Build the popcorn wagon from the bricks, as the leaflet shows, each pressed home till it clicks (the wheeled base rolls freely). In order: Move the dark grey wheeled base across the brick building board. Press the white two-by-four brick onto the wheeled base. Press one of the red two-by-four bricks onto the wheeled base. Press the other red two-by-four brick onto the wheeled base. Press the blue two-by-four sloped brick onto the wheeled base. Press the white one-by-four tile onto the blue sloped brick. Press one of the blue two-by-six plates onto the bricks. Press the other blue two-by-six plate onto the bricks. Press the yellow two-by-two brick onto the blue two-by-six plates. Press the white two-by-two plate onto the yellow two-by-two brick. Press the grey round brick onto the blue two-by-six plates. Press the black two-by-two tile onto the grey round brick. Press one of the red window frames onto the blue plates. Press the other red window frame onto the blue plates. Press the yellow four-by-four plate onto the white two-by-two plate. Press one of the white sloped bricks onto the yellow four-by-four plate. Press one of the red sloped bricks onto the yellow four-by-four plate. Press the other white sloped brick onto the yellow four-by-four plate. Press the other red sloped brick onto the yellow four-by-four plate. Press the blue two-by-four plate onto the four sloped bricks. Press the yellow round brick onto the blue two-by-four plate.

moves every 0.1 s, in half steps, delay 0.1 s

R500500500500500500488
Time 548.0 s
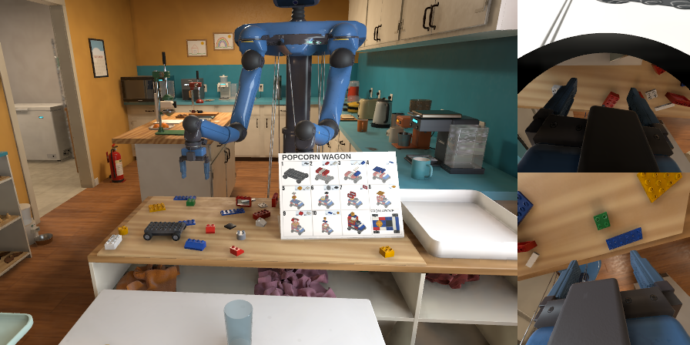C518 R432619605500600500402500518094e474582670 L543619565500600500402500518094e578573636

R506502494500508500500 L506502519498500501500
R516504484500520500500 L515504548496502501500
R526506477500532500500 L527508577494504502500
R534508470500544500500 L537510601492506502500
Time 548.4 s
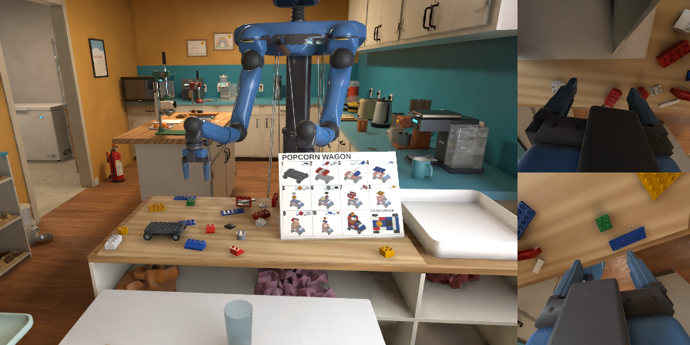C518 R434620603500600500404500528082e474581669 L545620572499600498402499519094e580577641

R534510468500544500500 L541512613495506504500
R529510472498538501500 L540514615495504504500
R522506478498530501500 L534512605496504501500
R517504486500522500500 L529510589498504501500
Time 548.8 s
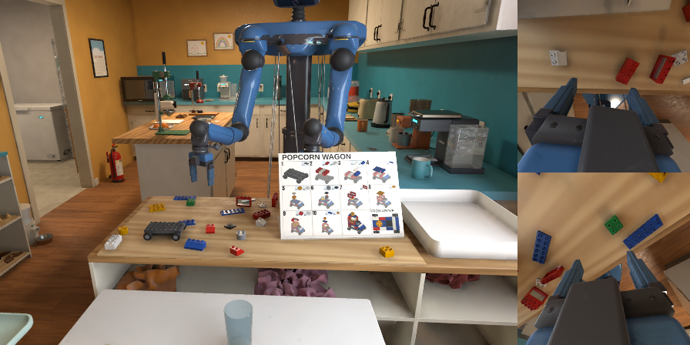C518 R441622596500600500417500556082e476581666 L554622596496600493403498523094e591587665

R508504491500512500500 L524510568499504503500
L517508547
L509504529500502500500
hold
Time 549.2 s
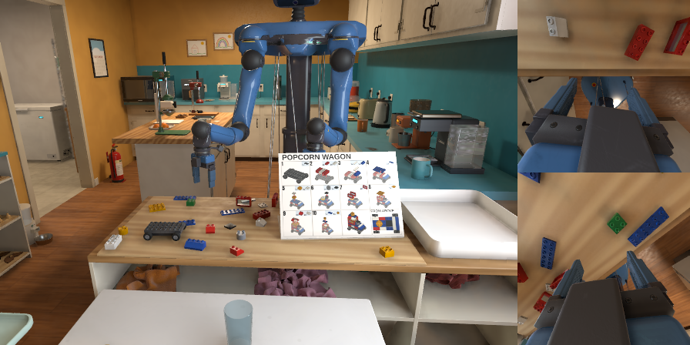C518 R442623595500600500422500563082e477580665 L558624610495600491403497525094e599590680

hold
R500500500
B502498500
B506494502
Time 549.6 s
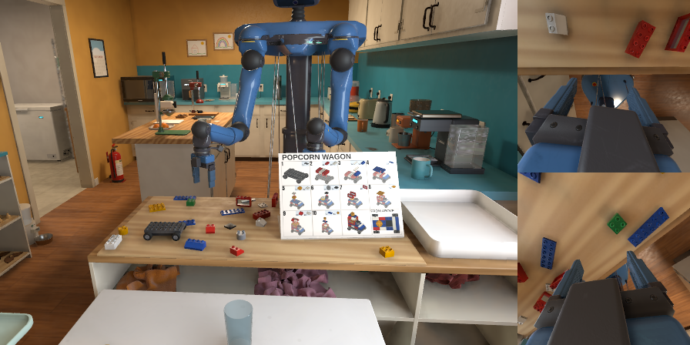C518 R442623595500600500422500563082e477580665 L558624610495600491403497525094e600590681

B511488503
L497500499 B517481505
B522475506
B526471507
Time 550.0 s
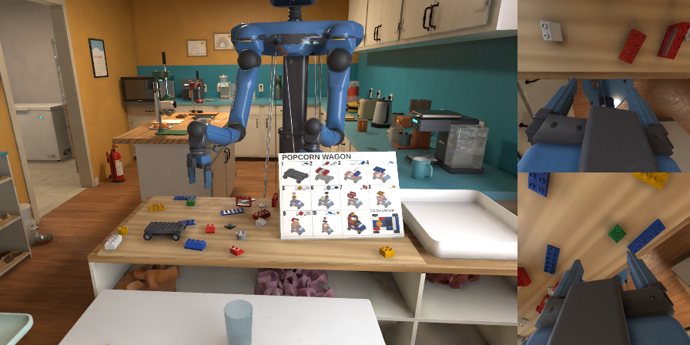C518 R437622589499600500421500562082e471580661 L553624607495599491403497524094e594590678

B530468508
B533465509
B534463509
B535462509
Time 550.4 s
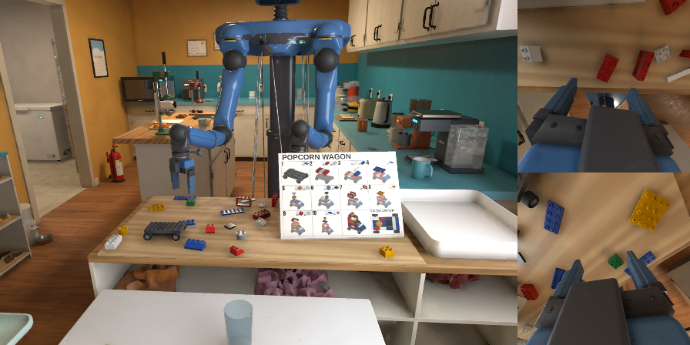C518 R423623575500600500420500560082e456580648 L538624595495600491402497522094e579590669

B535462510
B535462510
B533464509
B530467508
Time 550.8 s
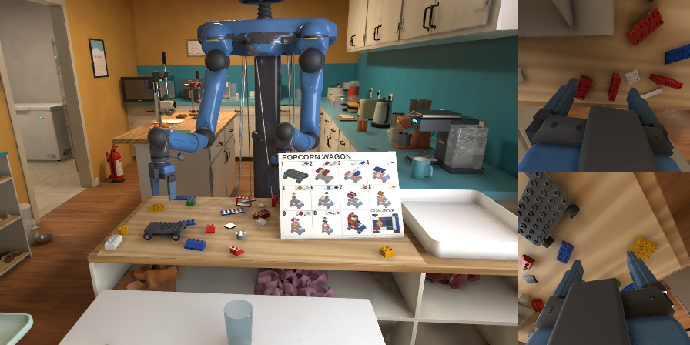C518 R407623559500600500418500557082e439580633 L522624582496600491402497519094e560590657

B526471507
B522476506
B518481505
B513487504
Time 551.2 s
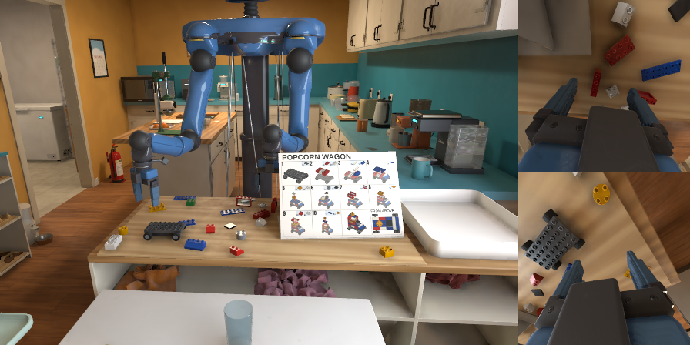C518 R396623546500600500417500555082e425580621 L510624572496600491401498517094e546590648

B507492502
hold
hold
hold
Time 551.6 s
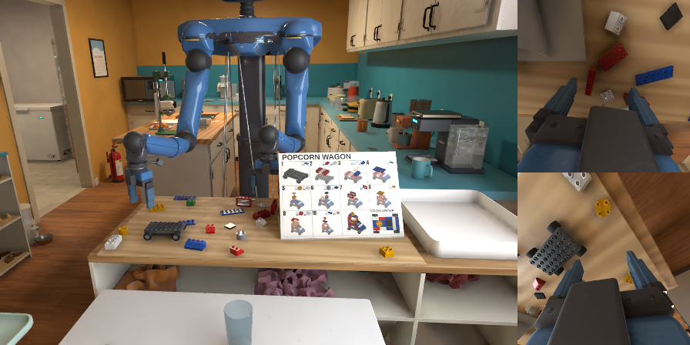C518 R394623543500600500417500555082e421580617 L508624570496600491401498516094e542590645

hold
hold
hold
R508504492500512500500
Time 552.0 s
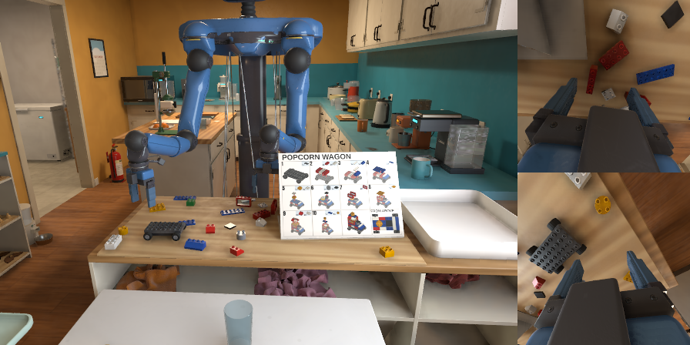C518 R394623544500600500417500555082e422580617 L508624571496600491401497516094e543590645

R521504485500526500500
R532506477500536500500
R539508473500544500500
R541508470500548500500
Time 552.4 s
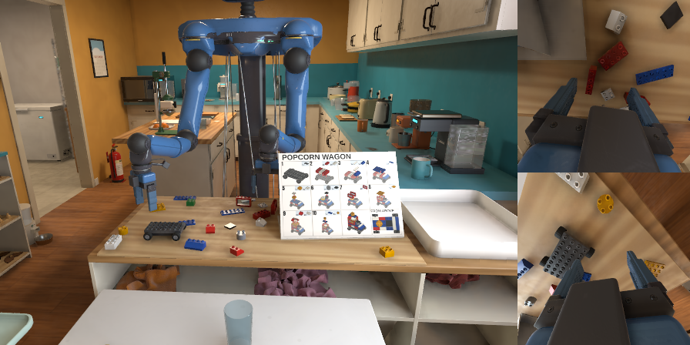C518 R399624540500600500430500572082e423580615 L508624570496600491401497516094e542590645

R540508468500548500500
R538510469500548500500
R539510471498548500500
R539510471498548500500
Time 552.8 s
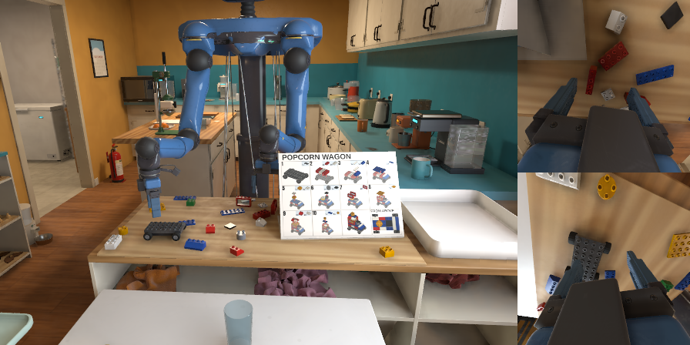C518 R408626533499600501462499592082e425577611 L508624570496600491401497516094e542590645

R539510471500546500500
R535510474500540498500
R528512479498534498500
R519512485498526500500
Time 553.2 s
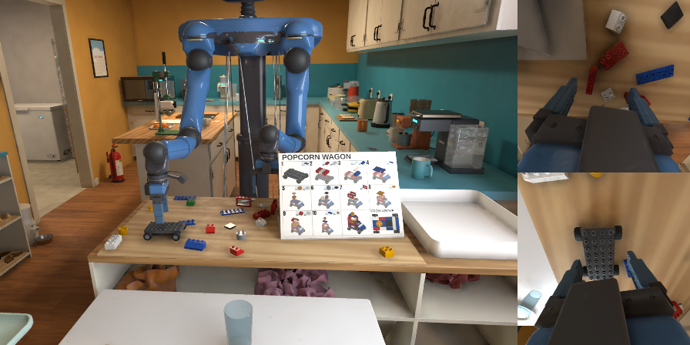C518 R416629527500600500494500600082e428575606 L508624570496600491401497516094e542590645

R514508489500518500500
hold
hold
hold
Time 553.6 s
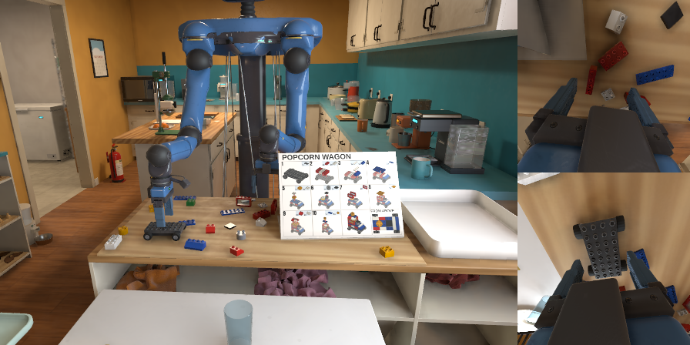C518 R419630525500600500505500600082e429574604 L508624570496600491401497516094e542590645

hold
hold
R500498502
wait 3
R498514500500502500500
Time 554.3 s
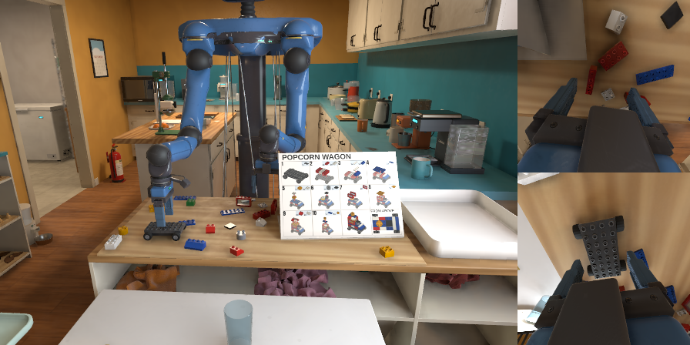C518 R419630525500600500505500600082e429574604 L508624570496600491401497516094e542590645

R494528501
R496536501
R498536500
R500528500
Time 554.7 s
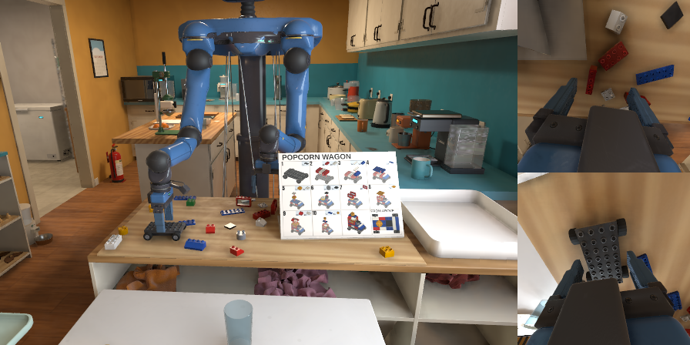C518 R418637525500600500506500600082e429574604 L508624570496600491401497516094e542590645

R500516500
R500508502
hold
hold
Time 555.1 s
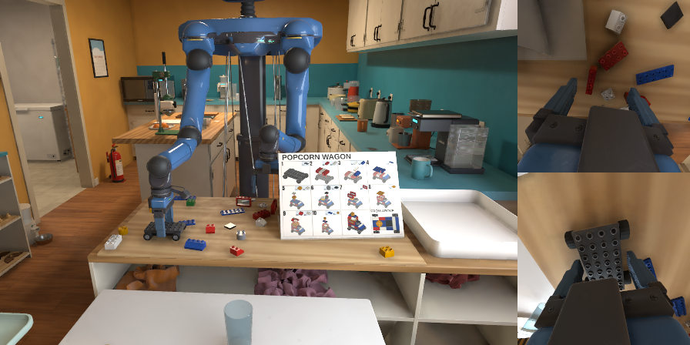C518 R418640525500600500506500600082e429574604 L508624570496600491401497516094e542590645

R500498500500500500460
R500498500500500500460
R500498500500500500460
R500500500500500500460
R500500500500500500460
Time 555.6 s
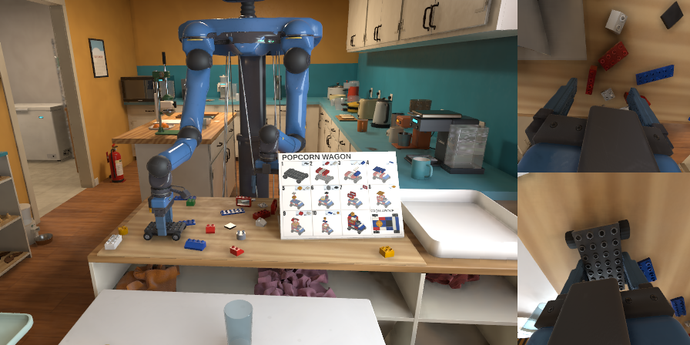C518 R418640525500600500506500600064e429574604 L508624570496600491401497516094e542590645

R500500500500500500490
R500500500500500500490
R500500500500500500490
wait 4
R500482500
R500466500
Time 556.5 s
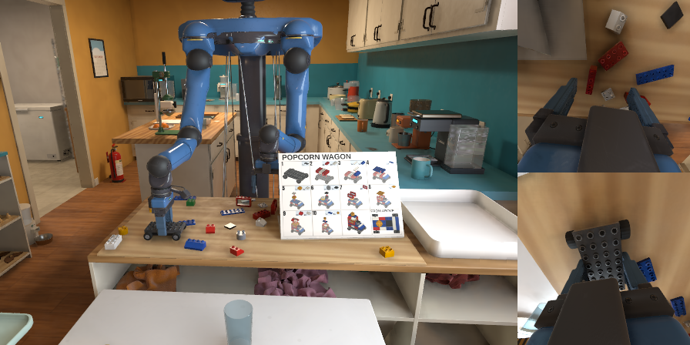C518 R418640525500600500506500600063e429574604 L508624570496600491401497516094e542590645

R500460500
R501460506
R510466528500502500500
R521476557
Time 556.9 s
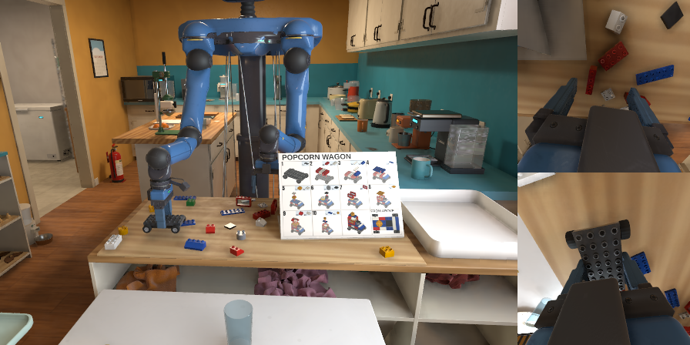C518 R418632526500600500506500600063e429574605 L508624570496600491401497516094e542590645

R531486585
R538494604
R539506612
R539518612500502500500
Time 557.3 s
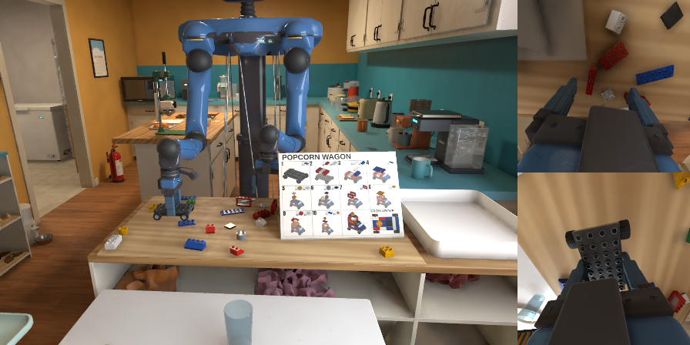C518 R424628543500600500507500600063e432583622 L508624570496600491401497516094e542590645

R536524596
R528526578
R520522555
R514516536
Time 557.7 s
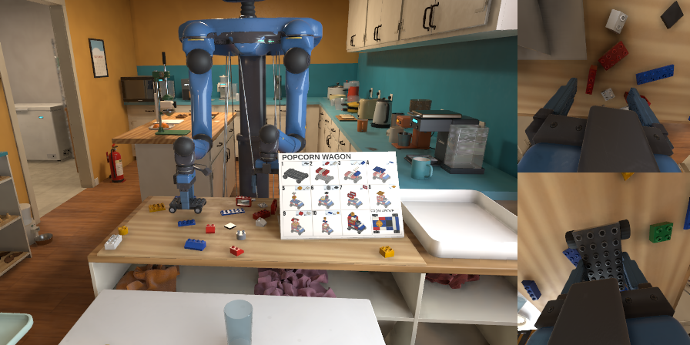C518 R432633564499600499507501600063e435589643 L508624571496600491401497516094e542590645

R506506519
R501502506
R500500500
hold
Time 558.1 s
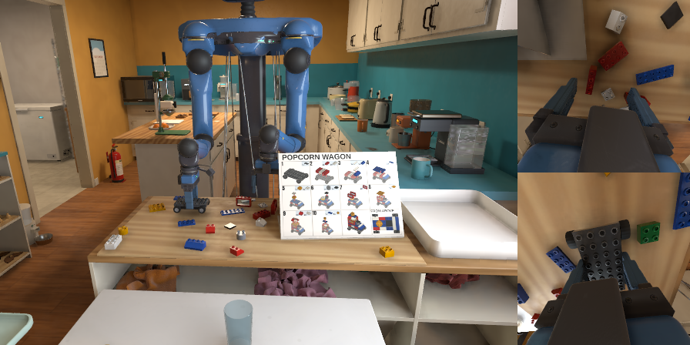C518 R433635570500600500507501600063e435589649 L508624570496600491401497516094e542590645

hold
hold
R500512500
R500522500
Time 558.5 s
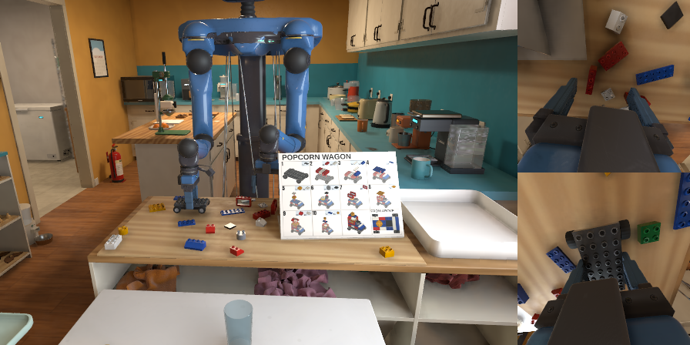C518 R433635569500600499507501600063e435589648 L508624570496600491401497516094e542590645

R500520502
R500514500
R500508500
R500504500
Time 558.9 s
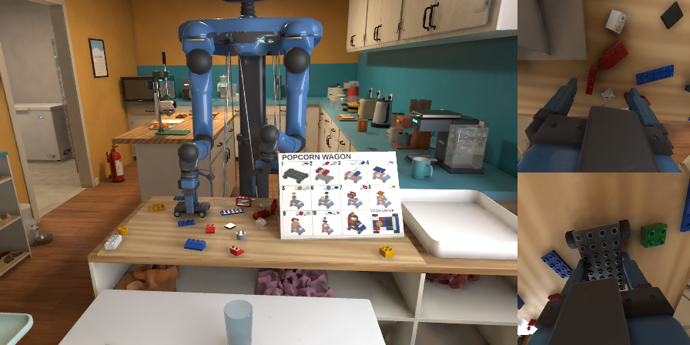C518 R433640569500600500507500600063e435589649 L508624570496600491401497516094e542590645

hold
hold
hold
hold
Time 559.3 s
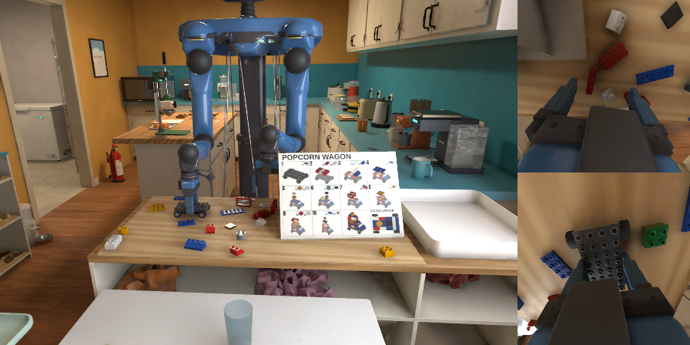C518 R433640569500600500507500600063e435589649 L508624570496600491401497516094e542590645

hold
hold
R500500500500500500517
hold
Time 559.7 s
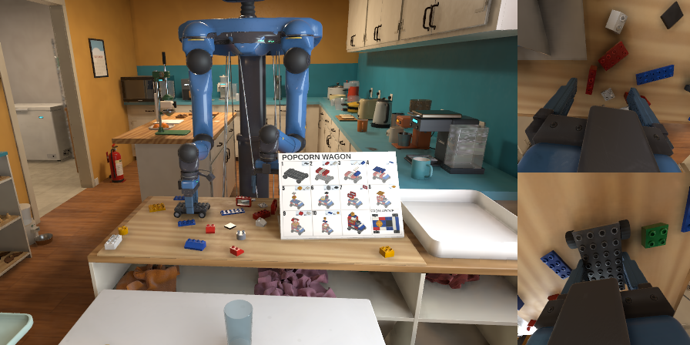C518 R433640569500600500508500600063e435589649 L508624570496600491401497516094e542590645

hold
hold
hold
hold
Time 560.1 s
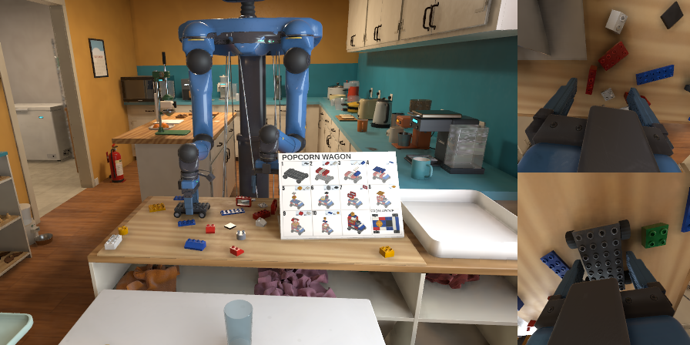C518 R433640569500600500508500600080e435589649 L508624570496600491401497516094e542590645

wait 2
R500470502 L477484491497500503500
R498444498 L450464478491500506500
R481448478498500500500 L431448466488500509500
R461460455496500499503 L421438458486500511500
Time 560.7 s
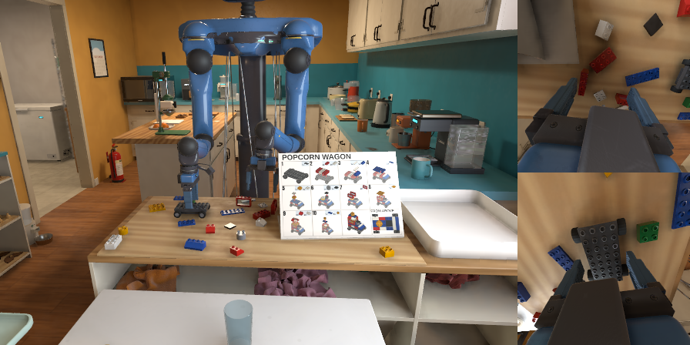C518 R433632569500600499507501600080e435589648 L501619567493599487401495516094e541589642

R442460435494498499500 L419430449486500511500
R431454419494496501500 L425428441484500512500
R425450414497496503500 L437426436485500514500
R426448416 L446424432484502512500
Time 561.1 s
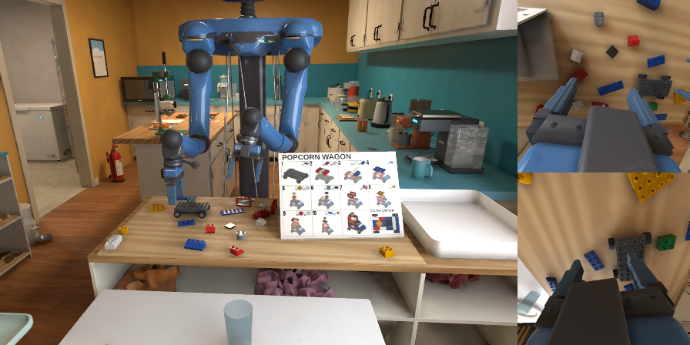C518 R419623553500600495506505600083e433587635 L484603555484596475402489517094e532587629

R426448418498498502500 L457422426486502509500
R424450419498496502500 L468422421487500507500
R424450419500496502500 L479422417487498505500
R426450418 L491424412487498505500
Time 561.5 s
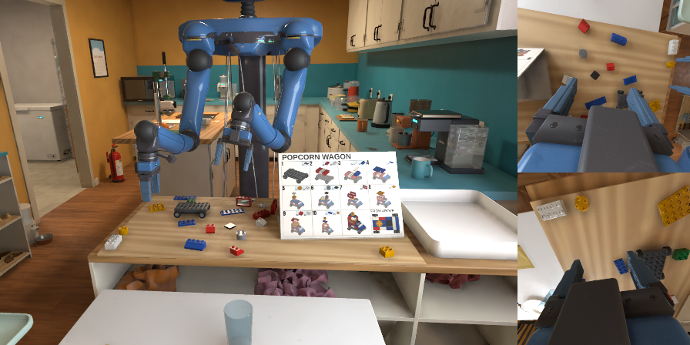C518 R403612535499600495503505600083e425579614 L475586538478591466403484519094e523582614

R426448418502496500500 L502428409490500502500
R429450422504496499500 L511432411491500498500
R437456430504498499500 L517440422493498497500
R446462442504498499500 L519450436495498497500
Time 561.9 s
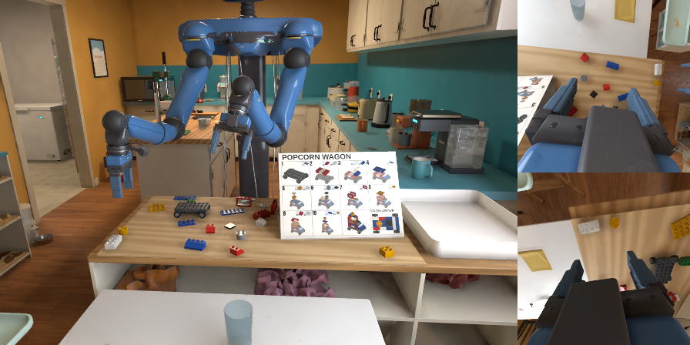C518 R386601517499600498501502600083e414562594 L476570518478589459403485520094e517572598

R462472457502498500500 L516464453
R476480475 L512476471496500499500
R489490488500500500500 L506488488
L502496498
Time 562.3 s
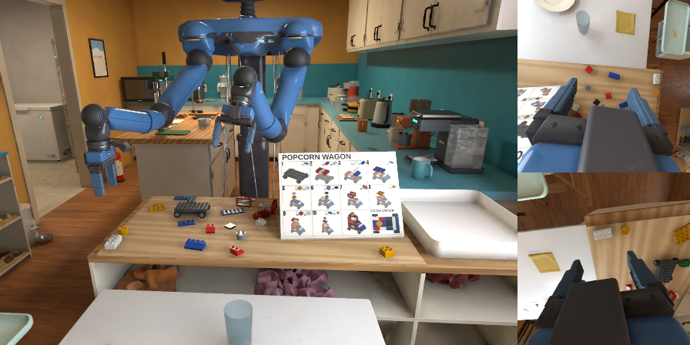C518 R379595508500600500500500600083e408547583 L479563509480588457403487519094e516565589

hold
hold
hold
hold
R502500500 L502500502
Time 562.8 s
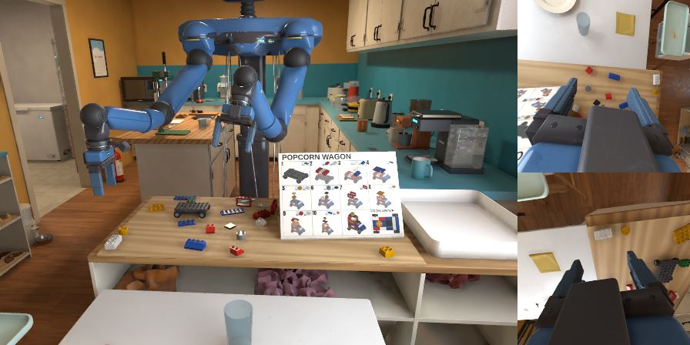C518 R379595508500600500500500600083e407546582 L479563509480588456403487519094e516564589

hold
hold
R500498500 L500498502
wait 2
R500502500 L500504500
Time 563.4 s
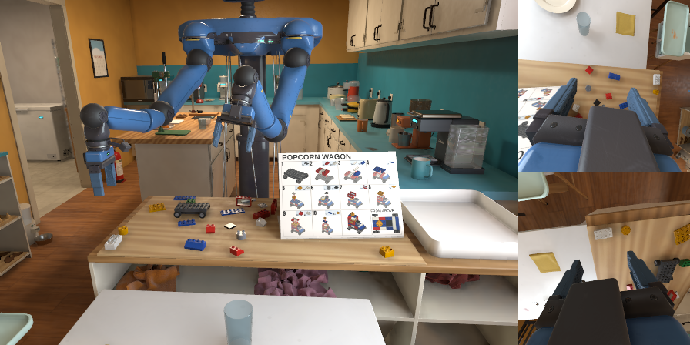C518 R379595508500600500500500600083e407546582 L479563509480588456403487519094e516564589

R500512500e500512500 L500512500e500512500
R500526500e500528500 L500524502e500526498
R500538502e500540500 L500536502e500538498
R500546500e500542500 L500546500e500544502
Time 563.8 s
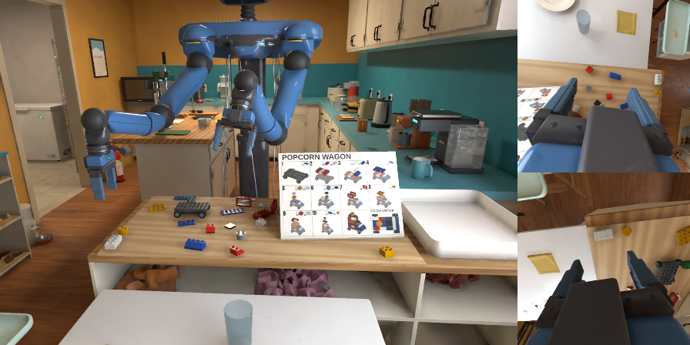C518 R379600508500600500500500600083e407548582 L479567509480588457403487519094e516568589

R500552500e500542500 L500552500e503546503
R500546500e500540500 L500546500e500542502
R500538502e500540500 L500538500e500538500
R500536502e500538500 L500536500e500538500
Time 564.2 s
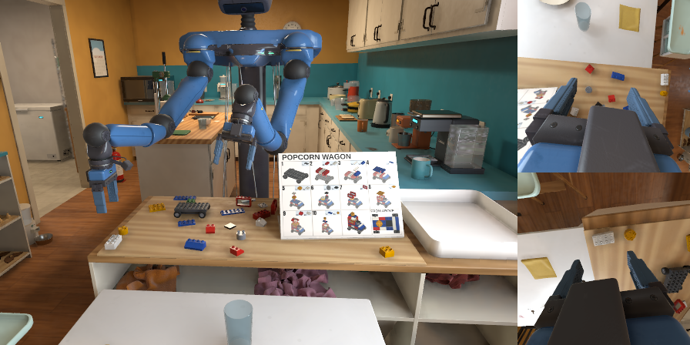C518 R379611508500600500500500600083e407558582 L479578509480588457403487519094e517577590

R500534500e500538500 L500534502e500536498
R500538500e500538498 L500538502e500540500
R500538500e502540500 L500538500e500540500
R500538500e502540500 L500540500e500538498
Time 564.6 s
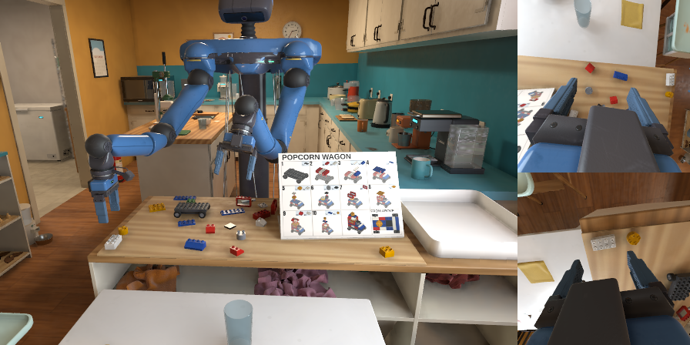C518 R379619508500600500500500600083e407567582 L479587509480588456403487519094e517586590

R500538500e500540500 L500538500e500538498
R500538502e500540500 L500538500e500538498
R500532502e500538500 L500534502e500536498
R500524500e500536498 L500524502e497532495
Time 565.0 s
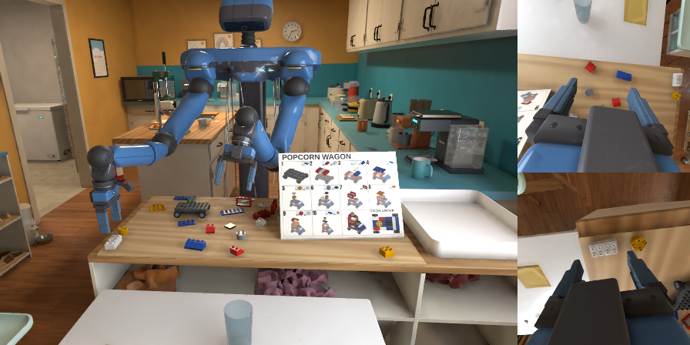C518 R379628508500600500500500600083e407576582 L479596509480588457403487519094e517595590

R502512500e500522498 L500512500e497518495
L500502500
hold
hold
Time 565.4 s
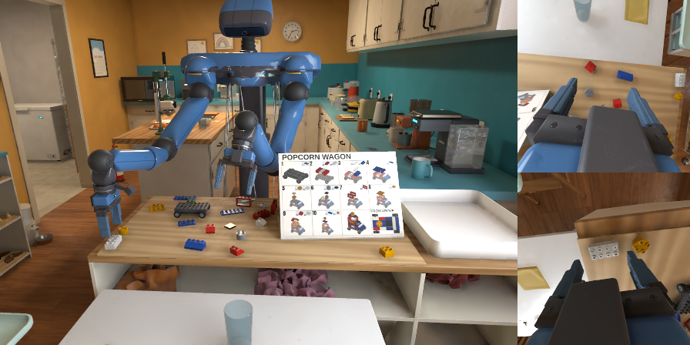C518 R379630508500600500500500600083e407581582 L479598509480588456403487519094e516599589

hold
R498528500
R497552503500502500500
R497552503
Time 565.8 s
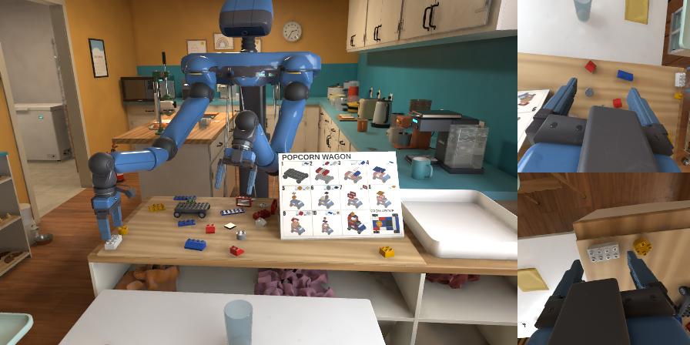C518 R379634508500600500500500600083e408581582 L479598509480588456403487519094e516599589

R498540500
R500526500
R500516502
hold
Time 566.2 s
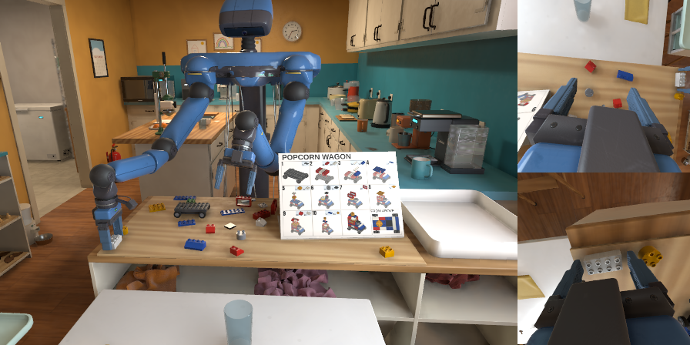C518 R378642508500600500501500600083e407581583 L479598509480588456403487519094e516599589

hold
R500500500500500500460
R502500500500500500460
R502498500500500500460
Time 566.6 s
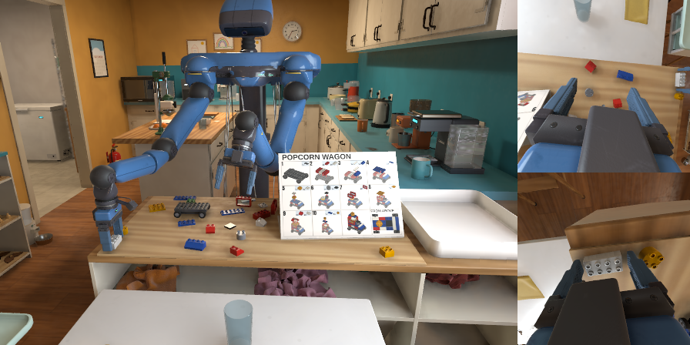C518 R378643508500600500501500600081e407581583 L479598509480588456403487519094e516599589

R500498502500500500460
R500500502500500500490
R500500500500500500490
R500500500500500500490
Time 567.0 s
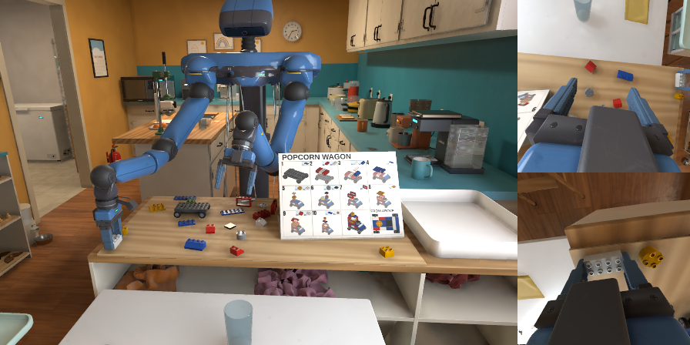C518 R379643508500600500501500600064e407581583 L479598509480588456403487519094e516599589

hold
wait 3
R500482500
R500464500
R500456500
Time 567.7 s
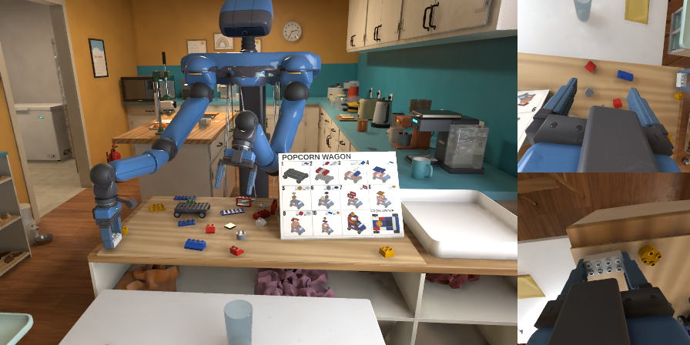C518 R378640508500600500501500600064e407581583 L479598509480588456403487519094e516599589

R500460502
R500476502
R500492500
hold
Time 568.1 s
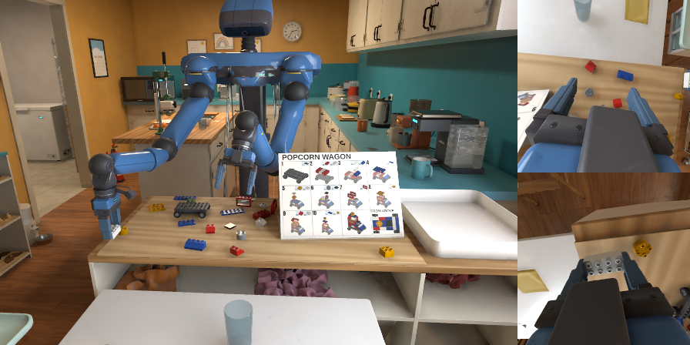C518 R379634508500600500501500600064e407581583 L479598509480588456403487519094e516599589

hold
hold
R500498502
R500492502 L500494502
R500484500e500484500 L500482502e500484500
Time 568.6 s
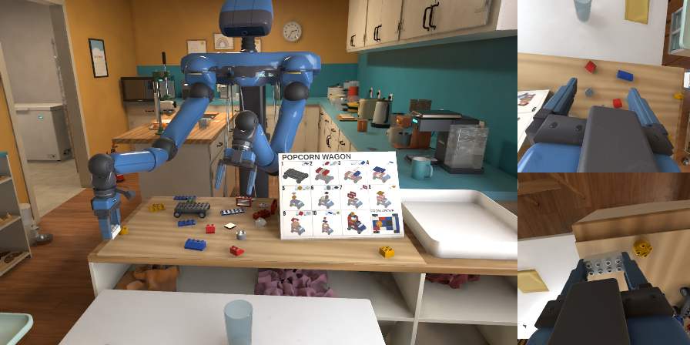C518 R378634508500600500501500600064e407581582 L479598509480588456403487519094e516599589

R500472500e500468500 L500470500e500470500
R500460502e500460500 L500462500e500460500
R500452502e500458500 L500454502e500456498
R500448500e500456498 L500448502e499454496
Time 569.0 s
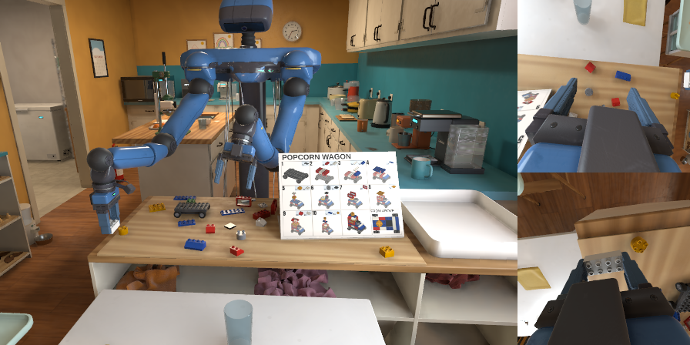C518 R378628508500600500501500600064e407575582 L479592509480588457403487519094e516594589

R500452500e500458498 L500452500e499456496
R500456500e500460500 L500456500e500458498
R500462500e502460500 L500462500e500460500
R500462502e502460500 L500462500e500460500
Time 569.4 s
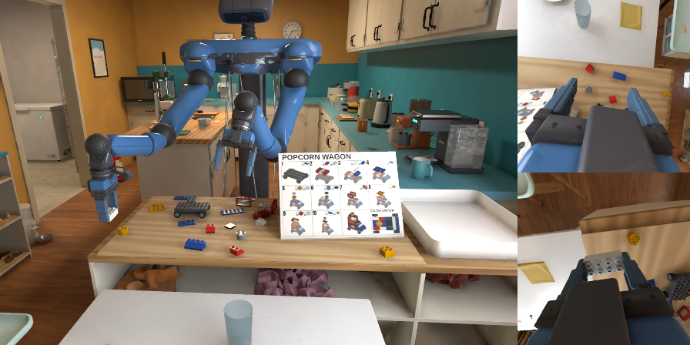C518 R378617508500600500501500600064e407566582 L479581509480588456403487519094e516584588

R502458502e502460500 L502460502e500460500
R500458502e500460500 L502458502e500460500
R500458500e500460500 L500458502e500458500
R500458500e500460500 L500458500e500458498
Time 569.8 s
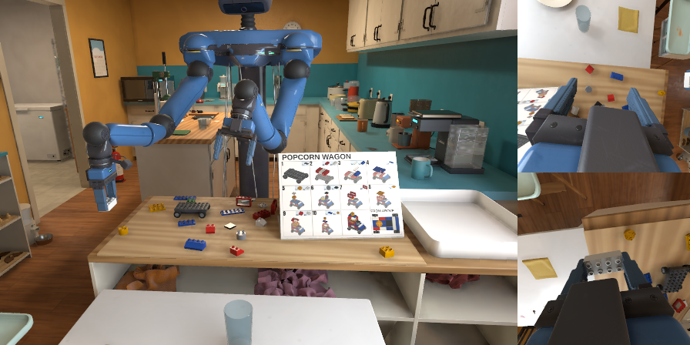C518 R379608508500600500501500600064e407557582 L479572509480588456403487519094e516575588

R500460500e500460500 L500460500e500460500
R500462500e500460500 L500462500e500460500
R500460500e500460500 L500460502e500460500
R500460502e500460500 L500460502e500460500
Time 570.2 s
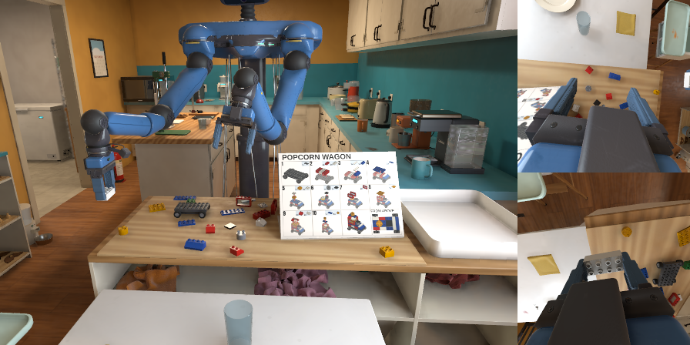C518 R378599508500600500501500600064e407548582 L479563509480588457403487519094e516566588

R500460502e500460500 L500460500e500460500
R500460502e500460500 L500462500e500460500
R500466500e500460500 L500466502e501464504
R500478500e502466500 L500476502e503470505
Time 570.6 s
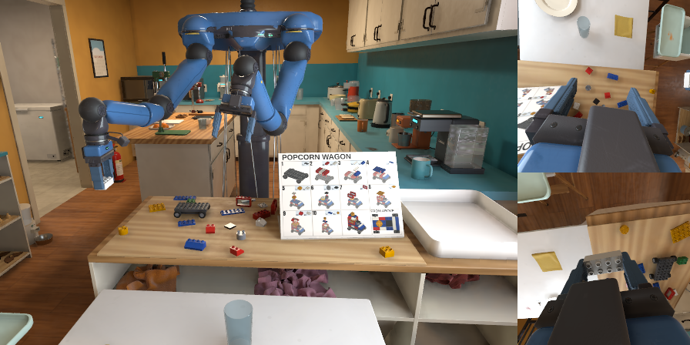C518 R378590508500600500501500600064e407539582 L479555509480588456403487519094e516557588

R500488500
L500498500
hold
hold
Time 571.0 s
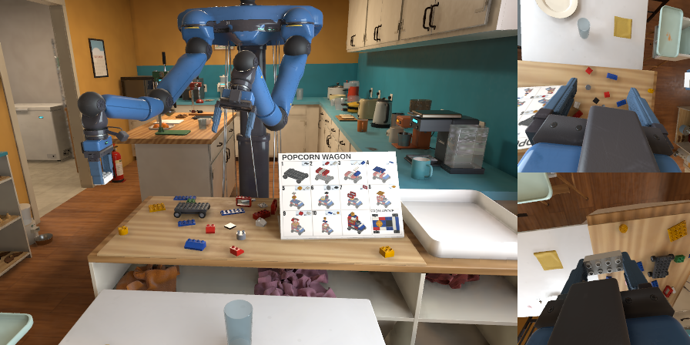C518 R378587508500600500501500600064e407534582 L479552509480588457403487519094e516553589

hold
R519514522 L502516528503492505500
R539530547500502500500 L504536556506484509488
R557546569 L508550580507480511500
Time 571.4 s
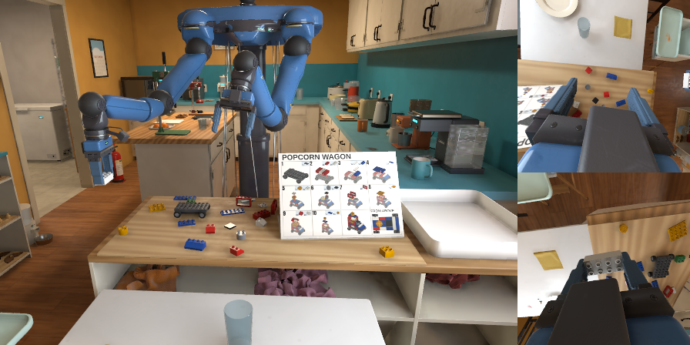C518 R380588509500600500501500600064e408538584 L479553511480588457402485517094e517555591

R565552582500502500500 L512560598509474514500
R571556589 L517570603512472516500
R573558586502504500500 L522572600513472513500
R570558583 L529572594517470511500
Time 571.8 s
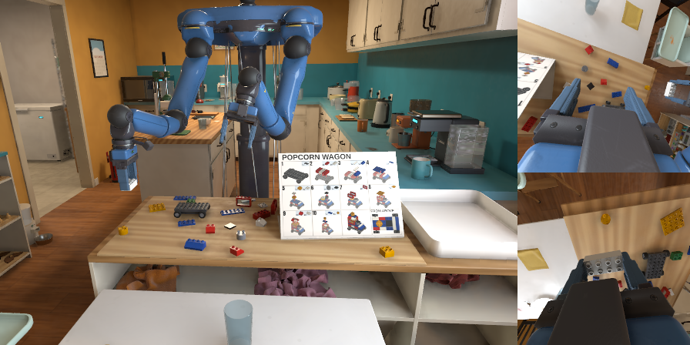C518 R394600526500600499502501600064e418558601 L482567531478589459403475497082e523567608

R570558583502502500500 L537574590518470508500
R570560583500502500500 L542576587520468506500
R570558583500504500500 L548576586521468503500
R570558585 L554576584521468501500
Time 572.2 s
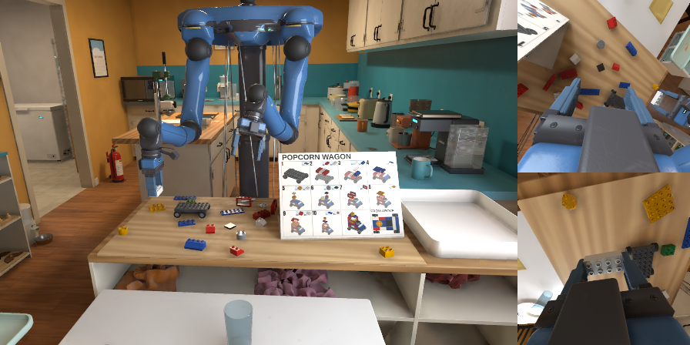C518 R409613545499600500505500600064e428571621 L489584552481592466409470471082e533576628

R568556583500502498500 L561576581520466500500
R559550573500502498500 L568576575522466497500
R548544559502502500500 L573574568520466496500
R536534541502502500500 L578574563520466496500
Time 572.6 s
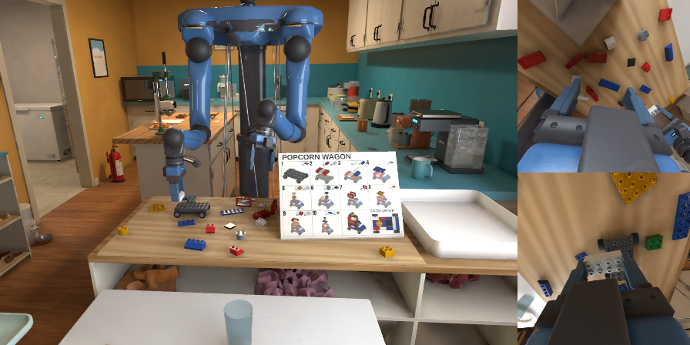C518 R424625563500600499507501600064e434577642 L503601570488597477420477444082e543578647

R522522526 L581574560520466496500
R511510514 L586572555517468494500
L587568548517470492500
L579560542515472495500
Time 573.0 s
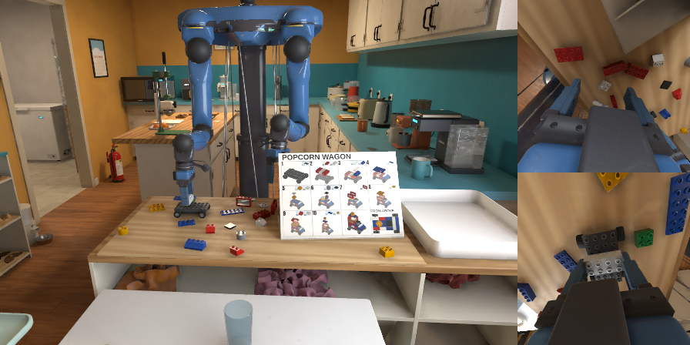C518 R429631570500600500508500600064e435578649 L521617583496599489437489423082e549576663

L567548532511476495500
L550534522509484496500
L534522513506490499500
L516512507504494499500
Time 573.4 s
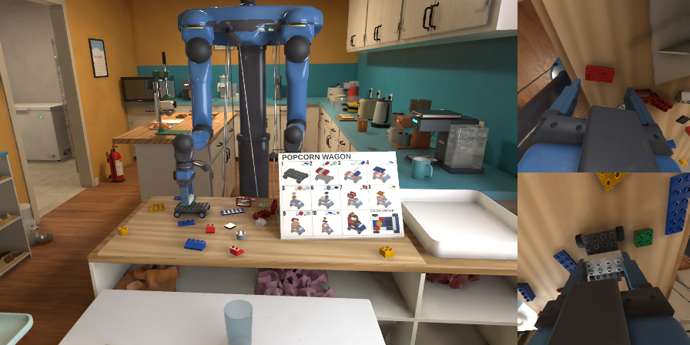C518 R429631570500600500508500600064e435578649 L536629591500600499452499412082e546575671

hold
hold
hold
hold
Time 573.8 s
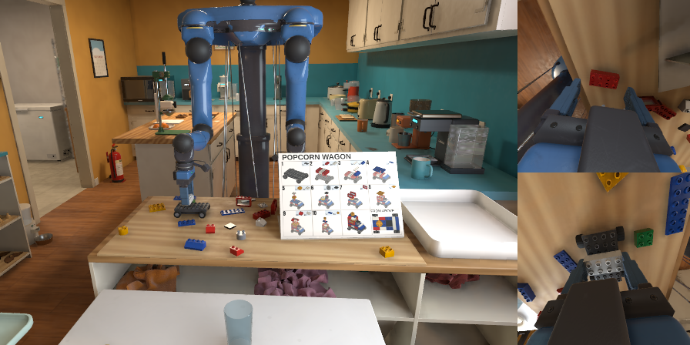C518 R429631570500600500508500600064e435578649 L538630592500600501455501411082e545574671

R500504500
R500510498
R502512498500500502500
R500510500
hold
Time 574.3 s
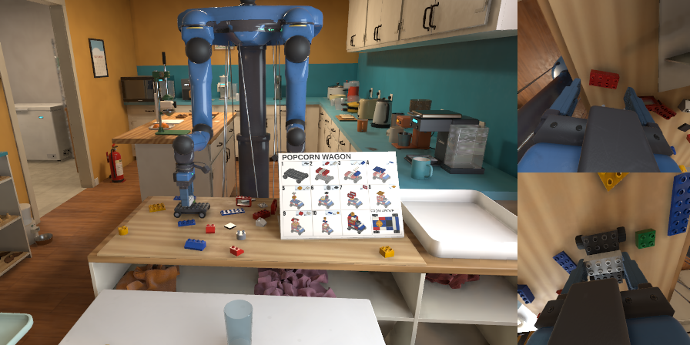C518 R429632569499600500508500600064e435578649 L538630592500600501455501411082e545574671

hold
hold
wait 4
R500502502
R500506502
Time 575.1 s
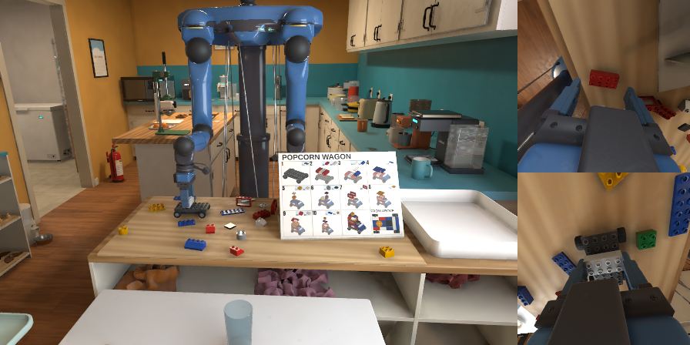C518 R429633570499600500508500600064e435578649 L538630592500600501455501411082e545574671

R500504502
R500502502
R500502498
R499504496
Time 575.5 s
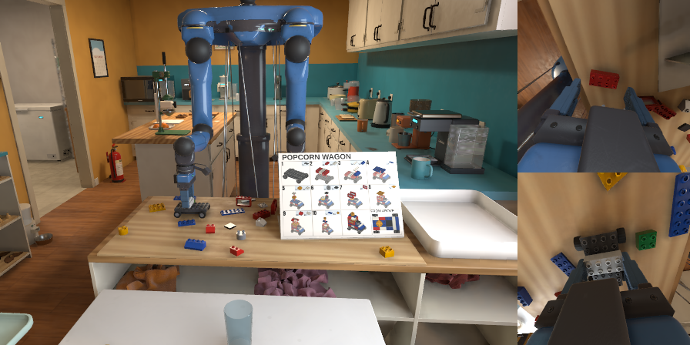C518 R429634570499600500508500600064e435578650 L538630592500600500455500411082e545574671

R500512498
R500518500
R500526502
R498530500502500500500 L500500498
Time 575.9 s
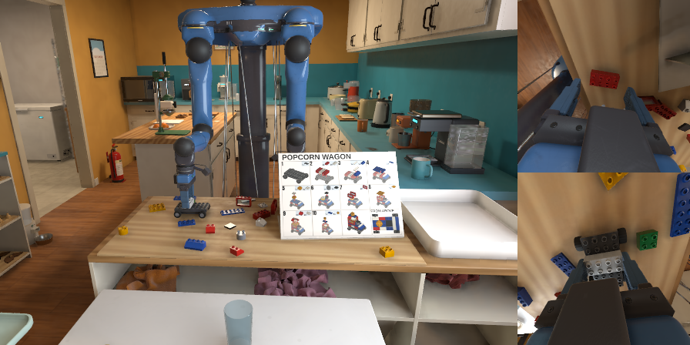C518 R430634570499600500508500600064e435578649 L538630592500600500455500411082e545574671

R498528500
hold
hold
hold
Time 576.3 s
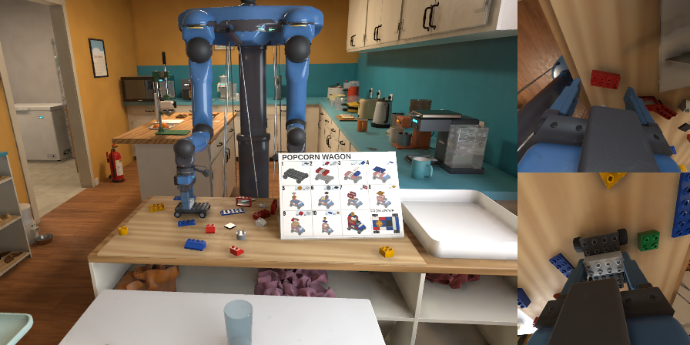C518 R430636570499600500507500600064e435578649 L538630592500600500455500411082e545574671

hold
R498510502 L496526493500498500500
R500502502500502500513 L492552492
R500500502 L495552495
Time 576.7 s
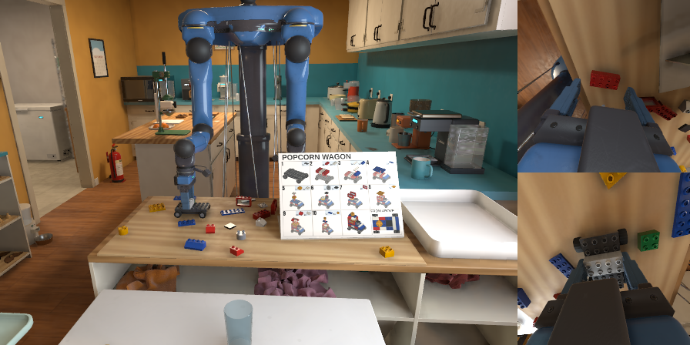C518 R430636570499600500507500600064e435578649 L538633592500600500455500411082e545575671

L498540500
R500500502500500500500 L500526502
L500514502
R500498500 L500506500
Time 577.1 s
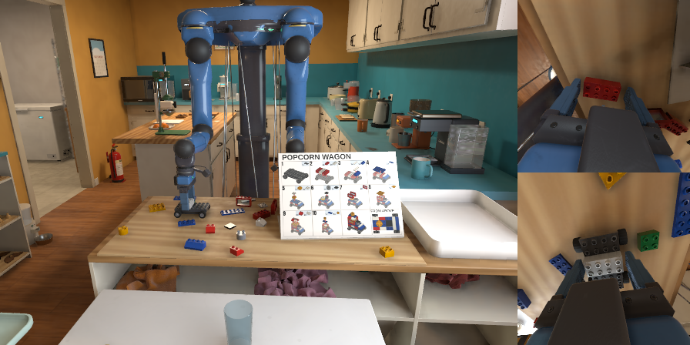C518 R430636570499600500508500600077e435578649 L537642591500600500455500410082e545575670

hold
hold
L500500500500500500460
L500500500500500500460
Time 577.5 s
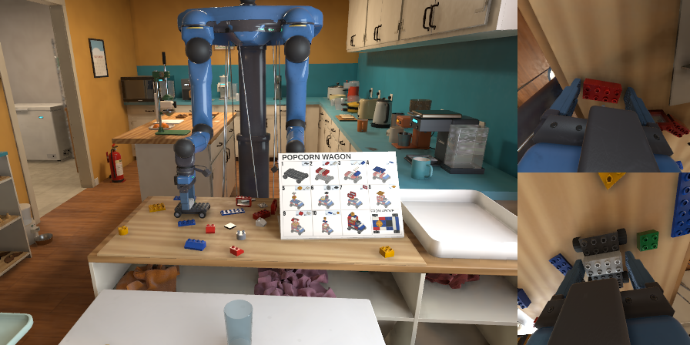C518 R430635570499600500508500600077e435578649 L537643591500600500455500410082e545575670

L500500502500500500460
hold
L500500500
L500500500500500500460
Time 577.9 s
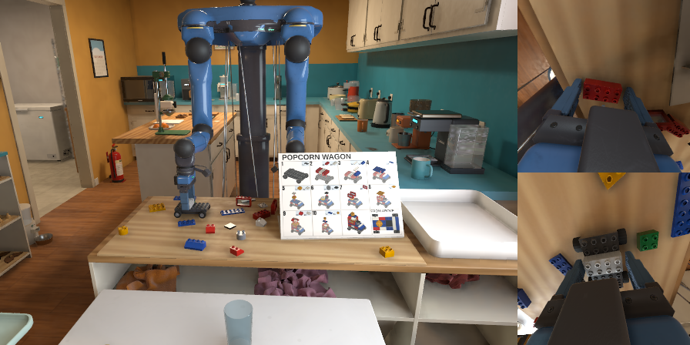C518 R430635570499600500508500600077e435578649 L537643591500600500455500410071e545575670

L500500500500500500490
L500500500500500500490
R500500500 L500500500500500500490
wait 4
R500474500 L500472500
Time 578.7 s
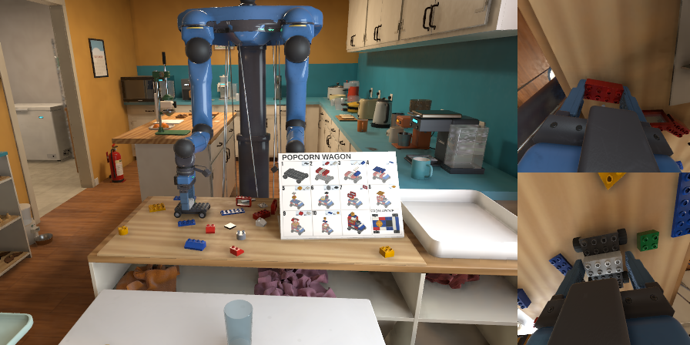C518 R430635570499600500508500600077e435578649 L537643591500600500455500410063e545575670

R497450503500502498500 L500446500
R481458515500508498500 L500436500
R460476532500518500500 L496440501500498500500
R438484545500528500500 L470454494500496500500
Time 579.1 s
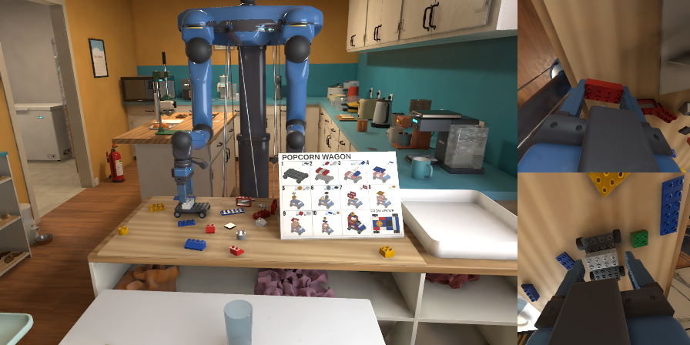C518 R427628572500600500512500599077e435578650 L537632591500600500456500410063e545575670

R424488556500534500500 L440470487500494500500
R419490559500536500500 L411476479500490500500
R419492559500536502500 L392480475500488500500
R419494559500536502500 L383484473500488500500
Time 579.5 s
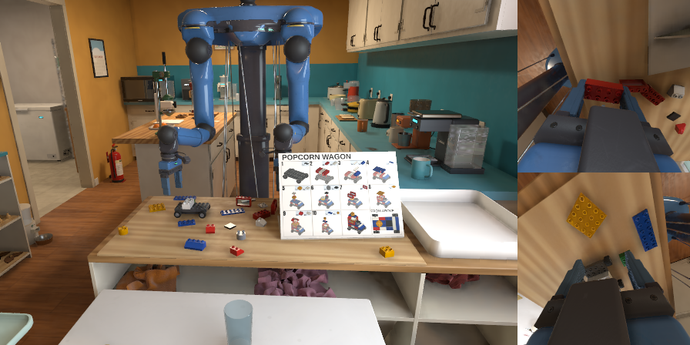C518 R410625584501600500538500593077e436578658 L522625588501600500461500408063e549576664

R417494560500536502500 L381488473500486502500
R417496562502536500500 L381492473500486502500
R417498562502536500500 L381496473500488502500
R417500560500536502500 L379498474500488502500
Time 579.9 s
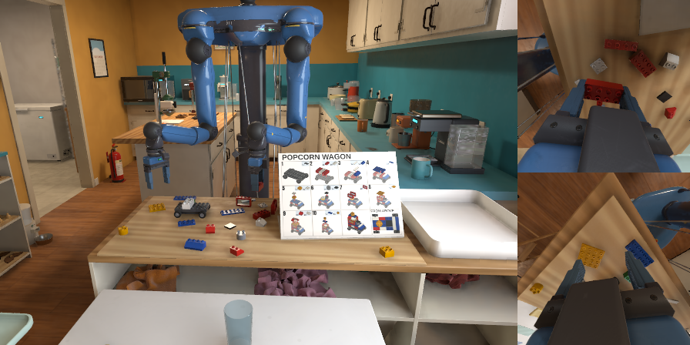C518 R392624597501600500562500579077e439578660 L496622582501600500470500404063e544578647

R417502560500536502500 L379500472498486502500
R417502562502536502500 L381500471498486502500
R419502559502536502500 L381502471500488502500
R428502553500532502500 L381506471500488502500
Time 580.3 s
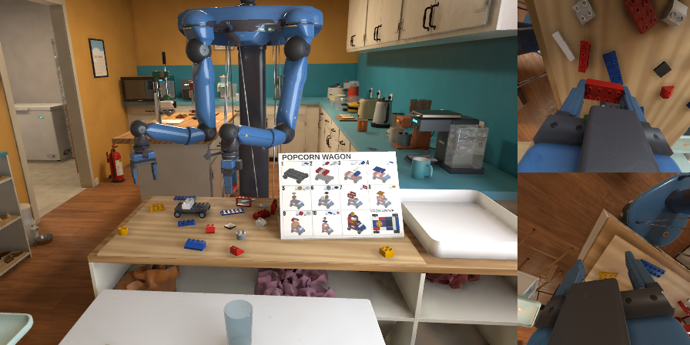C518 R374624611501600500581500559077e438578657 L469622576501600500480500402063e529576632

R438500545500526502500 L383510473500486500500
R454500533502520502500 L398514476498488500500
R470500521502514502500 L418518480498490502500
R486500509 L441518485
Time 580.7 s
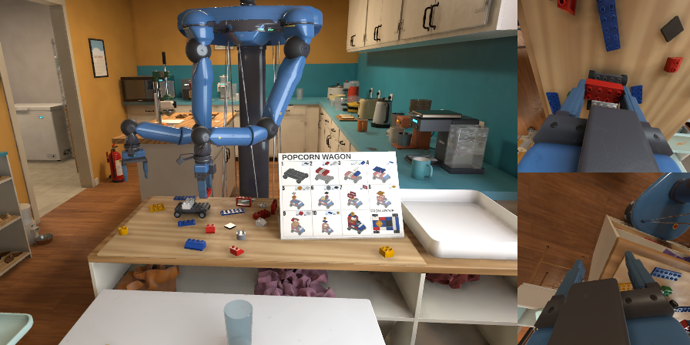C518 R362624620500600500590500543077e433578654 L445625571501600500489500401063e510568620

R498498502 L463512490500496502500
R502498502500500500500 L485506495
L497502497
hold
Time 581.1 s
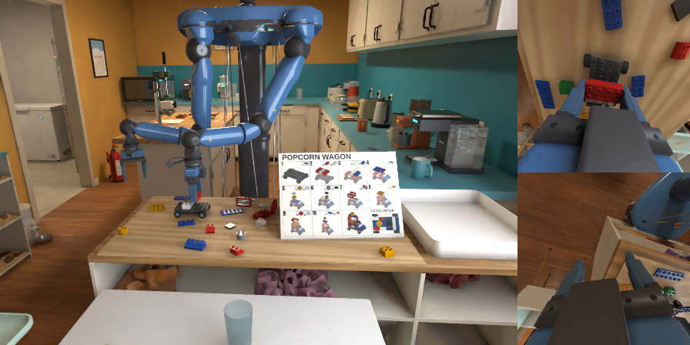C518 R361624620500600500591500541077e432578653 L438627569500600500492500400063e502563616

hold
L500502500
L500506502
L500518502
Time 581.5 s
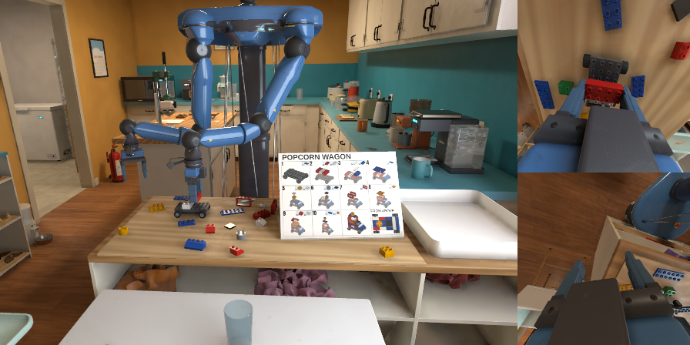C518 R361624620500600500591500541077e432578653 L438628569500600500492500400063e502563616

L502528500
L502522500498500500500
L500512500
hold
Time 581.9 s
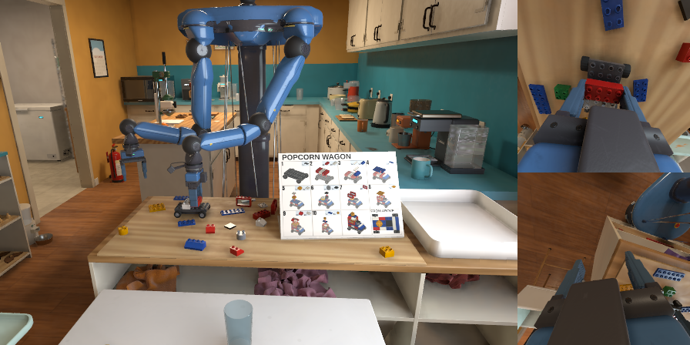C518 R361624620500600500591500541077e432578653 L438633569500600500492500400063e502562616

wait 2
L500500500
hold
L498500500
L496502501
L498504500
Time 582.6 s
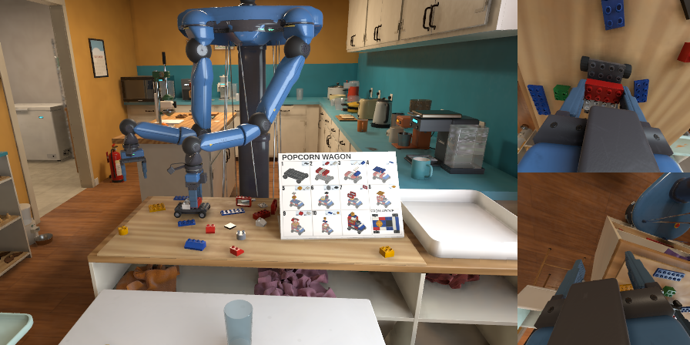C518 R361624620500600500591500541077e432578653 L438633569500600500492500400063e502562616

L500504502
hold
L503502503
L502504500
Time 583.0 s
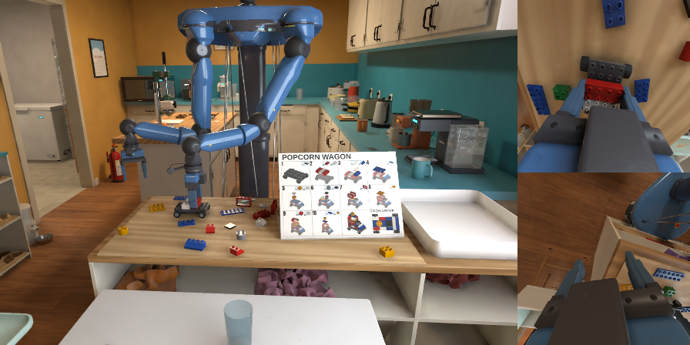C518 R361624620500600500591500541077e432578653 L437634569500600500492500400063e501562616

L499504496
L500510498
L502520498
L502526500502500498500
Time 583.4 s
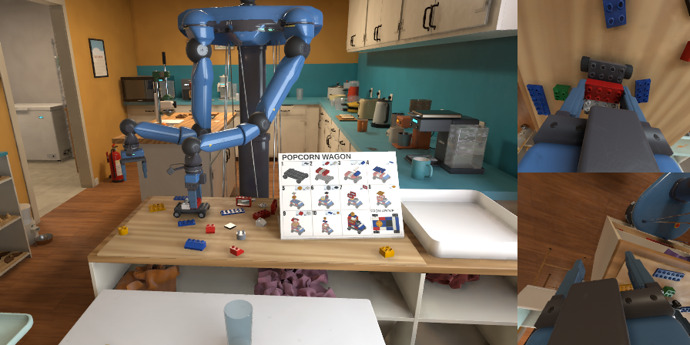C518 R361624621500600500591500541077e432578653 L437634569500600500492500400063e501562615

L504530499
L506528499
hold
hold
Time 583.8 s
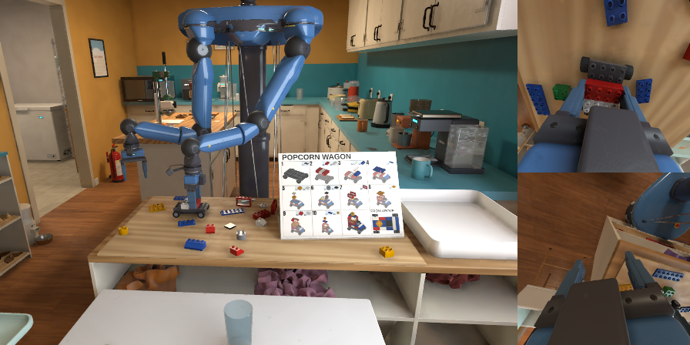C518 R361624621500600500591500541077e432578653 L437635569500600501492501400063e500560614

hold
L504514499
L502504500500500498513
L500500500
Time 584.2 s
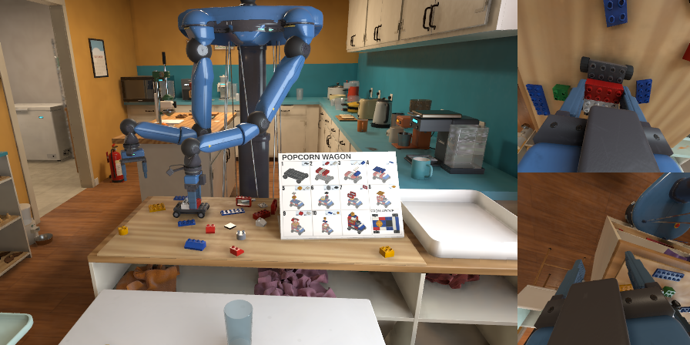C518 R361624621500600500591500541077e432578653 L437635569500600501492501400063e500561614

hold
hold
hold
hold
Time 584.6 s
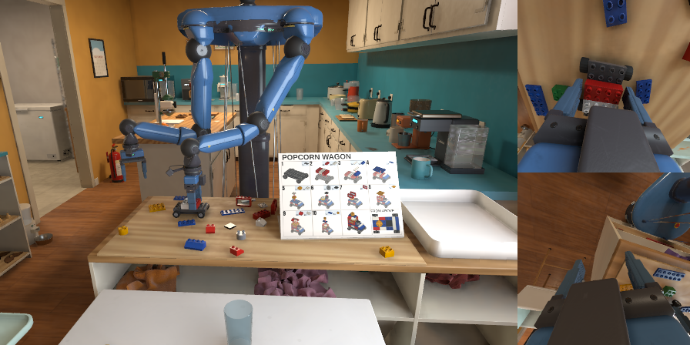C518 R361624620500600500591500541077e432578653 L437635569501600501492501400076e500561615

hold
hold
R516500482500486500506 L498474498
R536500461500470500500 L502448498498500502500
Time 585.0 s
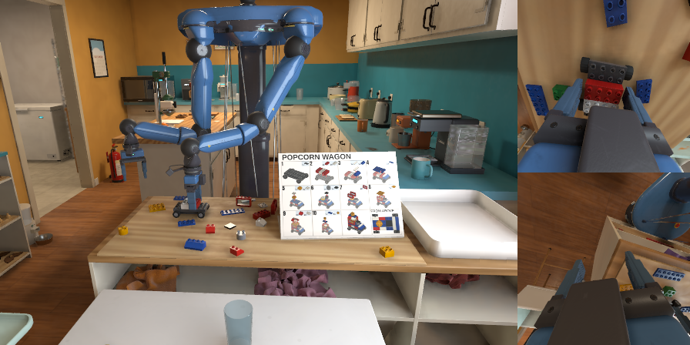C518 R361624620500600500591500543077e432578653 L437634569501600501492501400076e500561615

R553500445500456500500 L520450489497500505500
R564500438500448500500 L541464481497498505500
R570500435500444500500 L557462469495498507500
R570500435498444500500 L565454461492498508500
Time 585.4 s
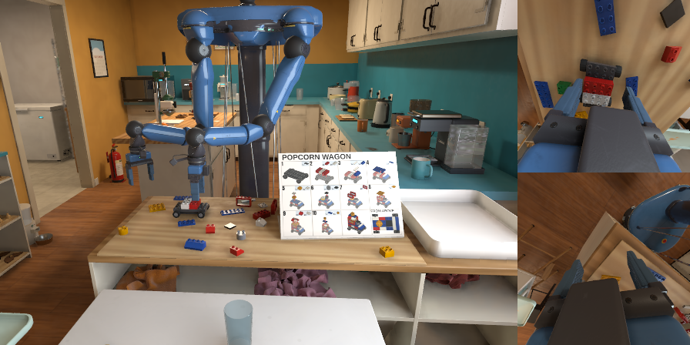C518 R373624608500600501570500571083e436578655 L442624566497600498493498400076e505564616

R568500440498444498500 L571452460492498508500
R571500443500444498500 L571450460491498506500
R572500445500444498500 L571450460489496507500
R572502447500444498500 L571450460489496507500
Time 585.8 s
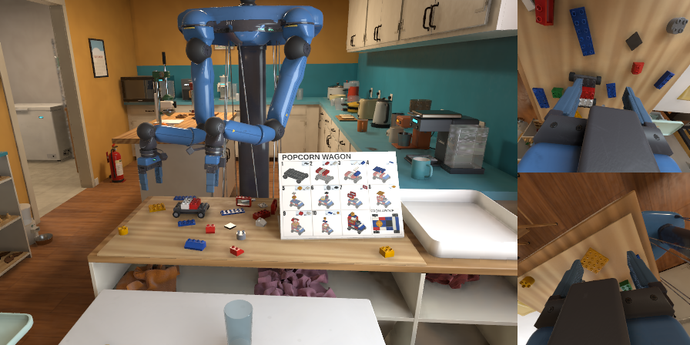C518 R389624594500600500533500594083e437578657 L458612557491599491495490401076e516570619

R575500448500444498500 L570450458489498505500
R577500450500444500500 L572450457488498503500
R575500452498444500500 L572450457488496503500
R576500454498444498500 L570450458488496503500
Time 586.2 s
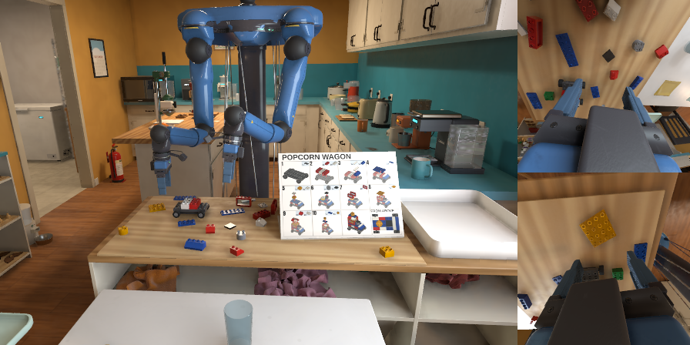C518 R406624583499600501490499600083e436578656 L474601547487597482498481402076e524572619

R579500458500444498500 L571450460488496503500
R579500460500444498500 L573450459486496501500
R580500462500444498500 L572450457485496499500
R580500464500446498500 L572450457487496499500
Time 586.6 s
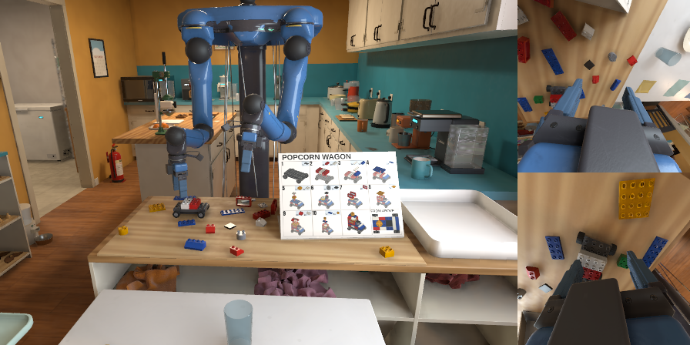C518 R424625574500600500449500586083e435578653 L490590538486595471501471404076e529573618

R581500468500446500500 L572448457487496499500
R583500469500444500500 L572448457485496497500
R584500473500444498500 L572450457485496497500
R585500475500444498500 L575450459487496497500
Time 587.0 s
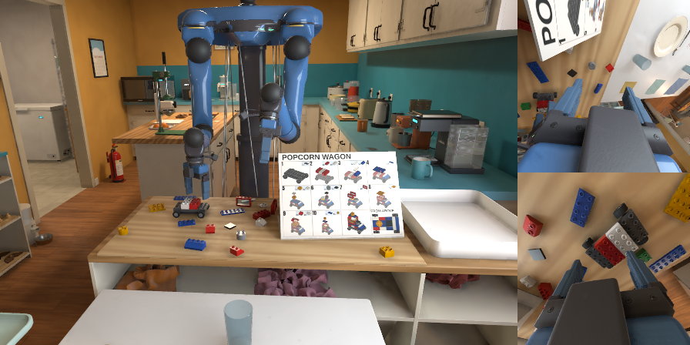C518 R442625567499600500418499557083e436578646 L507578528488591461503461408076e532572614

R587500476500444498500 L575452459487496495500
R587500478500446498500 L575454459487494495500
R588500482500446500500 L567460462488494494500
R589500484500444500500 L557466469490496494500
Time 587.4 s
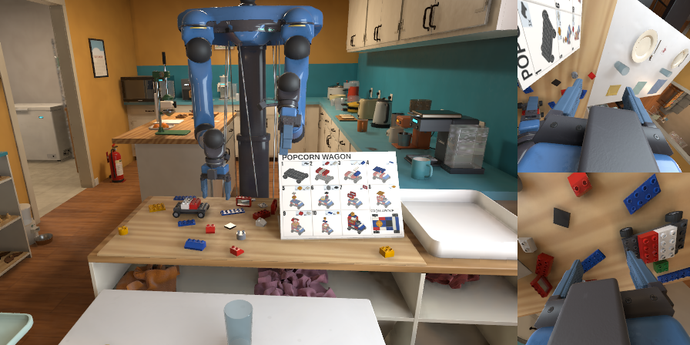C518 R462625562500600500401500517083e440577639 L523568519492587452506452412076e536569608

R589502486500444498500 L540476479493498495500
R590502490500444498500 L526484486
R592506492500444498500 L513492493
R591510494500446500500
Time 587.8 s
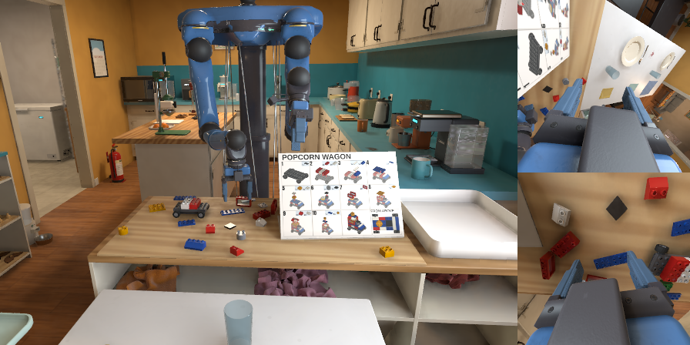C518 R482626559500600500404500473083e446574632 L531563515495585448505448414076e539568603

R581514496500452500500
R569516497500460498500
R549514499500472498500
R531510501500482500500 L498498500
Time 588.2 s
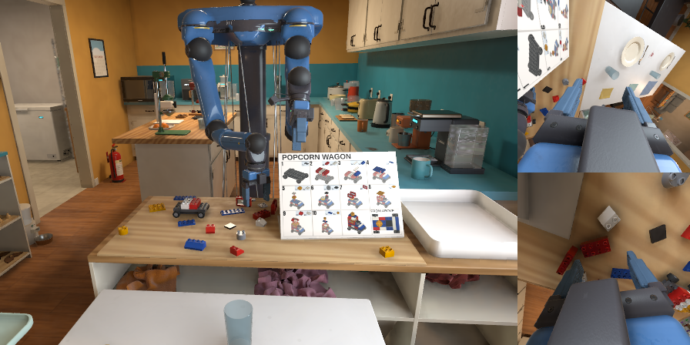C518 R499629558500600500419500442083e455571625 L532563515495585448505448414076e539567603

R516506500500490500500
hold
hold
hold
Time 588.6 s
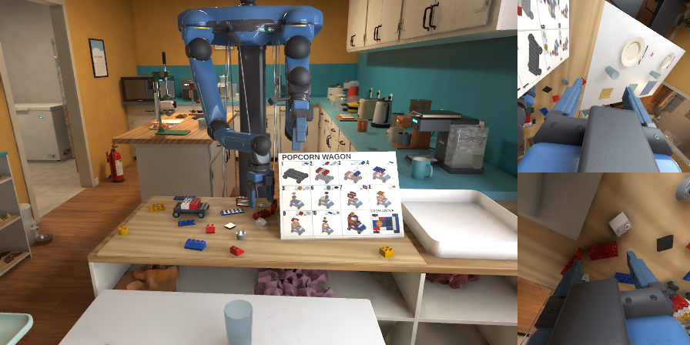C518 R502630558499600500423500437083e457570624 L532563515495585448505448414076e539567603

R500526500500502498500
R502550500
R502550500
R500550502
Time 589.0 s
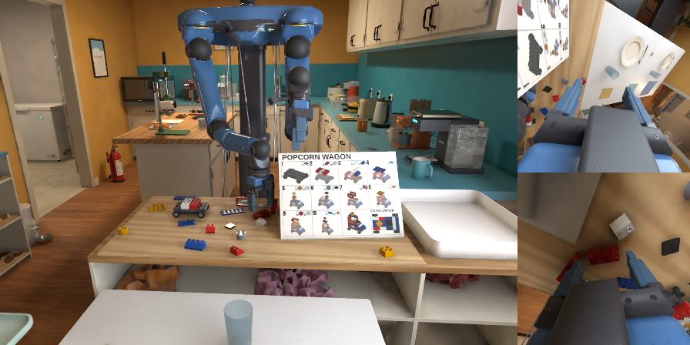C518 R502635558502600500422501437081e457570624 L531562515495585448505448415076e539567603

R498558502
R500560500498504509460
R500558500497504513460
R508506490500500502500 B500500500
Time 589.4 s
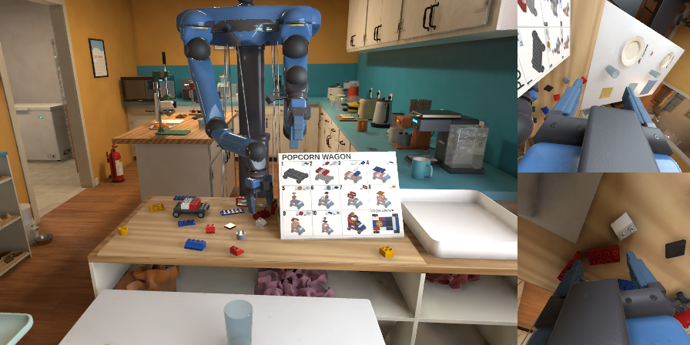C518 R502636558507600503423507436081e456569622 L530562516495585448505448415076e539567603

R508504490499500504510
L505502493
R497506503497502505508
R495508505497502503500
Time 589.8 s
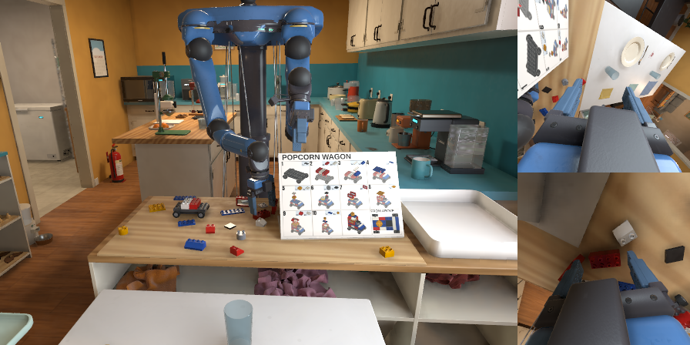C518 R504635556507600504424508436090e457569622 L532563514495586448505449414076e539567603

R495508507
R497506505
R500502500
R500500498
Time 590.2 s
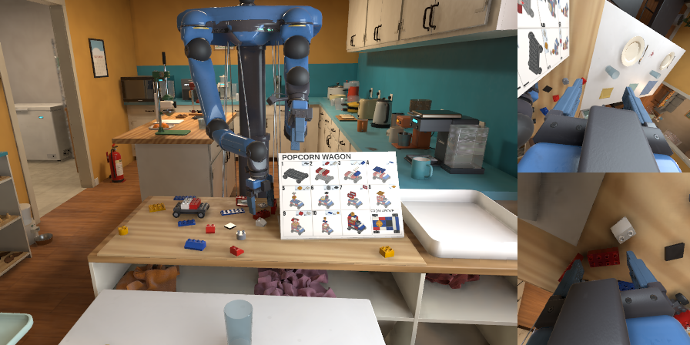C518 R503635557507600503423507436081e456569622 L531563515495585448505448414076e539567603

L502500500
hold
R498498500498500502460 L502500500
R498476500495500507460 L523510495504496499500
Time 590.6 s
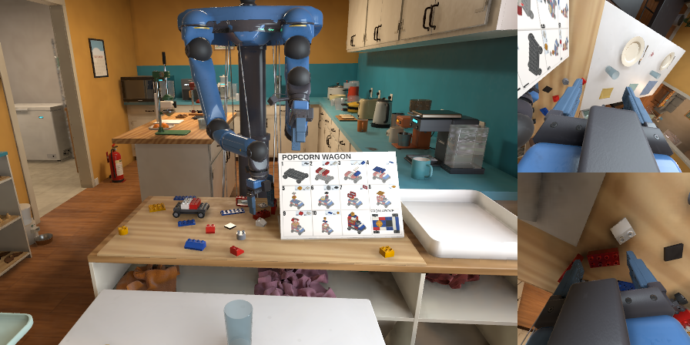C518 R503635557506600503423506436081e456569622 L531563515495585448505448414076e539567603

R496452501492500512460 L550520487510490498500
R486458522494492510500 L576530481516484498500
R474476549497480505504 L594538479520480500500
R473488572500468502500 L599542478523480501500
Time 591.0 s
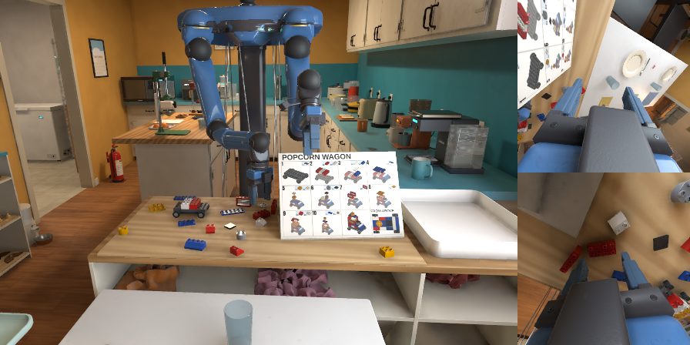C518 R501627560500600498426499433067e456570625 L544568511500590456513457411076e542566600

R480492582502456502500 L598540478525480501500
R510500563502450502500 L596538478527480502500
R544510533502450502500 L596538478530480504500
R566518503502458502500 L588536480528482504500
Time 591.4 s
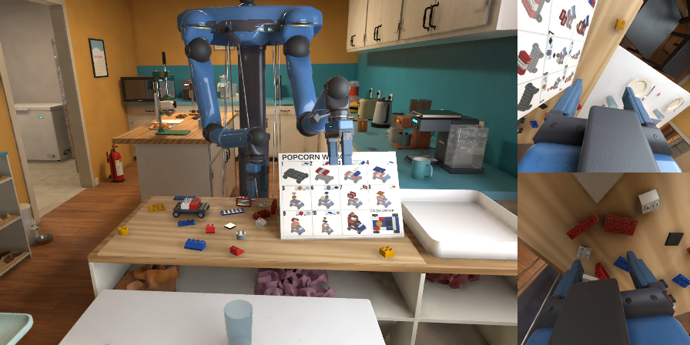C518 R500626575499600499453498412082e450575637 L566577507504597476527476407076e551559591

R575520485502466500500 L574532483526486504500
R560514482502476500500 L555524488519490504500
R538508487500486500500 L533512493513492503500
R517504494 L514502499
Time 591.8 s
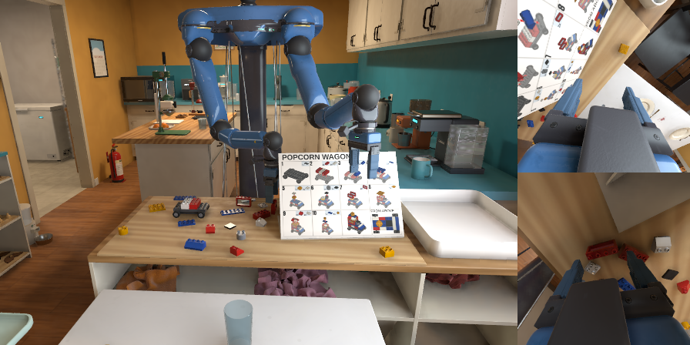C518 R514630572499600500474499403082e458572631 L581584503501600494537494407076e559549582

R502500500
L497498503
R500498500500500500500
R500500500
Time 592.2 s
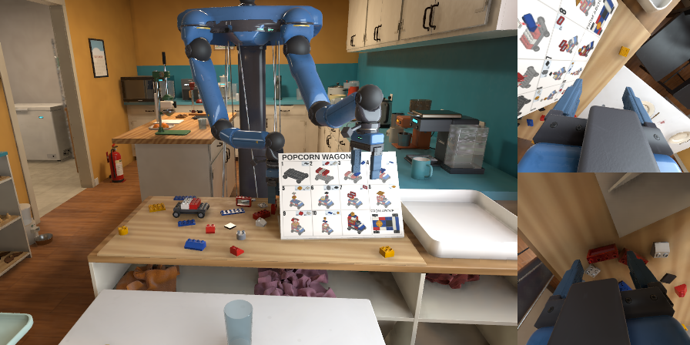C518 R515630572499600499476499403082e460571629 L582584503501600495538495408076e561547580

hold
hold
R500500500 L500498498
R498500500
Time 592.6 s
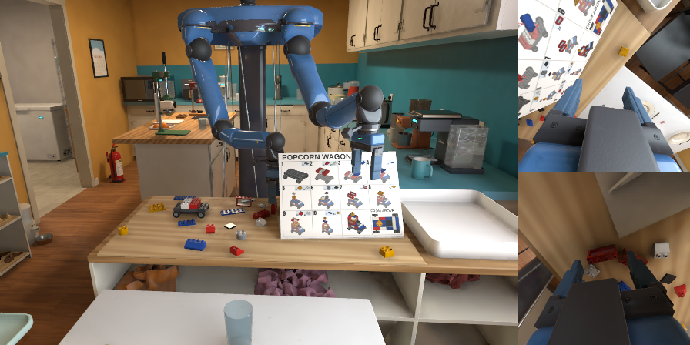C518 R515631572499600499476499403082e460571629 L582584503501600495538495408076e561547580

hold
hold
hold
R500508500500492500500
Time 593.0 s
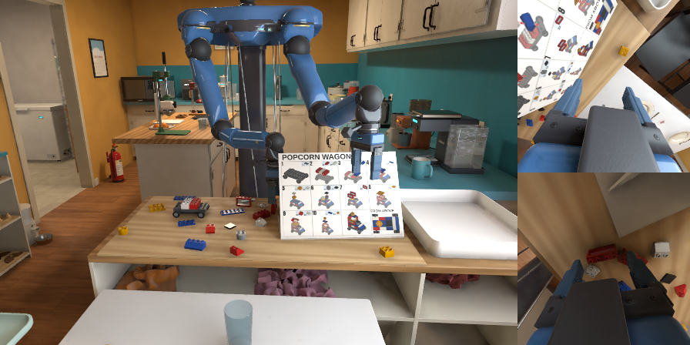C518 R515631572499600499476499403082e460571629 L582584503501600495538495408076e561547580

R500516502502488498500 L500500500
R499522504502492498500
R498524502
R500520500
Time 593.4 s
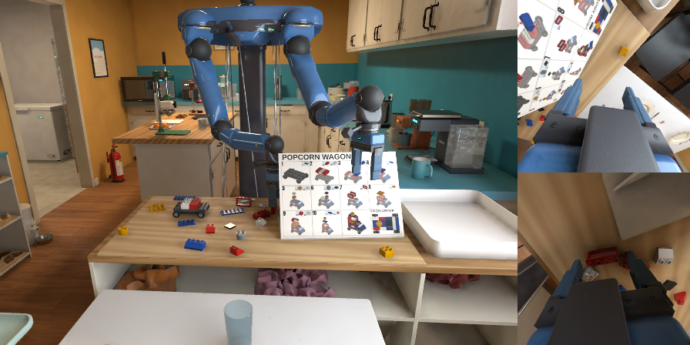C518 R515635572499600500482500402082e460571629 L582584503501600495538495408076e561547580

R500510500
R500504500
hold
hold
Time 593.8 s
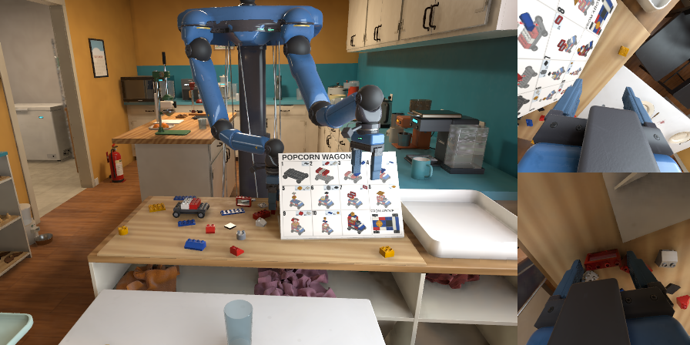C518 R515637572500600500482500402082e460571629 L582584503501600495538495408076e561547580

R500500502500500500460
R500500502500500500460
R500500500500500500460
R500498500500500500460
R500498500500500500460
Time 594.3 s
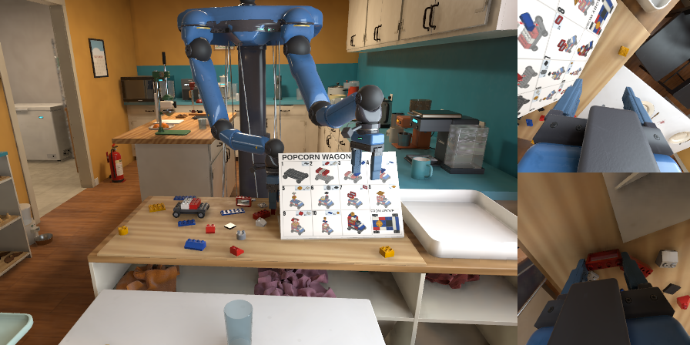C518 R515637572500600500482500402063e460571629 L582584503501600495538495408076e561547580

R500500500500500500490
R500500500500500500490
R500498500500500500490
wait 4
R500476502
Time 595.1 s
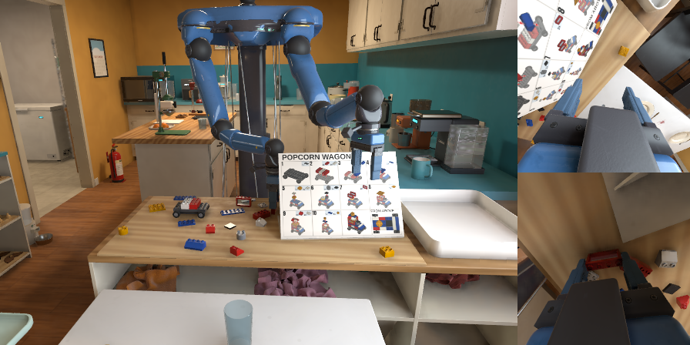C518 R515637572500600500482500402063e460571629 L582584503501600495538495408076e561547580

R500452502
R498444500
R501448504
R508470519
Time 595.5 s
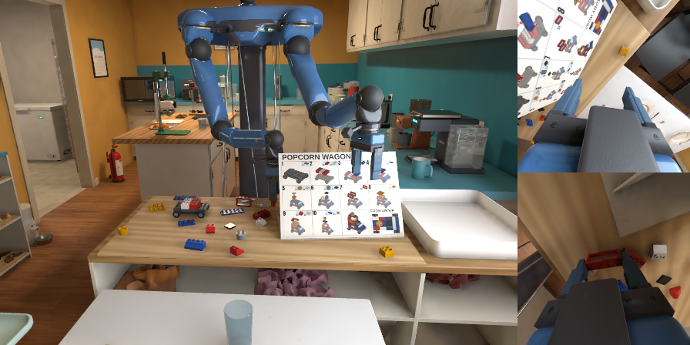C518 R515627572500600500482500402063e460571630 L582584503501600495538495408076e561547580

R516496533
R519514541
R519522541
R513522532
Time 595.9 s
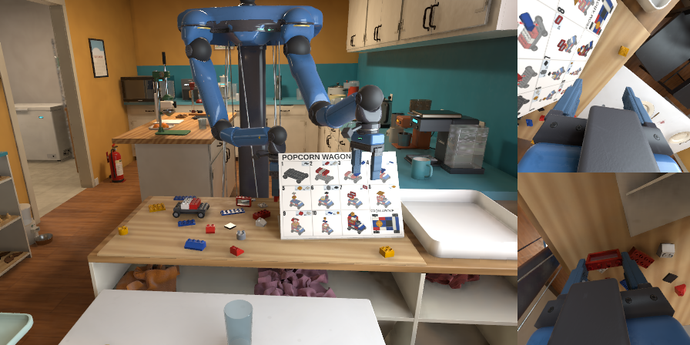C518 R519627579499600500482500402063e460572632 L582584503501600495538495408076e561547580

R509516521
hold
R500502502
hold
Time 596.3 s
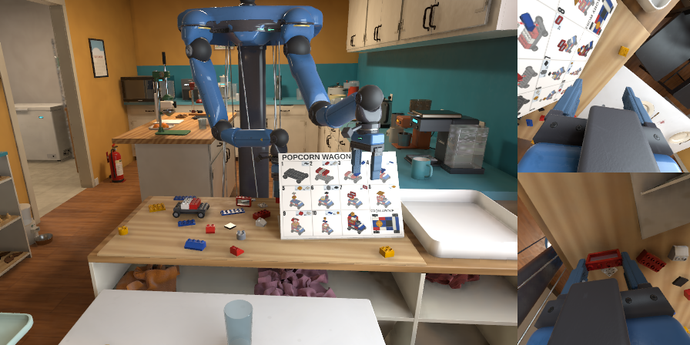C518 R520630583500600500482500402063e460572635 L582584503501600495538495408076e561547580

hold
R500518500
R500536500
R500532500
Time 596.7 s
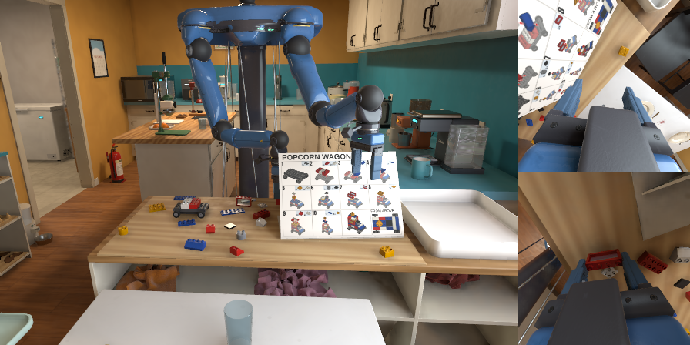C518 R520633583499600500482500402063e460572634 L582584503501600495538495408076e561547580

R500520500
R500512500
R498506500
R500502500
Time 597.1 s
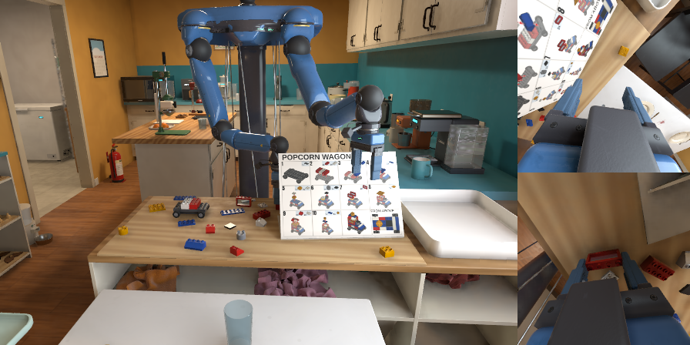C518 R520637583500600500482500402063e460572634 L582584503501600495538495408076e561547580

hold
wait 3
R500502498500500500513
hold
hold
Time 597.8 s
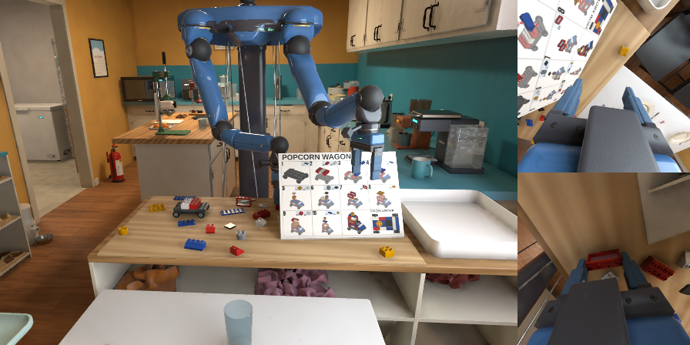C518 R520637583499600500482500402063e460572634 L582584503501600495538495408076e561547580

hold
hold
hold
hold
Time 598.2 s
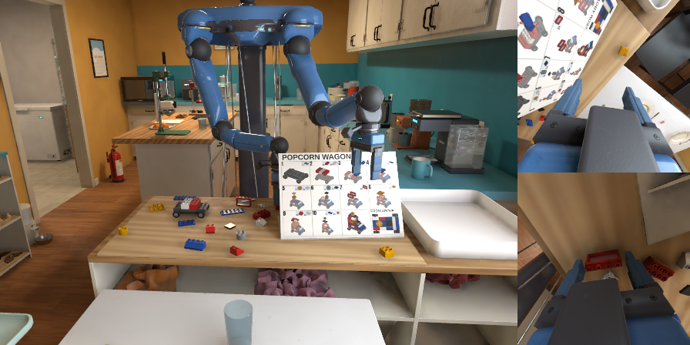C518 R520638583499600500482500402076e460572634 L582584503501600495538495408076e561547580

hold
hold
R505478495481500480500
R508456488467502462500
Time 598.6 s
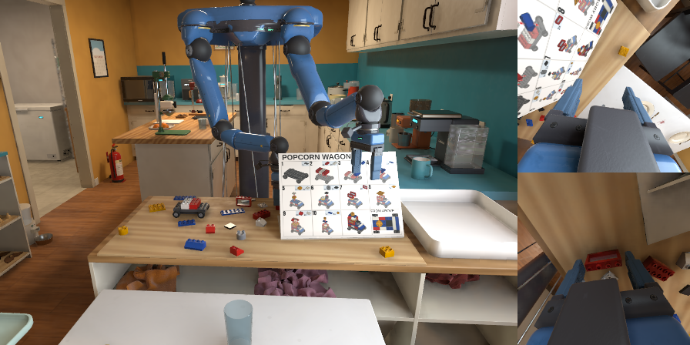C518 R520637583500600500482500402076e460572634 L582584503501600495538495408076e561547580

R492456481477514472500
R474464467496526491506
R463474453509538502500
R458482442513548505500
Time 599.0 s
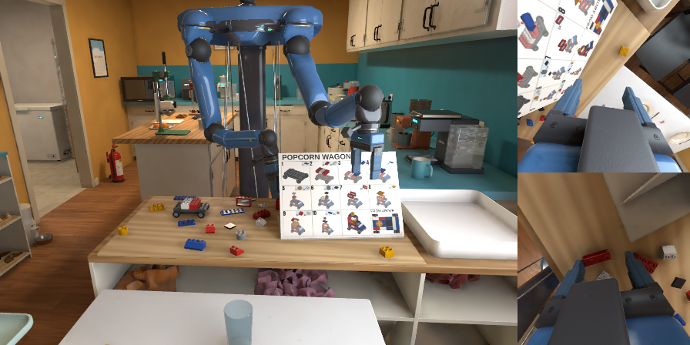C518 R518629578517597484471489405076e450576641 L582584503501600495538495408076e561547580

R455496438516550509500
R453506445519548510500
R457512454517542511500
R465514463512536510500
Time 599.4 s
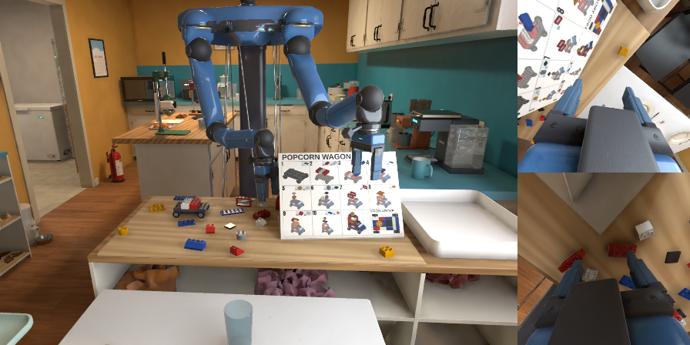C518 R509627565506600492438498421082e454573632 L582584502501600495538495408076e561547580

R473512473510526508500
R483508481505516505500
R492504492502508502500
hold
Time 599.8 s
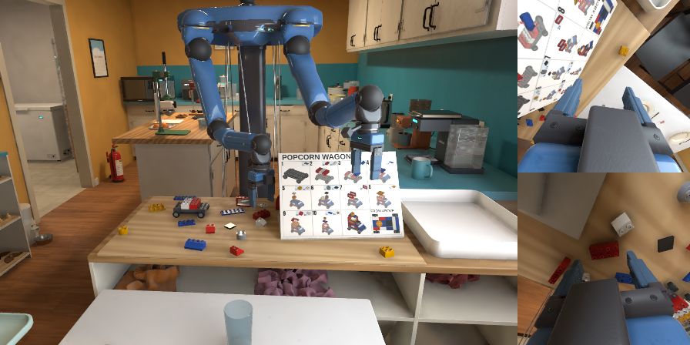C518 R503630558500600500423500436082e457570624 L582584503501600495538495408076e561547580

R500500500
hold
R500504500
R502526502
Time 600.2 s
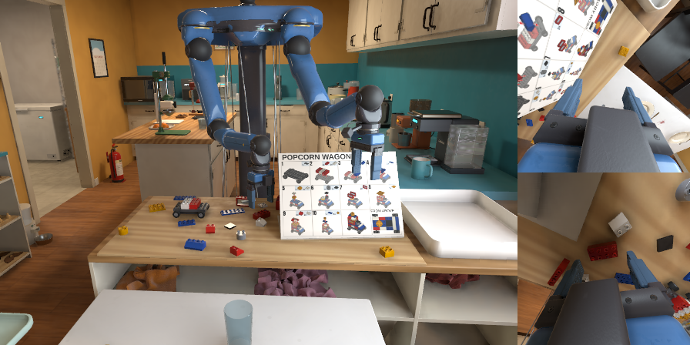C518 R502631558500600500423500437082e457570624 L582584503501600495538495408076e561547580

R502548502
R502548500
R500538500
R500526500
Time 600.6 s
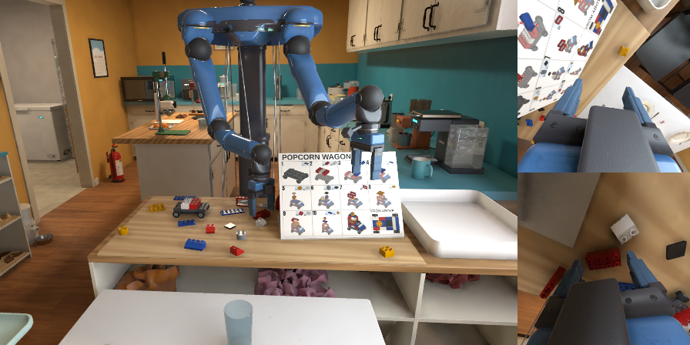C518 R503640558500600500423500437082e458569623 L582584503501600495538495408076e561547580

R498516502
hold
hold
R500500500500500500460
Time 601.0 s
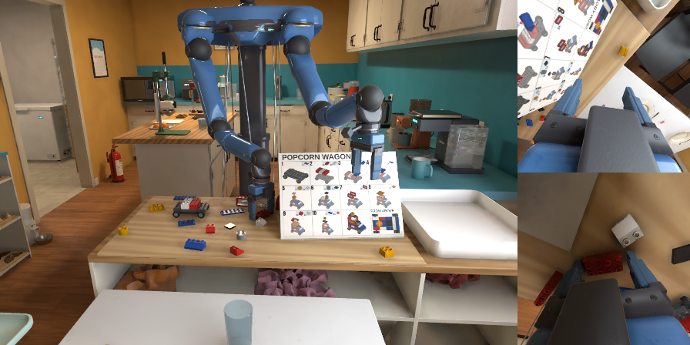C518 R502643558500600500423500437082e458569623 L582584503501600495538495408076e561547580

R500500500500500500460
R500498500500500500460
hold
R500500500500500500460
R500500500500500500460
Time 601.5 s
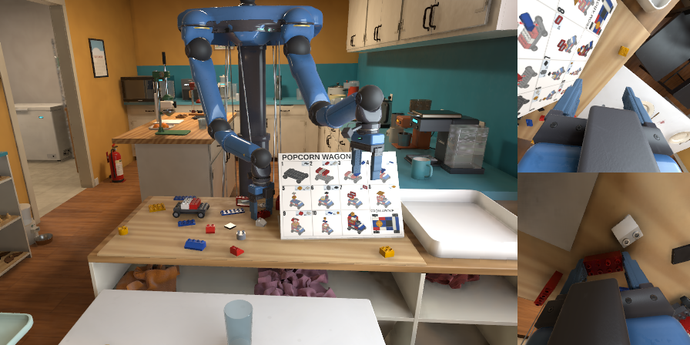C518 R503643558500600500423500437063e458569623 L582584503501600495538495408076e561547580

R500500500500500500490
R500500500500500500490
R500500500498500500490
hold
hold
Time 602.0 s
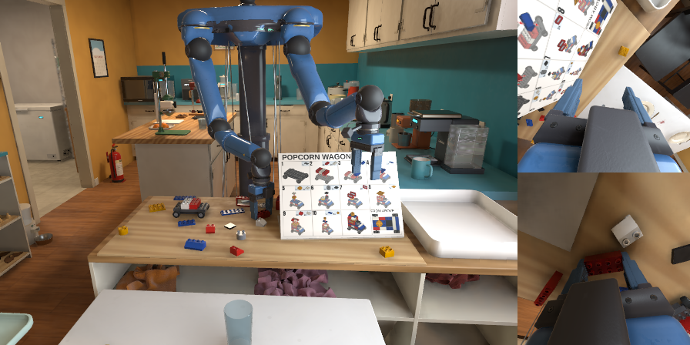C518 R503643558500600500423499437063e458569623 L582584503501600495538495408076e561547580

hold
hold
R500474500
R500446500
R500436502
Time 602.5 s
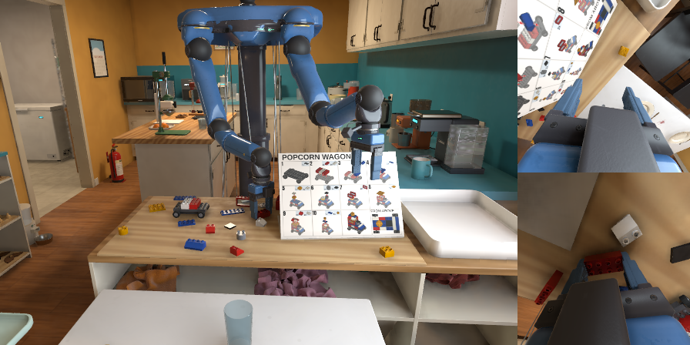C518 R502640558500600499423499437063e457569623 L582584503501600495538495408076e561547580

R497438503
R472454504502494500500
R444470508502484500500
R417478513500476500500
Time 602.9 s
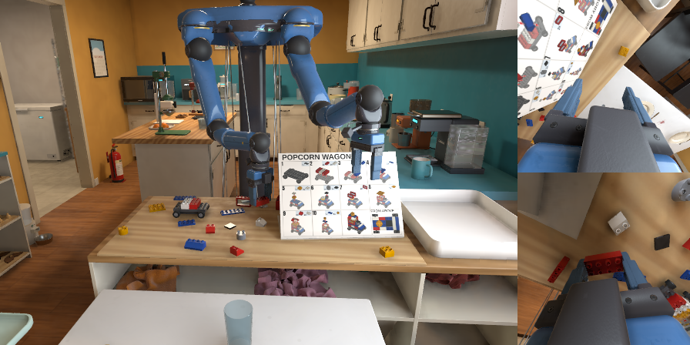C518 R500628558500600499424500435063e455571625 L582584503501600495538495408076e561547580

R397478515500472502500
R389482519500468502500
R387486519500468502500
R387492517500468502500
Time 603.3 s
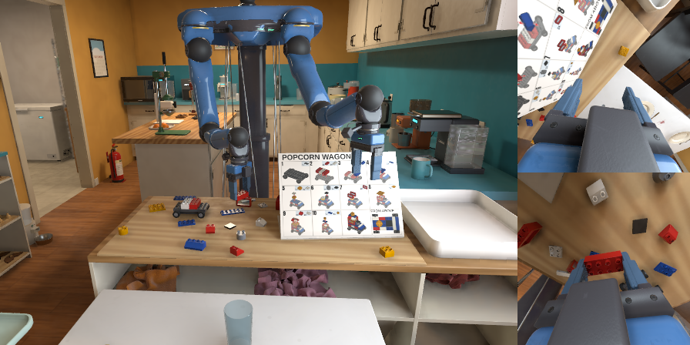C518 R479623561500600500439500421063e445575634 L582584503501600495538495408076e561547580

R387498517500468502500
R387502517500468502500
R389502517500468502500
R387506517500468502500
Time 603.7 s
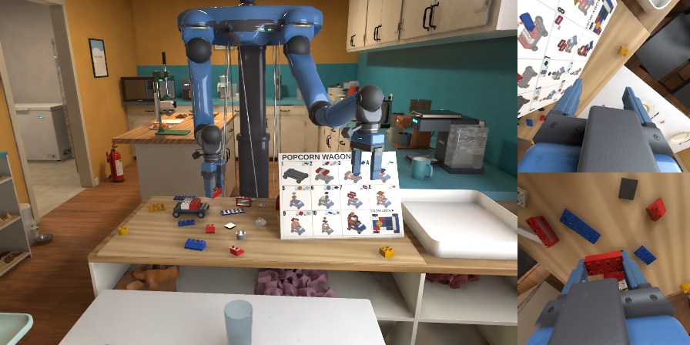C518 R454622565500600500460500408063e438577643 L582584503501600495538495408076e561547580

R389512517500468500500
R403516514500472500500
R420520510498476502500
R442518507498484502500
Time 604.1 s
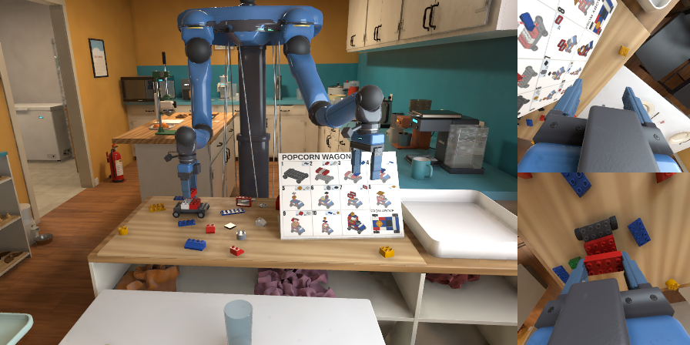C518 R430624569501600500483500401063e435578648 L582584503501600495538495408076e561547580

R462514504500490502500
R480508504500494502500
R494502501
hold
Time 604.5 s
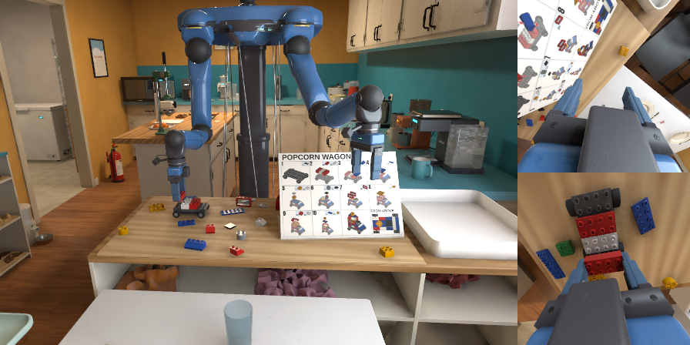C518 R421627570500600500492500400063e434578649 L582584503501600495538495408076e561547580

hold
R498502500
R494504501
R494504501
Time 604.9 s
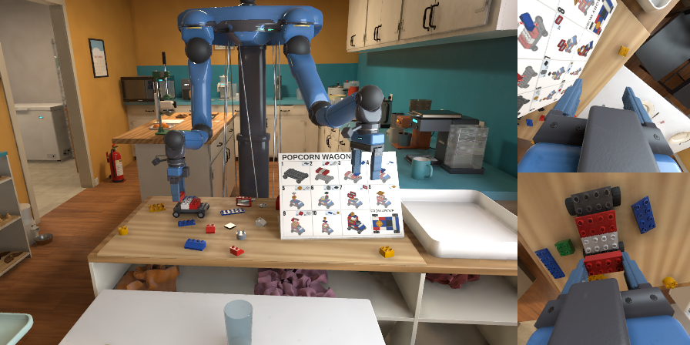C518 R421627570500600500492500400063e434578649 L582584503501600495538495408076e561547580

R498506500
R500516500
R500526500
R500522500
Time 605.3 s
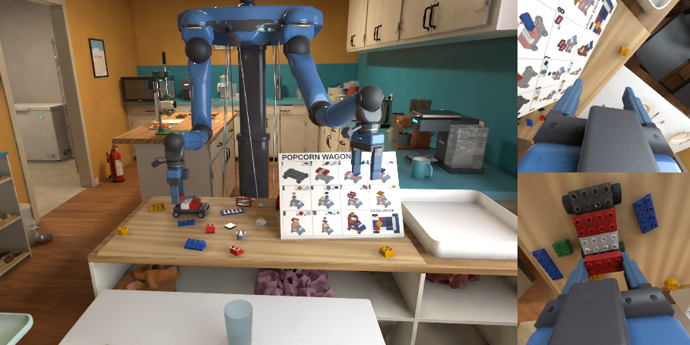C518 R420630570500600500492500400063e434578649 L582584503501600495538495408076e561547580

R500512500
hold
hold
hold
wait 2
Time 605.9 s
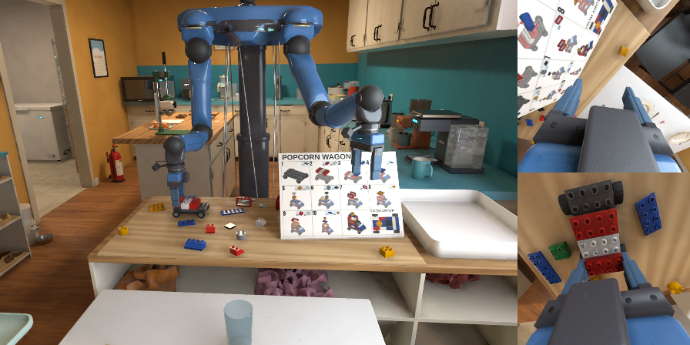C518 R420633570500600500492500400063e434578649 L582584503501600495538495408076e561547580

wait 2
R502500502
R503502503
R502504502
R500504502
R500502502
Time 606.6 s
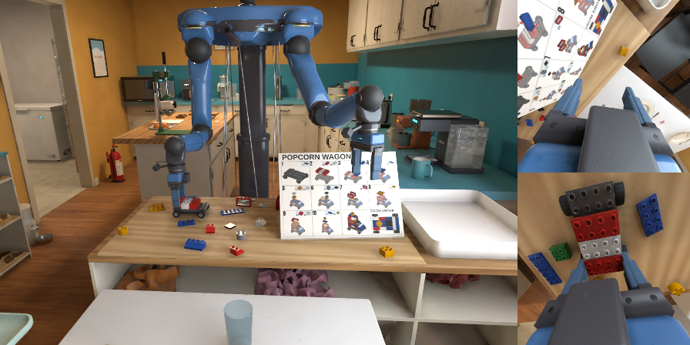C518 R421634570499600500492500400063e434578649 L582584503501600495538495408076e561547580

hold
R500500500
R499502496
R500510498
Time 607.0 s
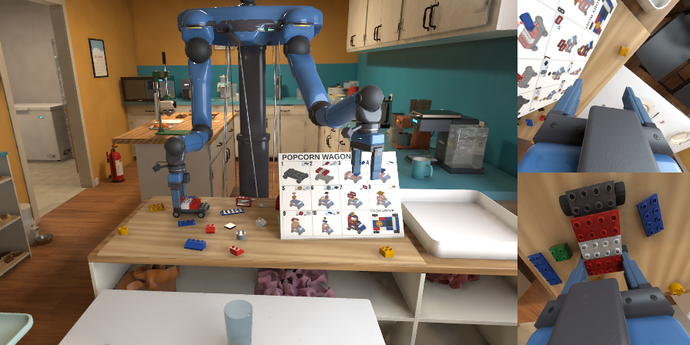C518 R421634570500600499492499400063e434578650 L582584503501600495538495408076e561547580

R500518500
R500526500
R500530500
R498528500
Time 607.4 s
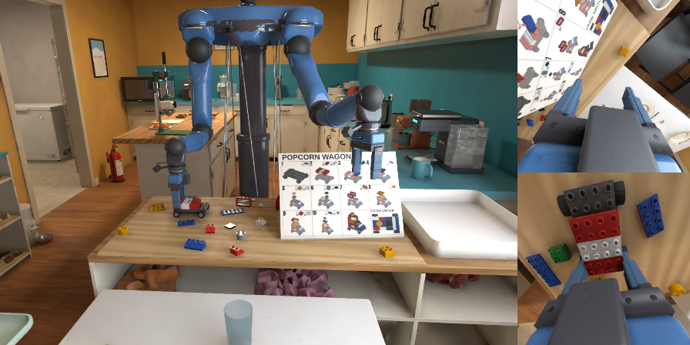C518 R421635570499600499492499400063e434578649 L582584503501600495538495408076e561547580

hold
hold
hold
hold
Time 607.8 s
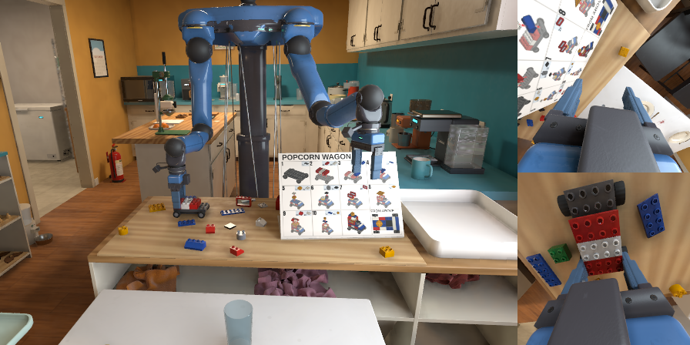C518 R421635570500600500492500400063e434578649 L582584503501600495538495408076e561547580

hold
hold
R500512500
R500502502500502500513
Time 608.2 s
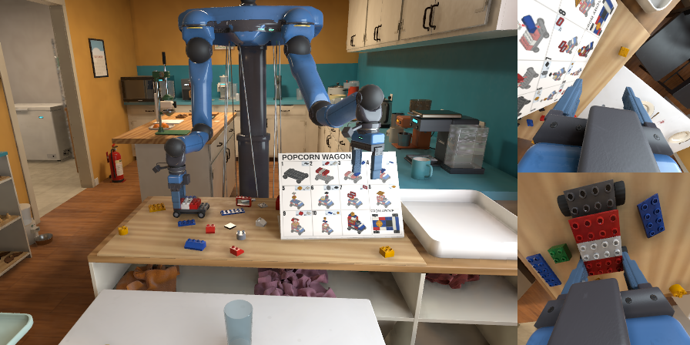C518 R421635570500600500492500400063e434578649 L582584503501600495538495408076e561547580

R500498502
hold
hold
R500498502
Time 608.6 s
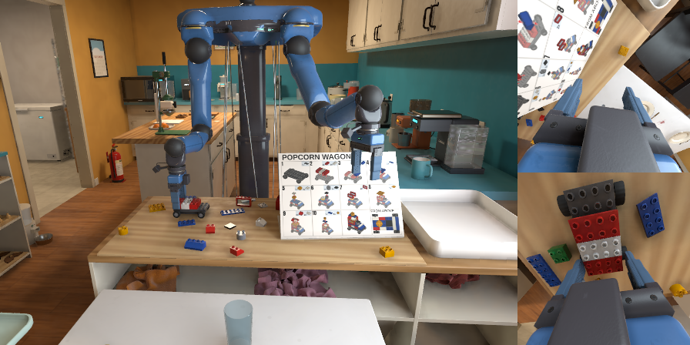C518 R421635570500600500491500400076e434578649 L582584502501600495538495408076e561547580

hold
hold
hold
hold
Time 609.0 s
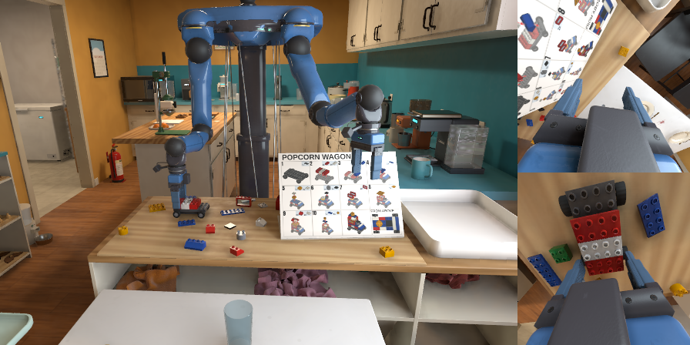C518 R421634571500600500491500400076e434578649 L582584503501600495538495408076e561547580

hold
R500474502 L512488518491496498500
R502448498 L525476537483490496500
R508450482498512500500 L537468553476486493500
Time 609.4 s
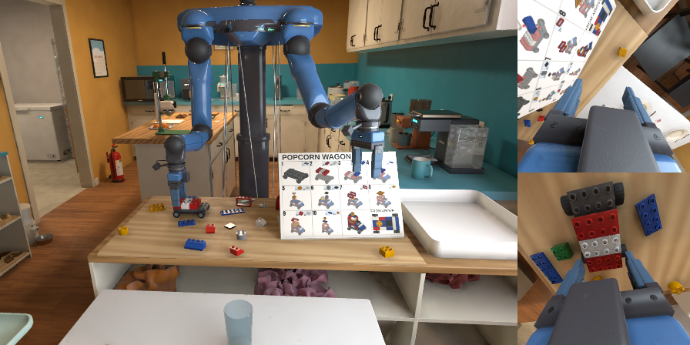C518 R421631570500600500491500400076e434578649 L584582505503600491540490409076e561549582

R514462464498528500506 L543460562472484492500
R521462446498542498500 L546458566469482491500
R526458433498550498500 L546458566471482488500
R527456428498552498500 L546458566473482490500
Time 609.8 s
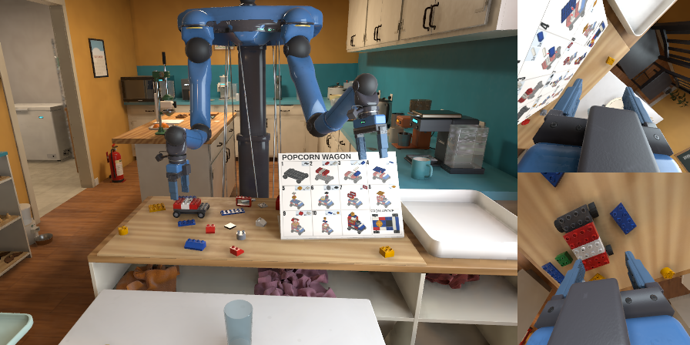C518 R425621561500600498467498406082e434577642 L593573519512594469550468420076e562561597

R526454426498554498500 L547458565475482489500
R527454428497554497500 L548460569477482491500
R527454428495554497500 L547462571482482492500
R527454430495554497500 L548470575488482492500
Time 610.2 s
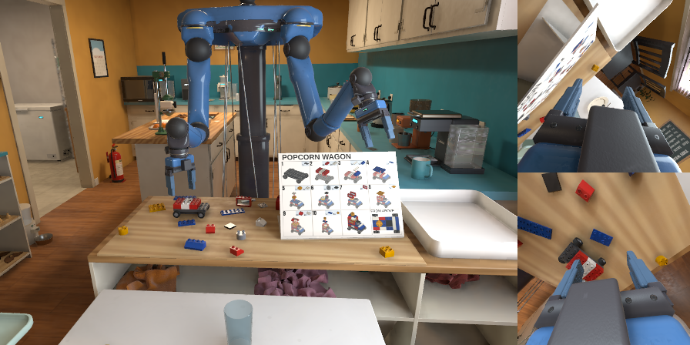C518 R431611545500600496432497427082e434573626 L603564534524586455557450435076e561569610

R527454430497554497500 L550480577492482494500
R529454428497554497500 L551490579495480495500
R527454428500554498500 L549498581497480497500
R527454430502552498500 L549504581500480498500
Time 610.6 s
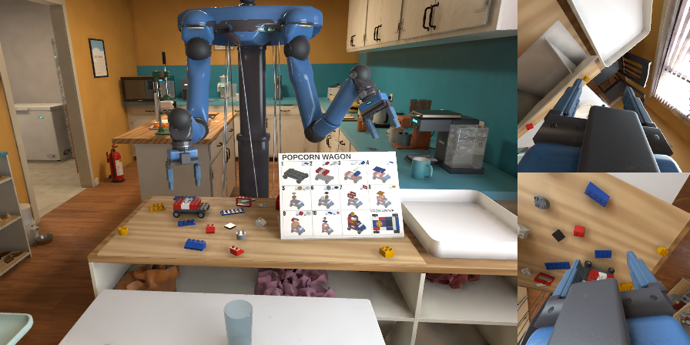C518 R437601529500600494408498461082e436566611 L614560552535582454563443447076e562572620

R527454430502552498500 L550506583501478496500
R527454430503554497500 L550506583501478496500
R526454433503552497500 L549506581501480496500
R522460442503546497500 L543504572501482496500
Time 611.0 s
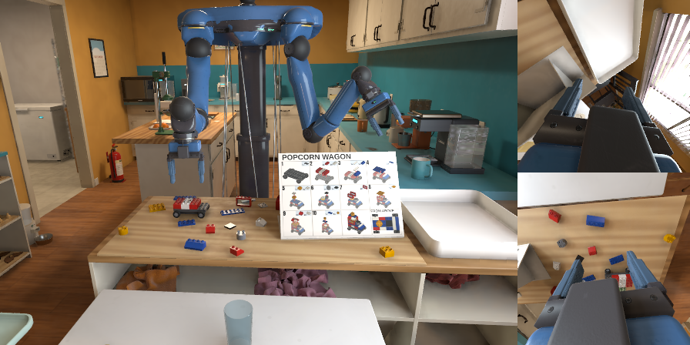C518 R443591513500600497400500501082e439554594 L625561570543581460569442458076e561574628

R520466450504540499500 L536504560502484498500
R514476464502528500500 L524504544502488498500
R509484477500518500500 L517500529502494498500
R504492489500510500500 L508500517
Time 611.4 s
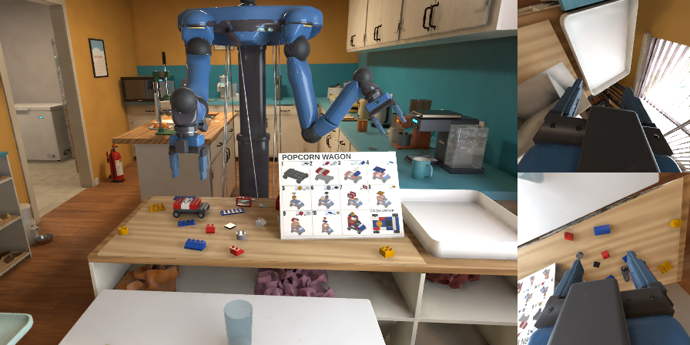C518 R447584503500600500404500528082e441541582 L632562582549580465572440465076e560575633

L501500506500498500500
hold
hold
hold
hold
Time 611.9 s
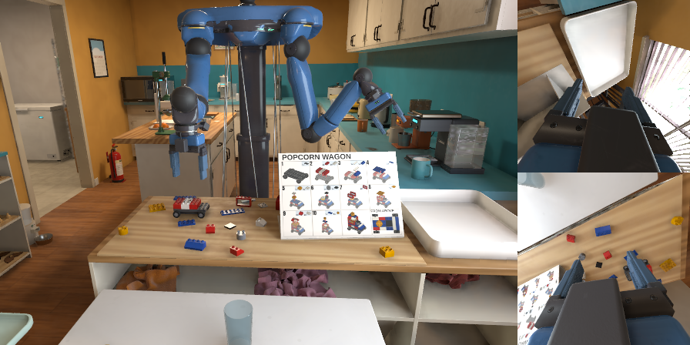C518 R448583502500600500405500530082e441539581 L633562584549580466572440465076e560575634

R500506500 L500504500
R500516500e500514500 L500516500e498514500
R500526502e500530500 L500528500e500530500
R500536500e500540500 L500536500e500538500
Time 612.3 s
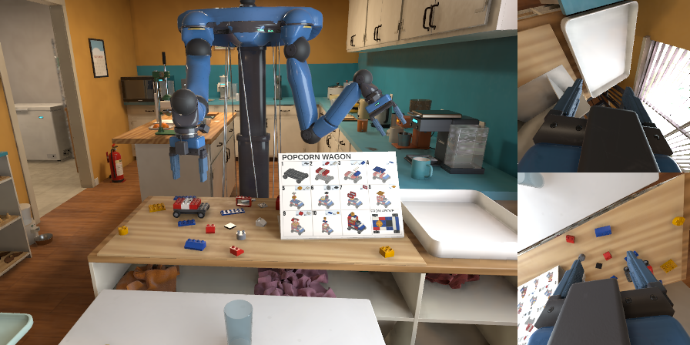C518 R448586502500600500405500530082e441540581 L633565584549580466572440465076e560577634

R500546498e500540500 L500544500e497542503
R500550500e500544502 L500550500e491544506
R500544500e500542502 L500546500e495542503
R500540500e500540500 L500538500e500540500
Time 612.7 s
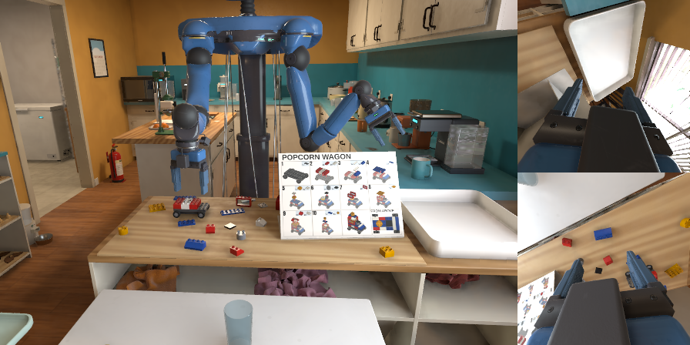C518 R448597502500600500405500530082e441550581 L633576583549580466572440465076e559586635

R498538502e500540500 L500538500e500540500
R500540502e500540500 L500540500e498540500
R500538500e500540500 L500538500e500540500
R500538500e500540500 L500536500e502540500
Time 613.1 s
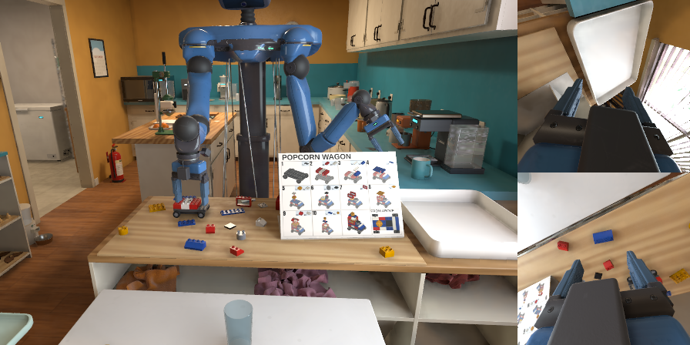C518 R448606502500600500405500530082e441559581 L633585583549580466572440465076e559595635

R500538500e500540500 L500538502e500540500
R500540500e500540500 L500540502e498540500
R500536500e500540500 L500536500e502540500
R500536502e500540500 L500538500e500540500
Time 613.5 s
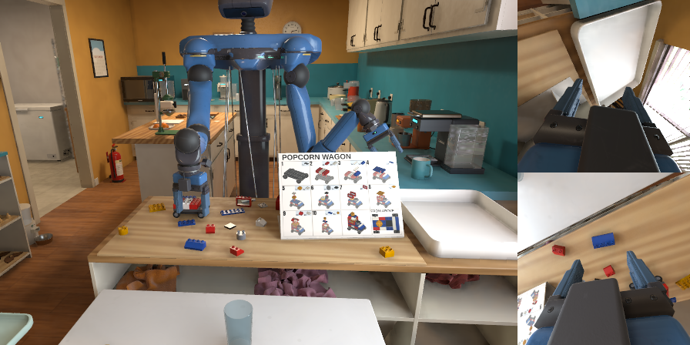C518 R448615502500600500405500530082e441567581 L633593583549580466572440465076e559604635

R500536500e500540500 L500538500e500540500
R500540500e500540500 L500540500e500540500
R500540500e500540500 L500538500e500540500
R498538500e500540500 L498538500e500540500
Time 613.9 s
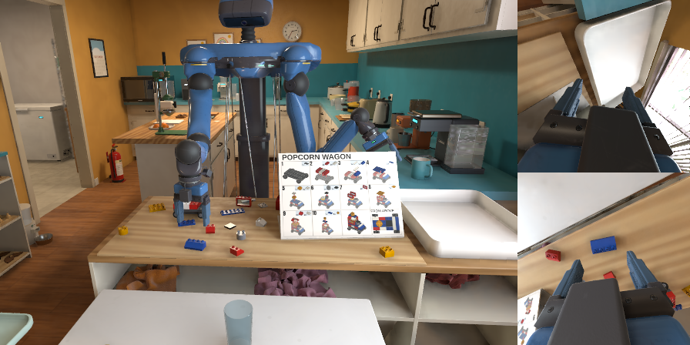C518 R448623502500600500405500530082e441576581 L633602583549580466572440465076e559613635

R498534500e500540500 L498532502e503540497
R500524500e500536498 L500524502e509534494
R500512500e500520500 L500512500e507520494
hold
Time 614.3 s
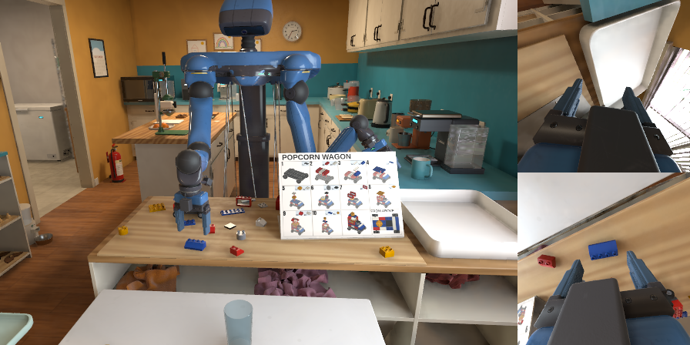C518 R447630502500600500405500530082e441585581 L633609583549580466572440465076e560621634

R500498502
R500500502
hold
hold
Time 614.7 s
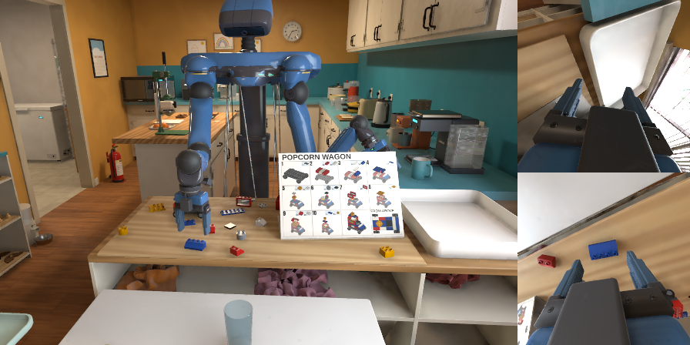C518 R448630502500600500405500530082e441586581 L633609583549580466572440465076e560622634

R500528500500498500500
R500554498500496500500
R500556500
R500542500
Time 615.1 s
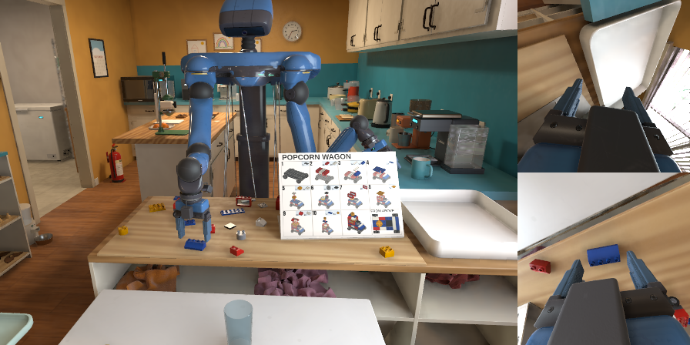C518 R448637502500600500404500528082e441586581 L633609583549580466572440465076e560622634

R500528500
R500516500
hold
hold
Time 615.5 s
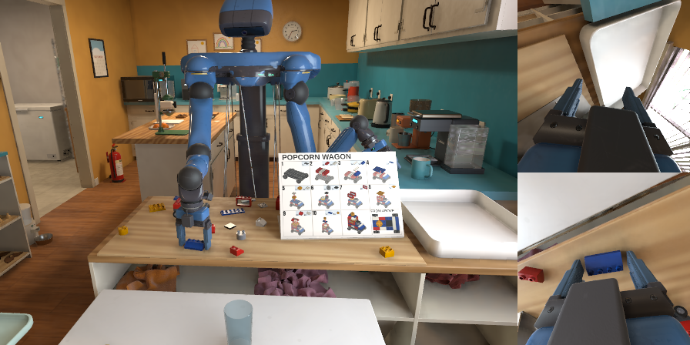C518 R448643502500600500404500529082e441587582 L633609583549580466572440465076e560622634

R500500500500500500460
R500500500500500500460
R500498500500500500460
hold
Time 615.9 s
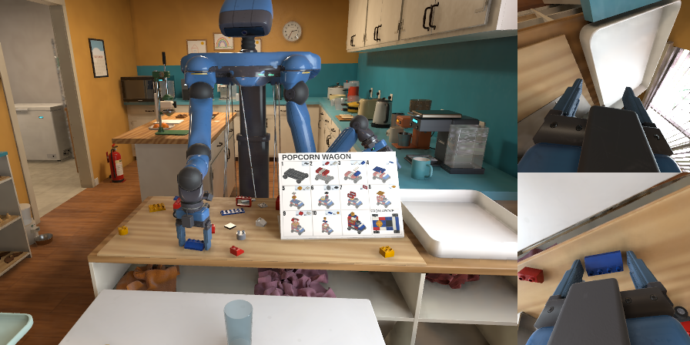C518 R448643502500600500404500529082e441587582 L633609583549580466572440465076e560622634

hold
R500500500500500500460
R500500500500500500490
R500500502500500500490
R500500502500500500490
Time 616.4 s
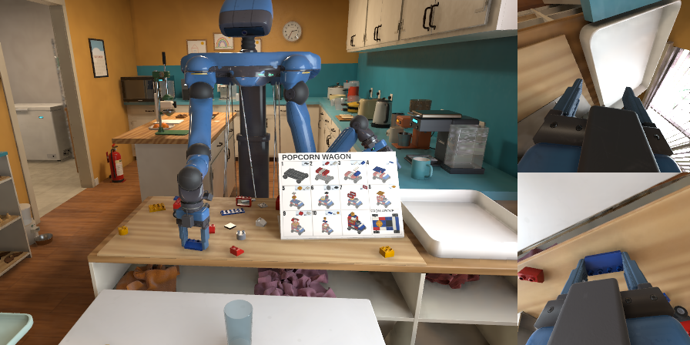C518 R448643502500600500404500529063e441587582 L633609583549580466572440465076e560622634

hold
hold
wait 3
R500478500
R500460500
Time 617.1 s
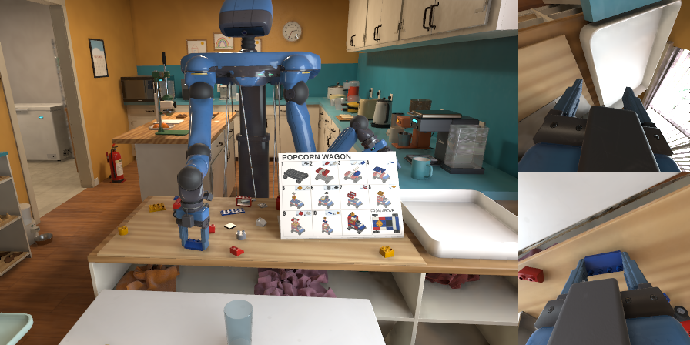C518 R448643502500600500404500529063e441587582 L633609583549580466572440465076e560622634

R500470500
hold
hold
hold
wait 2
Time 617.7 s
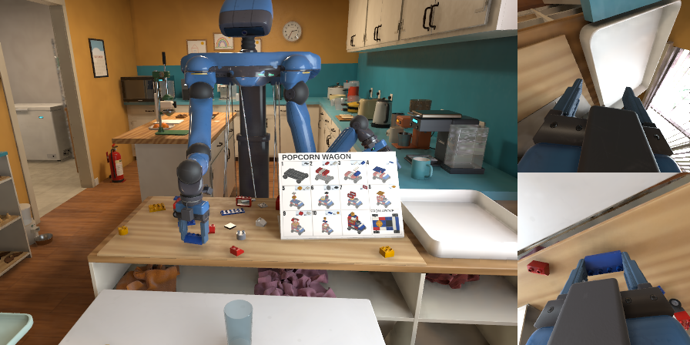C518 R448638502500600500404500529063e441586581 L633609583549580466572440465076e560622634

R500492500e500494500 L500494502e500494500
R500482500e500484500 L500484500e500484500
R500472500e500472500 L500472500e498472500
R498464502e500464502 L500462502e500462500
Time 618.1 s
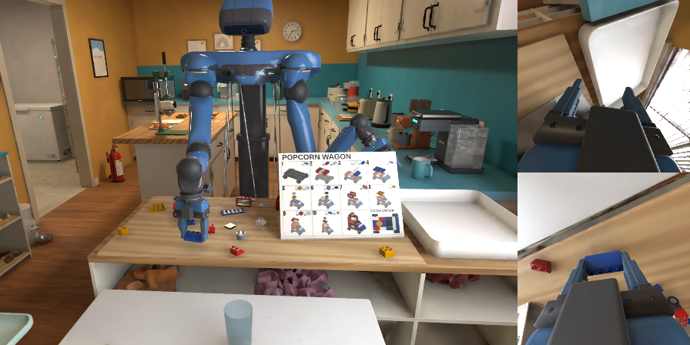C518 R448635502500600500404500529063e441585581 L633606583549580466572440465076e560620634

R498454502e500460500 L500452502e503458497
R500448500e500458500 L500448500e507458494
R500454500e500460500 L500454500e503460497
R500460500e500460500 L500460500e498460500
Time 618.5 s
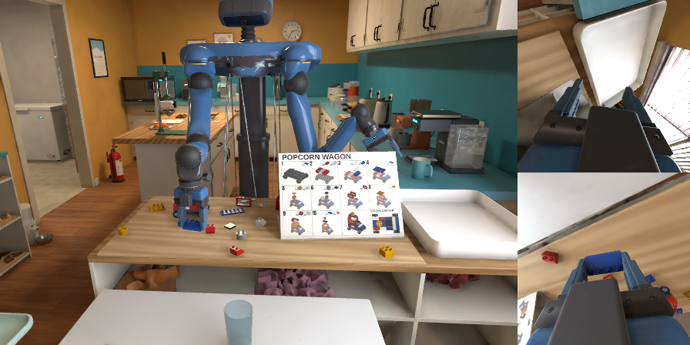C518 R448624502500600500404500529063e441576581 L633596583550580466572440465076e561611633

R500462500e500460500 L500462500e497460503
R500458500e500460500 L500460500e498460500
R500458502e500462500 L500458500e500460500
R500458502e500460500 L500458500e500460500
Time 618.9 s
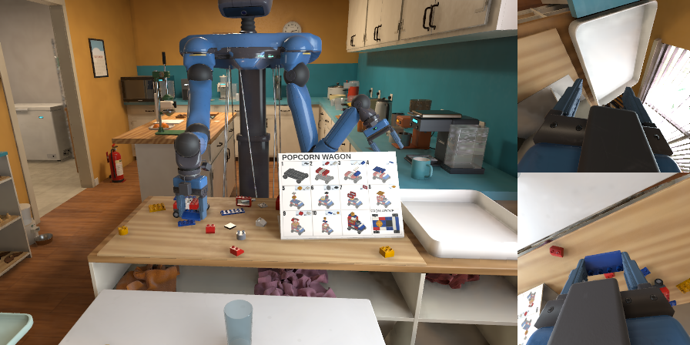C518 R448615502500600500404500529063e441567581 L633587583549580466572440465076e561602633

R500460500e500460500 L500458502e498460500
R500460500e500460500 L500460502e498460500
R500460500e500460500 L500460500e498460500
R500460500e500460500 L500462500e496460501
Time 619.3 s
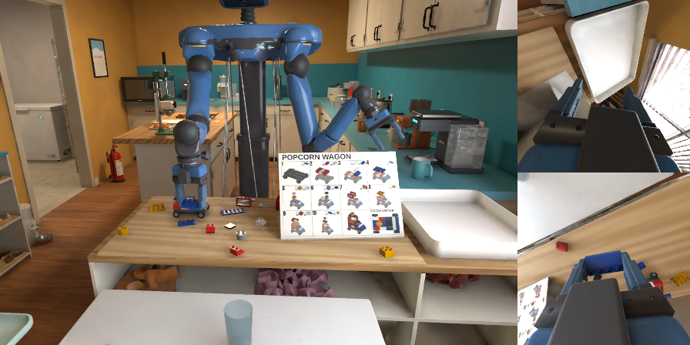C518 R448606502500600500404500529063e441558581 L633577584549580466572440465076e562593633

R500460500e500460500 L500462500e496460501
R498460500e500460500 L500460500e498460500
R500458500e500460500 L500458500e500460500
R500460502e500462500 L500460500e498460500
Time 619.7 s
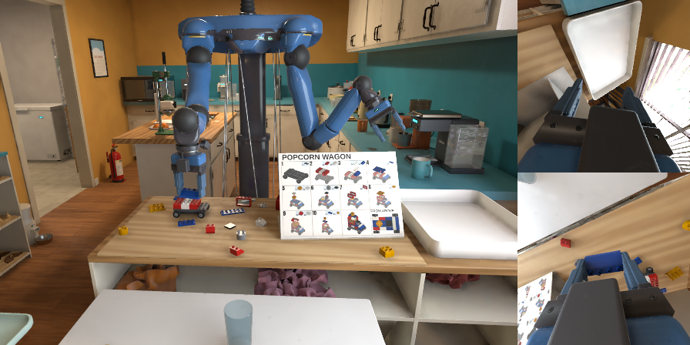C518 R448597502500600500404500529063e441549581 L633569583549580466572440465076e561584633

R500468502e500462502 L500468500e493462506
R500480500e500470502 L498478502e489470507
R500490500 L498490502e495486503
hold
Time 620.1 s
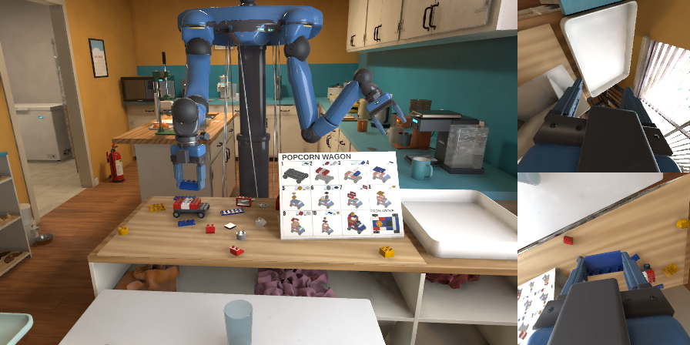C518 R448591502500600500404500529063e441540581 L633563584549580466572440465076e560576634

hold
hold
hold
R498508519500486500500 L471510490504512499500
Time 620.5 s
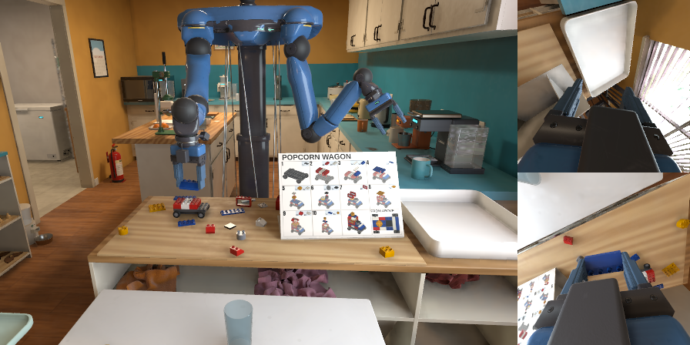C518 R448591502500600500404500529063e441540581 L633563583549580466572440465076e560575634

R499518539500470500500 L438524479508524500506
R496528554500460500500 L410534473513534501500
R494534565500452500500 L391540471515542501500
R495538571500448500500 L383546471517546502500
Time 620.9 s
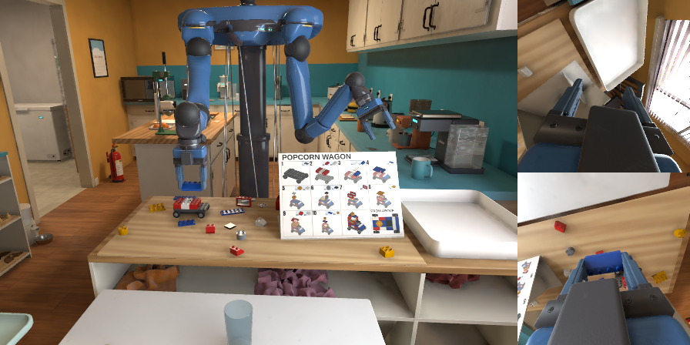C518 R447596511500600500400500504063e441549588 L618569578542583463563444447077e553577637

R497536570500446500500 L382548475517546504500
R499536568502446500500 L383550481515548505500
R499538568502448500500 L382550486515550505500
R499538568500448500500 L381550490517550502500
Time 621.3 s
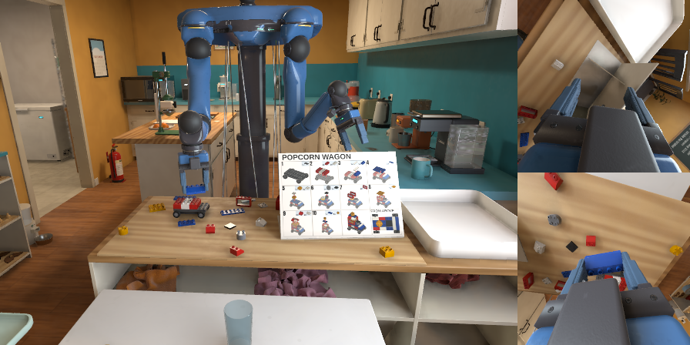C518 R446605527500600500407500464063e440561603 L591580573526588461540453421082e542578646

R497536570500448500500 L380550496517550502500
R497536570500446502500 L382550502515550505500
R497536568500446502500 L380550506515550505500
R499536568502448500500 L381554510517552502500
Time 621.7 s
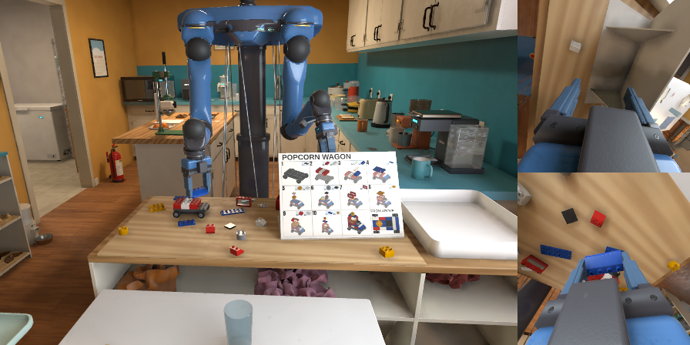C518 R446613542500600499429499429063e439570618 L565591573511593466507465407082e539577657

R499538568502448500500 L385556516515552501500
R499538568500446500500 L386556522515550501500
R497536566500448500500 L387554527516550500500
R497534560500454500500 L391554533516550500500
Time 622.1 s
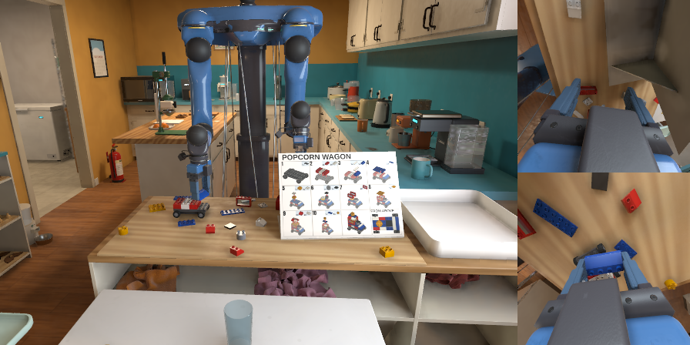C518 R445621558500600500464500407063e437575634 L539603576500597476471477407082e543576665

R499530549500462500500 L391556537514550499500
R498522535502472500500 L392556539514550497500
R499514523502482500500 L395554542516550496500
R500506510500492500500 L396554548513548495500
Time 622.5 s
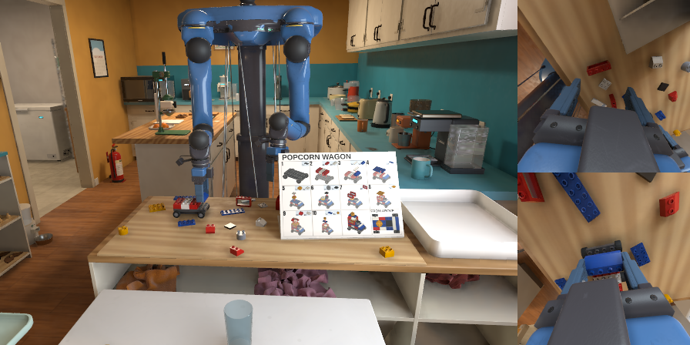C518 R445627567500600500489500401063e436577646 L515616585496599488437488423082e550576663

L400552549513546495500
R500500500 L412546546511542495500
L427538541509534496500
L448528532505524497500
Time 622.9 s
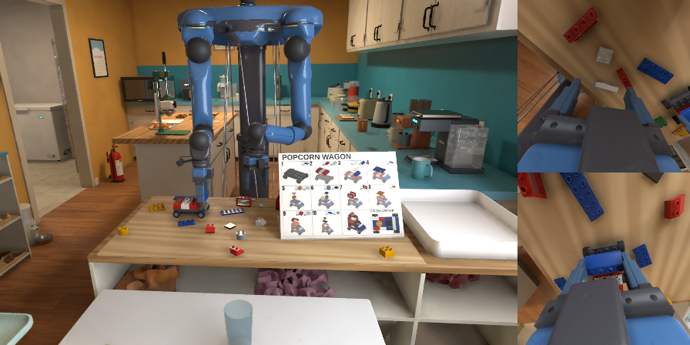C518 R445628568500600500491500400063e436578647 L495627595498600498415497448082e551577655

L466518520503516497500
L484508510
hold
L500500500
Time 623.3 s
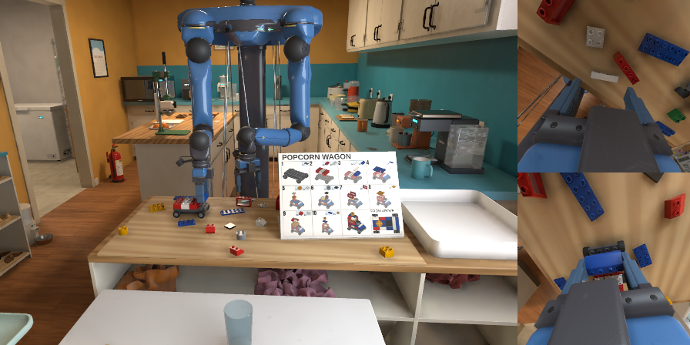C518 R445628568500600500491500400063e436578647 L489630599500600500410500457082e549578651

hold
hold
R498502500
R498506500
R500518500500500502500
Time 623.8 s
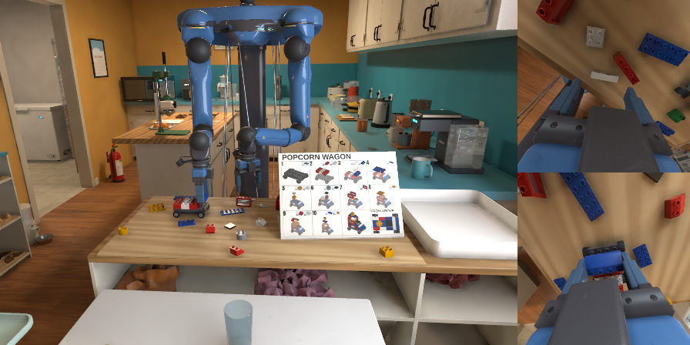C518 R445628568500600500491500400063e436578647 L489630599500600500410500456082e549578651

R500526500
R500522500
R500514502
hold
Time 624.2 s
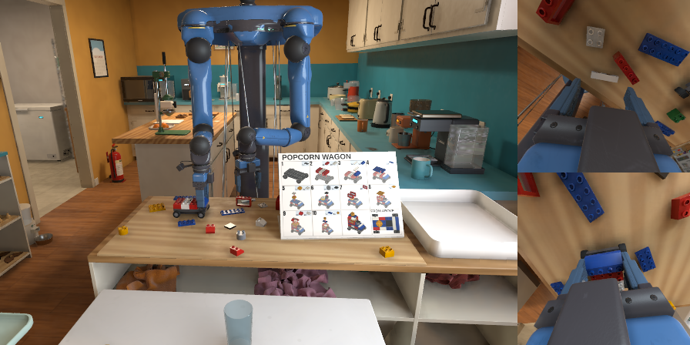C518 R445633568499600500491500400063e436578647 L489630599500600500410500456082e549578651

R500500500
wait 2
R498500500
R498502500
R498504500
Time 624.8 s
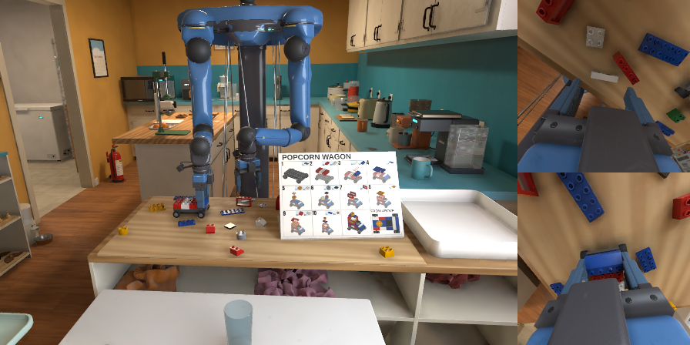C518 R445634568499600500491500400063e436578648 L489630599500600500410500456082e549578651

hold
R500502498
hold
R500502500
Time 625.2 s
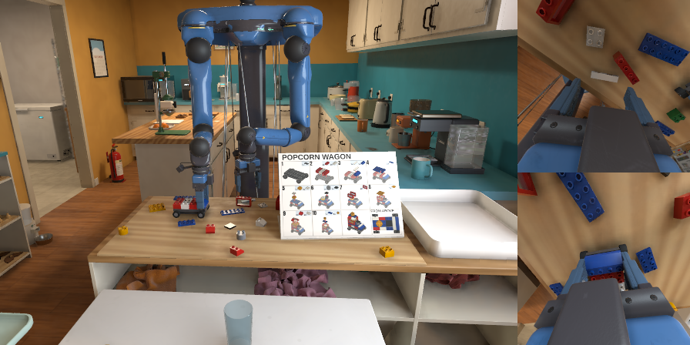C518 R444634568499600500491500400063e436578647 L489630599500600500410500456082e549578651

R500504502
R500510502
R500520500
R500526500
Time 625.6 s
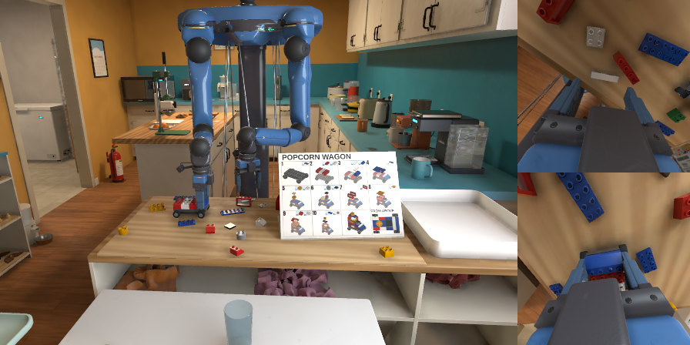C518 R445634568499600500491500400063e436578648 L489630599500600500410500456082e549577651

R498530500
R498528500
hold
L497500495
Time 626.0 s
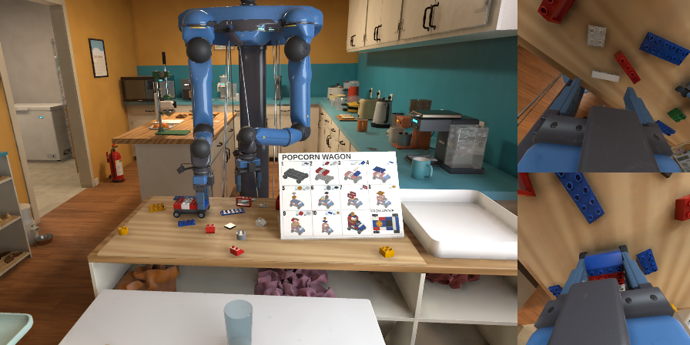C518 R445636568499600500491500400064e436577647 L489630600500600500410500456082e549577651

hold
R498520500 L497504497500502500492
R498512500 L498522492
R500502500500502500513 L500538490
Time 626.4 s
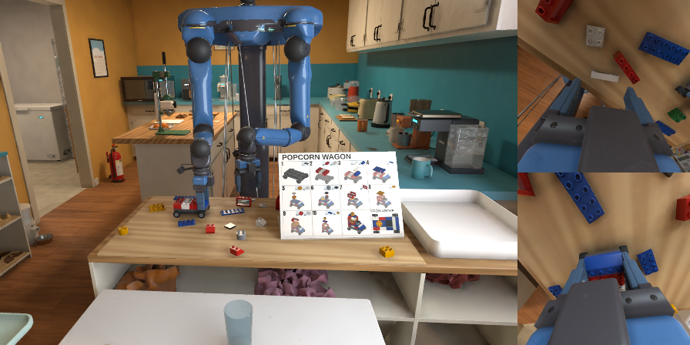C518 R445636568499600500491500400063e436578647 L488631599500600500410500457082e549578651

R500500500 L500530492
R500500500500500500500 L500514498
R500500502
L500502502
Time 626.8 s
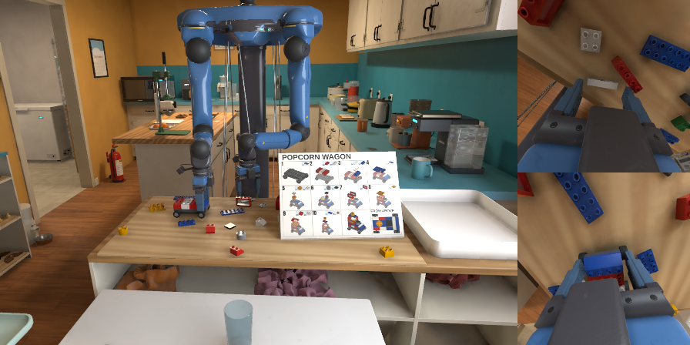C518 R445636568499600500491500400076e436578647 L488637598500600500410500457074e548578651

L500514502
L500526500
L500526498
L500522498
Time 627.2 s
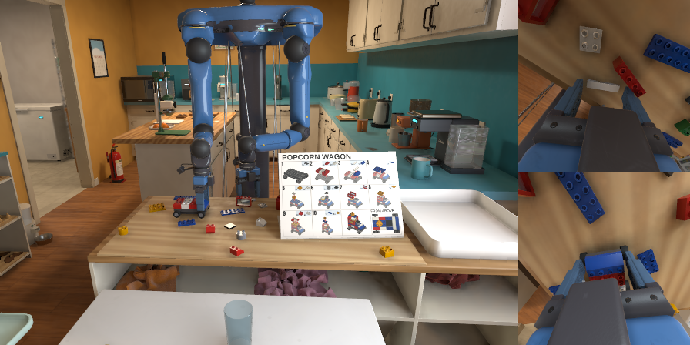C518 R445636568499600500491500400076e436578648 L488640598500600500410500457074e548578651

L502520502
L505522503503500497460
L502520502505500495460
L502520502505500495460
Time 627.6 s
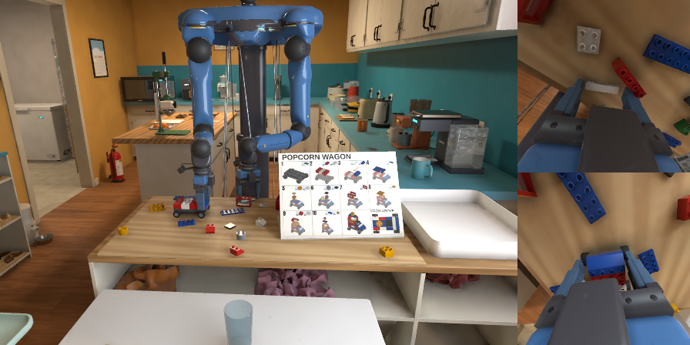C518 R445636569499600500491500400076e436577648 L488641598497600498410497457073e549577651

hold
L504518501508500492460
L513520505508500490460
L504510499503500497460
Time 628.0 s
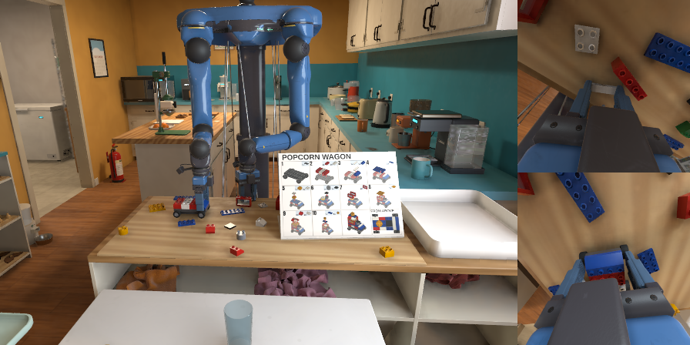C518 R444636568499600500491500400076e436578648 L488642598500600500409499458038e549578651

L500510498502500500464
hold
hold
hold
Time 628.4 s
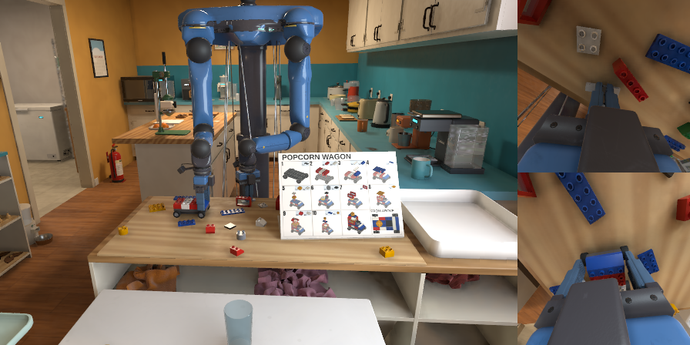C518 R445636569499600500491500400076e436578648 L488642598500600500409500458000e548578650

L502510502500498500500
hold
L502510502500500500500
hold
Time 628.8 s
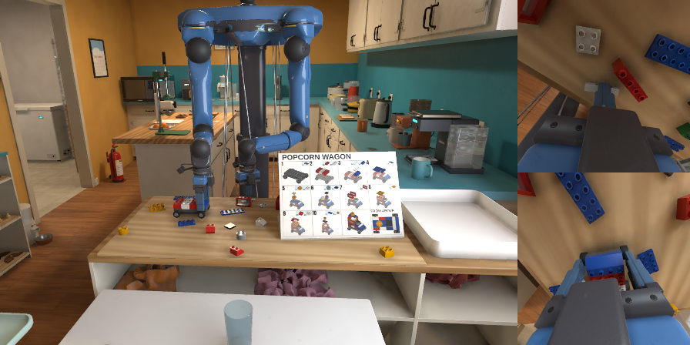C518 R445636569499600500491500400076e436578648 L488642598500600500410499457000e548578651

hold
hold
hold
R500500498
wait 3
R502500498 L500500500500500500500
hold
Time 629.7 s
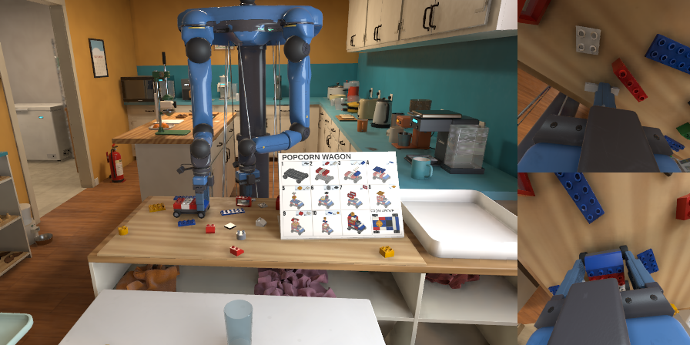C518 R445636568499600500491500400076e436578647 L488642598500600500410500457000e548578651

hold
R500500500
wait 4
L500500500500500500540
L500500500500500500540
L500500500500500500540
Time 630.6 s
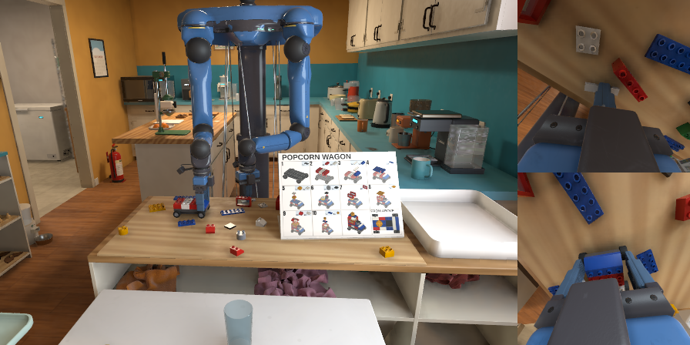C518 R445636568499600500491500400076e436578647 L488642598500600500410500457000e548578651

L500500500500500500540
L500500500500500500540
L500500500500500500540
L500500500500500500534
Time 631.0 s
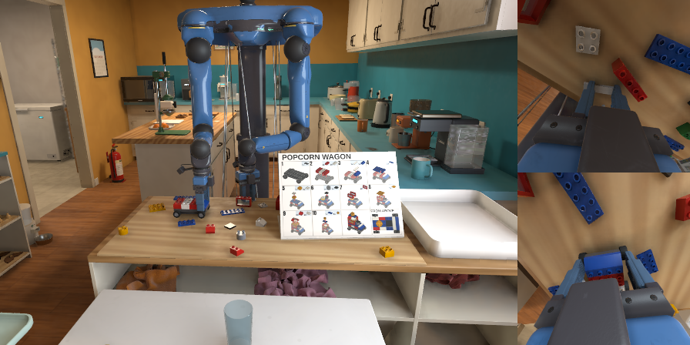C518 R445636568499600500491500400076e436578647 L488642598500600500410500457040e548578651

hold
hold
hold
L500496502
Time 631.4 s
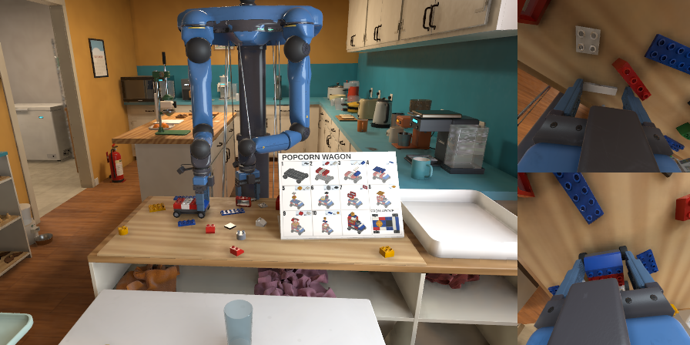C518 R445636568499600500491500400076e436578647 L488642598500600500410500457074e548578651

L502478502
L502460502
L502446500
L502446500
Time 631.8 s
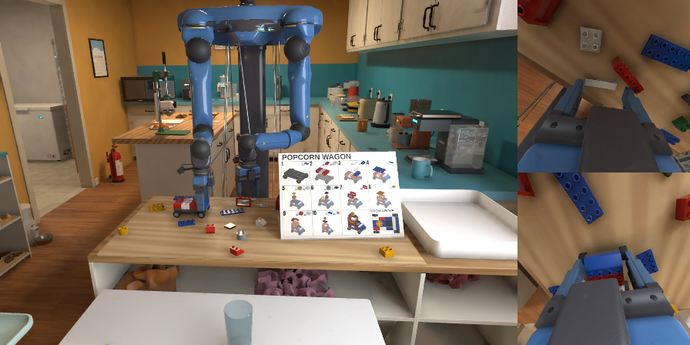C518 R445636568499600500491500400076e436578647 L488636598499600500410499457074e549578651

L500466500
hold
hold
hold
hold
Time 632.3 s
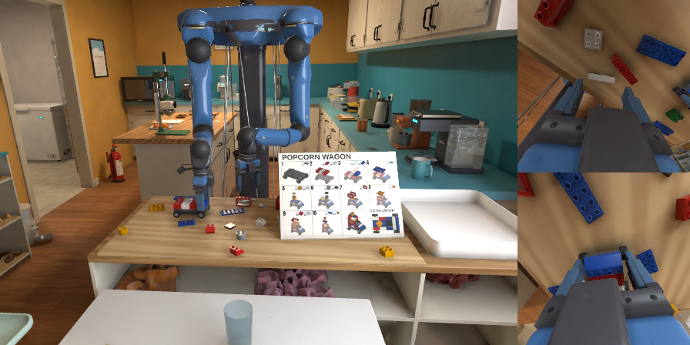C518 R445636568499600500491500400076e436578647 L488630598500600500410500457074e548578651

hold
L498500500
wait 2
L500504502500500500506
L505528505
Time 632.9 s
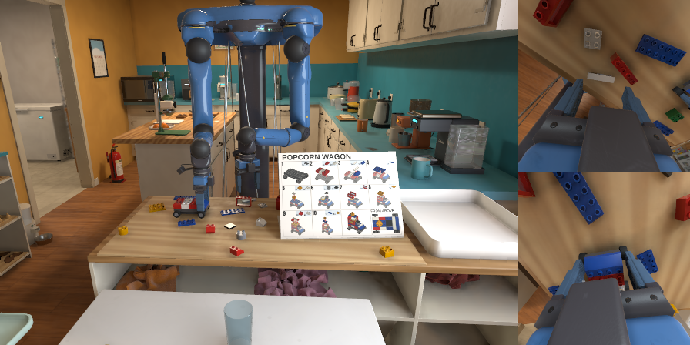C518 R445636568499600500491500400076e436578647 L488630598500600500410500457074e548578651

L510552506
L507554505
L500544502
L498528500
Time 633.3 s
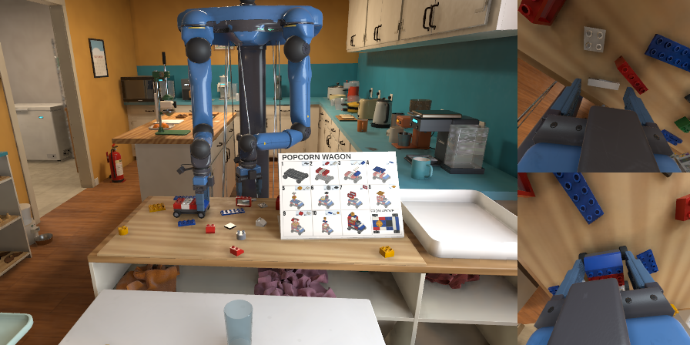C518 R445636568499600500491500400076e436578647 L489639599500600500410500457080e549577652

L500516498
hold
hold
L500500500500500500460
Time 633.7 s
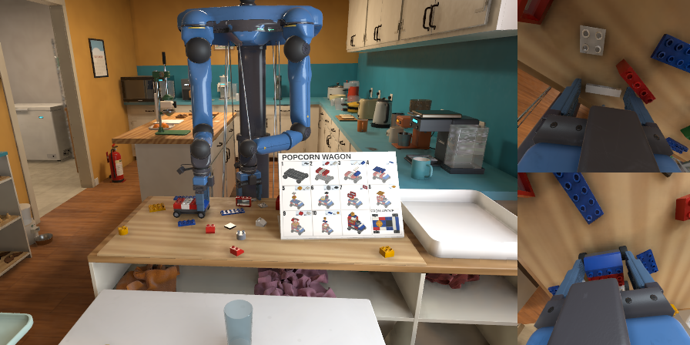C518 R445636568499600500491500400076e436578647 L489644599500600500410500457080e549577652

L500500502500500498460
L500498500500500500460
hold
L500500500500500500460
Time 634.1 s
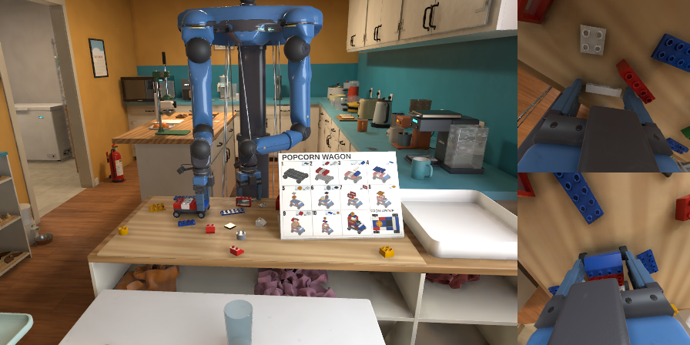C518 R445636568499600500491500400076e436578647 L489644599500600500410500457071e549578652

L500500502500500500490
L500500502500500500490
L500500500500500500490
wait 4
R500472500500500498500 L500472500
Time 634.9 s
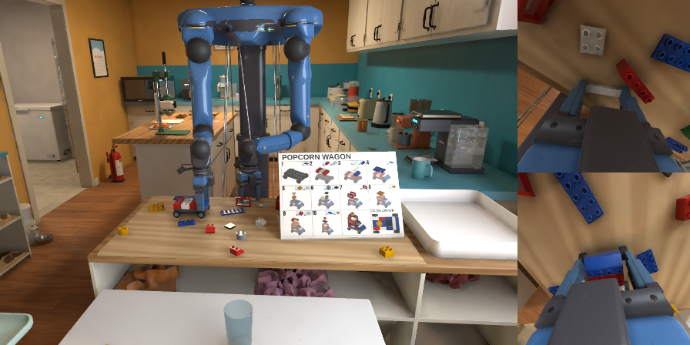C518 R445636568499600500491500400076e436578647 L489644599500600500410500457063e549577652

R495448497 L500446500
R476456485500506498500 L500438500
R452476468500512500500 L498440498
R426484453498516500500 L481452488502488498500
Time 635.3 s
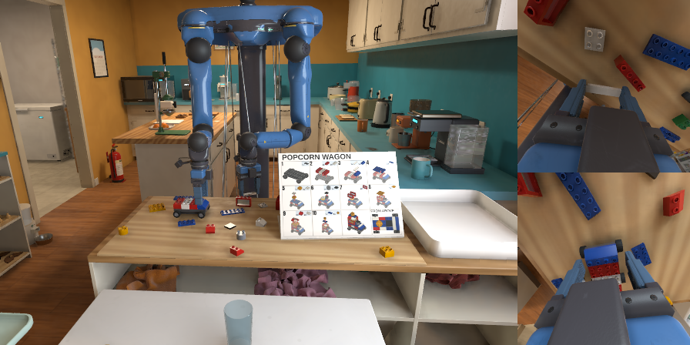C518 R443628566500600500489500401076e436577646 L489634599499600500410499457063e550577652

R409486441498518500500 L459466474502474498500
R402488436498520500500 L440472460500464500500
R399490435498522500500 L428470453500456500500
R402492436498522500500 L425476451500454500500
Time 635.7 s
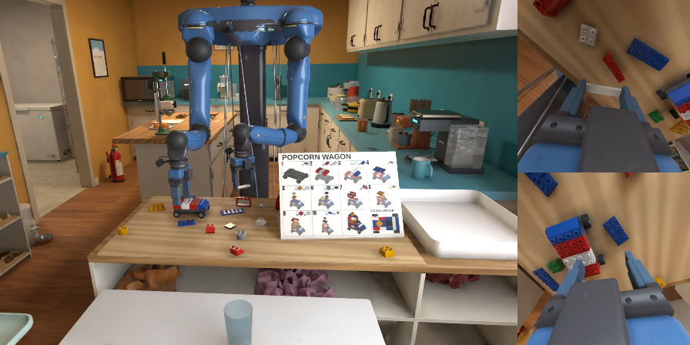C518 R424625554500600498475499403076e433575634 L481625594500600500418500442063e542578645

R402494438498522502500 L426484453500452500500
R402496438497522503500 L426492453500452500500
R403498436497520503500 L426500453498452500500
R403500436498520500500 L426508453498452502500
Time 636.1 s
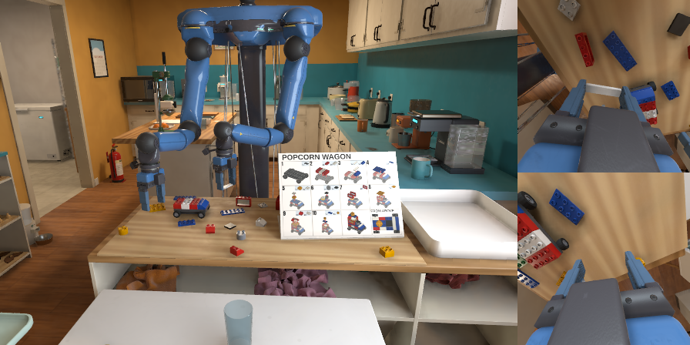C518 R402624540500600497459497409076e424569618 L465622583501600501445501417063e525575632

R404500438498522500500 L428512453498454502500
R414500446498520502500 L435514457498460500500
R430500452498514502500 L445516465498466500500
R449498466496510501500 L462514476500474502500
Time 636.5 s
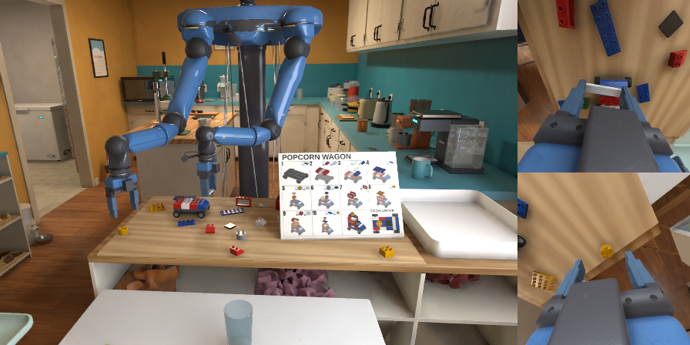C518 R381624526499600497445497416076e413557602 L449624572501600500477501403063e511569621

R468496478496508501500 L476508485500484502500
R486498491 L490504494498492500500
L498500498
hold
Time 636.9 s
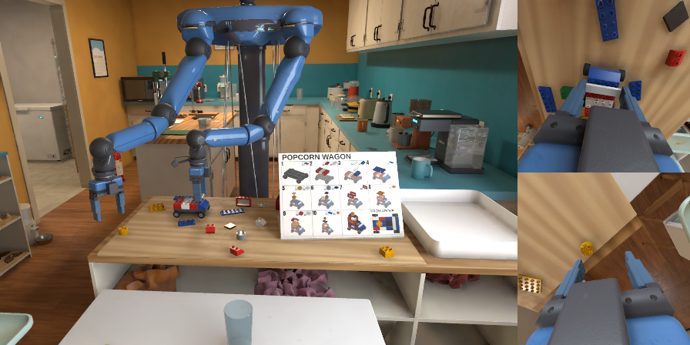C518 R372624521498600495441495420076e407549595 L442627568500600500491500400063e506565617

hold
L502506502
L504512501
L502512502
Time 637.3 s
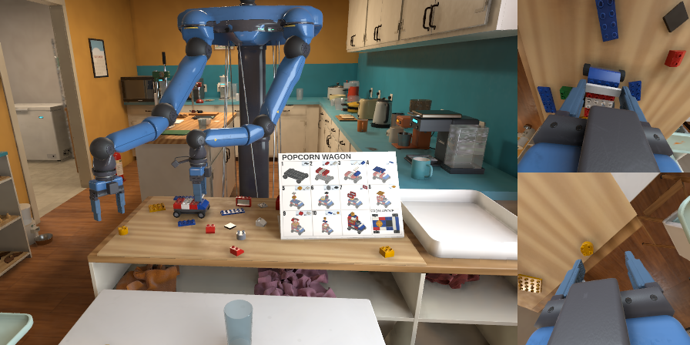C518 R373624521498600495441495420076e407549595 L443627568500600500491500400063e506565617

L500508500
hold
hold
hold
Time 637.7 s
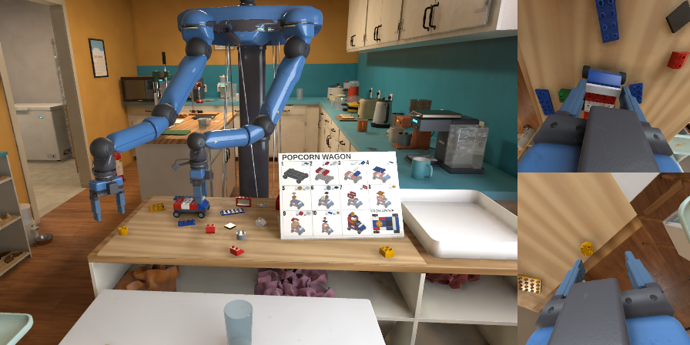C518 R373624521498600495441495420076e407549595 L443629568500600500491500400063e506565617

L500504502
L500506502
L500504502
hold
L502502500
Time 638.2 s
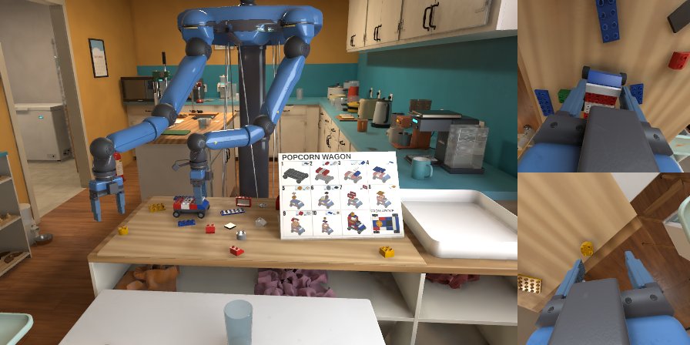C518 R373624521498600495441495420076e407549595 L443630569500600500491500400063e506565617

L502504498
L502514498
L500524500
L502522500
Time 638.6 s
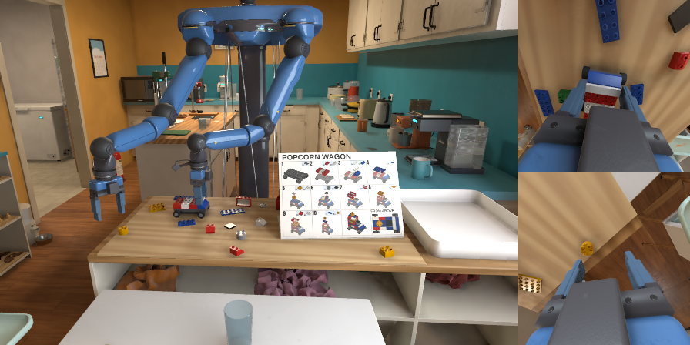C518 R373624521498600495441495420076e407549595 L443630569500600500491500400063e506565617

hold
hold
hold
hold
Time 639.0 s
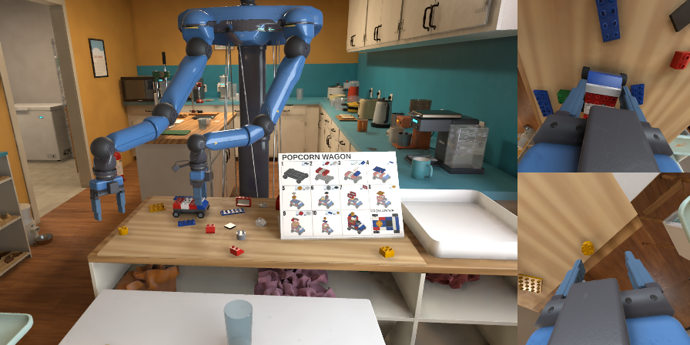C518 R373624521498600495441495420076e407549595 L442631569500600500491500400063e505565617

hold
L502510502
L502502502502500498513
L500500500
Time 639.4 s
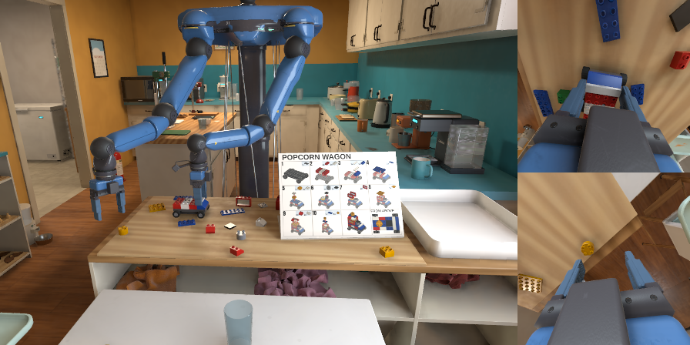C518 R373624521498600495441495420076e407549595 L443631569500600500491500400063e505565617

hold
hold
hold
hold
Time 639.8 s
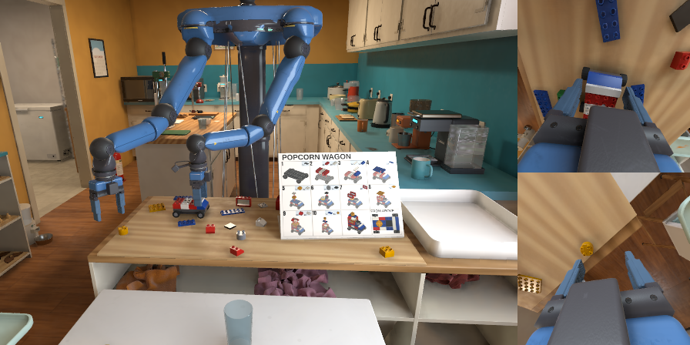C518 R373624521498600495441495420076e407549595 L442631569501600501491501400076e505565617

hold
hold
R527500512502506500518 L500482500
R560500528502510500500 L504464499498500502500
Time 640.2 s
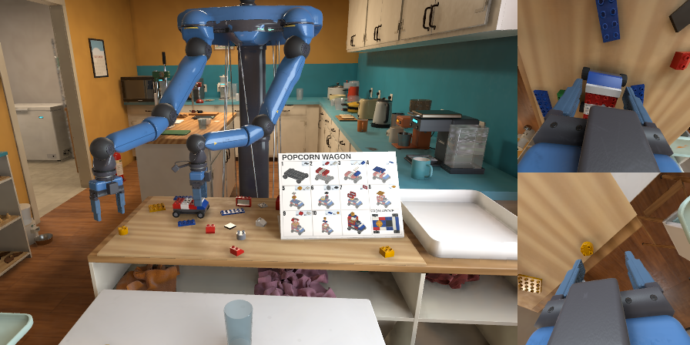C518 R373624521498600495441495420076e407549595 L443631568501600501491501400076e505565617

R585500540500514500500 L525466484
R601498549500518498500 L549476464500498500500
R610498551502520498500 L570476445500496500500
R610500551502520498500 L585474434500496500500
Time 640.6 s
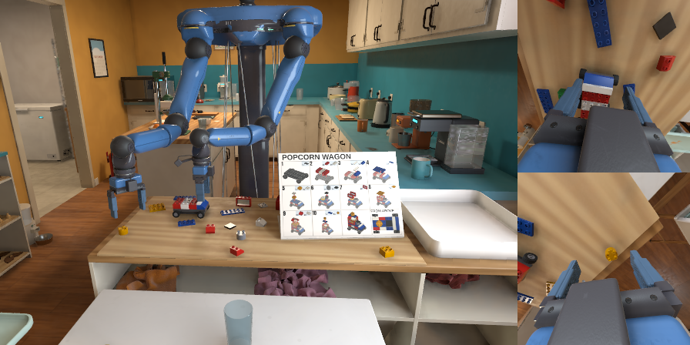C518 R390624529498600496432496426094e418562607 L448624564500600500491500400076e509566616

R608502550502520498500 L590474428502496500500
R608502550502520498500 L588474427500496500500
R608502552502520498500 L588472427500496498500
R608500553503518497500 L590472428500496498500
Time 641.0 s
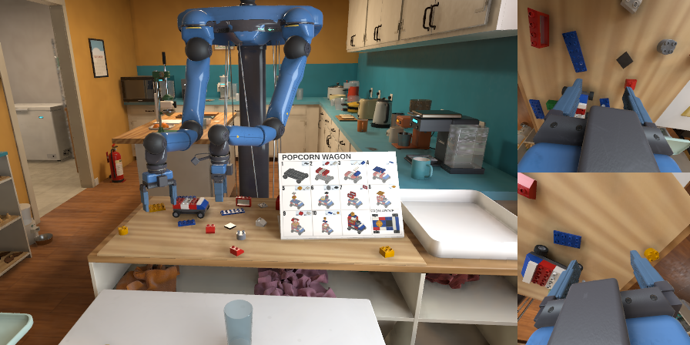C518 R414624540499600497422497438094e429571621 L467618549499600500494500400076e516567612

R608500551502518498500 L588472429500496500500
R608500551502520498500 L590474428500496500500
R608500551503520497500 L590476428500496498500
R608502550502520498500 L590476428500496498500
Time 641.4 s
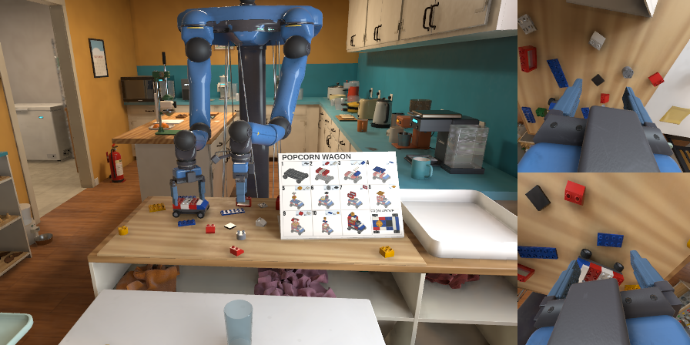C518 R438624552499600498414498450094e436575633 L488612533499600501497501400076e522565604

R608506550502520498500 L590478428500496498500
R606510550502518498500 L590478426498496500500
R592520543502516500500 L590480426498496500500
R575526534502514500500 L588484429500496498500
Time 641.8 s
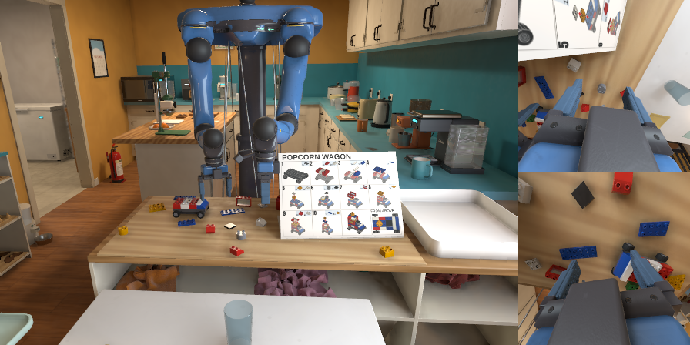C518 R461625563500600499407499463094e439577640 L508607516499600500501500400076e529560593

R555524525502510498500 L578488437500496498500
R534518515502506498500 L566492446500496500500
R516510509 L547494461
L529494475
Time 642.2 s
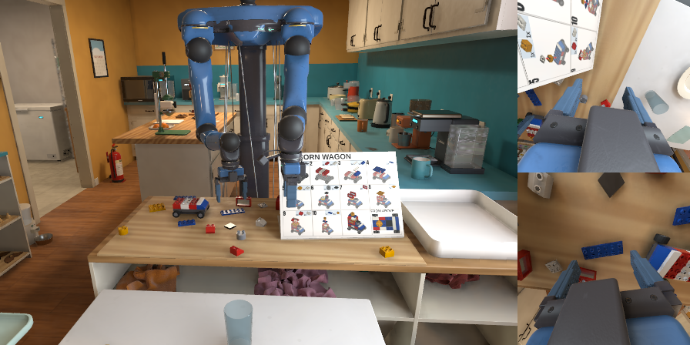C518 R474630569500600500404500471094e441577642 L526605502500600501504501400076e535551581

L514496489
hold
hold
hold
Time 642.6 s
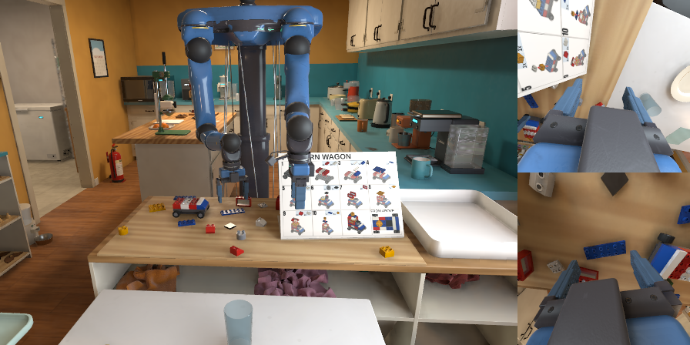C518 R474630570500600500404500471094e441577642 L530604499500600501504501400076e537547578

R496524501
R494548501500502500500
R494544501
R498528500
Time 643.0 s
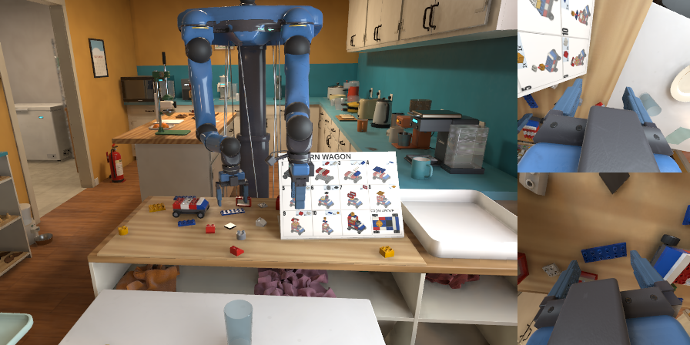C518 R474636570500600500404500471094e441577643 L530604499500600501504501400076e537548578

R500520500
R500516500
R500512500
R502508500
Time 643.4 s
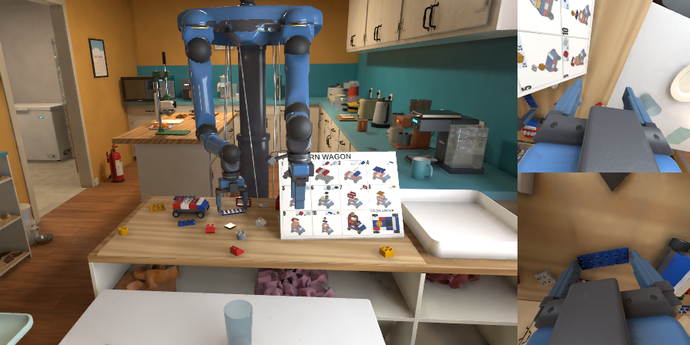C518 R473641570500600500404500472094e441577643 L530604499500600501504501400076e537548578

hold
hold
R498498500500500500460
R498500500500500500460
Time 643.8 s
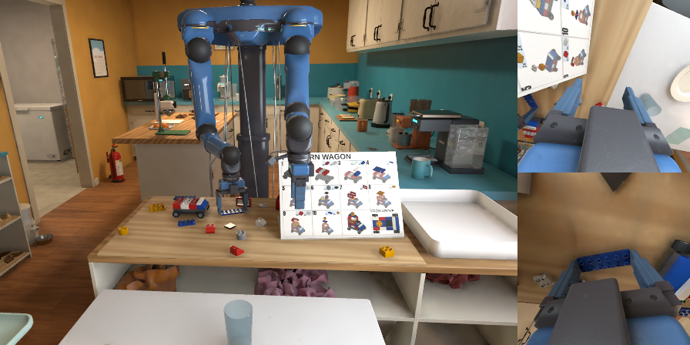C518 R473642570500600500404500472094e441577642 L530604499500600501504501400076e537548578

R500500502500500500460
hold
R500500500500500500490
R500500500500500500490
R500498500500500500490
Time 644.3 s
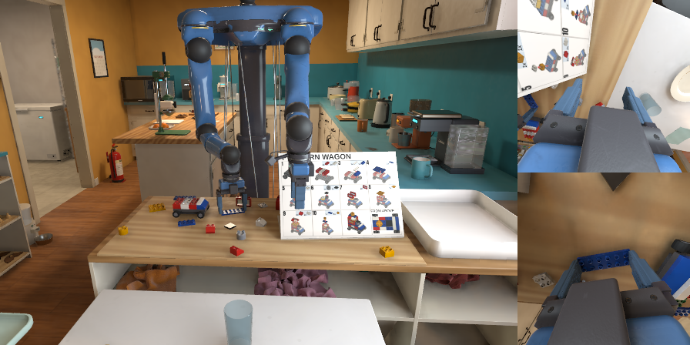C518 R473642570500600500404500472089e441577642 L530604499500600501504501400076e537548578

hold
hold
R500500500
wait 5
R500498502
hold
hold
hold
R500472502
R500446502
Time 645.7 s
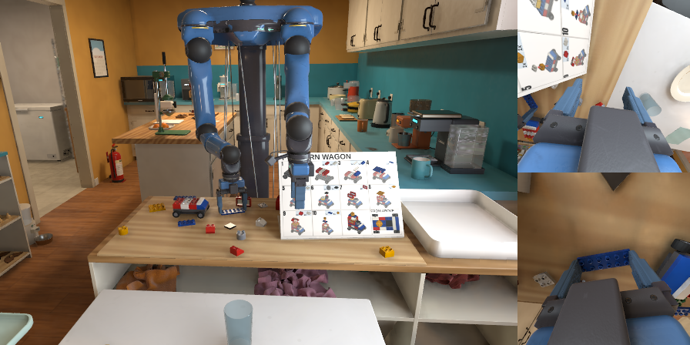C518 R473642570500600500404500472089e441577643 L530604499500600501504501400076e537548578

R500436500
R494438499
R473448498500506500500
R446462496500514500500
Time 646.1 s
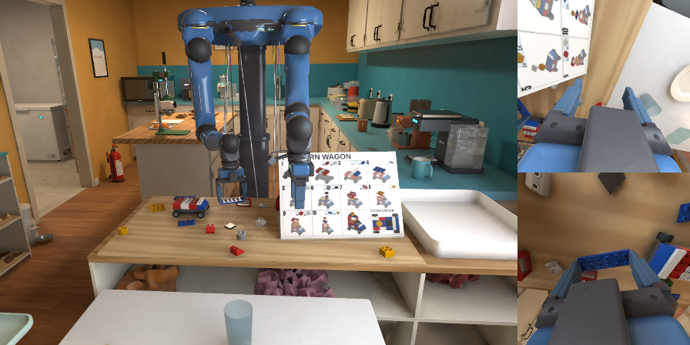C518 R473629570500600500404500472089e441577643 L530604499500600501504501400076e537548578

R416468492500520500500
R393470491500526502500
R385484491500528502500
R385502491500528502500
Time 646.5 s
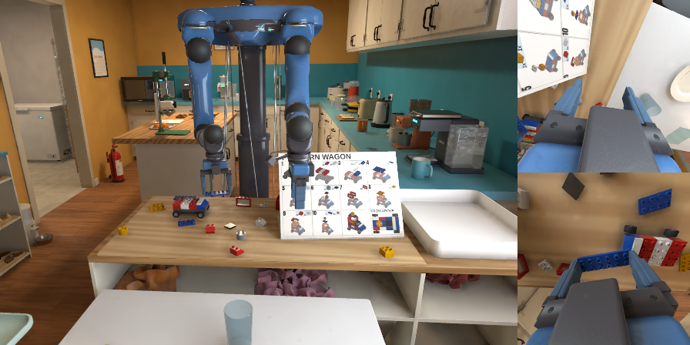C518 R456621568501600500401501486089e438577645 L530604499500600501504501400076e537548578

R398514492500524502500
R417520494500520502500
R439518495500516502500
R460514495500510502500
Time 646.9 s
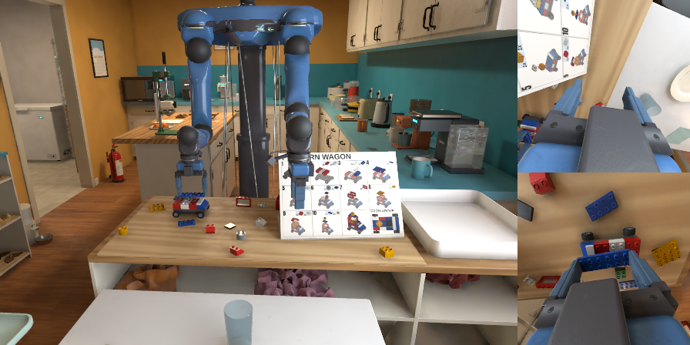C518 R433623566501600500400501505089e435577645 L530604499500600501504501400076e537548578

R481506498
R494502499498502500500
R500500500
hold
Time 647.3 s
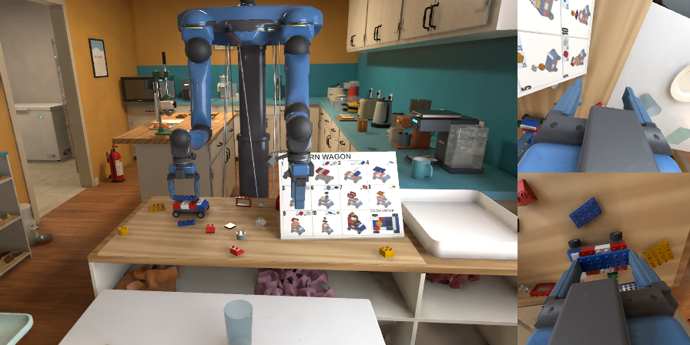C518 R428625566500600500400500510089e434577645 L530604499500600501504501400076e537548578

hold
hold
R498506500
R498510500502502500500
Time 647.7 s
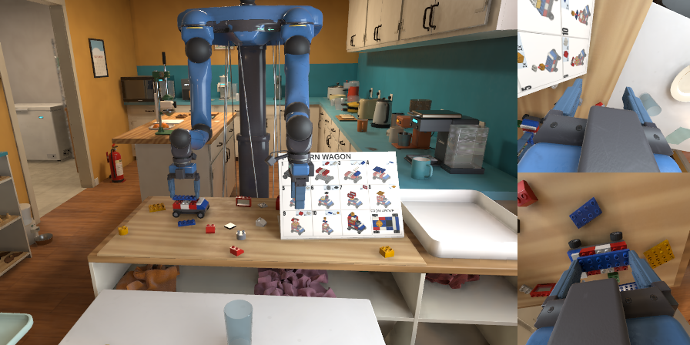C518 R428625566500600500400500510089e434577645 L530604499500600501504501400076e537548578

R498512500
R500510500
hold
hold
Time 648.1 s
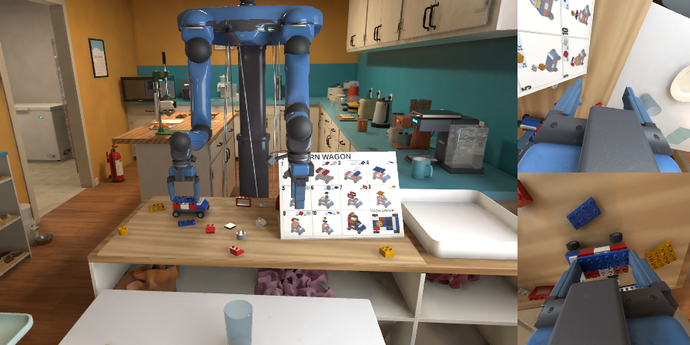C518 R428628566500600501401500511089e434577645 L530604499500600501504501400076e537548578

hold
R502502502
hold
R502504500
hold
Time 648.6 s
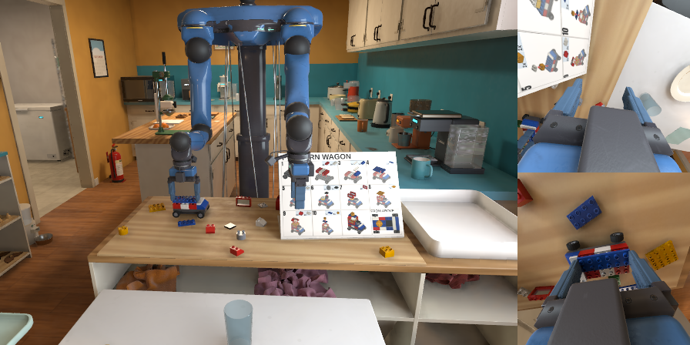C518 R428628566500600501401500511089e434577645 L530604499500600501504501400076e537548578

R500502502
hold
R500502500
R500504498
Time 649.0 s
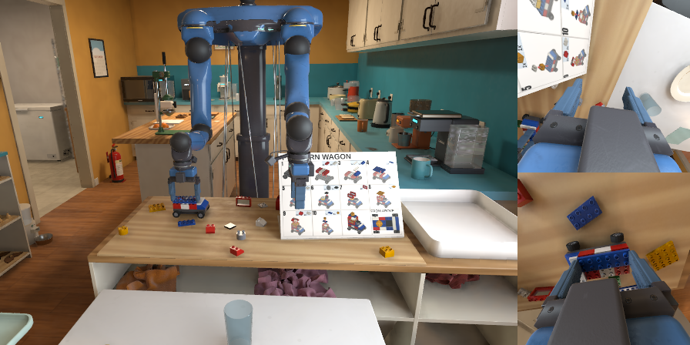C518 R428629566500600500401500511089e434577645 L530604499500600501504501400076e537548578

R500514498
R500524500
R498532502 L500500498
R498540502
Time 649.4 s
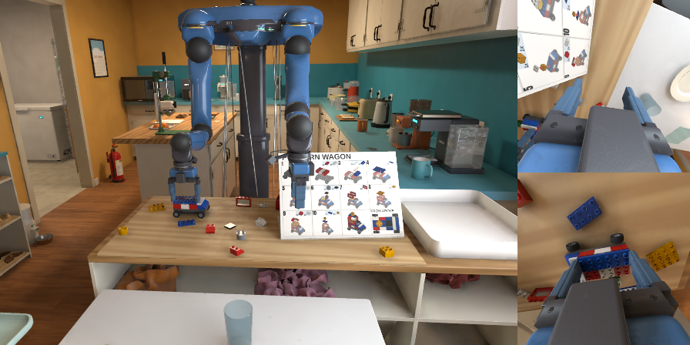C518 R428629566500600500401500511089e434577644 L530604499500600500504500400076e537547578

R498538502
hold
hold
hold
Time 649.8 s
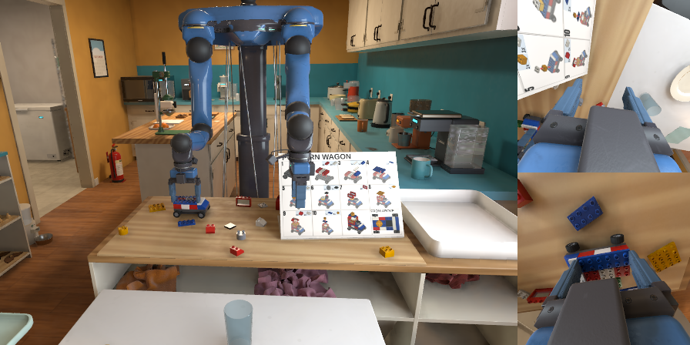C518 R428630566500600499401500511089e434577644 L531604500500600500504500400076e537548578

hold
hold
R498518502
R500504502504500499510
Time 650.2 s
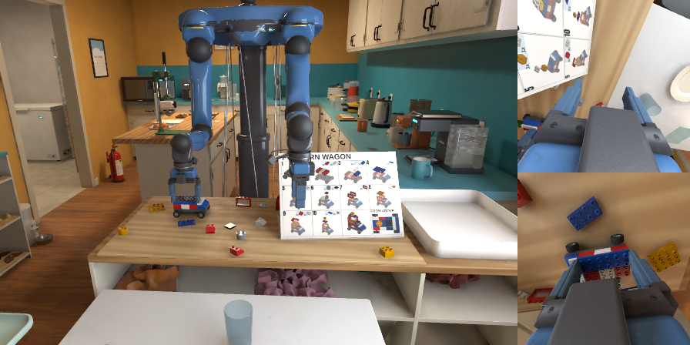C518 R428630566500600499401500511089e434577644 L531604500500600500504500400076e537548578

R500500502
hold
hold
hold
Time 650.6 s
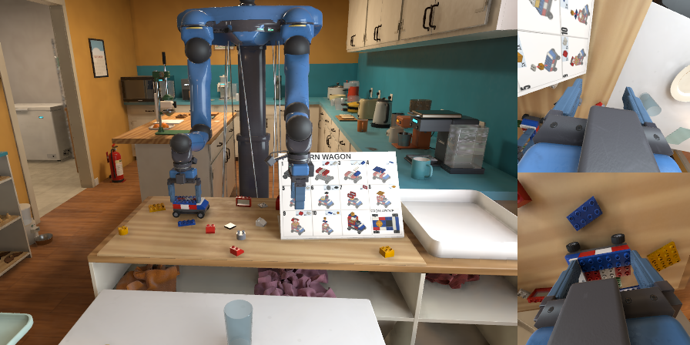C518 R428630565500600501401500511094e434577645 L530604499500600501504501400076e537548578

R500500502
hold
hold
hold
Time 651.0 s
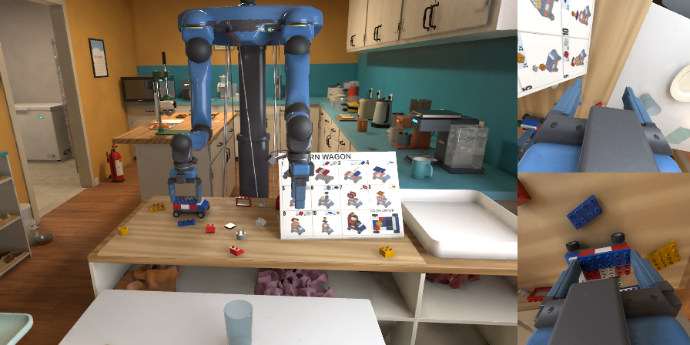C518 R429630566500600501401500511094e434577645 L530604499500600500504501400076e537548578

hold
hold
R500484500498500500500
R496470501
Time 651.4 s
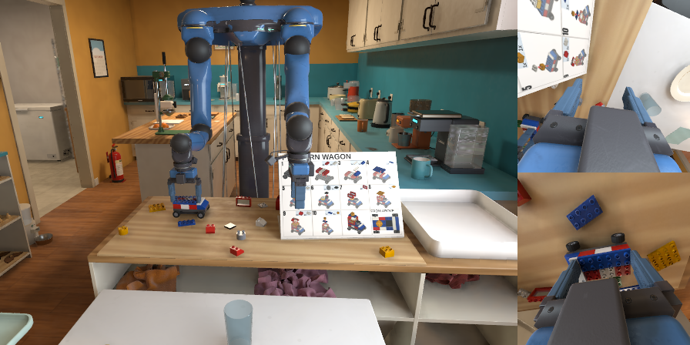C518 R428629566500600501401500511094e434577644 L530604499500600501504501400076e537548578

R477472515498498500500
R454478533
R431484550500498500500
R415488560500496500500
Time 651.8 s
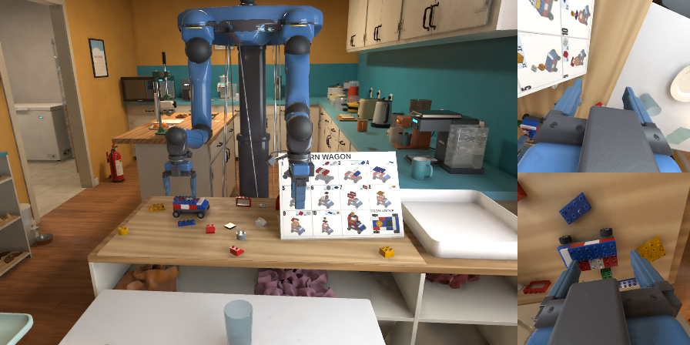C518 R421623570500600500400500510094e434578648 L530604499500600501504501400076e537548578

R408494566500496500500
R408500566500496502500
R408504564500496502500
R408508564
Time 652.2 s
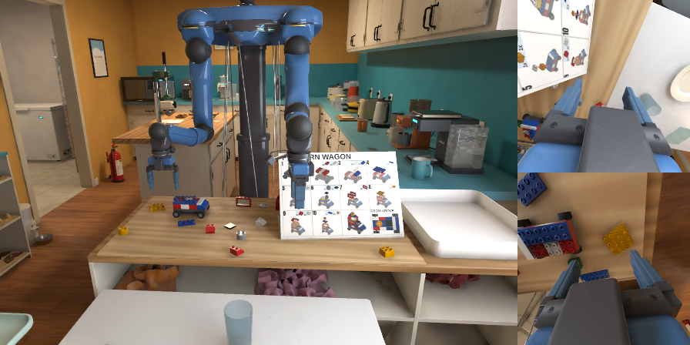C518 R401622585501600499400501507094e435578655 L530604499500600501504501400076e537548578

R408514564502496502500
R408520564
R408522564500496502500
R410520563
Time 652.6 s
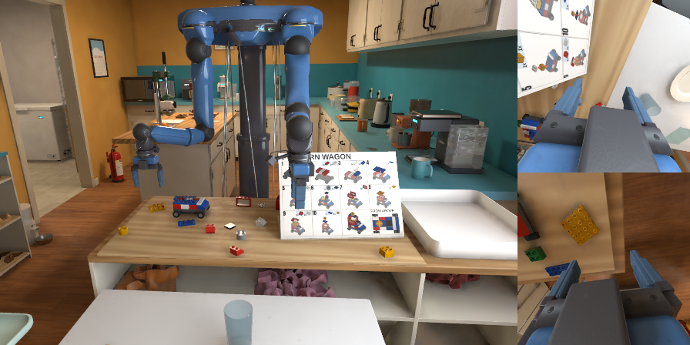C518 R381626599501600500400501504094e436578656 L530604499500600501504501400076e537548578

R421518557500498502500
R433516548
R450512534502498502500
R468508522
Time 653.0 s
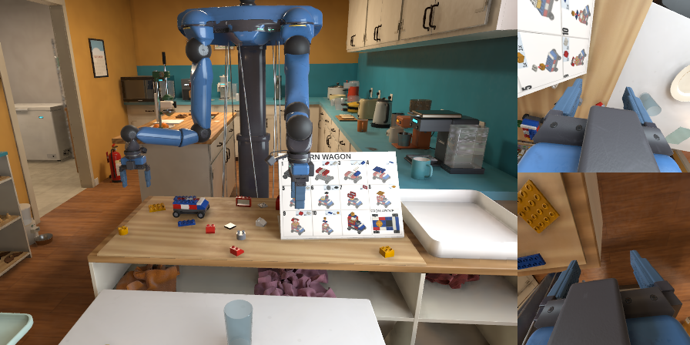C518 R364629610501600499400501502094e432578653 L530604499500600501504501400076e537548578

R484504510500498502500
R495500503
hold
R500500500
hold
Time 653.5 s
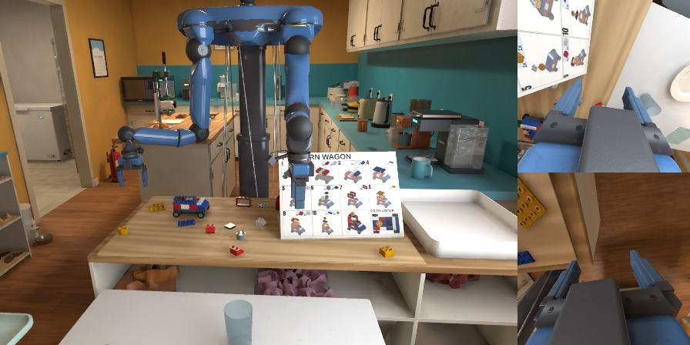C518 R361630612500600500400500501094e430578652 L530604499500600501504501400076e537548578

hold
B500503500
B500511500
B499522500
B499533501
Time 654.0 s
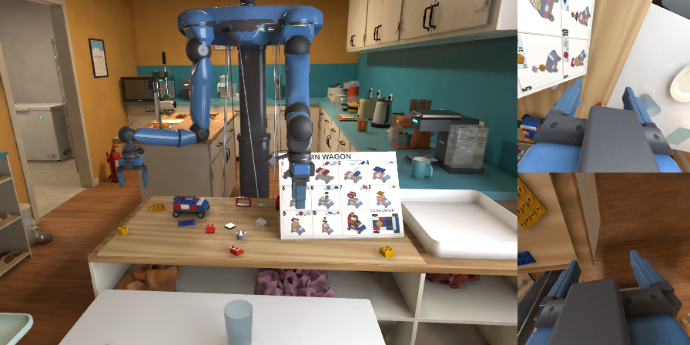C518 R362631612500600500400500501094e432578652 L531604499500600501504501400076e539548578

B499542501
B499549501
B498554501
B498555501
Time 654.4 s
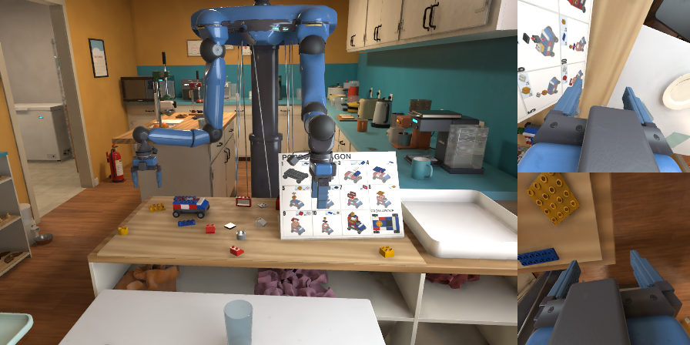C518 R381630611500600500400500501094e450578651 L550604498500600500504500400076e557548577

B499553501
B499549501
B499544501
B499537500
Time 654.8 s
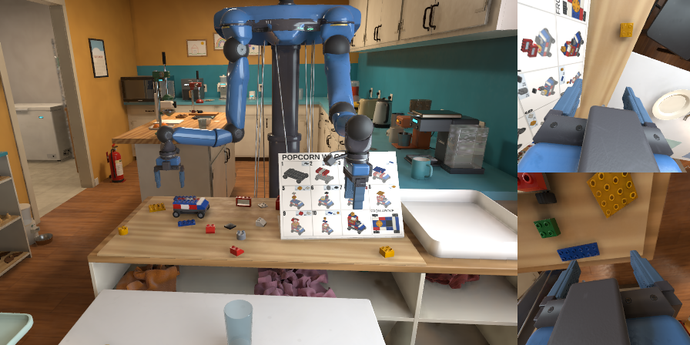C518 R405630609500600500400500501094e474578649 L575604497500600501505501400076e581548576

B499528500
B500517501
hold
hold
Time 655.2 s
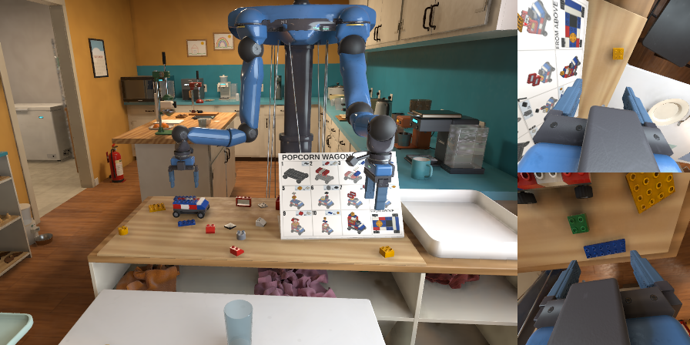C518 R419630608499600500400499500094e487578648 L589604496499600501505501400076e594548575

hold
hold
hold
hold
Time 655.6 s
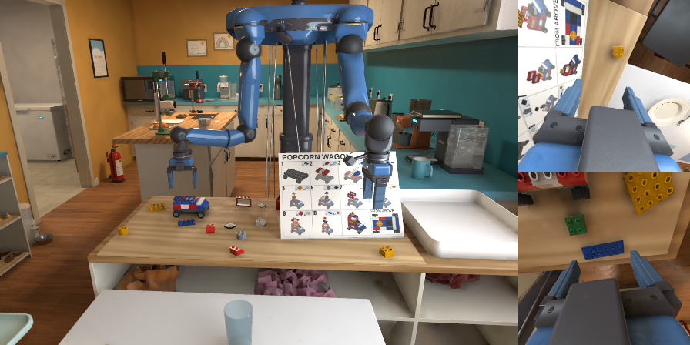C518 R417631608500600500400500500094e487578648 L587604496500600501505501400076e594548575

hold
hold
hold
hold
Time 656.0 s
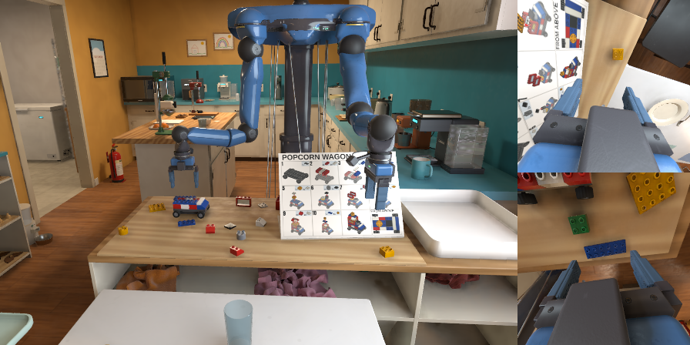C518 R419630608500600500400500500094e487578648 L589604496500600501505501400076e594548575

R496508501
R497514503
hold
hold
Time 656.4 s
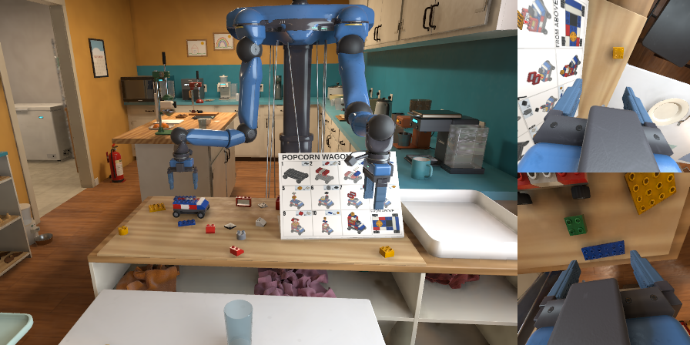C518 R417632608500600500400500500094e487578648 L588604496500600501505501400076e594548575

hold
hold
R500522500
R500542500
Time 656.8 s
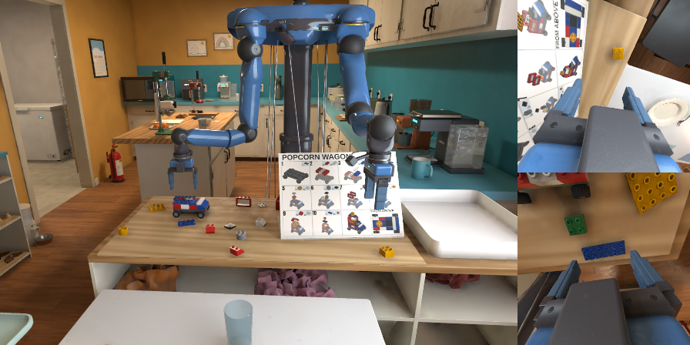C518 R418632608500600500400500500094e487578648 L588604496500600501505501400076e594548575

R500538500
R500524500
R500516500
R502514502
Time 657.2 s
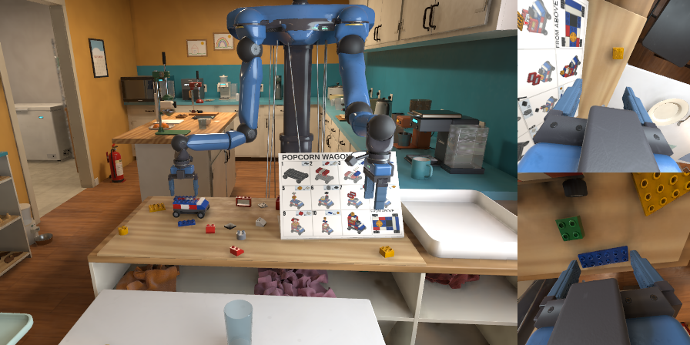C518 R418640608500600500400500500094e487578648 L588604496500600501505501400076e594548575

R500510500
R500506500
hold
hold
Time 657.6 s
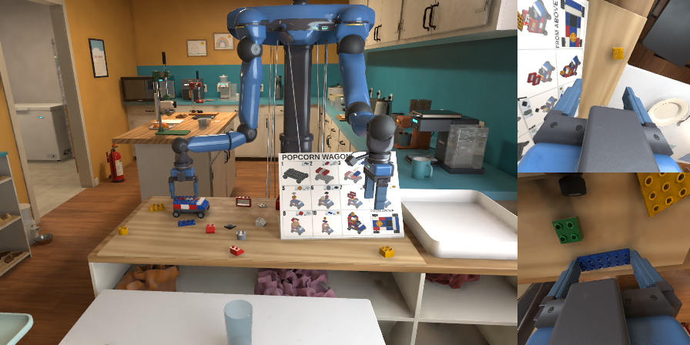C518 R418642608500600500400500500094e487578648 L588604496500600501505501400076e594548575

R500500500500500500460
R500500500500500500460
R500498500500500500460
hold
R500500502500500500490
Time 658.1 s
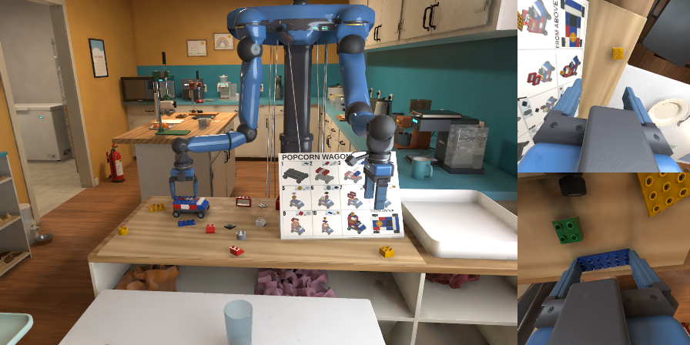C518 R418642608500600500400500500089e487578648 L588604496500600501505501400076e594548575

R500500502500500500490
R500500500500500500490
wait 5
R500482502
R500464502
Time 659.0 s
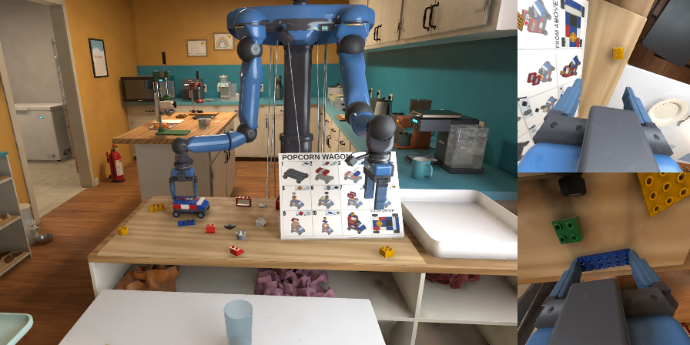C518 R418642608500600500400500500089e487578648 L588604496500600501505501400076e594548575

R500458500
R502458498
R504458483
R511458465500502500500
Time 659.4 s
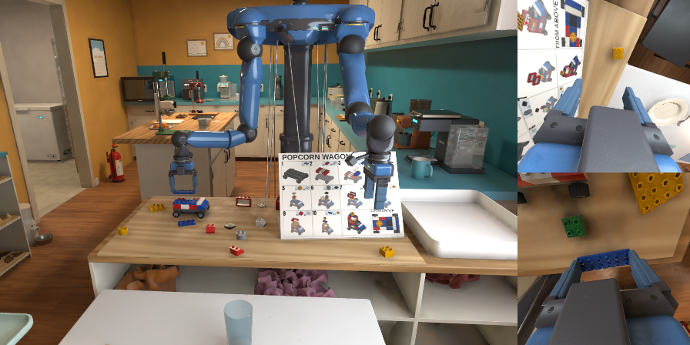C518 R418634608500600500400500500089e487578648 L588604496500600501505501400076e594548575

R517452445500506500500
R521450428500506498500
R524470415500506498500
R528492410500508500500
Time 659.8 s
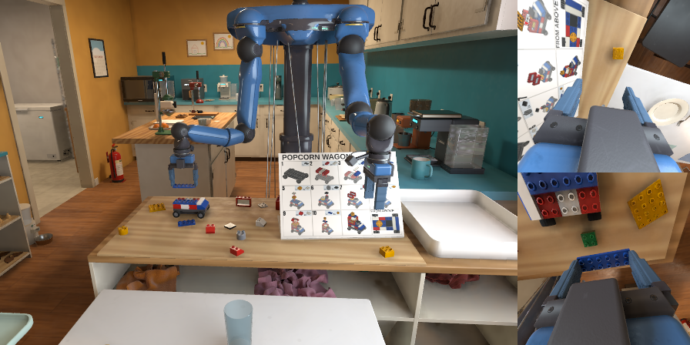C518 R421623596500600500400500504089e484577645 L588604496500600500505501400076e594548575

R523508419500508500500
R519514435498506498500
R515514454
R510510469498502500500
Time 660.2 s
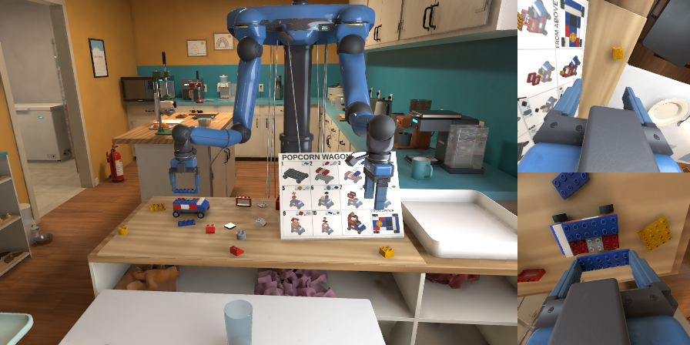C518 R427624579500600501400500509089e479576637 L588604496500600501505501400076e594548575

R505504485
R502502498
hold
hold
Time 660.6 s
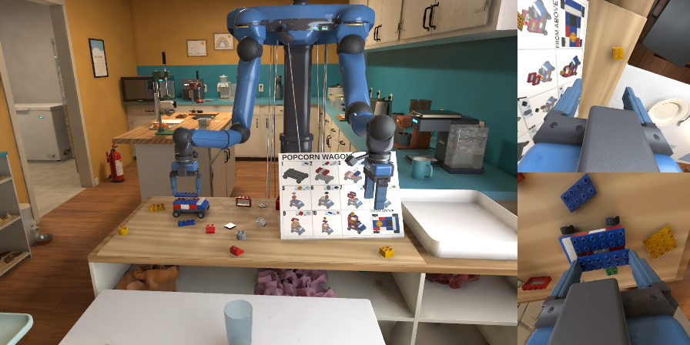C518 R428625574500600500401500510089e479576636 L588604496500600501505501400076e594548575

R502500500
R504502499502502500500
R504504499
R502504500
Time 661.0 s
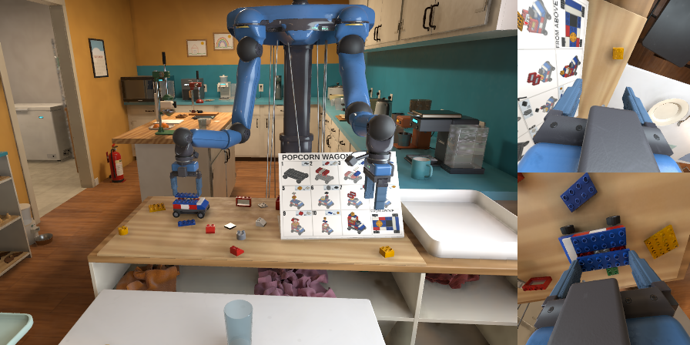C518 R429626574500600501401500511089e479576636 L588604496500600501505501400076e594548575

R500508500
R500512502
hold
hold
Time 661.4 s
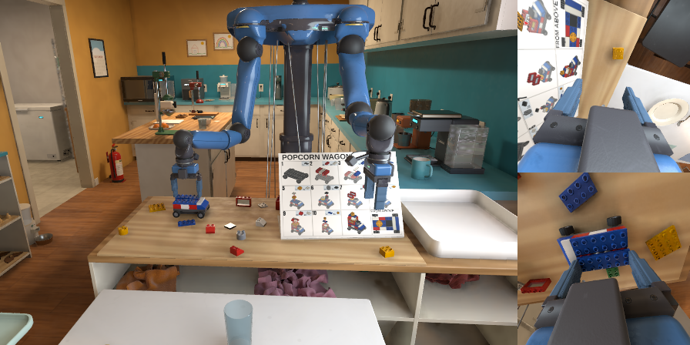C518 R429628574500600501401500511089e479576636 L588604496500600501505501400076e594548575

hold
R502500498
R503502495
hold
R500502500
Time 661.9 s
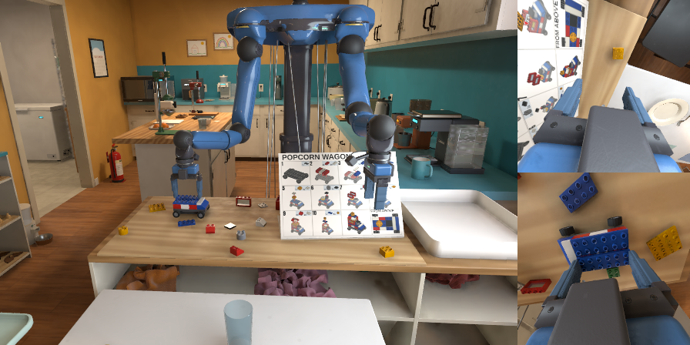C518 R429628574500600501401500511089e479576635 L588604496500600501505501400076e594548575

R500504500
R500508500
R500516500
R500524500
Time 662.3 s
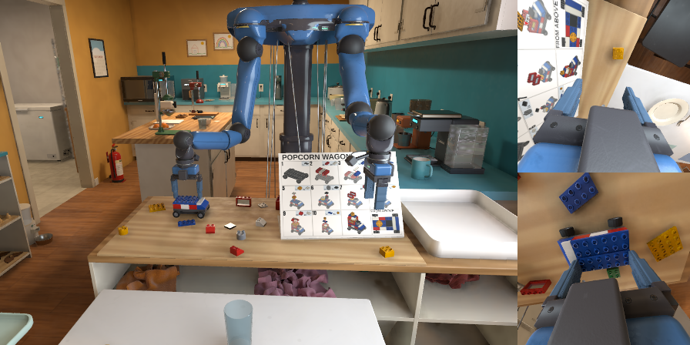C518 R429629574500600500401500511089e479576635 L588604496500600500505500400076e594548575

R500534500
R500540500502500498500
R502540500
R500536500
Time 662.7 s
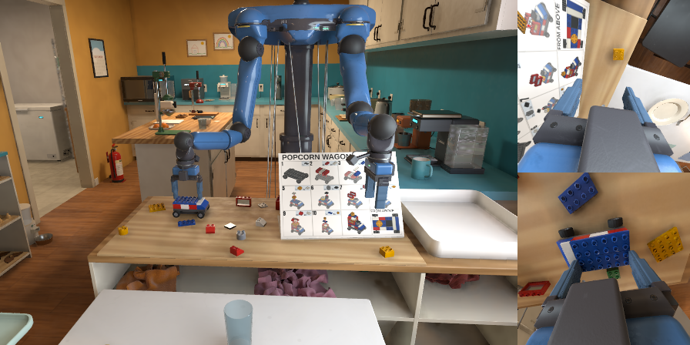C518 R429630574500600500401500511089e479575635 L589604497499600500505500400076e594547575

hold
hold
hold
hold
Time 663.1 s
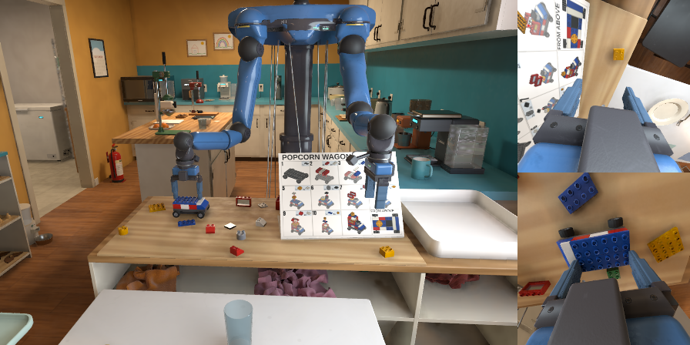C518 R429630574500600500401500511089e478575635 L589604497499600500505500400076e594548575

R500518502
R500504502502500498510
R498500500
hold
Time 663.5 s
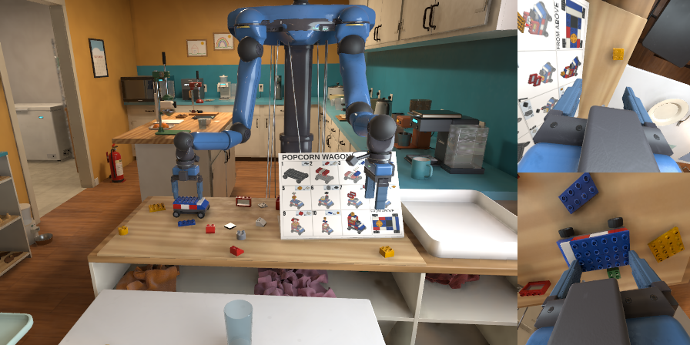C518 R429630574500600500401500511089e479576635 L588604496500600501505501400076e594548575

R502500502
hold
hold
hold
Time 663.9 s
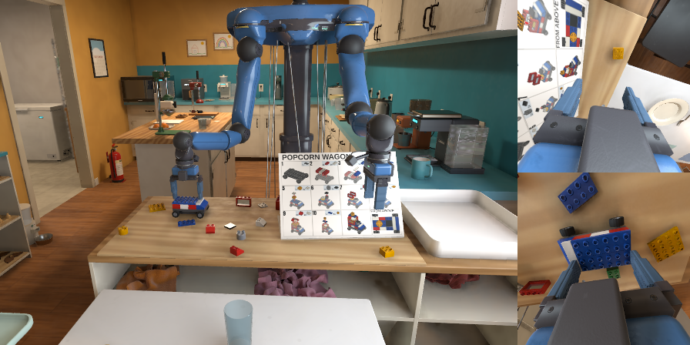C518 R429629574501600501401501511094e479576635 L588604496500600500505500400076e594548575

hold
hold
hold
hold
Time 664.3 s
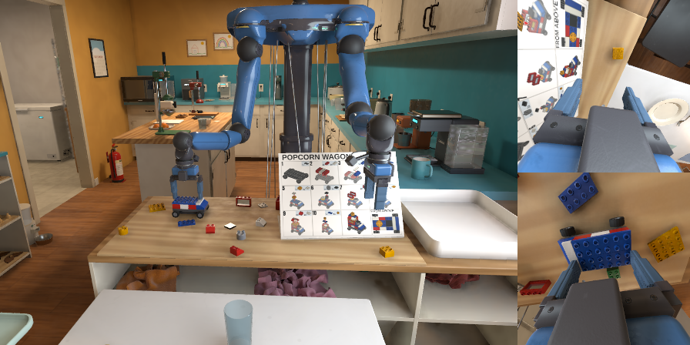C518 R429630574501600501401501511094e479576635 L588604496500600501505501400076e594548575

hold
hold
R502502500
hold
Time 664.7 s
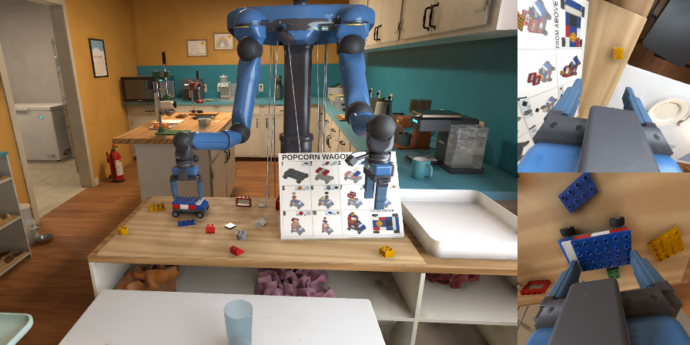C518 R429630574501600501401501511094e479576635 L588604496500600501505501400076e594548575

hold
hold
R500486500500500500500 L532490495496494501500
R503472495498502500500 L564478492490488500500
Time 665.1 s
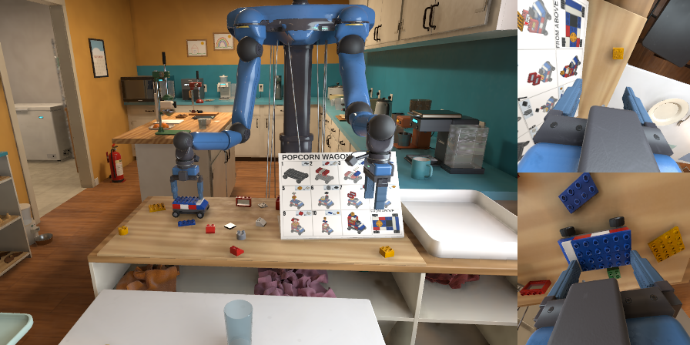C518 R429630574501600501401501511094e479576635 L588604496500600501505501400076e594548575

R518466471489510496500 L589470495486482501500
R538466449481518490500 L604466500485480499500
R555460431478524482500 L614460508484478499500
R567454420475528477460 L616456516481478498500
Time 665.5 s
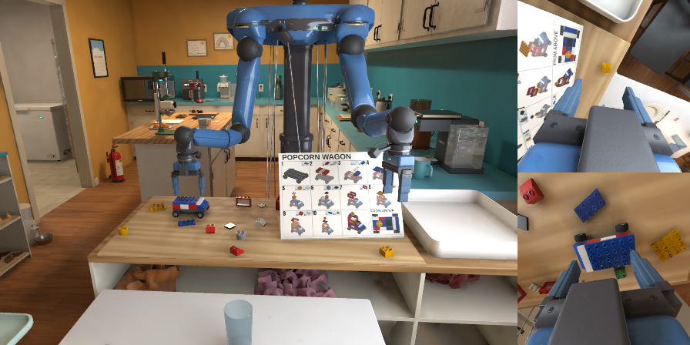C518 R433623568504600493402505518094e479575635 L606598495500600491517491402076e603552579

R576444416475530471460 L614456524483478496500
R583436419476532466460 L611454531483476496500
R586430426479530462500 L611452539483476496500
R592426435483526459500 L607452548483478496500
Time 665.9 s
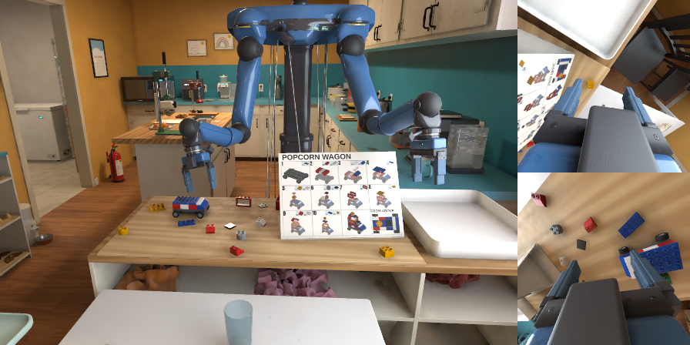C518 R450611550520594472412530537094e479575631 L632588500505597477534477409076e612557587

R596422442486522456463 L603452558484478493500
R596418451490520455500 L598452565484476493500
R596414463494518452500 L593450570484476493500
R598412472498514451500 L586450575486478491500
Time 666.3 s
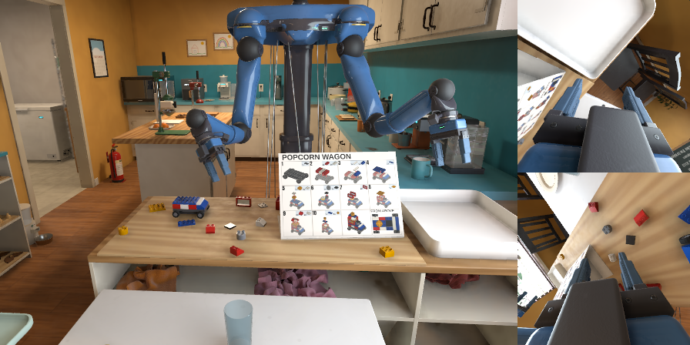C518 R471594537542580458435559547054e480574628 L655577512514593466548464420076e620562596

R598410481502510451500 L571454575486480491500
R598408489505506450500 L558462569488482492500
R596406500512502450500 L546468560490484494500
R596404510516498450500 L533474548493488495500
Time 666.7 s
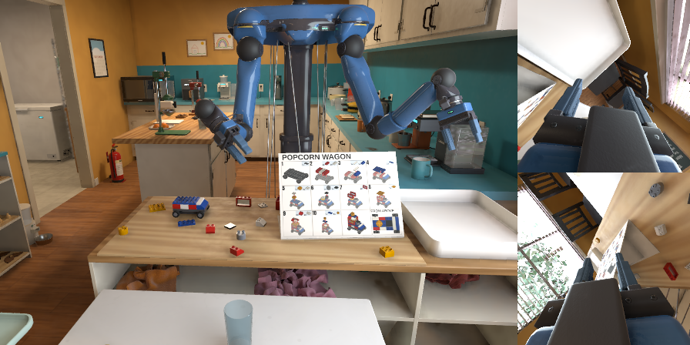C518 R493574532565561455465577553044e482574625 L672567529525588459557452433076e624566605

R593404521518496451500 L518486525497492497500
R588404530522492452500 L506496507
R586404539525486454500
R580406548528484457500
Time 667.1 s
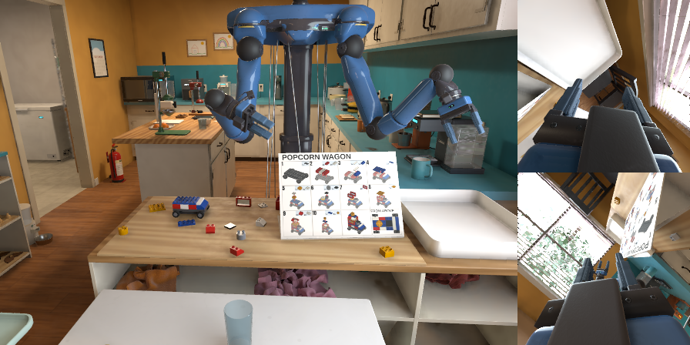C518 R514553537585539464492576564044e483573622 L676563536530585458560449439076e624567608

R569414553529482463500
R557424553526480468500
R543438548523482475500
R532450542520484481500
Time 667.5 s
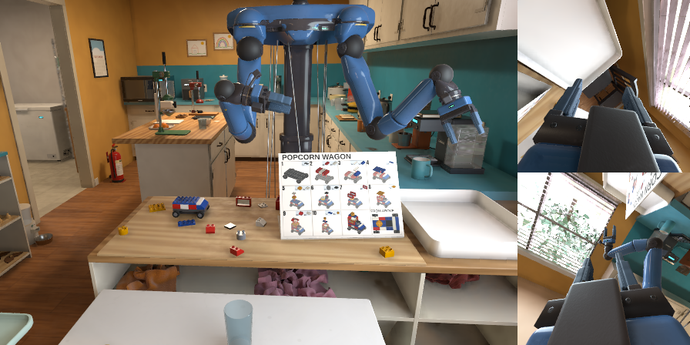C518 R529534548597519483502562579044e485572620 L676563536530586458560449438076e624567608

R523462532515486486500
R515474523510490490500
R507486513507494494500
hold
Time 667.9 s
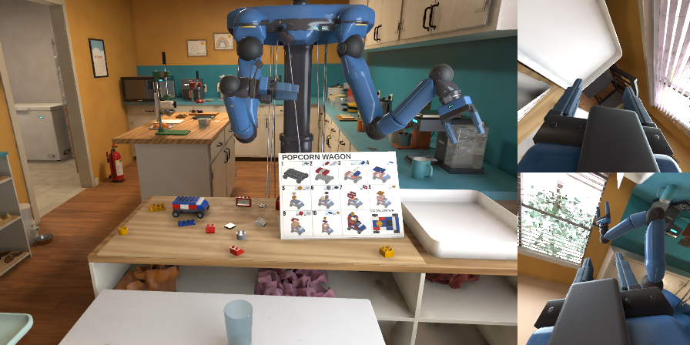C518 R535525555599510494500551586044e486572618 L676563536530586458560449438076e624567608

R500500502500500500500
hold
R500500500
hold
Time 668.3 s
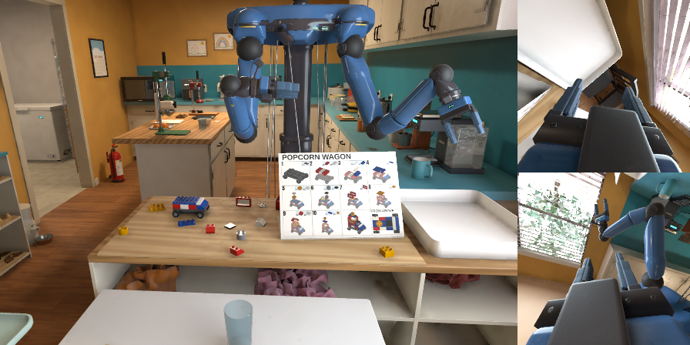C518 R535525556599509495499550587044e487572618 L676563536530586458560449438076e624567608

hold
L502498502
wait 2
L500500500
hold
R500502500 L500502500
R500510500e500510500 L500510500e500510500
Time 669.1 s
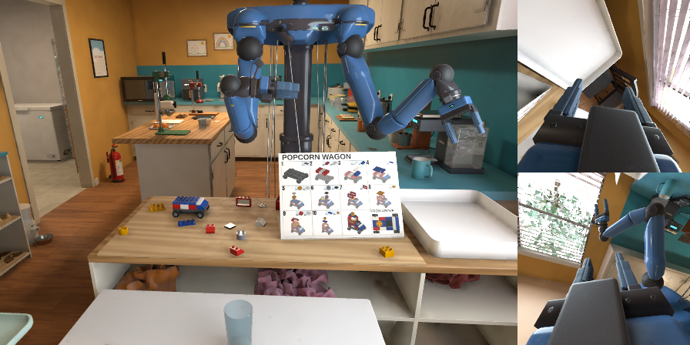C518 R535525556599509495499550587044e487572618 L677563536530586458560449438076e625567608

R500522500e500524500 L500522500e500524500
R500532500e500534498 L500532500e500534500
R500540500e500540502 L500540500e498540502
R500550500e501542506 L500550500e497544505
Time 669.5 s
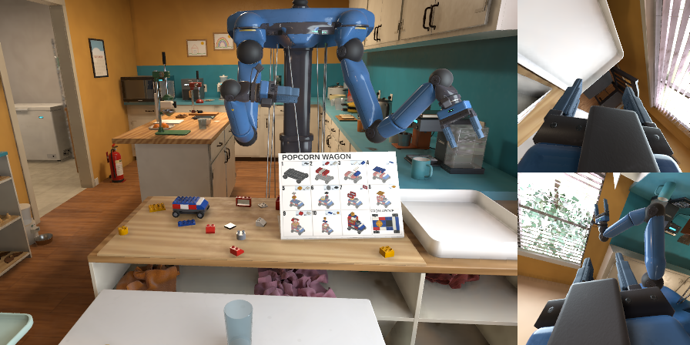C518 R535529556599509495499550587044e487576618 L677568536530586458560449438076e624572608

R498548500e501542506 L500548500e497544505
R498540502e500540502 L498542502e498540502
R500538502e500538500 L498538502e500540502
R500536500e500538498 L500536500e502538500
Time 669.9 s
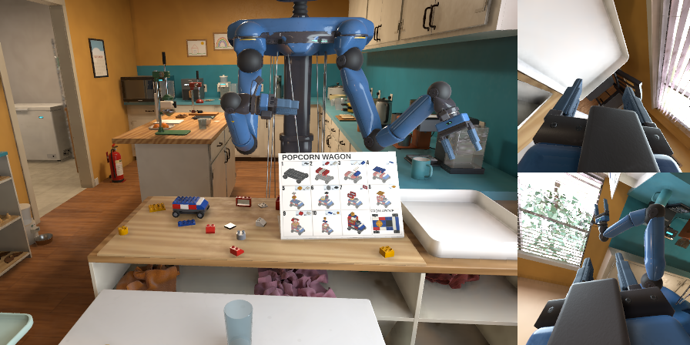C518 R535540556599509495500550587044e487585619 L676578536530586458560449438076e624581609

R500538500e500538498 L500538500e502538500
R500538500e500540498 L500538500e502538500
R500538500e500540498 L500538500e502540500
R500538500e500540500 L500538500e500540500
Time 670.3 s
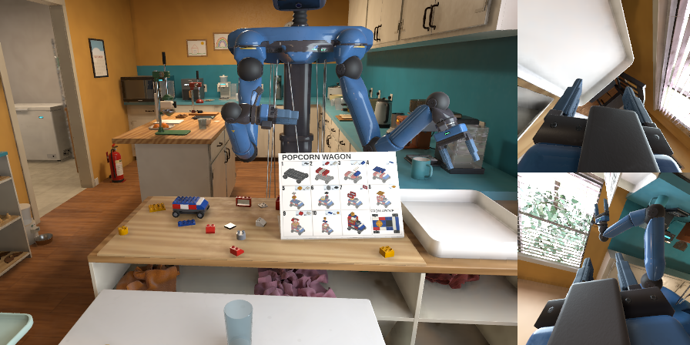C518 R535549556599509495499550587044e487594619 L676587536530586458560449438076e624590609

R500540500e500540500 L500540500e500540500
R500540502e500540500 L500538500e500540500
R500540502e500540500 L500540502e500540500
R500540500e500540500 L500540502e500540502
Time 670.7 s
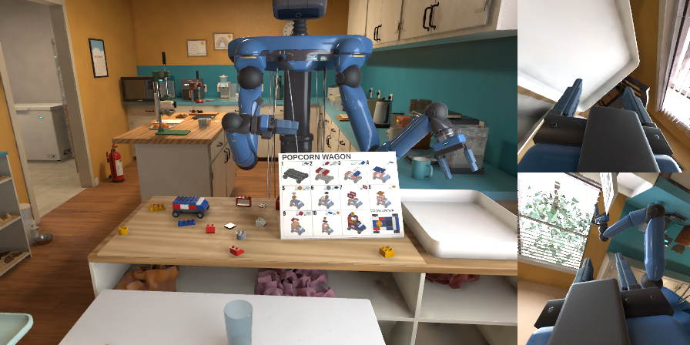C518 R535558556599509495499550587044e487603619 L676596536530586458560449438076e624599609

R500538500e500538498 L500538500e500540500
R500536500e500540498 L500536500e500540500
R500536500e500540498 L498536500e502540498
R500530500e499538494 L500530500e503538495
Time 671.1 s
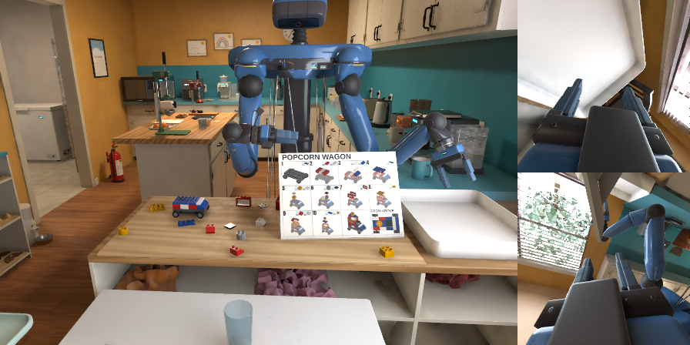C518 R535567556599509495499550587044e487612619 L677605536530586458560449438076e624608609

R500518500e498528492 L500520500e505528495
R500508500
hold
hold
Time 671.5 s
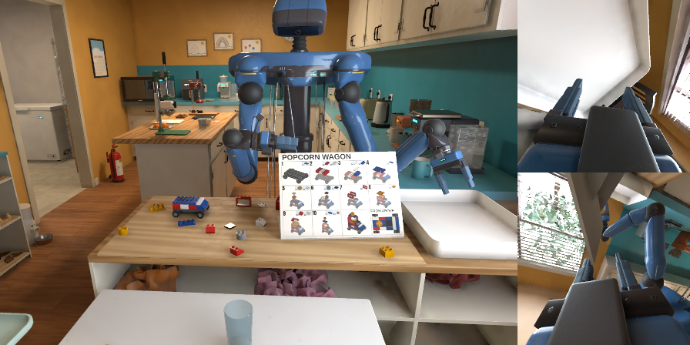C518 R535571556599509495499550587044e487618618 L676610536530586458560449438076e625614608

hold
hold
R497512495
R495526487500498500500
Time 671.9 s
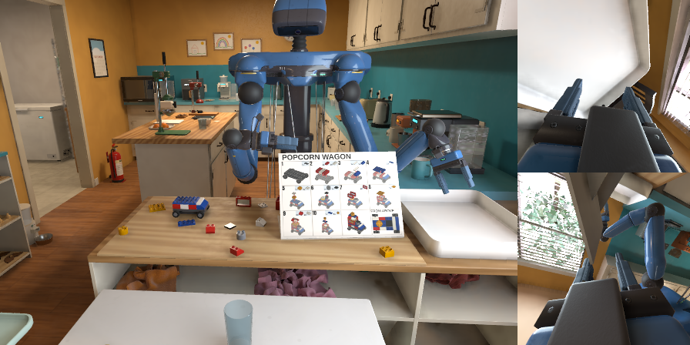C518 R535571556599509495499550587044e487618618 L676609536530586458560449438076e625614608

R497542476
R503554469
R508548472
R512534481
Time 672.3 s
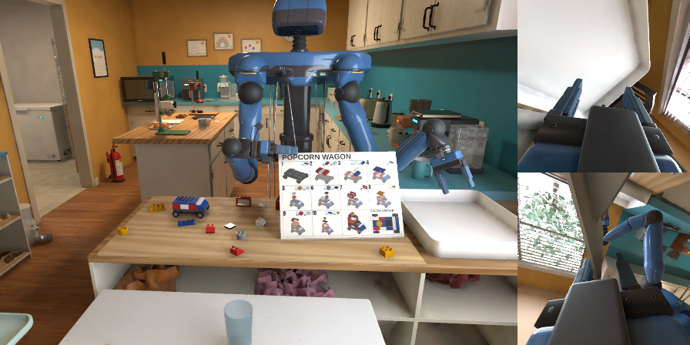C518 R535580551600509496499550587044e487618619 L676610536530586458560449438076e625614608

R514520489
R515510495
R512504499
R508502500
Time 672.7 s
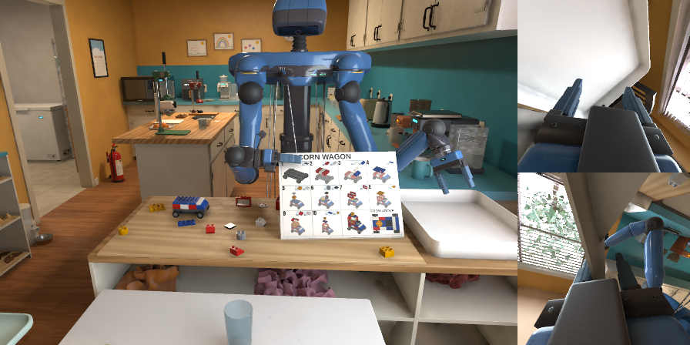C518 R538585548600509496499550587044e488619619 L676610536530586458560449438076e625614608

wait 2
R502500500500500500460
R502500502500500500460
R500500502500500500460
hold
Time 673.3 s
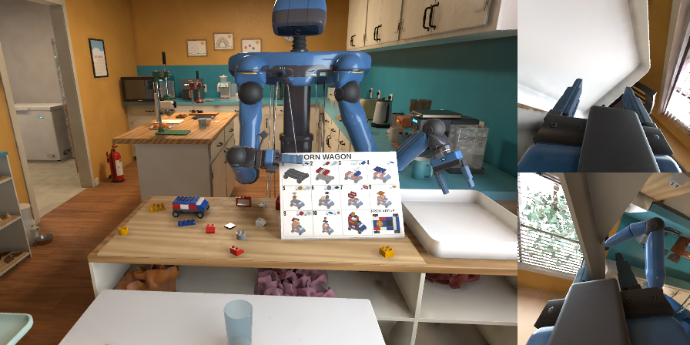C518 R539585548600509496499550587044e488619620 L676610536530586458560449438076e625614608

R500498500500500500460
R500498500500500500473
hold
hold
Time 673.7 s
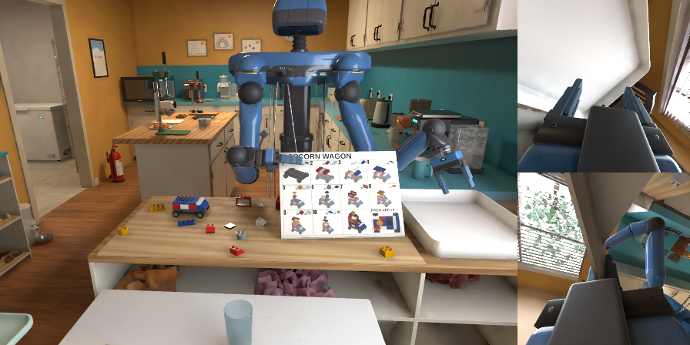C518 R539585548600509496499550586008e488619619 L676610536530586458560449438076e625614608

hold
hold
R498488502 L500500500500500500474
R496472501
R498450498
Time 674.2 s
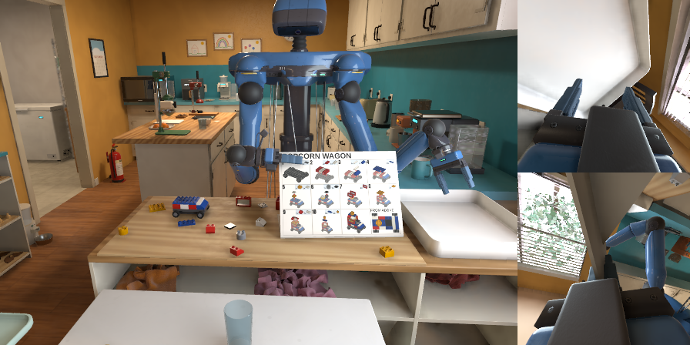C518 R539584548599510496498549587008e488619619 L676610536530586458560449438076e625614608

R500434500497500495500
R500418502 L500498502
R500404500
R500396500
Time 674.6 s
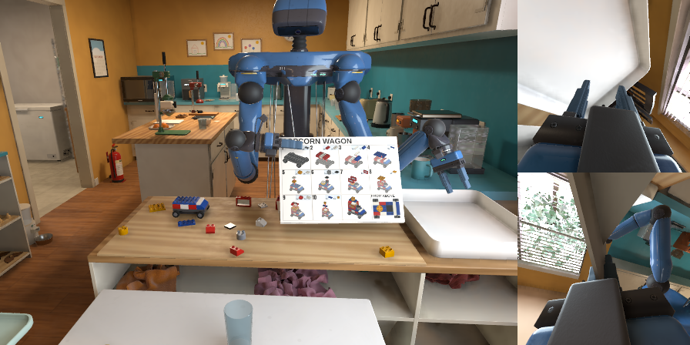C518 R539568548599510496498550587008e487615612 L677610536530586458560449438050e625614608

R500394500
R500390502
R500390502 L497502497500502500500
R500390500 L484508475503506503500
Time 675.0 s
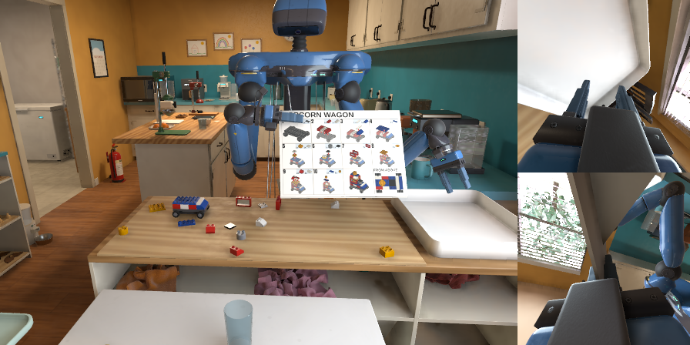C518 R539545548599510497498550587008e486606597 L676610536530586458560449438050e625614608

R500390500 L470518447508510507500
R498392500 L454524428512514508500
R498392498 L441530419514516509500
R500392498 L430530415515518511500
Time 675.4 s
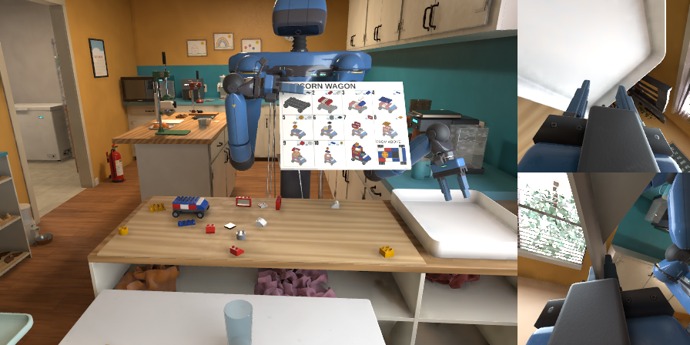C518 R539521548599510497498550587008e484591581 L669614523522590462556456430050e624611602

R500392502 L421530417516520509500
R501396504 L412528423516520509500
R500402502 L405526429516520509500
R498412502 L399524438518520506500
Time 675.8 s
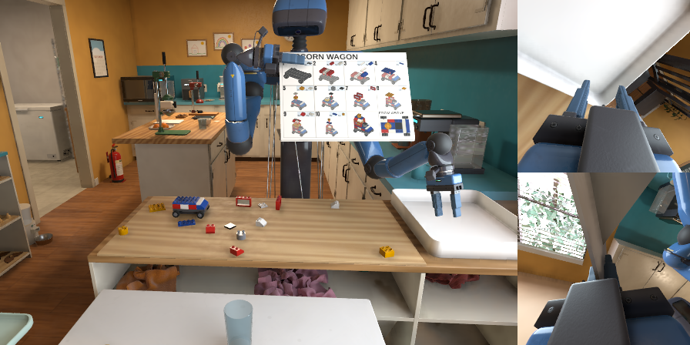C518 R539497548599510497498550587008e482572569 L650621504511595472548470417050e621604589

R498424502 L394522445518518506500
R498440502 L389520452518518506500
R500454502 L389518461517520504500
R500474502 L396516472517518502500
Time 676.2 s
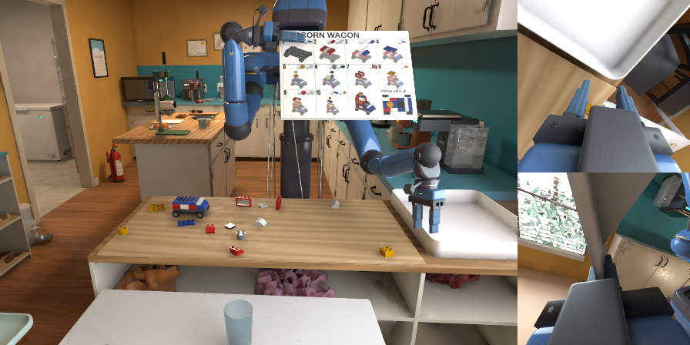C518 R538482548599510496498550587008e482556564 L626627492503599485536485408050e613595577

L406512482515516503500
L418508489513514503500
L431506493511510502500
R500496502 L446504497506508501500
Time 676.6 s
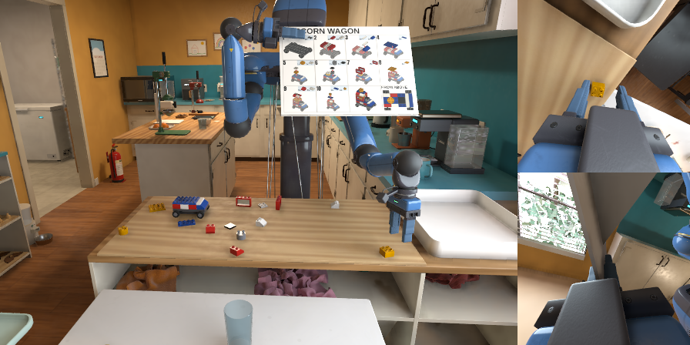C518 R538481548599509496498550587008e482554563 L606630488500600497525497403050e604587569

L463502500504506501500
L480500502
R500498502499500496500
L500500502
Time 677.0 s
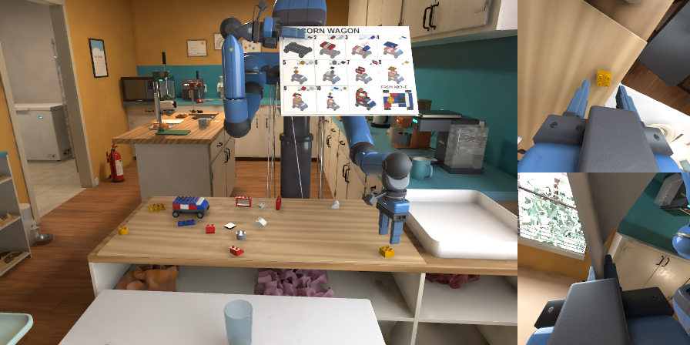C518 R538480548599509496499550587008e482554563 L599630488500600500521500402050e599584567

hold
hold
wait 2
R499494504
hold
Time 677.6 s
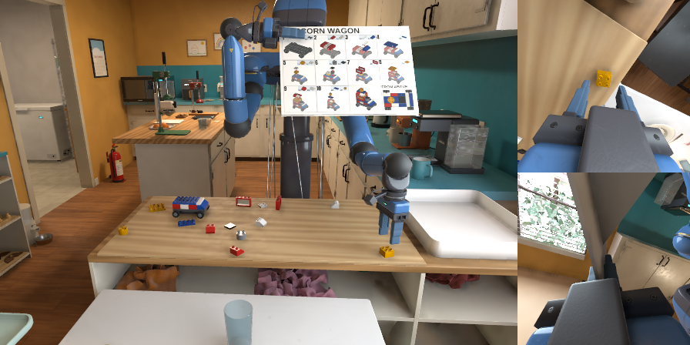C518 R538481548600509496499550587008e482554563 L599630488500600500521500402050e600584567

R500496502
hold
hold
L500526500502498500500
L500550500502494500500
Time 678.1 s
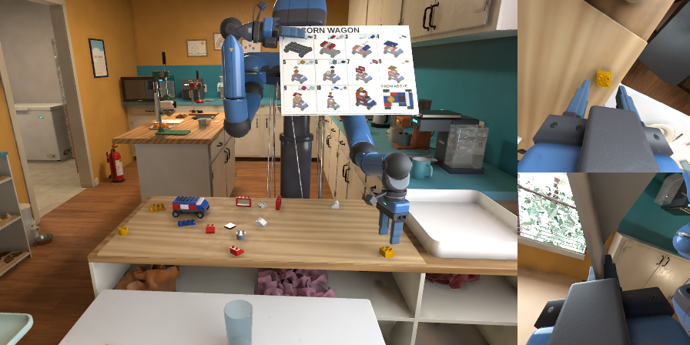C518 R538480548600509496499550587008e482554563 L599631488500600500522500402050e600584567

L498548500
L500536500
L500524502
L500514502
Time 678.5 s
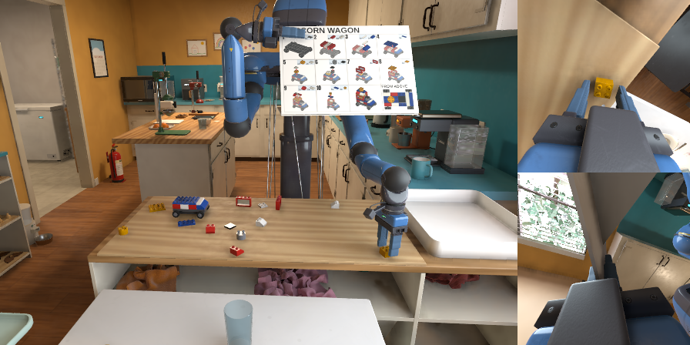C518 R538480548600509496499550587008e482554563 L599641488500600501524501403050e599584567

hold
L500500500
L500498500498500500460
L500498500500500500460
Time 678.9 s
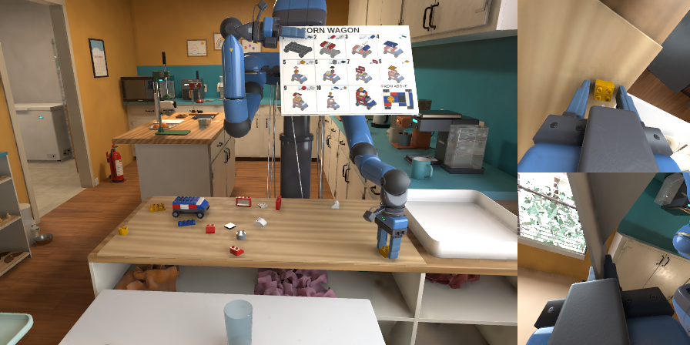C518 R538480548600509496499550587008e482554563 L599642488500600500524500403050e599585568

L500498502500500500460
hold
L500500502500500500460
L500500500500500500469
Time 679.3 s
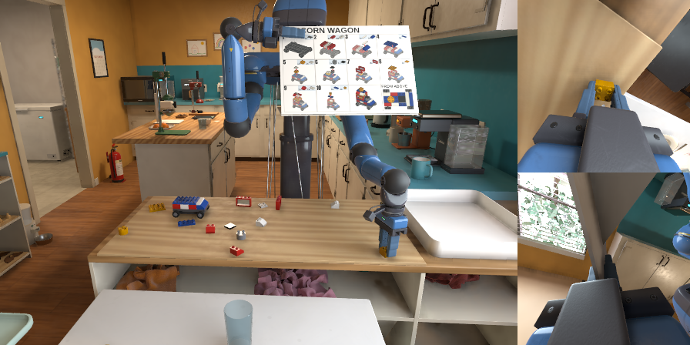C518 R538480548600509496499550587008e482554563 L599642488500600500524500403031e599585568

hold
hold
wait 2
L500478500
L504458499498498500500
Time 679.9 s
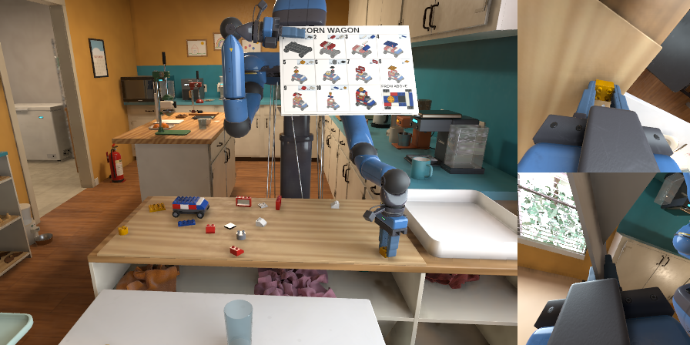C518 R538480548600509496499550587008e482554563 L599642488500600500524500403031e599585568

L524456497492496500500
L550462495484492499500
L573458498477490499500
L587450506473488498500
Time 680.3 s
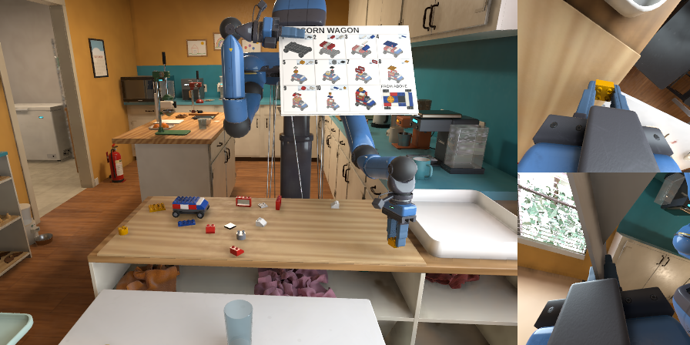C518 R538480548600509496499550587008e482554563 L607632487500600491528491405031e602588570

L594444518469486497500
L597440532468484495500
R498498502 L595442549472484492500
R498502502 L589446562474484491500
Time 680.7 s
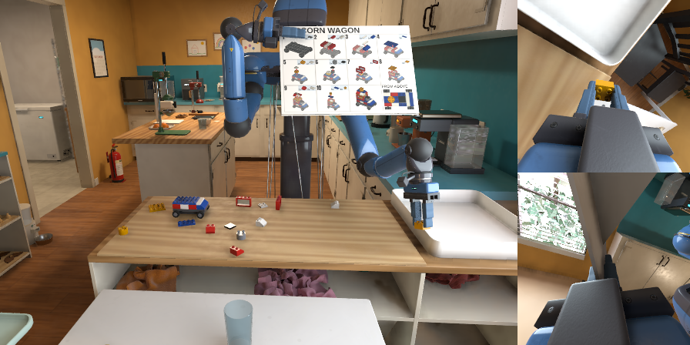C518 R539480548600509496499550587008e482554563 L628620492506595468538468413031e610598580

R498518502 L583452572476484491500
R500536500 L579456581478484493500
R500556500 L573464591482484492500
R500572500 L566470598486482491500
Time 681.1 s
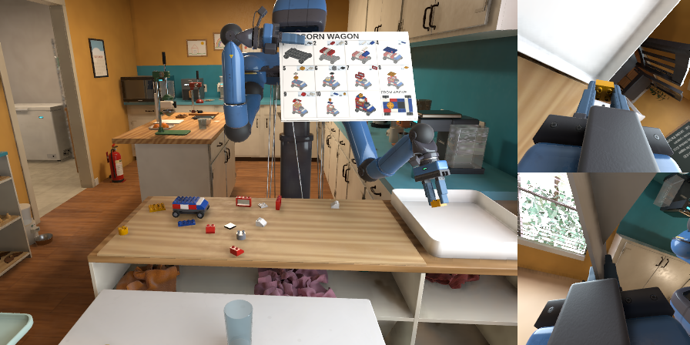C518 R538486548600509496499550587008e482558564 L646609509516586452545450426031e616608594

R498590500 L558476606488482492500
R498604502 L550482610490484492500
R498610502 L539488604492484492500
R500610502 L531490596494484493500
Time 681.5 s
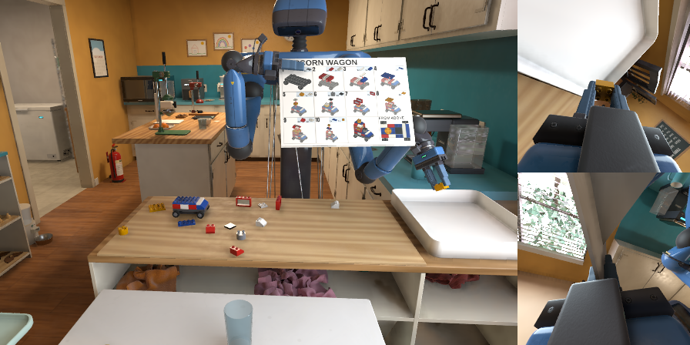C518 R538508548600509496499550586008e482577572 L659604533528580447550441437031e617616609

R500610502 L522492583495486495500
R500610500 L515496568497490497500
R500610500 L510498553500492498500
R500610502 L507496540500494498500
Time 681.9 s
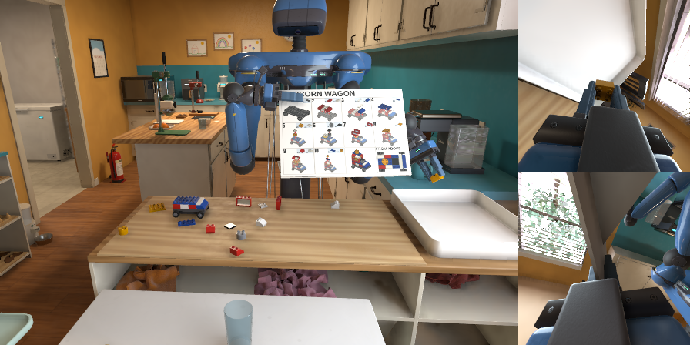C518 R538533548600509496499550586008e484596586 L663602550536577447554437444031e614620621

R500608502 L505498521
R500608500
R500606500
R498598500
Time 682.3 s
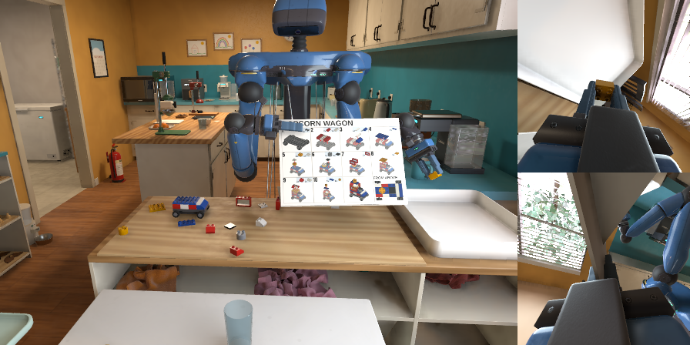C518 R539558548600509496499550586008e486610603 L664602554537577448554436445031e614621623

R498586502
R500572502
R500558502
R500546502
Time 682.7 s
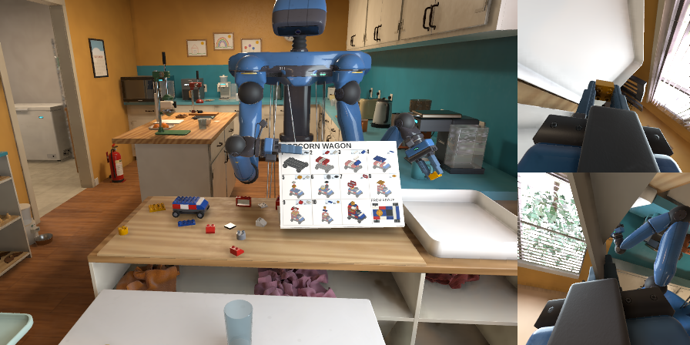C518 R538577548600509496499550587008e488617615 L664602554537577448554436445031e614621623

R500532502
R500522502
R500514502
R500508500500500500529
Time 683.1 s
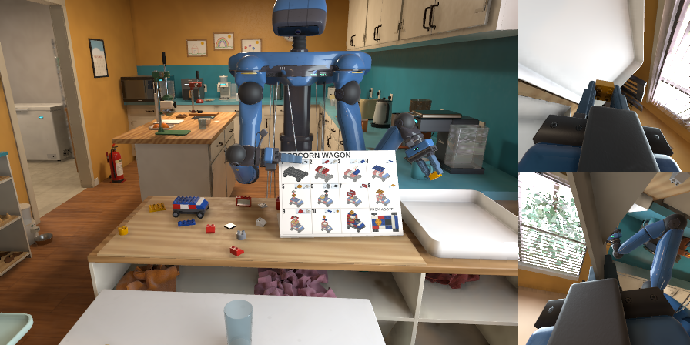C518 R539584548600509496499550587008e488619619 L664602554537577448554436445031e614621623

R500504500
hold
R500500500 L500500500
hold
hold
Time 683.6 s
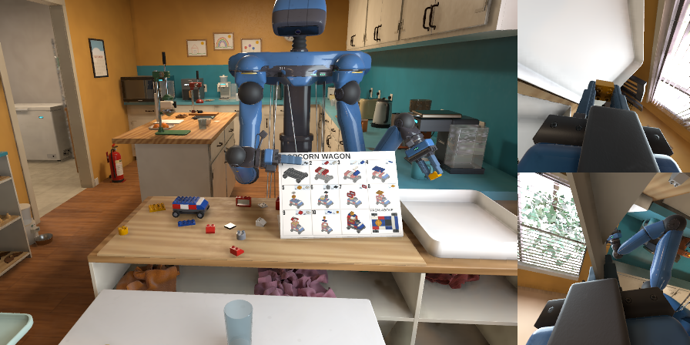C518 R538585548600509496499550587008e488619620 L664602554537577448554436445031e614621623

hold
hold
hold
hold
hold
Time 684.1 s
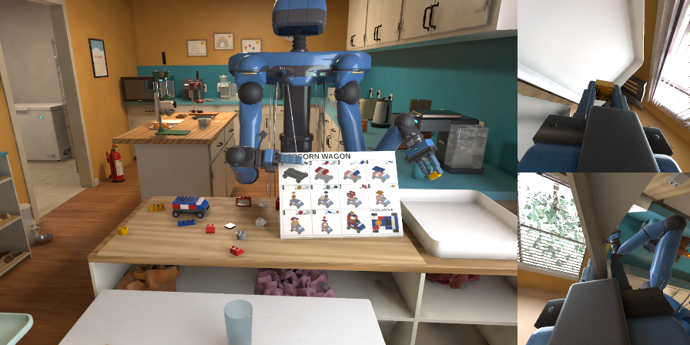C518 R538585548600509496499550587034e488619620 L663602554537577448554436445031e614621623

hold
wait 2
R494480510
R490460519
R487454523
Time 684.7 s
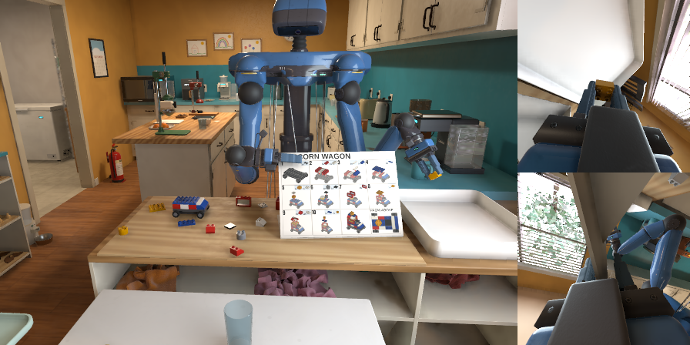C518 R538583549600509496499550587037e488619619 L664602554537577448554436445031e614621623

R487456525
R489458527
R489460523498500500500
R487462499490508502500
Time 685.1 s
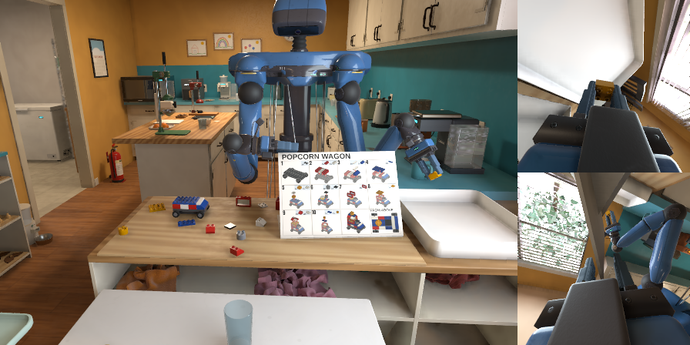C518 R535574554599509496499550587037e487618618 L663602554537577448554436445031e614621623

R488464474481518506500
R482458457473524508500
R476448448467528509500
R470440447464532512500
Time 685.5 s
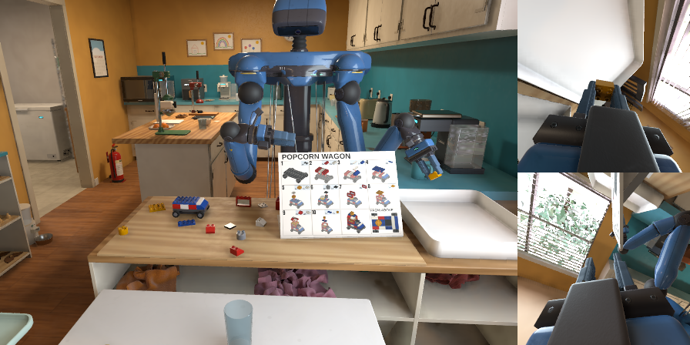C518 R532565550598512483506561579037e485616614 L664602554537577448554436445031e614621623

R464436446464534512500
R458436448464536512500
R454436449464536512500
R446436448466536514500
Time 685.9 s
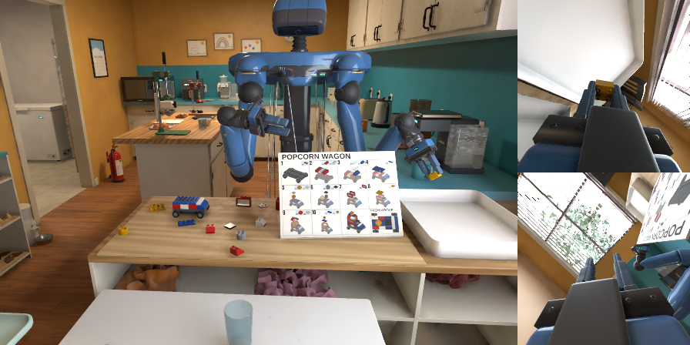C518 R524551538589512455517581555037e482612606 L663602554537577448554436445031e614621623

R437440446469538517500
R426450442472540520500
R417460436476542522500
R406478433486544521500
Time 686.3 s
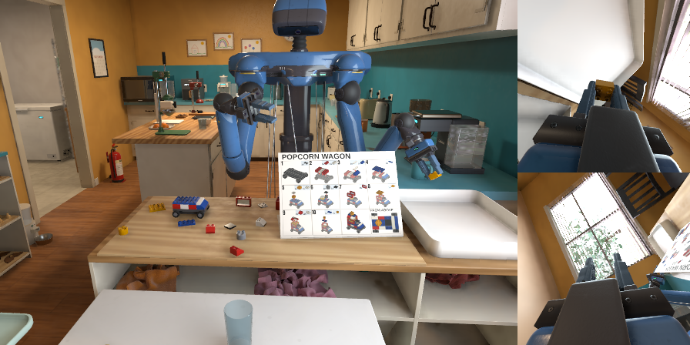C518 R510538525570508429517594528037e477606598 L664602554537577448554436445031e614621623

R396498428497544523500
R395520431505540523500
R398542434515536523500
R401564442523530520500
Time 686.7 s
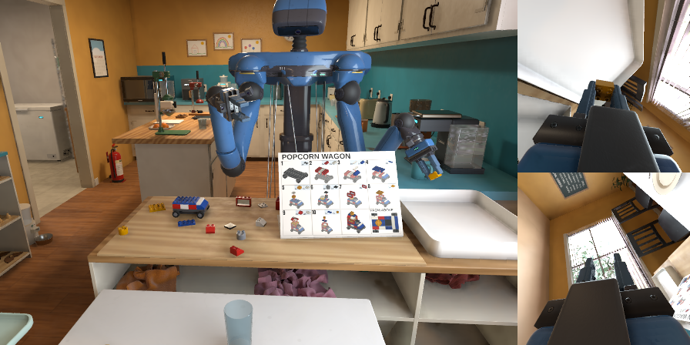C518 R488537510543515411507598520037e473601593 L663602554537577448554436445031e614621623

R405576451528528516500
R411590460532524516500
R417598469536522515500
R422604480540518514500
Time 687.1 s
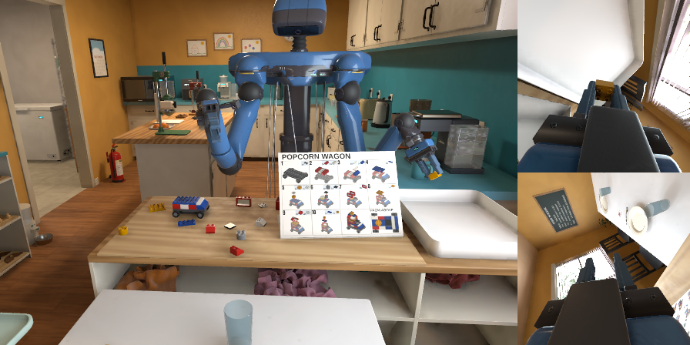C518 R467553498520537409499593538037e470599592 L663602554537577448554436445031e614621623

R428608491541516511500
R433612502543516509500
R437614512544514507500
R441612521544512507500
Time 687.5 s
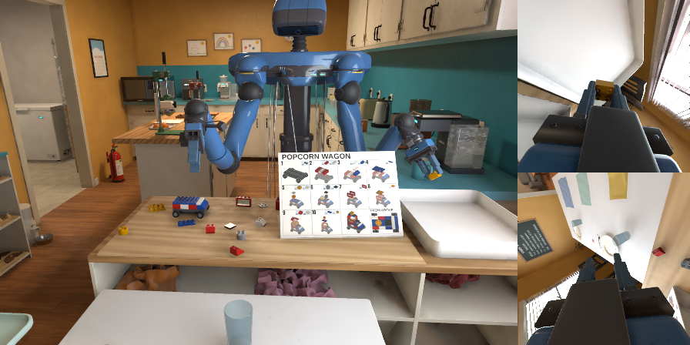C518 R451576496504564424498576564037e468597591 L663602554537577448554436445031e614621623

R445612530546510506500
R452612541548508504500
R458606550547508502500
R464594553544506503500
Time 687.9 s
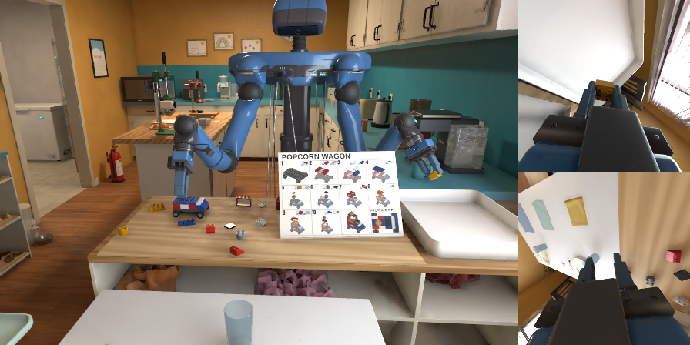C518 R438602502496587451501549587037e466597591 L663602554537577448554436445031e614621623

R470578551539506502500
R478562548533504501500
R484548540527502500500
R493526522516502499500
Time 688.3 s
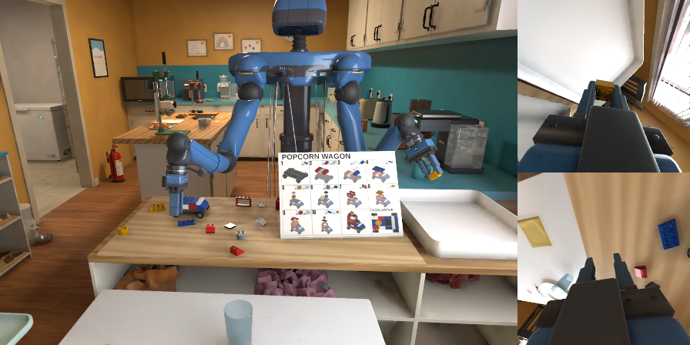C518 R431620513494598479504521598037e465597591 L663602554537577448554436445031e614621623

R499506506
hold
hold
R500498500
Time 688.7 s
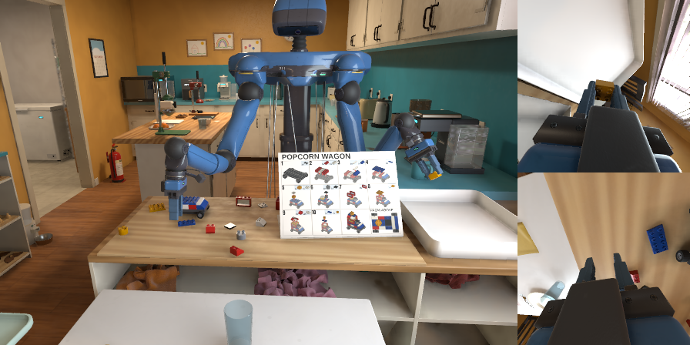C518 R430624516494599487505514599037e464596591 L663602554537577448554436445031e614621623

hold
R500500498
hold
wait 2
R500496500 L500496500
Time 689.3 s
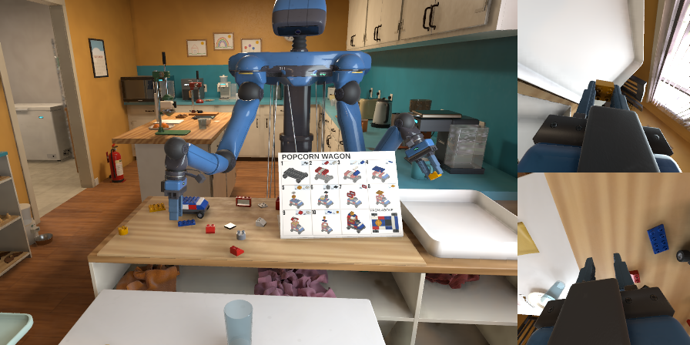C518 R430624516494599486505514599037e464596591 L663602554537577448554436445031e614621623

R500488500e500490500 L500488500e500490500
R500478500e500478500 L500478500e498478500
R500466500e500466500 L500468502e498466502
R500458502e500460500 L500458502e500460500
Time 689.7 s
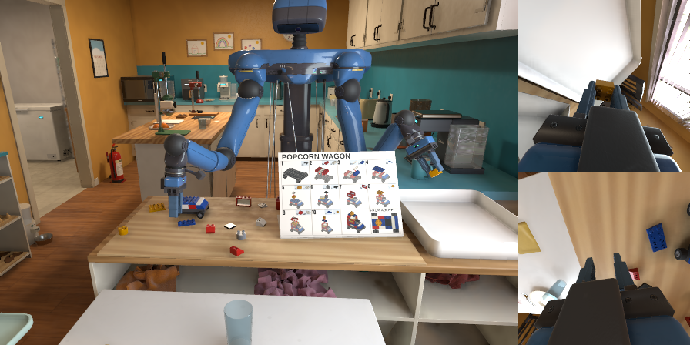C518 R430620516494599486505514599037e464594591 L663599554537577448554436445031e614619623

R500450502e500456498 L500448500e505456493
R500448502e500456498 L500448500e506456490
R500454500e500458498 L500454500e501458496
R500460500e500460500 L500460500e498460500
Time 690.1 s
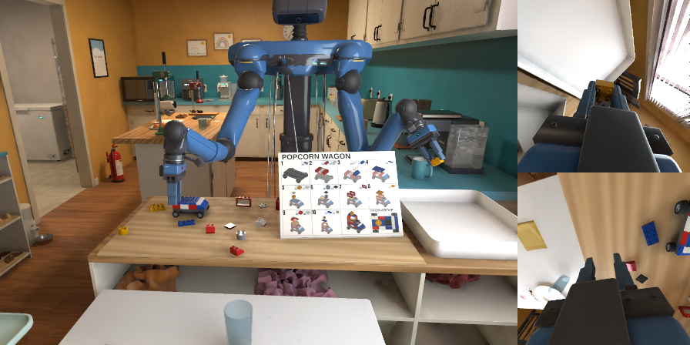C518 R430609516494599486505514599037e464584591 L664587554537577448554436445031e615609622

R500460500e500460500 L500460500e498460500
R500462500e500460500 L500462502e497460503
R500460500e500460500 L500460502e498460502
R500460502e500460500 L500460500e498460500
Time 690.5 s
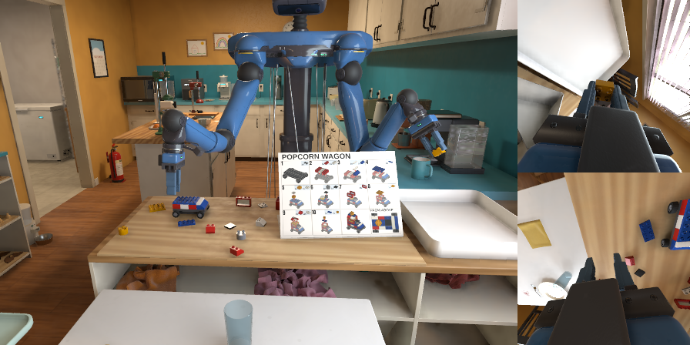C518 R430600516494599486505514599037e464575591 L664579554537577448554436445031e615600622

R500458500e500460500 L500458500e500460500
R500460500e500460500 L500460500e500460500
R500460500e500462500 L500460500e498460500
R500460500e500460500 L500460500e498460500
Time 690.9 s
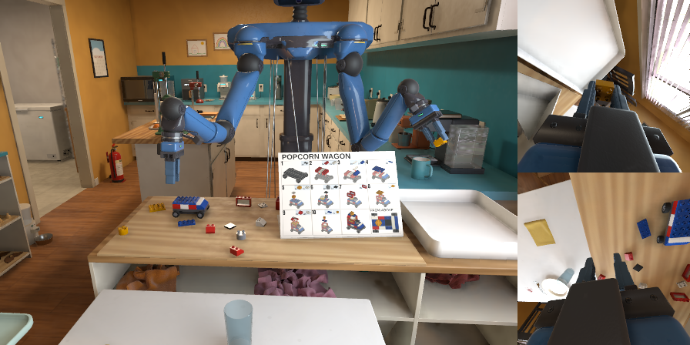C518 R430591516494599486505514599037e464566591 L664570554537577448554436445031e615591622

R500460500e500460500 L500460500e498460500
R500460502e500462500 L500460502e498460502
R500460502e500462502 L498460502e498460500
R500464500e500462502 L500464500e497462503
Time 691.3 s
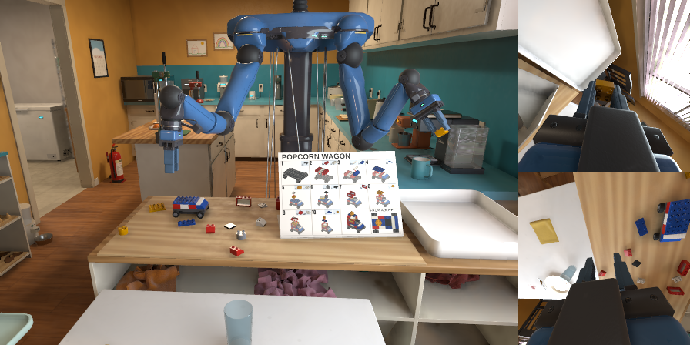C518 R430582516494599486505514599037e464557591 L664561554537577448554436445031e615582622

R500472500e503464503 L500472500e492464510
R500484500e503478503 L500484500e494478510
hold
hold
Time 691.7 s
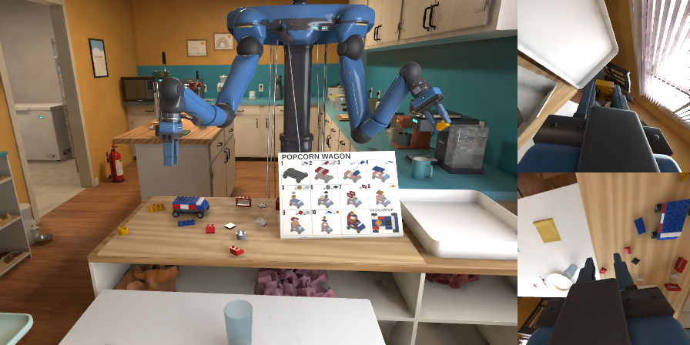C518 R430577516494599486505514599037e465549591 L663556554537577448554436445031e613575624

hold
hold
hold
B500499500
B500494500
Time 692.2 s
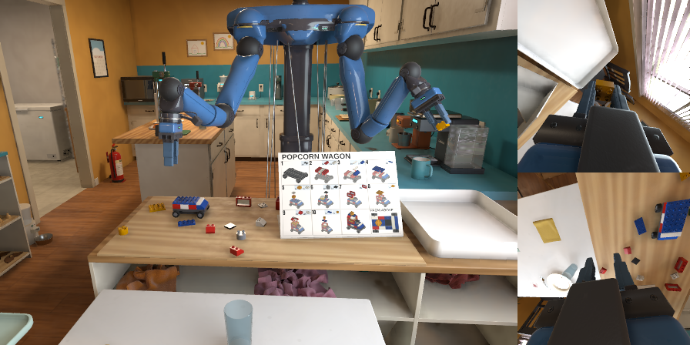C518 R430577516494599486505514599037e464550591 L663556554537577448554436445031e614575623

B500486500
B500476500
B500468500
B500461500
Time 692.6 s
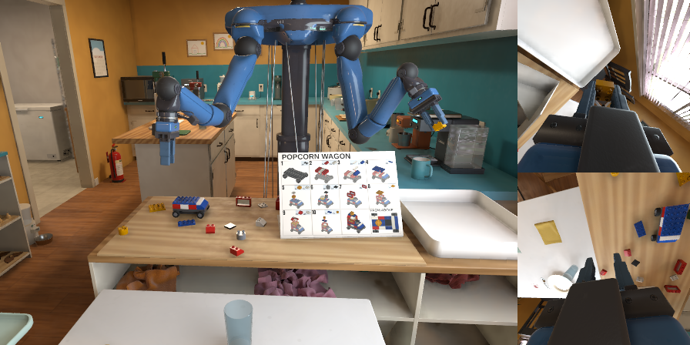C518 R426577516494599486505514599037e459550592 L659556554537577448555437445031e608575624

B500456500
B500451500
B499447500
B499444500
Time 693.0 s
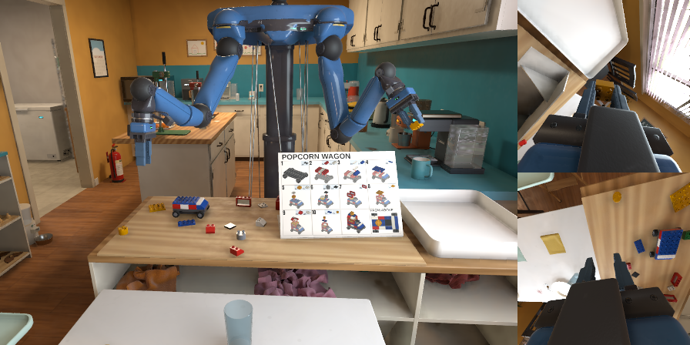C518 R405577518494599486505514599037e439550593 L638556556537577448554436445031e588575625

B500443500
B500444500
B500445500
B500447500
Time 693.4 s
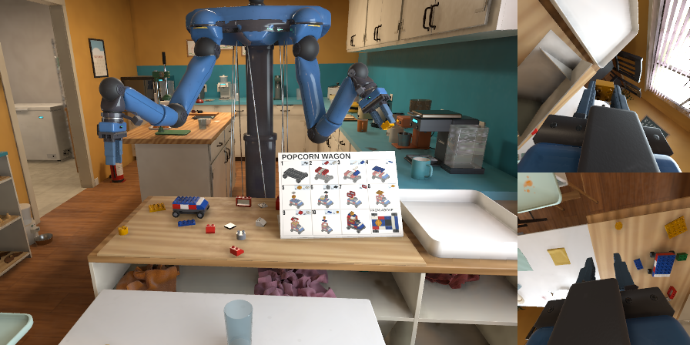C518 R380577520494599486505514599037e414550595 L613556558537576448554436446031e563575627

B500451500
B500456500
B500462500
B500469500
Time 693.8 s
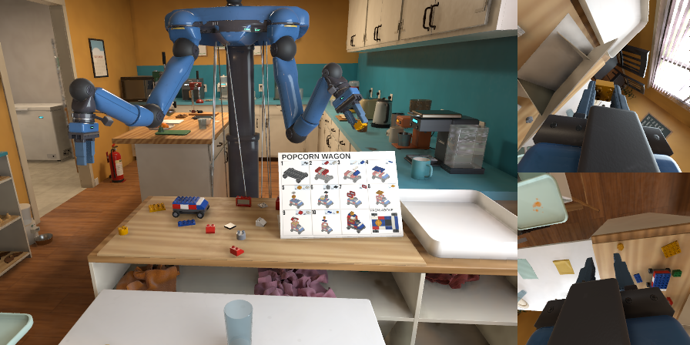C518 R357578522494599486505514599037e392550597 L590555560538576448554436446031e541575629

B500477500
B500485500
hold
hold
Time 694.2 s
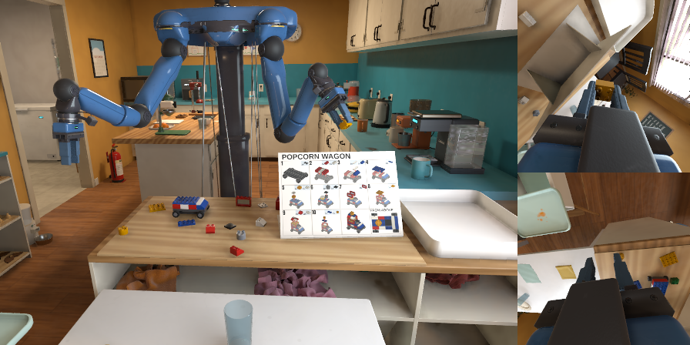C518 R346578523495599486505514599037e381550598 L579555560538576448554436446031e530575630

hold
hold
hold
hold
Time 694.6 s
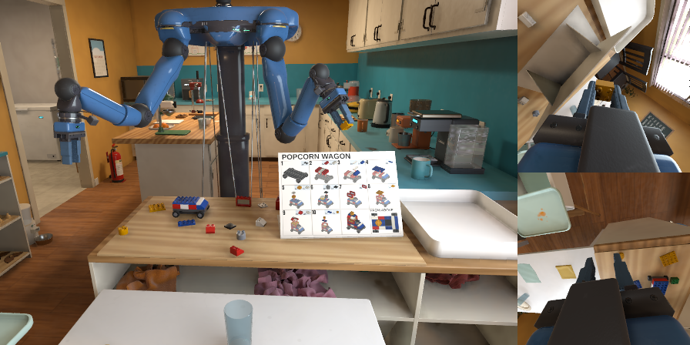C518 R348577522494599486505514599037e381550598 L581556560537577448555436445031e530575630

L473510477503506503500 B500500500
L453524453504512507500
L437536436506514511500
L424542431507518513500
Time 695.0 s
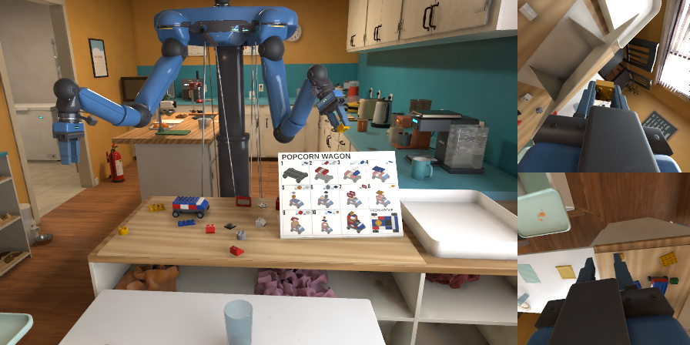C518 R346577523494599486505514599037e381550598 L575558555533578447554439442031e529575629

L409544432509520512500
L398546434511520512500
L389546442511520512500
L385546451510520510500
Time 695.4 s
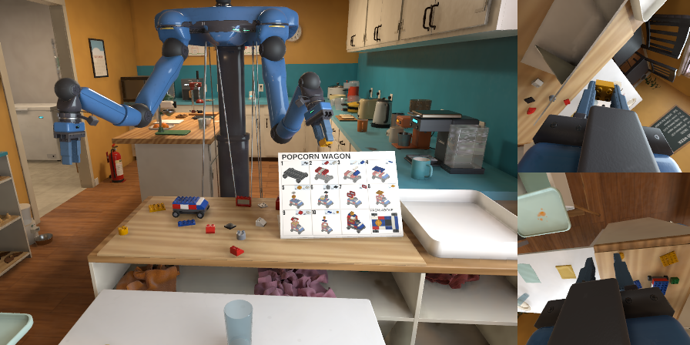C518 R347577522494599486505514599037e381550598 L556568540518585450550448431031e525574624

L385546459510518510500
L384546466512518510500
L382546474514520507500
L380546483513518505500
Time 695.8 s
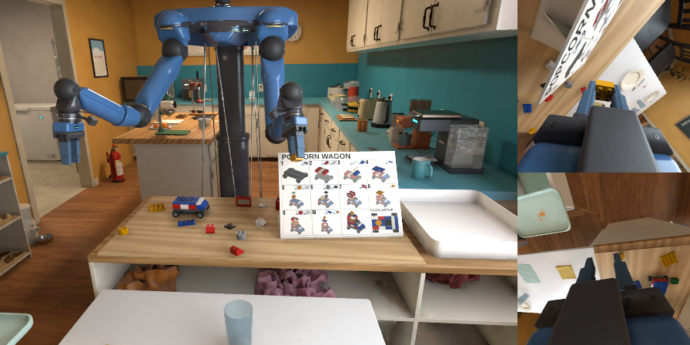C518 R347577523494599486505514599037e381550598 L530579530506590456543458420031e519573620

L379546491511518506500
L377546500513518505500
L377546510513518503500
L379544518513518503500
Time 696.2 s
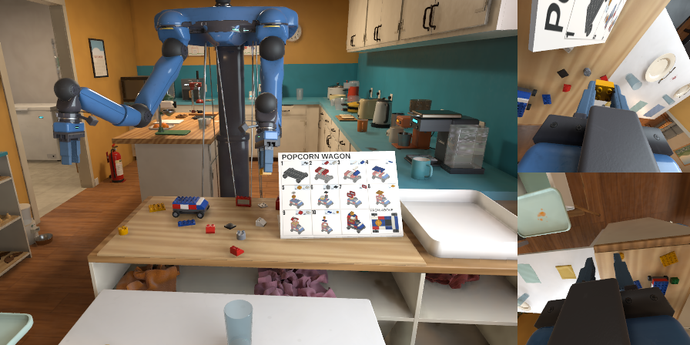C518 R347577522494599486505514599037e381550598 L503590527497594466532469411031e512572618

L383544525515518501500
L384544533515516501500
L386544541512516499500
L390544548512518499500
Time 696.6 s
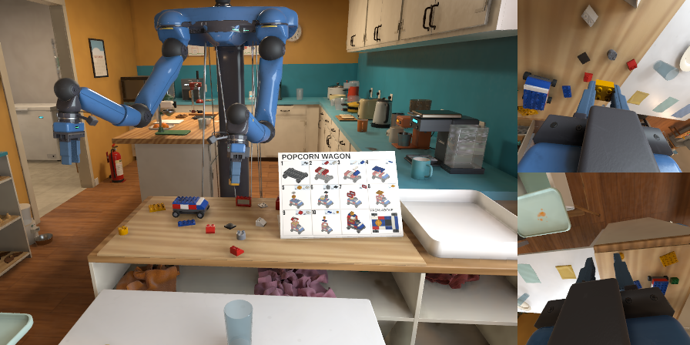C518 R347577523494599486505514599037e381550598 L476600533493597477520479404031e505571617

L393544556514518497500
L397544563514516497500
L403542570511516496500
L408542575511516496500
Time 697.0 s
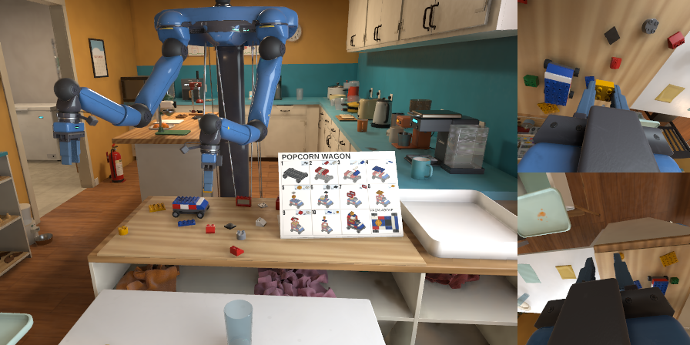C518 R347577523494599486505514599037e381549598 L451610545493599488507488401031e497570618

L420538575511514494500
L431534570509514494500
L444528563507512496500
L458524554505510497500
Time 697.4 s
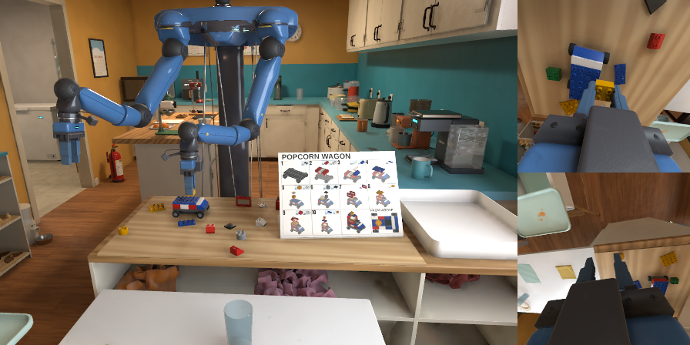C518 R347577523494599486505514599037e381549598 L433619561497600496495496400031e489569621

L470518541505508497500
L478512531503504497500
L489506517
hold
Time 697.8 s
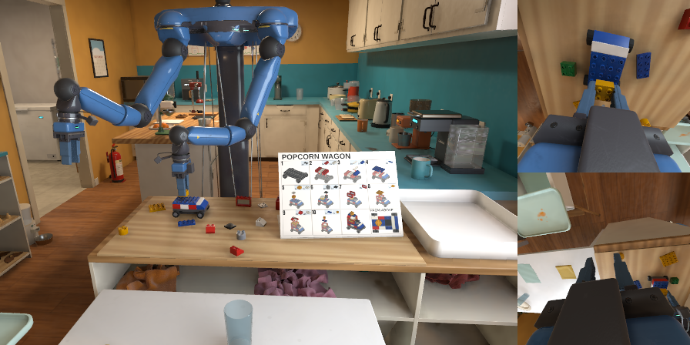C518 R347577523494599486505514599037e381549598 L425623571500600500489500401031e486569623

L500500502
hold
L500500500500502500500
L499504496
L496508493
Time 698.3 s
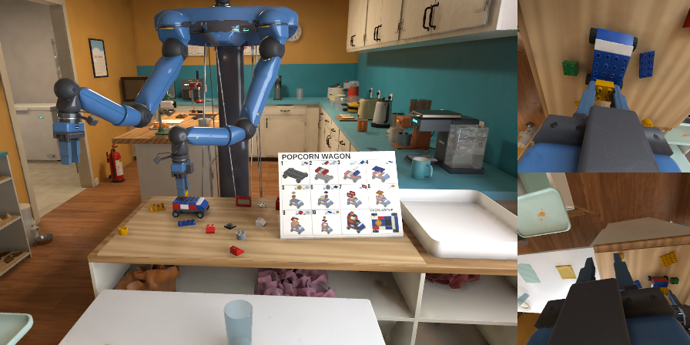C518 R347577523494599486505514599037e381549598 L425624571500600500488500401031e486569624

L497510495
L498508498
L500504500
hold
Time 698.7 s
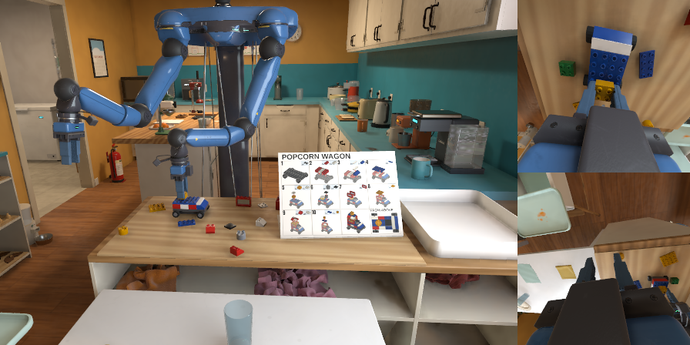C518 R347577522494599486505514599037e381550598 L424626570500600500488500401031e485568623

hold
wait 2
L498500500
hold
hold
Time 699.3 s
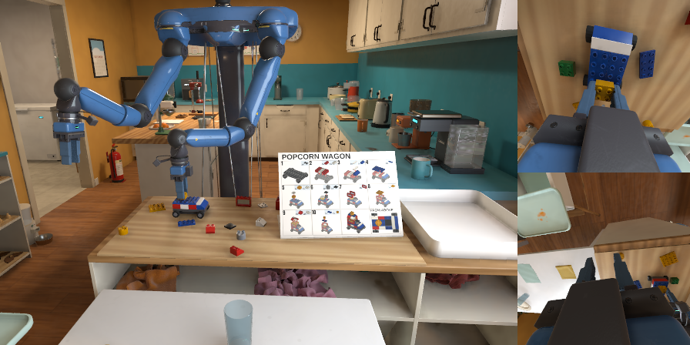C518 R347577523494599486505514599037e381549598 L424626570500600500488500401031e485568623

hold
L500502500
L500506500
L502504498
L502502498
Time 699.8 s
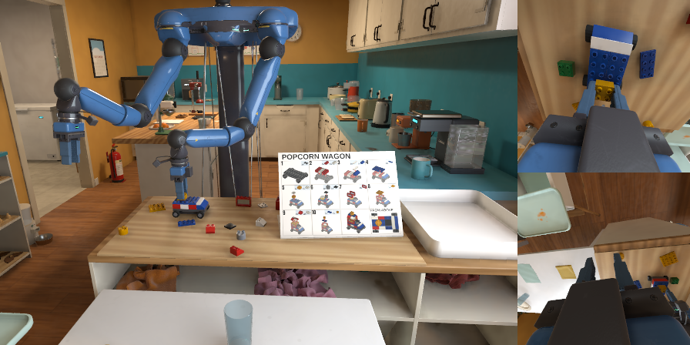C518 R347577523494599486505514599037e381549598 L424627570500600500488500401031e485568623

L500502502
L501504504
L501514504
L502524502502500498500
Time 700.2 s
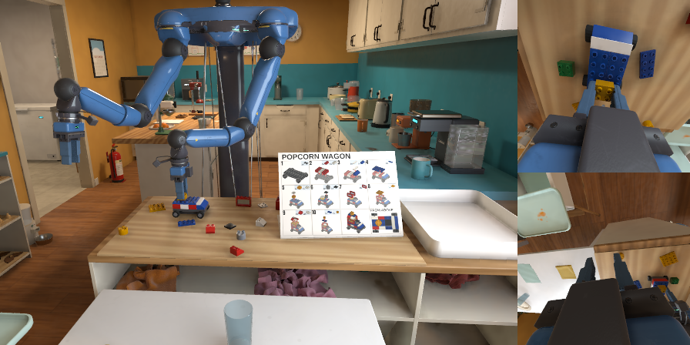C518 R347577523494599486505514599037e381549598 L424627570500600500488500401031e485568623

L504528501
hold
hold
hold
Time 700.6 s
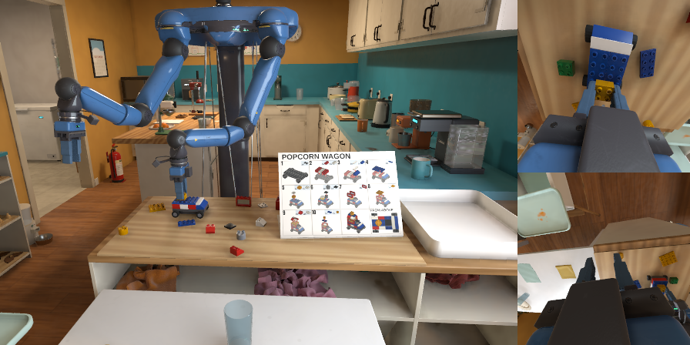C518 R347577523494599486505514599037e381549598 L424627570500600499488499401031e484567622

L506526501
hold
L504520501500500500500
L502506500498498500500
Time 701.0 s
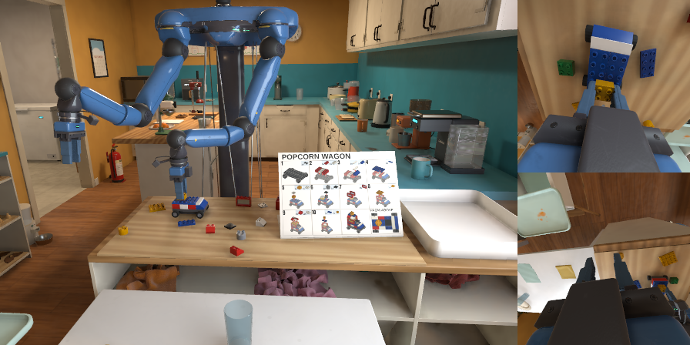C518 R347577523494599486505514599037e381550598 L424627570500600500488500401031e484567622

L500496500
L500492500498500502500
L500490500
L500494502
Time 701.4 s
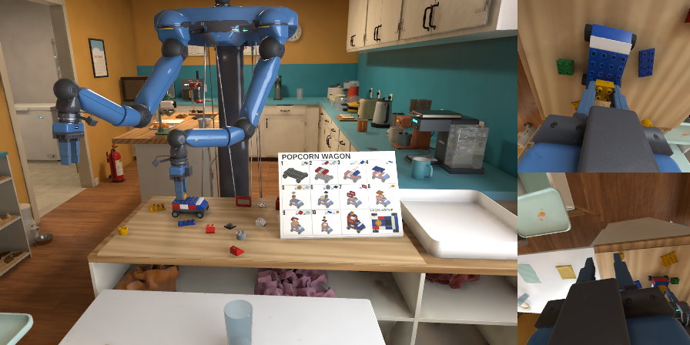C518 R347577522494599486505514599037e381550598 L423626570499600499489498401031e485568623

hold
hold
hold
hold
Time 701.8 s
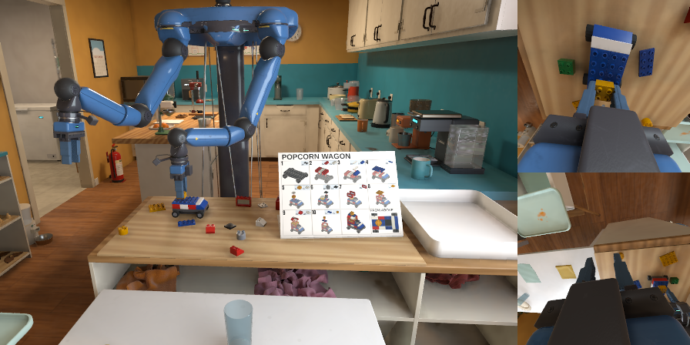C518 R347577523494599486505514599037e381549598 L424626570499600498489498401031e485568623

hold
L500500500
hold
hold
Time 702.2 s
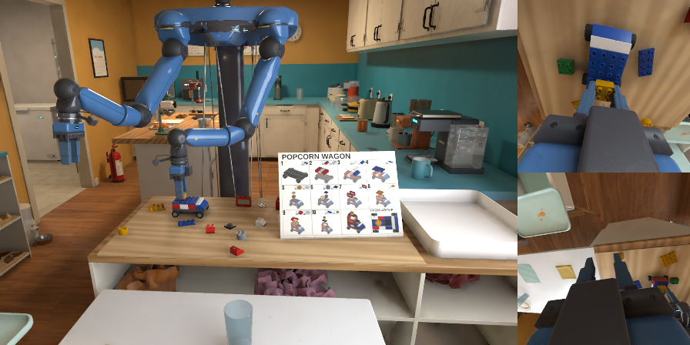C518 R347577522494599486505514599037e381549598 L423626570499600498489498401031e485568623

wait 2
L502498500
L504498501
L502502502
L500506502
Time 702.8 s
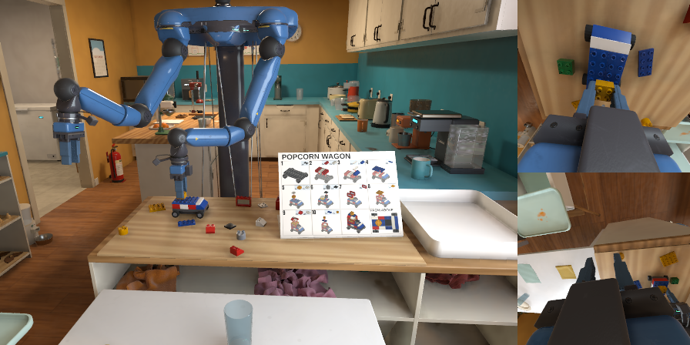C518 R347577522494599486505514599037e381549598 L424626570499600498489498401031e485568623

hold
hold
L500500500
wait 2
L500502500
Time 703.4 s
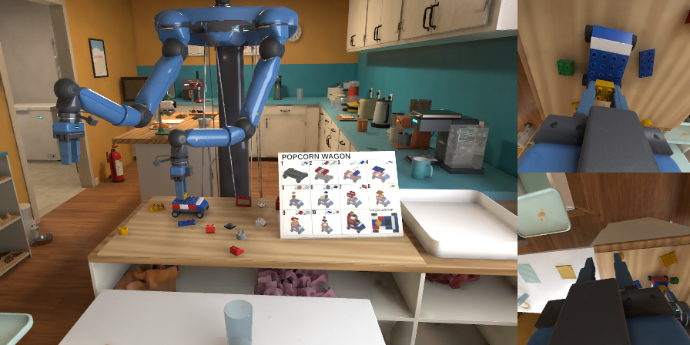C518 R347577522494599486505514599037e381549598 L424626570499600498489498401031e485568623

L500506500
L500504498
hold
L502504500
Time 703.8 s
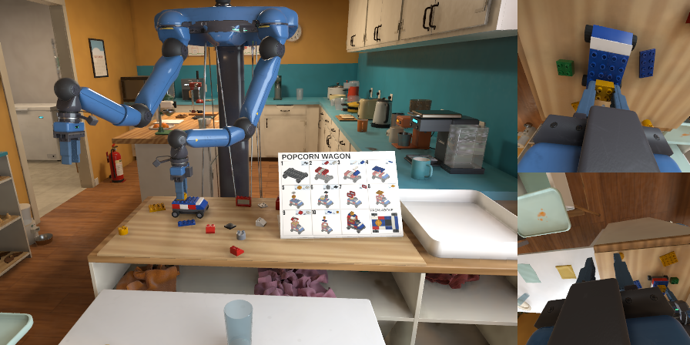C518 R347577523494599486505514599037e381549598 L424627570499600499489499401031e485568623

L501506504
L501516504
L502526502
L504528501502500498500
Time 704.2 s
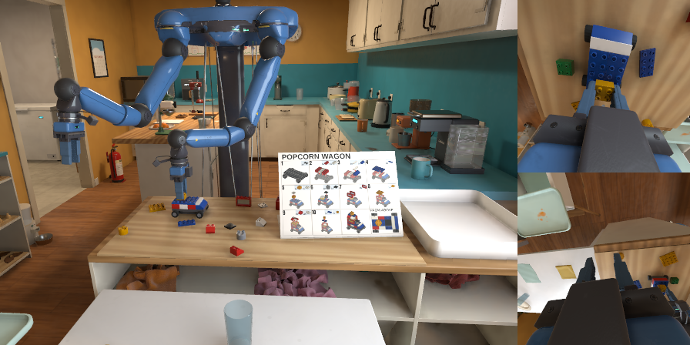C518 R347577523494599486505514599037e381549598 L423627570499600498489498401031e485568623

hold
hold
hold
L504514499500500498500
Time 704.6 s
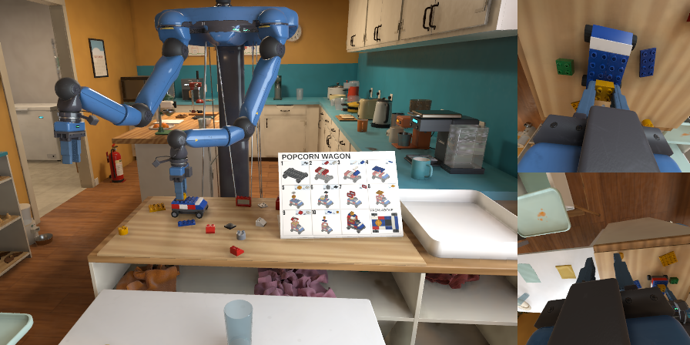C518 R347577523494599486505514599037e381550598 L423627570499600499489499401031e484568622

L502502500496500501500
L500496498
L498492498
L500492500
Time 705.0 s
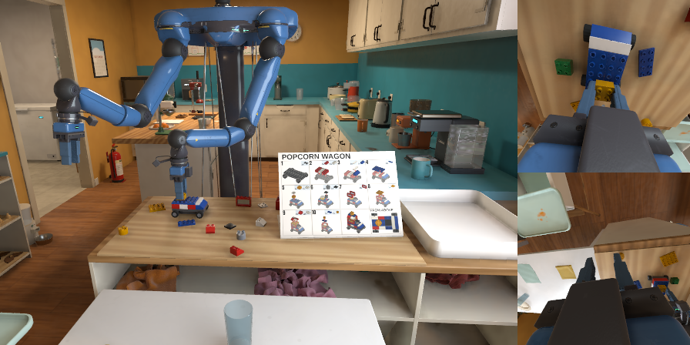C518 R347577522494599486505514599037e381550598 L423627570499600497489497401031e485569623

hold
hold
hold
L500498502
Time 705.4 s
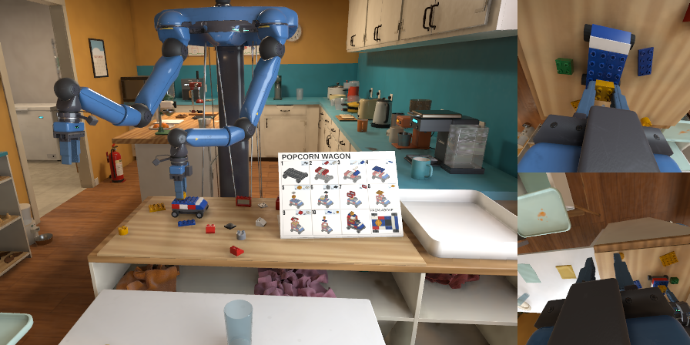C518 R347577523494599486505514599037e381549598 L423626570499600497489497401031e485568623

L503498503
L503502503
L500506502
L500504502
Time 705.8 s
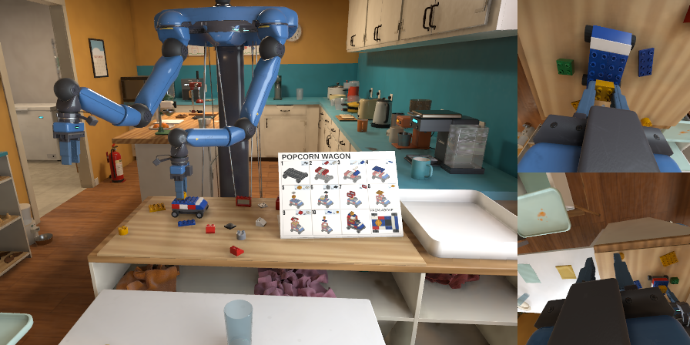C518 R347577522494599486505514599037e381549598 L424626570499600497489497401031e485569624

hold
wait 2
L500504500
L500506500
L500504498
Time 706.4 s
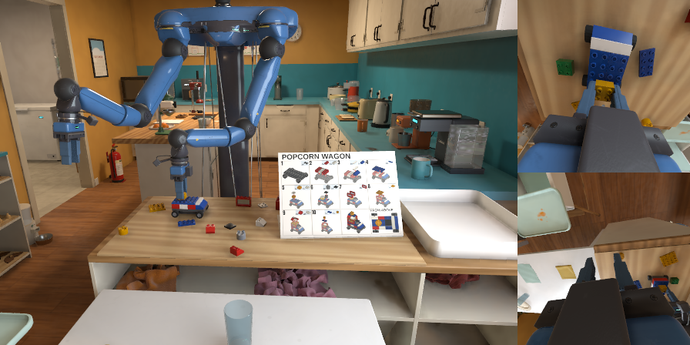C518 R347577522494599486505514599037e381549598 L424627570499600497489497401031e485569624

hold
L500502500
L500504502
L500514502
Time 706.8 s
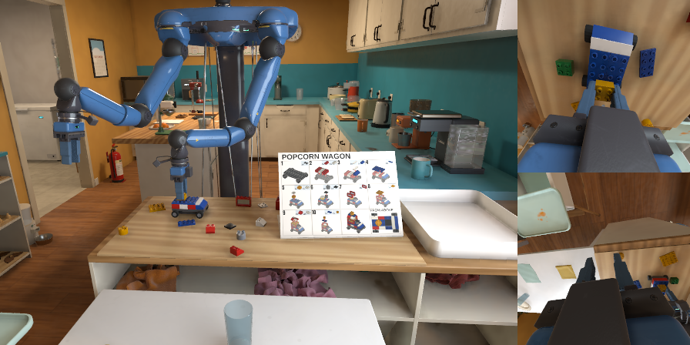C518 R347577523494599486505514599037e381549598 L423627570499600497489497401031e485569624

L502524500
L504522499502500498500
hold
hold
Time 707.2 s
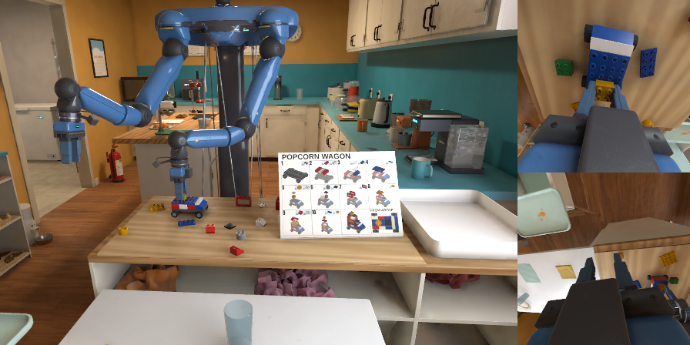C518 R347577523494599486505514599037e381549598 L423628570499600497489497401031e485568623

hold
hold
hold
hold
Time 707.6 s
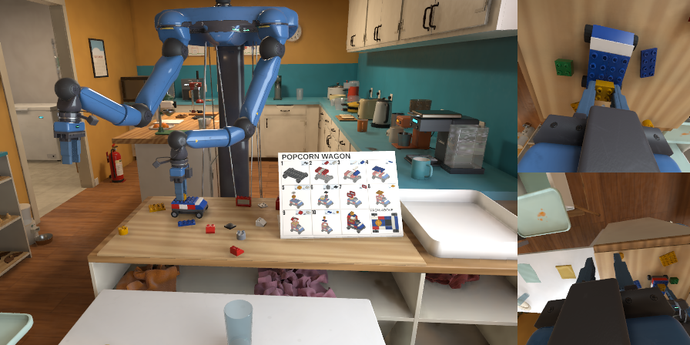C518 R347577523494599486505514599037e381550598 L423628570499600498489497401031e485568623

L502510500
L502502500500500498513
L500500500
hold
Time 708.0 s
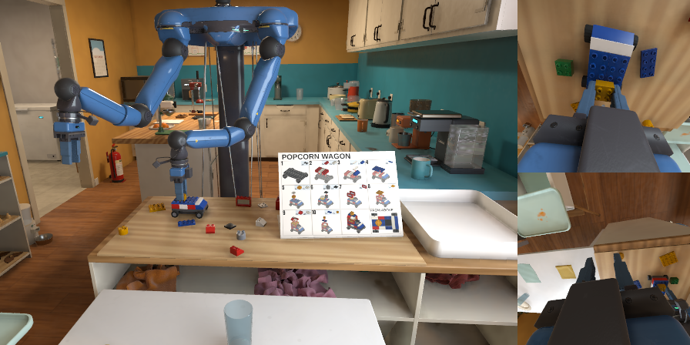C518 R347577523494599486505514599037e381550598 L423628570499600498489498401031e485568623

hold
hold
hold
hold
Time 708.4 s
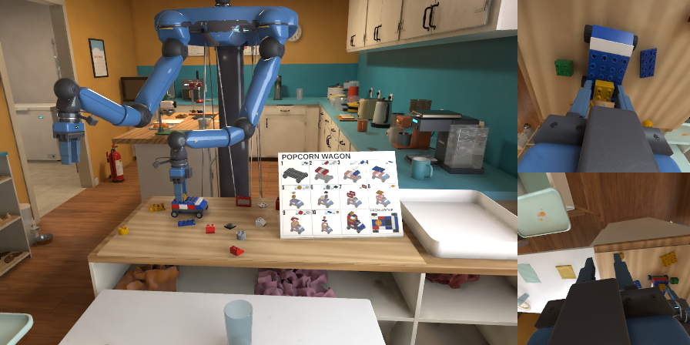C518 R347577523494599486505514599037e381549598 L423628570499600497489497401044e485568623

hold
L500476500500500502500
L504454501503500503500
L528458506502494502500
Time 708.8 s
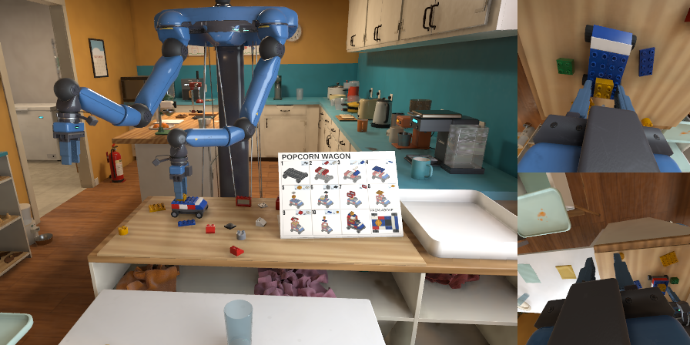C518 R347577522494599486505514599037e381549598 L423624570498600498489498401044e485568623

L558474512502488500506
L585484516502482500500
L604488518500478498500
L613494521500478498500
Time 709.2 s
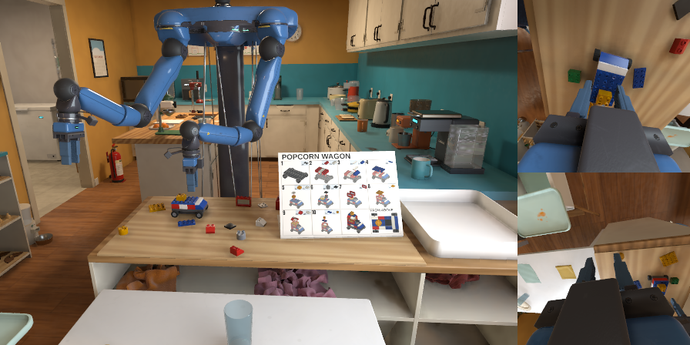C518 R347577523494599486505514599037e381549598 L438619573498600499499499400044e493572628

L613500521502478498500
L613508521502476498500
L613512521502476498500
L611518521502476498500
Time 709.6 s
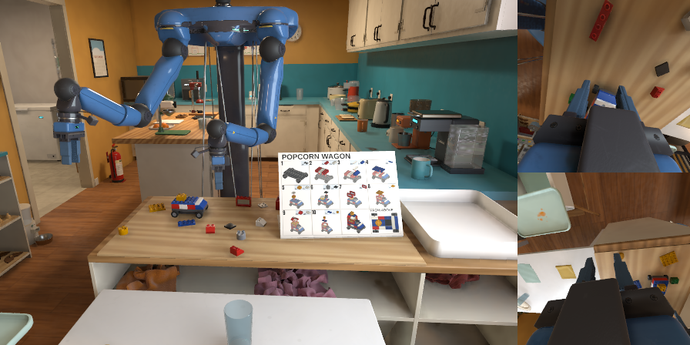C518 R347577523494599486505514599037e381549598 L463619578499600499517499401050e508577639

L609526519500476498500
L609530519500478498500
L607530520502478500500
L594528517502480500500
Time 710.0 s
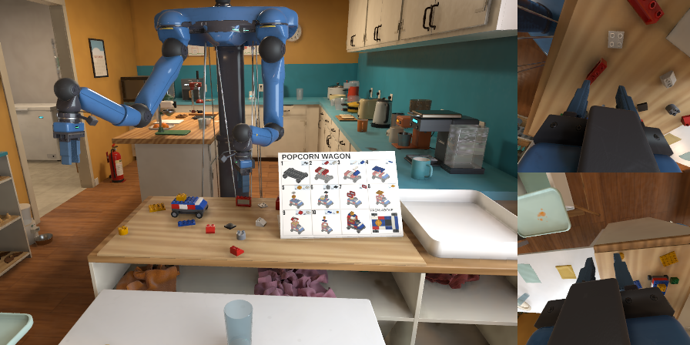C518 R347577523494599486505514599037e381549598 L487624582499600500534500406050e518578653

L579526514500484498500
L555520510500488498500
L536514506500492498500
L519508502
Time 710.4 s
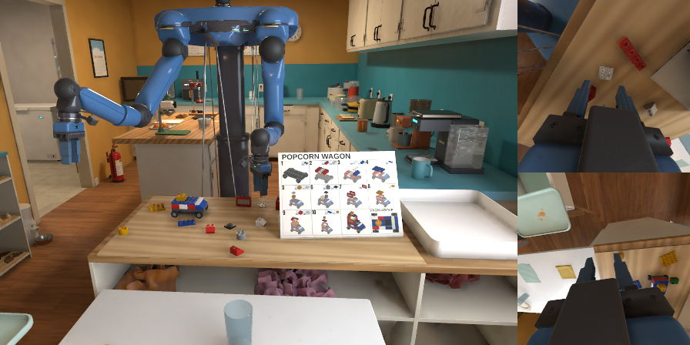C518 R347577523494599486505514599037e381549598 L502629585499600500545500411050e519577663

hold
hold
L500500500
L500504500
L500528500
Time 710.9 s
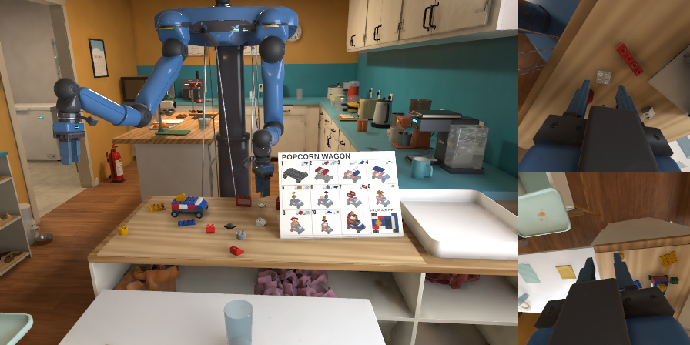C518 R347577523494599486505514599037e381549598 L504630585500600500546500411050e518577664

L502552500
L502554500
L500542500
L500528500
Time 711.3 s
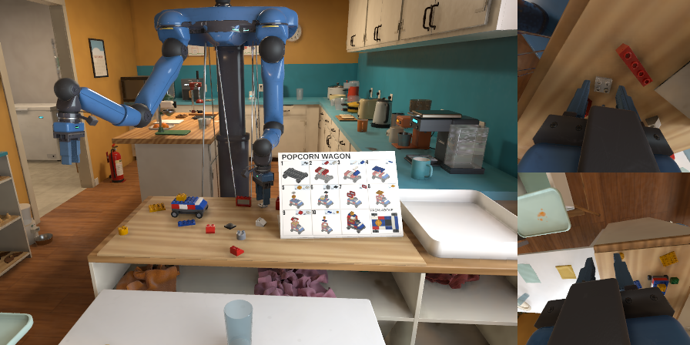C518 R347577523494599486505514599037e381550598 L504640585500600500546500411050e518577663

L500516500
L500508500
hold
hold
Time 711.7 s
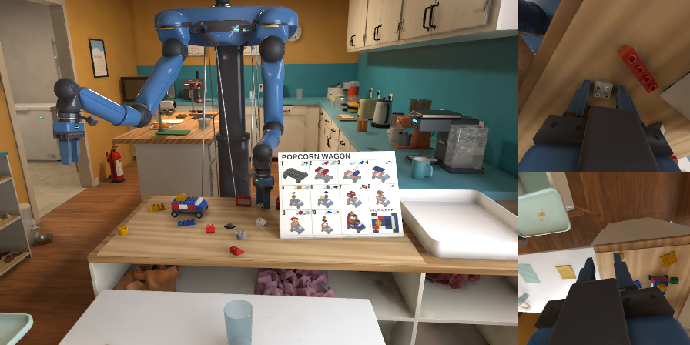C518 R347577523494599486505514599037e381549598 L504644585500600500546500411050e518577663

L500498502500500500460
L500498502500500500460
L500500500500500500460
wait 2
L500498500500500500462
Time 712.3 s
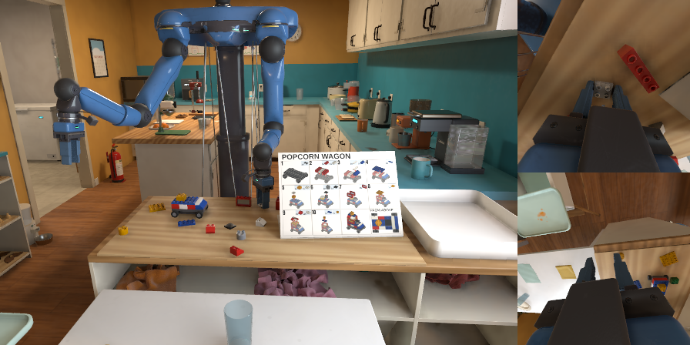C518 R347577523494599486505514599037e381549598 L504644585500600500546500411032e518577663

hold
hold
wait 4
L500474500
L500446500
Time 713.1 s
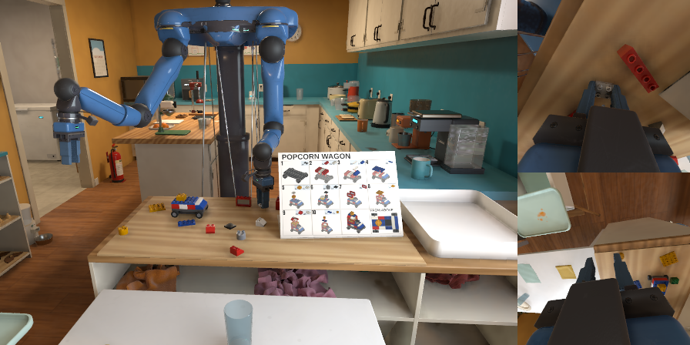C518 R347577523494599486505514599037e381549598 L504644585500600500546500411031e518577663

L500436502
L496438501
L474446495500504500500
L449456491498510500500
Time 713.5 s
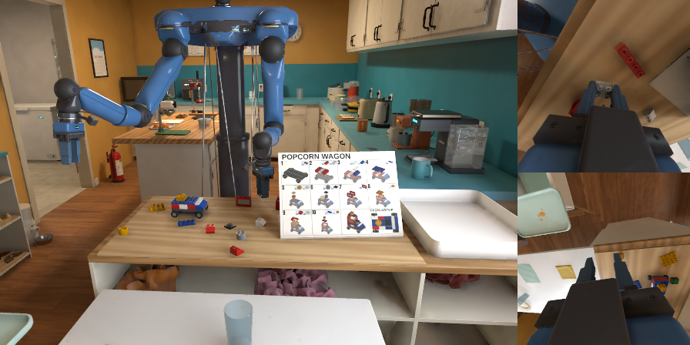C518 R347577523494599486505514599037e381549598 L504631585500600500546500411031e519577664

L423456486496516501500
L404452480495520503500
L393456478495522505500
L389464479497524505500
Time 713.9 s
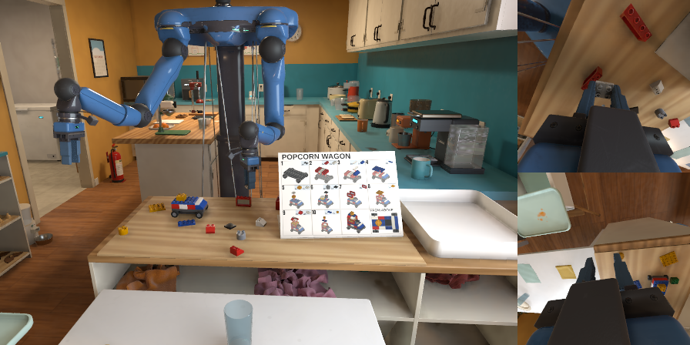C518 R347577523494599486505514599037e381549598 L488620582500600497535497406031e519578656

L388478481500524502500
L385490480502524500500
L385498480502524500500
L385502480502524500500
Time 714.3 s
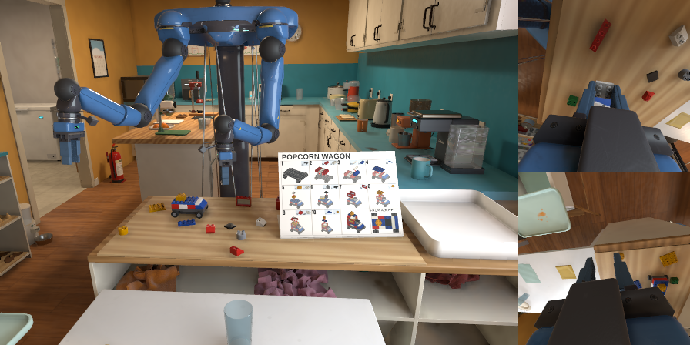C518 R347577523494599486505514599037e381550598 L463615577498600496518497402031e510577641

L385506480504524499500
L388510481504524499500
L402516482502520500500
L419520487502518500500
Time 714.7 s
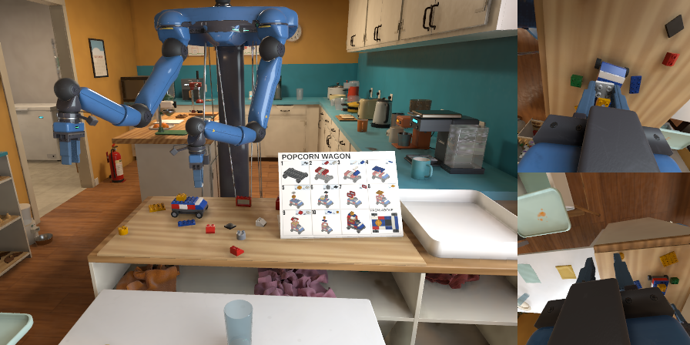C518 R347577522494599486505514599037e381550598 L438616573499600499499499400031e494573628

L443516490502512500500
L463512492500508500500
L483508496
hold
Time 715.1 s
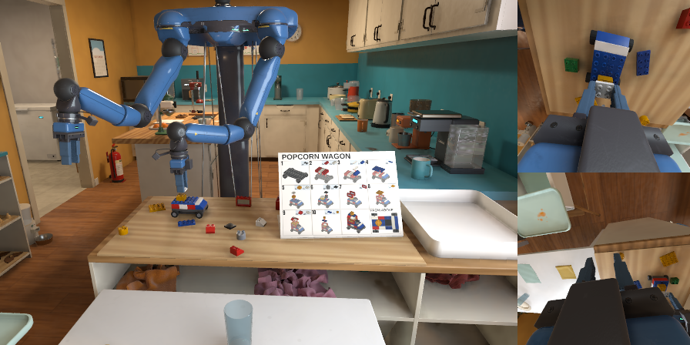C518 R347577522494599486505514599037e381550598 L424620570501600500489500401031e484568622

hold
hold
hold
L498506500
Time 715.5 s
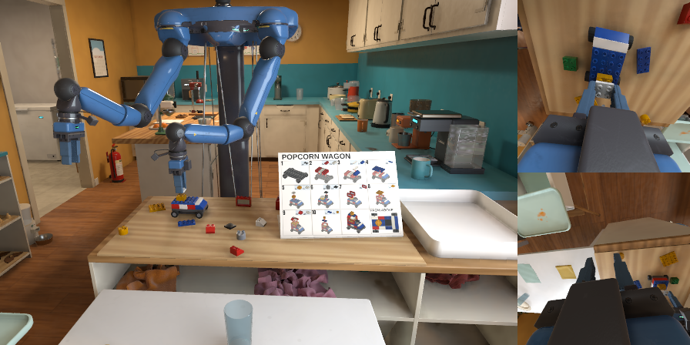C518 R347577523494599486505514599037e381550598 L423620570500600500489500401031e484568622

L498510500
L500510500
L500510500
hold
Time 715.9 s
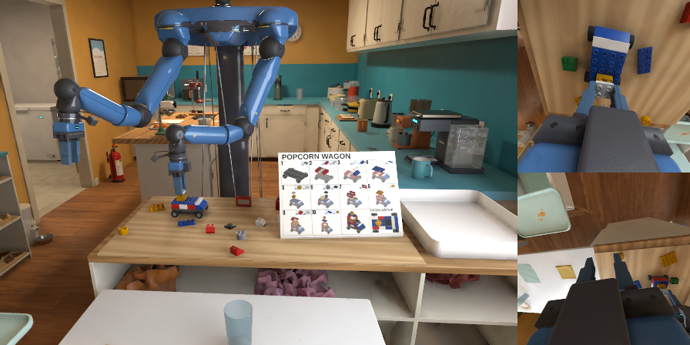C518 R347577523494599486505514599037e381549598 L423622570500600500489500401031e484567622

hold
hold
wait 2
L502500502
hold
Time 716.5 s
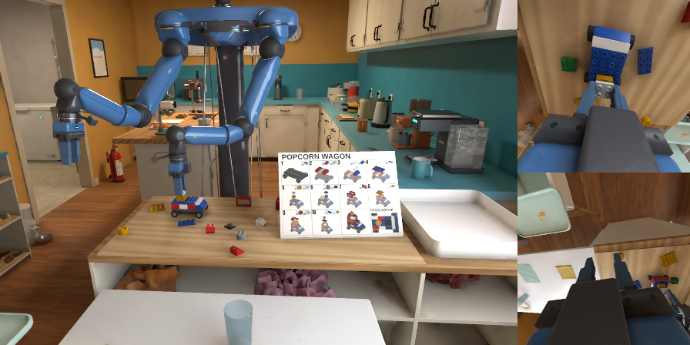C518 R347577523494599486505514599037e381549598 L423623570500600500489500401031e484567622

L500498502
hold
hold
L500500500
L500502500
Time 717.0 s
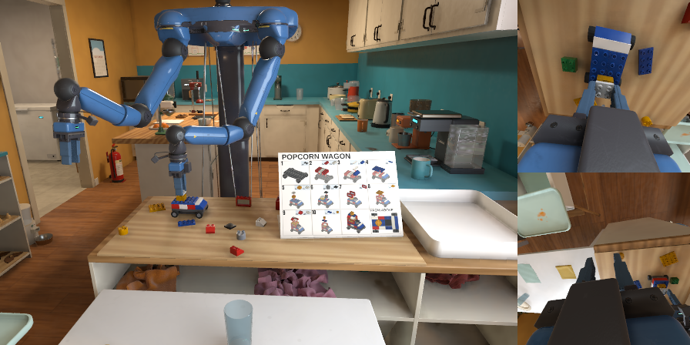C518 R347577523494599486505514599037e381549598 L423623571500600500489500401031e484568622

L500504500
hold
L501502504
hold
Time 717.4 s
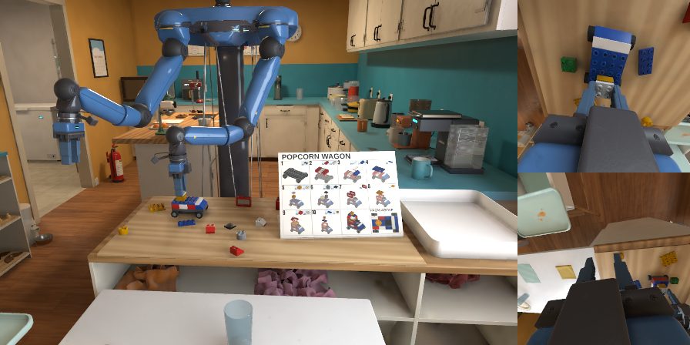C518 R347577523494599486505514599037e381550598 L423623571500600500489500401031e484568622

L500500500
L499504496
L499514496
L502522500
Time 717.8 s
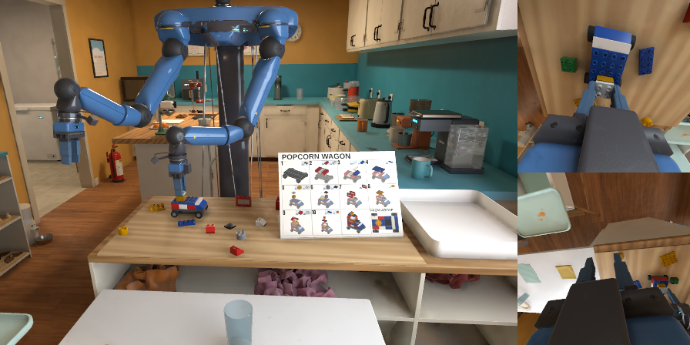C518 R347577523494599486505514599037e381549598 L423624570500600500489500401031e484567622

L502520502
hold
hold
L502508502
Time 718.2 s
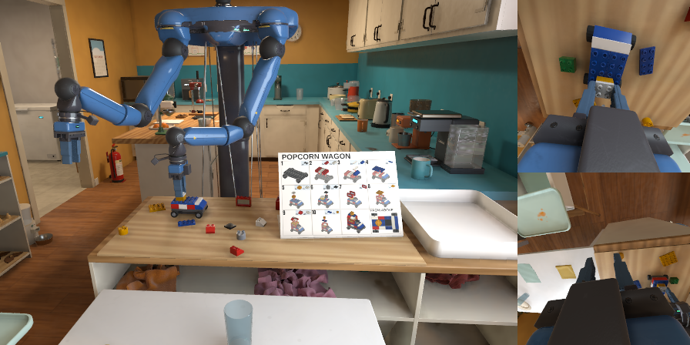C518 R347577523494599486505514599037e381549598 L423625570500600500489500401031e483567622

L502502502502500500513
L500500502
hold
hold
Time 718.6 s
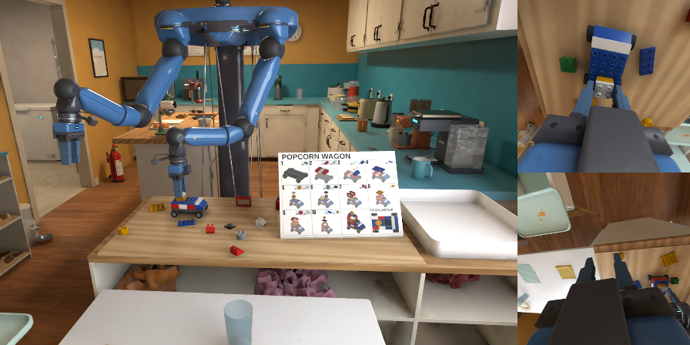C518 R347577522494599486505514599037e381550598 L423625570500600501489501401044e484568622

hold
hold
hold
L500482500
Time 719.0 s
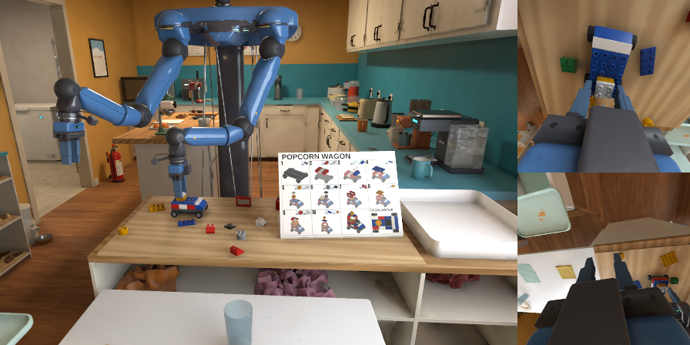C518 R347577523494599486505514599037e381549598 L423625571500600501489501401044e484567622

L503464497
L520466481
L543476462500502500506
L566484445
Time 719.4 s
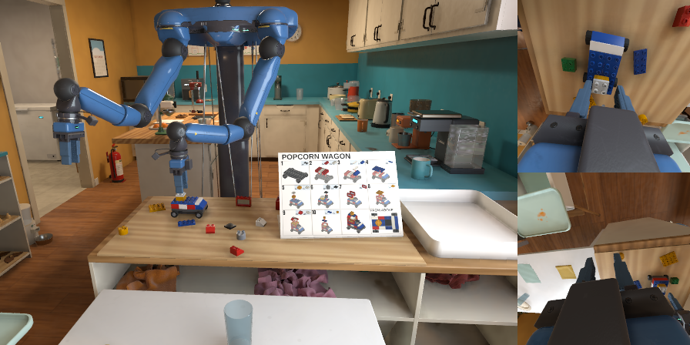C518 R347577523494599486505514599037e381549598 L426619568500600501489500401044e484567621

L581490431
L586494424
L586500424500502500500
L586506426
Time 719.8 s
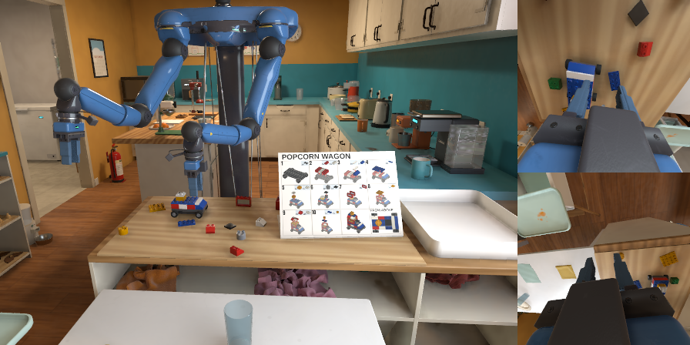C518 R347577522494599486505514599037e381550598 L444616552500600501488501401050e490568617

L584512426498502498500
L582520427
L582528427
L583532429500502500500
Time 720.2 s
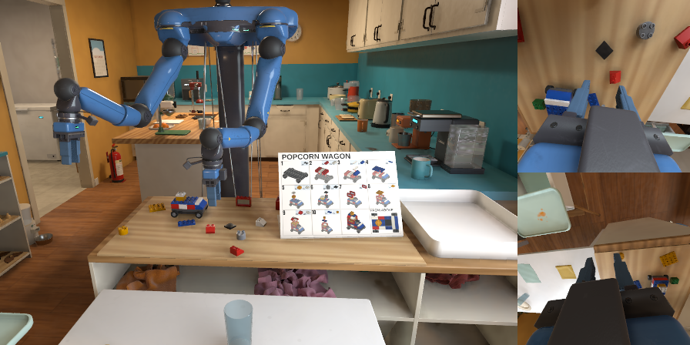C518 R347577523494599486505514599037e381550598 L463620536500600500486500401050e496566609

L581532429
L570530438
L557526451
L541520464
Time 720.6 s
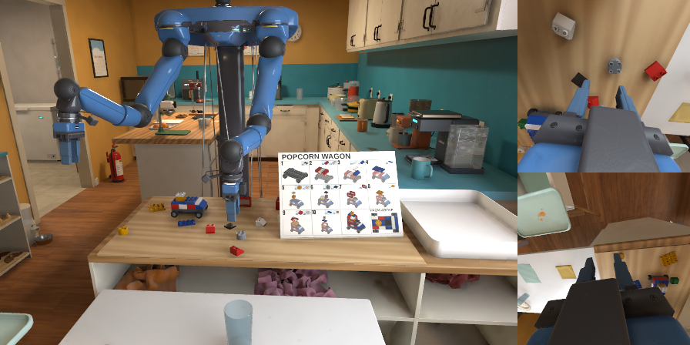C518 R347577522494599486505514599037e381550598 L480628521500600501486501401050e501561599

L526514478
L512506489
hold
hold
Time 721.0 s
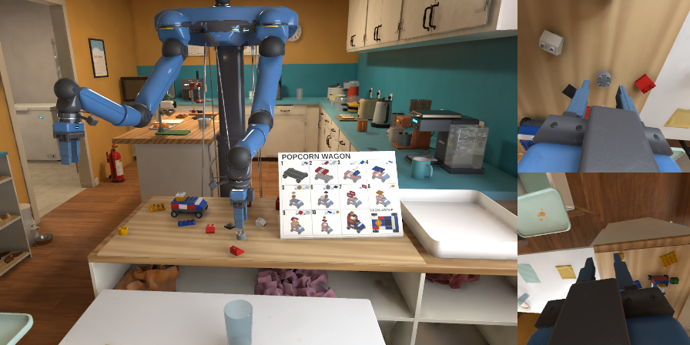C518 R347577523494599486505514599037e381550598 L485630517500600500486500401050e503557593

hold
L500512500500490500500
L500526500500478500500
L500528500500474500500
L500528500500476500500
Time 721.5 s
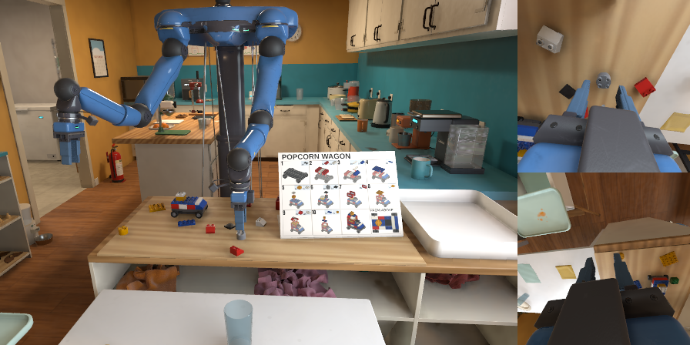C518 R347577523494599486505514599037e381549598 L485633517500600500494500400050e503557593

L500532500500486500500
L500532500
L500524500
L500514500498500500500
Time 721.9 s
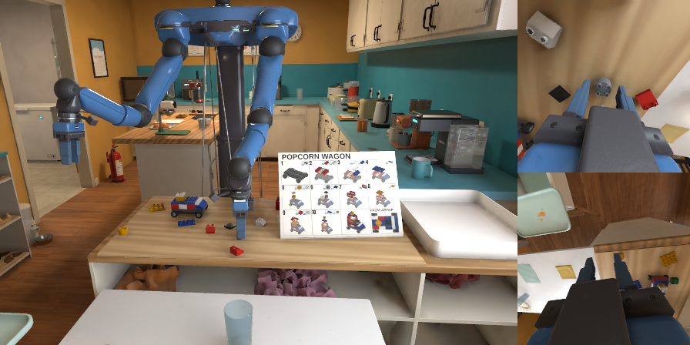C518 R347577522494599486505514599037e381549598 L485640517500600501505501400050e502554589

L500506500
hold
hold
L500498500500500500460
L500498500500500500460
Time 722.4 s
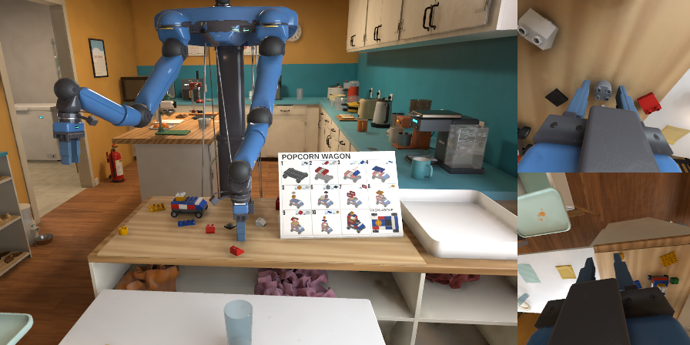C518 R347577523494599486505514599037e381549598 L485642517500600500505500400050e502553589

L500500500500500500460
L500500502
hold
L500498502500500500462
hold
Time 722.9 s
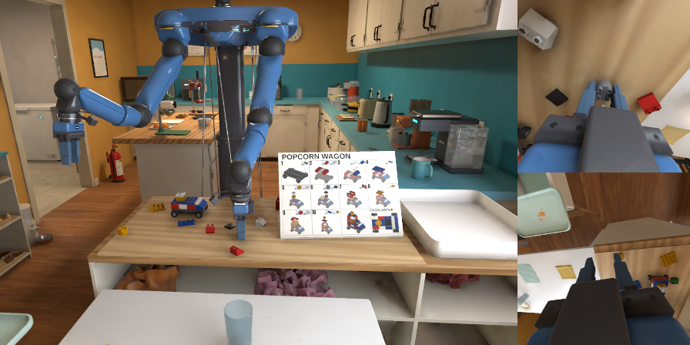C518 R347577522494599486505514599037e381549598 L485642517500600500505500400031e502553589

L500500500
hold
hold
hold
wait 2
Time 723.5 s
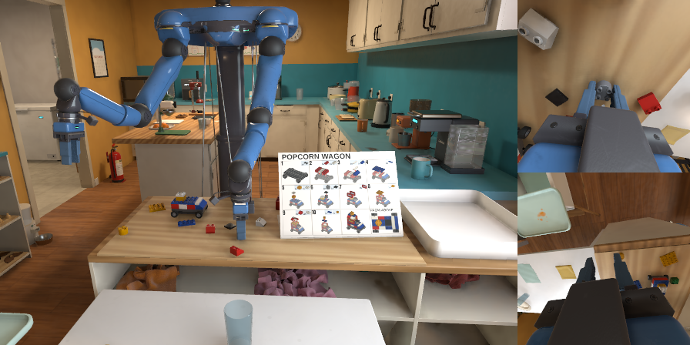C518 R347577522494599486505514599037e381549598 L485642517500600500505500400030e502553589

L500472500
L497444503
L482438520
L465442538500502500500
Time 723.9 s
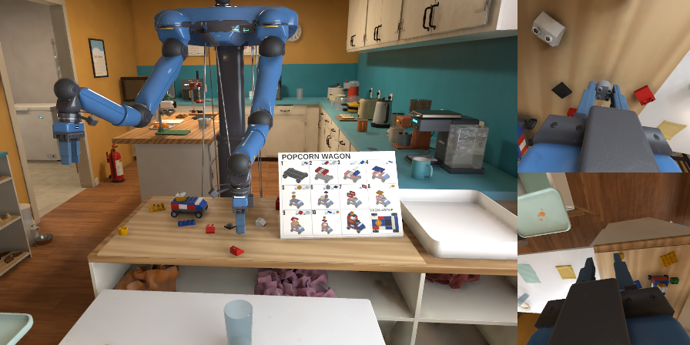C518 R347577522494599486505514599037e381549598 L484634517500600500505500400030e502556592

L451434556502506498500
L437426569502508500500
L427432577502508500500
L422446584502508500500
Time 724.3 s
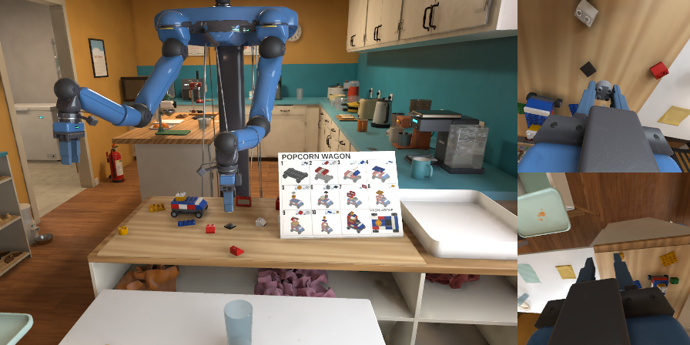C518 R347577523494599486505514599037e381549598 L472620530500600499501499400030e500564604

L417468590502508500500
L414490594500508500500
L412502595500508500500
L416510592502508502500
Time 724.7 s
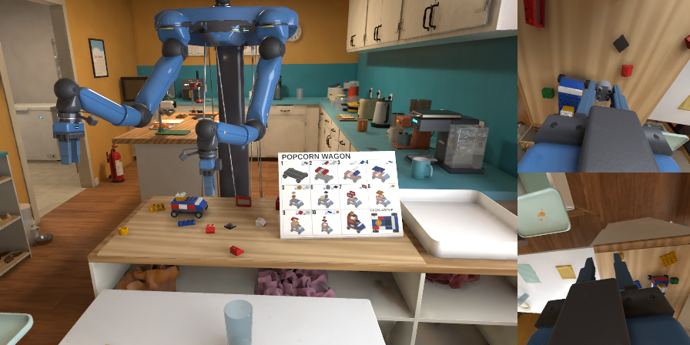C518 R347577522494599486505514599037e381549598 L453614550501600499495499400030e496569615

L426516582502508502500
L439520566500508500500
L455518549
L470512531500502502500
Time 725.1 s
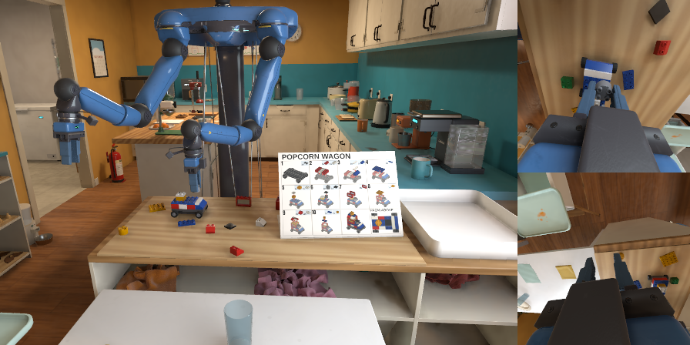C518 R347577523494599486505514599037e381549598 L438618566501600500489500401030e492571623

L487506515
hold
L500500500
L500500500
L500504500
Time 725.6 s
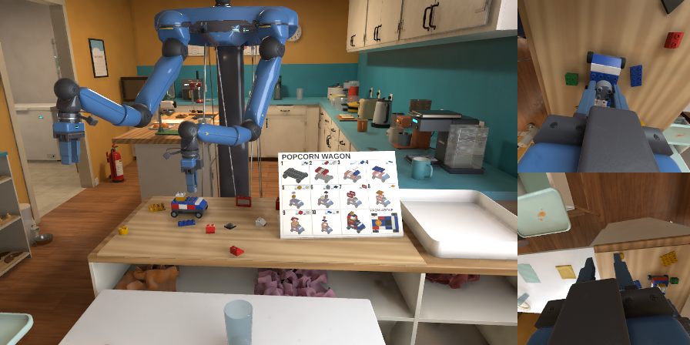C518 R347577522494599486505514599037e381549598 L435619569500600500488500401030e491571625

L498524500
L498542500
L500534500
L500516500
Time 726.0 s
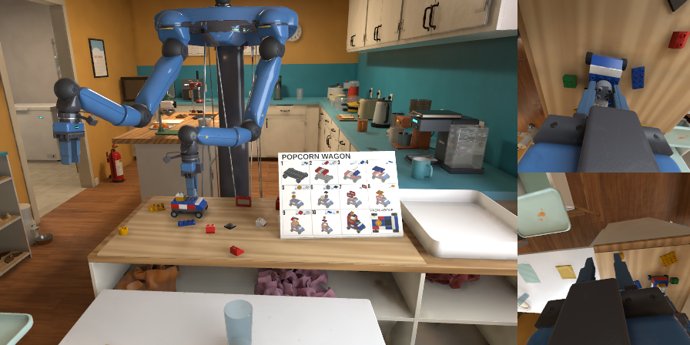C518 R347577523494599486505514599037e381550598 L435624569500600500488500401030e491571625

L500506500
hold
hold
hold
L500502502
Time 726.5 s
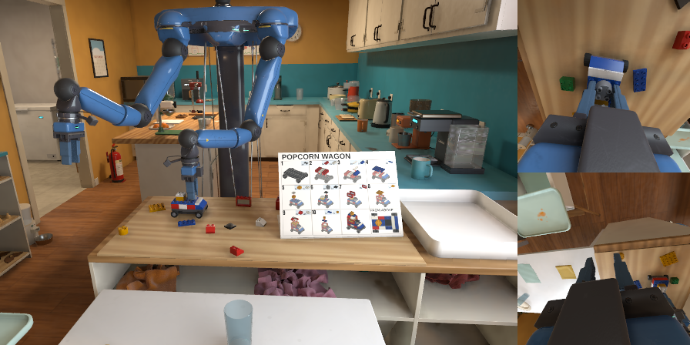C518 R347577523494599486505514599037e381550598 L435626569500600500488500401030e491571625

L500504502
L500504502
L501502504
L500502500
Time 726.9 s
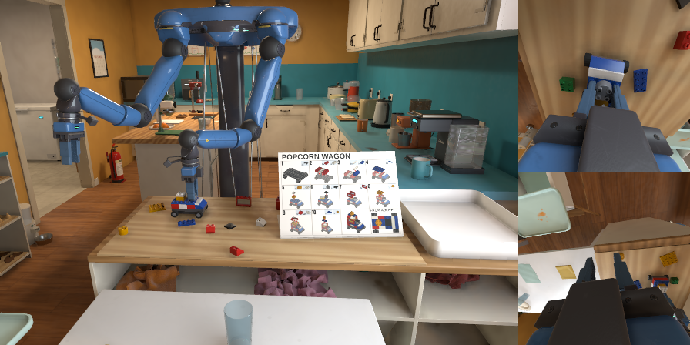C518 R347577523494599486505514599037e381549598 L435627569500600500488500401030e492571626

L500504498
L502514498
L502524500
L502522502
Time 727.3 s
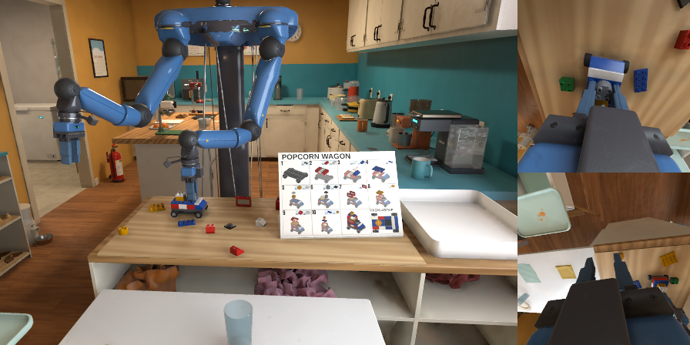C518 R347577523494599486505514599037e381549598 L435628569500600500488500401030e491571625

L502520502502500498500
hold
hold
L502510502
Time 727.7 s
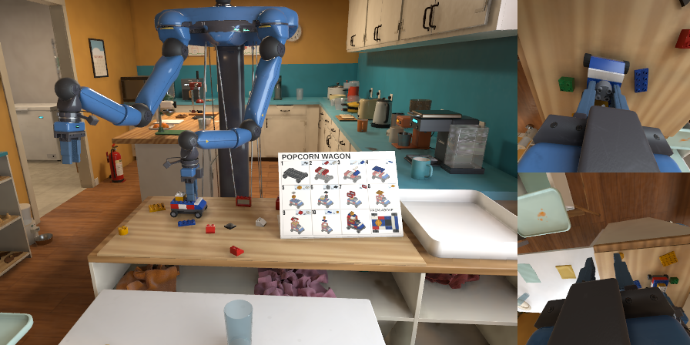C518 R347577523494599486505514599037e381549598 L434628569500600500488500401030e491571625

L500502502502500498514
L500500502
hold
hold
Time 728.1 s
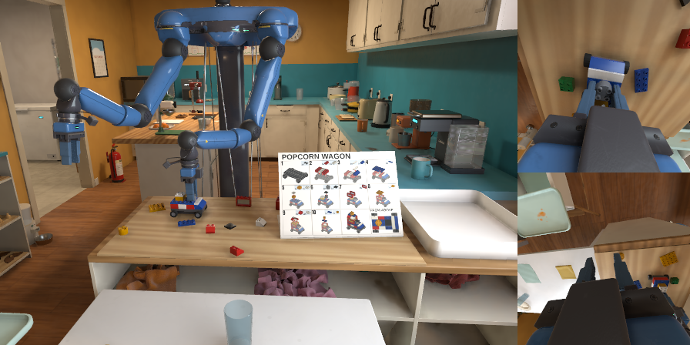C518 R347577522494599486505514599037e381550598 L434628569500600500488500401030e491571625

hold
hold
hold
hold
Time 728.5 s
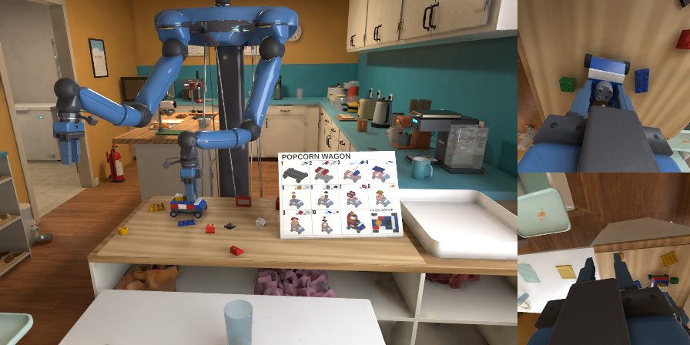C518 R347577523494599486505514599037e381549598 L434628570501600500488500401044e491571625

L500474498
L503452497
L519458484498508502500
L538476469500518502506
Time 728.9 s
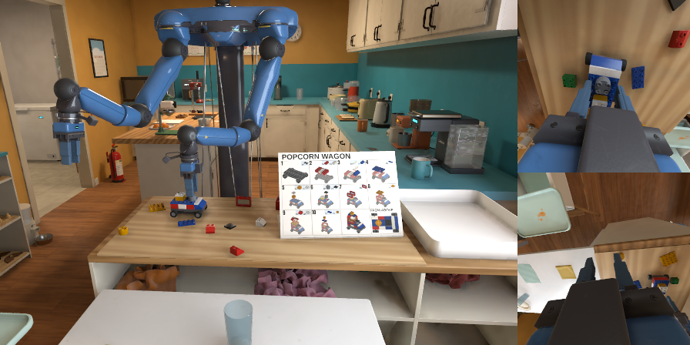C518 R347577522494599486505514599037e381549598 L435621569500600500487500401044e491571625

L559486452500528500500
L571490440500534500500
L576504434500536500500
L576516436500536498500
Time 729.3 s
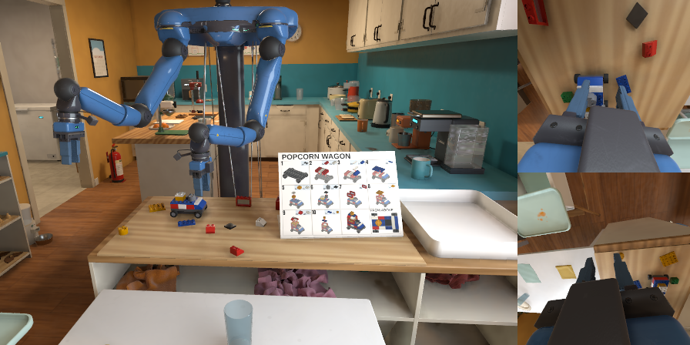C518 R347577523494599486505514599037e381549598 L448619557499600500466500406050e495571622

L573526439500534498500
L567534442500534500500
L561536450500530500500
L550532458500524498500
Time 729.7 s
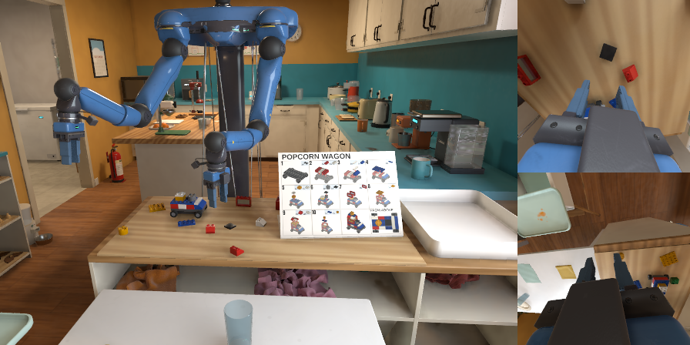C518 R347577523494599486505514599037e381550598 L464625544500600501442500418050e499570616

L534522468498518498500
L522516481498512500500
L512508491
hold
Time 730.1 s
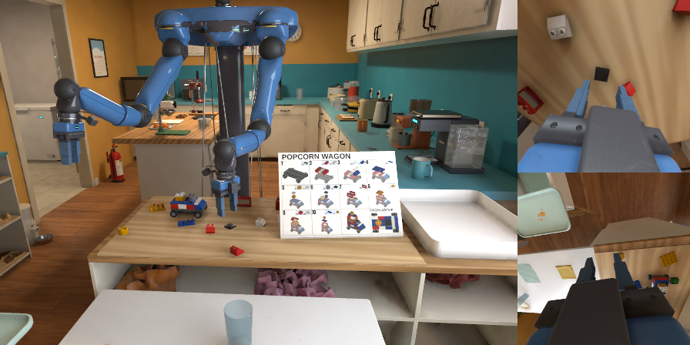C518 R347577522494599486505514599037e381550598 L472630538500600500433500426050e501569612

hold
hold
L507528503
L511556504
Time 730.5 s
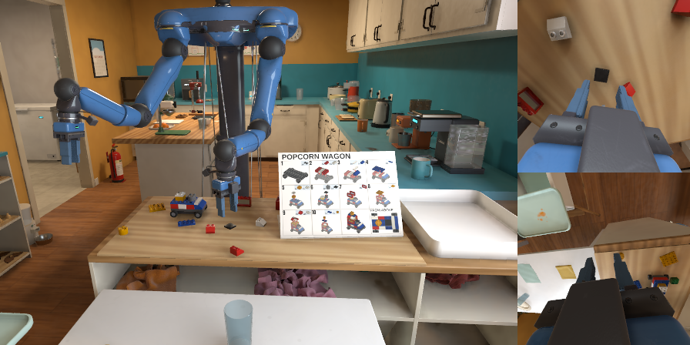C518 R347577523494599486505514599037e381549598 L472631538500600500433500426050e501568612

L509556504
L504542501
L500528500
L500516500
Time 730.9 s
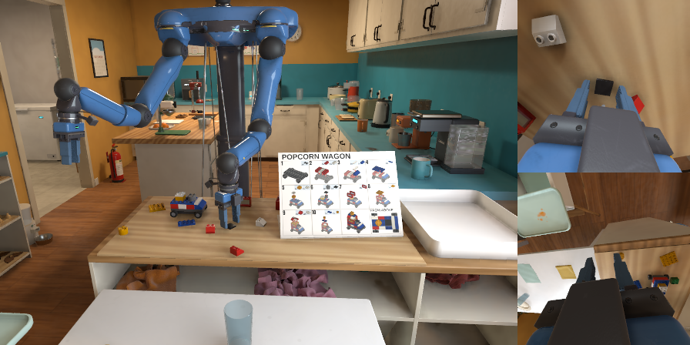C518 R347577522494599486505514599037e381549598 L473642538500600500433500426050e501568612

hold
L500500500
L500498500500500500460
L500500500500500500460
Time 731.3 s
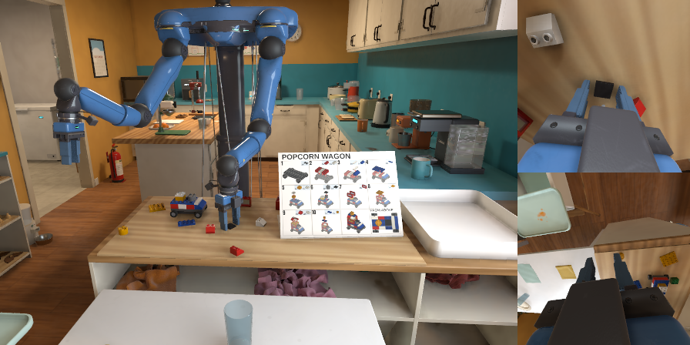C518 R347577523494599486505514599037e381549598 L473644538500600500433500426050e501568611

L500500500500500500460
L500498500500500500460
L500498500500500500469
hold
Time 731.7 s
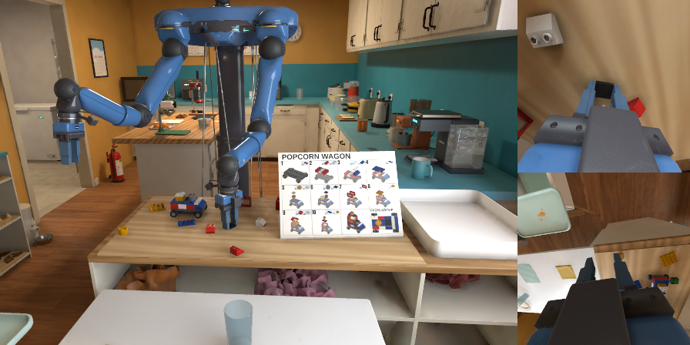C518 R347577523494599486505514599037e381549598 L473644538500600500433500426031e501568611

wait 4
L500482502
L500464502
L500458502
L497458503
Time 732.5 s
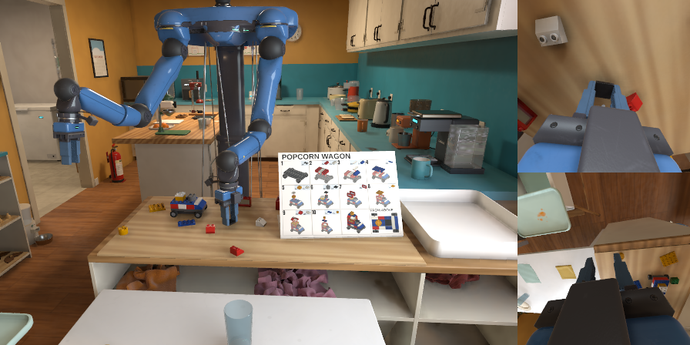C518 R347577522494599486505514599037e381549598 L473639538500600500433500426031e502569612

L485454514500492500500
L471450525500486500500
L455438536500480500500
L442426545502474500500
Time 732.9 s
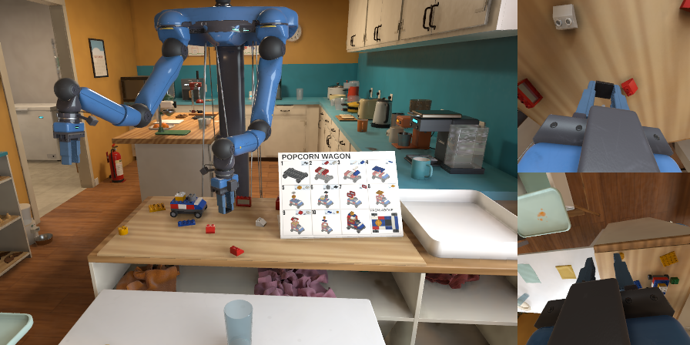C518 R347577522494599486505514599037e381549598 L469628542500600499439500421031e501570615

L431438558502468500500
L422460564500464500500
L416484567500460500500
L416502567500460500500
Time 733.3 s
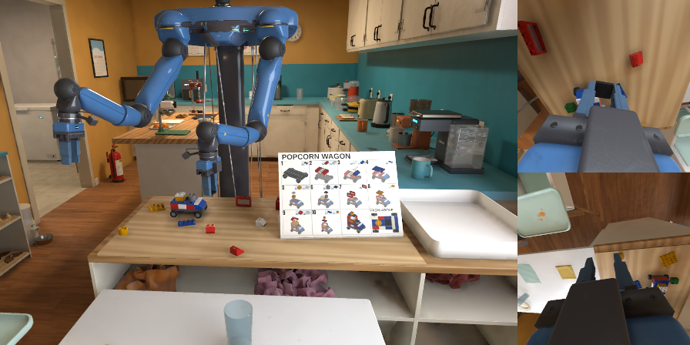C518 R347577523494599486505514599037e381549598 L452616555500600499461500408031e497571620

L427514561500466502500
L439518550500472502500
L457516536502478502500
L472512522500486500500
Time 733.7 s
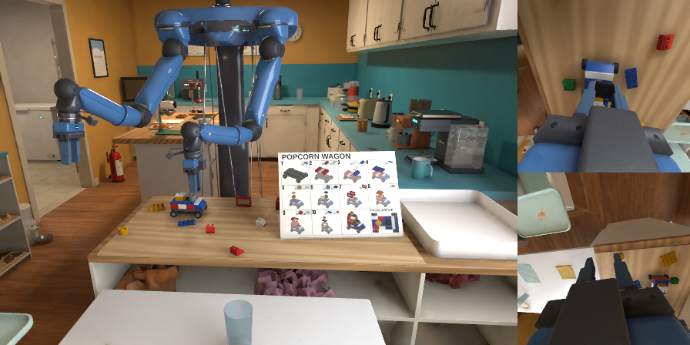C518 R347577523494599486505514599037e381549598 L437619567500600500484500401031e492571624

L486508511500494500500
hold
hold
hold
L498504500
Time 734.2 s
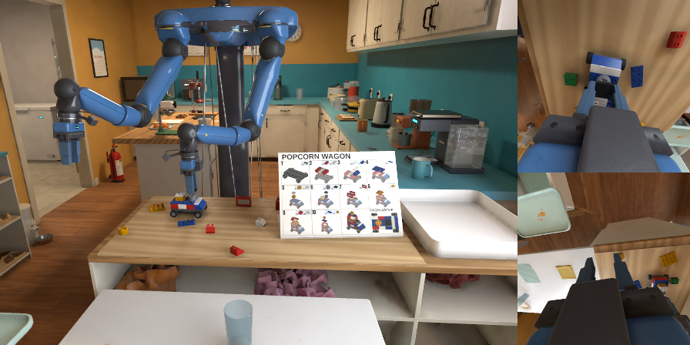C518 R347577522494599486505514599037e381549598 L434620569500600500489500401031e491571625

L494510501500502500500
L496510501
L498508500
hold
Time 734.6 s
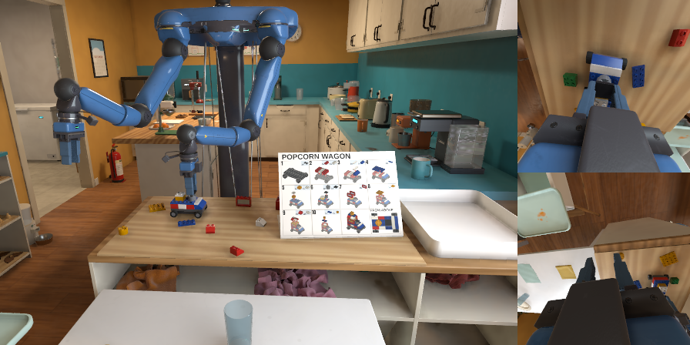C518 R347577523494599486505514599037e381550598 L434622569500600500488500401031e490571625

hold
hold
L502504502
L502506502
L500504502
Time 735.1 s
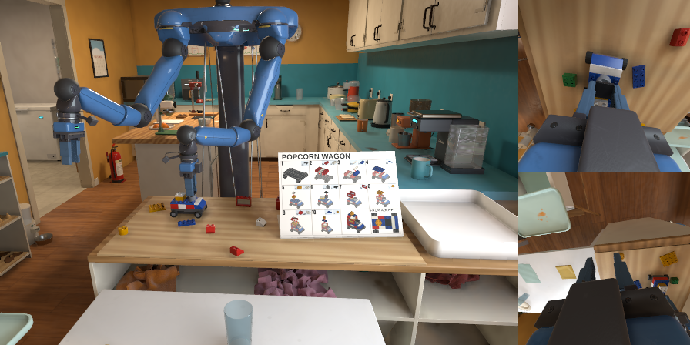C518 R347577523494599486505514599037e381549598 L434623569500600500488500401031e491571625

L500502502
L500502500
L499504496
L500514498
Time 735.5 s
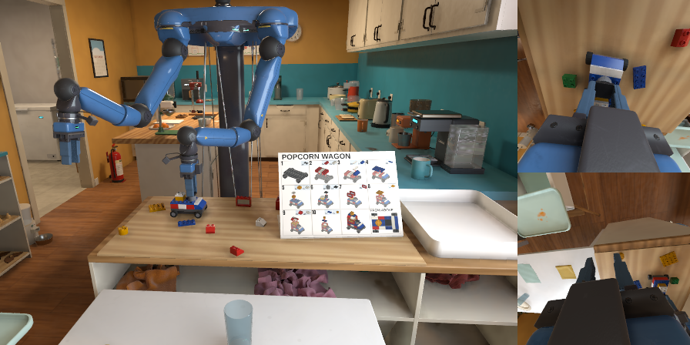C518 R347577523494599486505514599037e381549598 L434624570500600500488500401031e491571625

L500520500
L502520500
hold
hold
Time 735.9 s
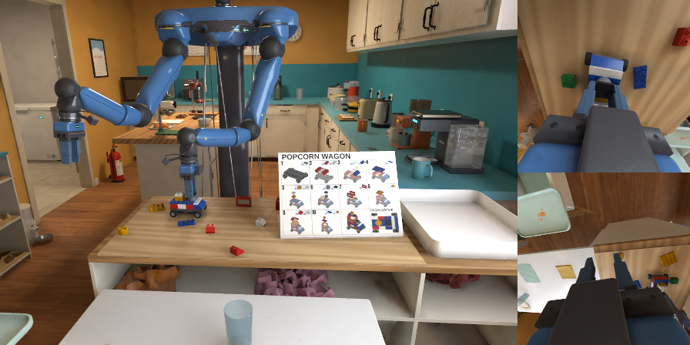C518 R347577523494599486505514599037e381549598 L433625569500600500488500401031e490571625

hold
hold
L502508502
L500502502502500500513
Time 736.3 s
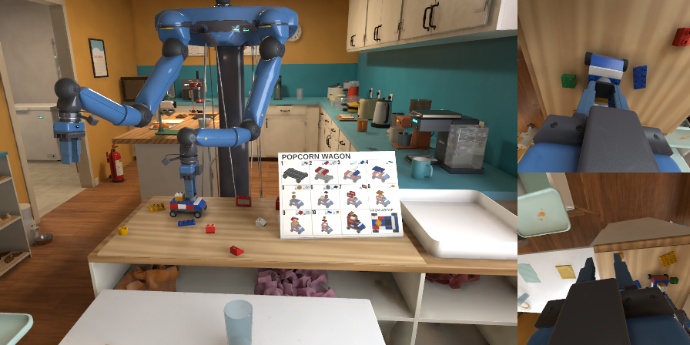C518 R347577523494599486505514599037e381550598 L434625569500600500488500401031e491571625

L500500502
hold
hold
hold
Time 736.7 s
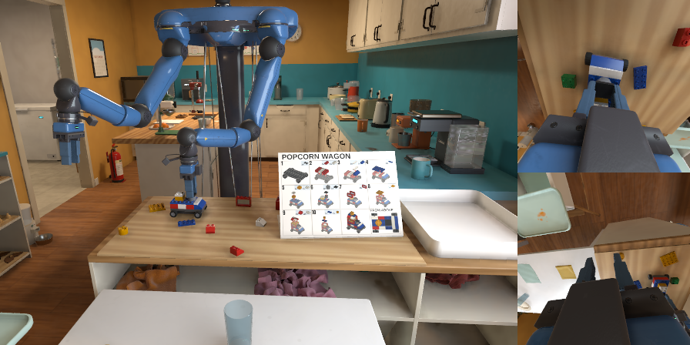C518 R347577522494599486505514599037e381550598 L434625569500600501488501401034e491571625

hold
hold
hold
L500480500
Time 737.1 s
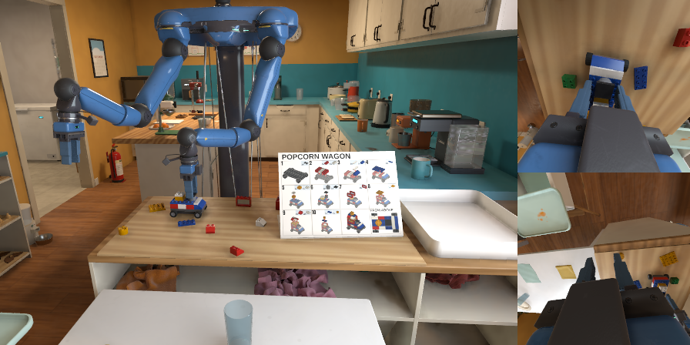C518 R347577523494599486505514599037e381549598 L434625570500600501488501401044e491571625

L504464501498500500500
L529466504
L561476509500502500538
L593484515
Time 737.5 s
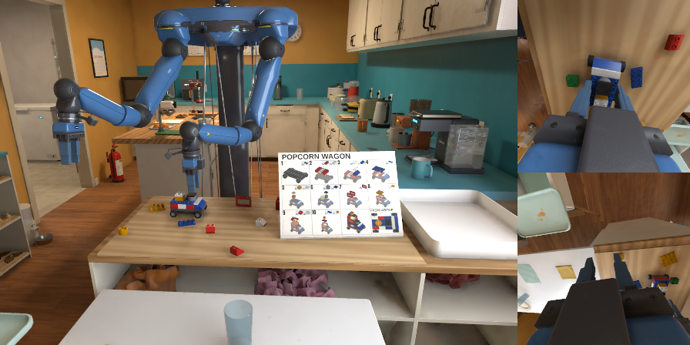C518 R347577523494599486505514599037e381549598 L438618570500600500488500401044e492572626

L614490518500502500500
L623496518
L623502518500502498500
L621508519500504498500
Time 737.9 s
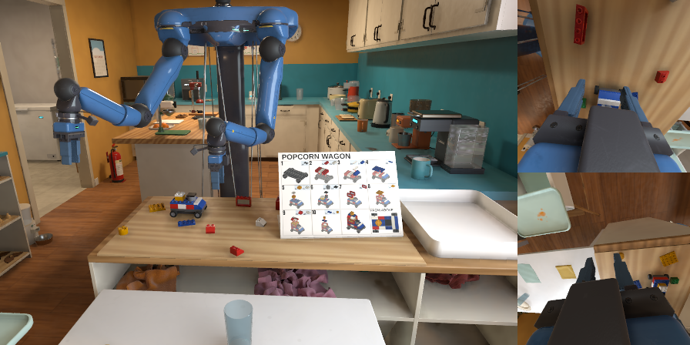C518 R347577522494599486505514599037e381549598 L463616574499600500486500401074e506576636

L621514519
L620522517502502498500
L618528517502502498500
L618534517500502498500
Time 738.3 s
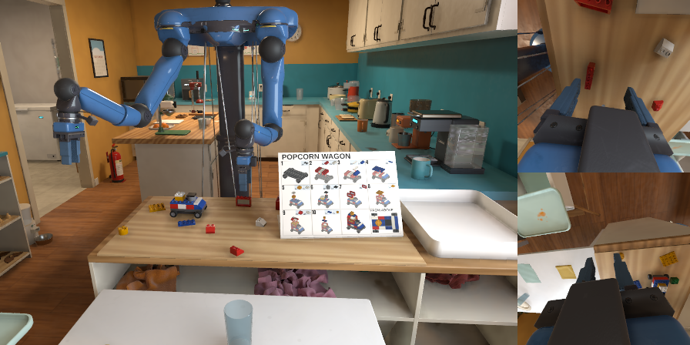C518 R347577523494599486505514599037e381549598 L490620578499600500484500401082e516578650

L616536518500504498500
L604532516
L585528512
L561524507
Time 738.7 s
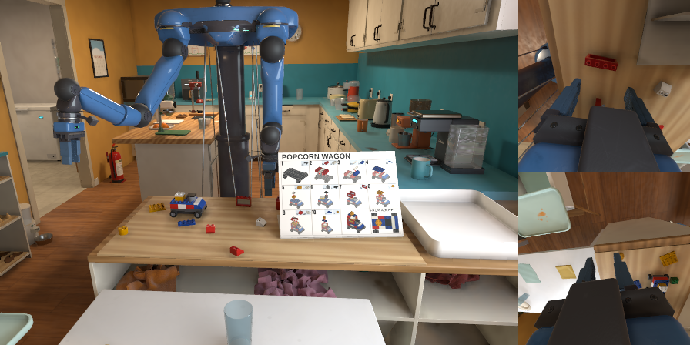C518 R347577523494599486505514599037e381549598 L514627582499600500482500402082e517577661

L540518504500502498500
L521510502
L507504503500500500500
hold
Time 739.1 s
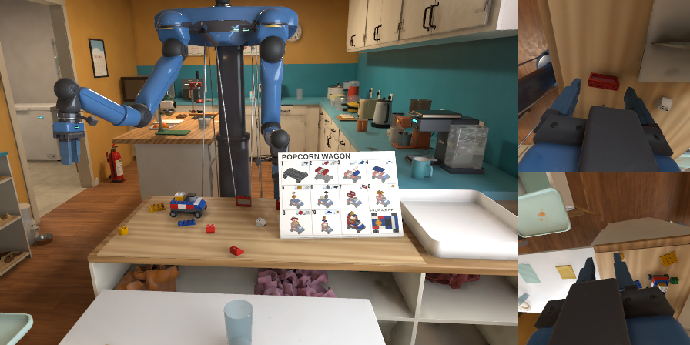C518 R347577522494599486505514599037e381549598 L521630583500600500482500402082e515577662

L500500500
hold
L498508498
L496516499
L498522500500498500500
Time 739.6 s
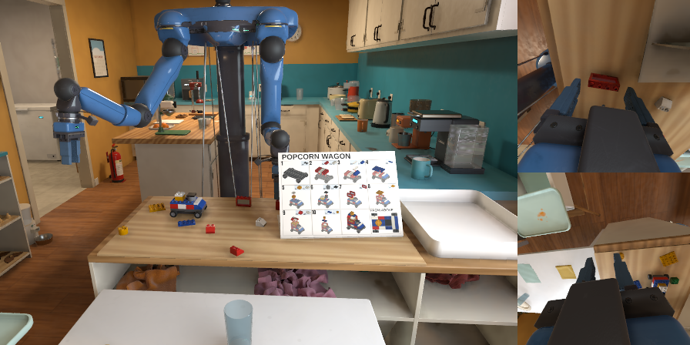C518 R347577523494599486505514599037e381549598 L521631583500600500482500402082e515577662

L500526500
L500520500
L500510500
L500504500
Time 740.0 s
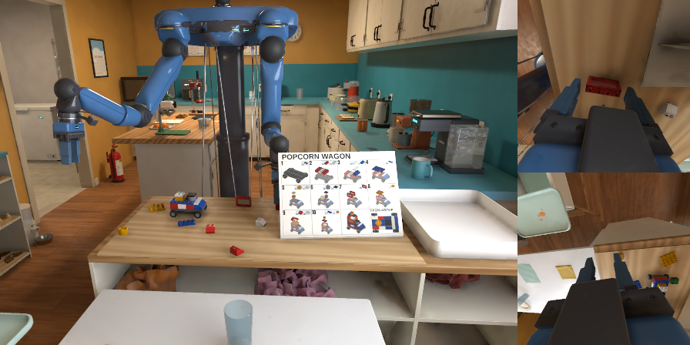C518 R347577523494599486505514599037e381550598 L520636583500600500483500402082e515577662

hold
hold
L500500502500500500460
L500500502500500500460
L500500500500500500460
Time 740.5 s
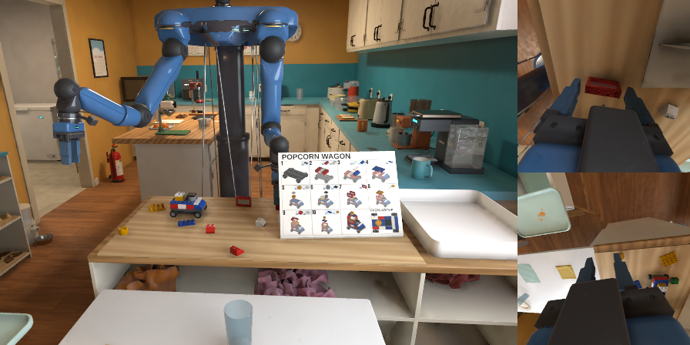C518 R347577523494599486505514599037e381549598 L520637583500600500483500402082e515577662

L500500500500500500460
L500500500500500500490
L500500500500500500490
L500500500500500500490
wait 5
L500476500
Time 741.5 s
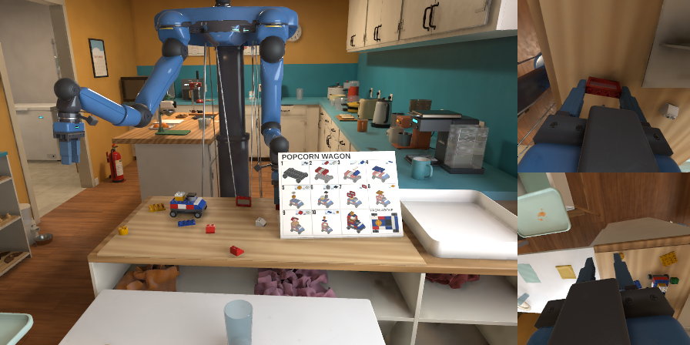C518 R347577523494599486505514599037e381550598 L520637583500600500483500402063e515577662

L500454500
L500448500
L496450499500502500500
L472456496498512498500
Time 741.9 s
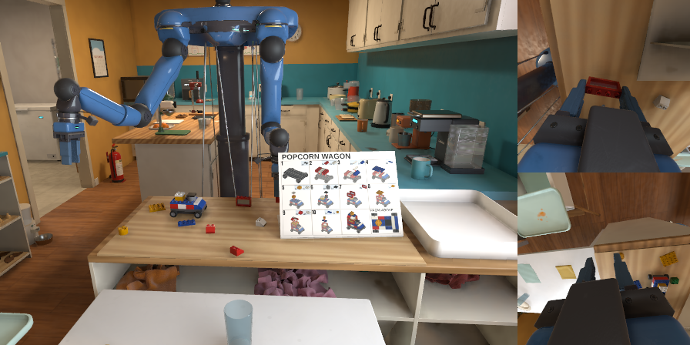C518 R347577523494599486505514599037e381550598 L520627583500600500482500402063e515577662

L445460490494524499500
L416456481490536502500
L397450477488546503500
L389448477488548503500
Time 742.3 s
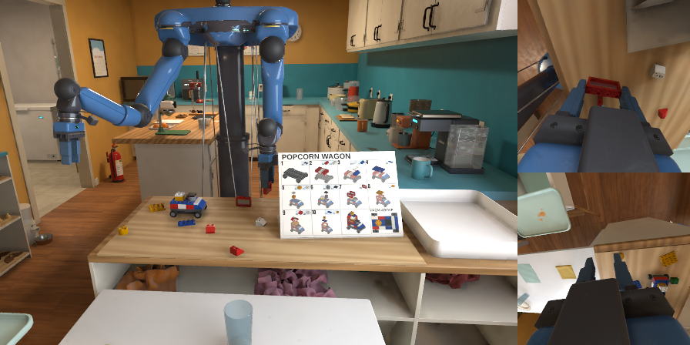C518 R347577523494599486505514599037e381549598 L506617580500600494461494408063e517577661

L385452478491550504500
L382468476495552503500
L378482477498552500500
L376492478500552498500
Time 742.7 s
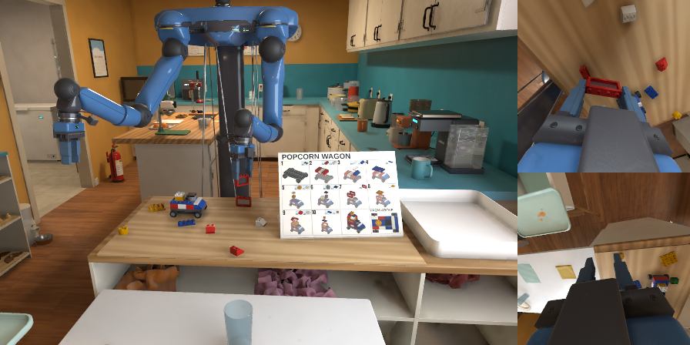C518 R347577523494599486505514599037e381549598 L480609575495599489429489430063e516578650

L376498478500554498500
L376500478502554498500
L378500477503554497500
L379506479505554495500
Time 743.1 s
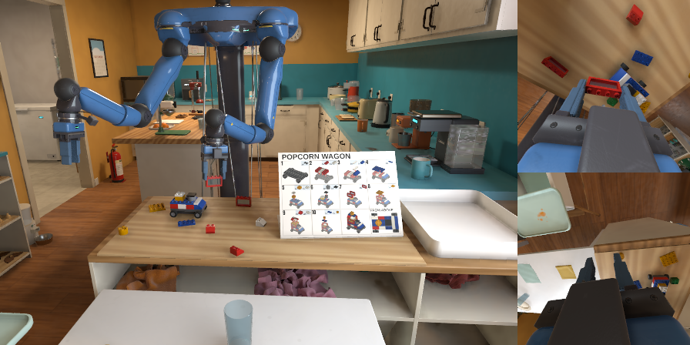C518 R347577522494599486505514599037e381550598 L453608570494600492407492464063e505576636

L383512480507552492500
L396516482507546492500
L415518484505538495500
L440516488503528497500
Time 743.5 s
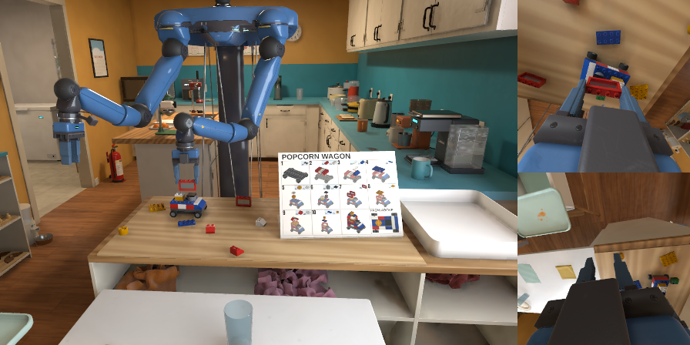C518 R347577522494599486505514599037e381550598 L428611566499600498400499500063e488569622

L462512494503518497500
L483506498
L496502499500502500500
hold
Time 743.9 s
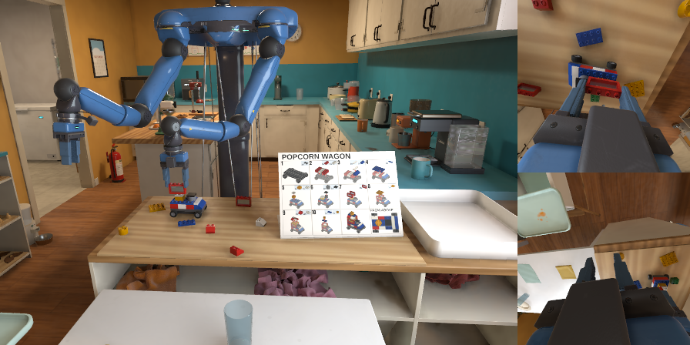C518 R347577523494599486505514599037e381550598 L421613564500600500401500512063e480564617

hold
L500502500
L498508500
L498524500
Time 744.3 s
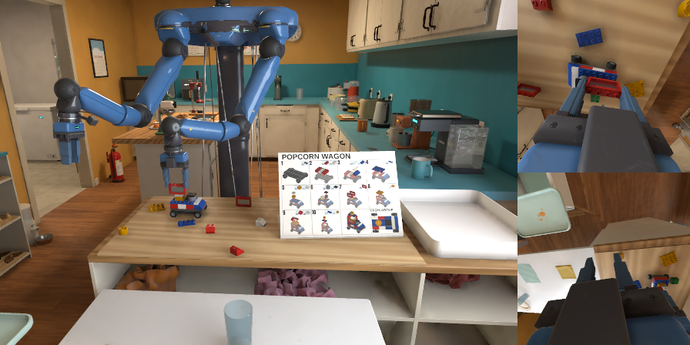C518 R347577523494599486505514599037e381549598 L421614564500600500401500512063e480564617

L498538500
L500532500
L500516500
hold
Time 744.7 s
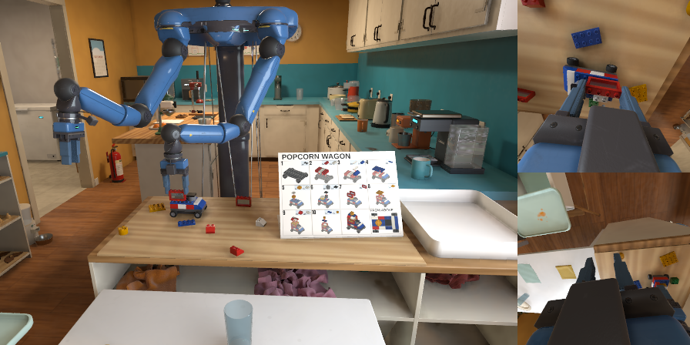C518 R347577523494599486505514599037e381550598 L421620564500600500401500512063e480564617

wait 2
L500500502
L503502503
hold
L500502502
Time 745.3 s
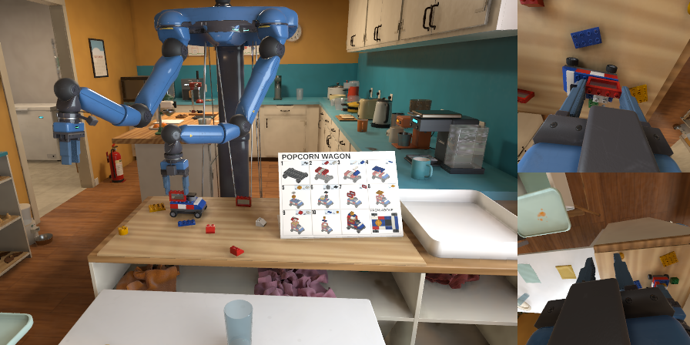C518 R347577523494599486505514599037e381549598 L421621565500600500401500512063e480564618

L500504500
L500508500
L500514500
L500522502502500500500
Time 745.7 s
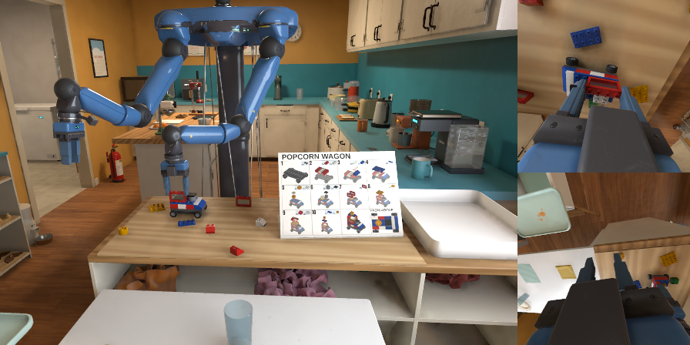C518 R347577523494599486505514599037e381549598 L421622565500600500401500512063e480564618

L502520502
hold
hold
hold
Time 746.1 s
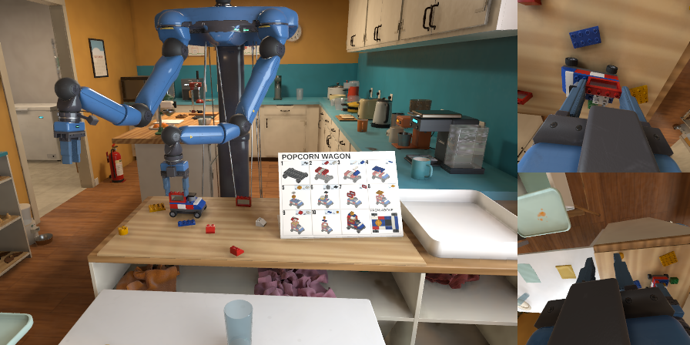C518 R347577523494599486505514599037e381549598 L420622565500600500401500512063e480564617

L502510502
L502502502502500500513
L500500502
hold
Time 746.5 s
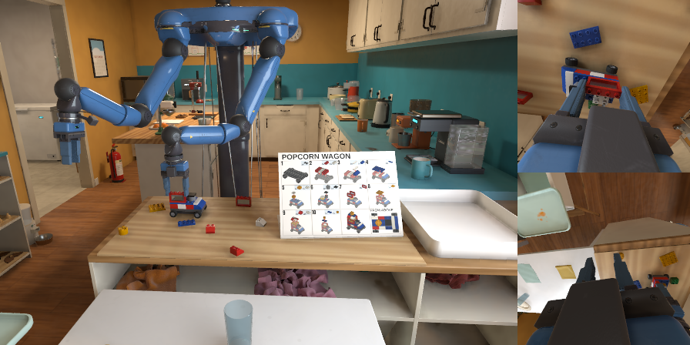C518 R347577523494599486505514599037e381550598 L421622565500600501401500512063e480564618

hold
L500498500
hold
hold
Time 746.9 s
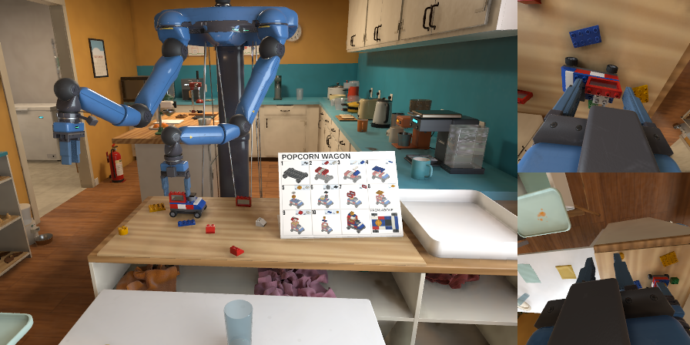C518 R347577523494599486505514599037e381550598 L421622565500600501401500512076e480564617

hold
R508508509498486502500 L500478500498500500500
R514514517499470506540 L504458501
R520520524500458508540 L527460511498502500500
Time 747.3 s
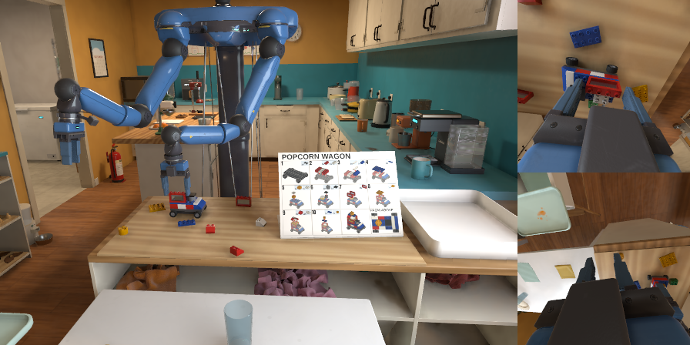C518 R347578523494599486501514599037e382551599 L420621565500600501401500512076e480564618

R525524529500450508540 L556474521497502503506
R528528533502446508540 L582486529497502503500
R528526533502446510531 L601490533497504503500
R525526531504446509500 L610498536497504503500
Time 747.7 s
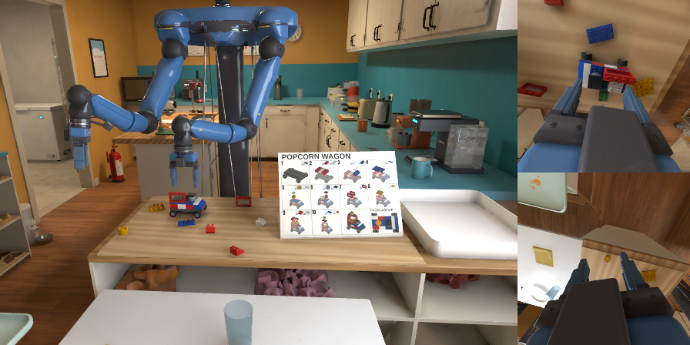C518 R352583529494598484464513592066e386558606 L431614568498600498401499513082e489570624

R525528531504446509500 L610510537498504500500
R525528531504446509500 L606524536500504498500
R523528532504446507500 L602536537502504498500
R523528532504446507500 L600544536503504497500
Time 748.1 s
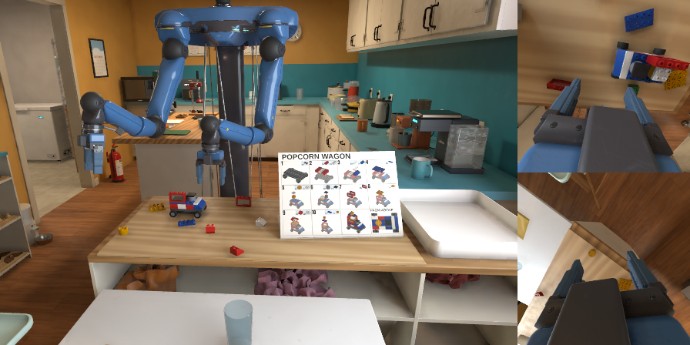C518 R358590536493598483429507570083e390564614 L455616576497600496401497516082e506577638

R526528533504446509500 L597548534503504495500
R526528533506446509500 L586544530503504495500
R525528531508446507500 L571538526
R525528531507446505500 L551528518502502498500
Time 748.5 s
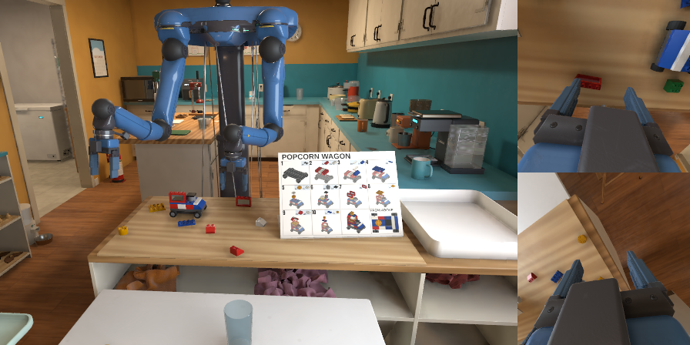C518 R363596544494598484406500534083e394569622 L476626584499600499402499519082e518578653

R525530531507446505500 L531520512
R525530531506446507500 L516510507502500498500
R526528533505446505500
R526526533507446505500
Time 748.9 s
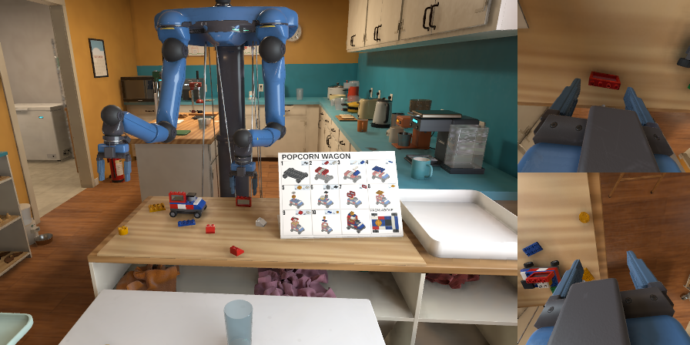C518 R369602551495599486400494493083e398573629 L484630587500600500402500520082e520577658

R526528533507446505500
R526528533505446505500
R526528533505446503500
R525528531507446503500
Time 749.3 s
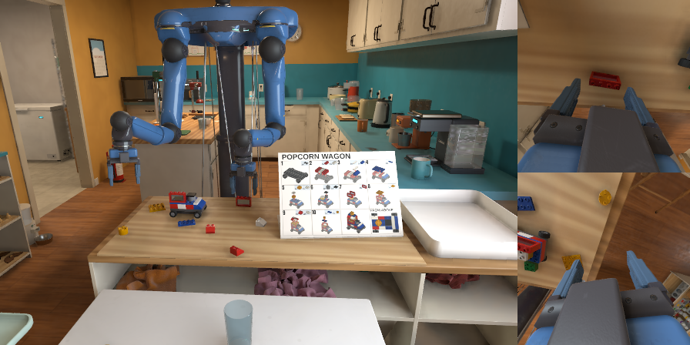C518 R375609558497599489413492452083e401575636 L484630587500600500402500520082e520577658

R525528531505446503500
R524528534505446503500
R526528533505446503500
R525526531505446503500
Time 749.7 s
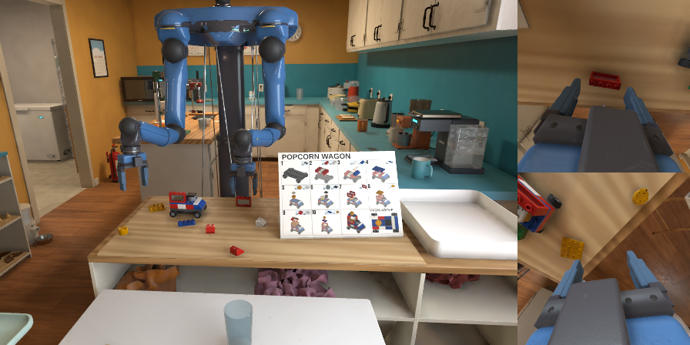C518 R380615566498600492440493420083e404577644 L484630587500600500402500520082e520577658

R525526531504446501500
R526528533504446501500
R526528533504444501500
R526528533504444501500
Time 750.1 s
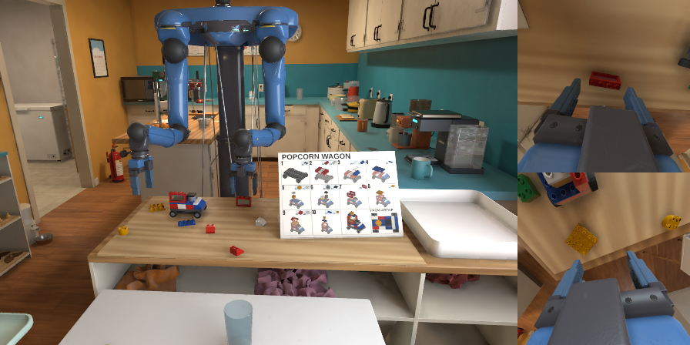C518 R386621573499600495478495402083e407578651 L484630587500600500402500520082e520577658

R525528531504448499500
R522524528504454499500
R517520523504460499500
R512516518502470500500
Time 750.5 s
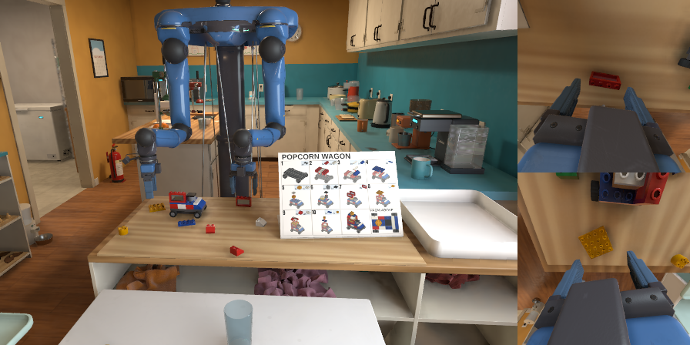C518 R392627580500600498518498402083e408578658 L484630587500600500402500520082e520577658

R509510512502482500500
R506504507502492500500
R500502502
R500500500500500500500
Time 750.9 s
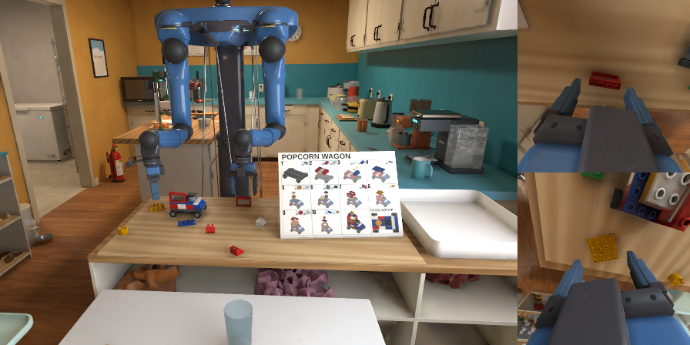C518 R394630583500600500534500406083e409578661 L484630587500600500402500520082e520577658

hold
L500500500
L498508498
L496516499
L496522499
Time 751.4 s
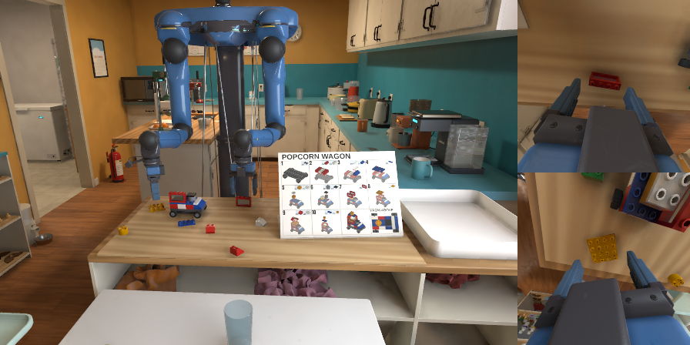C518 R394630583500600500534500406083e409578661 L484631587500600500402500520082e520577658

L498526498
L500520500
L502512500
L500504500
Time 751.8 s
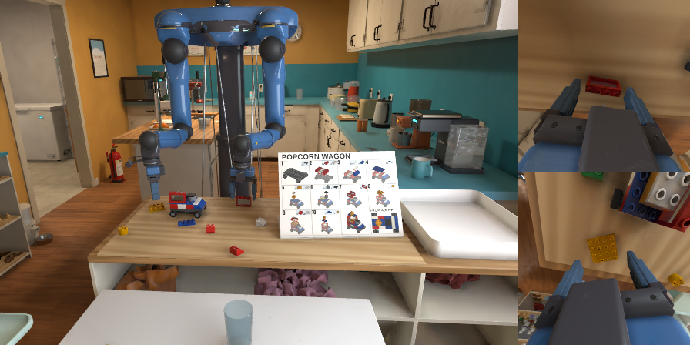C518 R394630582501600500534500406083e409578661 L484636587500600500402500520082e520578658

hold
hold
L500500500500500500460
L500500500500500500460
L500500500500500500460
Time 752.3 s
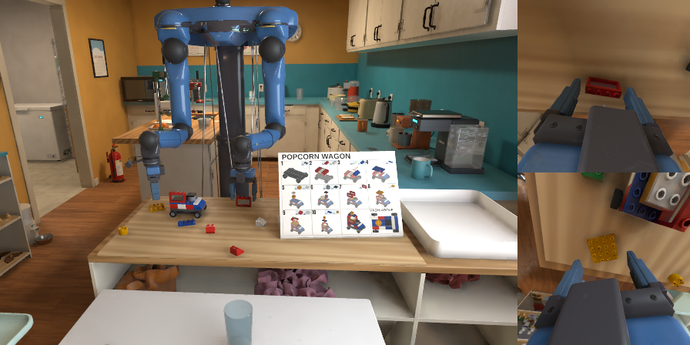C518 R394630583501600500534500406083e409578661 L484637586500600500402500520082e520578658

hold
L500500500500500500460
L500500500500500500460
L500500500500500500490
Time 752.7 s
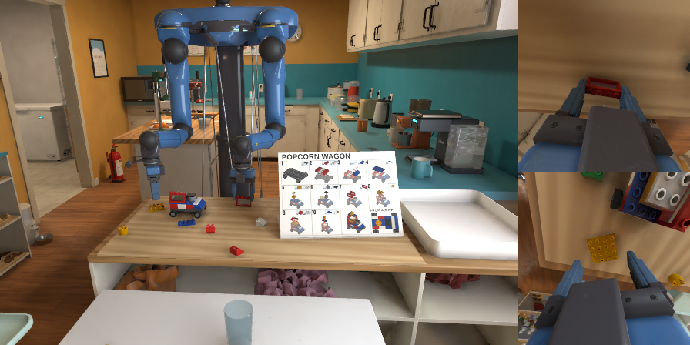C518 R394630583500600500534500406083e409578661 L484637586500600500402500520063e520578658

L500500500500500500490
L500500500500500500490
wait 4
R485498505500510500500 L500478502
R468496513500520500500 L498456500
R455494518500530500500 L481448496497500503500
R445492522500536500500 L459442492491498506500
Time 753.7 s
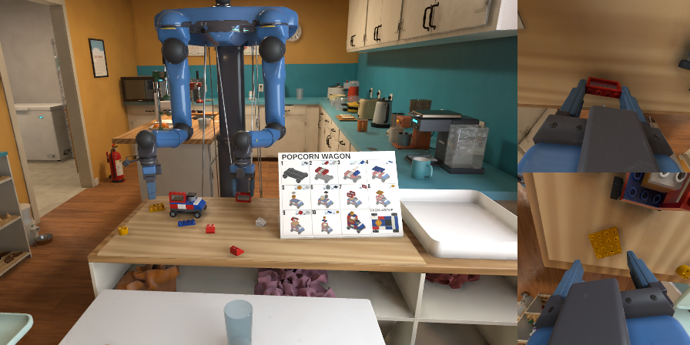C518 R389629584501600500524500403083e409578661 L483631586500600499402500520063e520578658

R442490523500538500500 L442428488488498509500
R442490523500538502500 L430416487488498511500
R441492521500538502500 L417418485490498510500
R443492521500540500500 L409428485492496510500
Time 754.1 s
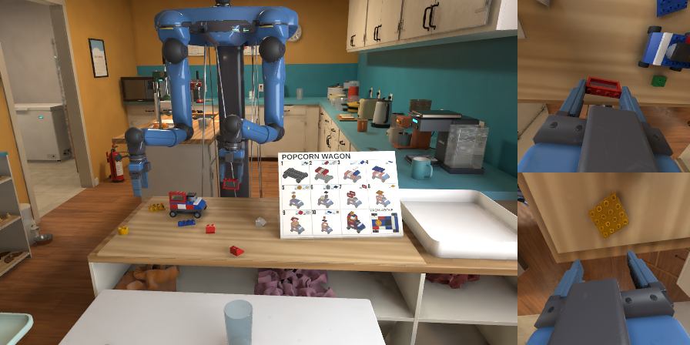C518 R376627589501600500494500400083e410578661 L469614584493599490402495518063e518578653

R443492522500540500500 L398452483498496509500
R442492523502538502500 L388478483503496503500
R442492523502538502500 L384498484508496498500
R443492521500536500500 L388510485511496494500
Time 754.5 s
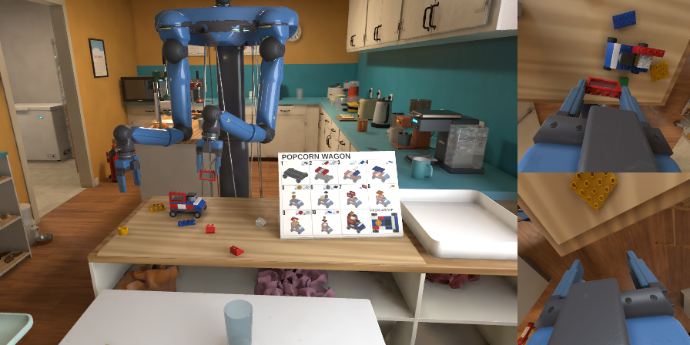C518 R363626594501600500464500407083e409578659 L446605580490599489402492515063e507577640

R449492519500532500500 L403516488512496491500
R459494517500528502500 L422518490512498489500
R472494512500520502500 L445516493509498492500
R481496508500514500500 L465512497505498495500
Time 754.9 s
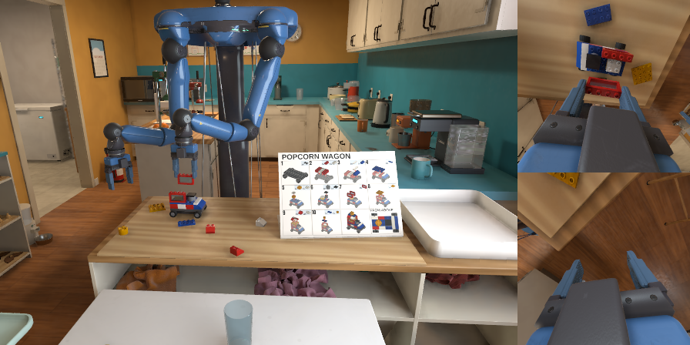C518 R352624598500600500443500418083e407578656 L426609577498600498401498512063e489571628

L485508499
R500498502
L502500500500500500500
hold
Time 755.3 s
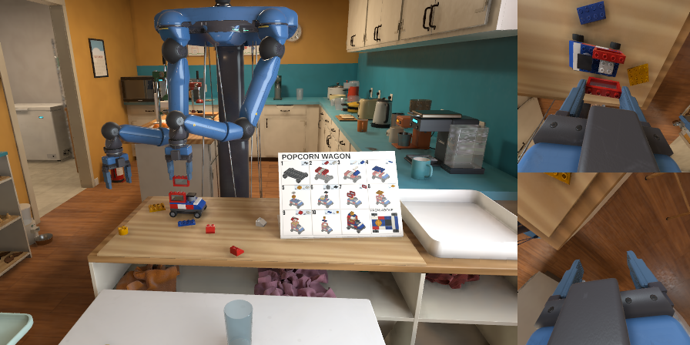C518 R351624599501600500440500420083e406578655 L422610577500600500401500512063e484569625

L500502500
L500516500
L498530498502502500500
L500540498
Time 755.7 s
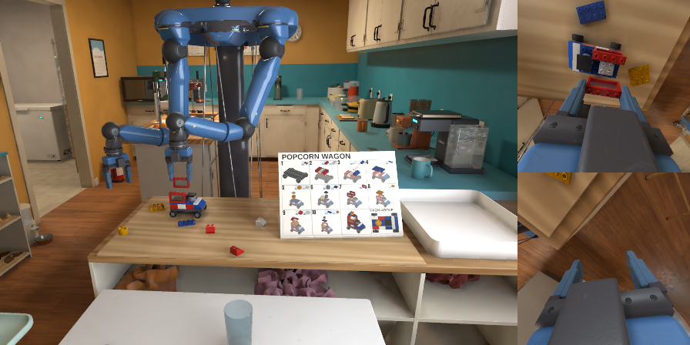C518 R351624599500600500440500420083e406578655 L422613577500600500401500512063e484569625

L500542498
L500530500
L500516502
hold
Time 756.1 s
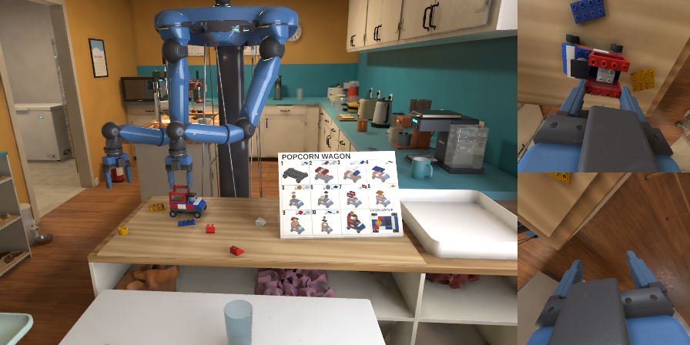C518 R351624599500600500440500420083e406578655 L422620577500600501401500512063e485569625

hold
hold
L500500498
L500502498
L500502498
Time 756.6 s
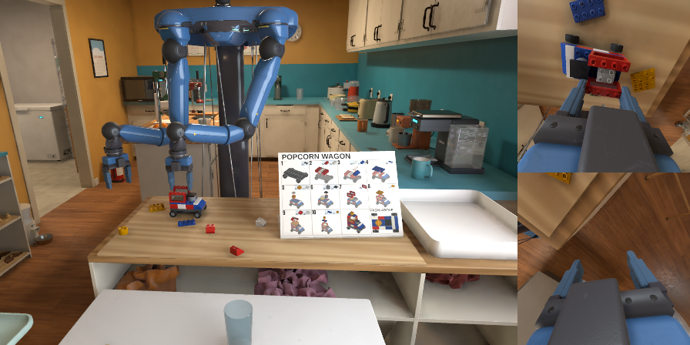C518 R351624599500600500440500420083e406578655 L422621577500600501401500512063e485569625

L500504500
L500504500
L500506500
L500516500
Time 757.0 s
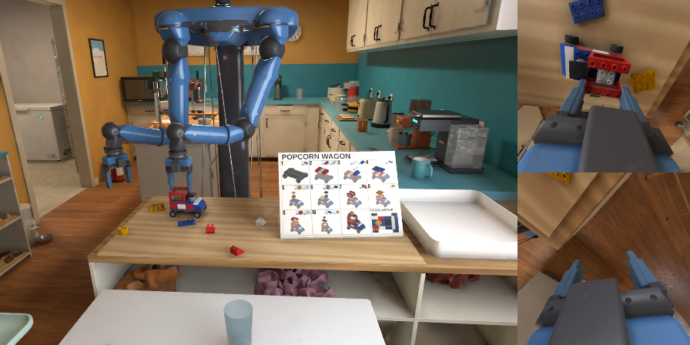C518 R351624599500600500440500420083e406578655 L422622577500600501401500512063e485569625

L502524500500500498500
L502520500
hold
hold
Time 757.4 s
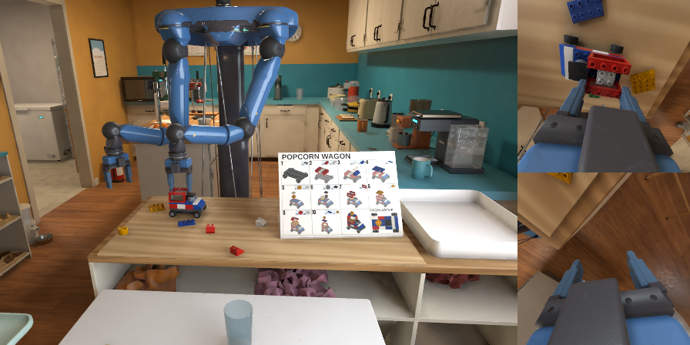C518 R351624599500600499440500420083e406578655 L421622577500600500401500512063e484569625

hold
hold
hold
L504510499
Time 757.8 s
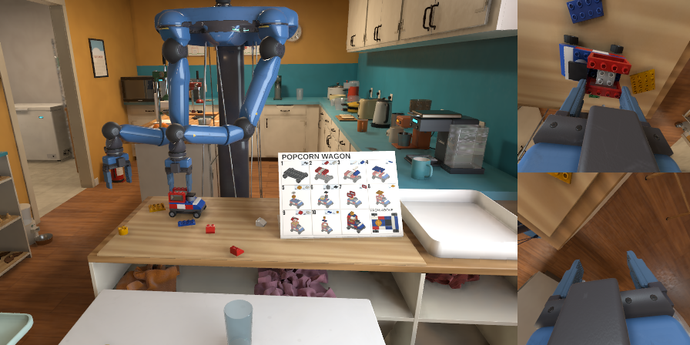C518 R351624599500600500440500420083e406578655 L421622577500600500401500512063e484569625

L502502500502500498513
L500500500
hold
hold
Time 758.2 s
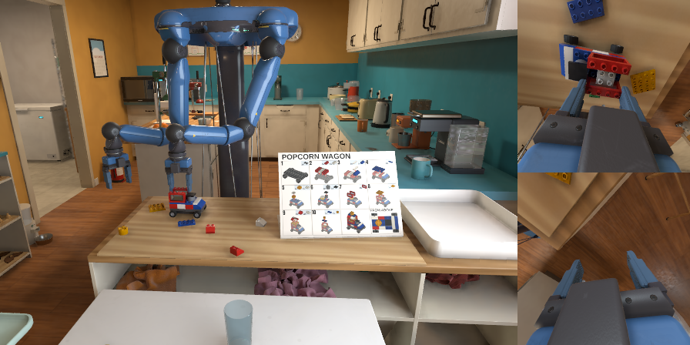C518 R351624599500600500440500420083e406578655 L421622576500600501401500512065e484569625

L500498502
hold
hold
hold
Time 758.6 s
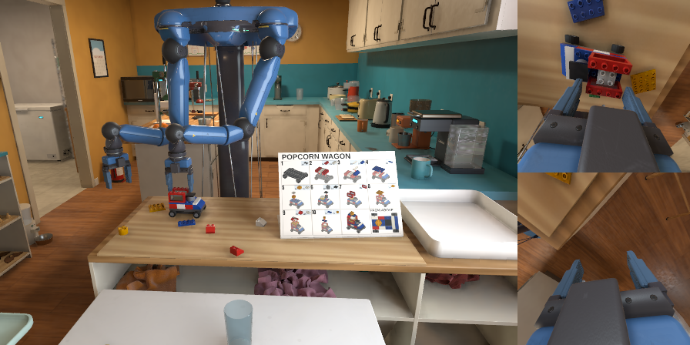C518 R351624599500600500440500420083e406578655 L422622577501600501401501512076e484569625

R521502491500486500500 L500478500498500500500
R545502482500470500500 L503458497498498502500
R564502476500458500500 L530464487498486502500
R578502471500448500500 L560480477500474500474
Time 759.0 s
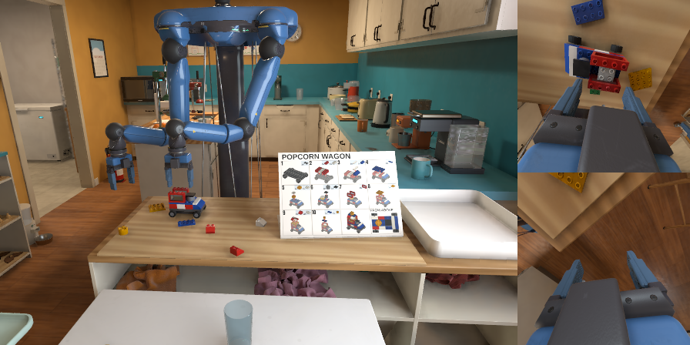C518 R357624596500600500453500412083e407578657 L422617576500600500401500510076e484569625

R585504467500444500500 L586488463500462500500
R585504465500444500500 L604492453500452500500
R583508468500444500500 L612498451500448498500
R581514468498446498500 L612502451500450498500
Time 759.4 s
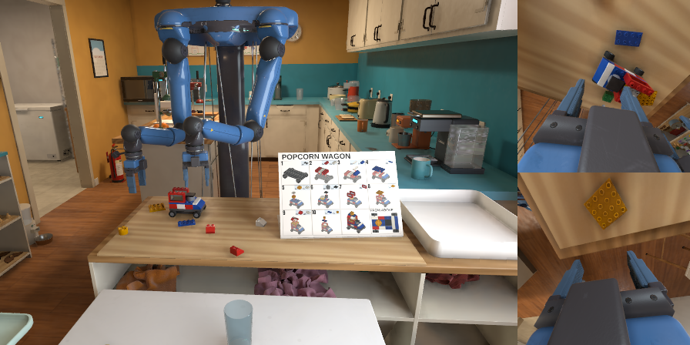C518 R376625589500600501494500400083e410578660 L443614567499600500402499479061e494572626

R572516472498452498500 L611508454500450498500
R558516477500460498500 L611514454500450500500
R543514482500470498500 L608526452500450500500
R528512488500482498500 L608534452500450498500
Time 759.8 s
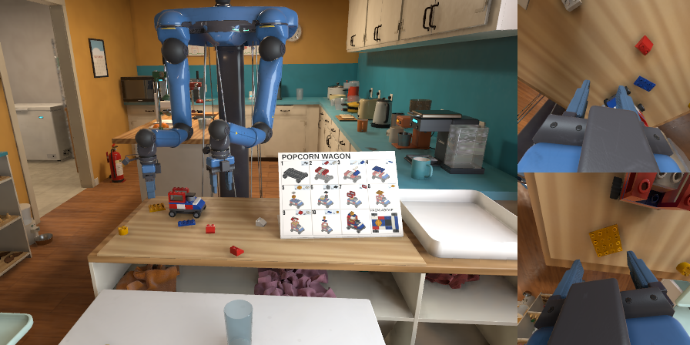C518 R391629584500600500528500404083e409578661 L468617557499600500418499443050e503574626

R515506495500492500500 L606540452500452498500
L603540455500452498500
R500500500 L592536460500458498500
R498500500500500498500 L577532467500466498500
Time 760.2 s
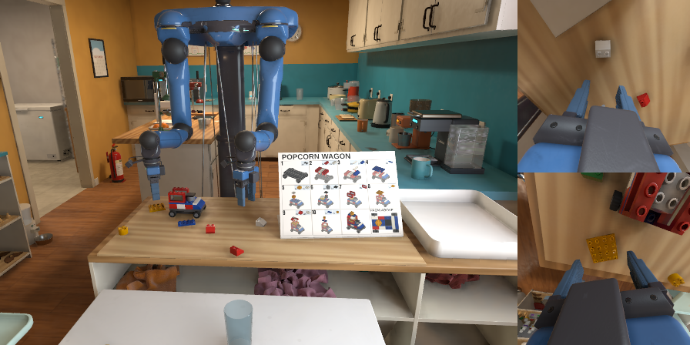C518 R394630582500600500534500406083e409578661 L491625547500600501444500417050e509574624

L554524476498476498500
L533516483498484500500
L517508492500492500500
hold
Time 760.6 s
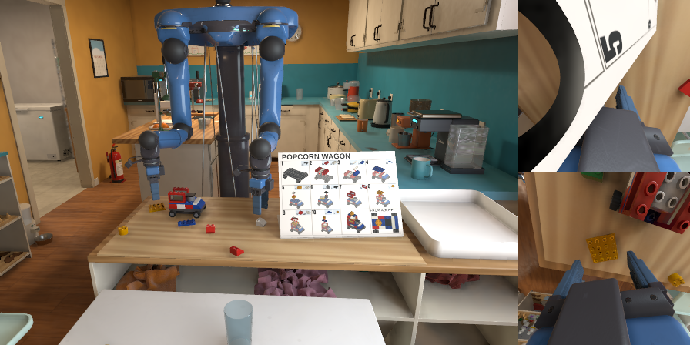C518 R393630582501600500534500406083e409578660 L502630542499600500459500409050e512573621

hold
hold
hold
R502528502500498500500
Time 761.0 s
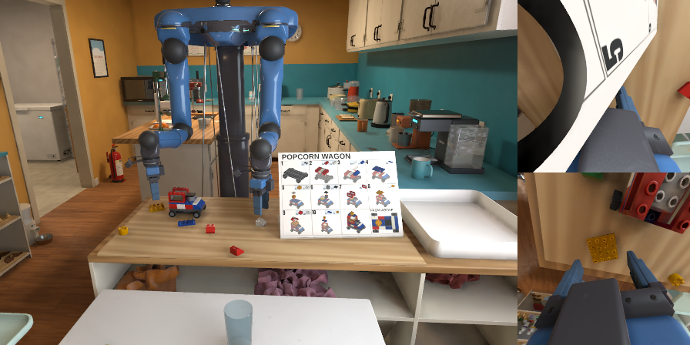C518 R393630582501600500534500406083e409578660 L502630542500600500459500409050e512573621

R502556502500496500500
R500556502
R500542500
R500528500
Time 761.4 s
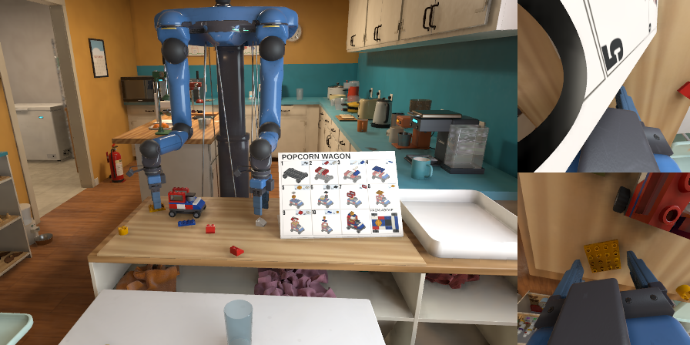C518 R394640583501600500536500407083e409578661 L502630542500600500459500409050e512573621

R500516500
R500508502
hold
hold
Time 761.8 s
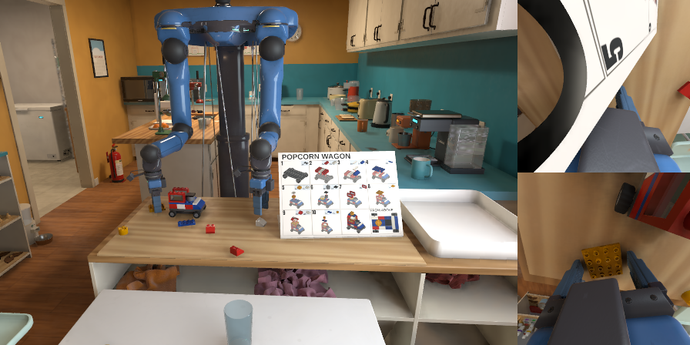C518 R394644583501600500536500407083e409578661 L502630542500600500459500409050e512573621

R500498500500500500460
R500498500500500500460
R500500498500500500460
R500500500
R500500500500500500460
R500500500500500500490
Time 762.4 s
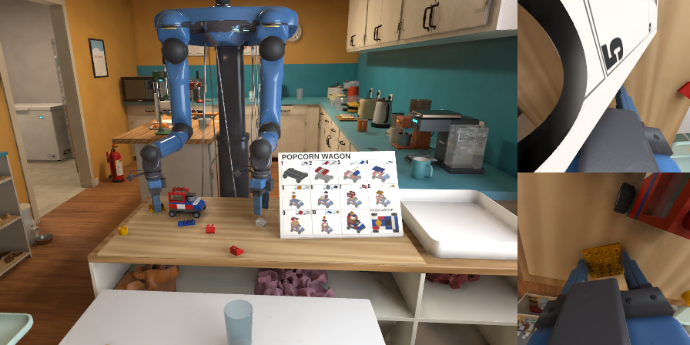C518 R394644583501600500536500407063e409578661 L502630542500600500459500409050e512573621

R500498500500500500490
R500498500500500500490
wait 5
R500478502
R502456500498500500500
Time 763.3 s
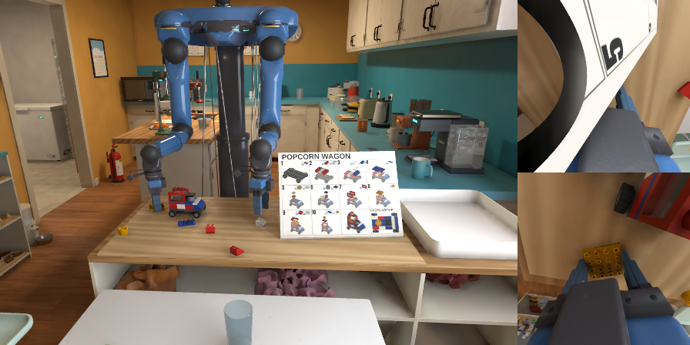C518 R394644583501600500536500407063e409578661 L502630542500600500459500409050e512573621

R509442496496504501500
R518432490494510501500 L502498500
R532412485490516500500
R542398479487522499500
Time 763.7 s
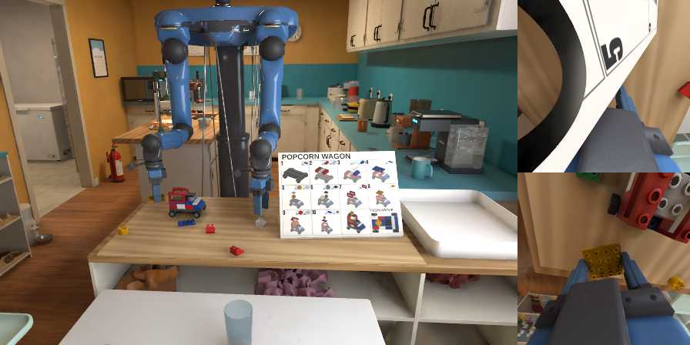C518 R396631581500600497532497405063e409578662 L502630542500600500459500409050e512573621

R563414470493532497500
R580444464499540494500
R581480466505540495500
R571506470511536496500
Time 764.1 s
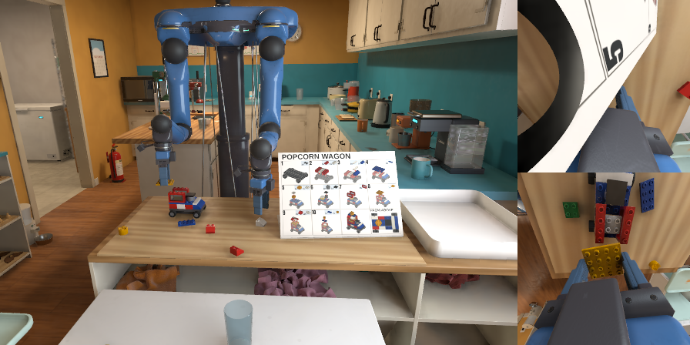C518 R409613576500600491509491401063e408578657 L502630542500600500459500409050e512573621

R551514481512526497500
R530512489510516498500
R514506497
R504502501502502500500
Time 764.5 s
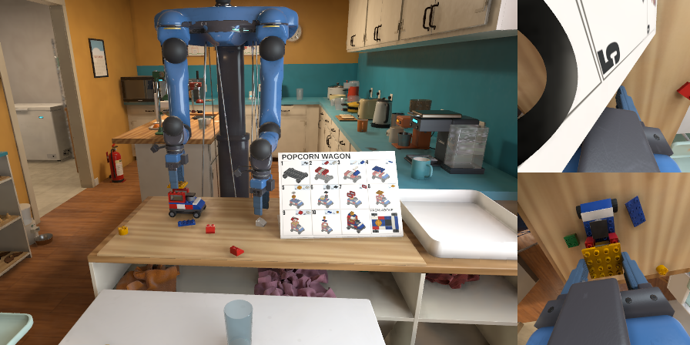C518 R421615571500600499488499401063e410577648 L502630542500600500459500409050e512573621

hold
hold
hold
hold
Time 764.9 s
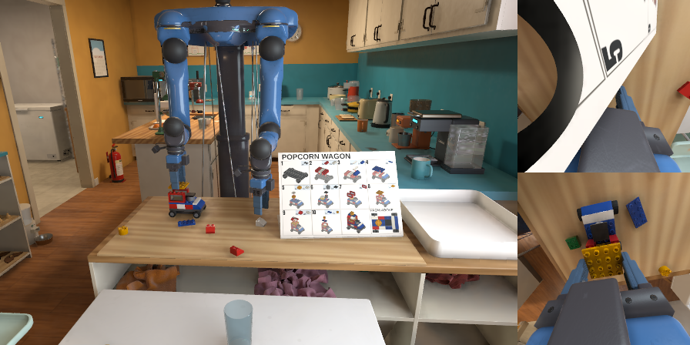C518 R421615571500600500487500401063e410577647 L502630542500600500459500409050e512573621

R500500498
hold
R498500500
hold
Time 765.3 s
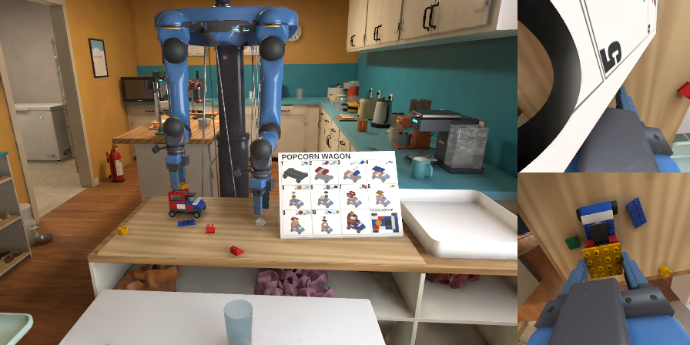C518 R421615571500600500488500401063e410577647 L502630542500600500459500409050e512573621

hold
hold
R498506500
R496512501
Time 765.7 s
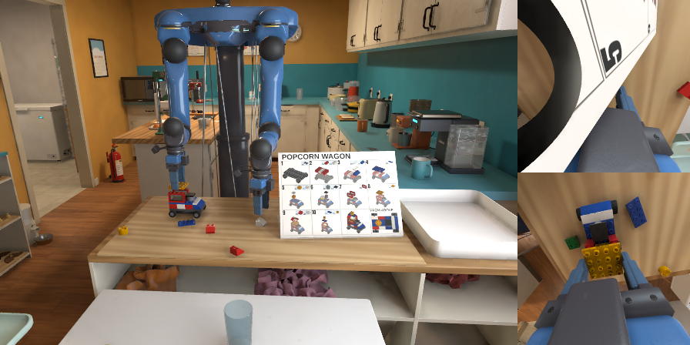C518 R421616571500600500488500401063e410577647 L502630542500600500459500409050e512573621

R498512502
R500508502
R500504500
hold
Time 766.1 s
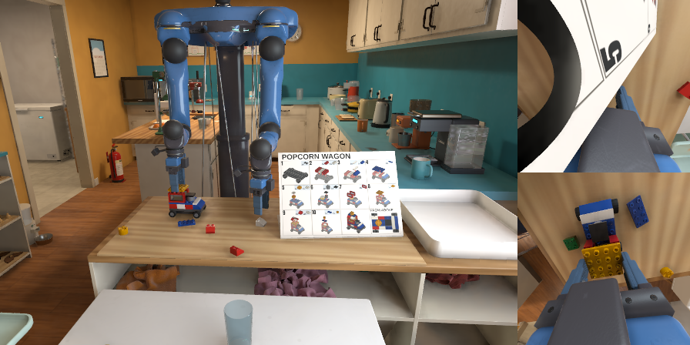C518 R421618571500600500488500401063e410577648 L502630542500600500459500409050e512573621

hold
R500502500
R500506500
R500504498
hold
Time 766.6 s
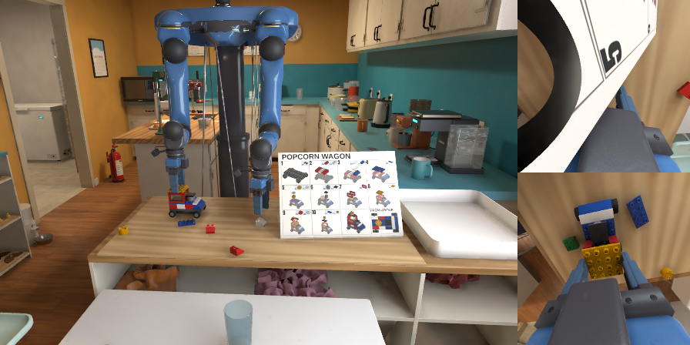C518 R421619571500600500488500401063e410577648 L502630542500600500459500409050e512573621

R500500502
R501502504
hold
hold
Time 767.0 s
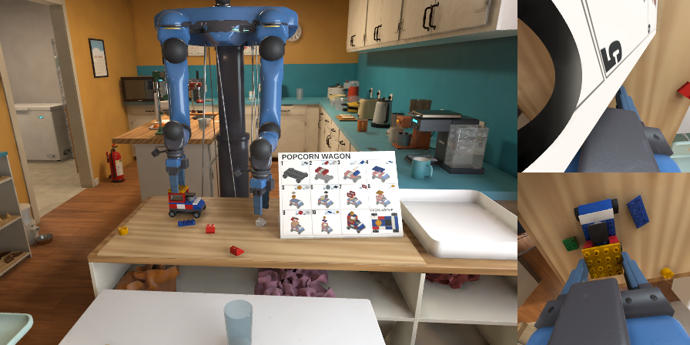C518 R421619571500600500488500401063e410577648 L502630542500600500459500409050e512573621

R500502500
R500504498
hold
R498506500
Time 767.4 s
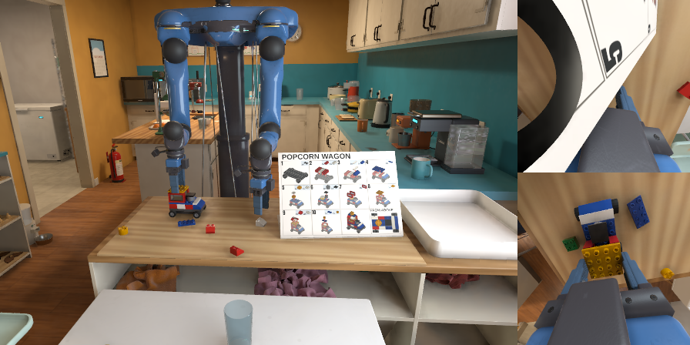C518 R421619571500600500488500401063e410577648 L502630542500600500459500409050e512573621

R498508500
R500510500
R500514500
R498520500
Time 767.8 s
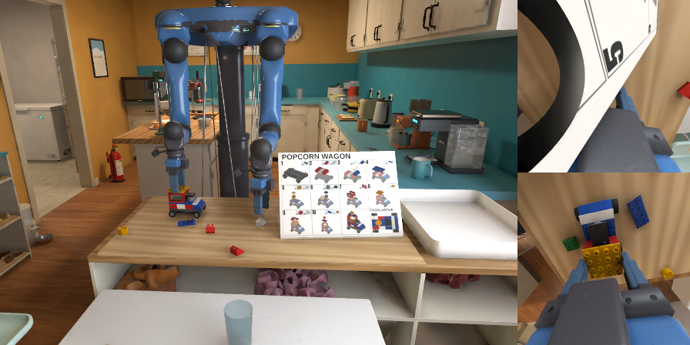C518 R421619571500600500488500401063e410577648 L502630542500600500459500409050e512573621

R498526500
R498528500502500500500
R498528500
hold
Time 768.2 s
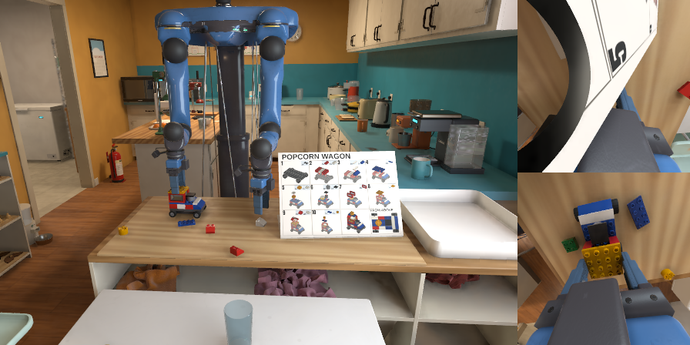C518 R421620571500600499488499401063e410577648 L502630542500600500459500409050e512573621

hold
hold
R498514500 L497528495
R500502500502500500513 L496552493500498500500
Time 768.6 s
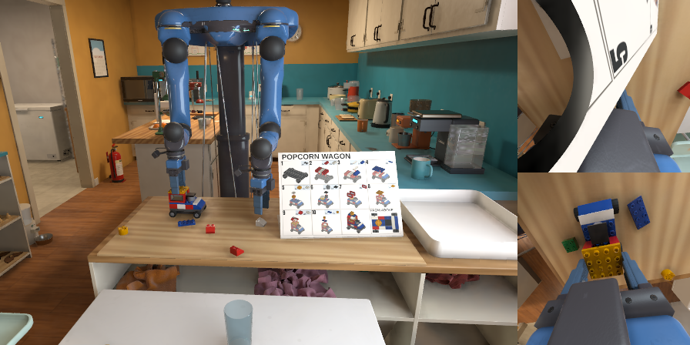C518 R421620571500600500488500401063e410577648 L502630542500600500459500409050e512573621

R500500500 L497550495
L500536498
R500500502 L500524502
L501512504
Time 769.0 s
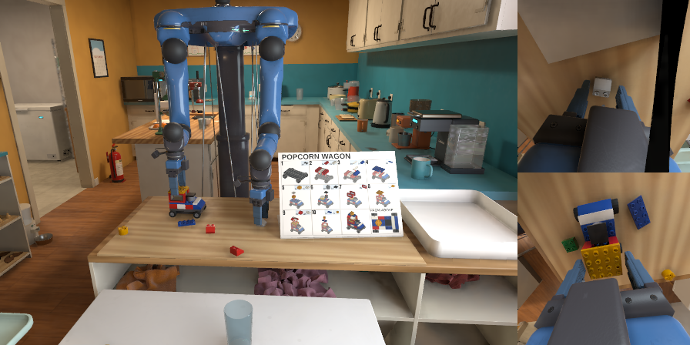C518 R421620571501600501488501401076e410578648 L502641541500600501460500408050e512573620

L500506502
hold
hold
L500500498500500500460
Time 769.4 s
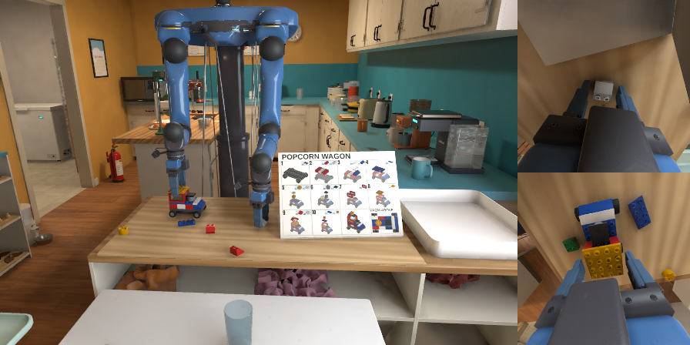C518 R421620571501600500488501401076e410577648 L502642542500600500460500408050e512573620

L500500500500500500460
L500498502500500500460
hold
hold
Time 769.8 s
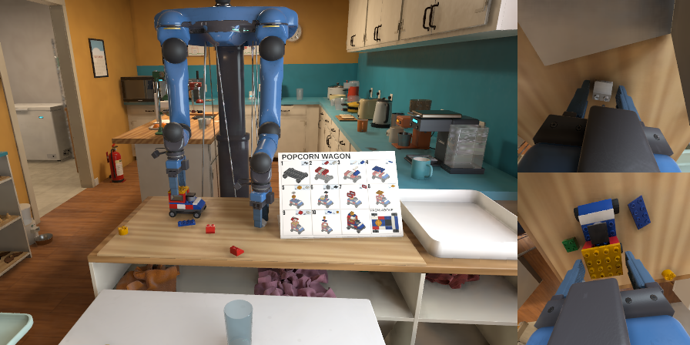C518 R421620571501600501488501401076e410577648 L502642541500600500460500408050e512573620

L500500500500500500460
hold
hold
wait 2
R500482500 L500480500
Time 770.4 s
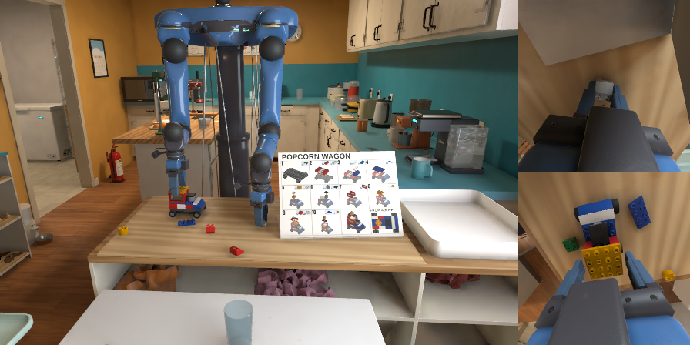C518 R421620571501600500488501401076e410577648 L502642542500600500460500408031e512573620

R496466501498502500500 L496458501500502500500
R479470509494508501500 L481450506498510500500
R459482517492516500500 L462448512498518500500
R436488526491524498500 L443436519498526500500
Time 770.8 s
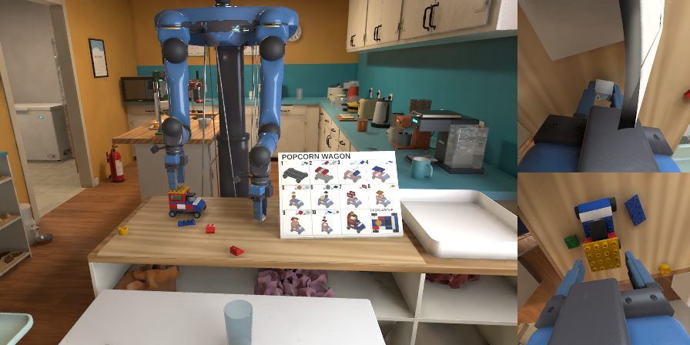C518 R419615571500600498485498401076e410578649 L500635542499600499457499410031e512573622

R419490532494530499500 L431422521496532501500
R413496535498532500500 L425420524496534501500
R415500535500532502500 L424422525496536501500
R415502533500532502500 L417434524496540501500
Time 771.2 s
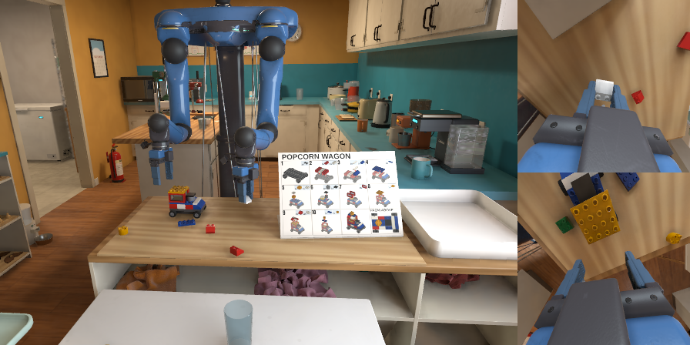C518 R403613578500600494464494407076e408578658 L486619546499600496438496422031e508574624

R415504533500530502500 L407450526498544500500
R415510535502530500500 L402472529500546500500
R415518535502532500500 L399490532500548500500
R417522534502532502500 L397498535500550500500
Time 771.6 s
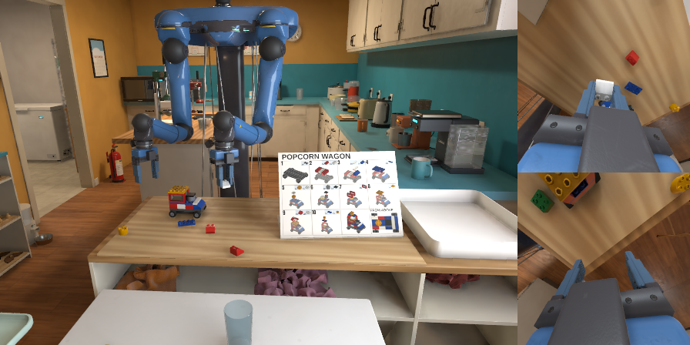C518 R384614585499600494443495418076e410578661 L466607552498600495415495447031e502573623

R417524534504530501500 L397502535502548500500
R417526534506530499500 L397506535503548497500
R421526531506530499500 L400510532503548497500
R428524528504526499500 L412516527503542497500
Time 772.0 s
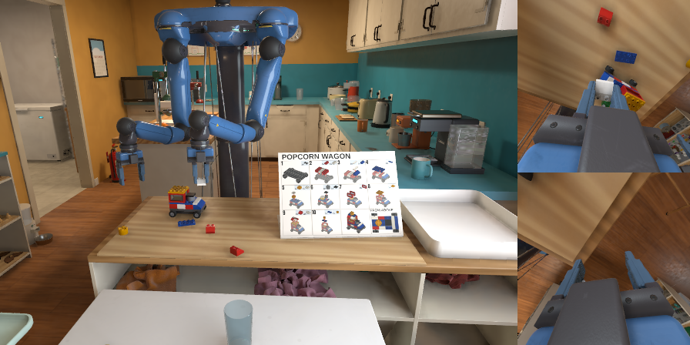C518 R366619593499600497425497434076e409578659 L443608560498600497402497482031e493570622

R440518525504522499500 L427518524503534497500
R457512520502516500500 L449514519502526500500
R474508512500512500500 L468510513502516500500
R489504506 L485506505502508500500
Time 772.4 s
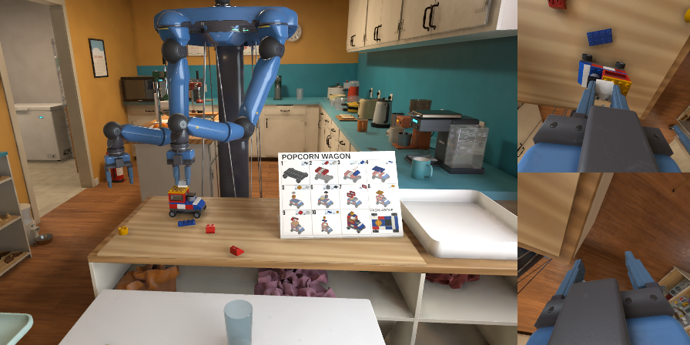C518 R352624598501600499415500448076e406578656 L426612565500600499400500510031e484567620

hold
hold
R500500500
L500500500
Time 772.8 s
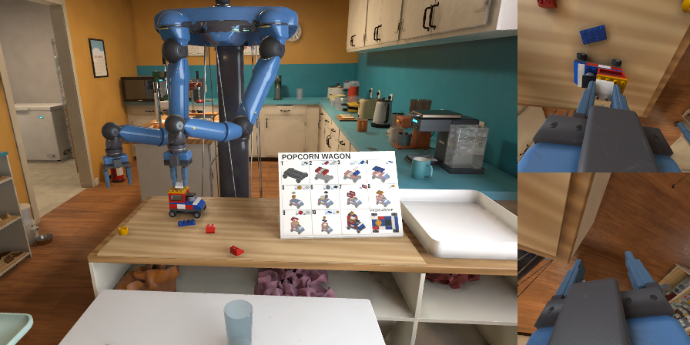C518 R351624599500600499413500450076e406578656 L424612566500600500401500513031e482566619

L500504500
L502510500500498500500
L502512500
L502510502
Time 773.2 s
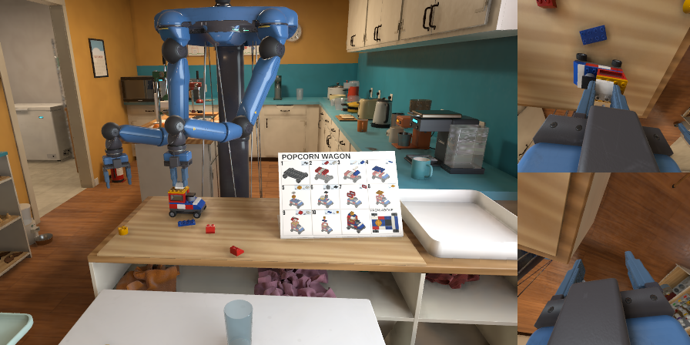C518 R350624599500600499413500450076e406578656 L424614566500600500401500512031e483566619

hold
L500502500
hold
hold
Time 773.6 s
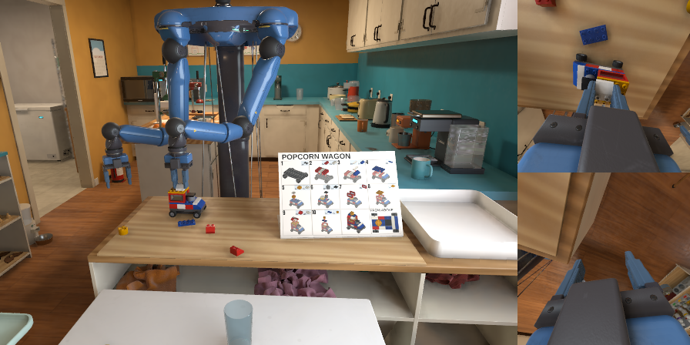C518 R351624599500600499414500450076e406578656 L424615566500600500401500512031e483566619

hold
L498502502
hold
L500502500
L500502502
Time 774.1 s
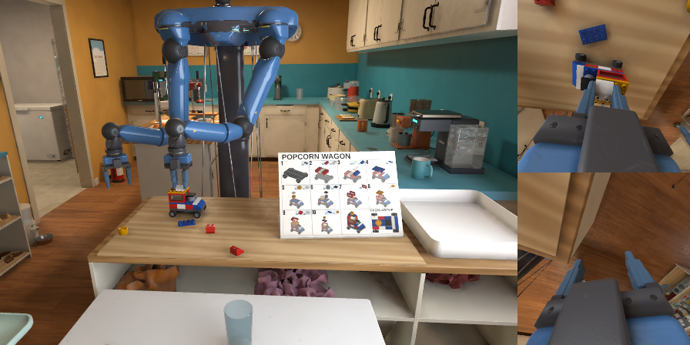C518 R351624599500600499414500450076e406578656 L424615566500600500401500512031e483566619

hold
L500502500
L501504496
L502514498
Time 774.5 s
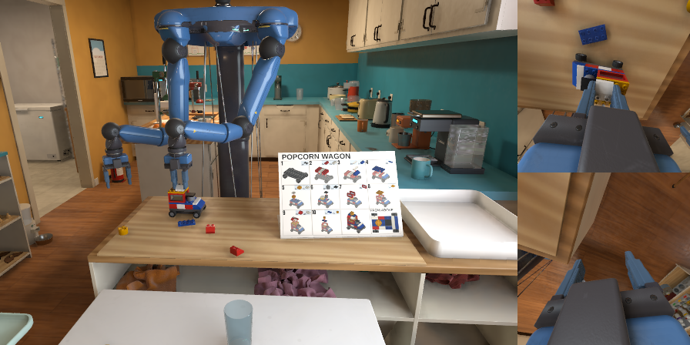C518 R351624599500600499414500450076e406578656 L424616566500600500401500512031e483566619

L500524500
R500500498 L500522500
R499500496502500500500
hold
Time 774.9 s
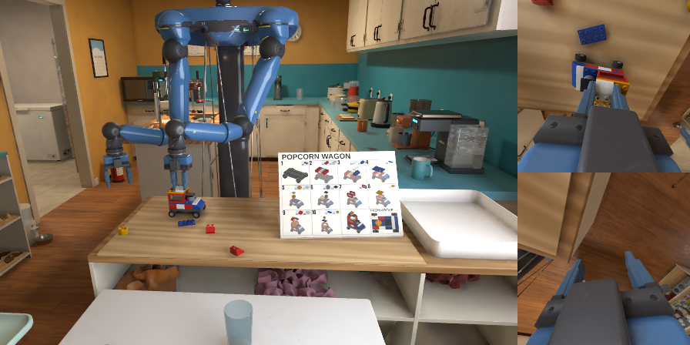C518 R351624600500600499414500450076e406578656 L424617566500600500401500512031e482566619

hold
hold
R500500498
L504518499
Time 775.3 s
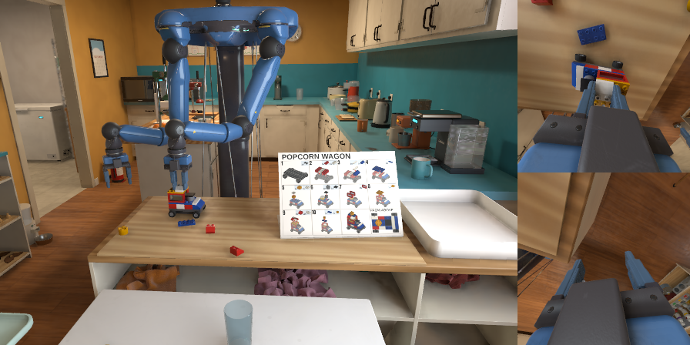C518 R351624599500600500414500450076e406578655 L424617566499600500401499512031e483566619

L502510500
L500500500502500500513
hold
L500498500
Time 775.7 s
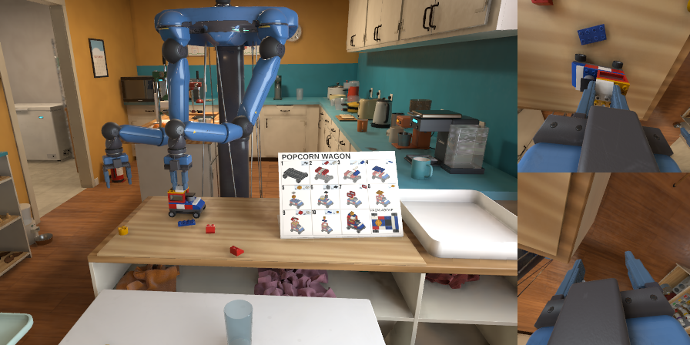C518 R351624599500600500414500450076e406578655 L424617566500600501401499512031e483566619

L500498502
hold
hold
hold
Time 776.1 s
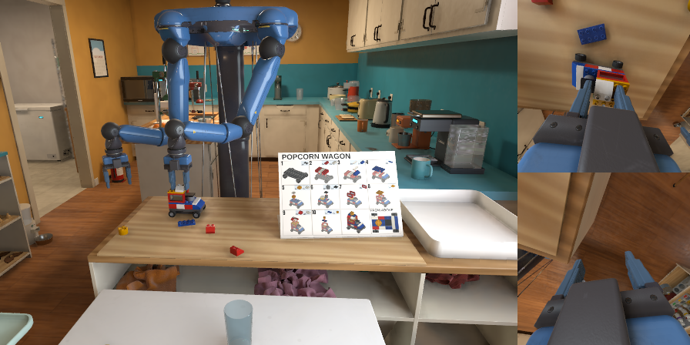C518 R351624599500600500414500450076e406578655 L424616566500600501401500512044e483566619

hold
hold
R486500521500508500500 L500476500
R469500546500518500500 L503452497498500500500
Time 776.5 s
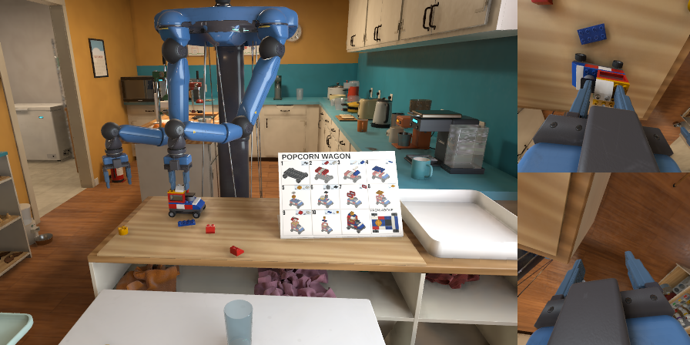C518 R351624599500600500414500450076e406578655 L424617566500600501401500512044e483566619

R457500565500528500500 L518454480496504501500
R448500573500532500500 L536468459498510500506
R449500568500530502500 L552472440498516500500
R457500558500526502500 L565470424497520503500
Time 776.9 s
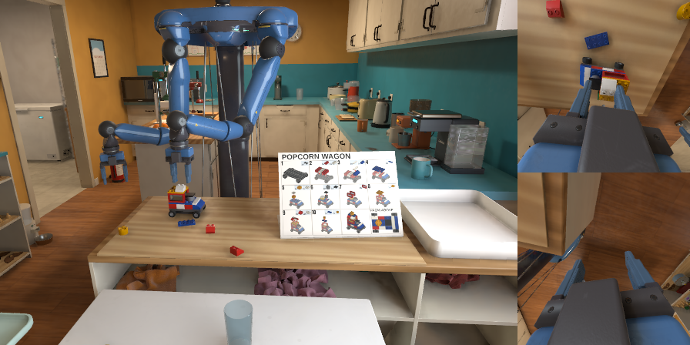C518 R341624612501600500406501467076e406578657 L428608562499600499401499516044e484566617

R470498543502518500500 L572470419497520503500
R481498527502512500500 L572470419496520501500
R491500514 L570470419496520499500
R497500505500502502500 L570470419496520499500
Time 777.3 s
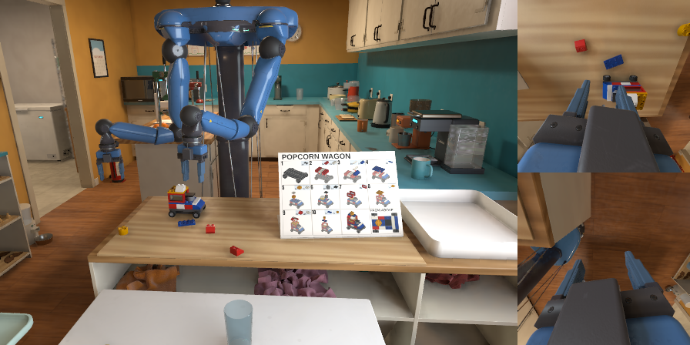C518 R334624622501600500402501482076e405578656 L443601544497600497405498531050e488564610

L571470421498522498500
L571470421499522496500
L573470421499520496500
L573470421502520498500
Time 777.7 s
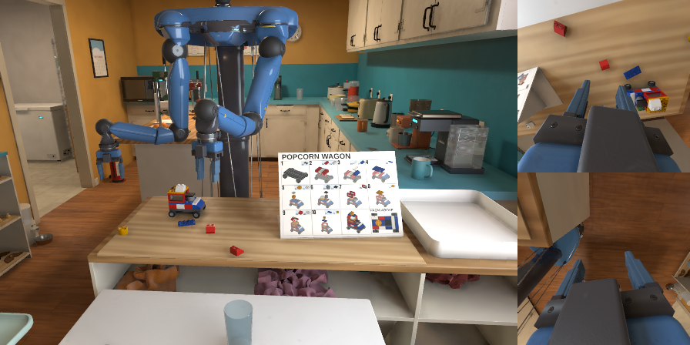C518 R334624623500600500402500483076e405578656 L459594526498600496411500546050e492558598

L573468421503520497500
L569468424503520497500
L561472432502518498500
L551478444502514498500
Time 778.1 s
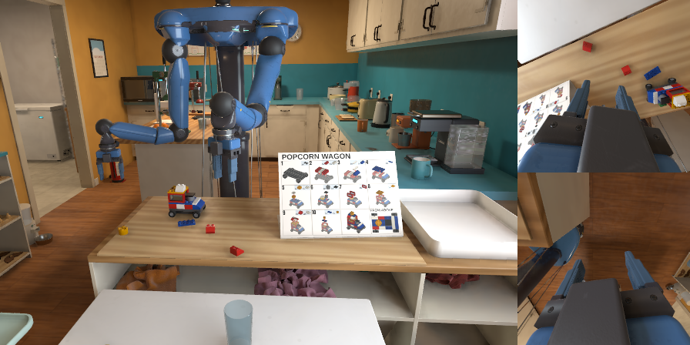C518 R334624622500600500402500483076e405578656 L475588509499600499420500560050e497548584

L538484459502510498500
L525488474500508500500
L512492487
hold
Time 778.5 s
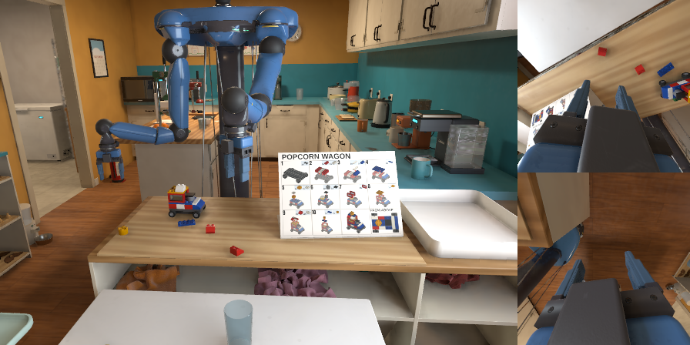C518 R334624622500600500402500483076e405578656 L484584499500600500425500567050e501538576

hold
hold
hold
hold
B505499500
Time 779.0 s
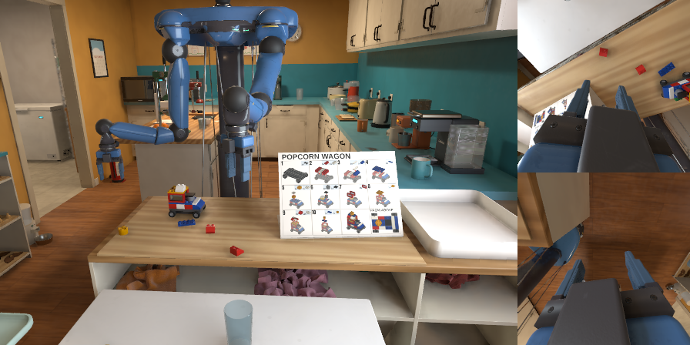C518 R334624622500600500402500483076e405578656 L485584498500600500426500567050e501538576

B511497500
B515496500
B514497500
hold
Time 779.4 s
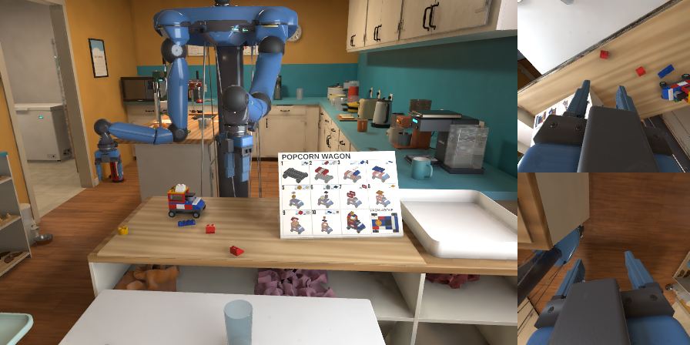C518 R333624619500600500402500483076e404578653 L484583495499600499426500567050e500538572

hold
hold
hold
hold
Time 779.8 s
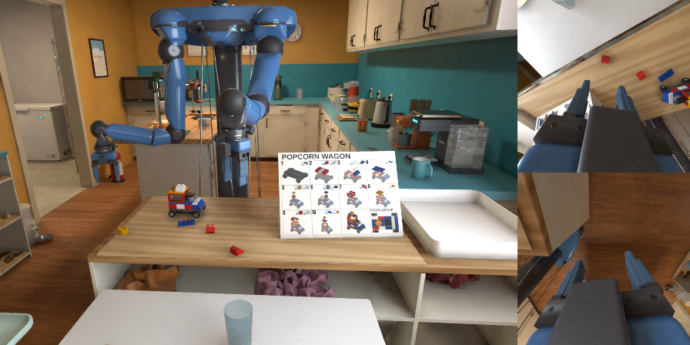C518 R332624616500600500402500483076e403578651 L483584492500600500426500567050e499538570

hold
hold
L499504494
hold
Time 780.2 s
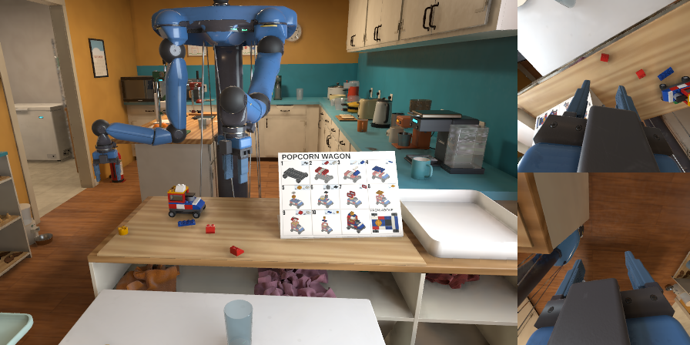C518 R332624617500600500402500483076e403578651 L483584493500600500426500567050e499538570

hold
hold
R500504502 L500504502
R500516498e500516500 L500516498e500516500
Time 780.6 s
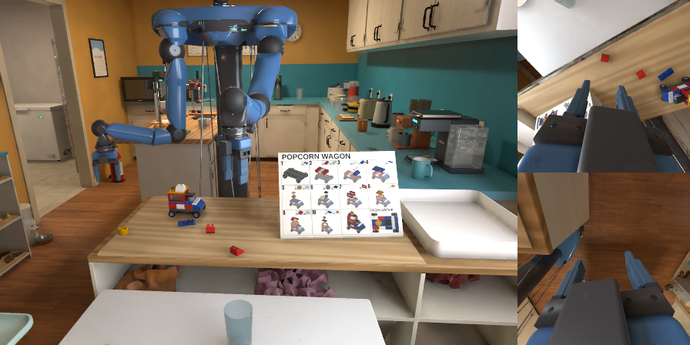C518 R332624617500600500402500483076e403578651 L483583493500600500426500567050e499538570

R500528498e500530500 L500528498e500530500
R500536498e500538500 L500538498e500538500
R500544500e500540500 L500544500e500540500
R500550502e502542500 L500548502e500544502
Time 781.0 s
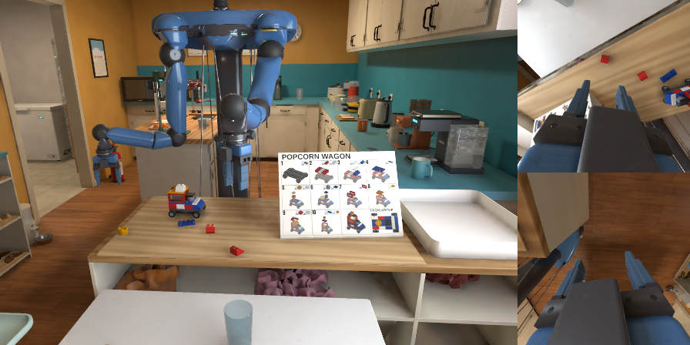C518 R332630617500600500402500483076e403583651 L483590493500600500426500567050e499543570

R500546502e500542500 L500546502e500542500
R500540500e500540500 L500542502e500542500
R500538500e500540500 L500540500e500540500
R500540500e500540500 L500540500e500540500
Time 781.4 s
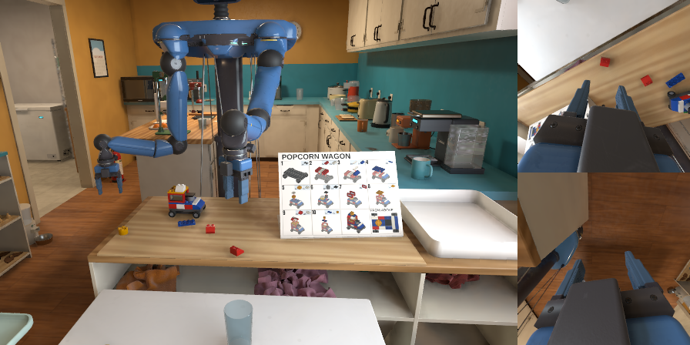C518 R332641617500600500402500483076e404593651 L483600493500600500426500567050e499553571

R500538500e500540500 L500536500e500540500
R500538500e500540500 L500536500e500540500
R500538500e500540500 L500538500e500540500
R500540500e500540500 L500540502e500540500
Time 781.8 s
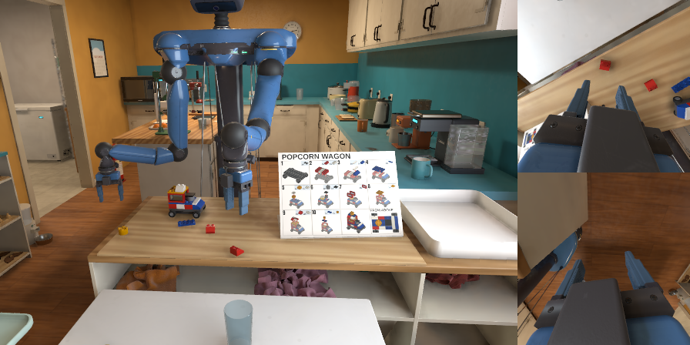C518 R332650617500600500402500483076e404602651 L483609493500600500426500567050e499562570

R500540500e500540500 L500540500e500540500
R500538500e500540500 L500538500e500540500
R500538500e500540500 L500538500e500540500
R500538502e500540500 L500538500e500540500
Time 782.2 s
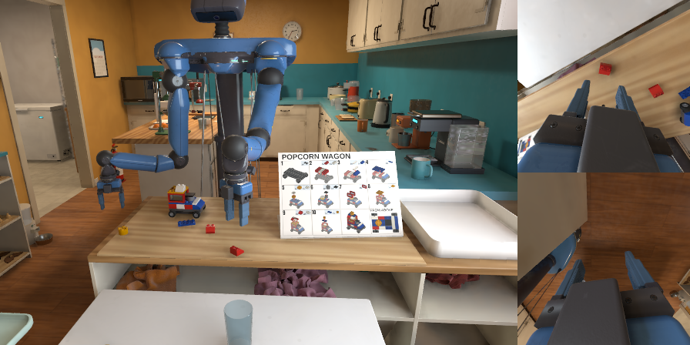C518 R332659617500600500402500483076e404611651 L483618493500600500426500567050e499571570

R500538502e500540500 L500540502e500540500
R500538500e500540500 L500538502e500540500
R500534500e500540500 L500534500e500538500
R500524500e498536498 L500522500e500534498
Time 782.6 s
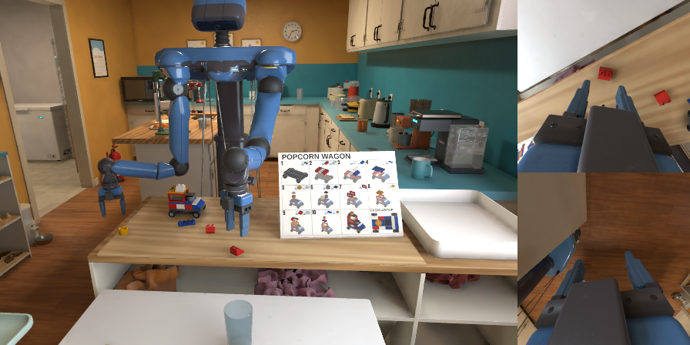C518 R332668617500600500402500483076e404620651 L483627493500600500426500567050e499580571

R500510500e498520498 L500510500e500518498
hold
hold
hold
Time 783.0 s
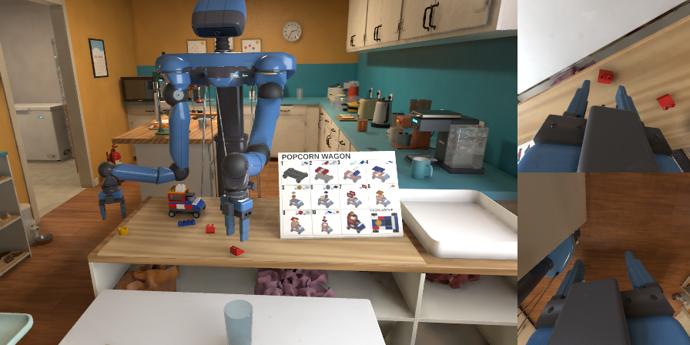C518 R332670617500600500402500483076e403624651 L483630493500600500426500567050e499585570

hold
L500506500
L496526501
L494546501
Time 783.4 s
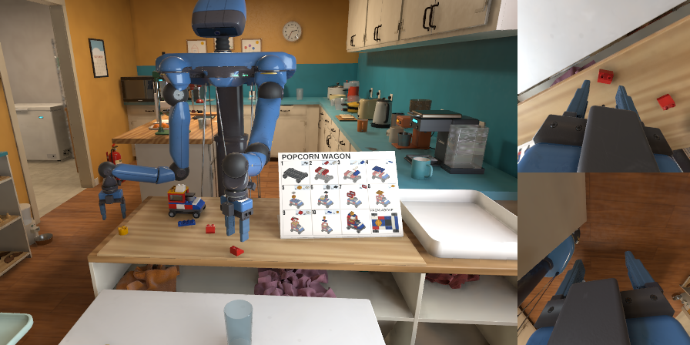C518 R332671617500600500402500483076e403624651 L483631493500600500426500567050e499585570

L496550501
L498540500
L500526500
L500514500
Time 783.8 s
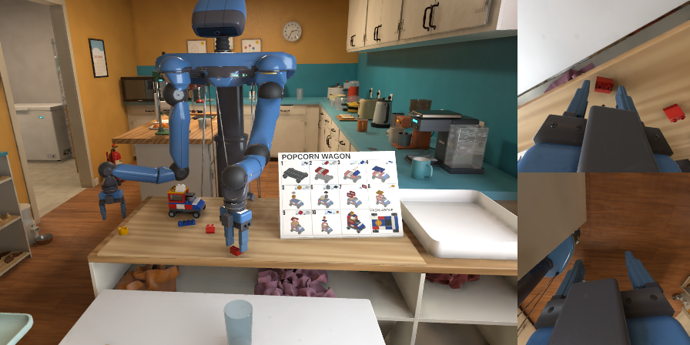C518 R332671617500600500402500483076e403624651 L482640493500600500426500567050e499586571

L500506500
hold
L500500502
L500500502500500500460
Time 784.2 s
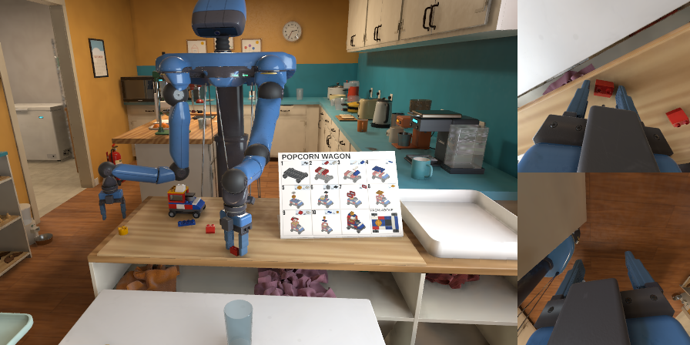C518 R332671617500600500402500483076e403624651 L482642493500600500426500567050e499586571

L500500500500500500460
L500500500500500500460
hold
L500500500500500500461
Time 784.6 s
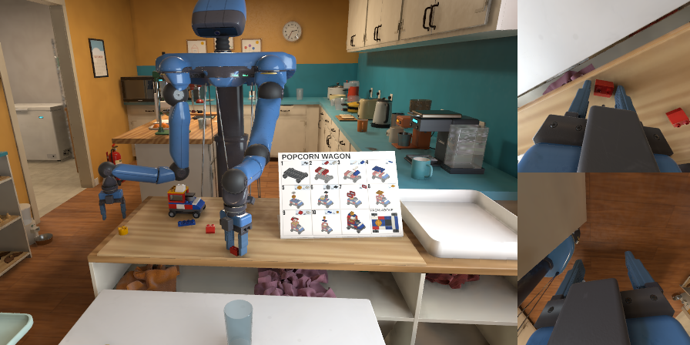C518 R332671617500600500402500483076e403624651 L482642493500600500426500567039e499586571

hold
hold
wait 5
L500478500
L500460500
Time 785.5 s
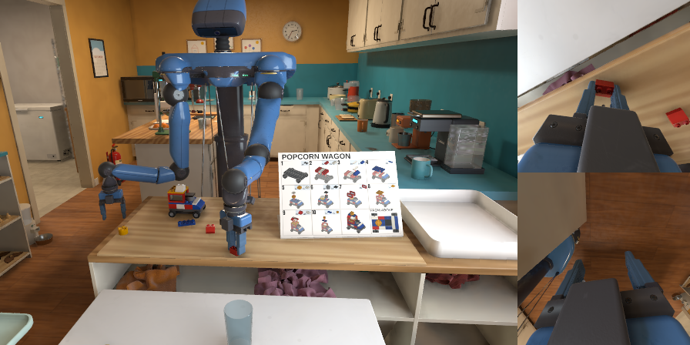C518 R332671617500600500402500483076e403624651 L482642493500600500426500567031e499586571

L500472500
L500490500
L500498500
R500500500
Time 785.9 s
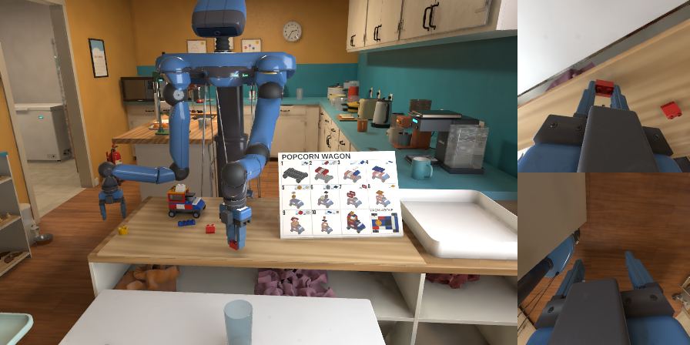C518 R332671617500600500402500483076e403624651 L482637493500600500426500567031e499585571

hold
hold
R500496500 L500496500
R500488500e500490500 L500488500e500490500
R500478500e500478500 L500478500e500478500
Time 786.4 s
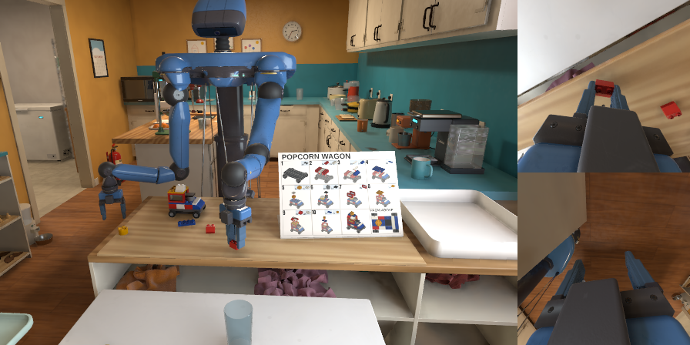C518 R332670617500600500402500483076e403624651 L482637493500600500426500567031e499585571

R500468500e500466500 L500468502e500466500
R500458502e500460500 L500458502e500460500
R500450502e500458500 L500448500e500456498
R500452500e498460500 L500450500e500458498
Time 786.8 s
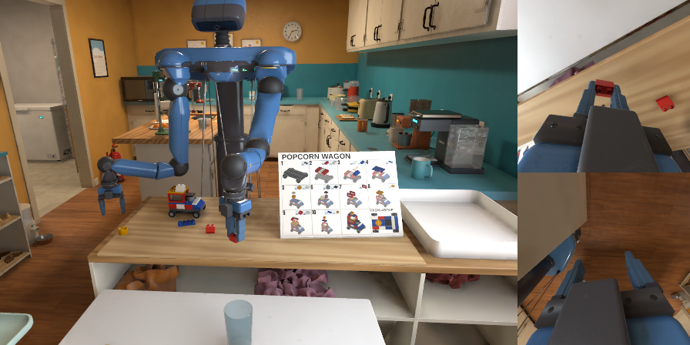C518 R332663617500600500402500483076e403618651 L482630493500600500426500567031e499578571

R500458500e500460500 L500458500e500460500
R500460500e500460500 L500462500e500460500
R500460500e500460500 L500460500e500460500
R500458500e500460500 L502458500e500460500
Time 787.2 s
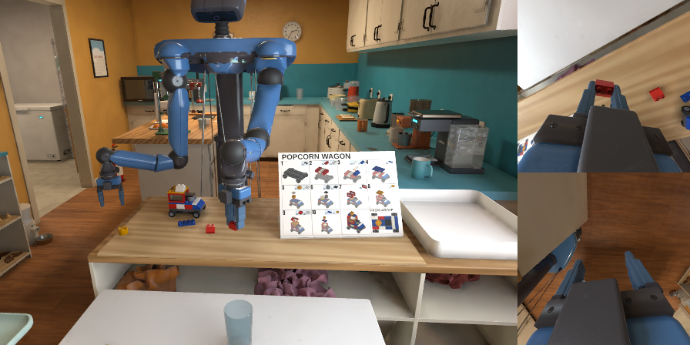C518 R332653617500600500402500483076e403608651 L482620493500600500426500567031e499569571

R500458500e500460500 L502458502e500460500
R500462500e500460500 L500460502e500460500
R500462500e500460500 L500462500e500460500
R500460500e500460500 L500462500e500460500
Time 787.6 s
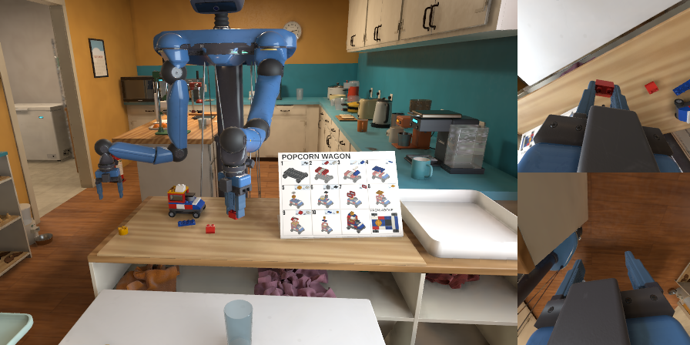C518 R332644617500600500402500483076e403599651 L482610493500600500426500567031e499560571

R500460500e500460500 L500460500e500460500
R500460502e500460500 L500458500e500460500
R500460502e500460500 L500458500e500460500
R500460500e500460500 L500460500e500460500
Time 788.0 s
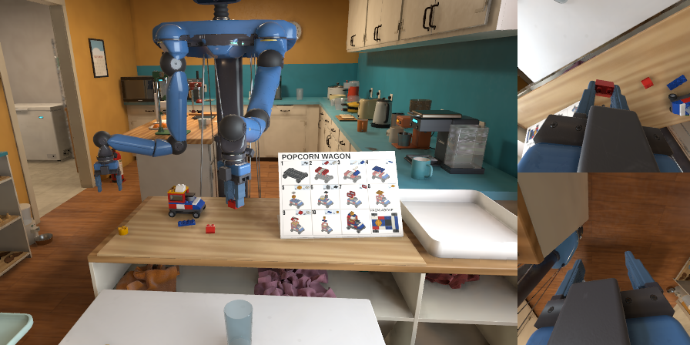C518 R332635617500600500402500483076e403590651 L482601493500600500426500567031e499551571

R500460500e500460500 L500462502e500460500
R500464500e500460500 L500464502e500460500
R500472500e502460502 L500470500e500460500
R500482500e502472502 L500482500e500472500
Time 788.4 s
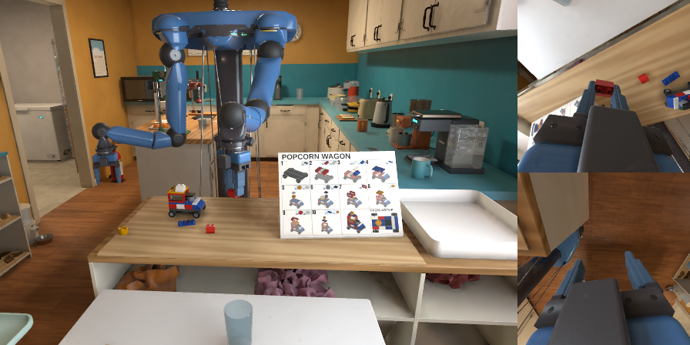C518 R332627617500600500402500483076e403581651 L482593493500600500426500567031e499542571

hold
hold
hold
hold
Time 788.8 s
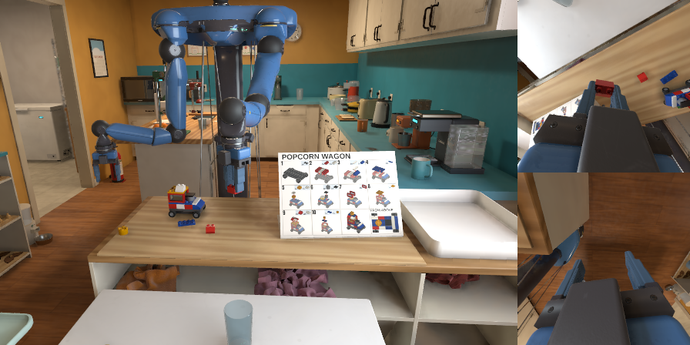C518 R332625617500600500402500483076e403578651 L482591493500600500426500567031e499539571

B499500500
B493500500
R500498502 B485500500
B483500500
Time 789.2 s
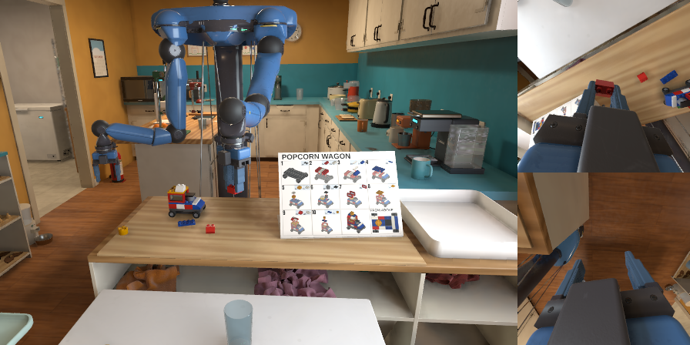C518 R332625617500600500402500483076e403578652 L482591493500600500426500567031e499539572

B490500500
hold
hold
hold
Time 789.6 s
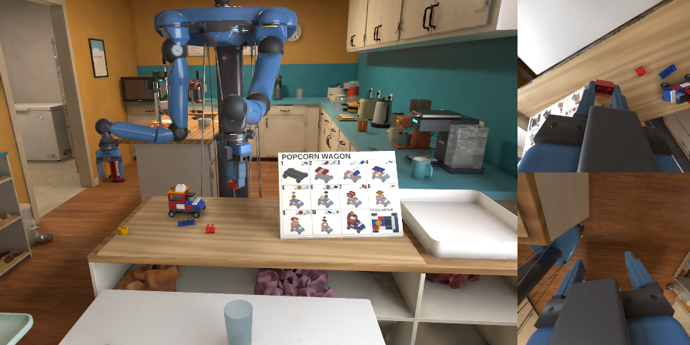C518 R333624624500600499402500483076e404578657 L483589501499600499426500567031e499539577

hold
hold
hold
hold
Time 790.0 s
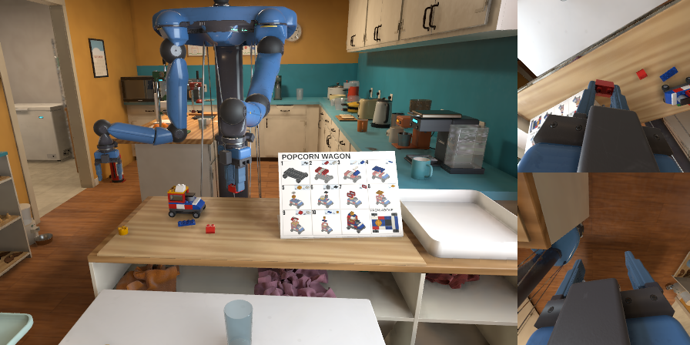C518 R332625621500600500402500483076e404578656 L482591497500600500426499567031e499539576

hold
hold
L481508518500494500500
L463514545498488500500
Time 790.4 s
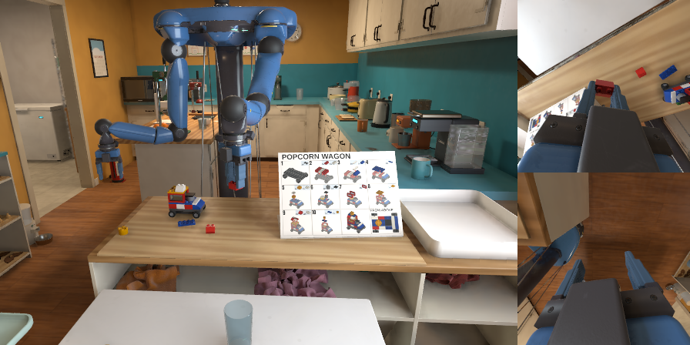C518 R333624623500600500402500483076e404578657 L483590499500600500426500567031e499539577

L448518571496484501500
L437516587497482503500
L432518594497480503500
L432520592497480503500
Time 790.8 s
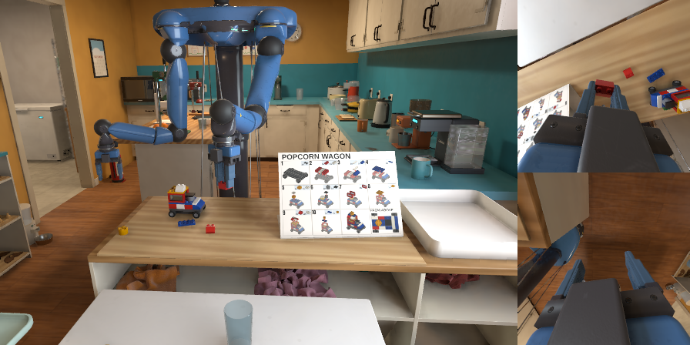C518 R333624622500600500402500483076e404578656 L472594512499600497418501558031e496552589

L433522588499480504500
L433522588501480504500
L433522588501480504500
L434520590500480502500
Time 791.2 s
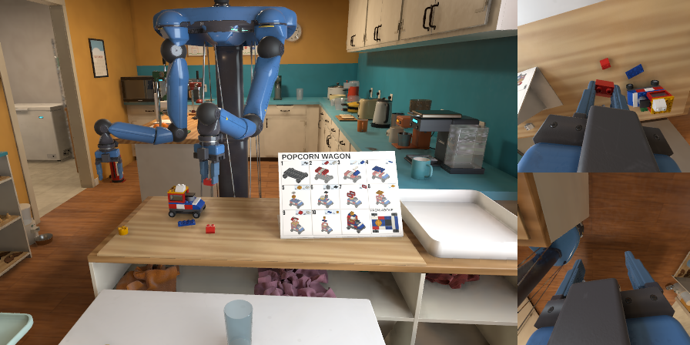C518 R333624622500600500402500483076e404578656 L456599533497600495410500544031e492563605

L432520592502480502500
L432520592503480503500
L434520590503480503500
L435522588504480501500
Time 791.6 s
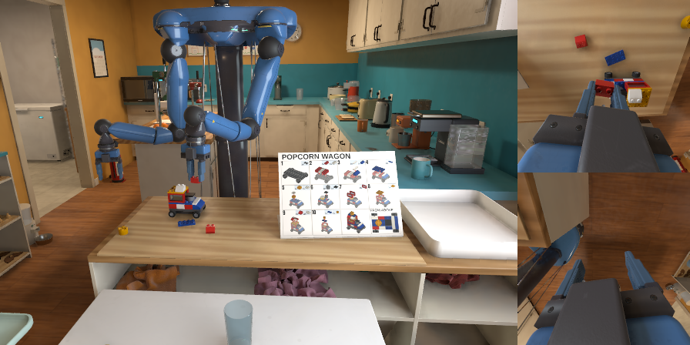C518 R333624622500600500402500483076e404578656 L441603553496600495404498529031e490568617

L443522578505482497500
L455520565507486496500
L467516546505490497500
L478512529503492497500
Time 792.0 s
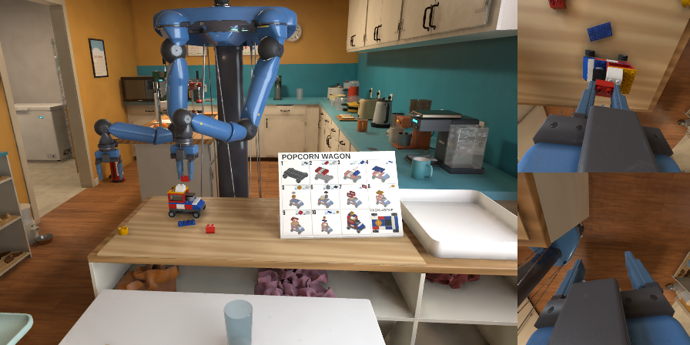C518 R333624622500600500402500483076e404578656 L428608571498600498401499516031e486570624

L489506515
hold
hold
hold
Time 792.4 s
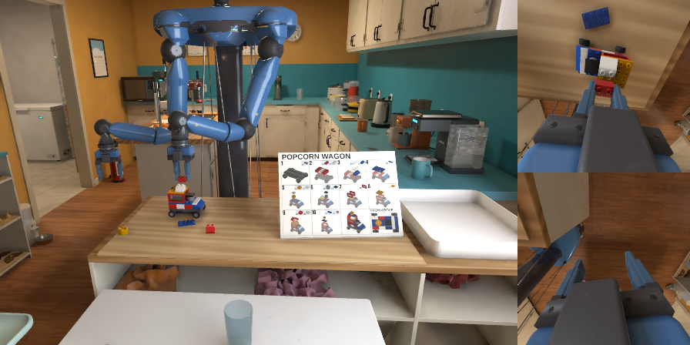C518 R333624622500600500402500483076e404578656 L425610575500600500401500513031e485569625

hold
L498500498
hold
L498502498
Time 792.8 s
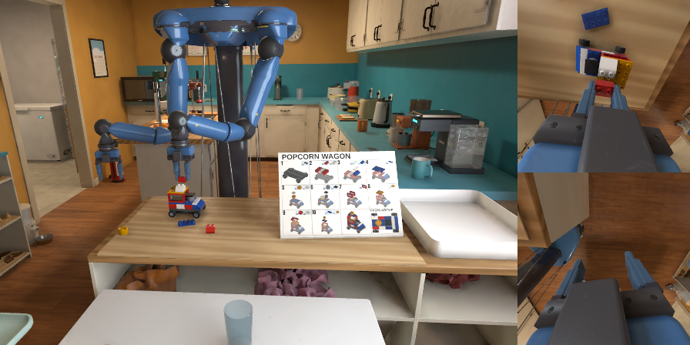C518 R333624622500600500402500483076e404578656 L425610575500600500401500513031e485569625

L498506500
L500516500
L502526500
L500522500
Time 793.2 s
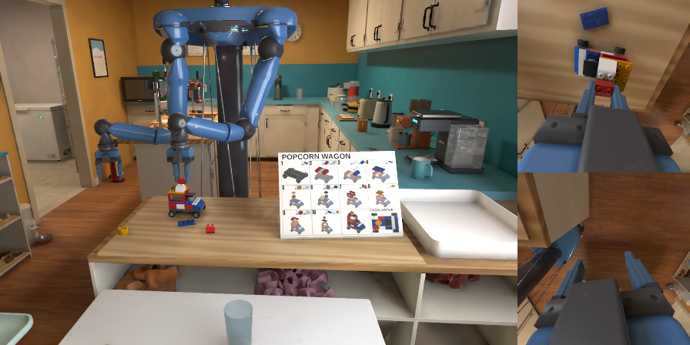C518 R333624622500600500402500483076e404578656 L425613574500600500401500513031e485569625

L500512500
hold
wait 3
L500500500
L500502498
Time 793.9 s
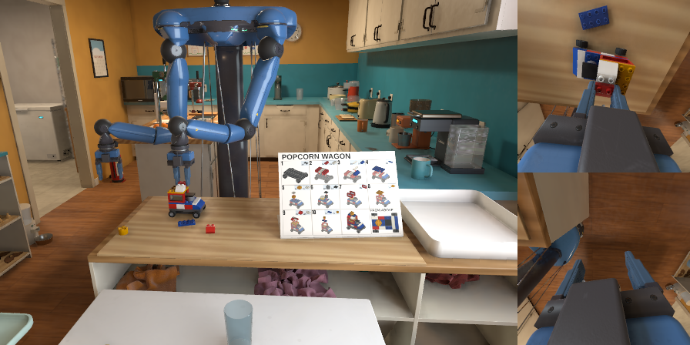C518 R333624622500600500402500483076e404578656 L425615574500600500401500513031e485570625

L500502498
L500504500
L500504500
L500506500
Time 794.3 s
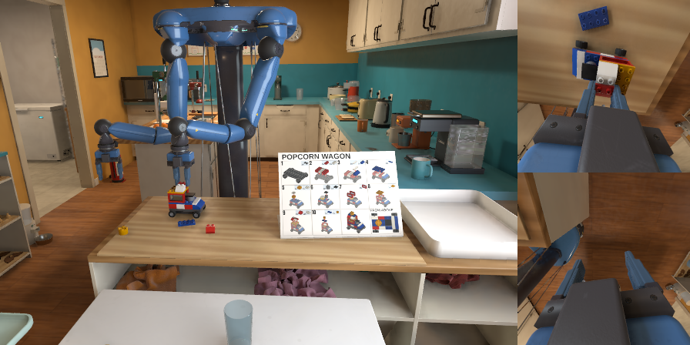C518 R333624622500600500402500483076e404578656 L425616574500600500401500513031e485570625

L500514500
L500522500502500500500
L502520500
L504518499502500498500
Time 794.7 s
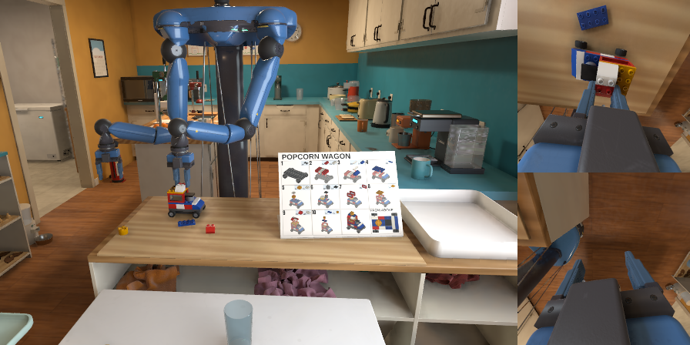C518 R333624623500600500402500483076e404578656 L424617574499600500401499513031e485569625

hold
hold
L502510502
L500502502502500498513
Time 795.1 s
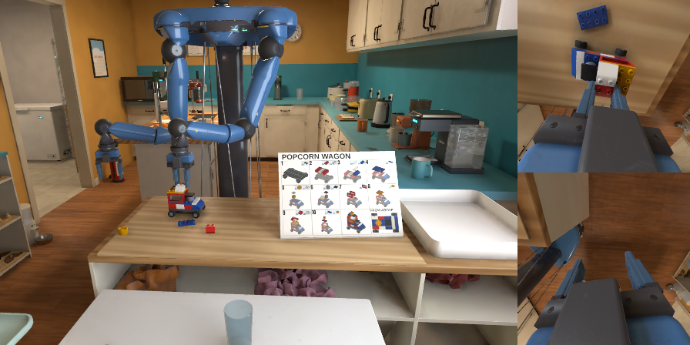C518 R333624623500600500402500483076e404578656 L424617574499600500401500513031e485569625

L500500502
hold
hold
hold
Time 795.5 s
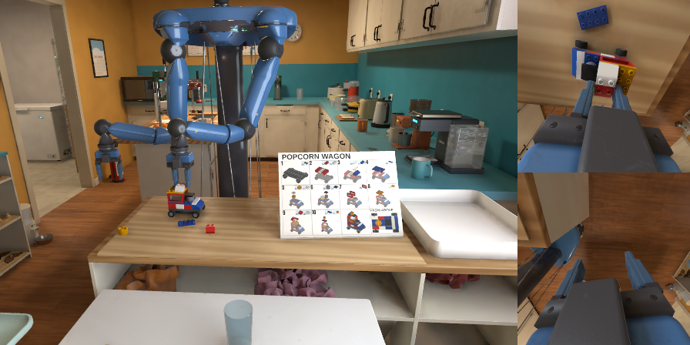C518 R333624622500600500402500483076e404578656 L424617574500600500401500513044e485569625

hold
hold
hold
L500474498
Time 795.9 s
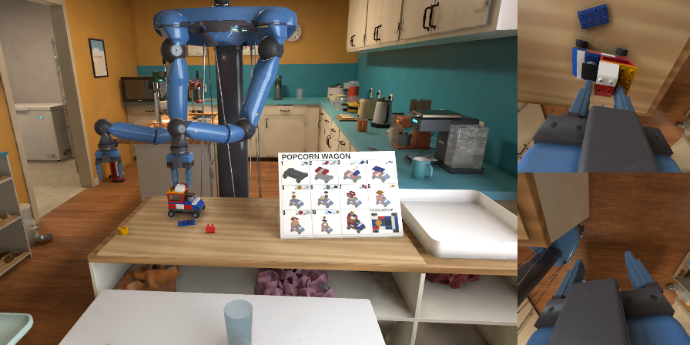C518 R333624622500600500402500483076e404578656 L424617574500600500401500513044e485569625

L504452499498500502500
L529458502495500507500
L562474503491500508484
L593484502490500508500
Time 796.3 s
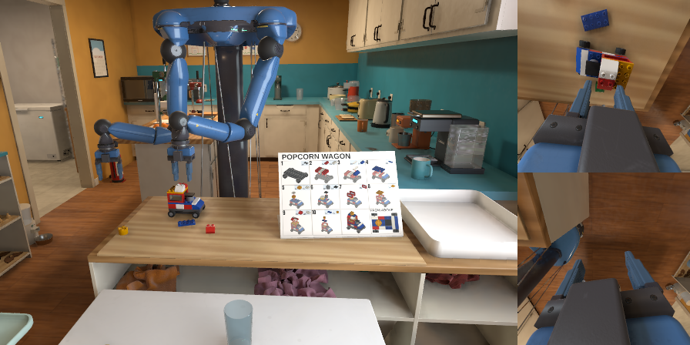C518 R332624622500600500402500483076e404578656 L427610574498600499401498513044e487570626

L613490502491500508500
L621496502493500506500
L624500504494500501500
L624502504497500497500
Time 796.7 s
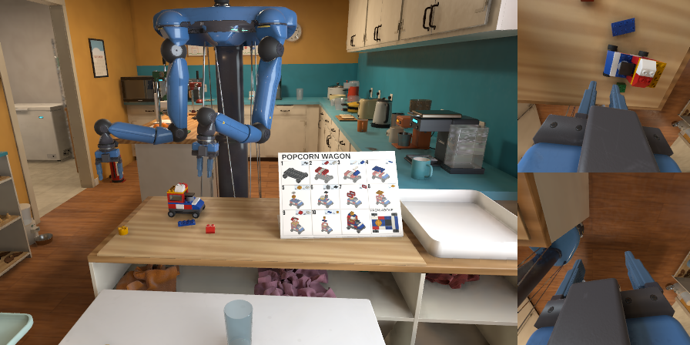C518 R333624622500600500402500483076e404578656 L450607575492599492401493513028e503576637

L622502504499500494500
L622502504499498494500
L624502506497498495500
L626504505497500495500
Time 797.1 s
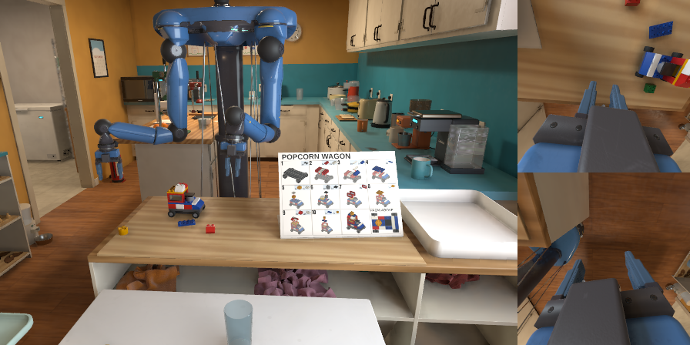C518 R333624622500600500402500483076e404578656 L477607576494599490401495512028e514578649

L626508505498500492500
L624516504500500492500
L622524504502500491500
L622530504503498493500
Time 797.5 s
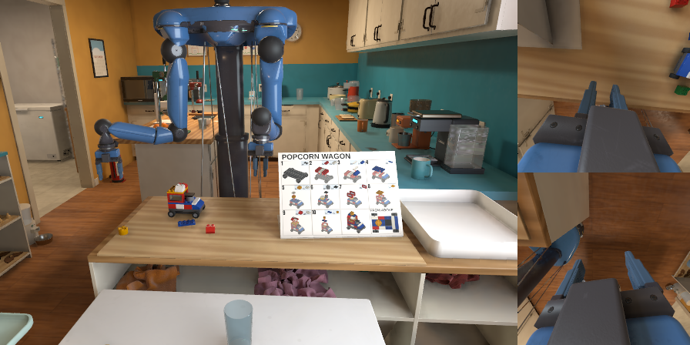C518 R333624622500600500402500483076e404578656 L505609577497599488401499513028e516577659

L622534504505498495500
L620536507507500494500
L620536507507500494500
L622536504507500496500
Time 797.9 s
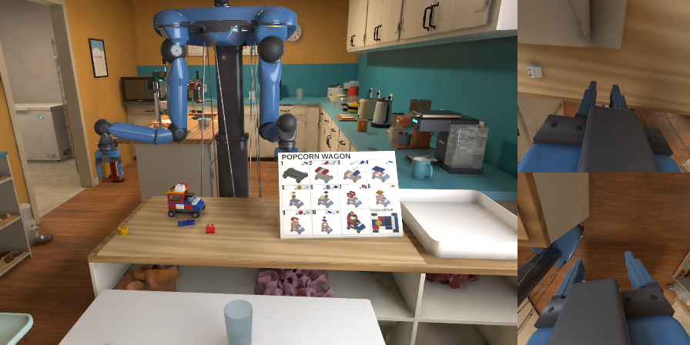C518 R333624622500600500402500483076e404578656 L531616579500600492401501512028e512577659

L622536504508500498500
L620534505506500499500
L618534505506500499500
L604532506504498501500
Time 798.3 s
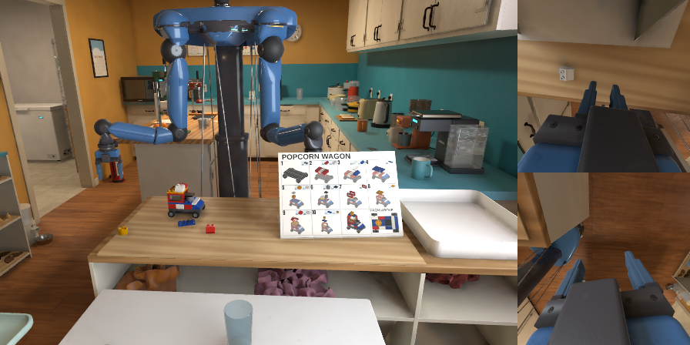C518 R333624622500600500402500483076e404578656 L558623580501600497401501512028e515578649

L587528504504498501500
L564522503
L541516501502500500500
L519508502
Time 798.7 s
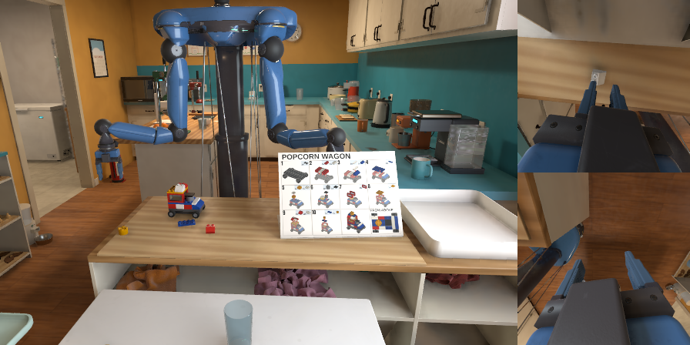C518 R333624622500600500402500483076e404578656 L577630581500600500401500511028e523577640

L506502501
hold
hold
L505518497
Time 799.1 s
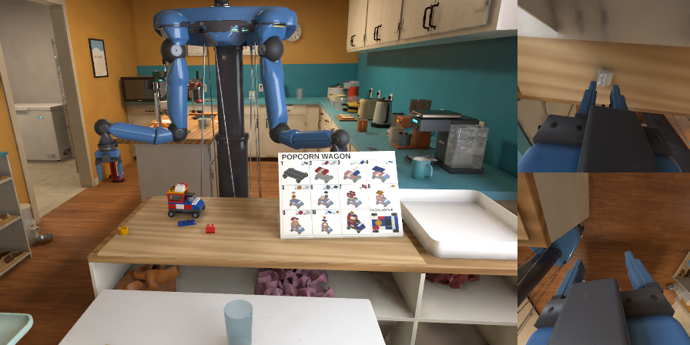C518 R333624622500600500402500483076e404578656 L579631582500600500401500511028e525577639

L509534496
L506534499
L502526500
L500516500
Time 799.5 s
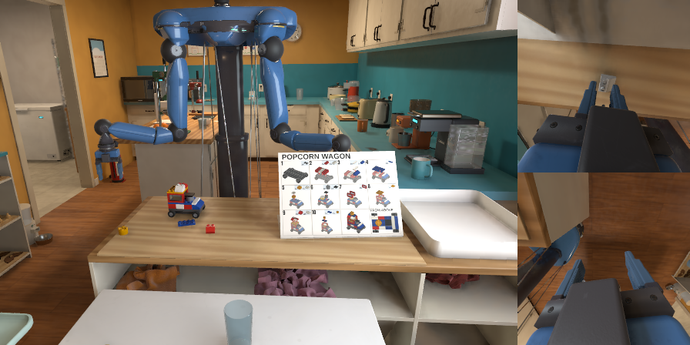C518 R333624622500600500402500483076e404578656 L581636581499600500401499511028e525577639

L500510500
hold
hold
L500500500500500500472
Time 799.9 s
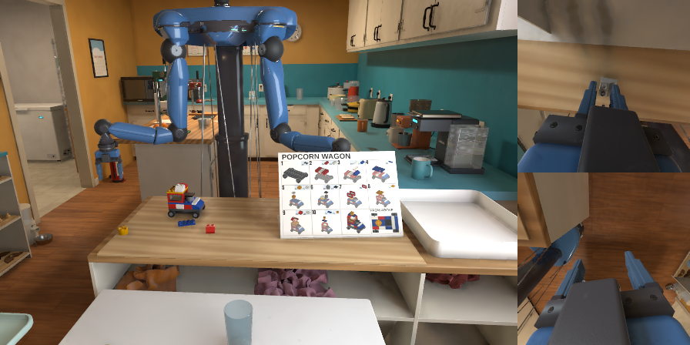C518 R333624622500600500402500483076e404578656 L581639581500600500401500511028e525577638

hold
hold
hold
hold
hold
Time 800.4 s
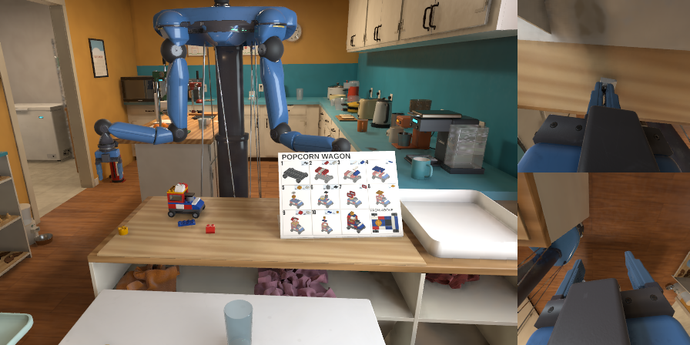C518 R333624622500600500402500483076e404578656 L581639581500600500401500511009e525577638

hold
hold
L500478500
L494456501500502498500
L473454500498508498500
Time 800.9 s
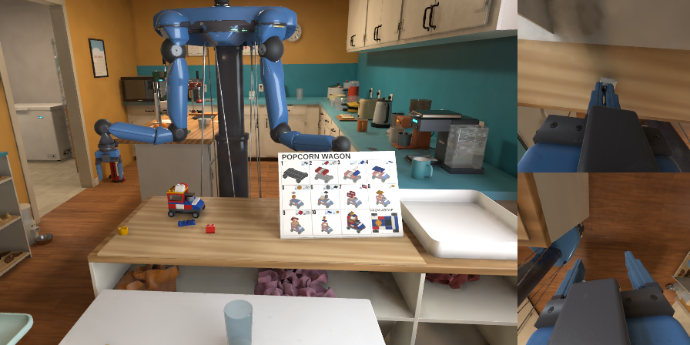C518 R333624622500600500402500483076e404578656 L581636581500600500401500511009e525577639

L446458497497514497500
L419450495495522495500
L400442493493528495500
L394438492491530496500
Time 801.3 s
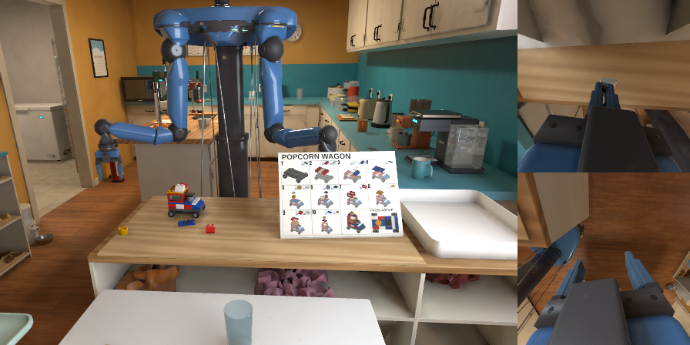C518 R333624622500600500402500483076e404578656 L567625580503600496403504525009e519578644

L394438494491530496500
L394438494491530498500
L394440492490530500500
L392444491490530500500
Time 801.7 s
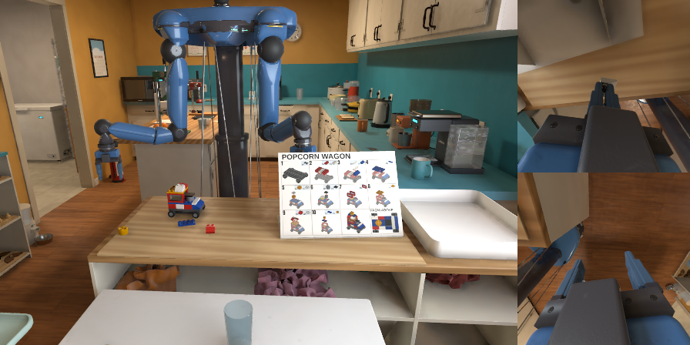C518 R333624622500600500402500483076e404578656 L543611579505599489412510546009e512578655

L388448492490530502500
L381464491490532502500
L377482490489534504500
L374492493491536506500
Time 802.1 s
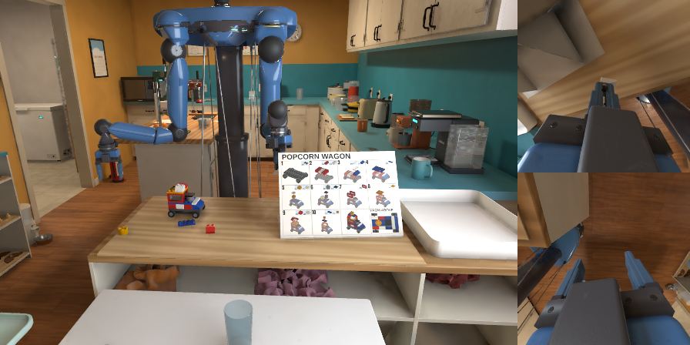C518 R333624622500600500402500483076e404578656 L517601577502598480425515564009e514577660

L372498493495536505500
L372500493499534504500
L372502493501534504500
L372500493501536504500
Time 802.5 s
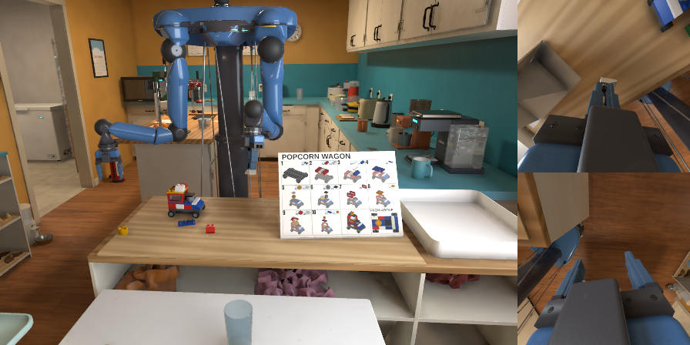C518 R333624622500600500402500483076e404578656 L489600576494597477444515581009e517578658

L372500493503536503500
L372500495504534501500
L372500497504534499500
L374502497505534497500
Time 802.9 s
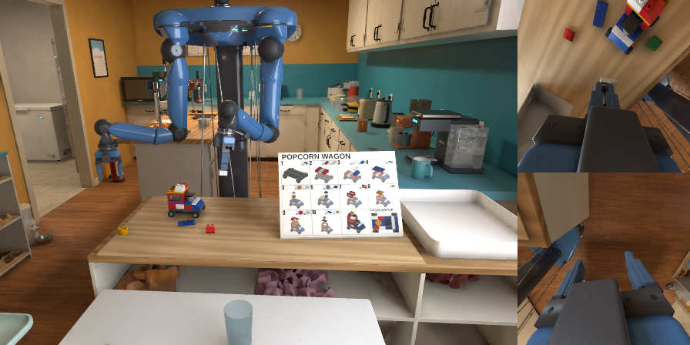C518 R333624622500600500402500483076e404578656 L461601574488598482467513594009e512578645

L374502495505534495500
L374506495507536492500
L379510498510534490500
L393514499512530487500
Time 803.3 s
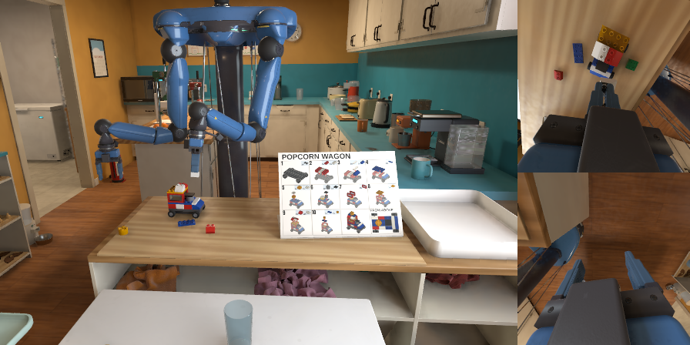C518 R333624622500600500402500483076e404578656 L434602574490599490494509599009e496574632

L414518498511524485500
L438516499510518488500
L461512498507512492500
L481506498503506497500
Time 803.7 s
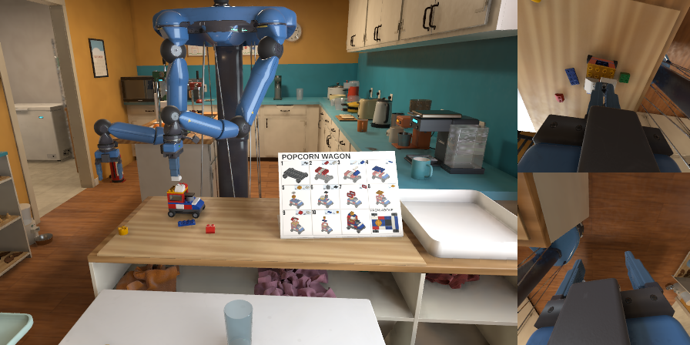C518 R332624622500600500402500483076e404578656 L417606574499600499511501599009e480567622

hold
hold
hold
L498502500
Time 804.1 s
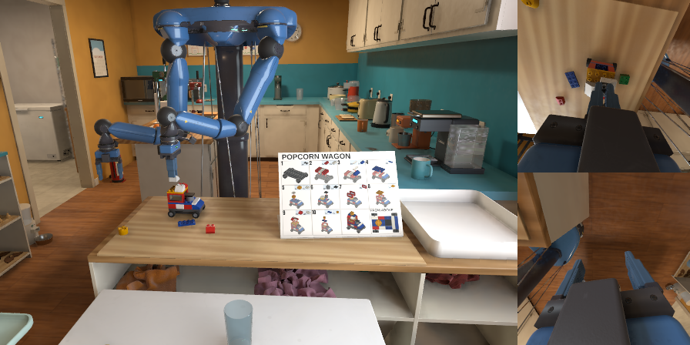C518 R333624622500600500402500483076e404578656 L416606573500600500513500599009e477565621

L496508501500500502500
L498520500
L500528502
L500522500
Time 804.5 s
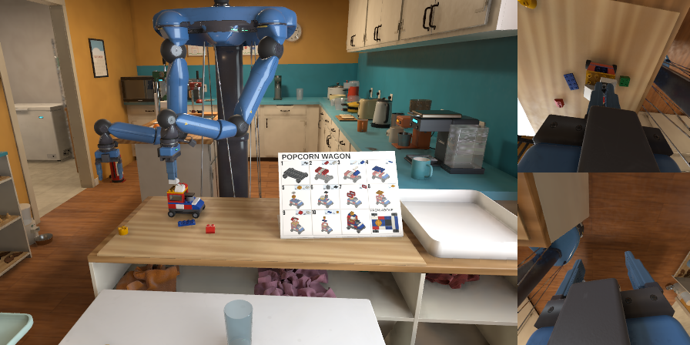C518 R332624622500600500402500483076e404578656 L415609574499600500513500599009e478565621

L500512500
L500504500
hold
L500500500
hold
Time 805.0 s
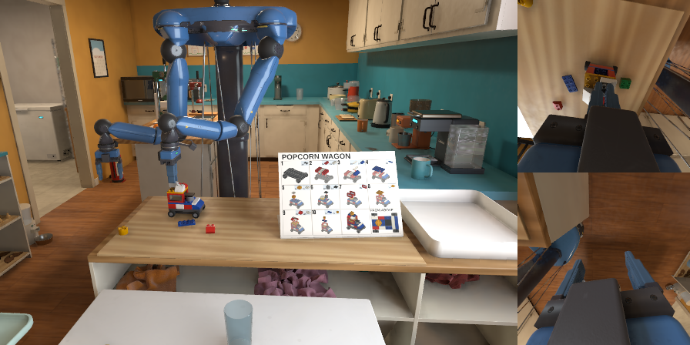C518 R333624622500600500402500483076e404578656 L415612574499600500513500599009e478566622

hold
L502500500
hold
L502502500
L502504500
hold
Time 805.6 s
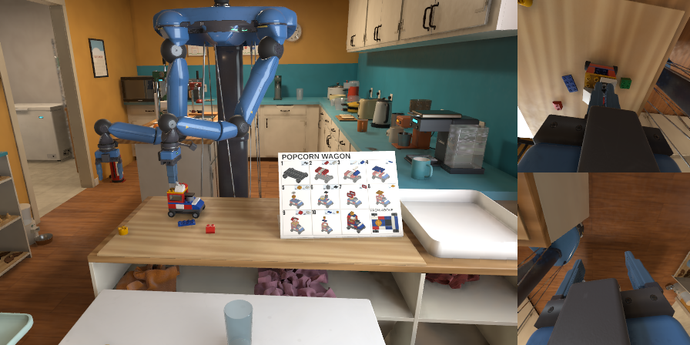C518 R333624622500600500402500483076e404578656 L415612573499600500513500599009e479566622

L500502498
L500502500
L500504502
L500514502
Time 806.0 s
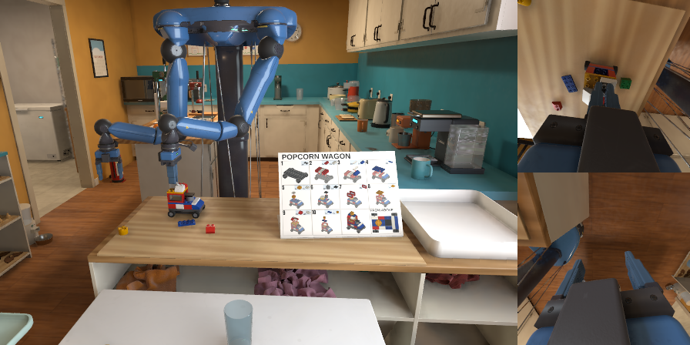C518 R333624623500600500402500483076e404578656 L416613574499600500512500599009e479566622

L500524500
L502522500
L504518499502500498500
hold
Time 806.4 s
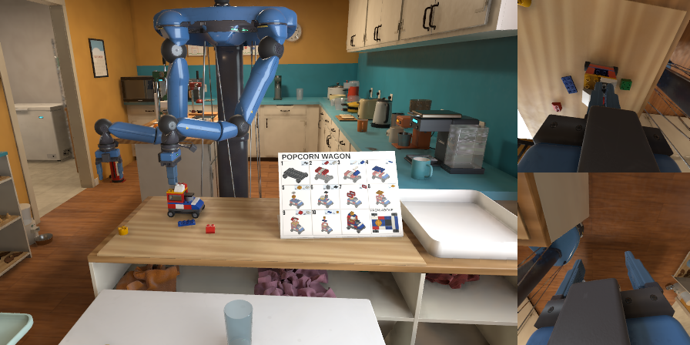C518 R333624623500600500402500483076e404578656 L415614574499600500512500599009e478565622

hold
hold
hold
L502510500
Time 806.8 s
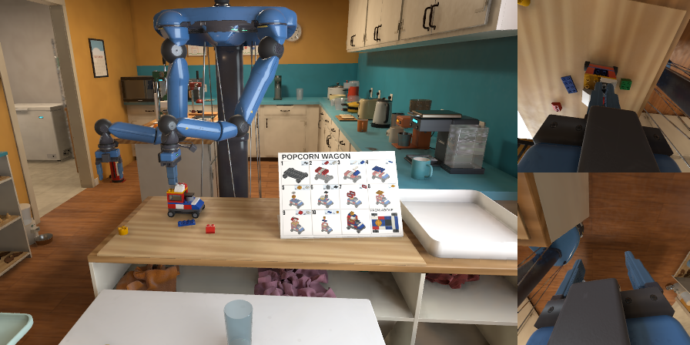C518 R333624623500600500402500483076e404578656 L415614574499600500513500599009e478565621

L502502502500500500513
L500500502
hold
hold
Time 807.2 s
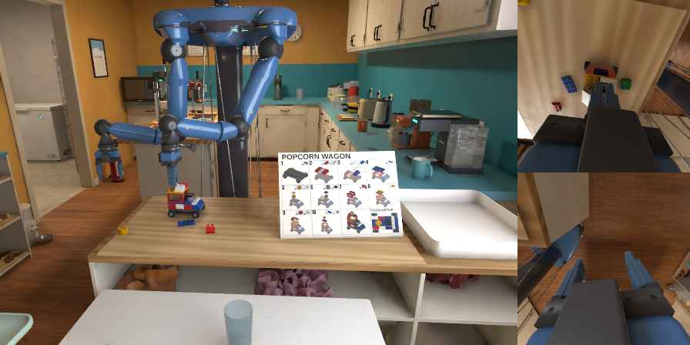C518 R333624622500600500402500483076e404578656 L415614574499600500512500599009e479566622

hold
hold
hold
hold
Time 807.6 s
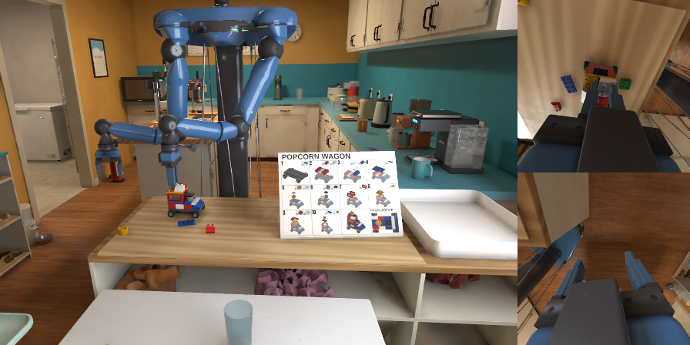C518 R333624622500600500402500483076e404578656 L415614574499600500512500599022e479566622

L500484498500500498500
L503468495
L519470482500498500500
L537478463500494500506
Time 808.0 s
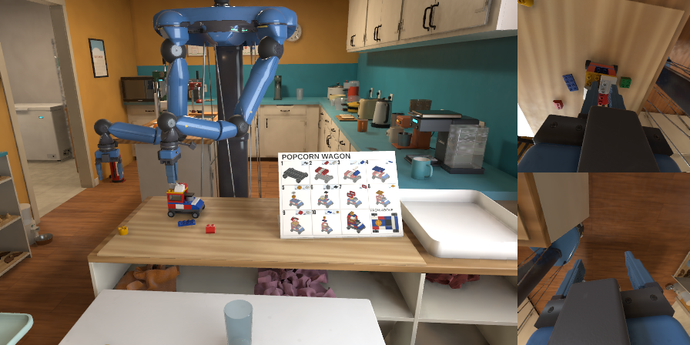C518 R333624622500600500402500483076e404578656 L416610573500600500513500599022e478565621

L555486443500492500500
L568490428500490500500
L573502423500490500500
L569516424500490500500
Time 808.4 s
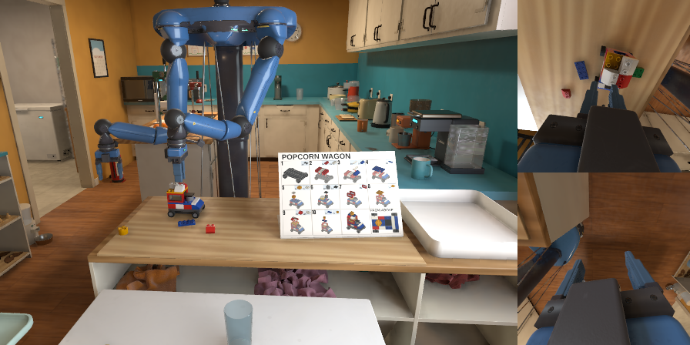C518 R333624622500600500402500483076e404578656 L427607561500600500507500600028e482565617

L565536431500490498500
L562552435498492498500
L559562440498492500500
L555564443500492500500
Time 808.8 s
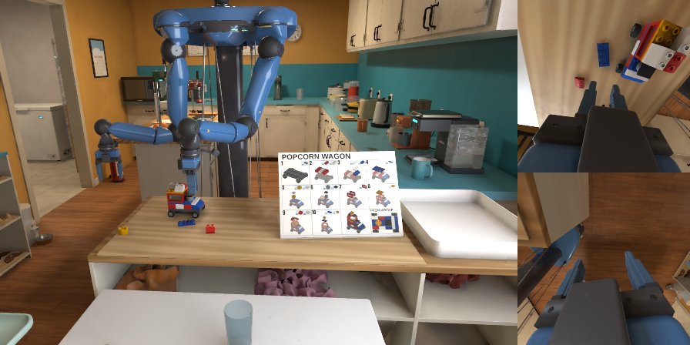C518 R333624622500600500402500483076e404578656 L442614545500600500500500600028e487564610

L548558449500492500500
L540548457498494500500
L528536469498496498500
L518524480
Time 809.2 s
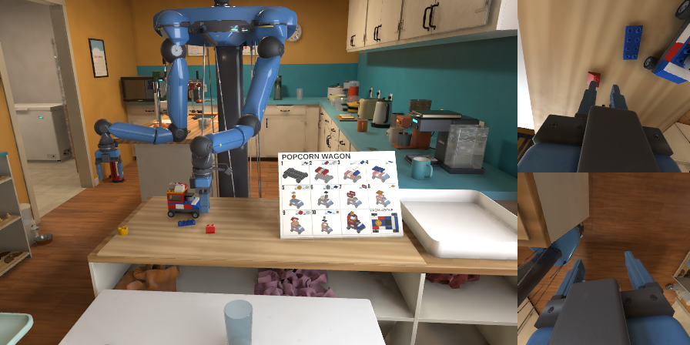C518 R333624622500600500402500483076e404578656 L453627534499600501494499600028e491562604

L509510492
hold
L500500500500498500500
L500500500
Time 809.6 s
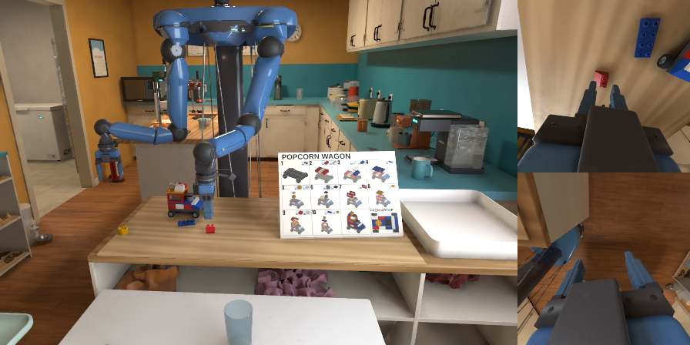C518 R333624622500600500402500483076e404578656 L455630531500600500493500600028e491561602

hold
L500502500
L502518502
L505532503
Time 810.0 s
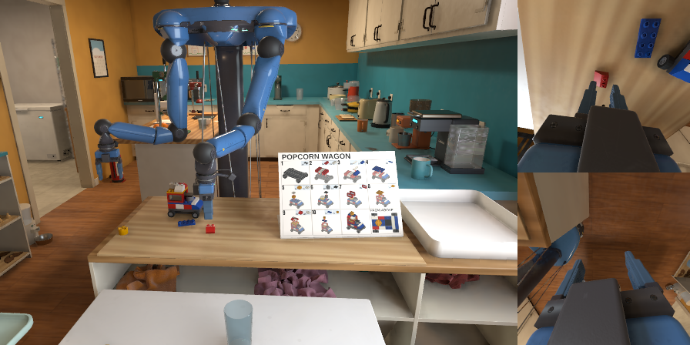C518 R333624622500600500402500483076e404578656 L455631531500600500492500600028e491561602

L505532503
L502526500
L500518500
L500510500
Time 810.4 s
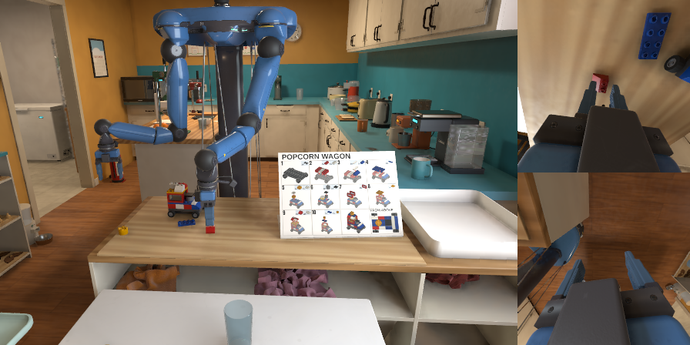C518 R333624622500600500402500483076e404578656 L456637532500600500492500600028e491560601

hold
hold
L500500502500500500472
hold
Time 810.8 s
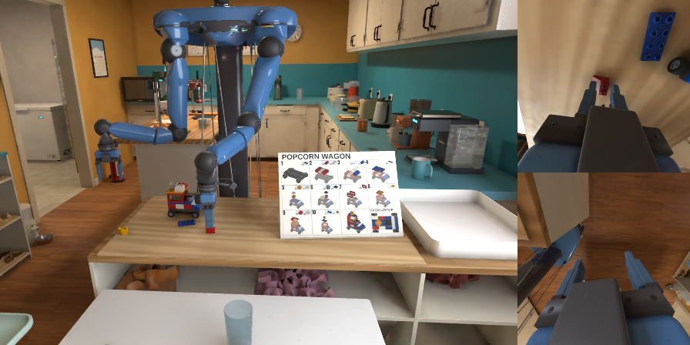C518 R333624622500600500402500483076e404578656 L456639532500600500492500600028e490560601

L500500500
hold
hold
hold
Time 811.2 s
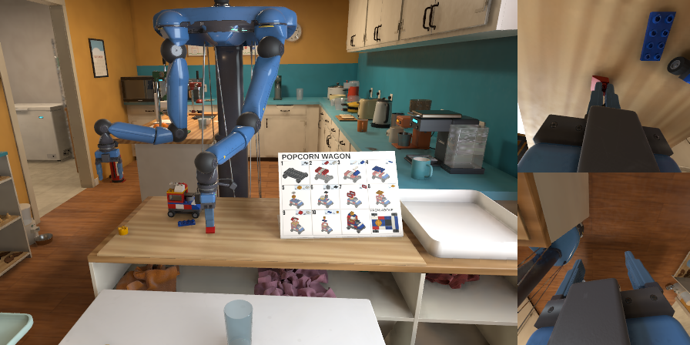C518 R333624622500600500402500483076e404578656 L456639532500600500492500600009e490560601

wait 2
L500478500
L498456502
L490444512498500500500
L478438521498502500500
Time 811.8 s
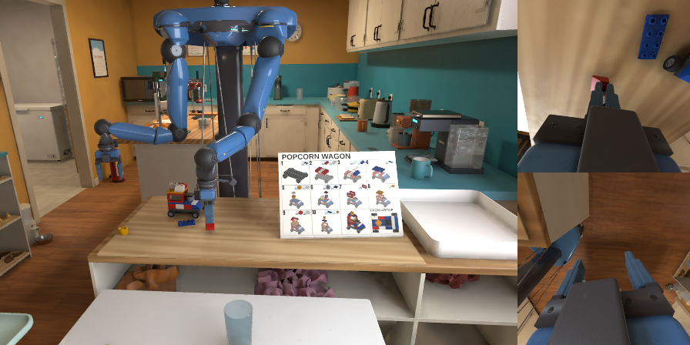C518 R333624622500600500402500483076e404578656 L456634532500600500492500600009e491561602

L466422530498506500500
L457406536498506502500
L454404543498506502500
L449410546498508502500
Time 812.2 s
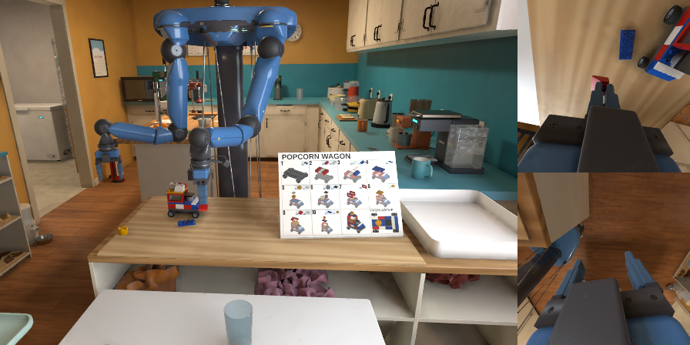C518 R333624622500600500402500483076e404578656 L449617538499600498495502600009e490564608

L435432557498510502500
L423460568500510502500
L416486575502512500500
L417504577503512497500
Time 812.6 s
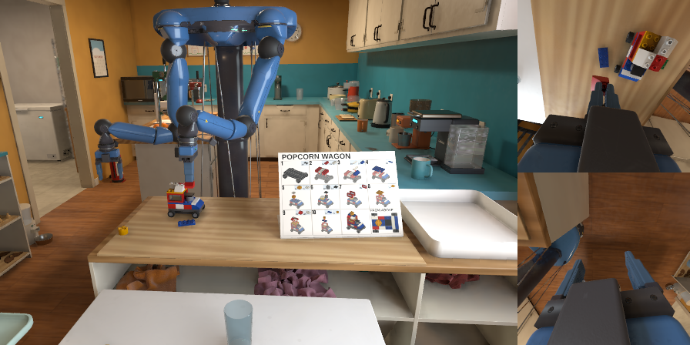C518 R333624622500600500402500483076e404578656 L435602550497600496502504600009e485564612

L427514569503510497500
L440518556503510497500
L457516540504506499500
L473512524502504500500
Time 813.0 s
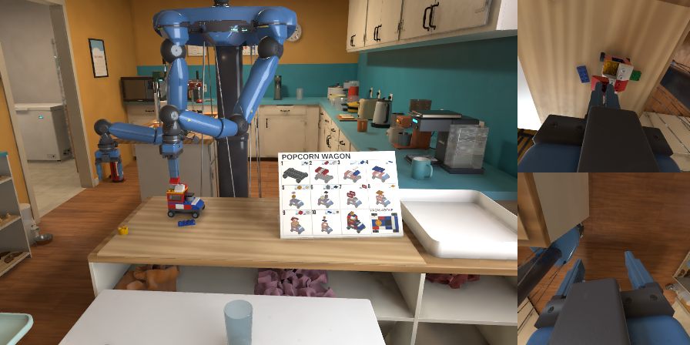C518 R332624622500600500402500483076e404578656 L418604565500600499511501599009e477563617

L488508513
L497502505
hold
hold
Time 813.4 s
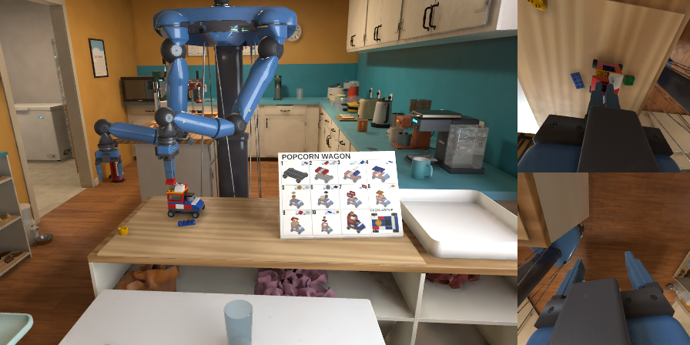C518 R333624622500600500402500483076e404578656 L415606569500600500513500599009e476563618

L500502500
L500508502502500502500
L501520504
L500528502
L500522502
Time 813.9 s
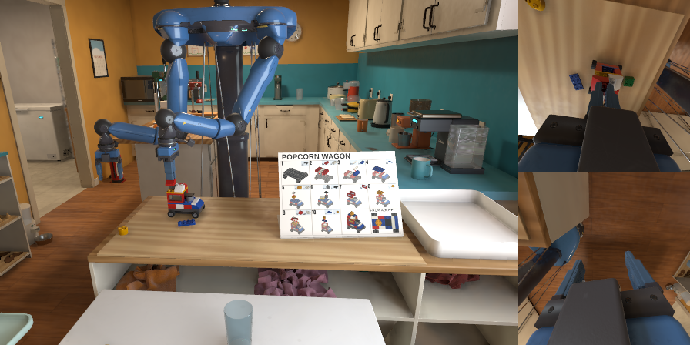C518 R333624622500600500402500483076e404578656 L415608569499600501513499599009e476563618

L500512500
L500506500
hold
hold
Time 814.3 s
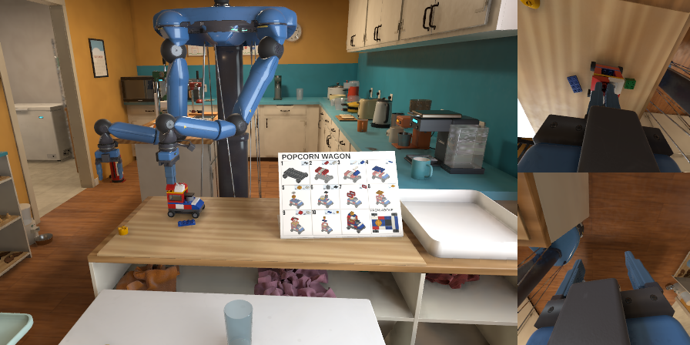C518 R333624622500600500402500483076e404578656 L415612569499600501513499599009e477564619

hold
L502498502
L505500503
L504502501
L502504500
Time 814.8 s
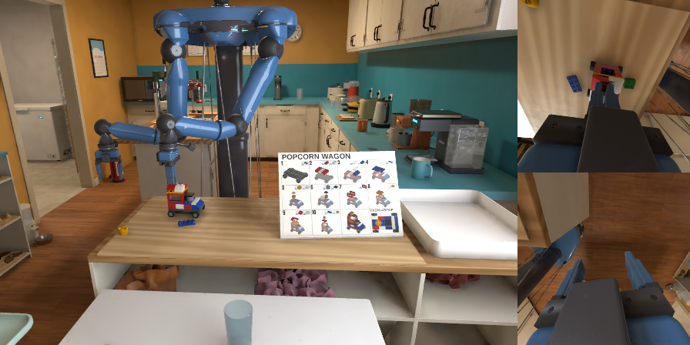C518 R333624622500600500402500483076e404578656 L415612570499600501513499599009e477564619

L500506500
L500506500
L500510500
L500514500
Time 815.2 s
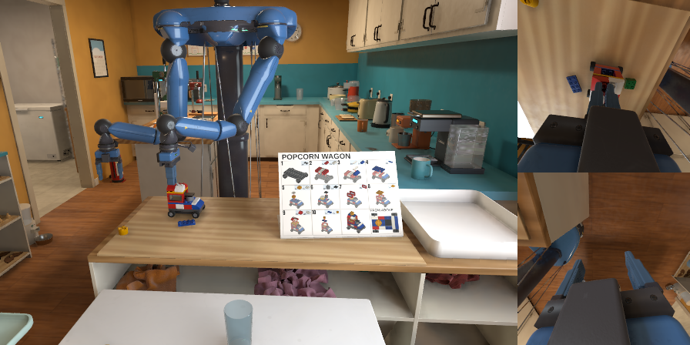C518 R333624623500600500402500483076e404578656 L415613570499600501513500599009e477564619

hold
hold
L502506500
L502500500500500498510
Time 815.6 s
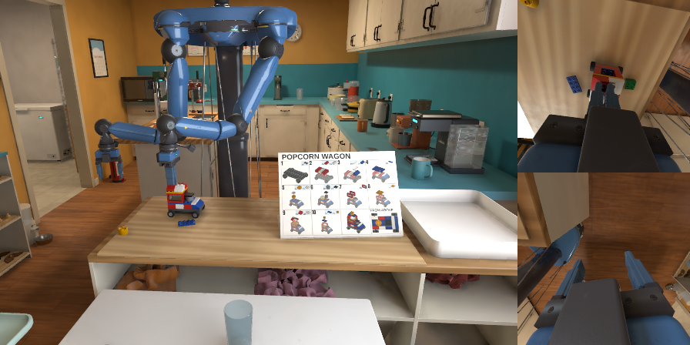C518 R333624623500600500402500483076e404578656 L415613570499600501513500599009e477564619

L500500500500500498507
L498498500500500500500
hold
hold
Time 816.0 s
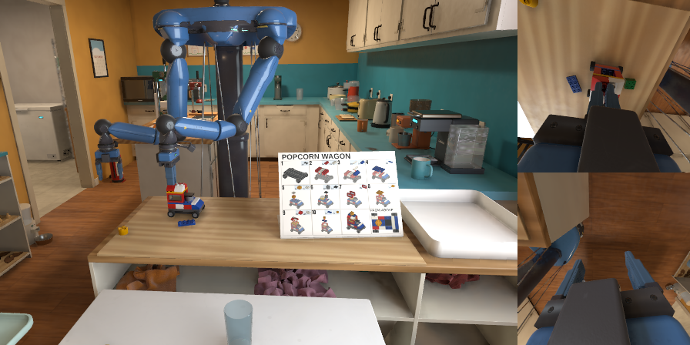C518 R333624622500600500402500483076e404578656 L415613570500600501513499599013e477564619

hold
hold
L502492500
L502486498
L497490486
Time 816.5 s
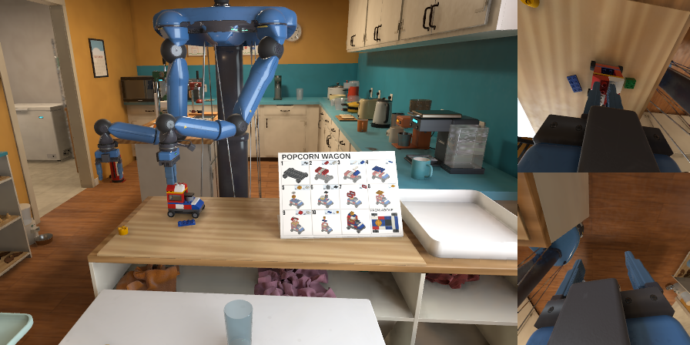C518 R333624622500600500402500483076e404578656 L415611569500600501513499599016e477564619

L495496478
L499504484
L501508494
L500512498498500500500
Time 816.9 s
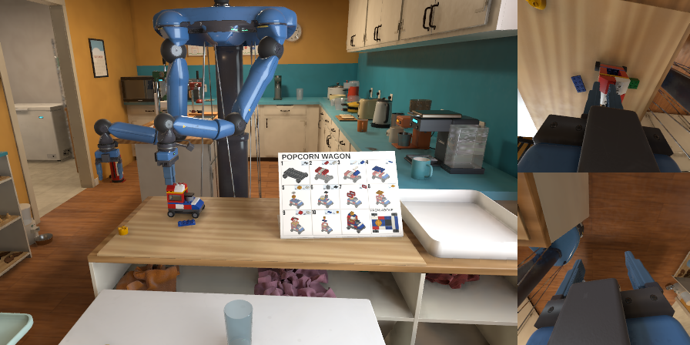C518 R333624622500600500402500483076e404578656 L414611566500600501513499599016e475562617

L500516500
L502520502
L502526502
L502524502
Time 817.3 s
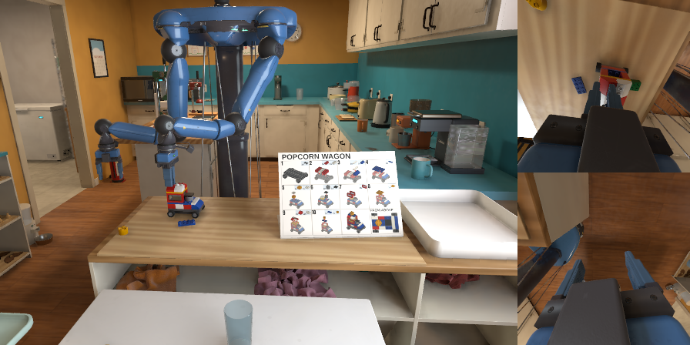C518 R333624623500600500402500483076e404578656 L414613566499600500513501599015e476562617

hold
hold
hold
hold
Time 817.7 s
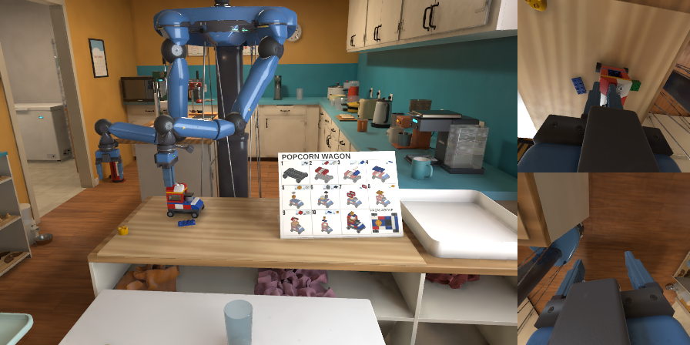C518 R333624623500600500402500483076e404578656 L414613566499600500513500599016e475562617

hold
L505496503
L506472501500502498500
L508464490500514500500
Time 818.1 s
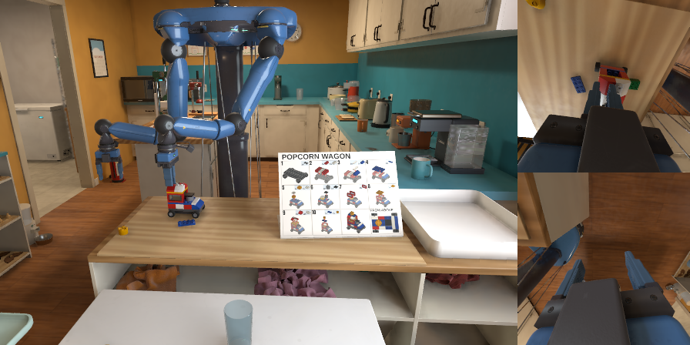C518 R333624622500600500402500483076e404578656 L415611566500600500513500599016e475562617

L515474483500528500540
L522484477500542500540
L527488472500552500540
L530494469500554500540
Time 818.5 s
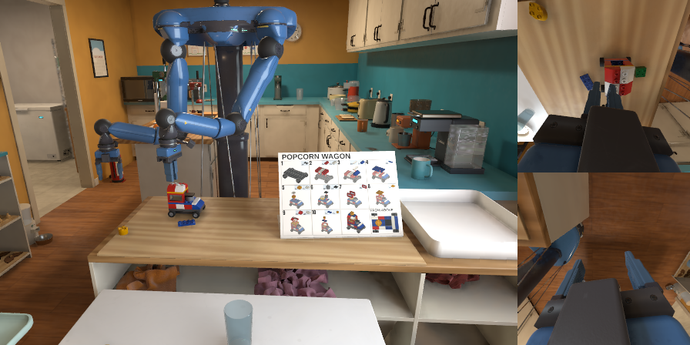C518 R333624622500600500402500483076e404578656 L418606562500600500537500593016e476562615

L530502467500556500540
L530520467500556500540
L528536467500554500535
L528552469500554500500
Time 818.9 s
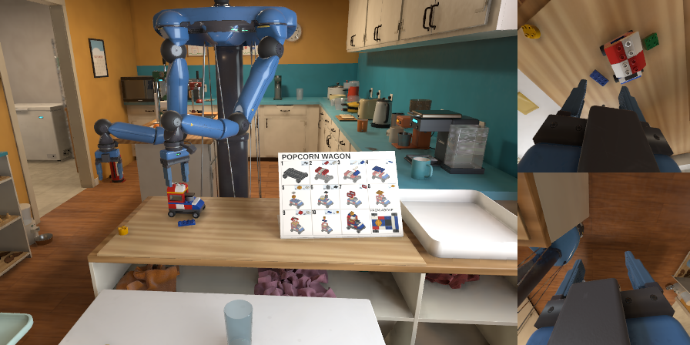C518 R333624622500600500402500483076e404578656 L425609554500600501572500569068e479562612

L528562469498554500500
L525568474498548500500
L522570477500540500500
L515556483500528500500
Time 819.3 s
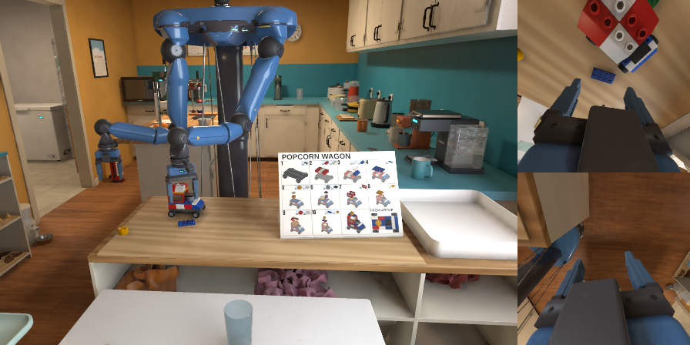C518 R333624622500600500402500483076e404578656 L431623548500600500593500536082e481562610

L508538490498518500500
L503518495498510500500
L502504500
hold
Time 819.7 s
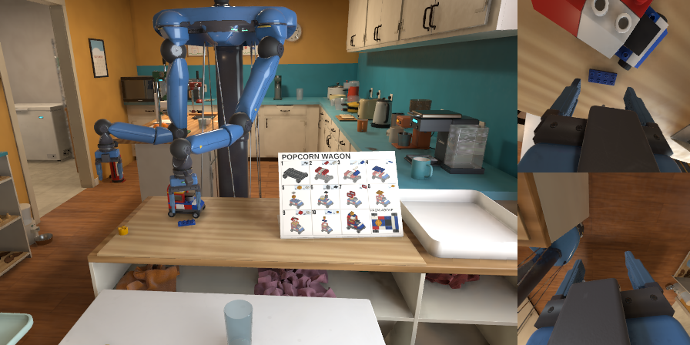C518 R333624622500600500402500483076e404578656 L432630546500600500597500525082e482561608

L500500502
hold
hold
L498528498500498500500
L495554497
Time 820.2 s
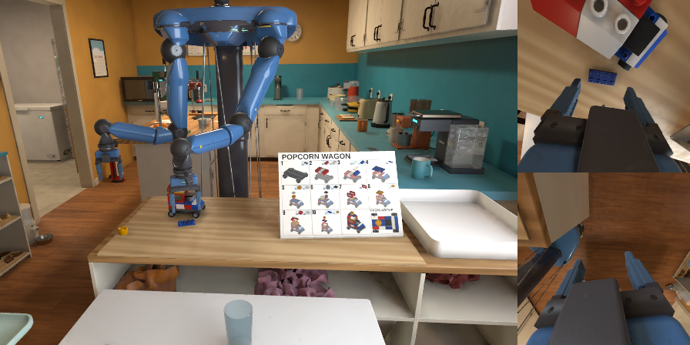C518 R333624622500600500402500483076e404578656 L432630546500600500597500525082e482561608

L498554498
L500542500
L500528500
L500516500
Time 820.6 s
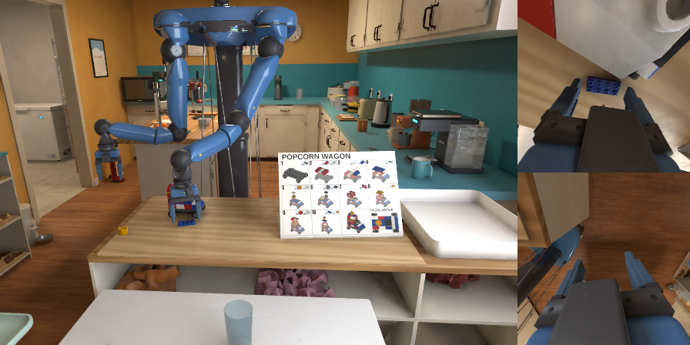C518 R333624622500600500402500483076e404578656 L432641546500600500597500526082e479558605

L500506500
hold
L500500500
L500500500500500500460
L500500500500500500460
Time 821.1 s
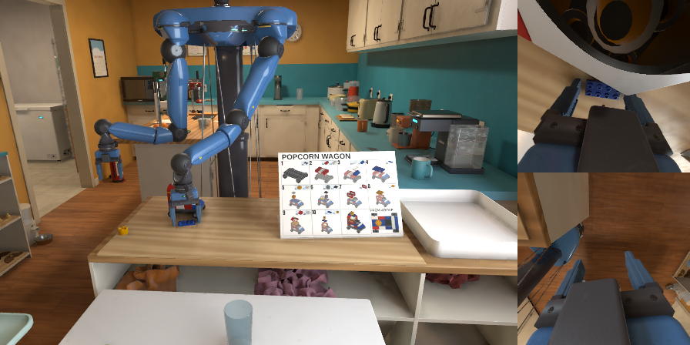C518 R333624622500600500402500483076e404578656 L432644546500600500597500526082e479557604

L500500500500500500460
hold
L500498502500500500460
L500498502500500500490
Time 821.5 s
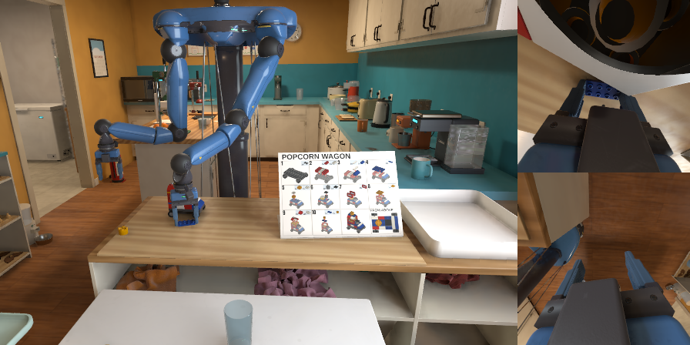C518 R333624622500600500402500483076e404578656 L432644546500600500597500526063e478557604

L500500500500500500490
L500500500500500500490
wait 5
L500478500
L500456500500498500500
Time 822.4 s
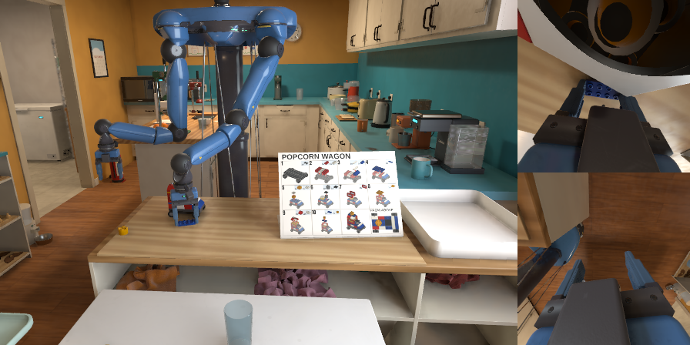C518 R333624622500600500402500483076e404578656 L432644546500600500597500526063e479557604

L499444504500486500500
L496438509500472500500
L495428513500460500500
L493420516502452500500
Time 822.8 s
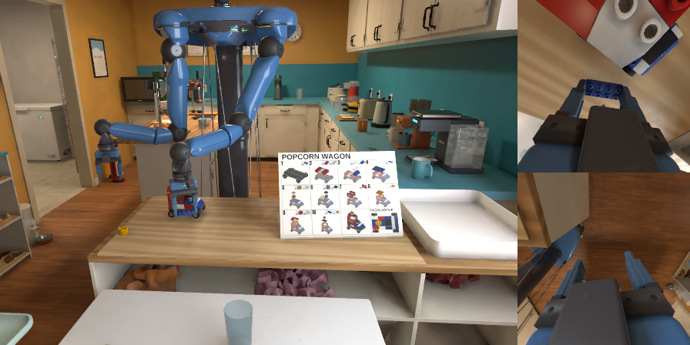C518 R333624622500600500402500483076e404578656 L431632547500600500593500536063e481561608

L492426518502448500500
L492438518500448500500
L491446516500448500500
L491450516502448500500
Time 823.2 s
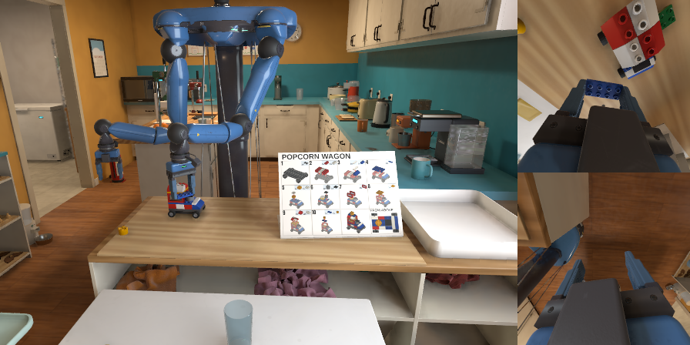C518 R333624622500600500402500483076e404578656 L430616550500600499573501569063e482563611

L491456516502448500500
L491462516500448500500
L491476516500448500500
L494490518500448500500
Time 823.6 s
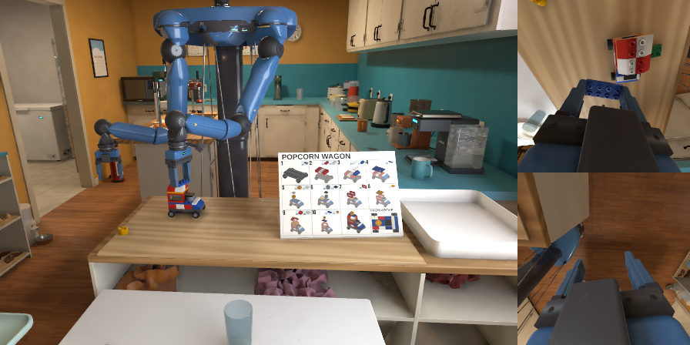C518 R333624622500600500402500483076e404578656 L428606554500600500540500592063e481563612

L494498518500448500500
L491500516500448500500
L491502516502450500500
L492504518502448500500
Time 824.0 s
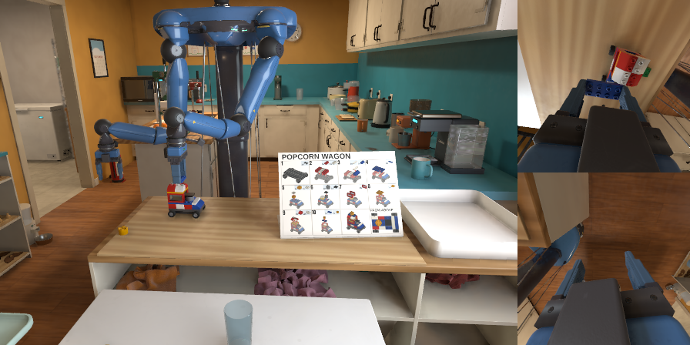C518 R333624622500600500402500483076e404578656 L426605558500600500500500600063e480563614

L494504518500448500500
L493502516500448500500
L491502516500448500500
L491502516500448500500
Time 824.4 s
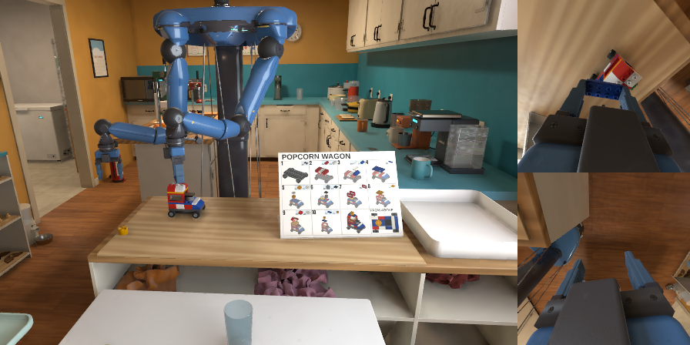C518 R333624622500600500402500483076e404578656 L424605561500600500461500592063e480564616

L491502516500448500500
L491504516500448500500
L492504518500448500500
L494504518500448500500
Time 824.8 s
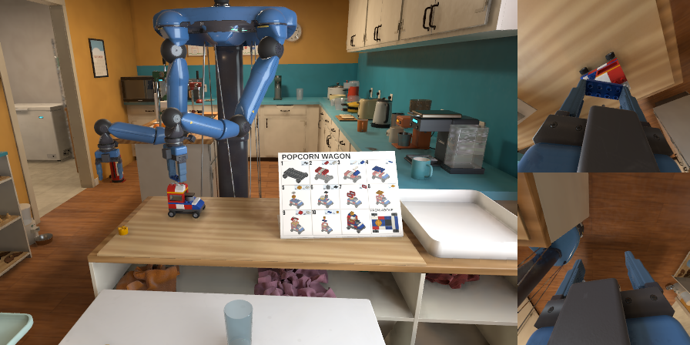C518 R333624622500600500402500483076e404578656 L422606565500600500428500569063e480565618

L494506518500448500500
L491506516500450500500
L493506514500456500500
L494508511500462500500
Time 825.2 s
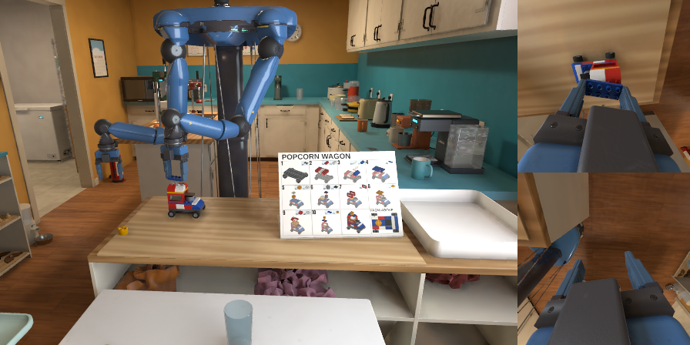C518 R333624622500600500402500483076e404578656 L420607569500600500407500536063e480565620

L496506509500472500500
L497504507500482500500
hold
L500500502500498500500
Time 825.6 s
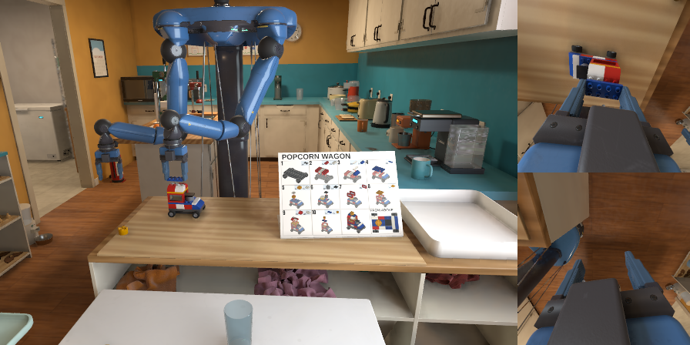C518 R333624622500600500402500483076e404578656 L419609571500600500401500514063e480566621

L500500500
hold
hold
L502504500
L504510499498498500500
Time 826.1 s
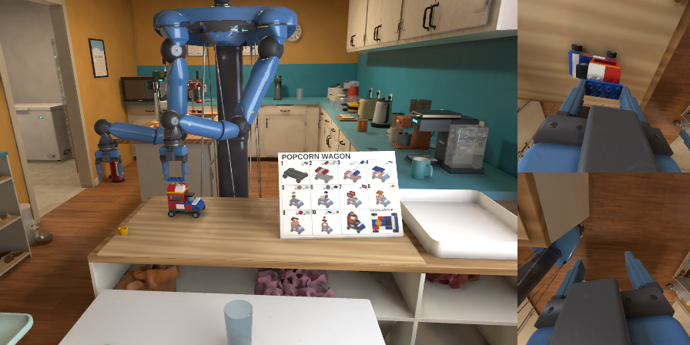C518 R333624622500600500402500483076e404578656 L419609571500600500401500513063e480566621

L504512501
L502510502
hold
hold
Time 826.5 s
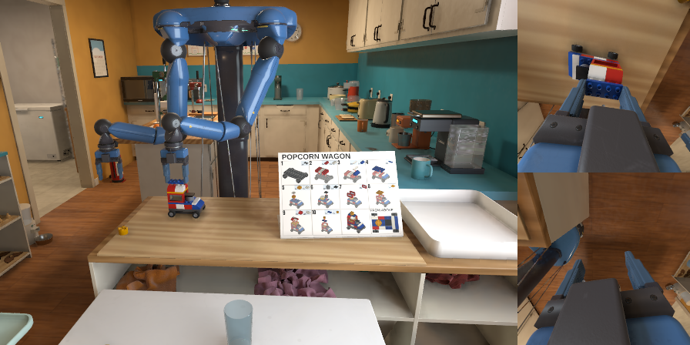C518 R333624622500600500402500483076e404578656 L420612571500600500401500512063e481566621

hold
L500504500
L500506498
hold
L500500498
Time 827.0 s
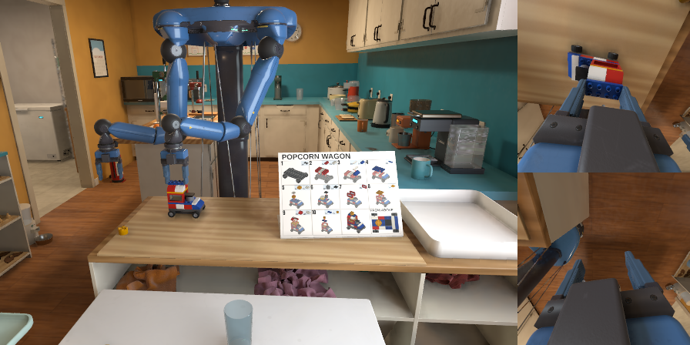C518 R333624622500600500402500483076e404578656 L420612571500600500401500512063e481566621

L500502500
L501504504
L502510502
L502520500
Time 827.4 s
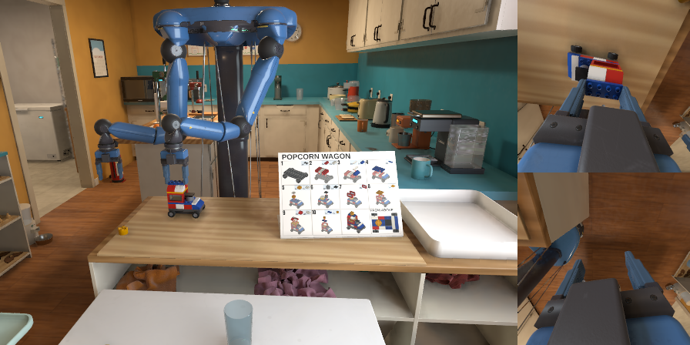C518 R333624622500600500402500483076e404578656 L420613571500600499401500512063e481566622

L502526500502500498500
L504532499
hold
hold
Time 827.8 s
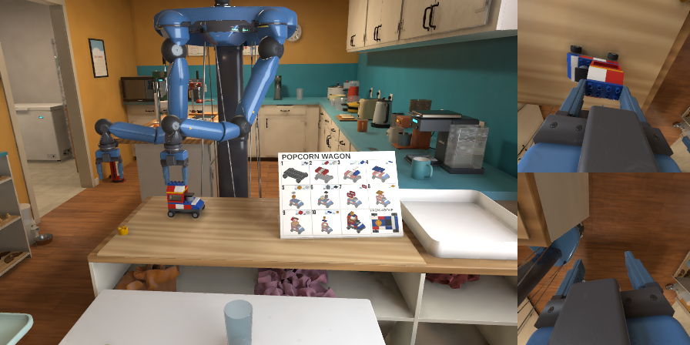C518 R333624623500600500402500483076e404578656 L419614571500600499401500512063e480566621

L502512500
L502502500502500498513
L500500500
hold
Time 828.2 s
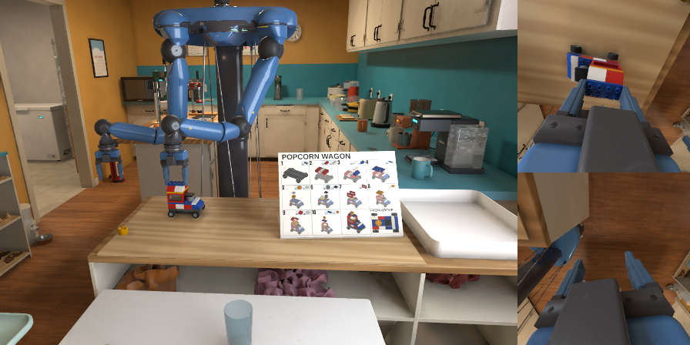C518 R333624622500600500402500483076e404578656 L419613571500600500401500512063e480566621

hold
L502498502500500500500
hold
hold
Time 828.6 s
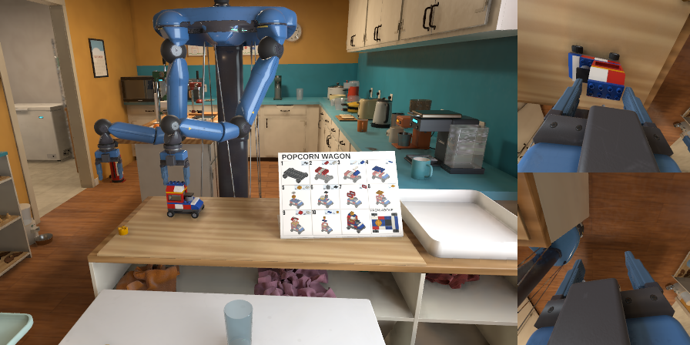C518 R333624622500600500402500483076e404578656 L419613571501600500401501512076e480566621

hold
R514500470500506500474 L500482500
R530500438500514500500 L503466497
R543502413500520500500 L524468478498494502500
R551502397500524500500 L550478458500486502500
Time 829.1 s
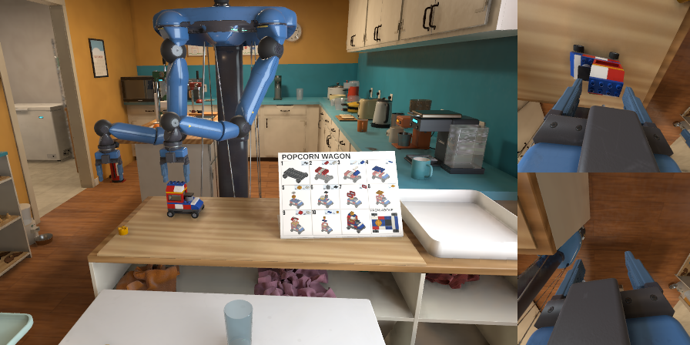C518 R336624616500600500401500488070e404578656 L420610571501600500401501512076e480566621

R555500388500524500500 L575484439500478500500
R555500386498524500500 L592486425500474500500
R553500386498526500500 L599488419500474500500
R553500386498526498500 L597490420500474500500
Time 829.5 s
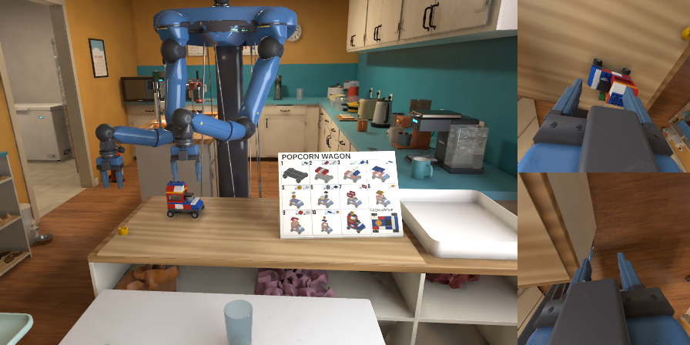C518 R348625592499600501400499506050e401577651 L435605558499600500400499497076e486567617

R553500386498526498500 L597490420500472498500
R554502388500526498500 L597492420500472498500
R555502388500526498500 L597496420500474500500
R555500386498524500500 L599498417500474500500
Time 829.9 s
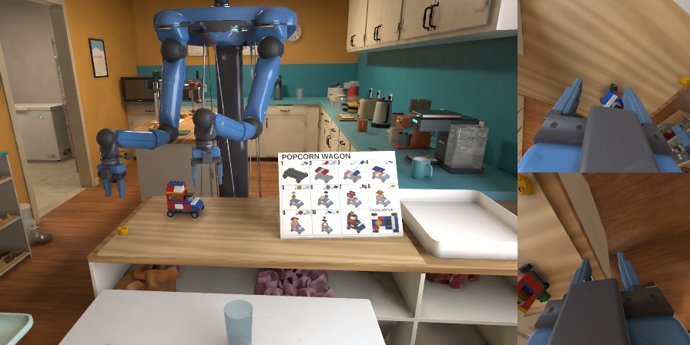C518 R360625567500600501403500526050e396575637 L457603540500600500403500476076e493565608

R553504386498524500500 L599500419500472498500
R552510389498526500500 L599502419500472498500
R546514402498522498500 L597502420498474498500
R538516418498518498500 L596500422498474500500
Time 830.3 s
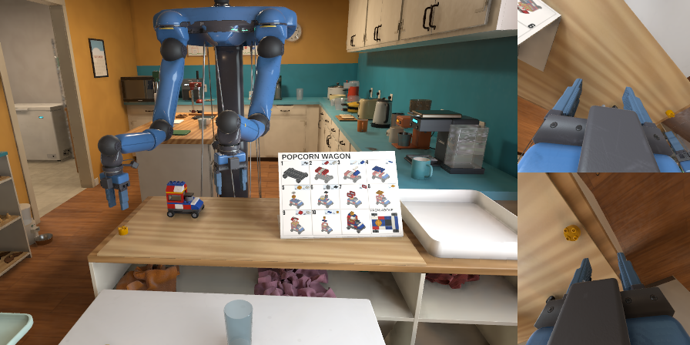C518 R372627542500600501410499544050e395568618 L480604522500600501410500456076e500560597

R527514443498514500500 L585500430500476500500
R517510464498508500500 L571500442500480498500
R506506482 L551498460498486498500
L531498475498490500500
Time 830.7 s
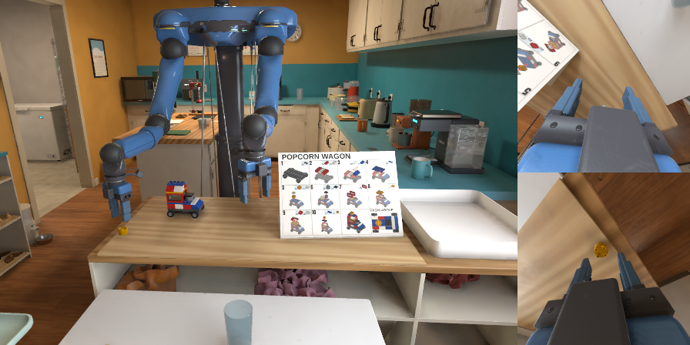C518 R379630529500600500415499553050e396561606 L499604506500600501420500441076e508551585

L514498489
L503498497
hold
hold
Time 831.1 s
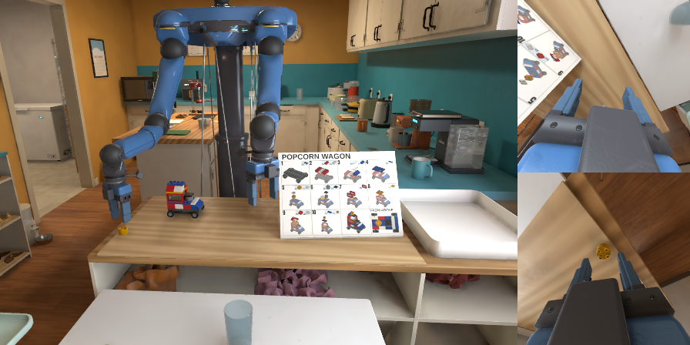C518 R379631528500600500415500553050e396560605 L503604503499600500422500437076e510548582

R502524500500502500500
R502548500
R500548500
R500536500
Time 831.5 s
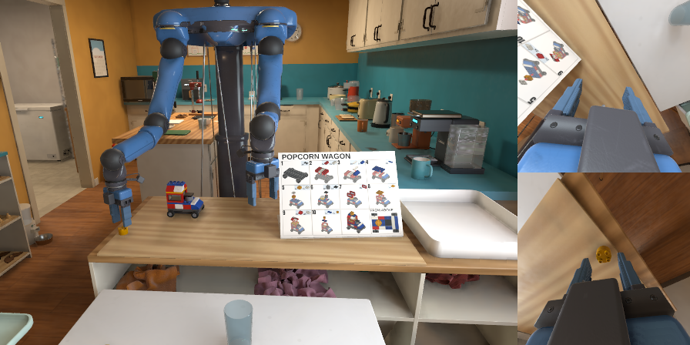C518 R379636528500600500416500554050e396559604 L503604503500600500422500437076e510548582

R500524500
R500514502
R500506500
hold
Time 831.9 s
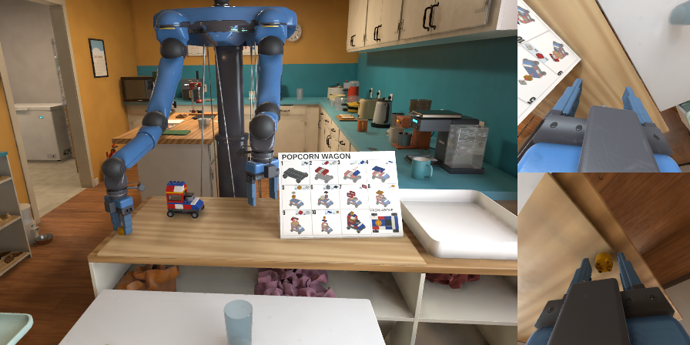C518 R379642528500600500416500554050e395558602 L503604502500600500422500437076e510548582

R500498500
R500498502500500500460
R500500500500500500460
R500500500500500500460
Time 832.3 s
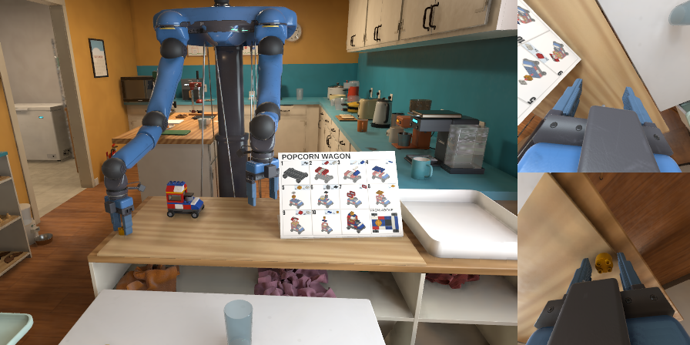C518 R379642528500600500416500554050e395558602 L503604502500600500422500437076e510548582

hold
R500498502500500500460
R500498500500500500469
R500500500
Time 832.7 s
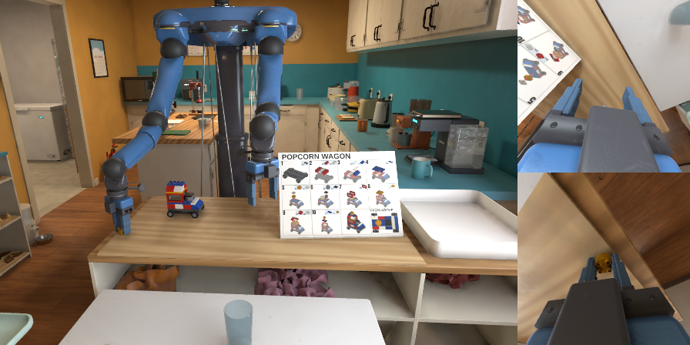C518 R379642528500600500416500554031e395558602 L503604502500600500422500437076e510548582

hold
hold
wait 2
R500478500 L500478500494500499500
R502456500 L500456498490500500500
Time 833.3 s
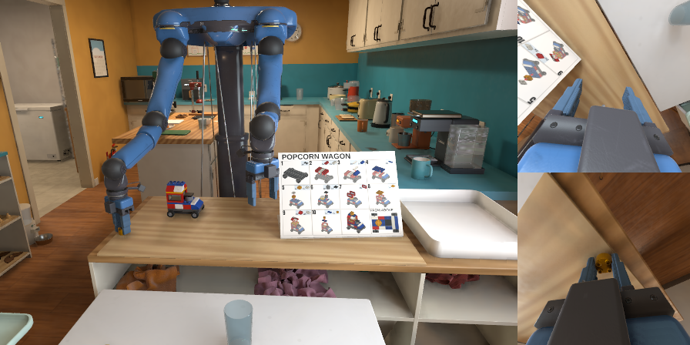C518 R379642528500600500416500554031e395558602 L503604502500600500422500437076e510548582

R510448500500496500500 L500440498486500501500
R520444500500488500500 L502428498482500502500
R530430498500484500500 L502422498480500502500
R536420496502480500500 L501422496480500502500
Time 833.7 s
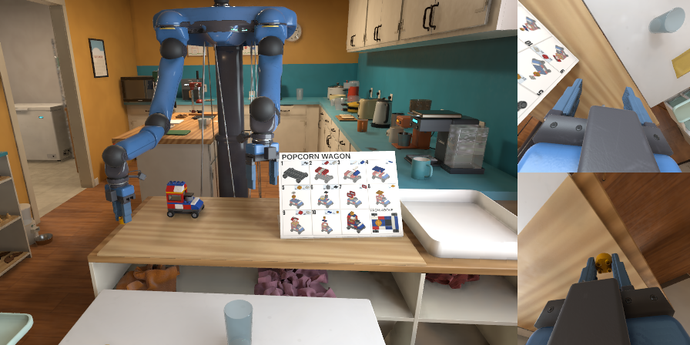C518 R382630527500600499413500549031e397560605 L503589502499599487422491438076e510552586

R538414494502478500500 L499422494482500502500
R538414494500480500500 L499424494482500502500
R534426495500482500500 L499432496484500501500
R528438496502484500500 L500444498486500501500
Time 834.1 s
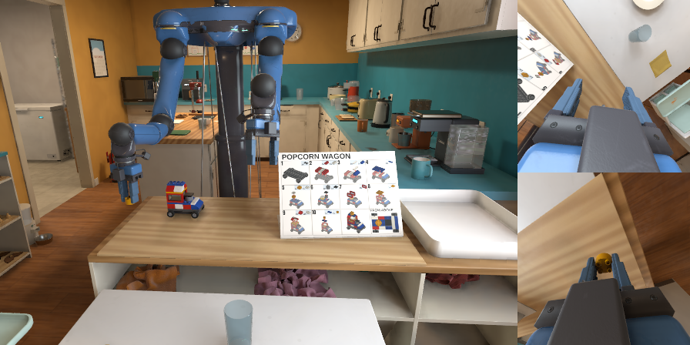C518 R391611526500600499406500535031e400561606 L503572500497596472422481440076e510553587

R520452496502488500500 L500458498490500500500
R514470497500494500500 L500472498494500499500
R506486499 L500486498
R502496500500498500500
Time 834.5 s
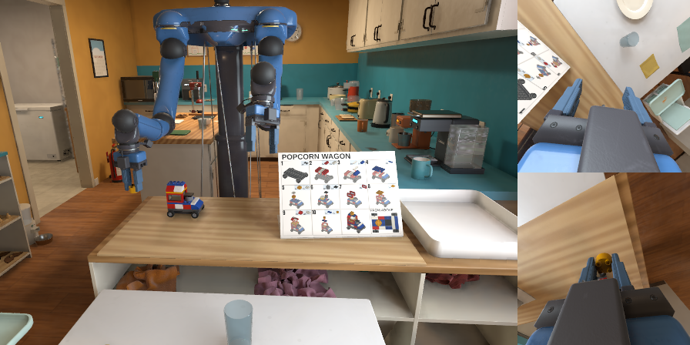C518 R395602526500600500404500528031e402560603 L503564500497594466422477441076e510552587

hold
hold
hold
B493502500
B480506500
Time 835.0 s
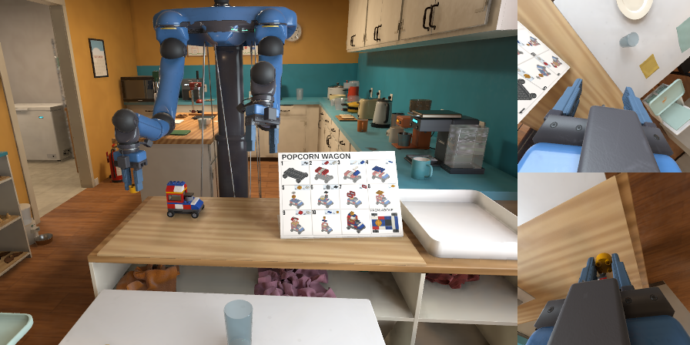C518 R395602525500600500404500527031e402560603 L503564500497594466422477441076e510552587

B466510500
B455514499
B447516499
B443517500
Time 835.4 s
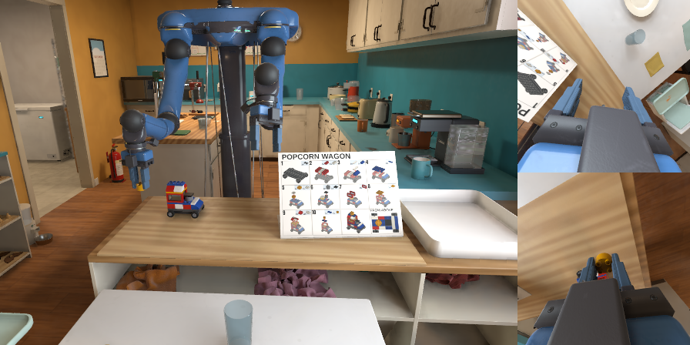C518 R399603537500600501404500527031e407560616 L507565511498594467422477441076e515552599

B444516500
B450515500
B459512499
B469509499
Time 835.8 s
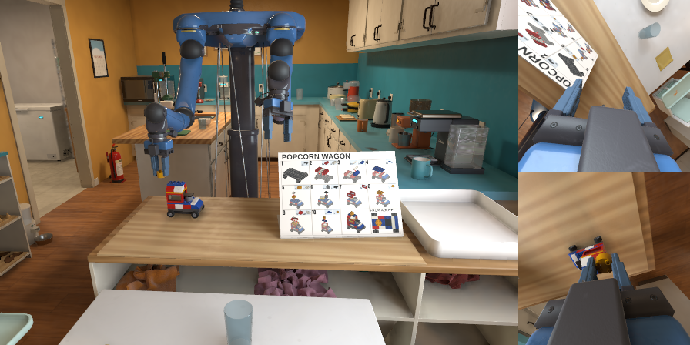C518 R409601564499600499404500527031e416560641 L518563539497594466422476442076e524552624

B481505500
hold
R497504495
hold
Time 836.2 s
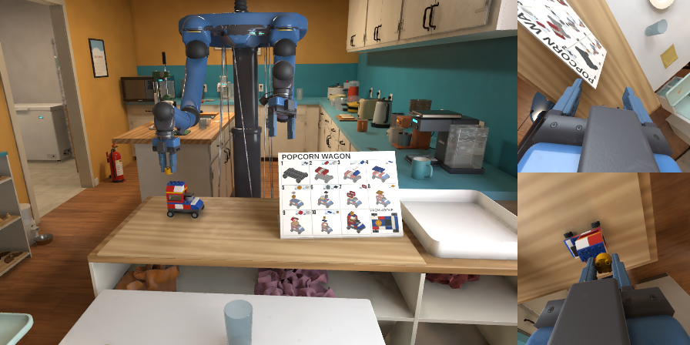C518 R412601573499600499404500527031e420560650 L521563547497594466422476442076e527552633

hold
hold
hold
hold
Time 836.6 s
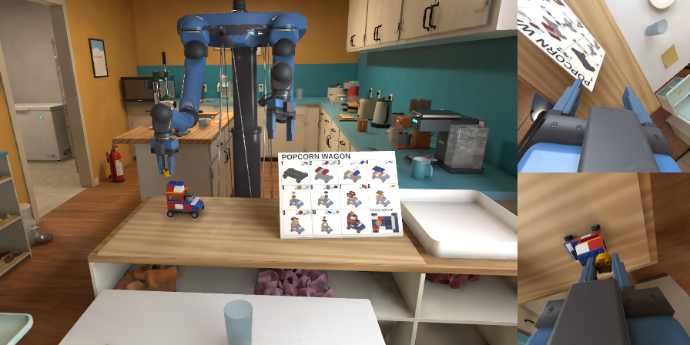C518 R411602571500600500404500527031e419560649 L520564545497594466422477442076e527552632

hold
hold
hold
R520514496500488500500
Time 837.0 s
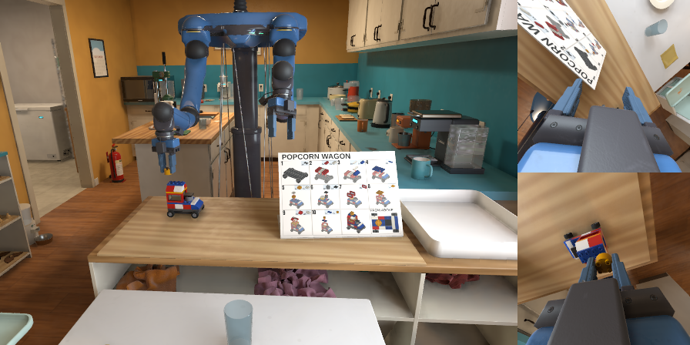C518 R412602572500600500404500527031e420560650 L520563546497594466422477442076e527552633

R538522496500478500500
R538520498500480500500
R528512498500486500500
R514506499500492500500
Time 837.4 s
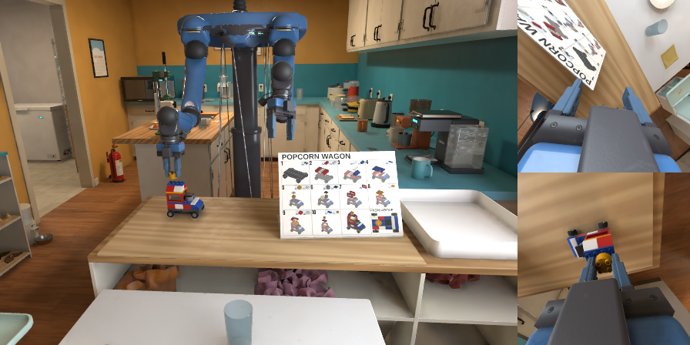C518 R418606571500600500401500516031e422560650 L520564546497594466422477442076e527552632

R502502500
hold
hold
hold
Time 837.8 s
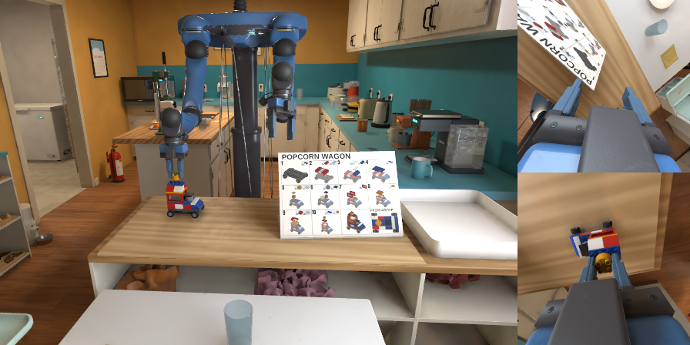C518 R419606571500600500401499512031e423560650 L520564546497594466422477442076e527552632

hold
hold
R501498504
R500498502
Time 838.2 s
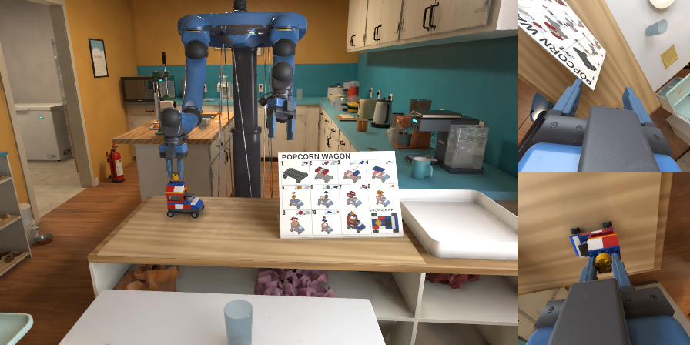C518 R419606571500600500401500512031e423560649 L520564546497594466422477442076e527552632

hold
hold
hold
R498504500498502500500
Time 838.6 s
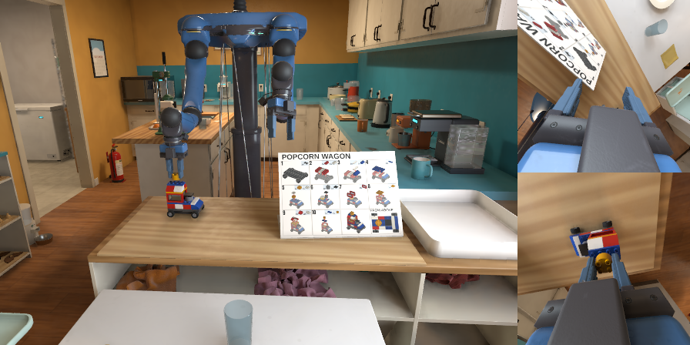C518 R419606571500600500401500512031e423560650 L520564546497594466422477442076e527552632

R496510501
R496512501
R498510500
hold
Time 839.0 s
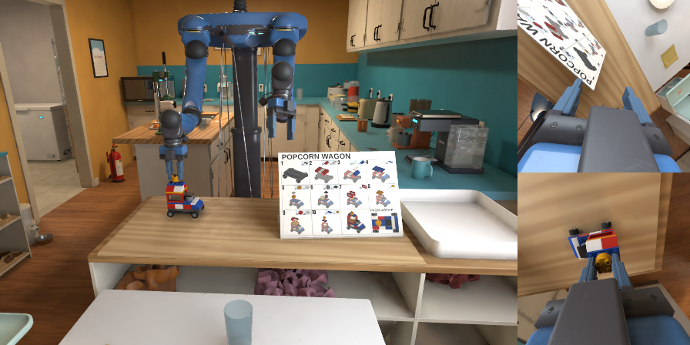C518 R419608571499600499401499513031e422560650 L520564546497594466422477442076e527552632

hold
hold
R500502502
R500506502
R501504504
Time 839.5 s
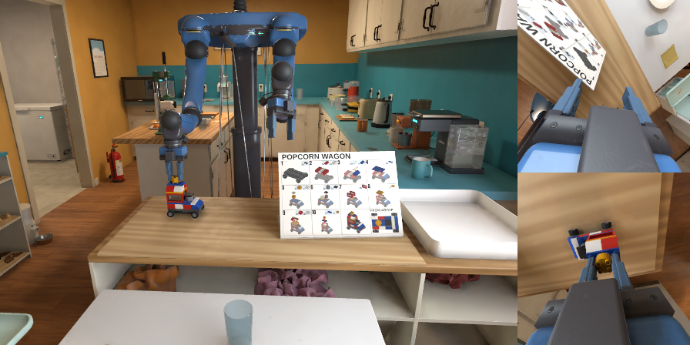C518 R419609571499600499401499513031e422560650 L520564546497594466422477442076e527552632

hold
R500502500500502500500
R499504496
R500514498
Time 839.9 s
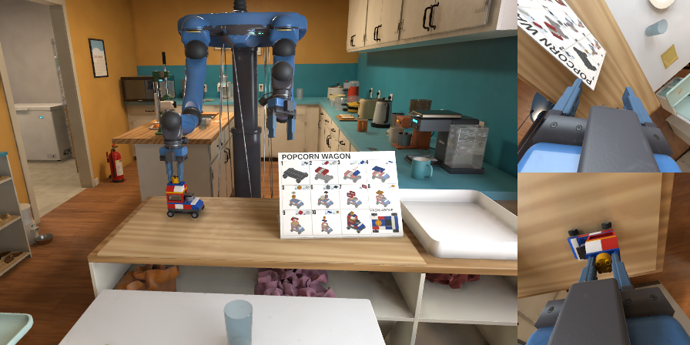C518 R419610571499600499401499514031e423561651 L520564546497594466422477442076e527552632

R500524502
R500522500500500500500
hold
R498518502502500500500
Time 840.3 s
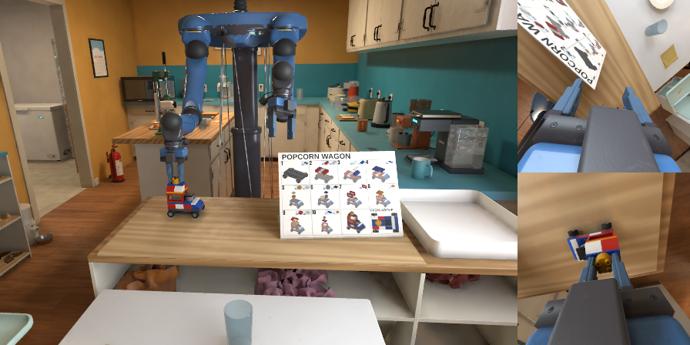C518 R419610571499600499401500514031e423560650 L521563547497594466422476442076e527552633

hold
hold
hold
R500510502
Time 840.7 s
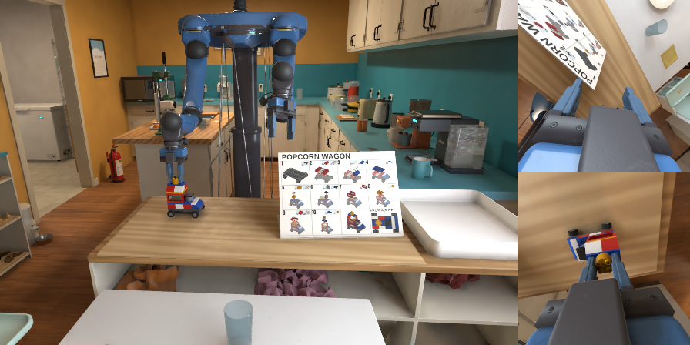C518 R419610571500600499401500514031e422560650 L520563546497594466422477442076e527552633

R500502502502500500514
R500500502
hold
R500498502
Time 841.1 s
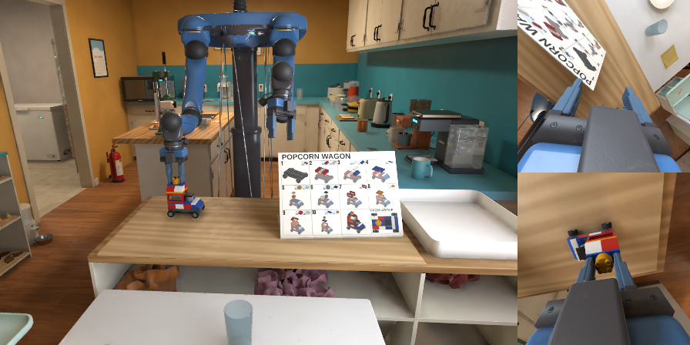C518 R419611571500600500401500514044e423561651 L520564546497594466422477442076e527552632

hold
hold
hold
hold
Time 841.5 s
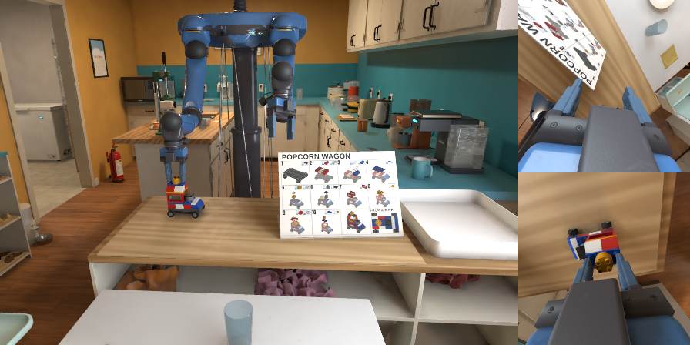C518 R419610571500600500401500514045e423561651 L520563546497594466422477442076e527552632

hold
hold
hold
R500500500
hold
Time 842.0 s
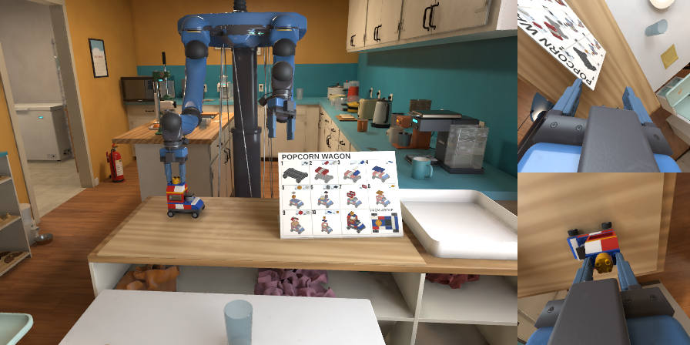C518 R419610571500600500401500514045e423560651 L520564546497594466422477442076e527552632

hold
R500476500
R497452505
R485458524494506499500
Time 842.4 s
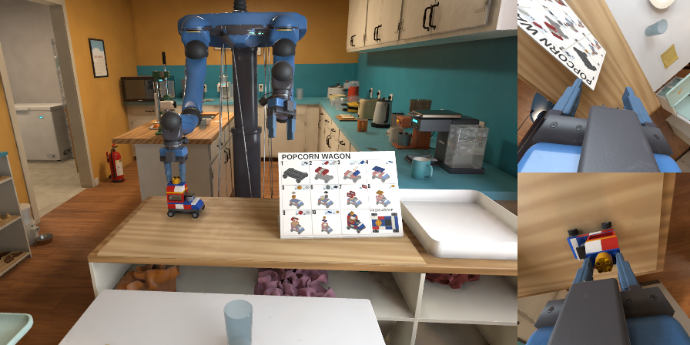C518 R419609571500600500401500514045e423560650 L520564546497594466422477442076e527552632

R467474546488514501526
R451484568486520501500
R438488583484524501500
R434494590484526501500
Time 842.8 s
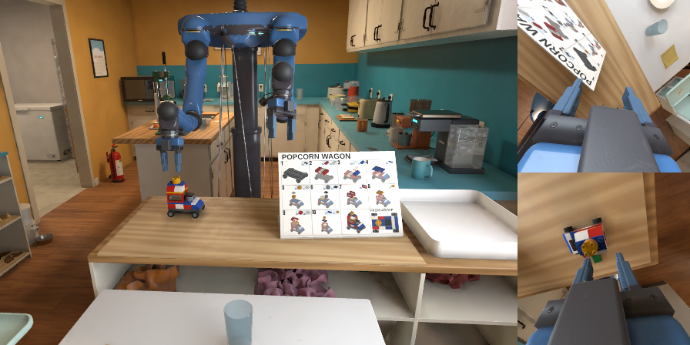C518 R412601580499600492403501523046e420567661 L520564546497594466422477442076e527552632

R432500593488528501500
R432506593494528501500
R434512592498526500500
R438524591502526500500
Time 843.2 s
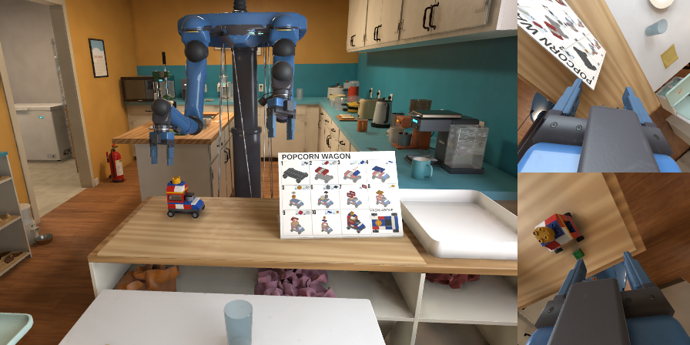C518 R397601600496598483409504542071e419575681 L520564546497594466422477442076e527552632

R438538589508526498500
R438548589512524497500
R442550589512524497500
R444552588511524495500
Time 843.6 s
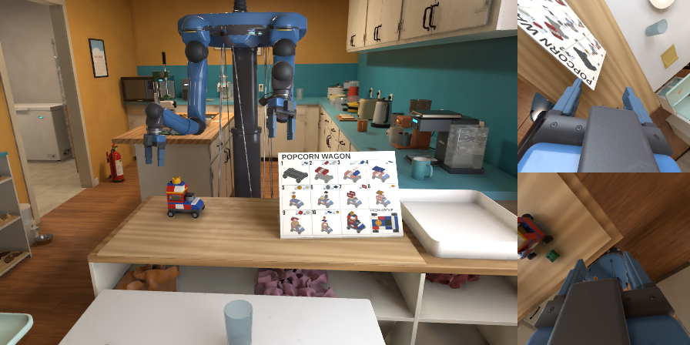C518 R383608620495599488419503559071e420577695 L520564546497594466422477442076e527552632

R445552584511524494500
R451546574511520494500
R458538562509516496500
R471530545507512496500
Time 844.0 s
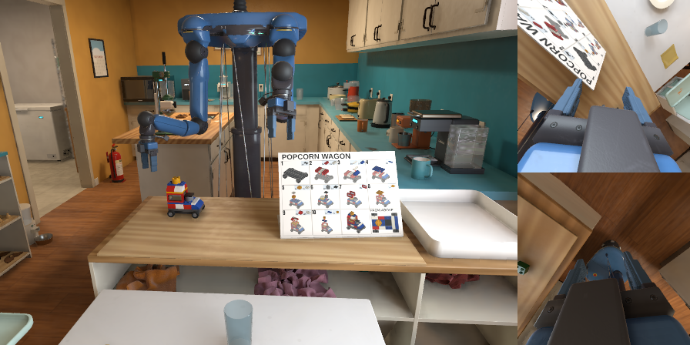C518 R371619638498600496431502572071e422578701 L520564546497594466422477442076e527552632

R482520529503508497500
R491508514502504500500
R497502505
hold
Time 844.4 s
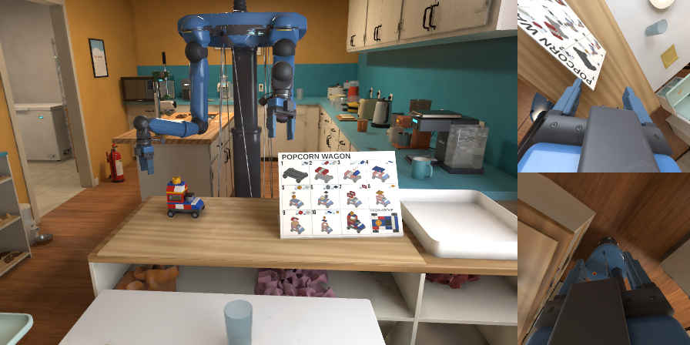C518 R367624645500600499436501577071e422578702 L520564546497594466422477442076e527552632

hold
hold
hold
hold
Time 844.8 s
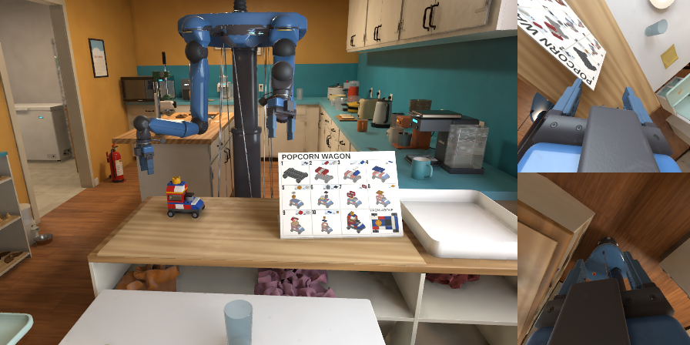C518 R367624645500600500436500577071e422578702 L520564546497594466422477442076e527552632

hold
hold
hold
hold
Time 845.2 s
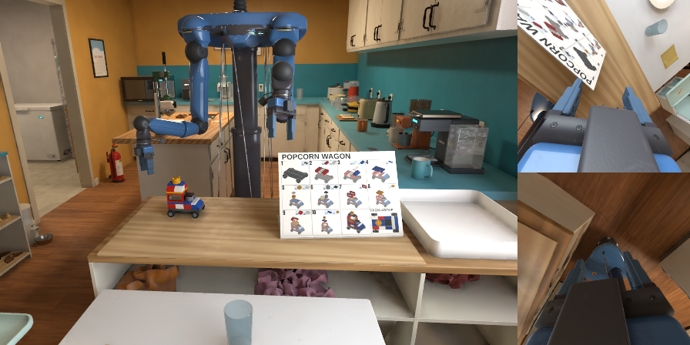C518 R367624645500600500436500577071e422578702 L520564546497594466422477442076e527552632

done
